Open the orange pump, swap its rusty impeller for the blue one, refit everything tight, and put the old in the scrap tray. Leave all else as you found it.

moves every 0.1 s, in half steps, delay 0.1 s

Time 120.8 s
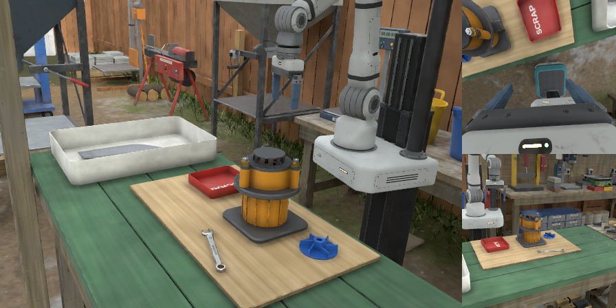C520 R543571559500600500466500594110e609481616

hold
B503500501
B512500504
B523500508
B532500514
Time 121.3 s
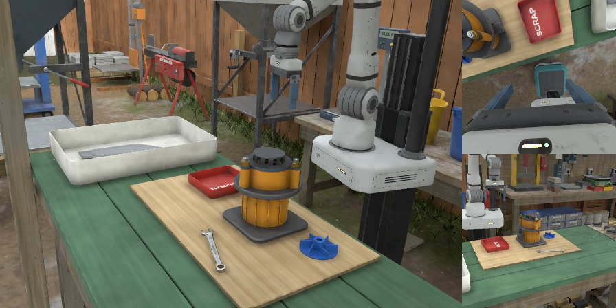C520 R541571558500600499466500594110e607481615

B540501519
B545501523
B547501524
B545501523
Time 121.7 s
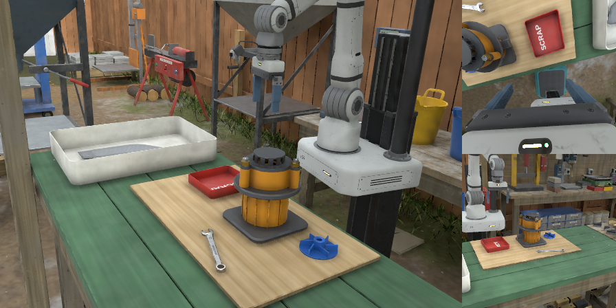C520 R526571548500600500463500593110e593481609

B541502522
B533502519
B522502513
B510503505
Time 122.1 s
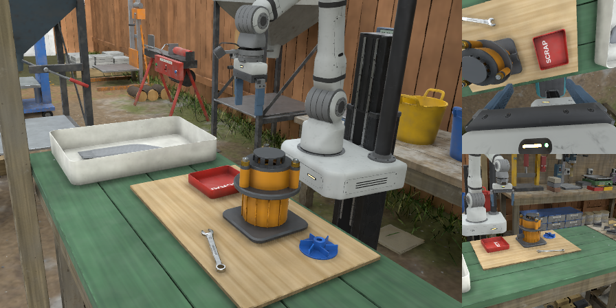C520 R515571538500600500458500591110e578481602

hold
hold
hold
hold
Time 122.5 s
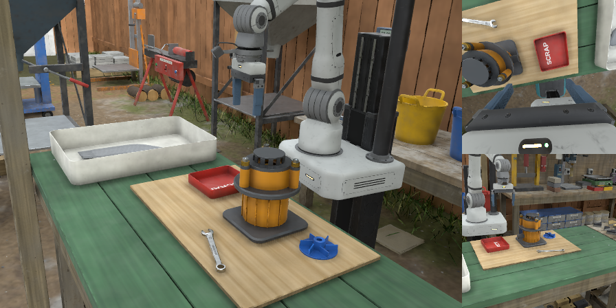C520 R514571538500600500458500591110e576481601

hold
B500500500
hold
hold
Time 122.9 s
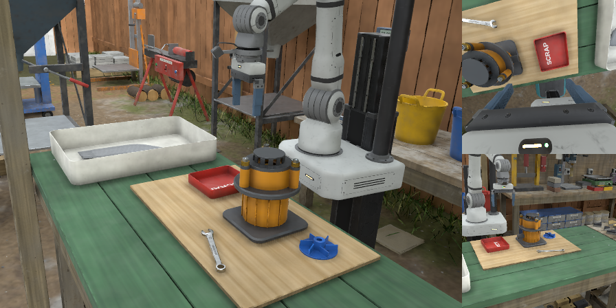C520 R514571538500600500458500591110e576481601

hold
R509498483500528500460
R516498465500560500460
R524502452500588500460
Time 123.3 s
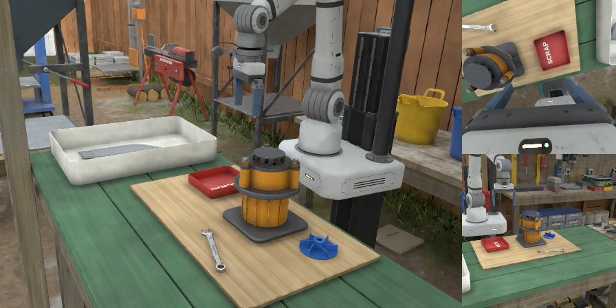C520 R515571536500600500470500596110e575481600

R525506451500606500460
R525508451500614500460
R525508451500616500460
R525508451500616500460
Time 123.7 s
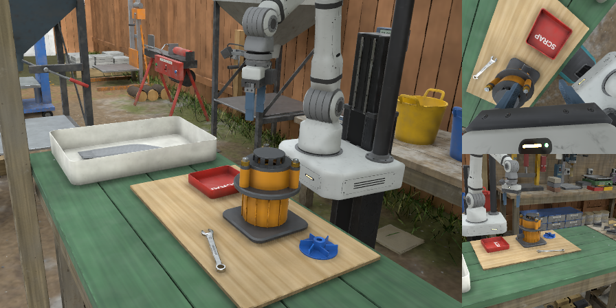C520 R520572525500600500544500590077e573481596

R524508452499616501460
R524514452499616501460
R522520457499610501465
R515530469500578500500
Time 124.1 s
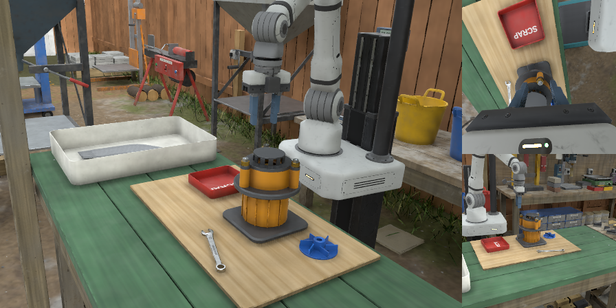C520 R525574516499600500593500537045e571482590

R507532485499540499500
R502522496499514499500
R500508500
hold
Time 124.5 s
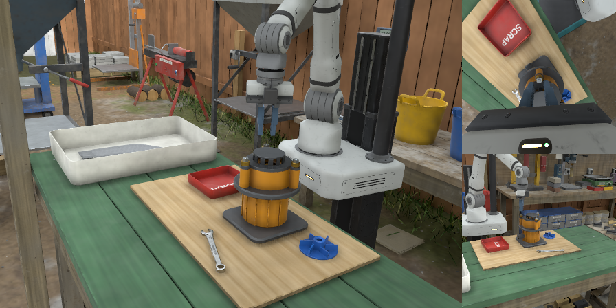C520 R527580512500600500600500500019e570483586

R500500500500500500500
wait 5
R501514501
R501528501
R501534499
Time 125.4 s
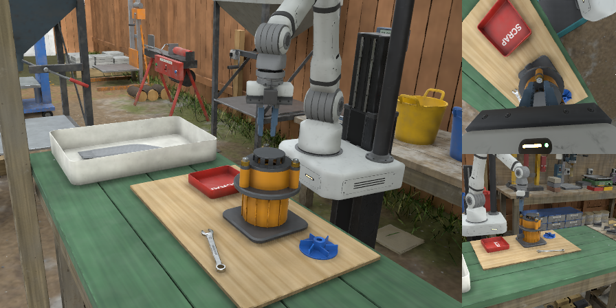C520 R527581512500600500600500500019e569484585

R501528499
R500518500
R500508500
hold
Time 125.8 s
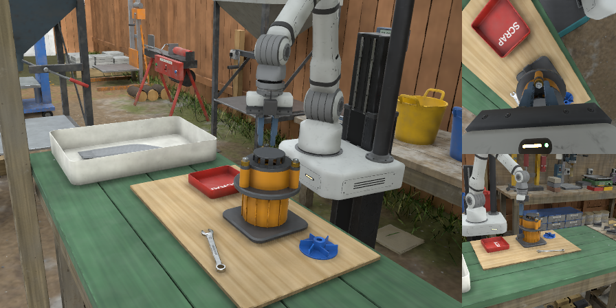C520 R527587512500600500600500500019e568484583

hold
R500500500500500500480
hold
hold
hold
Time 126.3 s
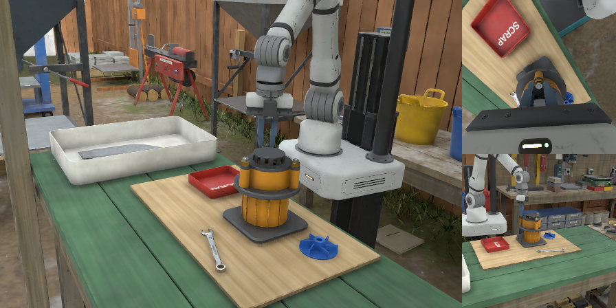C520 R527587512500600500600500500014e568484583

hold
hold
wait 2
R501500501500454500500
R501500501500406500500
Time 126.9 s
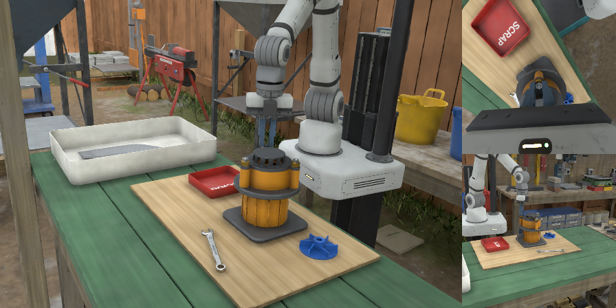C520 R527587512500600500600500503012e568484583

R500500500500384500500
R500500500500382500500
R500500500500382500500
R500500500500382500500
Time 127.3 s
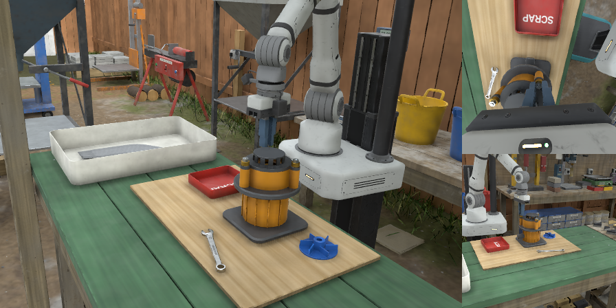C520 R527587512500600500573500568012e568484583

R500500500501382499500
R500500500501382499500
R500500500501382499500
R500500500500382500500
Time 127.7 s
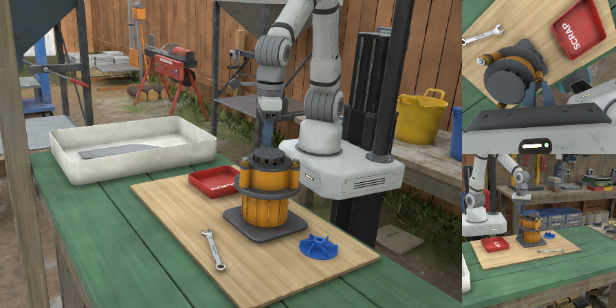C520 R527587512500600500496500600012e568484583

R500500500500382500500
R500500500500382500500
R500500500501382499500
R500500500501384499500
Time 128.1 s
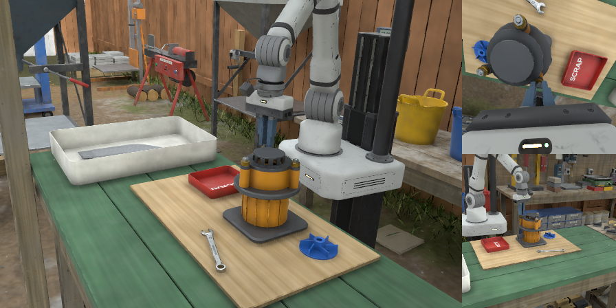C520 R527587512500600500416500554012e568484583

R500500500500384500500
R500500500500382500500
R500500500500382500500
R500500500500382500500
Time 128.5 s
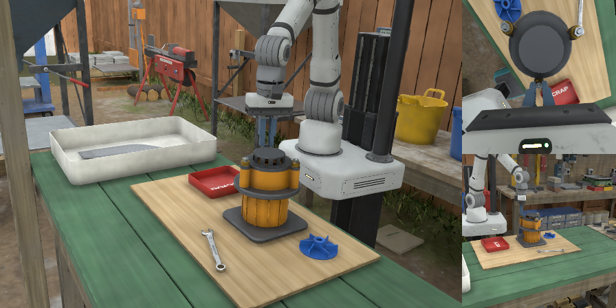C520 R527587512500600500404500473012e568484583

R500500500500382500500
R500500500501382499500
R500500500501382499500
R500500500500382500500
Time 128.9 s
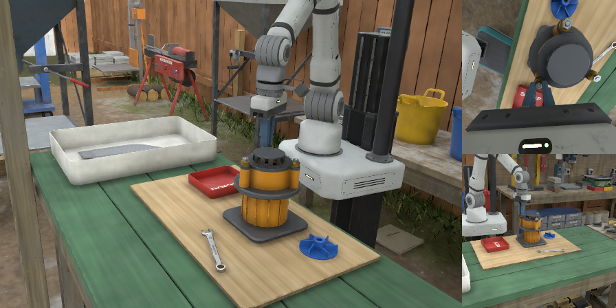C520 R527587512500600500457500410012e568484583

R500500500500382500500
R501500501500382500500
R501500501500382500500
R501500501501390499500
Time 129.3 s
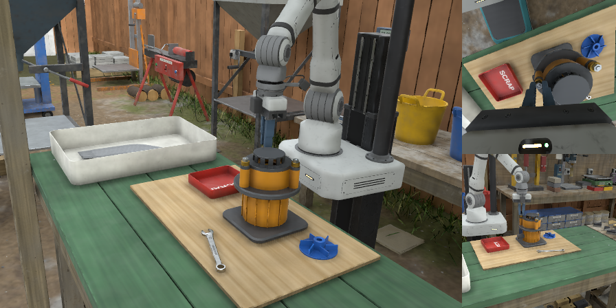C520 R527587512499600500540500409012e568484583

R501500501501430499500
R501500501500472500500
hold
hold
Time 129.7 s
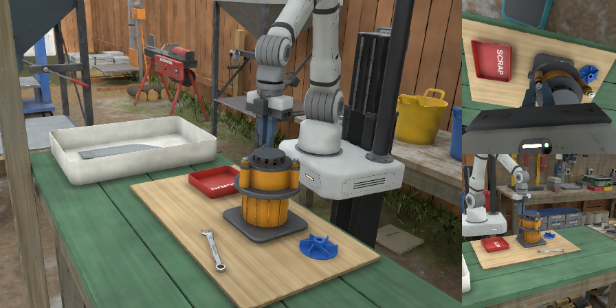C520 R527587512499600500575500433012e568484583

R501500501501502499510
R501500501501502499507
hold
hold
R499498499500508500500
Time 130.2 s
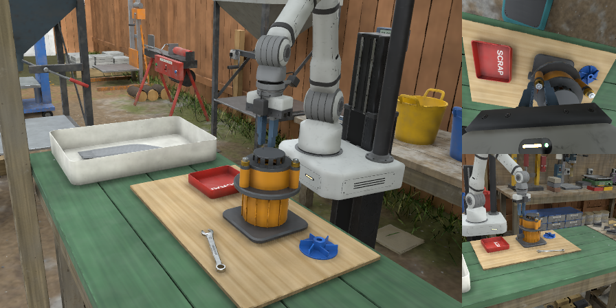C520 R527587512500600500574500433022e568484583

R499498499500548500500
R500500500499592501500
R500500500499616501500
R500500500500620500500
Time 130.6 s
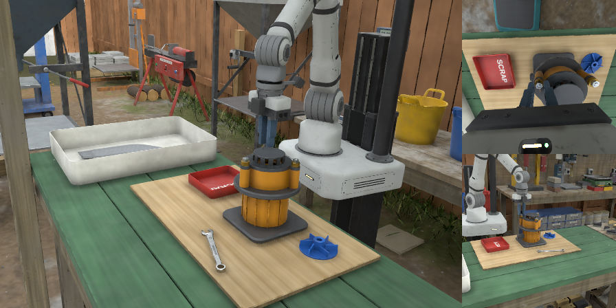C520 R527587512500600500548500412019e568484583

R500500500500620500500
R500500500500620500500
R501498501500620500500
R500498500500622500500
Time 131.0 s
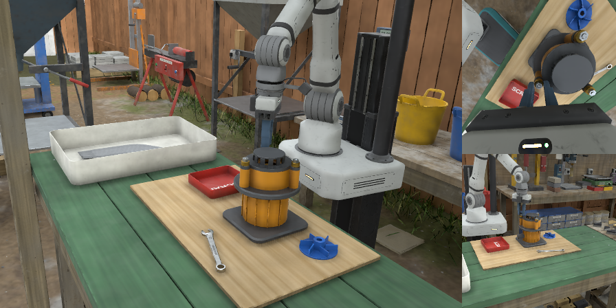C520 R527587512500600500464500407019e568484583

R500500500500622500500
R500500500500620500500
R500500500500620500500
R500500500500620500500
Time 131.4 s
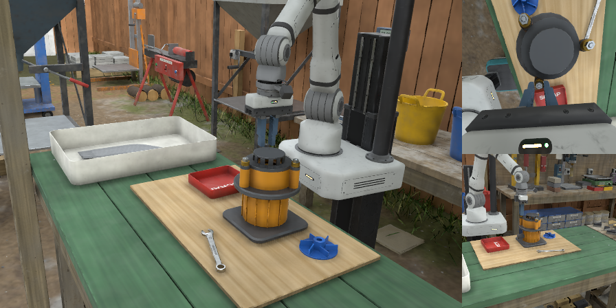C520 R527587512500600500405500468019e568484583

R500500500500620500500
R500500500500620500500
R500500500500620500500
R500500500500620500500
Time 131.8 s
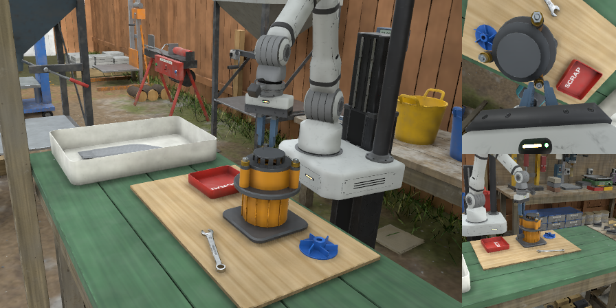C520 R527587512500600500414500552019e568484583

R500500500500620500500
R500500500500622500500
R500500500500622500500
R500498500500620500500
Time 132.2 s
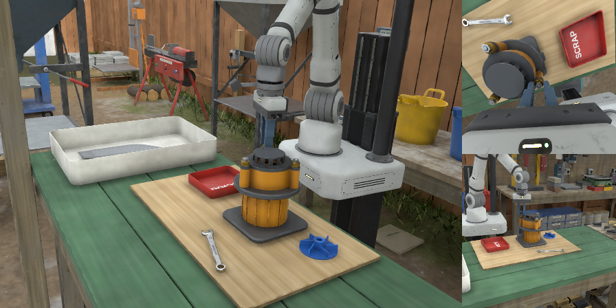C520 R527587512500600500485500599019e568484583

R500498500500620500500
R500500500500620500500
R500500500500620500500
R500500500500612500481
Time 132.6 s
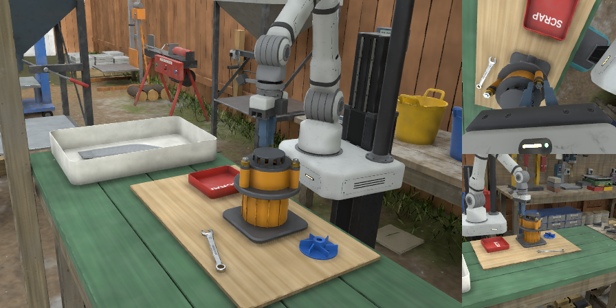C520 R527587512500600500566500575019e568484583

R500500500501572501500
R500500500501528501500
hold
hold
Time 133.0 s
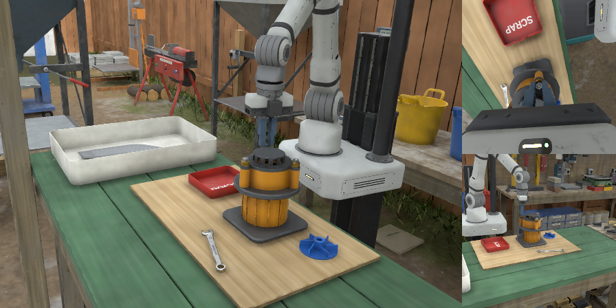C520 R527587512500600501595500531012e568484583

hold
R500500500499452499500
R500500500499404499500
R500500500500382500500
R500500500500380500500
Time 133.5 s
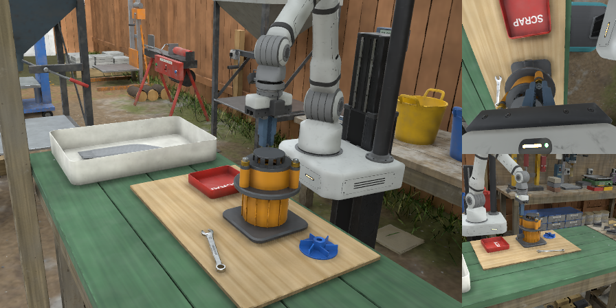C520 R527587512500600500586500551012e568484583

R500500500500378500500
R500500500500380500500
R500500500500380500500
R500500500501380499500
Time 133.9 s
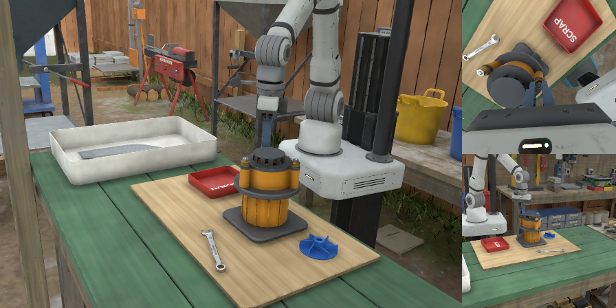C520 R527587512500600500505500600012e568484583

R501500501501380499500
R501500501501380499500
R501500501500378500500
R501500501500378500500
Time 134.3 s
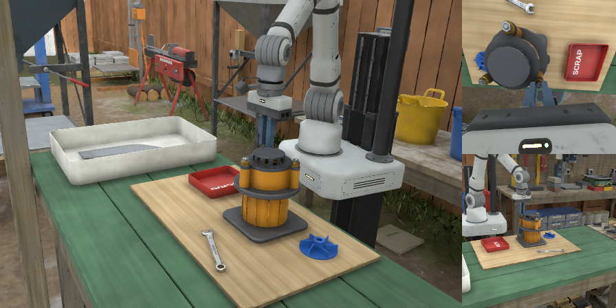C520 R527587512500600500435500576012e568484583

R501500501501380499500
R501500501501380499500
R501500501501380499500
R501500501501380499500
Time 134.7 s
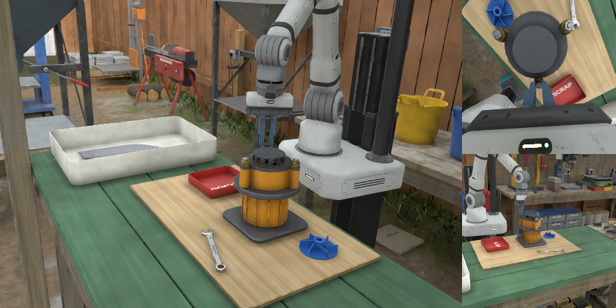C520 R527587512500600500401500488012e568484583

R500500500501380499500
R500500500501380499500
R500500500500380500500
R500500500500380500500
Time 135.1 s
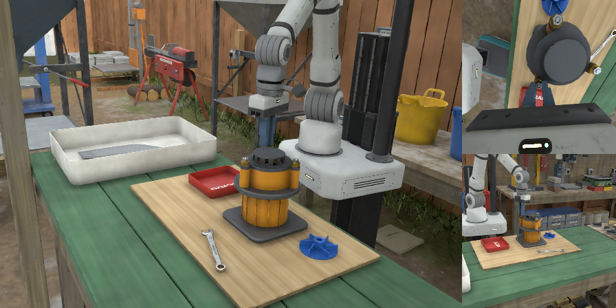C520 R527587512500600500445500416012e568484583

R500500500500378500500
R500500500501378499500
R500500500501380499500
R500500500501388499510
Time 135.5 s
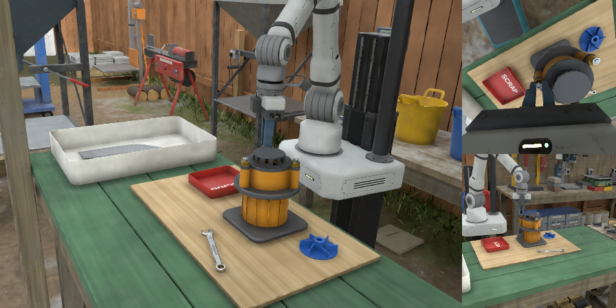C520 R527587512499600500519500402012e568484583

R500500500500428500507
R500500500500472500500
hold
R500498500500508500500
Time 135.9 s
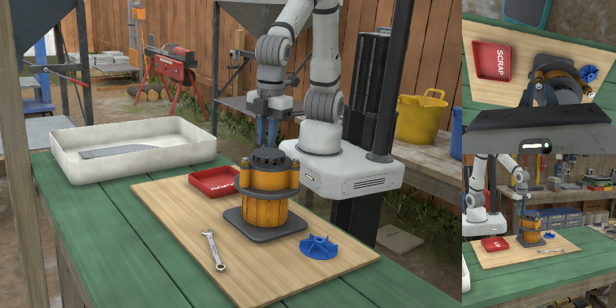C520 R527587512500600500574500433019e568484583

R500498500500550500500
R500500500500592500500
R500500500500616500500
R500500500500620500500
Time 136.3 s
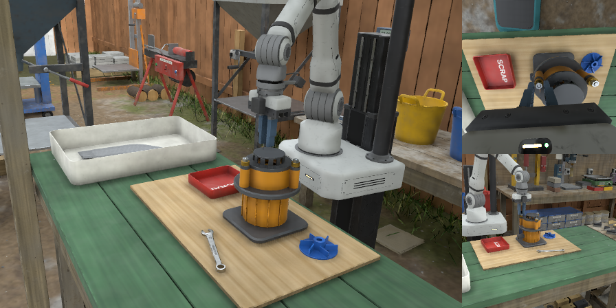C520 R527587512500600500548500412019e568484583

R500500500499620501500
R500500500499620501500
R501500501500620500500
R501500501500620500500
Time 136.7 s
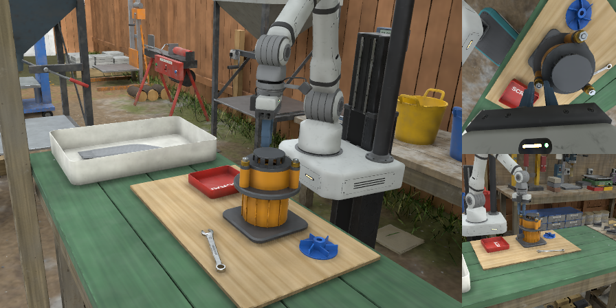C520 R527587512500600500464499407019e568484583

R500500500500622500500
R500498500500622500500
R500500500500620500500
R500500500500620500500
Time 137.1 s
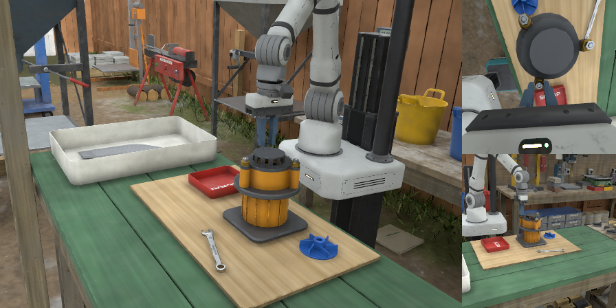C520 R527587512500600500405500468019e568484583

R500500500500620500500
R500500500500620500500
R500500500500620500500
R500500500500620500500
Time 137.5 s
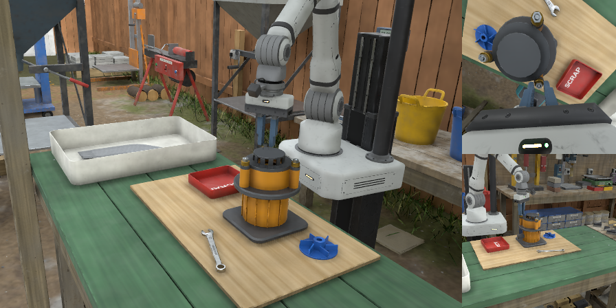C520 R527587512500600500409500542019e568484583

R500498500500620500500
R500498500500620500500
R500500500500622500500
R500500500500622500500
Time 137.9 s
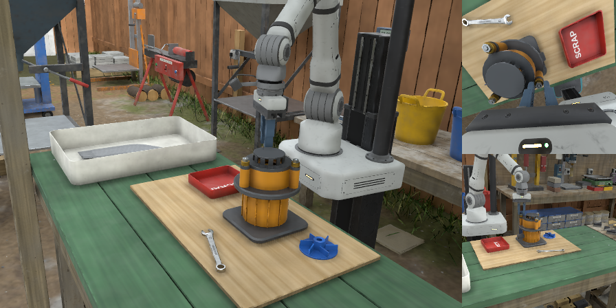C520 R527587512500600500474500596019e568484583

R500500500500620500500
R500498500499620501500
R500500500500620503500
R500500500500612500481
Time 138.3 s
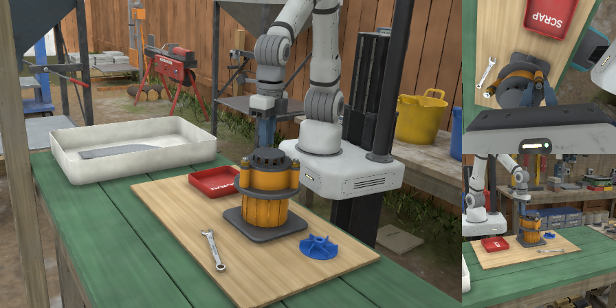C520 R527587512500600500566500575019e568484583

R500500500500572500500
R500500500500528500500
hold
hold
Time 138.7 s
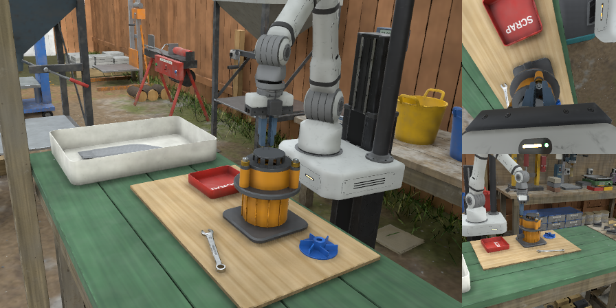C520 R527587512500600500595500531013e568484583

hold
R500500500500452500500
R500500500500404500500
R500500500500382500500
R500498500500380500500
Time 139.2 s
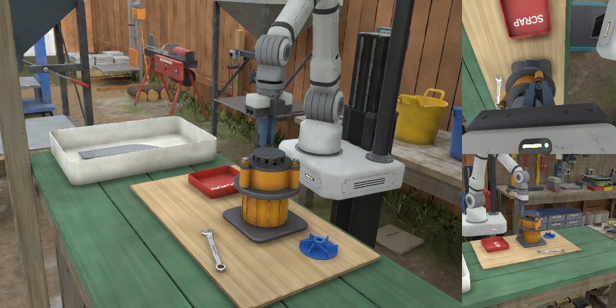C520 R527587512500600500580500560012e568484583

R500498500501378499500
R501498501501380499500
R501500501500380500500
R501500501500380500500
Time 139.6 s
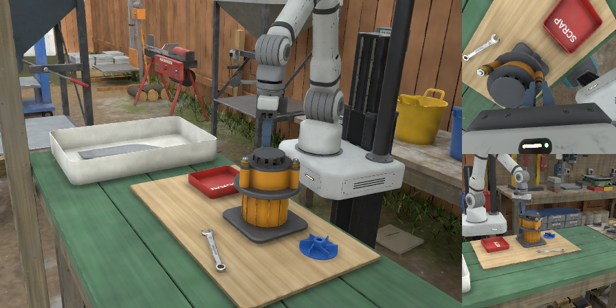C520 R527587512500600500505500600012e568484583

R501500501501380499500
R501500501501380499500
R501500501501378499500
R501500501501378499500
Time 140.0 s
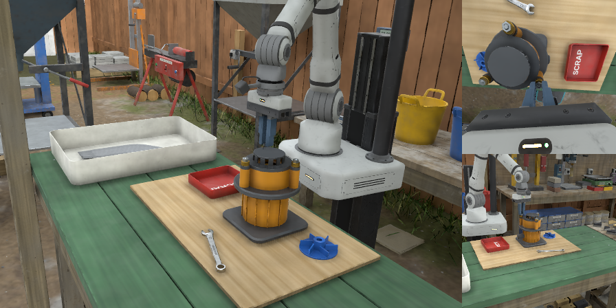C520 R527587512500600500427500568012e568484584

R501500501501380499500
R501500501500380500500
R501500501500380500500
R501500501500380500500
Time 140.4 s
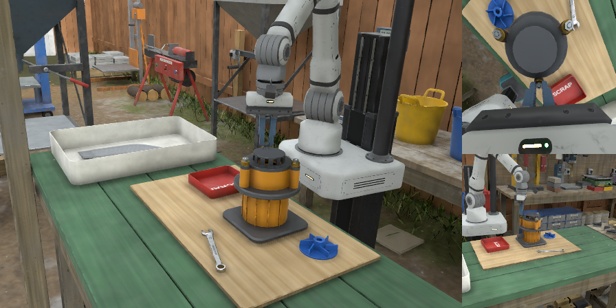C520 R527587512500600500401500488012e568484583

R500500500501380499500
R500500500501380499500
R500498500500380500500
R500498500500378500500
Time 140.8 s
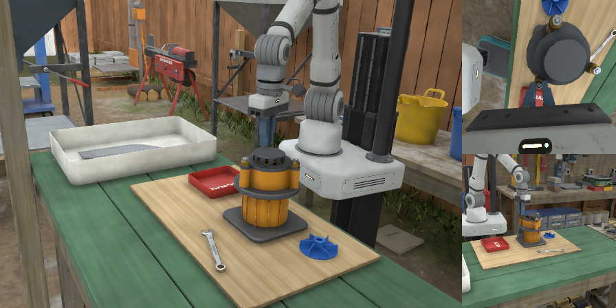C520 R527587512500600500445500416012e568484583

R500498500500378500500
R500498500500380500500
R500500500500380500500
R500500500500388500510
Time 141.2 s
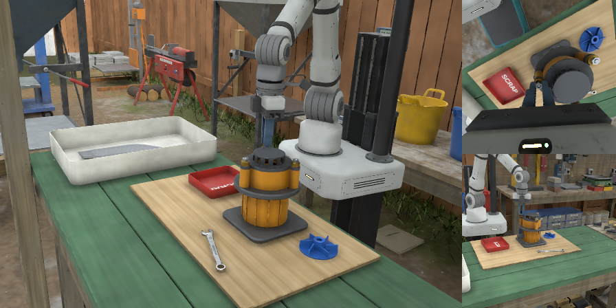C520 R527586512500600500529500404012e568484583

R500500500500428500507
R500500500500472500500
hold
R500500500500508500500
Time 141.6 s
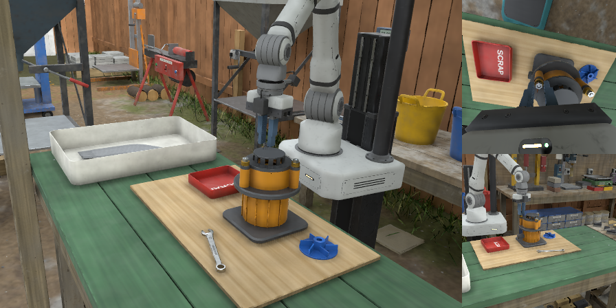C520 R527586512499600500574500433022e568484583

R500500500500548500500
R500498500500592500500
R500498500500616500500
R500500500500620500500
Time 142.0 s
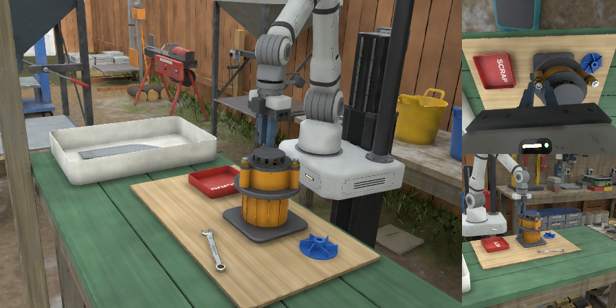C520 R527586512500600500548500412019e568484583

R500500500500622500500
R500500500500622500500
R501500501500620500500
R501500501500620500500
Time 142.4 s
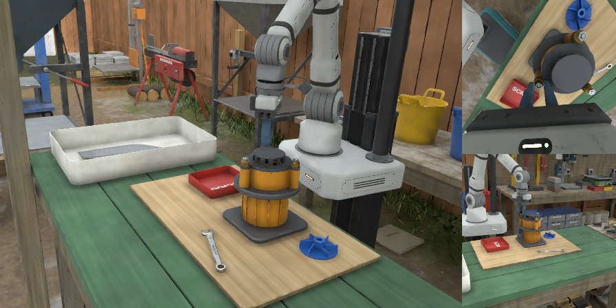C520 R527586512500600500464500407019e568484583

R500498500500620500500
R500498500501620501500
R500500500501620501500
R500500500500620500500
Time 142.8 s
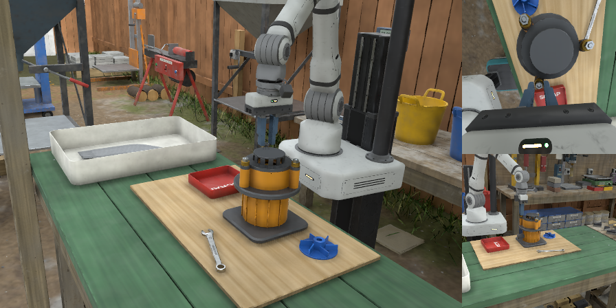C520 R527586512500600500405500468019e568484583

R500500500499620501500
R500500500499620501500
R500500500500620500500
R500500500500622500500
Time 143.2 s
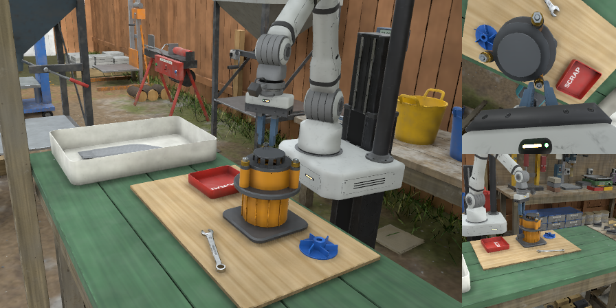C520 R527586512499600500414500551019e569484584

R500500500500622500500
R500500500500620500500
R500500500500620500500
R500500500500620500500
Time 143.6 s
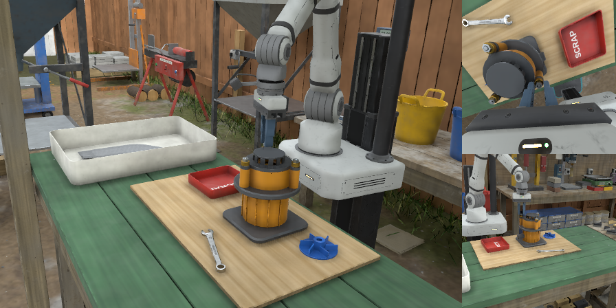C520 R527586512500600500485500599019e568484583

R500498500500620500500
R500498500499620501500
R500500500499620501500
R501500501500612500481
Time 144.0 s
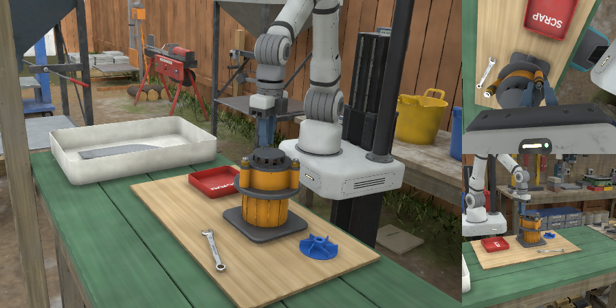C520 R527586512500600500566500575019e568484583

R500500500500572500500
R500500500500528500500
hold
hold
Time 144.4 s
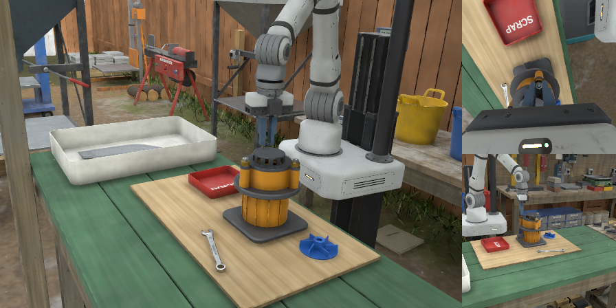C520 R527586512500600500595500531012e568484584

R500500500500500500500
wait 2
R500500500500452500500
R500500500500404500500
R500500500500382500500
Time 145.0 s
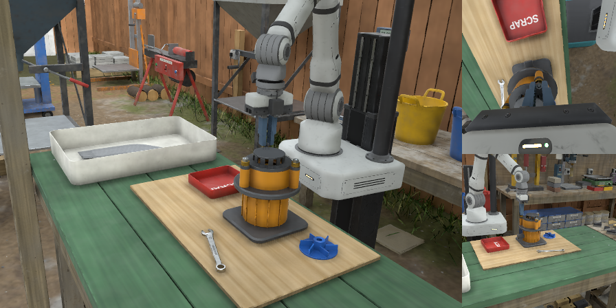C520 R527586512500600500586500551012e568484583

R500500500500380500500
R500500500501378499500
R500500500501378499500
R500500500500380500500
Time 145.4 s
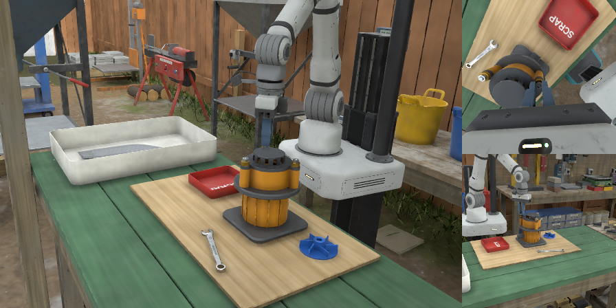C520 R527586512500600500527500596012e568484583

R500500500500380500500
R500500500500380500500
R500500500500380500500
R500500500500380500500
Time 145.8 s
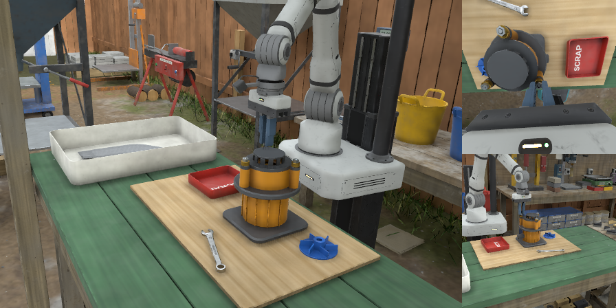C520 R527586512500600500435500576012e568484584

R500500500501380499500
R500500500501380499500
R500500500500380500500
R500500500500378500500
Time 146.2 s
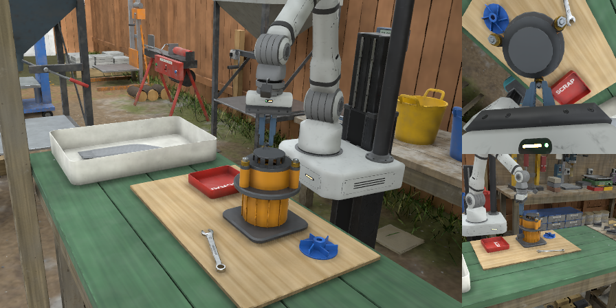C520 R527586512500600500400500510012e568484583

R500500500500378500500
R500500500500380500500
R500500500500380500500
R500500500500380500500
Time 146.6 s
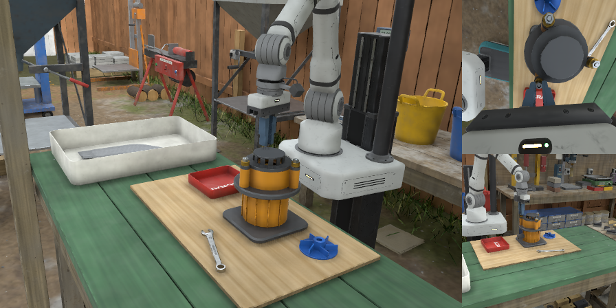C520 R527586512500600500437500423012e568484583

R500500500501380499500
R500500500501380499500
R500500500500380500500
R500500500500380500500
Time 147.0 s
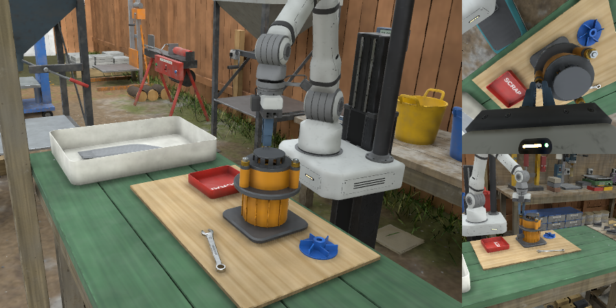C520 R527586512500600500508500400012e568484583

R500500500500386500510
R500500500500426500507
hold
hold
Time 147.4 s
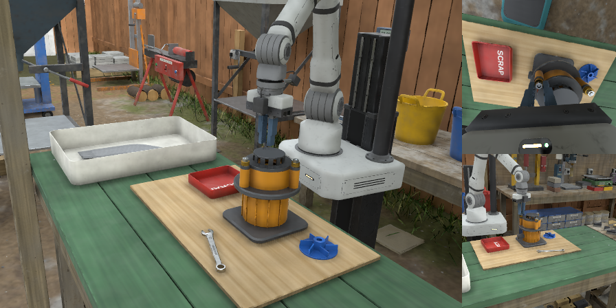C520 R527586512499600500574500433021e569484584

R500500500500508500500
R500500500500548500500
R500500500500592500500
R500498500500616500500
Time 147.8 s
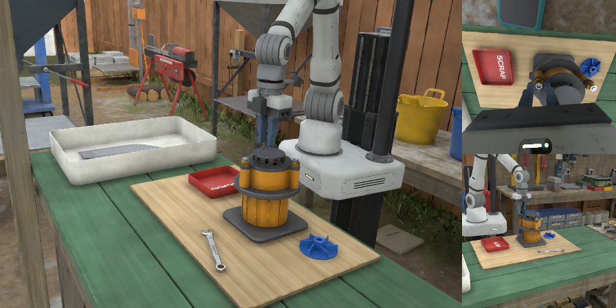C520 R527586512499600500565500424022e569484583

R500498500500620500500
R500500500500620500500
R501500501500620500500
R501500501500622500500
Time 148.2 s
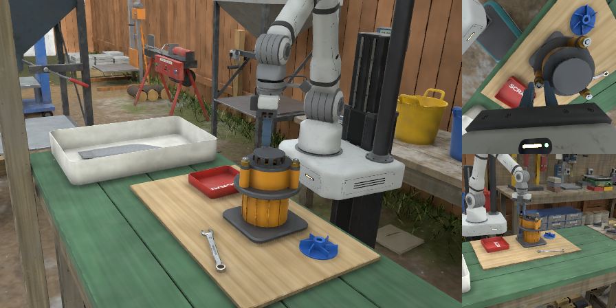C520 R527586512500600500475500403019e568484583

R500500500500622500500
R500500500500620500500
R500500500501620501500
R500498500501620501500
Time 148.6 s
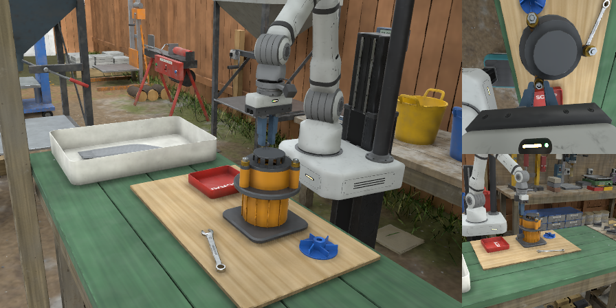C520 R527586512500600500409500458019e568484583

R500500500500620500500
R500500500499620501500
R500500500499620501500
R500498500500620500500
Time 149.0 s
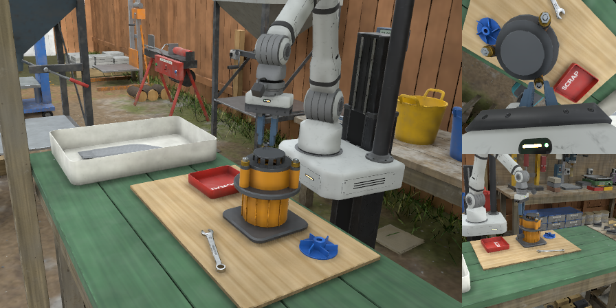C520 R527586512500600500405500532019e568484584

R500500500500620500500
R500500500500622500500
R500500500500622500500
R500500500500620500500
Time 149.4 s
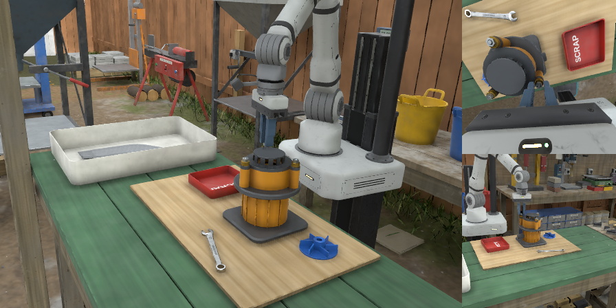C520 R527586512500600500474500597019e568484584

R500500500500620500500
R501500501500620500500
R500498500499620501500
R500498500499620501500
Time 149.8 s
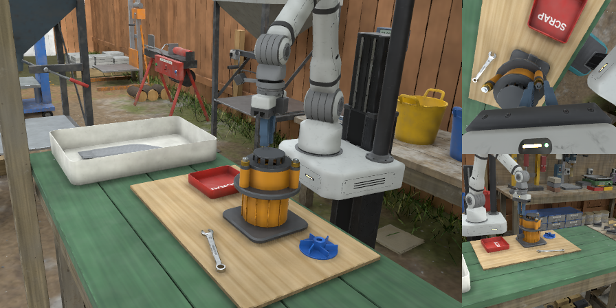C520 R527586512500600500557500582019e568484583

R500500500500612500481
R500500500500572500500
R500500500500528500500
hold
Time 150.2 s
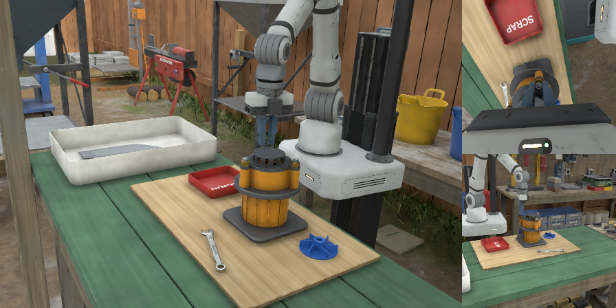C520 R527586512500600500594500533015e568484584

hold
hold
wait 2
R500500500500452500500
R500498500500404500500
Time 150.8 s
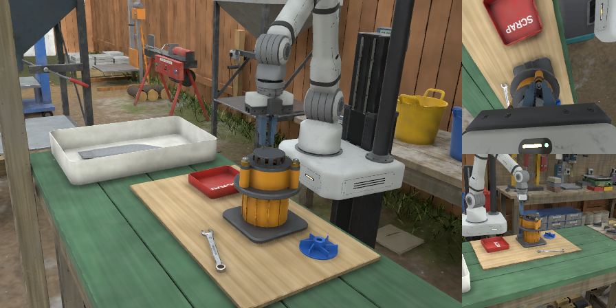C520 R527586512500600500594500534012e568484584

R500498500500382500500
R500498500500380500500
R500498500500380500500
R500498500500380500500
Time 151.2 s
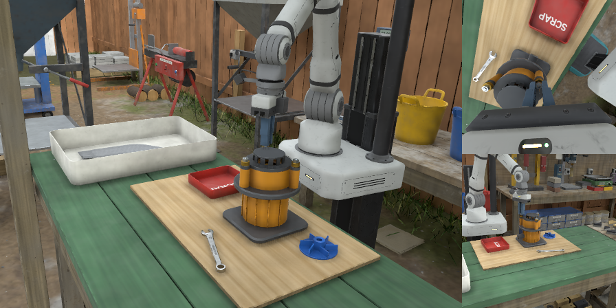C520 R527586512500600499547500588012e569484584

R500498500500380500500
R500498500500380500500
R500498500501378501500
R500498500501378501500
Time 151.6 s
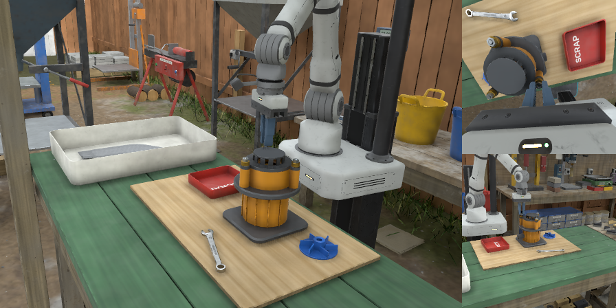C520 R527586512500600499453501588012e569484584

R500498500501380499500
R500498500501380499500
R500498500500380500500
R500496500500380500500
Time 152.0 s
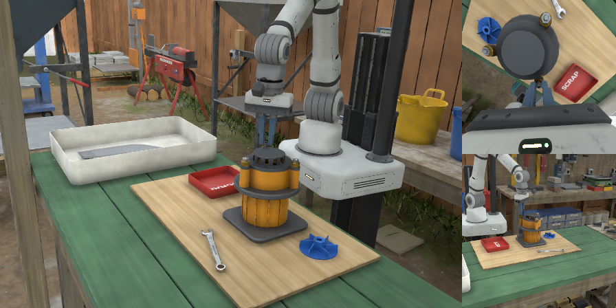C520 R527586512500600500405500531012e568484583

R500496500500380500500
R500496500500380500500
R500496500500380500500
R500496500500378500500
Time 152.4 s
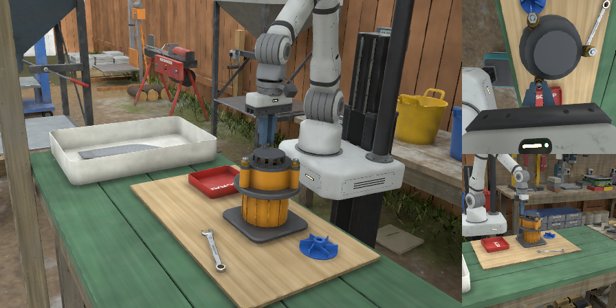C520 R527586512500600500421500438012e568484584

R500496500500378500500
R500496500500380500500
R501498501501380499500
R501500501501380499500
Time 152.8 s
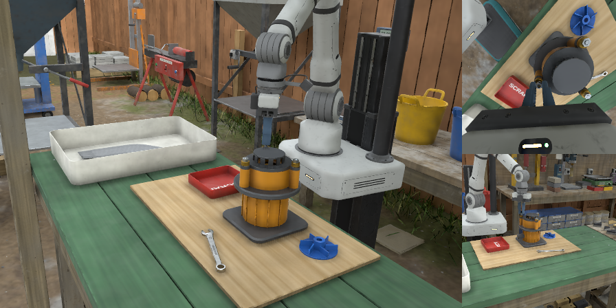C520 R527585512499600500486500401012e569484584

R500500500500380500500
R500498500499388499500
R500496500500428500500
R500494500500472500500
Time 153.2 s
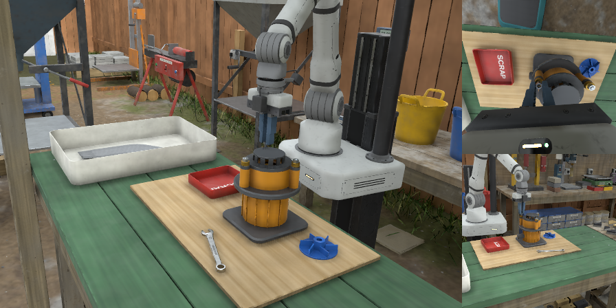C520 R527585512500600500571500429012e569484584

hold
hold
hold
R501486510500508500500
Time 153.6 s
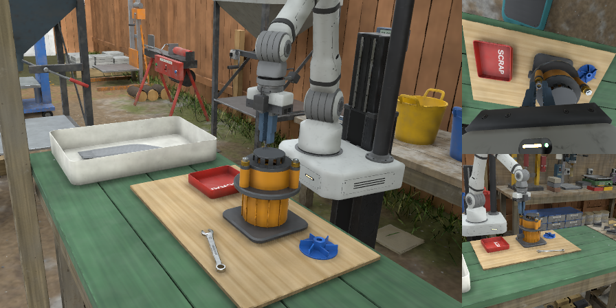C520 R527585512500600500574500433012e569484584

R504476521500522500500
R507480543500554500500
R510498557500584500500
R510520562500598500500
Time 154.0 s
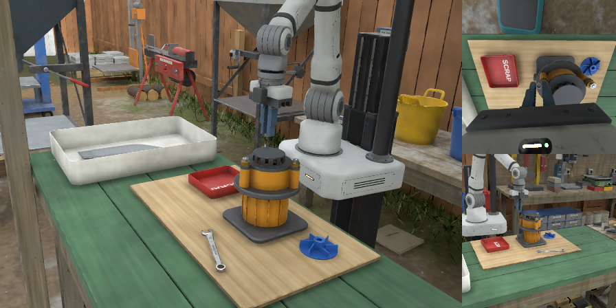C520 R528581518500600500553500415012e571483589

R510540557500604500500
R507560545501610499500
R505572534501616499500
R504580524501618501500
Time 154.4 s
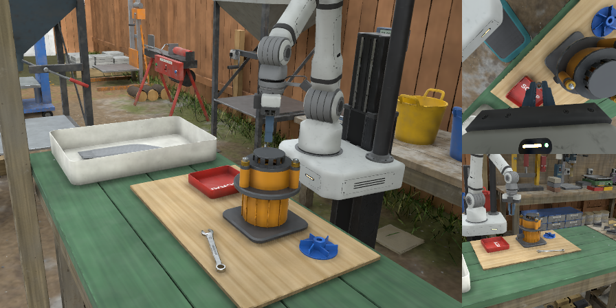C520 R530591529500600500479500402012e574481595

R504582518501618501500
R504582513500618500500
R501584510500612500500
R501594507500584500500
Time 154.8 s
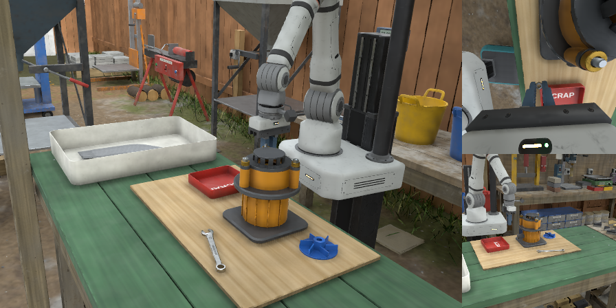C520 R531608533500600500412500452012e569483588

R501600504499550501500
R500590503499522501500
R500570503
R501544501500502500500
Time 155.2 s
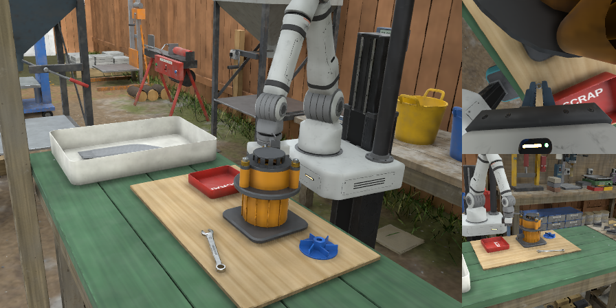C520 R531628534500600500402500482012e559489575

R500524500
hold
hold
R500504500500498500513
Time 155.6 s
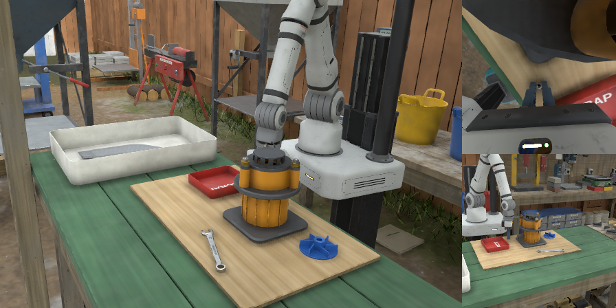C520 R531632534500600500401500483012e556491570

hold
hold
hold
hold
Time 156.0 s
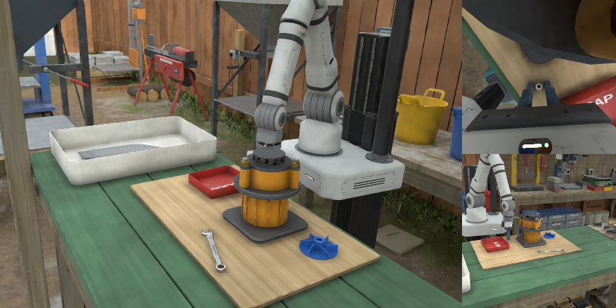C520 R531633534500600500402500482025e556492570

hold
hold
hold
R500490500
R500476500500500500505
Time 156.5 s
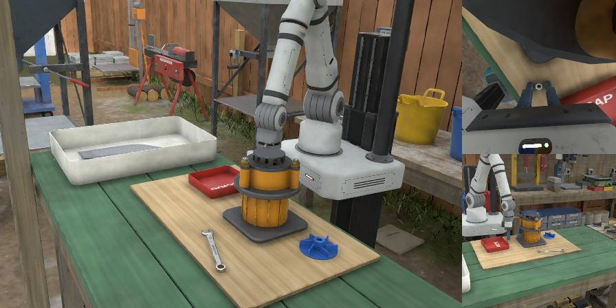C520 R531633534500600500402500482025e556491570

R500448500
R500422497500502500500
R499400493500510500500
R497390489500520500500
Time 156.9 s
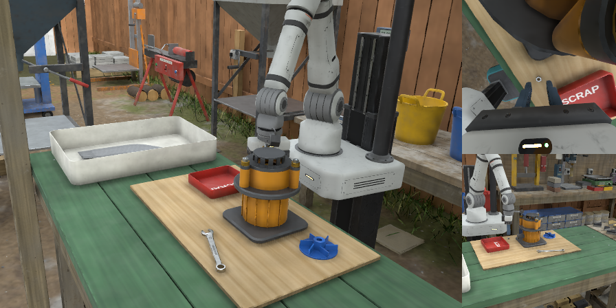C520 R531620533500600499401500484030e561487577

R498388480501530499500
R496392473501534499500
R494400462500534500500
R491410456500532500500
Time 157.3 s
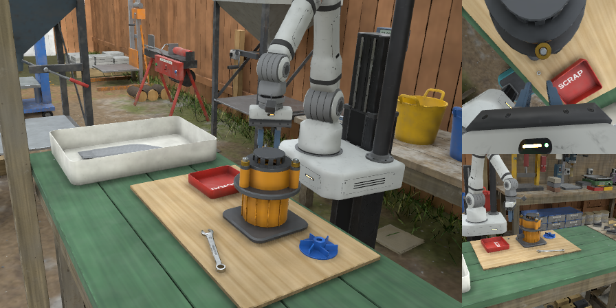C520 R530597529500600500400500505030e571482590

R491424447500530500500
R490438440500528500500
R490460443500522500500
R491480453501516499500
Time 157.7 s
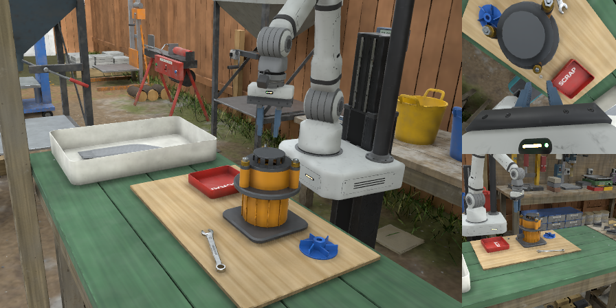C520 R528581517500600500403500526030e572482590

R495504472
R498520486500504500500
R500518497
hold
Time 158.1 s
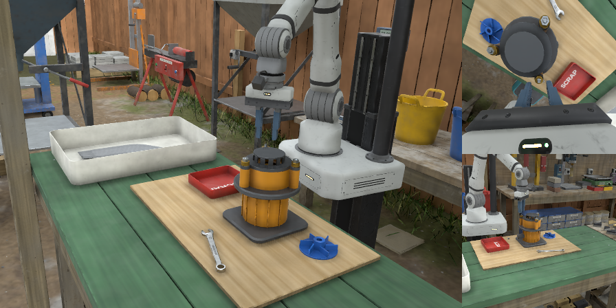C520 R527583512500600500405500531030e569484585

hold
hold
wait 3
R500514500
R500528500
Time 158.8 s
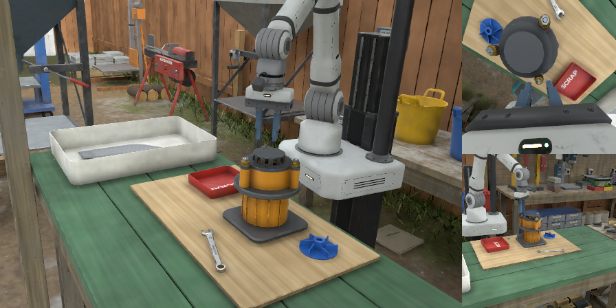C520 R527583512500600500405500531030e569484585

R499532499
R499524499
R500514500
R501508501
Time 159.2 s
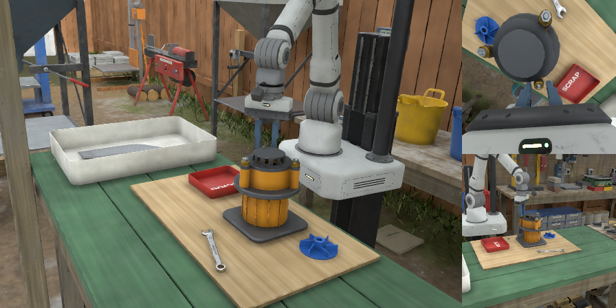C520 R527589512500600500405500531030e568485582

hold
hold
R499500499500500500470
hold
R500500500
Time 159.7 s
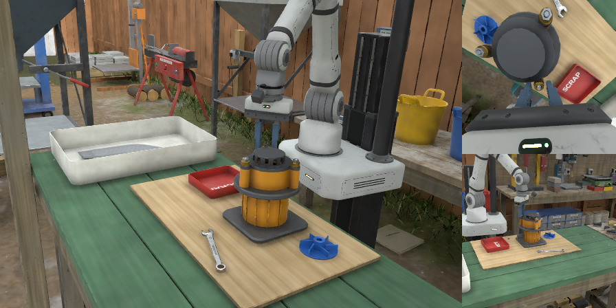C520 R527590512500600500405500531030e567485582

hold
hold
hold
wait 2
R500476500
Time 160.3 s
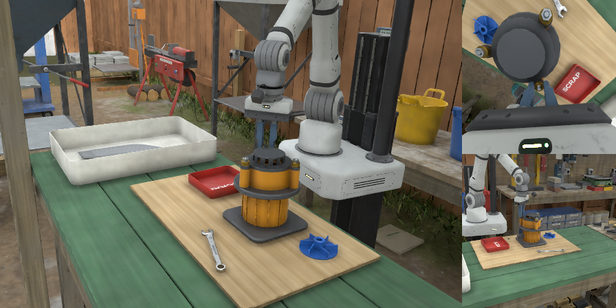C520 R527590512500600500405500531019e567485582

R501454499
R517452492500504500500
R536466480500514500500
R560482462500532500500
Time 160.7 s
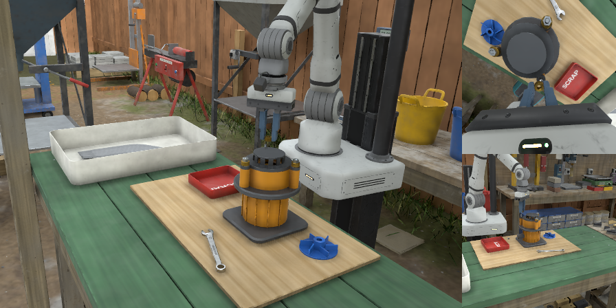C520 R529582511500600500406500534019e569484584

R578492451500546500500
R583506448500552500500
R576518452500550500500
R568530458499548499500
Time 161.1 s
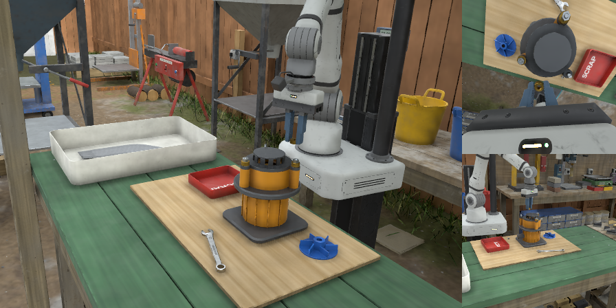C520 R545582501499600501422499562019e573484582

R562538460497546500500
R556552466500546500500
R550562469500548500500
R540574473499550499500
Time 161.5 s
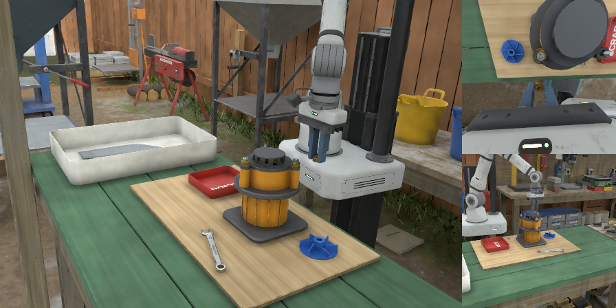C520 R558591493499600501447499585019e575486574

R534582478497552500500
R527594485500556500500
R522602488500558500500
R514606489499556499500
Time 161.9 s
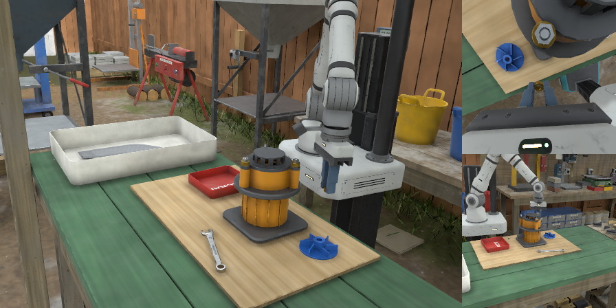C520 R564609489500600501483499599019e575491562

R509602495497550500500
R504584499499532501500
R503560500
R500534500500502500500
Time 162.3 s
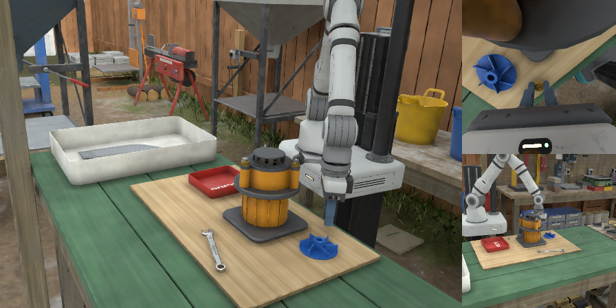C520 R566627487500600500512500599019e574499549

R500518500
R500508500
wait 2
R500504500500500500513
hold
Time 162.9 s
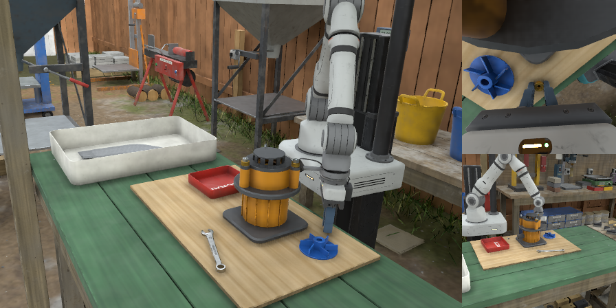C520 R566632487500600500513500599019e574501546

hold
hold
hold
hold
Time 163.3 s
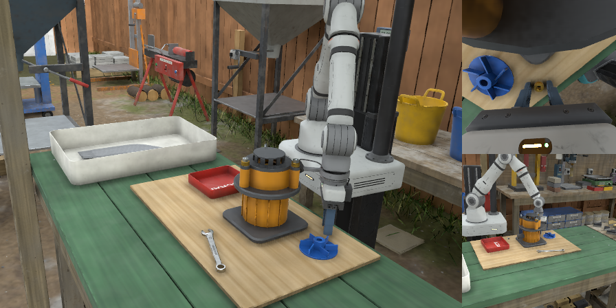C520 R566633487500600500513500599031e574502546

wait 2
R500488500
R500470500500502500487
R500438500500512500500
R497412500500524500500
R493390501500540500500
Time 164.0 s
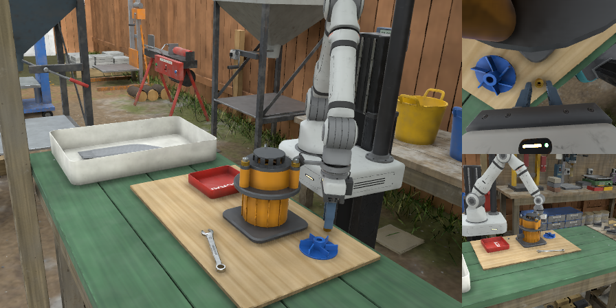C520 R566626487500600500516500599025e574499550

R487382501500554500500
R480384500500558500500
R472392499500556500500
R465404498500550500500
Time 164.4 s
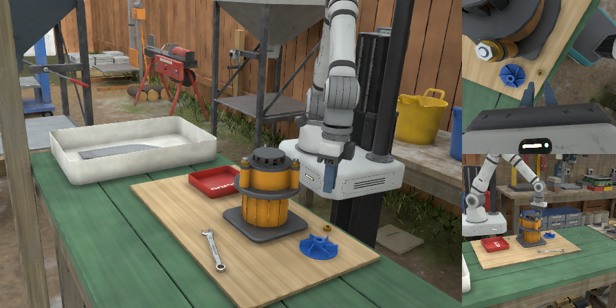C520 R564603487500600500549500587019e575491563

R460414499500546500500
R452428499500544500500
R446438499501542501500
R436452497501540501500
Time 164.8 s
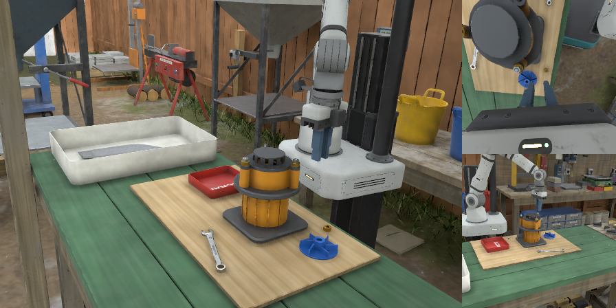C520 R555584487500600499576500565019e574488571

R431464497500538500500
R424478498500540500500
R417490497500542500500
R405504496500546500500
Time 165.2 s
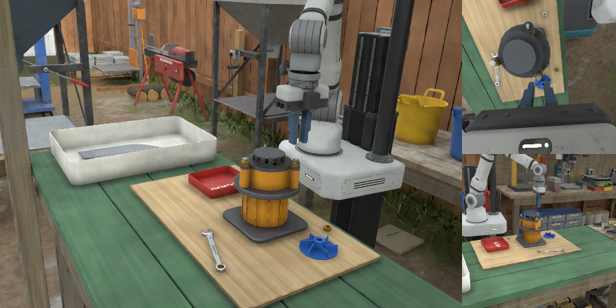C520 R541576487500600500592500540019e570488571

R400514496500548500500
R404522498501542501500
R418526498500532503500
R448526497499518501500
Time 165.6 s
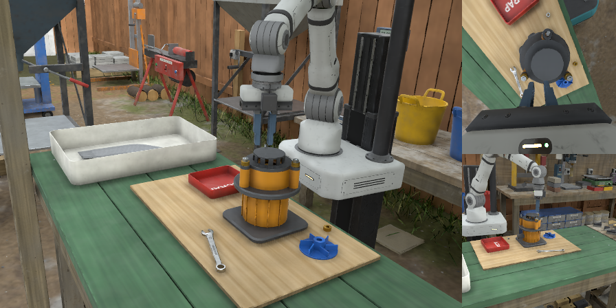C520 R521578486501600500600499508019e561492565

R475524499
R494516500
hold
R500500500
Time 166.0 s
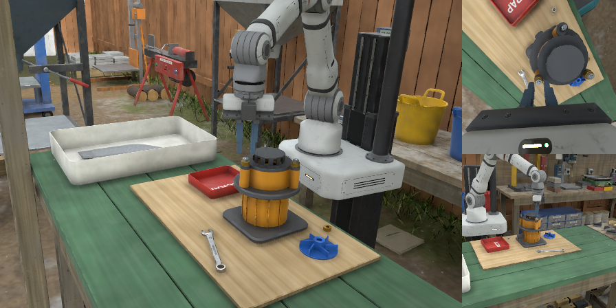C520 R513583486500600500600500500019e557494563

hold
hold
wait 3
R500514500
R500526500
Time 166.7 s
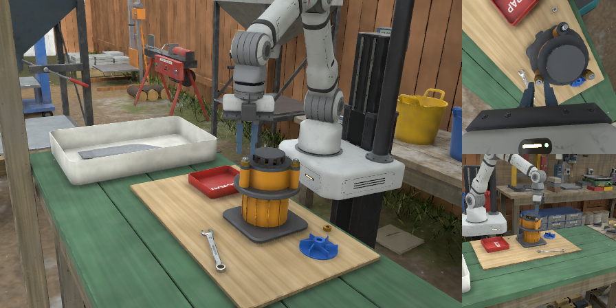C520 R513583486500600500600500500019e557494563

R500524500
R501512501
hold
hold
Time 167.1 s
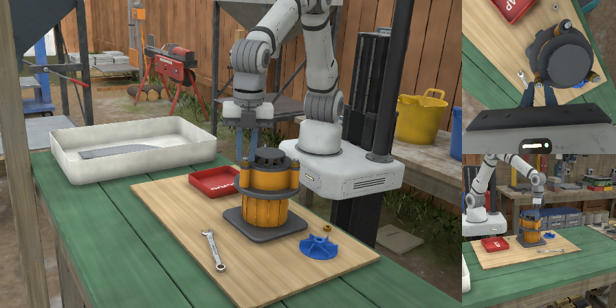C520 R513587486500600500600500500019e556495562

R500500500500500500481
hold
hold
hold
hold
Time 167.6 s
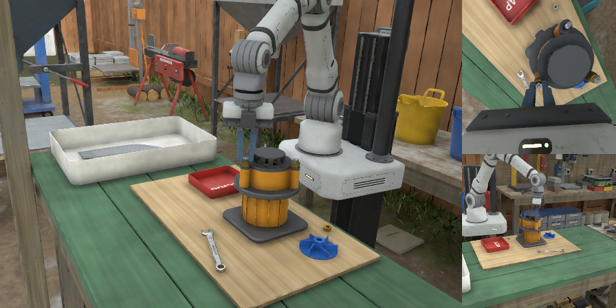C520 R513587486500600500600500500013e556495562

hold
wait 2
R500500500500454500500
R500500500500406500500
R500498500500384500500
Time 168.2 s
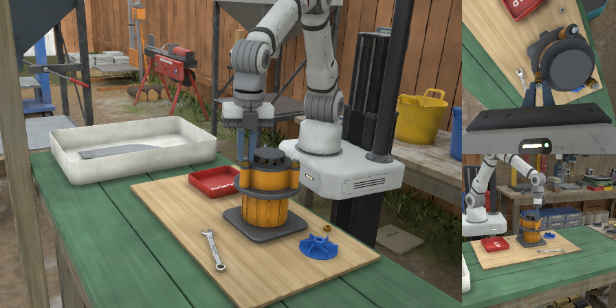C520 R513587486500600500599500512012e556495562

R500498500501382499500
R500498500501382499500
R500498500500382500500
R500498500500382500500
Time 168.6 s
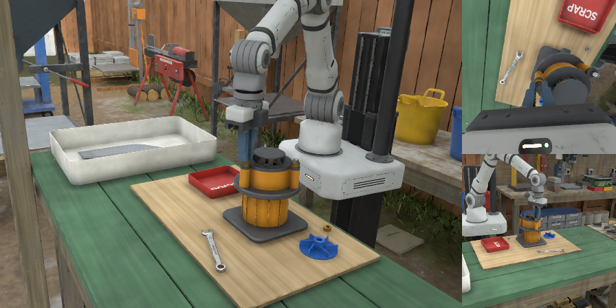C520 R513587486500600500548500588012e556495562

R500500500500382500500
R501500501500382500500
R501500501501382499500
R501500501501382499500
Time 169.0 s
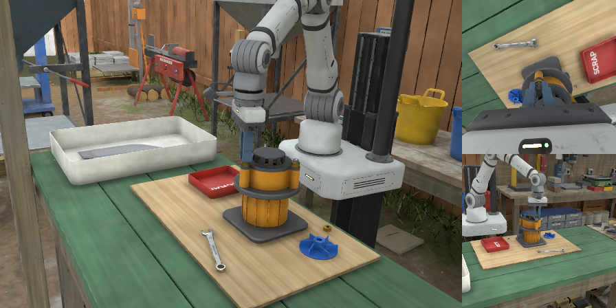C520 R513587486500600500465500594012e556495562

R501500501501382499500
R501500501500382500500
R501498501500382500500
R501498501501382499500
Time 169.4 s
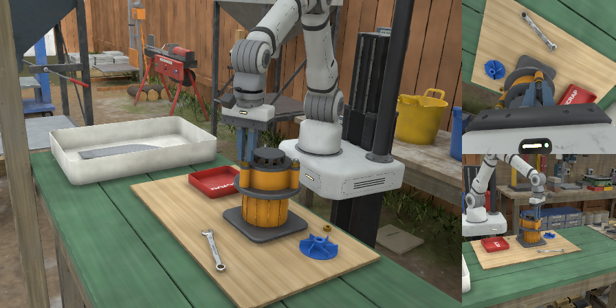C520 R513587486500600500406500535012e556495562

R501498501501382499500
R501498501500382500500
R501498501500382500500
R500498500500382500500
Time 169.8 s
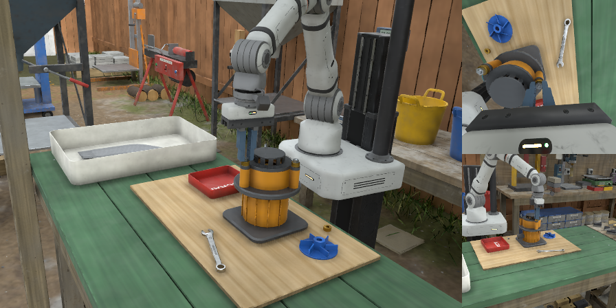C520 R513587486500600500412500452012e556495562

R500498500500382500500
R500498500501382499500
R500500500501382499500
R500500500500382500500
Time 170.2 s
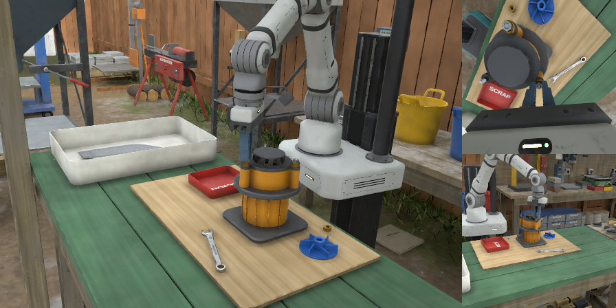C520 R513587486500600500478500402012e556495562

R500500500500382500500
R500500500500382500500
R500500500500390500500
R500500500500430500500
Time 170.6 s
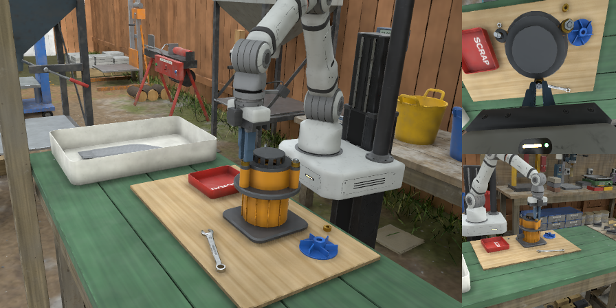C520 R513587486500600500550500414012e556495562

hold
R500500500500496500500
hold
hold
R500500500500500500510
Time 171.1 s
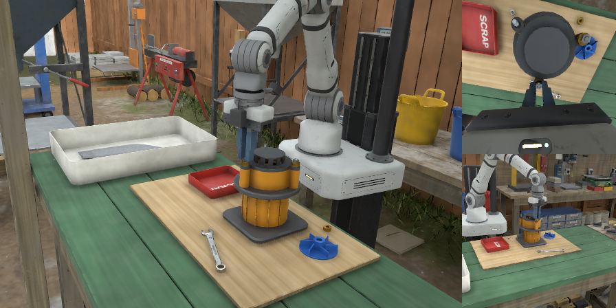C520 R513587486499600500575500433012e556495562

R500500500500500500507
hold
hold
R500498500500508500500
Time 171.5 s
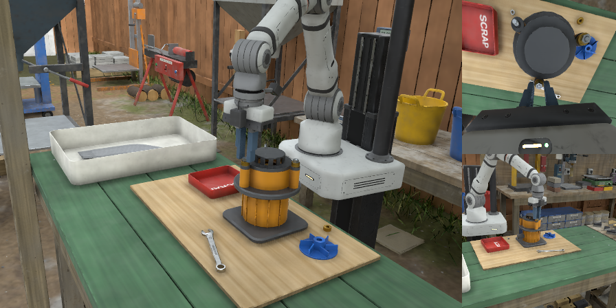C520 R513587486499600500575500433020e556495562

R500498500500548500500
R500500500500592500500
R501500501500616500500
R500500500500620500500
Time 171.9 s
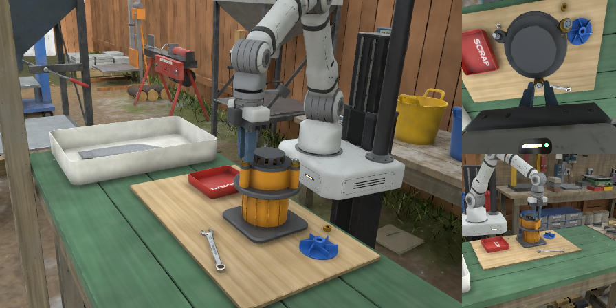C520 R513587486500600500539500408019e556495562

R500500500500620500500
R500500500500620500500
R500500500500620500500
R500498500500620503500
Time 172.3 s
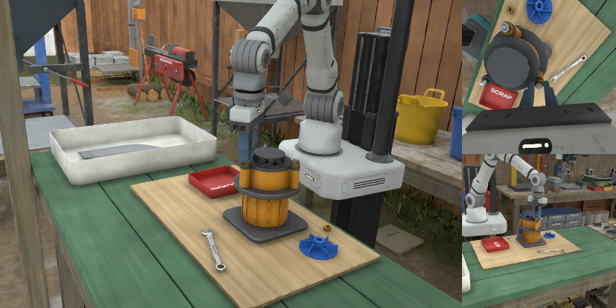C520 R513587486500600500455500411019e556495562

R500500500501622501500
R501500501500622500500
R500500500500620500500
R500498500499620501500
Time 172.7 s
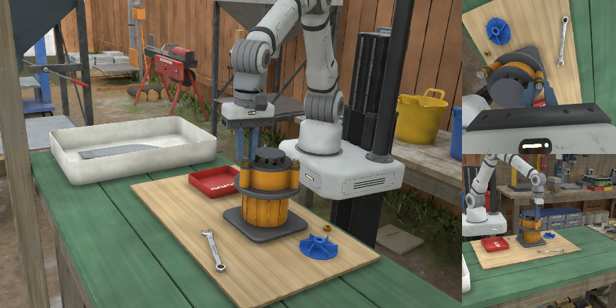C520 R513587486500600500402500478019e556495562

R500500500500620500500
R501500501500620500500
R500500500500620500500
R500498500500620500500
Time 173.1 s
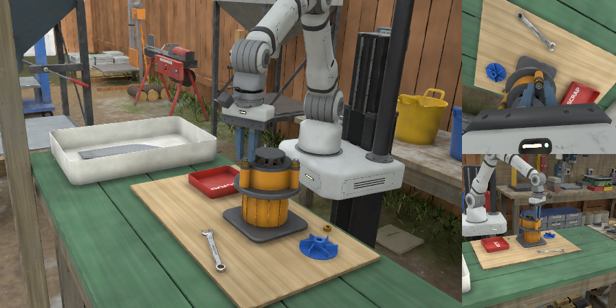C520 R513587486500600500420500560019e556495562

R500498500500620500500
R500500500500620500500
R500500500501622501500
R500500500501622501500
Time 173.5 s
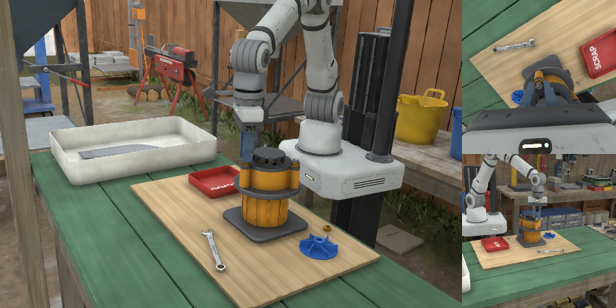C520 R513587486500600500484500599019e556495562

R500500500499620501500
R501500501499620501500
R501500501499620501500
R500500500500612500481
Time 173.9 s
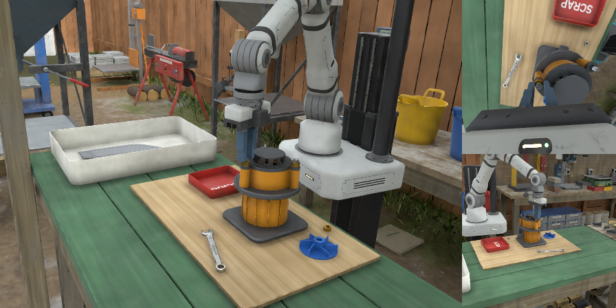C520 R513587486500600500573500568019e556495562

R500500500500572500500
R500498500500528500500
hold
hold
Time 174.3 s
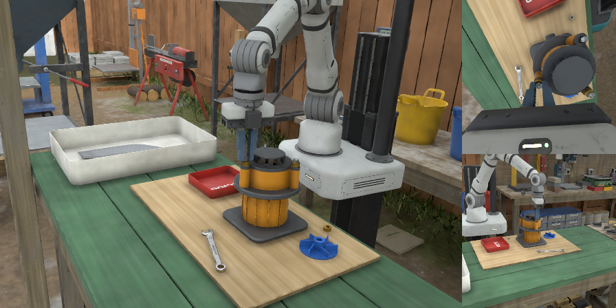C520 R513587486500600500595500531012e556495562

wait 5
R501498501500452500500
R501496501500404500500
R501496501500382500500
R501496501500380500500
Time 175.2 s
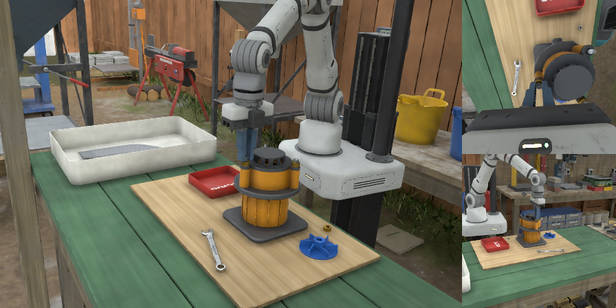C520 R513587486500600500580500561012e556495562

R501496501500380500500
R501496501501380499500
R501496501501380499500
R501496501501378499500
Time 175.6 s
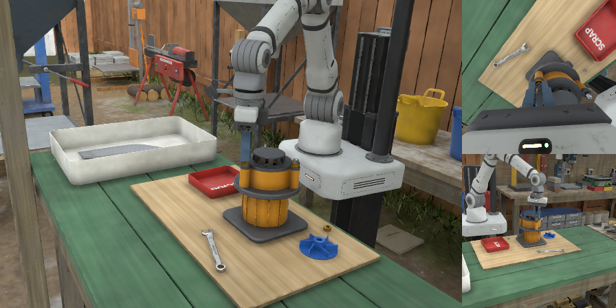C520 R513587486500600500505500600012e556495562

R501496501500378500500
R501496501501380499500
R501496501501380499500
R501496501501380499500
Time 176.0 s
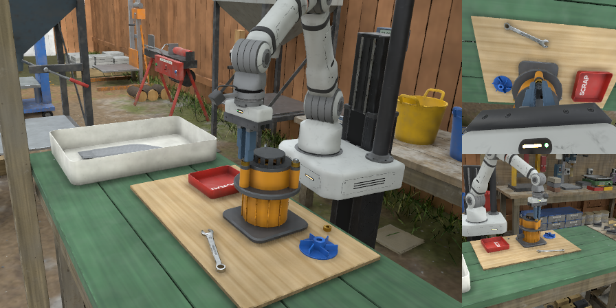C520 R513587486500600500426500568012e556495562

R501496501500380500500
R501496501500380500500
R501496501500380500500
R501496501501380499500
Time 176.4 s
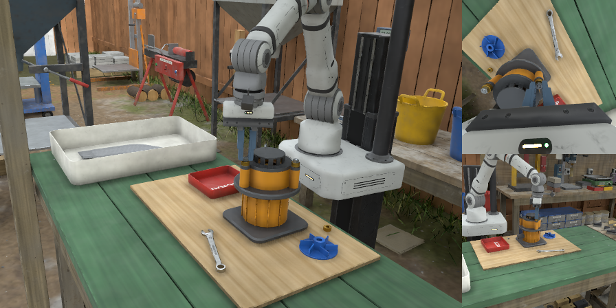C520 R513587486500600500400500498012e556495562

R501496501501378499500
R501496501501378499500
R501496501500380500500
R501496501500380500500
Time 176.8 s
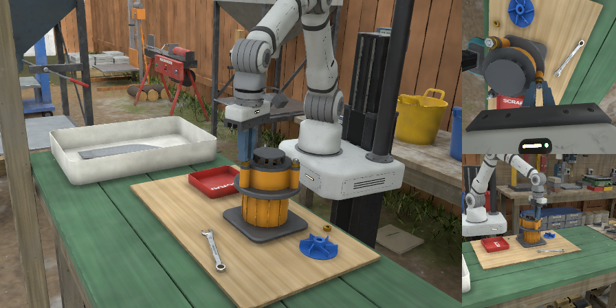C520 R513587486500600500446500416012e556495562

R501496501501380499500
R501496501501380499500
R501498501501380499500
R501498501500388500510
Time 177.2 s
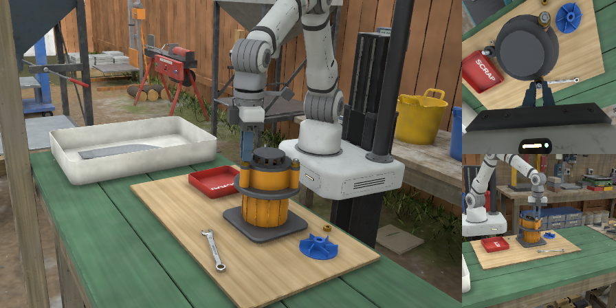C520 R513587486500600500519500402012e556495562

R501498501500428500507
R501498501501472499500
R500498500
R499500499500508500500
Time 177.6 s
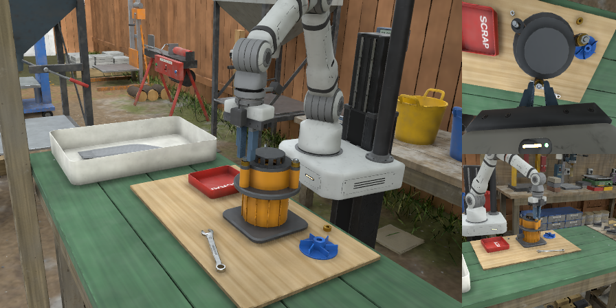C520 R513587486499600500574500433019e557495562

R500500500500548500500
R501500501500592500500
R500500500500616500500
R500500500499620501500
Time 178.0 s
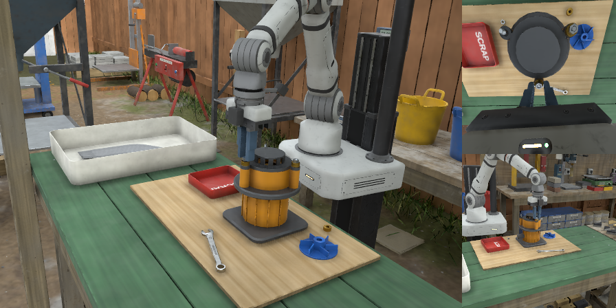C520 R513587486500600500558500418019e556495562

R500500500499620501500
R501500501500620500500
R500498500500622500500
R500498500500622500500
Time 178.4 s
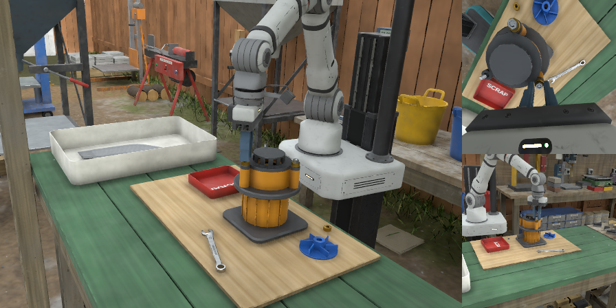C520 R513587486500600500465500406019e556495562

R500500500500620500500
R500500500500620500500
R500500500500620500500
R500498500500620500500
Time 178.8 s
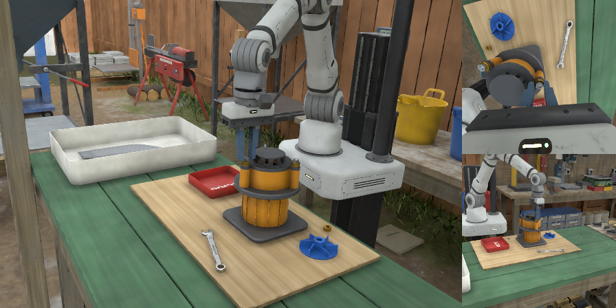C520 R513587486500600500406500467019e556495562

R500500500500620500500
R500500500501620501500
R500500500501620501500
R500500500500620500500
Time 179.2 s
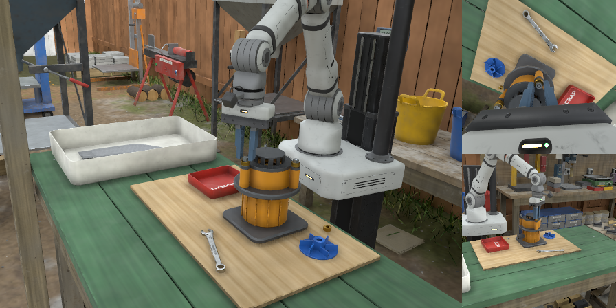C520 R513587486500600500409500542019e556495562

R501500501500620500500
R501500501500622500500
R500498500499622501500
R500498500499620501500
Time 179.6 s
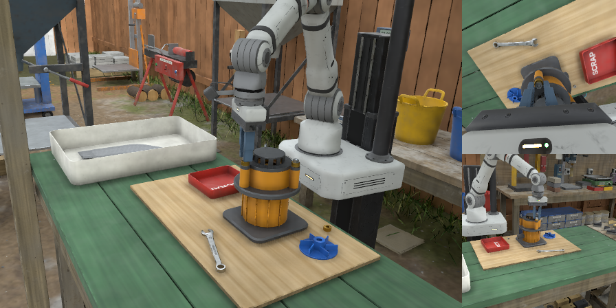C520 R513587486500600500473500596019e556495562

R500500500500620500500
R500500500500620500500
R500500500500620500500
R500500500499612501481
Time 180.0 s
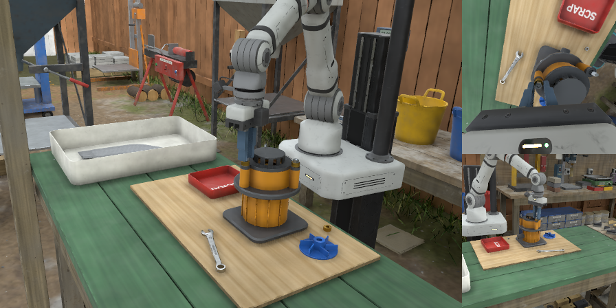C520 R513587486500600500565500576019e556495562

R500500500500572500500
R500500500500528500500
hold
hold
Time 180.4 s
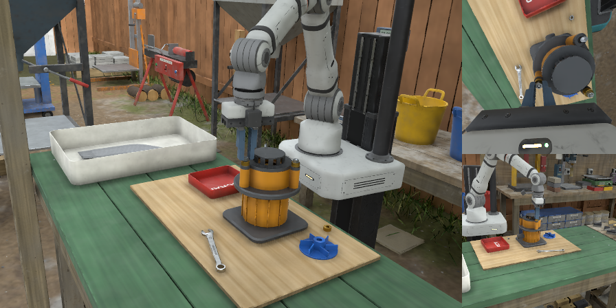C520 R513587486500600500595500531013e556495562

hold
hold
hold
R501498501500452500500
R501498501500404500500
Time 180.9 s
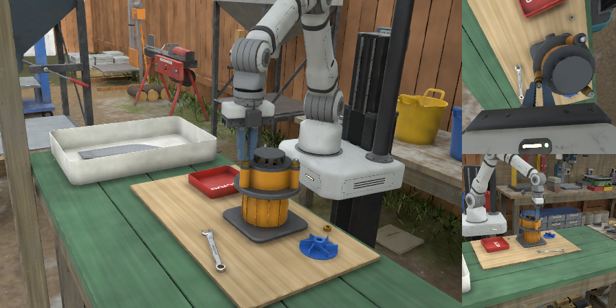C520 R513587486500600500594500534012e556495562

R501498501500382500500
R501498501500380500500
R501498501500378500500
R501498501500378500500
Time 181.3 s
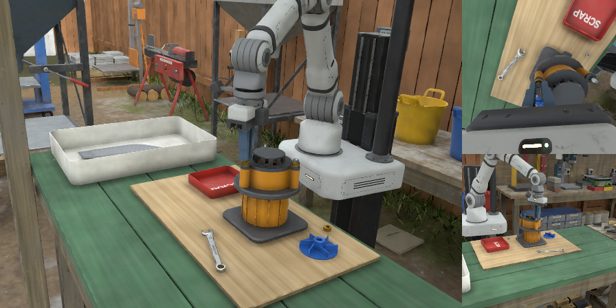C520 R513587486500600500537500593012e556495562

R501498501501380499500
R501498501501380499500
R501498501501380499500
R501498501500380500500
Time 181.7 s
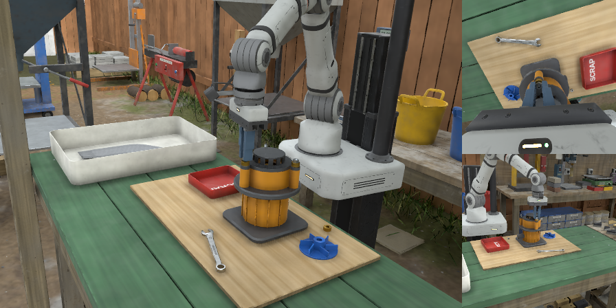C520 R513587486500600500452500588012e556495562

R501498501500380500500
R501498501501380499500
R501498501501380499500
R501498501500378500500
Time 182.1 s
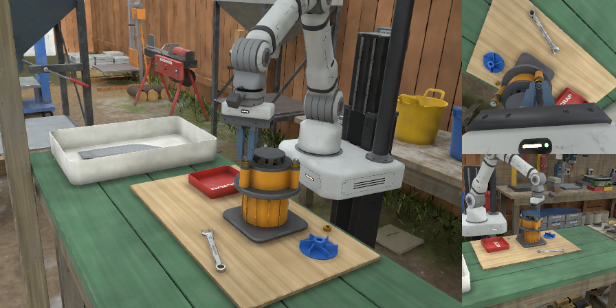C520 R513587486500600500405500531012e556495562

R501498501500378500500
R501498501500380500500
R501498501500380500500
R501498501501380499500
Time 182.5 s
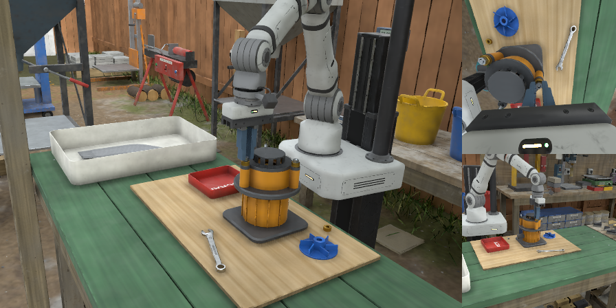C520 R513587486500600500422500438012e556495562

R501498501501380499500
R501498501500380500500
R501498501500380500500
R501498501500378500500
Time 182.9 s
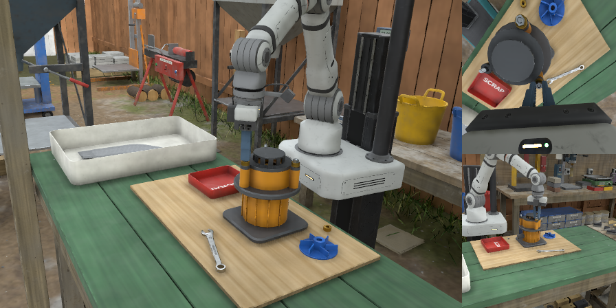C520 R513587486500600500497500400012e556495562

R501498501501378499500
R501498501501388499510
R501498501500428500507
R501498501500472500500
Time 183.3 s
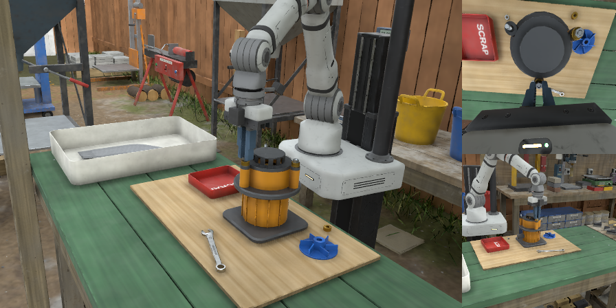C520 R513587486500600500571500430012e556495562

hold
R500500500500508500500
R500500500500550500500
R500500500500594500500
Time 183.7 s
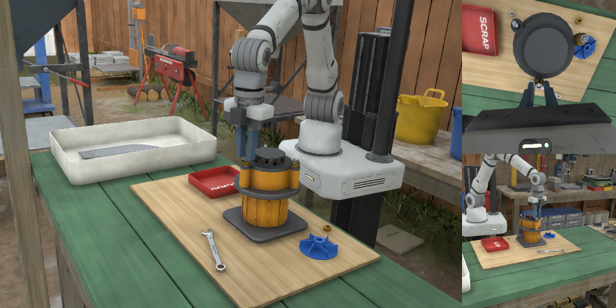C520 R513586486500600500571500430019e556495562

R500500500500616500500
R500500500500620500500
R500500500500620500500
R500500500500620500500
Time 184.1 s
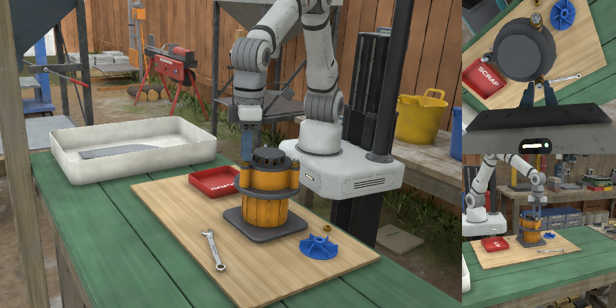C520 R513586486500600500496500400019e556495562

R500500500501620501500
R500498500501620501500
R500500500500620500500
R500500500500620500500
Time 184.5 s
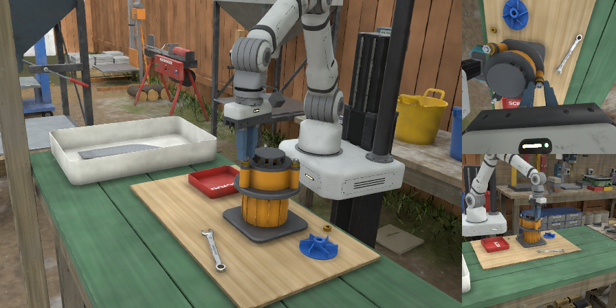C520 R513586486500600500421500438019e556495562

R500500500500620500500
R500500500500620500500
R501500501500622500500
R501500501501622501500
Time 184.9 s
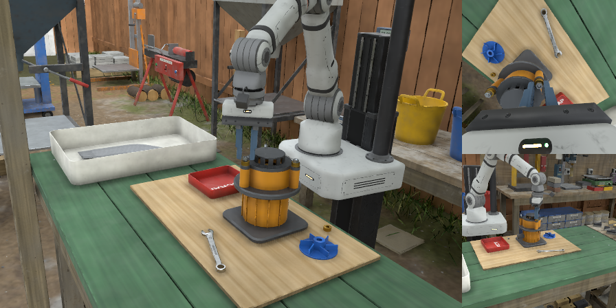C520 R513586486500600500400500510019e556495562

R500498500501620501500
R500500500499620501500
R500500500499620501500
R500500500500620500500
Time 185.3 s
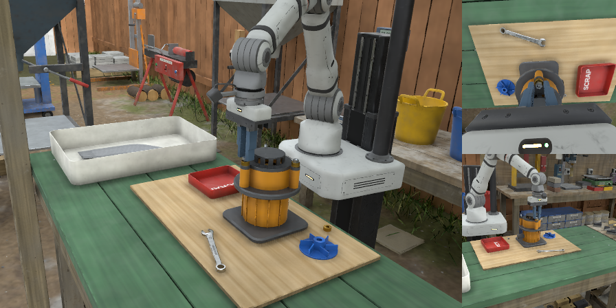C520 R513587486500600500453500588019e556495562

R500498500500620500500
R500500500500620500500
R501498501499620501500
R500500500500620500500
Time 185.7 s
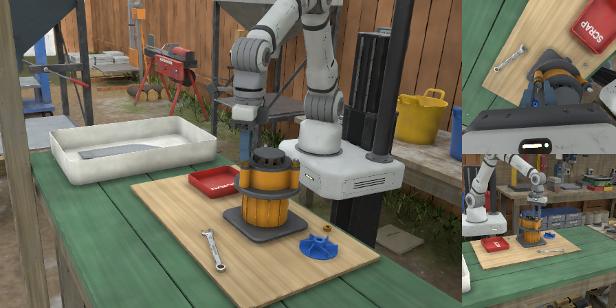C520 R513586486500600500537500593019e556495562

R500500500500622500500
R500500500500614500481
R500500500500572500500
hold
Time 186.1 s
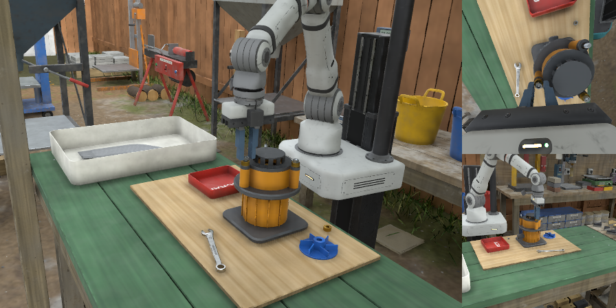C520 R513586486500600500593500536019e556495562

R500500500500504500500
hold
hold
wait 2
R501500501500452500500
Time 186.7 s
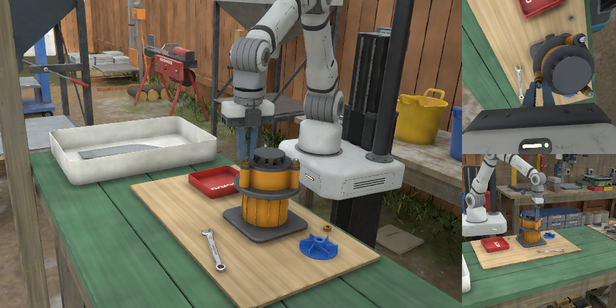C520 R513586486500600500595500531012e556495562

R501500501500404500500
R503500500500380500500
R503500500500378500500
R503500500500378500500
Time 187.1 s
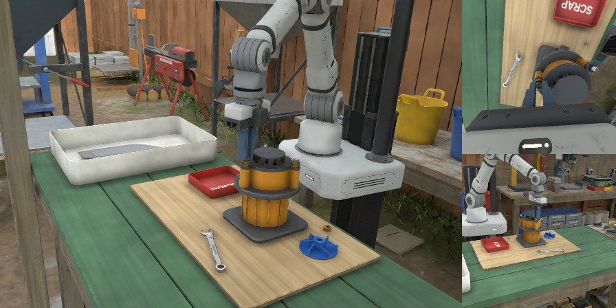C520 R513586486500600500556500583012e556495562

R503500500501378499500
R503500500501378499500
R501500501501380499500
R501500501501380499500
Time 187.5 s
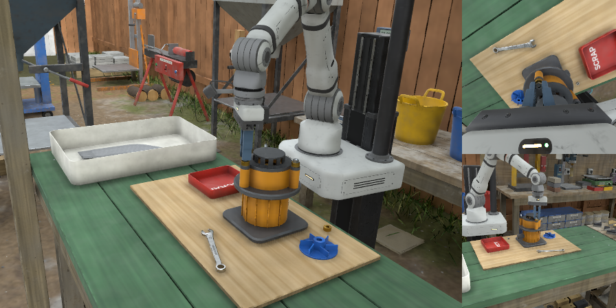C520 R513586486499600500473500596012e556495562

R501500501501378499500
R501500501501378499500
R501500501501378499500
R501500501501378499500
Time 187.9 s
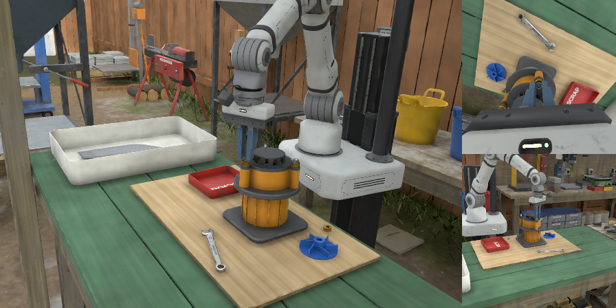C520 R513586486500600500409500541012e556495562

R501500501500380500500
R501500501500380500500
R501500501501380499500
R501500501501380499500
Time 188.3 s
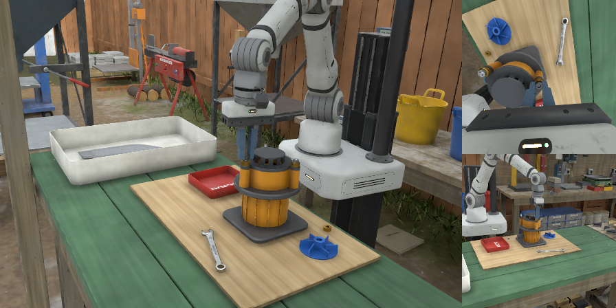C520 R513586486500600500410499456012e557495562

R501500501501378499500
R501500501500378500500
R501500501500380500500
R501500501501380499500
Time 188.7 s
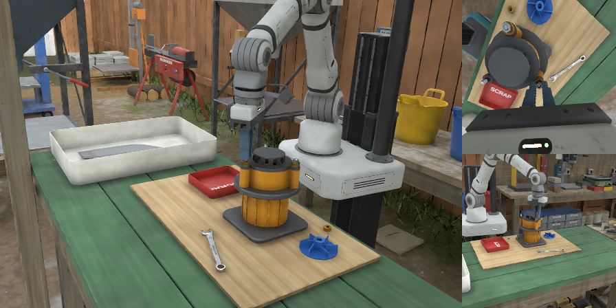C520 R513586486500600500476500403012e557495562

R501500501501380499500
R501500501501380499500
R501500501500388500510
R501500501500428500507
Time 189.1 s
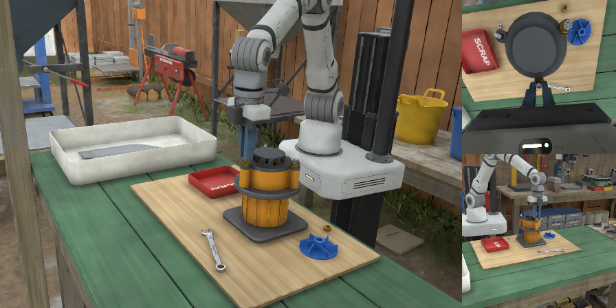C520 R513586486500600500558500419012e556495562

R501500501501472499500
hold
R499498499500508500500
R500498500500548500500
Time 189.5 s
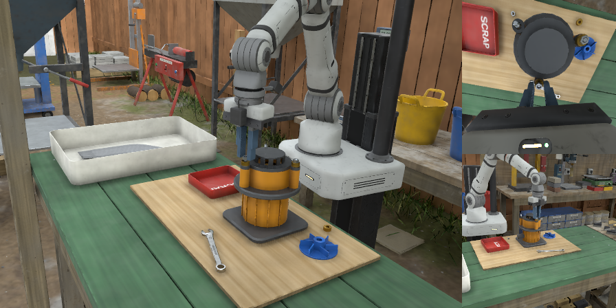C520 R513586486500600500574500433019e556495562

R500500500500592500500
R500500500499616501500
R500500500499620501500
R500498500500620500500
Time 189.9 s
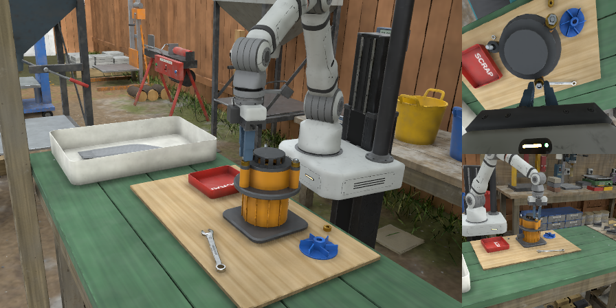C520 R513586486500600500518500402019e556495562

R500500500500620500500
R500500500500622500500
R500500500500622500500
R500498500500620500500
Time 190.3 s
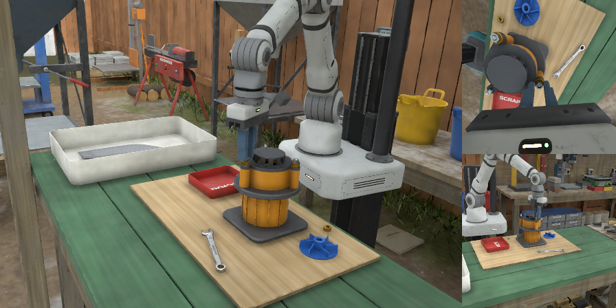C520 R513586486500600500436500423019e557495562

R500500500501620501500
R500500500501620501500
R500500500500620500500
R500500500500620500500
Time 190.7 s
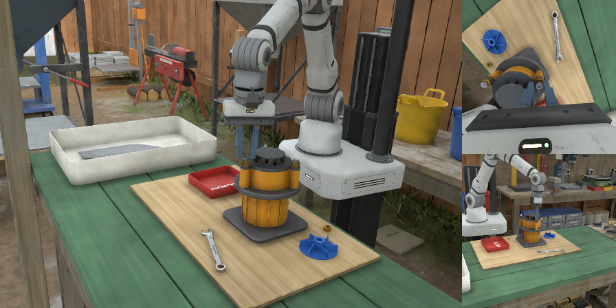C520 R513586486500600500400500499019e556495562

R501500501500620500500
R501500501500620500500
R500500500499620501500
R500498500499622501500
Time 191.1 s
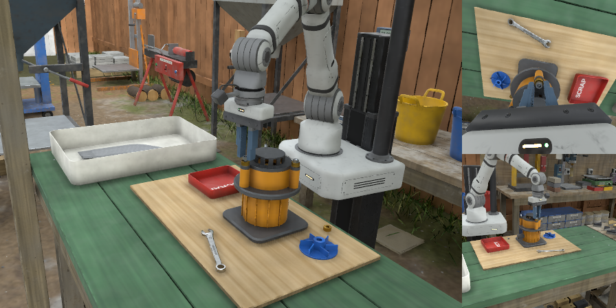C520 R513586486500600500435500576019e556495562

R500498500500622500500
R500500500500620500500
R500500500500620500500
R500500500500620500500
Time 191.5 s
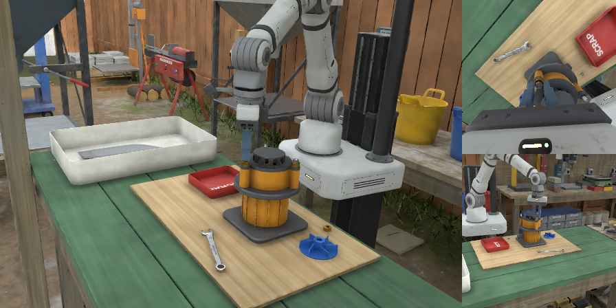C520 R513586486500600500517500599019e556495562

R500500500500620500500
R500500500500620500500
R501500501499612501481
R501498501499572501500
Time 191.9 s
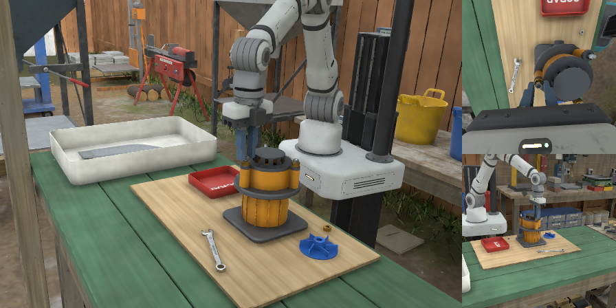C520 R513586486500600500586500551019e556495562

R500498500500528500500
hold
hold
hold
hold
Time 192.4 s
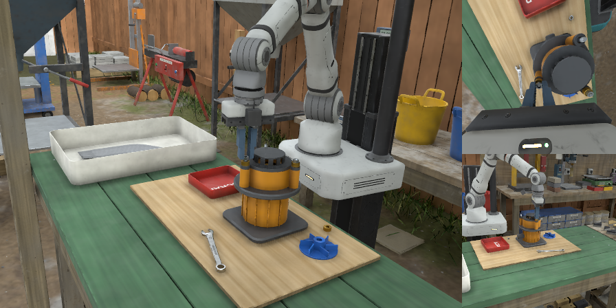C520 R513586486500600500595500531012e556495562

hold
R503500500500452500500
R503500500500404500500
R503498500500382500500
R503498500501378499500
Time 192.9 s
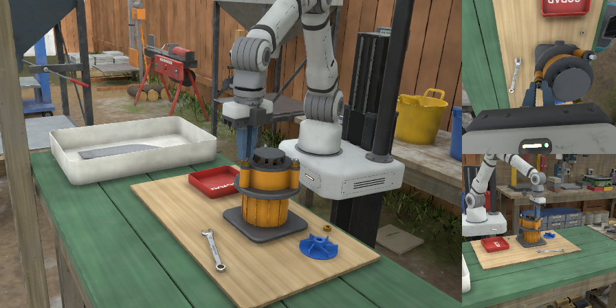C520 R513586486500600500573500568012e557495562

R503498500501378499500
R503498500501378499500
R503498500501378499500
R503498500501378499500
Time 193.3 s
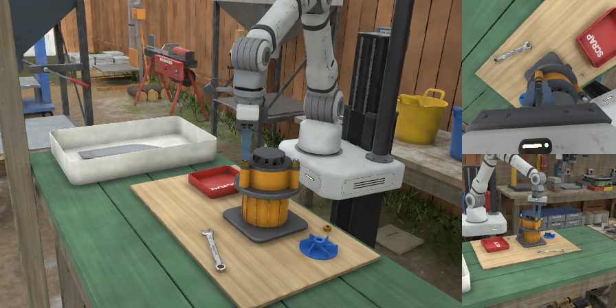C520 R513586486500600500505500600012e556495562

R503498500501380499500
R501498501501380499500
R501498501501378499500
R501498501500378500500
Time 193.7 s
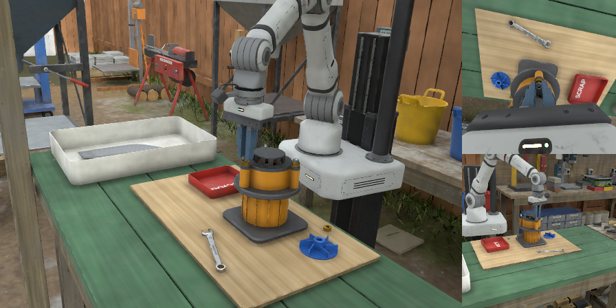C520 R513586486500600500420500560012e556495562

R501498501500380500500
R501498501501380499500
R501498501501380499500
R501496501500378500500
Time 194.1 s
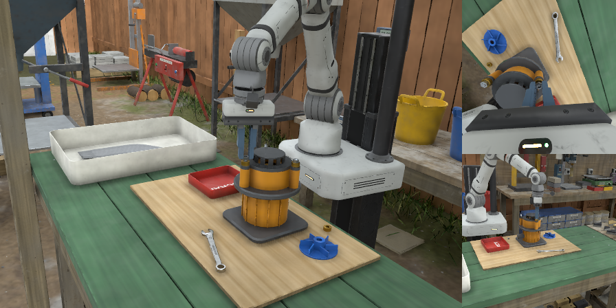C520 R513586486500600500403500477012e556495562

R501496501500378500500
R501496501500380500500
R501496501500380500500
R501496501501380499500
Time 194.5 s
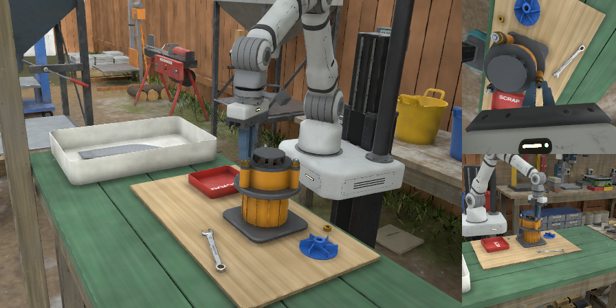C520 R513586486500600500446500416012e557495562

R500498500501380499500
R500500500500380500500
R500500500500380500500
R501498501500388500500
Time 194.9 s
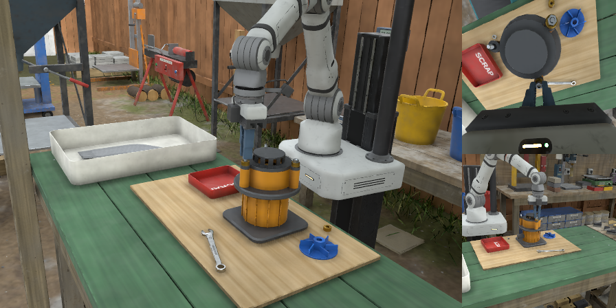C520 R513586486500600500540500408012e557495562

R500496500500428500500
R500494500499472499500
R500494500
R500498500500500500500
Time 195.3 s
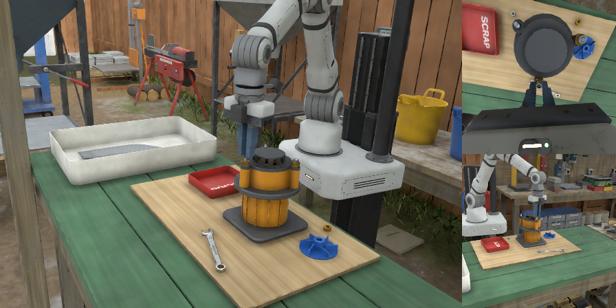C520 R513585486500600500574500433012e557494562

hold
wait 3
R499500501
hold
hold
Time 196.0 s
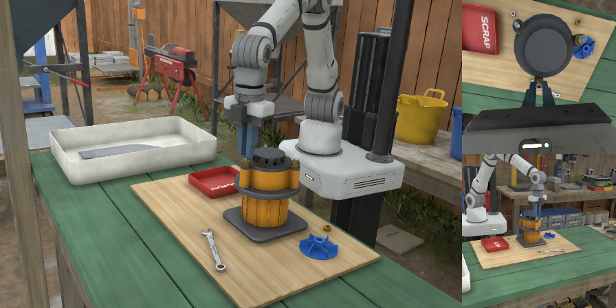C520 R513585486500600500574500433012e557494563

hold
R509484497
R520470495500506500500
R551468487500518500500
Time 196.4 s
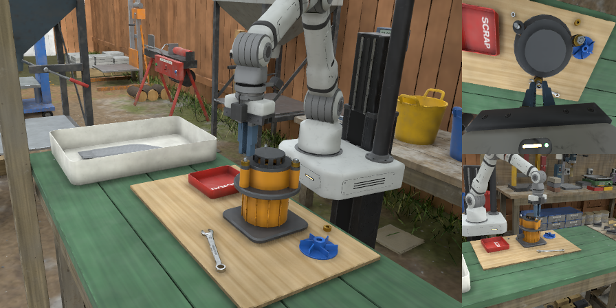C520 R514583486500600500574500433012e557494563

R581476481500532500500
R602490474500544500500
R611500472500550500500
R607512473500550500500
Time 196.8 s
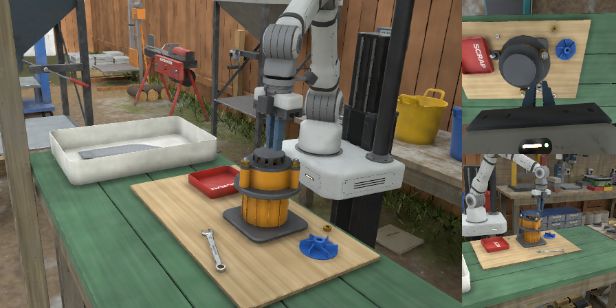C520 R532579481499600500555500416012e564492564

R598520476500548500500
R590526478499544499500
R584532478499542499500
R578540481500540500500
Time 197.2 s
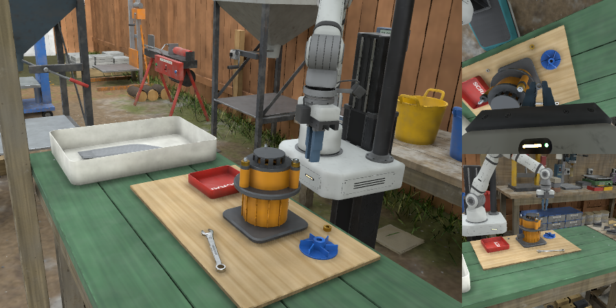C520 R552583476499600500524500403012e571492562

R570546483500540500500
R561554483499540499500
R556560486499538499500
R548570487500538500500
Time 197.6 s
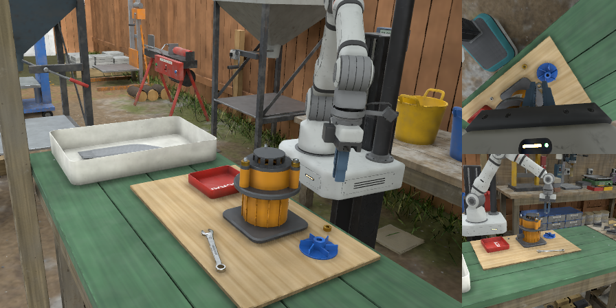C520 R566594472500600500495500400012e576494557

R543574490500540500500
R533580491500540500500
R526586495499540499500
R518594496499540499500
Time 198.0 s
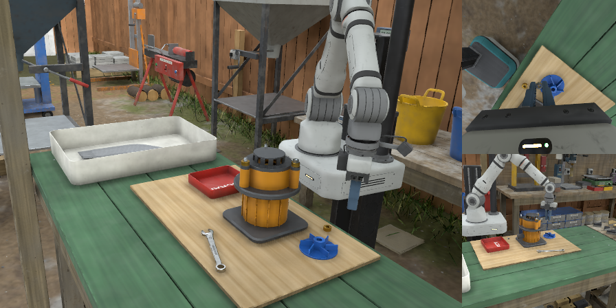C520 R575610470499600500467500406012e579499549

R513594496500536500500
R509582497500524500500
R504562499
R500540500
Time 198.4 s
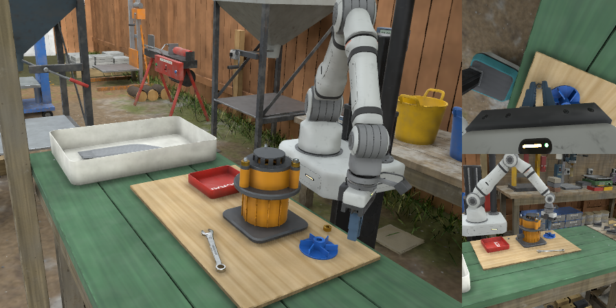C520 R577629470500600500447500415012e580507540

R500522500500502500500
R500510500
R500506500500500500500
hold
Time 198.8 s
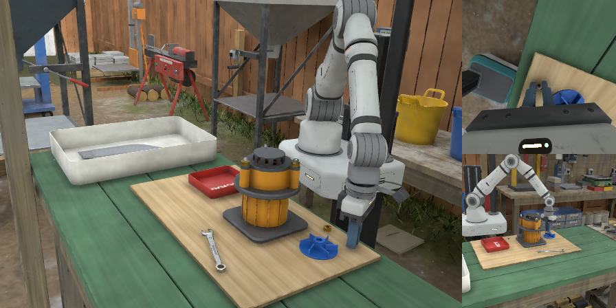C520 R577632470500600500446500416012e580509537

hold
R500506500500500500513
hold
hold
hold
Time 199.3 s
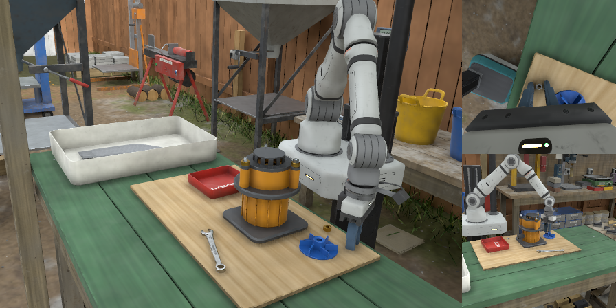C520 R577633470500600500446500416020e579509537

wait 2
R500490500
R499476501500500500505
R497446500500508500500
R496422501500520500500
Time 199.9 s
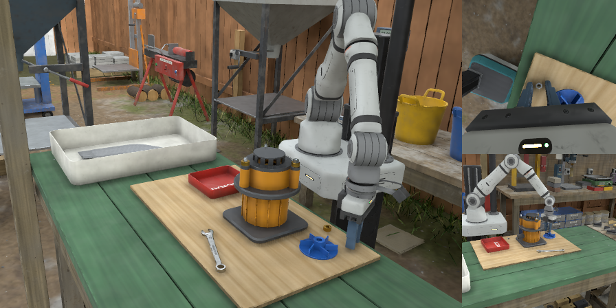C520 R577631470500600500446500416025e580508538

R491408503500536500500
R483408505500546500500
R476412506500550500500
R470416509500550500500
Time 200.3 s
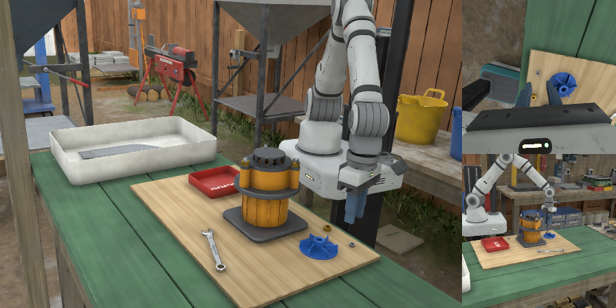C520 R575613470500600500428500430030e579501547

R464424509501548501500
R459432509501546501500
R450440512500544500500
R443442516500544500500
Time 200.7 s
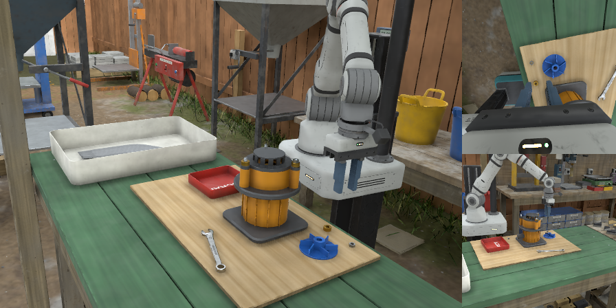C520 R568597472500600500409500459030e577495554

R436450517500546500500
R430458517500546500500
R425464519500548500500
R420468521500550500500
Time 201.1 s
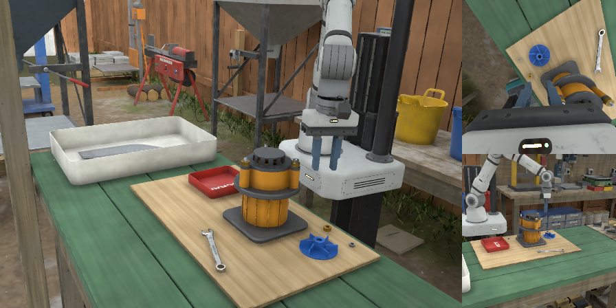C520 R557587475500600500401500487030e572493560

R415478523501552501500
R406486523501554501500
R395490526500558500500
R390494527500560500500
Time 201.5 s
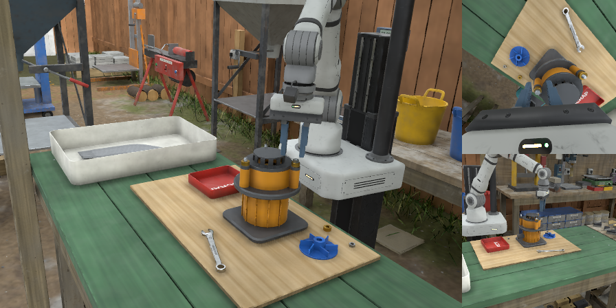C520 R537581480500600500404500529030e566492563

R400500526500548500500
R420504521501532501500
R452512513501516501500
R477518505
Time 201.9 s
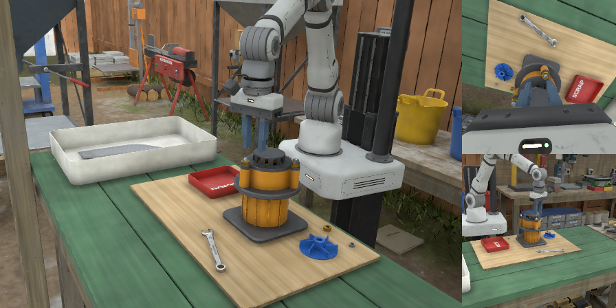C520 R518580485501600500419501559030e558494563

R496514501
hold
R501500501499500501500
R500500500
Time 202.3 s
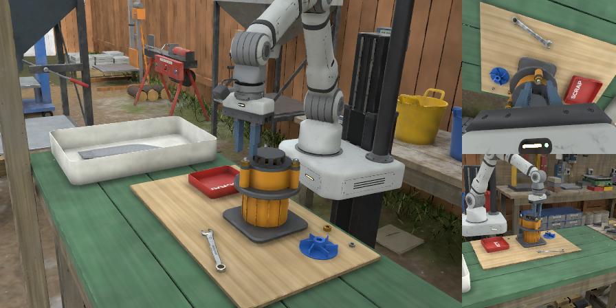C520 R513583486500600500422500562030e557494563

hold
hold
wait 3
R501520499
R500536497
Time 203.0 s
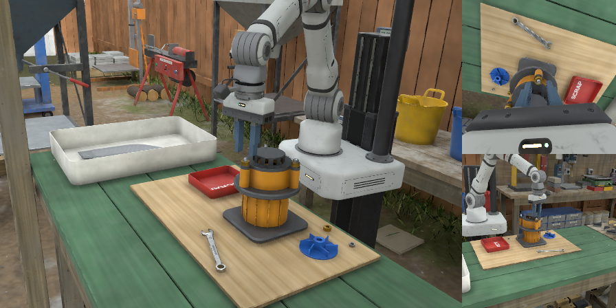C520 R513583486500600500422500562030e557494563

R499534499
R500520500
hold
hold
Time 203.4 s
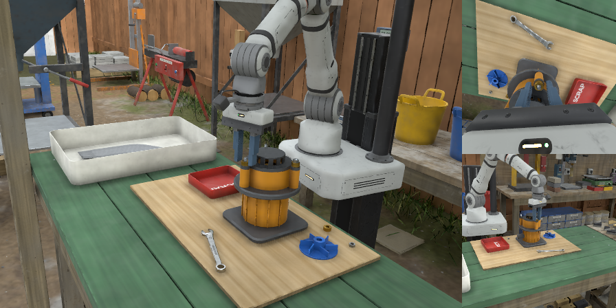C520 R513589486500600500422500562030e556495561

hold
R500500500500500500470
hold
hold
hold
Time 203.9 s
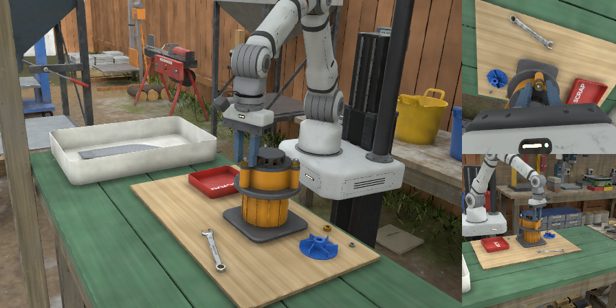C520 R513590486500600500422500562025e556496561

hold
hold
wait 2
R500476500
R499452501
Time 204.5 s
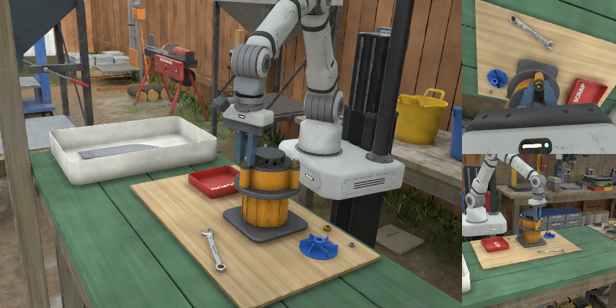C520 R513590486500600500422500562017e556496561

R491444508500502500500
R480456519500506500500
R460478533500516500500
R442500550500526500500
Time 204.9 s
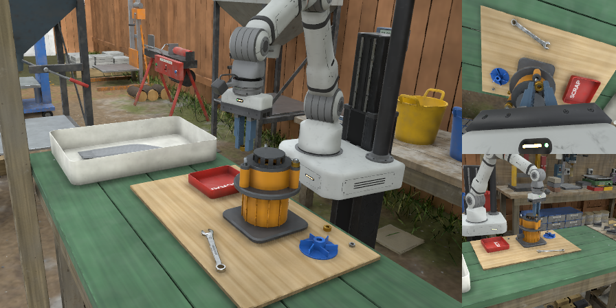C520 R511580488500600500423500563017e557494564

R426526562500536500500
R418542570500544500500
R413552574500546500500
R413554574501546501500
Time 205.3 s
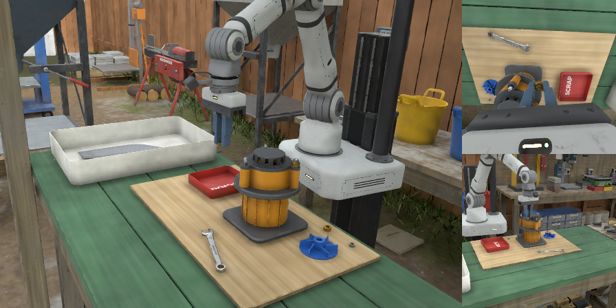C520 R497584500500600500441500581017e551493569

R415556573501546501500
R416556572500548500500
R419560572500548500500
R418562570501546501500
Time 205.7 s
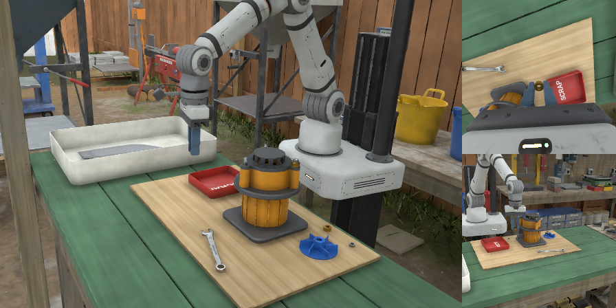C520 R479596515500600500471500596017e541496571

R419564569501546501500
R421566567500546500500
R428570563500544500500
R436570555501540501500
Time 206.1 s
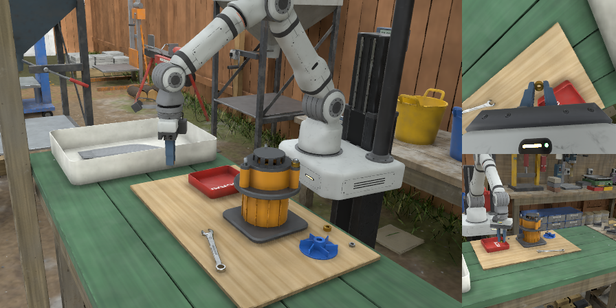C520 R462610530501600500505500600017e529503573

R449568543500532503500
R462562530500524503500
R478556518500514500500
R491550508500506500500
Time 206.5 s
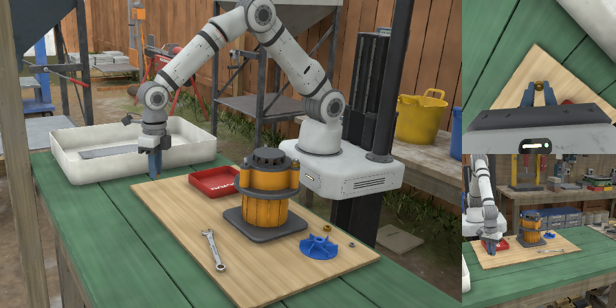C520 R451624540500600500529500596017e518511574

R497536503
R500522500
hold
hold
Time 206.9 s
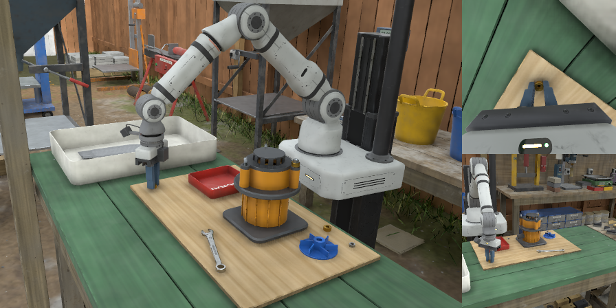C520 R449632541500600500532500595018e514515573

R501502499500500500514
hold
hold
hold
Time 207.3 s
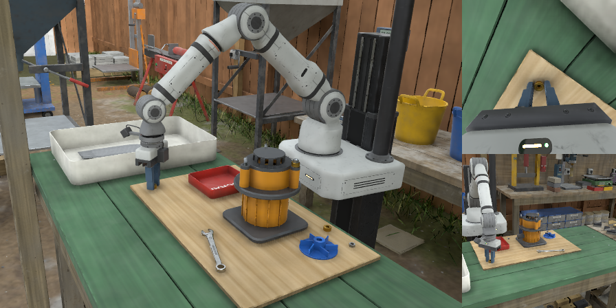C520 R449632541500600500532500595023e514515573

R501500501
hold
hold
hold
R500486500
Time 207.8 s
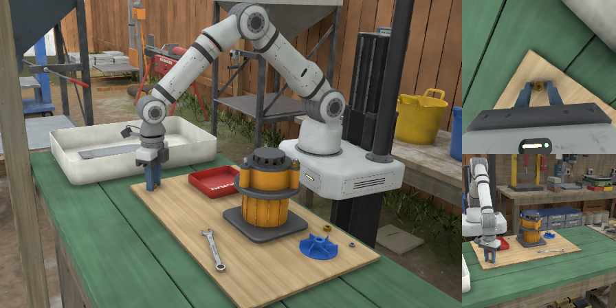C520 R449633541500600500532500595032e514515573

R503472497500500500487
R517456489500502500500
R537444478500508500500
R562434466500518500500
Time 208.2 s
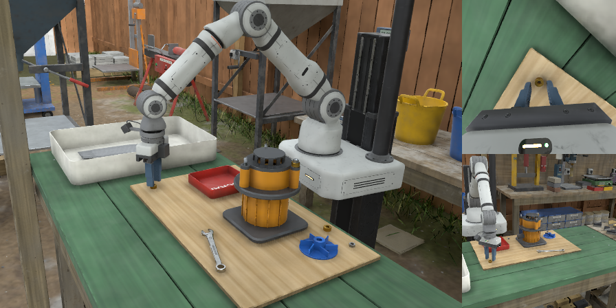C520 R451628540500600500532500595029e517512574

R580428457500528500500
R590426450500534500500
R592428449500536500500
R592432449501538499500
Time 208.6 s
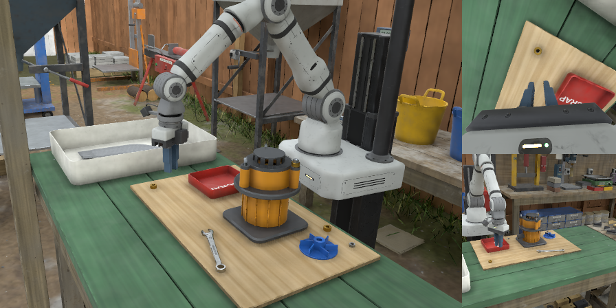C520 R466613531499600500549501587019e530502574

R593434447501538499500
R595434446500536500500
R593434447499536499500
R593436447499538499500
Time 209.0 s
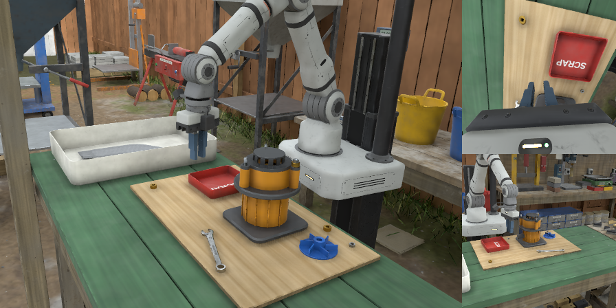C520 R485599520499600500570500571019e546493574

R595438446500538500500
R596438444500536500500
R596440444499536499500
R598444443499538499500
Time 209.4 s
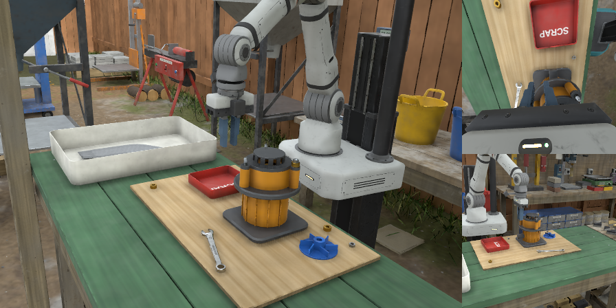C520 R506585508499600500587501550019e558489576

R599450444500538500500
R598460446500534500500
R589470448499530499500
R576488455499526499500
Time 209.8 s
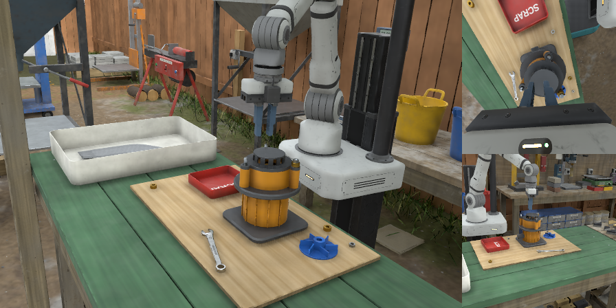C520 R526575497499600500597501525019e566487576

R565504463501522499500
R549522473501516499500
R533536480499510499500
R517544489
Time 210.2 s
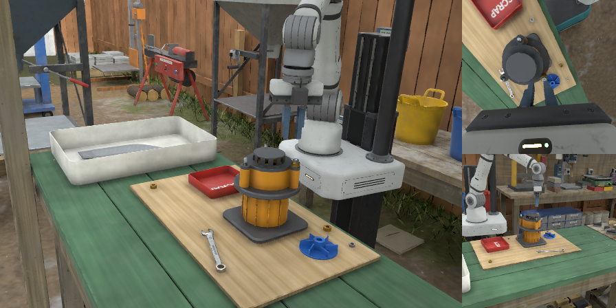C520 R539574489500600501599500510019e570488572

R507544496500502500500
R501528499
hold
hold
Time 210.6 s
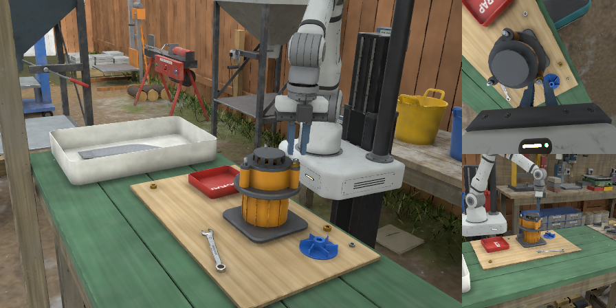C520 R543583487500600501600500507019e569489569

hold
hold
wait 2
R501514499500508500500
R501524499500514500500
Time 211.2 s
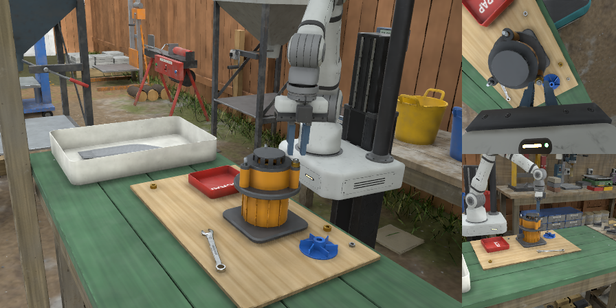C520 R543583487500600500600500507019e569489569

R501522499500510500500
R501512501
hold
hold
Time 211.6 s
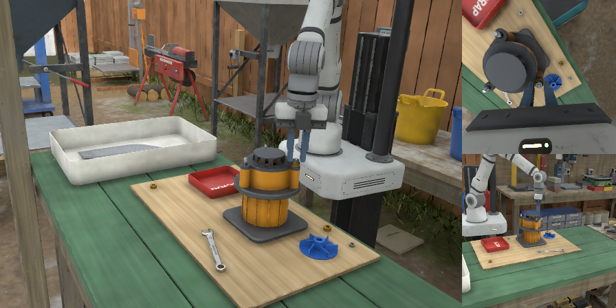C520 R543587487500600500600500500019e569490567

hold
R500500500500502500481
hold
hold
hold
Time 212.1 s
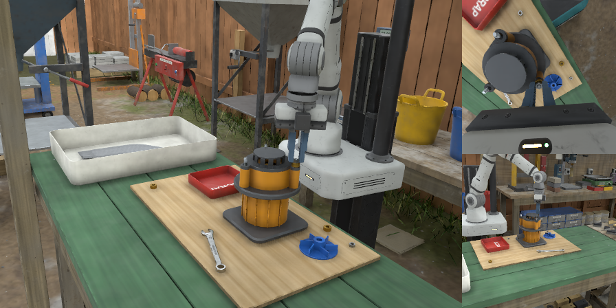C520 R543587487500600500600500500013e569490567

hold
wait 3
R500498500499450499500
R500498500499402499500
R500498500500380500500
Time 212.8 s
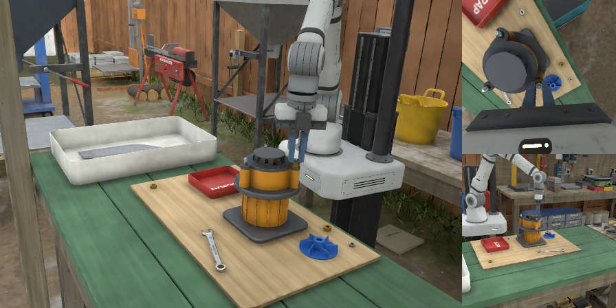C520 R543587487500600500599500512012e569490567

R500498500500378500500
R500498500500378500500
R500498500501378499500
R500498500501378499500
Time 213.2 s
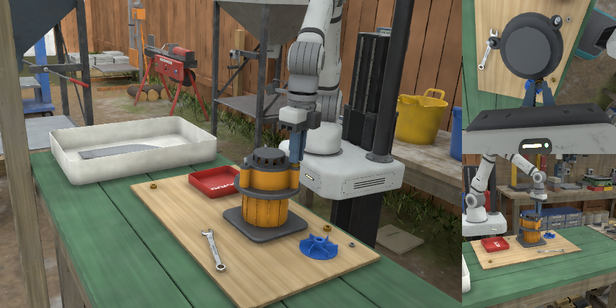C520 R543587487500600500554500584012e569489567

R500498500500378500500
R500498500500378500500
R500498500500378500500
R500498500501376499500
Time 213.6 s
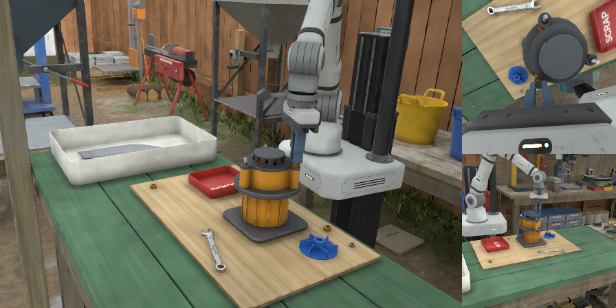C520 R543587487500600500480500598012e569489567

R500498500501376499500
R500498500500378500500
R500498500500378500500
R500498500500378500500
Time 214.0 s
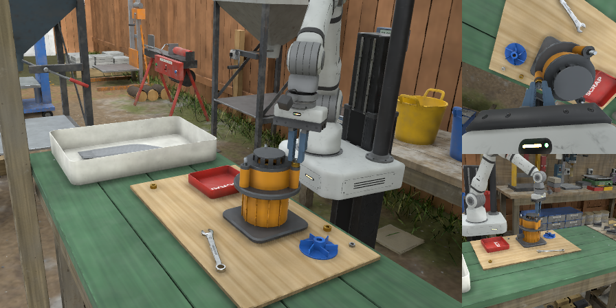C520 R543587487500600500407500536012e569489567

R500498500500378500500
R500498500500378500500
R500498500501378499500
R500498500501378499500
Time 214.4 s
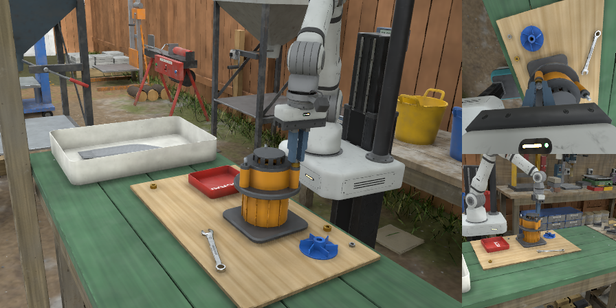C520 R543587487500600500408500461012e569489568

R500498500500378500500
R500498500500378500500
R500498500500378500500
R500498500500378500500
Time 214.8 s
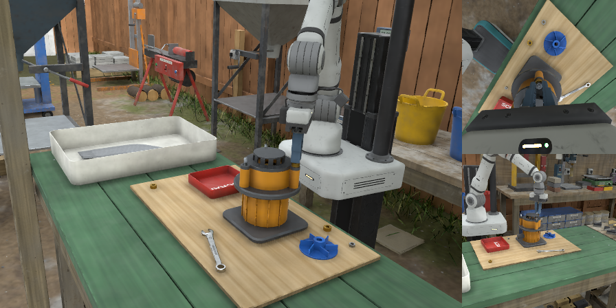C520 R543587487500600500483500401012e569489567

R500498500501378499500
R500498500501378499500
R500498500501386499500
R500498500500426500500
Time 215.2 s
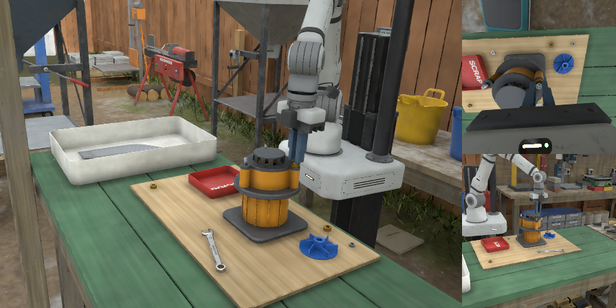C520 R543587487500600500565500424012e569490567

R500500500499470499500
hold
hold
R500500500500502500510
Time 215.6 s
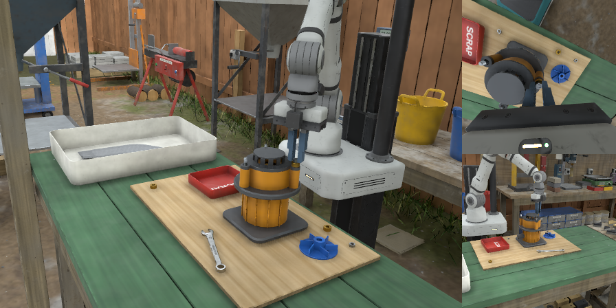C520 R543587487500600500587500450012e569489567

R500500500500500500507
R500500500500500500500
hold
R500498500500508500500
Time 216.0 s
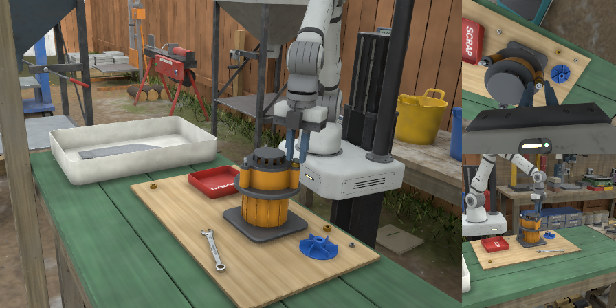C520 R543587487500600500587500450021e569489567

R500498500500548500500
R500500500500592500500
R501500501500616500500
R501500501500620500500
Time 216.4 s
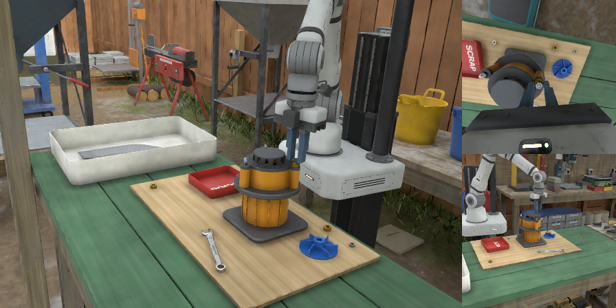C520 R543587487500600500565500424019e569489567

R500500500501620501500
R500500500501620501500
R501500499500622500500
R500498500499622501500
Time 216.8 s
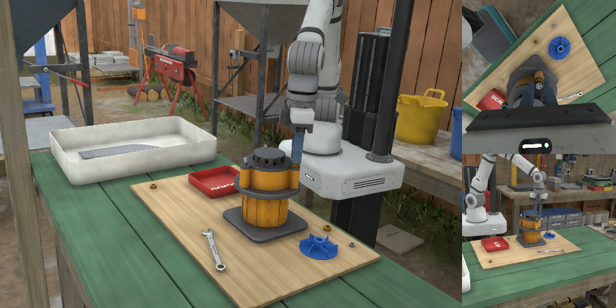C520 R543587487500600500495500400019e569490567

R500498500500620500500
R500500500500620500500
R500500500500620500500
R500500500500620500500
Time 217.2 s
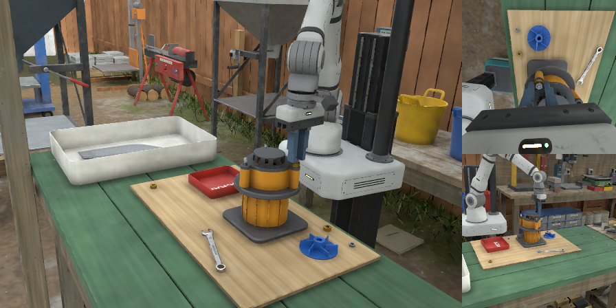C520 R543587487500600500414500449019e569489567

R500500500500620500500
R500500500500620500500
R500500500500620500500
R501500501500620500500
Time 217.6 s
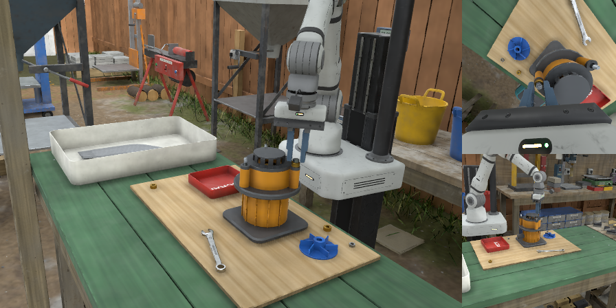C520 R543587487500600500403500522019e569489567

R500500500500622500500
R500498500500622500500
R500498500500620500500
R500500500500620500500
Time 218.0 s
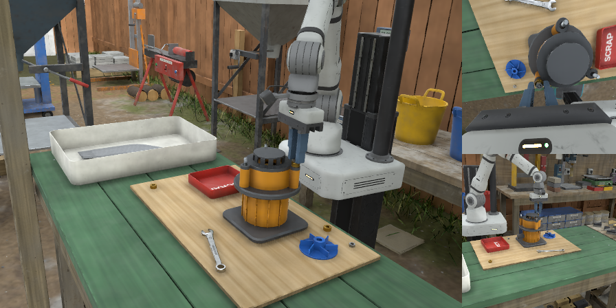C520 R543587487500600500465500594019e569489567

R500500500500620500500
R500500500500620500500
R500500500501620501500
R500500500501612501481
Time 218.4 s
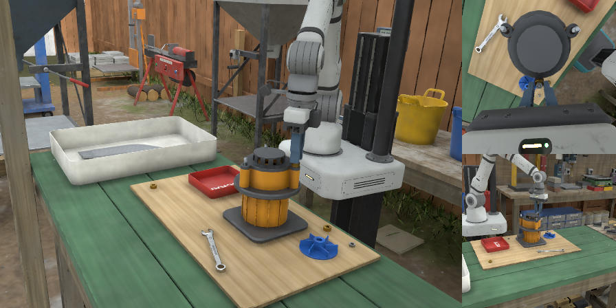C520 R543587487500600500539500592019e569489567

R500500500500572500500
R500498500499528501500
hold
R500498500500500500500
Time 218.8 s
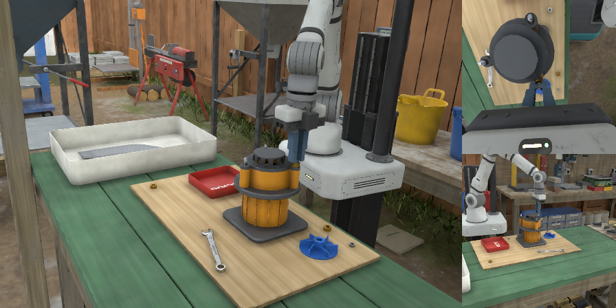C520 R543587487500600500587500550013e569490567

hold
hold
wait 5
R500498500500452500500
R500498500500402500500
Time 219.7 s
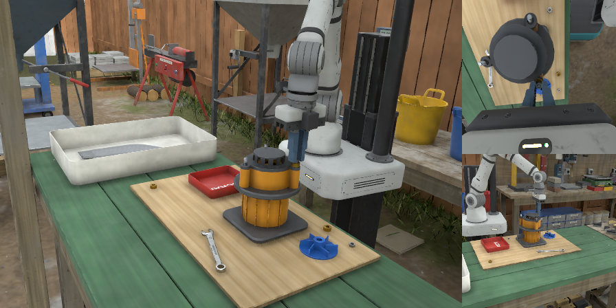C520 R543587487500600500585500552012e569490567

R500498500500380500500
R500496500500380500500
R500496500500380500500
R500496500501380499500
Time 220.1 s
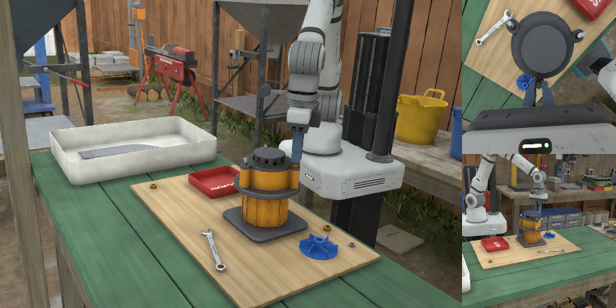C520 R543587487500600500528500596012e569489567

R500498500501380499500
R500498500501380499500
R500498500500380500500
R500498500499380499500
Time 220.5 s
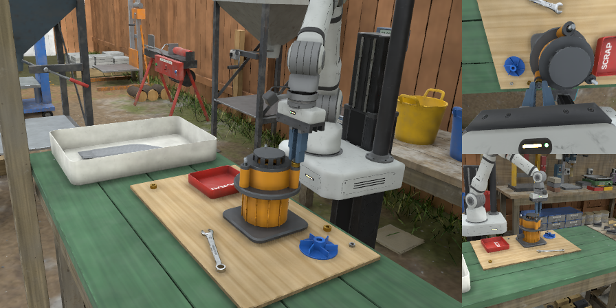C520 R543587487500600500444500583012e569489567

R500498500499380499500
R500498500500380500500
R501498499500380500500
R501498499500378500500
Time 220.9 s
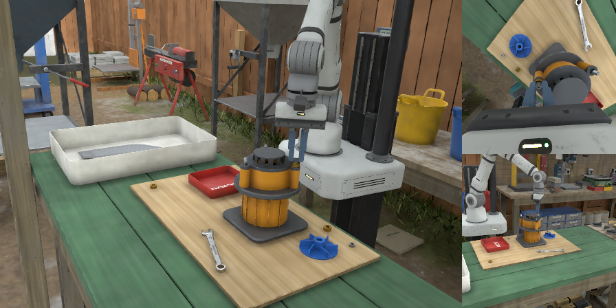C520 R543587487500600500400500500012e569489568

R501498499500378500500
R501498499501380499500
R501498499501380499500
R501498499500380500500
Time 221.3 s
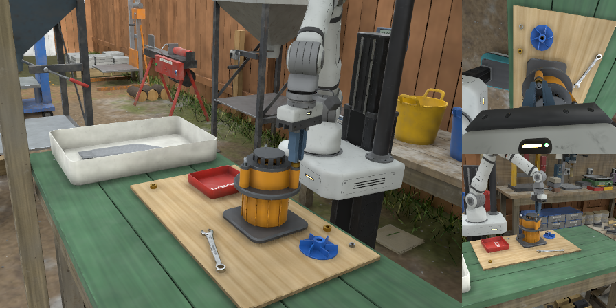C520 R543587487500600500428500431012e569489568

R501498499500380500500
R501498499500380500500
R501498499500378500500
R503498500501378499500
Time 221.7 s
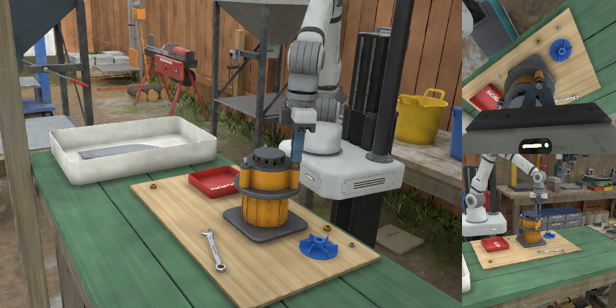C520 R543587487499600500517500401012e569489567

R503498500501380499500
R501498501501388499510
R501498501500428500507
R501498501500472500500
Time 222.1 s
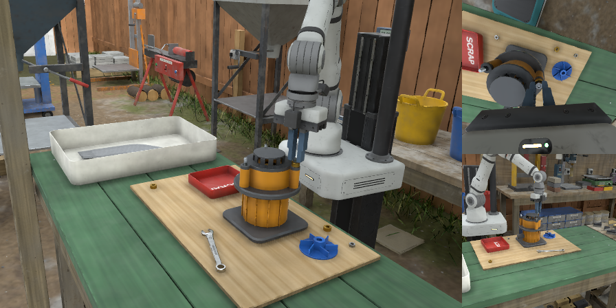C520 R543587487500600500584500445012e569489567

hold
R500500500501508499500
R500500500500548500500
R500500500500592500500
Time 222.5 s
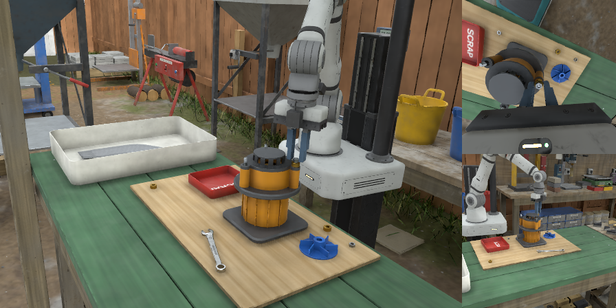C520 R543587487500600500584500445019e569489568

R500498500500616500500
R500500500500620500500
R500500500499620501500
R500500500499620501500
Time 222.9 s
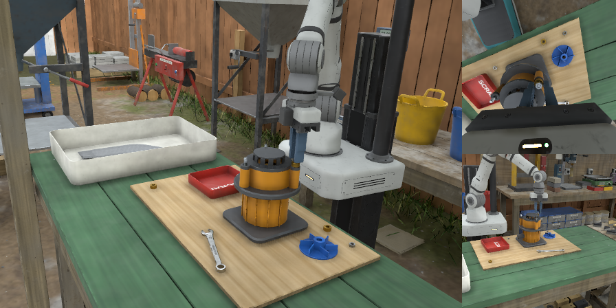C520 R543587487500600500517500401019e569489567

R500500500500622500500
R500500500500622500500
R500500500500620500500
R501498501500620500500
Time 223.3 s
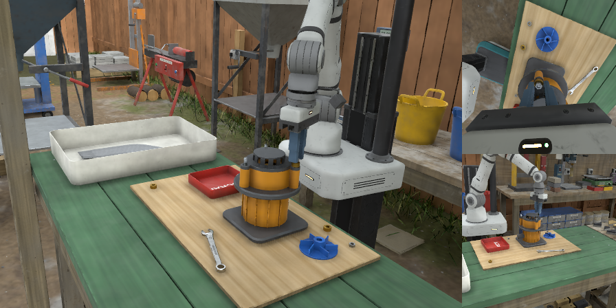C520 R543587487500600500443500418019e569489568

R500500500500620500500
R500500500500620500500
R500500500500620500500
R500498500500620500500
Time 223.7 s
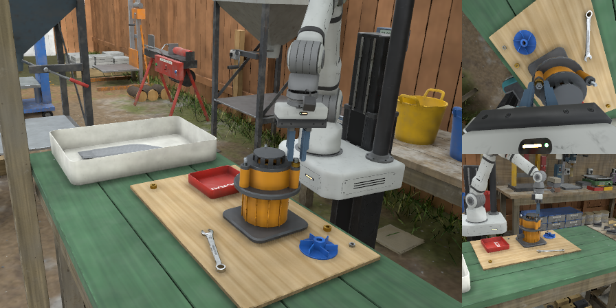C520 R543587487500600500400500501019e569489568

R500498500500620500500
R500500500500622500500
R500500500500622500500
R500500500500620500500
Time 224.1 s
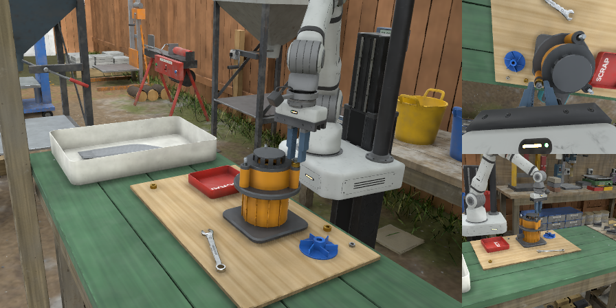C520 R543587487500600500437500577019e569489568

R500500500500620500500
R500500500500620500500
R500500500500620500500
R500500500500620500500
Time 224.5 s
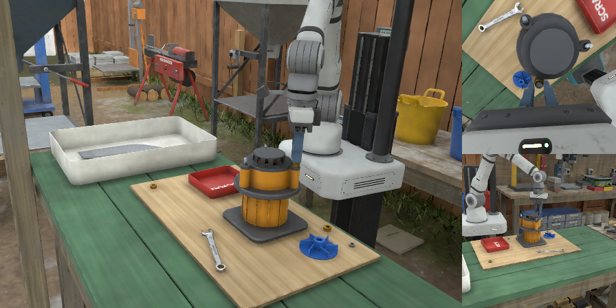C520 R543587487500600500518500598019e569489567

R500500500501620501500
R500500500501612501481
R501498501499572501500
R501498501499528501500
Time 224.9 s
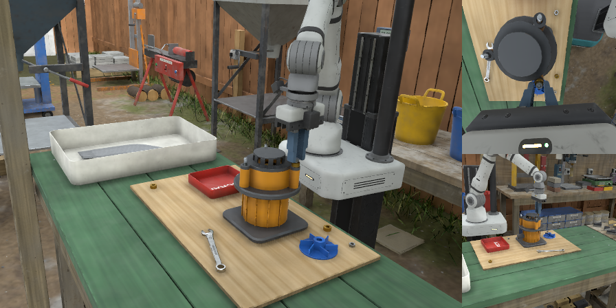C520 R543587487500600500584500554019e569490567

hold
hold
hold
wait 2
R500500500500452500500
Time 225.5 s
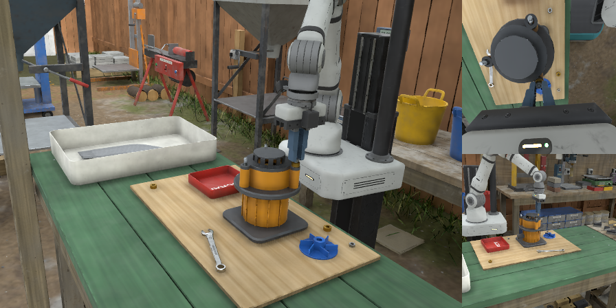C520 R543587487500600500587500550012e569489568

R500500500501404499500
R500500500501382499500
R500500500501380499500
R500500500500380500500
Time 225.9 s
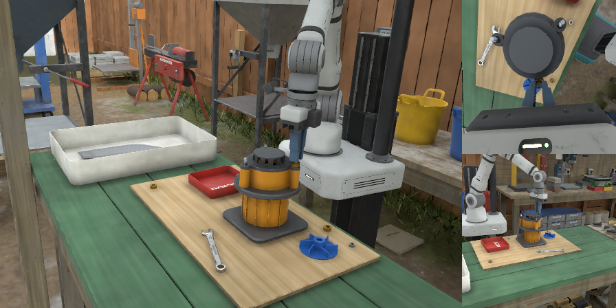C520 R543587487500600500548500588012e569489568

R500500500500380500500
R500500500501380499500
R500500500501380499500
R500500500501380499500
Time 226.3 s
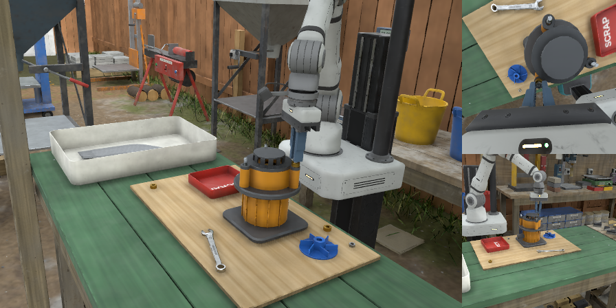C520 R543587487499600500464500593012e569489568

R500500500500378500500
R500500500500378500500
R500500500501380499500
R500500500501380499500
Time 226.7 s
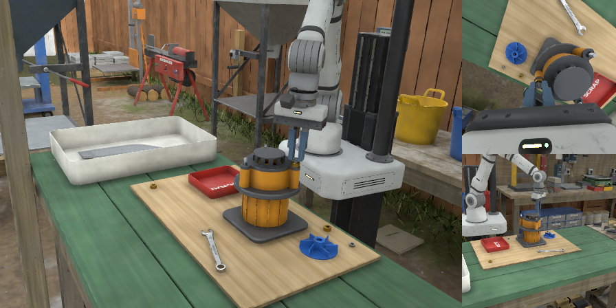C520 R543586487499600500405500532012e569489568

R500500500500380500500
R500500500500380500500
R500500500501380499500
R500500500501380499500
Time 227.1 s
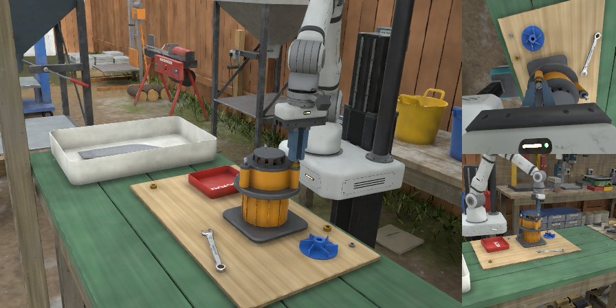C520 R543586487500600500409500458012e569489568

R500500500500378500500
R500500500499378499500
R500500500501380499500
R500500500500380500500
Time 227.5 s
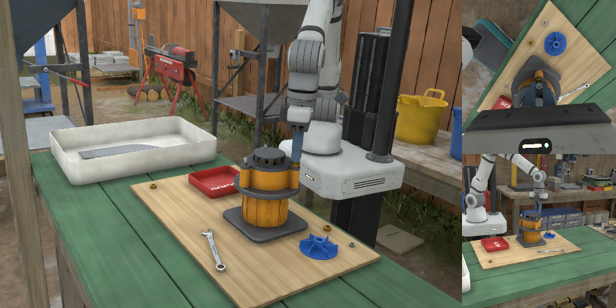C520 R543586487500600500475500403012e569489568

R500500500500380500500
R500500500500380500500
R500500500500388500510
R500500500500428500507
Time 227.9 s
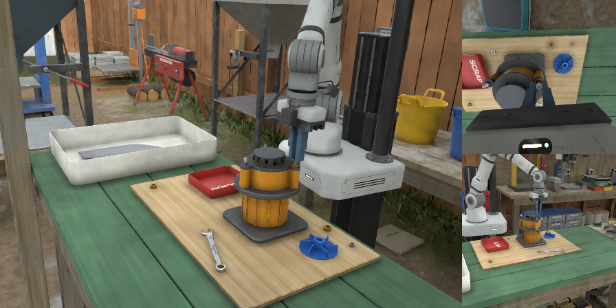C520 R543586487500600500566500425012e569489568

R500500500501472499500
hold
R500500500500508500500
R500500500499548501500
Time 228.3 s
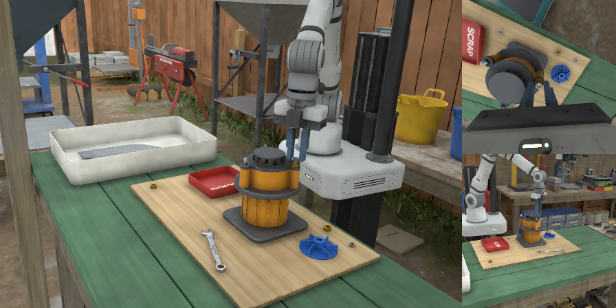C520 R543586487500600500586500450019e569489567

R500498500499592501500
R500500500500616500500
R500500500500620500500
R500500500500620500500
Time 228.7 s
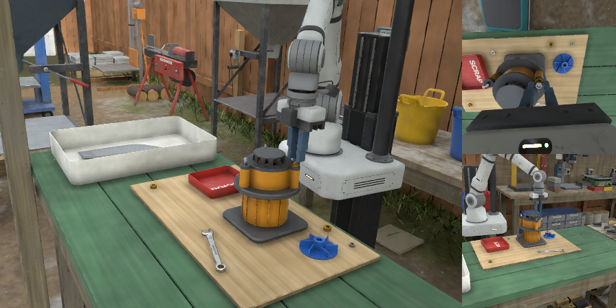C520 R543586487500600500547500412019e569489568

R500498500500620500500
R501500501500622500500
R500500500500622500500
R500500500500620500500
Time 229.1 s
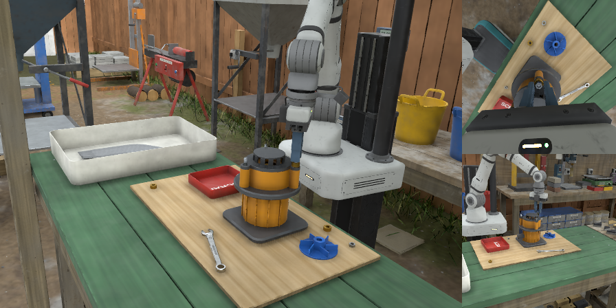C520 R543586487500600500473500404019e569489568

R500500500500620500500
R500500500501620501500
R500500500501620501500
R500500500500620500500
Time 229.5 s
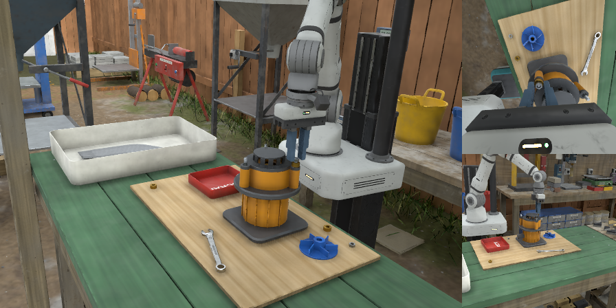C520 R543586487500600500405500469019e569489568

R500500500500620500500
R500498500500620500500
R501500499499620501500
R501498501499622501500
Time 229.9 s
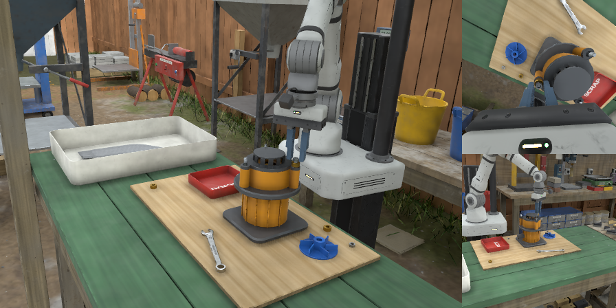C520 R543586487500600500410500543019e569489567

R501498501500622500500
R500500500500620500500
R499502499500620500500
R500500500500620500500
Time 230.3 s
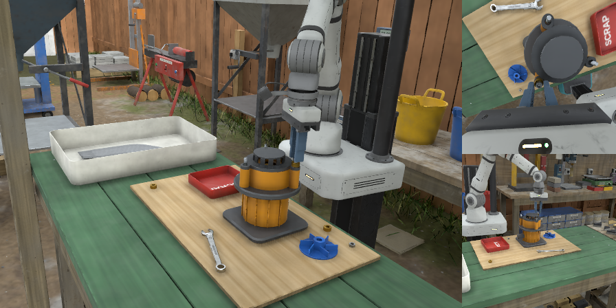C520 R543586487500600500486500599019e569489568

R500498500500620500500
R500500500500620500500
R500500500500612500481
R501500501500572500500
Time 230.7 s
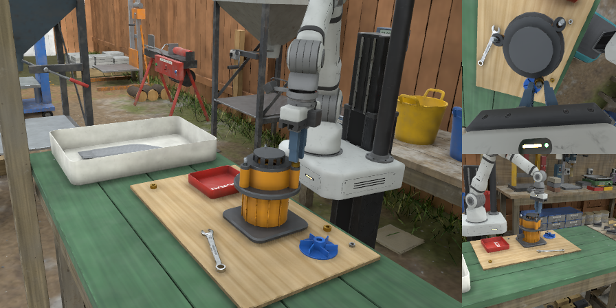C520 R543586487500600500567500575019e569489567

R501498501499528501500
R500500500
R500500500500500500500
hold
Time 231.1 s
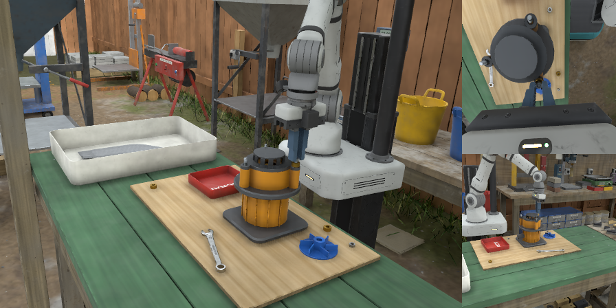C520 R543586487500600500587500550012e569489568

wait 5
R500502500
hold
hold
R500502500500452500500
R500502500500402500500
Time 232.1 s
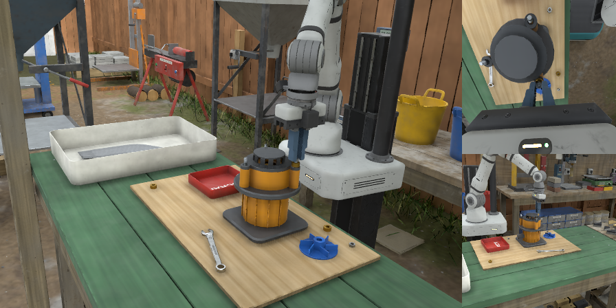C520 R543586487500600500587500550012e569489568

R500502500500380500500
R500502500500380500500
R500502500500378500500
R500502500500378500500
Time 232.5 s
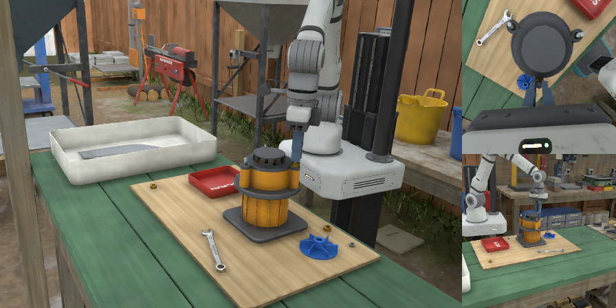C520 R543586487500600500518500598012e569489568

R500502500500378500500
R500502500500378500500
R500502500500378500500
R500502500501378499500
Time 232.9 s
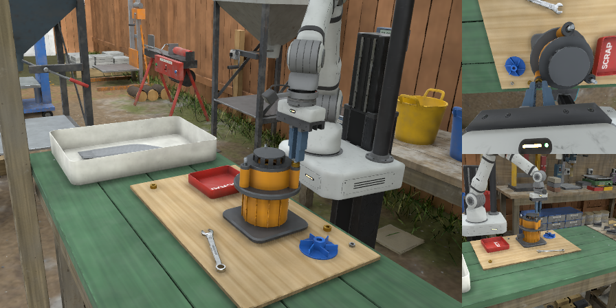C520 R543586487500600499436500577012e569489568

R500502500501378499500
R500502500500380500500
R501502499500380500500
R501502499500378500500
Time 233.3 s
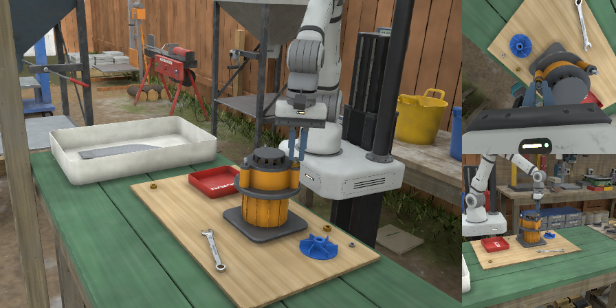C520 R543586487500600500400500501012e569489568

R501502499500378500500
R501502499500378500500
R501502499500378500500
R501502499500378500500
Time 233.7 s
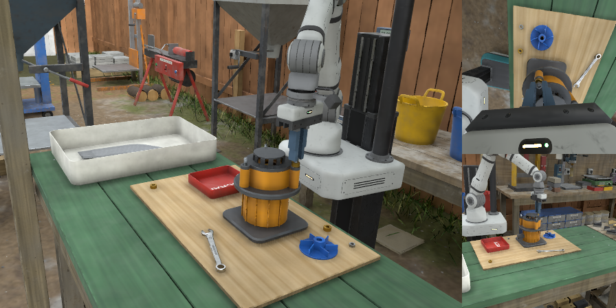C520 R543586487500600500436500424012e569489568

R501502499501378499500
R501500499501378499500
R501500499500380500500
R501500499499380499500
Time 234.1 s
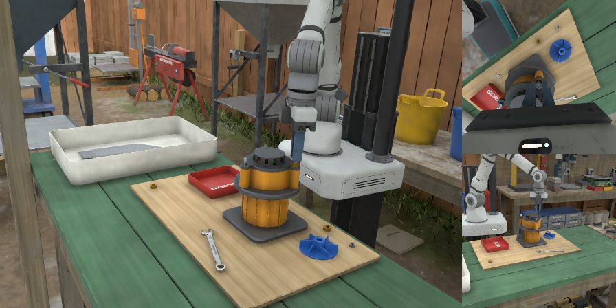C520 R543586487500600500517500402012e569489568

R501502499501378499500
R501502499501386499510
R501502501500428500507
hold
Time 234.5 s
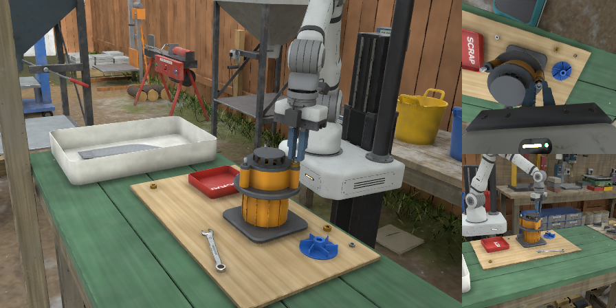C520 R543586487500600500580500440012e569489567

R500498500500496500500
R500498500500508500500
R500500500500548500500
R500500500500592500500
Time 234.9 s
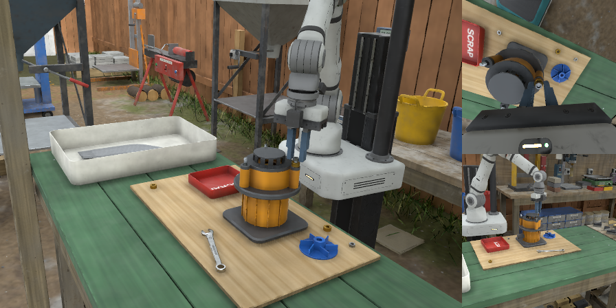C520 R543586487500600500585500448019e569489568

R500500500500616500500
R500500500500620500500
R500498500499620501500
R500498500499620501500
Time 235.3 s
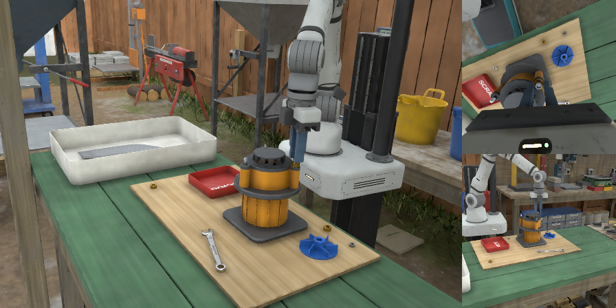C520 R543587487500600500527500404019e569489568

R500500500500620500500
R500500500500622500500
R500500500500622500500
R500500500500620500500
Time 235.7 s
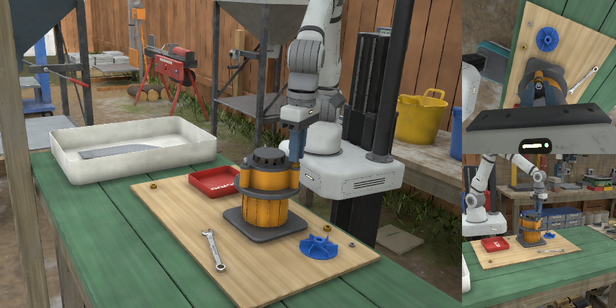C520 R543586487500600500435500424019e569489568

R500500500500620500500
R500500500500620500500
R501500501500620500500
R500500500500620500500
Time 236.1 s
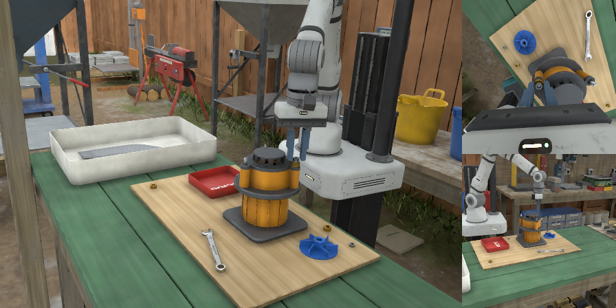C520 R543586487500600500401500490019e569489568

R500500500500620500500
R500500500500620500500
R500500500500620500500
R500500500500622500500
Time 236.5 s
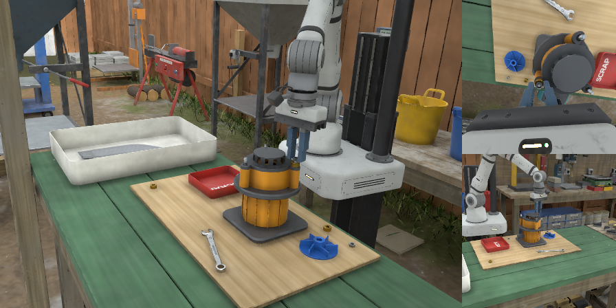C520 R543586487500600500436500577019e569489568

R500500500500622500500
R500498500500620500500
R500498500500620500500
R500500500501620501500
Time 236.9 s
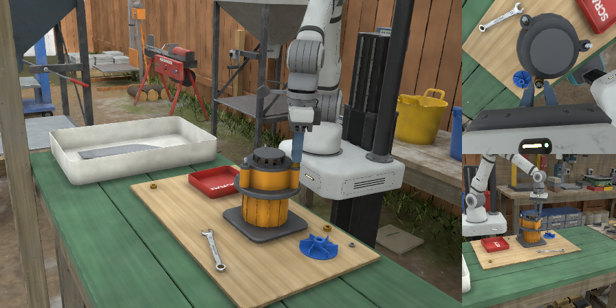C520 R543586487500600500518500598019e569489568

R500500500501620501500
R500500500499612501481
R501500501499572501500
R501500501500528500500
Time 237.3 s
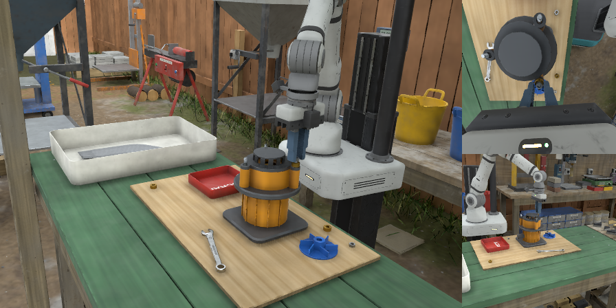C520 R543586487500600500580500560018e569489568

hold
hold
hold
R500498500500452500500
R500498500500404500500
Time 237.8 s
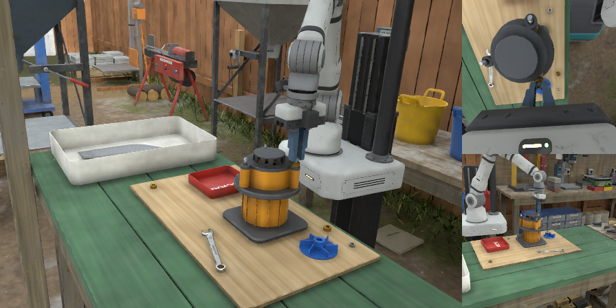C520 R543586487500600500587500550012e569489568

R500498500500382500500
R500498500501380499500
R500498500501378499500
R500498500501380499500
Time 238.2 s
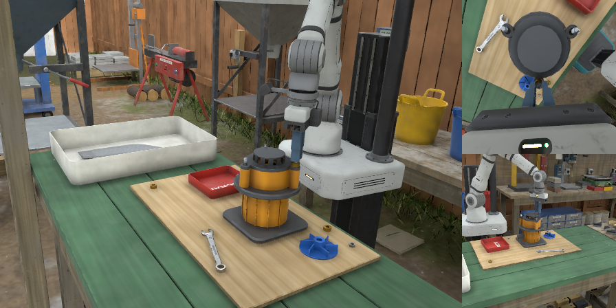C520 R543586487500600500528500596012e569489568

R500498500500380500500
R500498500500380500500
R500498500501380499500
R500498500501380499500
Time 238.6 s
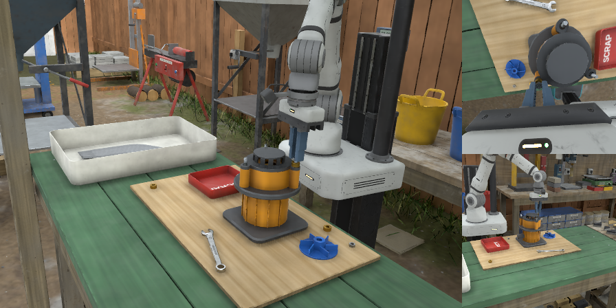C520 R543586487499600500444500583012e569489568

R500498500500378500500
R501498499500378500500
R501496499500380500500
R501496499500380500500
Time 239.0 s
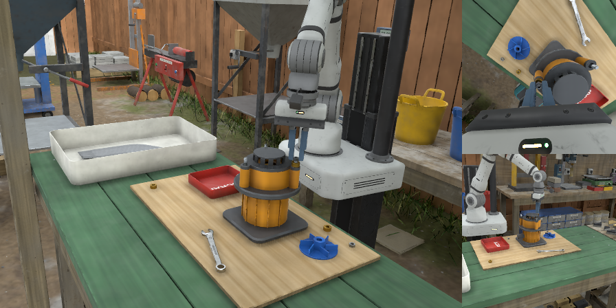C520 R543586487500600500401500510012e569489568

R501496499501380499500
R501496499501380499500
R501496499499380499500
R501496499499378499500
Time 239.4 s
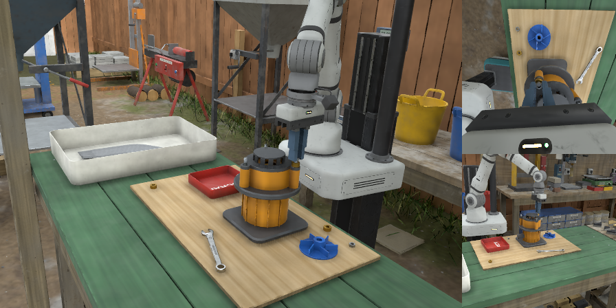C520 R543586487500600501421500439012e569489568

R501496499499378499500
R500498500500380500500
R500500500500380500500
R500500500500380500500
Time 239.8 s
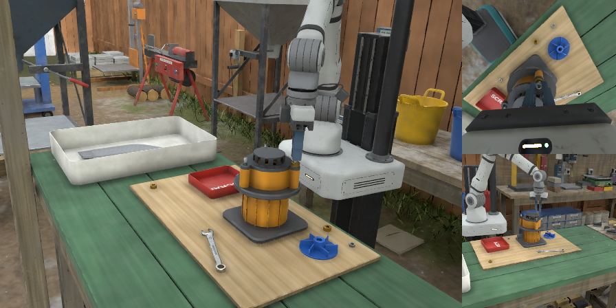C520 R543586487500600500507500400012e569489568

R500498500501380499500
R501498501501388499500
R501496501500428500500
R500494500500472500500
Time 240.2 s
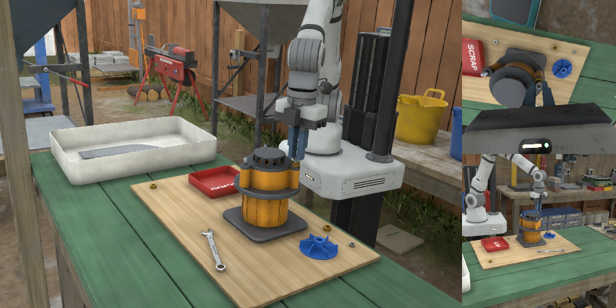C520 R543586487500600500580500439012e569489568

R500494500
R500498500500500500500
hold
hold
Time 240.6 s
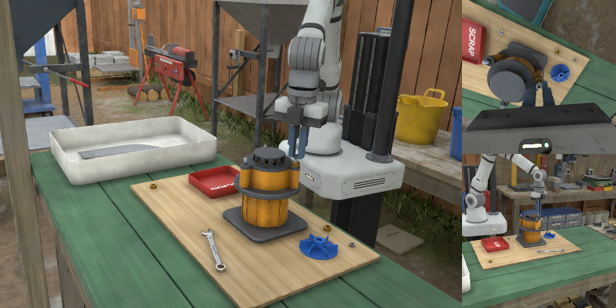C520 R543585487500600500586500450012e569489568

R499484501
R493466504500502500500
R484456512500506500500
R473458523500510500500
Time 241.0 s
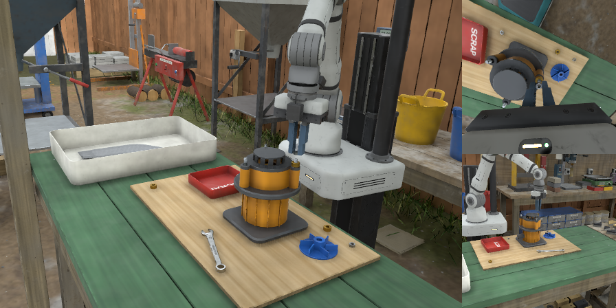C520 R542581487500600500586500449012e570488570

R457470536500514500500
R444486545500520500500
R429504556500526500500
R418518564500530500500
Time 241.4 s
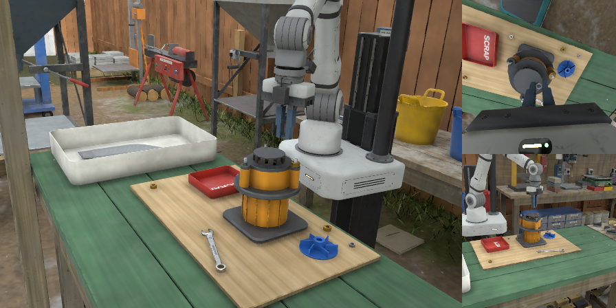C520 R534575494500600500581500441012e569486575

R411530571500534500500
R408540574501536501500
R408550574501536501500
R408554574501538501500
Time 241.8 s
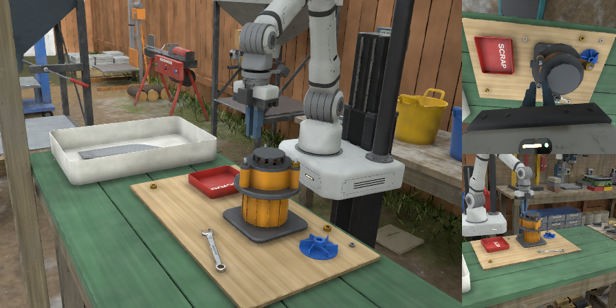C520 R516581509500600500564499423012e564486580

R409554573501538501500
R409556573501536501500
R409560570500536500500
R412564570500538500500
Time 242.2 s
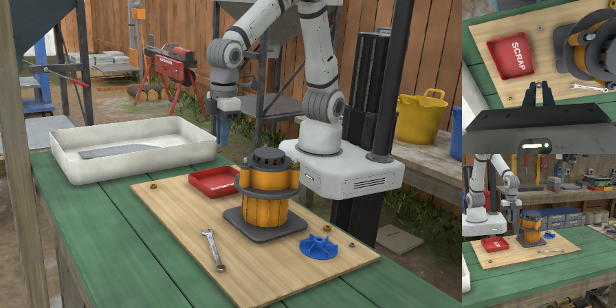C520 R496592524500600500541500409012e555488581

R413566569501536501500
R415568567501536501500
R418574564500536503500
R422578560500536503500
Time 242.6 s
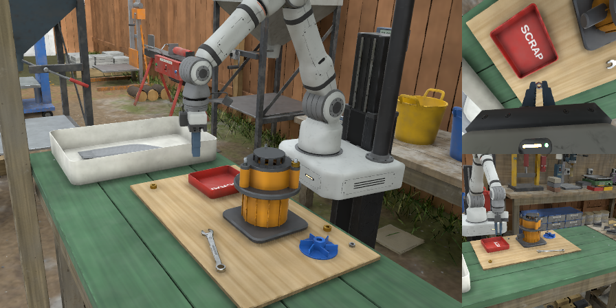C520 R480604537501600500519500402012e541493580

R437578549501530501500
R452576537501522501500
R471568522501512501500
R487558510
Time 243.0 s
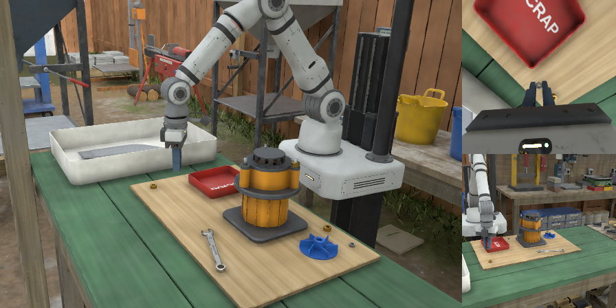C520 R465623550500600500494500400012e527502580

R497542503
R500526500499500501500
R500510500
hold
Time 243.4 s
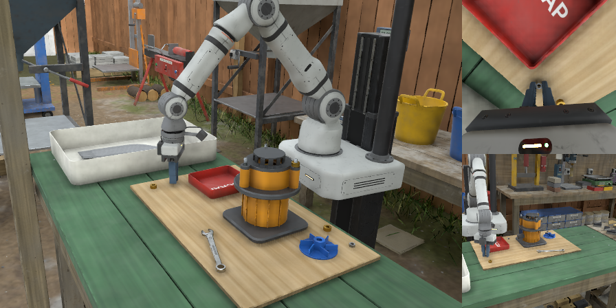C520 R463632551500600500492500400012e521506579

hold
R500502500501500499513
hold
R500502500500500500500
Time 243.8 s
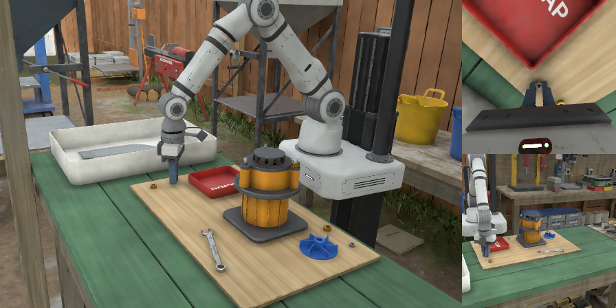C520 R463632551500600500491500400012e521506579

hold
hold
hold
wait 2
R500490500
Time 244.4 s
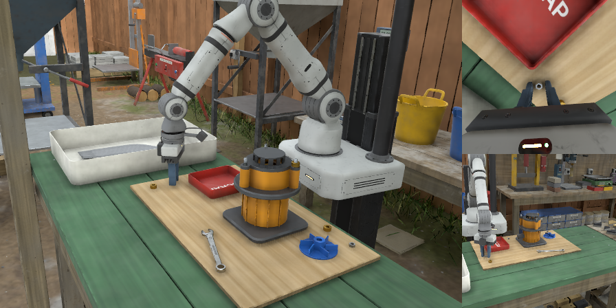C520 R463633551500600500491500400025e521506579

R501478499500500500505
R504454496500502500500
R510432493500504500500
R519420488500510500500
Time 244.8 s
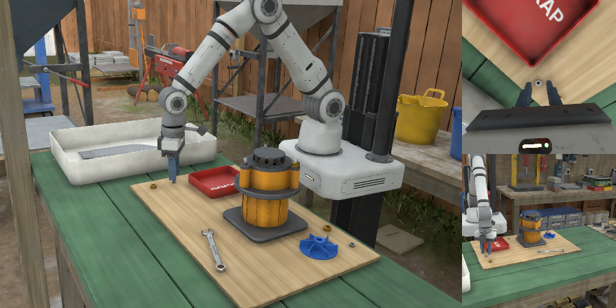C520 R463626550500600500490500400030e524504579

R526420481500514500500
R536424471500516500500
R546426464500518500500
R558430456500520500500
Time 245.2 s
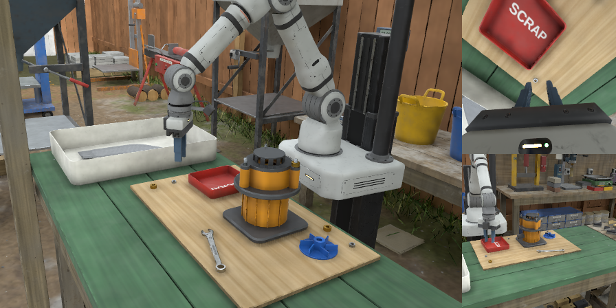C520 R470610546500600500480500402030e534496582

R566434448500520500500
R575440440501522499500
R581444434500522497500
R587450431499524499500
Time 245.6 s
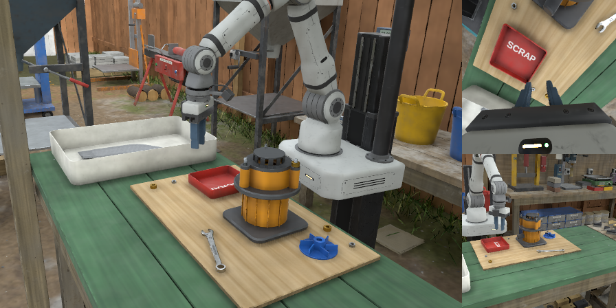C520 R484596534499600501465500406030e547490582

R589454429500524500500
R592458426500524500500
R592462426499524499500
R594466427499524499500
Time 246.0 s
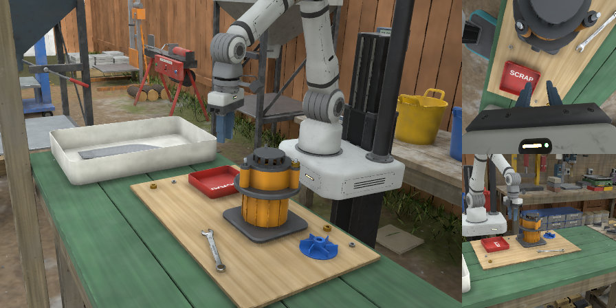C520 R503586519499600500450500414030e558487581

R592468426500524500500
R595470423500524500500
R595474423499524499500
R592480426499522499500
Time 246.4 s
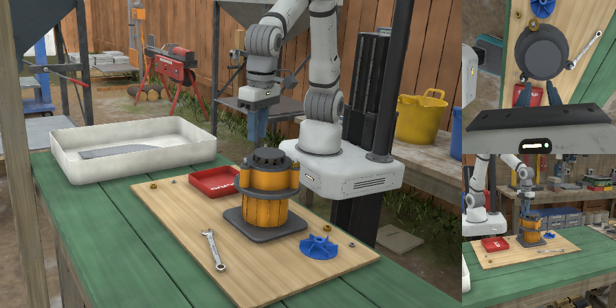C520 R523580503499600500435500424030e565486579

R587488429499520499500
R572502440499514499500
R555514456499510499500
R532526475
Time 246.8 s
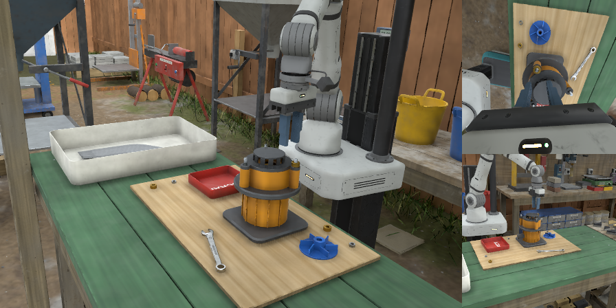C520 R540578489500600500426500433030e569487572

R514532489
R503522497
R500508500
R500500500500500500500
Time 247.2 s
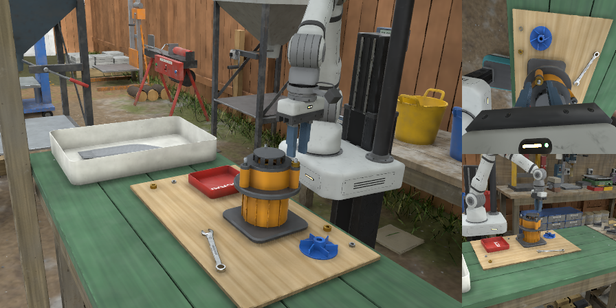C520 R543583487500600500425500434030e570489569

hold
hold
hold
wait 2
R500518500
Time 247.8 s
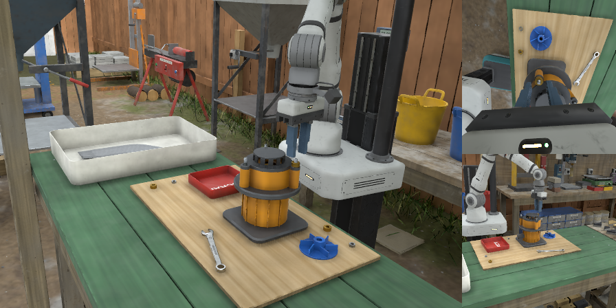C520 R543583487500600500425500434030e570489569

R500536500
R500534500
R499520501
hold
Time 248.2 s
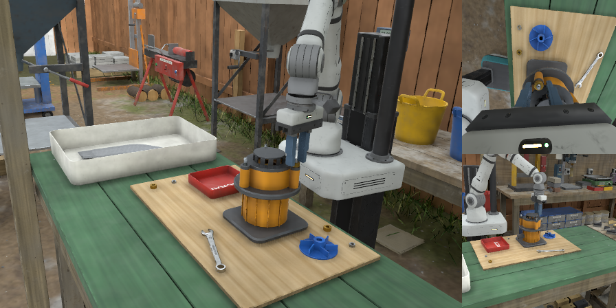C520 R543589487500600500425500434030e569490567

R500502500
hold
R500500500500500500470
R500498500
hold
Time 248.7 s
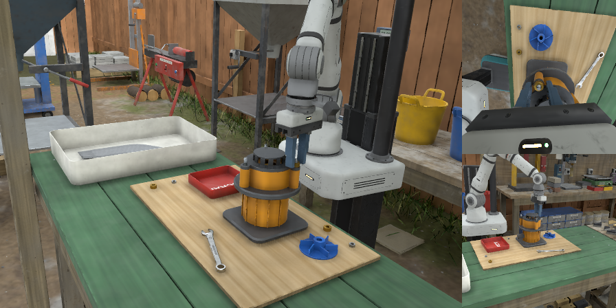C520 R543590487500600500425500434030e569490566

hold
hold
hold
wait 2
R500476500
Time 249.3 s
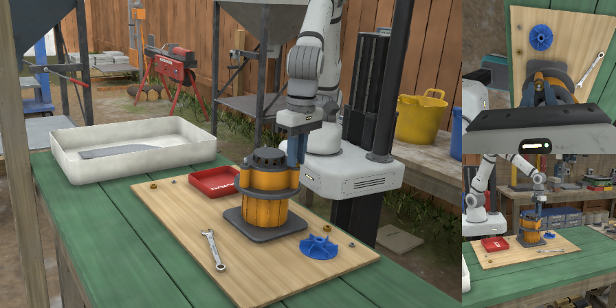C520 R543590487500600500425500434018e569490566

R499454501
R490442504
R477448508500502500500
R456462512500506500500
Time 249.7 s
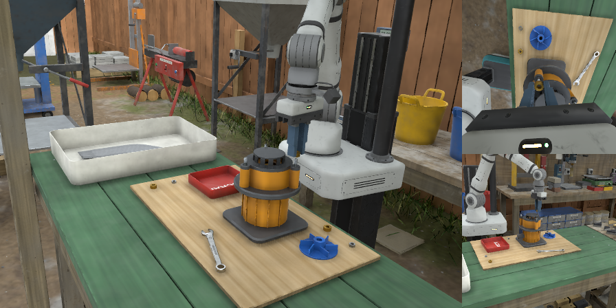C520 R542582487500600500425500434018e569489569

R437478518500510500500
R413496525500514500500
R396510530500518500500
R385522533501520501500
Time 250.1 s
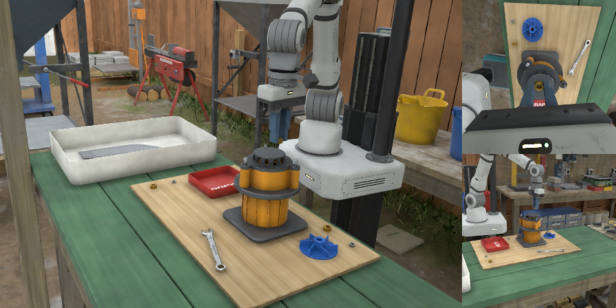C520 R532577490500600500422500438018e566488571

R382532532501520501500
R382540532500522500500
R383542534500522500500
R386546534501520501500
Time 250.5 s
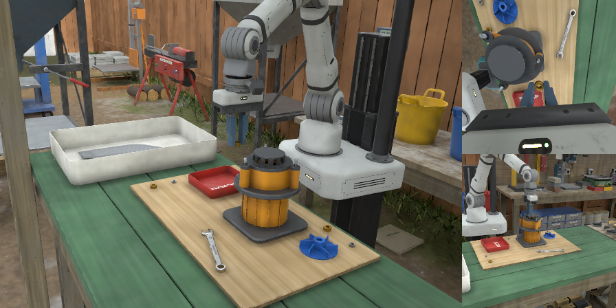C520 R505583498501600500413501451018e555492569

R387552533500520503500
R393560530500520503500
R403564529500520500500
R415568523500520500500
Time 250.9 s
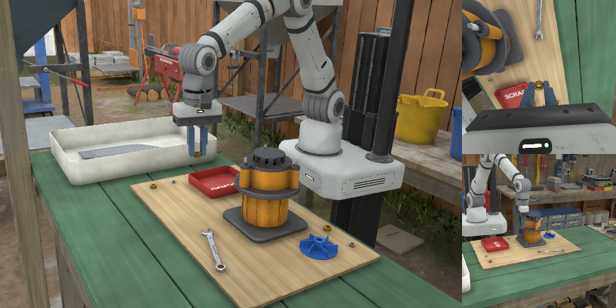C520 R481594505500600500406500465018e541499566

R425572519499518501500
R439576517500516503500
R450580514501516501500
R463584510500514500500
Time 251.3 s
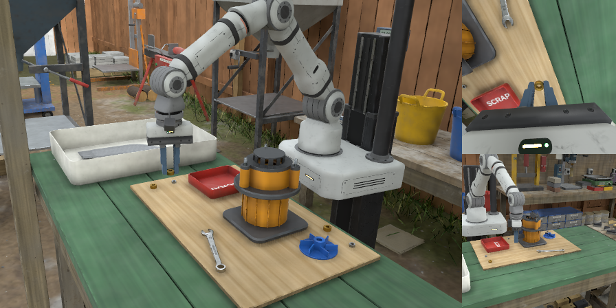C520 R465609509500600500403500478018e529508563

R474586508499512501500
R487576504
R496560501
R499538501
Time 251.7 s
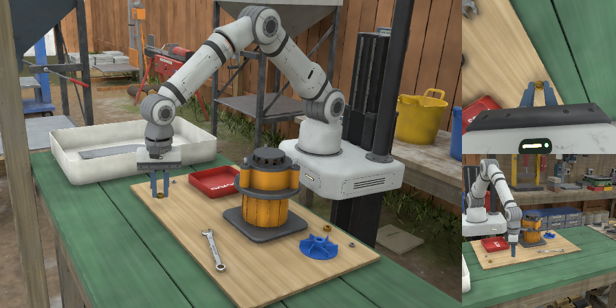C520 R459627511500600500401500486018e521517559

R500522500
R500508500
hold
hold
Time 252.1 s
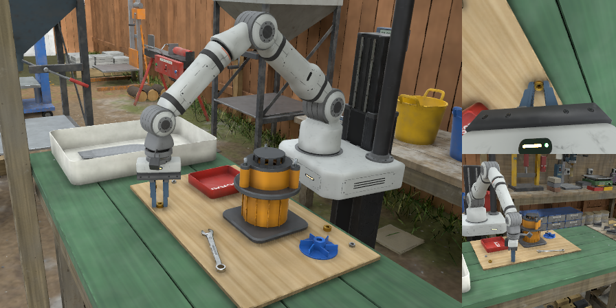C520 R459632511500600500401500486018e519520558

R501504499500502500514
hold
R501504499500500500500
hold
R501498501
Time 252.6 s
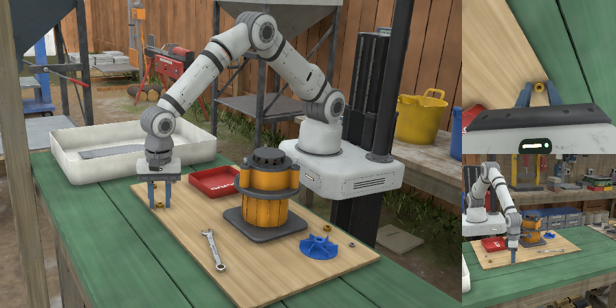C520 R459633511500600500401500487032e519520558

hold
hold
hold
R500486500
R500472500500500500540
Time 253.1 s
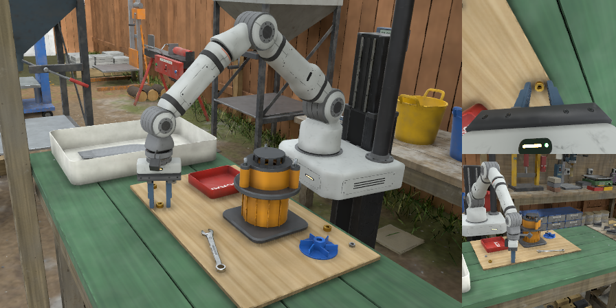C520 R459633511500600500401500486032e519520558

R504444499500506500540
R510424499500514500540
R517412498500522500540
R524414496500530500540
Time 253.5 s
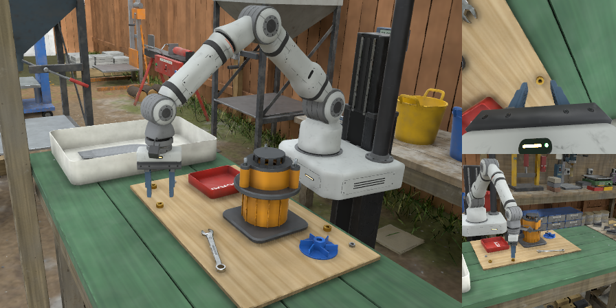C520 R460622511500600500400500491051e522515560

R534418492501534499534
R544422488501534499500
R554426487500534500500
R563430487500534500500
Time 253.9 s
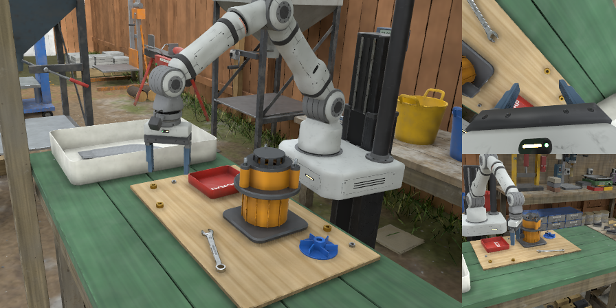C520 R465607510500600500401500511082e531506564

R573436483500536500500
R578442481500538500500
R588446480500538500500
R598448478500540500500
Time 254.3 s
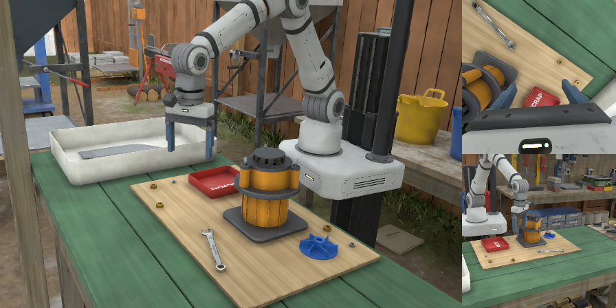C520 R481591506499600500408499540094e542498567

R607454476501544499500
R611460474500546497500
R618466473499546499500
R619470475500546500500
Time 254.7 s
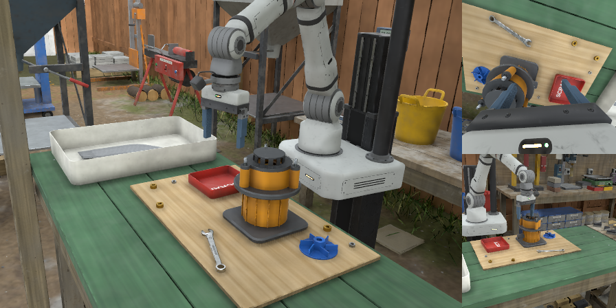C520 R503581501500600500425500566094e555491571

R607486476500538500500
R583504479499526499500
R551524487500514497500
R523532495
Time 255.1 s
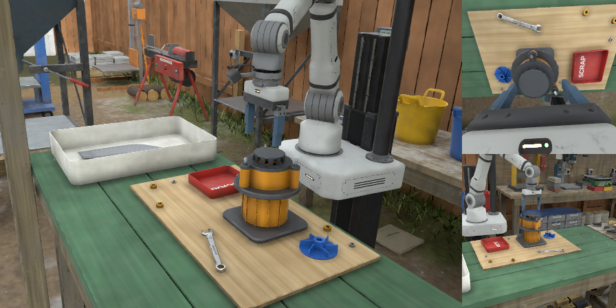C520 R525578496499600500445500584094e565488574

R506524497500502500500
hold
R501500501
hold
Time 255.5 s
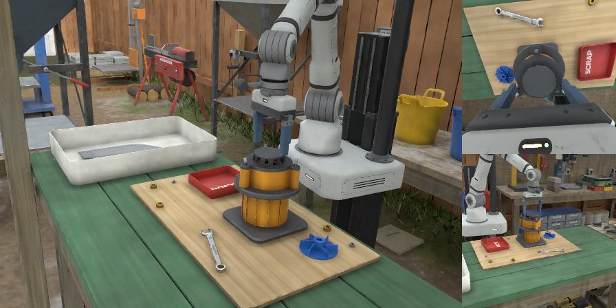C520 R528583495500600500448500585094e565488572

hold
hold
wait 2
R499514499
R499526499
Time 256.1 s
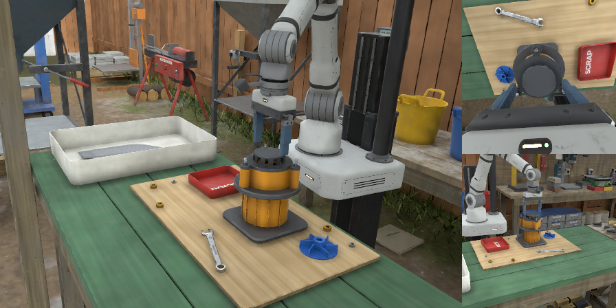C520 R528583495500600500448500585094e565488572

R500530500
R500524500
R500516500
R500510500
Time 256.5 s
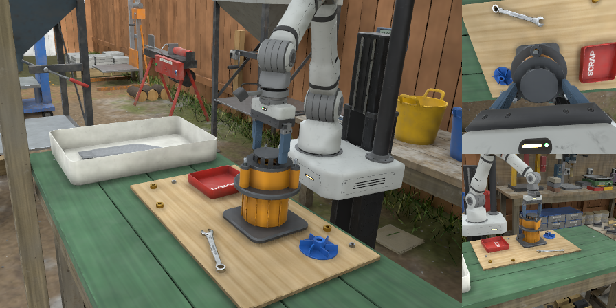C520 R528588495500600500448500585094e564489570

hold
hold
R500498500500500500460
R500498500500500500460
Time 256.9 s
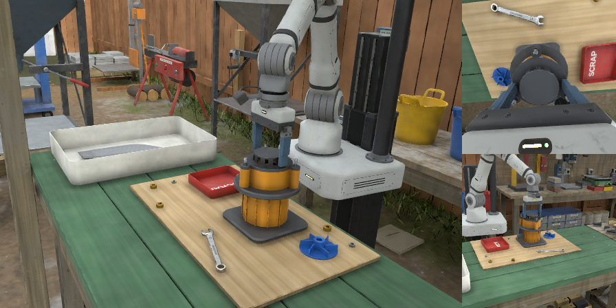C520 R528589495500600500448500585094e564489570

R500500500500500500460
R500500500500500500460
R500500500500500500460
R500500500500500500490
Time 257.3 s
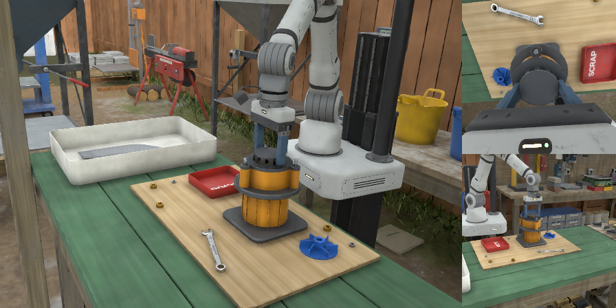C520 R528589495500600500448500585077e564489570

R500500500500500500490
R500500500500500500490
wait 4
R500486500
R500470500
R500454500
R496450501
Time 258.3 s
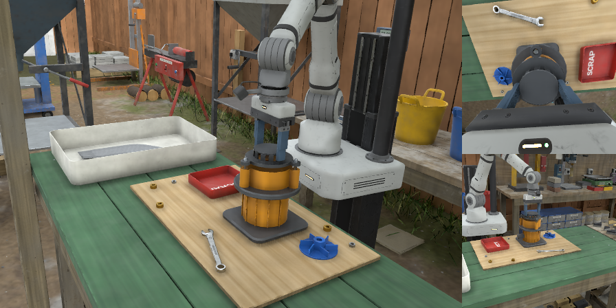C520 R528587495500600500448500585077e565489571

R479460504500494500500
R456478506500486500500
R425490508500462500500
R404494512501438499500
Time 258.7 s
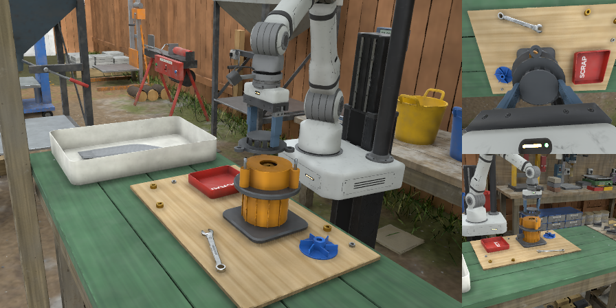C520 R521579496500600500441500581077e564488573

R396498513500426500500
R401502512500428500500
R413512511500434500500
R426526510500440500500
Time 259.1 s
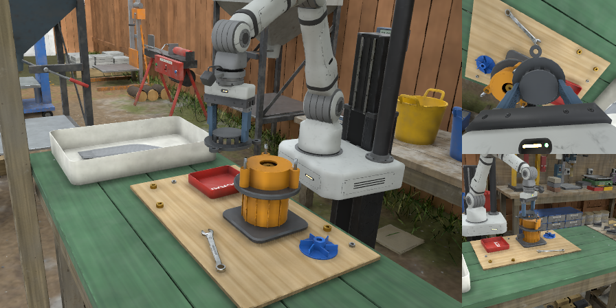C520 R503578498500600500412500547077e555492570

R438544507499442501500
R448558506499440501500
R455574505500434500500
R462588503500430500500
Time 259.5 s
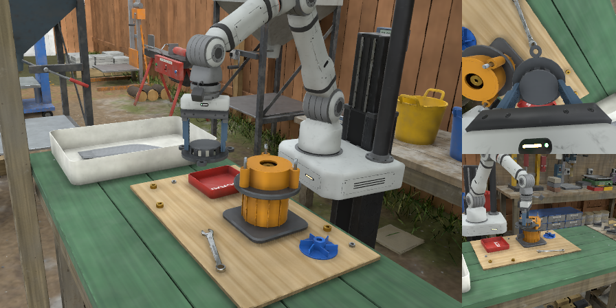C520 R488589500500600500400500499077e546497566

R470602504500422500500
R479612504499416501500
R486614502499418501500
R493608501499428501500
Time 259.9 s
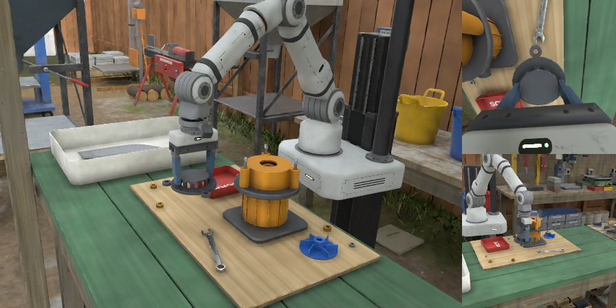C520 R482611500500600500417500445077e538504560

R499588501500454500500
R500564500500480500500
R500538500
R500522500
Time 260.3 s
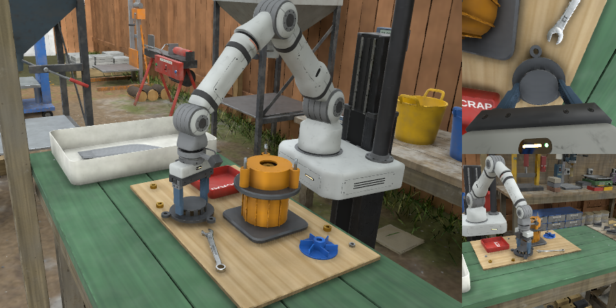C520 R481627501500600500435500424077e532512554

hold
hold
R500506500501500499519
hold
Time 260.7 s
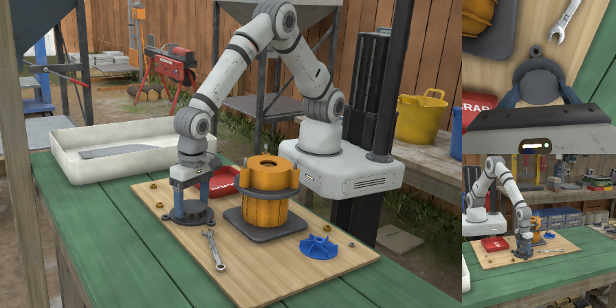C520 R481630500500600499436499424077e531513554

hold
hold
hold
hold
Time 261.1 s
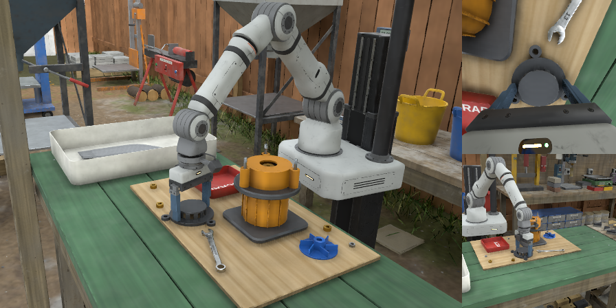C520 R481631500500600500436500424096e531513553

hold
hold
R501476501
R501452501500504500460
R504420502501524501460
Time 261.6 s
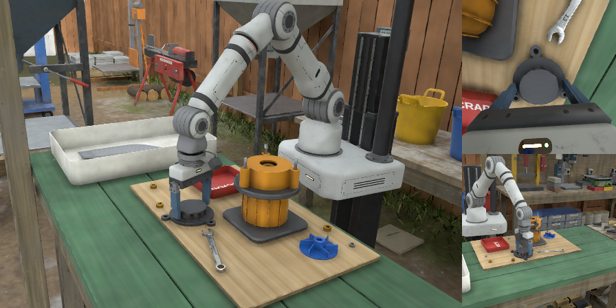C520 R481627500500600500435500424096e531513554

R508398500501546501460
R517388498500562500460
R527394499500568500467
R538408500500568500500
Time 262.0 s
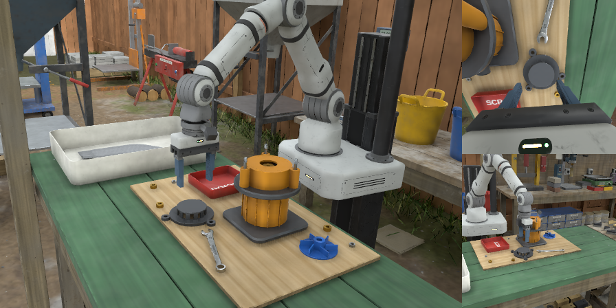C520 R483607500500600500413500450067e538504560

R551422498500566500500
R562436499500564500500
R574448499500562500500
R585462499500564500500
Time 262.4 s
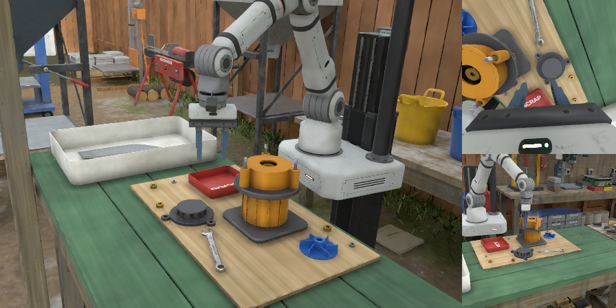C520 R495591500500600500400500496048e548496566

R592476498501566499500
R592490498501560499500
R584500498500550500500
R557512499500530500500
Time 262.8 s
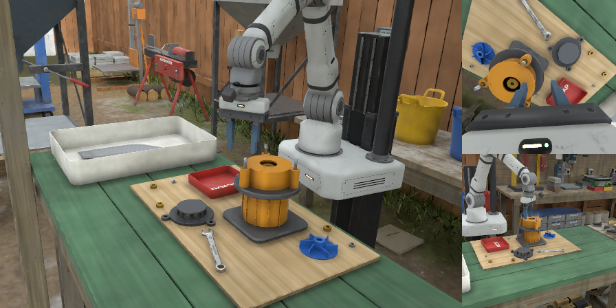C520 R511587500500600500406500535048e558490571

R527520499499512499500
R507516499
R501506501
hold
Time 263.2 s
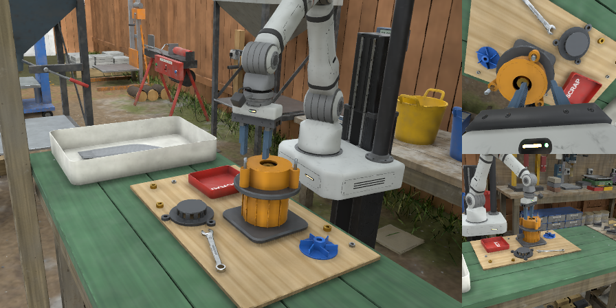C520 R519590499500600500412500548048e561489572

hold
hold
hold
hold
R499512499
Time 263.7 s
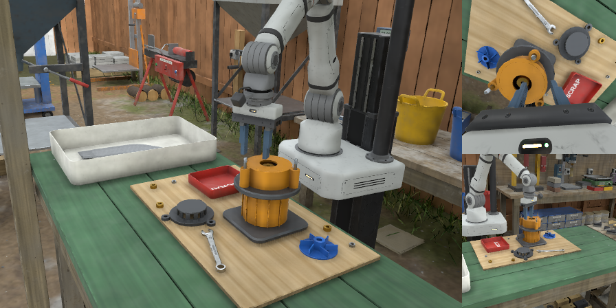C520 R519590500500600500412500547048e561489572

R499522499
R500520500
R500510500
hold
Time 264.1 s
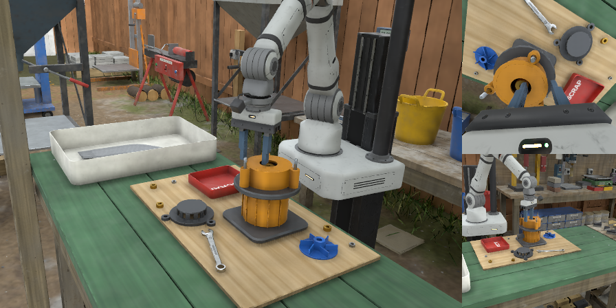C520 R519593499500600500412500547048e560490570

hold
R500500500500500500460
R500500500500500500460
R500500500500500500460
R500500500500500500460
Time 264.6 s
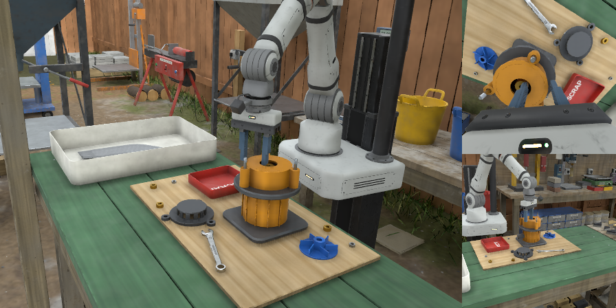C520 R519594499500600500412500547047e560490570

R500498500500500500463
hold
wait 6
R500482500
R500462500
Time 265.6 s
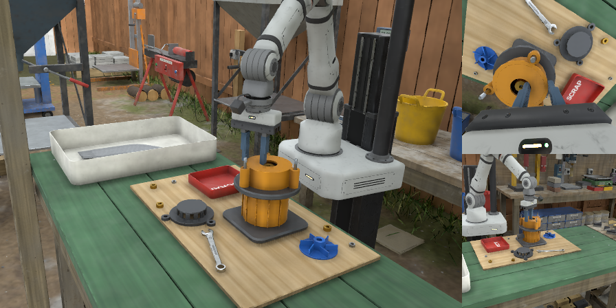C520 R519594499500600500412500547037e560490570

R500434500
R500416500
R500414500
R501420499
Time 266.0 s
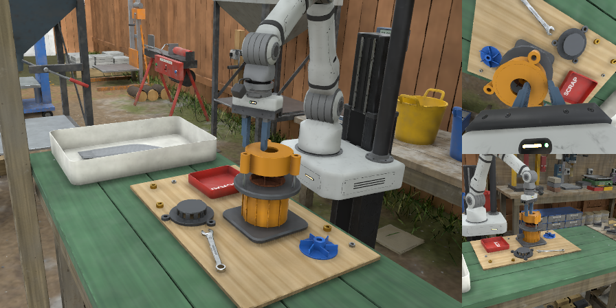C520 R519582499500600500412500547037e563488574

R503442486500498500500
R505462468500492500500
R508482442501476499500
R512488422499462499500
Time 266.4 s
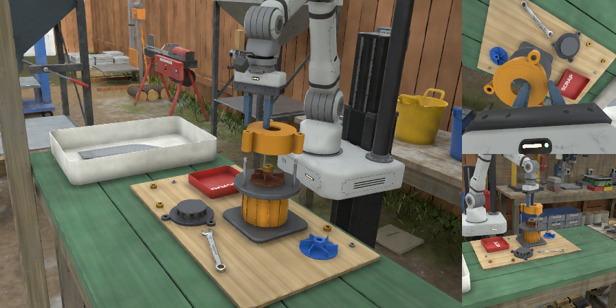C520 R520570496499600500411499545037e564488575

R515496411499452499500
R515502408499448499500
R512508411499448499500
R512512417499450499500
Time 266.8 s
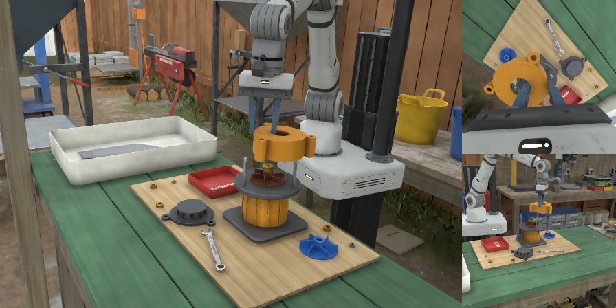C520 R522569479499600501401499514037e561494562

R513518424499452499500
R513524427499454499500
R510530432499456499500
R510536438499456499500
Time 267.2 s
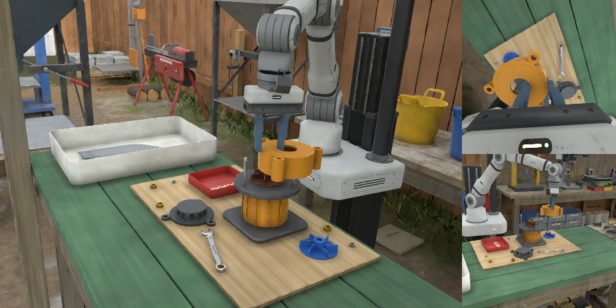C520 R524574462499600500402500478037e559503548

R510542444499456499500
R510546449501458499500
R508550456501458499500
R505556462500458500500
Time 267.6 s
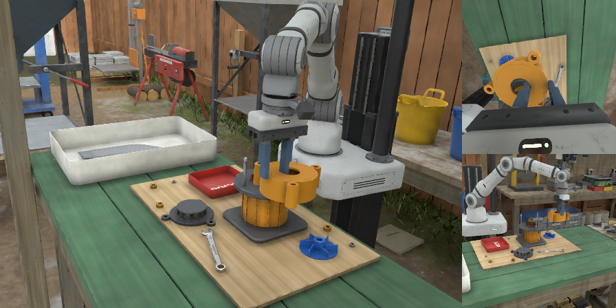C520 R526583449500600500414500448037e557514537

R505562468499456499500
R506568472500454497500
R506574478501452499500
R503580483501452499500
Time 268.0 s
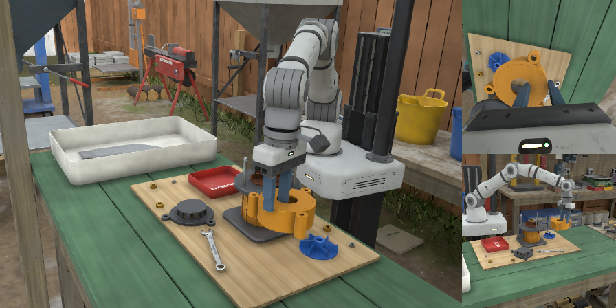C520 R527595442500600500432499426037e556523529

R503580489500456500500
R502578493500464500500
R501562499501480499500
R501544501501492499500
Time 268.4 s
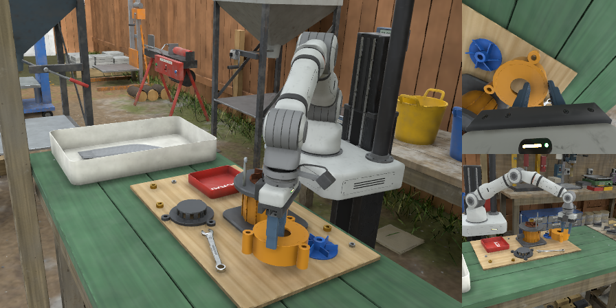C520 R528615439499600499463499407037e556530525

R500526503
R501514501
R501504501
hold
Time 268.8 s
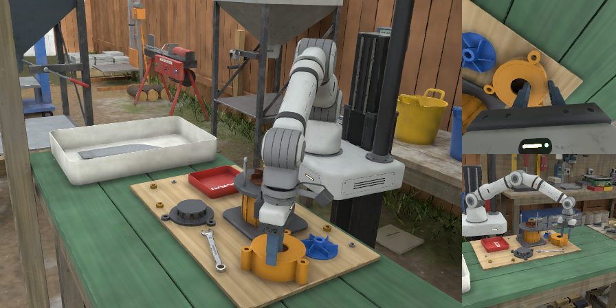C520 R528622439500600500466500406037e555534523

hold
R501504501500502500515
hold
R501502501497500500500
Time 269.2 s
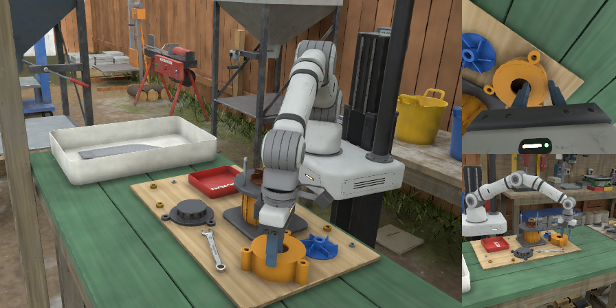C520 R528623439500600501466501406044e555534522

R499498501
hold
hold
hold
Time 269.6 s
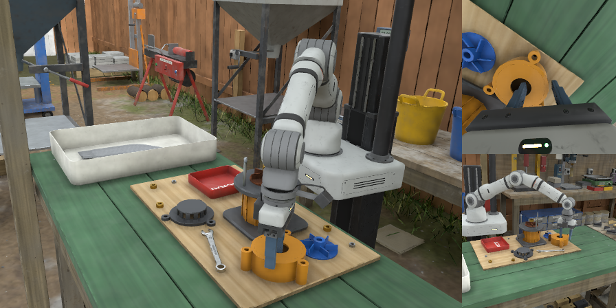C520 R528623439500600500466500406052e555534523

hold
R500488500
R501474501500504500482
R501458513500528500500
R501452527500556500500
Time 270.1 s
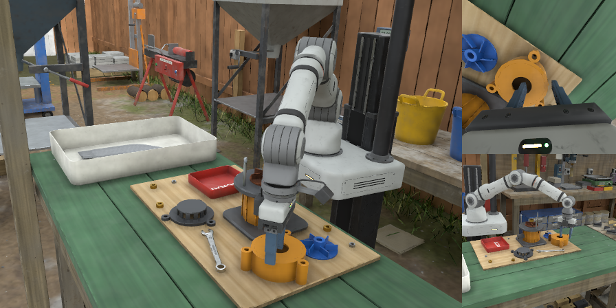C520 R528619439500600500463500407051e555533523

R499452537500582500500
R499458540500600500500
R499464540500608500500
R500468541500610500500
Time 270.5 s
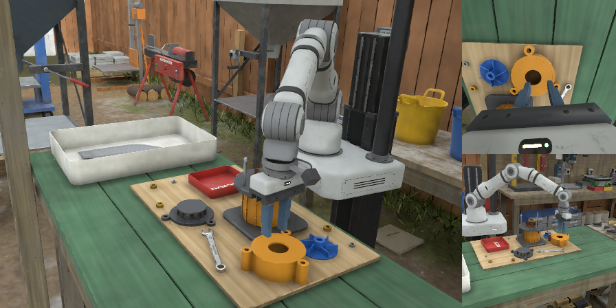C520 R528611446500600499422500438034e556523530

R500468544501610499500
R500468544501612499500
R499470542501612501500
R499470542501610501500
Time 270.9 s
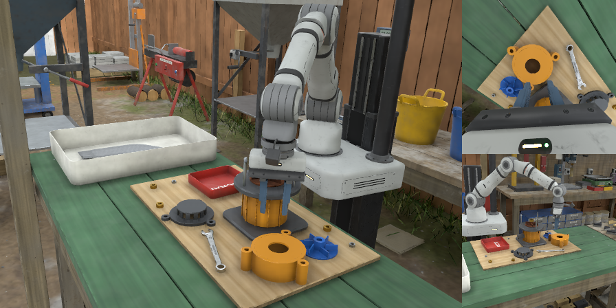C520 R528604455500600500403500523034e557513537

R500470544500610500500
R499470545500610500500
R499472545500610500500
R499472545500610500500
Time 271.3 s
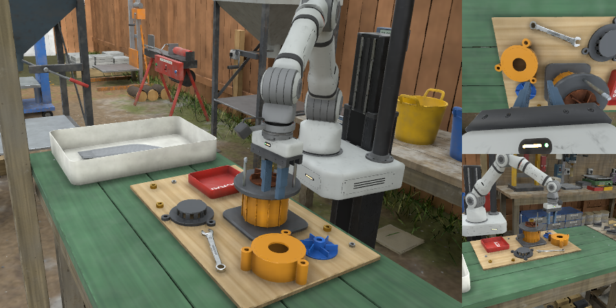C520 R528598464500600500441500580034e559506545

R499472545500612500500
R500472547500612500500
R500474547500610500500
R500476547500610500500
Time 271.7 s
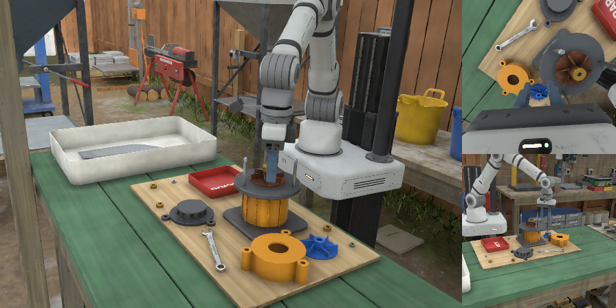C520 R528593473500600500517500599034e560499553

R500476547500610500500
R500478547500610500500
R499480548500610500500
R500486550501608499500
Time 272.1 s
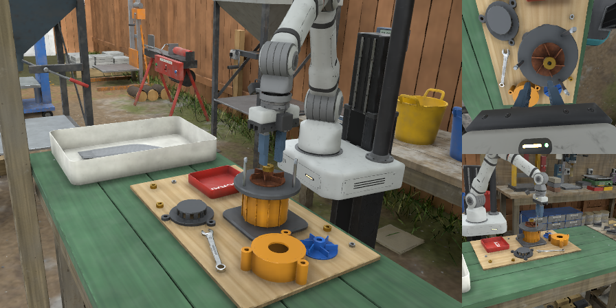C520 R528588483500600499582501557034e562493562

R500496550501596499500
R499508545501580501500
R499522528501550501500
R501530513500522500500
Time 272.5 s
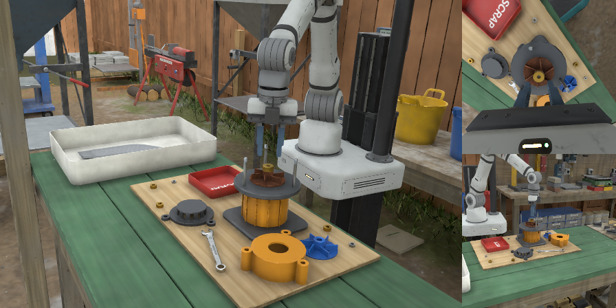C520 R527587494500600500599500486034e564489570

R500524503
hold
hold
hold
hold
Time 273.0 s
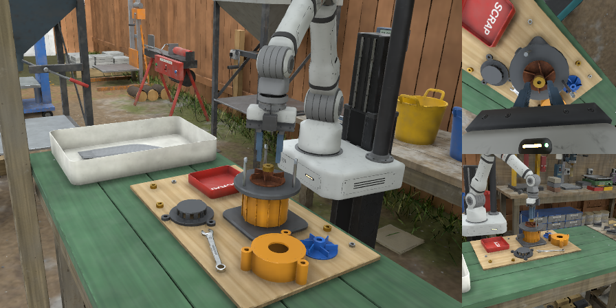C520 R527591495500600500598500481034e564490569

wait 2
R500516500
R501530501
R501528501
R501514501
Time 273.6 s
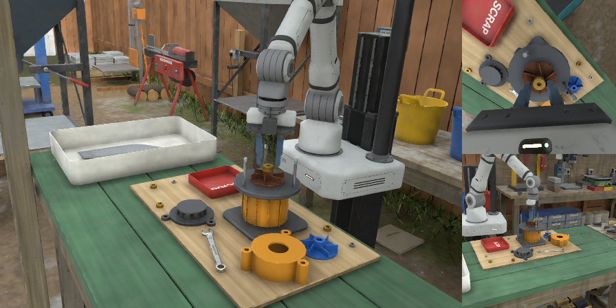C520 R528594495500600500598500481034e563490568

R500506500
hold
hold
R500498500500500500466
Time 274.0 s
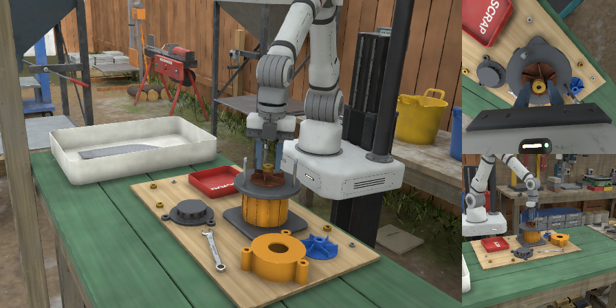C520 R528596495500600500598500481034e563491567

hold
hold
hold
hold
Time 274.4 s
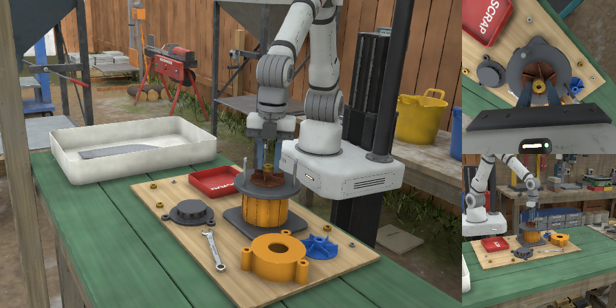C520 R528596495500600500598500481027e563491567

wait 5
R501500501
hold
hold
R501502501500454500500
R501502501500408500500
R500500503500386500500
R500500503500384500500
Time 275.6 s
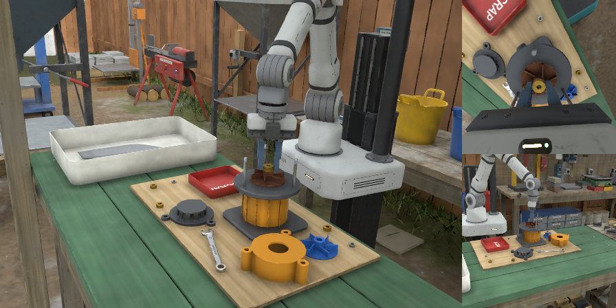C520 R528596495500600500599500512027e563491568

R499502501500384500500
R499502501500386500500
R499502501500386500500
R499502501500384500500
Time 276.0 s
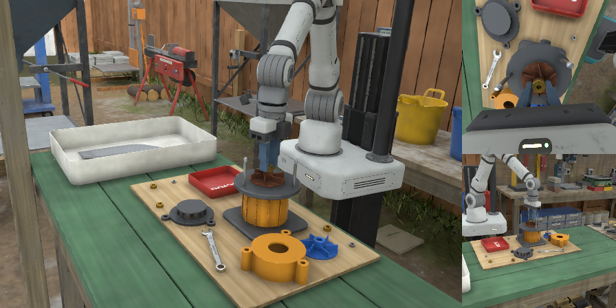C520 R528596495500600500558500582027e563490568

R499502501501384499500
R499502501501384499500
R499502501500384500500
R500500500500386500500
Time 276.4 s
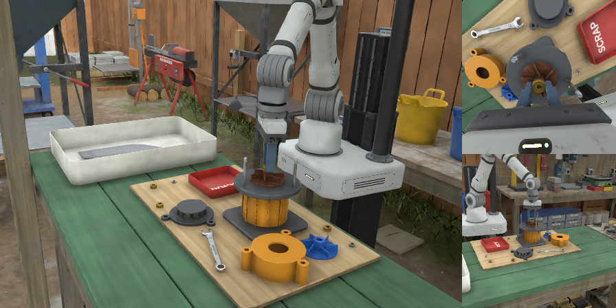C520 R528596495500600500479500598027e563490568

R500500500500386500500
R500500500500384500500
R500500500500384500500
R500500500500386500500
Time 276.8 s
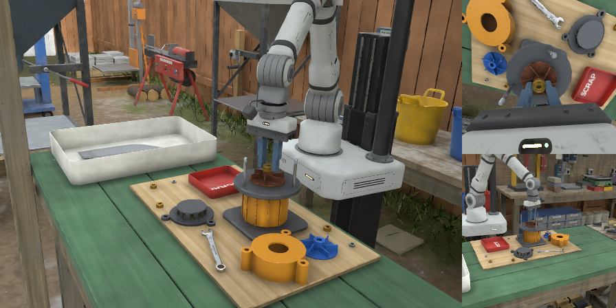C520 R528596495500600500419500559027e563490568

R500502500500386500500
R500502500501386499500
R500502500501386499500
R500502500500384500500
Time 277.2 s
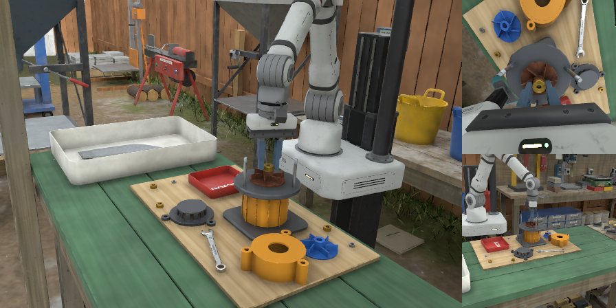C520 R528596495500600500405500470027e563490568

R500502500500384500500
R500502500501386499500
R500500500501386499500
R500500500501386499500
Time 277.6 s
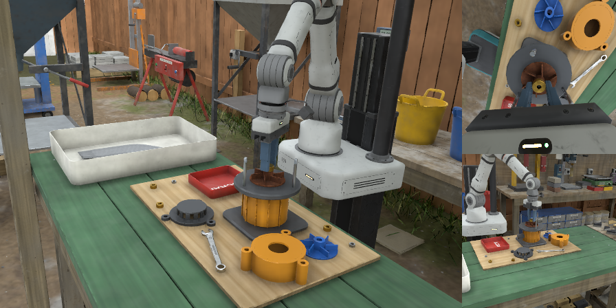C520 R528596495500600500458500409027e563490568

R501500501501384499500
R501500501501384499500
R501500501501386499500
R501500501501394499510
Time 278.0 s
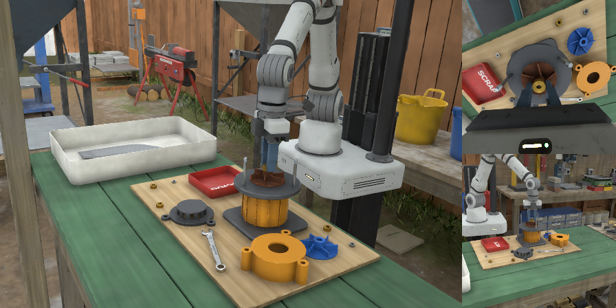C520 R528596495500600500539500408027e563490568

R501500501501432499507
R501502501500472500500
hold
hold
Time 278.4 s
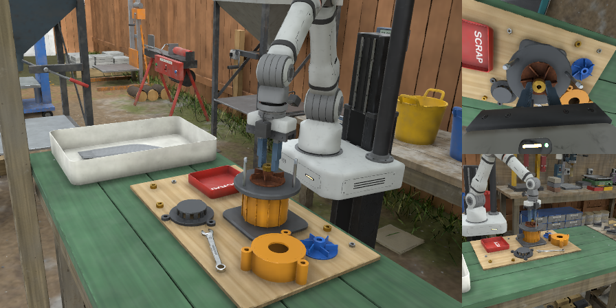C520 R528596495500600500579500439027e563490568

hold
hold
hold
R500498500500508500500
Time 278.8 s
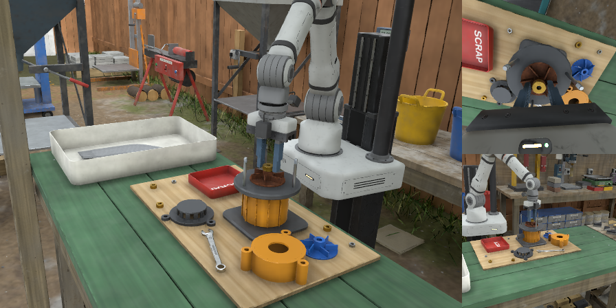C520 R528596495500600500579500439034e563490568

R500498500500548500500
R500498500500590500500
R500500500500610500500
R500500500500614500500
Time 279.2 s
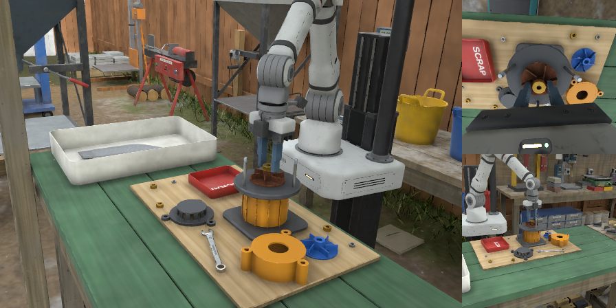C520 R528596495500600500564500423034e563490568

R500500500500614500500
R500500500500614500500
R500500500500616500500
R500500500501616501500
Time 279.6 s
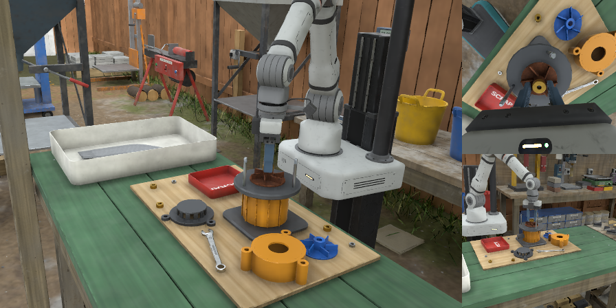C520 R528596495500600500477500403034e563490568

R500500500501614501500
R500500500500614500500
R500498500500616500500
R500498500500616500500
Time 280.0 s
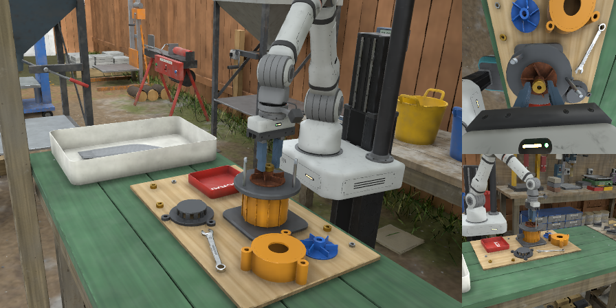C520 R528596495500600500412500452034e563491568

R500500500500614500500
R500500500500614500500
R500500500500614500500
R500500500500614500500
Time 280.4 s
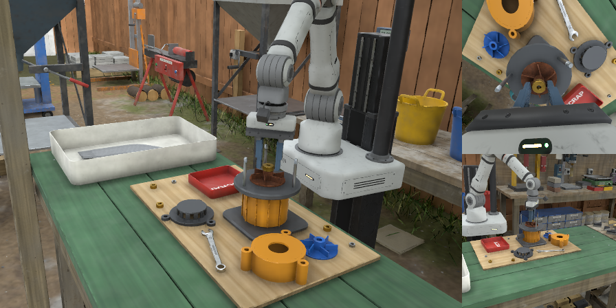C520 R528596495500600500406500533034e563491568

R500500500501616501500
R500500500501616501500
R500500500499614501500
R501500501499614501500
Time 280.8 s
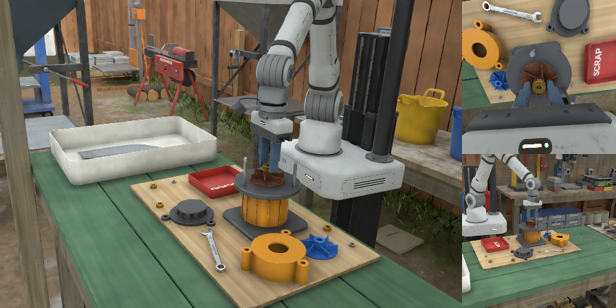C520 R528596495500600501452500588034e563491567

R501498501500616500500
R500500500500616500500
R499500499500614500500
R500500500500614500500
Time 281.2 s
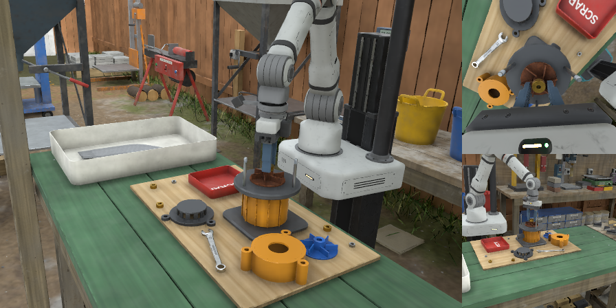C520 R528596495500600500542500591034e563491568

R500500500500614500500
R500500500500616503500
R500498500500616503500
R501498501500606500466
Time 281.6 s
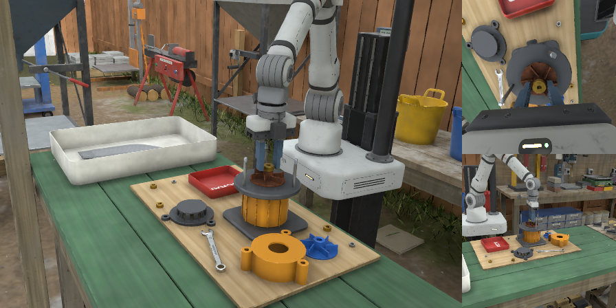C520 R528596495500600500592500540034e563491567

R501500501500568500500
R500500500
R500500500500504500500
hold
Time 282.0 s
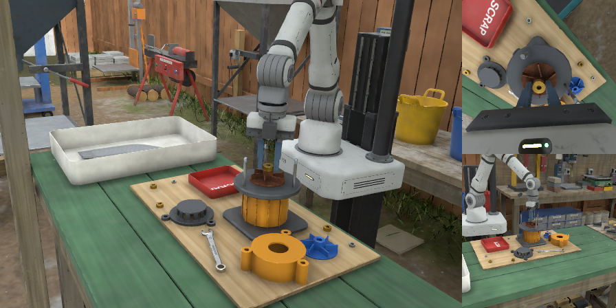C520 R528596495500600500598500479026e563490568

hold
R500500500500454500500
R500500500500408500500
R500500500500386500500
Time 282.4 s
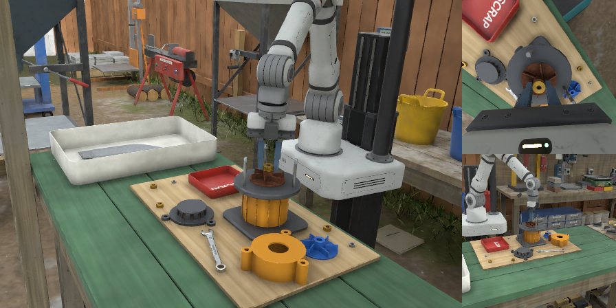C520 R528596495500600500600500501026e563490568

R500500500500386500500
R500500500500384500500
R500500500501384499500
R500500500501386499500
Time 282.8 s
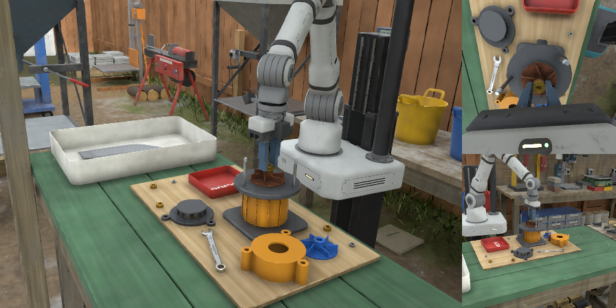C520 R528596495499600500567500575026e563490568

R500500500501386499500
R500500500501384499500
R500500500501384499500
R501500501500386500500
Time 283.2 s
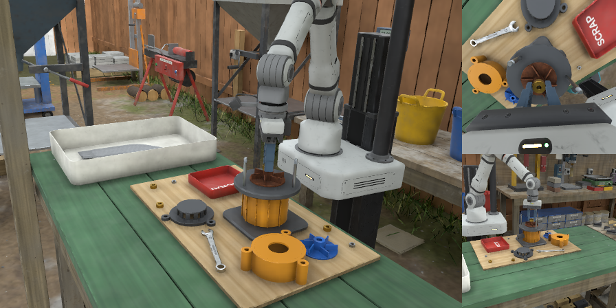C520 R528596495500600500490500599026e563490568

R501500501500386500500
R501500501501384499500
R500500500501384499500
R500500500501386499500
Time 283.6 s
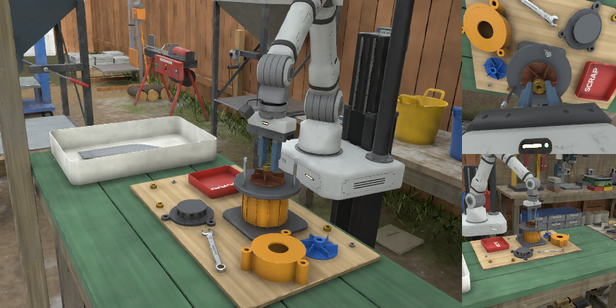C520 R528596495500600500419500559025e563490568

R500500500500386500500
R500500500500384500500
R500500500501384499500
R500500500501386499500
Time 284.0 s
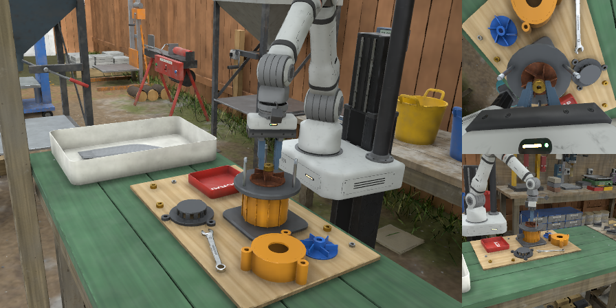C520 R528596495500600500402500480025e563490568

R500500500501386499500
R500500500501384499500
R500500500501384499500
R500500500501386499500
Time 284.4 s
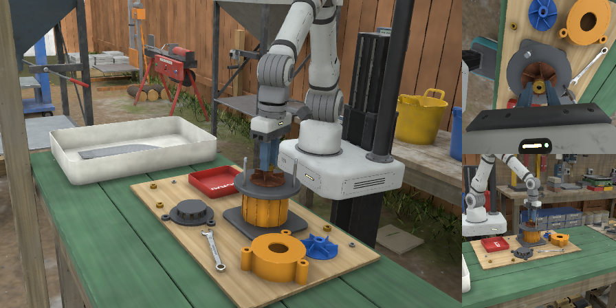C520 R528596495500600500449500414025e563490568

R500500500501386499500
R500500500501384499500
R500500500500384500500
R500500500500386500500
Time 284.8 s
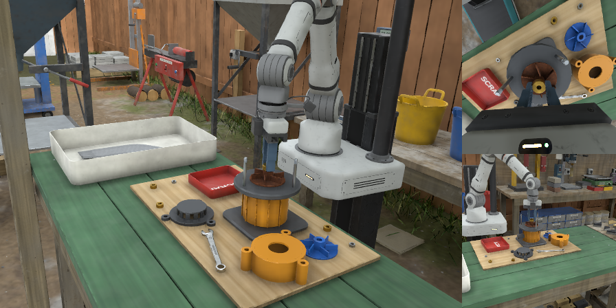C520 R528596495500600500529500404025e563490568

R500500500500392500510
R500500500500430500509
hold
hold
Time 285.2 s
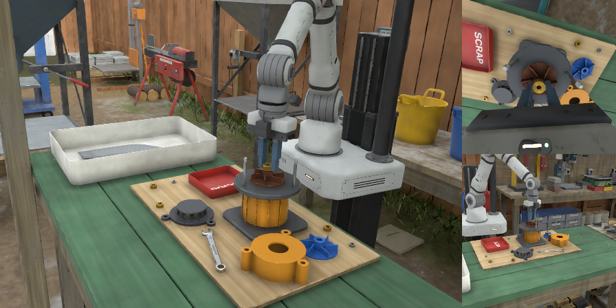C520 R528596495500600500579500438025e563490568

R500500500500500500500
hold
R500500500500508500500
R500500500500546500500
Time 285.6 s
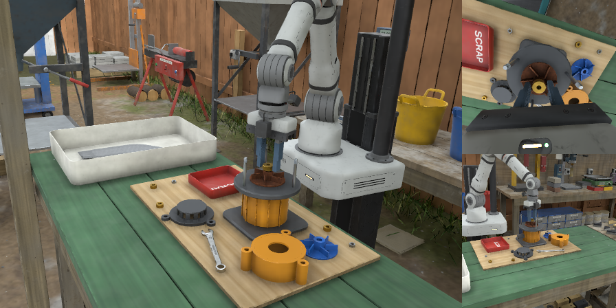C520 R528596495500600500579500438034e563490568

R500500500500588500500
R500498500500610500500
R500498500500614500500
R500500500500616500500
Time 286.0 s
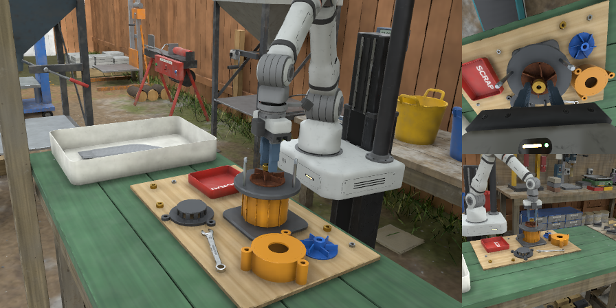C520 R528596495500600500528500404034e563490568

R500500500500616500500
R500500500500614500500
R500500500501614501500
R501500501501616501500
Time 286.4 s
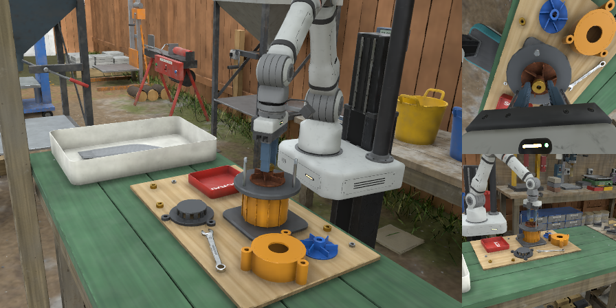C520 R528596495500600500448500415034e563490568

R500500500500616500500
R500498500500614500500
R500500500500614500500
R500500500500614500500
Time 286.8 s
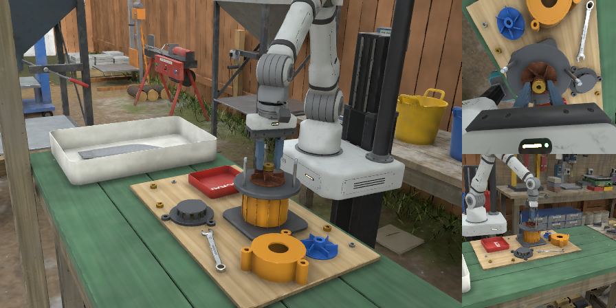C520 R528596495500600500402500481034e563490568

R500500500500616500500
R500498500500616500500
R501500501501614501500
R501500501501614501500
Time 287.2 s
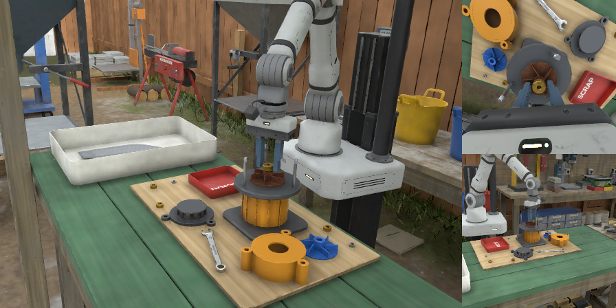C520 R528596495500600500420500561034e563490568

R500500500499614501500
R500500500499616501500
R500500500500616500500
R500500500500614500500
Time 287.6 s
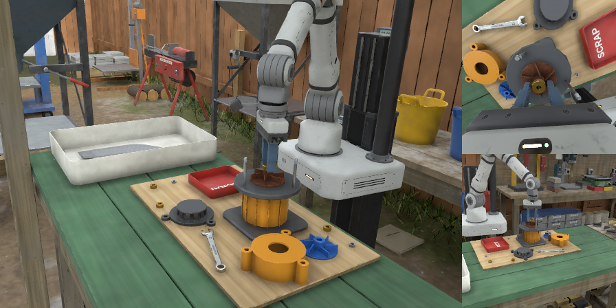C520 R528596495500600500481500598034e563490568

R500500500500614500500
R500498500500614500500
R500498500500616500500
R500500500500616500500
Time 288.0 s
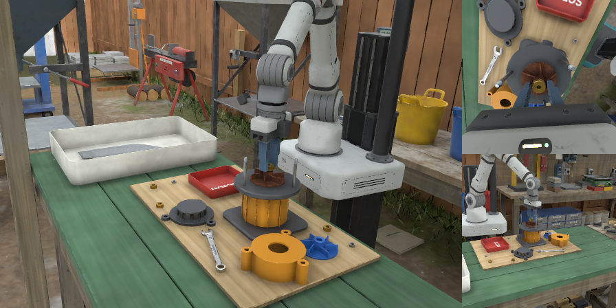C520 R528596495500600500567500574034e563490568

R500500500500614503500
R500500500500614503500
R500500500500608500466
R500500500500570500500
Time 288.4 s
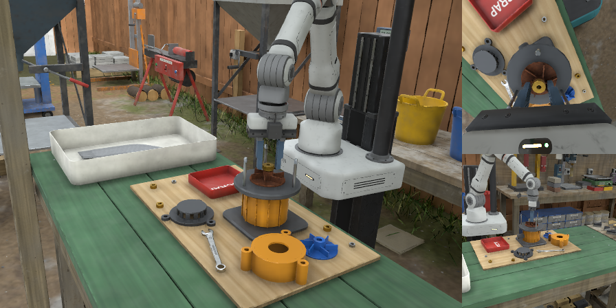C520 R528596495500600500599500510034e563490568

hold
hold
hold
hold
R500500500500454500500
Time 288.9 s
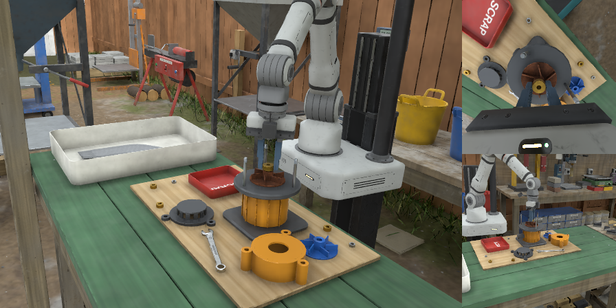C520 R528596495500600500598500479027e563491568

R500500500500408500500
R500500500500386500500
R500500500500386500500
R500500500500386500500
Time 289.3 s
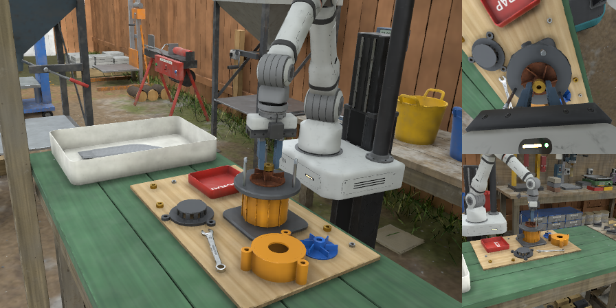C520 R528596495500600500595500531027e563490568

R500500500501384499500
R500500500501384499500
R500500500500386497500
R500500500501386499500
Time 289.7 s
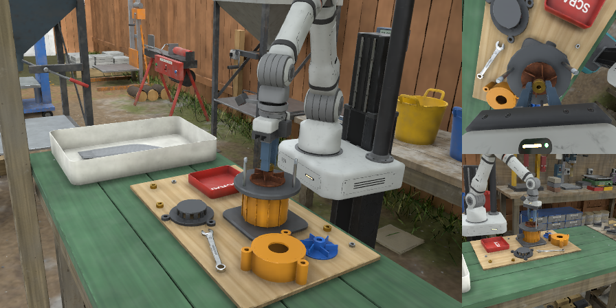C520 R528596495499600500550500587027e563490568

R500500500501384499500
R500500500500384500500
R500500500500386500500
R500500500501386499500
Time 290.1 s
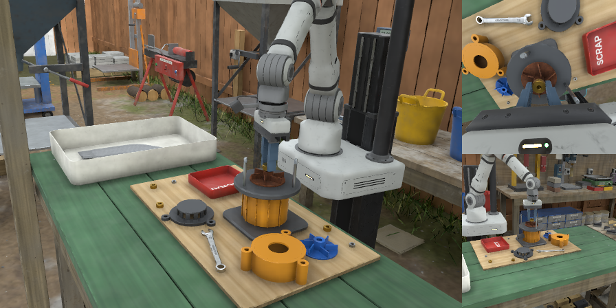C520 R528596495500600500460500592027e563490568

R500500500501384499500
R500500500500384500500
R500500500500384500500
R500500500500386500500
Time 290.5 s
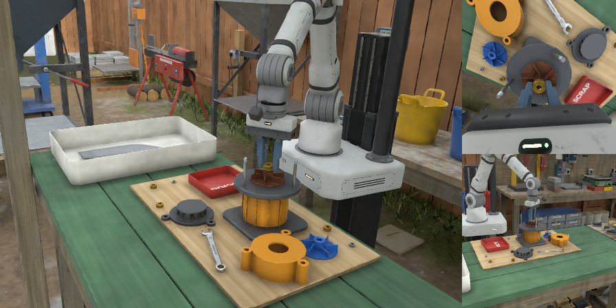C520 R528596495500600500409500541027e563490568

R500500500500386500500
R500500500500384500500
R500500500500384500500
R500500500500386500500
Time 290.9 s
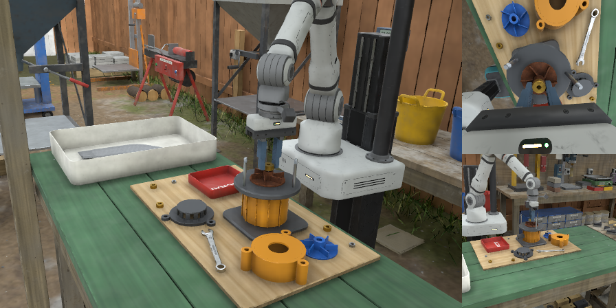C520 R528596495500600500413500451027e563490568

R500500500501386499500
R500500500501384499500
R500500500501384499500
R500500500501386499500
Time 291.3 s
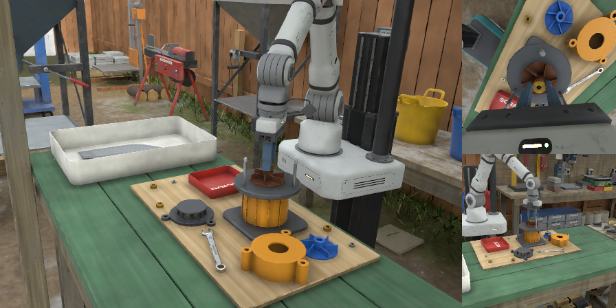C520 R528595495500600500477500403027e563490568

R500498500501386499500
R500498500501384499500
R500498500500392500510
R500500500500432500507
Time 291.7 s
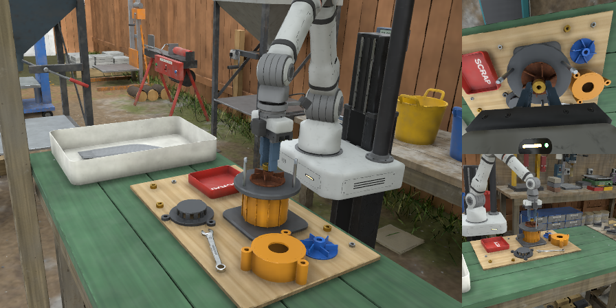C520 R528595495500600500548500412027e563490568

R500500500500474500500
hold
R500498500500508500500
R501498501500546500500
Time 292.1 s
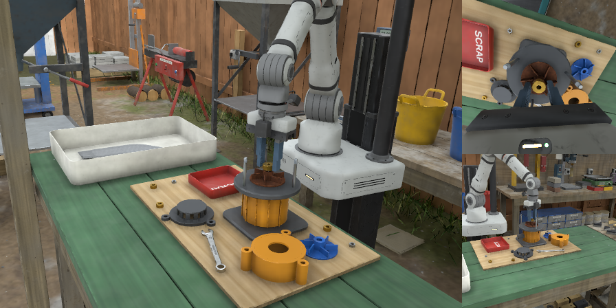C520 R528595495500600500579500439034e563490568

R500500500500588500500
R500500500500610500500
R500500500500614500500
R501500501500616500500
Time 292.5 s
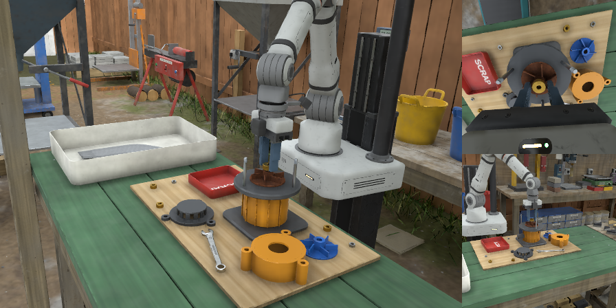C520 R528595495500600500538500407034e563490568

R500500500500616500500
R500500500501614501500
R500500500501614501500
R500500500500614500500
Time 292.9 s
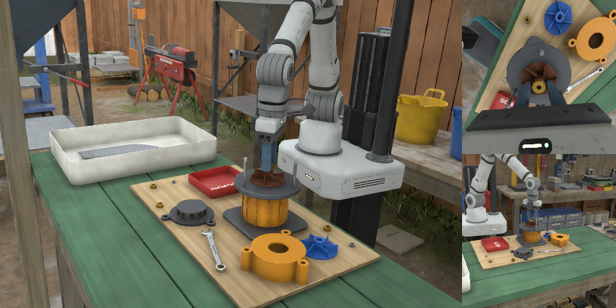C520 R528595495500600500457500410034e563490568

R500498500500616500500
R500500500500616500500
R500500500500614500500
R500500500500614500500
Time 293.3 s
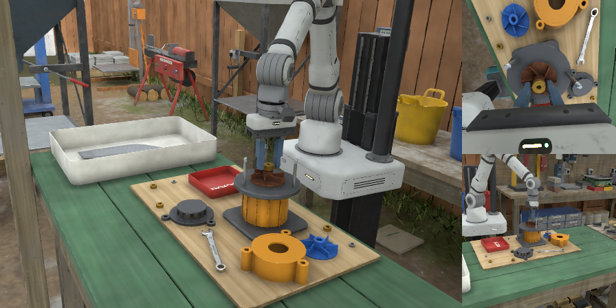C520 R528595495500600500404500472034e563490568

R500500500500616500500
R501500501501616501500
R501500501501614501500
R500498500500614500500
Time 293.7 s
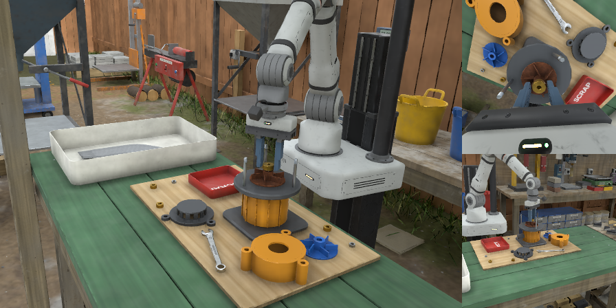C520 R528595495500600500415500552034e563490568

R500498500499614501500
R500500500499616501500
R500500500500616500500
R500500500500614500500
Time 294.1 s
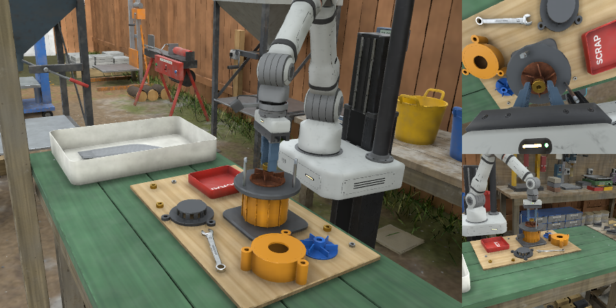C520 R528595495500600500470500596034e563490568

R500500500500614500500
R500500500500614500500
R500500500500616500500
R500500500500616500500
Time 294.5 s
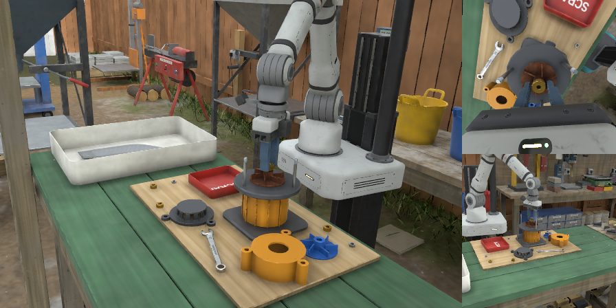C520 R528595495500600500559500580034e563490568

R500498500501614501500
R500498500500614503500
R500500500499608501466
R501500501500568500500
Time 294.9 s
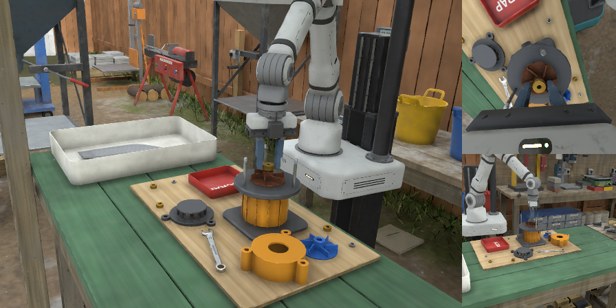C520 R528595495500600500599500510034e563490568

R500500500500526500500
R500500500
hold
hold
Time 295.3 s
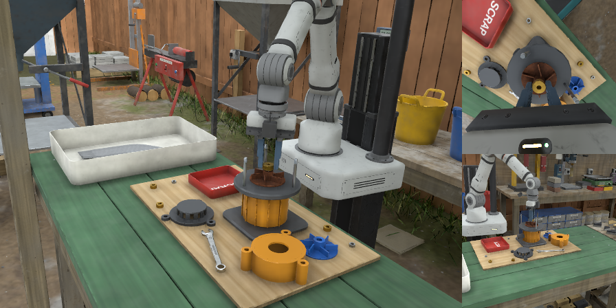C520 R528595495500600500598500479027e563490568

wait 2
R500500500500454500500
R500500500500408500500
R500500500500386500500
R500500500500386500500
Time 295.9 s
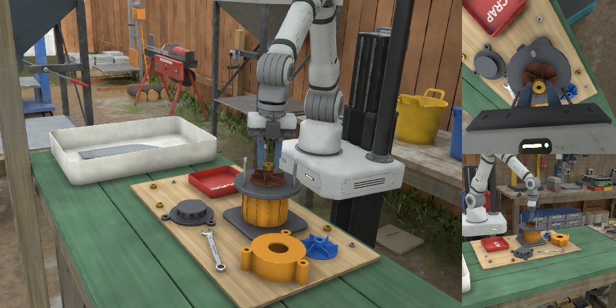C520 R528595495500600500599500511027e563490568

R500500500500386500500
R500500500501384499500
R500500500501384499500
R500500500501386499500
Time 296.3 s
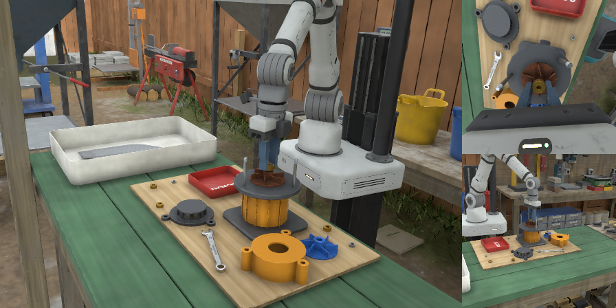C520 R528595495500600500559500581027e563490568

R500500500501386499500
R500500500501384499500
R501500501501384499500
R501500501501386499500
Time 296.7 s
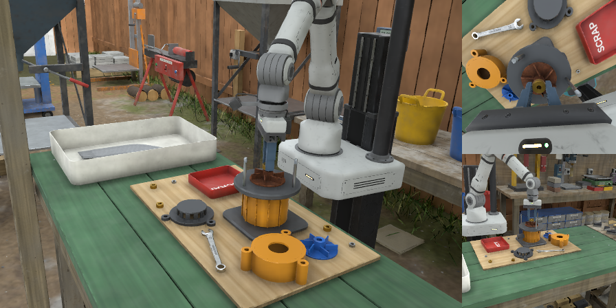C520 R528595495500600500480500598027e563490568

R501500501501386499500
R501500501501384499500
R501500501500384500500
R501500501500386500500
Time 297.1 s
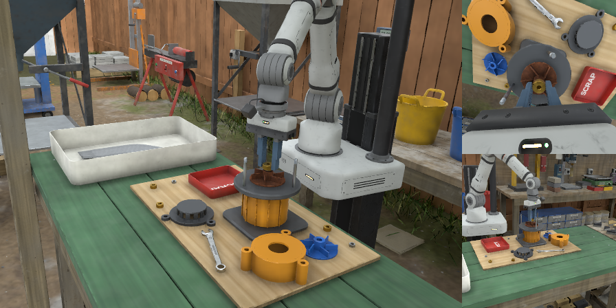C520 R528595495500600500414500551027e563490568

R501500501501386499500
R501500501501384499500
R500500503500384500500
R499500501500386500500
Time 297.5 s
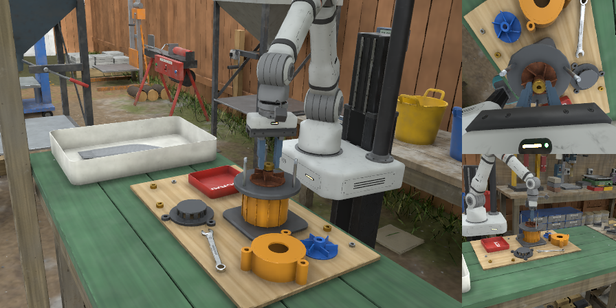C520 R528595495500600500402500481027e563490568

R499500501501386499500
R499500501501384499500
R499500501501384499500
R499500501500386500500
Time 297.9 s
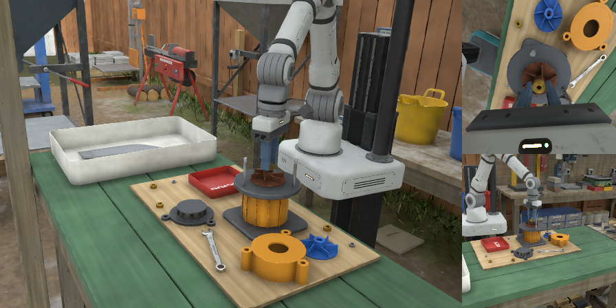C520 R528595495500600500458500409027e563490568

R499500501500386500500
R499500501500384500500
R500500500500384500500
R500500500500392500510
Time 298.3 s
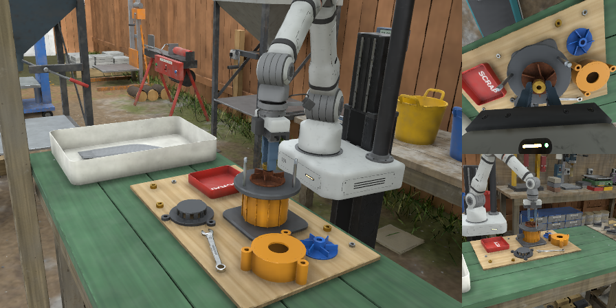C520 R528595495500600500539500408027e563490568

R500500500500432500507
R500500500500474500500
hold
R500500500500508500500
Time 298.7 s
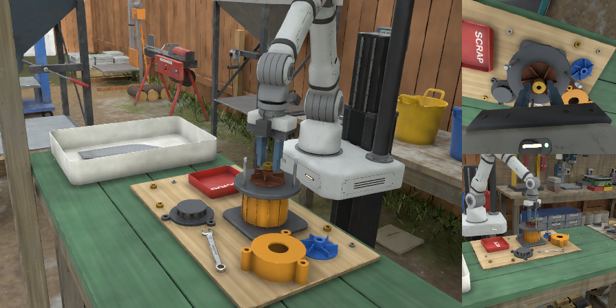C520 R528595495500600500579500439034e563490568

R500500500500548500500
R500500500500590500500
R500498500500610500500
R500498500501614501500
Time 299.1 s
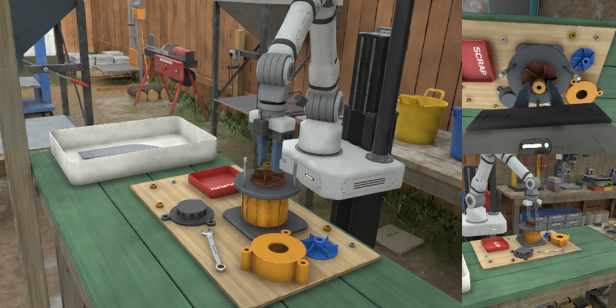C520 R528595495500600500555500417034e563490568

R500500500501616501500
R500500500500616500500
R500500500500616500500
R500500500500616500500
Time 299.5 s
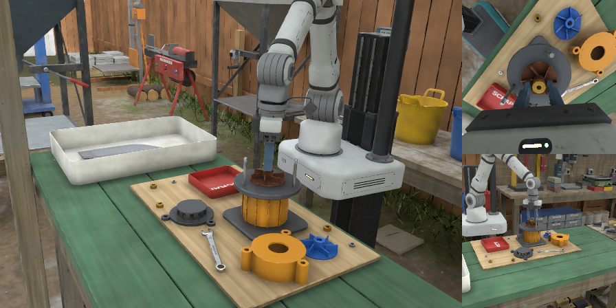C520 R528595495500600500486500401034e563490568

R500500500500616500500
R500500500500614500500
R500500500501614501500
R500500500501616501500
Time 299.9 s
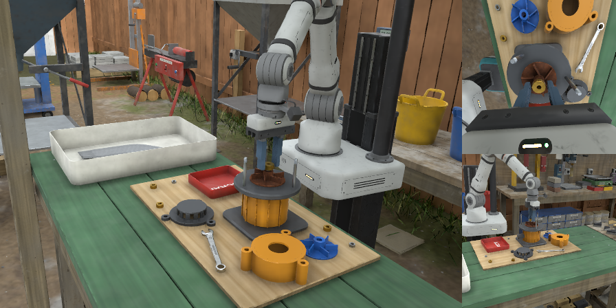C520 R528595495500600500412500453034e563490568

R500500500500616500500
R501498501499616501500
R501500501500616500500
R500500500500616500500
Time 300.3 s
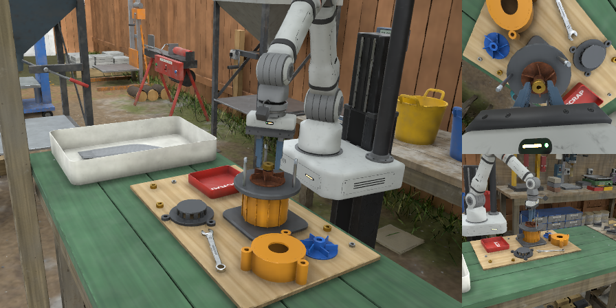C520 R528595495500600500406500535034e563490568

R499500499500616500500
R500498500500614500500
R501500501500614500500
R500500500500608500466
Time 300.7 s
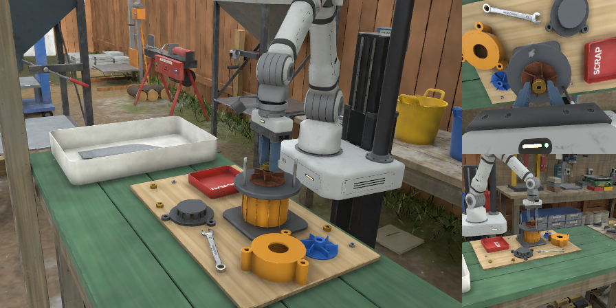C520 R528595495500600500454500589034e563490568

R500500500500570500500
hold
R500500500500504500500
hold
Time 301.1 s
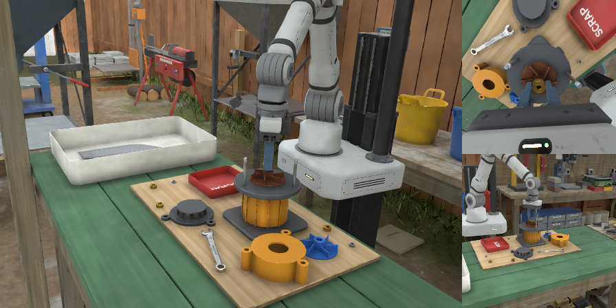C520 R528595495500600500513500599026e563490568

hold
R500500500500454500500
R500498500500406500500
R500498500500386500500
R500498500500386500500
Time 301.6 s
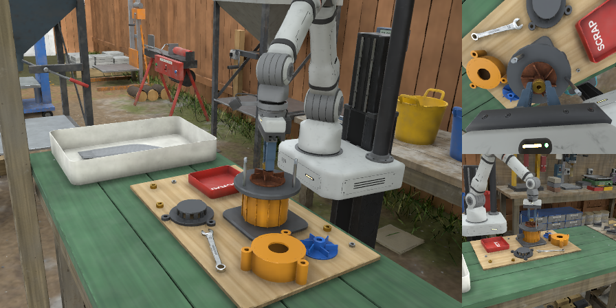C520 R528595495500600500481500598025e563490568

R500498500500384500500
R500498500500384500500
R500498500500384500500
R500498500500384500500
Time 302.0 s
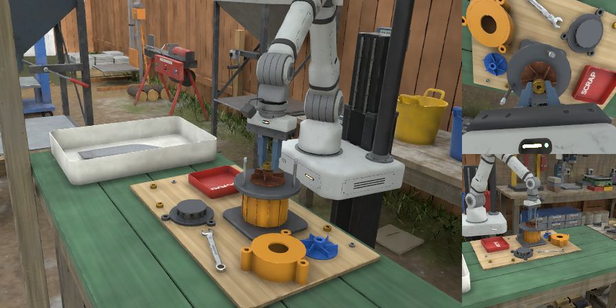C520 R528595495500600500421500561025e563490568

R500498500500384500500
R500498500500384500500
R500496500500384500500
R500498500501384499500
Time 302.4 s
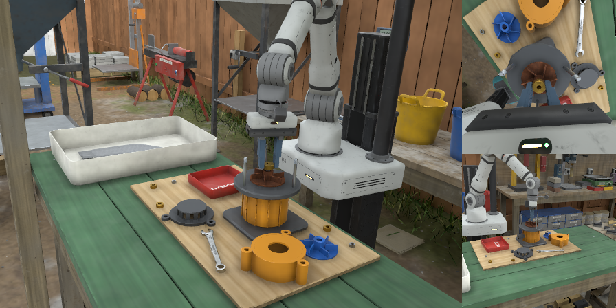C520 R528595495500600500402500482025e563490568

R500498500501386499500
R500500500500386500500
R501498501499384499500
R501498501500384500500
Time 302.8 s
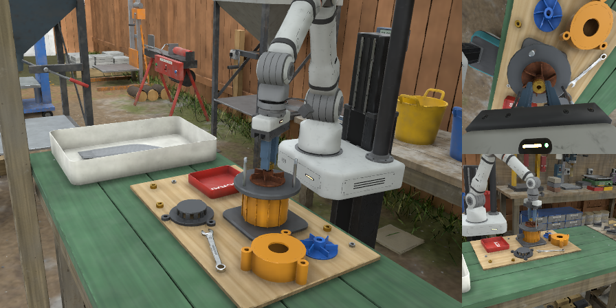C520 R528595495500600501447500415025e563490568

R500498500500384500500
R500500500500384500500
R500500500500384500500
R500498500500392500500
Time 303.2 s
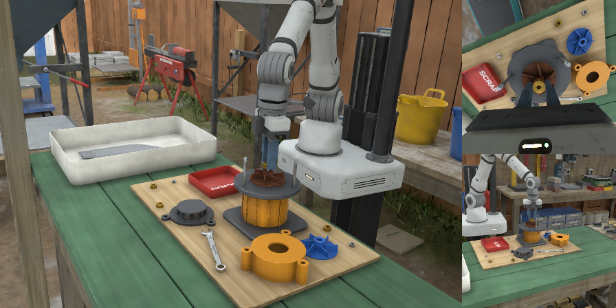C520 R528594495500600500529500404025e563490568

R500494500500432500500
R500492500500474500500
hold
hold
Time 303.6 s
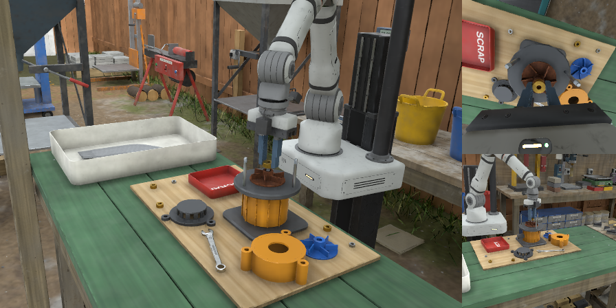C520 R528594495499600500579500438025e563490569

hold
R496484504
R488472508500504500500
R470474518500510500500
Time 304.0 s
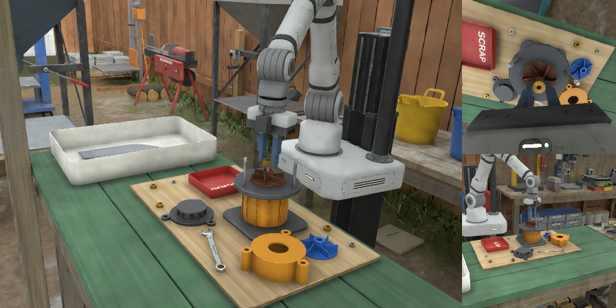C520 R527592495499600500579500438025e564490569

R453490526501516499500
R431512538501524499500
R415532547500532500500
R404550556499538501500
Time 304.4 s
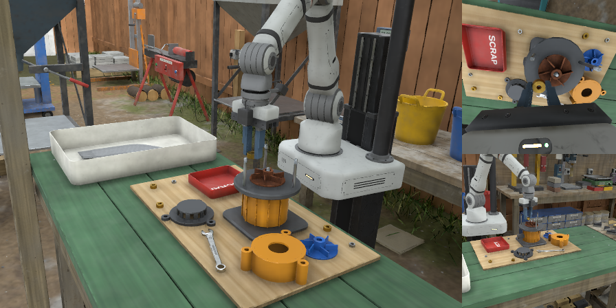C520 R516591502500600500569500428025e561489571

R401558556499540501500
R401566556501540501500
R401568556501542501500
R402572554501542501500
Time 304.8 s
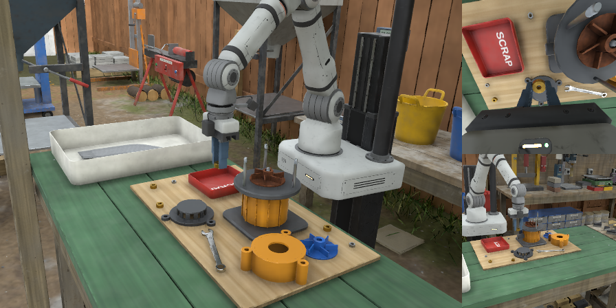C520 R495604513500600500546500411025e550493571

R405574554500542500500
R411580549499540501500
R423582543500536503500
R450574528501522501500
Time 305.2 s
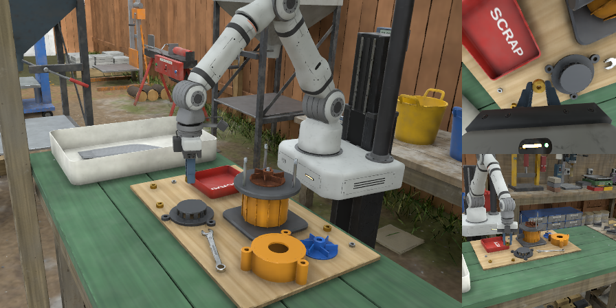C520 R476620525501600500517500402025e534501569

R476562515501510501500
R493542504
R500524500
hold
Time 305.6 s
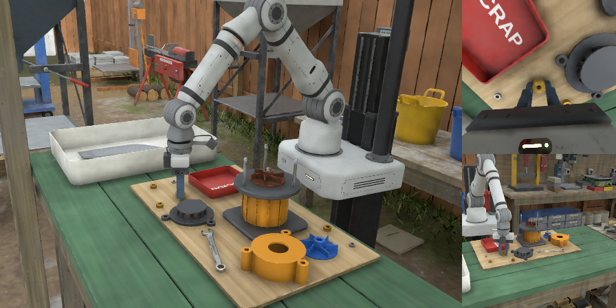C520 R470632527500600500510500400025e526508567

R501504499
hold
hold
R501504499500500500515
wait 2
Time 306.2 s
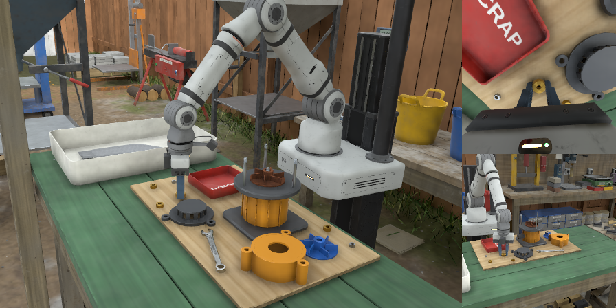C520 R471632527499600500510500400025e525509567

hold
hold
hold
hold
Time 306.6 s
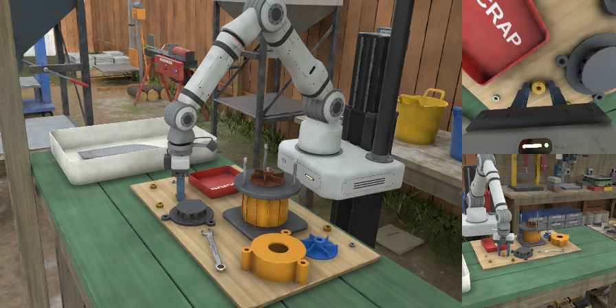C520 R471633527500600500510500400040e525509566

hold
R500484500
R501468501500500500497
R510450496
R522436488500496500500
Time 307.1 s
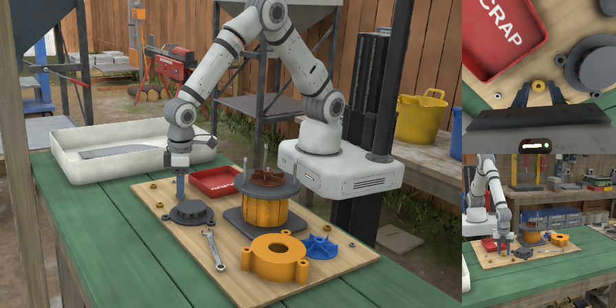C520 R471631527499600500510500400040e526507567

R539428477500494500500
R557428470500492500500
R575428459501490499500
R586430451500488497500
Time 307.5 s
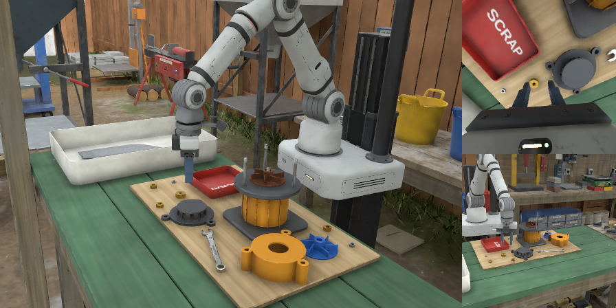C520 R478616523499600500514500401037e536500570

R595434446499488499500
R598438446500488500500
R599442444500488500500
R600448443501488499500
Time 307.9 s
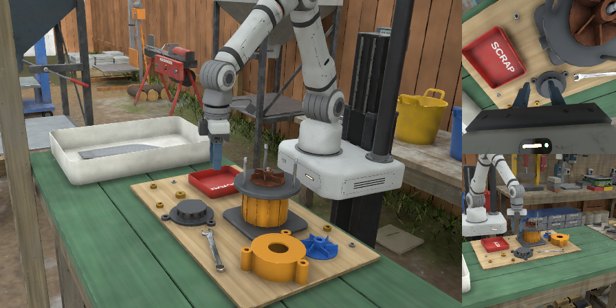C520 R497601512499600500522500402037e550493571

R600452443500488497500
R598458446499490499500
R583474454499492499500
R563494465500494500500
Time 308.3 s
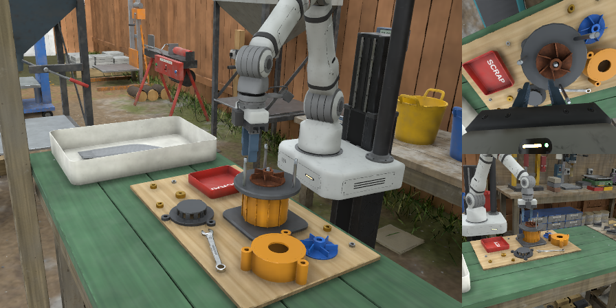C520 R518591500500600500530500405037e561489571

R537518478
R516530490
R503522497
hold
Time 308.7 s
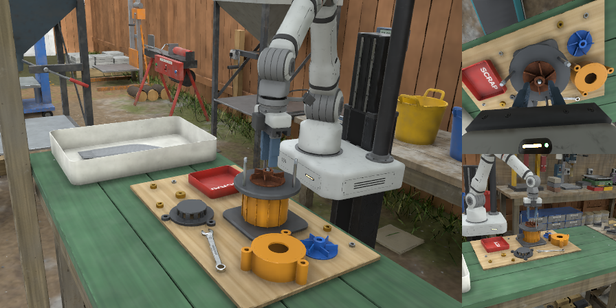C520 R528593495499600500533501405037e563490569

hold
hold
hold
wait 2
R500514500
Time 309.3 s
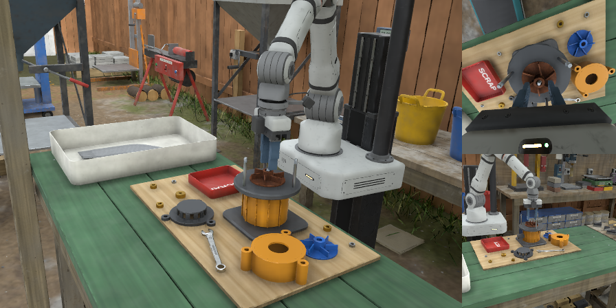C520 R528594495500600500533500405037e563490568

R500526500
R500526500
R500514500
hold
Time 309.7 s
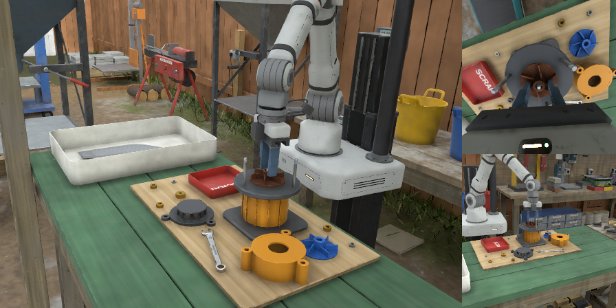C520 R528598495500600500533500405037e562491567

hold
R500498500500500500463
hold
hold
R500500500
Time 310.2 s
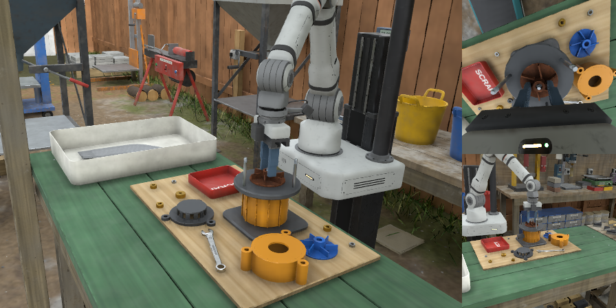C520 R528599495500600500533500405034e562491566

hold
hold
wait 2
R500490500
R500476500
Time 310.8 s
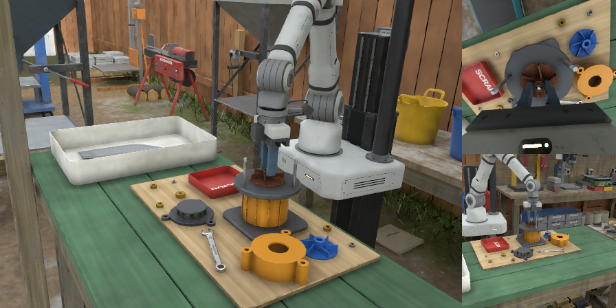C520 R528599495500600500533500405025e562491566

R500454500
R500436500
R496420501
R490412501500502500500
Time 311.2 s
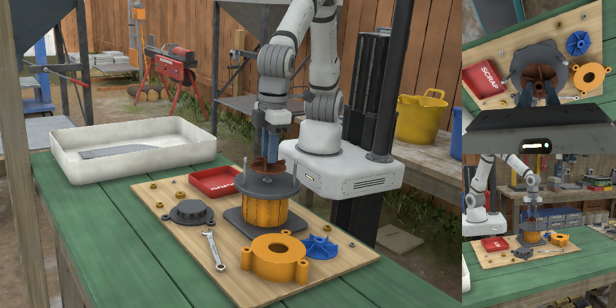C520 R528590495500600500533500405025e564489570

R482420501
R470434501500504500500
R459452500
R450468503500504500500
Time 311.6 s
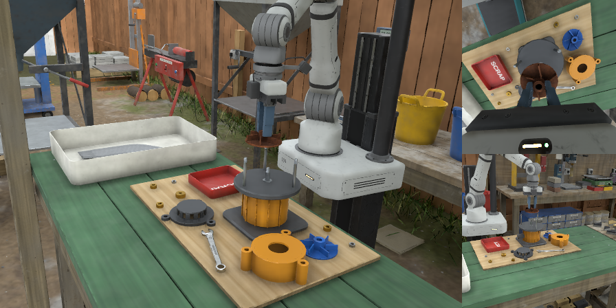C520 R524574495500600500531500405025e565488574

R439486503500504500500
R429504501500504500500
R419522502500504500500
R411536502500504500500
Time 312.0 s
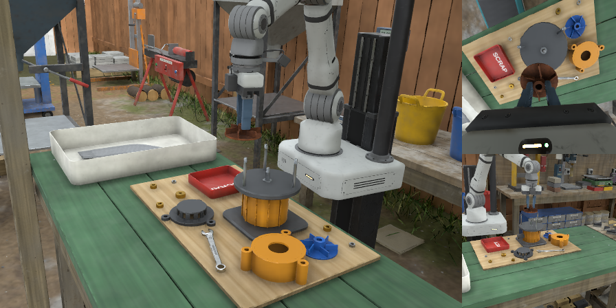C520 R509571495500600500528500404025e560489572

R405550502500506500500
R401562503500506500500
R401570503499506501500
R404574503499506501500
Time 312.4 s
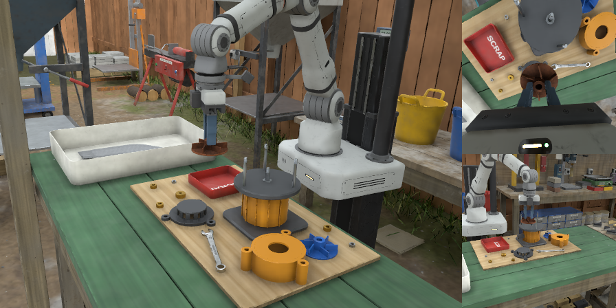C520 R489583496501600500525500403025e548496565

R405576502500508500500
R405578502501506501500
R405578502500506503500
R407578503499506501500
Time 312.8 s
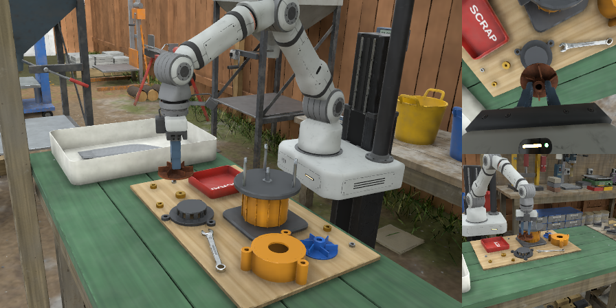C520 R471597497501600500520500402025e533508559

R407580503499506501500
R411582502500506500500
R418580501500506500500
R426578501499506501500
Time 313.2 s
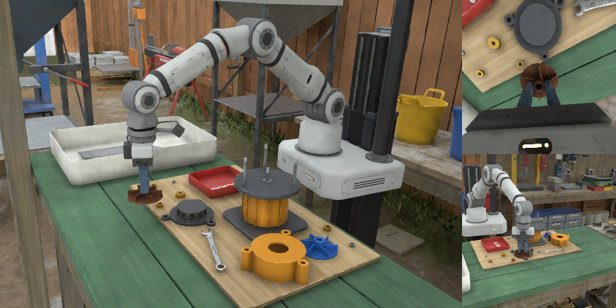C520 R450616498501600500515500401025e519524554

R452568502
R477552499
R493532498
R499518499
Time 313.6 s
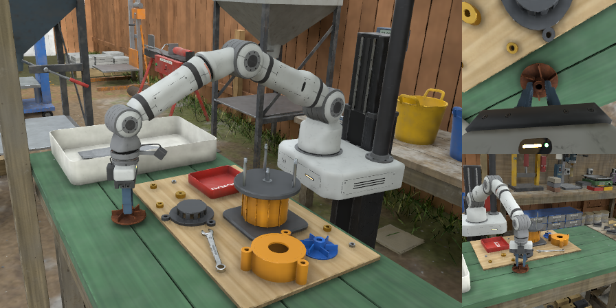C520 R441630498500600500513500401025e510538552

R500508500
hold
hold
R503504500500500500515
hold
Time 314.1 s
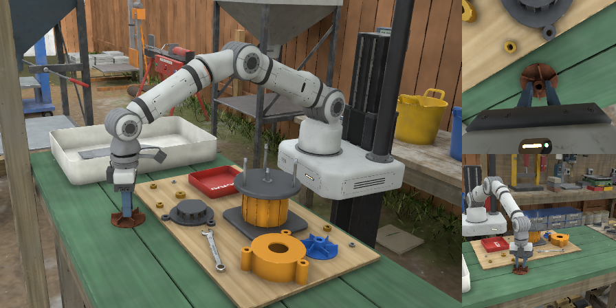C520 R440631498500600500513500401025e509540551

hold
hold
hold
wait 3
R501490499
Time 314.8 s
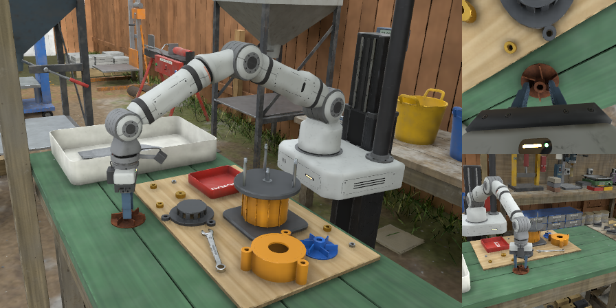C520 R440631498500600500513500401040e510540551

R503476497
R510458488
R522450474
R541452450500504500500
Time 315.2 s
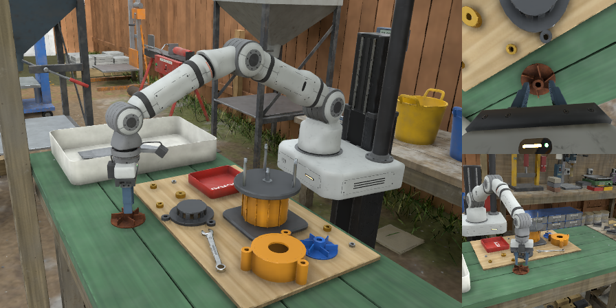C520 R442626496500600500513500401040e511538551

R560462432500506500500
R574474416500508500500
R579482409500508500500
R580490407501508499500
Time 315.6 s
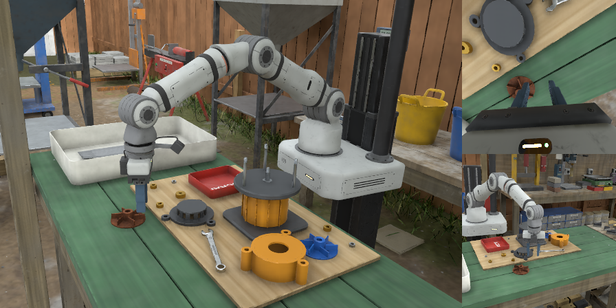C520 R455618481500600500509500400040e518535546

R581492409500508500500
R586496416500508500500
R588496424500508500500
R591496436500508500500
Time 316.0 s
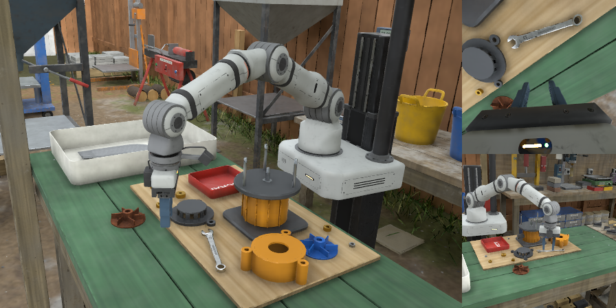C520 R472617462500600500503500400040e526538536

R596496447500508500500
R600494460499508499500
R604494473499508499500
R606496487500508500500
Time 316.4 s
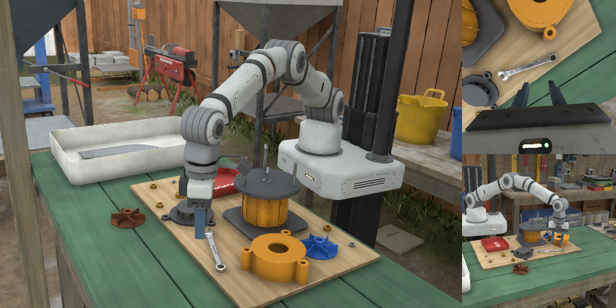C520 R490616453500600500498500400040e536535530

R609494498500508500500
R613494511500508500500
R614496524500508500500
R617496533500508500500
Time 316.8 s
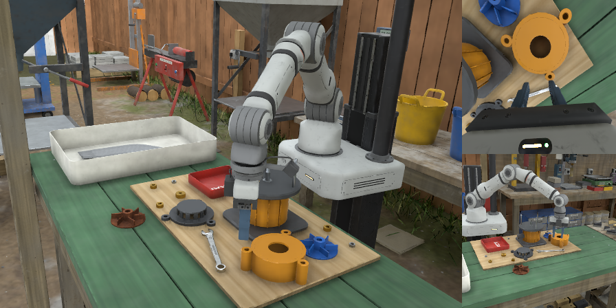C520 R516615452500600500491500400040e548524531

R618498537500508500500
R618502540501508499500
R615506537501508499500
R601514534499506499500
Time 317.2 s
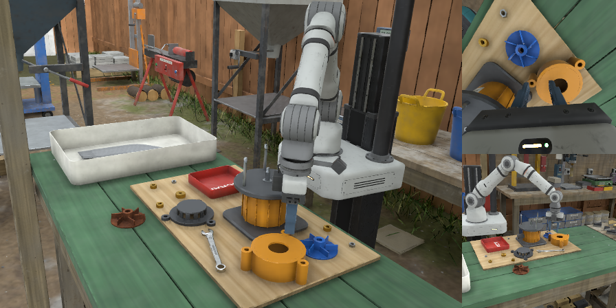C520 R541616460499600500485500401040e561512537

R583522526499504499500
R552528517
R522530506
R506522503
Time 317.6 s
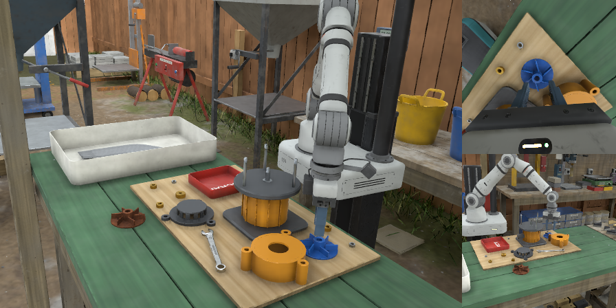C520 R555620464500600500482499402040e569507540

hold
R500500500
hold
hold
hold
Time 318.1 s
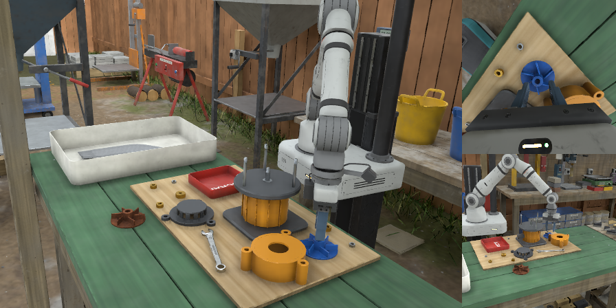C520 R556622465500600500482500402040e569508539

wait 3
R503518503
R504534504
R503532503
R501514501
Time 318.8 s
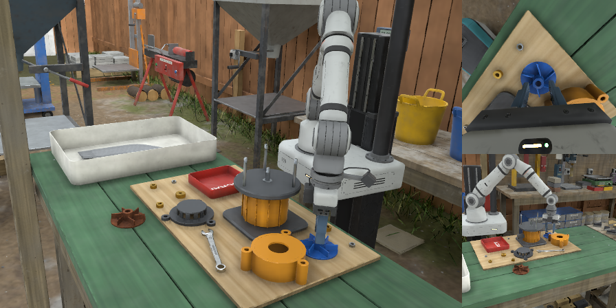C520 R556625465500600500482500402040e569510537

R501504501
hold
hold
R500498500500500500460
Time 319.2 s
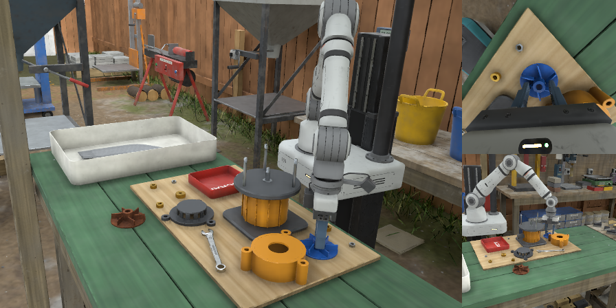C520 R557628465500600500482500402040e569510537

hold
hold
R500500500
hold
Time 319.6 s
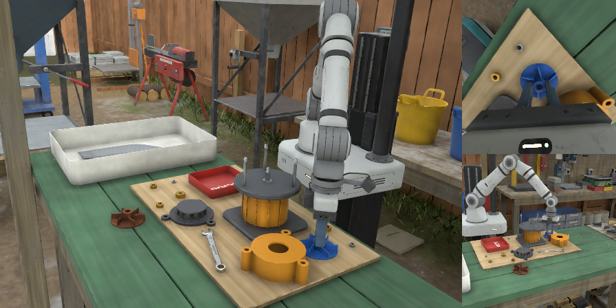C520 R557628465500600500482500402025e569510537

hold
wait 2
R500478500
R499452501
R499418501500496500500
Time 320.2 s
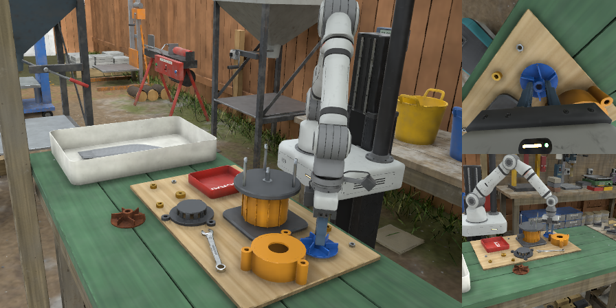C520 R557625465500600500482500402025e569510537

R496396504500492500500
R493382507500490500500
R490380510500490500500
R487384515500490500500
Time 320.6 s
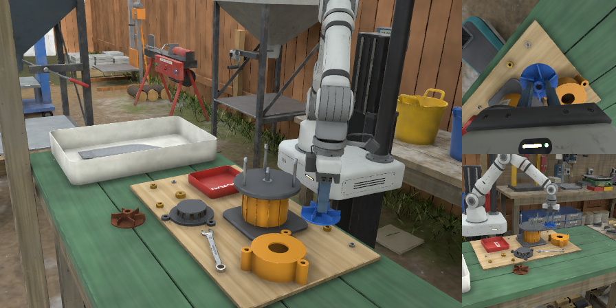C520 R556607466500600500487500401025e571502546

R483390519501490501500
R477402525501490501500
R472416529500492500500
R465432533500492500500
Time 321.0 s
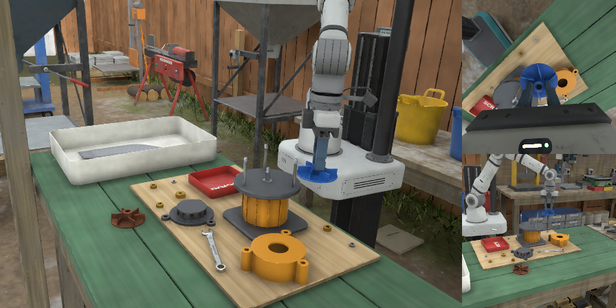C520 R551582471500600500495500400025e571495556

R462444539500492500500
R456460544501494499500
R454474550501494499500
R446488554500492500500
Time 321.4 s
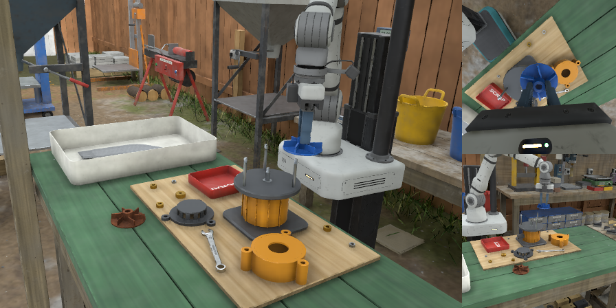C520 R543571479500600500500500400025e570491565

R443502557500492500500
R443520559500494500500
R448536555501494501500
R464554537
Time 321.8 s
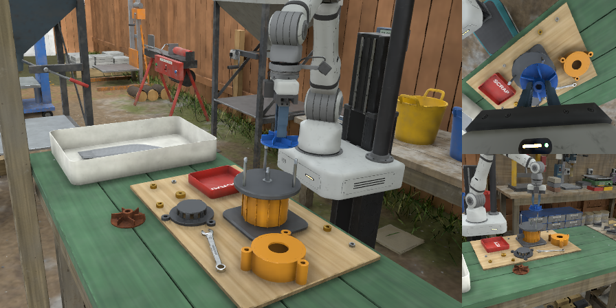C520 R533572490501600500505500400025e567488572

R483562517500498500500
R496560504500498500500
R499546501
R501524501
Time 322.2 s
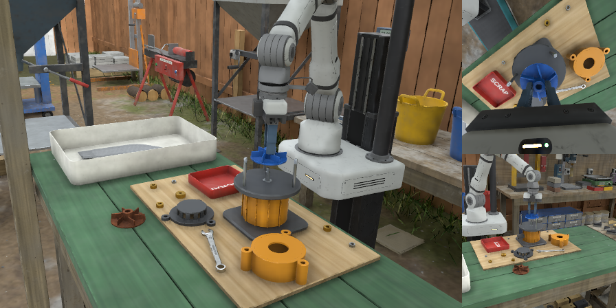C520 R528586495500600500507500400025e565488572

hold
hold
R500498500
hold
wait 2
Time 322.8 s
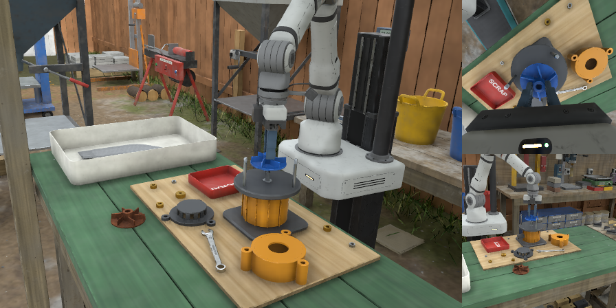C520 R528588495500600500507500400025e564489570

hold
R500508500
R500520500
R500524500
R500520500
R501510501
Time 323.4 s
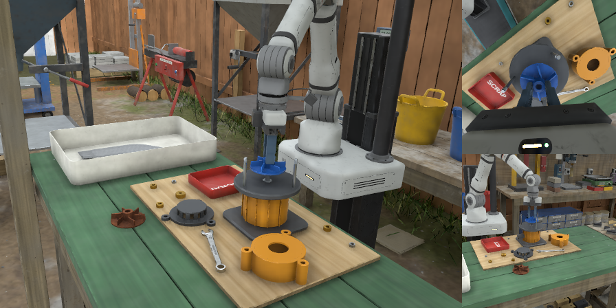C520 R528592495500600500507500400025e564490569

hold
hold
R500498500
R500502500
R500510500
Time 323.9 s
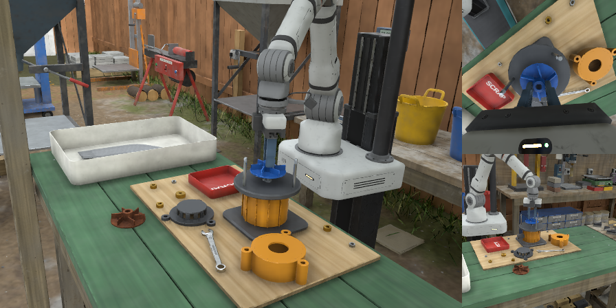C520 R528593495500600500507500400025e563490569

R500520500
R500522500
R500520500
R500514500
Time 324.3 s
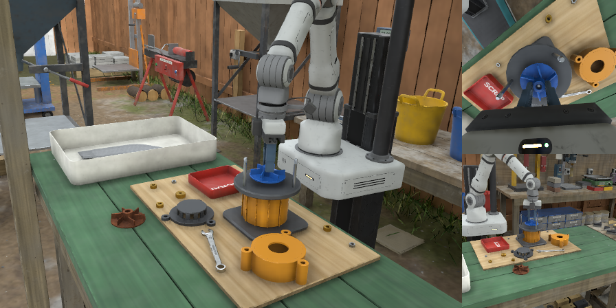C520 R528597495500600500507500400025e563491567

R500508500
R500504500
hold
hold
R500504500500500500513
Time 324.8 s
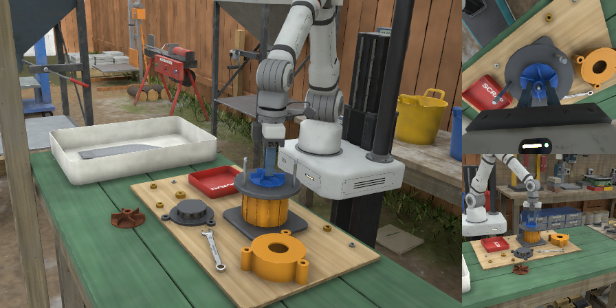C520 R528599495500600500507500400025e562491566

hold
hold
hold
hold
hold
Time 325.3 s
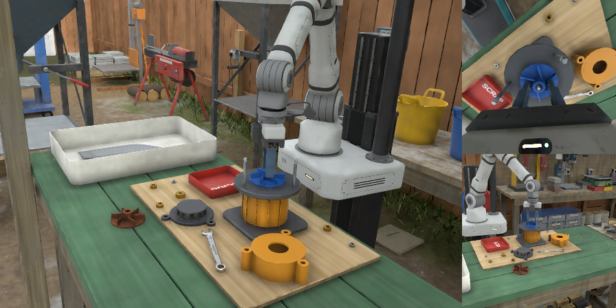C520 R528599495500600500507500400038e562491566

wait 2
R500482500
R499462501500500500503
R493442504500498500500
R483438511500496500500
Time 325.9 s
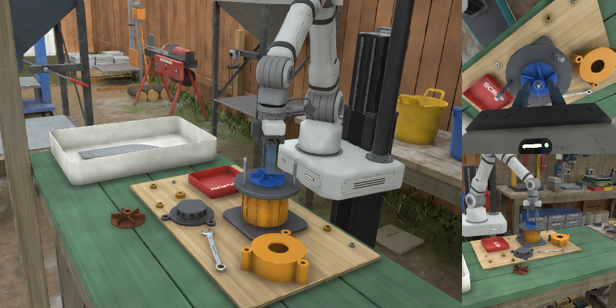C520 R528597495500600500507500400038e563490568

R463456522500494500500
R445486533500494500500
R427522542500490500500
R411548549500488500500
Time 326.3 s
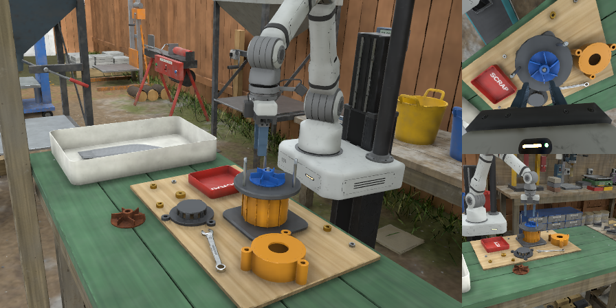C520 R522586498500600500511500401041e562489573

R404564553500486500500
R405570554501486501500
R405570554501486501500
R405570554500486500500
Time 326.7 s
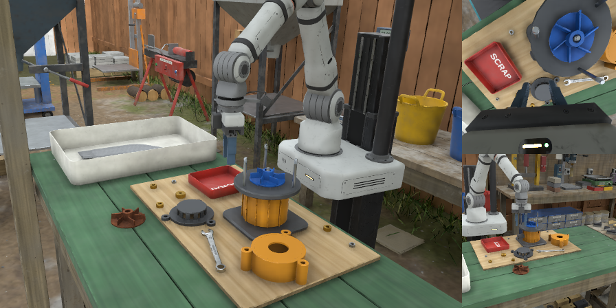C520 R504597508500600500519499402041e552492571

R405572554500486500500
R408572551501486501500
R415570547500488503500
R428564541499490501500
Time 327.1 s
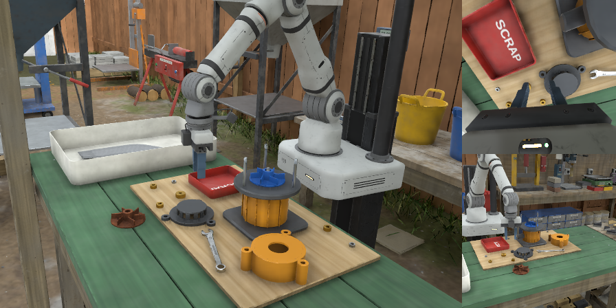C520 R482614521501600500531500405041e538499570

R453552526
R478540512
R493522504501500501500
R499506501
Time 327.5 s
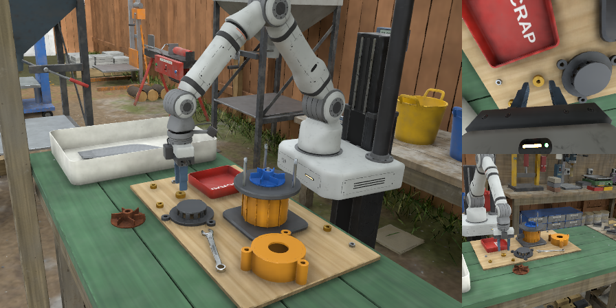C520 R471626527500600500535499406041e528506569

hold
hold
hold
hold
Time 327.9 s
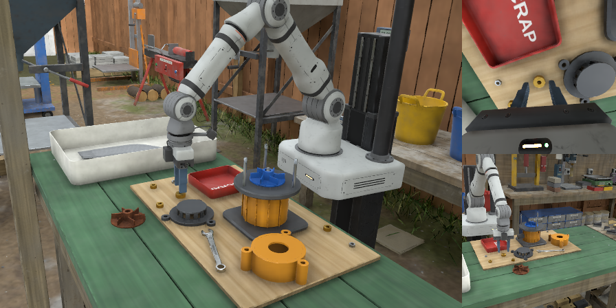C520 R471626528500600500535500406041e528506568

hold
R500500500
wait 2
R500516500
R500532500
R500532500
R500516500
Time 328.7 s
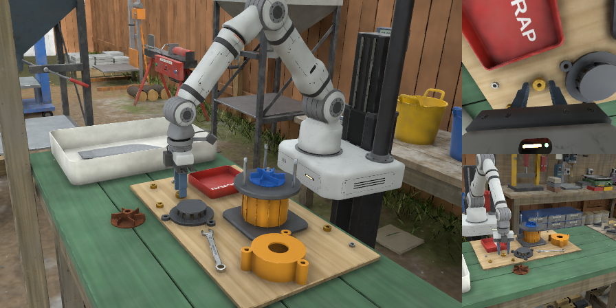C520 R470631528500600500535500406041e526508567

hold
hold
R501500499500500500460
hold
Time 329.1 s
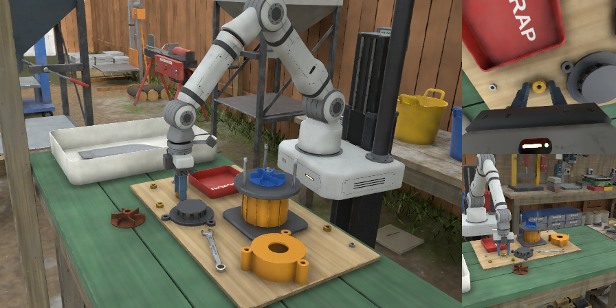C520 R471632528500600500535500406041e525509567

R500500500
hold
hold
hold
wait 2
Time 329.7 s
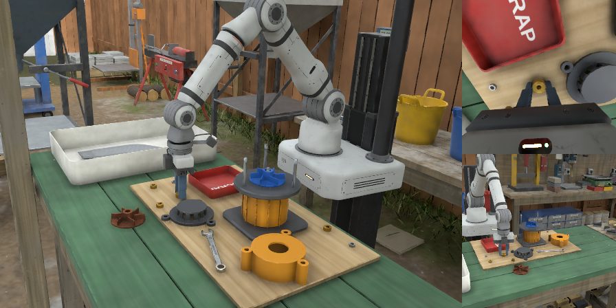C520 R471632527500600500535500406026e525509567

R504478499500498500500
R511452495500496500500
R532430484500490500500
R552422470500484500500
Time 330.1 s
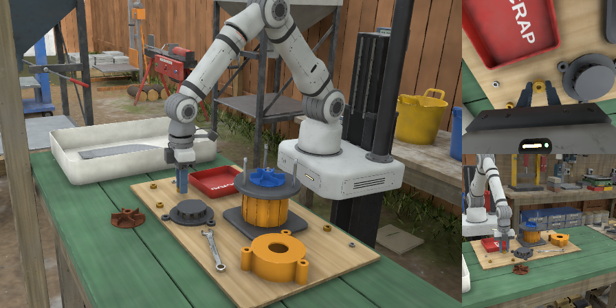C520 R471627527500600500536500407026e528506568

R573418458500478500500
R586420451500474500500
R595424449500472500500
R595428446501472499500
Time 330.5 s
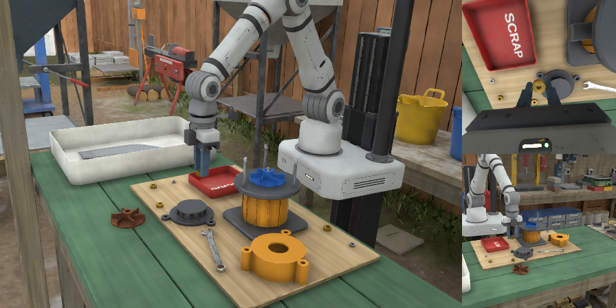C520 R488609517499600500552500414026e541497570

R598430446500472497500
R599434444499474499500
R599436444499474499500
R599438444500474500500
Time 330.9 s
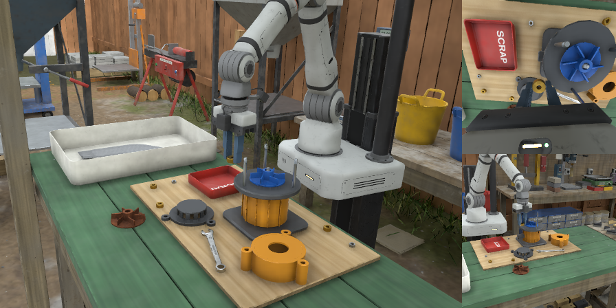C520 R509594506499600500568500426026e555491572

R588450450501478499500
R573464458500484497500
R546488473499492499500
R524504485
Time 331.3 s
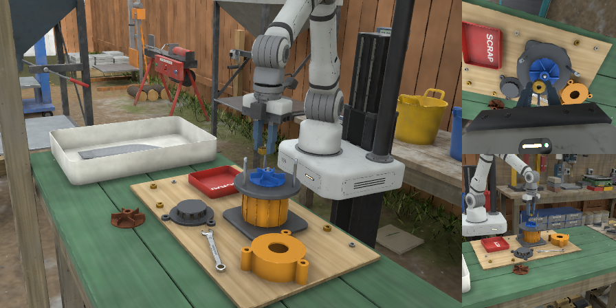C520 R524586497500600501577500436026e564489572

R509508495
hold
hold
hold
R500500500
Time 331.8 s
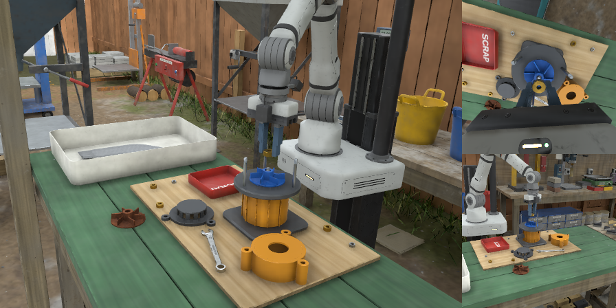C520 R528586495500600500578500437026e565489571

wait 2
R500514500
R500528500
R500536500
R501532501
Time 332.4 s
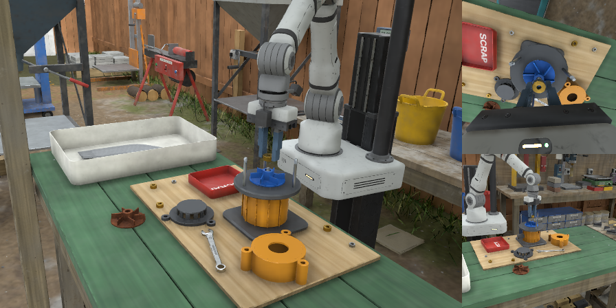C520 R528590495500600500578500437026e564489570

R501524501
R500516500
R500508500
hold
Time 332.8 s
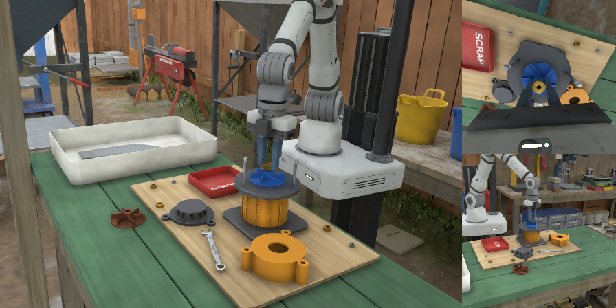C520 R528595495500600500578500437026e563490568

hold
R500504500500546500500
R500504500500592500500
R500504500500612500500
R500504500500616500500
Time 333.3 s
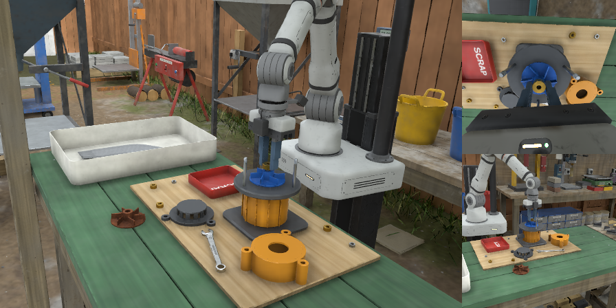C520 R528595495500600500554500416026e563490568

R500504500500616500500
R500504500500616500500
R500504500500616500500
R500504500501618501500
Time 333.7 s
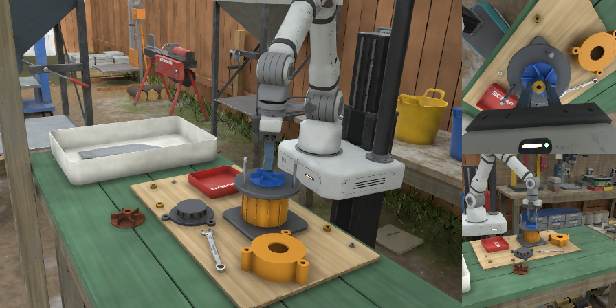C520 R528595495500600500475500403026e563490568

R500504500501618501500
R500504500500616500500
R500504500500616500500
R500504500500616500500
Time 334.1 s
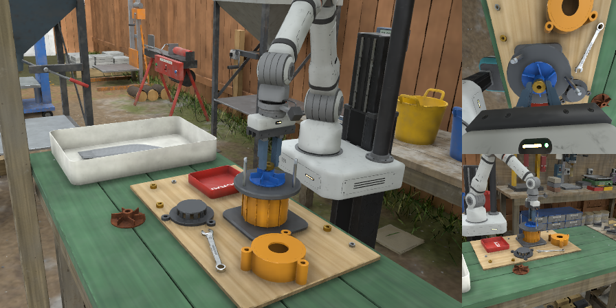C520 R528595495500600500412500453026e563490568

R500504500500616500500
R500504500500616500500
R500504500500616500500
R500504500501616501500
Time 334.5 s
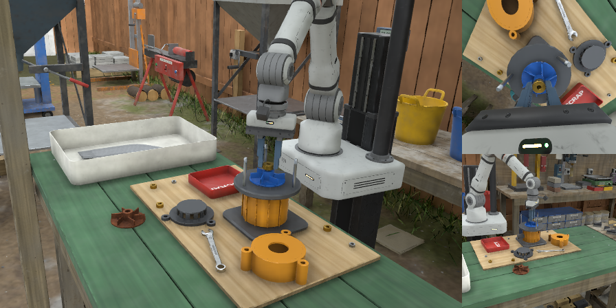C520 R528595495500600500406500534026e563490568

R500504500501618501500
R500504500501618501500
R501504499500616500500
R501504499500616500500
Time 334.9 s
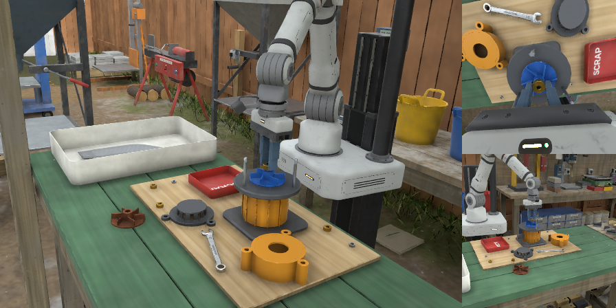C520 R528595495500600500462500593026e563490568

R501504499501616501500
R501504499501616501500
R501504499500616500500
R501504499500616500500
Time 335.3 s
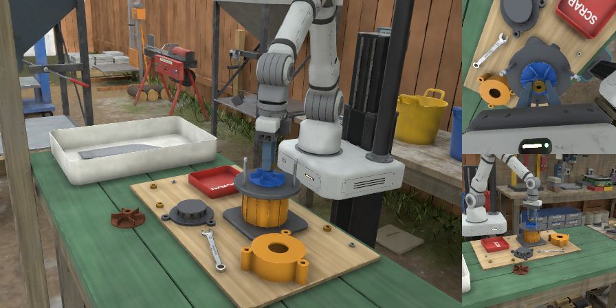C520 R528595495500600500543500591026e563490568

R501504499500616500500
R500504500500618500500
R500504500500618500500
R500504500501608501510
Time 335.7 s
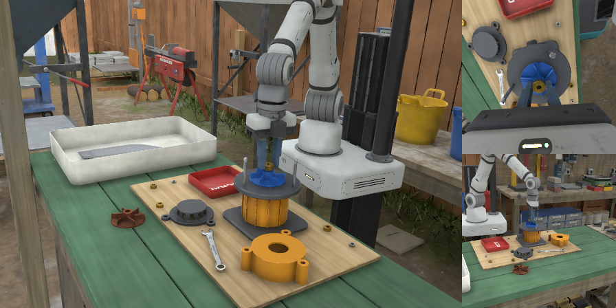C520 R528595495500600500592500539026e563490568

R500504500501570501508
hold
R500500500499506501500
R500498500499494501500
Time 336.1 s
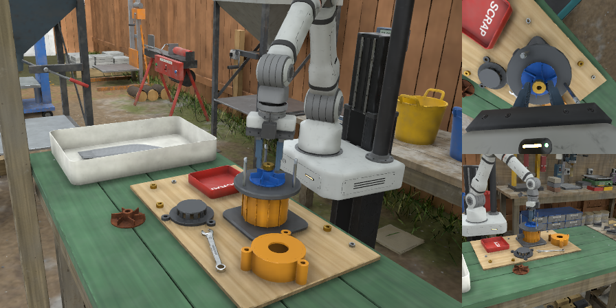C520 R528596495500600501598500478034e563491568

R500498500500454500500
R500500500501412499500
R500500500501390499500
R500500500499386499500
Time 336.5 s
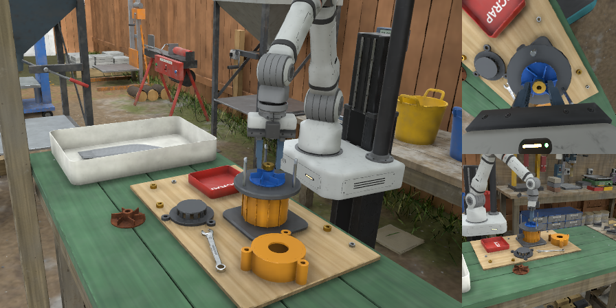C520 R528596495500600500600500509034e563490568

R500500500499384499500
R500498500500384500500
R500498500500384500500
R500500500500386500500
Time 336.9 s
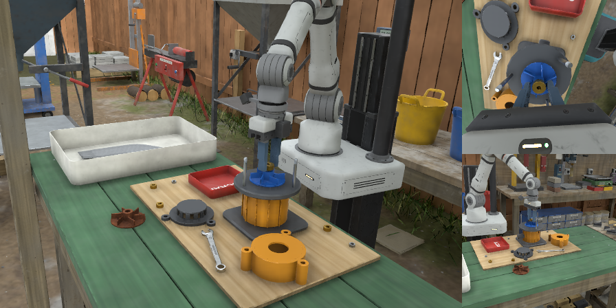C520 R528596495500600500560500580034e563490568

R500500500501386499500
R500500500501386499500
R500500500500384500500
R501500501499384499500
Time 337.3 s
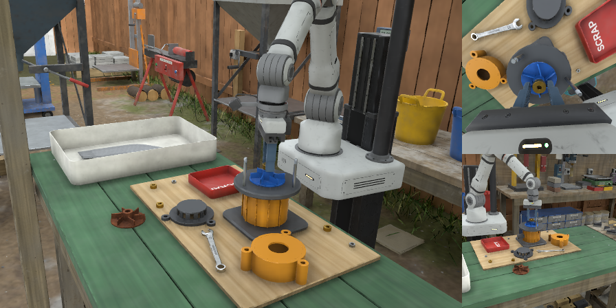C520 R528595495500600500482500598034e563490568

R500498500500386500500
R500498500500386500500
R500500500500386500500
R500500500501386499500
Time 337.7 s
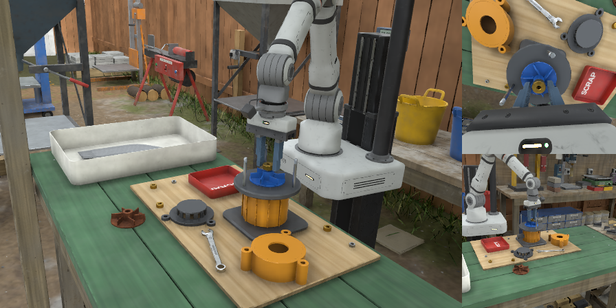C520 R528595495500600500421500561034e563490568

R500500500501384499500
R500500500500384500500
R501500501500386500500
R500498500500386500500
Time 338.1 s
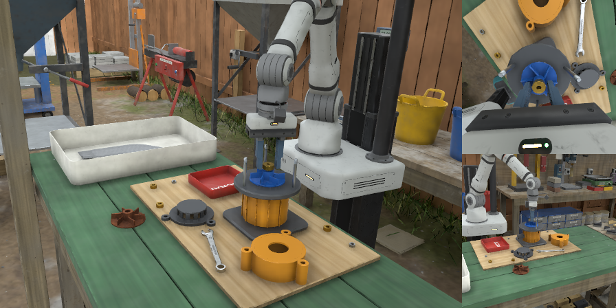C520 R528595495500600500404500472034e563490568

R500498500500384500500
R500500500500384500500
R500500500500386500500
R500500500501386499500
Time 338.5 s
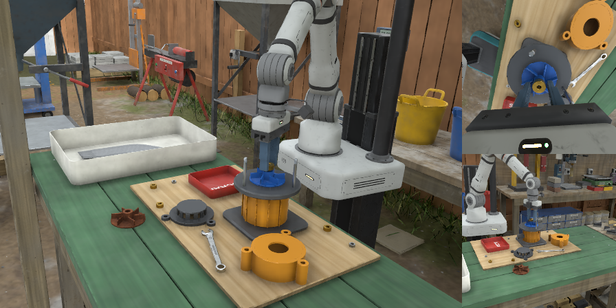C520 R528595495500600500447500415034e563490568

R500498500501386499500
R500500500499384499500
R500500500499384499500
R500500500500392500466
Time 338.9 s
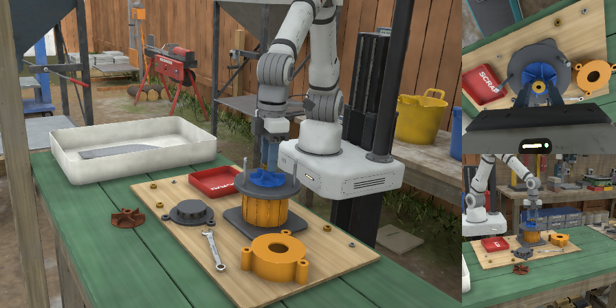C520 R528595495500600500537500407034e563490568

R500498500500432500500
R500500500500474500500
hold
hold
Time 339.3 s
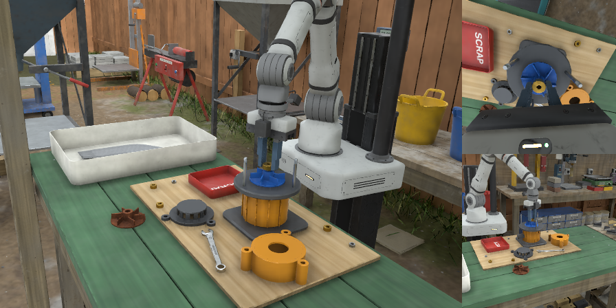C520 R528595495500600500578500437027e563490568

hold
R500500500500546500500
R500500500500592500500
R500500500500614500500
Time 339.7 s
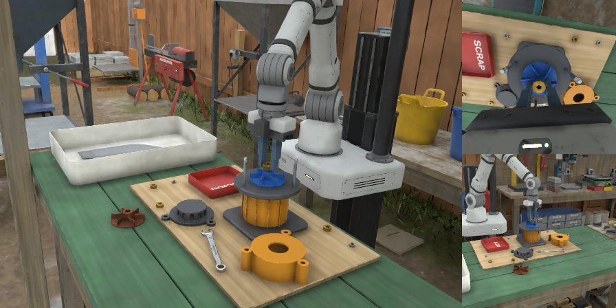C520 R528595495500600500563500422027e563490568

R500500500500616500500
R501500499500616500500
R501500499500614500500
R501500499501614501500
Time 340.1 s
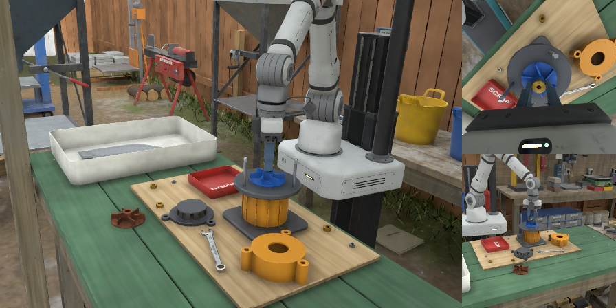C520 R528595495500600500484500401027e563490568

R501500499501616501500
R501500499499616501500
R501500499499614501500
R501500499500614500500
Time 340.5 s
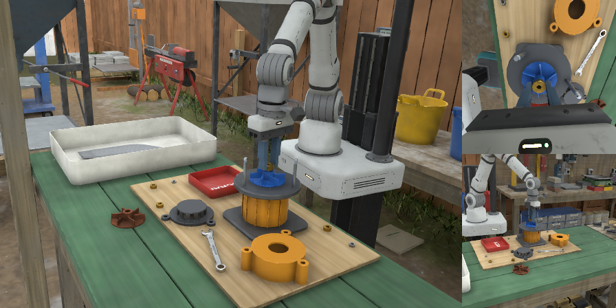C520 R528595495500600500423500437027e563490568

R501500499500614500500
R501500499500616500500
R501500499501616501500
R501500499501614501500
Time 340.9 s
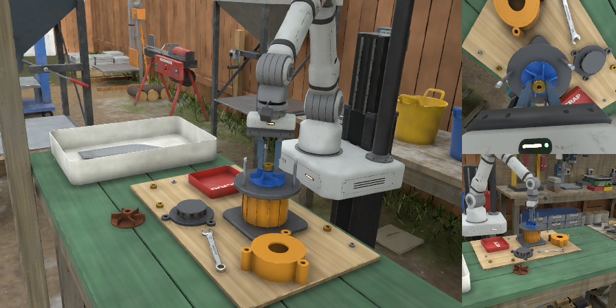C520 R528595495500600500403500525027e563490568

R500500500500614503500
R500500500500616503500
R500500500501616501500
R500500500500614500500
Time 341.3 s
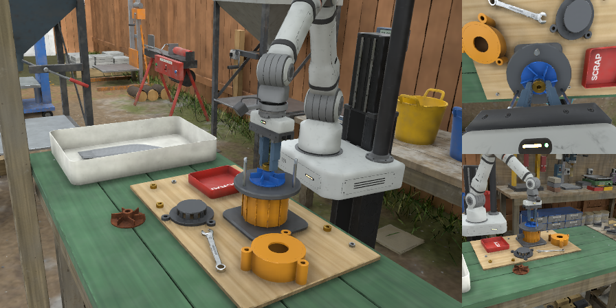C520 R528595495500600500453500588027e563490568

R500500500501614501500
R500500500501616501500
R500500500500616500500
R500500500500614500500
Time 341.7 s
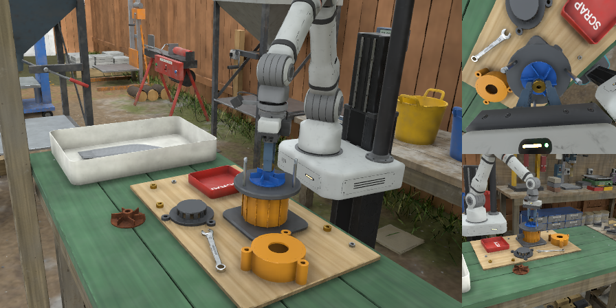C520 R528596495500600500524500597027e563490568

R500500500501614501500
R500500500501616501500
R500500500500616500500
R500500500500614500500
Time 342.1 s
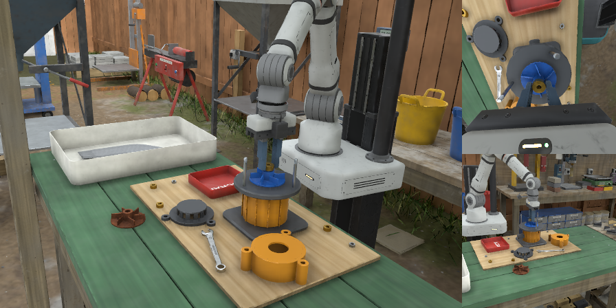C520 R528596495500600500592500538027e563490568

R500500500501608501510
R500500500500570500507
hold
hold
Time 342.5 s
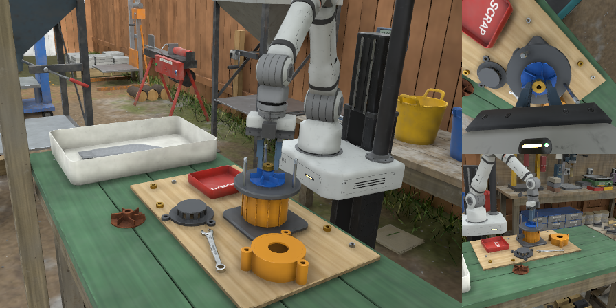C520 R528596495501600500598499478033e563491568

R500498500501492501500
R500498500500454500500
R500500500500412500500
R501500501500390500500
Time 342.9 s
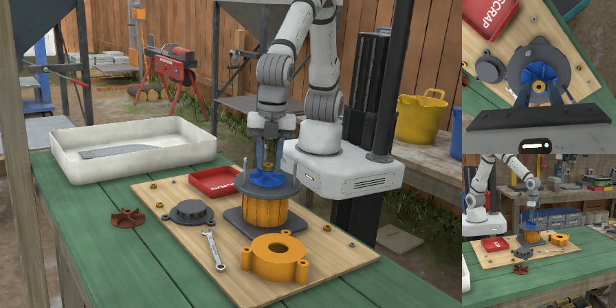C520 R528595495500600500600500491034e563491568

R501500501500386500500
R500500500499384499500
R500500500499384499500
R500500500500386500500
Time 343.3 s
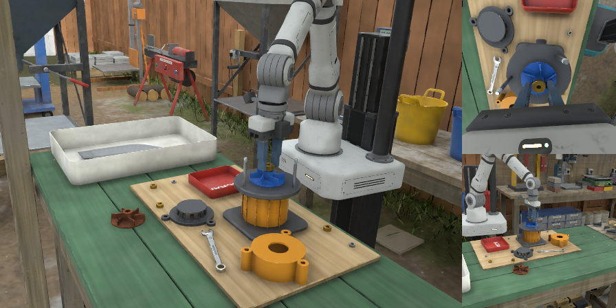C520 R528596495500600500568500573034e563490568

R500498500500386500500
R500498500500384500500
R500500500500384500500
R500500500500386500500
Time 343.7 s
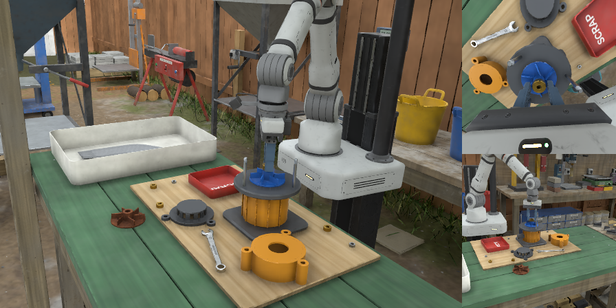C520 R528595495500600500502500600034e563490568

R500500500501386499500
R500500500501386499500
R500500500500386500500
R500500500500384500500
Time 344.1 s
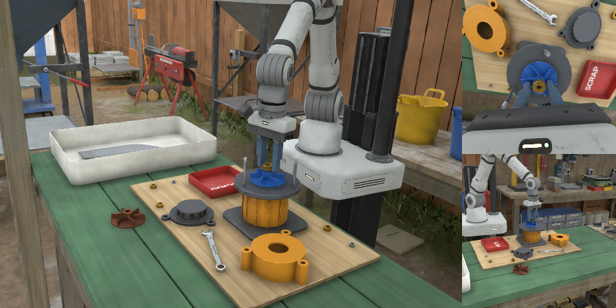C520 R528596495500600500421500561034e563490568

R500500500500384500500
R500500500500386500500
R500500500500386500500
R500498500500384500500
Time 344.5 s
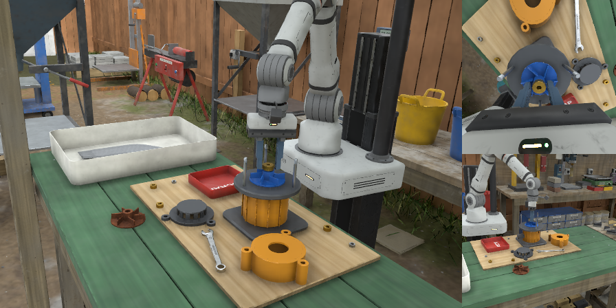C520 R528596495500600500400500493034e563490568

R500500500501384499500
R500500500501386499500
R500500500500386500500
R501498501499386499500
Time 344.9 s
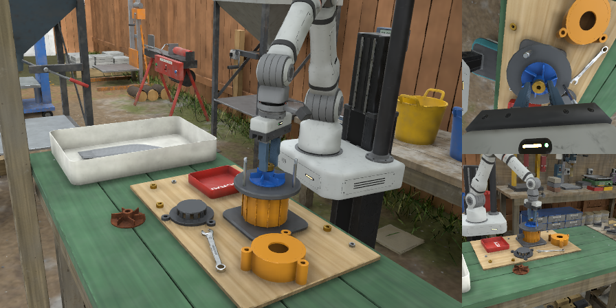C520 R528596495500600500447500415034e563491567

R501498501499384499500
R500500500500384500500
R500500500500386500500
R500500500500386500500
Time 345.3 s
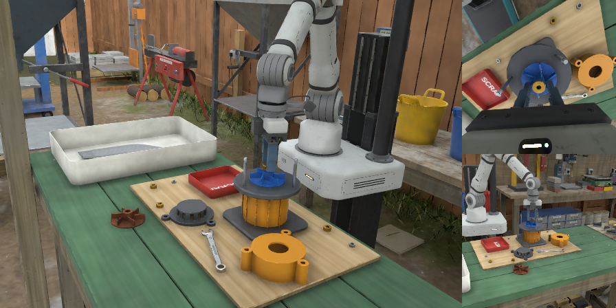C520 R528595495500600500517500401034e563490568

R499500501500392500466
R500500500500432500500
R500500500500474500500
hold
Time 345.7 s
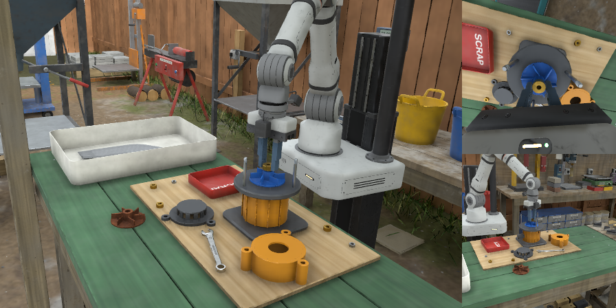C520 R528596495500600500577500436026e563490568

hold
hold
R500500500500546500500
R500500500500592500500
R500500500500614500500
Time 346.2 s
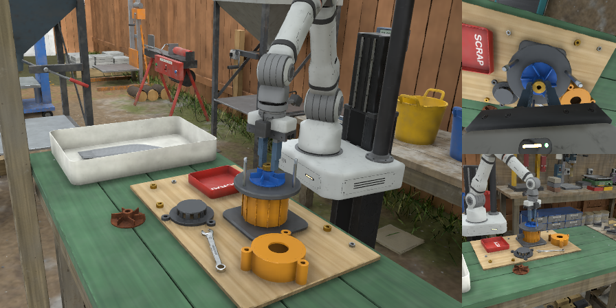C520 R528596495500600500576500435025e563490568

R500500500500614500500
R500500500500614500500
R500500500500616500500
R500500500501616501500
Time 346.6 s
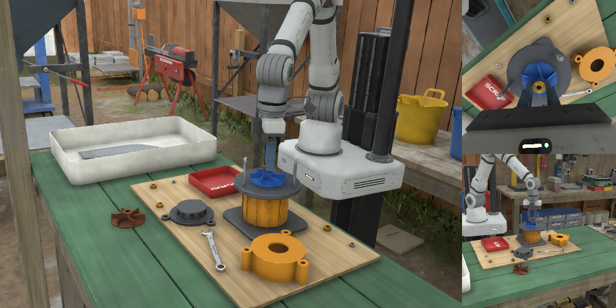C520 R528596495500600500496500400025e563490568

R500500500501616501500
R500500500501614501500
R500500500501614501500
R500500500501614501500
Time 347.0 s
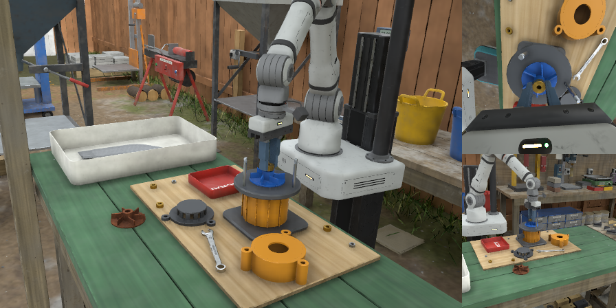C520 R528596495500600500430500429025e563490568

R500500500500616500500
R500500500500616500500
R500500500501616501500
R500500500501614501500
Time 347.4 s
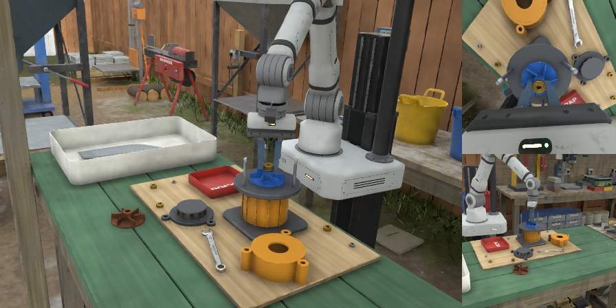C520 R528596495500600500401500514025e563491568

R500500500500614503500
R500500500500616503500
R500500500501616501500
R500500500500614500500
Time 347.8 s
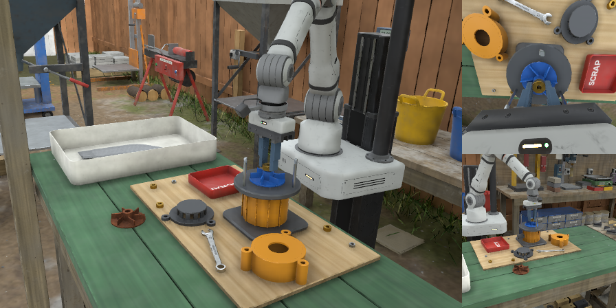C520 R528596495500600500444500583025e563490568

R500500500501614501500
R500500500501616501500
R500500500501616501500
R500500500501614501500
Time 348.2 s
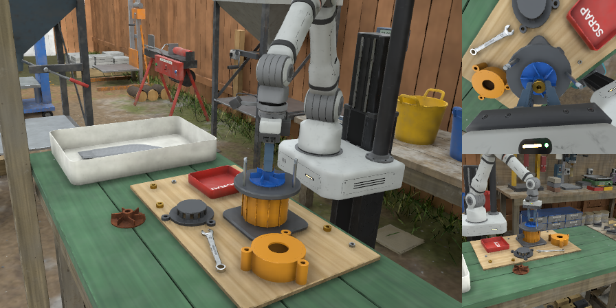C520 R528596495500600500513500599025e563491568

R500500500501614501500
R500500500501616501500
R500500500501616501500
R500500500501614501500
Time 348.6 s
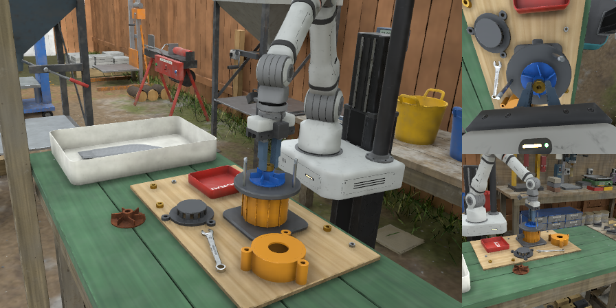C520 R528596495500600500588500548025e563491568

R500500500500606500510
R500500500500570500509
hold
hold
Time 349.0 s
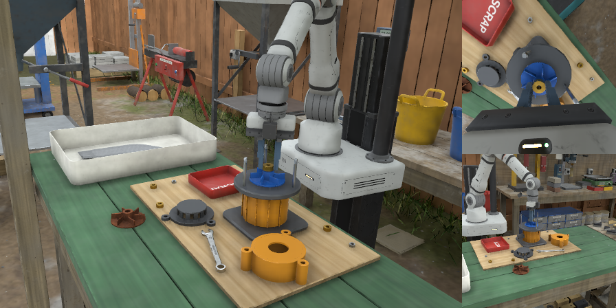C520 R528596495501600500598499483025e563491568

R500498500500492500500
R500498500500454500500
R500500500500412500500
R500500500500390500500
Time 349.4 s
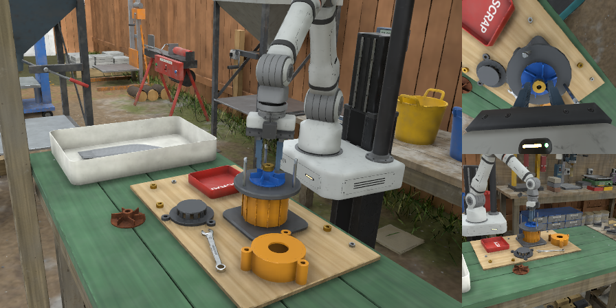C520 R528596495500600500599500483034e563491568

R500500500500386500500
R500500500500384500500
R501500501500384500500
R500500500499384499500
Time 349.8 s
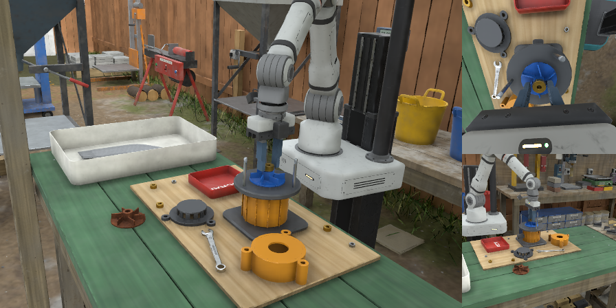C520 R528596495500600500575500566034e563491568

R500500500500386497500
R500500500501386499500
R500500500500386500500
R500498500500384500500
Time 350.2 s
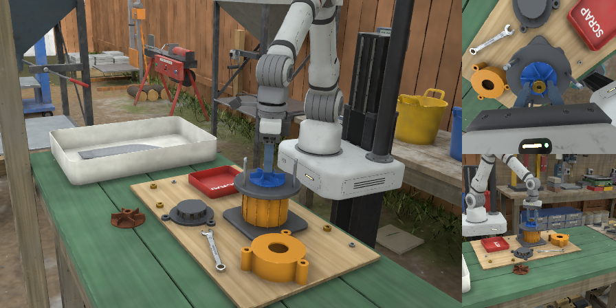C520 R528596495500600500502500600034e563491567

R500498500500384500500
R501500499500386500500
R501500501500386500500
R500500500500386500500
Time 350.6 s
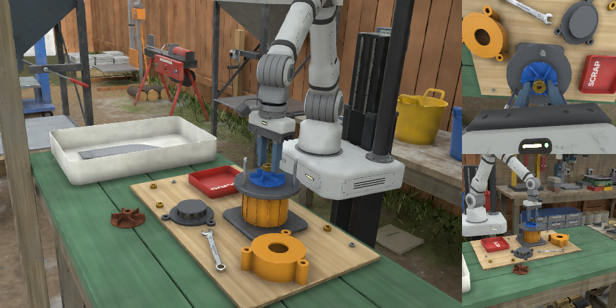C520 R528596495500600500435500576034e563491568

R500500500501384499500
R500500500501384499500
R500500500500386500500
R500498500499386499500
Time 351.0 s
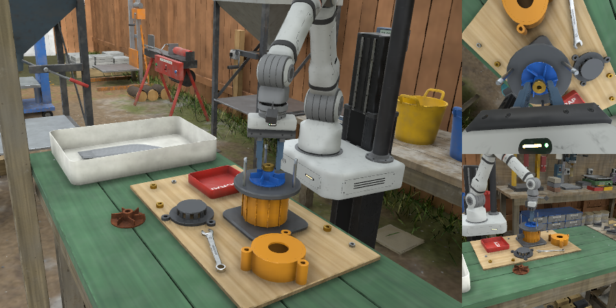C520 R528596495500600500400500492034e563491567

R500498500500386500500
R500500500500386500500
R501500501500384500500
R500500500500384500500
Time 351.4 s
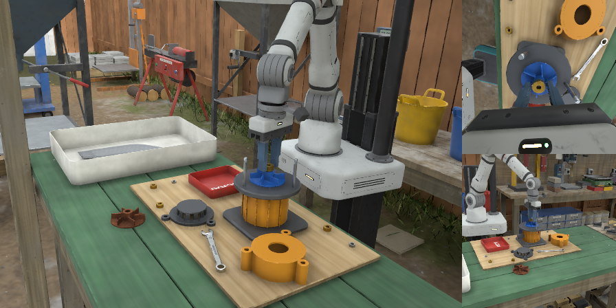C520 R528596495500600500438500421034e563490568

R500500500500386500500
R500500500501386499500
R500500500501384499500
R500500500499384499500
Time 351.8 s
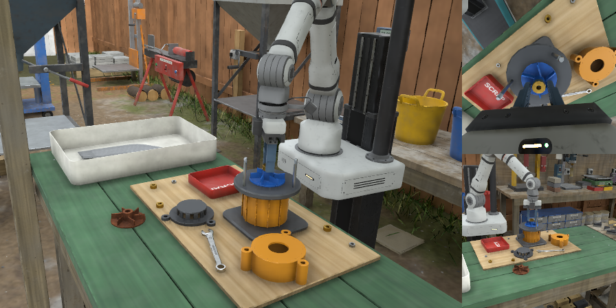C520 R528596495500600500506500400034e563491567

R500500500499392499466
R500498500500432500500
R500500500500474500500
hold
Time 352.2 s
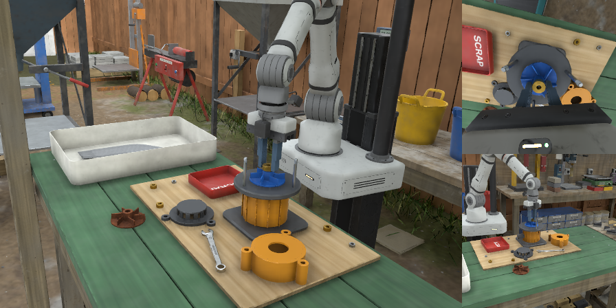C520 R528596495500600500577500436027e563491567

hold
hold
R500500500500546500500
R500500500500594500500
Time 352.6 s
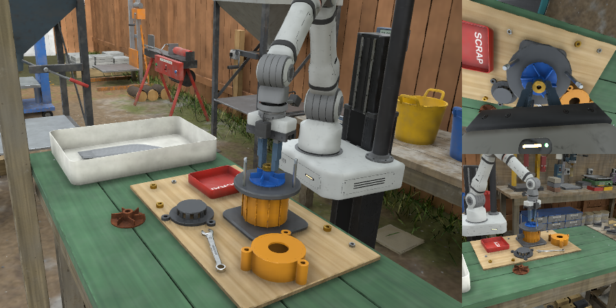C520 R528596495500600500576500435026e563491567

R500500500500614500500
R500500500500614500500
R500500500501614501500
R500500500501616501500
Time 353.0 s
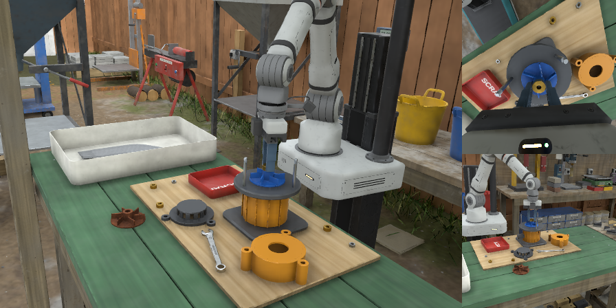C520 R528596495500600500506500400026e563491568

R500500500501616501500
R500500500501614501500
R500500500501614501500
R500500500500616500500
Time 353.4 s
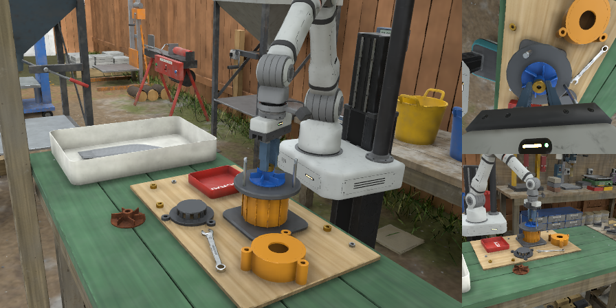C520 R528596495500600500438500422026e563491568

R500500500500616500500
R500500500500614500500
R500500500500614500500
R500500500501616501500
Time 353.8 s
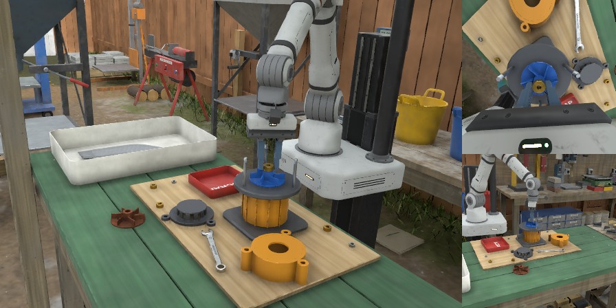C520 R528596495500600500400500504026e563491568

R500500500501616501500
R500500500500614503500
R500500500500614503500
R500500500500616500500
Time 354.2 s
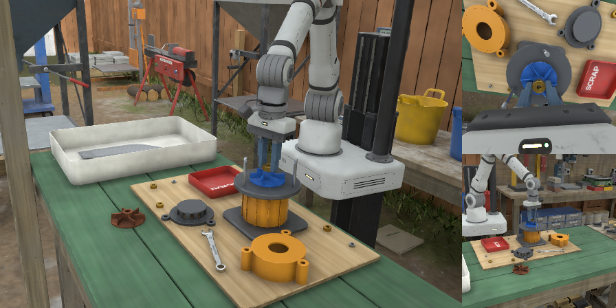C520 R528596495500600500436500576026e563491567

R500500500500616500500
R500500500501614501500
R500500500501614501500
R500500500501616501500
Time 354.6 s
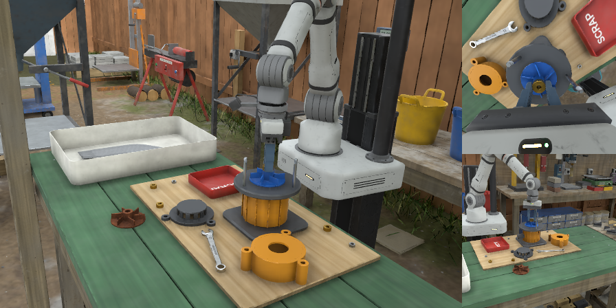C520 R528596495500600500513500599026e563491567

R500500500500616500500
R500500500500614500500
R500500500500614500500
R500500500501616501500
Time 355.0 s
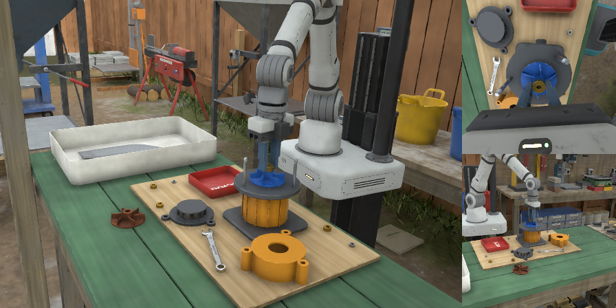C520 R528596495500600500582500557026e563491568

R500500500501616501500
R500500500500608500510
R500500500499568501508
R500500500500526500500
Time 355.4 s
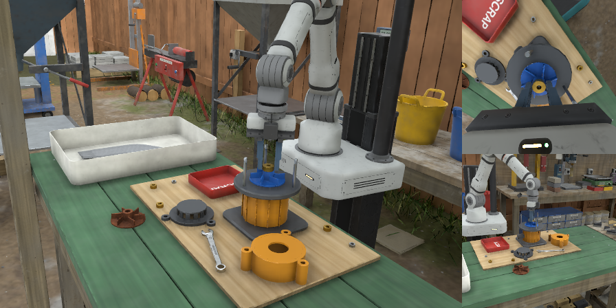C520 R528596495500600500599500489029e563491567

hold
R500500500500492500500
R500500500500454500500
R500498500500412500500
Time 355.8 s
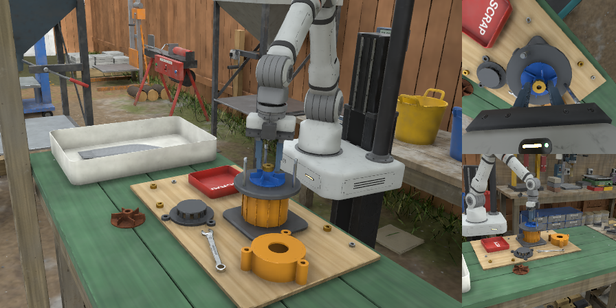C520 R528596495500600500599500483034e563491567

R500498500500388500500
R500500500500384500500
R500500500500384500500
R500500500500384500500
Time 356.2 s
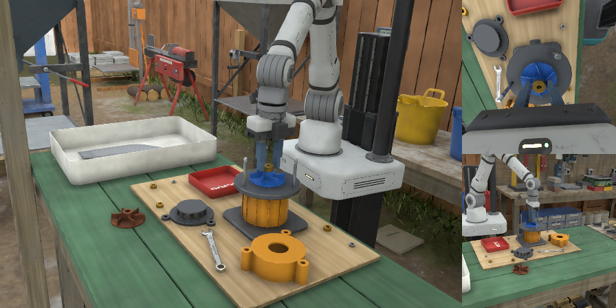C520 R528596495500600500581500558034e563491567

R501500501500384500500
R501500501501386499500
R500500500501386499500
R499500499499384499500
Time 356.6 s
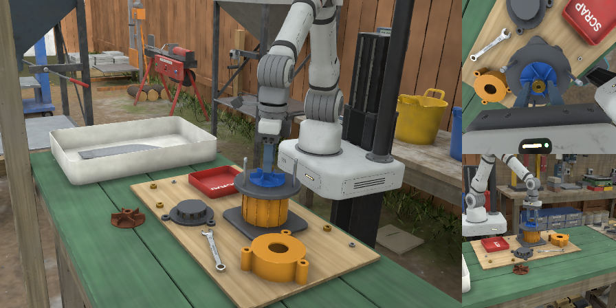C520 R528596495500600500512500599034e563491567

R500500500499384499500
R500498500500384500500
R500498500500384500500
R500500500501384499500
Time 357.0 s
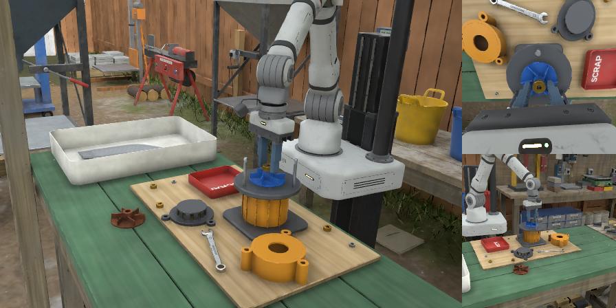C520 R528596495500600500434500575034e563491568

R501500501501384499500
R500500500500384500500
R500500500500386500500
R500500500500386500500
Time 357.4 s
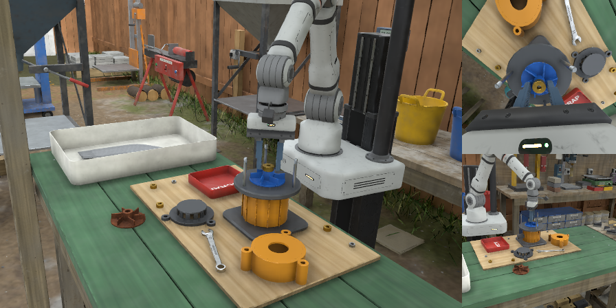C520 R528596495500600500400500501034e563491567

R500500500500384500500
R500500500500392500466
R500498500500430500500
hold
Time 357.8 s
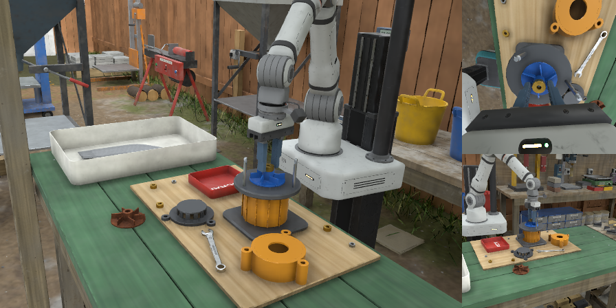C520 R528596495500600500428500430030e563491567

hold
hold
hold
R500500500500548500500
R500500500500596500500
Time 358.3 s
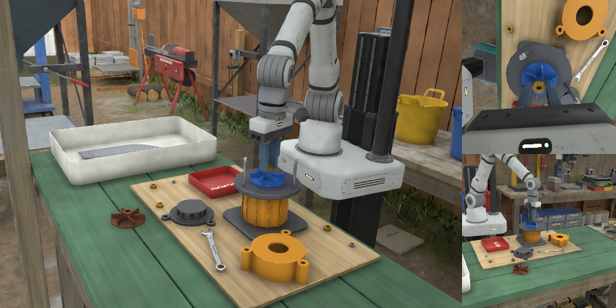C520 R528596495500600500430500429027e563491567

R500500500500618500500
R500500500500620500500
R500500500499620501500
R500500500499620501500
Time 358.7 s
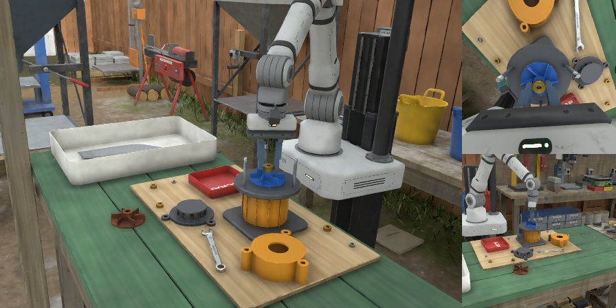C520 R528596495500600500400500505027e563491567

R500500500501620501500
R500500500501620501500
R500500500501620501500
R500500500500620503500
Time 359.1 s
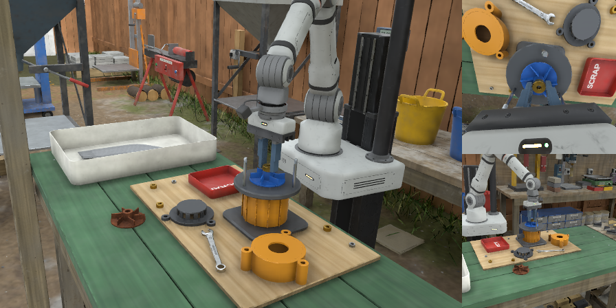C520 R528596495500600500439500580027e563491567

R500498500501620501500
R500498500500620500500
R500498500500620500500
R501500499501620501500
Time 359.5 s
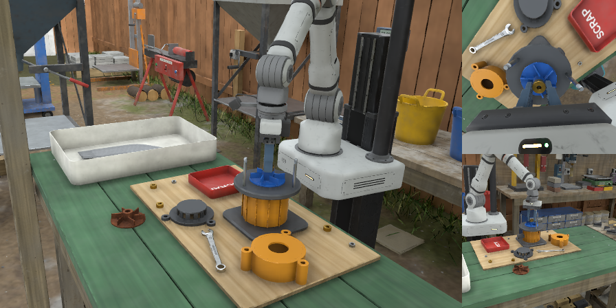C520 R528596495500600500521500598026e563491567

R501500499501620501500
R501500499499622501500
R500500500499624501500
R499500501500616500500
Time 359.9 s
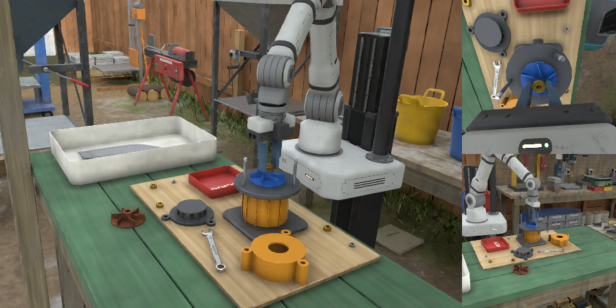C520 R528596495500600500582500557028e563491567

R500500500500574500500
R500500500500530500500
hold
hold
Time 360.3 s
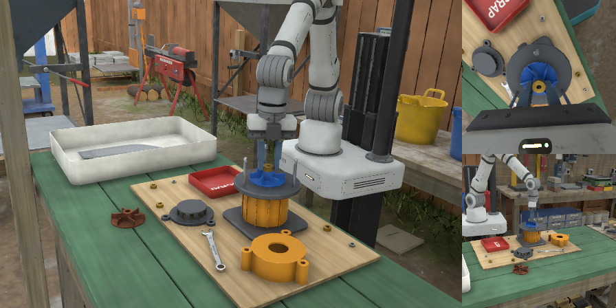C520 R528596495500600500600500507026e563491567

R500500500500502500510
hold
hold
hold
hold
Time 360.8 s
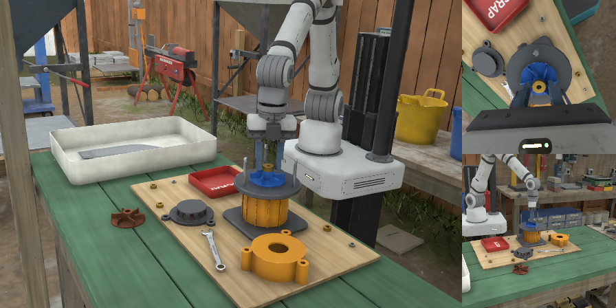C520 R528596495500600500600500506036e563491567

hold
R501486501
R500472500500500500516
R502448496
R503432492
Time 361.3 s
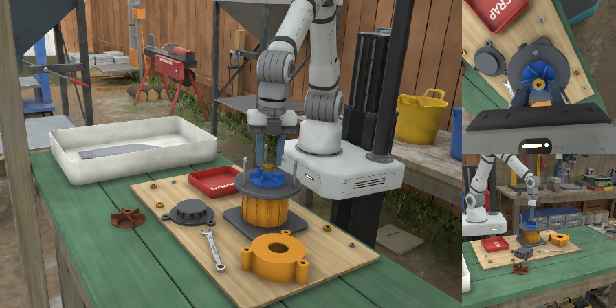C520 R528592495500600500600500506036e563490568

R506434480500498500500
R511450468500496500500
R512474452500496500500
R516494444500496500500
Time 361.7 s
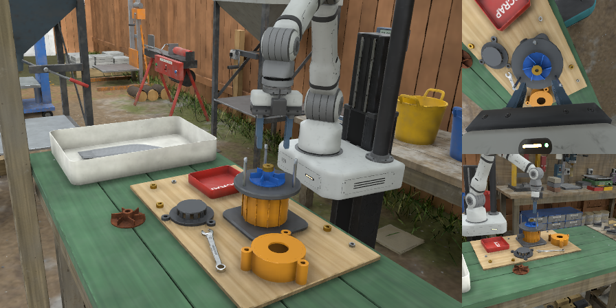C520 R529581491500600500600500507052e565489570

R519516433500496500500
R523534420500496500500
R525554410500494500500
R525570404500492500500
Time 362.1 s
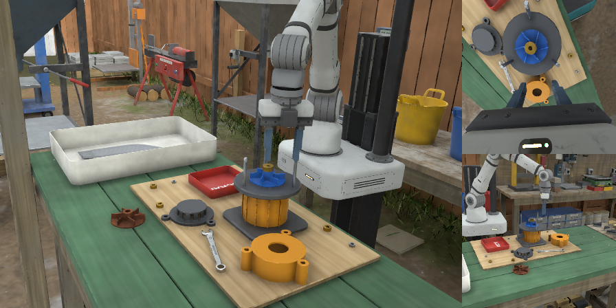C520 R534585474500600500599500511052e564494559

R526582403500492500500
R526588409500494500500
R522594427497494500500
R515596447497494500500
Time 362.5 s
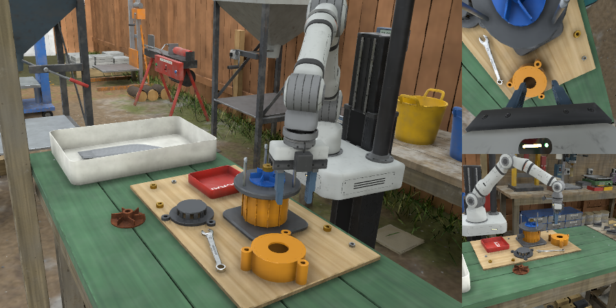C520 R539602455500600501599500516052e563508540

R508580470
R503558486
R500530497
hold
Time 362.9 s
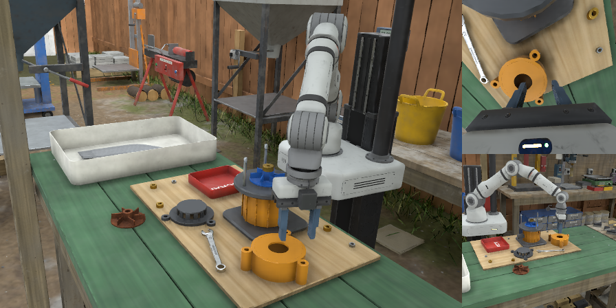C520 R540617449500600500598500518052e562518531

hold
hold
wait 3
R501514501
R501528501
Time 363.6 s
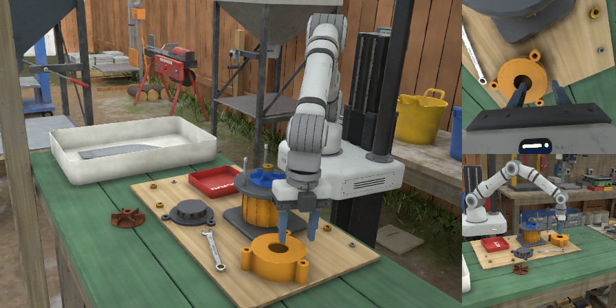C520 R540618449500600500598500518052e562519531

R503526500
R501514499
hold
hold
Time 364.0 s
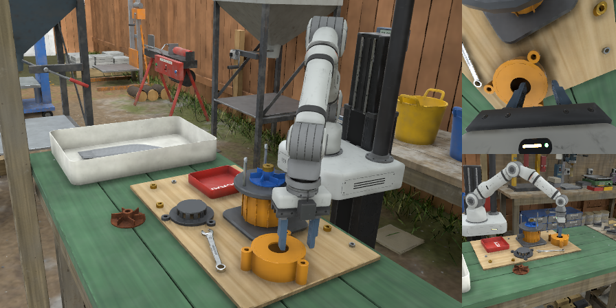C520 R541622449500600500598500518052e562521530

R499500501500502500460
R500500500500502500460
R500500500500500500460
R500500500500500500460
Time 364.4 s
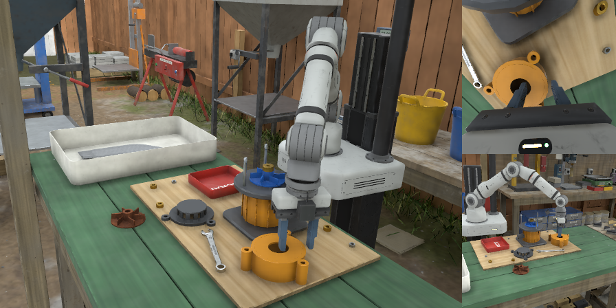C520 R541622449500600500599500517045e561521529

R500498500500500500463
hold
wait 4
R500478500500494500500
R500456500500482500500
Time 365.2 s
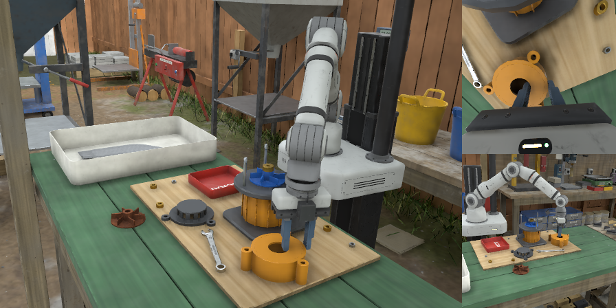C520 R541622449500600500599500517037e562521529

R499434501500448500500
R498426504499412501500
R498426504499392501500
R498432504499386501500
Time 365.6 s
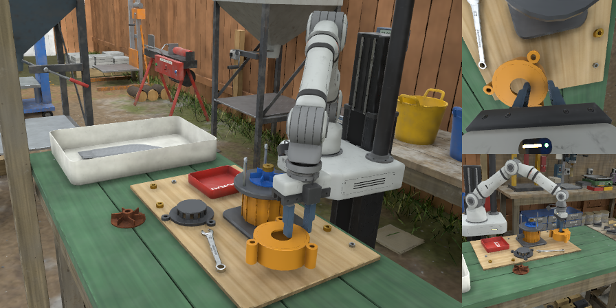C520 R540612450501600500586499551037e562517533

R498436504500384500500
R497436506500384500500
R496434510499384501500
R497434511499384501500
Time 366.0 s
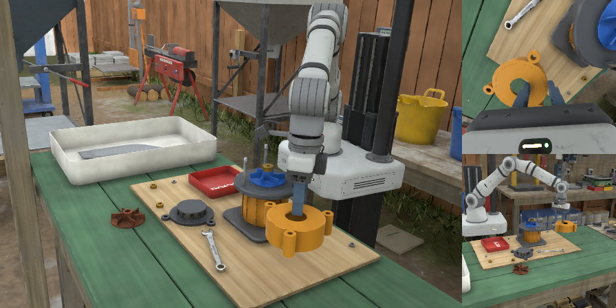C520 R540598451501600501519499598037e563512536

R497436514500384500500
R494438517500384500500
R491440520499384499500
R491440525499384499500
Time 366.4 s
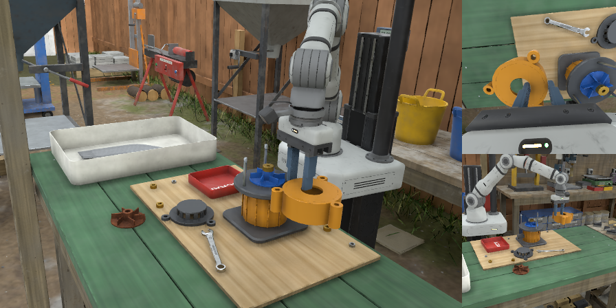C520 R539586453500600501439499579037e564508541

R489446529499384499500
R488452536499384499500
R485460545499386499500
R483470549499386499500
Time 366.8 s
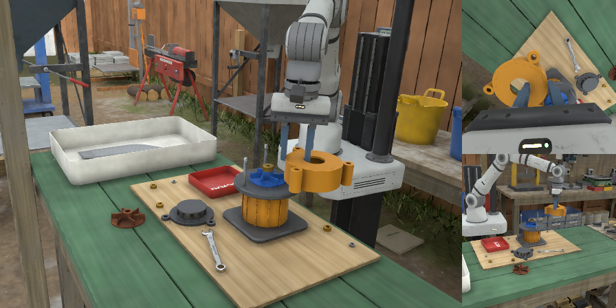C520 R537575459500600501400500506037e564502548

R482482553500386497500
R482490556501384499500
R480494558501384499500
R480496560501386499500
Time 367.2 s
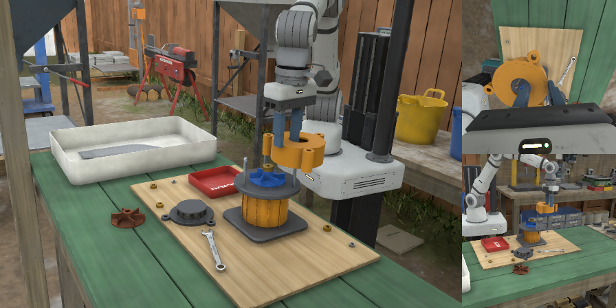C520 R533571470500600500429500429037e564496557

R480498560501400499500
R482500556501420499500
R489506541501454499500
R494512522501482499500
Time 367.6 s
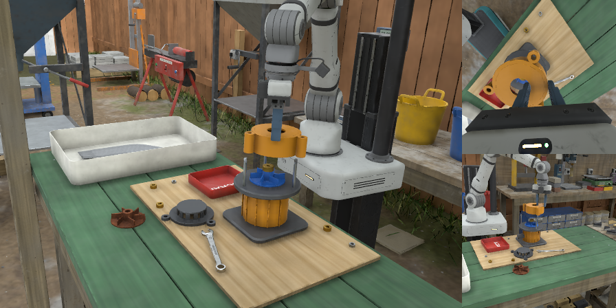C520 R529572483500600499494499400037e565491566

hold
R500500503
hold
R500496500503500500500
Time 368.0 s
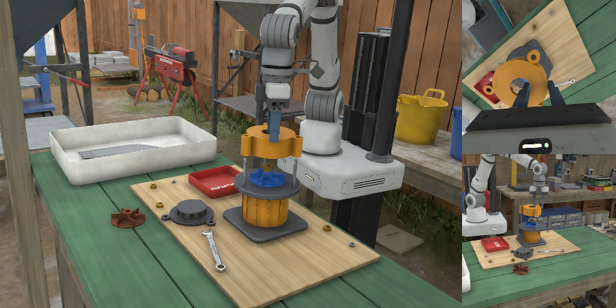C520 R528574485500600499502499400037e565490568

R500496500
hold
hold
hold
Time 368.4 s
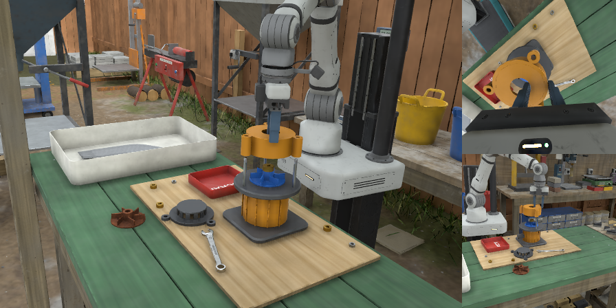C520 R528574485500600500502500400037e564490567

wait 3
R501502501
R501508501
R500512500
R500510500
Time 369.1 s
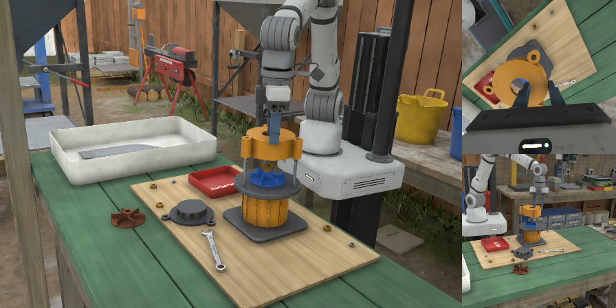C520 R528575485500600500502500400037e564490567

R500506503
hold
R501496501
hold
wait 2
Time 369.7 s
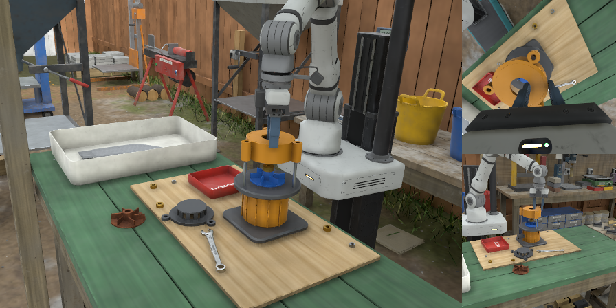C520 R528577485500600500502500400037e564491567

R501514501
R501534501
R500550500
R499554501
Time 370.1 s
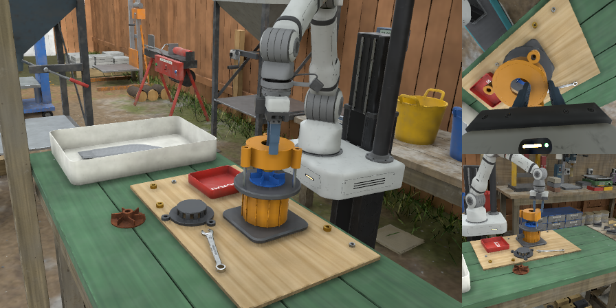C520 R528582485500600500502500400037e564491566

R500550503
R501540501
R501526501
R500514503
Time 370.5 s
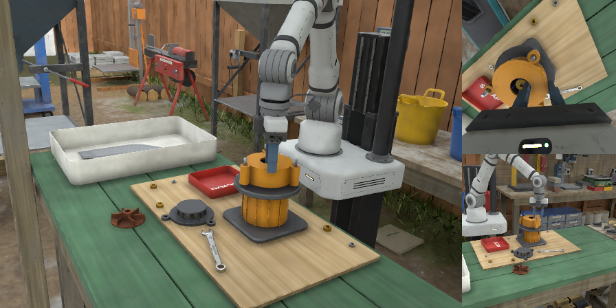C520 R528592485500600500502500400037e562493562

R500504503
hold
hold
R500504500500500500511
hold
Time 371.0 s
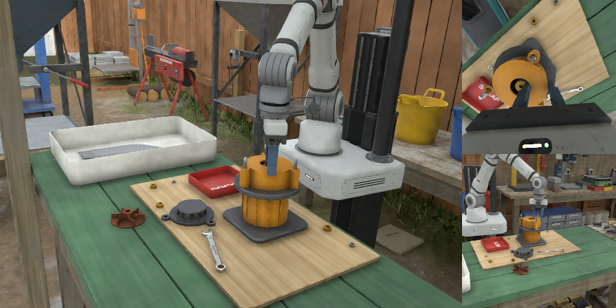C520 R528594485500600500502500400037e562493562

hold
hold
hold
hold
R501488501
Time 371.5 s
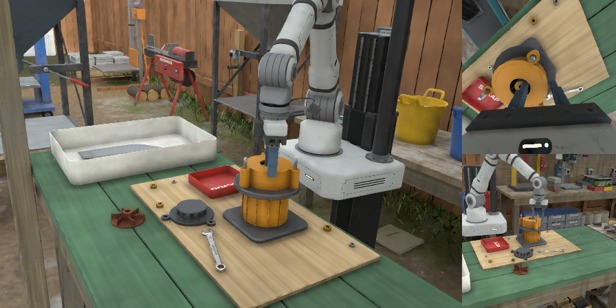C520 R528594485500600500502500400047e562494562

R501472501
R500456500
R496452501500500500540
R483460505500498500540
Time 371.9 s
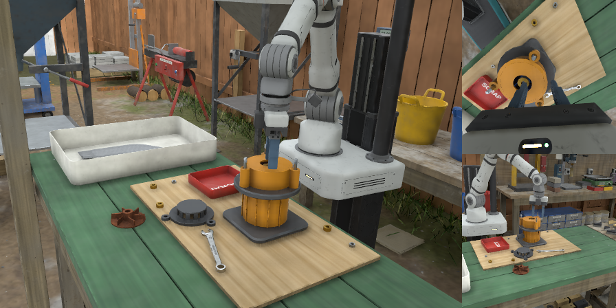C520 R528589486500600500502500400048e563493563

R464474512500496500540
R434494521500492500540
R410512528500488500539
R397526531500484500500
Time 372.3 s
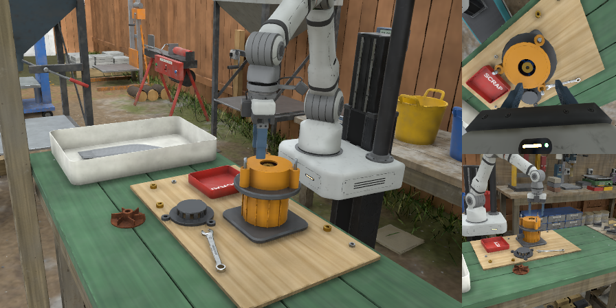C520 R518584489500600500506500400071e561492566

R397532531500484500500
R404540530500484500500
R413546528501484501500
R426554524500486503500
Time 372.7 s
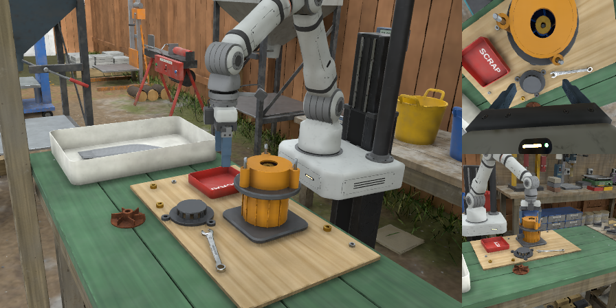C520 R497591495501600500518500402096e550496564

R437560521499488501500
R450566517500488500500
R459572512500486500500
R470580509500488500500
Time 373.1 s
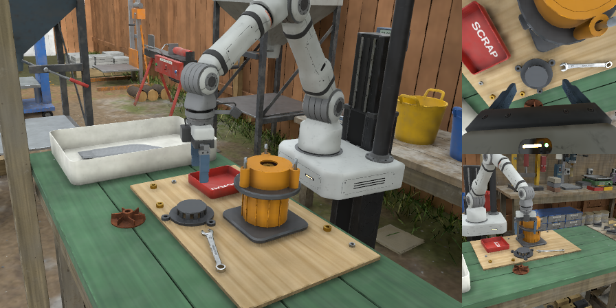C520 R486603499501600500526500404096e541502561

R480580508499490501500
R490570504500492503500
R497552500
R499526499500500500500
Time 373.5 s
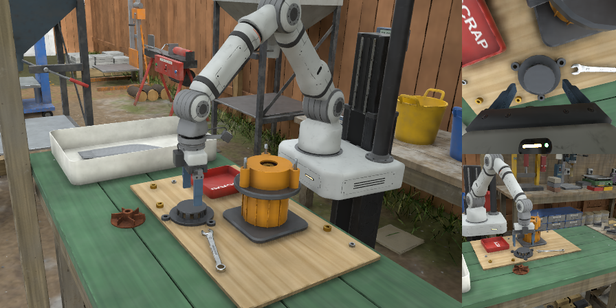C520 R481619501500600500534500406096e534508557

hold
R500498500
hold
hold
hold
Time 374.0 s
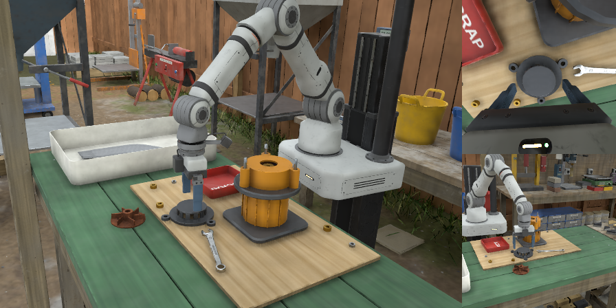C520 R481622500500600500534500406096e533510556

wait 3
R500514500
R500528500
R500534500
R501528501
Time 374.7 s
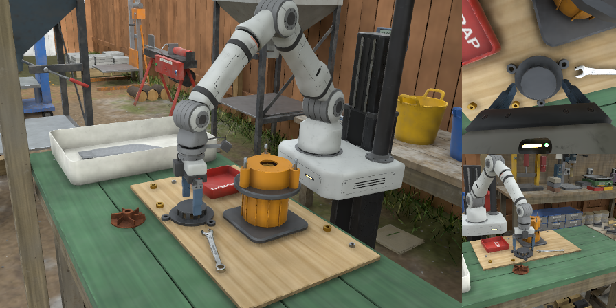C520 R481626500500600500534500406096e532511555

R501518501
R500508500
R500504500
hold
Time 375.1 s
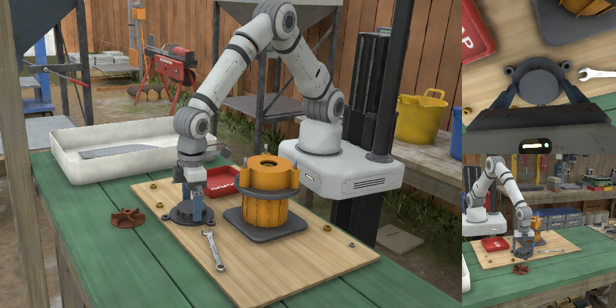C520 R481629500500600500534500406096e531513554

R501500501500500500460
R500498500500500500460
R500498500500500500460
R500500500500500500460
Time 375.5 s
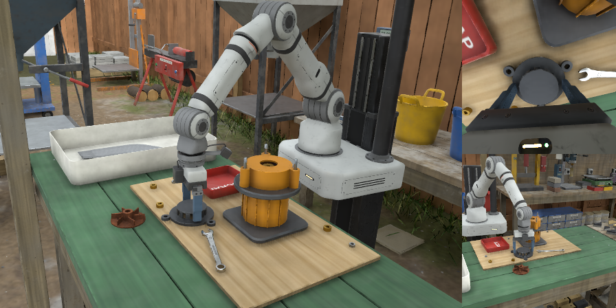C520 R481629500500600500534500406089e531513554

R500500500500500500460
R500500500500500500460
R500500500500500500490
R500500500500500500490
R500500500500500500490
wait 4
R501478501500502500500
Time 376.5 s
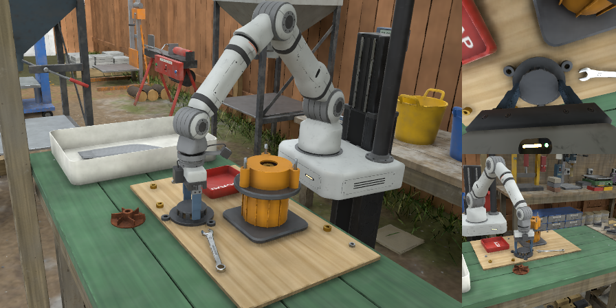C520 R481630500500600500534500406077e531513554

R503454500500508500500
R503422500500530500500
R506400500500552500500
R510388499500570500500
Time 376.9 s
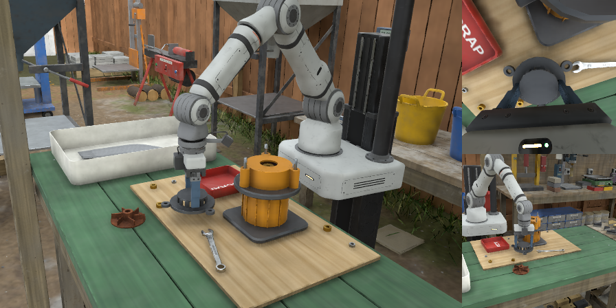C520 R481618500500600500520500402077e534509556

R517386498501578501500
R524392496501578501500
R530402496500574500500
R537414498500566500500
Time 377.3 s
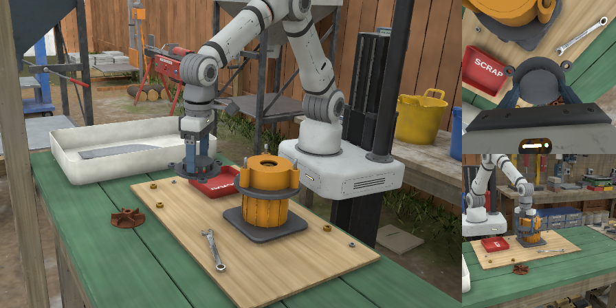C520 R485595500499600500466500406077e542500563

R543428495500560500500
R551442493500556500500
R558454494500554500500
R568468493500556500500
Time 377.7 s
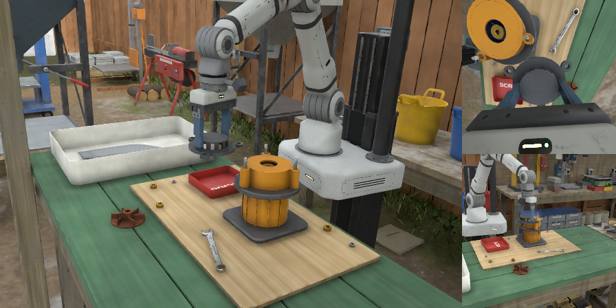C520 R495581499499600500429500429077e550494568

R578478492500558500500
R592488490500568500500
R605494488500574500500
R598500490499564499500
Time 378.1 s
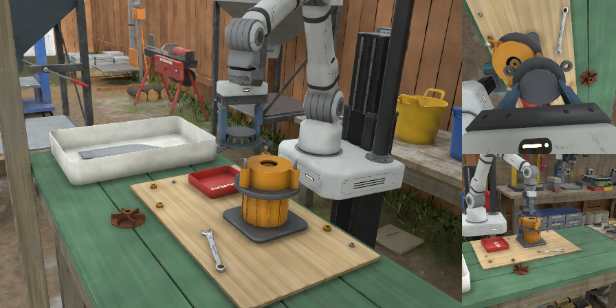C520 R512577497499600500405499468077e559490571

R581508492499546499500
R550516494500526497500
R527522496501510499500
hold
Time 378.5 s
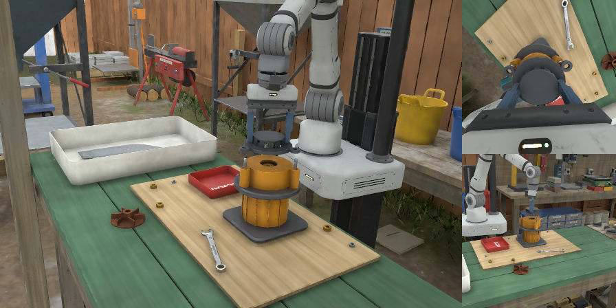C520 R527579495500600500400500496077e565488574

R503504500
hold
R500500500
hold
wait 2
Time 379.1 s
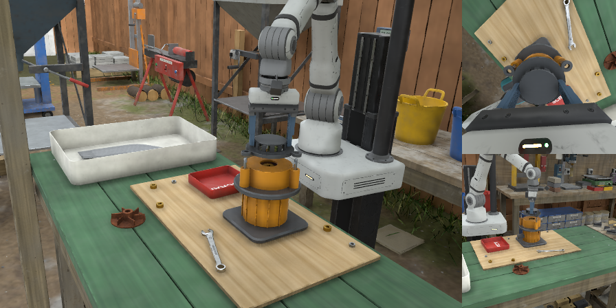C520 R528581495500600500400500497077e566488573

hold
R500506500500502500500
R500512500
R500514500
R500512500
R500508500
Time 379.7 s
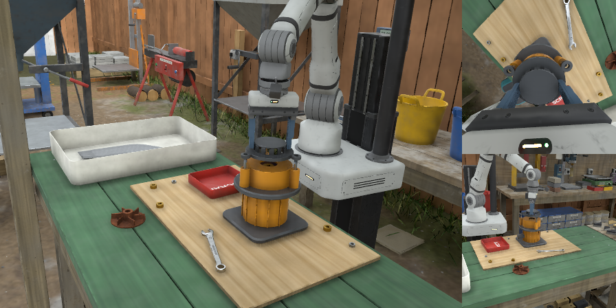C520 R528583495500600500400500498077e565488572

hold
hold
hold
R500514500
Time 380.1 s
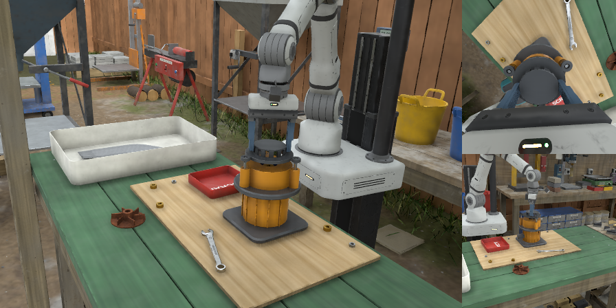C520 R528584495500600500400500498077e565488572

R500528500
R500530500
R500518500
R501508501
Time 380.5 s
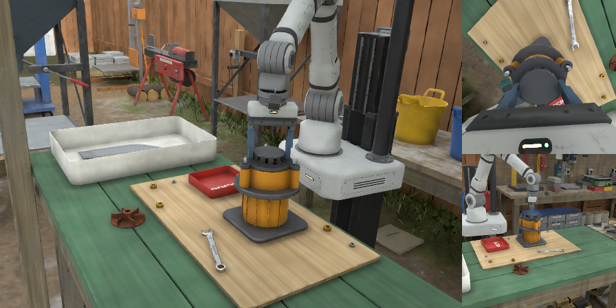C520 R528589495500600500400500498077e564489570

hold
hold
R500504500500500500517
hold
hold
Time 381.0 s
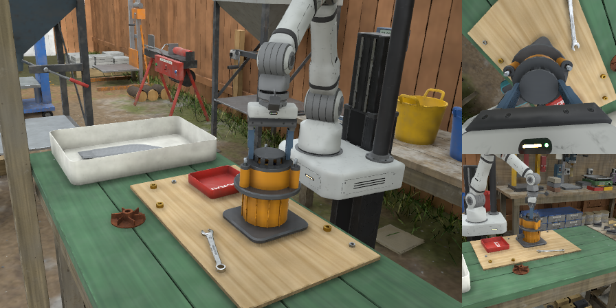C520 R528589495500600500400500498077e564489570

hold
hold
hold
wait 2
R500478500
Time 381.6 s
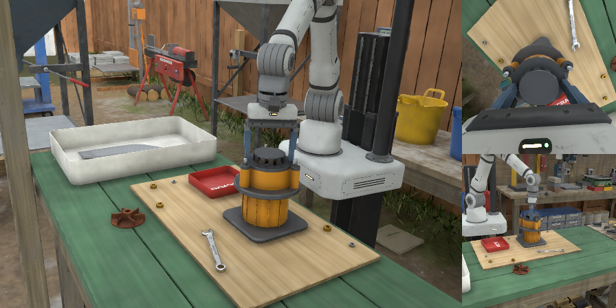C520 R528590495500600500400500498094e564489570

R499458501500500500460
R491448503500498500460
R482450504500496500460
R466460508500494500460
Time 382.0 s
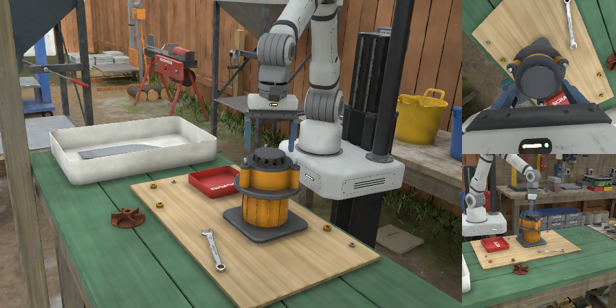C520 R527584495500600500400500498092e565488572

R450474512500490500460
R433490517500486500462
R416504519500482500500
R400518523501480501500
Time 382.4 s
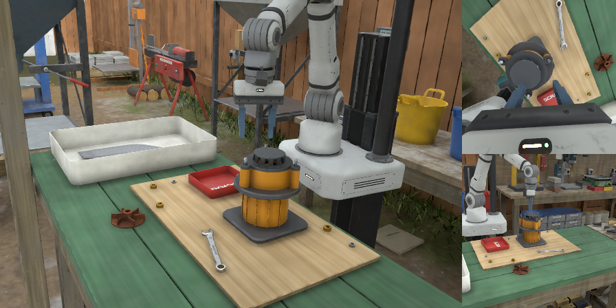C520 R517577497500600500400500490052e562488573

R393528524501478501500
R390536524500476500500
R392540526500474500500
R398546526499476501500
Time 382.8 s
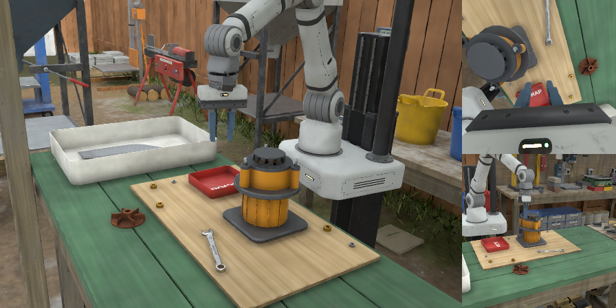C520 R498581502500600500403500477032e551493570

R405552522499478501500
R416556519500480500500
R425560517501480501500
R435564515500480503500
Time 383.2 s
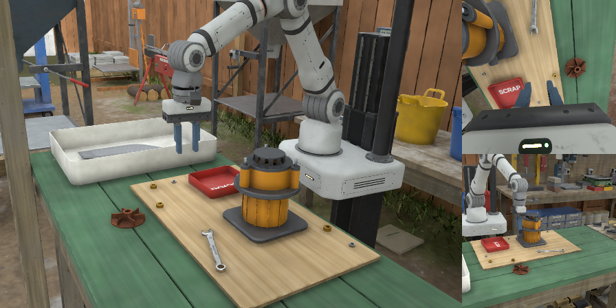C520 R475593507501600500409501459032e538500567

R444568514499482501500
R454572510499482501500
R463576508500482500500
R474580505501484501500
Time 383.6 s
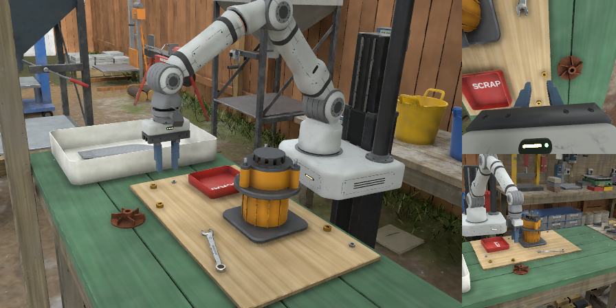C520 R464605510500600500415500448032e528508564

R482580504501488501500
R491568503499492501500
R496550501
R501526501
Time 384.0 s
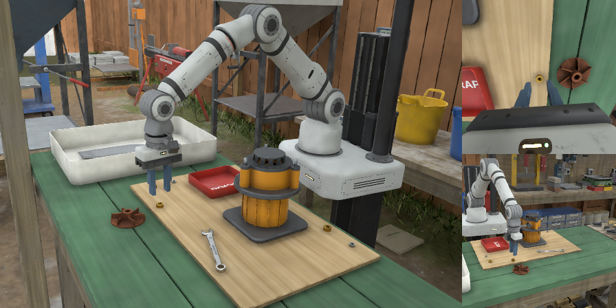C520 R459624511500600500421500439032e521516560

hold
hold
R500498500
hold
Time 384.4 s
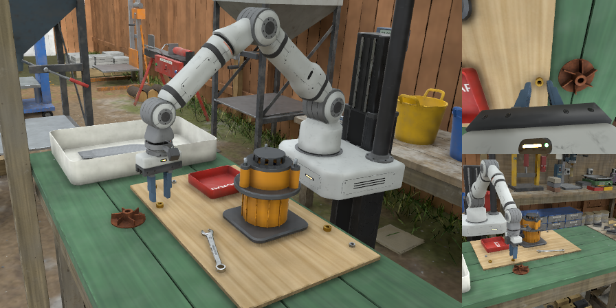C520 R459627511500600500421500438032e521517560

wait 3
R500516500
R497528500
R497528500
R500514500
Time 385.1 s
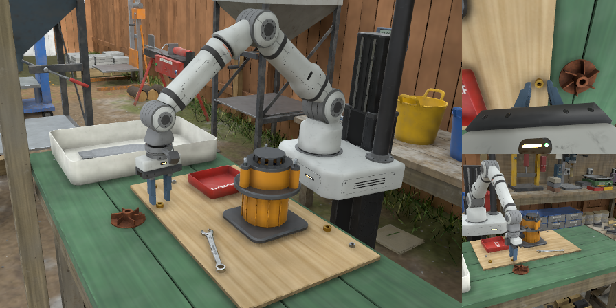C520 R458630511500600500421500439032e519519559

hold
hold
R500500500500500500468
hold
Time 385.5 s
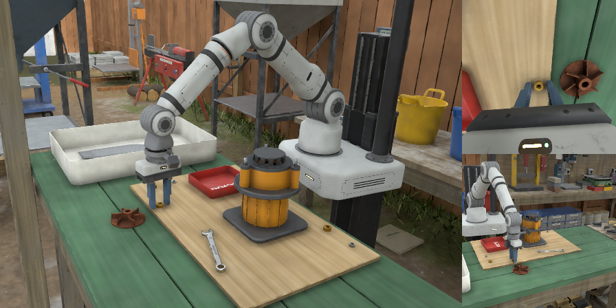C520 R458632511500600500421500439032e519520558

hold
hold
hold
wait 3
R500476500
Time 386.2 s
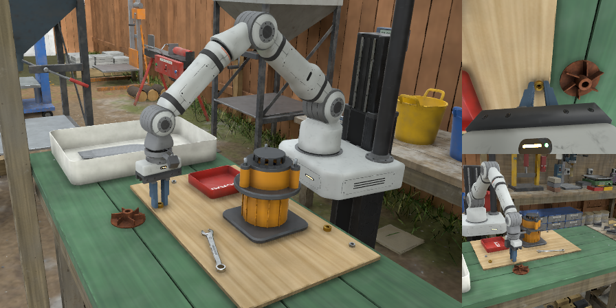C520 R458632511500600500421500439019e519520558

R503452500
R509432497500498500500
R516424496501494499500
R524420494501492499500
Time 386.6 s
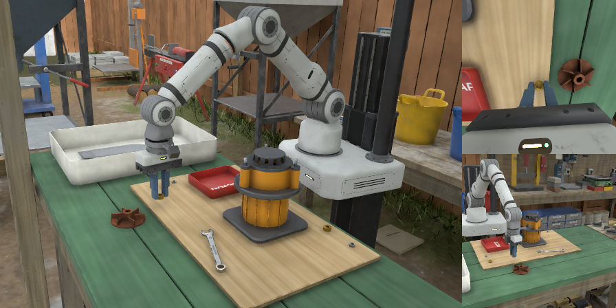C520 R459626511500600500421499438019e522516560

R533424491500490500500
R544428488500490500500
R553430486500490500500
R560432484500490500500
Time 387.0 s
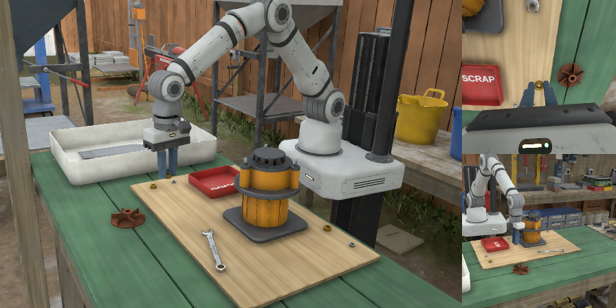C520 R464610509500600500425500434019e530507563

R568438482500488500500
R576442478501488499500
R584446475501488499500
R594450474500488500500
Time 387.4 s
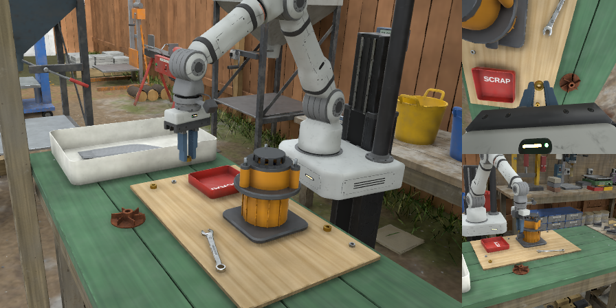C520 R480594505499600500431500427019e541499566

R601452473499486499500
R607456470500486497500
R608460469501486499500
R613466467500486500500
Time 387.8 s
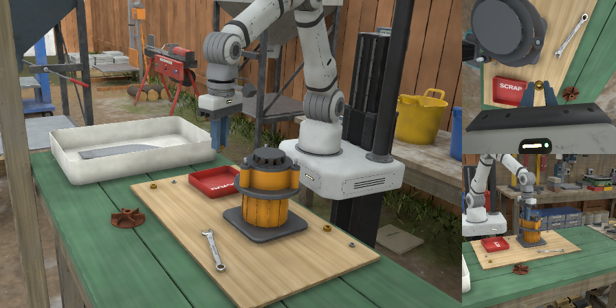C520 R498585500500600500438500422019e553493569

R614468469500486500500
R614472469499486499500
R611478469500486497500
R600486471500488497500
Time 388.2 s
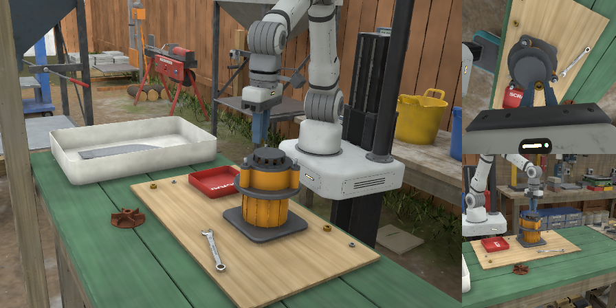C520 R524577492499600500447500415019e564489571

R583494477500492500500
R553508486
R526518492
R507516496
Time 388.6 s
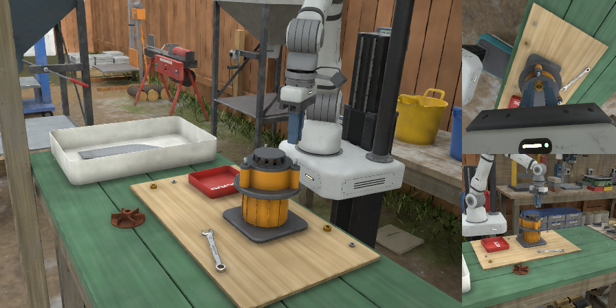C520 R542576487499600500453500412019e570488571

R501506499
hold
hold
hold
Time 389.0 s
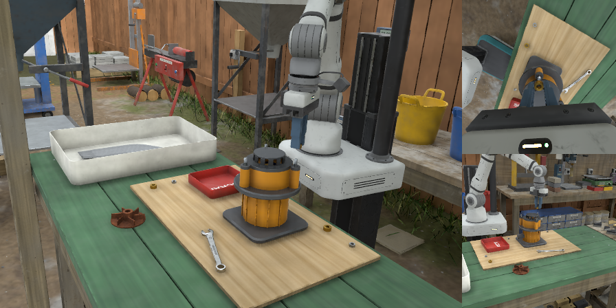C520 R543578487500600500453500412019e570488570

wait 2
R500512500
R500526500
R500534500
R500534500
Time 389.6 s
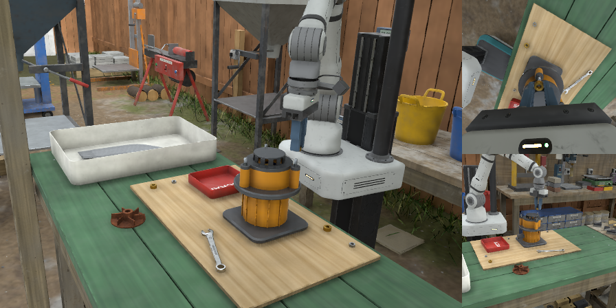C520 R543581487500600500453500412019e570489569

R500534500
R500532500
R500524500
R500516500
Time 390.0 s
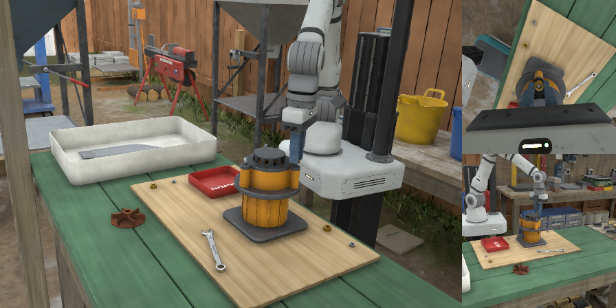C520 R543588487500600500453500412019e569490567

hold
hold
R500504500500500500511
hold
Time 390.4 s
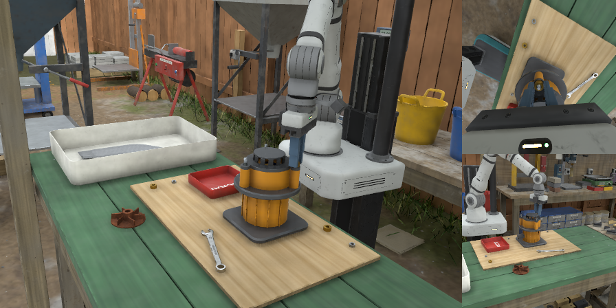C520 R543590487500600500453500412019e569490566

hold
hold
hold
hold
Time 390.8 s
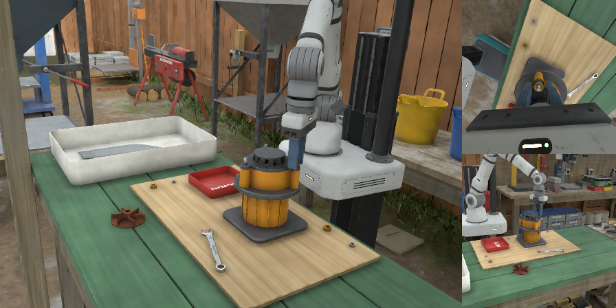C520 R543590487500600500453500412030e569490566

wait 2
R500480500
R500458500500500500495
R494442506
R488442511500498500500
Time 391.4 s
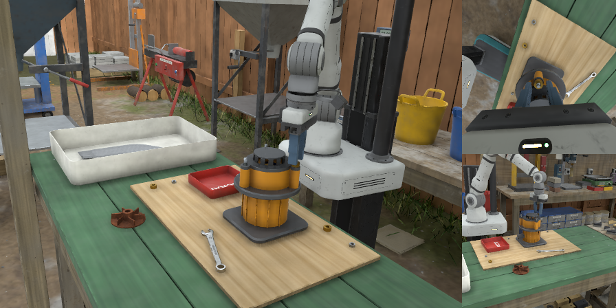C520 R543586487499600500453500412030e569489568

R478450518500496500500
R467464526501496499500
R454480536501494499500
R445494544500492500500
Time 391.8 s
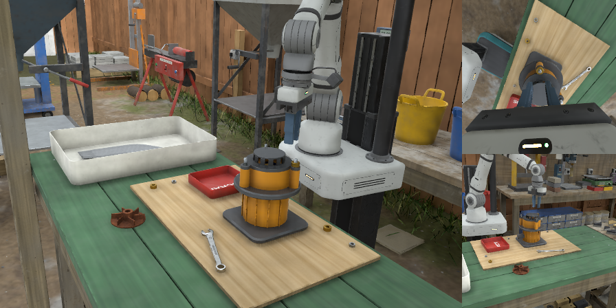C520 R538576490500600500454500411025e569487573

R436510552500492500500
R429522559500490500500
R419534563500488500500
R415544567500488500500
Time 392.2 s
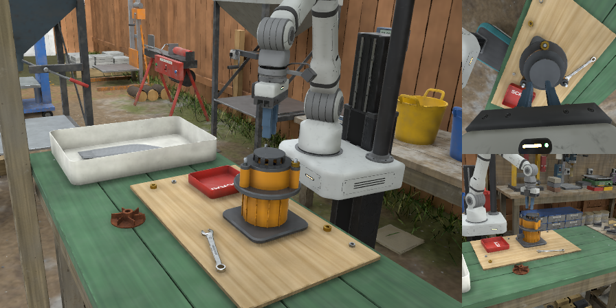C520 R527576499500600500459500409025e566486578

R412552570500488500500
R412556570501486501500
R415558570501486501500
R416560569501486501500
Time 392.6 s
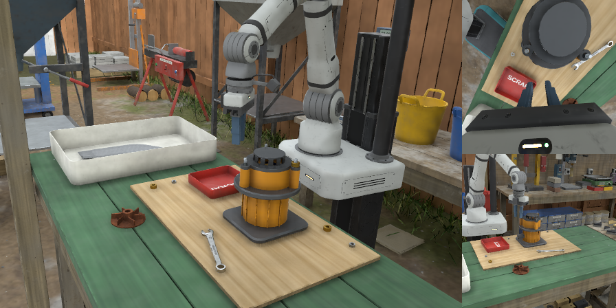C520 R507587515501600500469500405025e560487580

R416562566499488501500
R416566566500488500500
R416566566501486501500
R416566566501486501500
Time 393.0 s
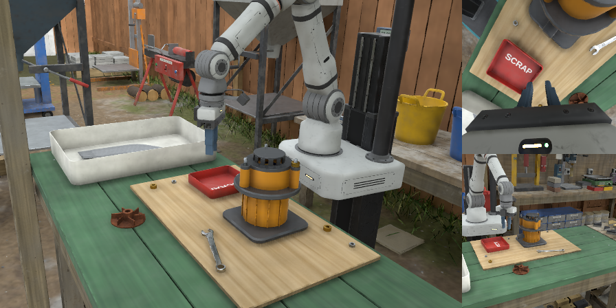C520 R489601530501600500478500402025e549490580

R419568566499486501500
R422570563499488501500
R428568558501490501500
R438564548501492501500
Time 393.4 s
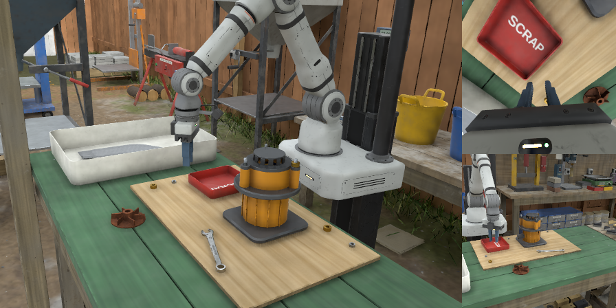C520 R472615544501600499488499401025e534497580

R460554530
R481540515
R496522504
hold
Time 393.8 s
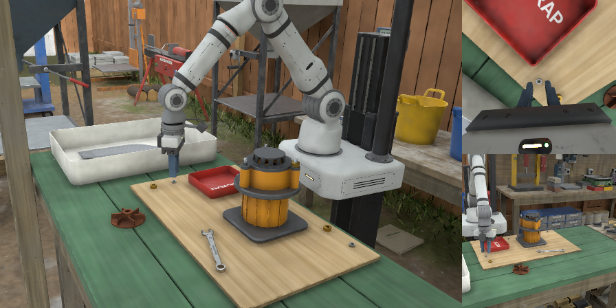C520 R463626551501600500491500400025e524504580

R500500500
hold
hold
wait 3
R501514499500498500500
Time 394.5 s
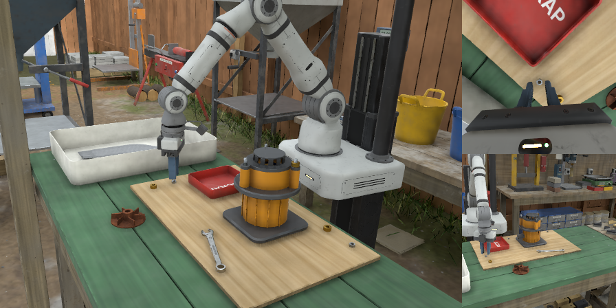C520 R463628551500600500491500400025e523504580

R500526497500496500500
R500524497
R500510500
R501502501
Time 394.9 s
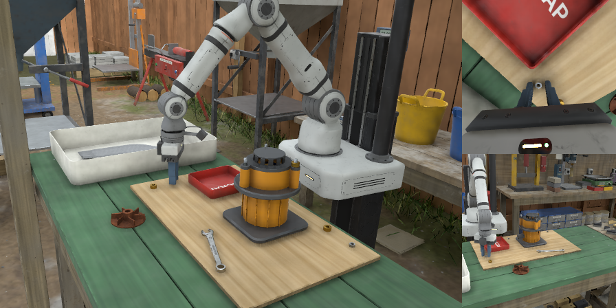C520 R463632551500600500493500400025e521506579

hold
R500500500500500500475
hold
hold
hold
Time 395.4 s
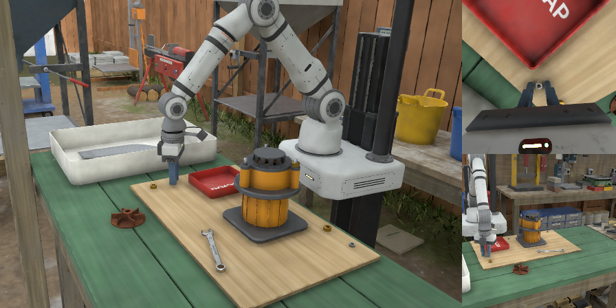C520 R463632551500600500493500400023e521506579

hold
hold
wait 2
R501478499
R506456494500498500500
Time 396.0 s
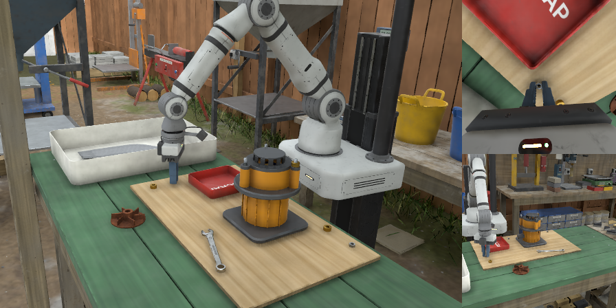C520 R463632551500600500493500400012e521506579

R519436485500492500500
R535430475500486500500
R550424460500476500500
R565422449500470500500
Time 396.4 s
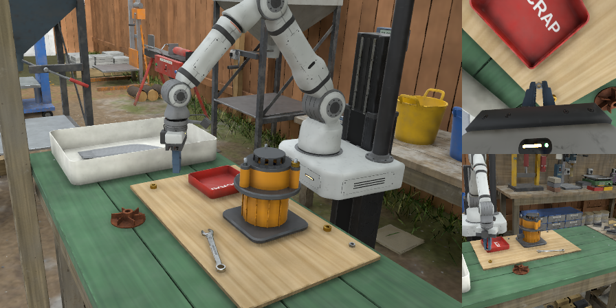C520 R467621548500600500498500400012e529500580

R576424441500466500500
R581426437500464497500
R584430434500464497500
R584436431499466499500
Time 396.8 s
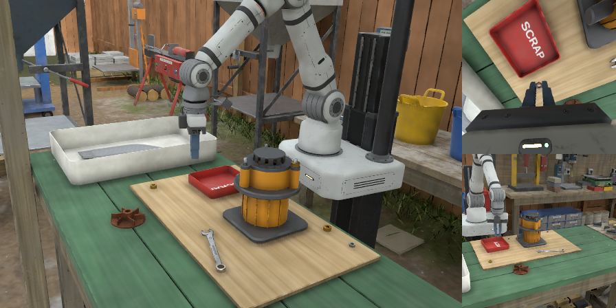C520 R479606538499600500519500402012e544492580

R587438431500464500500
R588440430500464500500
R588442430499464499500
R588444430500466497500
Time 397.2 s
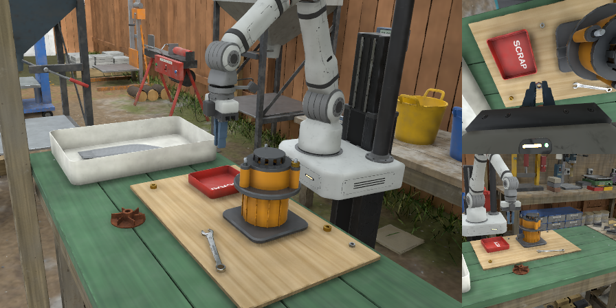C520 R500591521499600500547501412012e557487580

R589444429500466497500
R590448426499464499500
R591452427499464499500
R591458427500466500500
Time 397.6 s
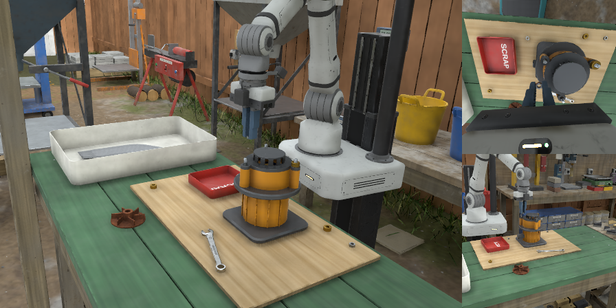C520 R518579506500600500568500426012e565486579

R584470431500470500500
R575484440499474499500
R558502453499482499500
R543518464499488499500
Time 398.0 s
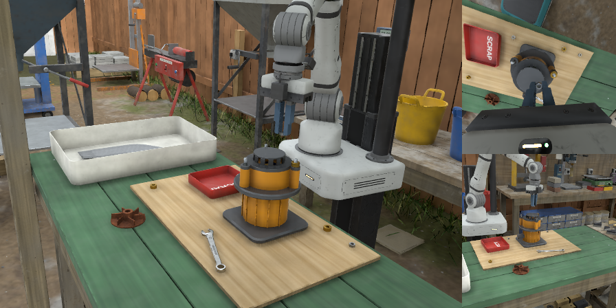C520 R536573492499600500582501443012e569487575

R526532478
R512534492500498500500
R504524499
hold
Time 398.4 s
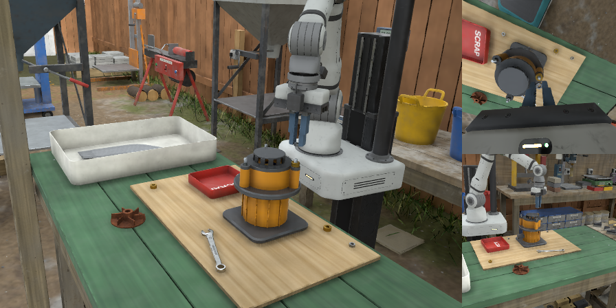C520 R543578487500600500586500448012e570488570

hold
hold
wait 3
R499512501
R499524501
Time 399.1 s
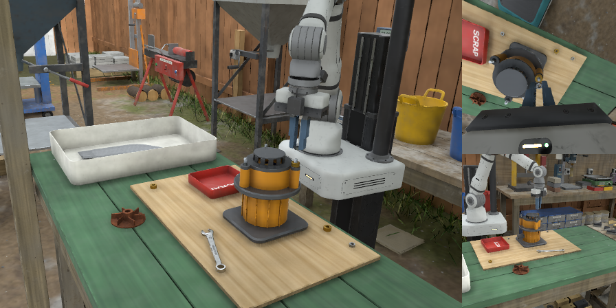C520 R543579487500600500586500448012e570488570

R500530500
R500526500
R500520500
R500514500
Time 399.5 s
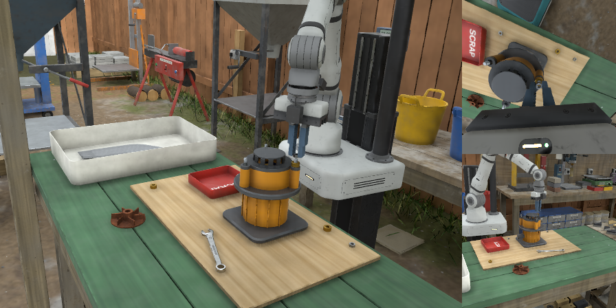C520 R543584487500600500586500448012e569489568

hold
hold
R500504500500548500500
R500504500500596500500
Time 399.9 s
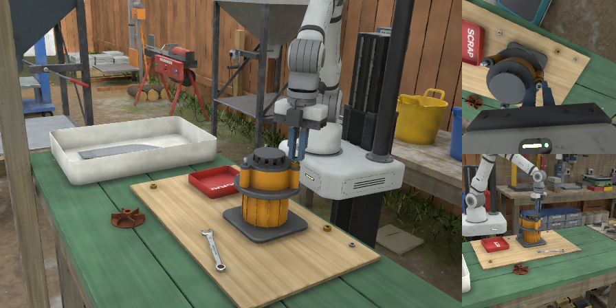C520 R543586487500600500586500448012e569489568

R500504500500620500500
R500504500500622500500
R500504500500622500500
R500504500500622500500
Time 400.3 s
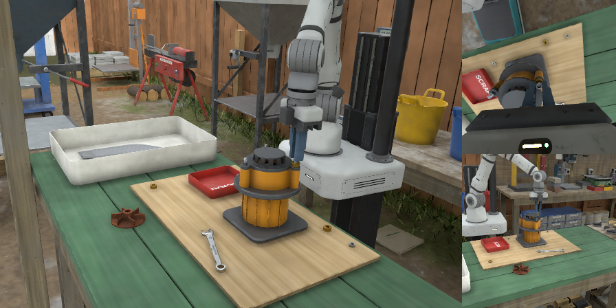C520 R543586487500600500526500403012e569489568

R500504500501622501500
R500504500501622501500
R500504500500622500500
R500504500500622500500
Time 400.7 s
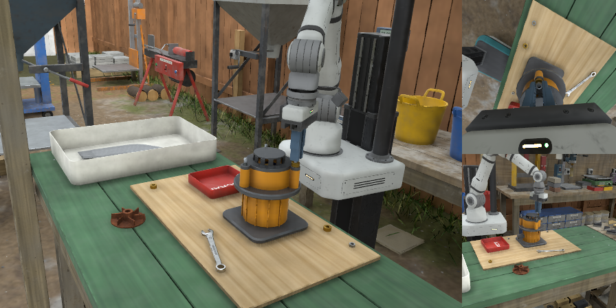C520 R543586487500600500443500418012e569489568

R500504500500622500500
R500504500500622500500
R500504500500622500500
R500504500500622500500
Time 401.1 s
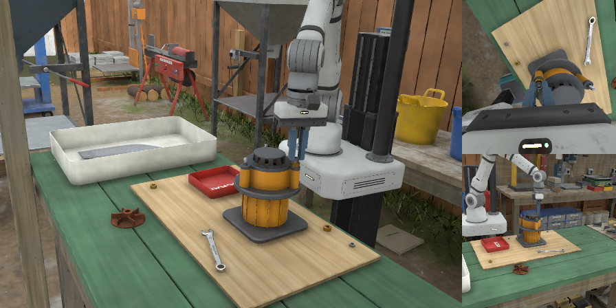C520 R543586487500600500400500491012e569489568

R500504500500622500500
R500504500501622501500
R500504500501622501500
R500504500500620500500
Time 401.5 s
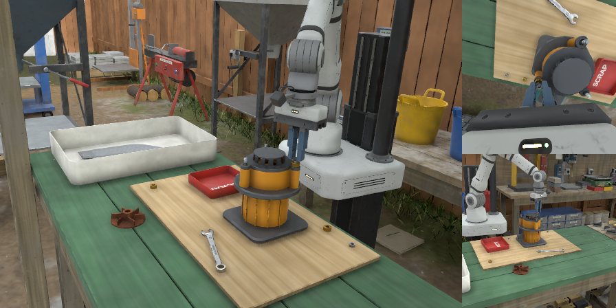C520 R543586487500600500429500571012e569489568

R500504500500620500500
R500504500500622500500
R500504500500622500500
R500504500500622500500
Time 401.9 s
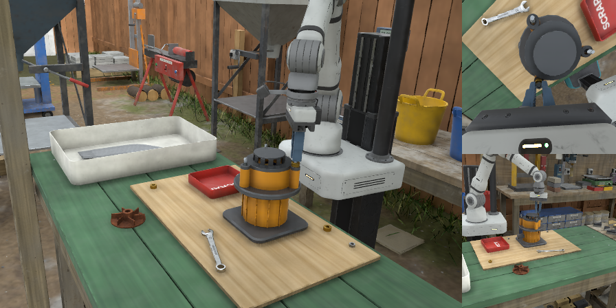C520 R543586487500600500508500600012e569489568

R500504500500622500500
R500504500501614501510
R500504500501574501507
R500504500500530500500
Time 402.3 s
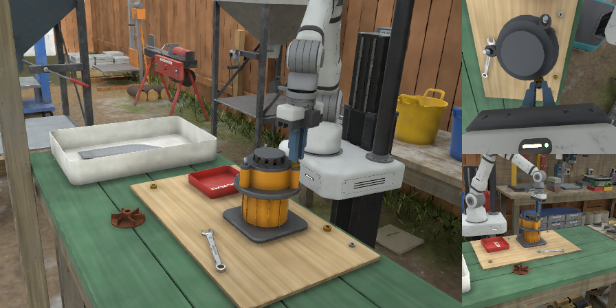C520 R543586487500600500580500559012e569489568

hold
R500498500500492500500
R500500500500452500500
R500500500500408500500
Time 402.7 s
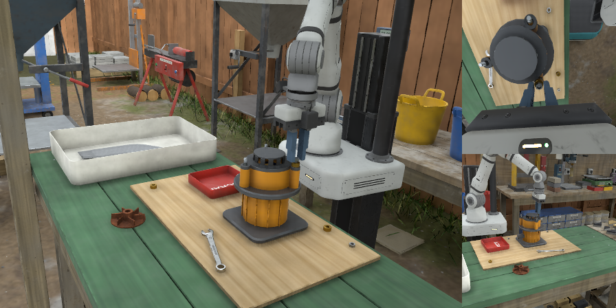C520 R543587487500600500587500550019e569490567

R500498500500384500500
R500498500500380500500
R500500500500380500500
R500500500499380499500
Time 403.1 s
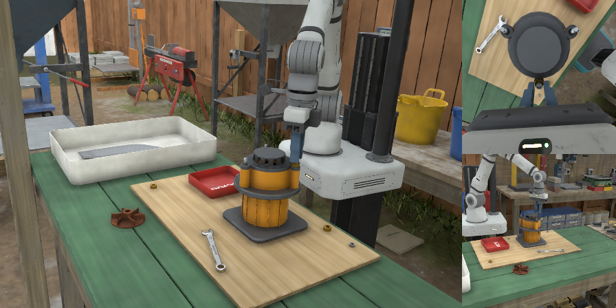C520 R543587487500600500529500596019e569489567

R500500500501380499500
R500500500501380499500
R500500500500378500500
R500498500499378499500
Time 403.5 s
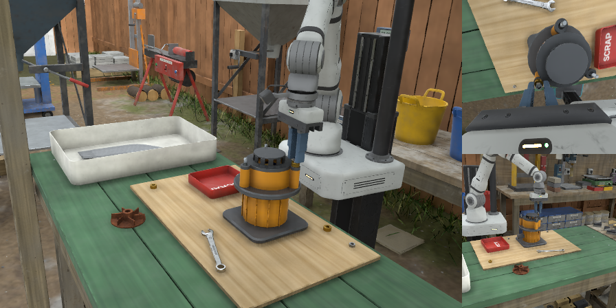C520 R543587487500600500446500584019e569490567

R501498501500380500500
R500500500500380500500
R500500500500380500500
R500500500500380500500
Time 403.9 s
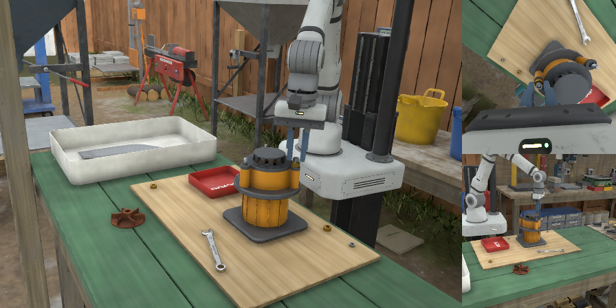C520 R543587487500600500403500523019e569489568

R500500500500380500500
R500500500500380500500
R500498500500380500500
R500498500500380500500
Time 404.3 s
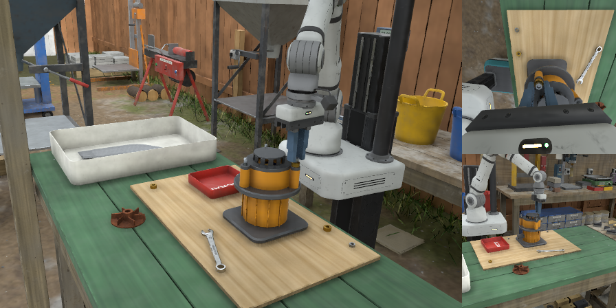C520 R543587487500600500420500440019e569489568

R501500501500380500500
R501500501500378500500
R500500500500378500500
R500498500500380500500
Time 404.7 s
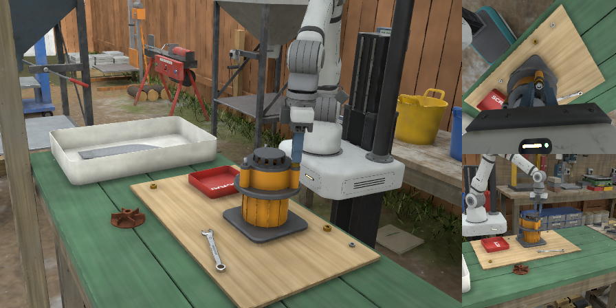C520 R543587487500600500505500400019e569489568

R500500500501380499500
R500500500500388500481
R500500500500428500500
R500498500500472500500
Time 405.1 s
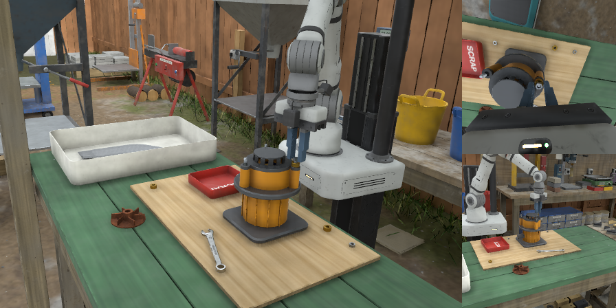C520 R543587487500600500573500431019e569489567

hold
hold
hold
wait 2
R500500500500548500500
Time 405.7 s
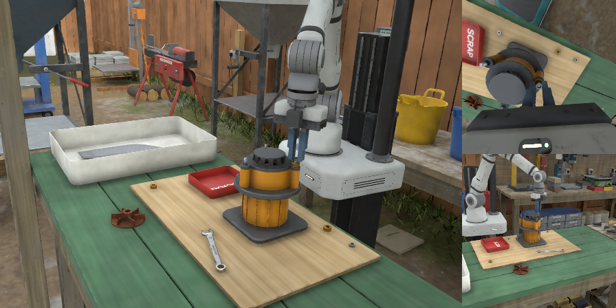C520 R543587487500600500586500448012e569489568

R500500500500596500500
R500500500500618500500
R500500500500620500500
R500500500500622500500
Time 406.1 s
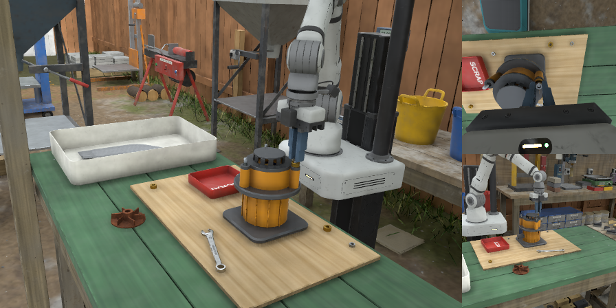C520 R543587487500600500546500411012e569489568

R500500500501620501500
R500500500501620501500
R500500500501620501500
R500500500500620500500
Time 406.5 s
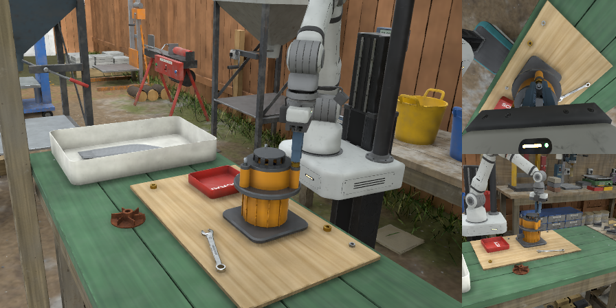C520 R543587487500600500462500408012e569489568

R500500500500620500500
R500500500501622501500
R500500500501622501500
R500500500500620500500
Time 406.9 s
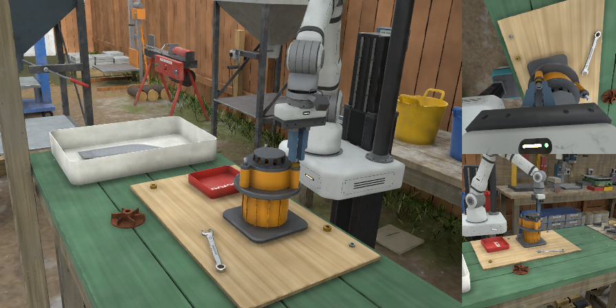C520 R543587487500600500405500470012e569489567

R500500500500620500500
R500500500500620500500
R500500500499620501500
R500500500499620501500
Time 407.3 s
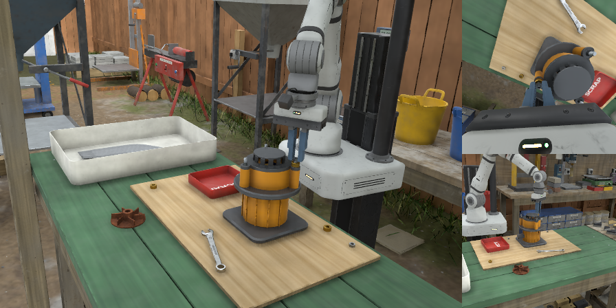C520 R543587487500600500416500554012e569489567

R500500500500620500500
R500500500500622500500
R500500500500622500500
R500500500500620500500
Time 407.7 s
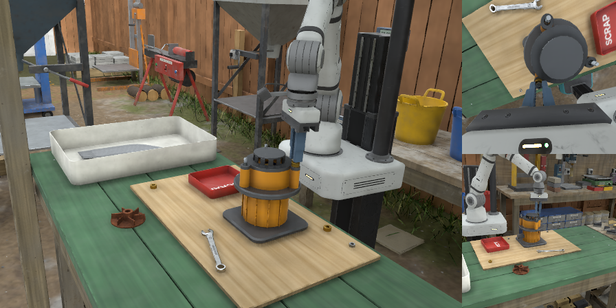C520 R543587487500600500487500599012e569489568

R500500500501620501500
R500500500501620501500
R500500500500612500510
R500500500500572500507
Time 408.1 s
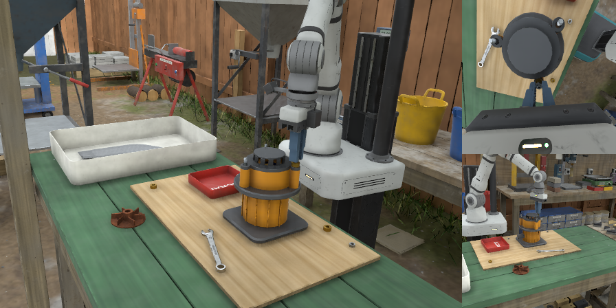C520 R543587487500600500568500573012e569489567

R500500500500528500500
hold
R500498500500492500500
R500498500500452500500
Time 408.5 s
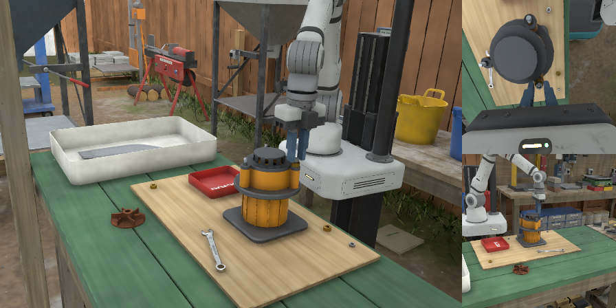C520 R543587487500600500588500548019e569489567

R500500500500408500500
R501500501500384500500
R500500500500380500500
R500500500500378500500
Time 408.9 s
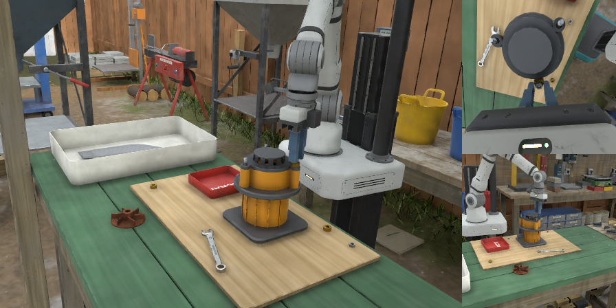C520 R543587487500600500550500587019e569489568

R500500500500378500500
R500500500501380499500
R500498500501380499500
R500500500500380500500
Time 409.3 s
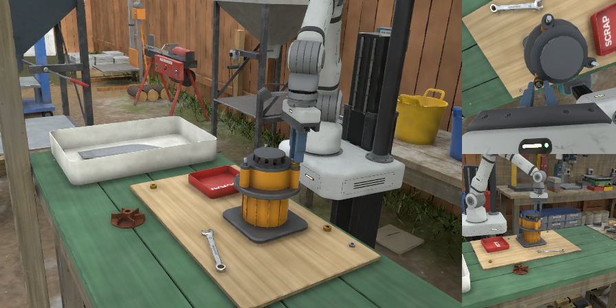C520 R543587487500600500465500594019e569489568

R500500500499380499500
R501500501500380500500
R500500500500380500500
R500498500500380500500
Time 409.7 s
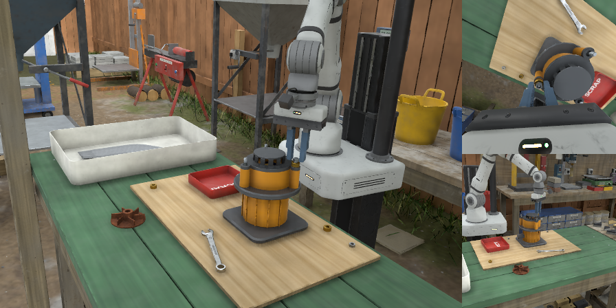C520 R543587487500600500406500534019e569489568

R500498500501380499500
R500500500501378499500
R500502500500378500500
R500500500500380500500
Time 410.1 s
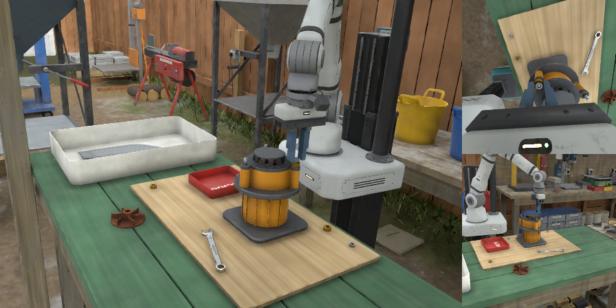C520 R543587487500600500409500459019e569489567

R500498500500380500500
R500500500500380500500
R500500500499380499500
R500500500499380499500
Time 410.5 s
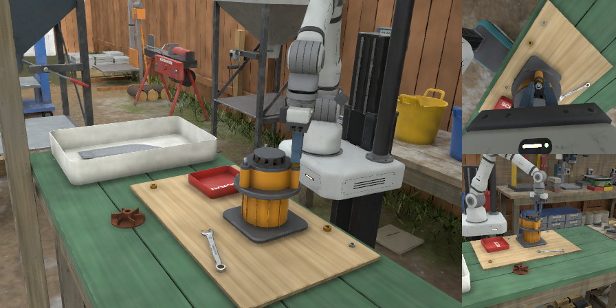C520 R543587487500600500483500401019e569489567

R500500500500380500500
R501500501500380500500
R501498501500388500481
R499498501500428500500
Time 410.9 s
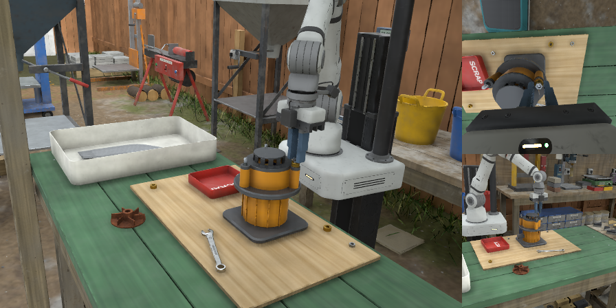C520 R543587487500600500565500424019e569489567

R500500500500472500500
hold
R500500500
hold
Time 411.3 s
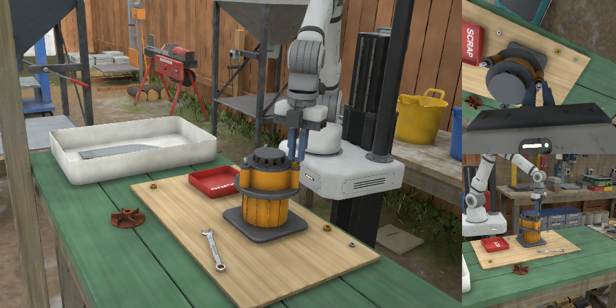C520 R543587487500600500586500448012e569489568

hold
R500500500500548500500
R500500500500596500500
R500500500500618500500
R500500500500620500500
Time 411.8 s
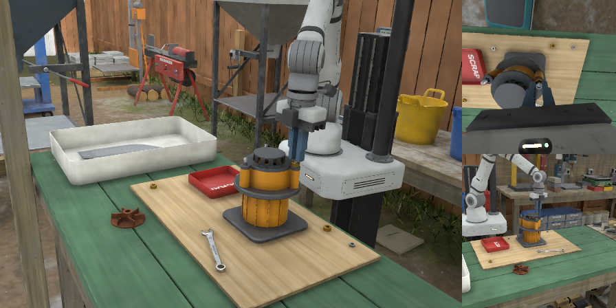C520 R543587487500600500555500417012e569489568

R500500500500620500500
R500500500500620500500
R500500500500620500500
R500500500500620500500
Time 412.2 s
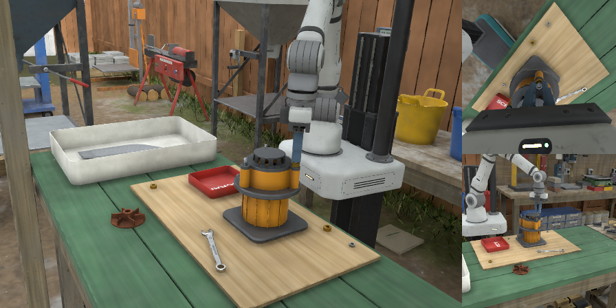C520 R543587487500600500483500402012e569489568

R499500501501622501500
R499500501501622501500
R499500501501620501500
R499500501500620500500
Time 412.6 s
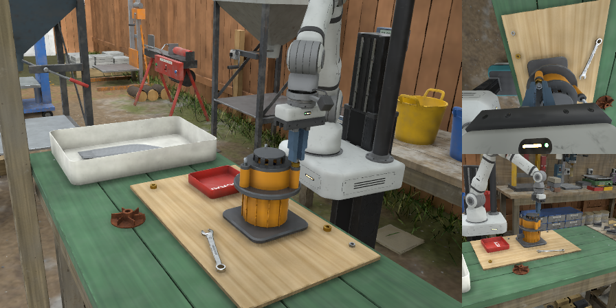C520 R543587487500600500408500460012e569489568

R499500501500620500500
R500500500500620500500
R500500500501620501500
R501500501501620501500
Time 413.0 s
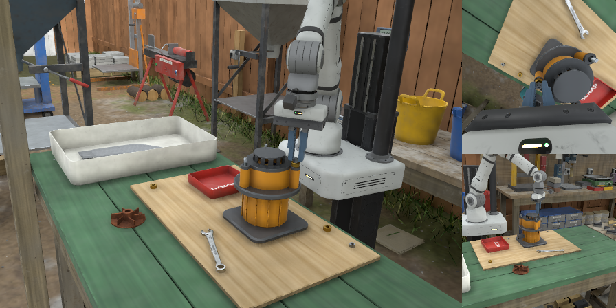C520 R543587487500600500406500534012e569489568

R501500501500620500500
R501500501500620500500
R501500501500622500500
R500500500500622500500
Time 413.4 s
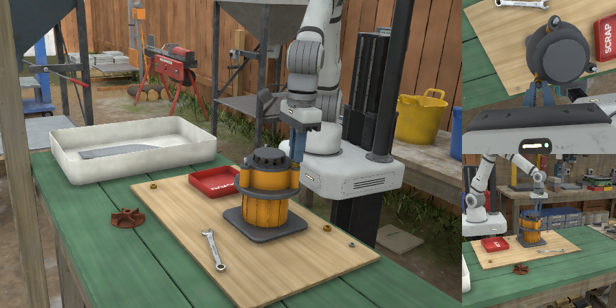C520 R543587487500600500466500594012e569489567

R500500500500620500500
R500500500501620501500
R500500500501620501500
R500500500500612500510
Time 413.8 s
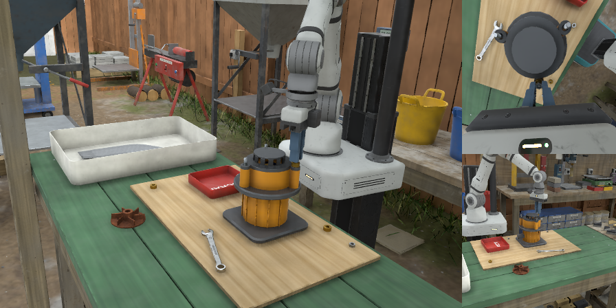C520 R543587487500600500550500586012e569489567

R500500500499572501507
hold
R501500499500504500500
R500500500500492500500
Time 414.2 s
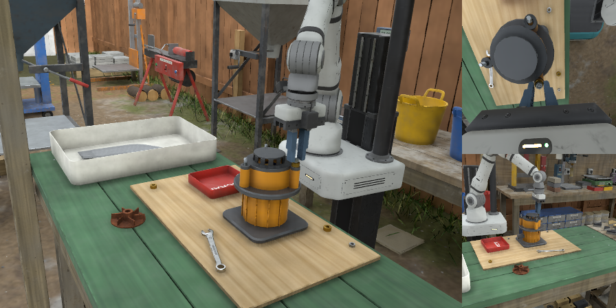C520 R543587487500600500587500549019e569489568

R500500500500452500500
R501500501500408500500
R500500500500384500500
R500500500500380500500
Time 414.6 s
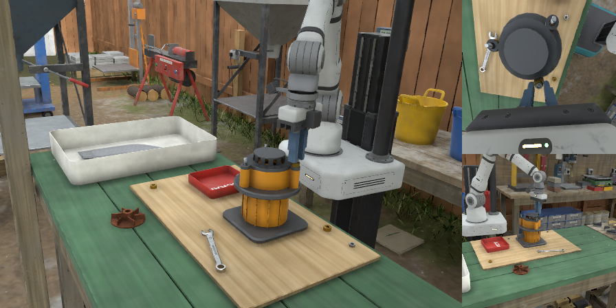C520 R543587487500600500567500574019e569489568

R500498500501380499500
R500498500501380499500
R500500500500380500500
R500500500500380500500
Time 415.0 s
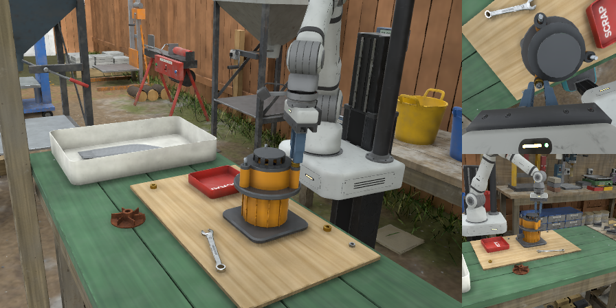C520 R543587487500600500476500597019e569490567

R501500501500380500500
R500500500500378500500
R500500500500378500500
R500500500501380499500
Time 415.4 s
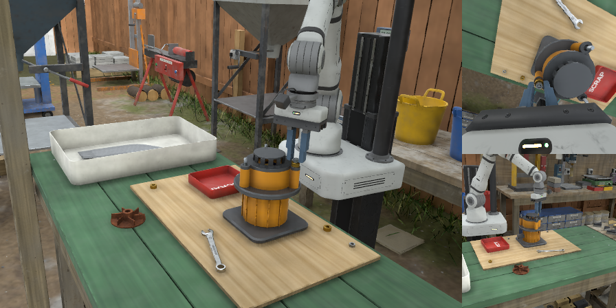C520 R543587487500600500410500543019e569489568

R500500500501380499500
R500500500500380500500
R500498500500380500500
R500498500500380500500
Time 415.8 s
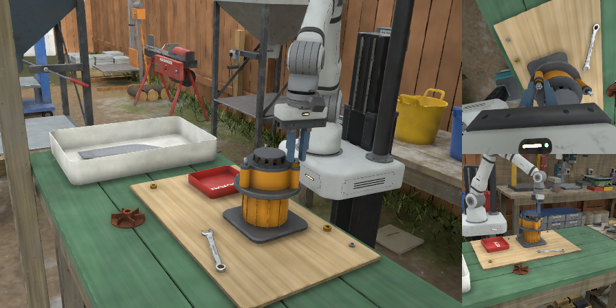C520 R543587487500600500409500459019e569489567

R500500500500380500500
R499500501499380499500
R500500500501380499500
R500500500500380500500
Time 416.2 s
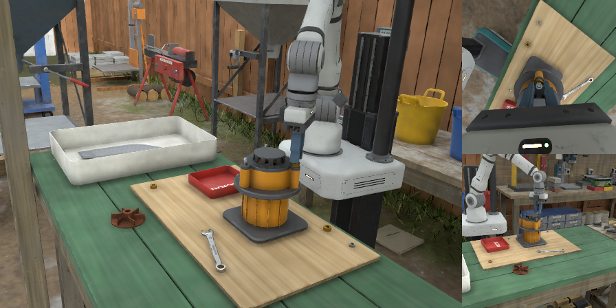C520 R543587487500600500472500404019e569489568

R500500500500378500500
R501498501500378500500
R500500500500380500500
R500500500500388500481
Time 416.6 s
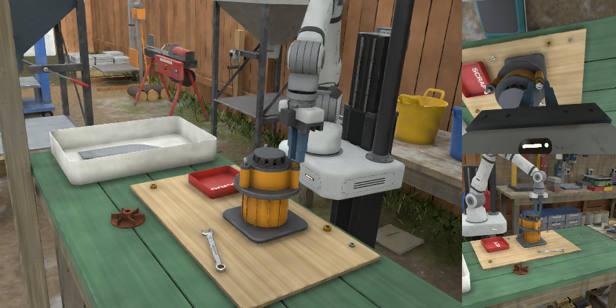C520 R543587487500600500547500412019e569489567

R500500500500428500500
R500500500500472500500
R500500500
hold
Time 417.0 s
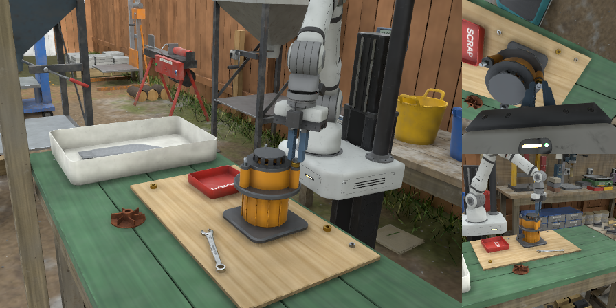C520 R543587487499600500586500449013e569489567

hold
hold
hold
R500500500500548500500
R500500500500596500500
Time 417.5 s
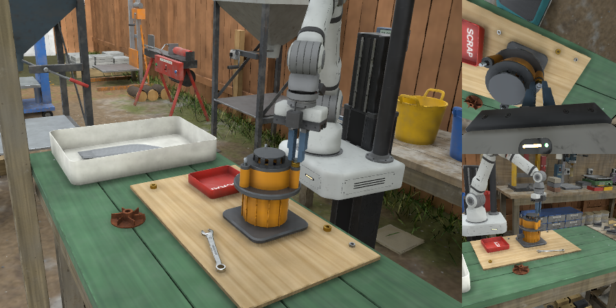C520 R543587487500600500586500448012e569489568

R500500500500618500500
R500500500500620500500
R500500500500622500500
R500500500500622500500
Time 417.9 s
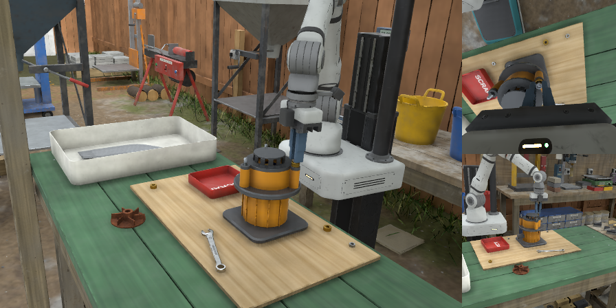C520 R543587487500600500536500407012e569489567

R500500500500620500500
R500500500500620500500
R500500500500620500500
R500500500501620501500
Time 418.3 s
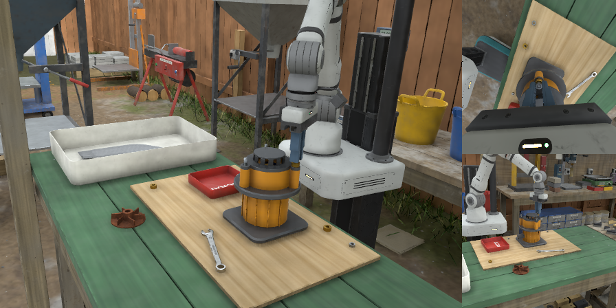C520 R543587487500600500442500418012e569489567

R500500500501620501500
R500500500500620500500
R500500500500620500500
R500500500500620500500
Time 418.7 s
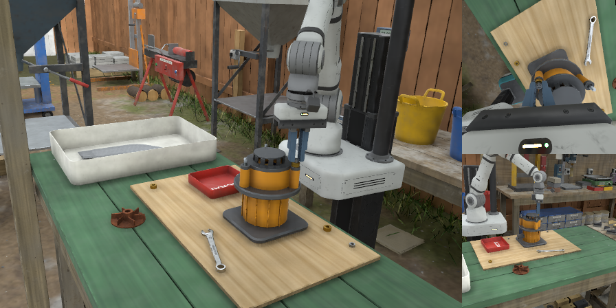C520 R543587487500600500400500491012e569489567

R500500500500622500500
R500500500500622500500
R500500500501620501500
R500500500501620501500
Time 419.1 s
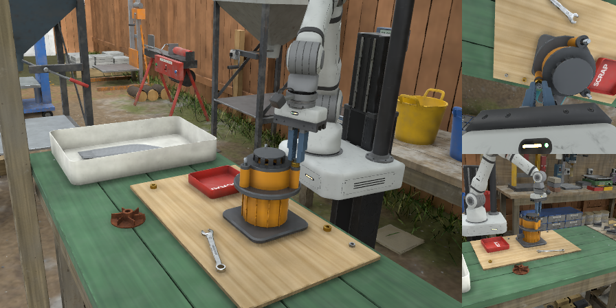C520 R543587487500600500430500571012e569489567

R500500500500620500500
R500500500499620501500
R500500500499620501500
R500500500500620500500
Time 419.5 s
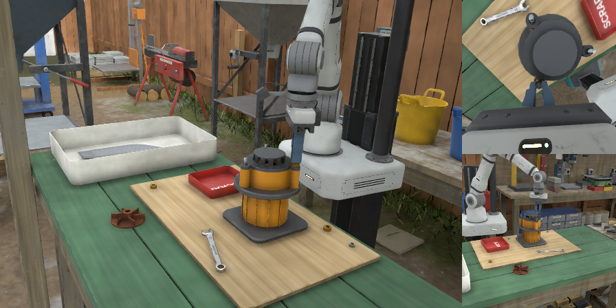C520 R543587487500600500509500600012e569490567

R500500500500620500500
R500500500500614500510
R500500500501572501507
R500500500501528501500
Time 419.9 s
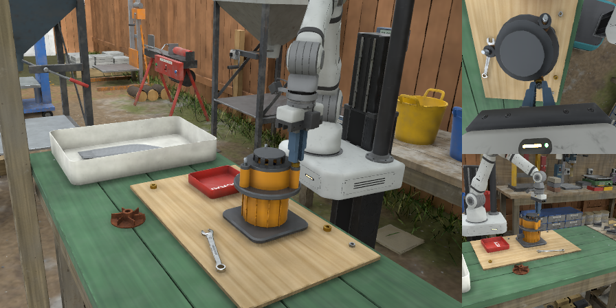C520 R543587487500600500581500559012e569489567

hold
R500500500500492500500
R500500500500450500500
R500500500499408499500
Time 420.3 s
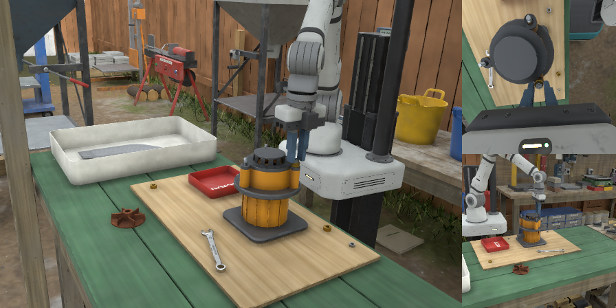C520 R543587487500600500587500550019e569490567

R500498500499384499500
R500498500500380500500
R500500500500380500500
R501500501500380500500
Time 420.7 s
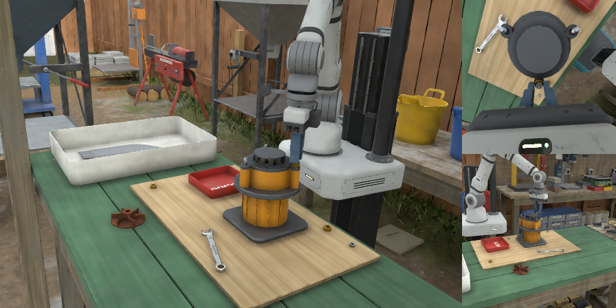C520 R543587487500600500529500596019e569489567

R499500501500380500500
R500500500500380500500
R500500500501380499500
R500500500501378499500
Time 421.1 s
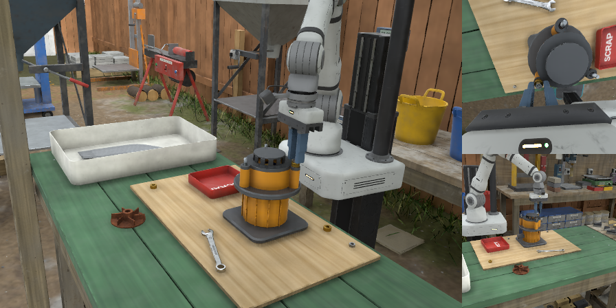C520 R543587487500600500455500589019e569489568

R500500500500378500500
R500500500500380500500
R501498501500380500500
R500498500500380500500
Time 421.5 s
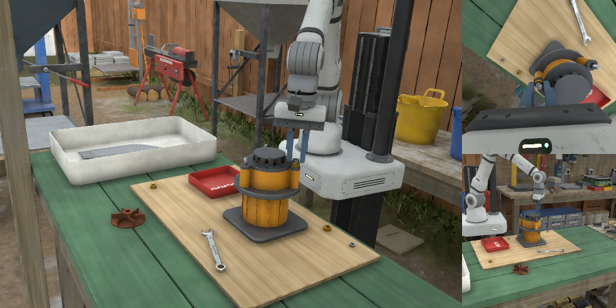C520 R543587487500600500401500512019e569490567

R500500500500380500500
R500500500500380500500
R500500500500380500500
R500500500500380500500
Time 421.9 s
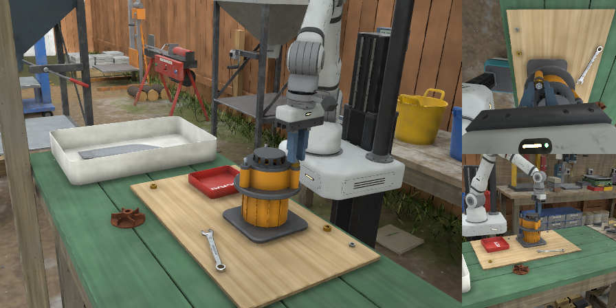C520 R543587487500600500420500440019e569489567

R500500500500380500500
R500500500501378499500
R500500500501378499500
R500500500500380500500
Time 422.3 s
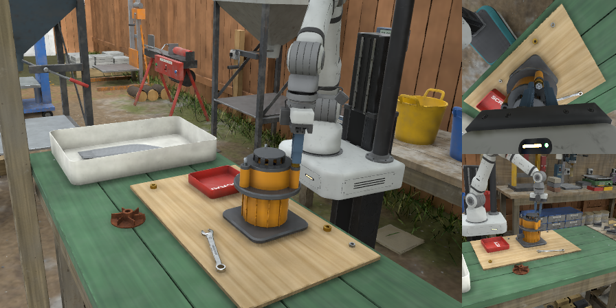C520 R543587487500600500505500400019e569490567

R500498500499380499500
R501498501499388499481
R500500500500428500500
R500500500500472500500
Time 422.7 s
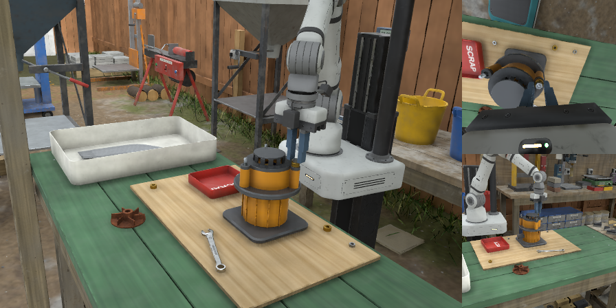C520 R543587487500600500579500438019e569489567

hold
hold
hold
hold
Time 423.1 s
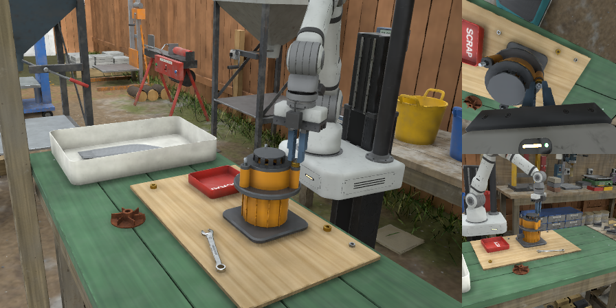C520 R543587487500600500586500449012e569490567

hold
R500500500500548500500
R500500500500598500500
R500500500500620500500
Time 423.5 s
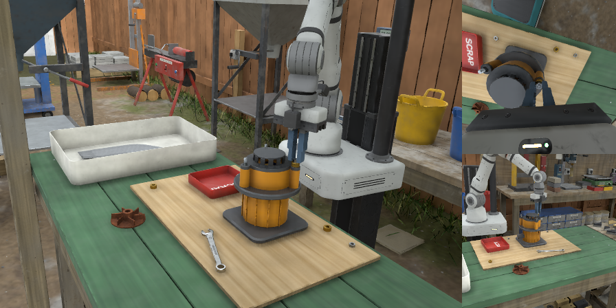C520 R543587487500600500572500430012e569490567

R500500500501622501500
R500500500501622501500
R500500500501622501500
R500500500500622500500
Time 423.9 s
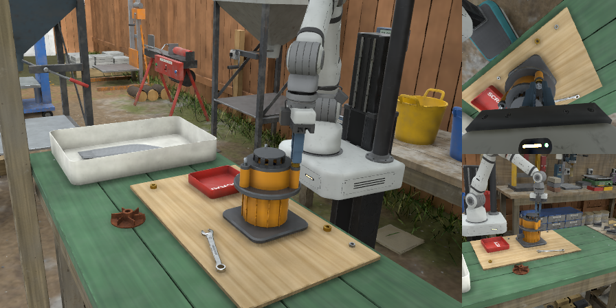C520 R543587487500600500492500400012e569490567

R500500500500622500500
R500500500501622501500
R500500500501622501500
R500500500500620500500
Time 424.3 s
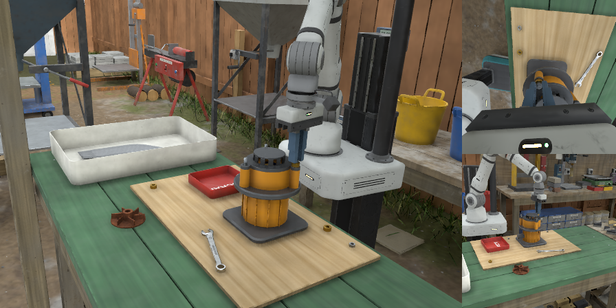C520 R543587487500600500418500443012e569490567

R500500500500620500500
R500500500500622500500
R500500500500622500500
R500500500500622500500
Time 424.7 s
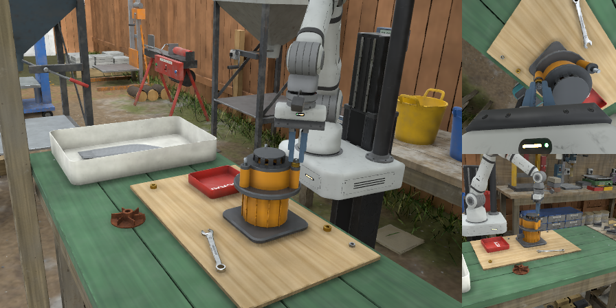C520 R543587487500600500404500527012e569490567

R500500500501622501500
R500500500501622501500
R500500500500622500500
R500500500499622501500
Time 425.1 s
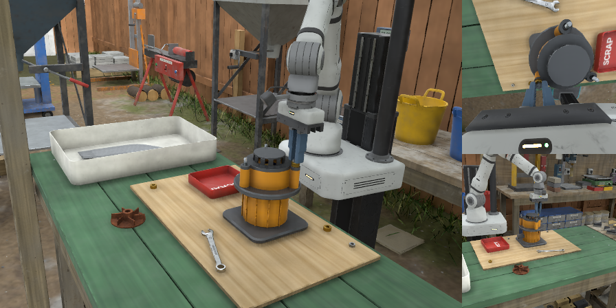C520 R543587487500600500450500586012e569490567

R500500500499622501500
R500500500500622500500
R500500500500614500500
R500500500500574500500
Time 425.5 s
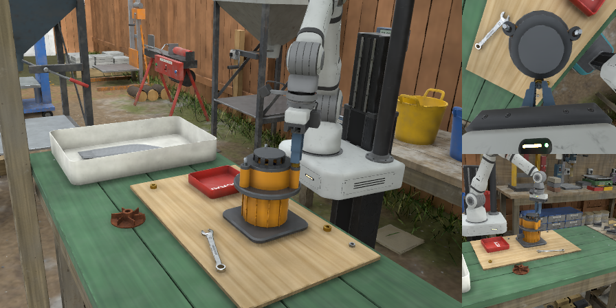C520 R543587487500600500544500590012e569490567

R500500500500532500500
hold
hold
R500500500500500500510
R500500500500500500508
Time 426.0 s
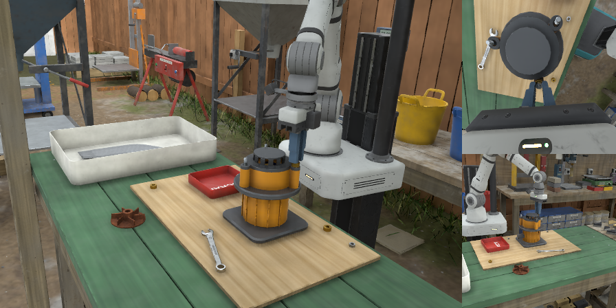C520 R543587487500600500563500578013e569490567

hold
hold
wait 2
R500490500
R499478501500500500511
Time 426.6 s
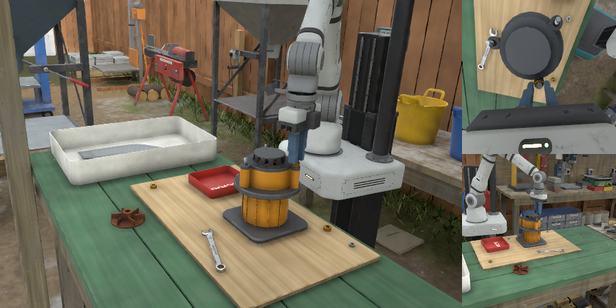C520 R543588487500600500563500578021e569490567

R493460504500498500500
R486448508500496500500
R476450515500492500500
R464464523500488500500
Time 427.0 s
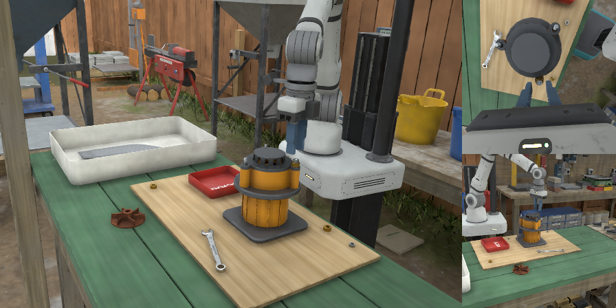C520 R541580488500600500562500579032e569488570

R448480530501484501500
R434494535501478501500
R423510543500474500500
R414524549500472500500
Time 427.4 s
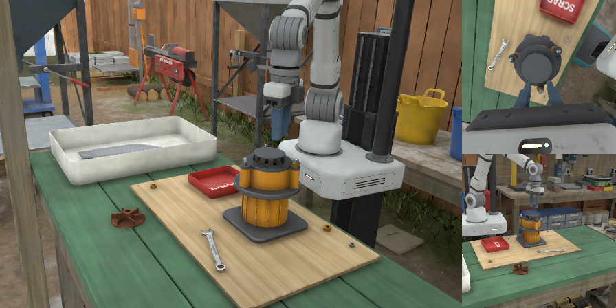C520 R531575494500600500552500585032e567487574

R407536553500468500500
R401544556500464500500
R398552558500462500500
R400556560501462501500
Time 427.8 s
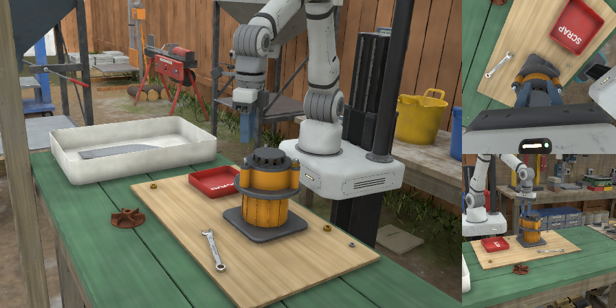C520 R514581503500600500534500594032e560488576

R400560557501462501500
R401562556500462500500
R401564556500462500500
R404564556501464501500
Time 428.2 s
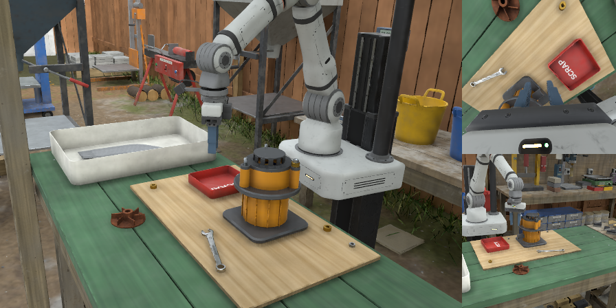C520 R491595517501600500504500600032e549492575

R404566556500464503500
R402566554499462501500
R404568553500462500500
R407568553501464501500
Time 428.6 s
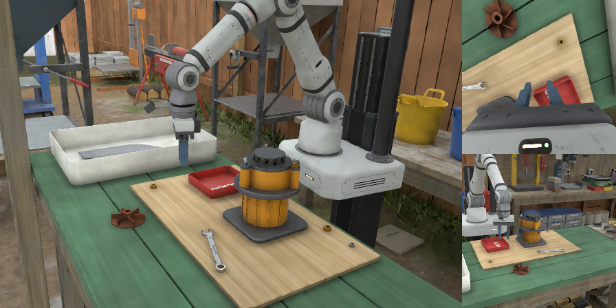C520 R470608529500600500477500597032e534499574

R415564547501470501500
R428556541499480501500
R453548526499490501500
R477536514
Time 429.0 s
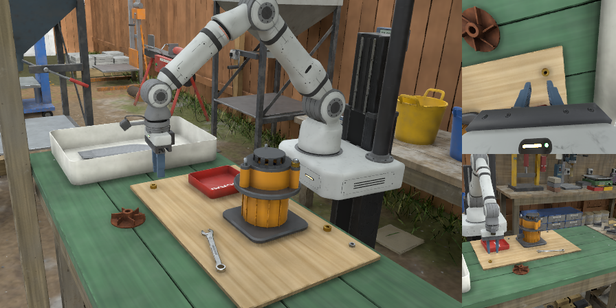C520 R452622539501600500457500590032e519510574

R493518504501498501500
hold
R500500500
hold
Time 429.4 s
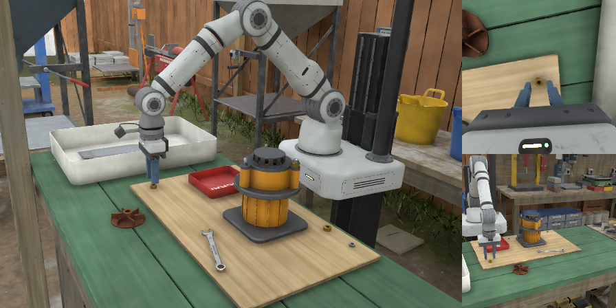C520 R449627541500600500455500589032e516513574

hold
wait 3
R503516500
R503528500
R501528499
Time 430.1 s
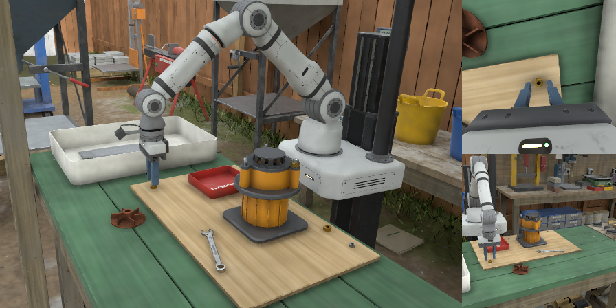C520 R449629541500600500455500589032e516513574

R500514500
hold
hold
R500500500500500500468
hold
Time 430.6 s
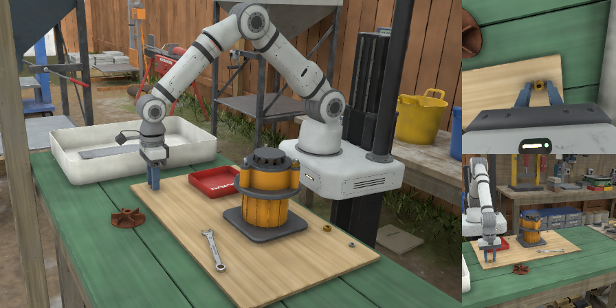C520 R449632541500600500455500589032e514515573

hold
hold
hold
hold
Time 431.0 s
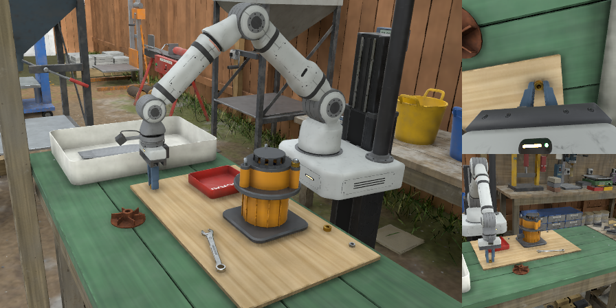C520 R449632541500600500455500589018e514515573

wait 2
R504484496
R512468489
R532454475500496500500
R550448460500492500500
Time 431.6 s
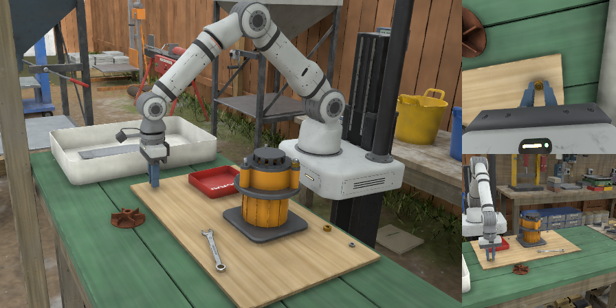C520 R450629540500600500455500589017e516513573

R566438445500488500500
R575432437500484500500
R578430434499482499500
R579432433499482499500
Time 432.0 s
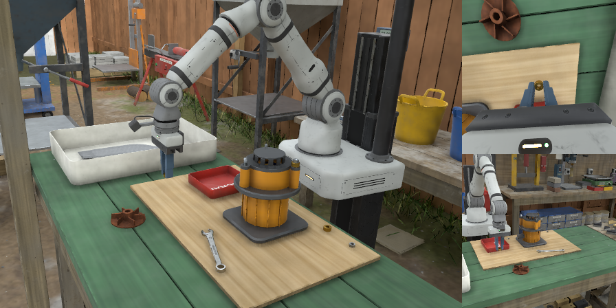C520 R461618531500600500449500586017e527505571

R581434434501484499500
R581432434501484499500
R579432433499482499500
R578434434499482499500
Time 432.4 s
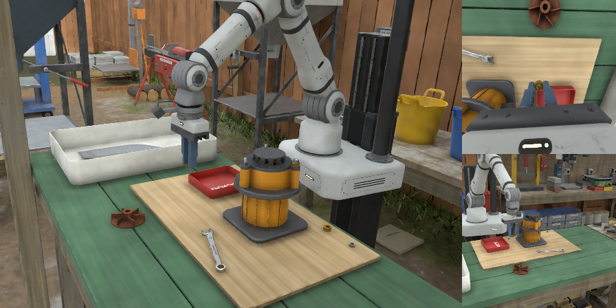C520 R480602515500600501438499578017e540498569

R579434433500482500500
R578434431500482500500
R579436433499484499500
R578440434499484499500
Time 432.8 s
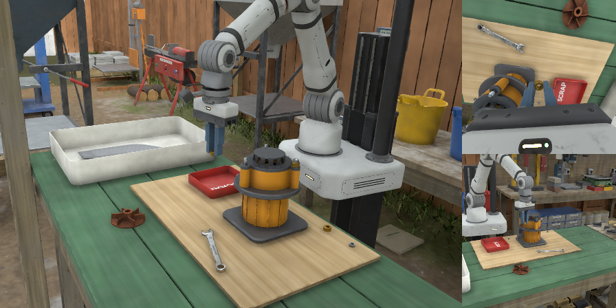C520 R496588500500600500428499569017e550494568

R569450442500488500500
R556462452500492500500
R535484470
R519504485
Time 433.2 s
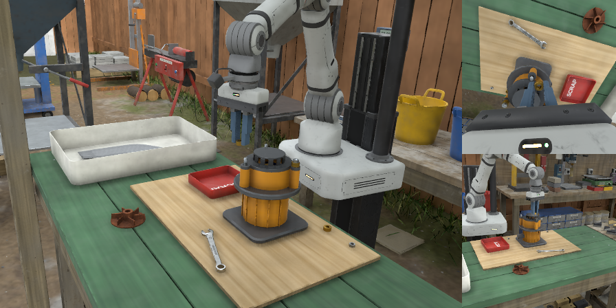C520 R511578488499600500422499562017e557493565

hold
R501504499
hold
hold
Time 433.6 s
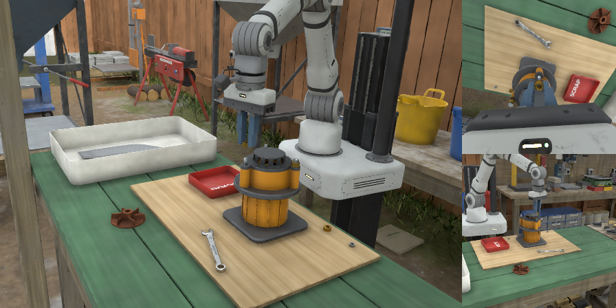C520 R513578486500600500422500562017e558493564

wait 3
R500512500
R500526500
R499534499
R499534499
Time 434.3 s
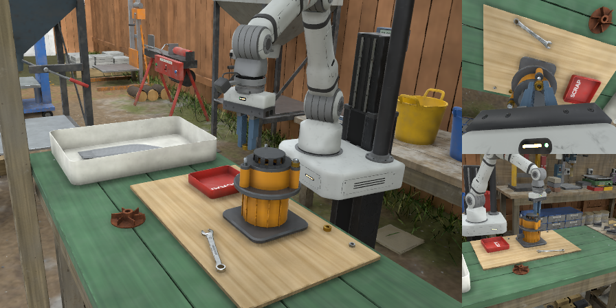C520 R513581486500600500422500562017e557494563

R499534501
R500532500
R500526500
R500516500
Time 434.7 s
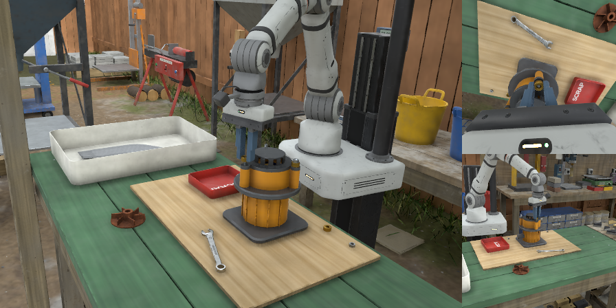C520 R513588486500600500422500562018e556495561

R500506500
R500504500
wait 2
R500504500500498500512
hold
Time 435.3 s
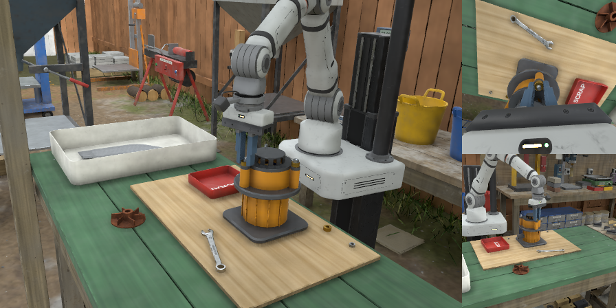C520 R513590486500600500422500562017e556496561

R500504500501500499500
hold
hold
hold
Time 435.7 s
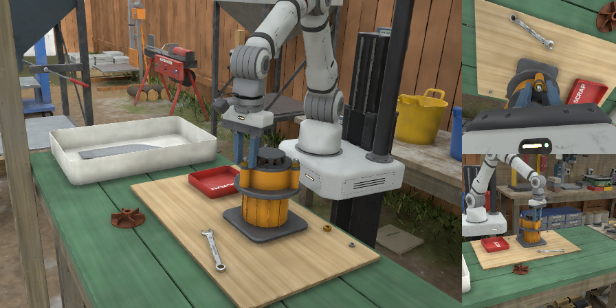C520 R513590486500600500421500562029e556496561

hold
hold
R501478501
R503458500500500500495
R510446499500496500500
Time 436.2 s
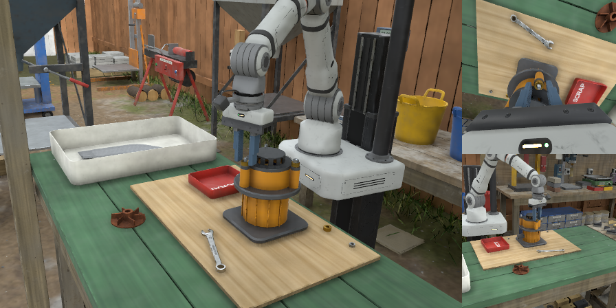C520 R513587486500600500421500562029e556495561

R520448495500488500500
R537458490500478500500
R557474487500468500500
R577496482500456500500
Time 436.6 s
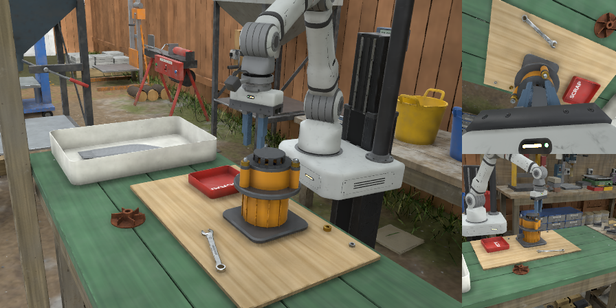C520 R519578484500600500415500552024e559493564

R591512477500446500500
R607526473500438500500
R614538472500432500500
R614546472500430500500
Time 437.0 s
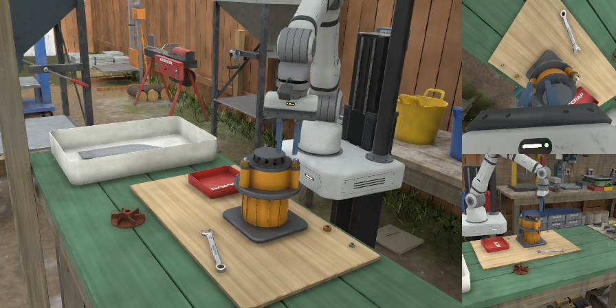C520 R539581479500600500401500514024e566492563

R605552474500432497500
R594558477500436497500
R584560478499440499500
R574566482500444500500
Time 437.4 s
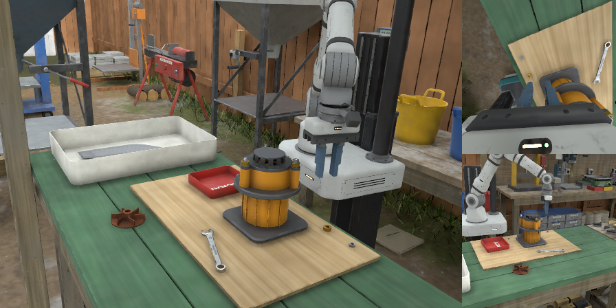C520 R560593474500600500406500466024e573494558

R564572483500446500500
R553578486500446500500
R543582490499448499500
R530586494499452499500
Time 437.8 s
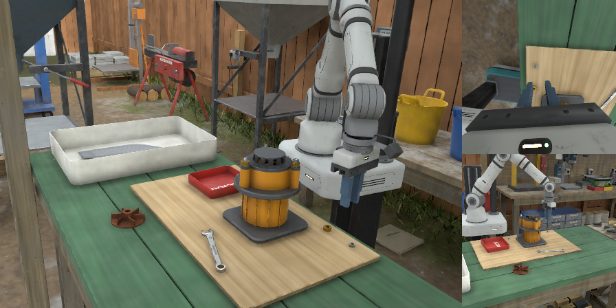C520 R573608471499600500427500432024e578498550

R520588495499458499500
R511576497500474500500
R506556500500488500500
R501528501
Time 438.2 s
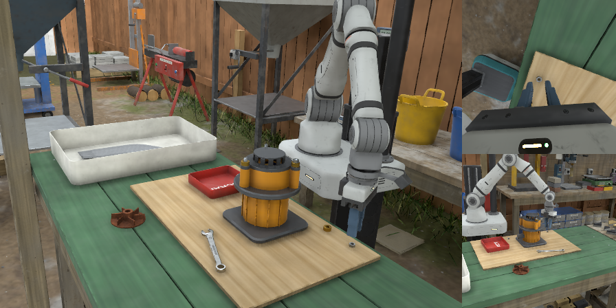C520 R577625470500600500446500416024e580505541

hold
R500500500
hold
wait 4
R499514499500498500500
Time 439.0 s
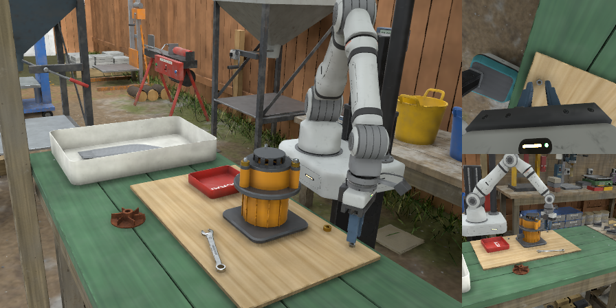C520 R577628470500600500447500415024e580507539

R499526499500496500500
R499524499500496500500
R497512500
R499504501
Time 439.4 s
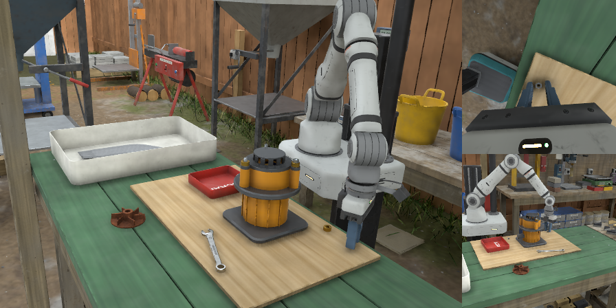C520 R577632469500600500449500414024e580509537

hold
R500500500500500500475
hold
R500500500
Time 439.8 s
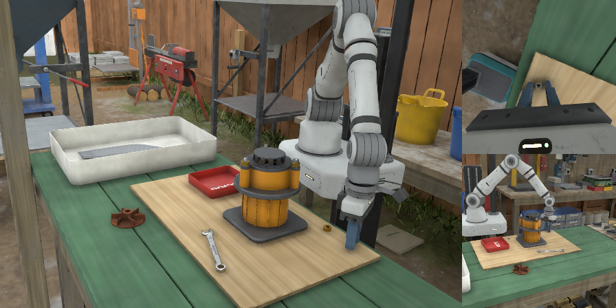C520 R577632470500600500449500414024e579509537

hold
hold
hold
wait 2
R500476500500498500500
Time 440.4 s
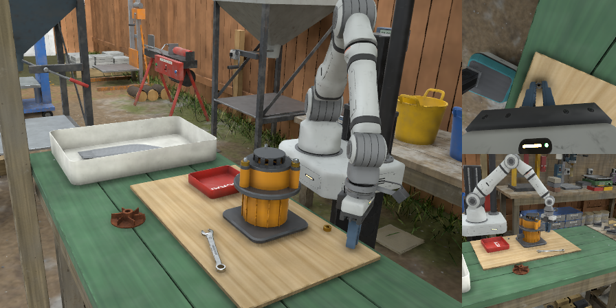C520 R577632470500600500449500414012e579509537

R499448501500494500500
R494420503500482500500
R489406503500468500500
R483404502501462499500
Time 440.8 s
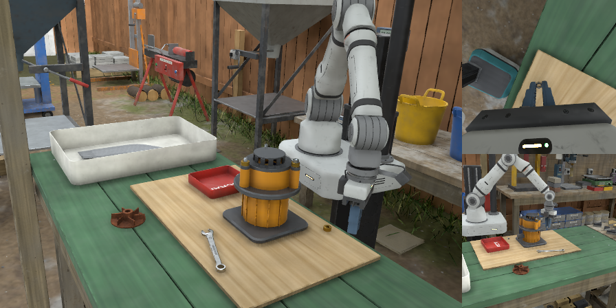C520 R576620470500600500457500410012e579505542

R476408506501460499500
R467416509500460500500
R462420512500460500500
R454426513501460501500
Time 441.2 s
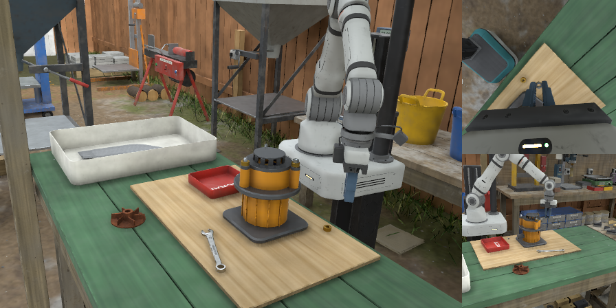C520 R571603471500600500481500402012e578497551

R447432511501460501500
R442442514500462500500
R433448517500462500500
R425454519500460500500
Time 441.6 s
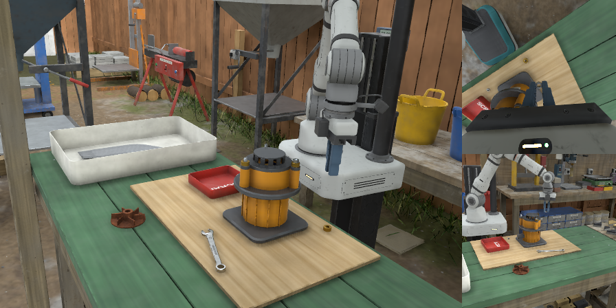C520 R559588474500600500513500401012e574493558

R417460521500458500500
R412468523500456500500
R406474523500456500500
R398482526501452501500
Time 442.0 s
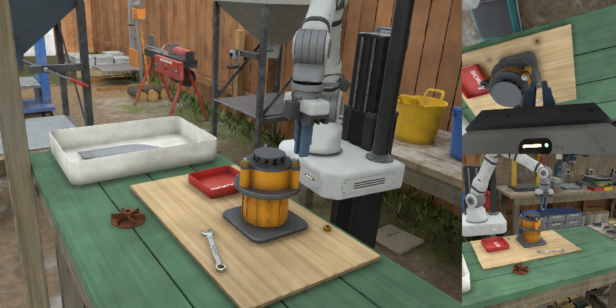C520 R544580478500600500539500408012e569492563

R389488528501448501500
R395492526500456500500
R409498523500468500500
R440508516500482500500
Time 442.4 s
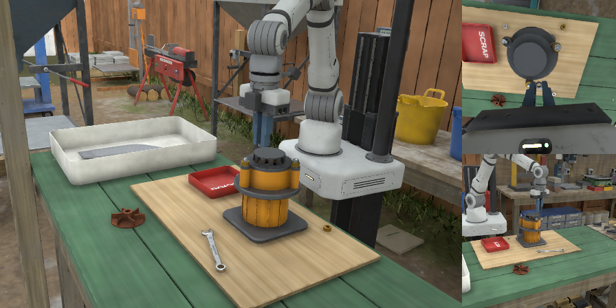C520 R519577484501600500570500428012e561493564

R469514508
R490512501500498503500
hold
hold
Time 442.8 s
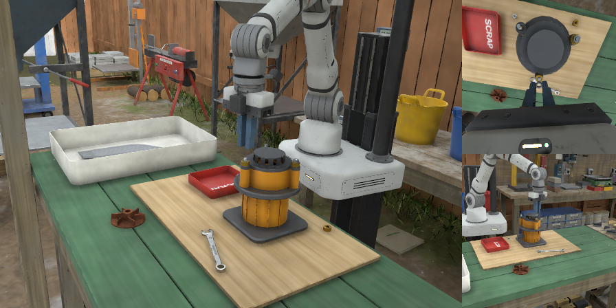C520 R513579486500600500574500432012e557494563

hold
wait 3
R500512500
R500524500
R500528500
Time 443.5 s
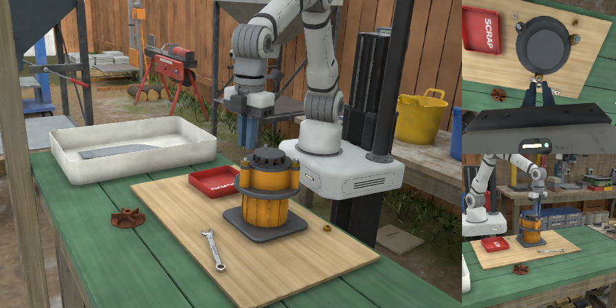C520 R513579486500600500574500432012e557494563

R501526501
R500520500
R500514500
hold
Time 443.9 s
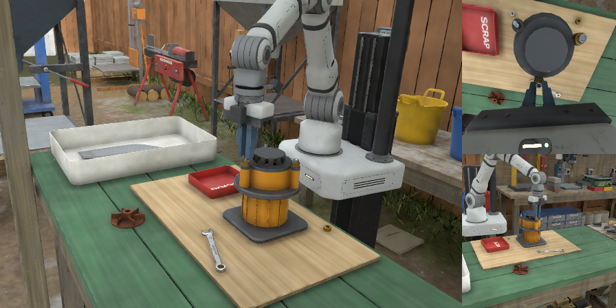C520 R513586486500600500574500432012e556495562

R500504500
hold
hold
R500504500500548500500
R500504500500598500500
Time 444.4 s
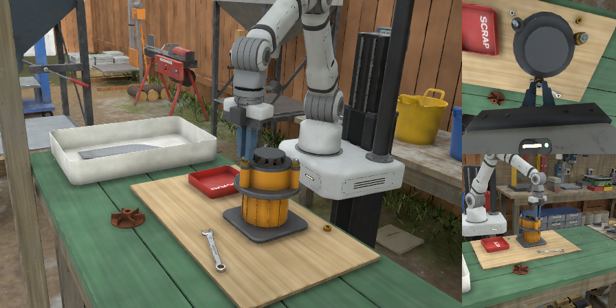C520 R513586486500600500574500432012e556495562

R500504500500620500500
R501504501500620500500
R501504501500622500500
R501504501500622500500
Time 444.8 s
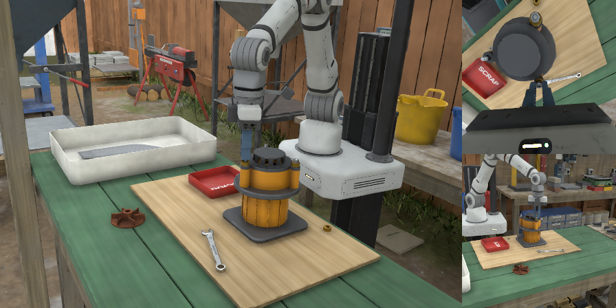C520 R513586486500600500496500400012e556495562

R501504501500622500500
R503504500500622500500
R503504500500622500500
R501504499500622500500
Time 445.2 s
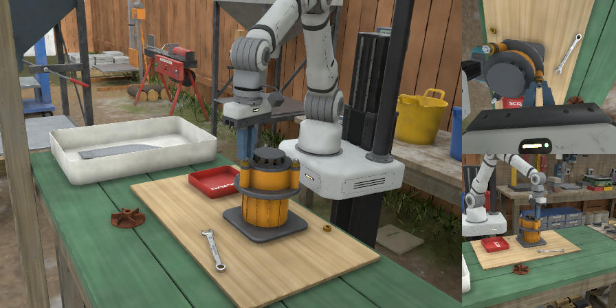C520 R513586486500600500421500439012e556495562

R501504499500622500500
R501504499500622500500
R501504499500622500500
R501504499500622500500
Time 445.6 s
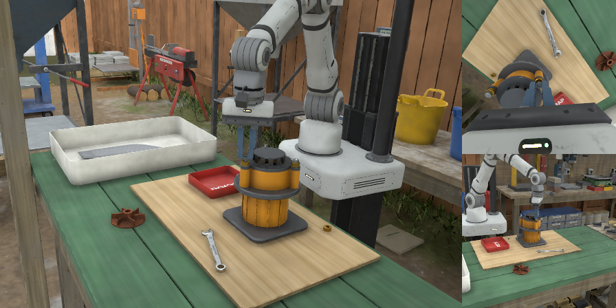C520 R513586486500600500402500522012e556495562

R501504499500622500500
R501504499500622500500
R501504499500622500500
R500504497500622500500
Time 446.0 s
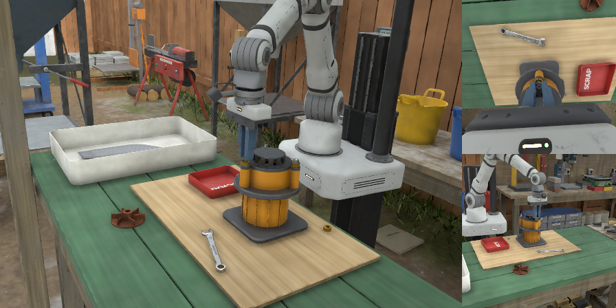C520 R513586486500600500445500583012e556495562

R500504497500622500500
R499504499500622500500
R499504499500622500500
R499504499501622501500
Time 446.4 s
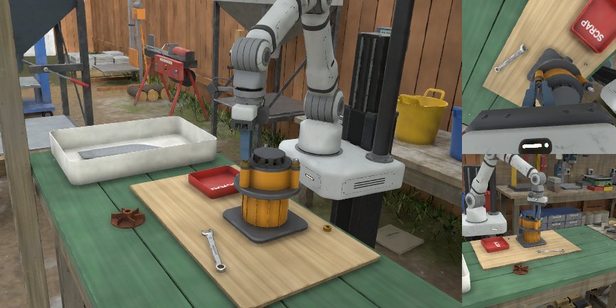C520 R513586486500600500538500592012e556495562

R499504499501622501500
R499504499500614500510
R500504500500574500507
hold
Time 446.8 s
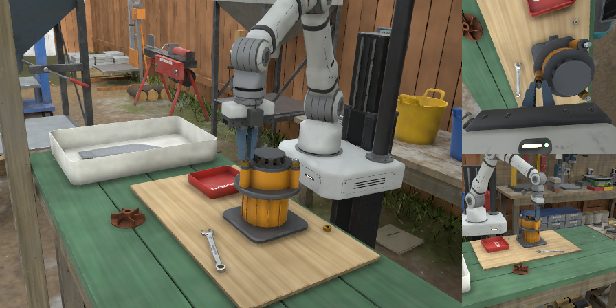C520 R513586486500600500591500542012e556495562

hold
R500500500500492500500
R500498500500452500500
R500500500500408500500
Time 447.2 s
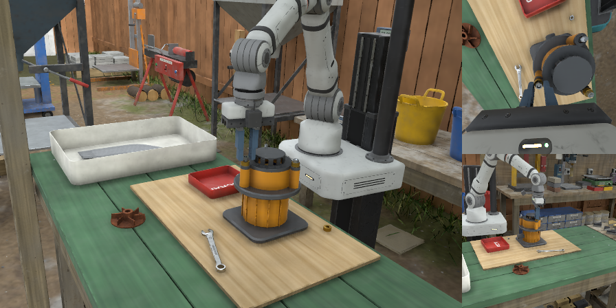C520 R513587486500600500593500536019e556495562

R500498500499386499500
R500500500499380499500
R500500500500380500500
R500500500500380500500
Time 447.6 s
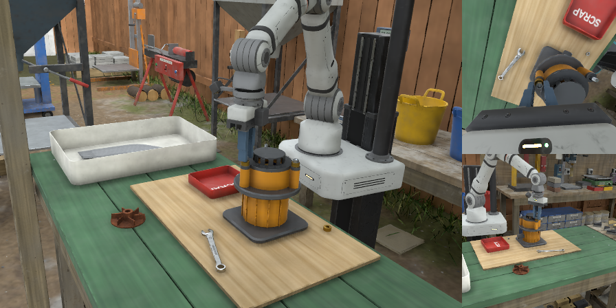C520 R513587486500600500538500593019e556495562

R500498500500380500500
R499498501500378500500
R501500501500378500500
R501500501500380500500
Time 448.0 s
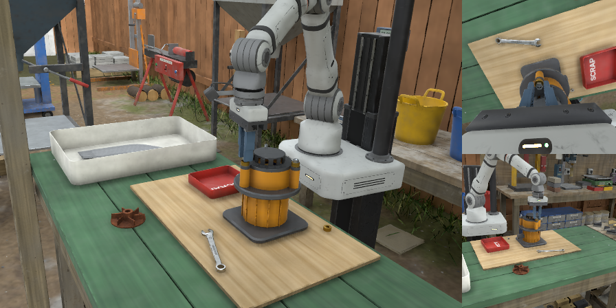C520 R513587486500600500453500588019e556495562

R500500500501380499500
R500498500501380499500
R500500500500380500500
R500498500500380500500
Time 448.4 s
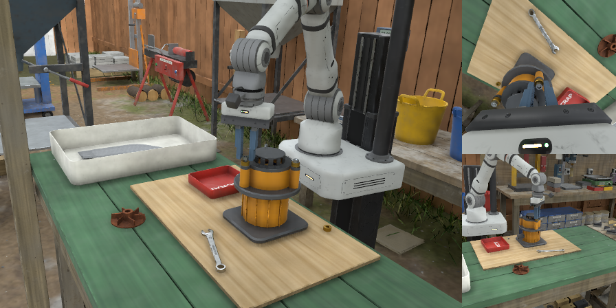C520 R513587486500600500402500521019e556495562

R500498500500380500500
R500500500500380500500
R501500501499380499500
R501498501499378499500
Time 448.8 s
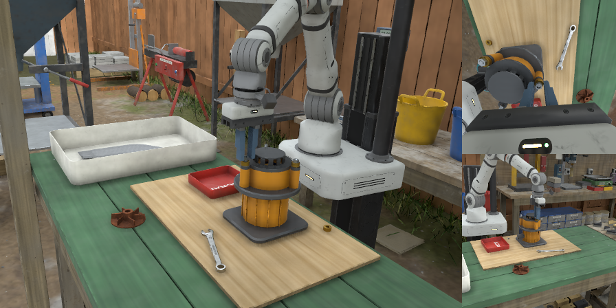C520 R513587486500600500421500439019e556495562

R500500500500378500500
R500500500500380500500
R500500500500380500500
R500498500500380500500
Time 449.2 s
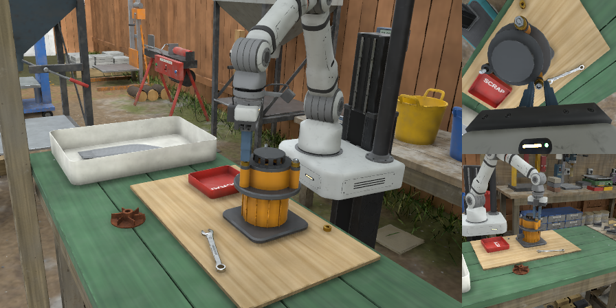C520 R513586486500600500496500400019e556495562

R500498500500380500500
R500500500500388500481
R499500501500428500500
R500500500500472500500
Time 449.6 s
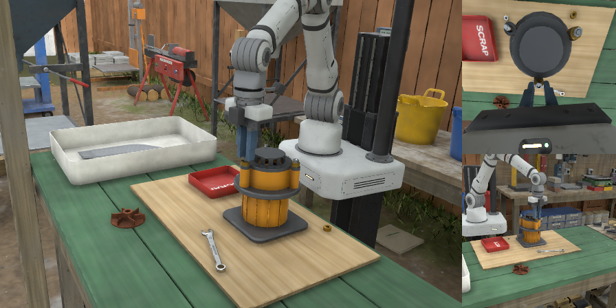C520 R513586486500600500570500429018e556495562

hold
hold
hold
R500500500500548500500
R500500500500596500500
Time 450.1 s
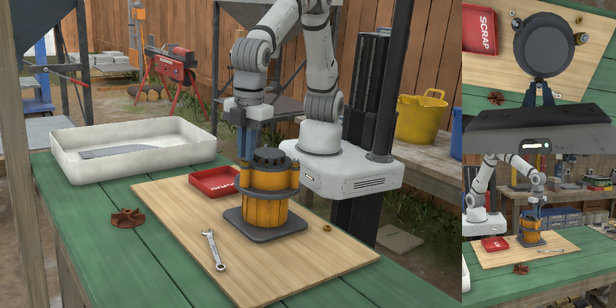C520 R513586486500600500574500432012e556495562

R500500500500618500500
R500500500500620500500
R500500500500622500500
R501500499500622500500
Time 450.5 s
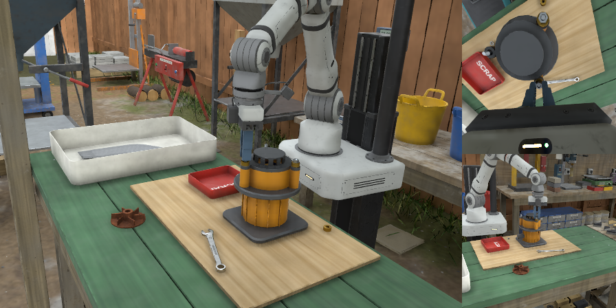C520 R513586486500600500506500400012e556495562

R501500499500620500500
R501500499501620501500
R501500499501620501500
R501500499500620500500
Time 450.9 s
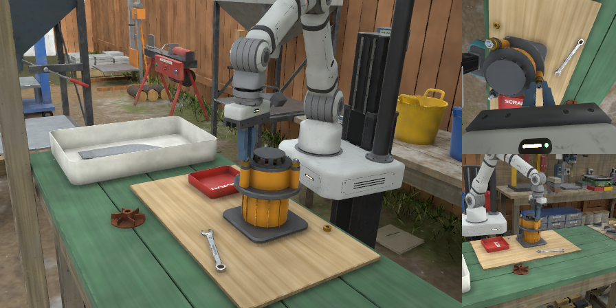C520 R513587486500600500427500431012e556495562

R501500499499620501500
R501500499499620501500
R500500500500620500500
R500500500500620500500
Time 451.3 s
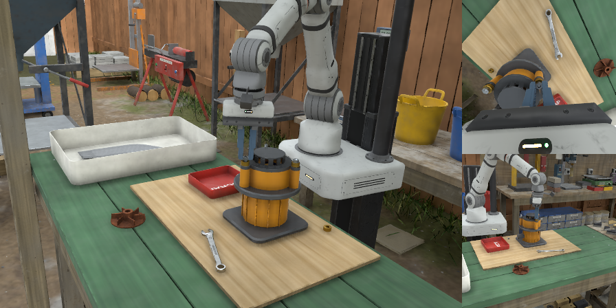C520 R513587486500600500401500511012e556495562

R500500500500622500500
R500500500500622500500
R500500500501620501500
R500500500501620501500
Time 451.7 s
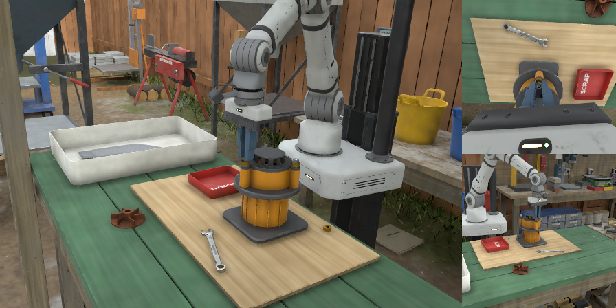C520 R513587486500600500445500584012e556495562

R500500500500620500500
R500500500500620500500
R500500500501620501500
R500500500501620501500
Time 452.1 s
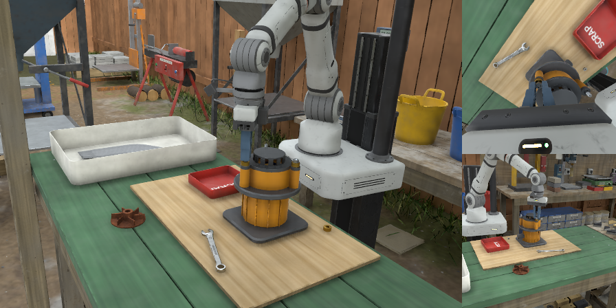C520 R513587486501600500529500596012e556495562

R500500500501620501500
R500500500500614500510
R500500500500572500507
R500500500500528500500
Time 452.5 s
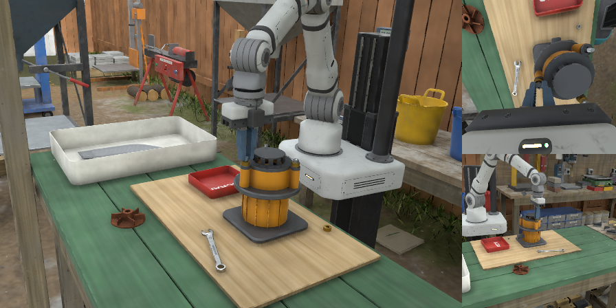C520 R513587486500600500587500550012e556495562

hold
R500498500500492500500
R500498500500450500500
R500500500500408500500
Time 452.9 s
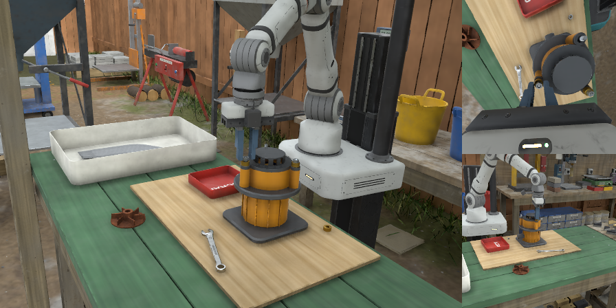C520 R513587486501600500595499532019e556495562

R500500500500384500500
R500500500500380500500
R500500500500380500500
R501500501500380500500
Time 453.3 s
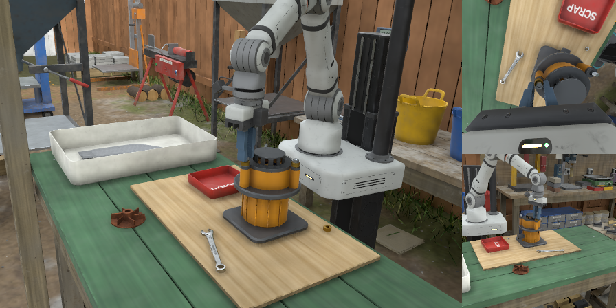C520 R513587486500600500548500588019e556495562

R501500501499380499500
R500498500499380499500
R500498500500380500500
R500500500500378500500
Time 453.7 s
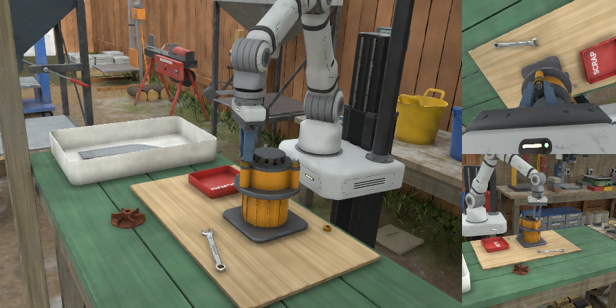C520 R513587486500600500464500593019e556495562

R500500500500378500500
R500500500500380500500
R500500500500380500500
R500500500500380500500
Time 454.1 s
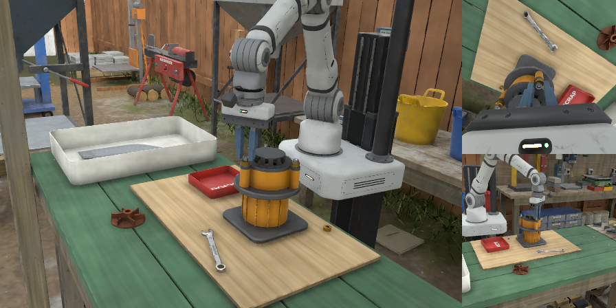C520 R513587486500600500409500542019e556495562

R500500500500380500500
R500500500500380500500
R500500500500380500500
R500498500500380500500
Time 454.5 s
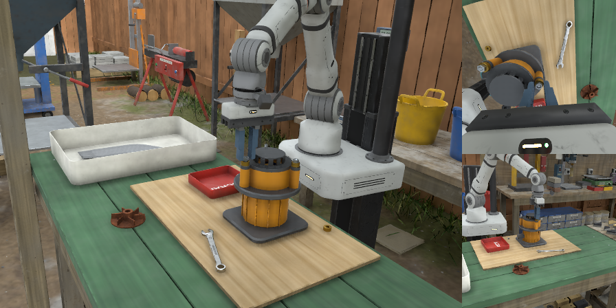C520 R513587486500600500415500448019e556495562

R500498500500380500500
R500500500500378500500
R500500500500378500500
R500500500500380500500
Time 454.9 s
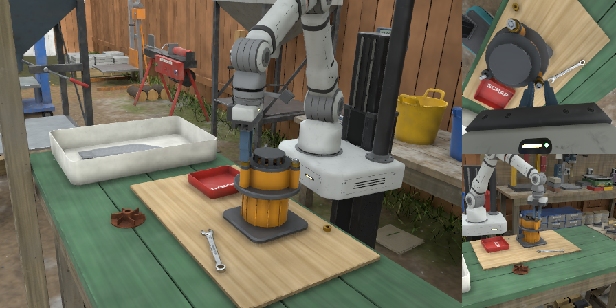C520 R513587486500600500485500401019e556495562

R501500501500380500500
R501500501500388500481
R500500500500428500500
R500498500500472500500
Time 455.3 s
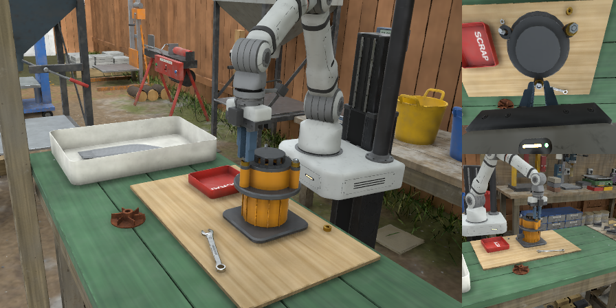C520 R513587486500600500565500424019e556495562

hold
hold
hold
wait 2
R500500500500548500500
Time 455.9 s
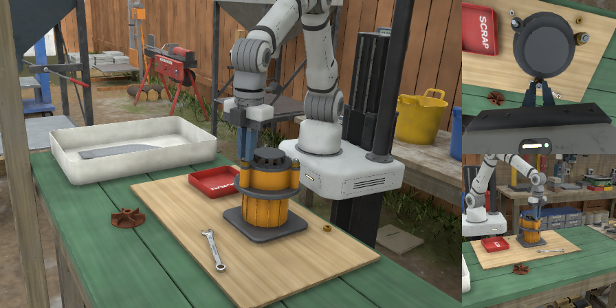C520 R513587486500600500574500432012e556495562

R500500500500598500500
R500500500500620500500
R500500500500620500500
R500500500500620500500
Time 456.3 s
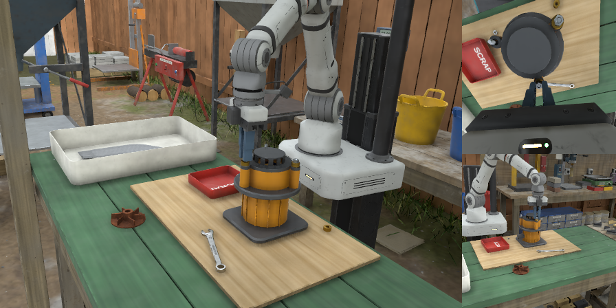C520 R513587486500600500537500407012e556495562

R500500500500620500500
R500500500500620500500
R501500499500620500500
R501500499501620501500
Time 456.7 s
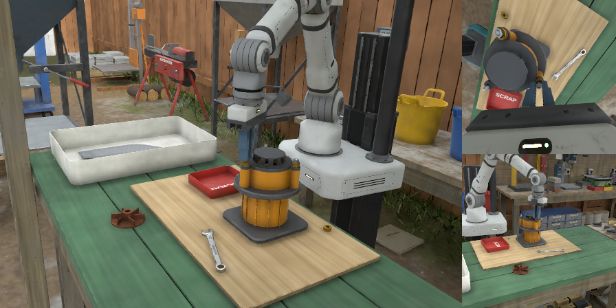C520 R513587486500600500444500417012e556495562

R501500499501620501500
R500500500500620500500
R500500500500620500500
R500500500500620500500
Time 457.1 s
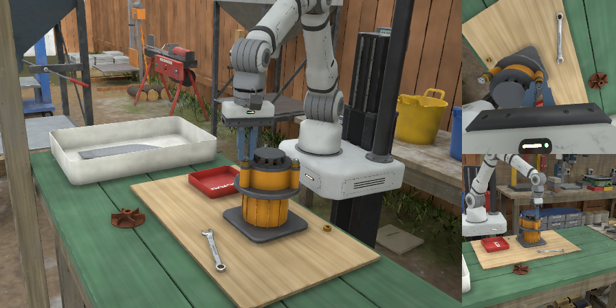C520 R513587486500600500401500490012e556495562

R500500500500622500500
R500500500501622501500
R500500500501620501500
R500500500500620503500
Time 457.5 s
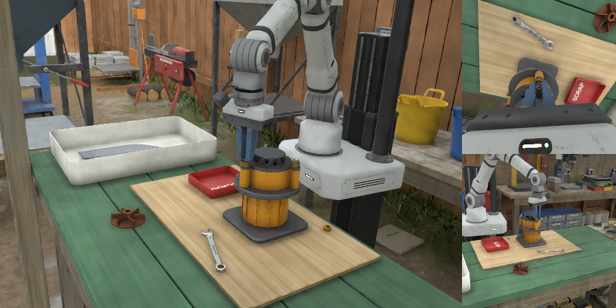C520 R513587486500600500429500570012e556495562

R500500500499620501500
R500500500500620500500
R500500500500620500500
R500500500500620500500
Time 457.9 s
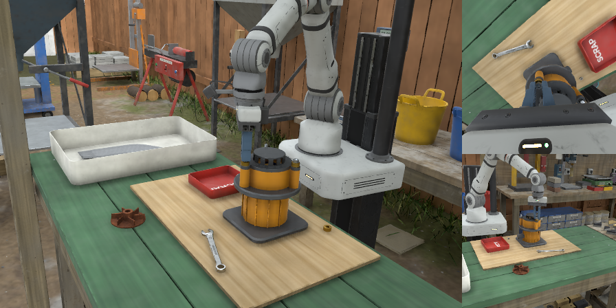C520 R513587486500600500507500600012e556495562

R500500500500620500500
R500500500501622501500
R500500500501614501510
R500498500500572500507
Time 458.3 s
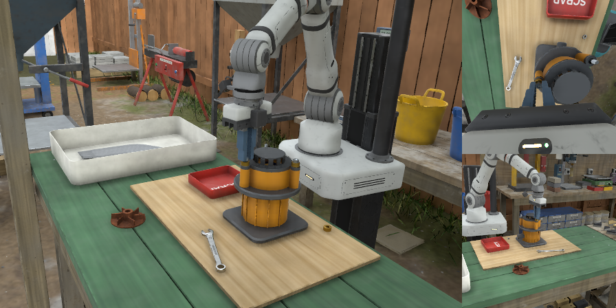C520 R513587486500600500574500567012e556495562

R500498500500528500500
hold
R500500500500492500500
R500500500500450500500
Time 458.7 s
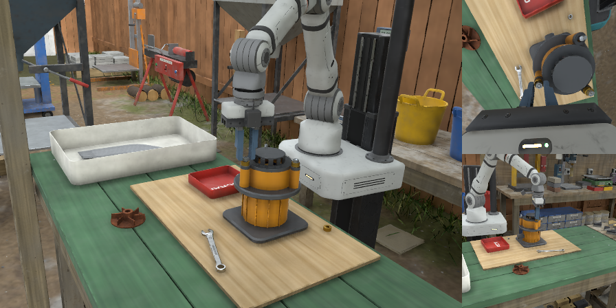C520 R513587486500600500596500529019e556495562

R500500500500406500500
R500500500500384500500
R500500500500380500500
R501500501500380500500
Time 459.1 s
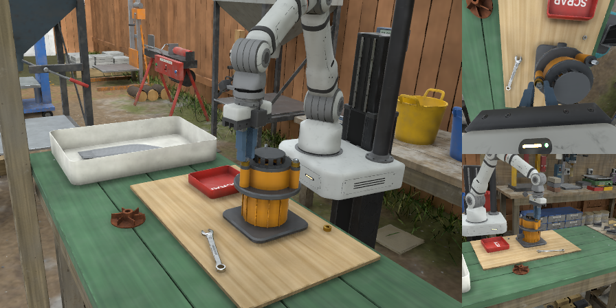C520 R513587486500600500573500568019e556495562

R501500501499380499500
R500500500499380499500
R499500499500380500500
R500498500500380500500
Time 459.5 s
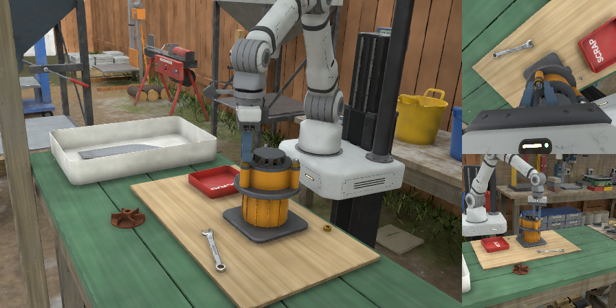C520 R513587486500600500495500600019e556495562

R500498500500378500500
R500500500500378500500
R500500500500380500500
R500500500500380500500
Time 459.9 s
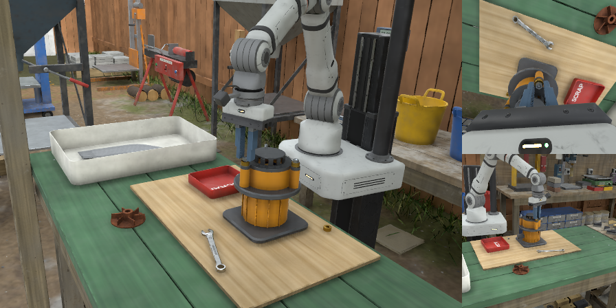C520 R513587486500600500420500560019e556495562

R501500501500380500500
R500500500500380500500
R500500500500380500500
R500498500500380500500
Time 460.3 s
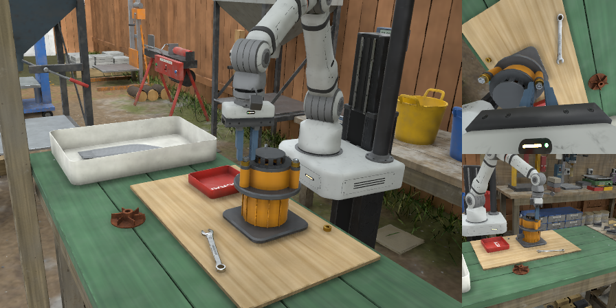C520 R513587486500600500405500468019e556495562

R500500500500380500500
R500500500500380500500
R500500500500380500500
R501498501500378500500
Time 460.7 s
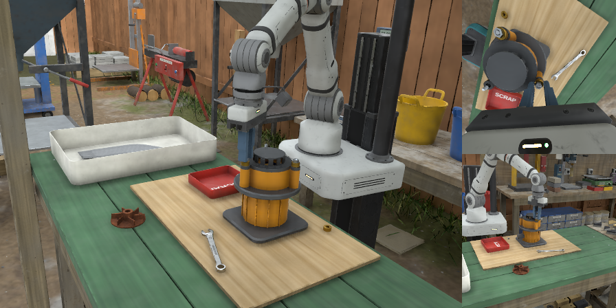C520 R513587486500600500464500407019e556495562

R501498501500378500500
R500500500500380500500
R500500500500388500481
R500500500500428500500
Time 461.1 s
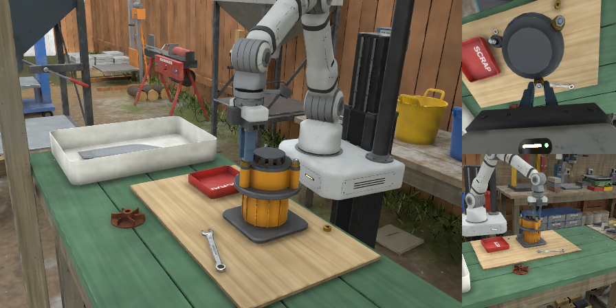C520 R513587486500600500548500413019e556495562

R500500500500472500500
hold
hold
hold
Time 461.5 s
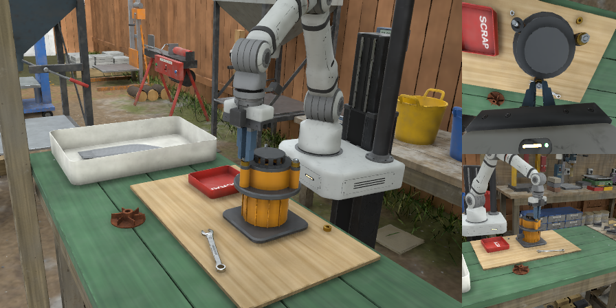C520 R513587486500600500574500432012e556495562

R500500500500548500500
R500500500500598500500
R500500500500620500500
R500500500500620500500
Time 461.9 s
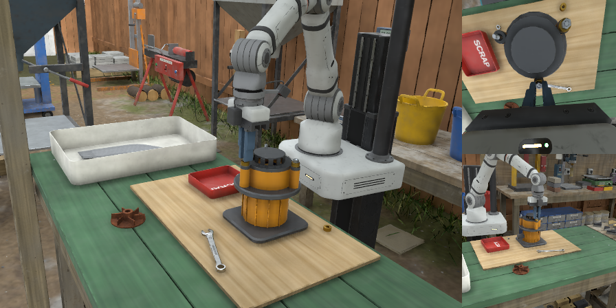C520 R513587486500600500547500412012e556495562

R500500500500620500500
R500500500500620500500
R500500500500620500500
R500500500501620501500
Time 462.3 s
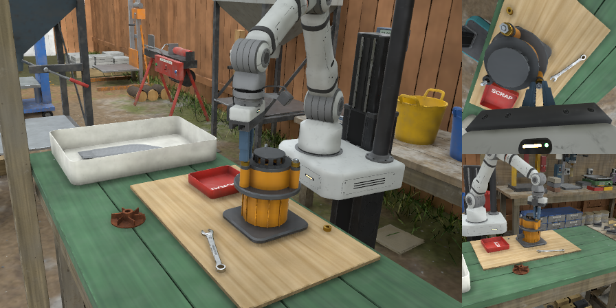C520 R513587486500600500453500412012e556495562

R500500500501620501500
R500500500500620500500
R500500500500620500500
R500500500500622500500
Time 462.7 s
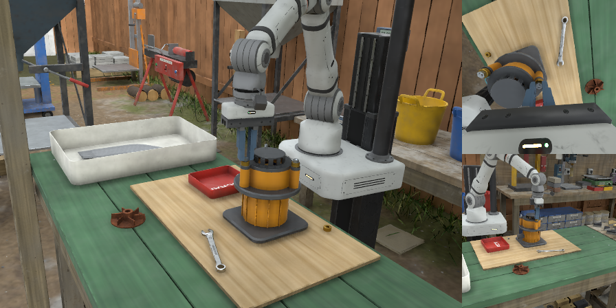C520 R513587486500600500405500468012e556495562

R500500500501622501500
R500500500501620501500
R500500500500620500500
R500500500499620501500
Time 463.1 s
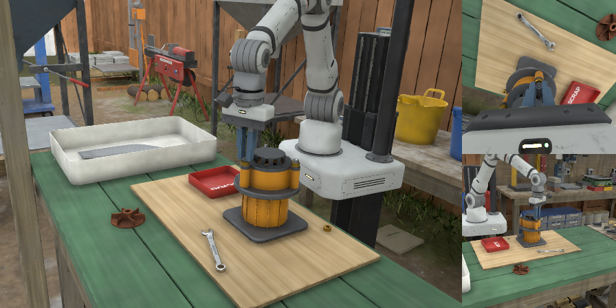C520 R513587486500600500421500561012e556495562

R500500500500620500500
R500500500500620500500
R500500500500620500500
R500500500501620501500
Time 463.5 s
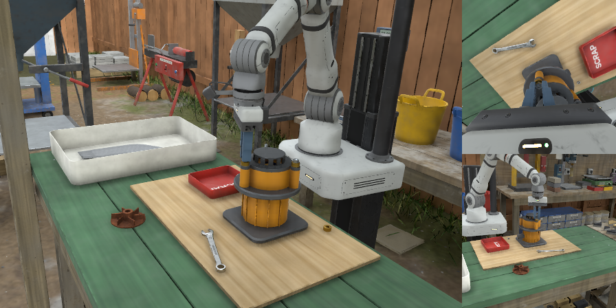C520 R513587486500600500496500600012e556495562

R500500500501622501500
R500500500501622501500
R500500500500620500500
R500500500500612500510
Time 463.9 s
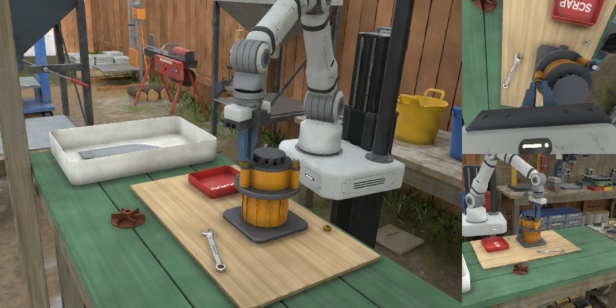C520 R513587486500600500567500574012e556495562

R500500500499572501507
R500500500499528501500
hold
R500500500500492500500
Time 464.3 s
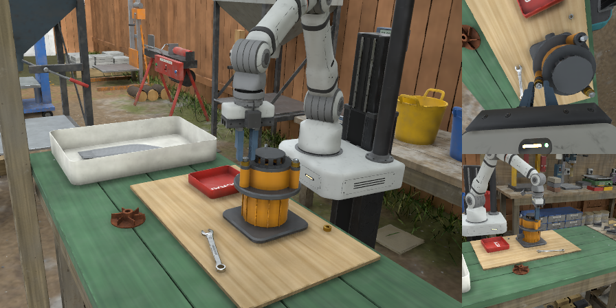C520 R513587486500600500595500530019e556495562

R500500500500452500500
R500498500500406500500
R500498500500384500500
R500500500500380500500
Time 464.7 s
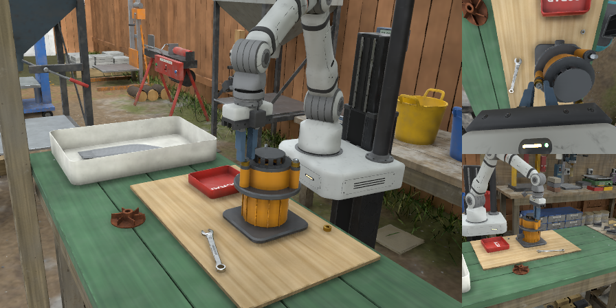C520 R513587486500600500573500568019e556495562

R500500500501380499500
R500500500501380499500
R500500500500380500500
R501500501500380500500
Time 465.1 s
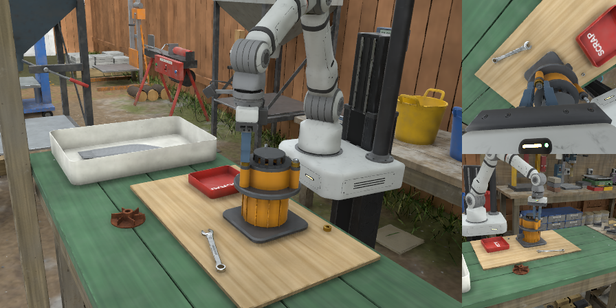C520 R513587486500600500496500600019e556495562

R501498501500378500500
R500500500500378500500
R500500500500380500500
R500500500500380500500
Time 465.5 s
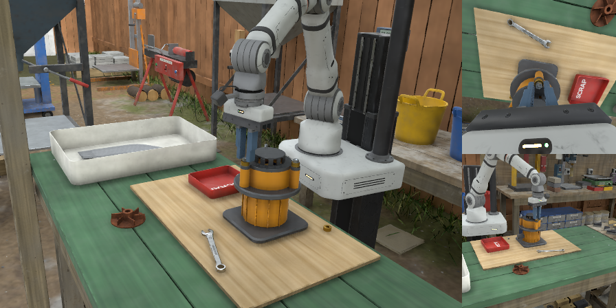C520 R513587486500600500420500560019e556495562

R500500500501380499500
R500500500501380499500
R500500500499380499500
R500498500499380499500
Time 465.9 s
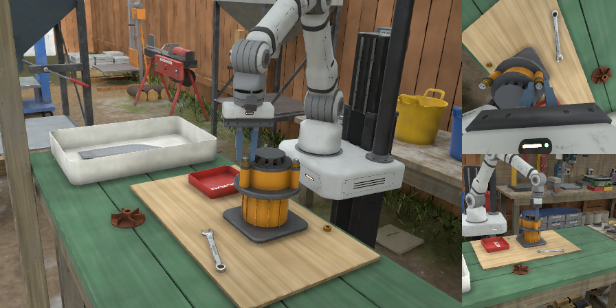C520 R513587486500600500402500478019e556495562

R500498500500380500500
R500500500500380500500
R500500500500378500500
R500500500500378500500
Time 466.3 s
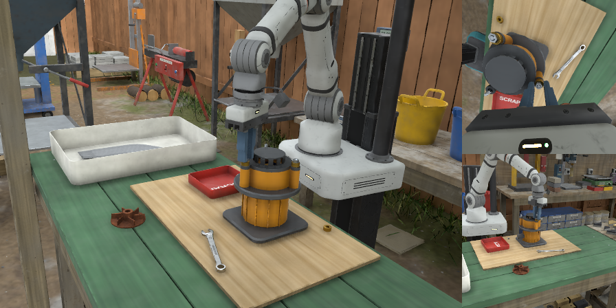C520 R513587486500600500454500411019e556495562

R500500500500380500500
R500500500500380500500
R500498500499380499500
R501498501499388499481
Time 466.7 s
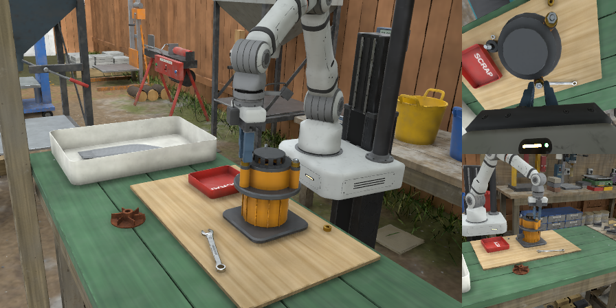C520 R513587486500600500528500404019e556495562

R500500500500428500500
R500500500500472500500
hold
hold
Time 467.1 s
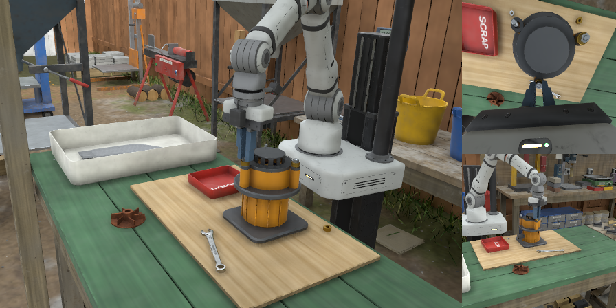C520 R513587486500600500574500433012e556495562

hold
R500500500500550500500
R500500500500598500500
R500500500500620500500
R500500500500620500500
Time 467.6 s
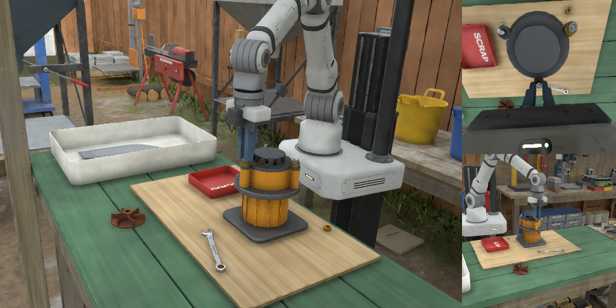C520 R513587486500600500547500412012e556495562

R500500500501622501500
R500500500501622501500
R500500500500622500500
R500500500500622500500
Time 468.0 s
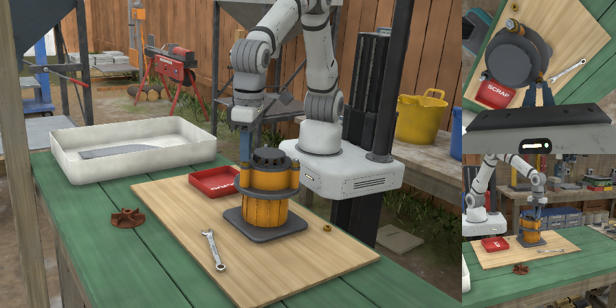C520 R513587486500600500472500404012e556495562

R501500499500622500500
R500500500500622500500
R500500500500622500500
R500500500501622501500
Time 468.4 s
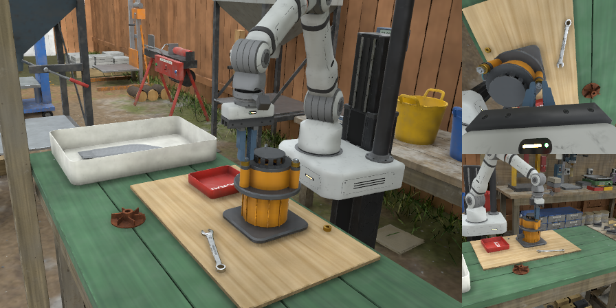C520 R513587486500600500408500461012e556495562

R500500500501622501500
R500500500500622500500
R500500500500620500500
R500500500500620500500
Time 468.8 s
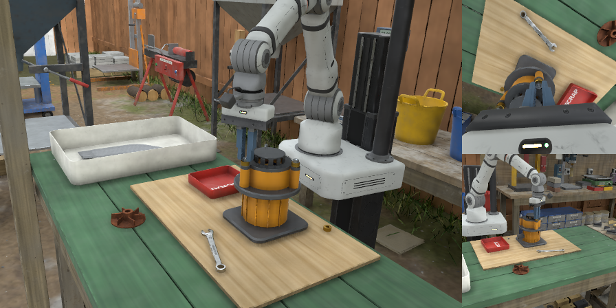C520 R513587486500600500417500556012e556495562

R500500500500622500500
R500500500501622501500
R500500500501622501500
R500500500501622501500
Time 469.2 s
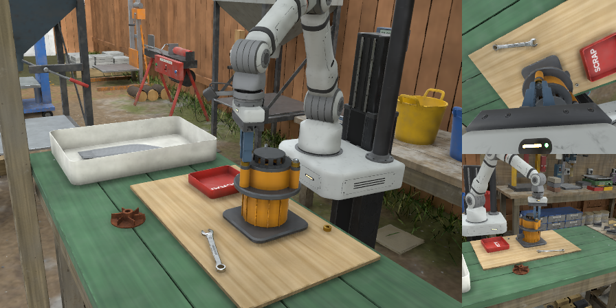C520 R513587486500600500489500599012e556495562

R500500500500622500500
R500500500499614501500
R500500500499576501500
R500500500500532500500
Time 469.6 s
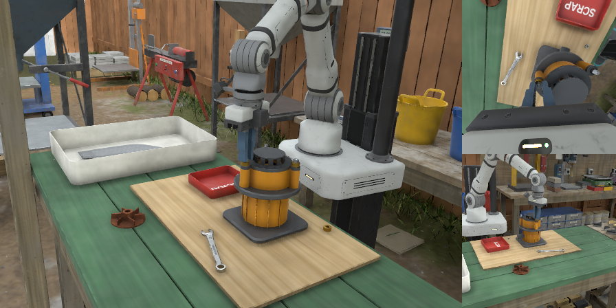C520 R513587486500600500568500574013e556495562

R500500500
hold
R500500500500500500510
R500500500500500500508
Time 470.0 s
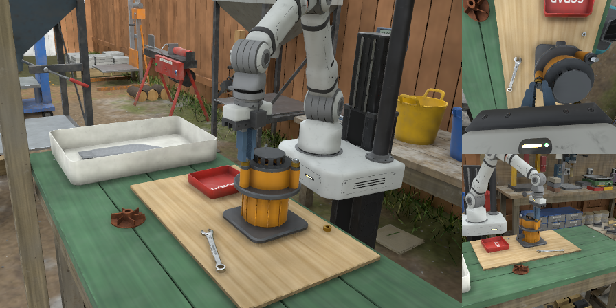C520 R513587486500600500577500564013e556495562

hold
hold
hold
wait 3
R500490500
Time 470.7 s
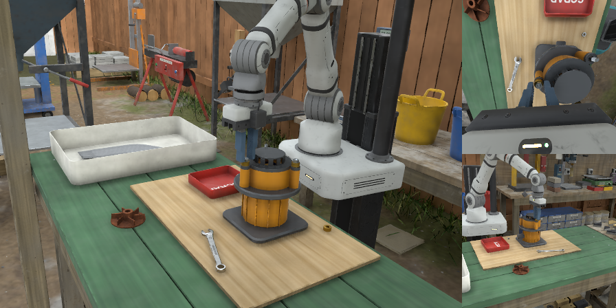C520 R513587486500600500577500564021e556495562

R503482500500500500511
R521474502500496500500
R547472503500488500500
R582472502500472500500
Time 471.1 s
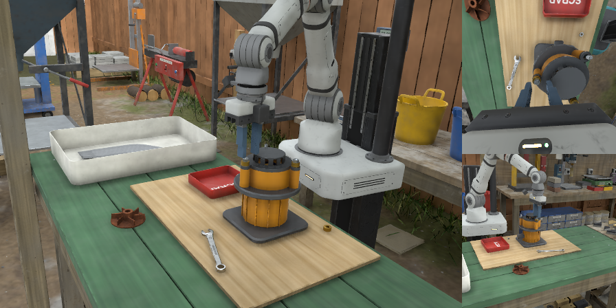C520 R515584486500600500576500564030e557494563

R607476503500454500500
R617484504500446500500
R613490506500448500500
R599502505501454499500
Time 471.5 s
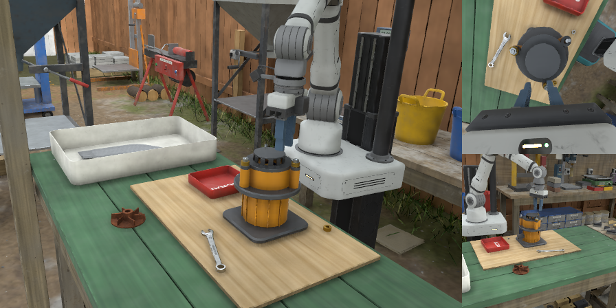C520 R538579487500600500551501586032e567489568

R585516502501458499500
R571536502501462499500
R562552502499462499500
R552570503499460499500
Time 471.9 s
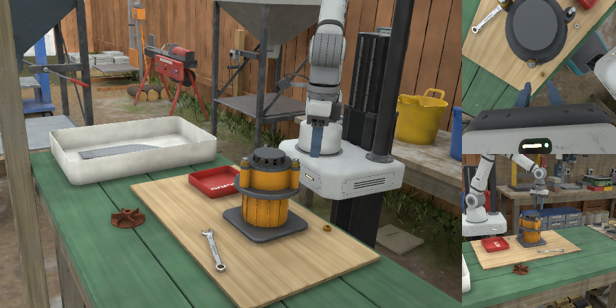C520 R555584487500600500523500597032e573488570

R545584501500456500500
R535600499501450499500
R527612499501446499500
R516618502499448499500
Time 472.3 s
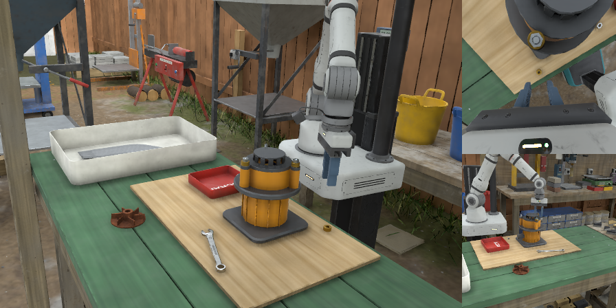C520 R564603487500600500489500599032e575490564

R510614502499454499500
R504588502500470500500
R503560500
R500530500
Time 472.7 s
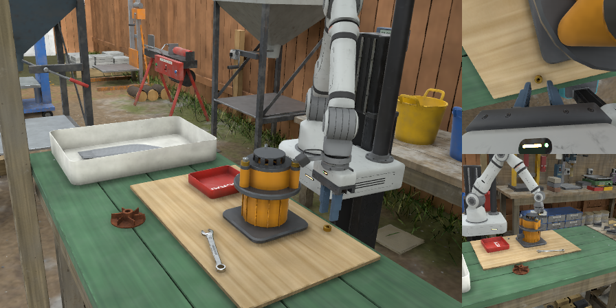C520 R566624487500600501462499592032e575497552

R500510500
hold
hold
hold
hold
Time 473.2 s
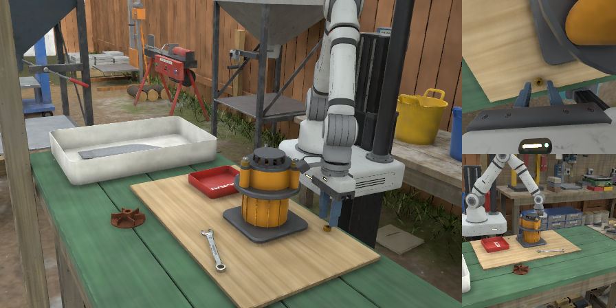C520 R566627487500600500462500593032e574499549

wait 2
R500514500
R503528500
R503528500
R500516500
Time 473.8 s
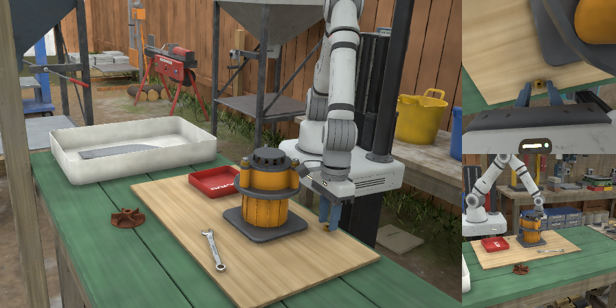C520 R566631487500600500462500593032e574500548

hold
hold
R500500500499500499468
hold
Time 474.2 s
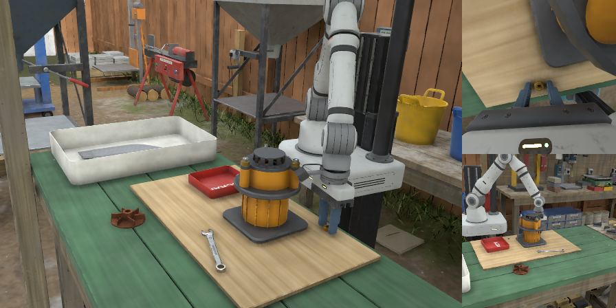C520 R566632487500600500462500593032e574501546

hold
hold
hold
hold
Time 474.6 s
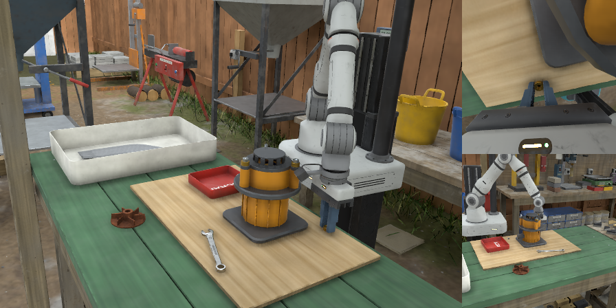C520 R566632487501600500462500593018e574501546

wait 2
R501474501500496500500
R499446501500492500500
R496412504500476500500
R491392505500458500500
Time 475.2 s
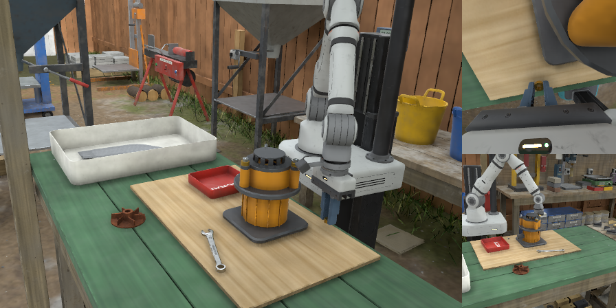C520 R566627487501600500460500592017e574499550

R484384510500448500500
R477388514501446501500
R470398518501448501500
R464408523500452500500
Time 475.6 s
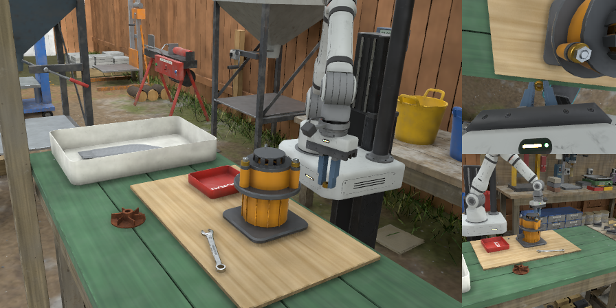C520 R562601490500600500428500569017e575490564

R457420527500456500500
R450430531500456500500
R443440535503456500500
R434450541501456501500
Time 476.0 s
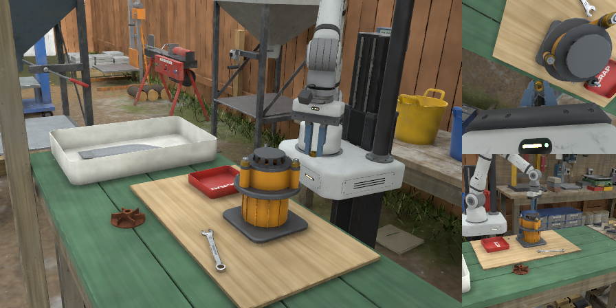C520 R553584496500600499409501542017e574486576

R427462545500454500500
R421470550500454500500
R420480552501458501500
R424490548501464501500
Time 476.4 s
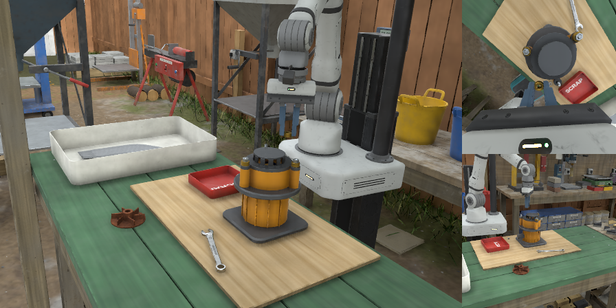C520 R537577506501600499401501510017e572483584

R447504534501478501500
R471514516
R491514505500498500500
hold
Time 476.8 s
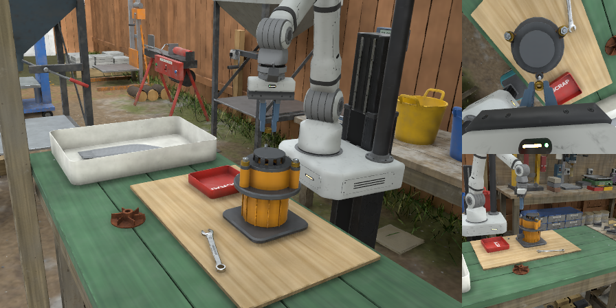C520 R527578512500600500400500497017e570483587

hold
R500498500
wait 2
R500500500
hold
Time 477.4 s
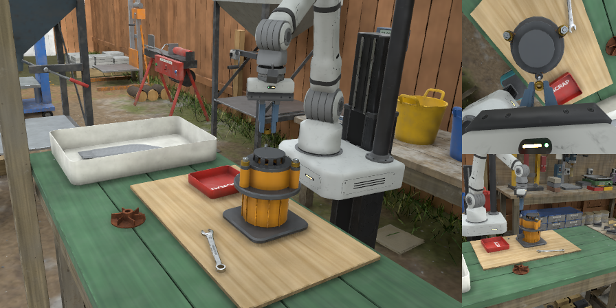C520 R527578512500600500400500497017e570483586

hold
R500514500
R500526500
R499534499
R499534499
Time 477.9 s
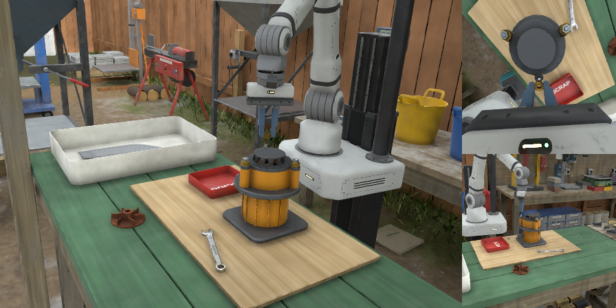C520 R527582512500600500400500497017e570484585

R500534500
R500532500
R500524500
R500516500
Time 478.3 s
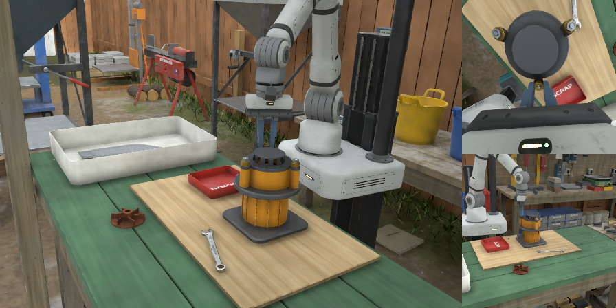C520 R527588512500600500400500497017e568484583

R500508500
hold
hold
R500504500500500500512
hold
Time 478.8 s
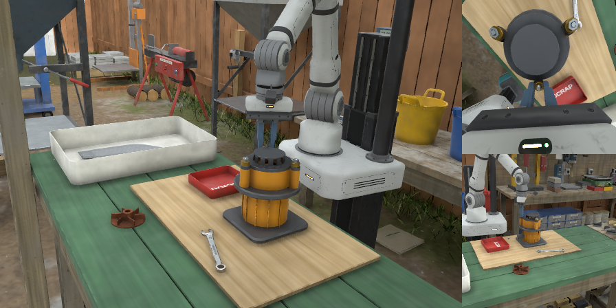C520 R527590512500600500400500497017e567485582

hold
hold
hold
hold
hold
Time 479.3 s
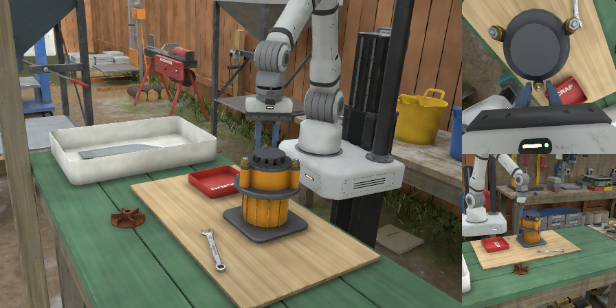C520 R527590512500600500400500497029e567485582

hold
R500480500
R501460501500500500495
R503450511
R504458521500498500500
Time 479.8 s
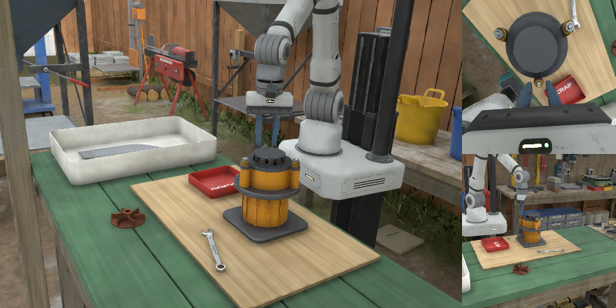C520 R527585512500600500400500497025e568484583

R506484538500496500500
R510514554500496500500
R511540561500494500500
R510556557500494500500
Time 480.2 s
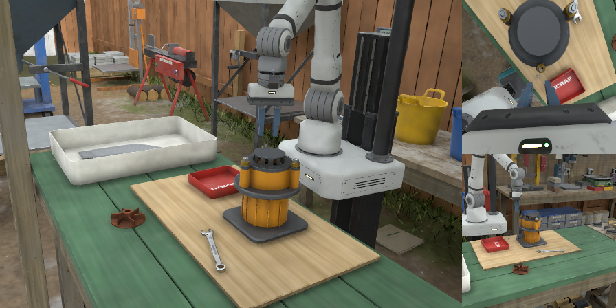C520 R529584521500600499400500494024e572482591

R507574548500494500500
R508588540503492500500
R506602533503492500500
R504610524500492500500
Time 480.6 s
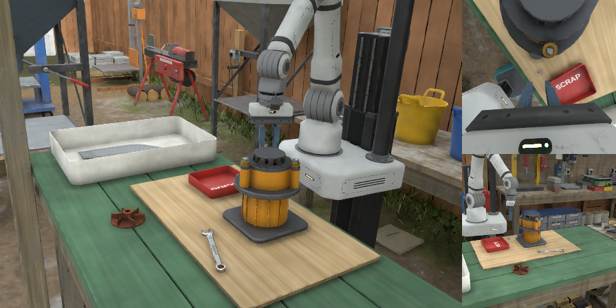C520 R530600531500600500401500489024e571482591

R502610517500492500500
R503602509500492500500
R503580503
R500554500
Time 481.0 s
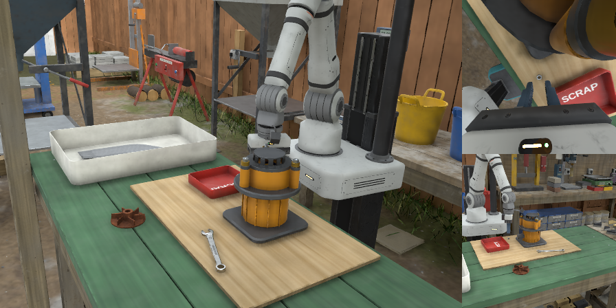C520 R531623534500600501401500483024e562487579

R500526500
hold
hold
hold
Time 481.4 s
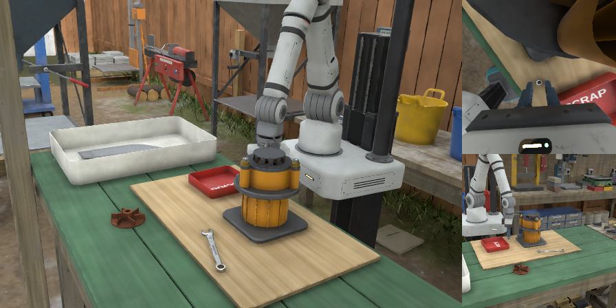C520 R531628534500600500401500483024e558489573

hold
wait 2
R499514501500496500500
R499526501500494500500
R500524500
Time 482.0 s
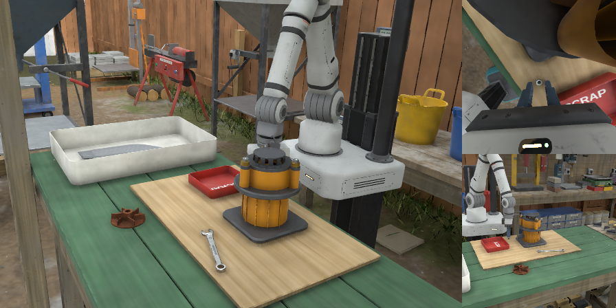C520 R531629534500600500402500482024e558490573

R500512500
hold
hold
R499500499500500500475
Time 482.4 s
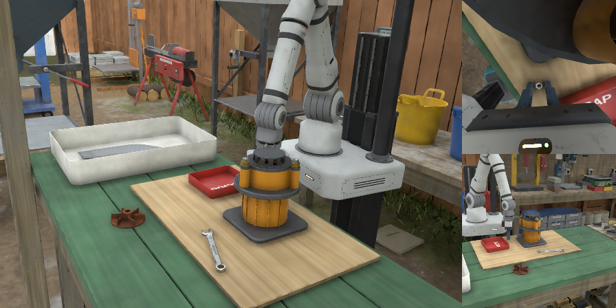C520 R531632534500600500402500481024e556491570

hold
R500500500
hold
hold
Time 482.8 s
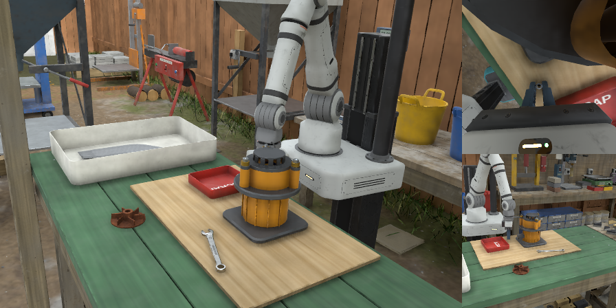C520 R531632534500600500402500481012e556491570

hold
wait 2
R500478500
R500454500
R500426500499496501500
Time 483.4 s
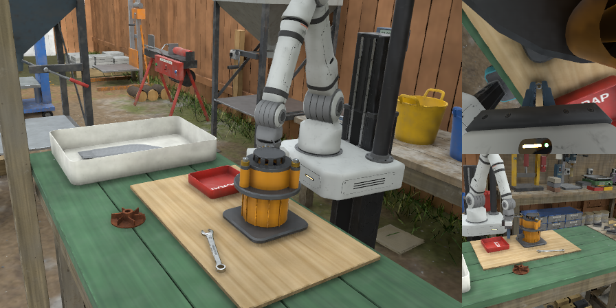C520 R531629534500600500402500481012e557491571

R500410497500484500500
R500406494500452500500
R499414493500418500500
R497420491501398499500
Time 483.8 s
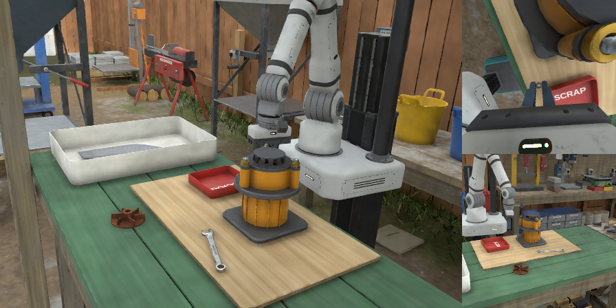C520 R531611533500600500409499458012e566484584

R497422489501394499500
R498422483500394500500
R496424479500394500500
R495426474500394500500
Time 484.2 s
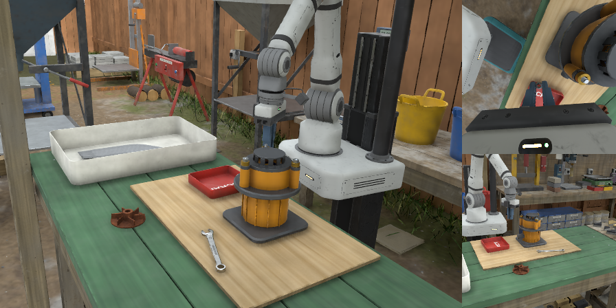C520 R530594530500600500464500407012e572482592

R494432467501394499500
R493440457499398499500
R491452450499404499500
R490468443500414500500
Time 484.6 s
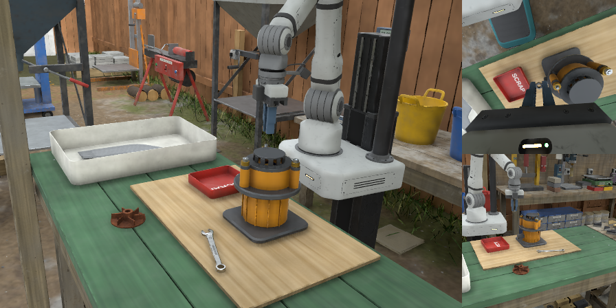C520 R529581522500600500537500407012e574482594

R492482442500426500500
R493500457500454500500
R496514479500482500500
R499512493
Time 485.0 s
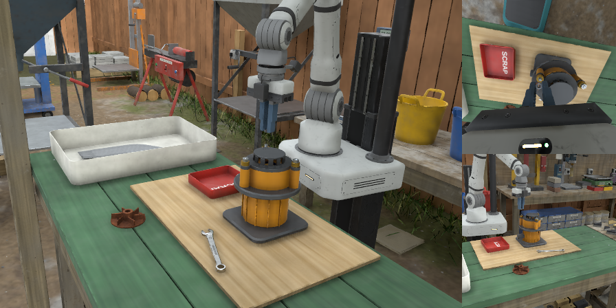C520 R527578512500600500573500432012e571483587

hold
R500500500
hold
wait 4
R500512500
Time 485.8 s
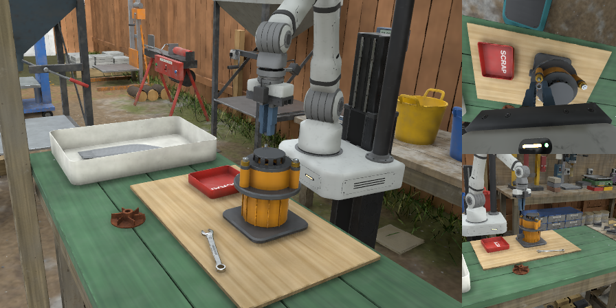C520 R527579512500600500573500432012e570483586

R500524500
R500530500
R500526500
R501520501
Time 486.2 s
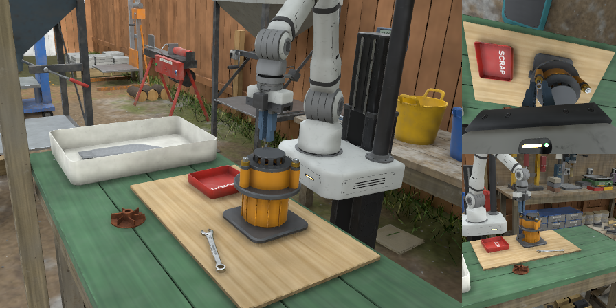C520 R527583512500600500573500432012e569484584

R500514500
R500508500
hold
hold
R500504500500548500500
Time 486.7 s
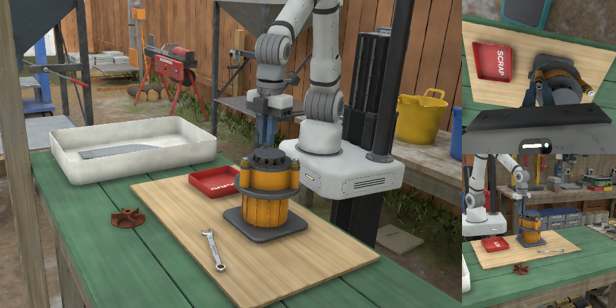C520 R527586512500600500573500432012e568484583

R500504500500596500500
R500504500500618500500
R500504500500620500500
R500504500500622500500
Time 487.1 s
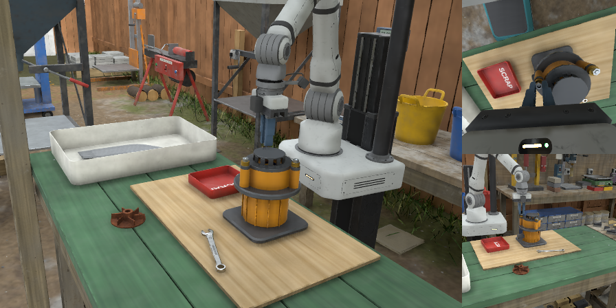C520 R527586512500600500538500407012e568484583

R500504500500622500500
R500504500500622500500
R500504500501622501500
R501504499501622501500
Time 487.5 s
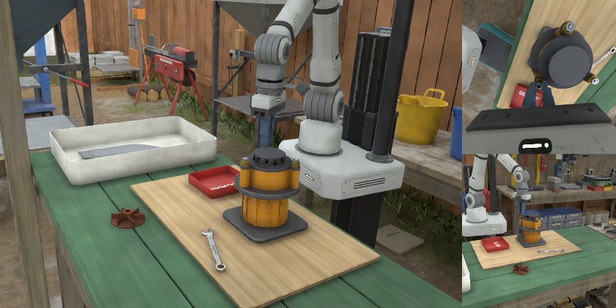C520 R527586512500600500444500417012e568484583

R501504499500622500500
R501504499500622500500
R501504499500622500500
R500504500500622500500
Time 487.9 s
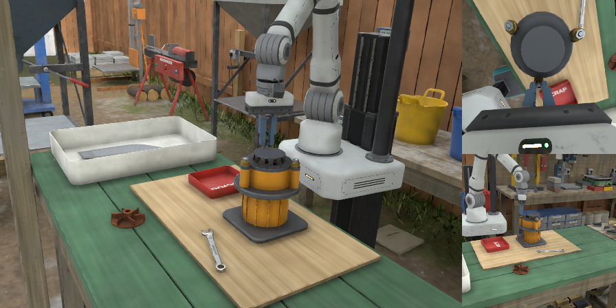C520 R527586512500600500401500490012e568484583

R500504500500622500500
R500504500500622500500
R499504499500622500500
R499504499500622500500
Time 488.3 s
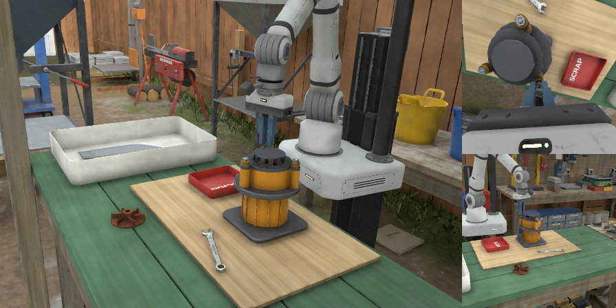C520 R527586512500600500421500561012e568484583

R499504499500622500500
R500504500501622501500
R500504500501622501500
R500504500500622500500
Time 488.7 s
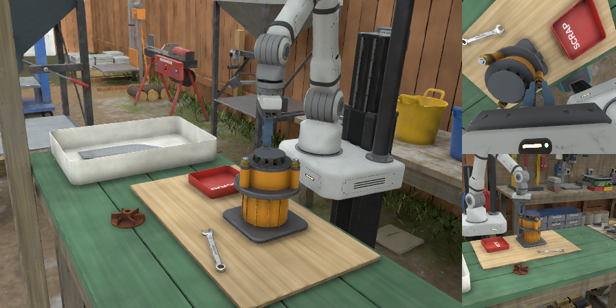C520 R527586512500600500507500600012e568484583

R500504500500622500500
R500504500500622500500
R500504500500614500510
R500504500500574500507
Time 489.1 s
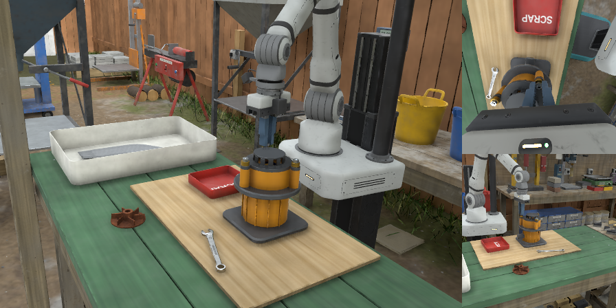C520 R527586512500600500581500559012e568484583

R500504500500530500500
hold
R500500500500492500500
R500498500500452500500
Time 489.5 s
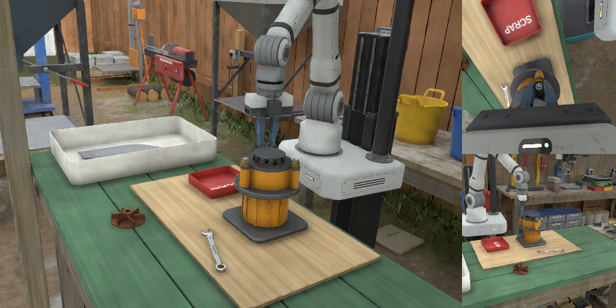C520 R527587512500600500596500529019e568484583

R500498500500408500500
R500500500500384500500
R500500500500380500500
R500500500500380500500
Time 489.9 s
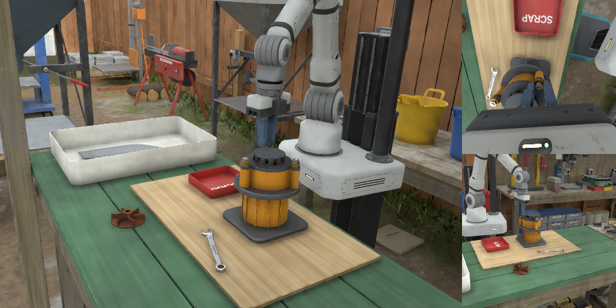C520 R527587512500600500566500575019e568484583

R500498500500380500500
R500498500500380500500
R500498500500380500500
R500500500500380500500
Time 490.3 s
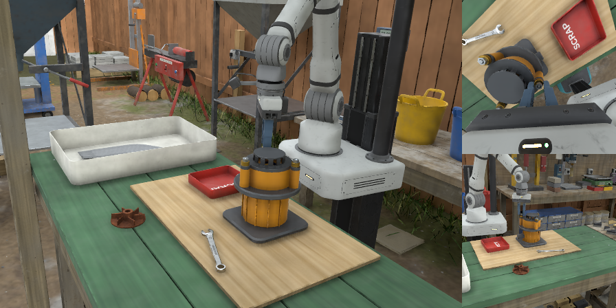C520 R527587512500600500496500600019e568484583

R500500500500378500500
R500500500501378499500
R500498500501380499500
R500500500500380500500
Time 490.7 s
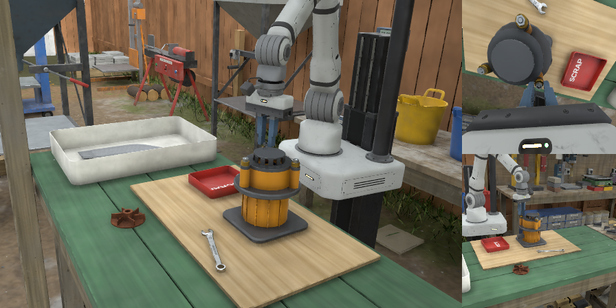C520 R527587512500600500414500552019e568484583

R500498500500380500500
R500498500500380500500
R500500500500380500500
R500500500500380500500
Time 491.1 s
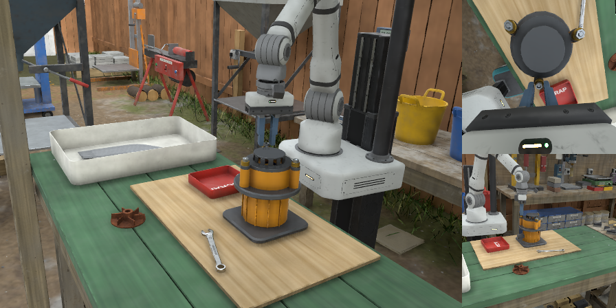C520 R527586512500600500405500468019e568484583

R500500500500380500500
R500500500500380500500
R500500500501380499500
R500498500501378499500
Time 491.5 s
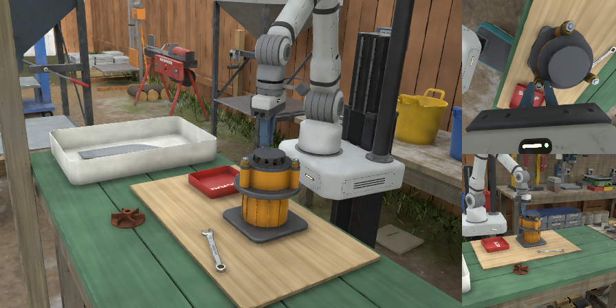C520 R527587512500600500463500407019e568484583

R500498500499378499500
R501498501499380499500
R501500501500388500481
R500500500500428500500
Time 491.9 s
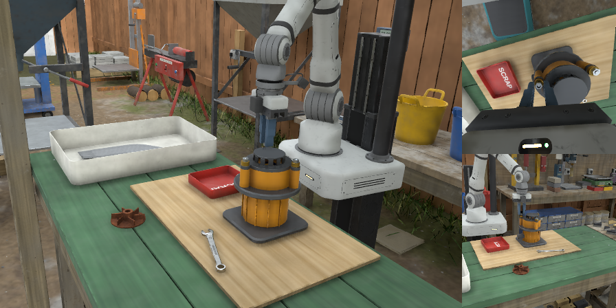C520 R527586512500600500538500408019e568484583

R500500500500472500500
hold
hold
hold
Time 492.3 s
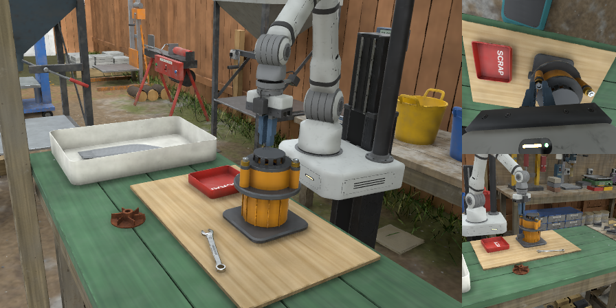C520 R527586512500600500573500432012e568484583

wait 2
R500498500500548500500
R500500500500596500500
R500500500500620500500
R500500500500620500500
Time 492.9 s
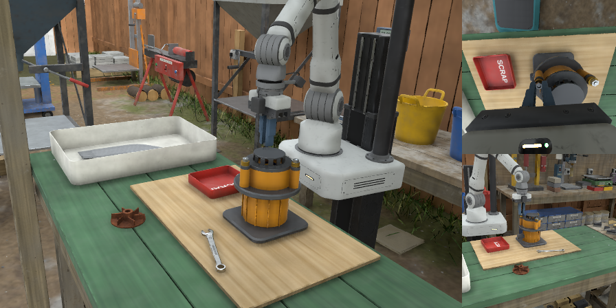C520 R527586512500600500556500417012e568484583

R500500500500620500500
R500500500500620500500
R500500500501620501500
R500498500501620501500
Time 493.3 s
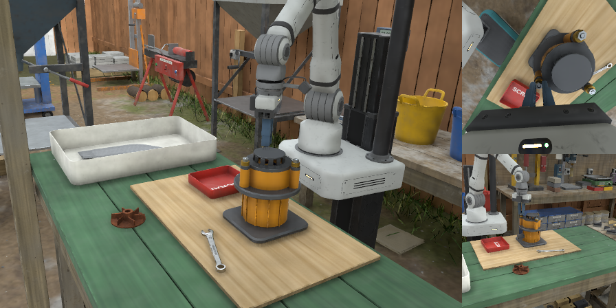C520 R527586512500600500473500404012e568484583

R500498500500620500500
R500500500500622500500
R500500500500622500500
R500500500500620500500
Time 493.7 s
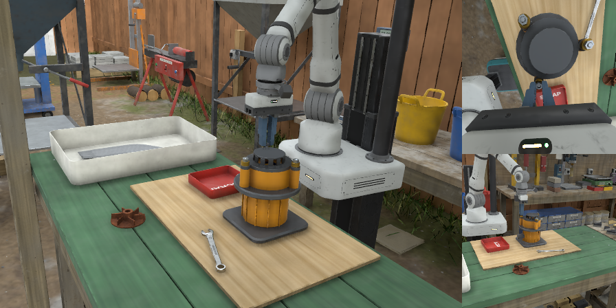C520 R527586512500600500409500459012e568484583

R500500500501620501500
R500500500501620501500
R500500500500620500500
R500500500500620500500
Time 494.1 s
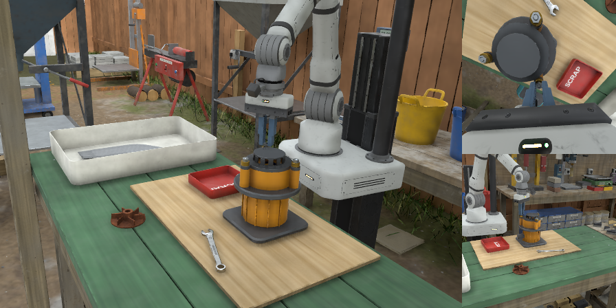C520 R527587512500600500415500553012e568484583

R500500500500620500500
R500500500500622500500
R500500500501622501500
R500500500501620501500
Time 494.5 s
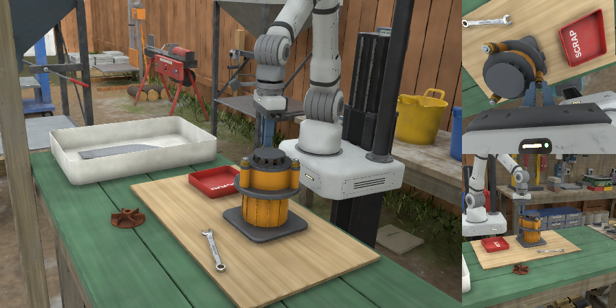C520 R527587512501600500486500599012e568484583

R500500500501620501500
R500500500500620500500
R500500500499620501500
R500498500499612501510
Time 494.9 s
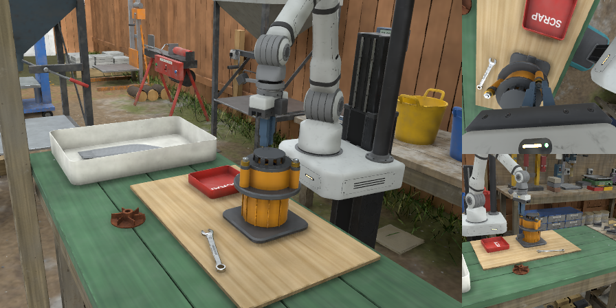C520 R527587512500600500558500581012e568484583

R500498500500572500507
R500498500500528500500
R500500500
R500500500500492500500
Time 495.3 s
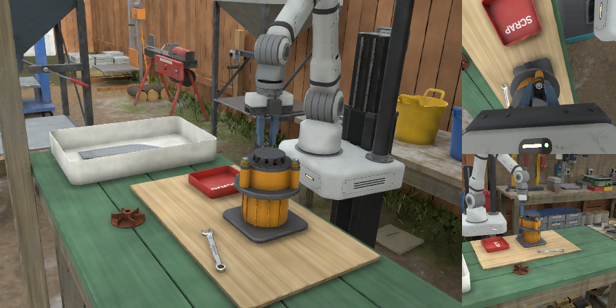C520 R527586512500600500595500530022e568484583

R500500500500452500500
R500500500500408500500
R500500500500384500500
R500500500500380500500
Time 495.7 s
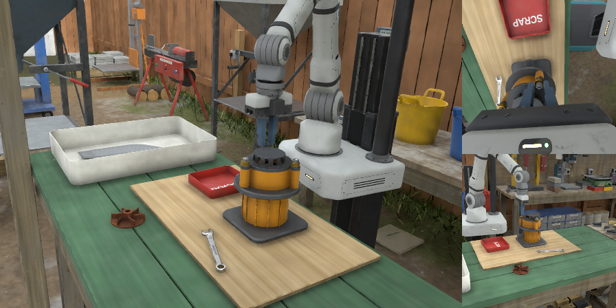C520 R527587512500600500581500559019e568484583

R500500500500380500500
R500500500500380500500
R500500500500378500500
R500500500500378500500
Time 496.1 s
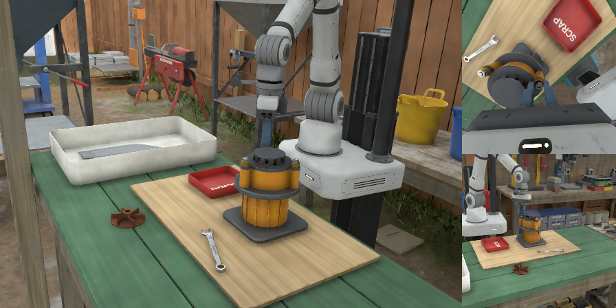C520 R527587512500600500507500600019e568484583

R500498500501380499500
R500498500501380499500
R500500500500380500500
R501500501500380500500
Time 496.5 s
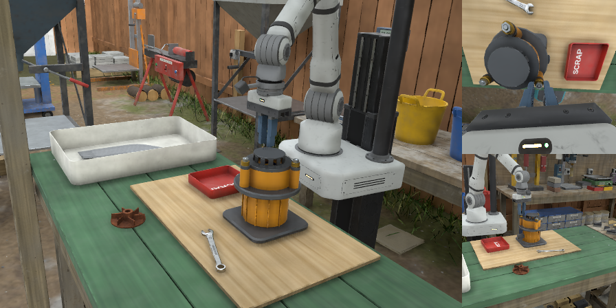C520 R527586512500600500436500577019e568484583

R501500501500380500500
R500500500500380500500
R500500500500380500500
R500500500500380500500
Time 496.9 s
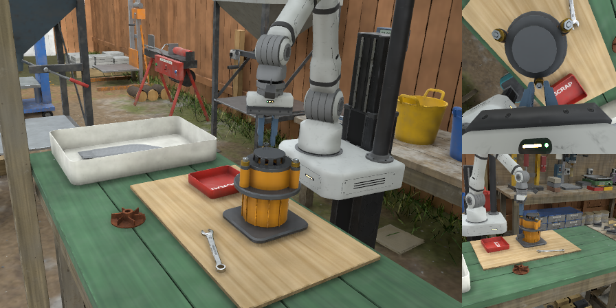C520 R527587512500600500400500500019e568484583

R500500500500378500500
R500500500501378499500
R500498500501380499500
R500500500500380500500
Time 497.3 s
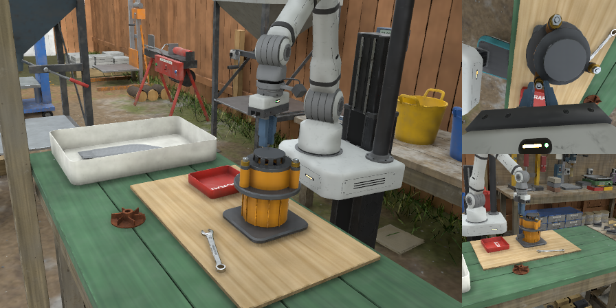C520 R527587512500600500445500417019e568484583

R500500500499380499500
R500500500499380499500
R500498500500380500500
R500498500500388500481
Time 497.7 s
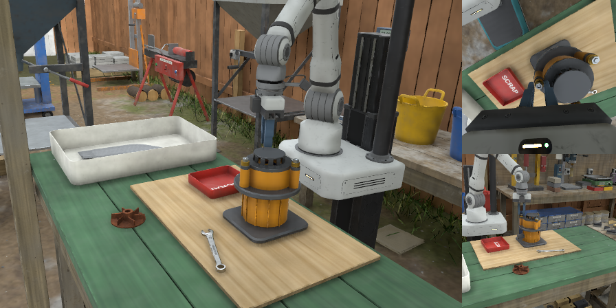C520 R527587512500600500528500404019e568484583

R500500500500428500500
R500500500500472500500
R500500500
hold
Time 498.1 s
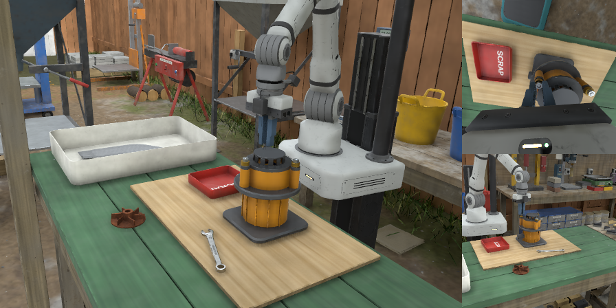C520 R527587512500600500573500432013e568484583

hold
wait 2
R500500500500548500500
R500500500500596500500
R500500500500618500500
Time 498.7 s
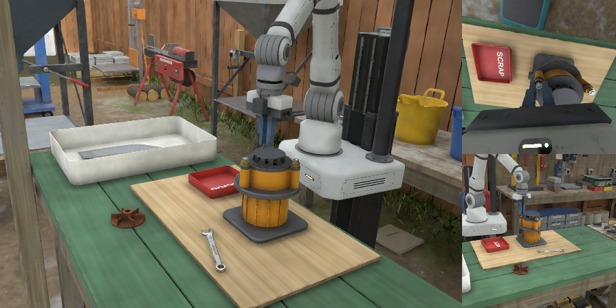C520 R527587512500600500564500424012e568484583

R500500500500620500500
R500500500500622500500
R500500500501620501500
R500500500501620501500
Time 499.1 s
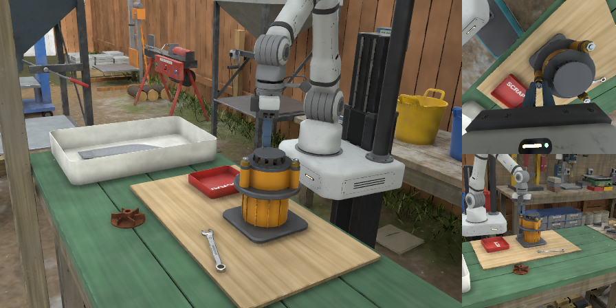C520 R527587512500600500483500401012e568484583

R500500500500620500500
R500500500500620500500
R500500500500620500500
R500500500500622500500
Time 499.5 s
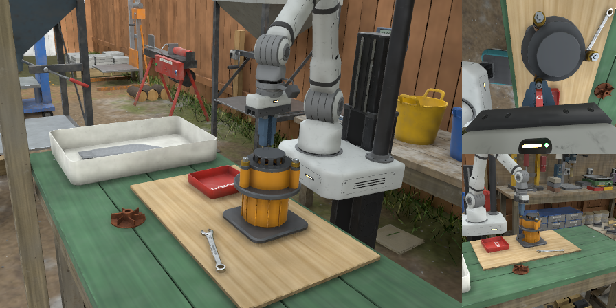C520 R527587512500600500414500449012e568484583

R500500500501622501500
R500500500501620501500
R500500500500620500500
R500500500500620500500
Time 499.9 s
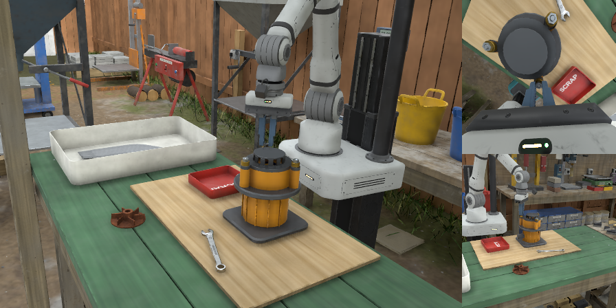C520 R527587512500600500406500533012e568484583

R500500500500620500500
R500500500500620500500
R500500500500620500500
R500500500501622501500
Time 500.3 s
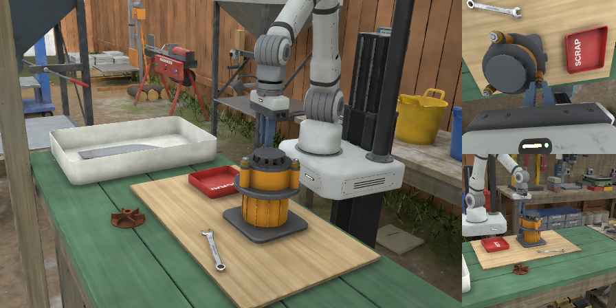C520 R527587512500600500465500594012e568484583

R500500500501622501500
R500500500501620501500
R500500500500620500500
R500500500500620500500
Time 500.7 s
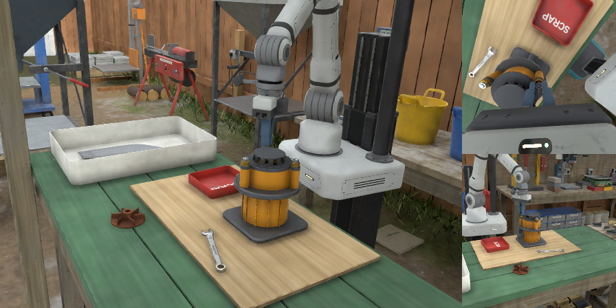C520 R527587512500600500549500587012e568484583

R500500500500612500510
R500500500501572501507
R500500500501528501500
hold
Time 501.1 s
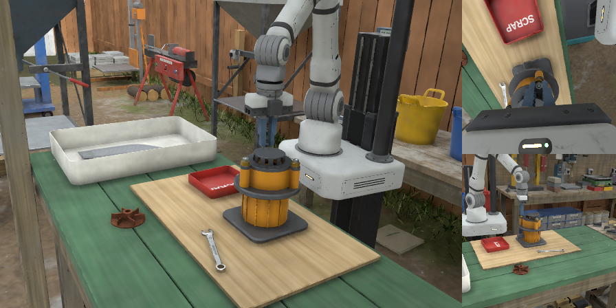C520 R527587512500600500595500531017e568484583

R500500500500492500500
R500500500500452500500
R500498500499408499500
R500498500499384499500
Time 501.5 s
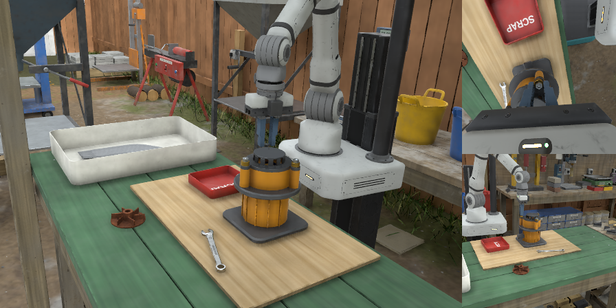C520 R527587512500600500591500542019e568484583

R500500500500380500500
R500500500500380500500
R500500500500380500500
R499500501500378500500
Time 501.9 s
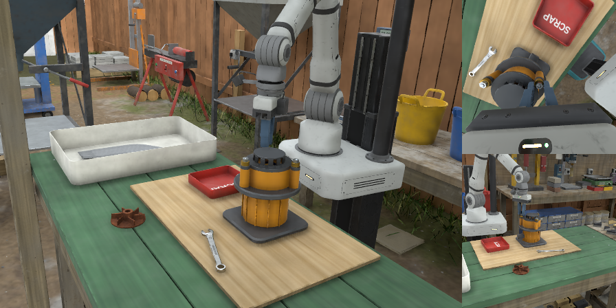C520 R527587512500600500528500596019e568484583

R500500500500378500500
R500500500500380500500
R501500501501380499500
R501500501501380499500
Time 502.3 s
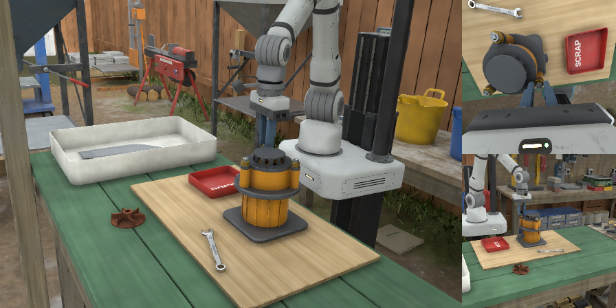C520 R527587512500600500454500589019e568484583

R500500500500380500500
R500498500499380499500
R500498500500380500500
R500500500500380500500
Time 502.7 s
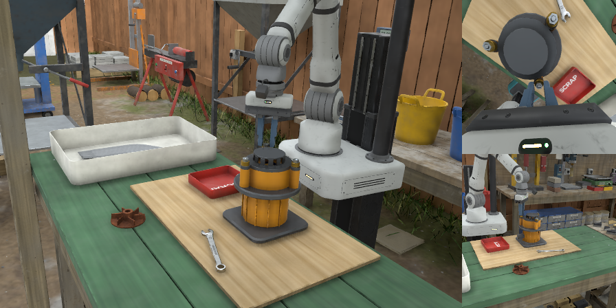C520 R527587512500600500401500511019e568484583

R500500500500378500500
R500500500500378500500
R500500500500380500500
R500500500500380500500
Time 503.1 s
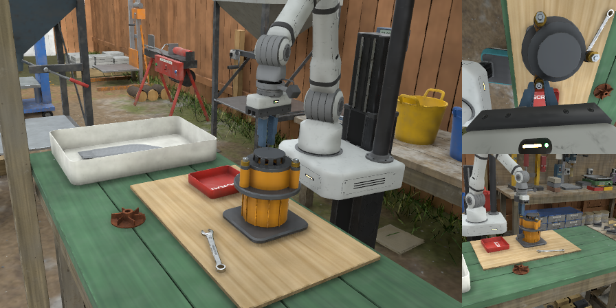C520 R527587512500600500428500431019e568484583

R500500500500380500500
R500500500500380500500
R500500500500380500500
R500498500500380500500
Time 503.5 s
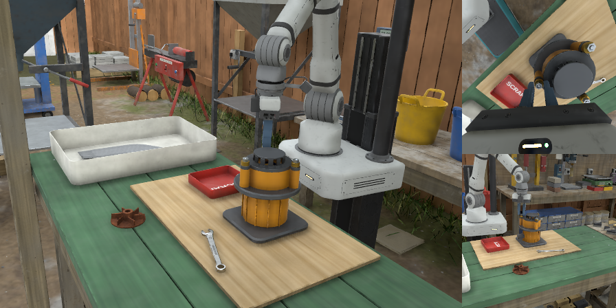C520 R527587512500600500495500400019e568484583

R500498500500388500481
R500500500500428500500
R500500500500472500500
hold
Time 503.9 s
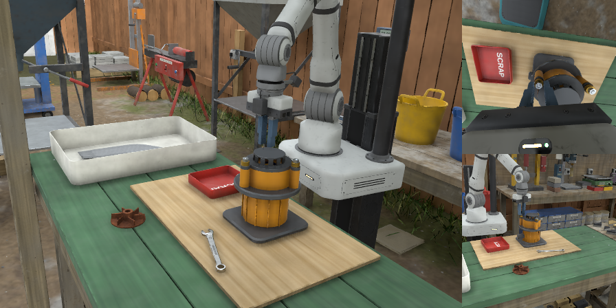C520 R527587512500600500572500430017e568484583

hold
hold
hold
hold
R500500500500548500500
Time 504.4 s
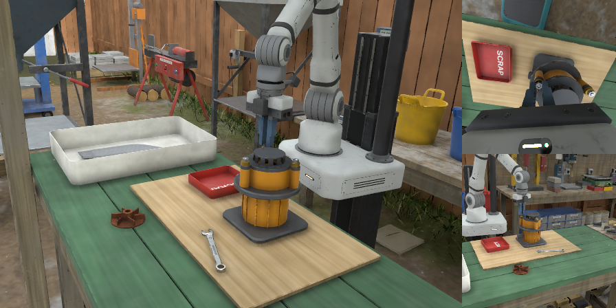C520 R527587512500600500573500432012e568484583

R500500500500596500500
R500500500500618500500
R500500500500620500500
R500500500500620500500
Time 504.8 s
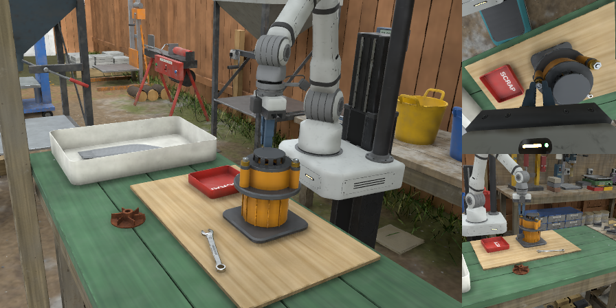C520 R527587512500600500516500401012e568484583

R500500500500620500500
R500500500500620500500
R500500500500622500500
R500500500500622500500
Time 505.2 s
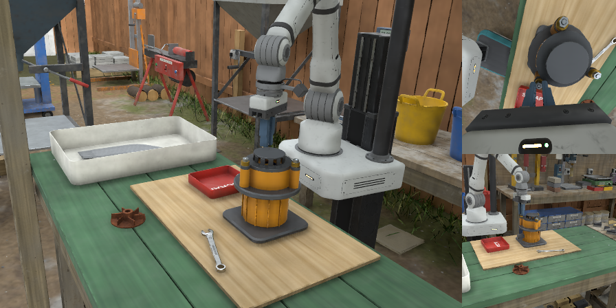C520 R527587512500600500435500424012e568484583

R500500500500620500500
R500500500501620501500
R500500500501620501500
R500500500500620500500
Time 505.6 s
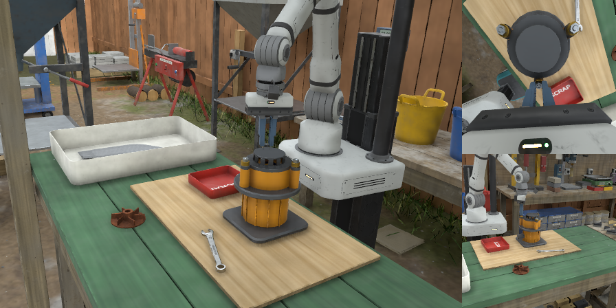C520 R527587512500600500400500501012e568484583

R500500500500620500500
R500500500500620500500
R500500500500620500500
R500500500500622500500
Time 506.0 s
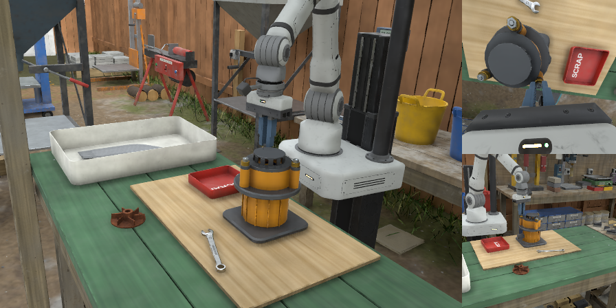C520 R527587512500600500436500577012e568484583

R500500500501622501500
R500500500501620501500
R500500500501620501500
R500500500500620500500
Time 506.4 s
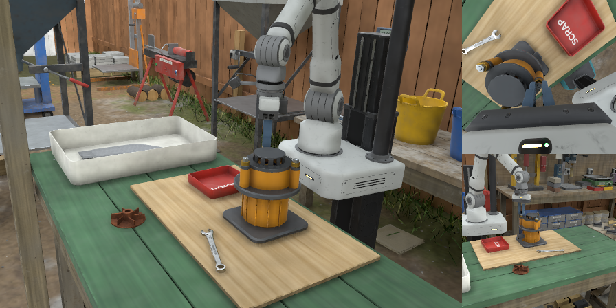C520 R527587512500600500508500600012e568484583

R500500500500620500500
R500500500500620500500
R500500500501612501510
R500500500501572501507
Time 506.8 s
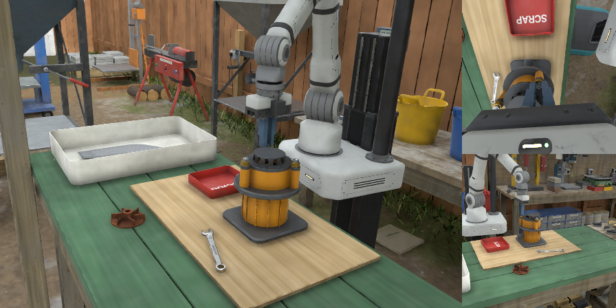C520 R527587512501600500587500549012e568484583

R500500500500528500500
hold
R500498500500492500500
R500498500500452500500
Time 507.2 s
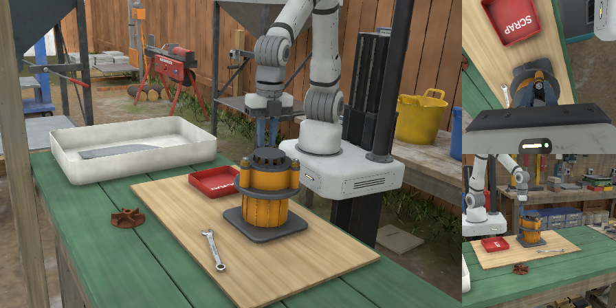C520 R527587512500600500595500530019e568484583

R500500500500408500500
R500500500500384500500
R500500500500380500500
R500500500499380499500
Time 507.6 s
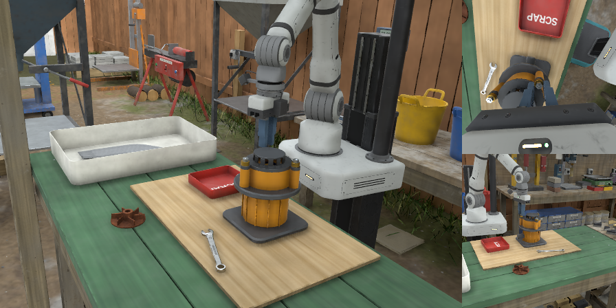C520 R527587512500600500558500582019e568484583

R500500500499380499500
R500500500500380500500
R500500500500378500500
R500500500500378500500
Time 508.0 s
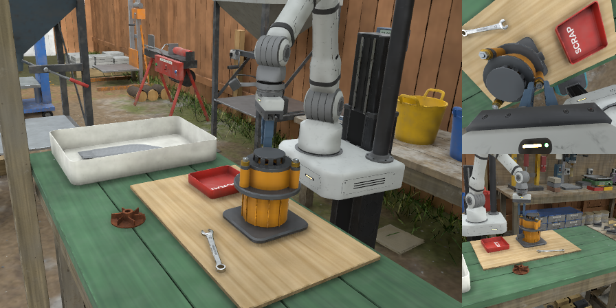C520 R527587512500600500475500597019e568484583

R500498500500380500500
R501498501500380500500
R501500501500380500500
R500500500500380500500
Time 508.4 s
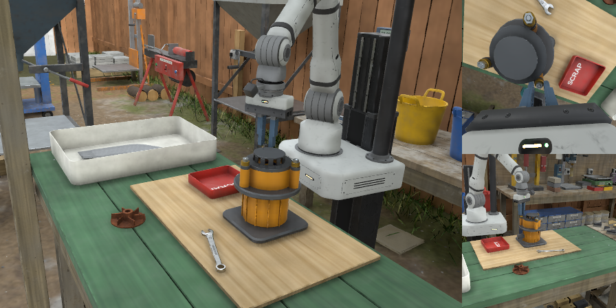C520 R527587512500600500409500542019e568484583

R500500500500380500500
R500500500500380500500
R500500500500380500500
R500500500500380500500
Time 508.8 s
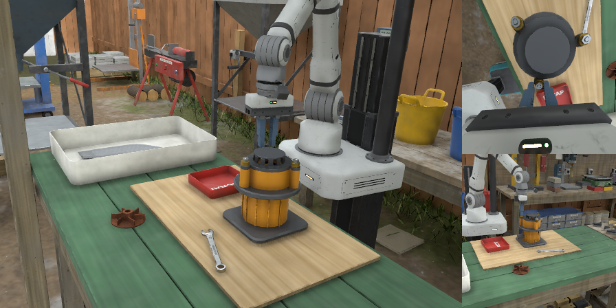C520 R527587512500600499409500458019e568484583

R500500500500378500500
R500500500500378500500
R500498500500380500500
R500498500500380500500
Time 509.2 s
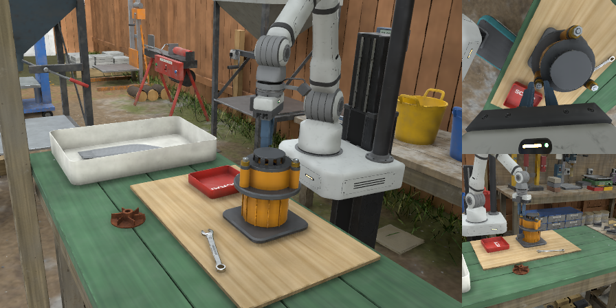C520 R527587512500600500474500403019e568484583

R500500500500380500500
R500500500500380500500
R500500500500388500481
R500500500500428500500
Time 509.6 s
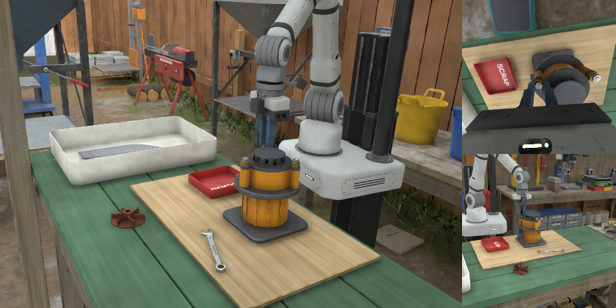C520 R527587512500600500557500418019e568484583

R500500500500472500500
hold
hold
hold
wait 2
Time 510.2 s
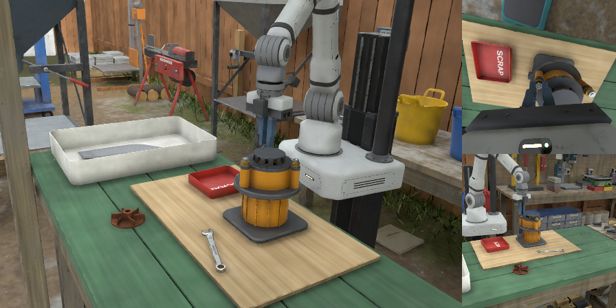C520 R527587512500600500573500432012e568484583

R500500500500548500500
R500500500500598500500
R500500500500620500500
R500500500500622500500
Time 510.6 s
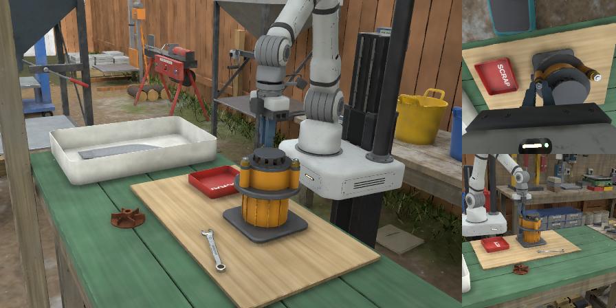C520 R527587512500600500537500407012e568484583

R500500500500622500500
R500500500500622500500
R500500500501622501500
R500500500501622501500
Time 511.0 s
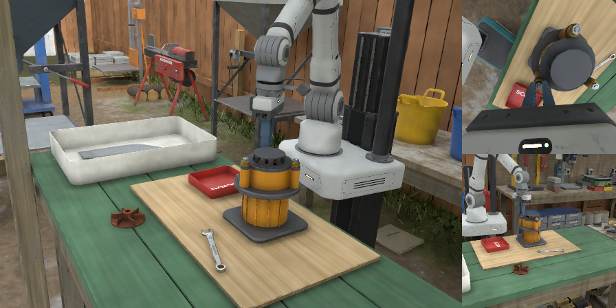C520 R527587512500600500451500413012e568484583

R500500500500622500500
R500500500500622500500
R500500500500620500500
R500500500500620500500
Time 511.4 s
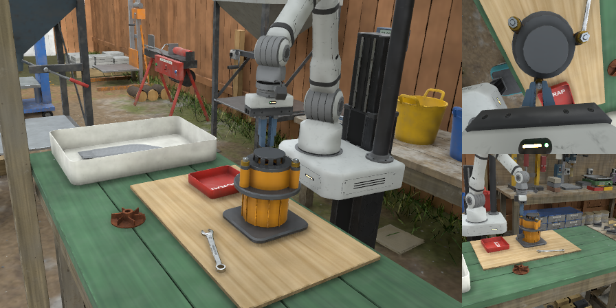C520 R527587512500600500404500472012e568484583

R500500500501622501500
R500500500501622501500
R500500500500622500500
R500500500500622500500
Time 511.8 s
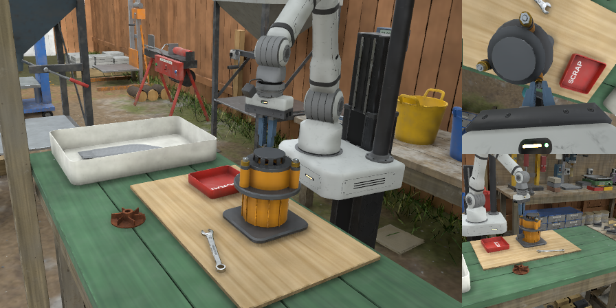C520 R527587512500600500423500564012e568484583

R500500500500622500500
R500500500500622500500
R500500500501622501500
R500500500501622501500
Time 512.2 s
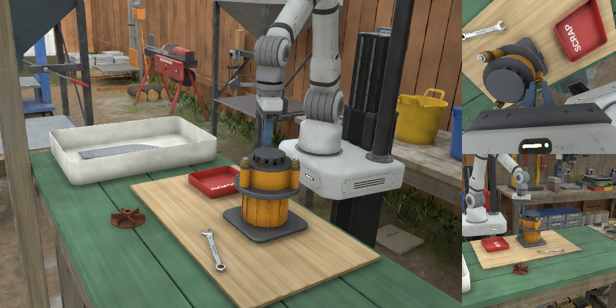C520 R527587512501600500501500600012e568484583

R500500500500622500500
R500500500499614501500
R500500500500576500500
hold
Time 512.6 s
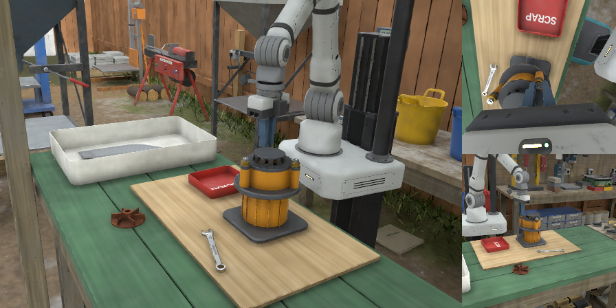C520 R527587512500600500573500568013e568484583

hold
hold
R500500500500502500510
R500500500500502500508
hold
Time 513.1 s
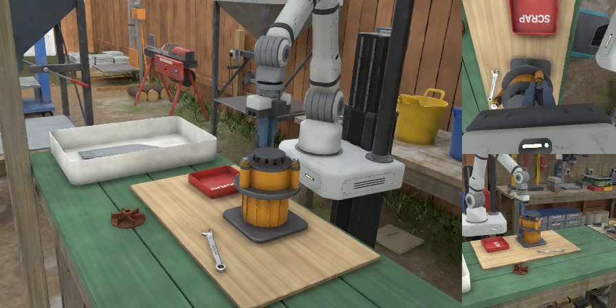C520 R527587512500600500577500563016e568484583

hold
hold
hold
hold
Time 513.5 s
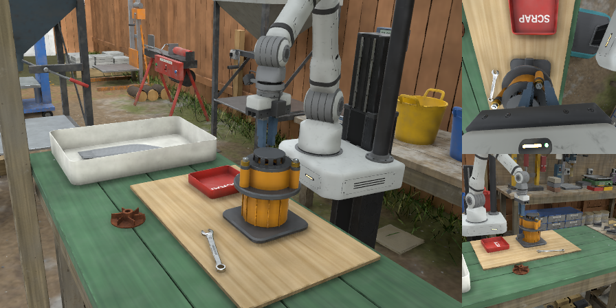C520 R527587512500600500578500563021e568484583

hold
R500490500
R499478499500498500509
R493466487500490500500
R482460470500478500500
R466466441500446500500
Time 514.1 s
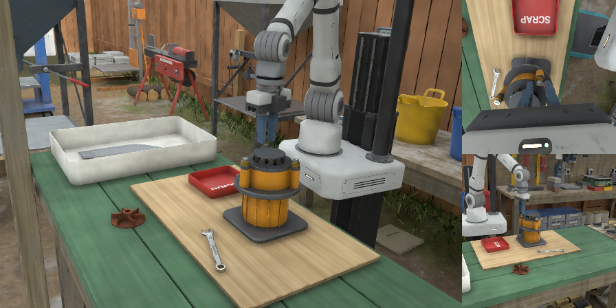C520 R527584512500600500577500564024e568484584

R452476418500416500500
R447490407500402500500
R446502405500398500500
R448512411499402501500
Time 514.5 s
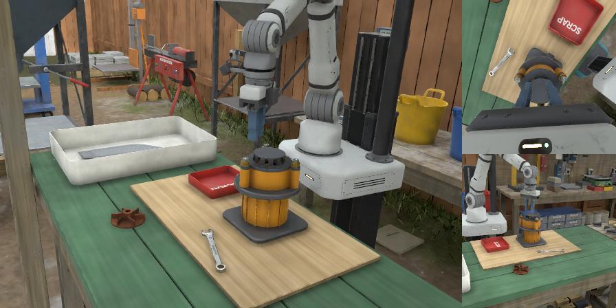C520 R519578498500600500542500591030e562489572

R452520418499408501500
R457530425500412500500
R461538430500414500500
R466550438499416499500
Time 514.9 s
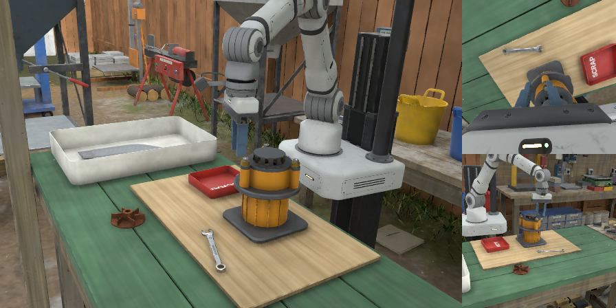C520 R508582478500600500466500594030e553500556

R469558447497418500500
R473568454499416501500
R477578461500414500500
R484588468500410500500
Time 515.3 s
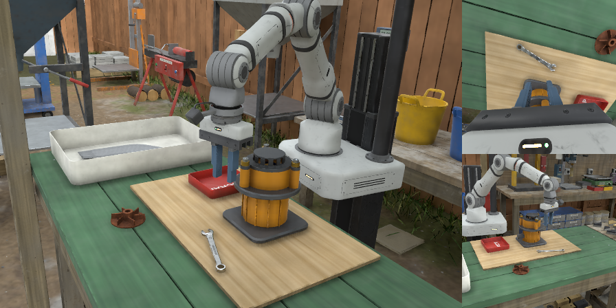C520 R501594466500600500418500558030e546511544

R485594476499408499500
R490598484497412500500
R493598490499422501500
R497578494499450501500
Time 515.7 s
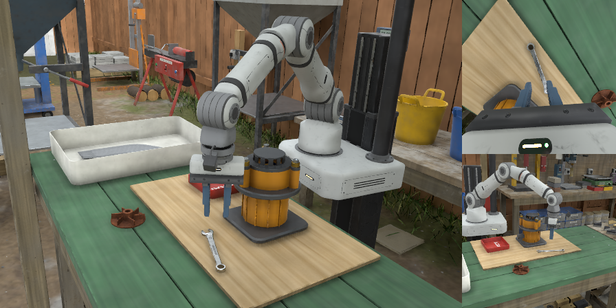C520 R498614461501600500400501497030e541522537

R500554497500480500500
R500526500500496500500
hold
hold
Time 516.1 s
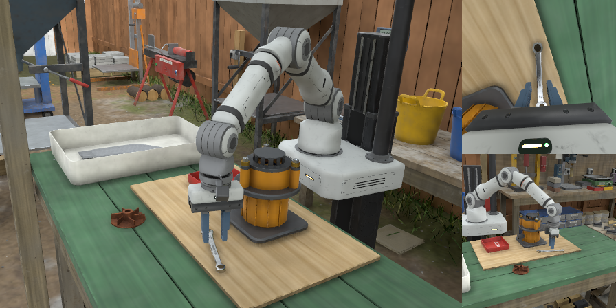C520 R497626460500600500403500474030e539528533

hold
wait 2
R501518501500504500500
R500536503500506500500
R499536501500506500500
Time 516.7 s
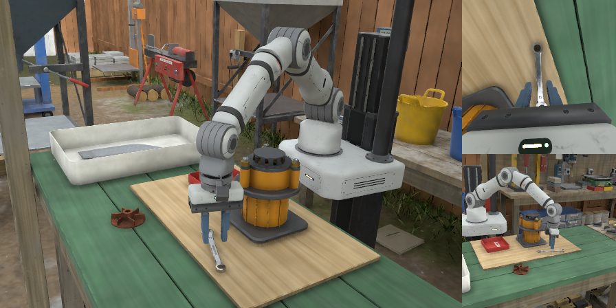C520 R497627460500600500403500475030e539528533

R497518500
R500506500
hold
hold
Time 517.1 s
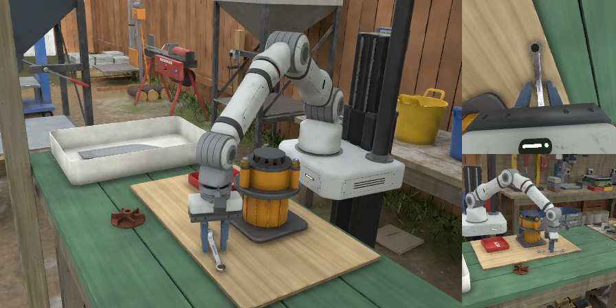C520 R497632460500600500402500478030e538531532

R501498501500500500470
hold
hold
R500500500
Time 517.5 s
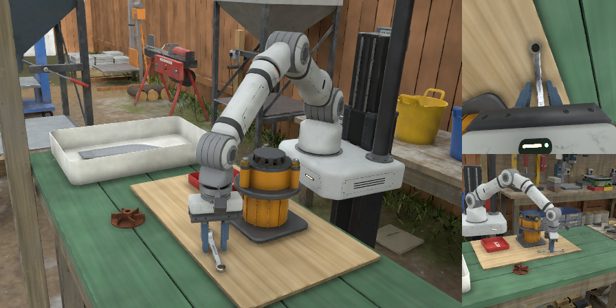C520 R497632460500600500402500478030e538530532

hold
hold
hold
hold
R500478500
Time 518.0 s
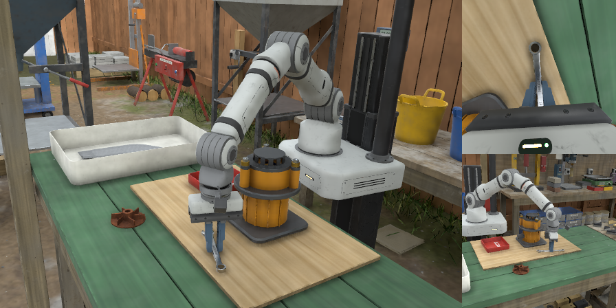C520 R497632460500600500402500478012e538530532

R500452500
R501420501500502500500
R501398501500508500500
R504384502500522500500
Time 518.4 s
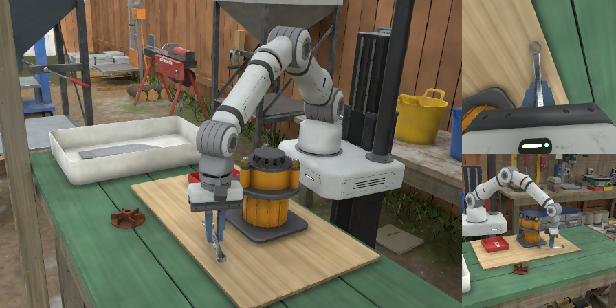C520 R497623461500600500402500478012e540526534

R508380500500536500500
R513380502500544500500
R517384503500544500500
R525402506501538499500
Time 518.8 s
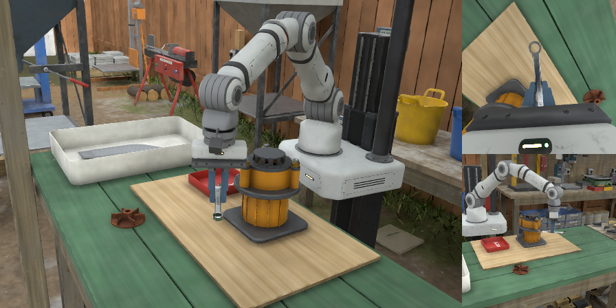C520 R499599461500600499400500501012e543517540

R532428505501530499500
R538462505500522500500
R539492507500516500500
R527514505
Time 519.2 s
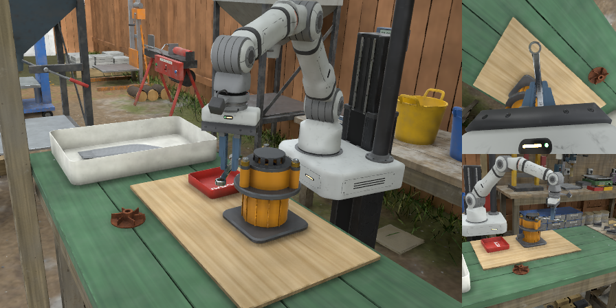C520 R505583462500600500403500524012e548511543

R513526502
R503520500500500500500
hold
R500500500
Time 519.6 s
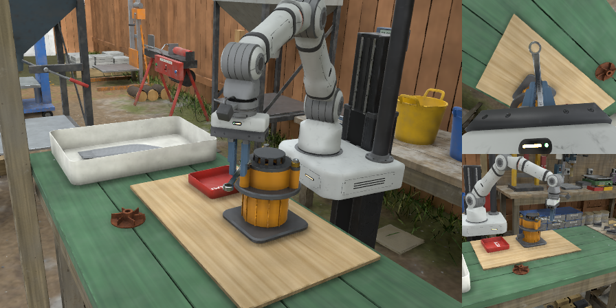C520 R509587462500600500404500528012e550510544

hold
hold
hold
hold
hold
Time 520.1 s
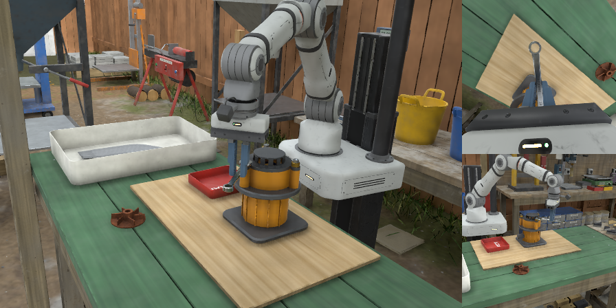C520 R509587462500600500404500528012e550510544

hold
R500498511500502500500
R498498521500504500500
R498496527
R501498524
R501498516
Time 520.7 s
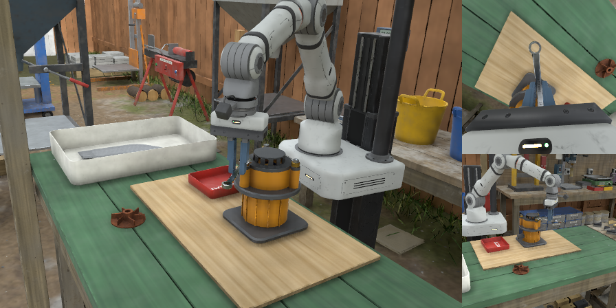C520 R508587466500600500404500529012e550507546

hold
R500500503
hold
hold
R496500504503508500500
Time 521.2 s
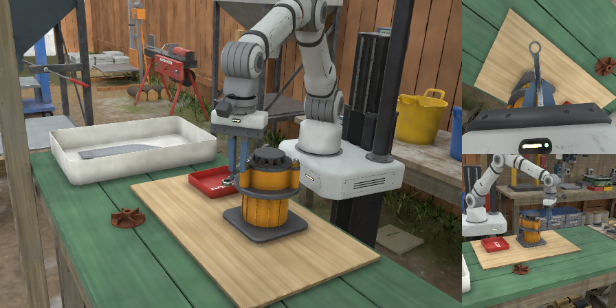C520 R508587467500600499404500529012e551506548

R489500505503518500500
R481500509500530500500
R474500514500540500500
R473500518500548500500
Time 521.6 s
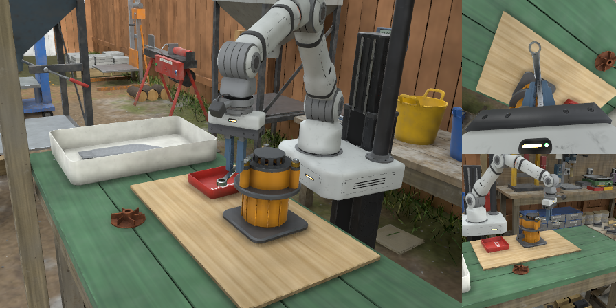C520 R506587468500600500408500540012e550507548

R473500521501548501500
R474500522501548501500
R477500525501548501500
R478500526501548501500
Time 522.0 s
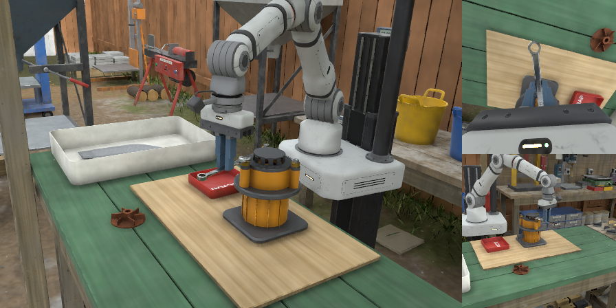C520 R502587471500600500423500564013e547506549

R480500528501548501500
R482500531500550500500
R484500532501550499500
R486500535503550500500
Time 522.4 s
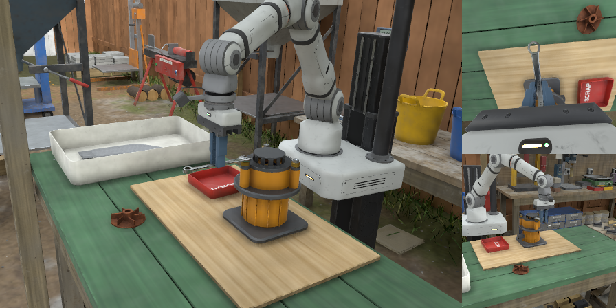C520 R497587476500600499451501587013e546505552

R489498535503550500500
R492500538503550500500
R495498538503550500500
R498500538503550500500
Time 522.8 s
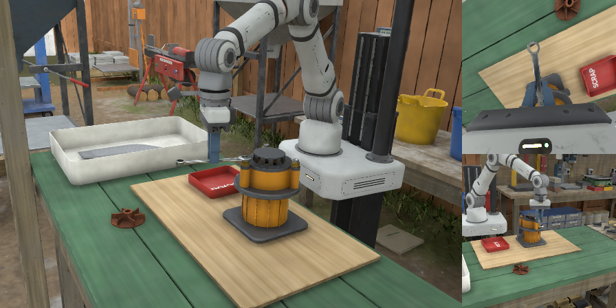C520 R495587481500600499478501598013e546502556

R500500541503550500500
R503500541504552499500
R508500540504550499500
R509498536504546499500
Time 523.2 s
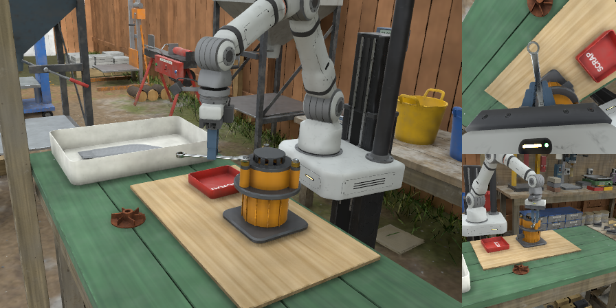C520 R494587487499600498511502599013e547499560

R510498534504540499500
R511498529503532497500
R509500524503524497500
R509500519506516497500
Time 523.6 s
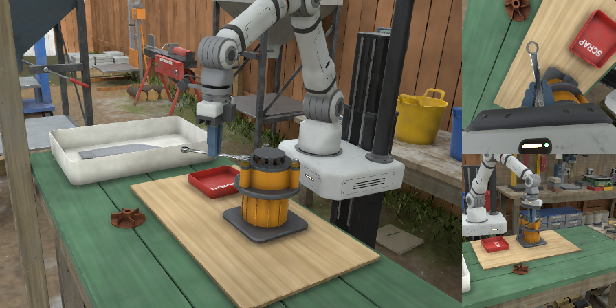C520 R495587492499600498539502592013e549497563

R508500514506510497500
hold
hold
R504500504503494497500
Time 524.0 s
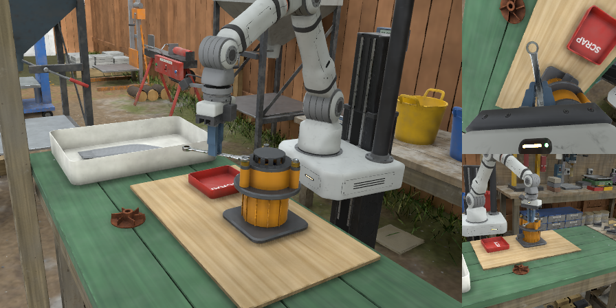C520 R495587493499600499543502590013e549496564

R500500497503482497500
R493500496503484497500
R483500497
R477498502
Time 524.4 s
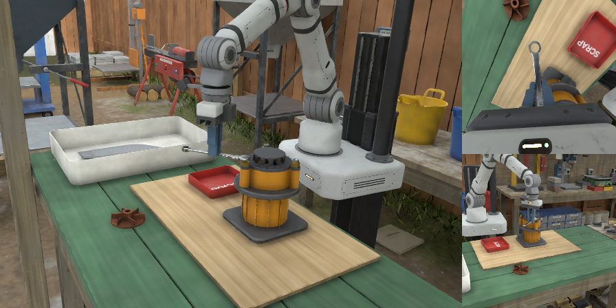C520 R495587492500600500535500594012e548498562

R480496502
R490486501
R499476501500498500500
R510470510500486500500
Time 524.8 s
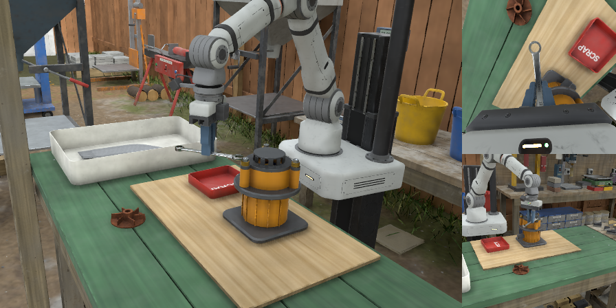C520 R491586492500600500534500594012e546499562

R524472522500470500500
R544480538500448500500
R558492550500434500500
R554506548500436500500
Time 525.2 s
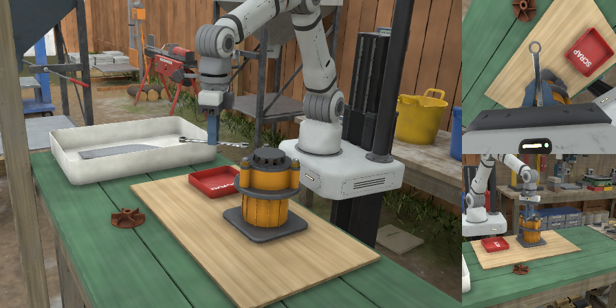C520 R495581497500600500513500599012e550494567

R540518536500450500500
R521528519501472499500
R508530506501490499500
R500520500
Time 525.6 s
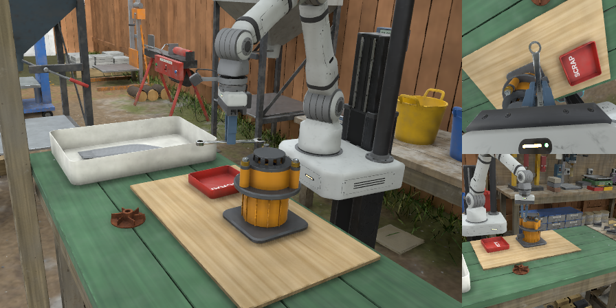C520 R504583504500600500478500598012e556490573

hold
hold
hold
hold
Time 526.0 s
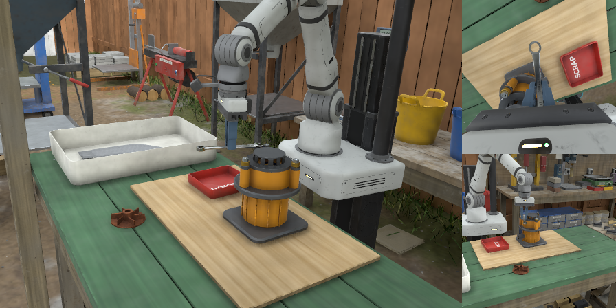C520 R504587504500600500477500597012e556490572

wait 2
R508500506
R517502512
R522500515
R521498513
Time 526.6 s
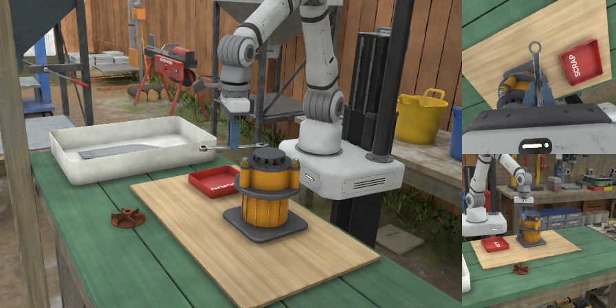C520 R506587506500600500477500597012e557490573

R513500507500500500500
hold
R501500501
hold
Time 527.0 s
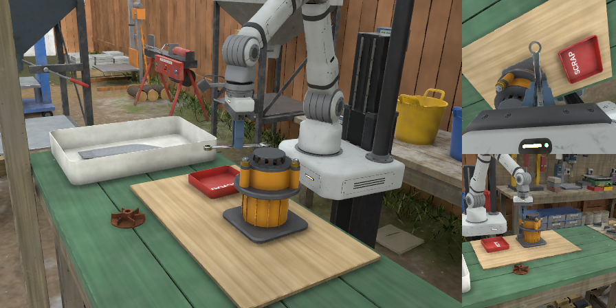C520 R508587507500600500477500597012e558489575

R501498501500502500500
R500498506500508500500
R498498513500518500500
R498500521500530500500
R499500528500540500500
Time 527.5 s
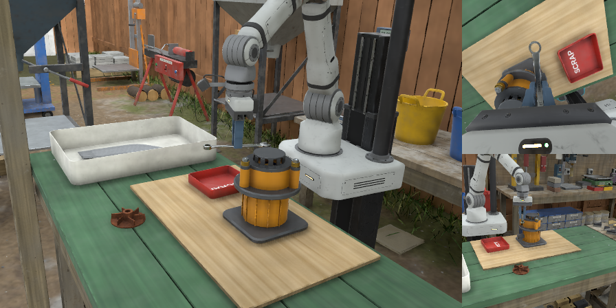C520 R508587508500600500481500598012e559488576

R501498533501546499500
R502498534501548499500
R505498534503548500500
R508498534503548500500
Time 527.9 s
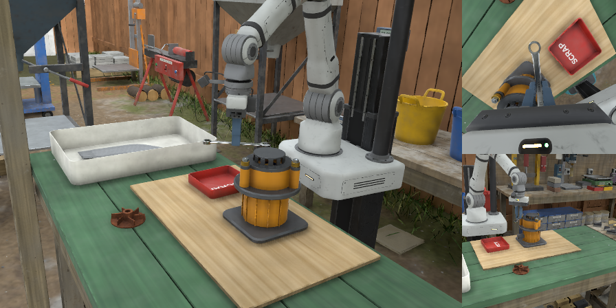C520 R508587514500600499513501599012e560487580

R512500533501548499500
R515500533501548499500
R516500532501548499500
R519500532501548499500
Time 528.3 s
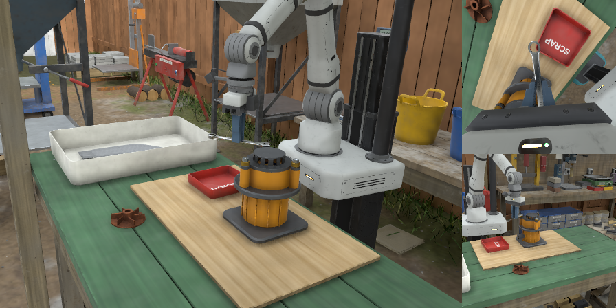C520 R509587520499600499544501590013e563485584

R522500529501550499500
R525498529501550499500
R528500526503550497500
R529500525503550497500
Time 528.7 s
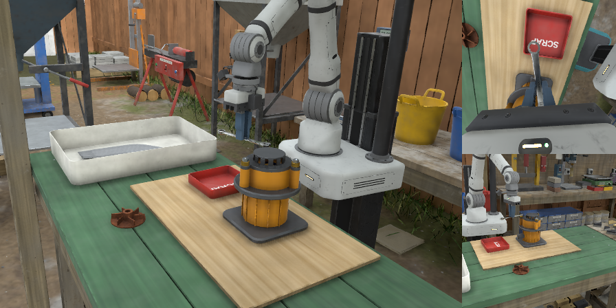C520 R513587525499600499571502571013e566483588

R532500522502550496500
R533500521500550497500
R536498518500552497500
R538500516502550496500
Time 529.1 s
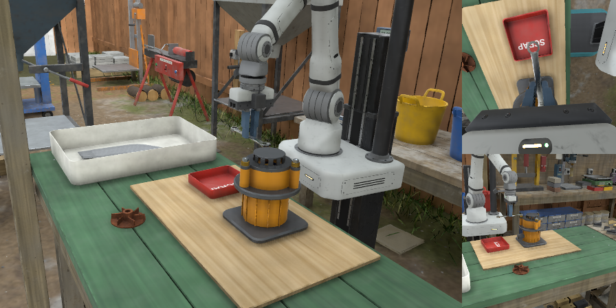C520 R517587528499600499588501548013e570482592

R535500511502546496500
R534500509502540496500
R528500506502532496500
R524500505502524496500
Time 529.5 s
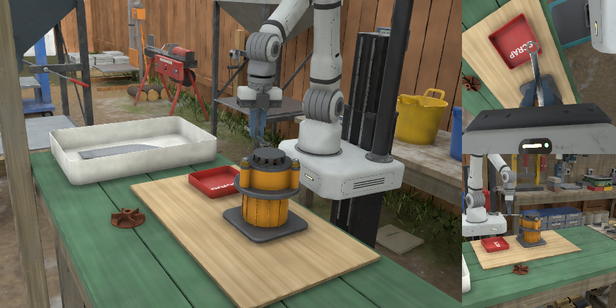C520 R522587530498600499599502517013e573481595

R520500503502516496500
hold
hold
hold
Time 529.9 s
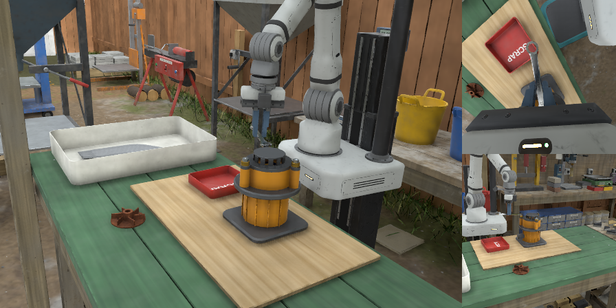C520 R524587531498600500600502508013e574481596

R506500500500494494500
R497500500502482496500
R493498507500486497500
R490498515
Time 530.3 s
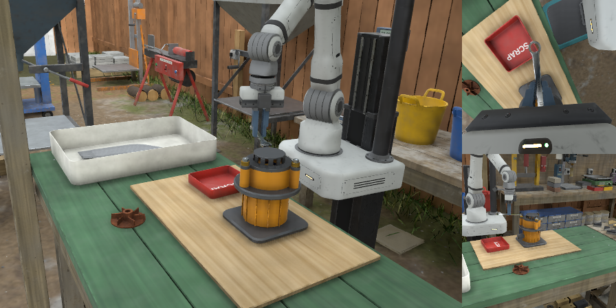C520 R523587531500600500599500516013e573481595

R491498520
R491498517
R496488510
R499474501500496500500
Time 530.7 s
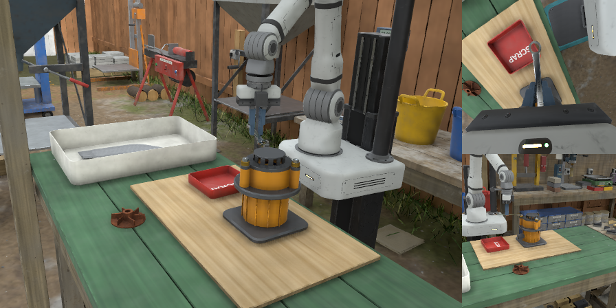C520 R521587535500600500599500517012e573481596

R510464485500478500500
R522460468500456500500
R531470454500424500500
R537484446500398500500
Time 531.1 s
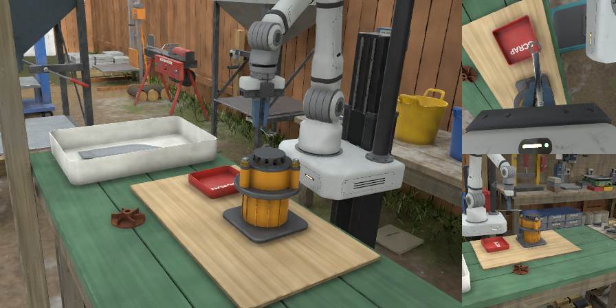C520 R524579530500600500592500538012e575481598

R541494442501384499500
R541498439500382497500
R541502442499382499500
R540502440499382499500
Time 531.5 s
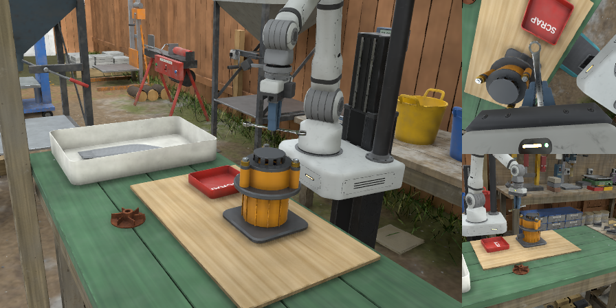C520 R533578518500600500534500594012e574482593

R541502442500382500500
R540504440500384500500
R541504442499384499500
R541504442500382497500
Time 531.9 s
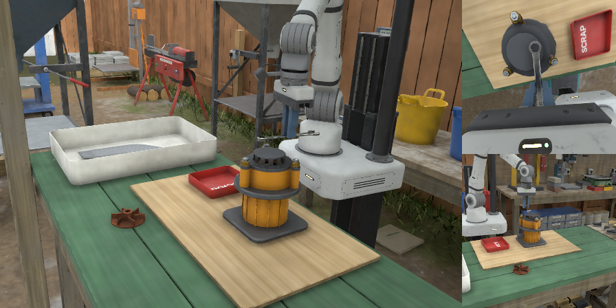C520 R541579505499600500451500587012e573483586

R540502440501382499500
R541504439500382500500
R542504440499382499500
R541506442499382499500
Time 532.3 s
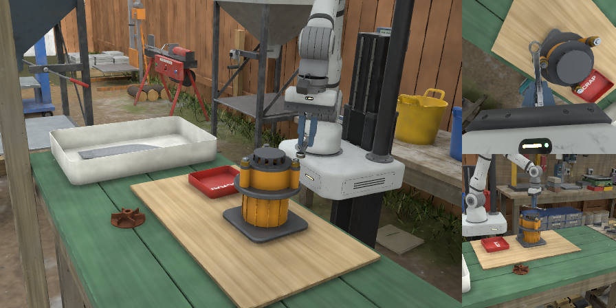C520 R550580493500600500402500520012e573486577

R538506442499382499500
R540508440500384500500
R541510442500400500500
R538516447500424500500
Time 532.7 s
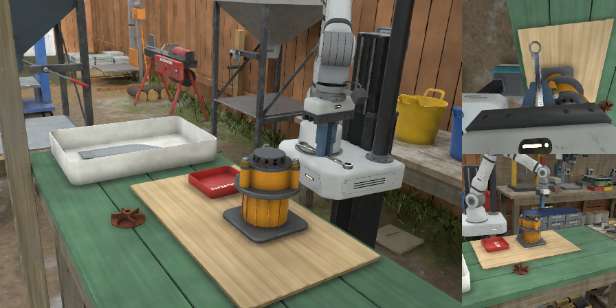C520 R558582480500600500420500440012e574489567

R522524465499456499500
R510528485
R503518497
R501506501
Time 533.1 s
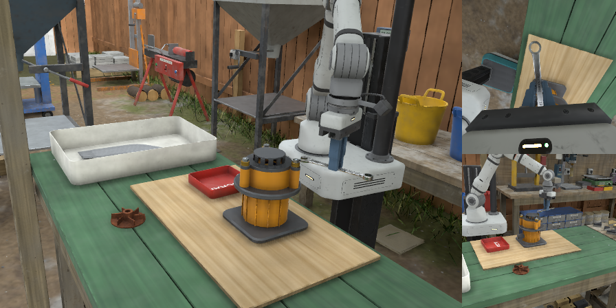C520 R563586474500600500439500421012e575493560

hold
hold
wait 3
R490500501500502500500
R480500502500504500500
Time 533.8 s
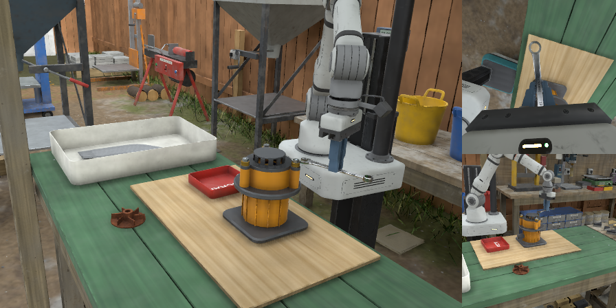C520 R563587474500600500438500421012e575493559

R476500506500504500500
R477498508
hold
R496500501
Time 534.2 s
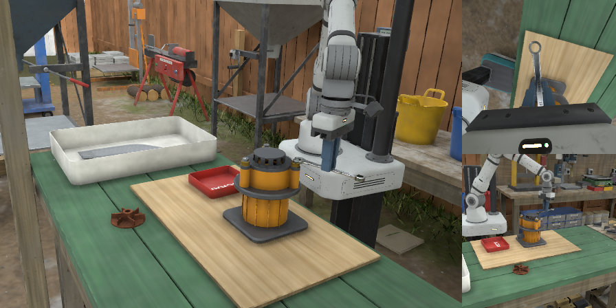C520 R559587475500600500437500423012e574493560

R499500501
hold
R499500501500502500500
R494500497501508501500
R492500491501518501500
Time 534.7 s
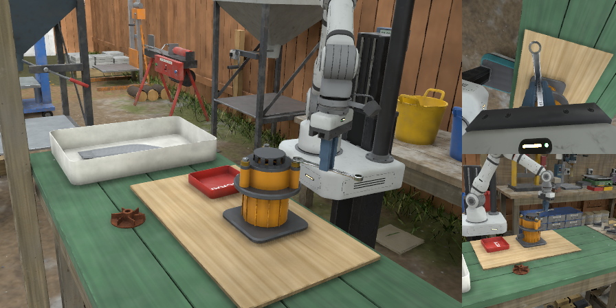C520 R558587475500600500436500423012e573492560

R485498487500530500500
R479498481500542500500
R474500481500546500500
R472500482500548503500
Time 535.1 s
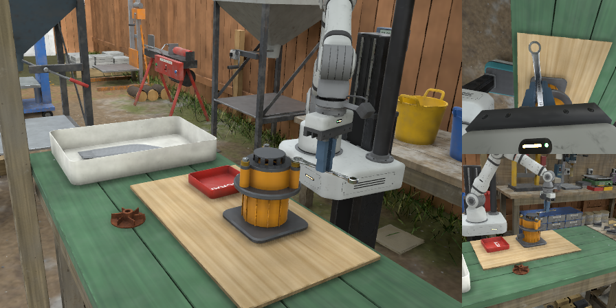C520 R556587473500600500425500433012e572494558

R471500484499548501500
R468500486499548501500
R468500489499548501500
R466500491500548503500
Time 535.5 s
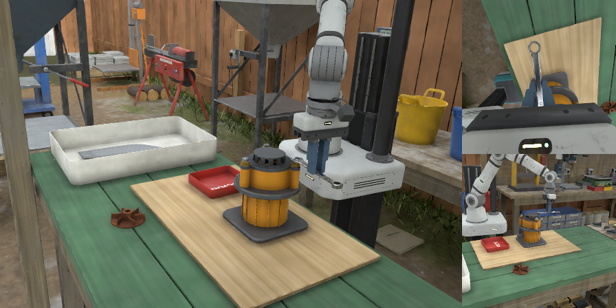C520 R551587470501600500408501461013e570496554

R465500495500550503500
R463500496500550503500
R463500499500550503500
R463500502500550503500
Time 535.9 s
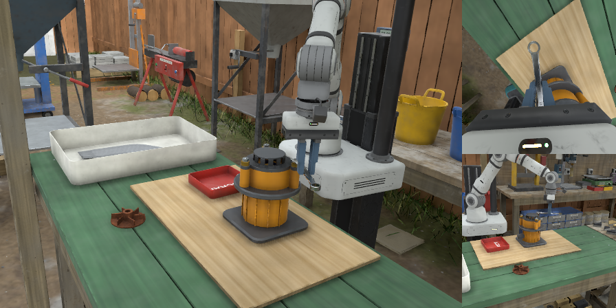C520 R545587468501600500400501496013e567498553

R463500505500550503500
R463500508500550503500
R463500513500552503500
R461500515500552503500
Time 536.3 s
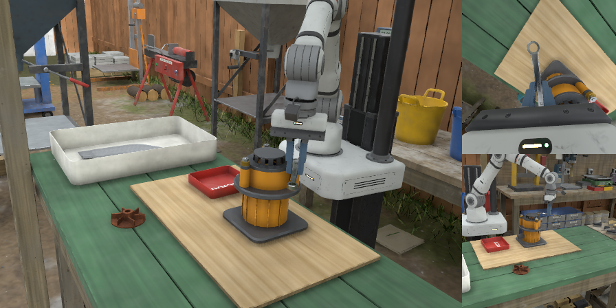C520 R539587468501600500404501528013e565498552

R464500518501552501500
R466500522501550501500
R468500522503548503500
R471500522503542503500
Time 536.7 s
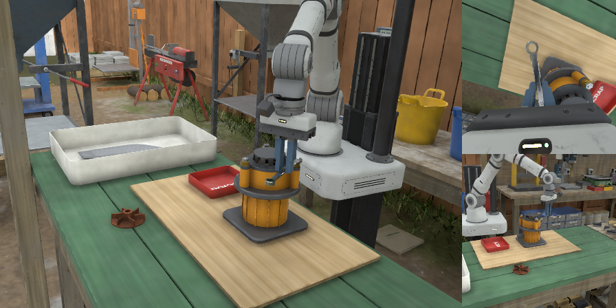C520 R534587470501600499416501555013e562498554

R475500521503532503500
R480500519503524503500
R484500515503516503500
hold
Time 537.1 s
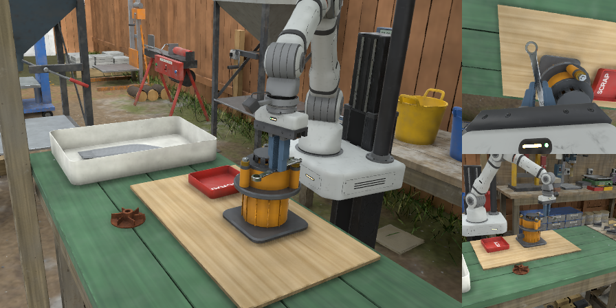C520 R530587472501600499432502573014e561497555

hold
R497500506503492503500
R503500497503478503500
R502500490503484503500
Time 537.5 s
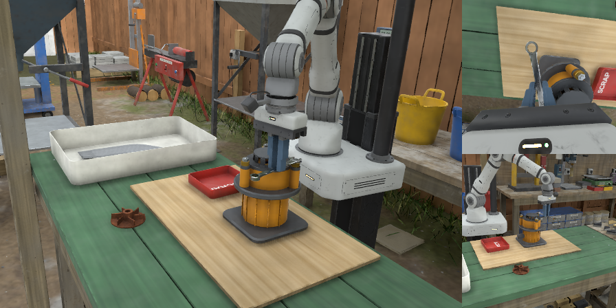C520 R530587472501600499430502572013e562497555

R498500483501494501500
R492500480500498500500
R492498483
R496486490
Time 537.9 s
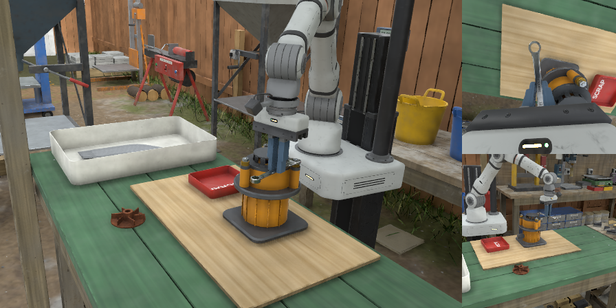C520 R529587469500600500425500566012e561499552

R496474496500498500500
R483464497500480500500
R465462492500460500500
R435472484500432500500
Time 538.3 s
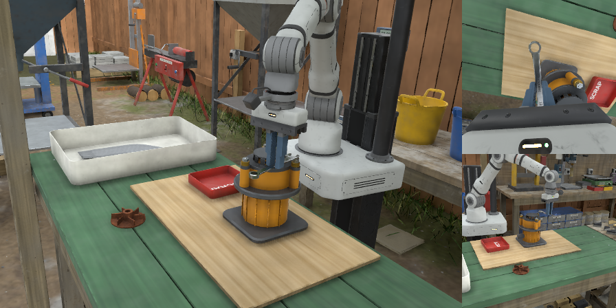C520 R528583468500600500421500562012e560500552

R414488477500412500500
R413508478500414500500
R428522483500426500500
R447538487500442500500
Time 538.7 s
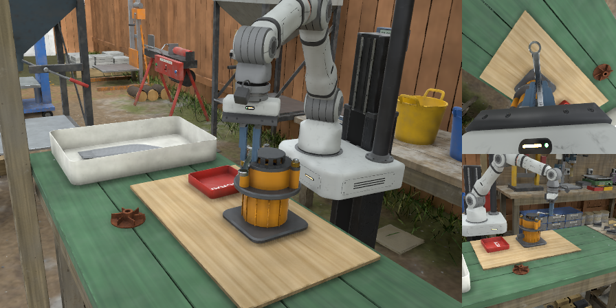C520 R512580464500600500401500512012e552506547

R454558489500456500500
R461580491500474500500
R468596492
R478610494
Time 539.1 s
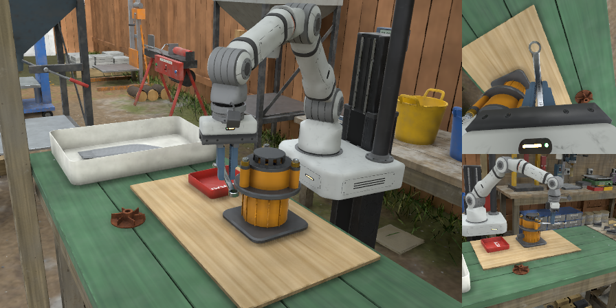C520 R502589462500600500402500480012e545514541

R483620494
R489622497
R493616498
R497592500
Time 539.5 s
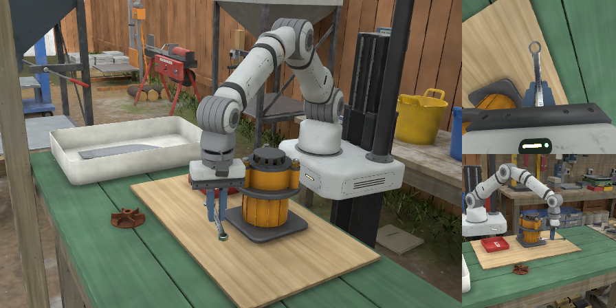C520 R497616460500600500402500478012e541524536

R499568501
R500540500
R500522500
R501508501
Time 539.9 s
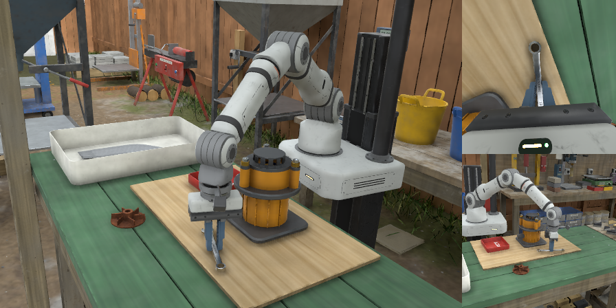C520 R497631460500600500402500478012e538531532

hold
hold
R501506501500500500518
hold
hold
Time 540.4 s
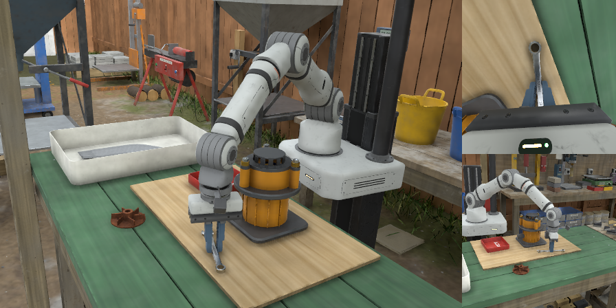C520 R497632460500600500402500478012e538531532

hold
hold
hold
hold
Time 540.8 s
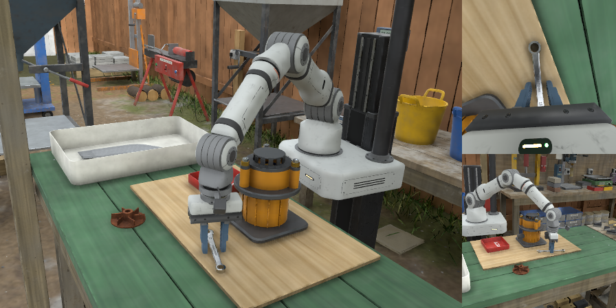C520 R497633460500600500402500478030e538531532

hold
R501490501
R500478503501500499510
R484470512500500500500
R463472525
R434478541500502500500
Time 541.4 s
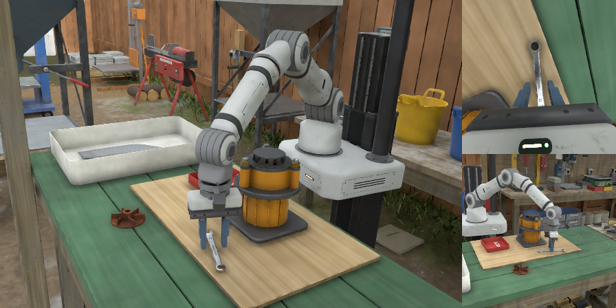C520 R496629461500600500402500478040e538529533

R412482556500504500500
R399486565500506500500
R395486570500506500500
R395490570500504500500
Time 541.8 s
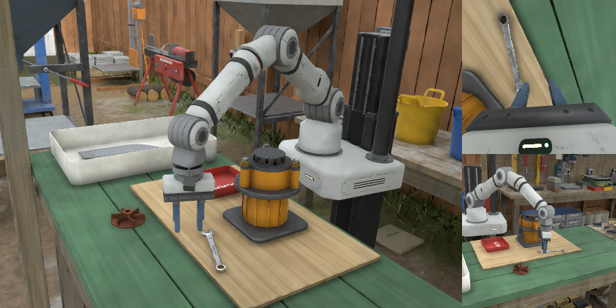C520 R479625472500600500402500481040e530528540

R394494571500504500500
R394494568500506500500
R395494567
R409498559501504501500
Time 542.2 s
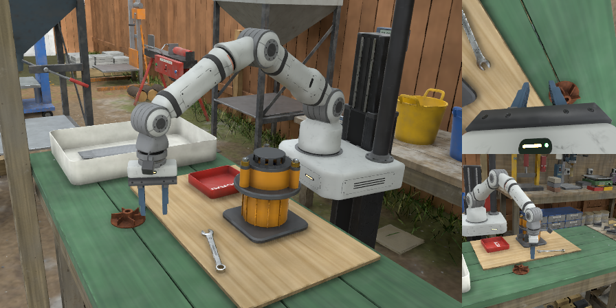C520 R459624485500600500401500484040e519531547

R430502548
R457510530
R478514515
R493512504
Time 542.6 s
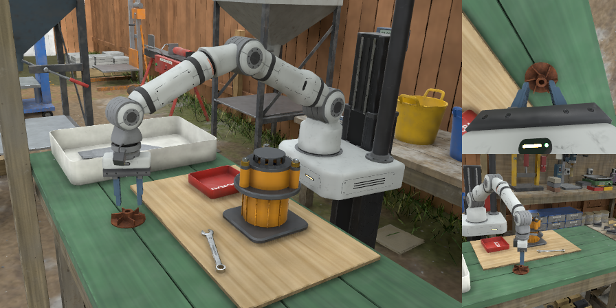C520 R441624497500600500401500486040e511537552

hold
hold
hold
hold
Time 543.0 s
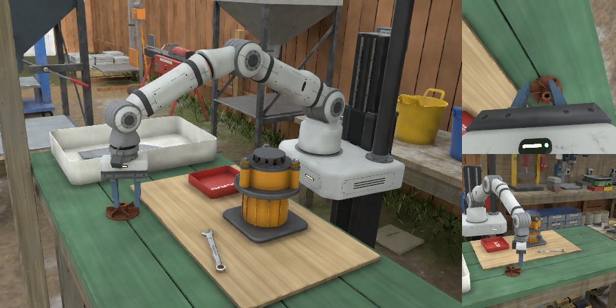C520 R440626498500600500401500486040e510538552

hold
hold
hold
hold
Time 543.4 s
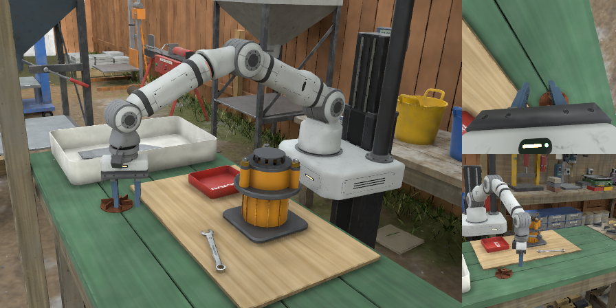C520 R440626497500600500401500486040e510538552

R494492511500502500500
R484484526500506500500
R469486549500510500500
R460496563500512500500
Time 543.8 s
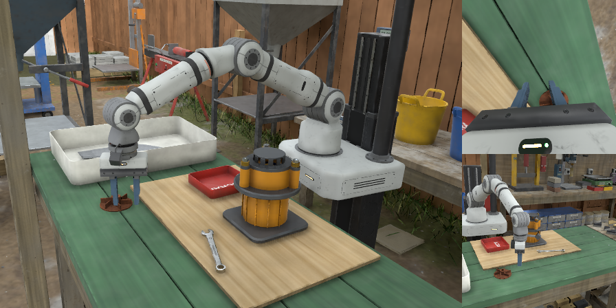C520 R439625499500600500401500487040e510537553

R459508564500512500500
R468516553500510500500
R481528532
R493536515500502500500
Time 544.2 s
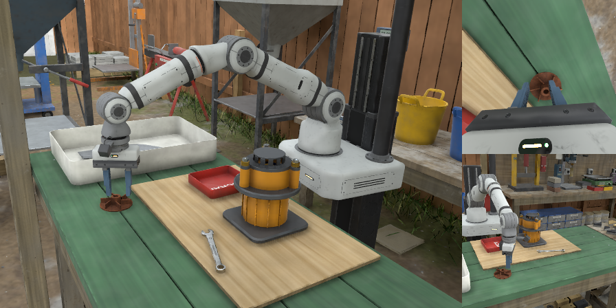C520 R431625512500600500400500496040e506537559

R498528504
R499514501
R500504500
hold
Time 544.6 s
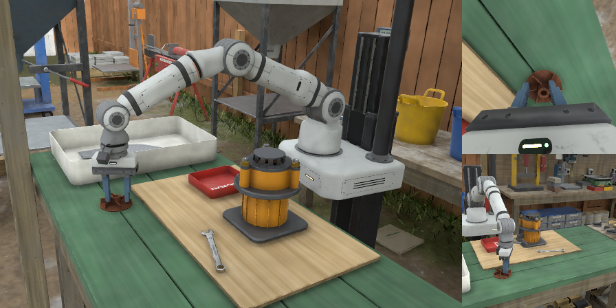C520 R430631514500600500400500497040e504539560

hold
R500498500500500500460
hold
hold
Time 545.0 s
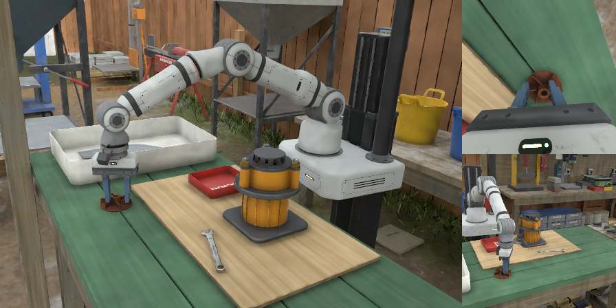C520 R430631514500600500400500497037e504539560

hold
hold
hold
hold
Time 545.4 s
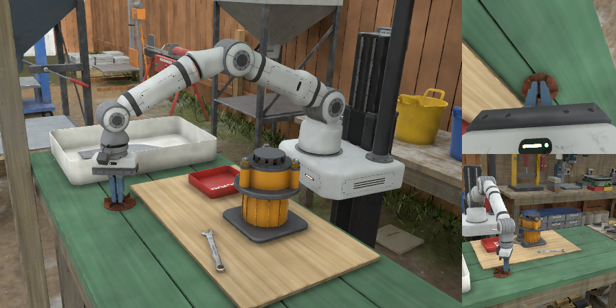C520 R430631514500600500400500497001e504539560

hold
hold
hold
R500500500500500500540
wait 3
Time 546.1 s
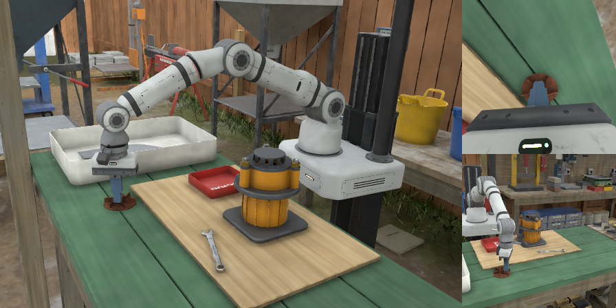C520 R430631514500600500400500497000e504539560

hold
hold
hold
hold
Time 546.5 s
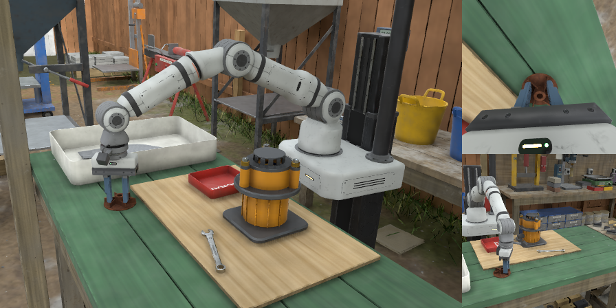C520 R430631514500600500400500497036e504539560

hold
hold
R500488500
R501476501
R500464500
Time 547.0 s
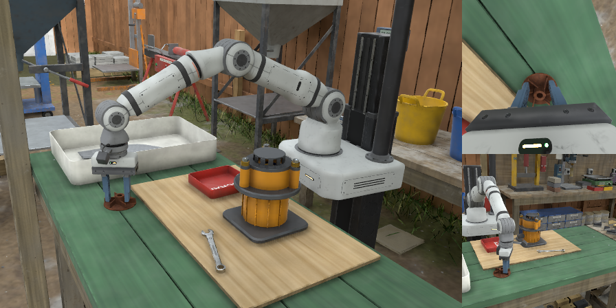C520 R430630514500600500400500497040e504539560

R500464500
R500482500
R500504500
R500512500
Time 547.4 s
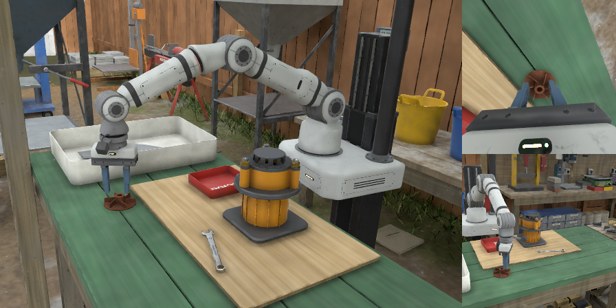C520 R430625514500600500400500497040e505536560

hold
hold
hold
hold
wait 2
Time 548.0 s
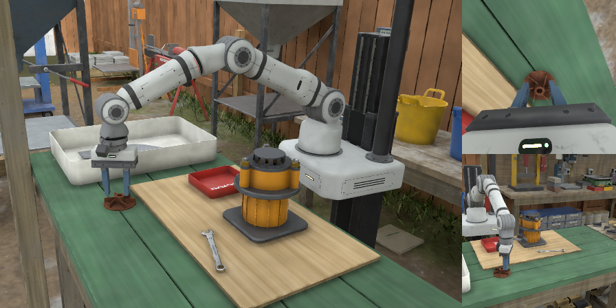C520 R430626514500600500400500497040e505537560

R500500514500502500500
R499502528500504500500
R501514530500506500500
R501526521
R500526508
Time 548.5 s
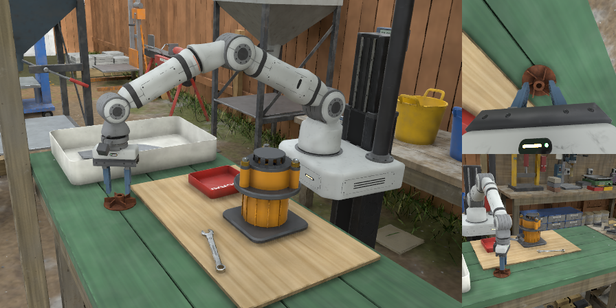C520 R430626518500600500400500499040e505535562

R501516504
hold
hold
hold
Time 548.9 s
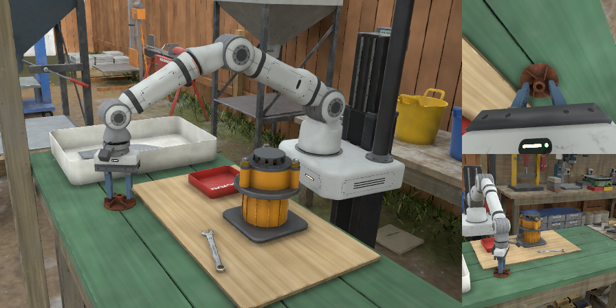C520 R430631520500600500400500500040e504536563

R499500499500500500460
hold
R500500500
hold
hold
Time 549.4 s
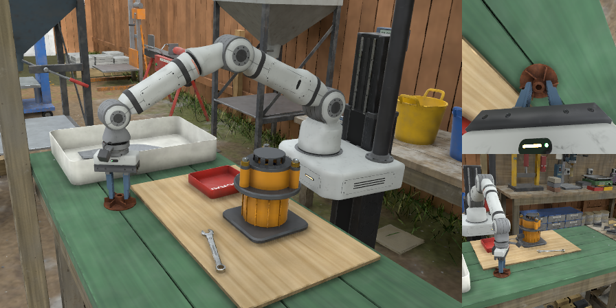C520 R430631519500600500400500500025e504536562

hold
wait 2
R500480500
R503460503
R514448506
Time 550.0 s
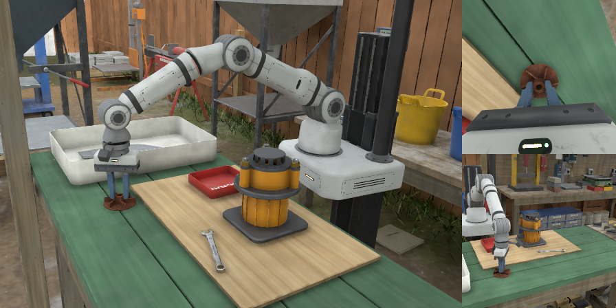C520 R430630520500600500400500500025e504536563

R531452512
R553458521500498500500
R577464532500496500500
R598470539500496500500
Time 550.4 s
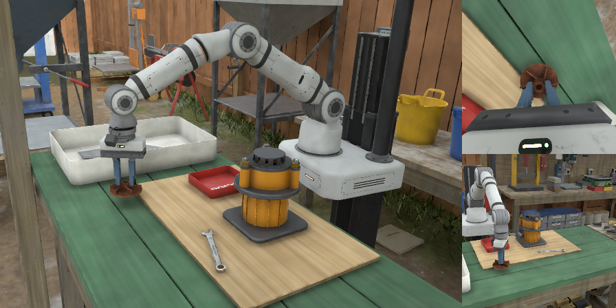C520 R436621522500600500400500500025e510525565

R608476544500496500500
R612480545501494499500
R613484547501494499500
R613488547501494499500
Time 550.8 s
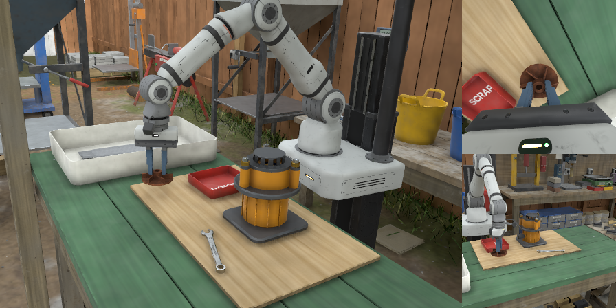C520 R457616531499600500400499496025e524507572

R613492547
R613494547499496499500
R609494545499494499500
R595498539
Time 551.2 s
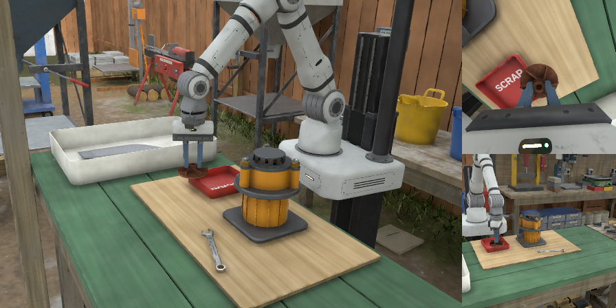C520 R481614540499600500400499493025e540494579

R576502530501498499500
R545512518
R520516509
R506512503
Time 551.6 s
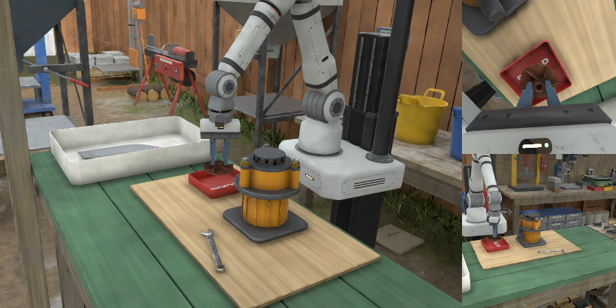C520 R497615547500600500400500491025e549489584

hold
hold
hold
R499500499
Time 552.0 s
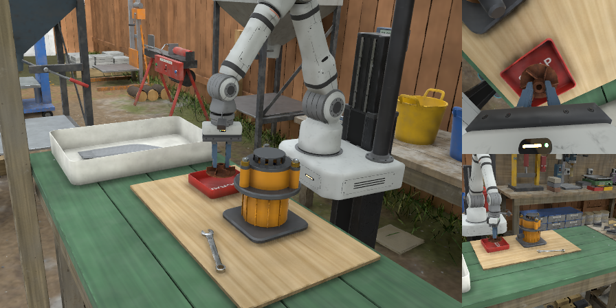C520 R498617547500600500400500491025e549489584

hold
hold
hold
R501516507
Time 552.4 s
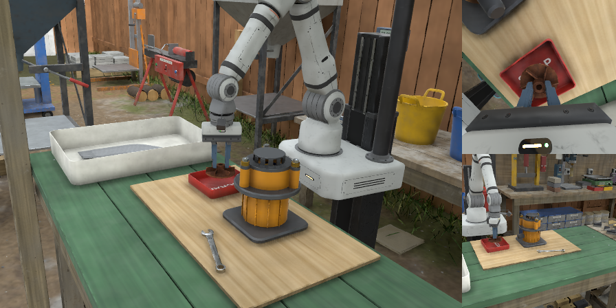C520 R498617547500600500400500491025e549489583

R501534510
R500542508
R500538503
R501530501
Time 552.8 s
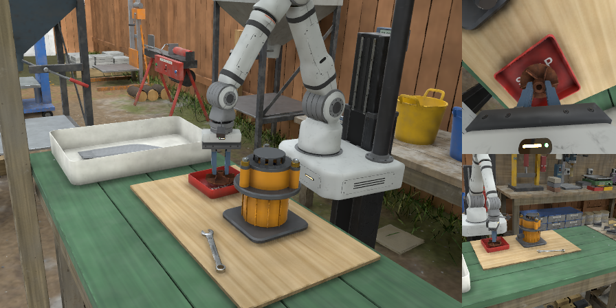C520 R498624548500600500400500491025e545491582

R501518501
hold
R500502500
hold
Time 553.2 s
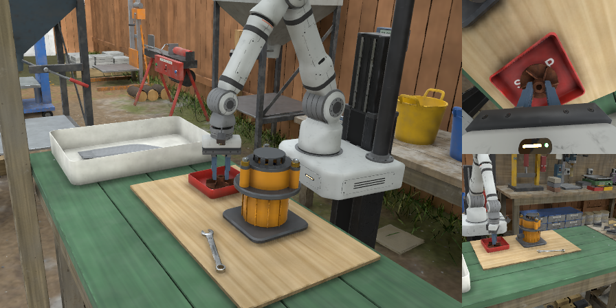C520 R498627549500600500400500491025e543493580

hold
R500502500500500500517
hold
hold
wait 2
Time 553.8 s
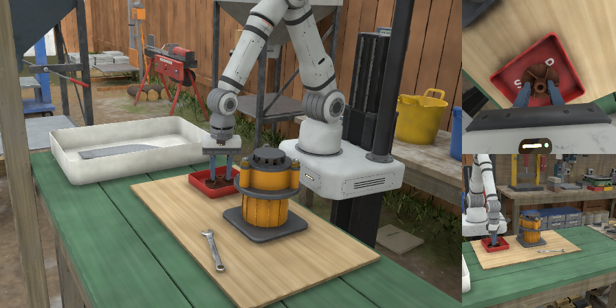C520 R498627549500600500400500491035e542493580

hold
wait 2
R500482500
R500458500500500500540
R500428500500500500540
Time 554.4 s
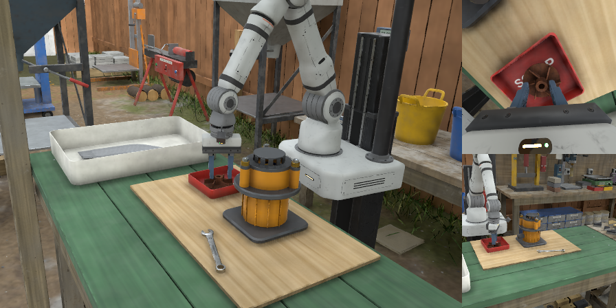C520 R498625548500600500400500491042e543492580

R500410500500500500540
R500396500500500500540
R500388500500500500540
R501386501500500500540
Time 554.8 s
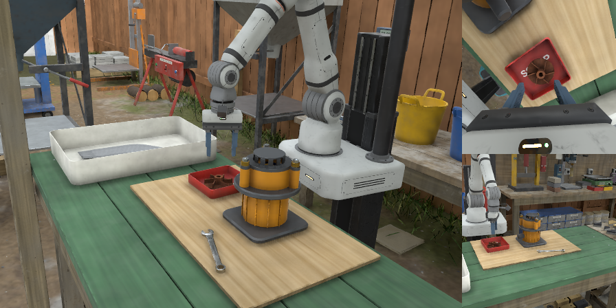C520 R498608548500600500400500491061e554486588

R500388500501500499540
R500396500
R500406500
R500428500
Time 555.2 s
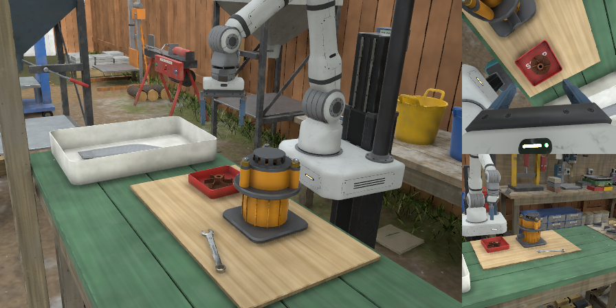C520 R498582548500600500400500491102e565482596

R500450500
R499476499
hold
hold
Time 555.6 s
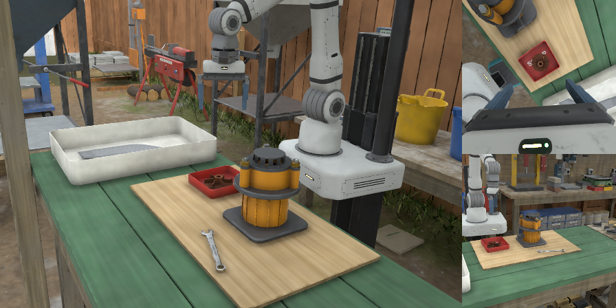C520 R498573548500600500400500491110e569482598

hold
hold
hold
hold
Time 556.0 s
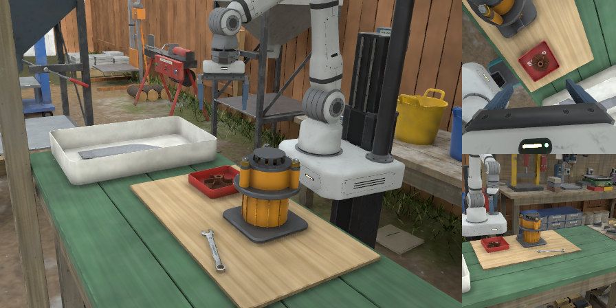C520 R498573548500600500400500491110e569482598

hold
hold
hold
hold
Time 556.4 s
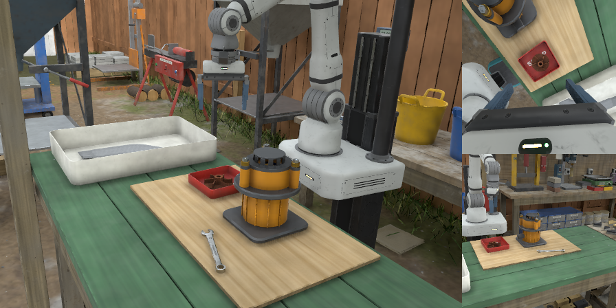C520 R498574548500600500400500491110e569482598

done
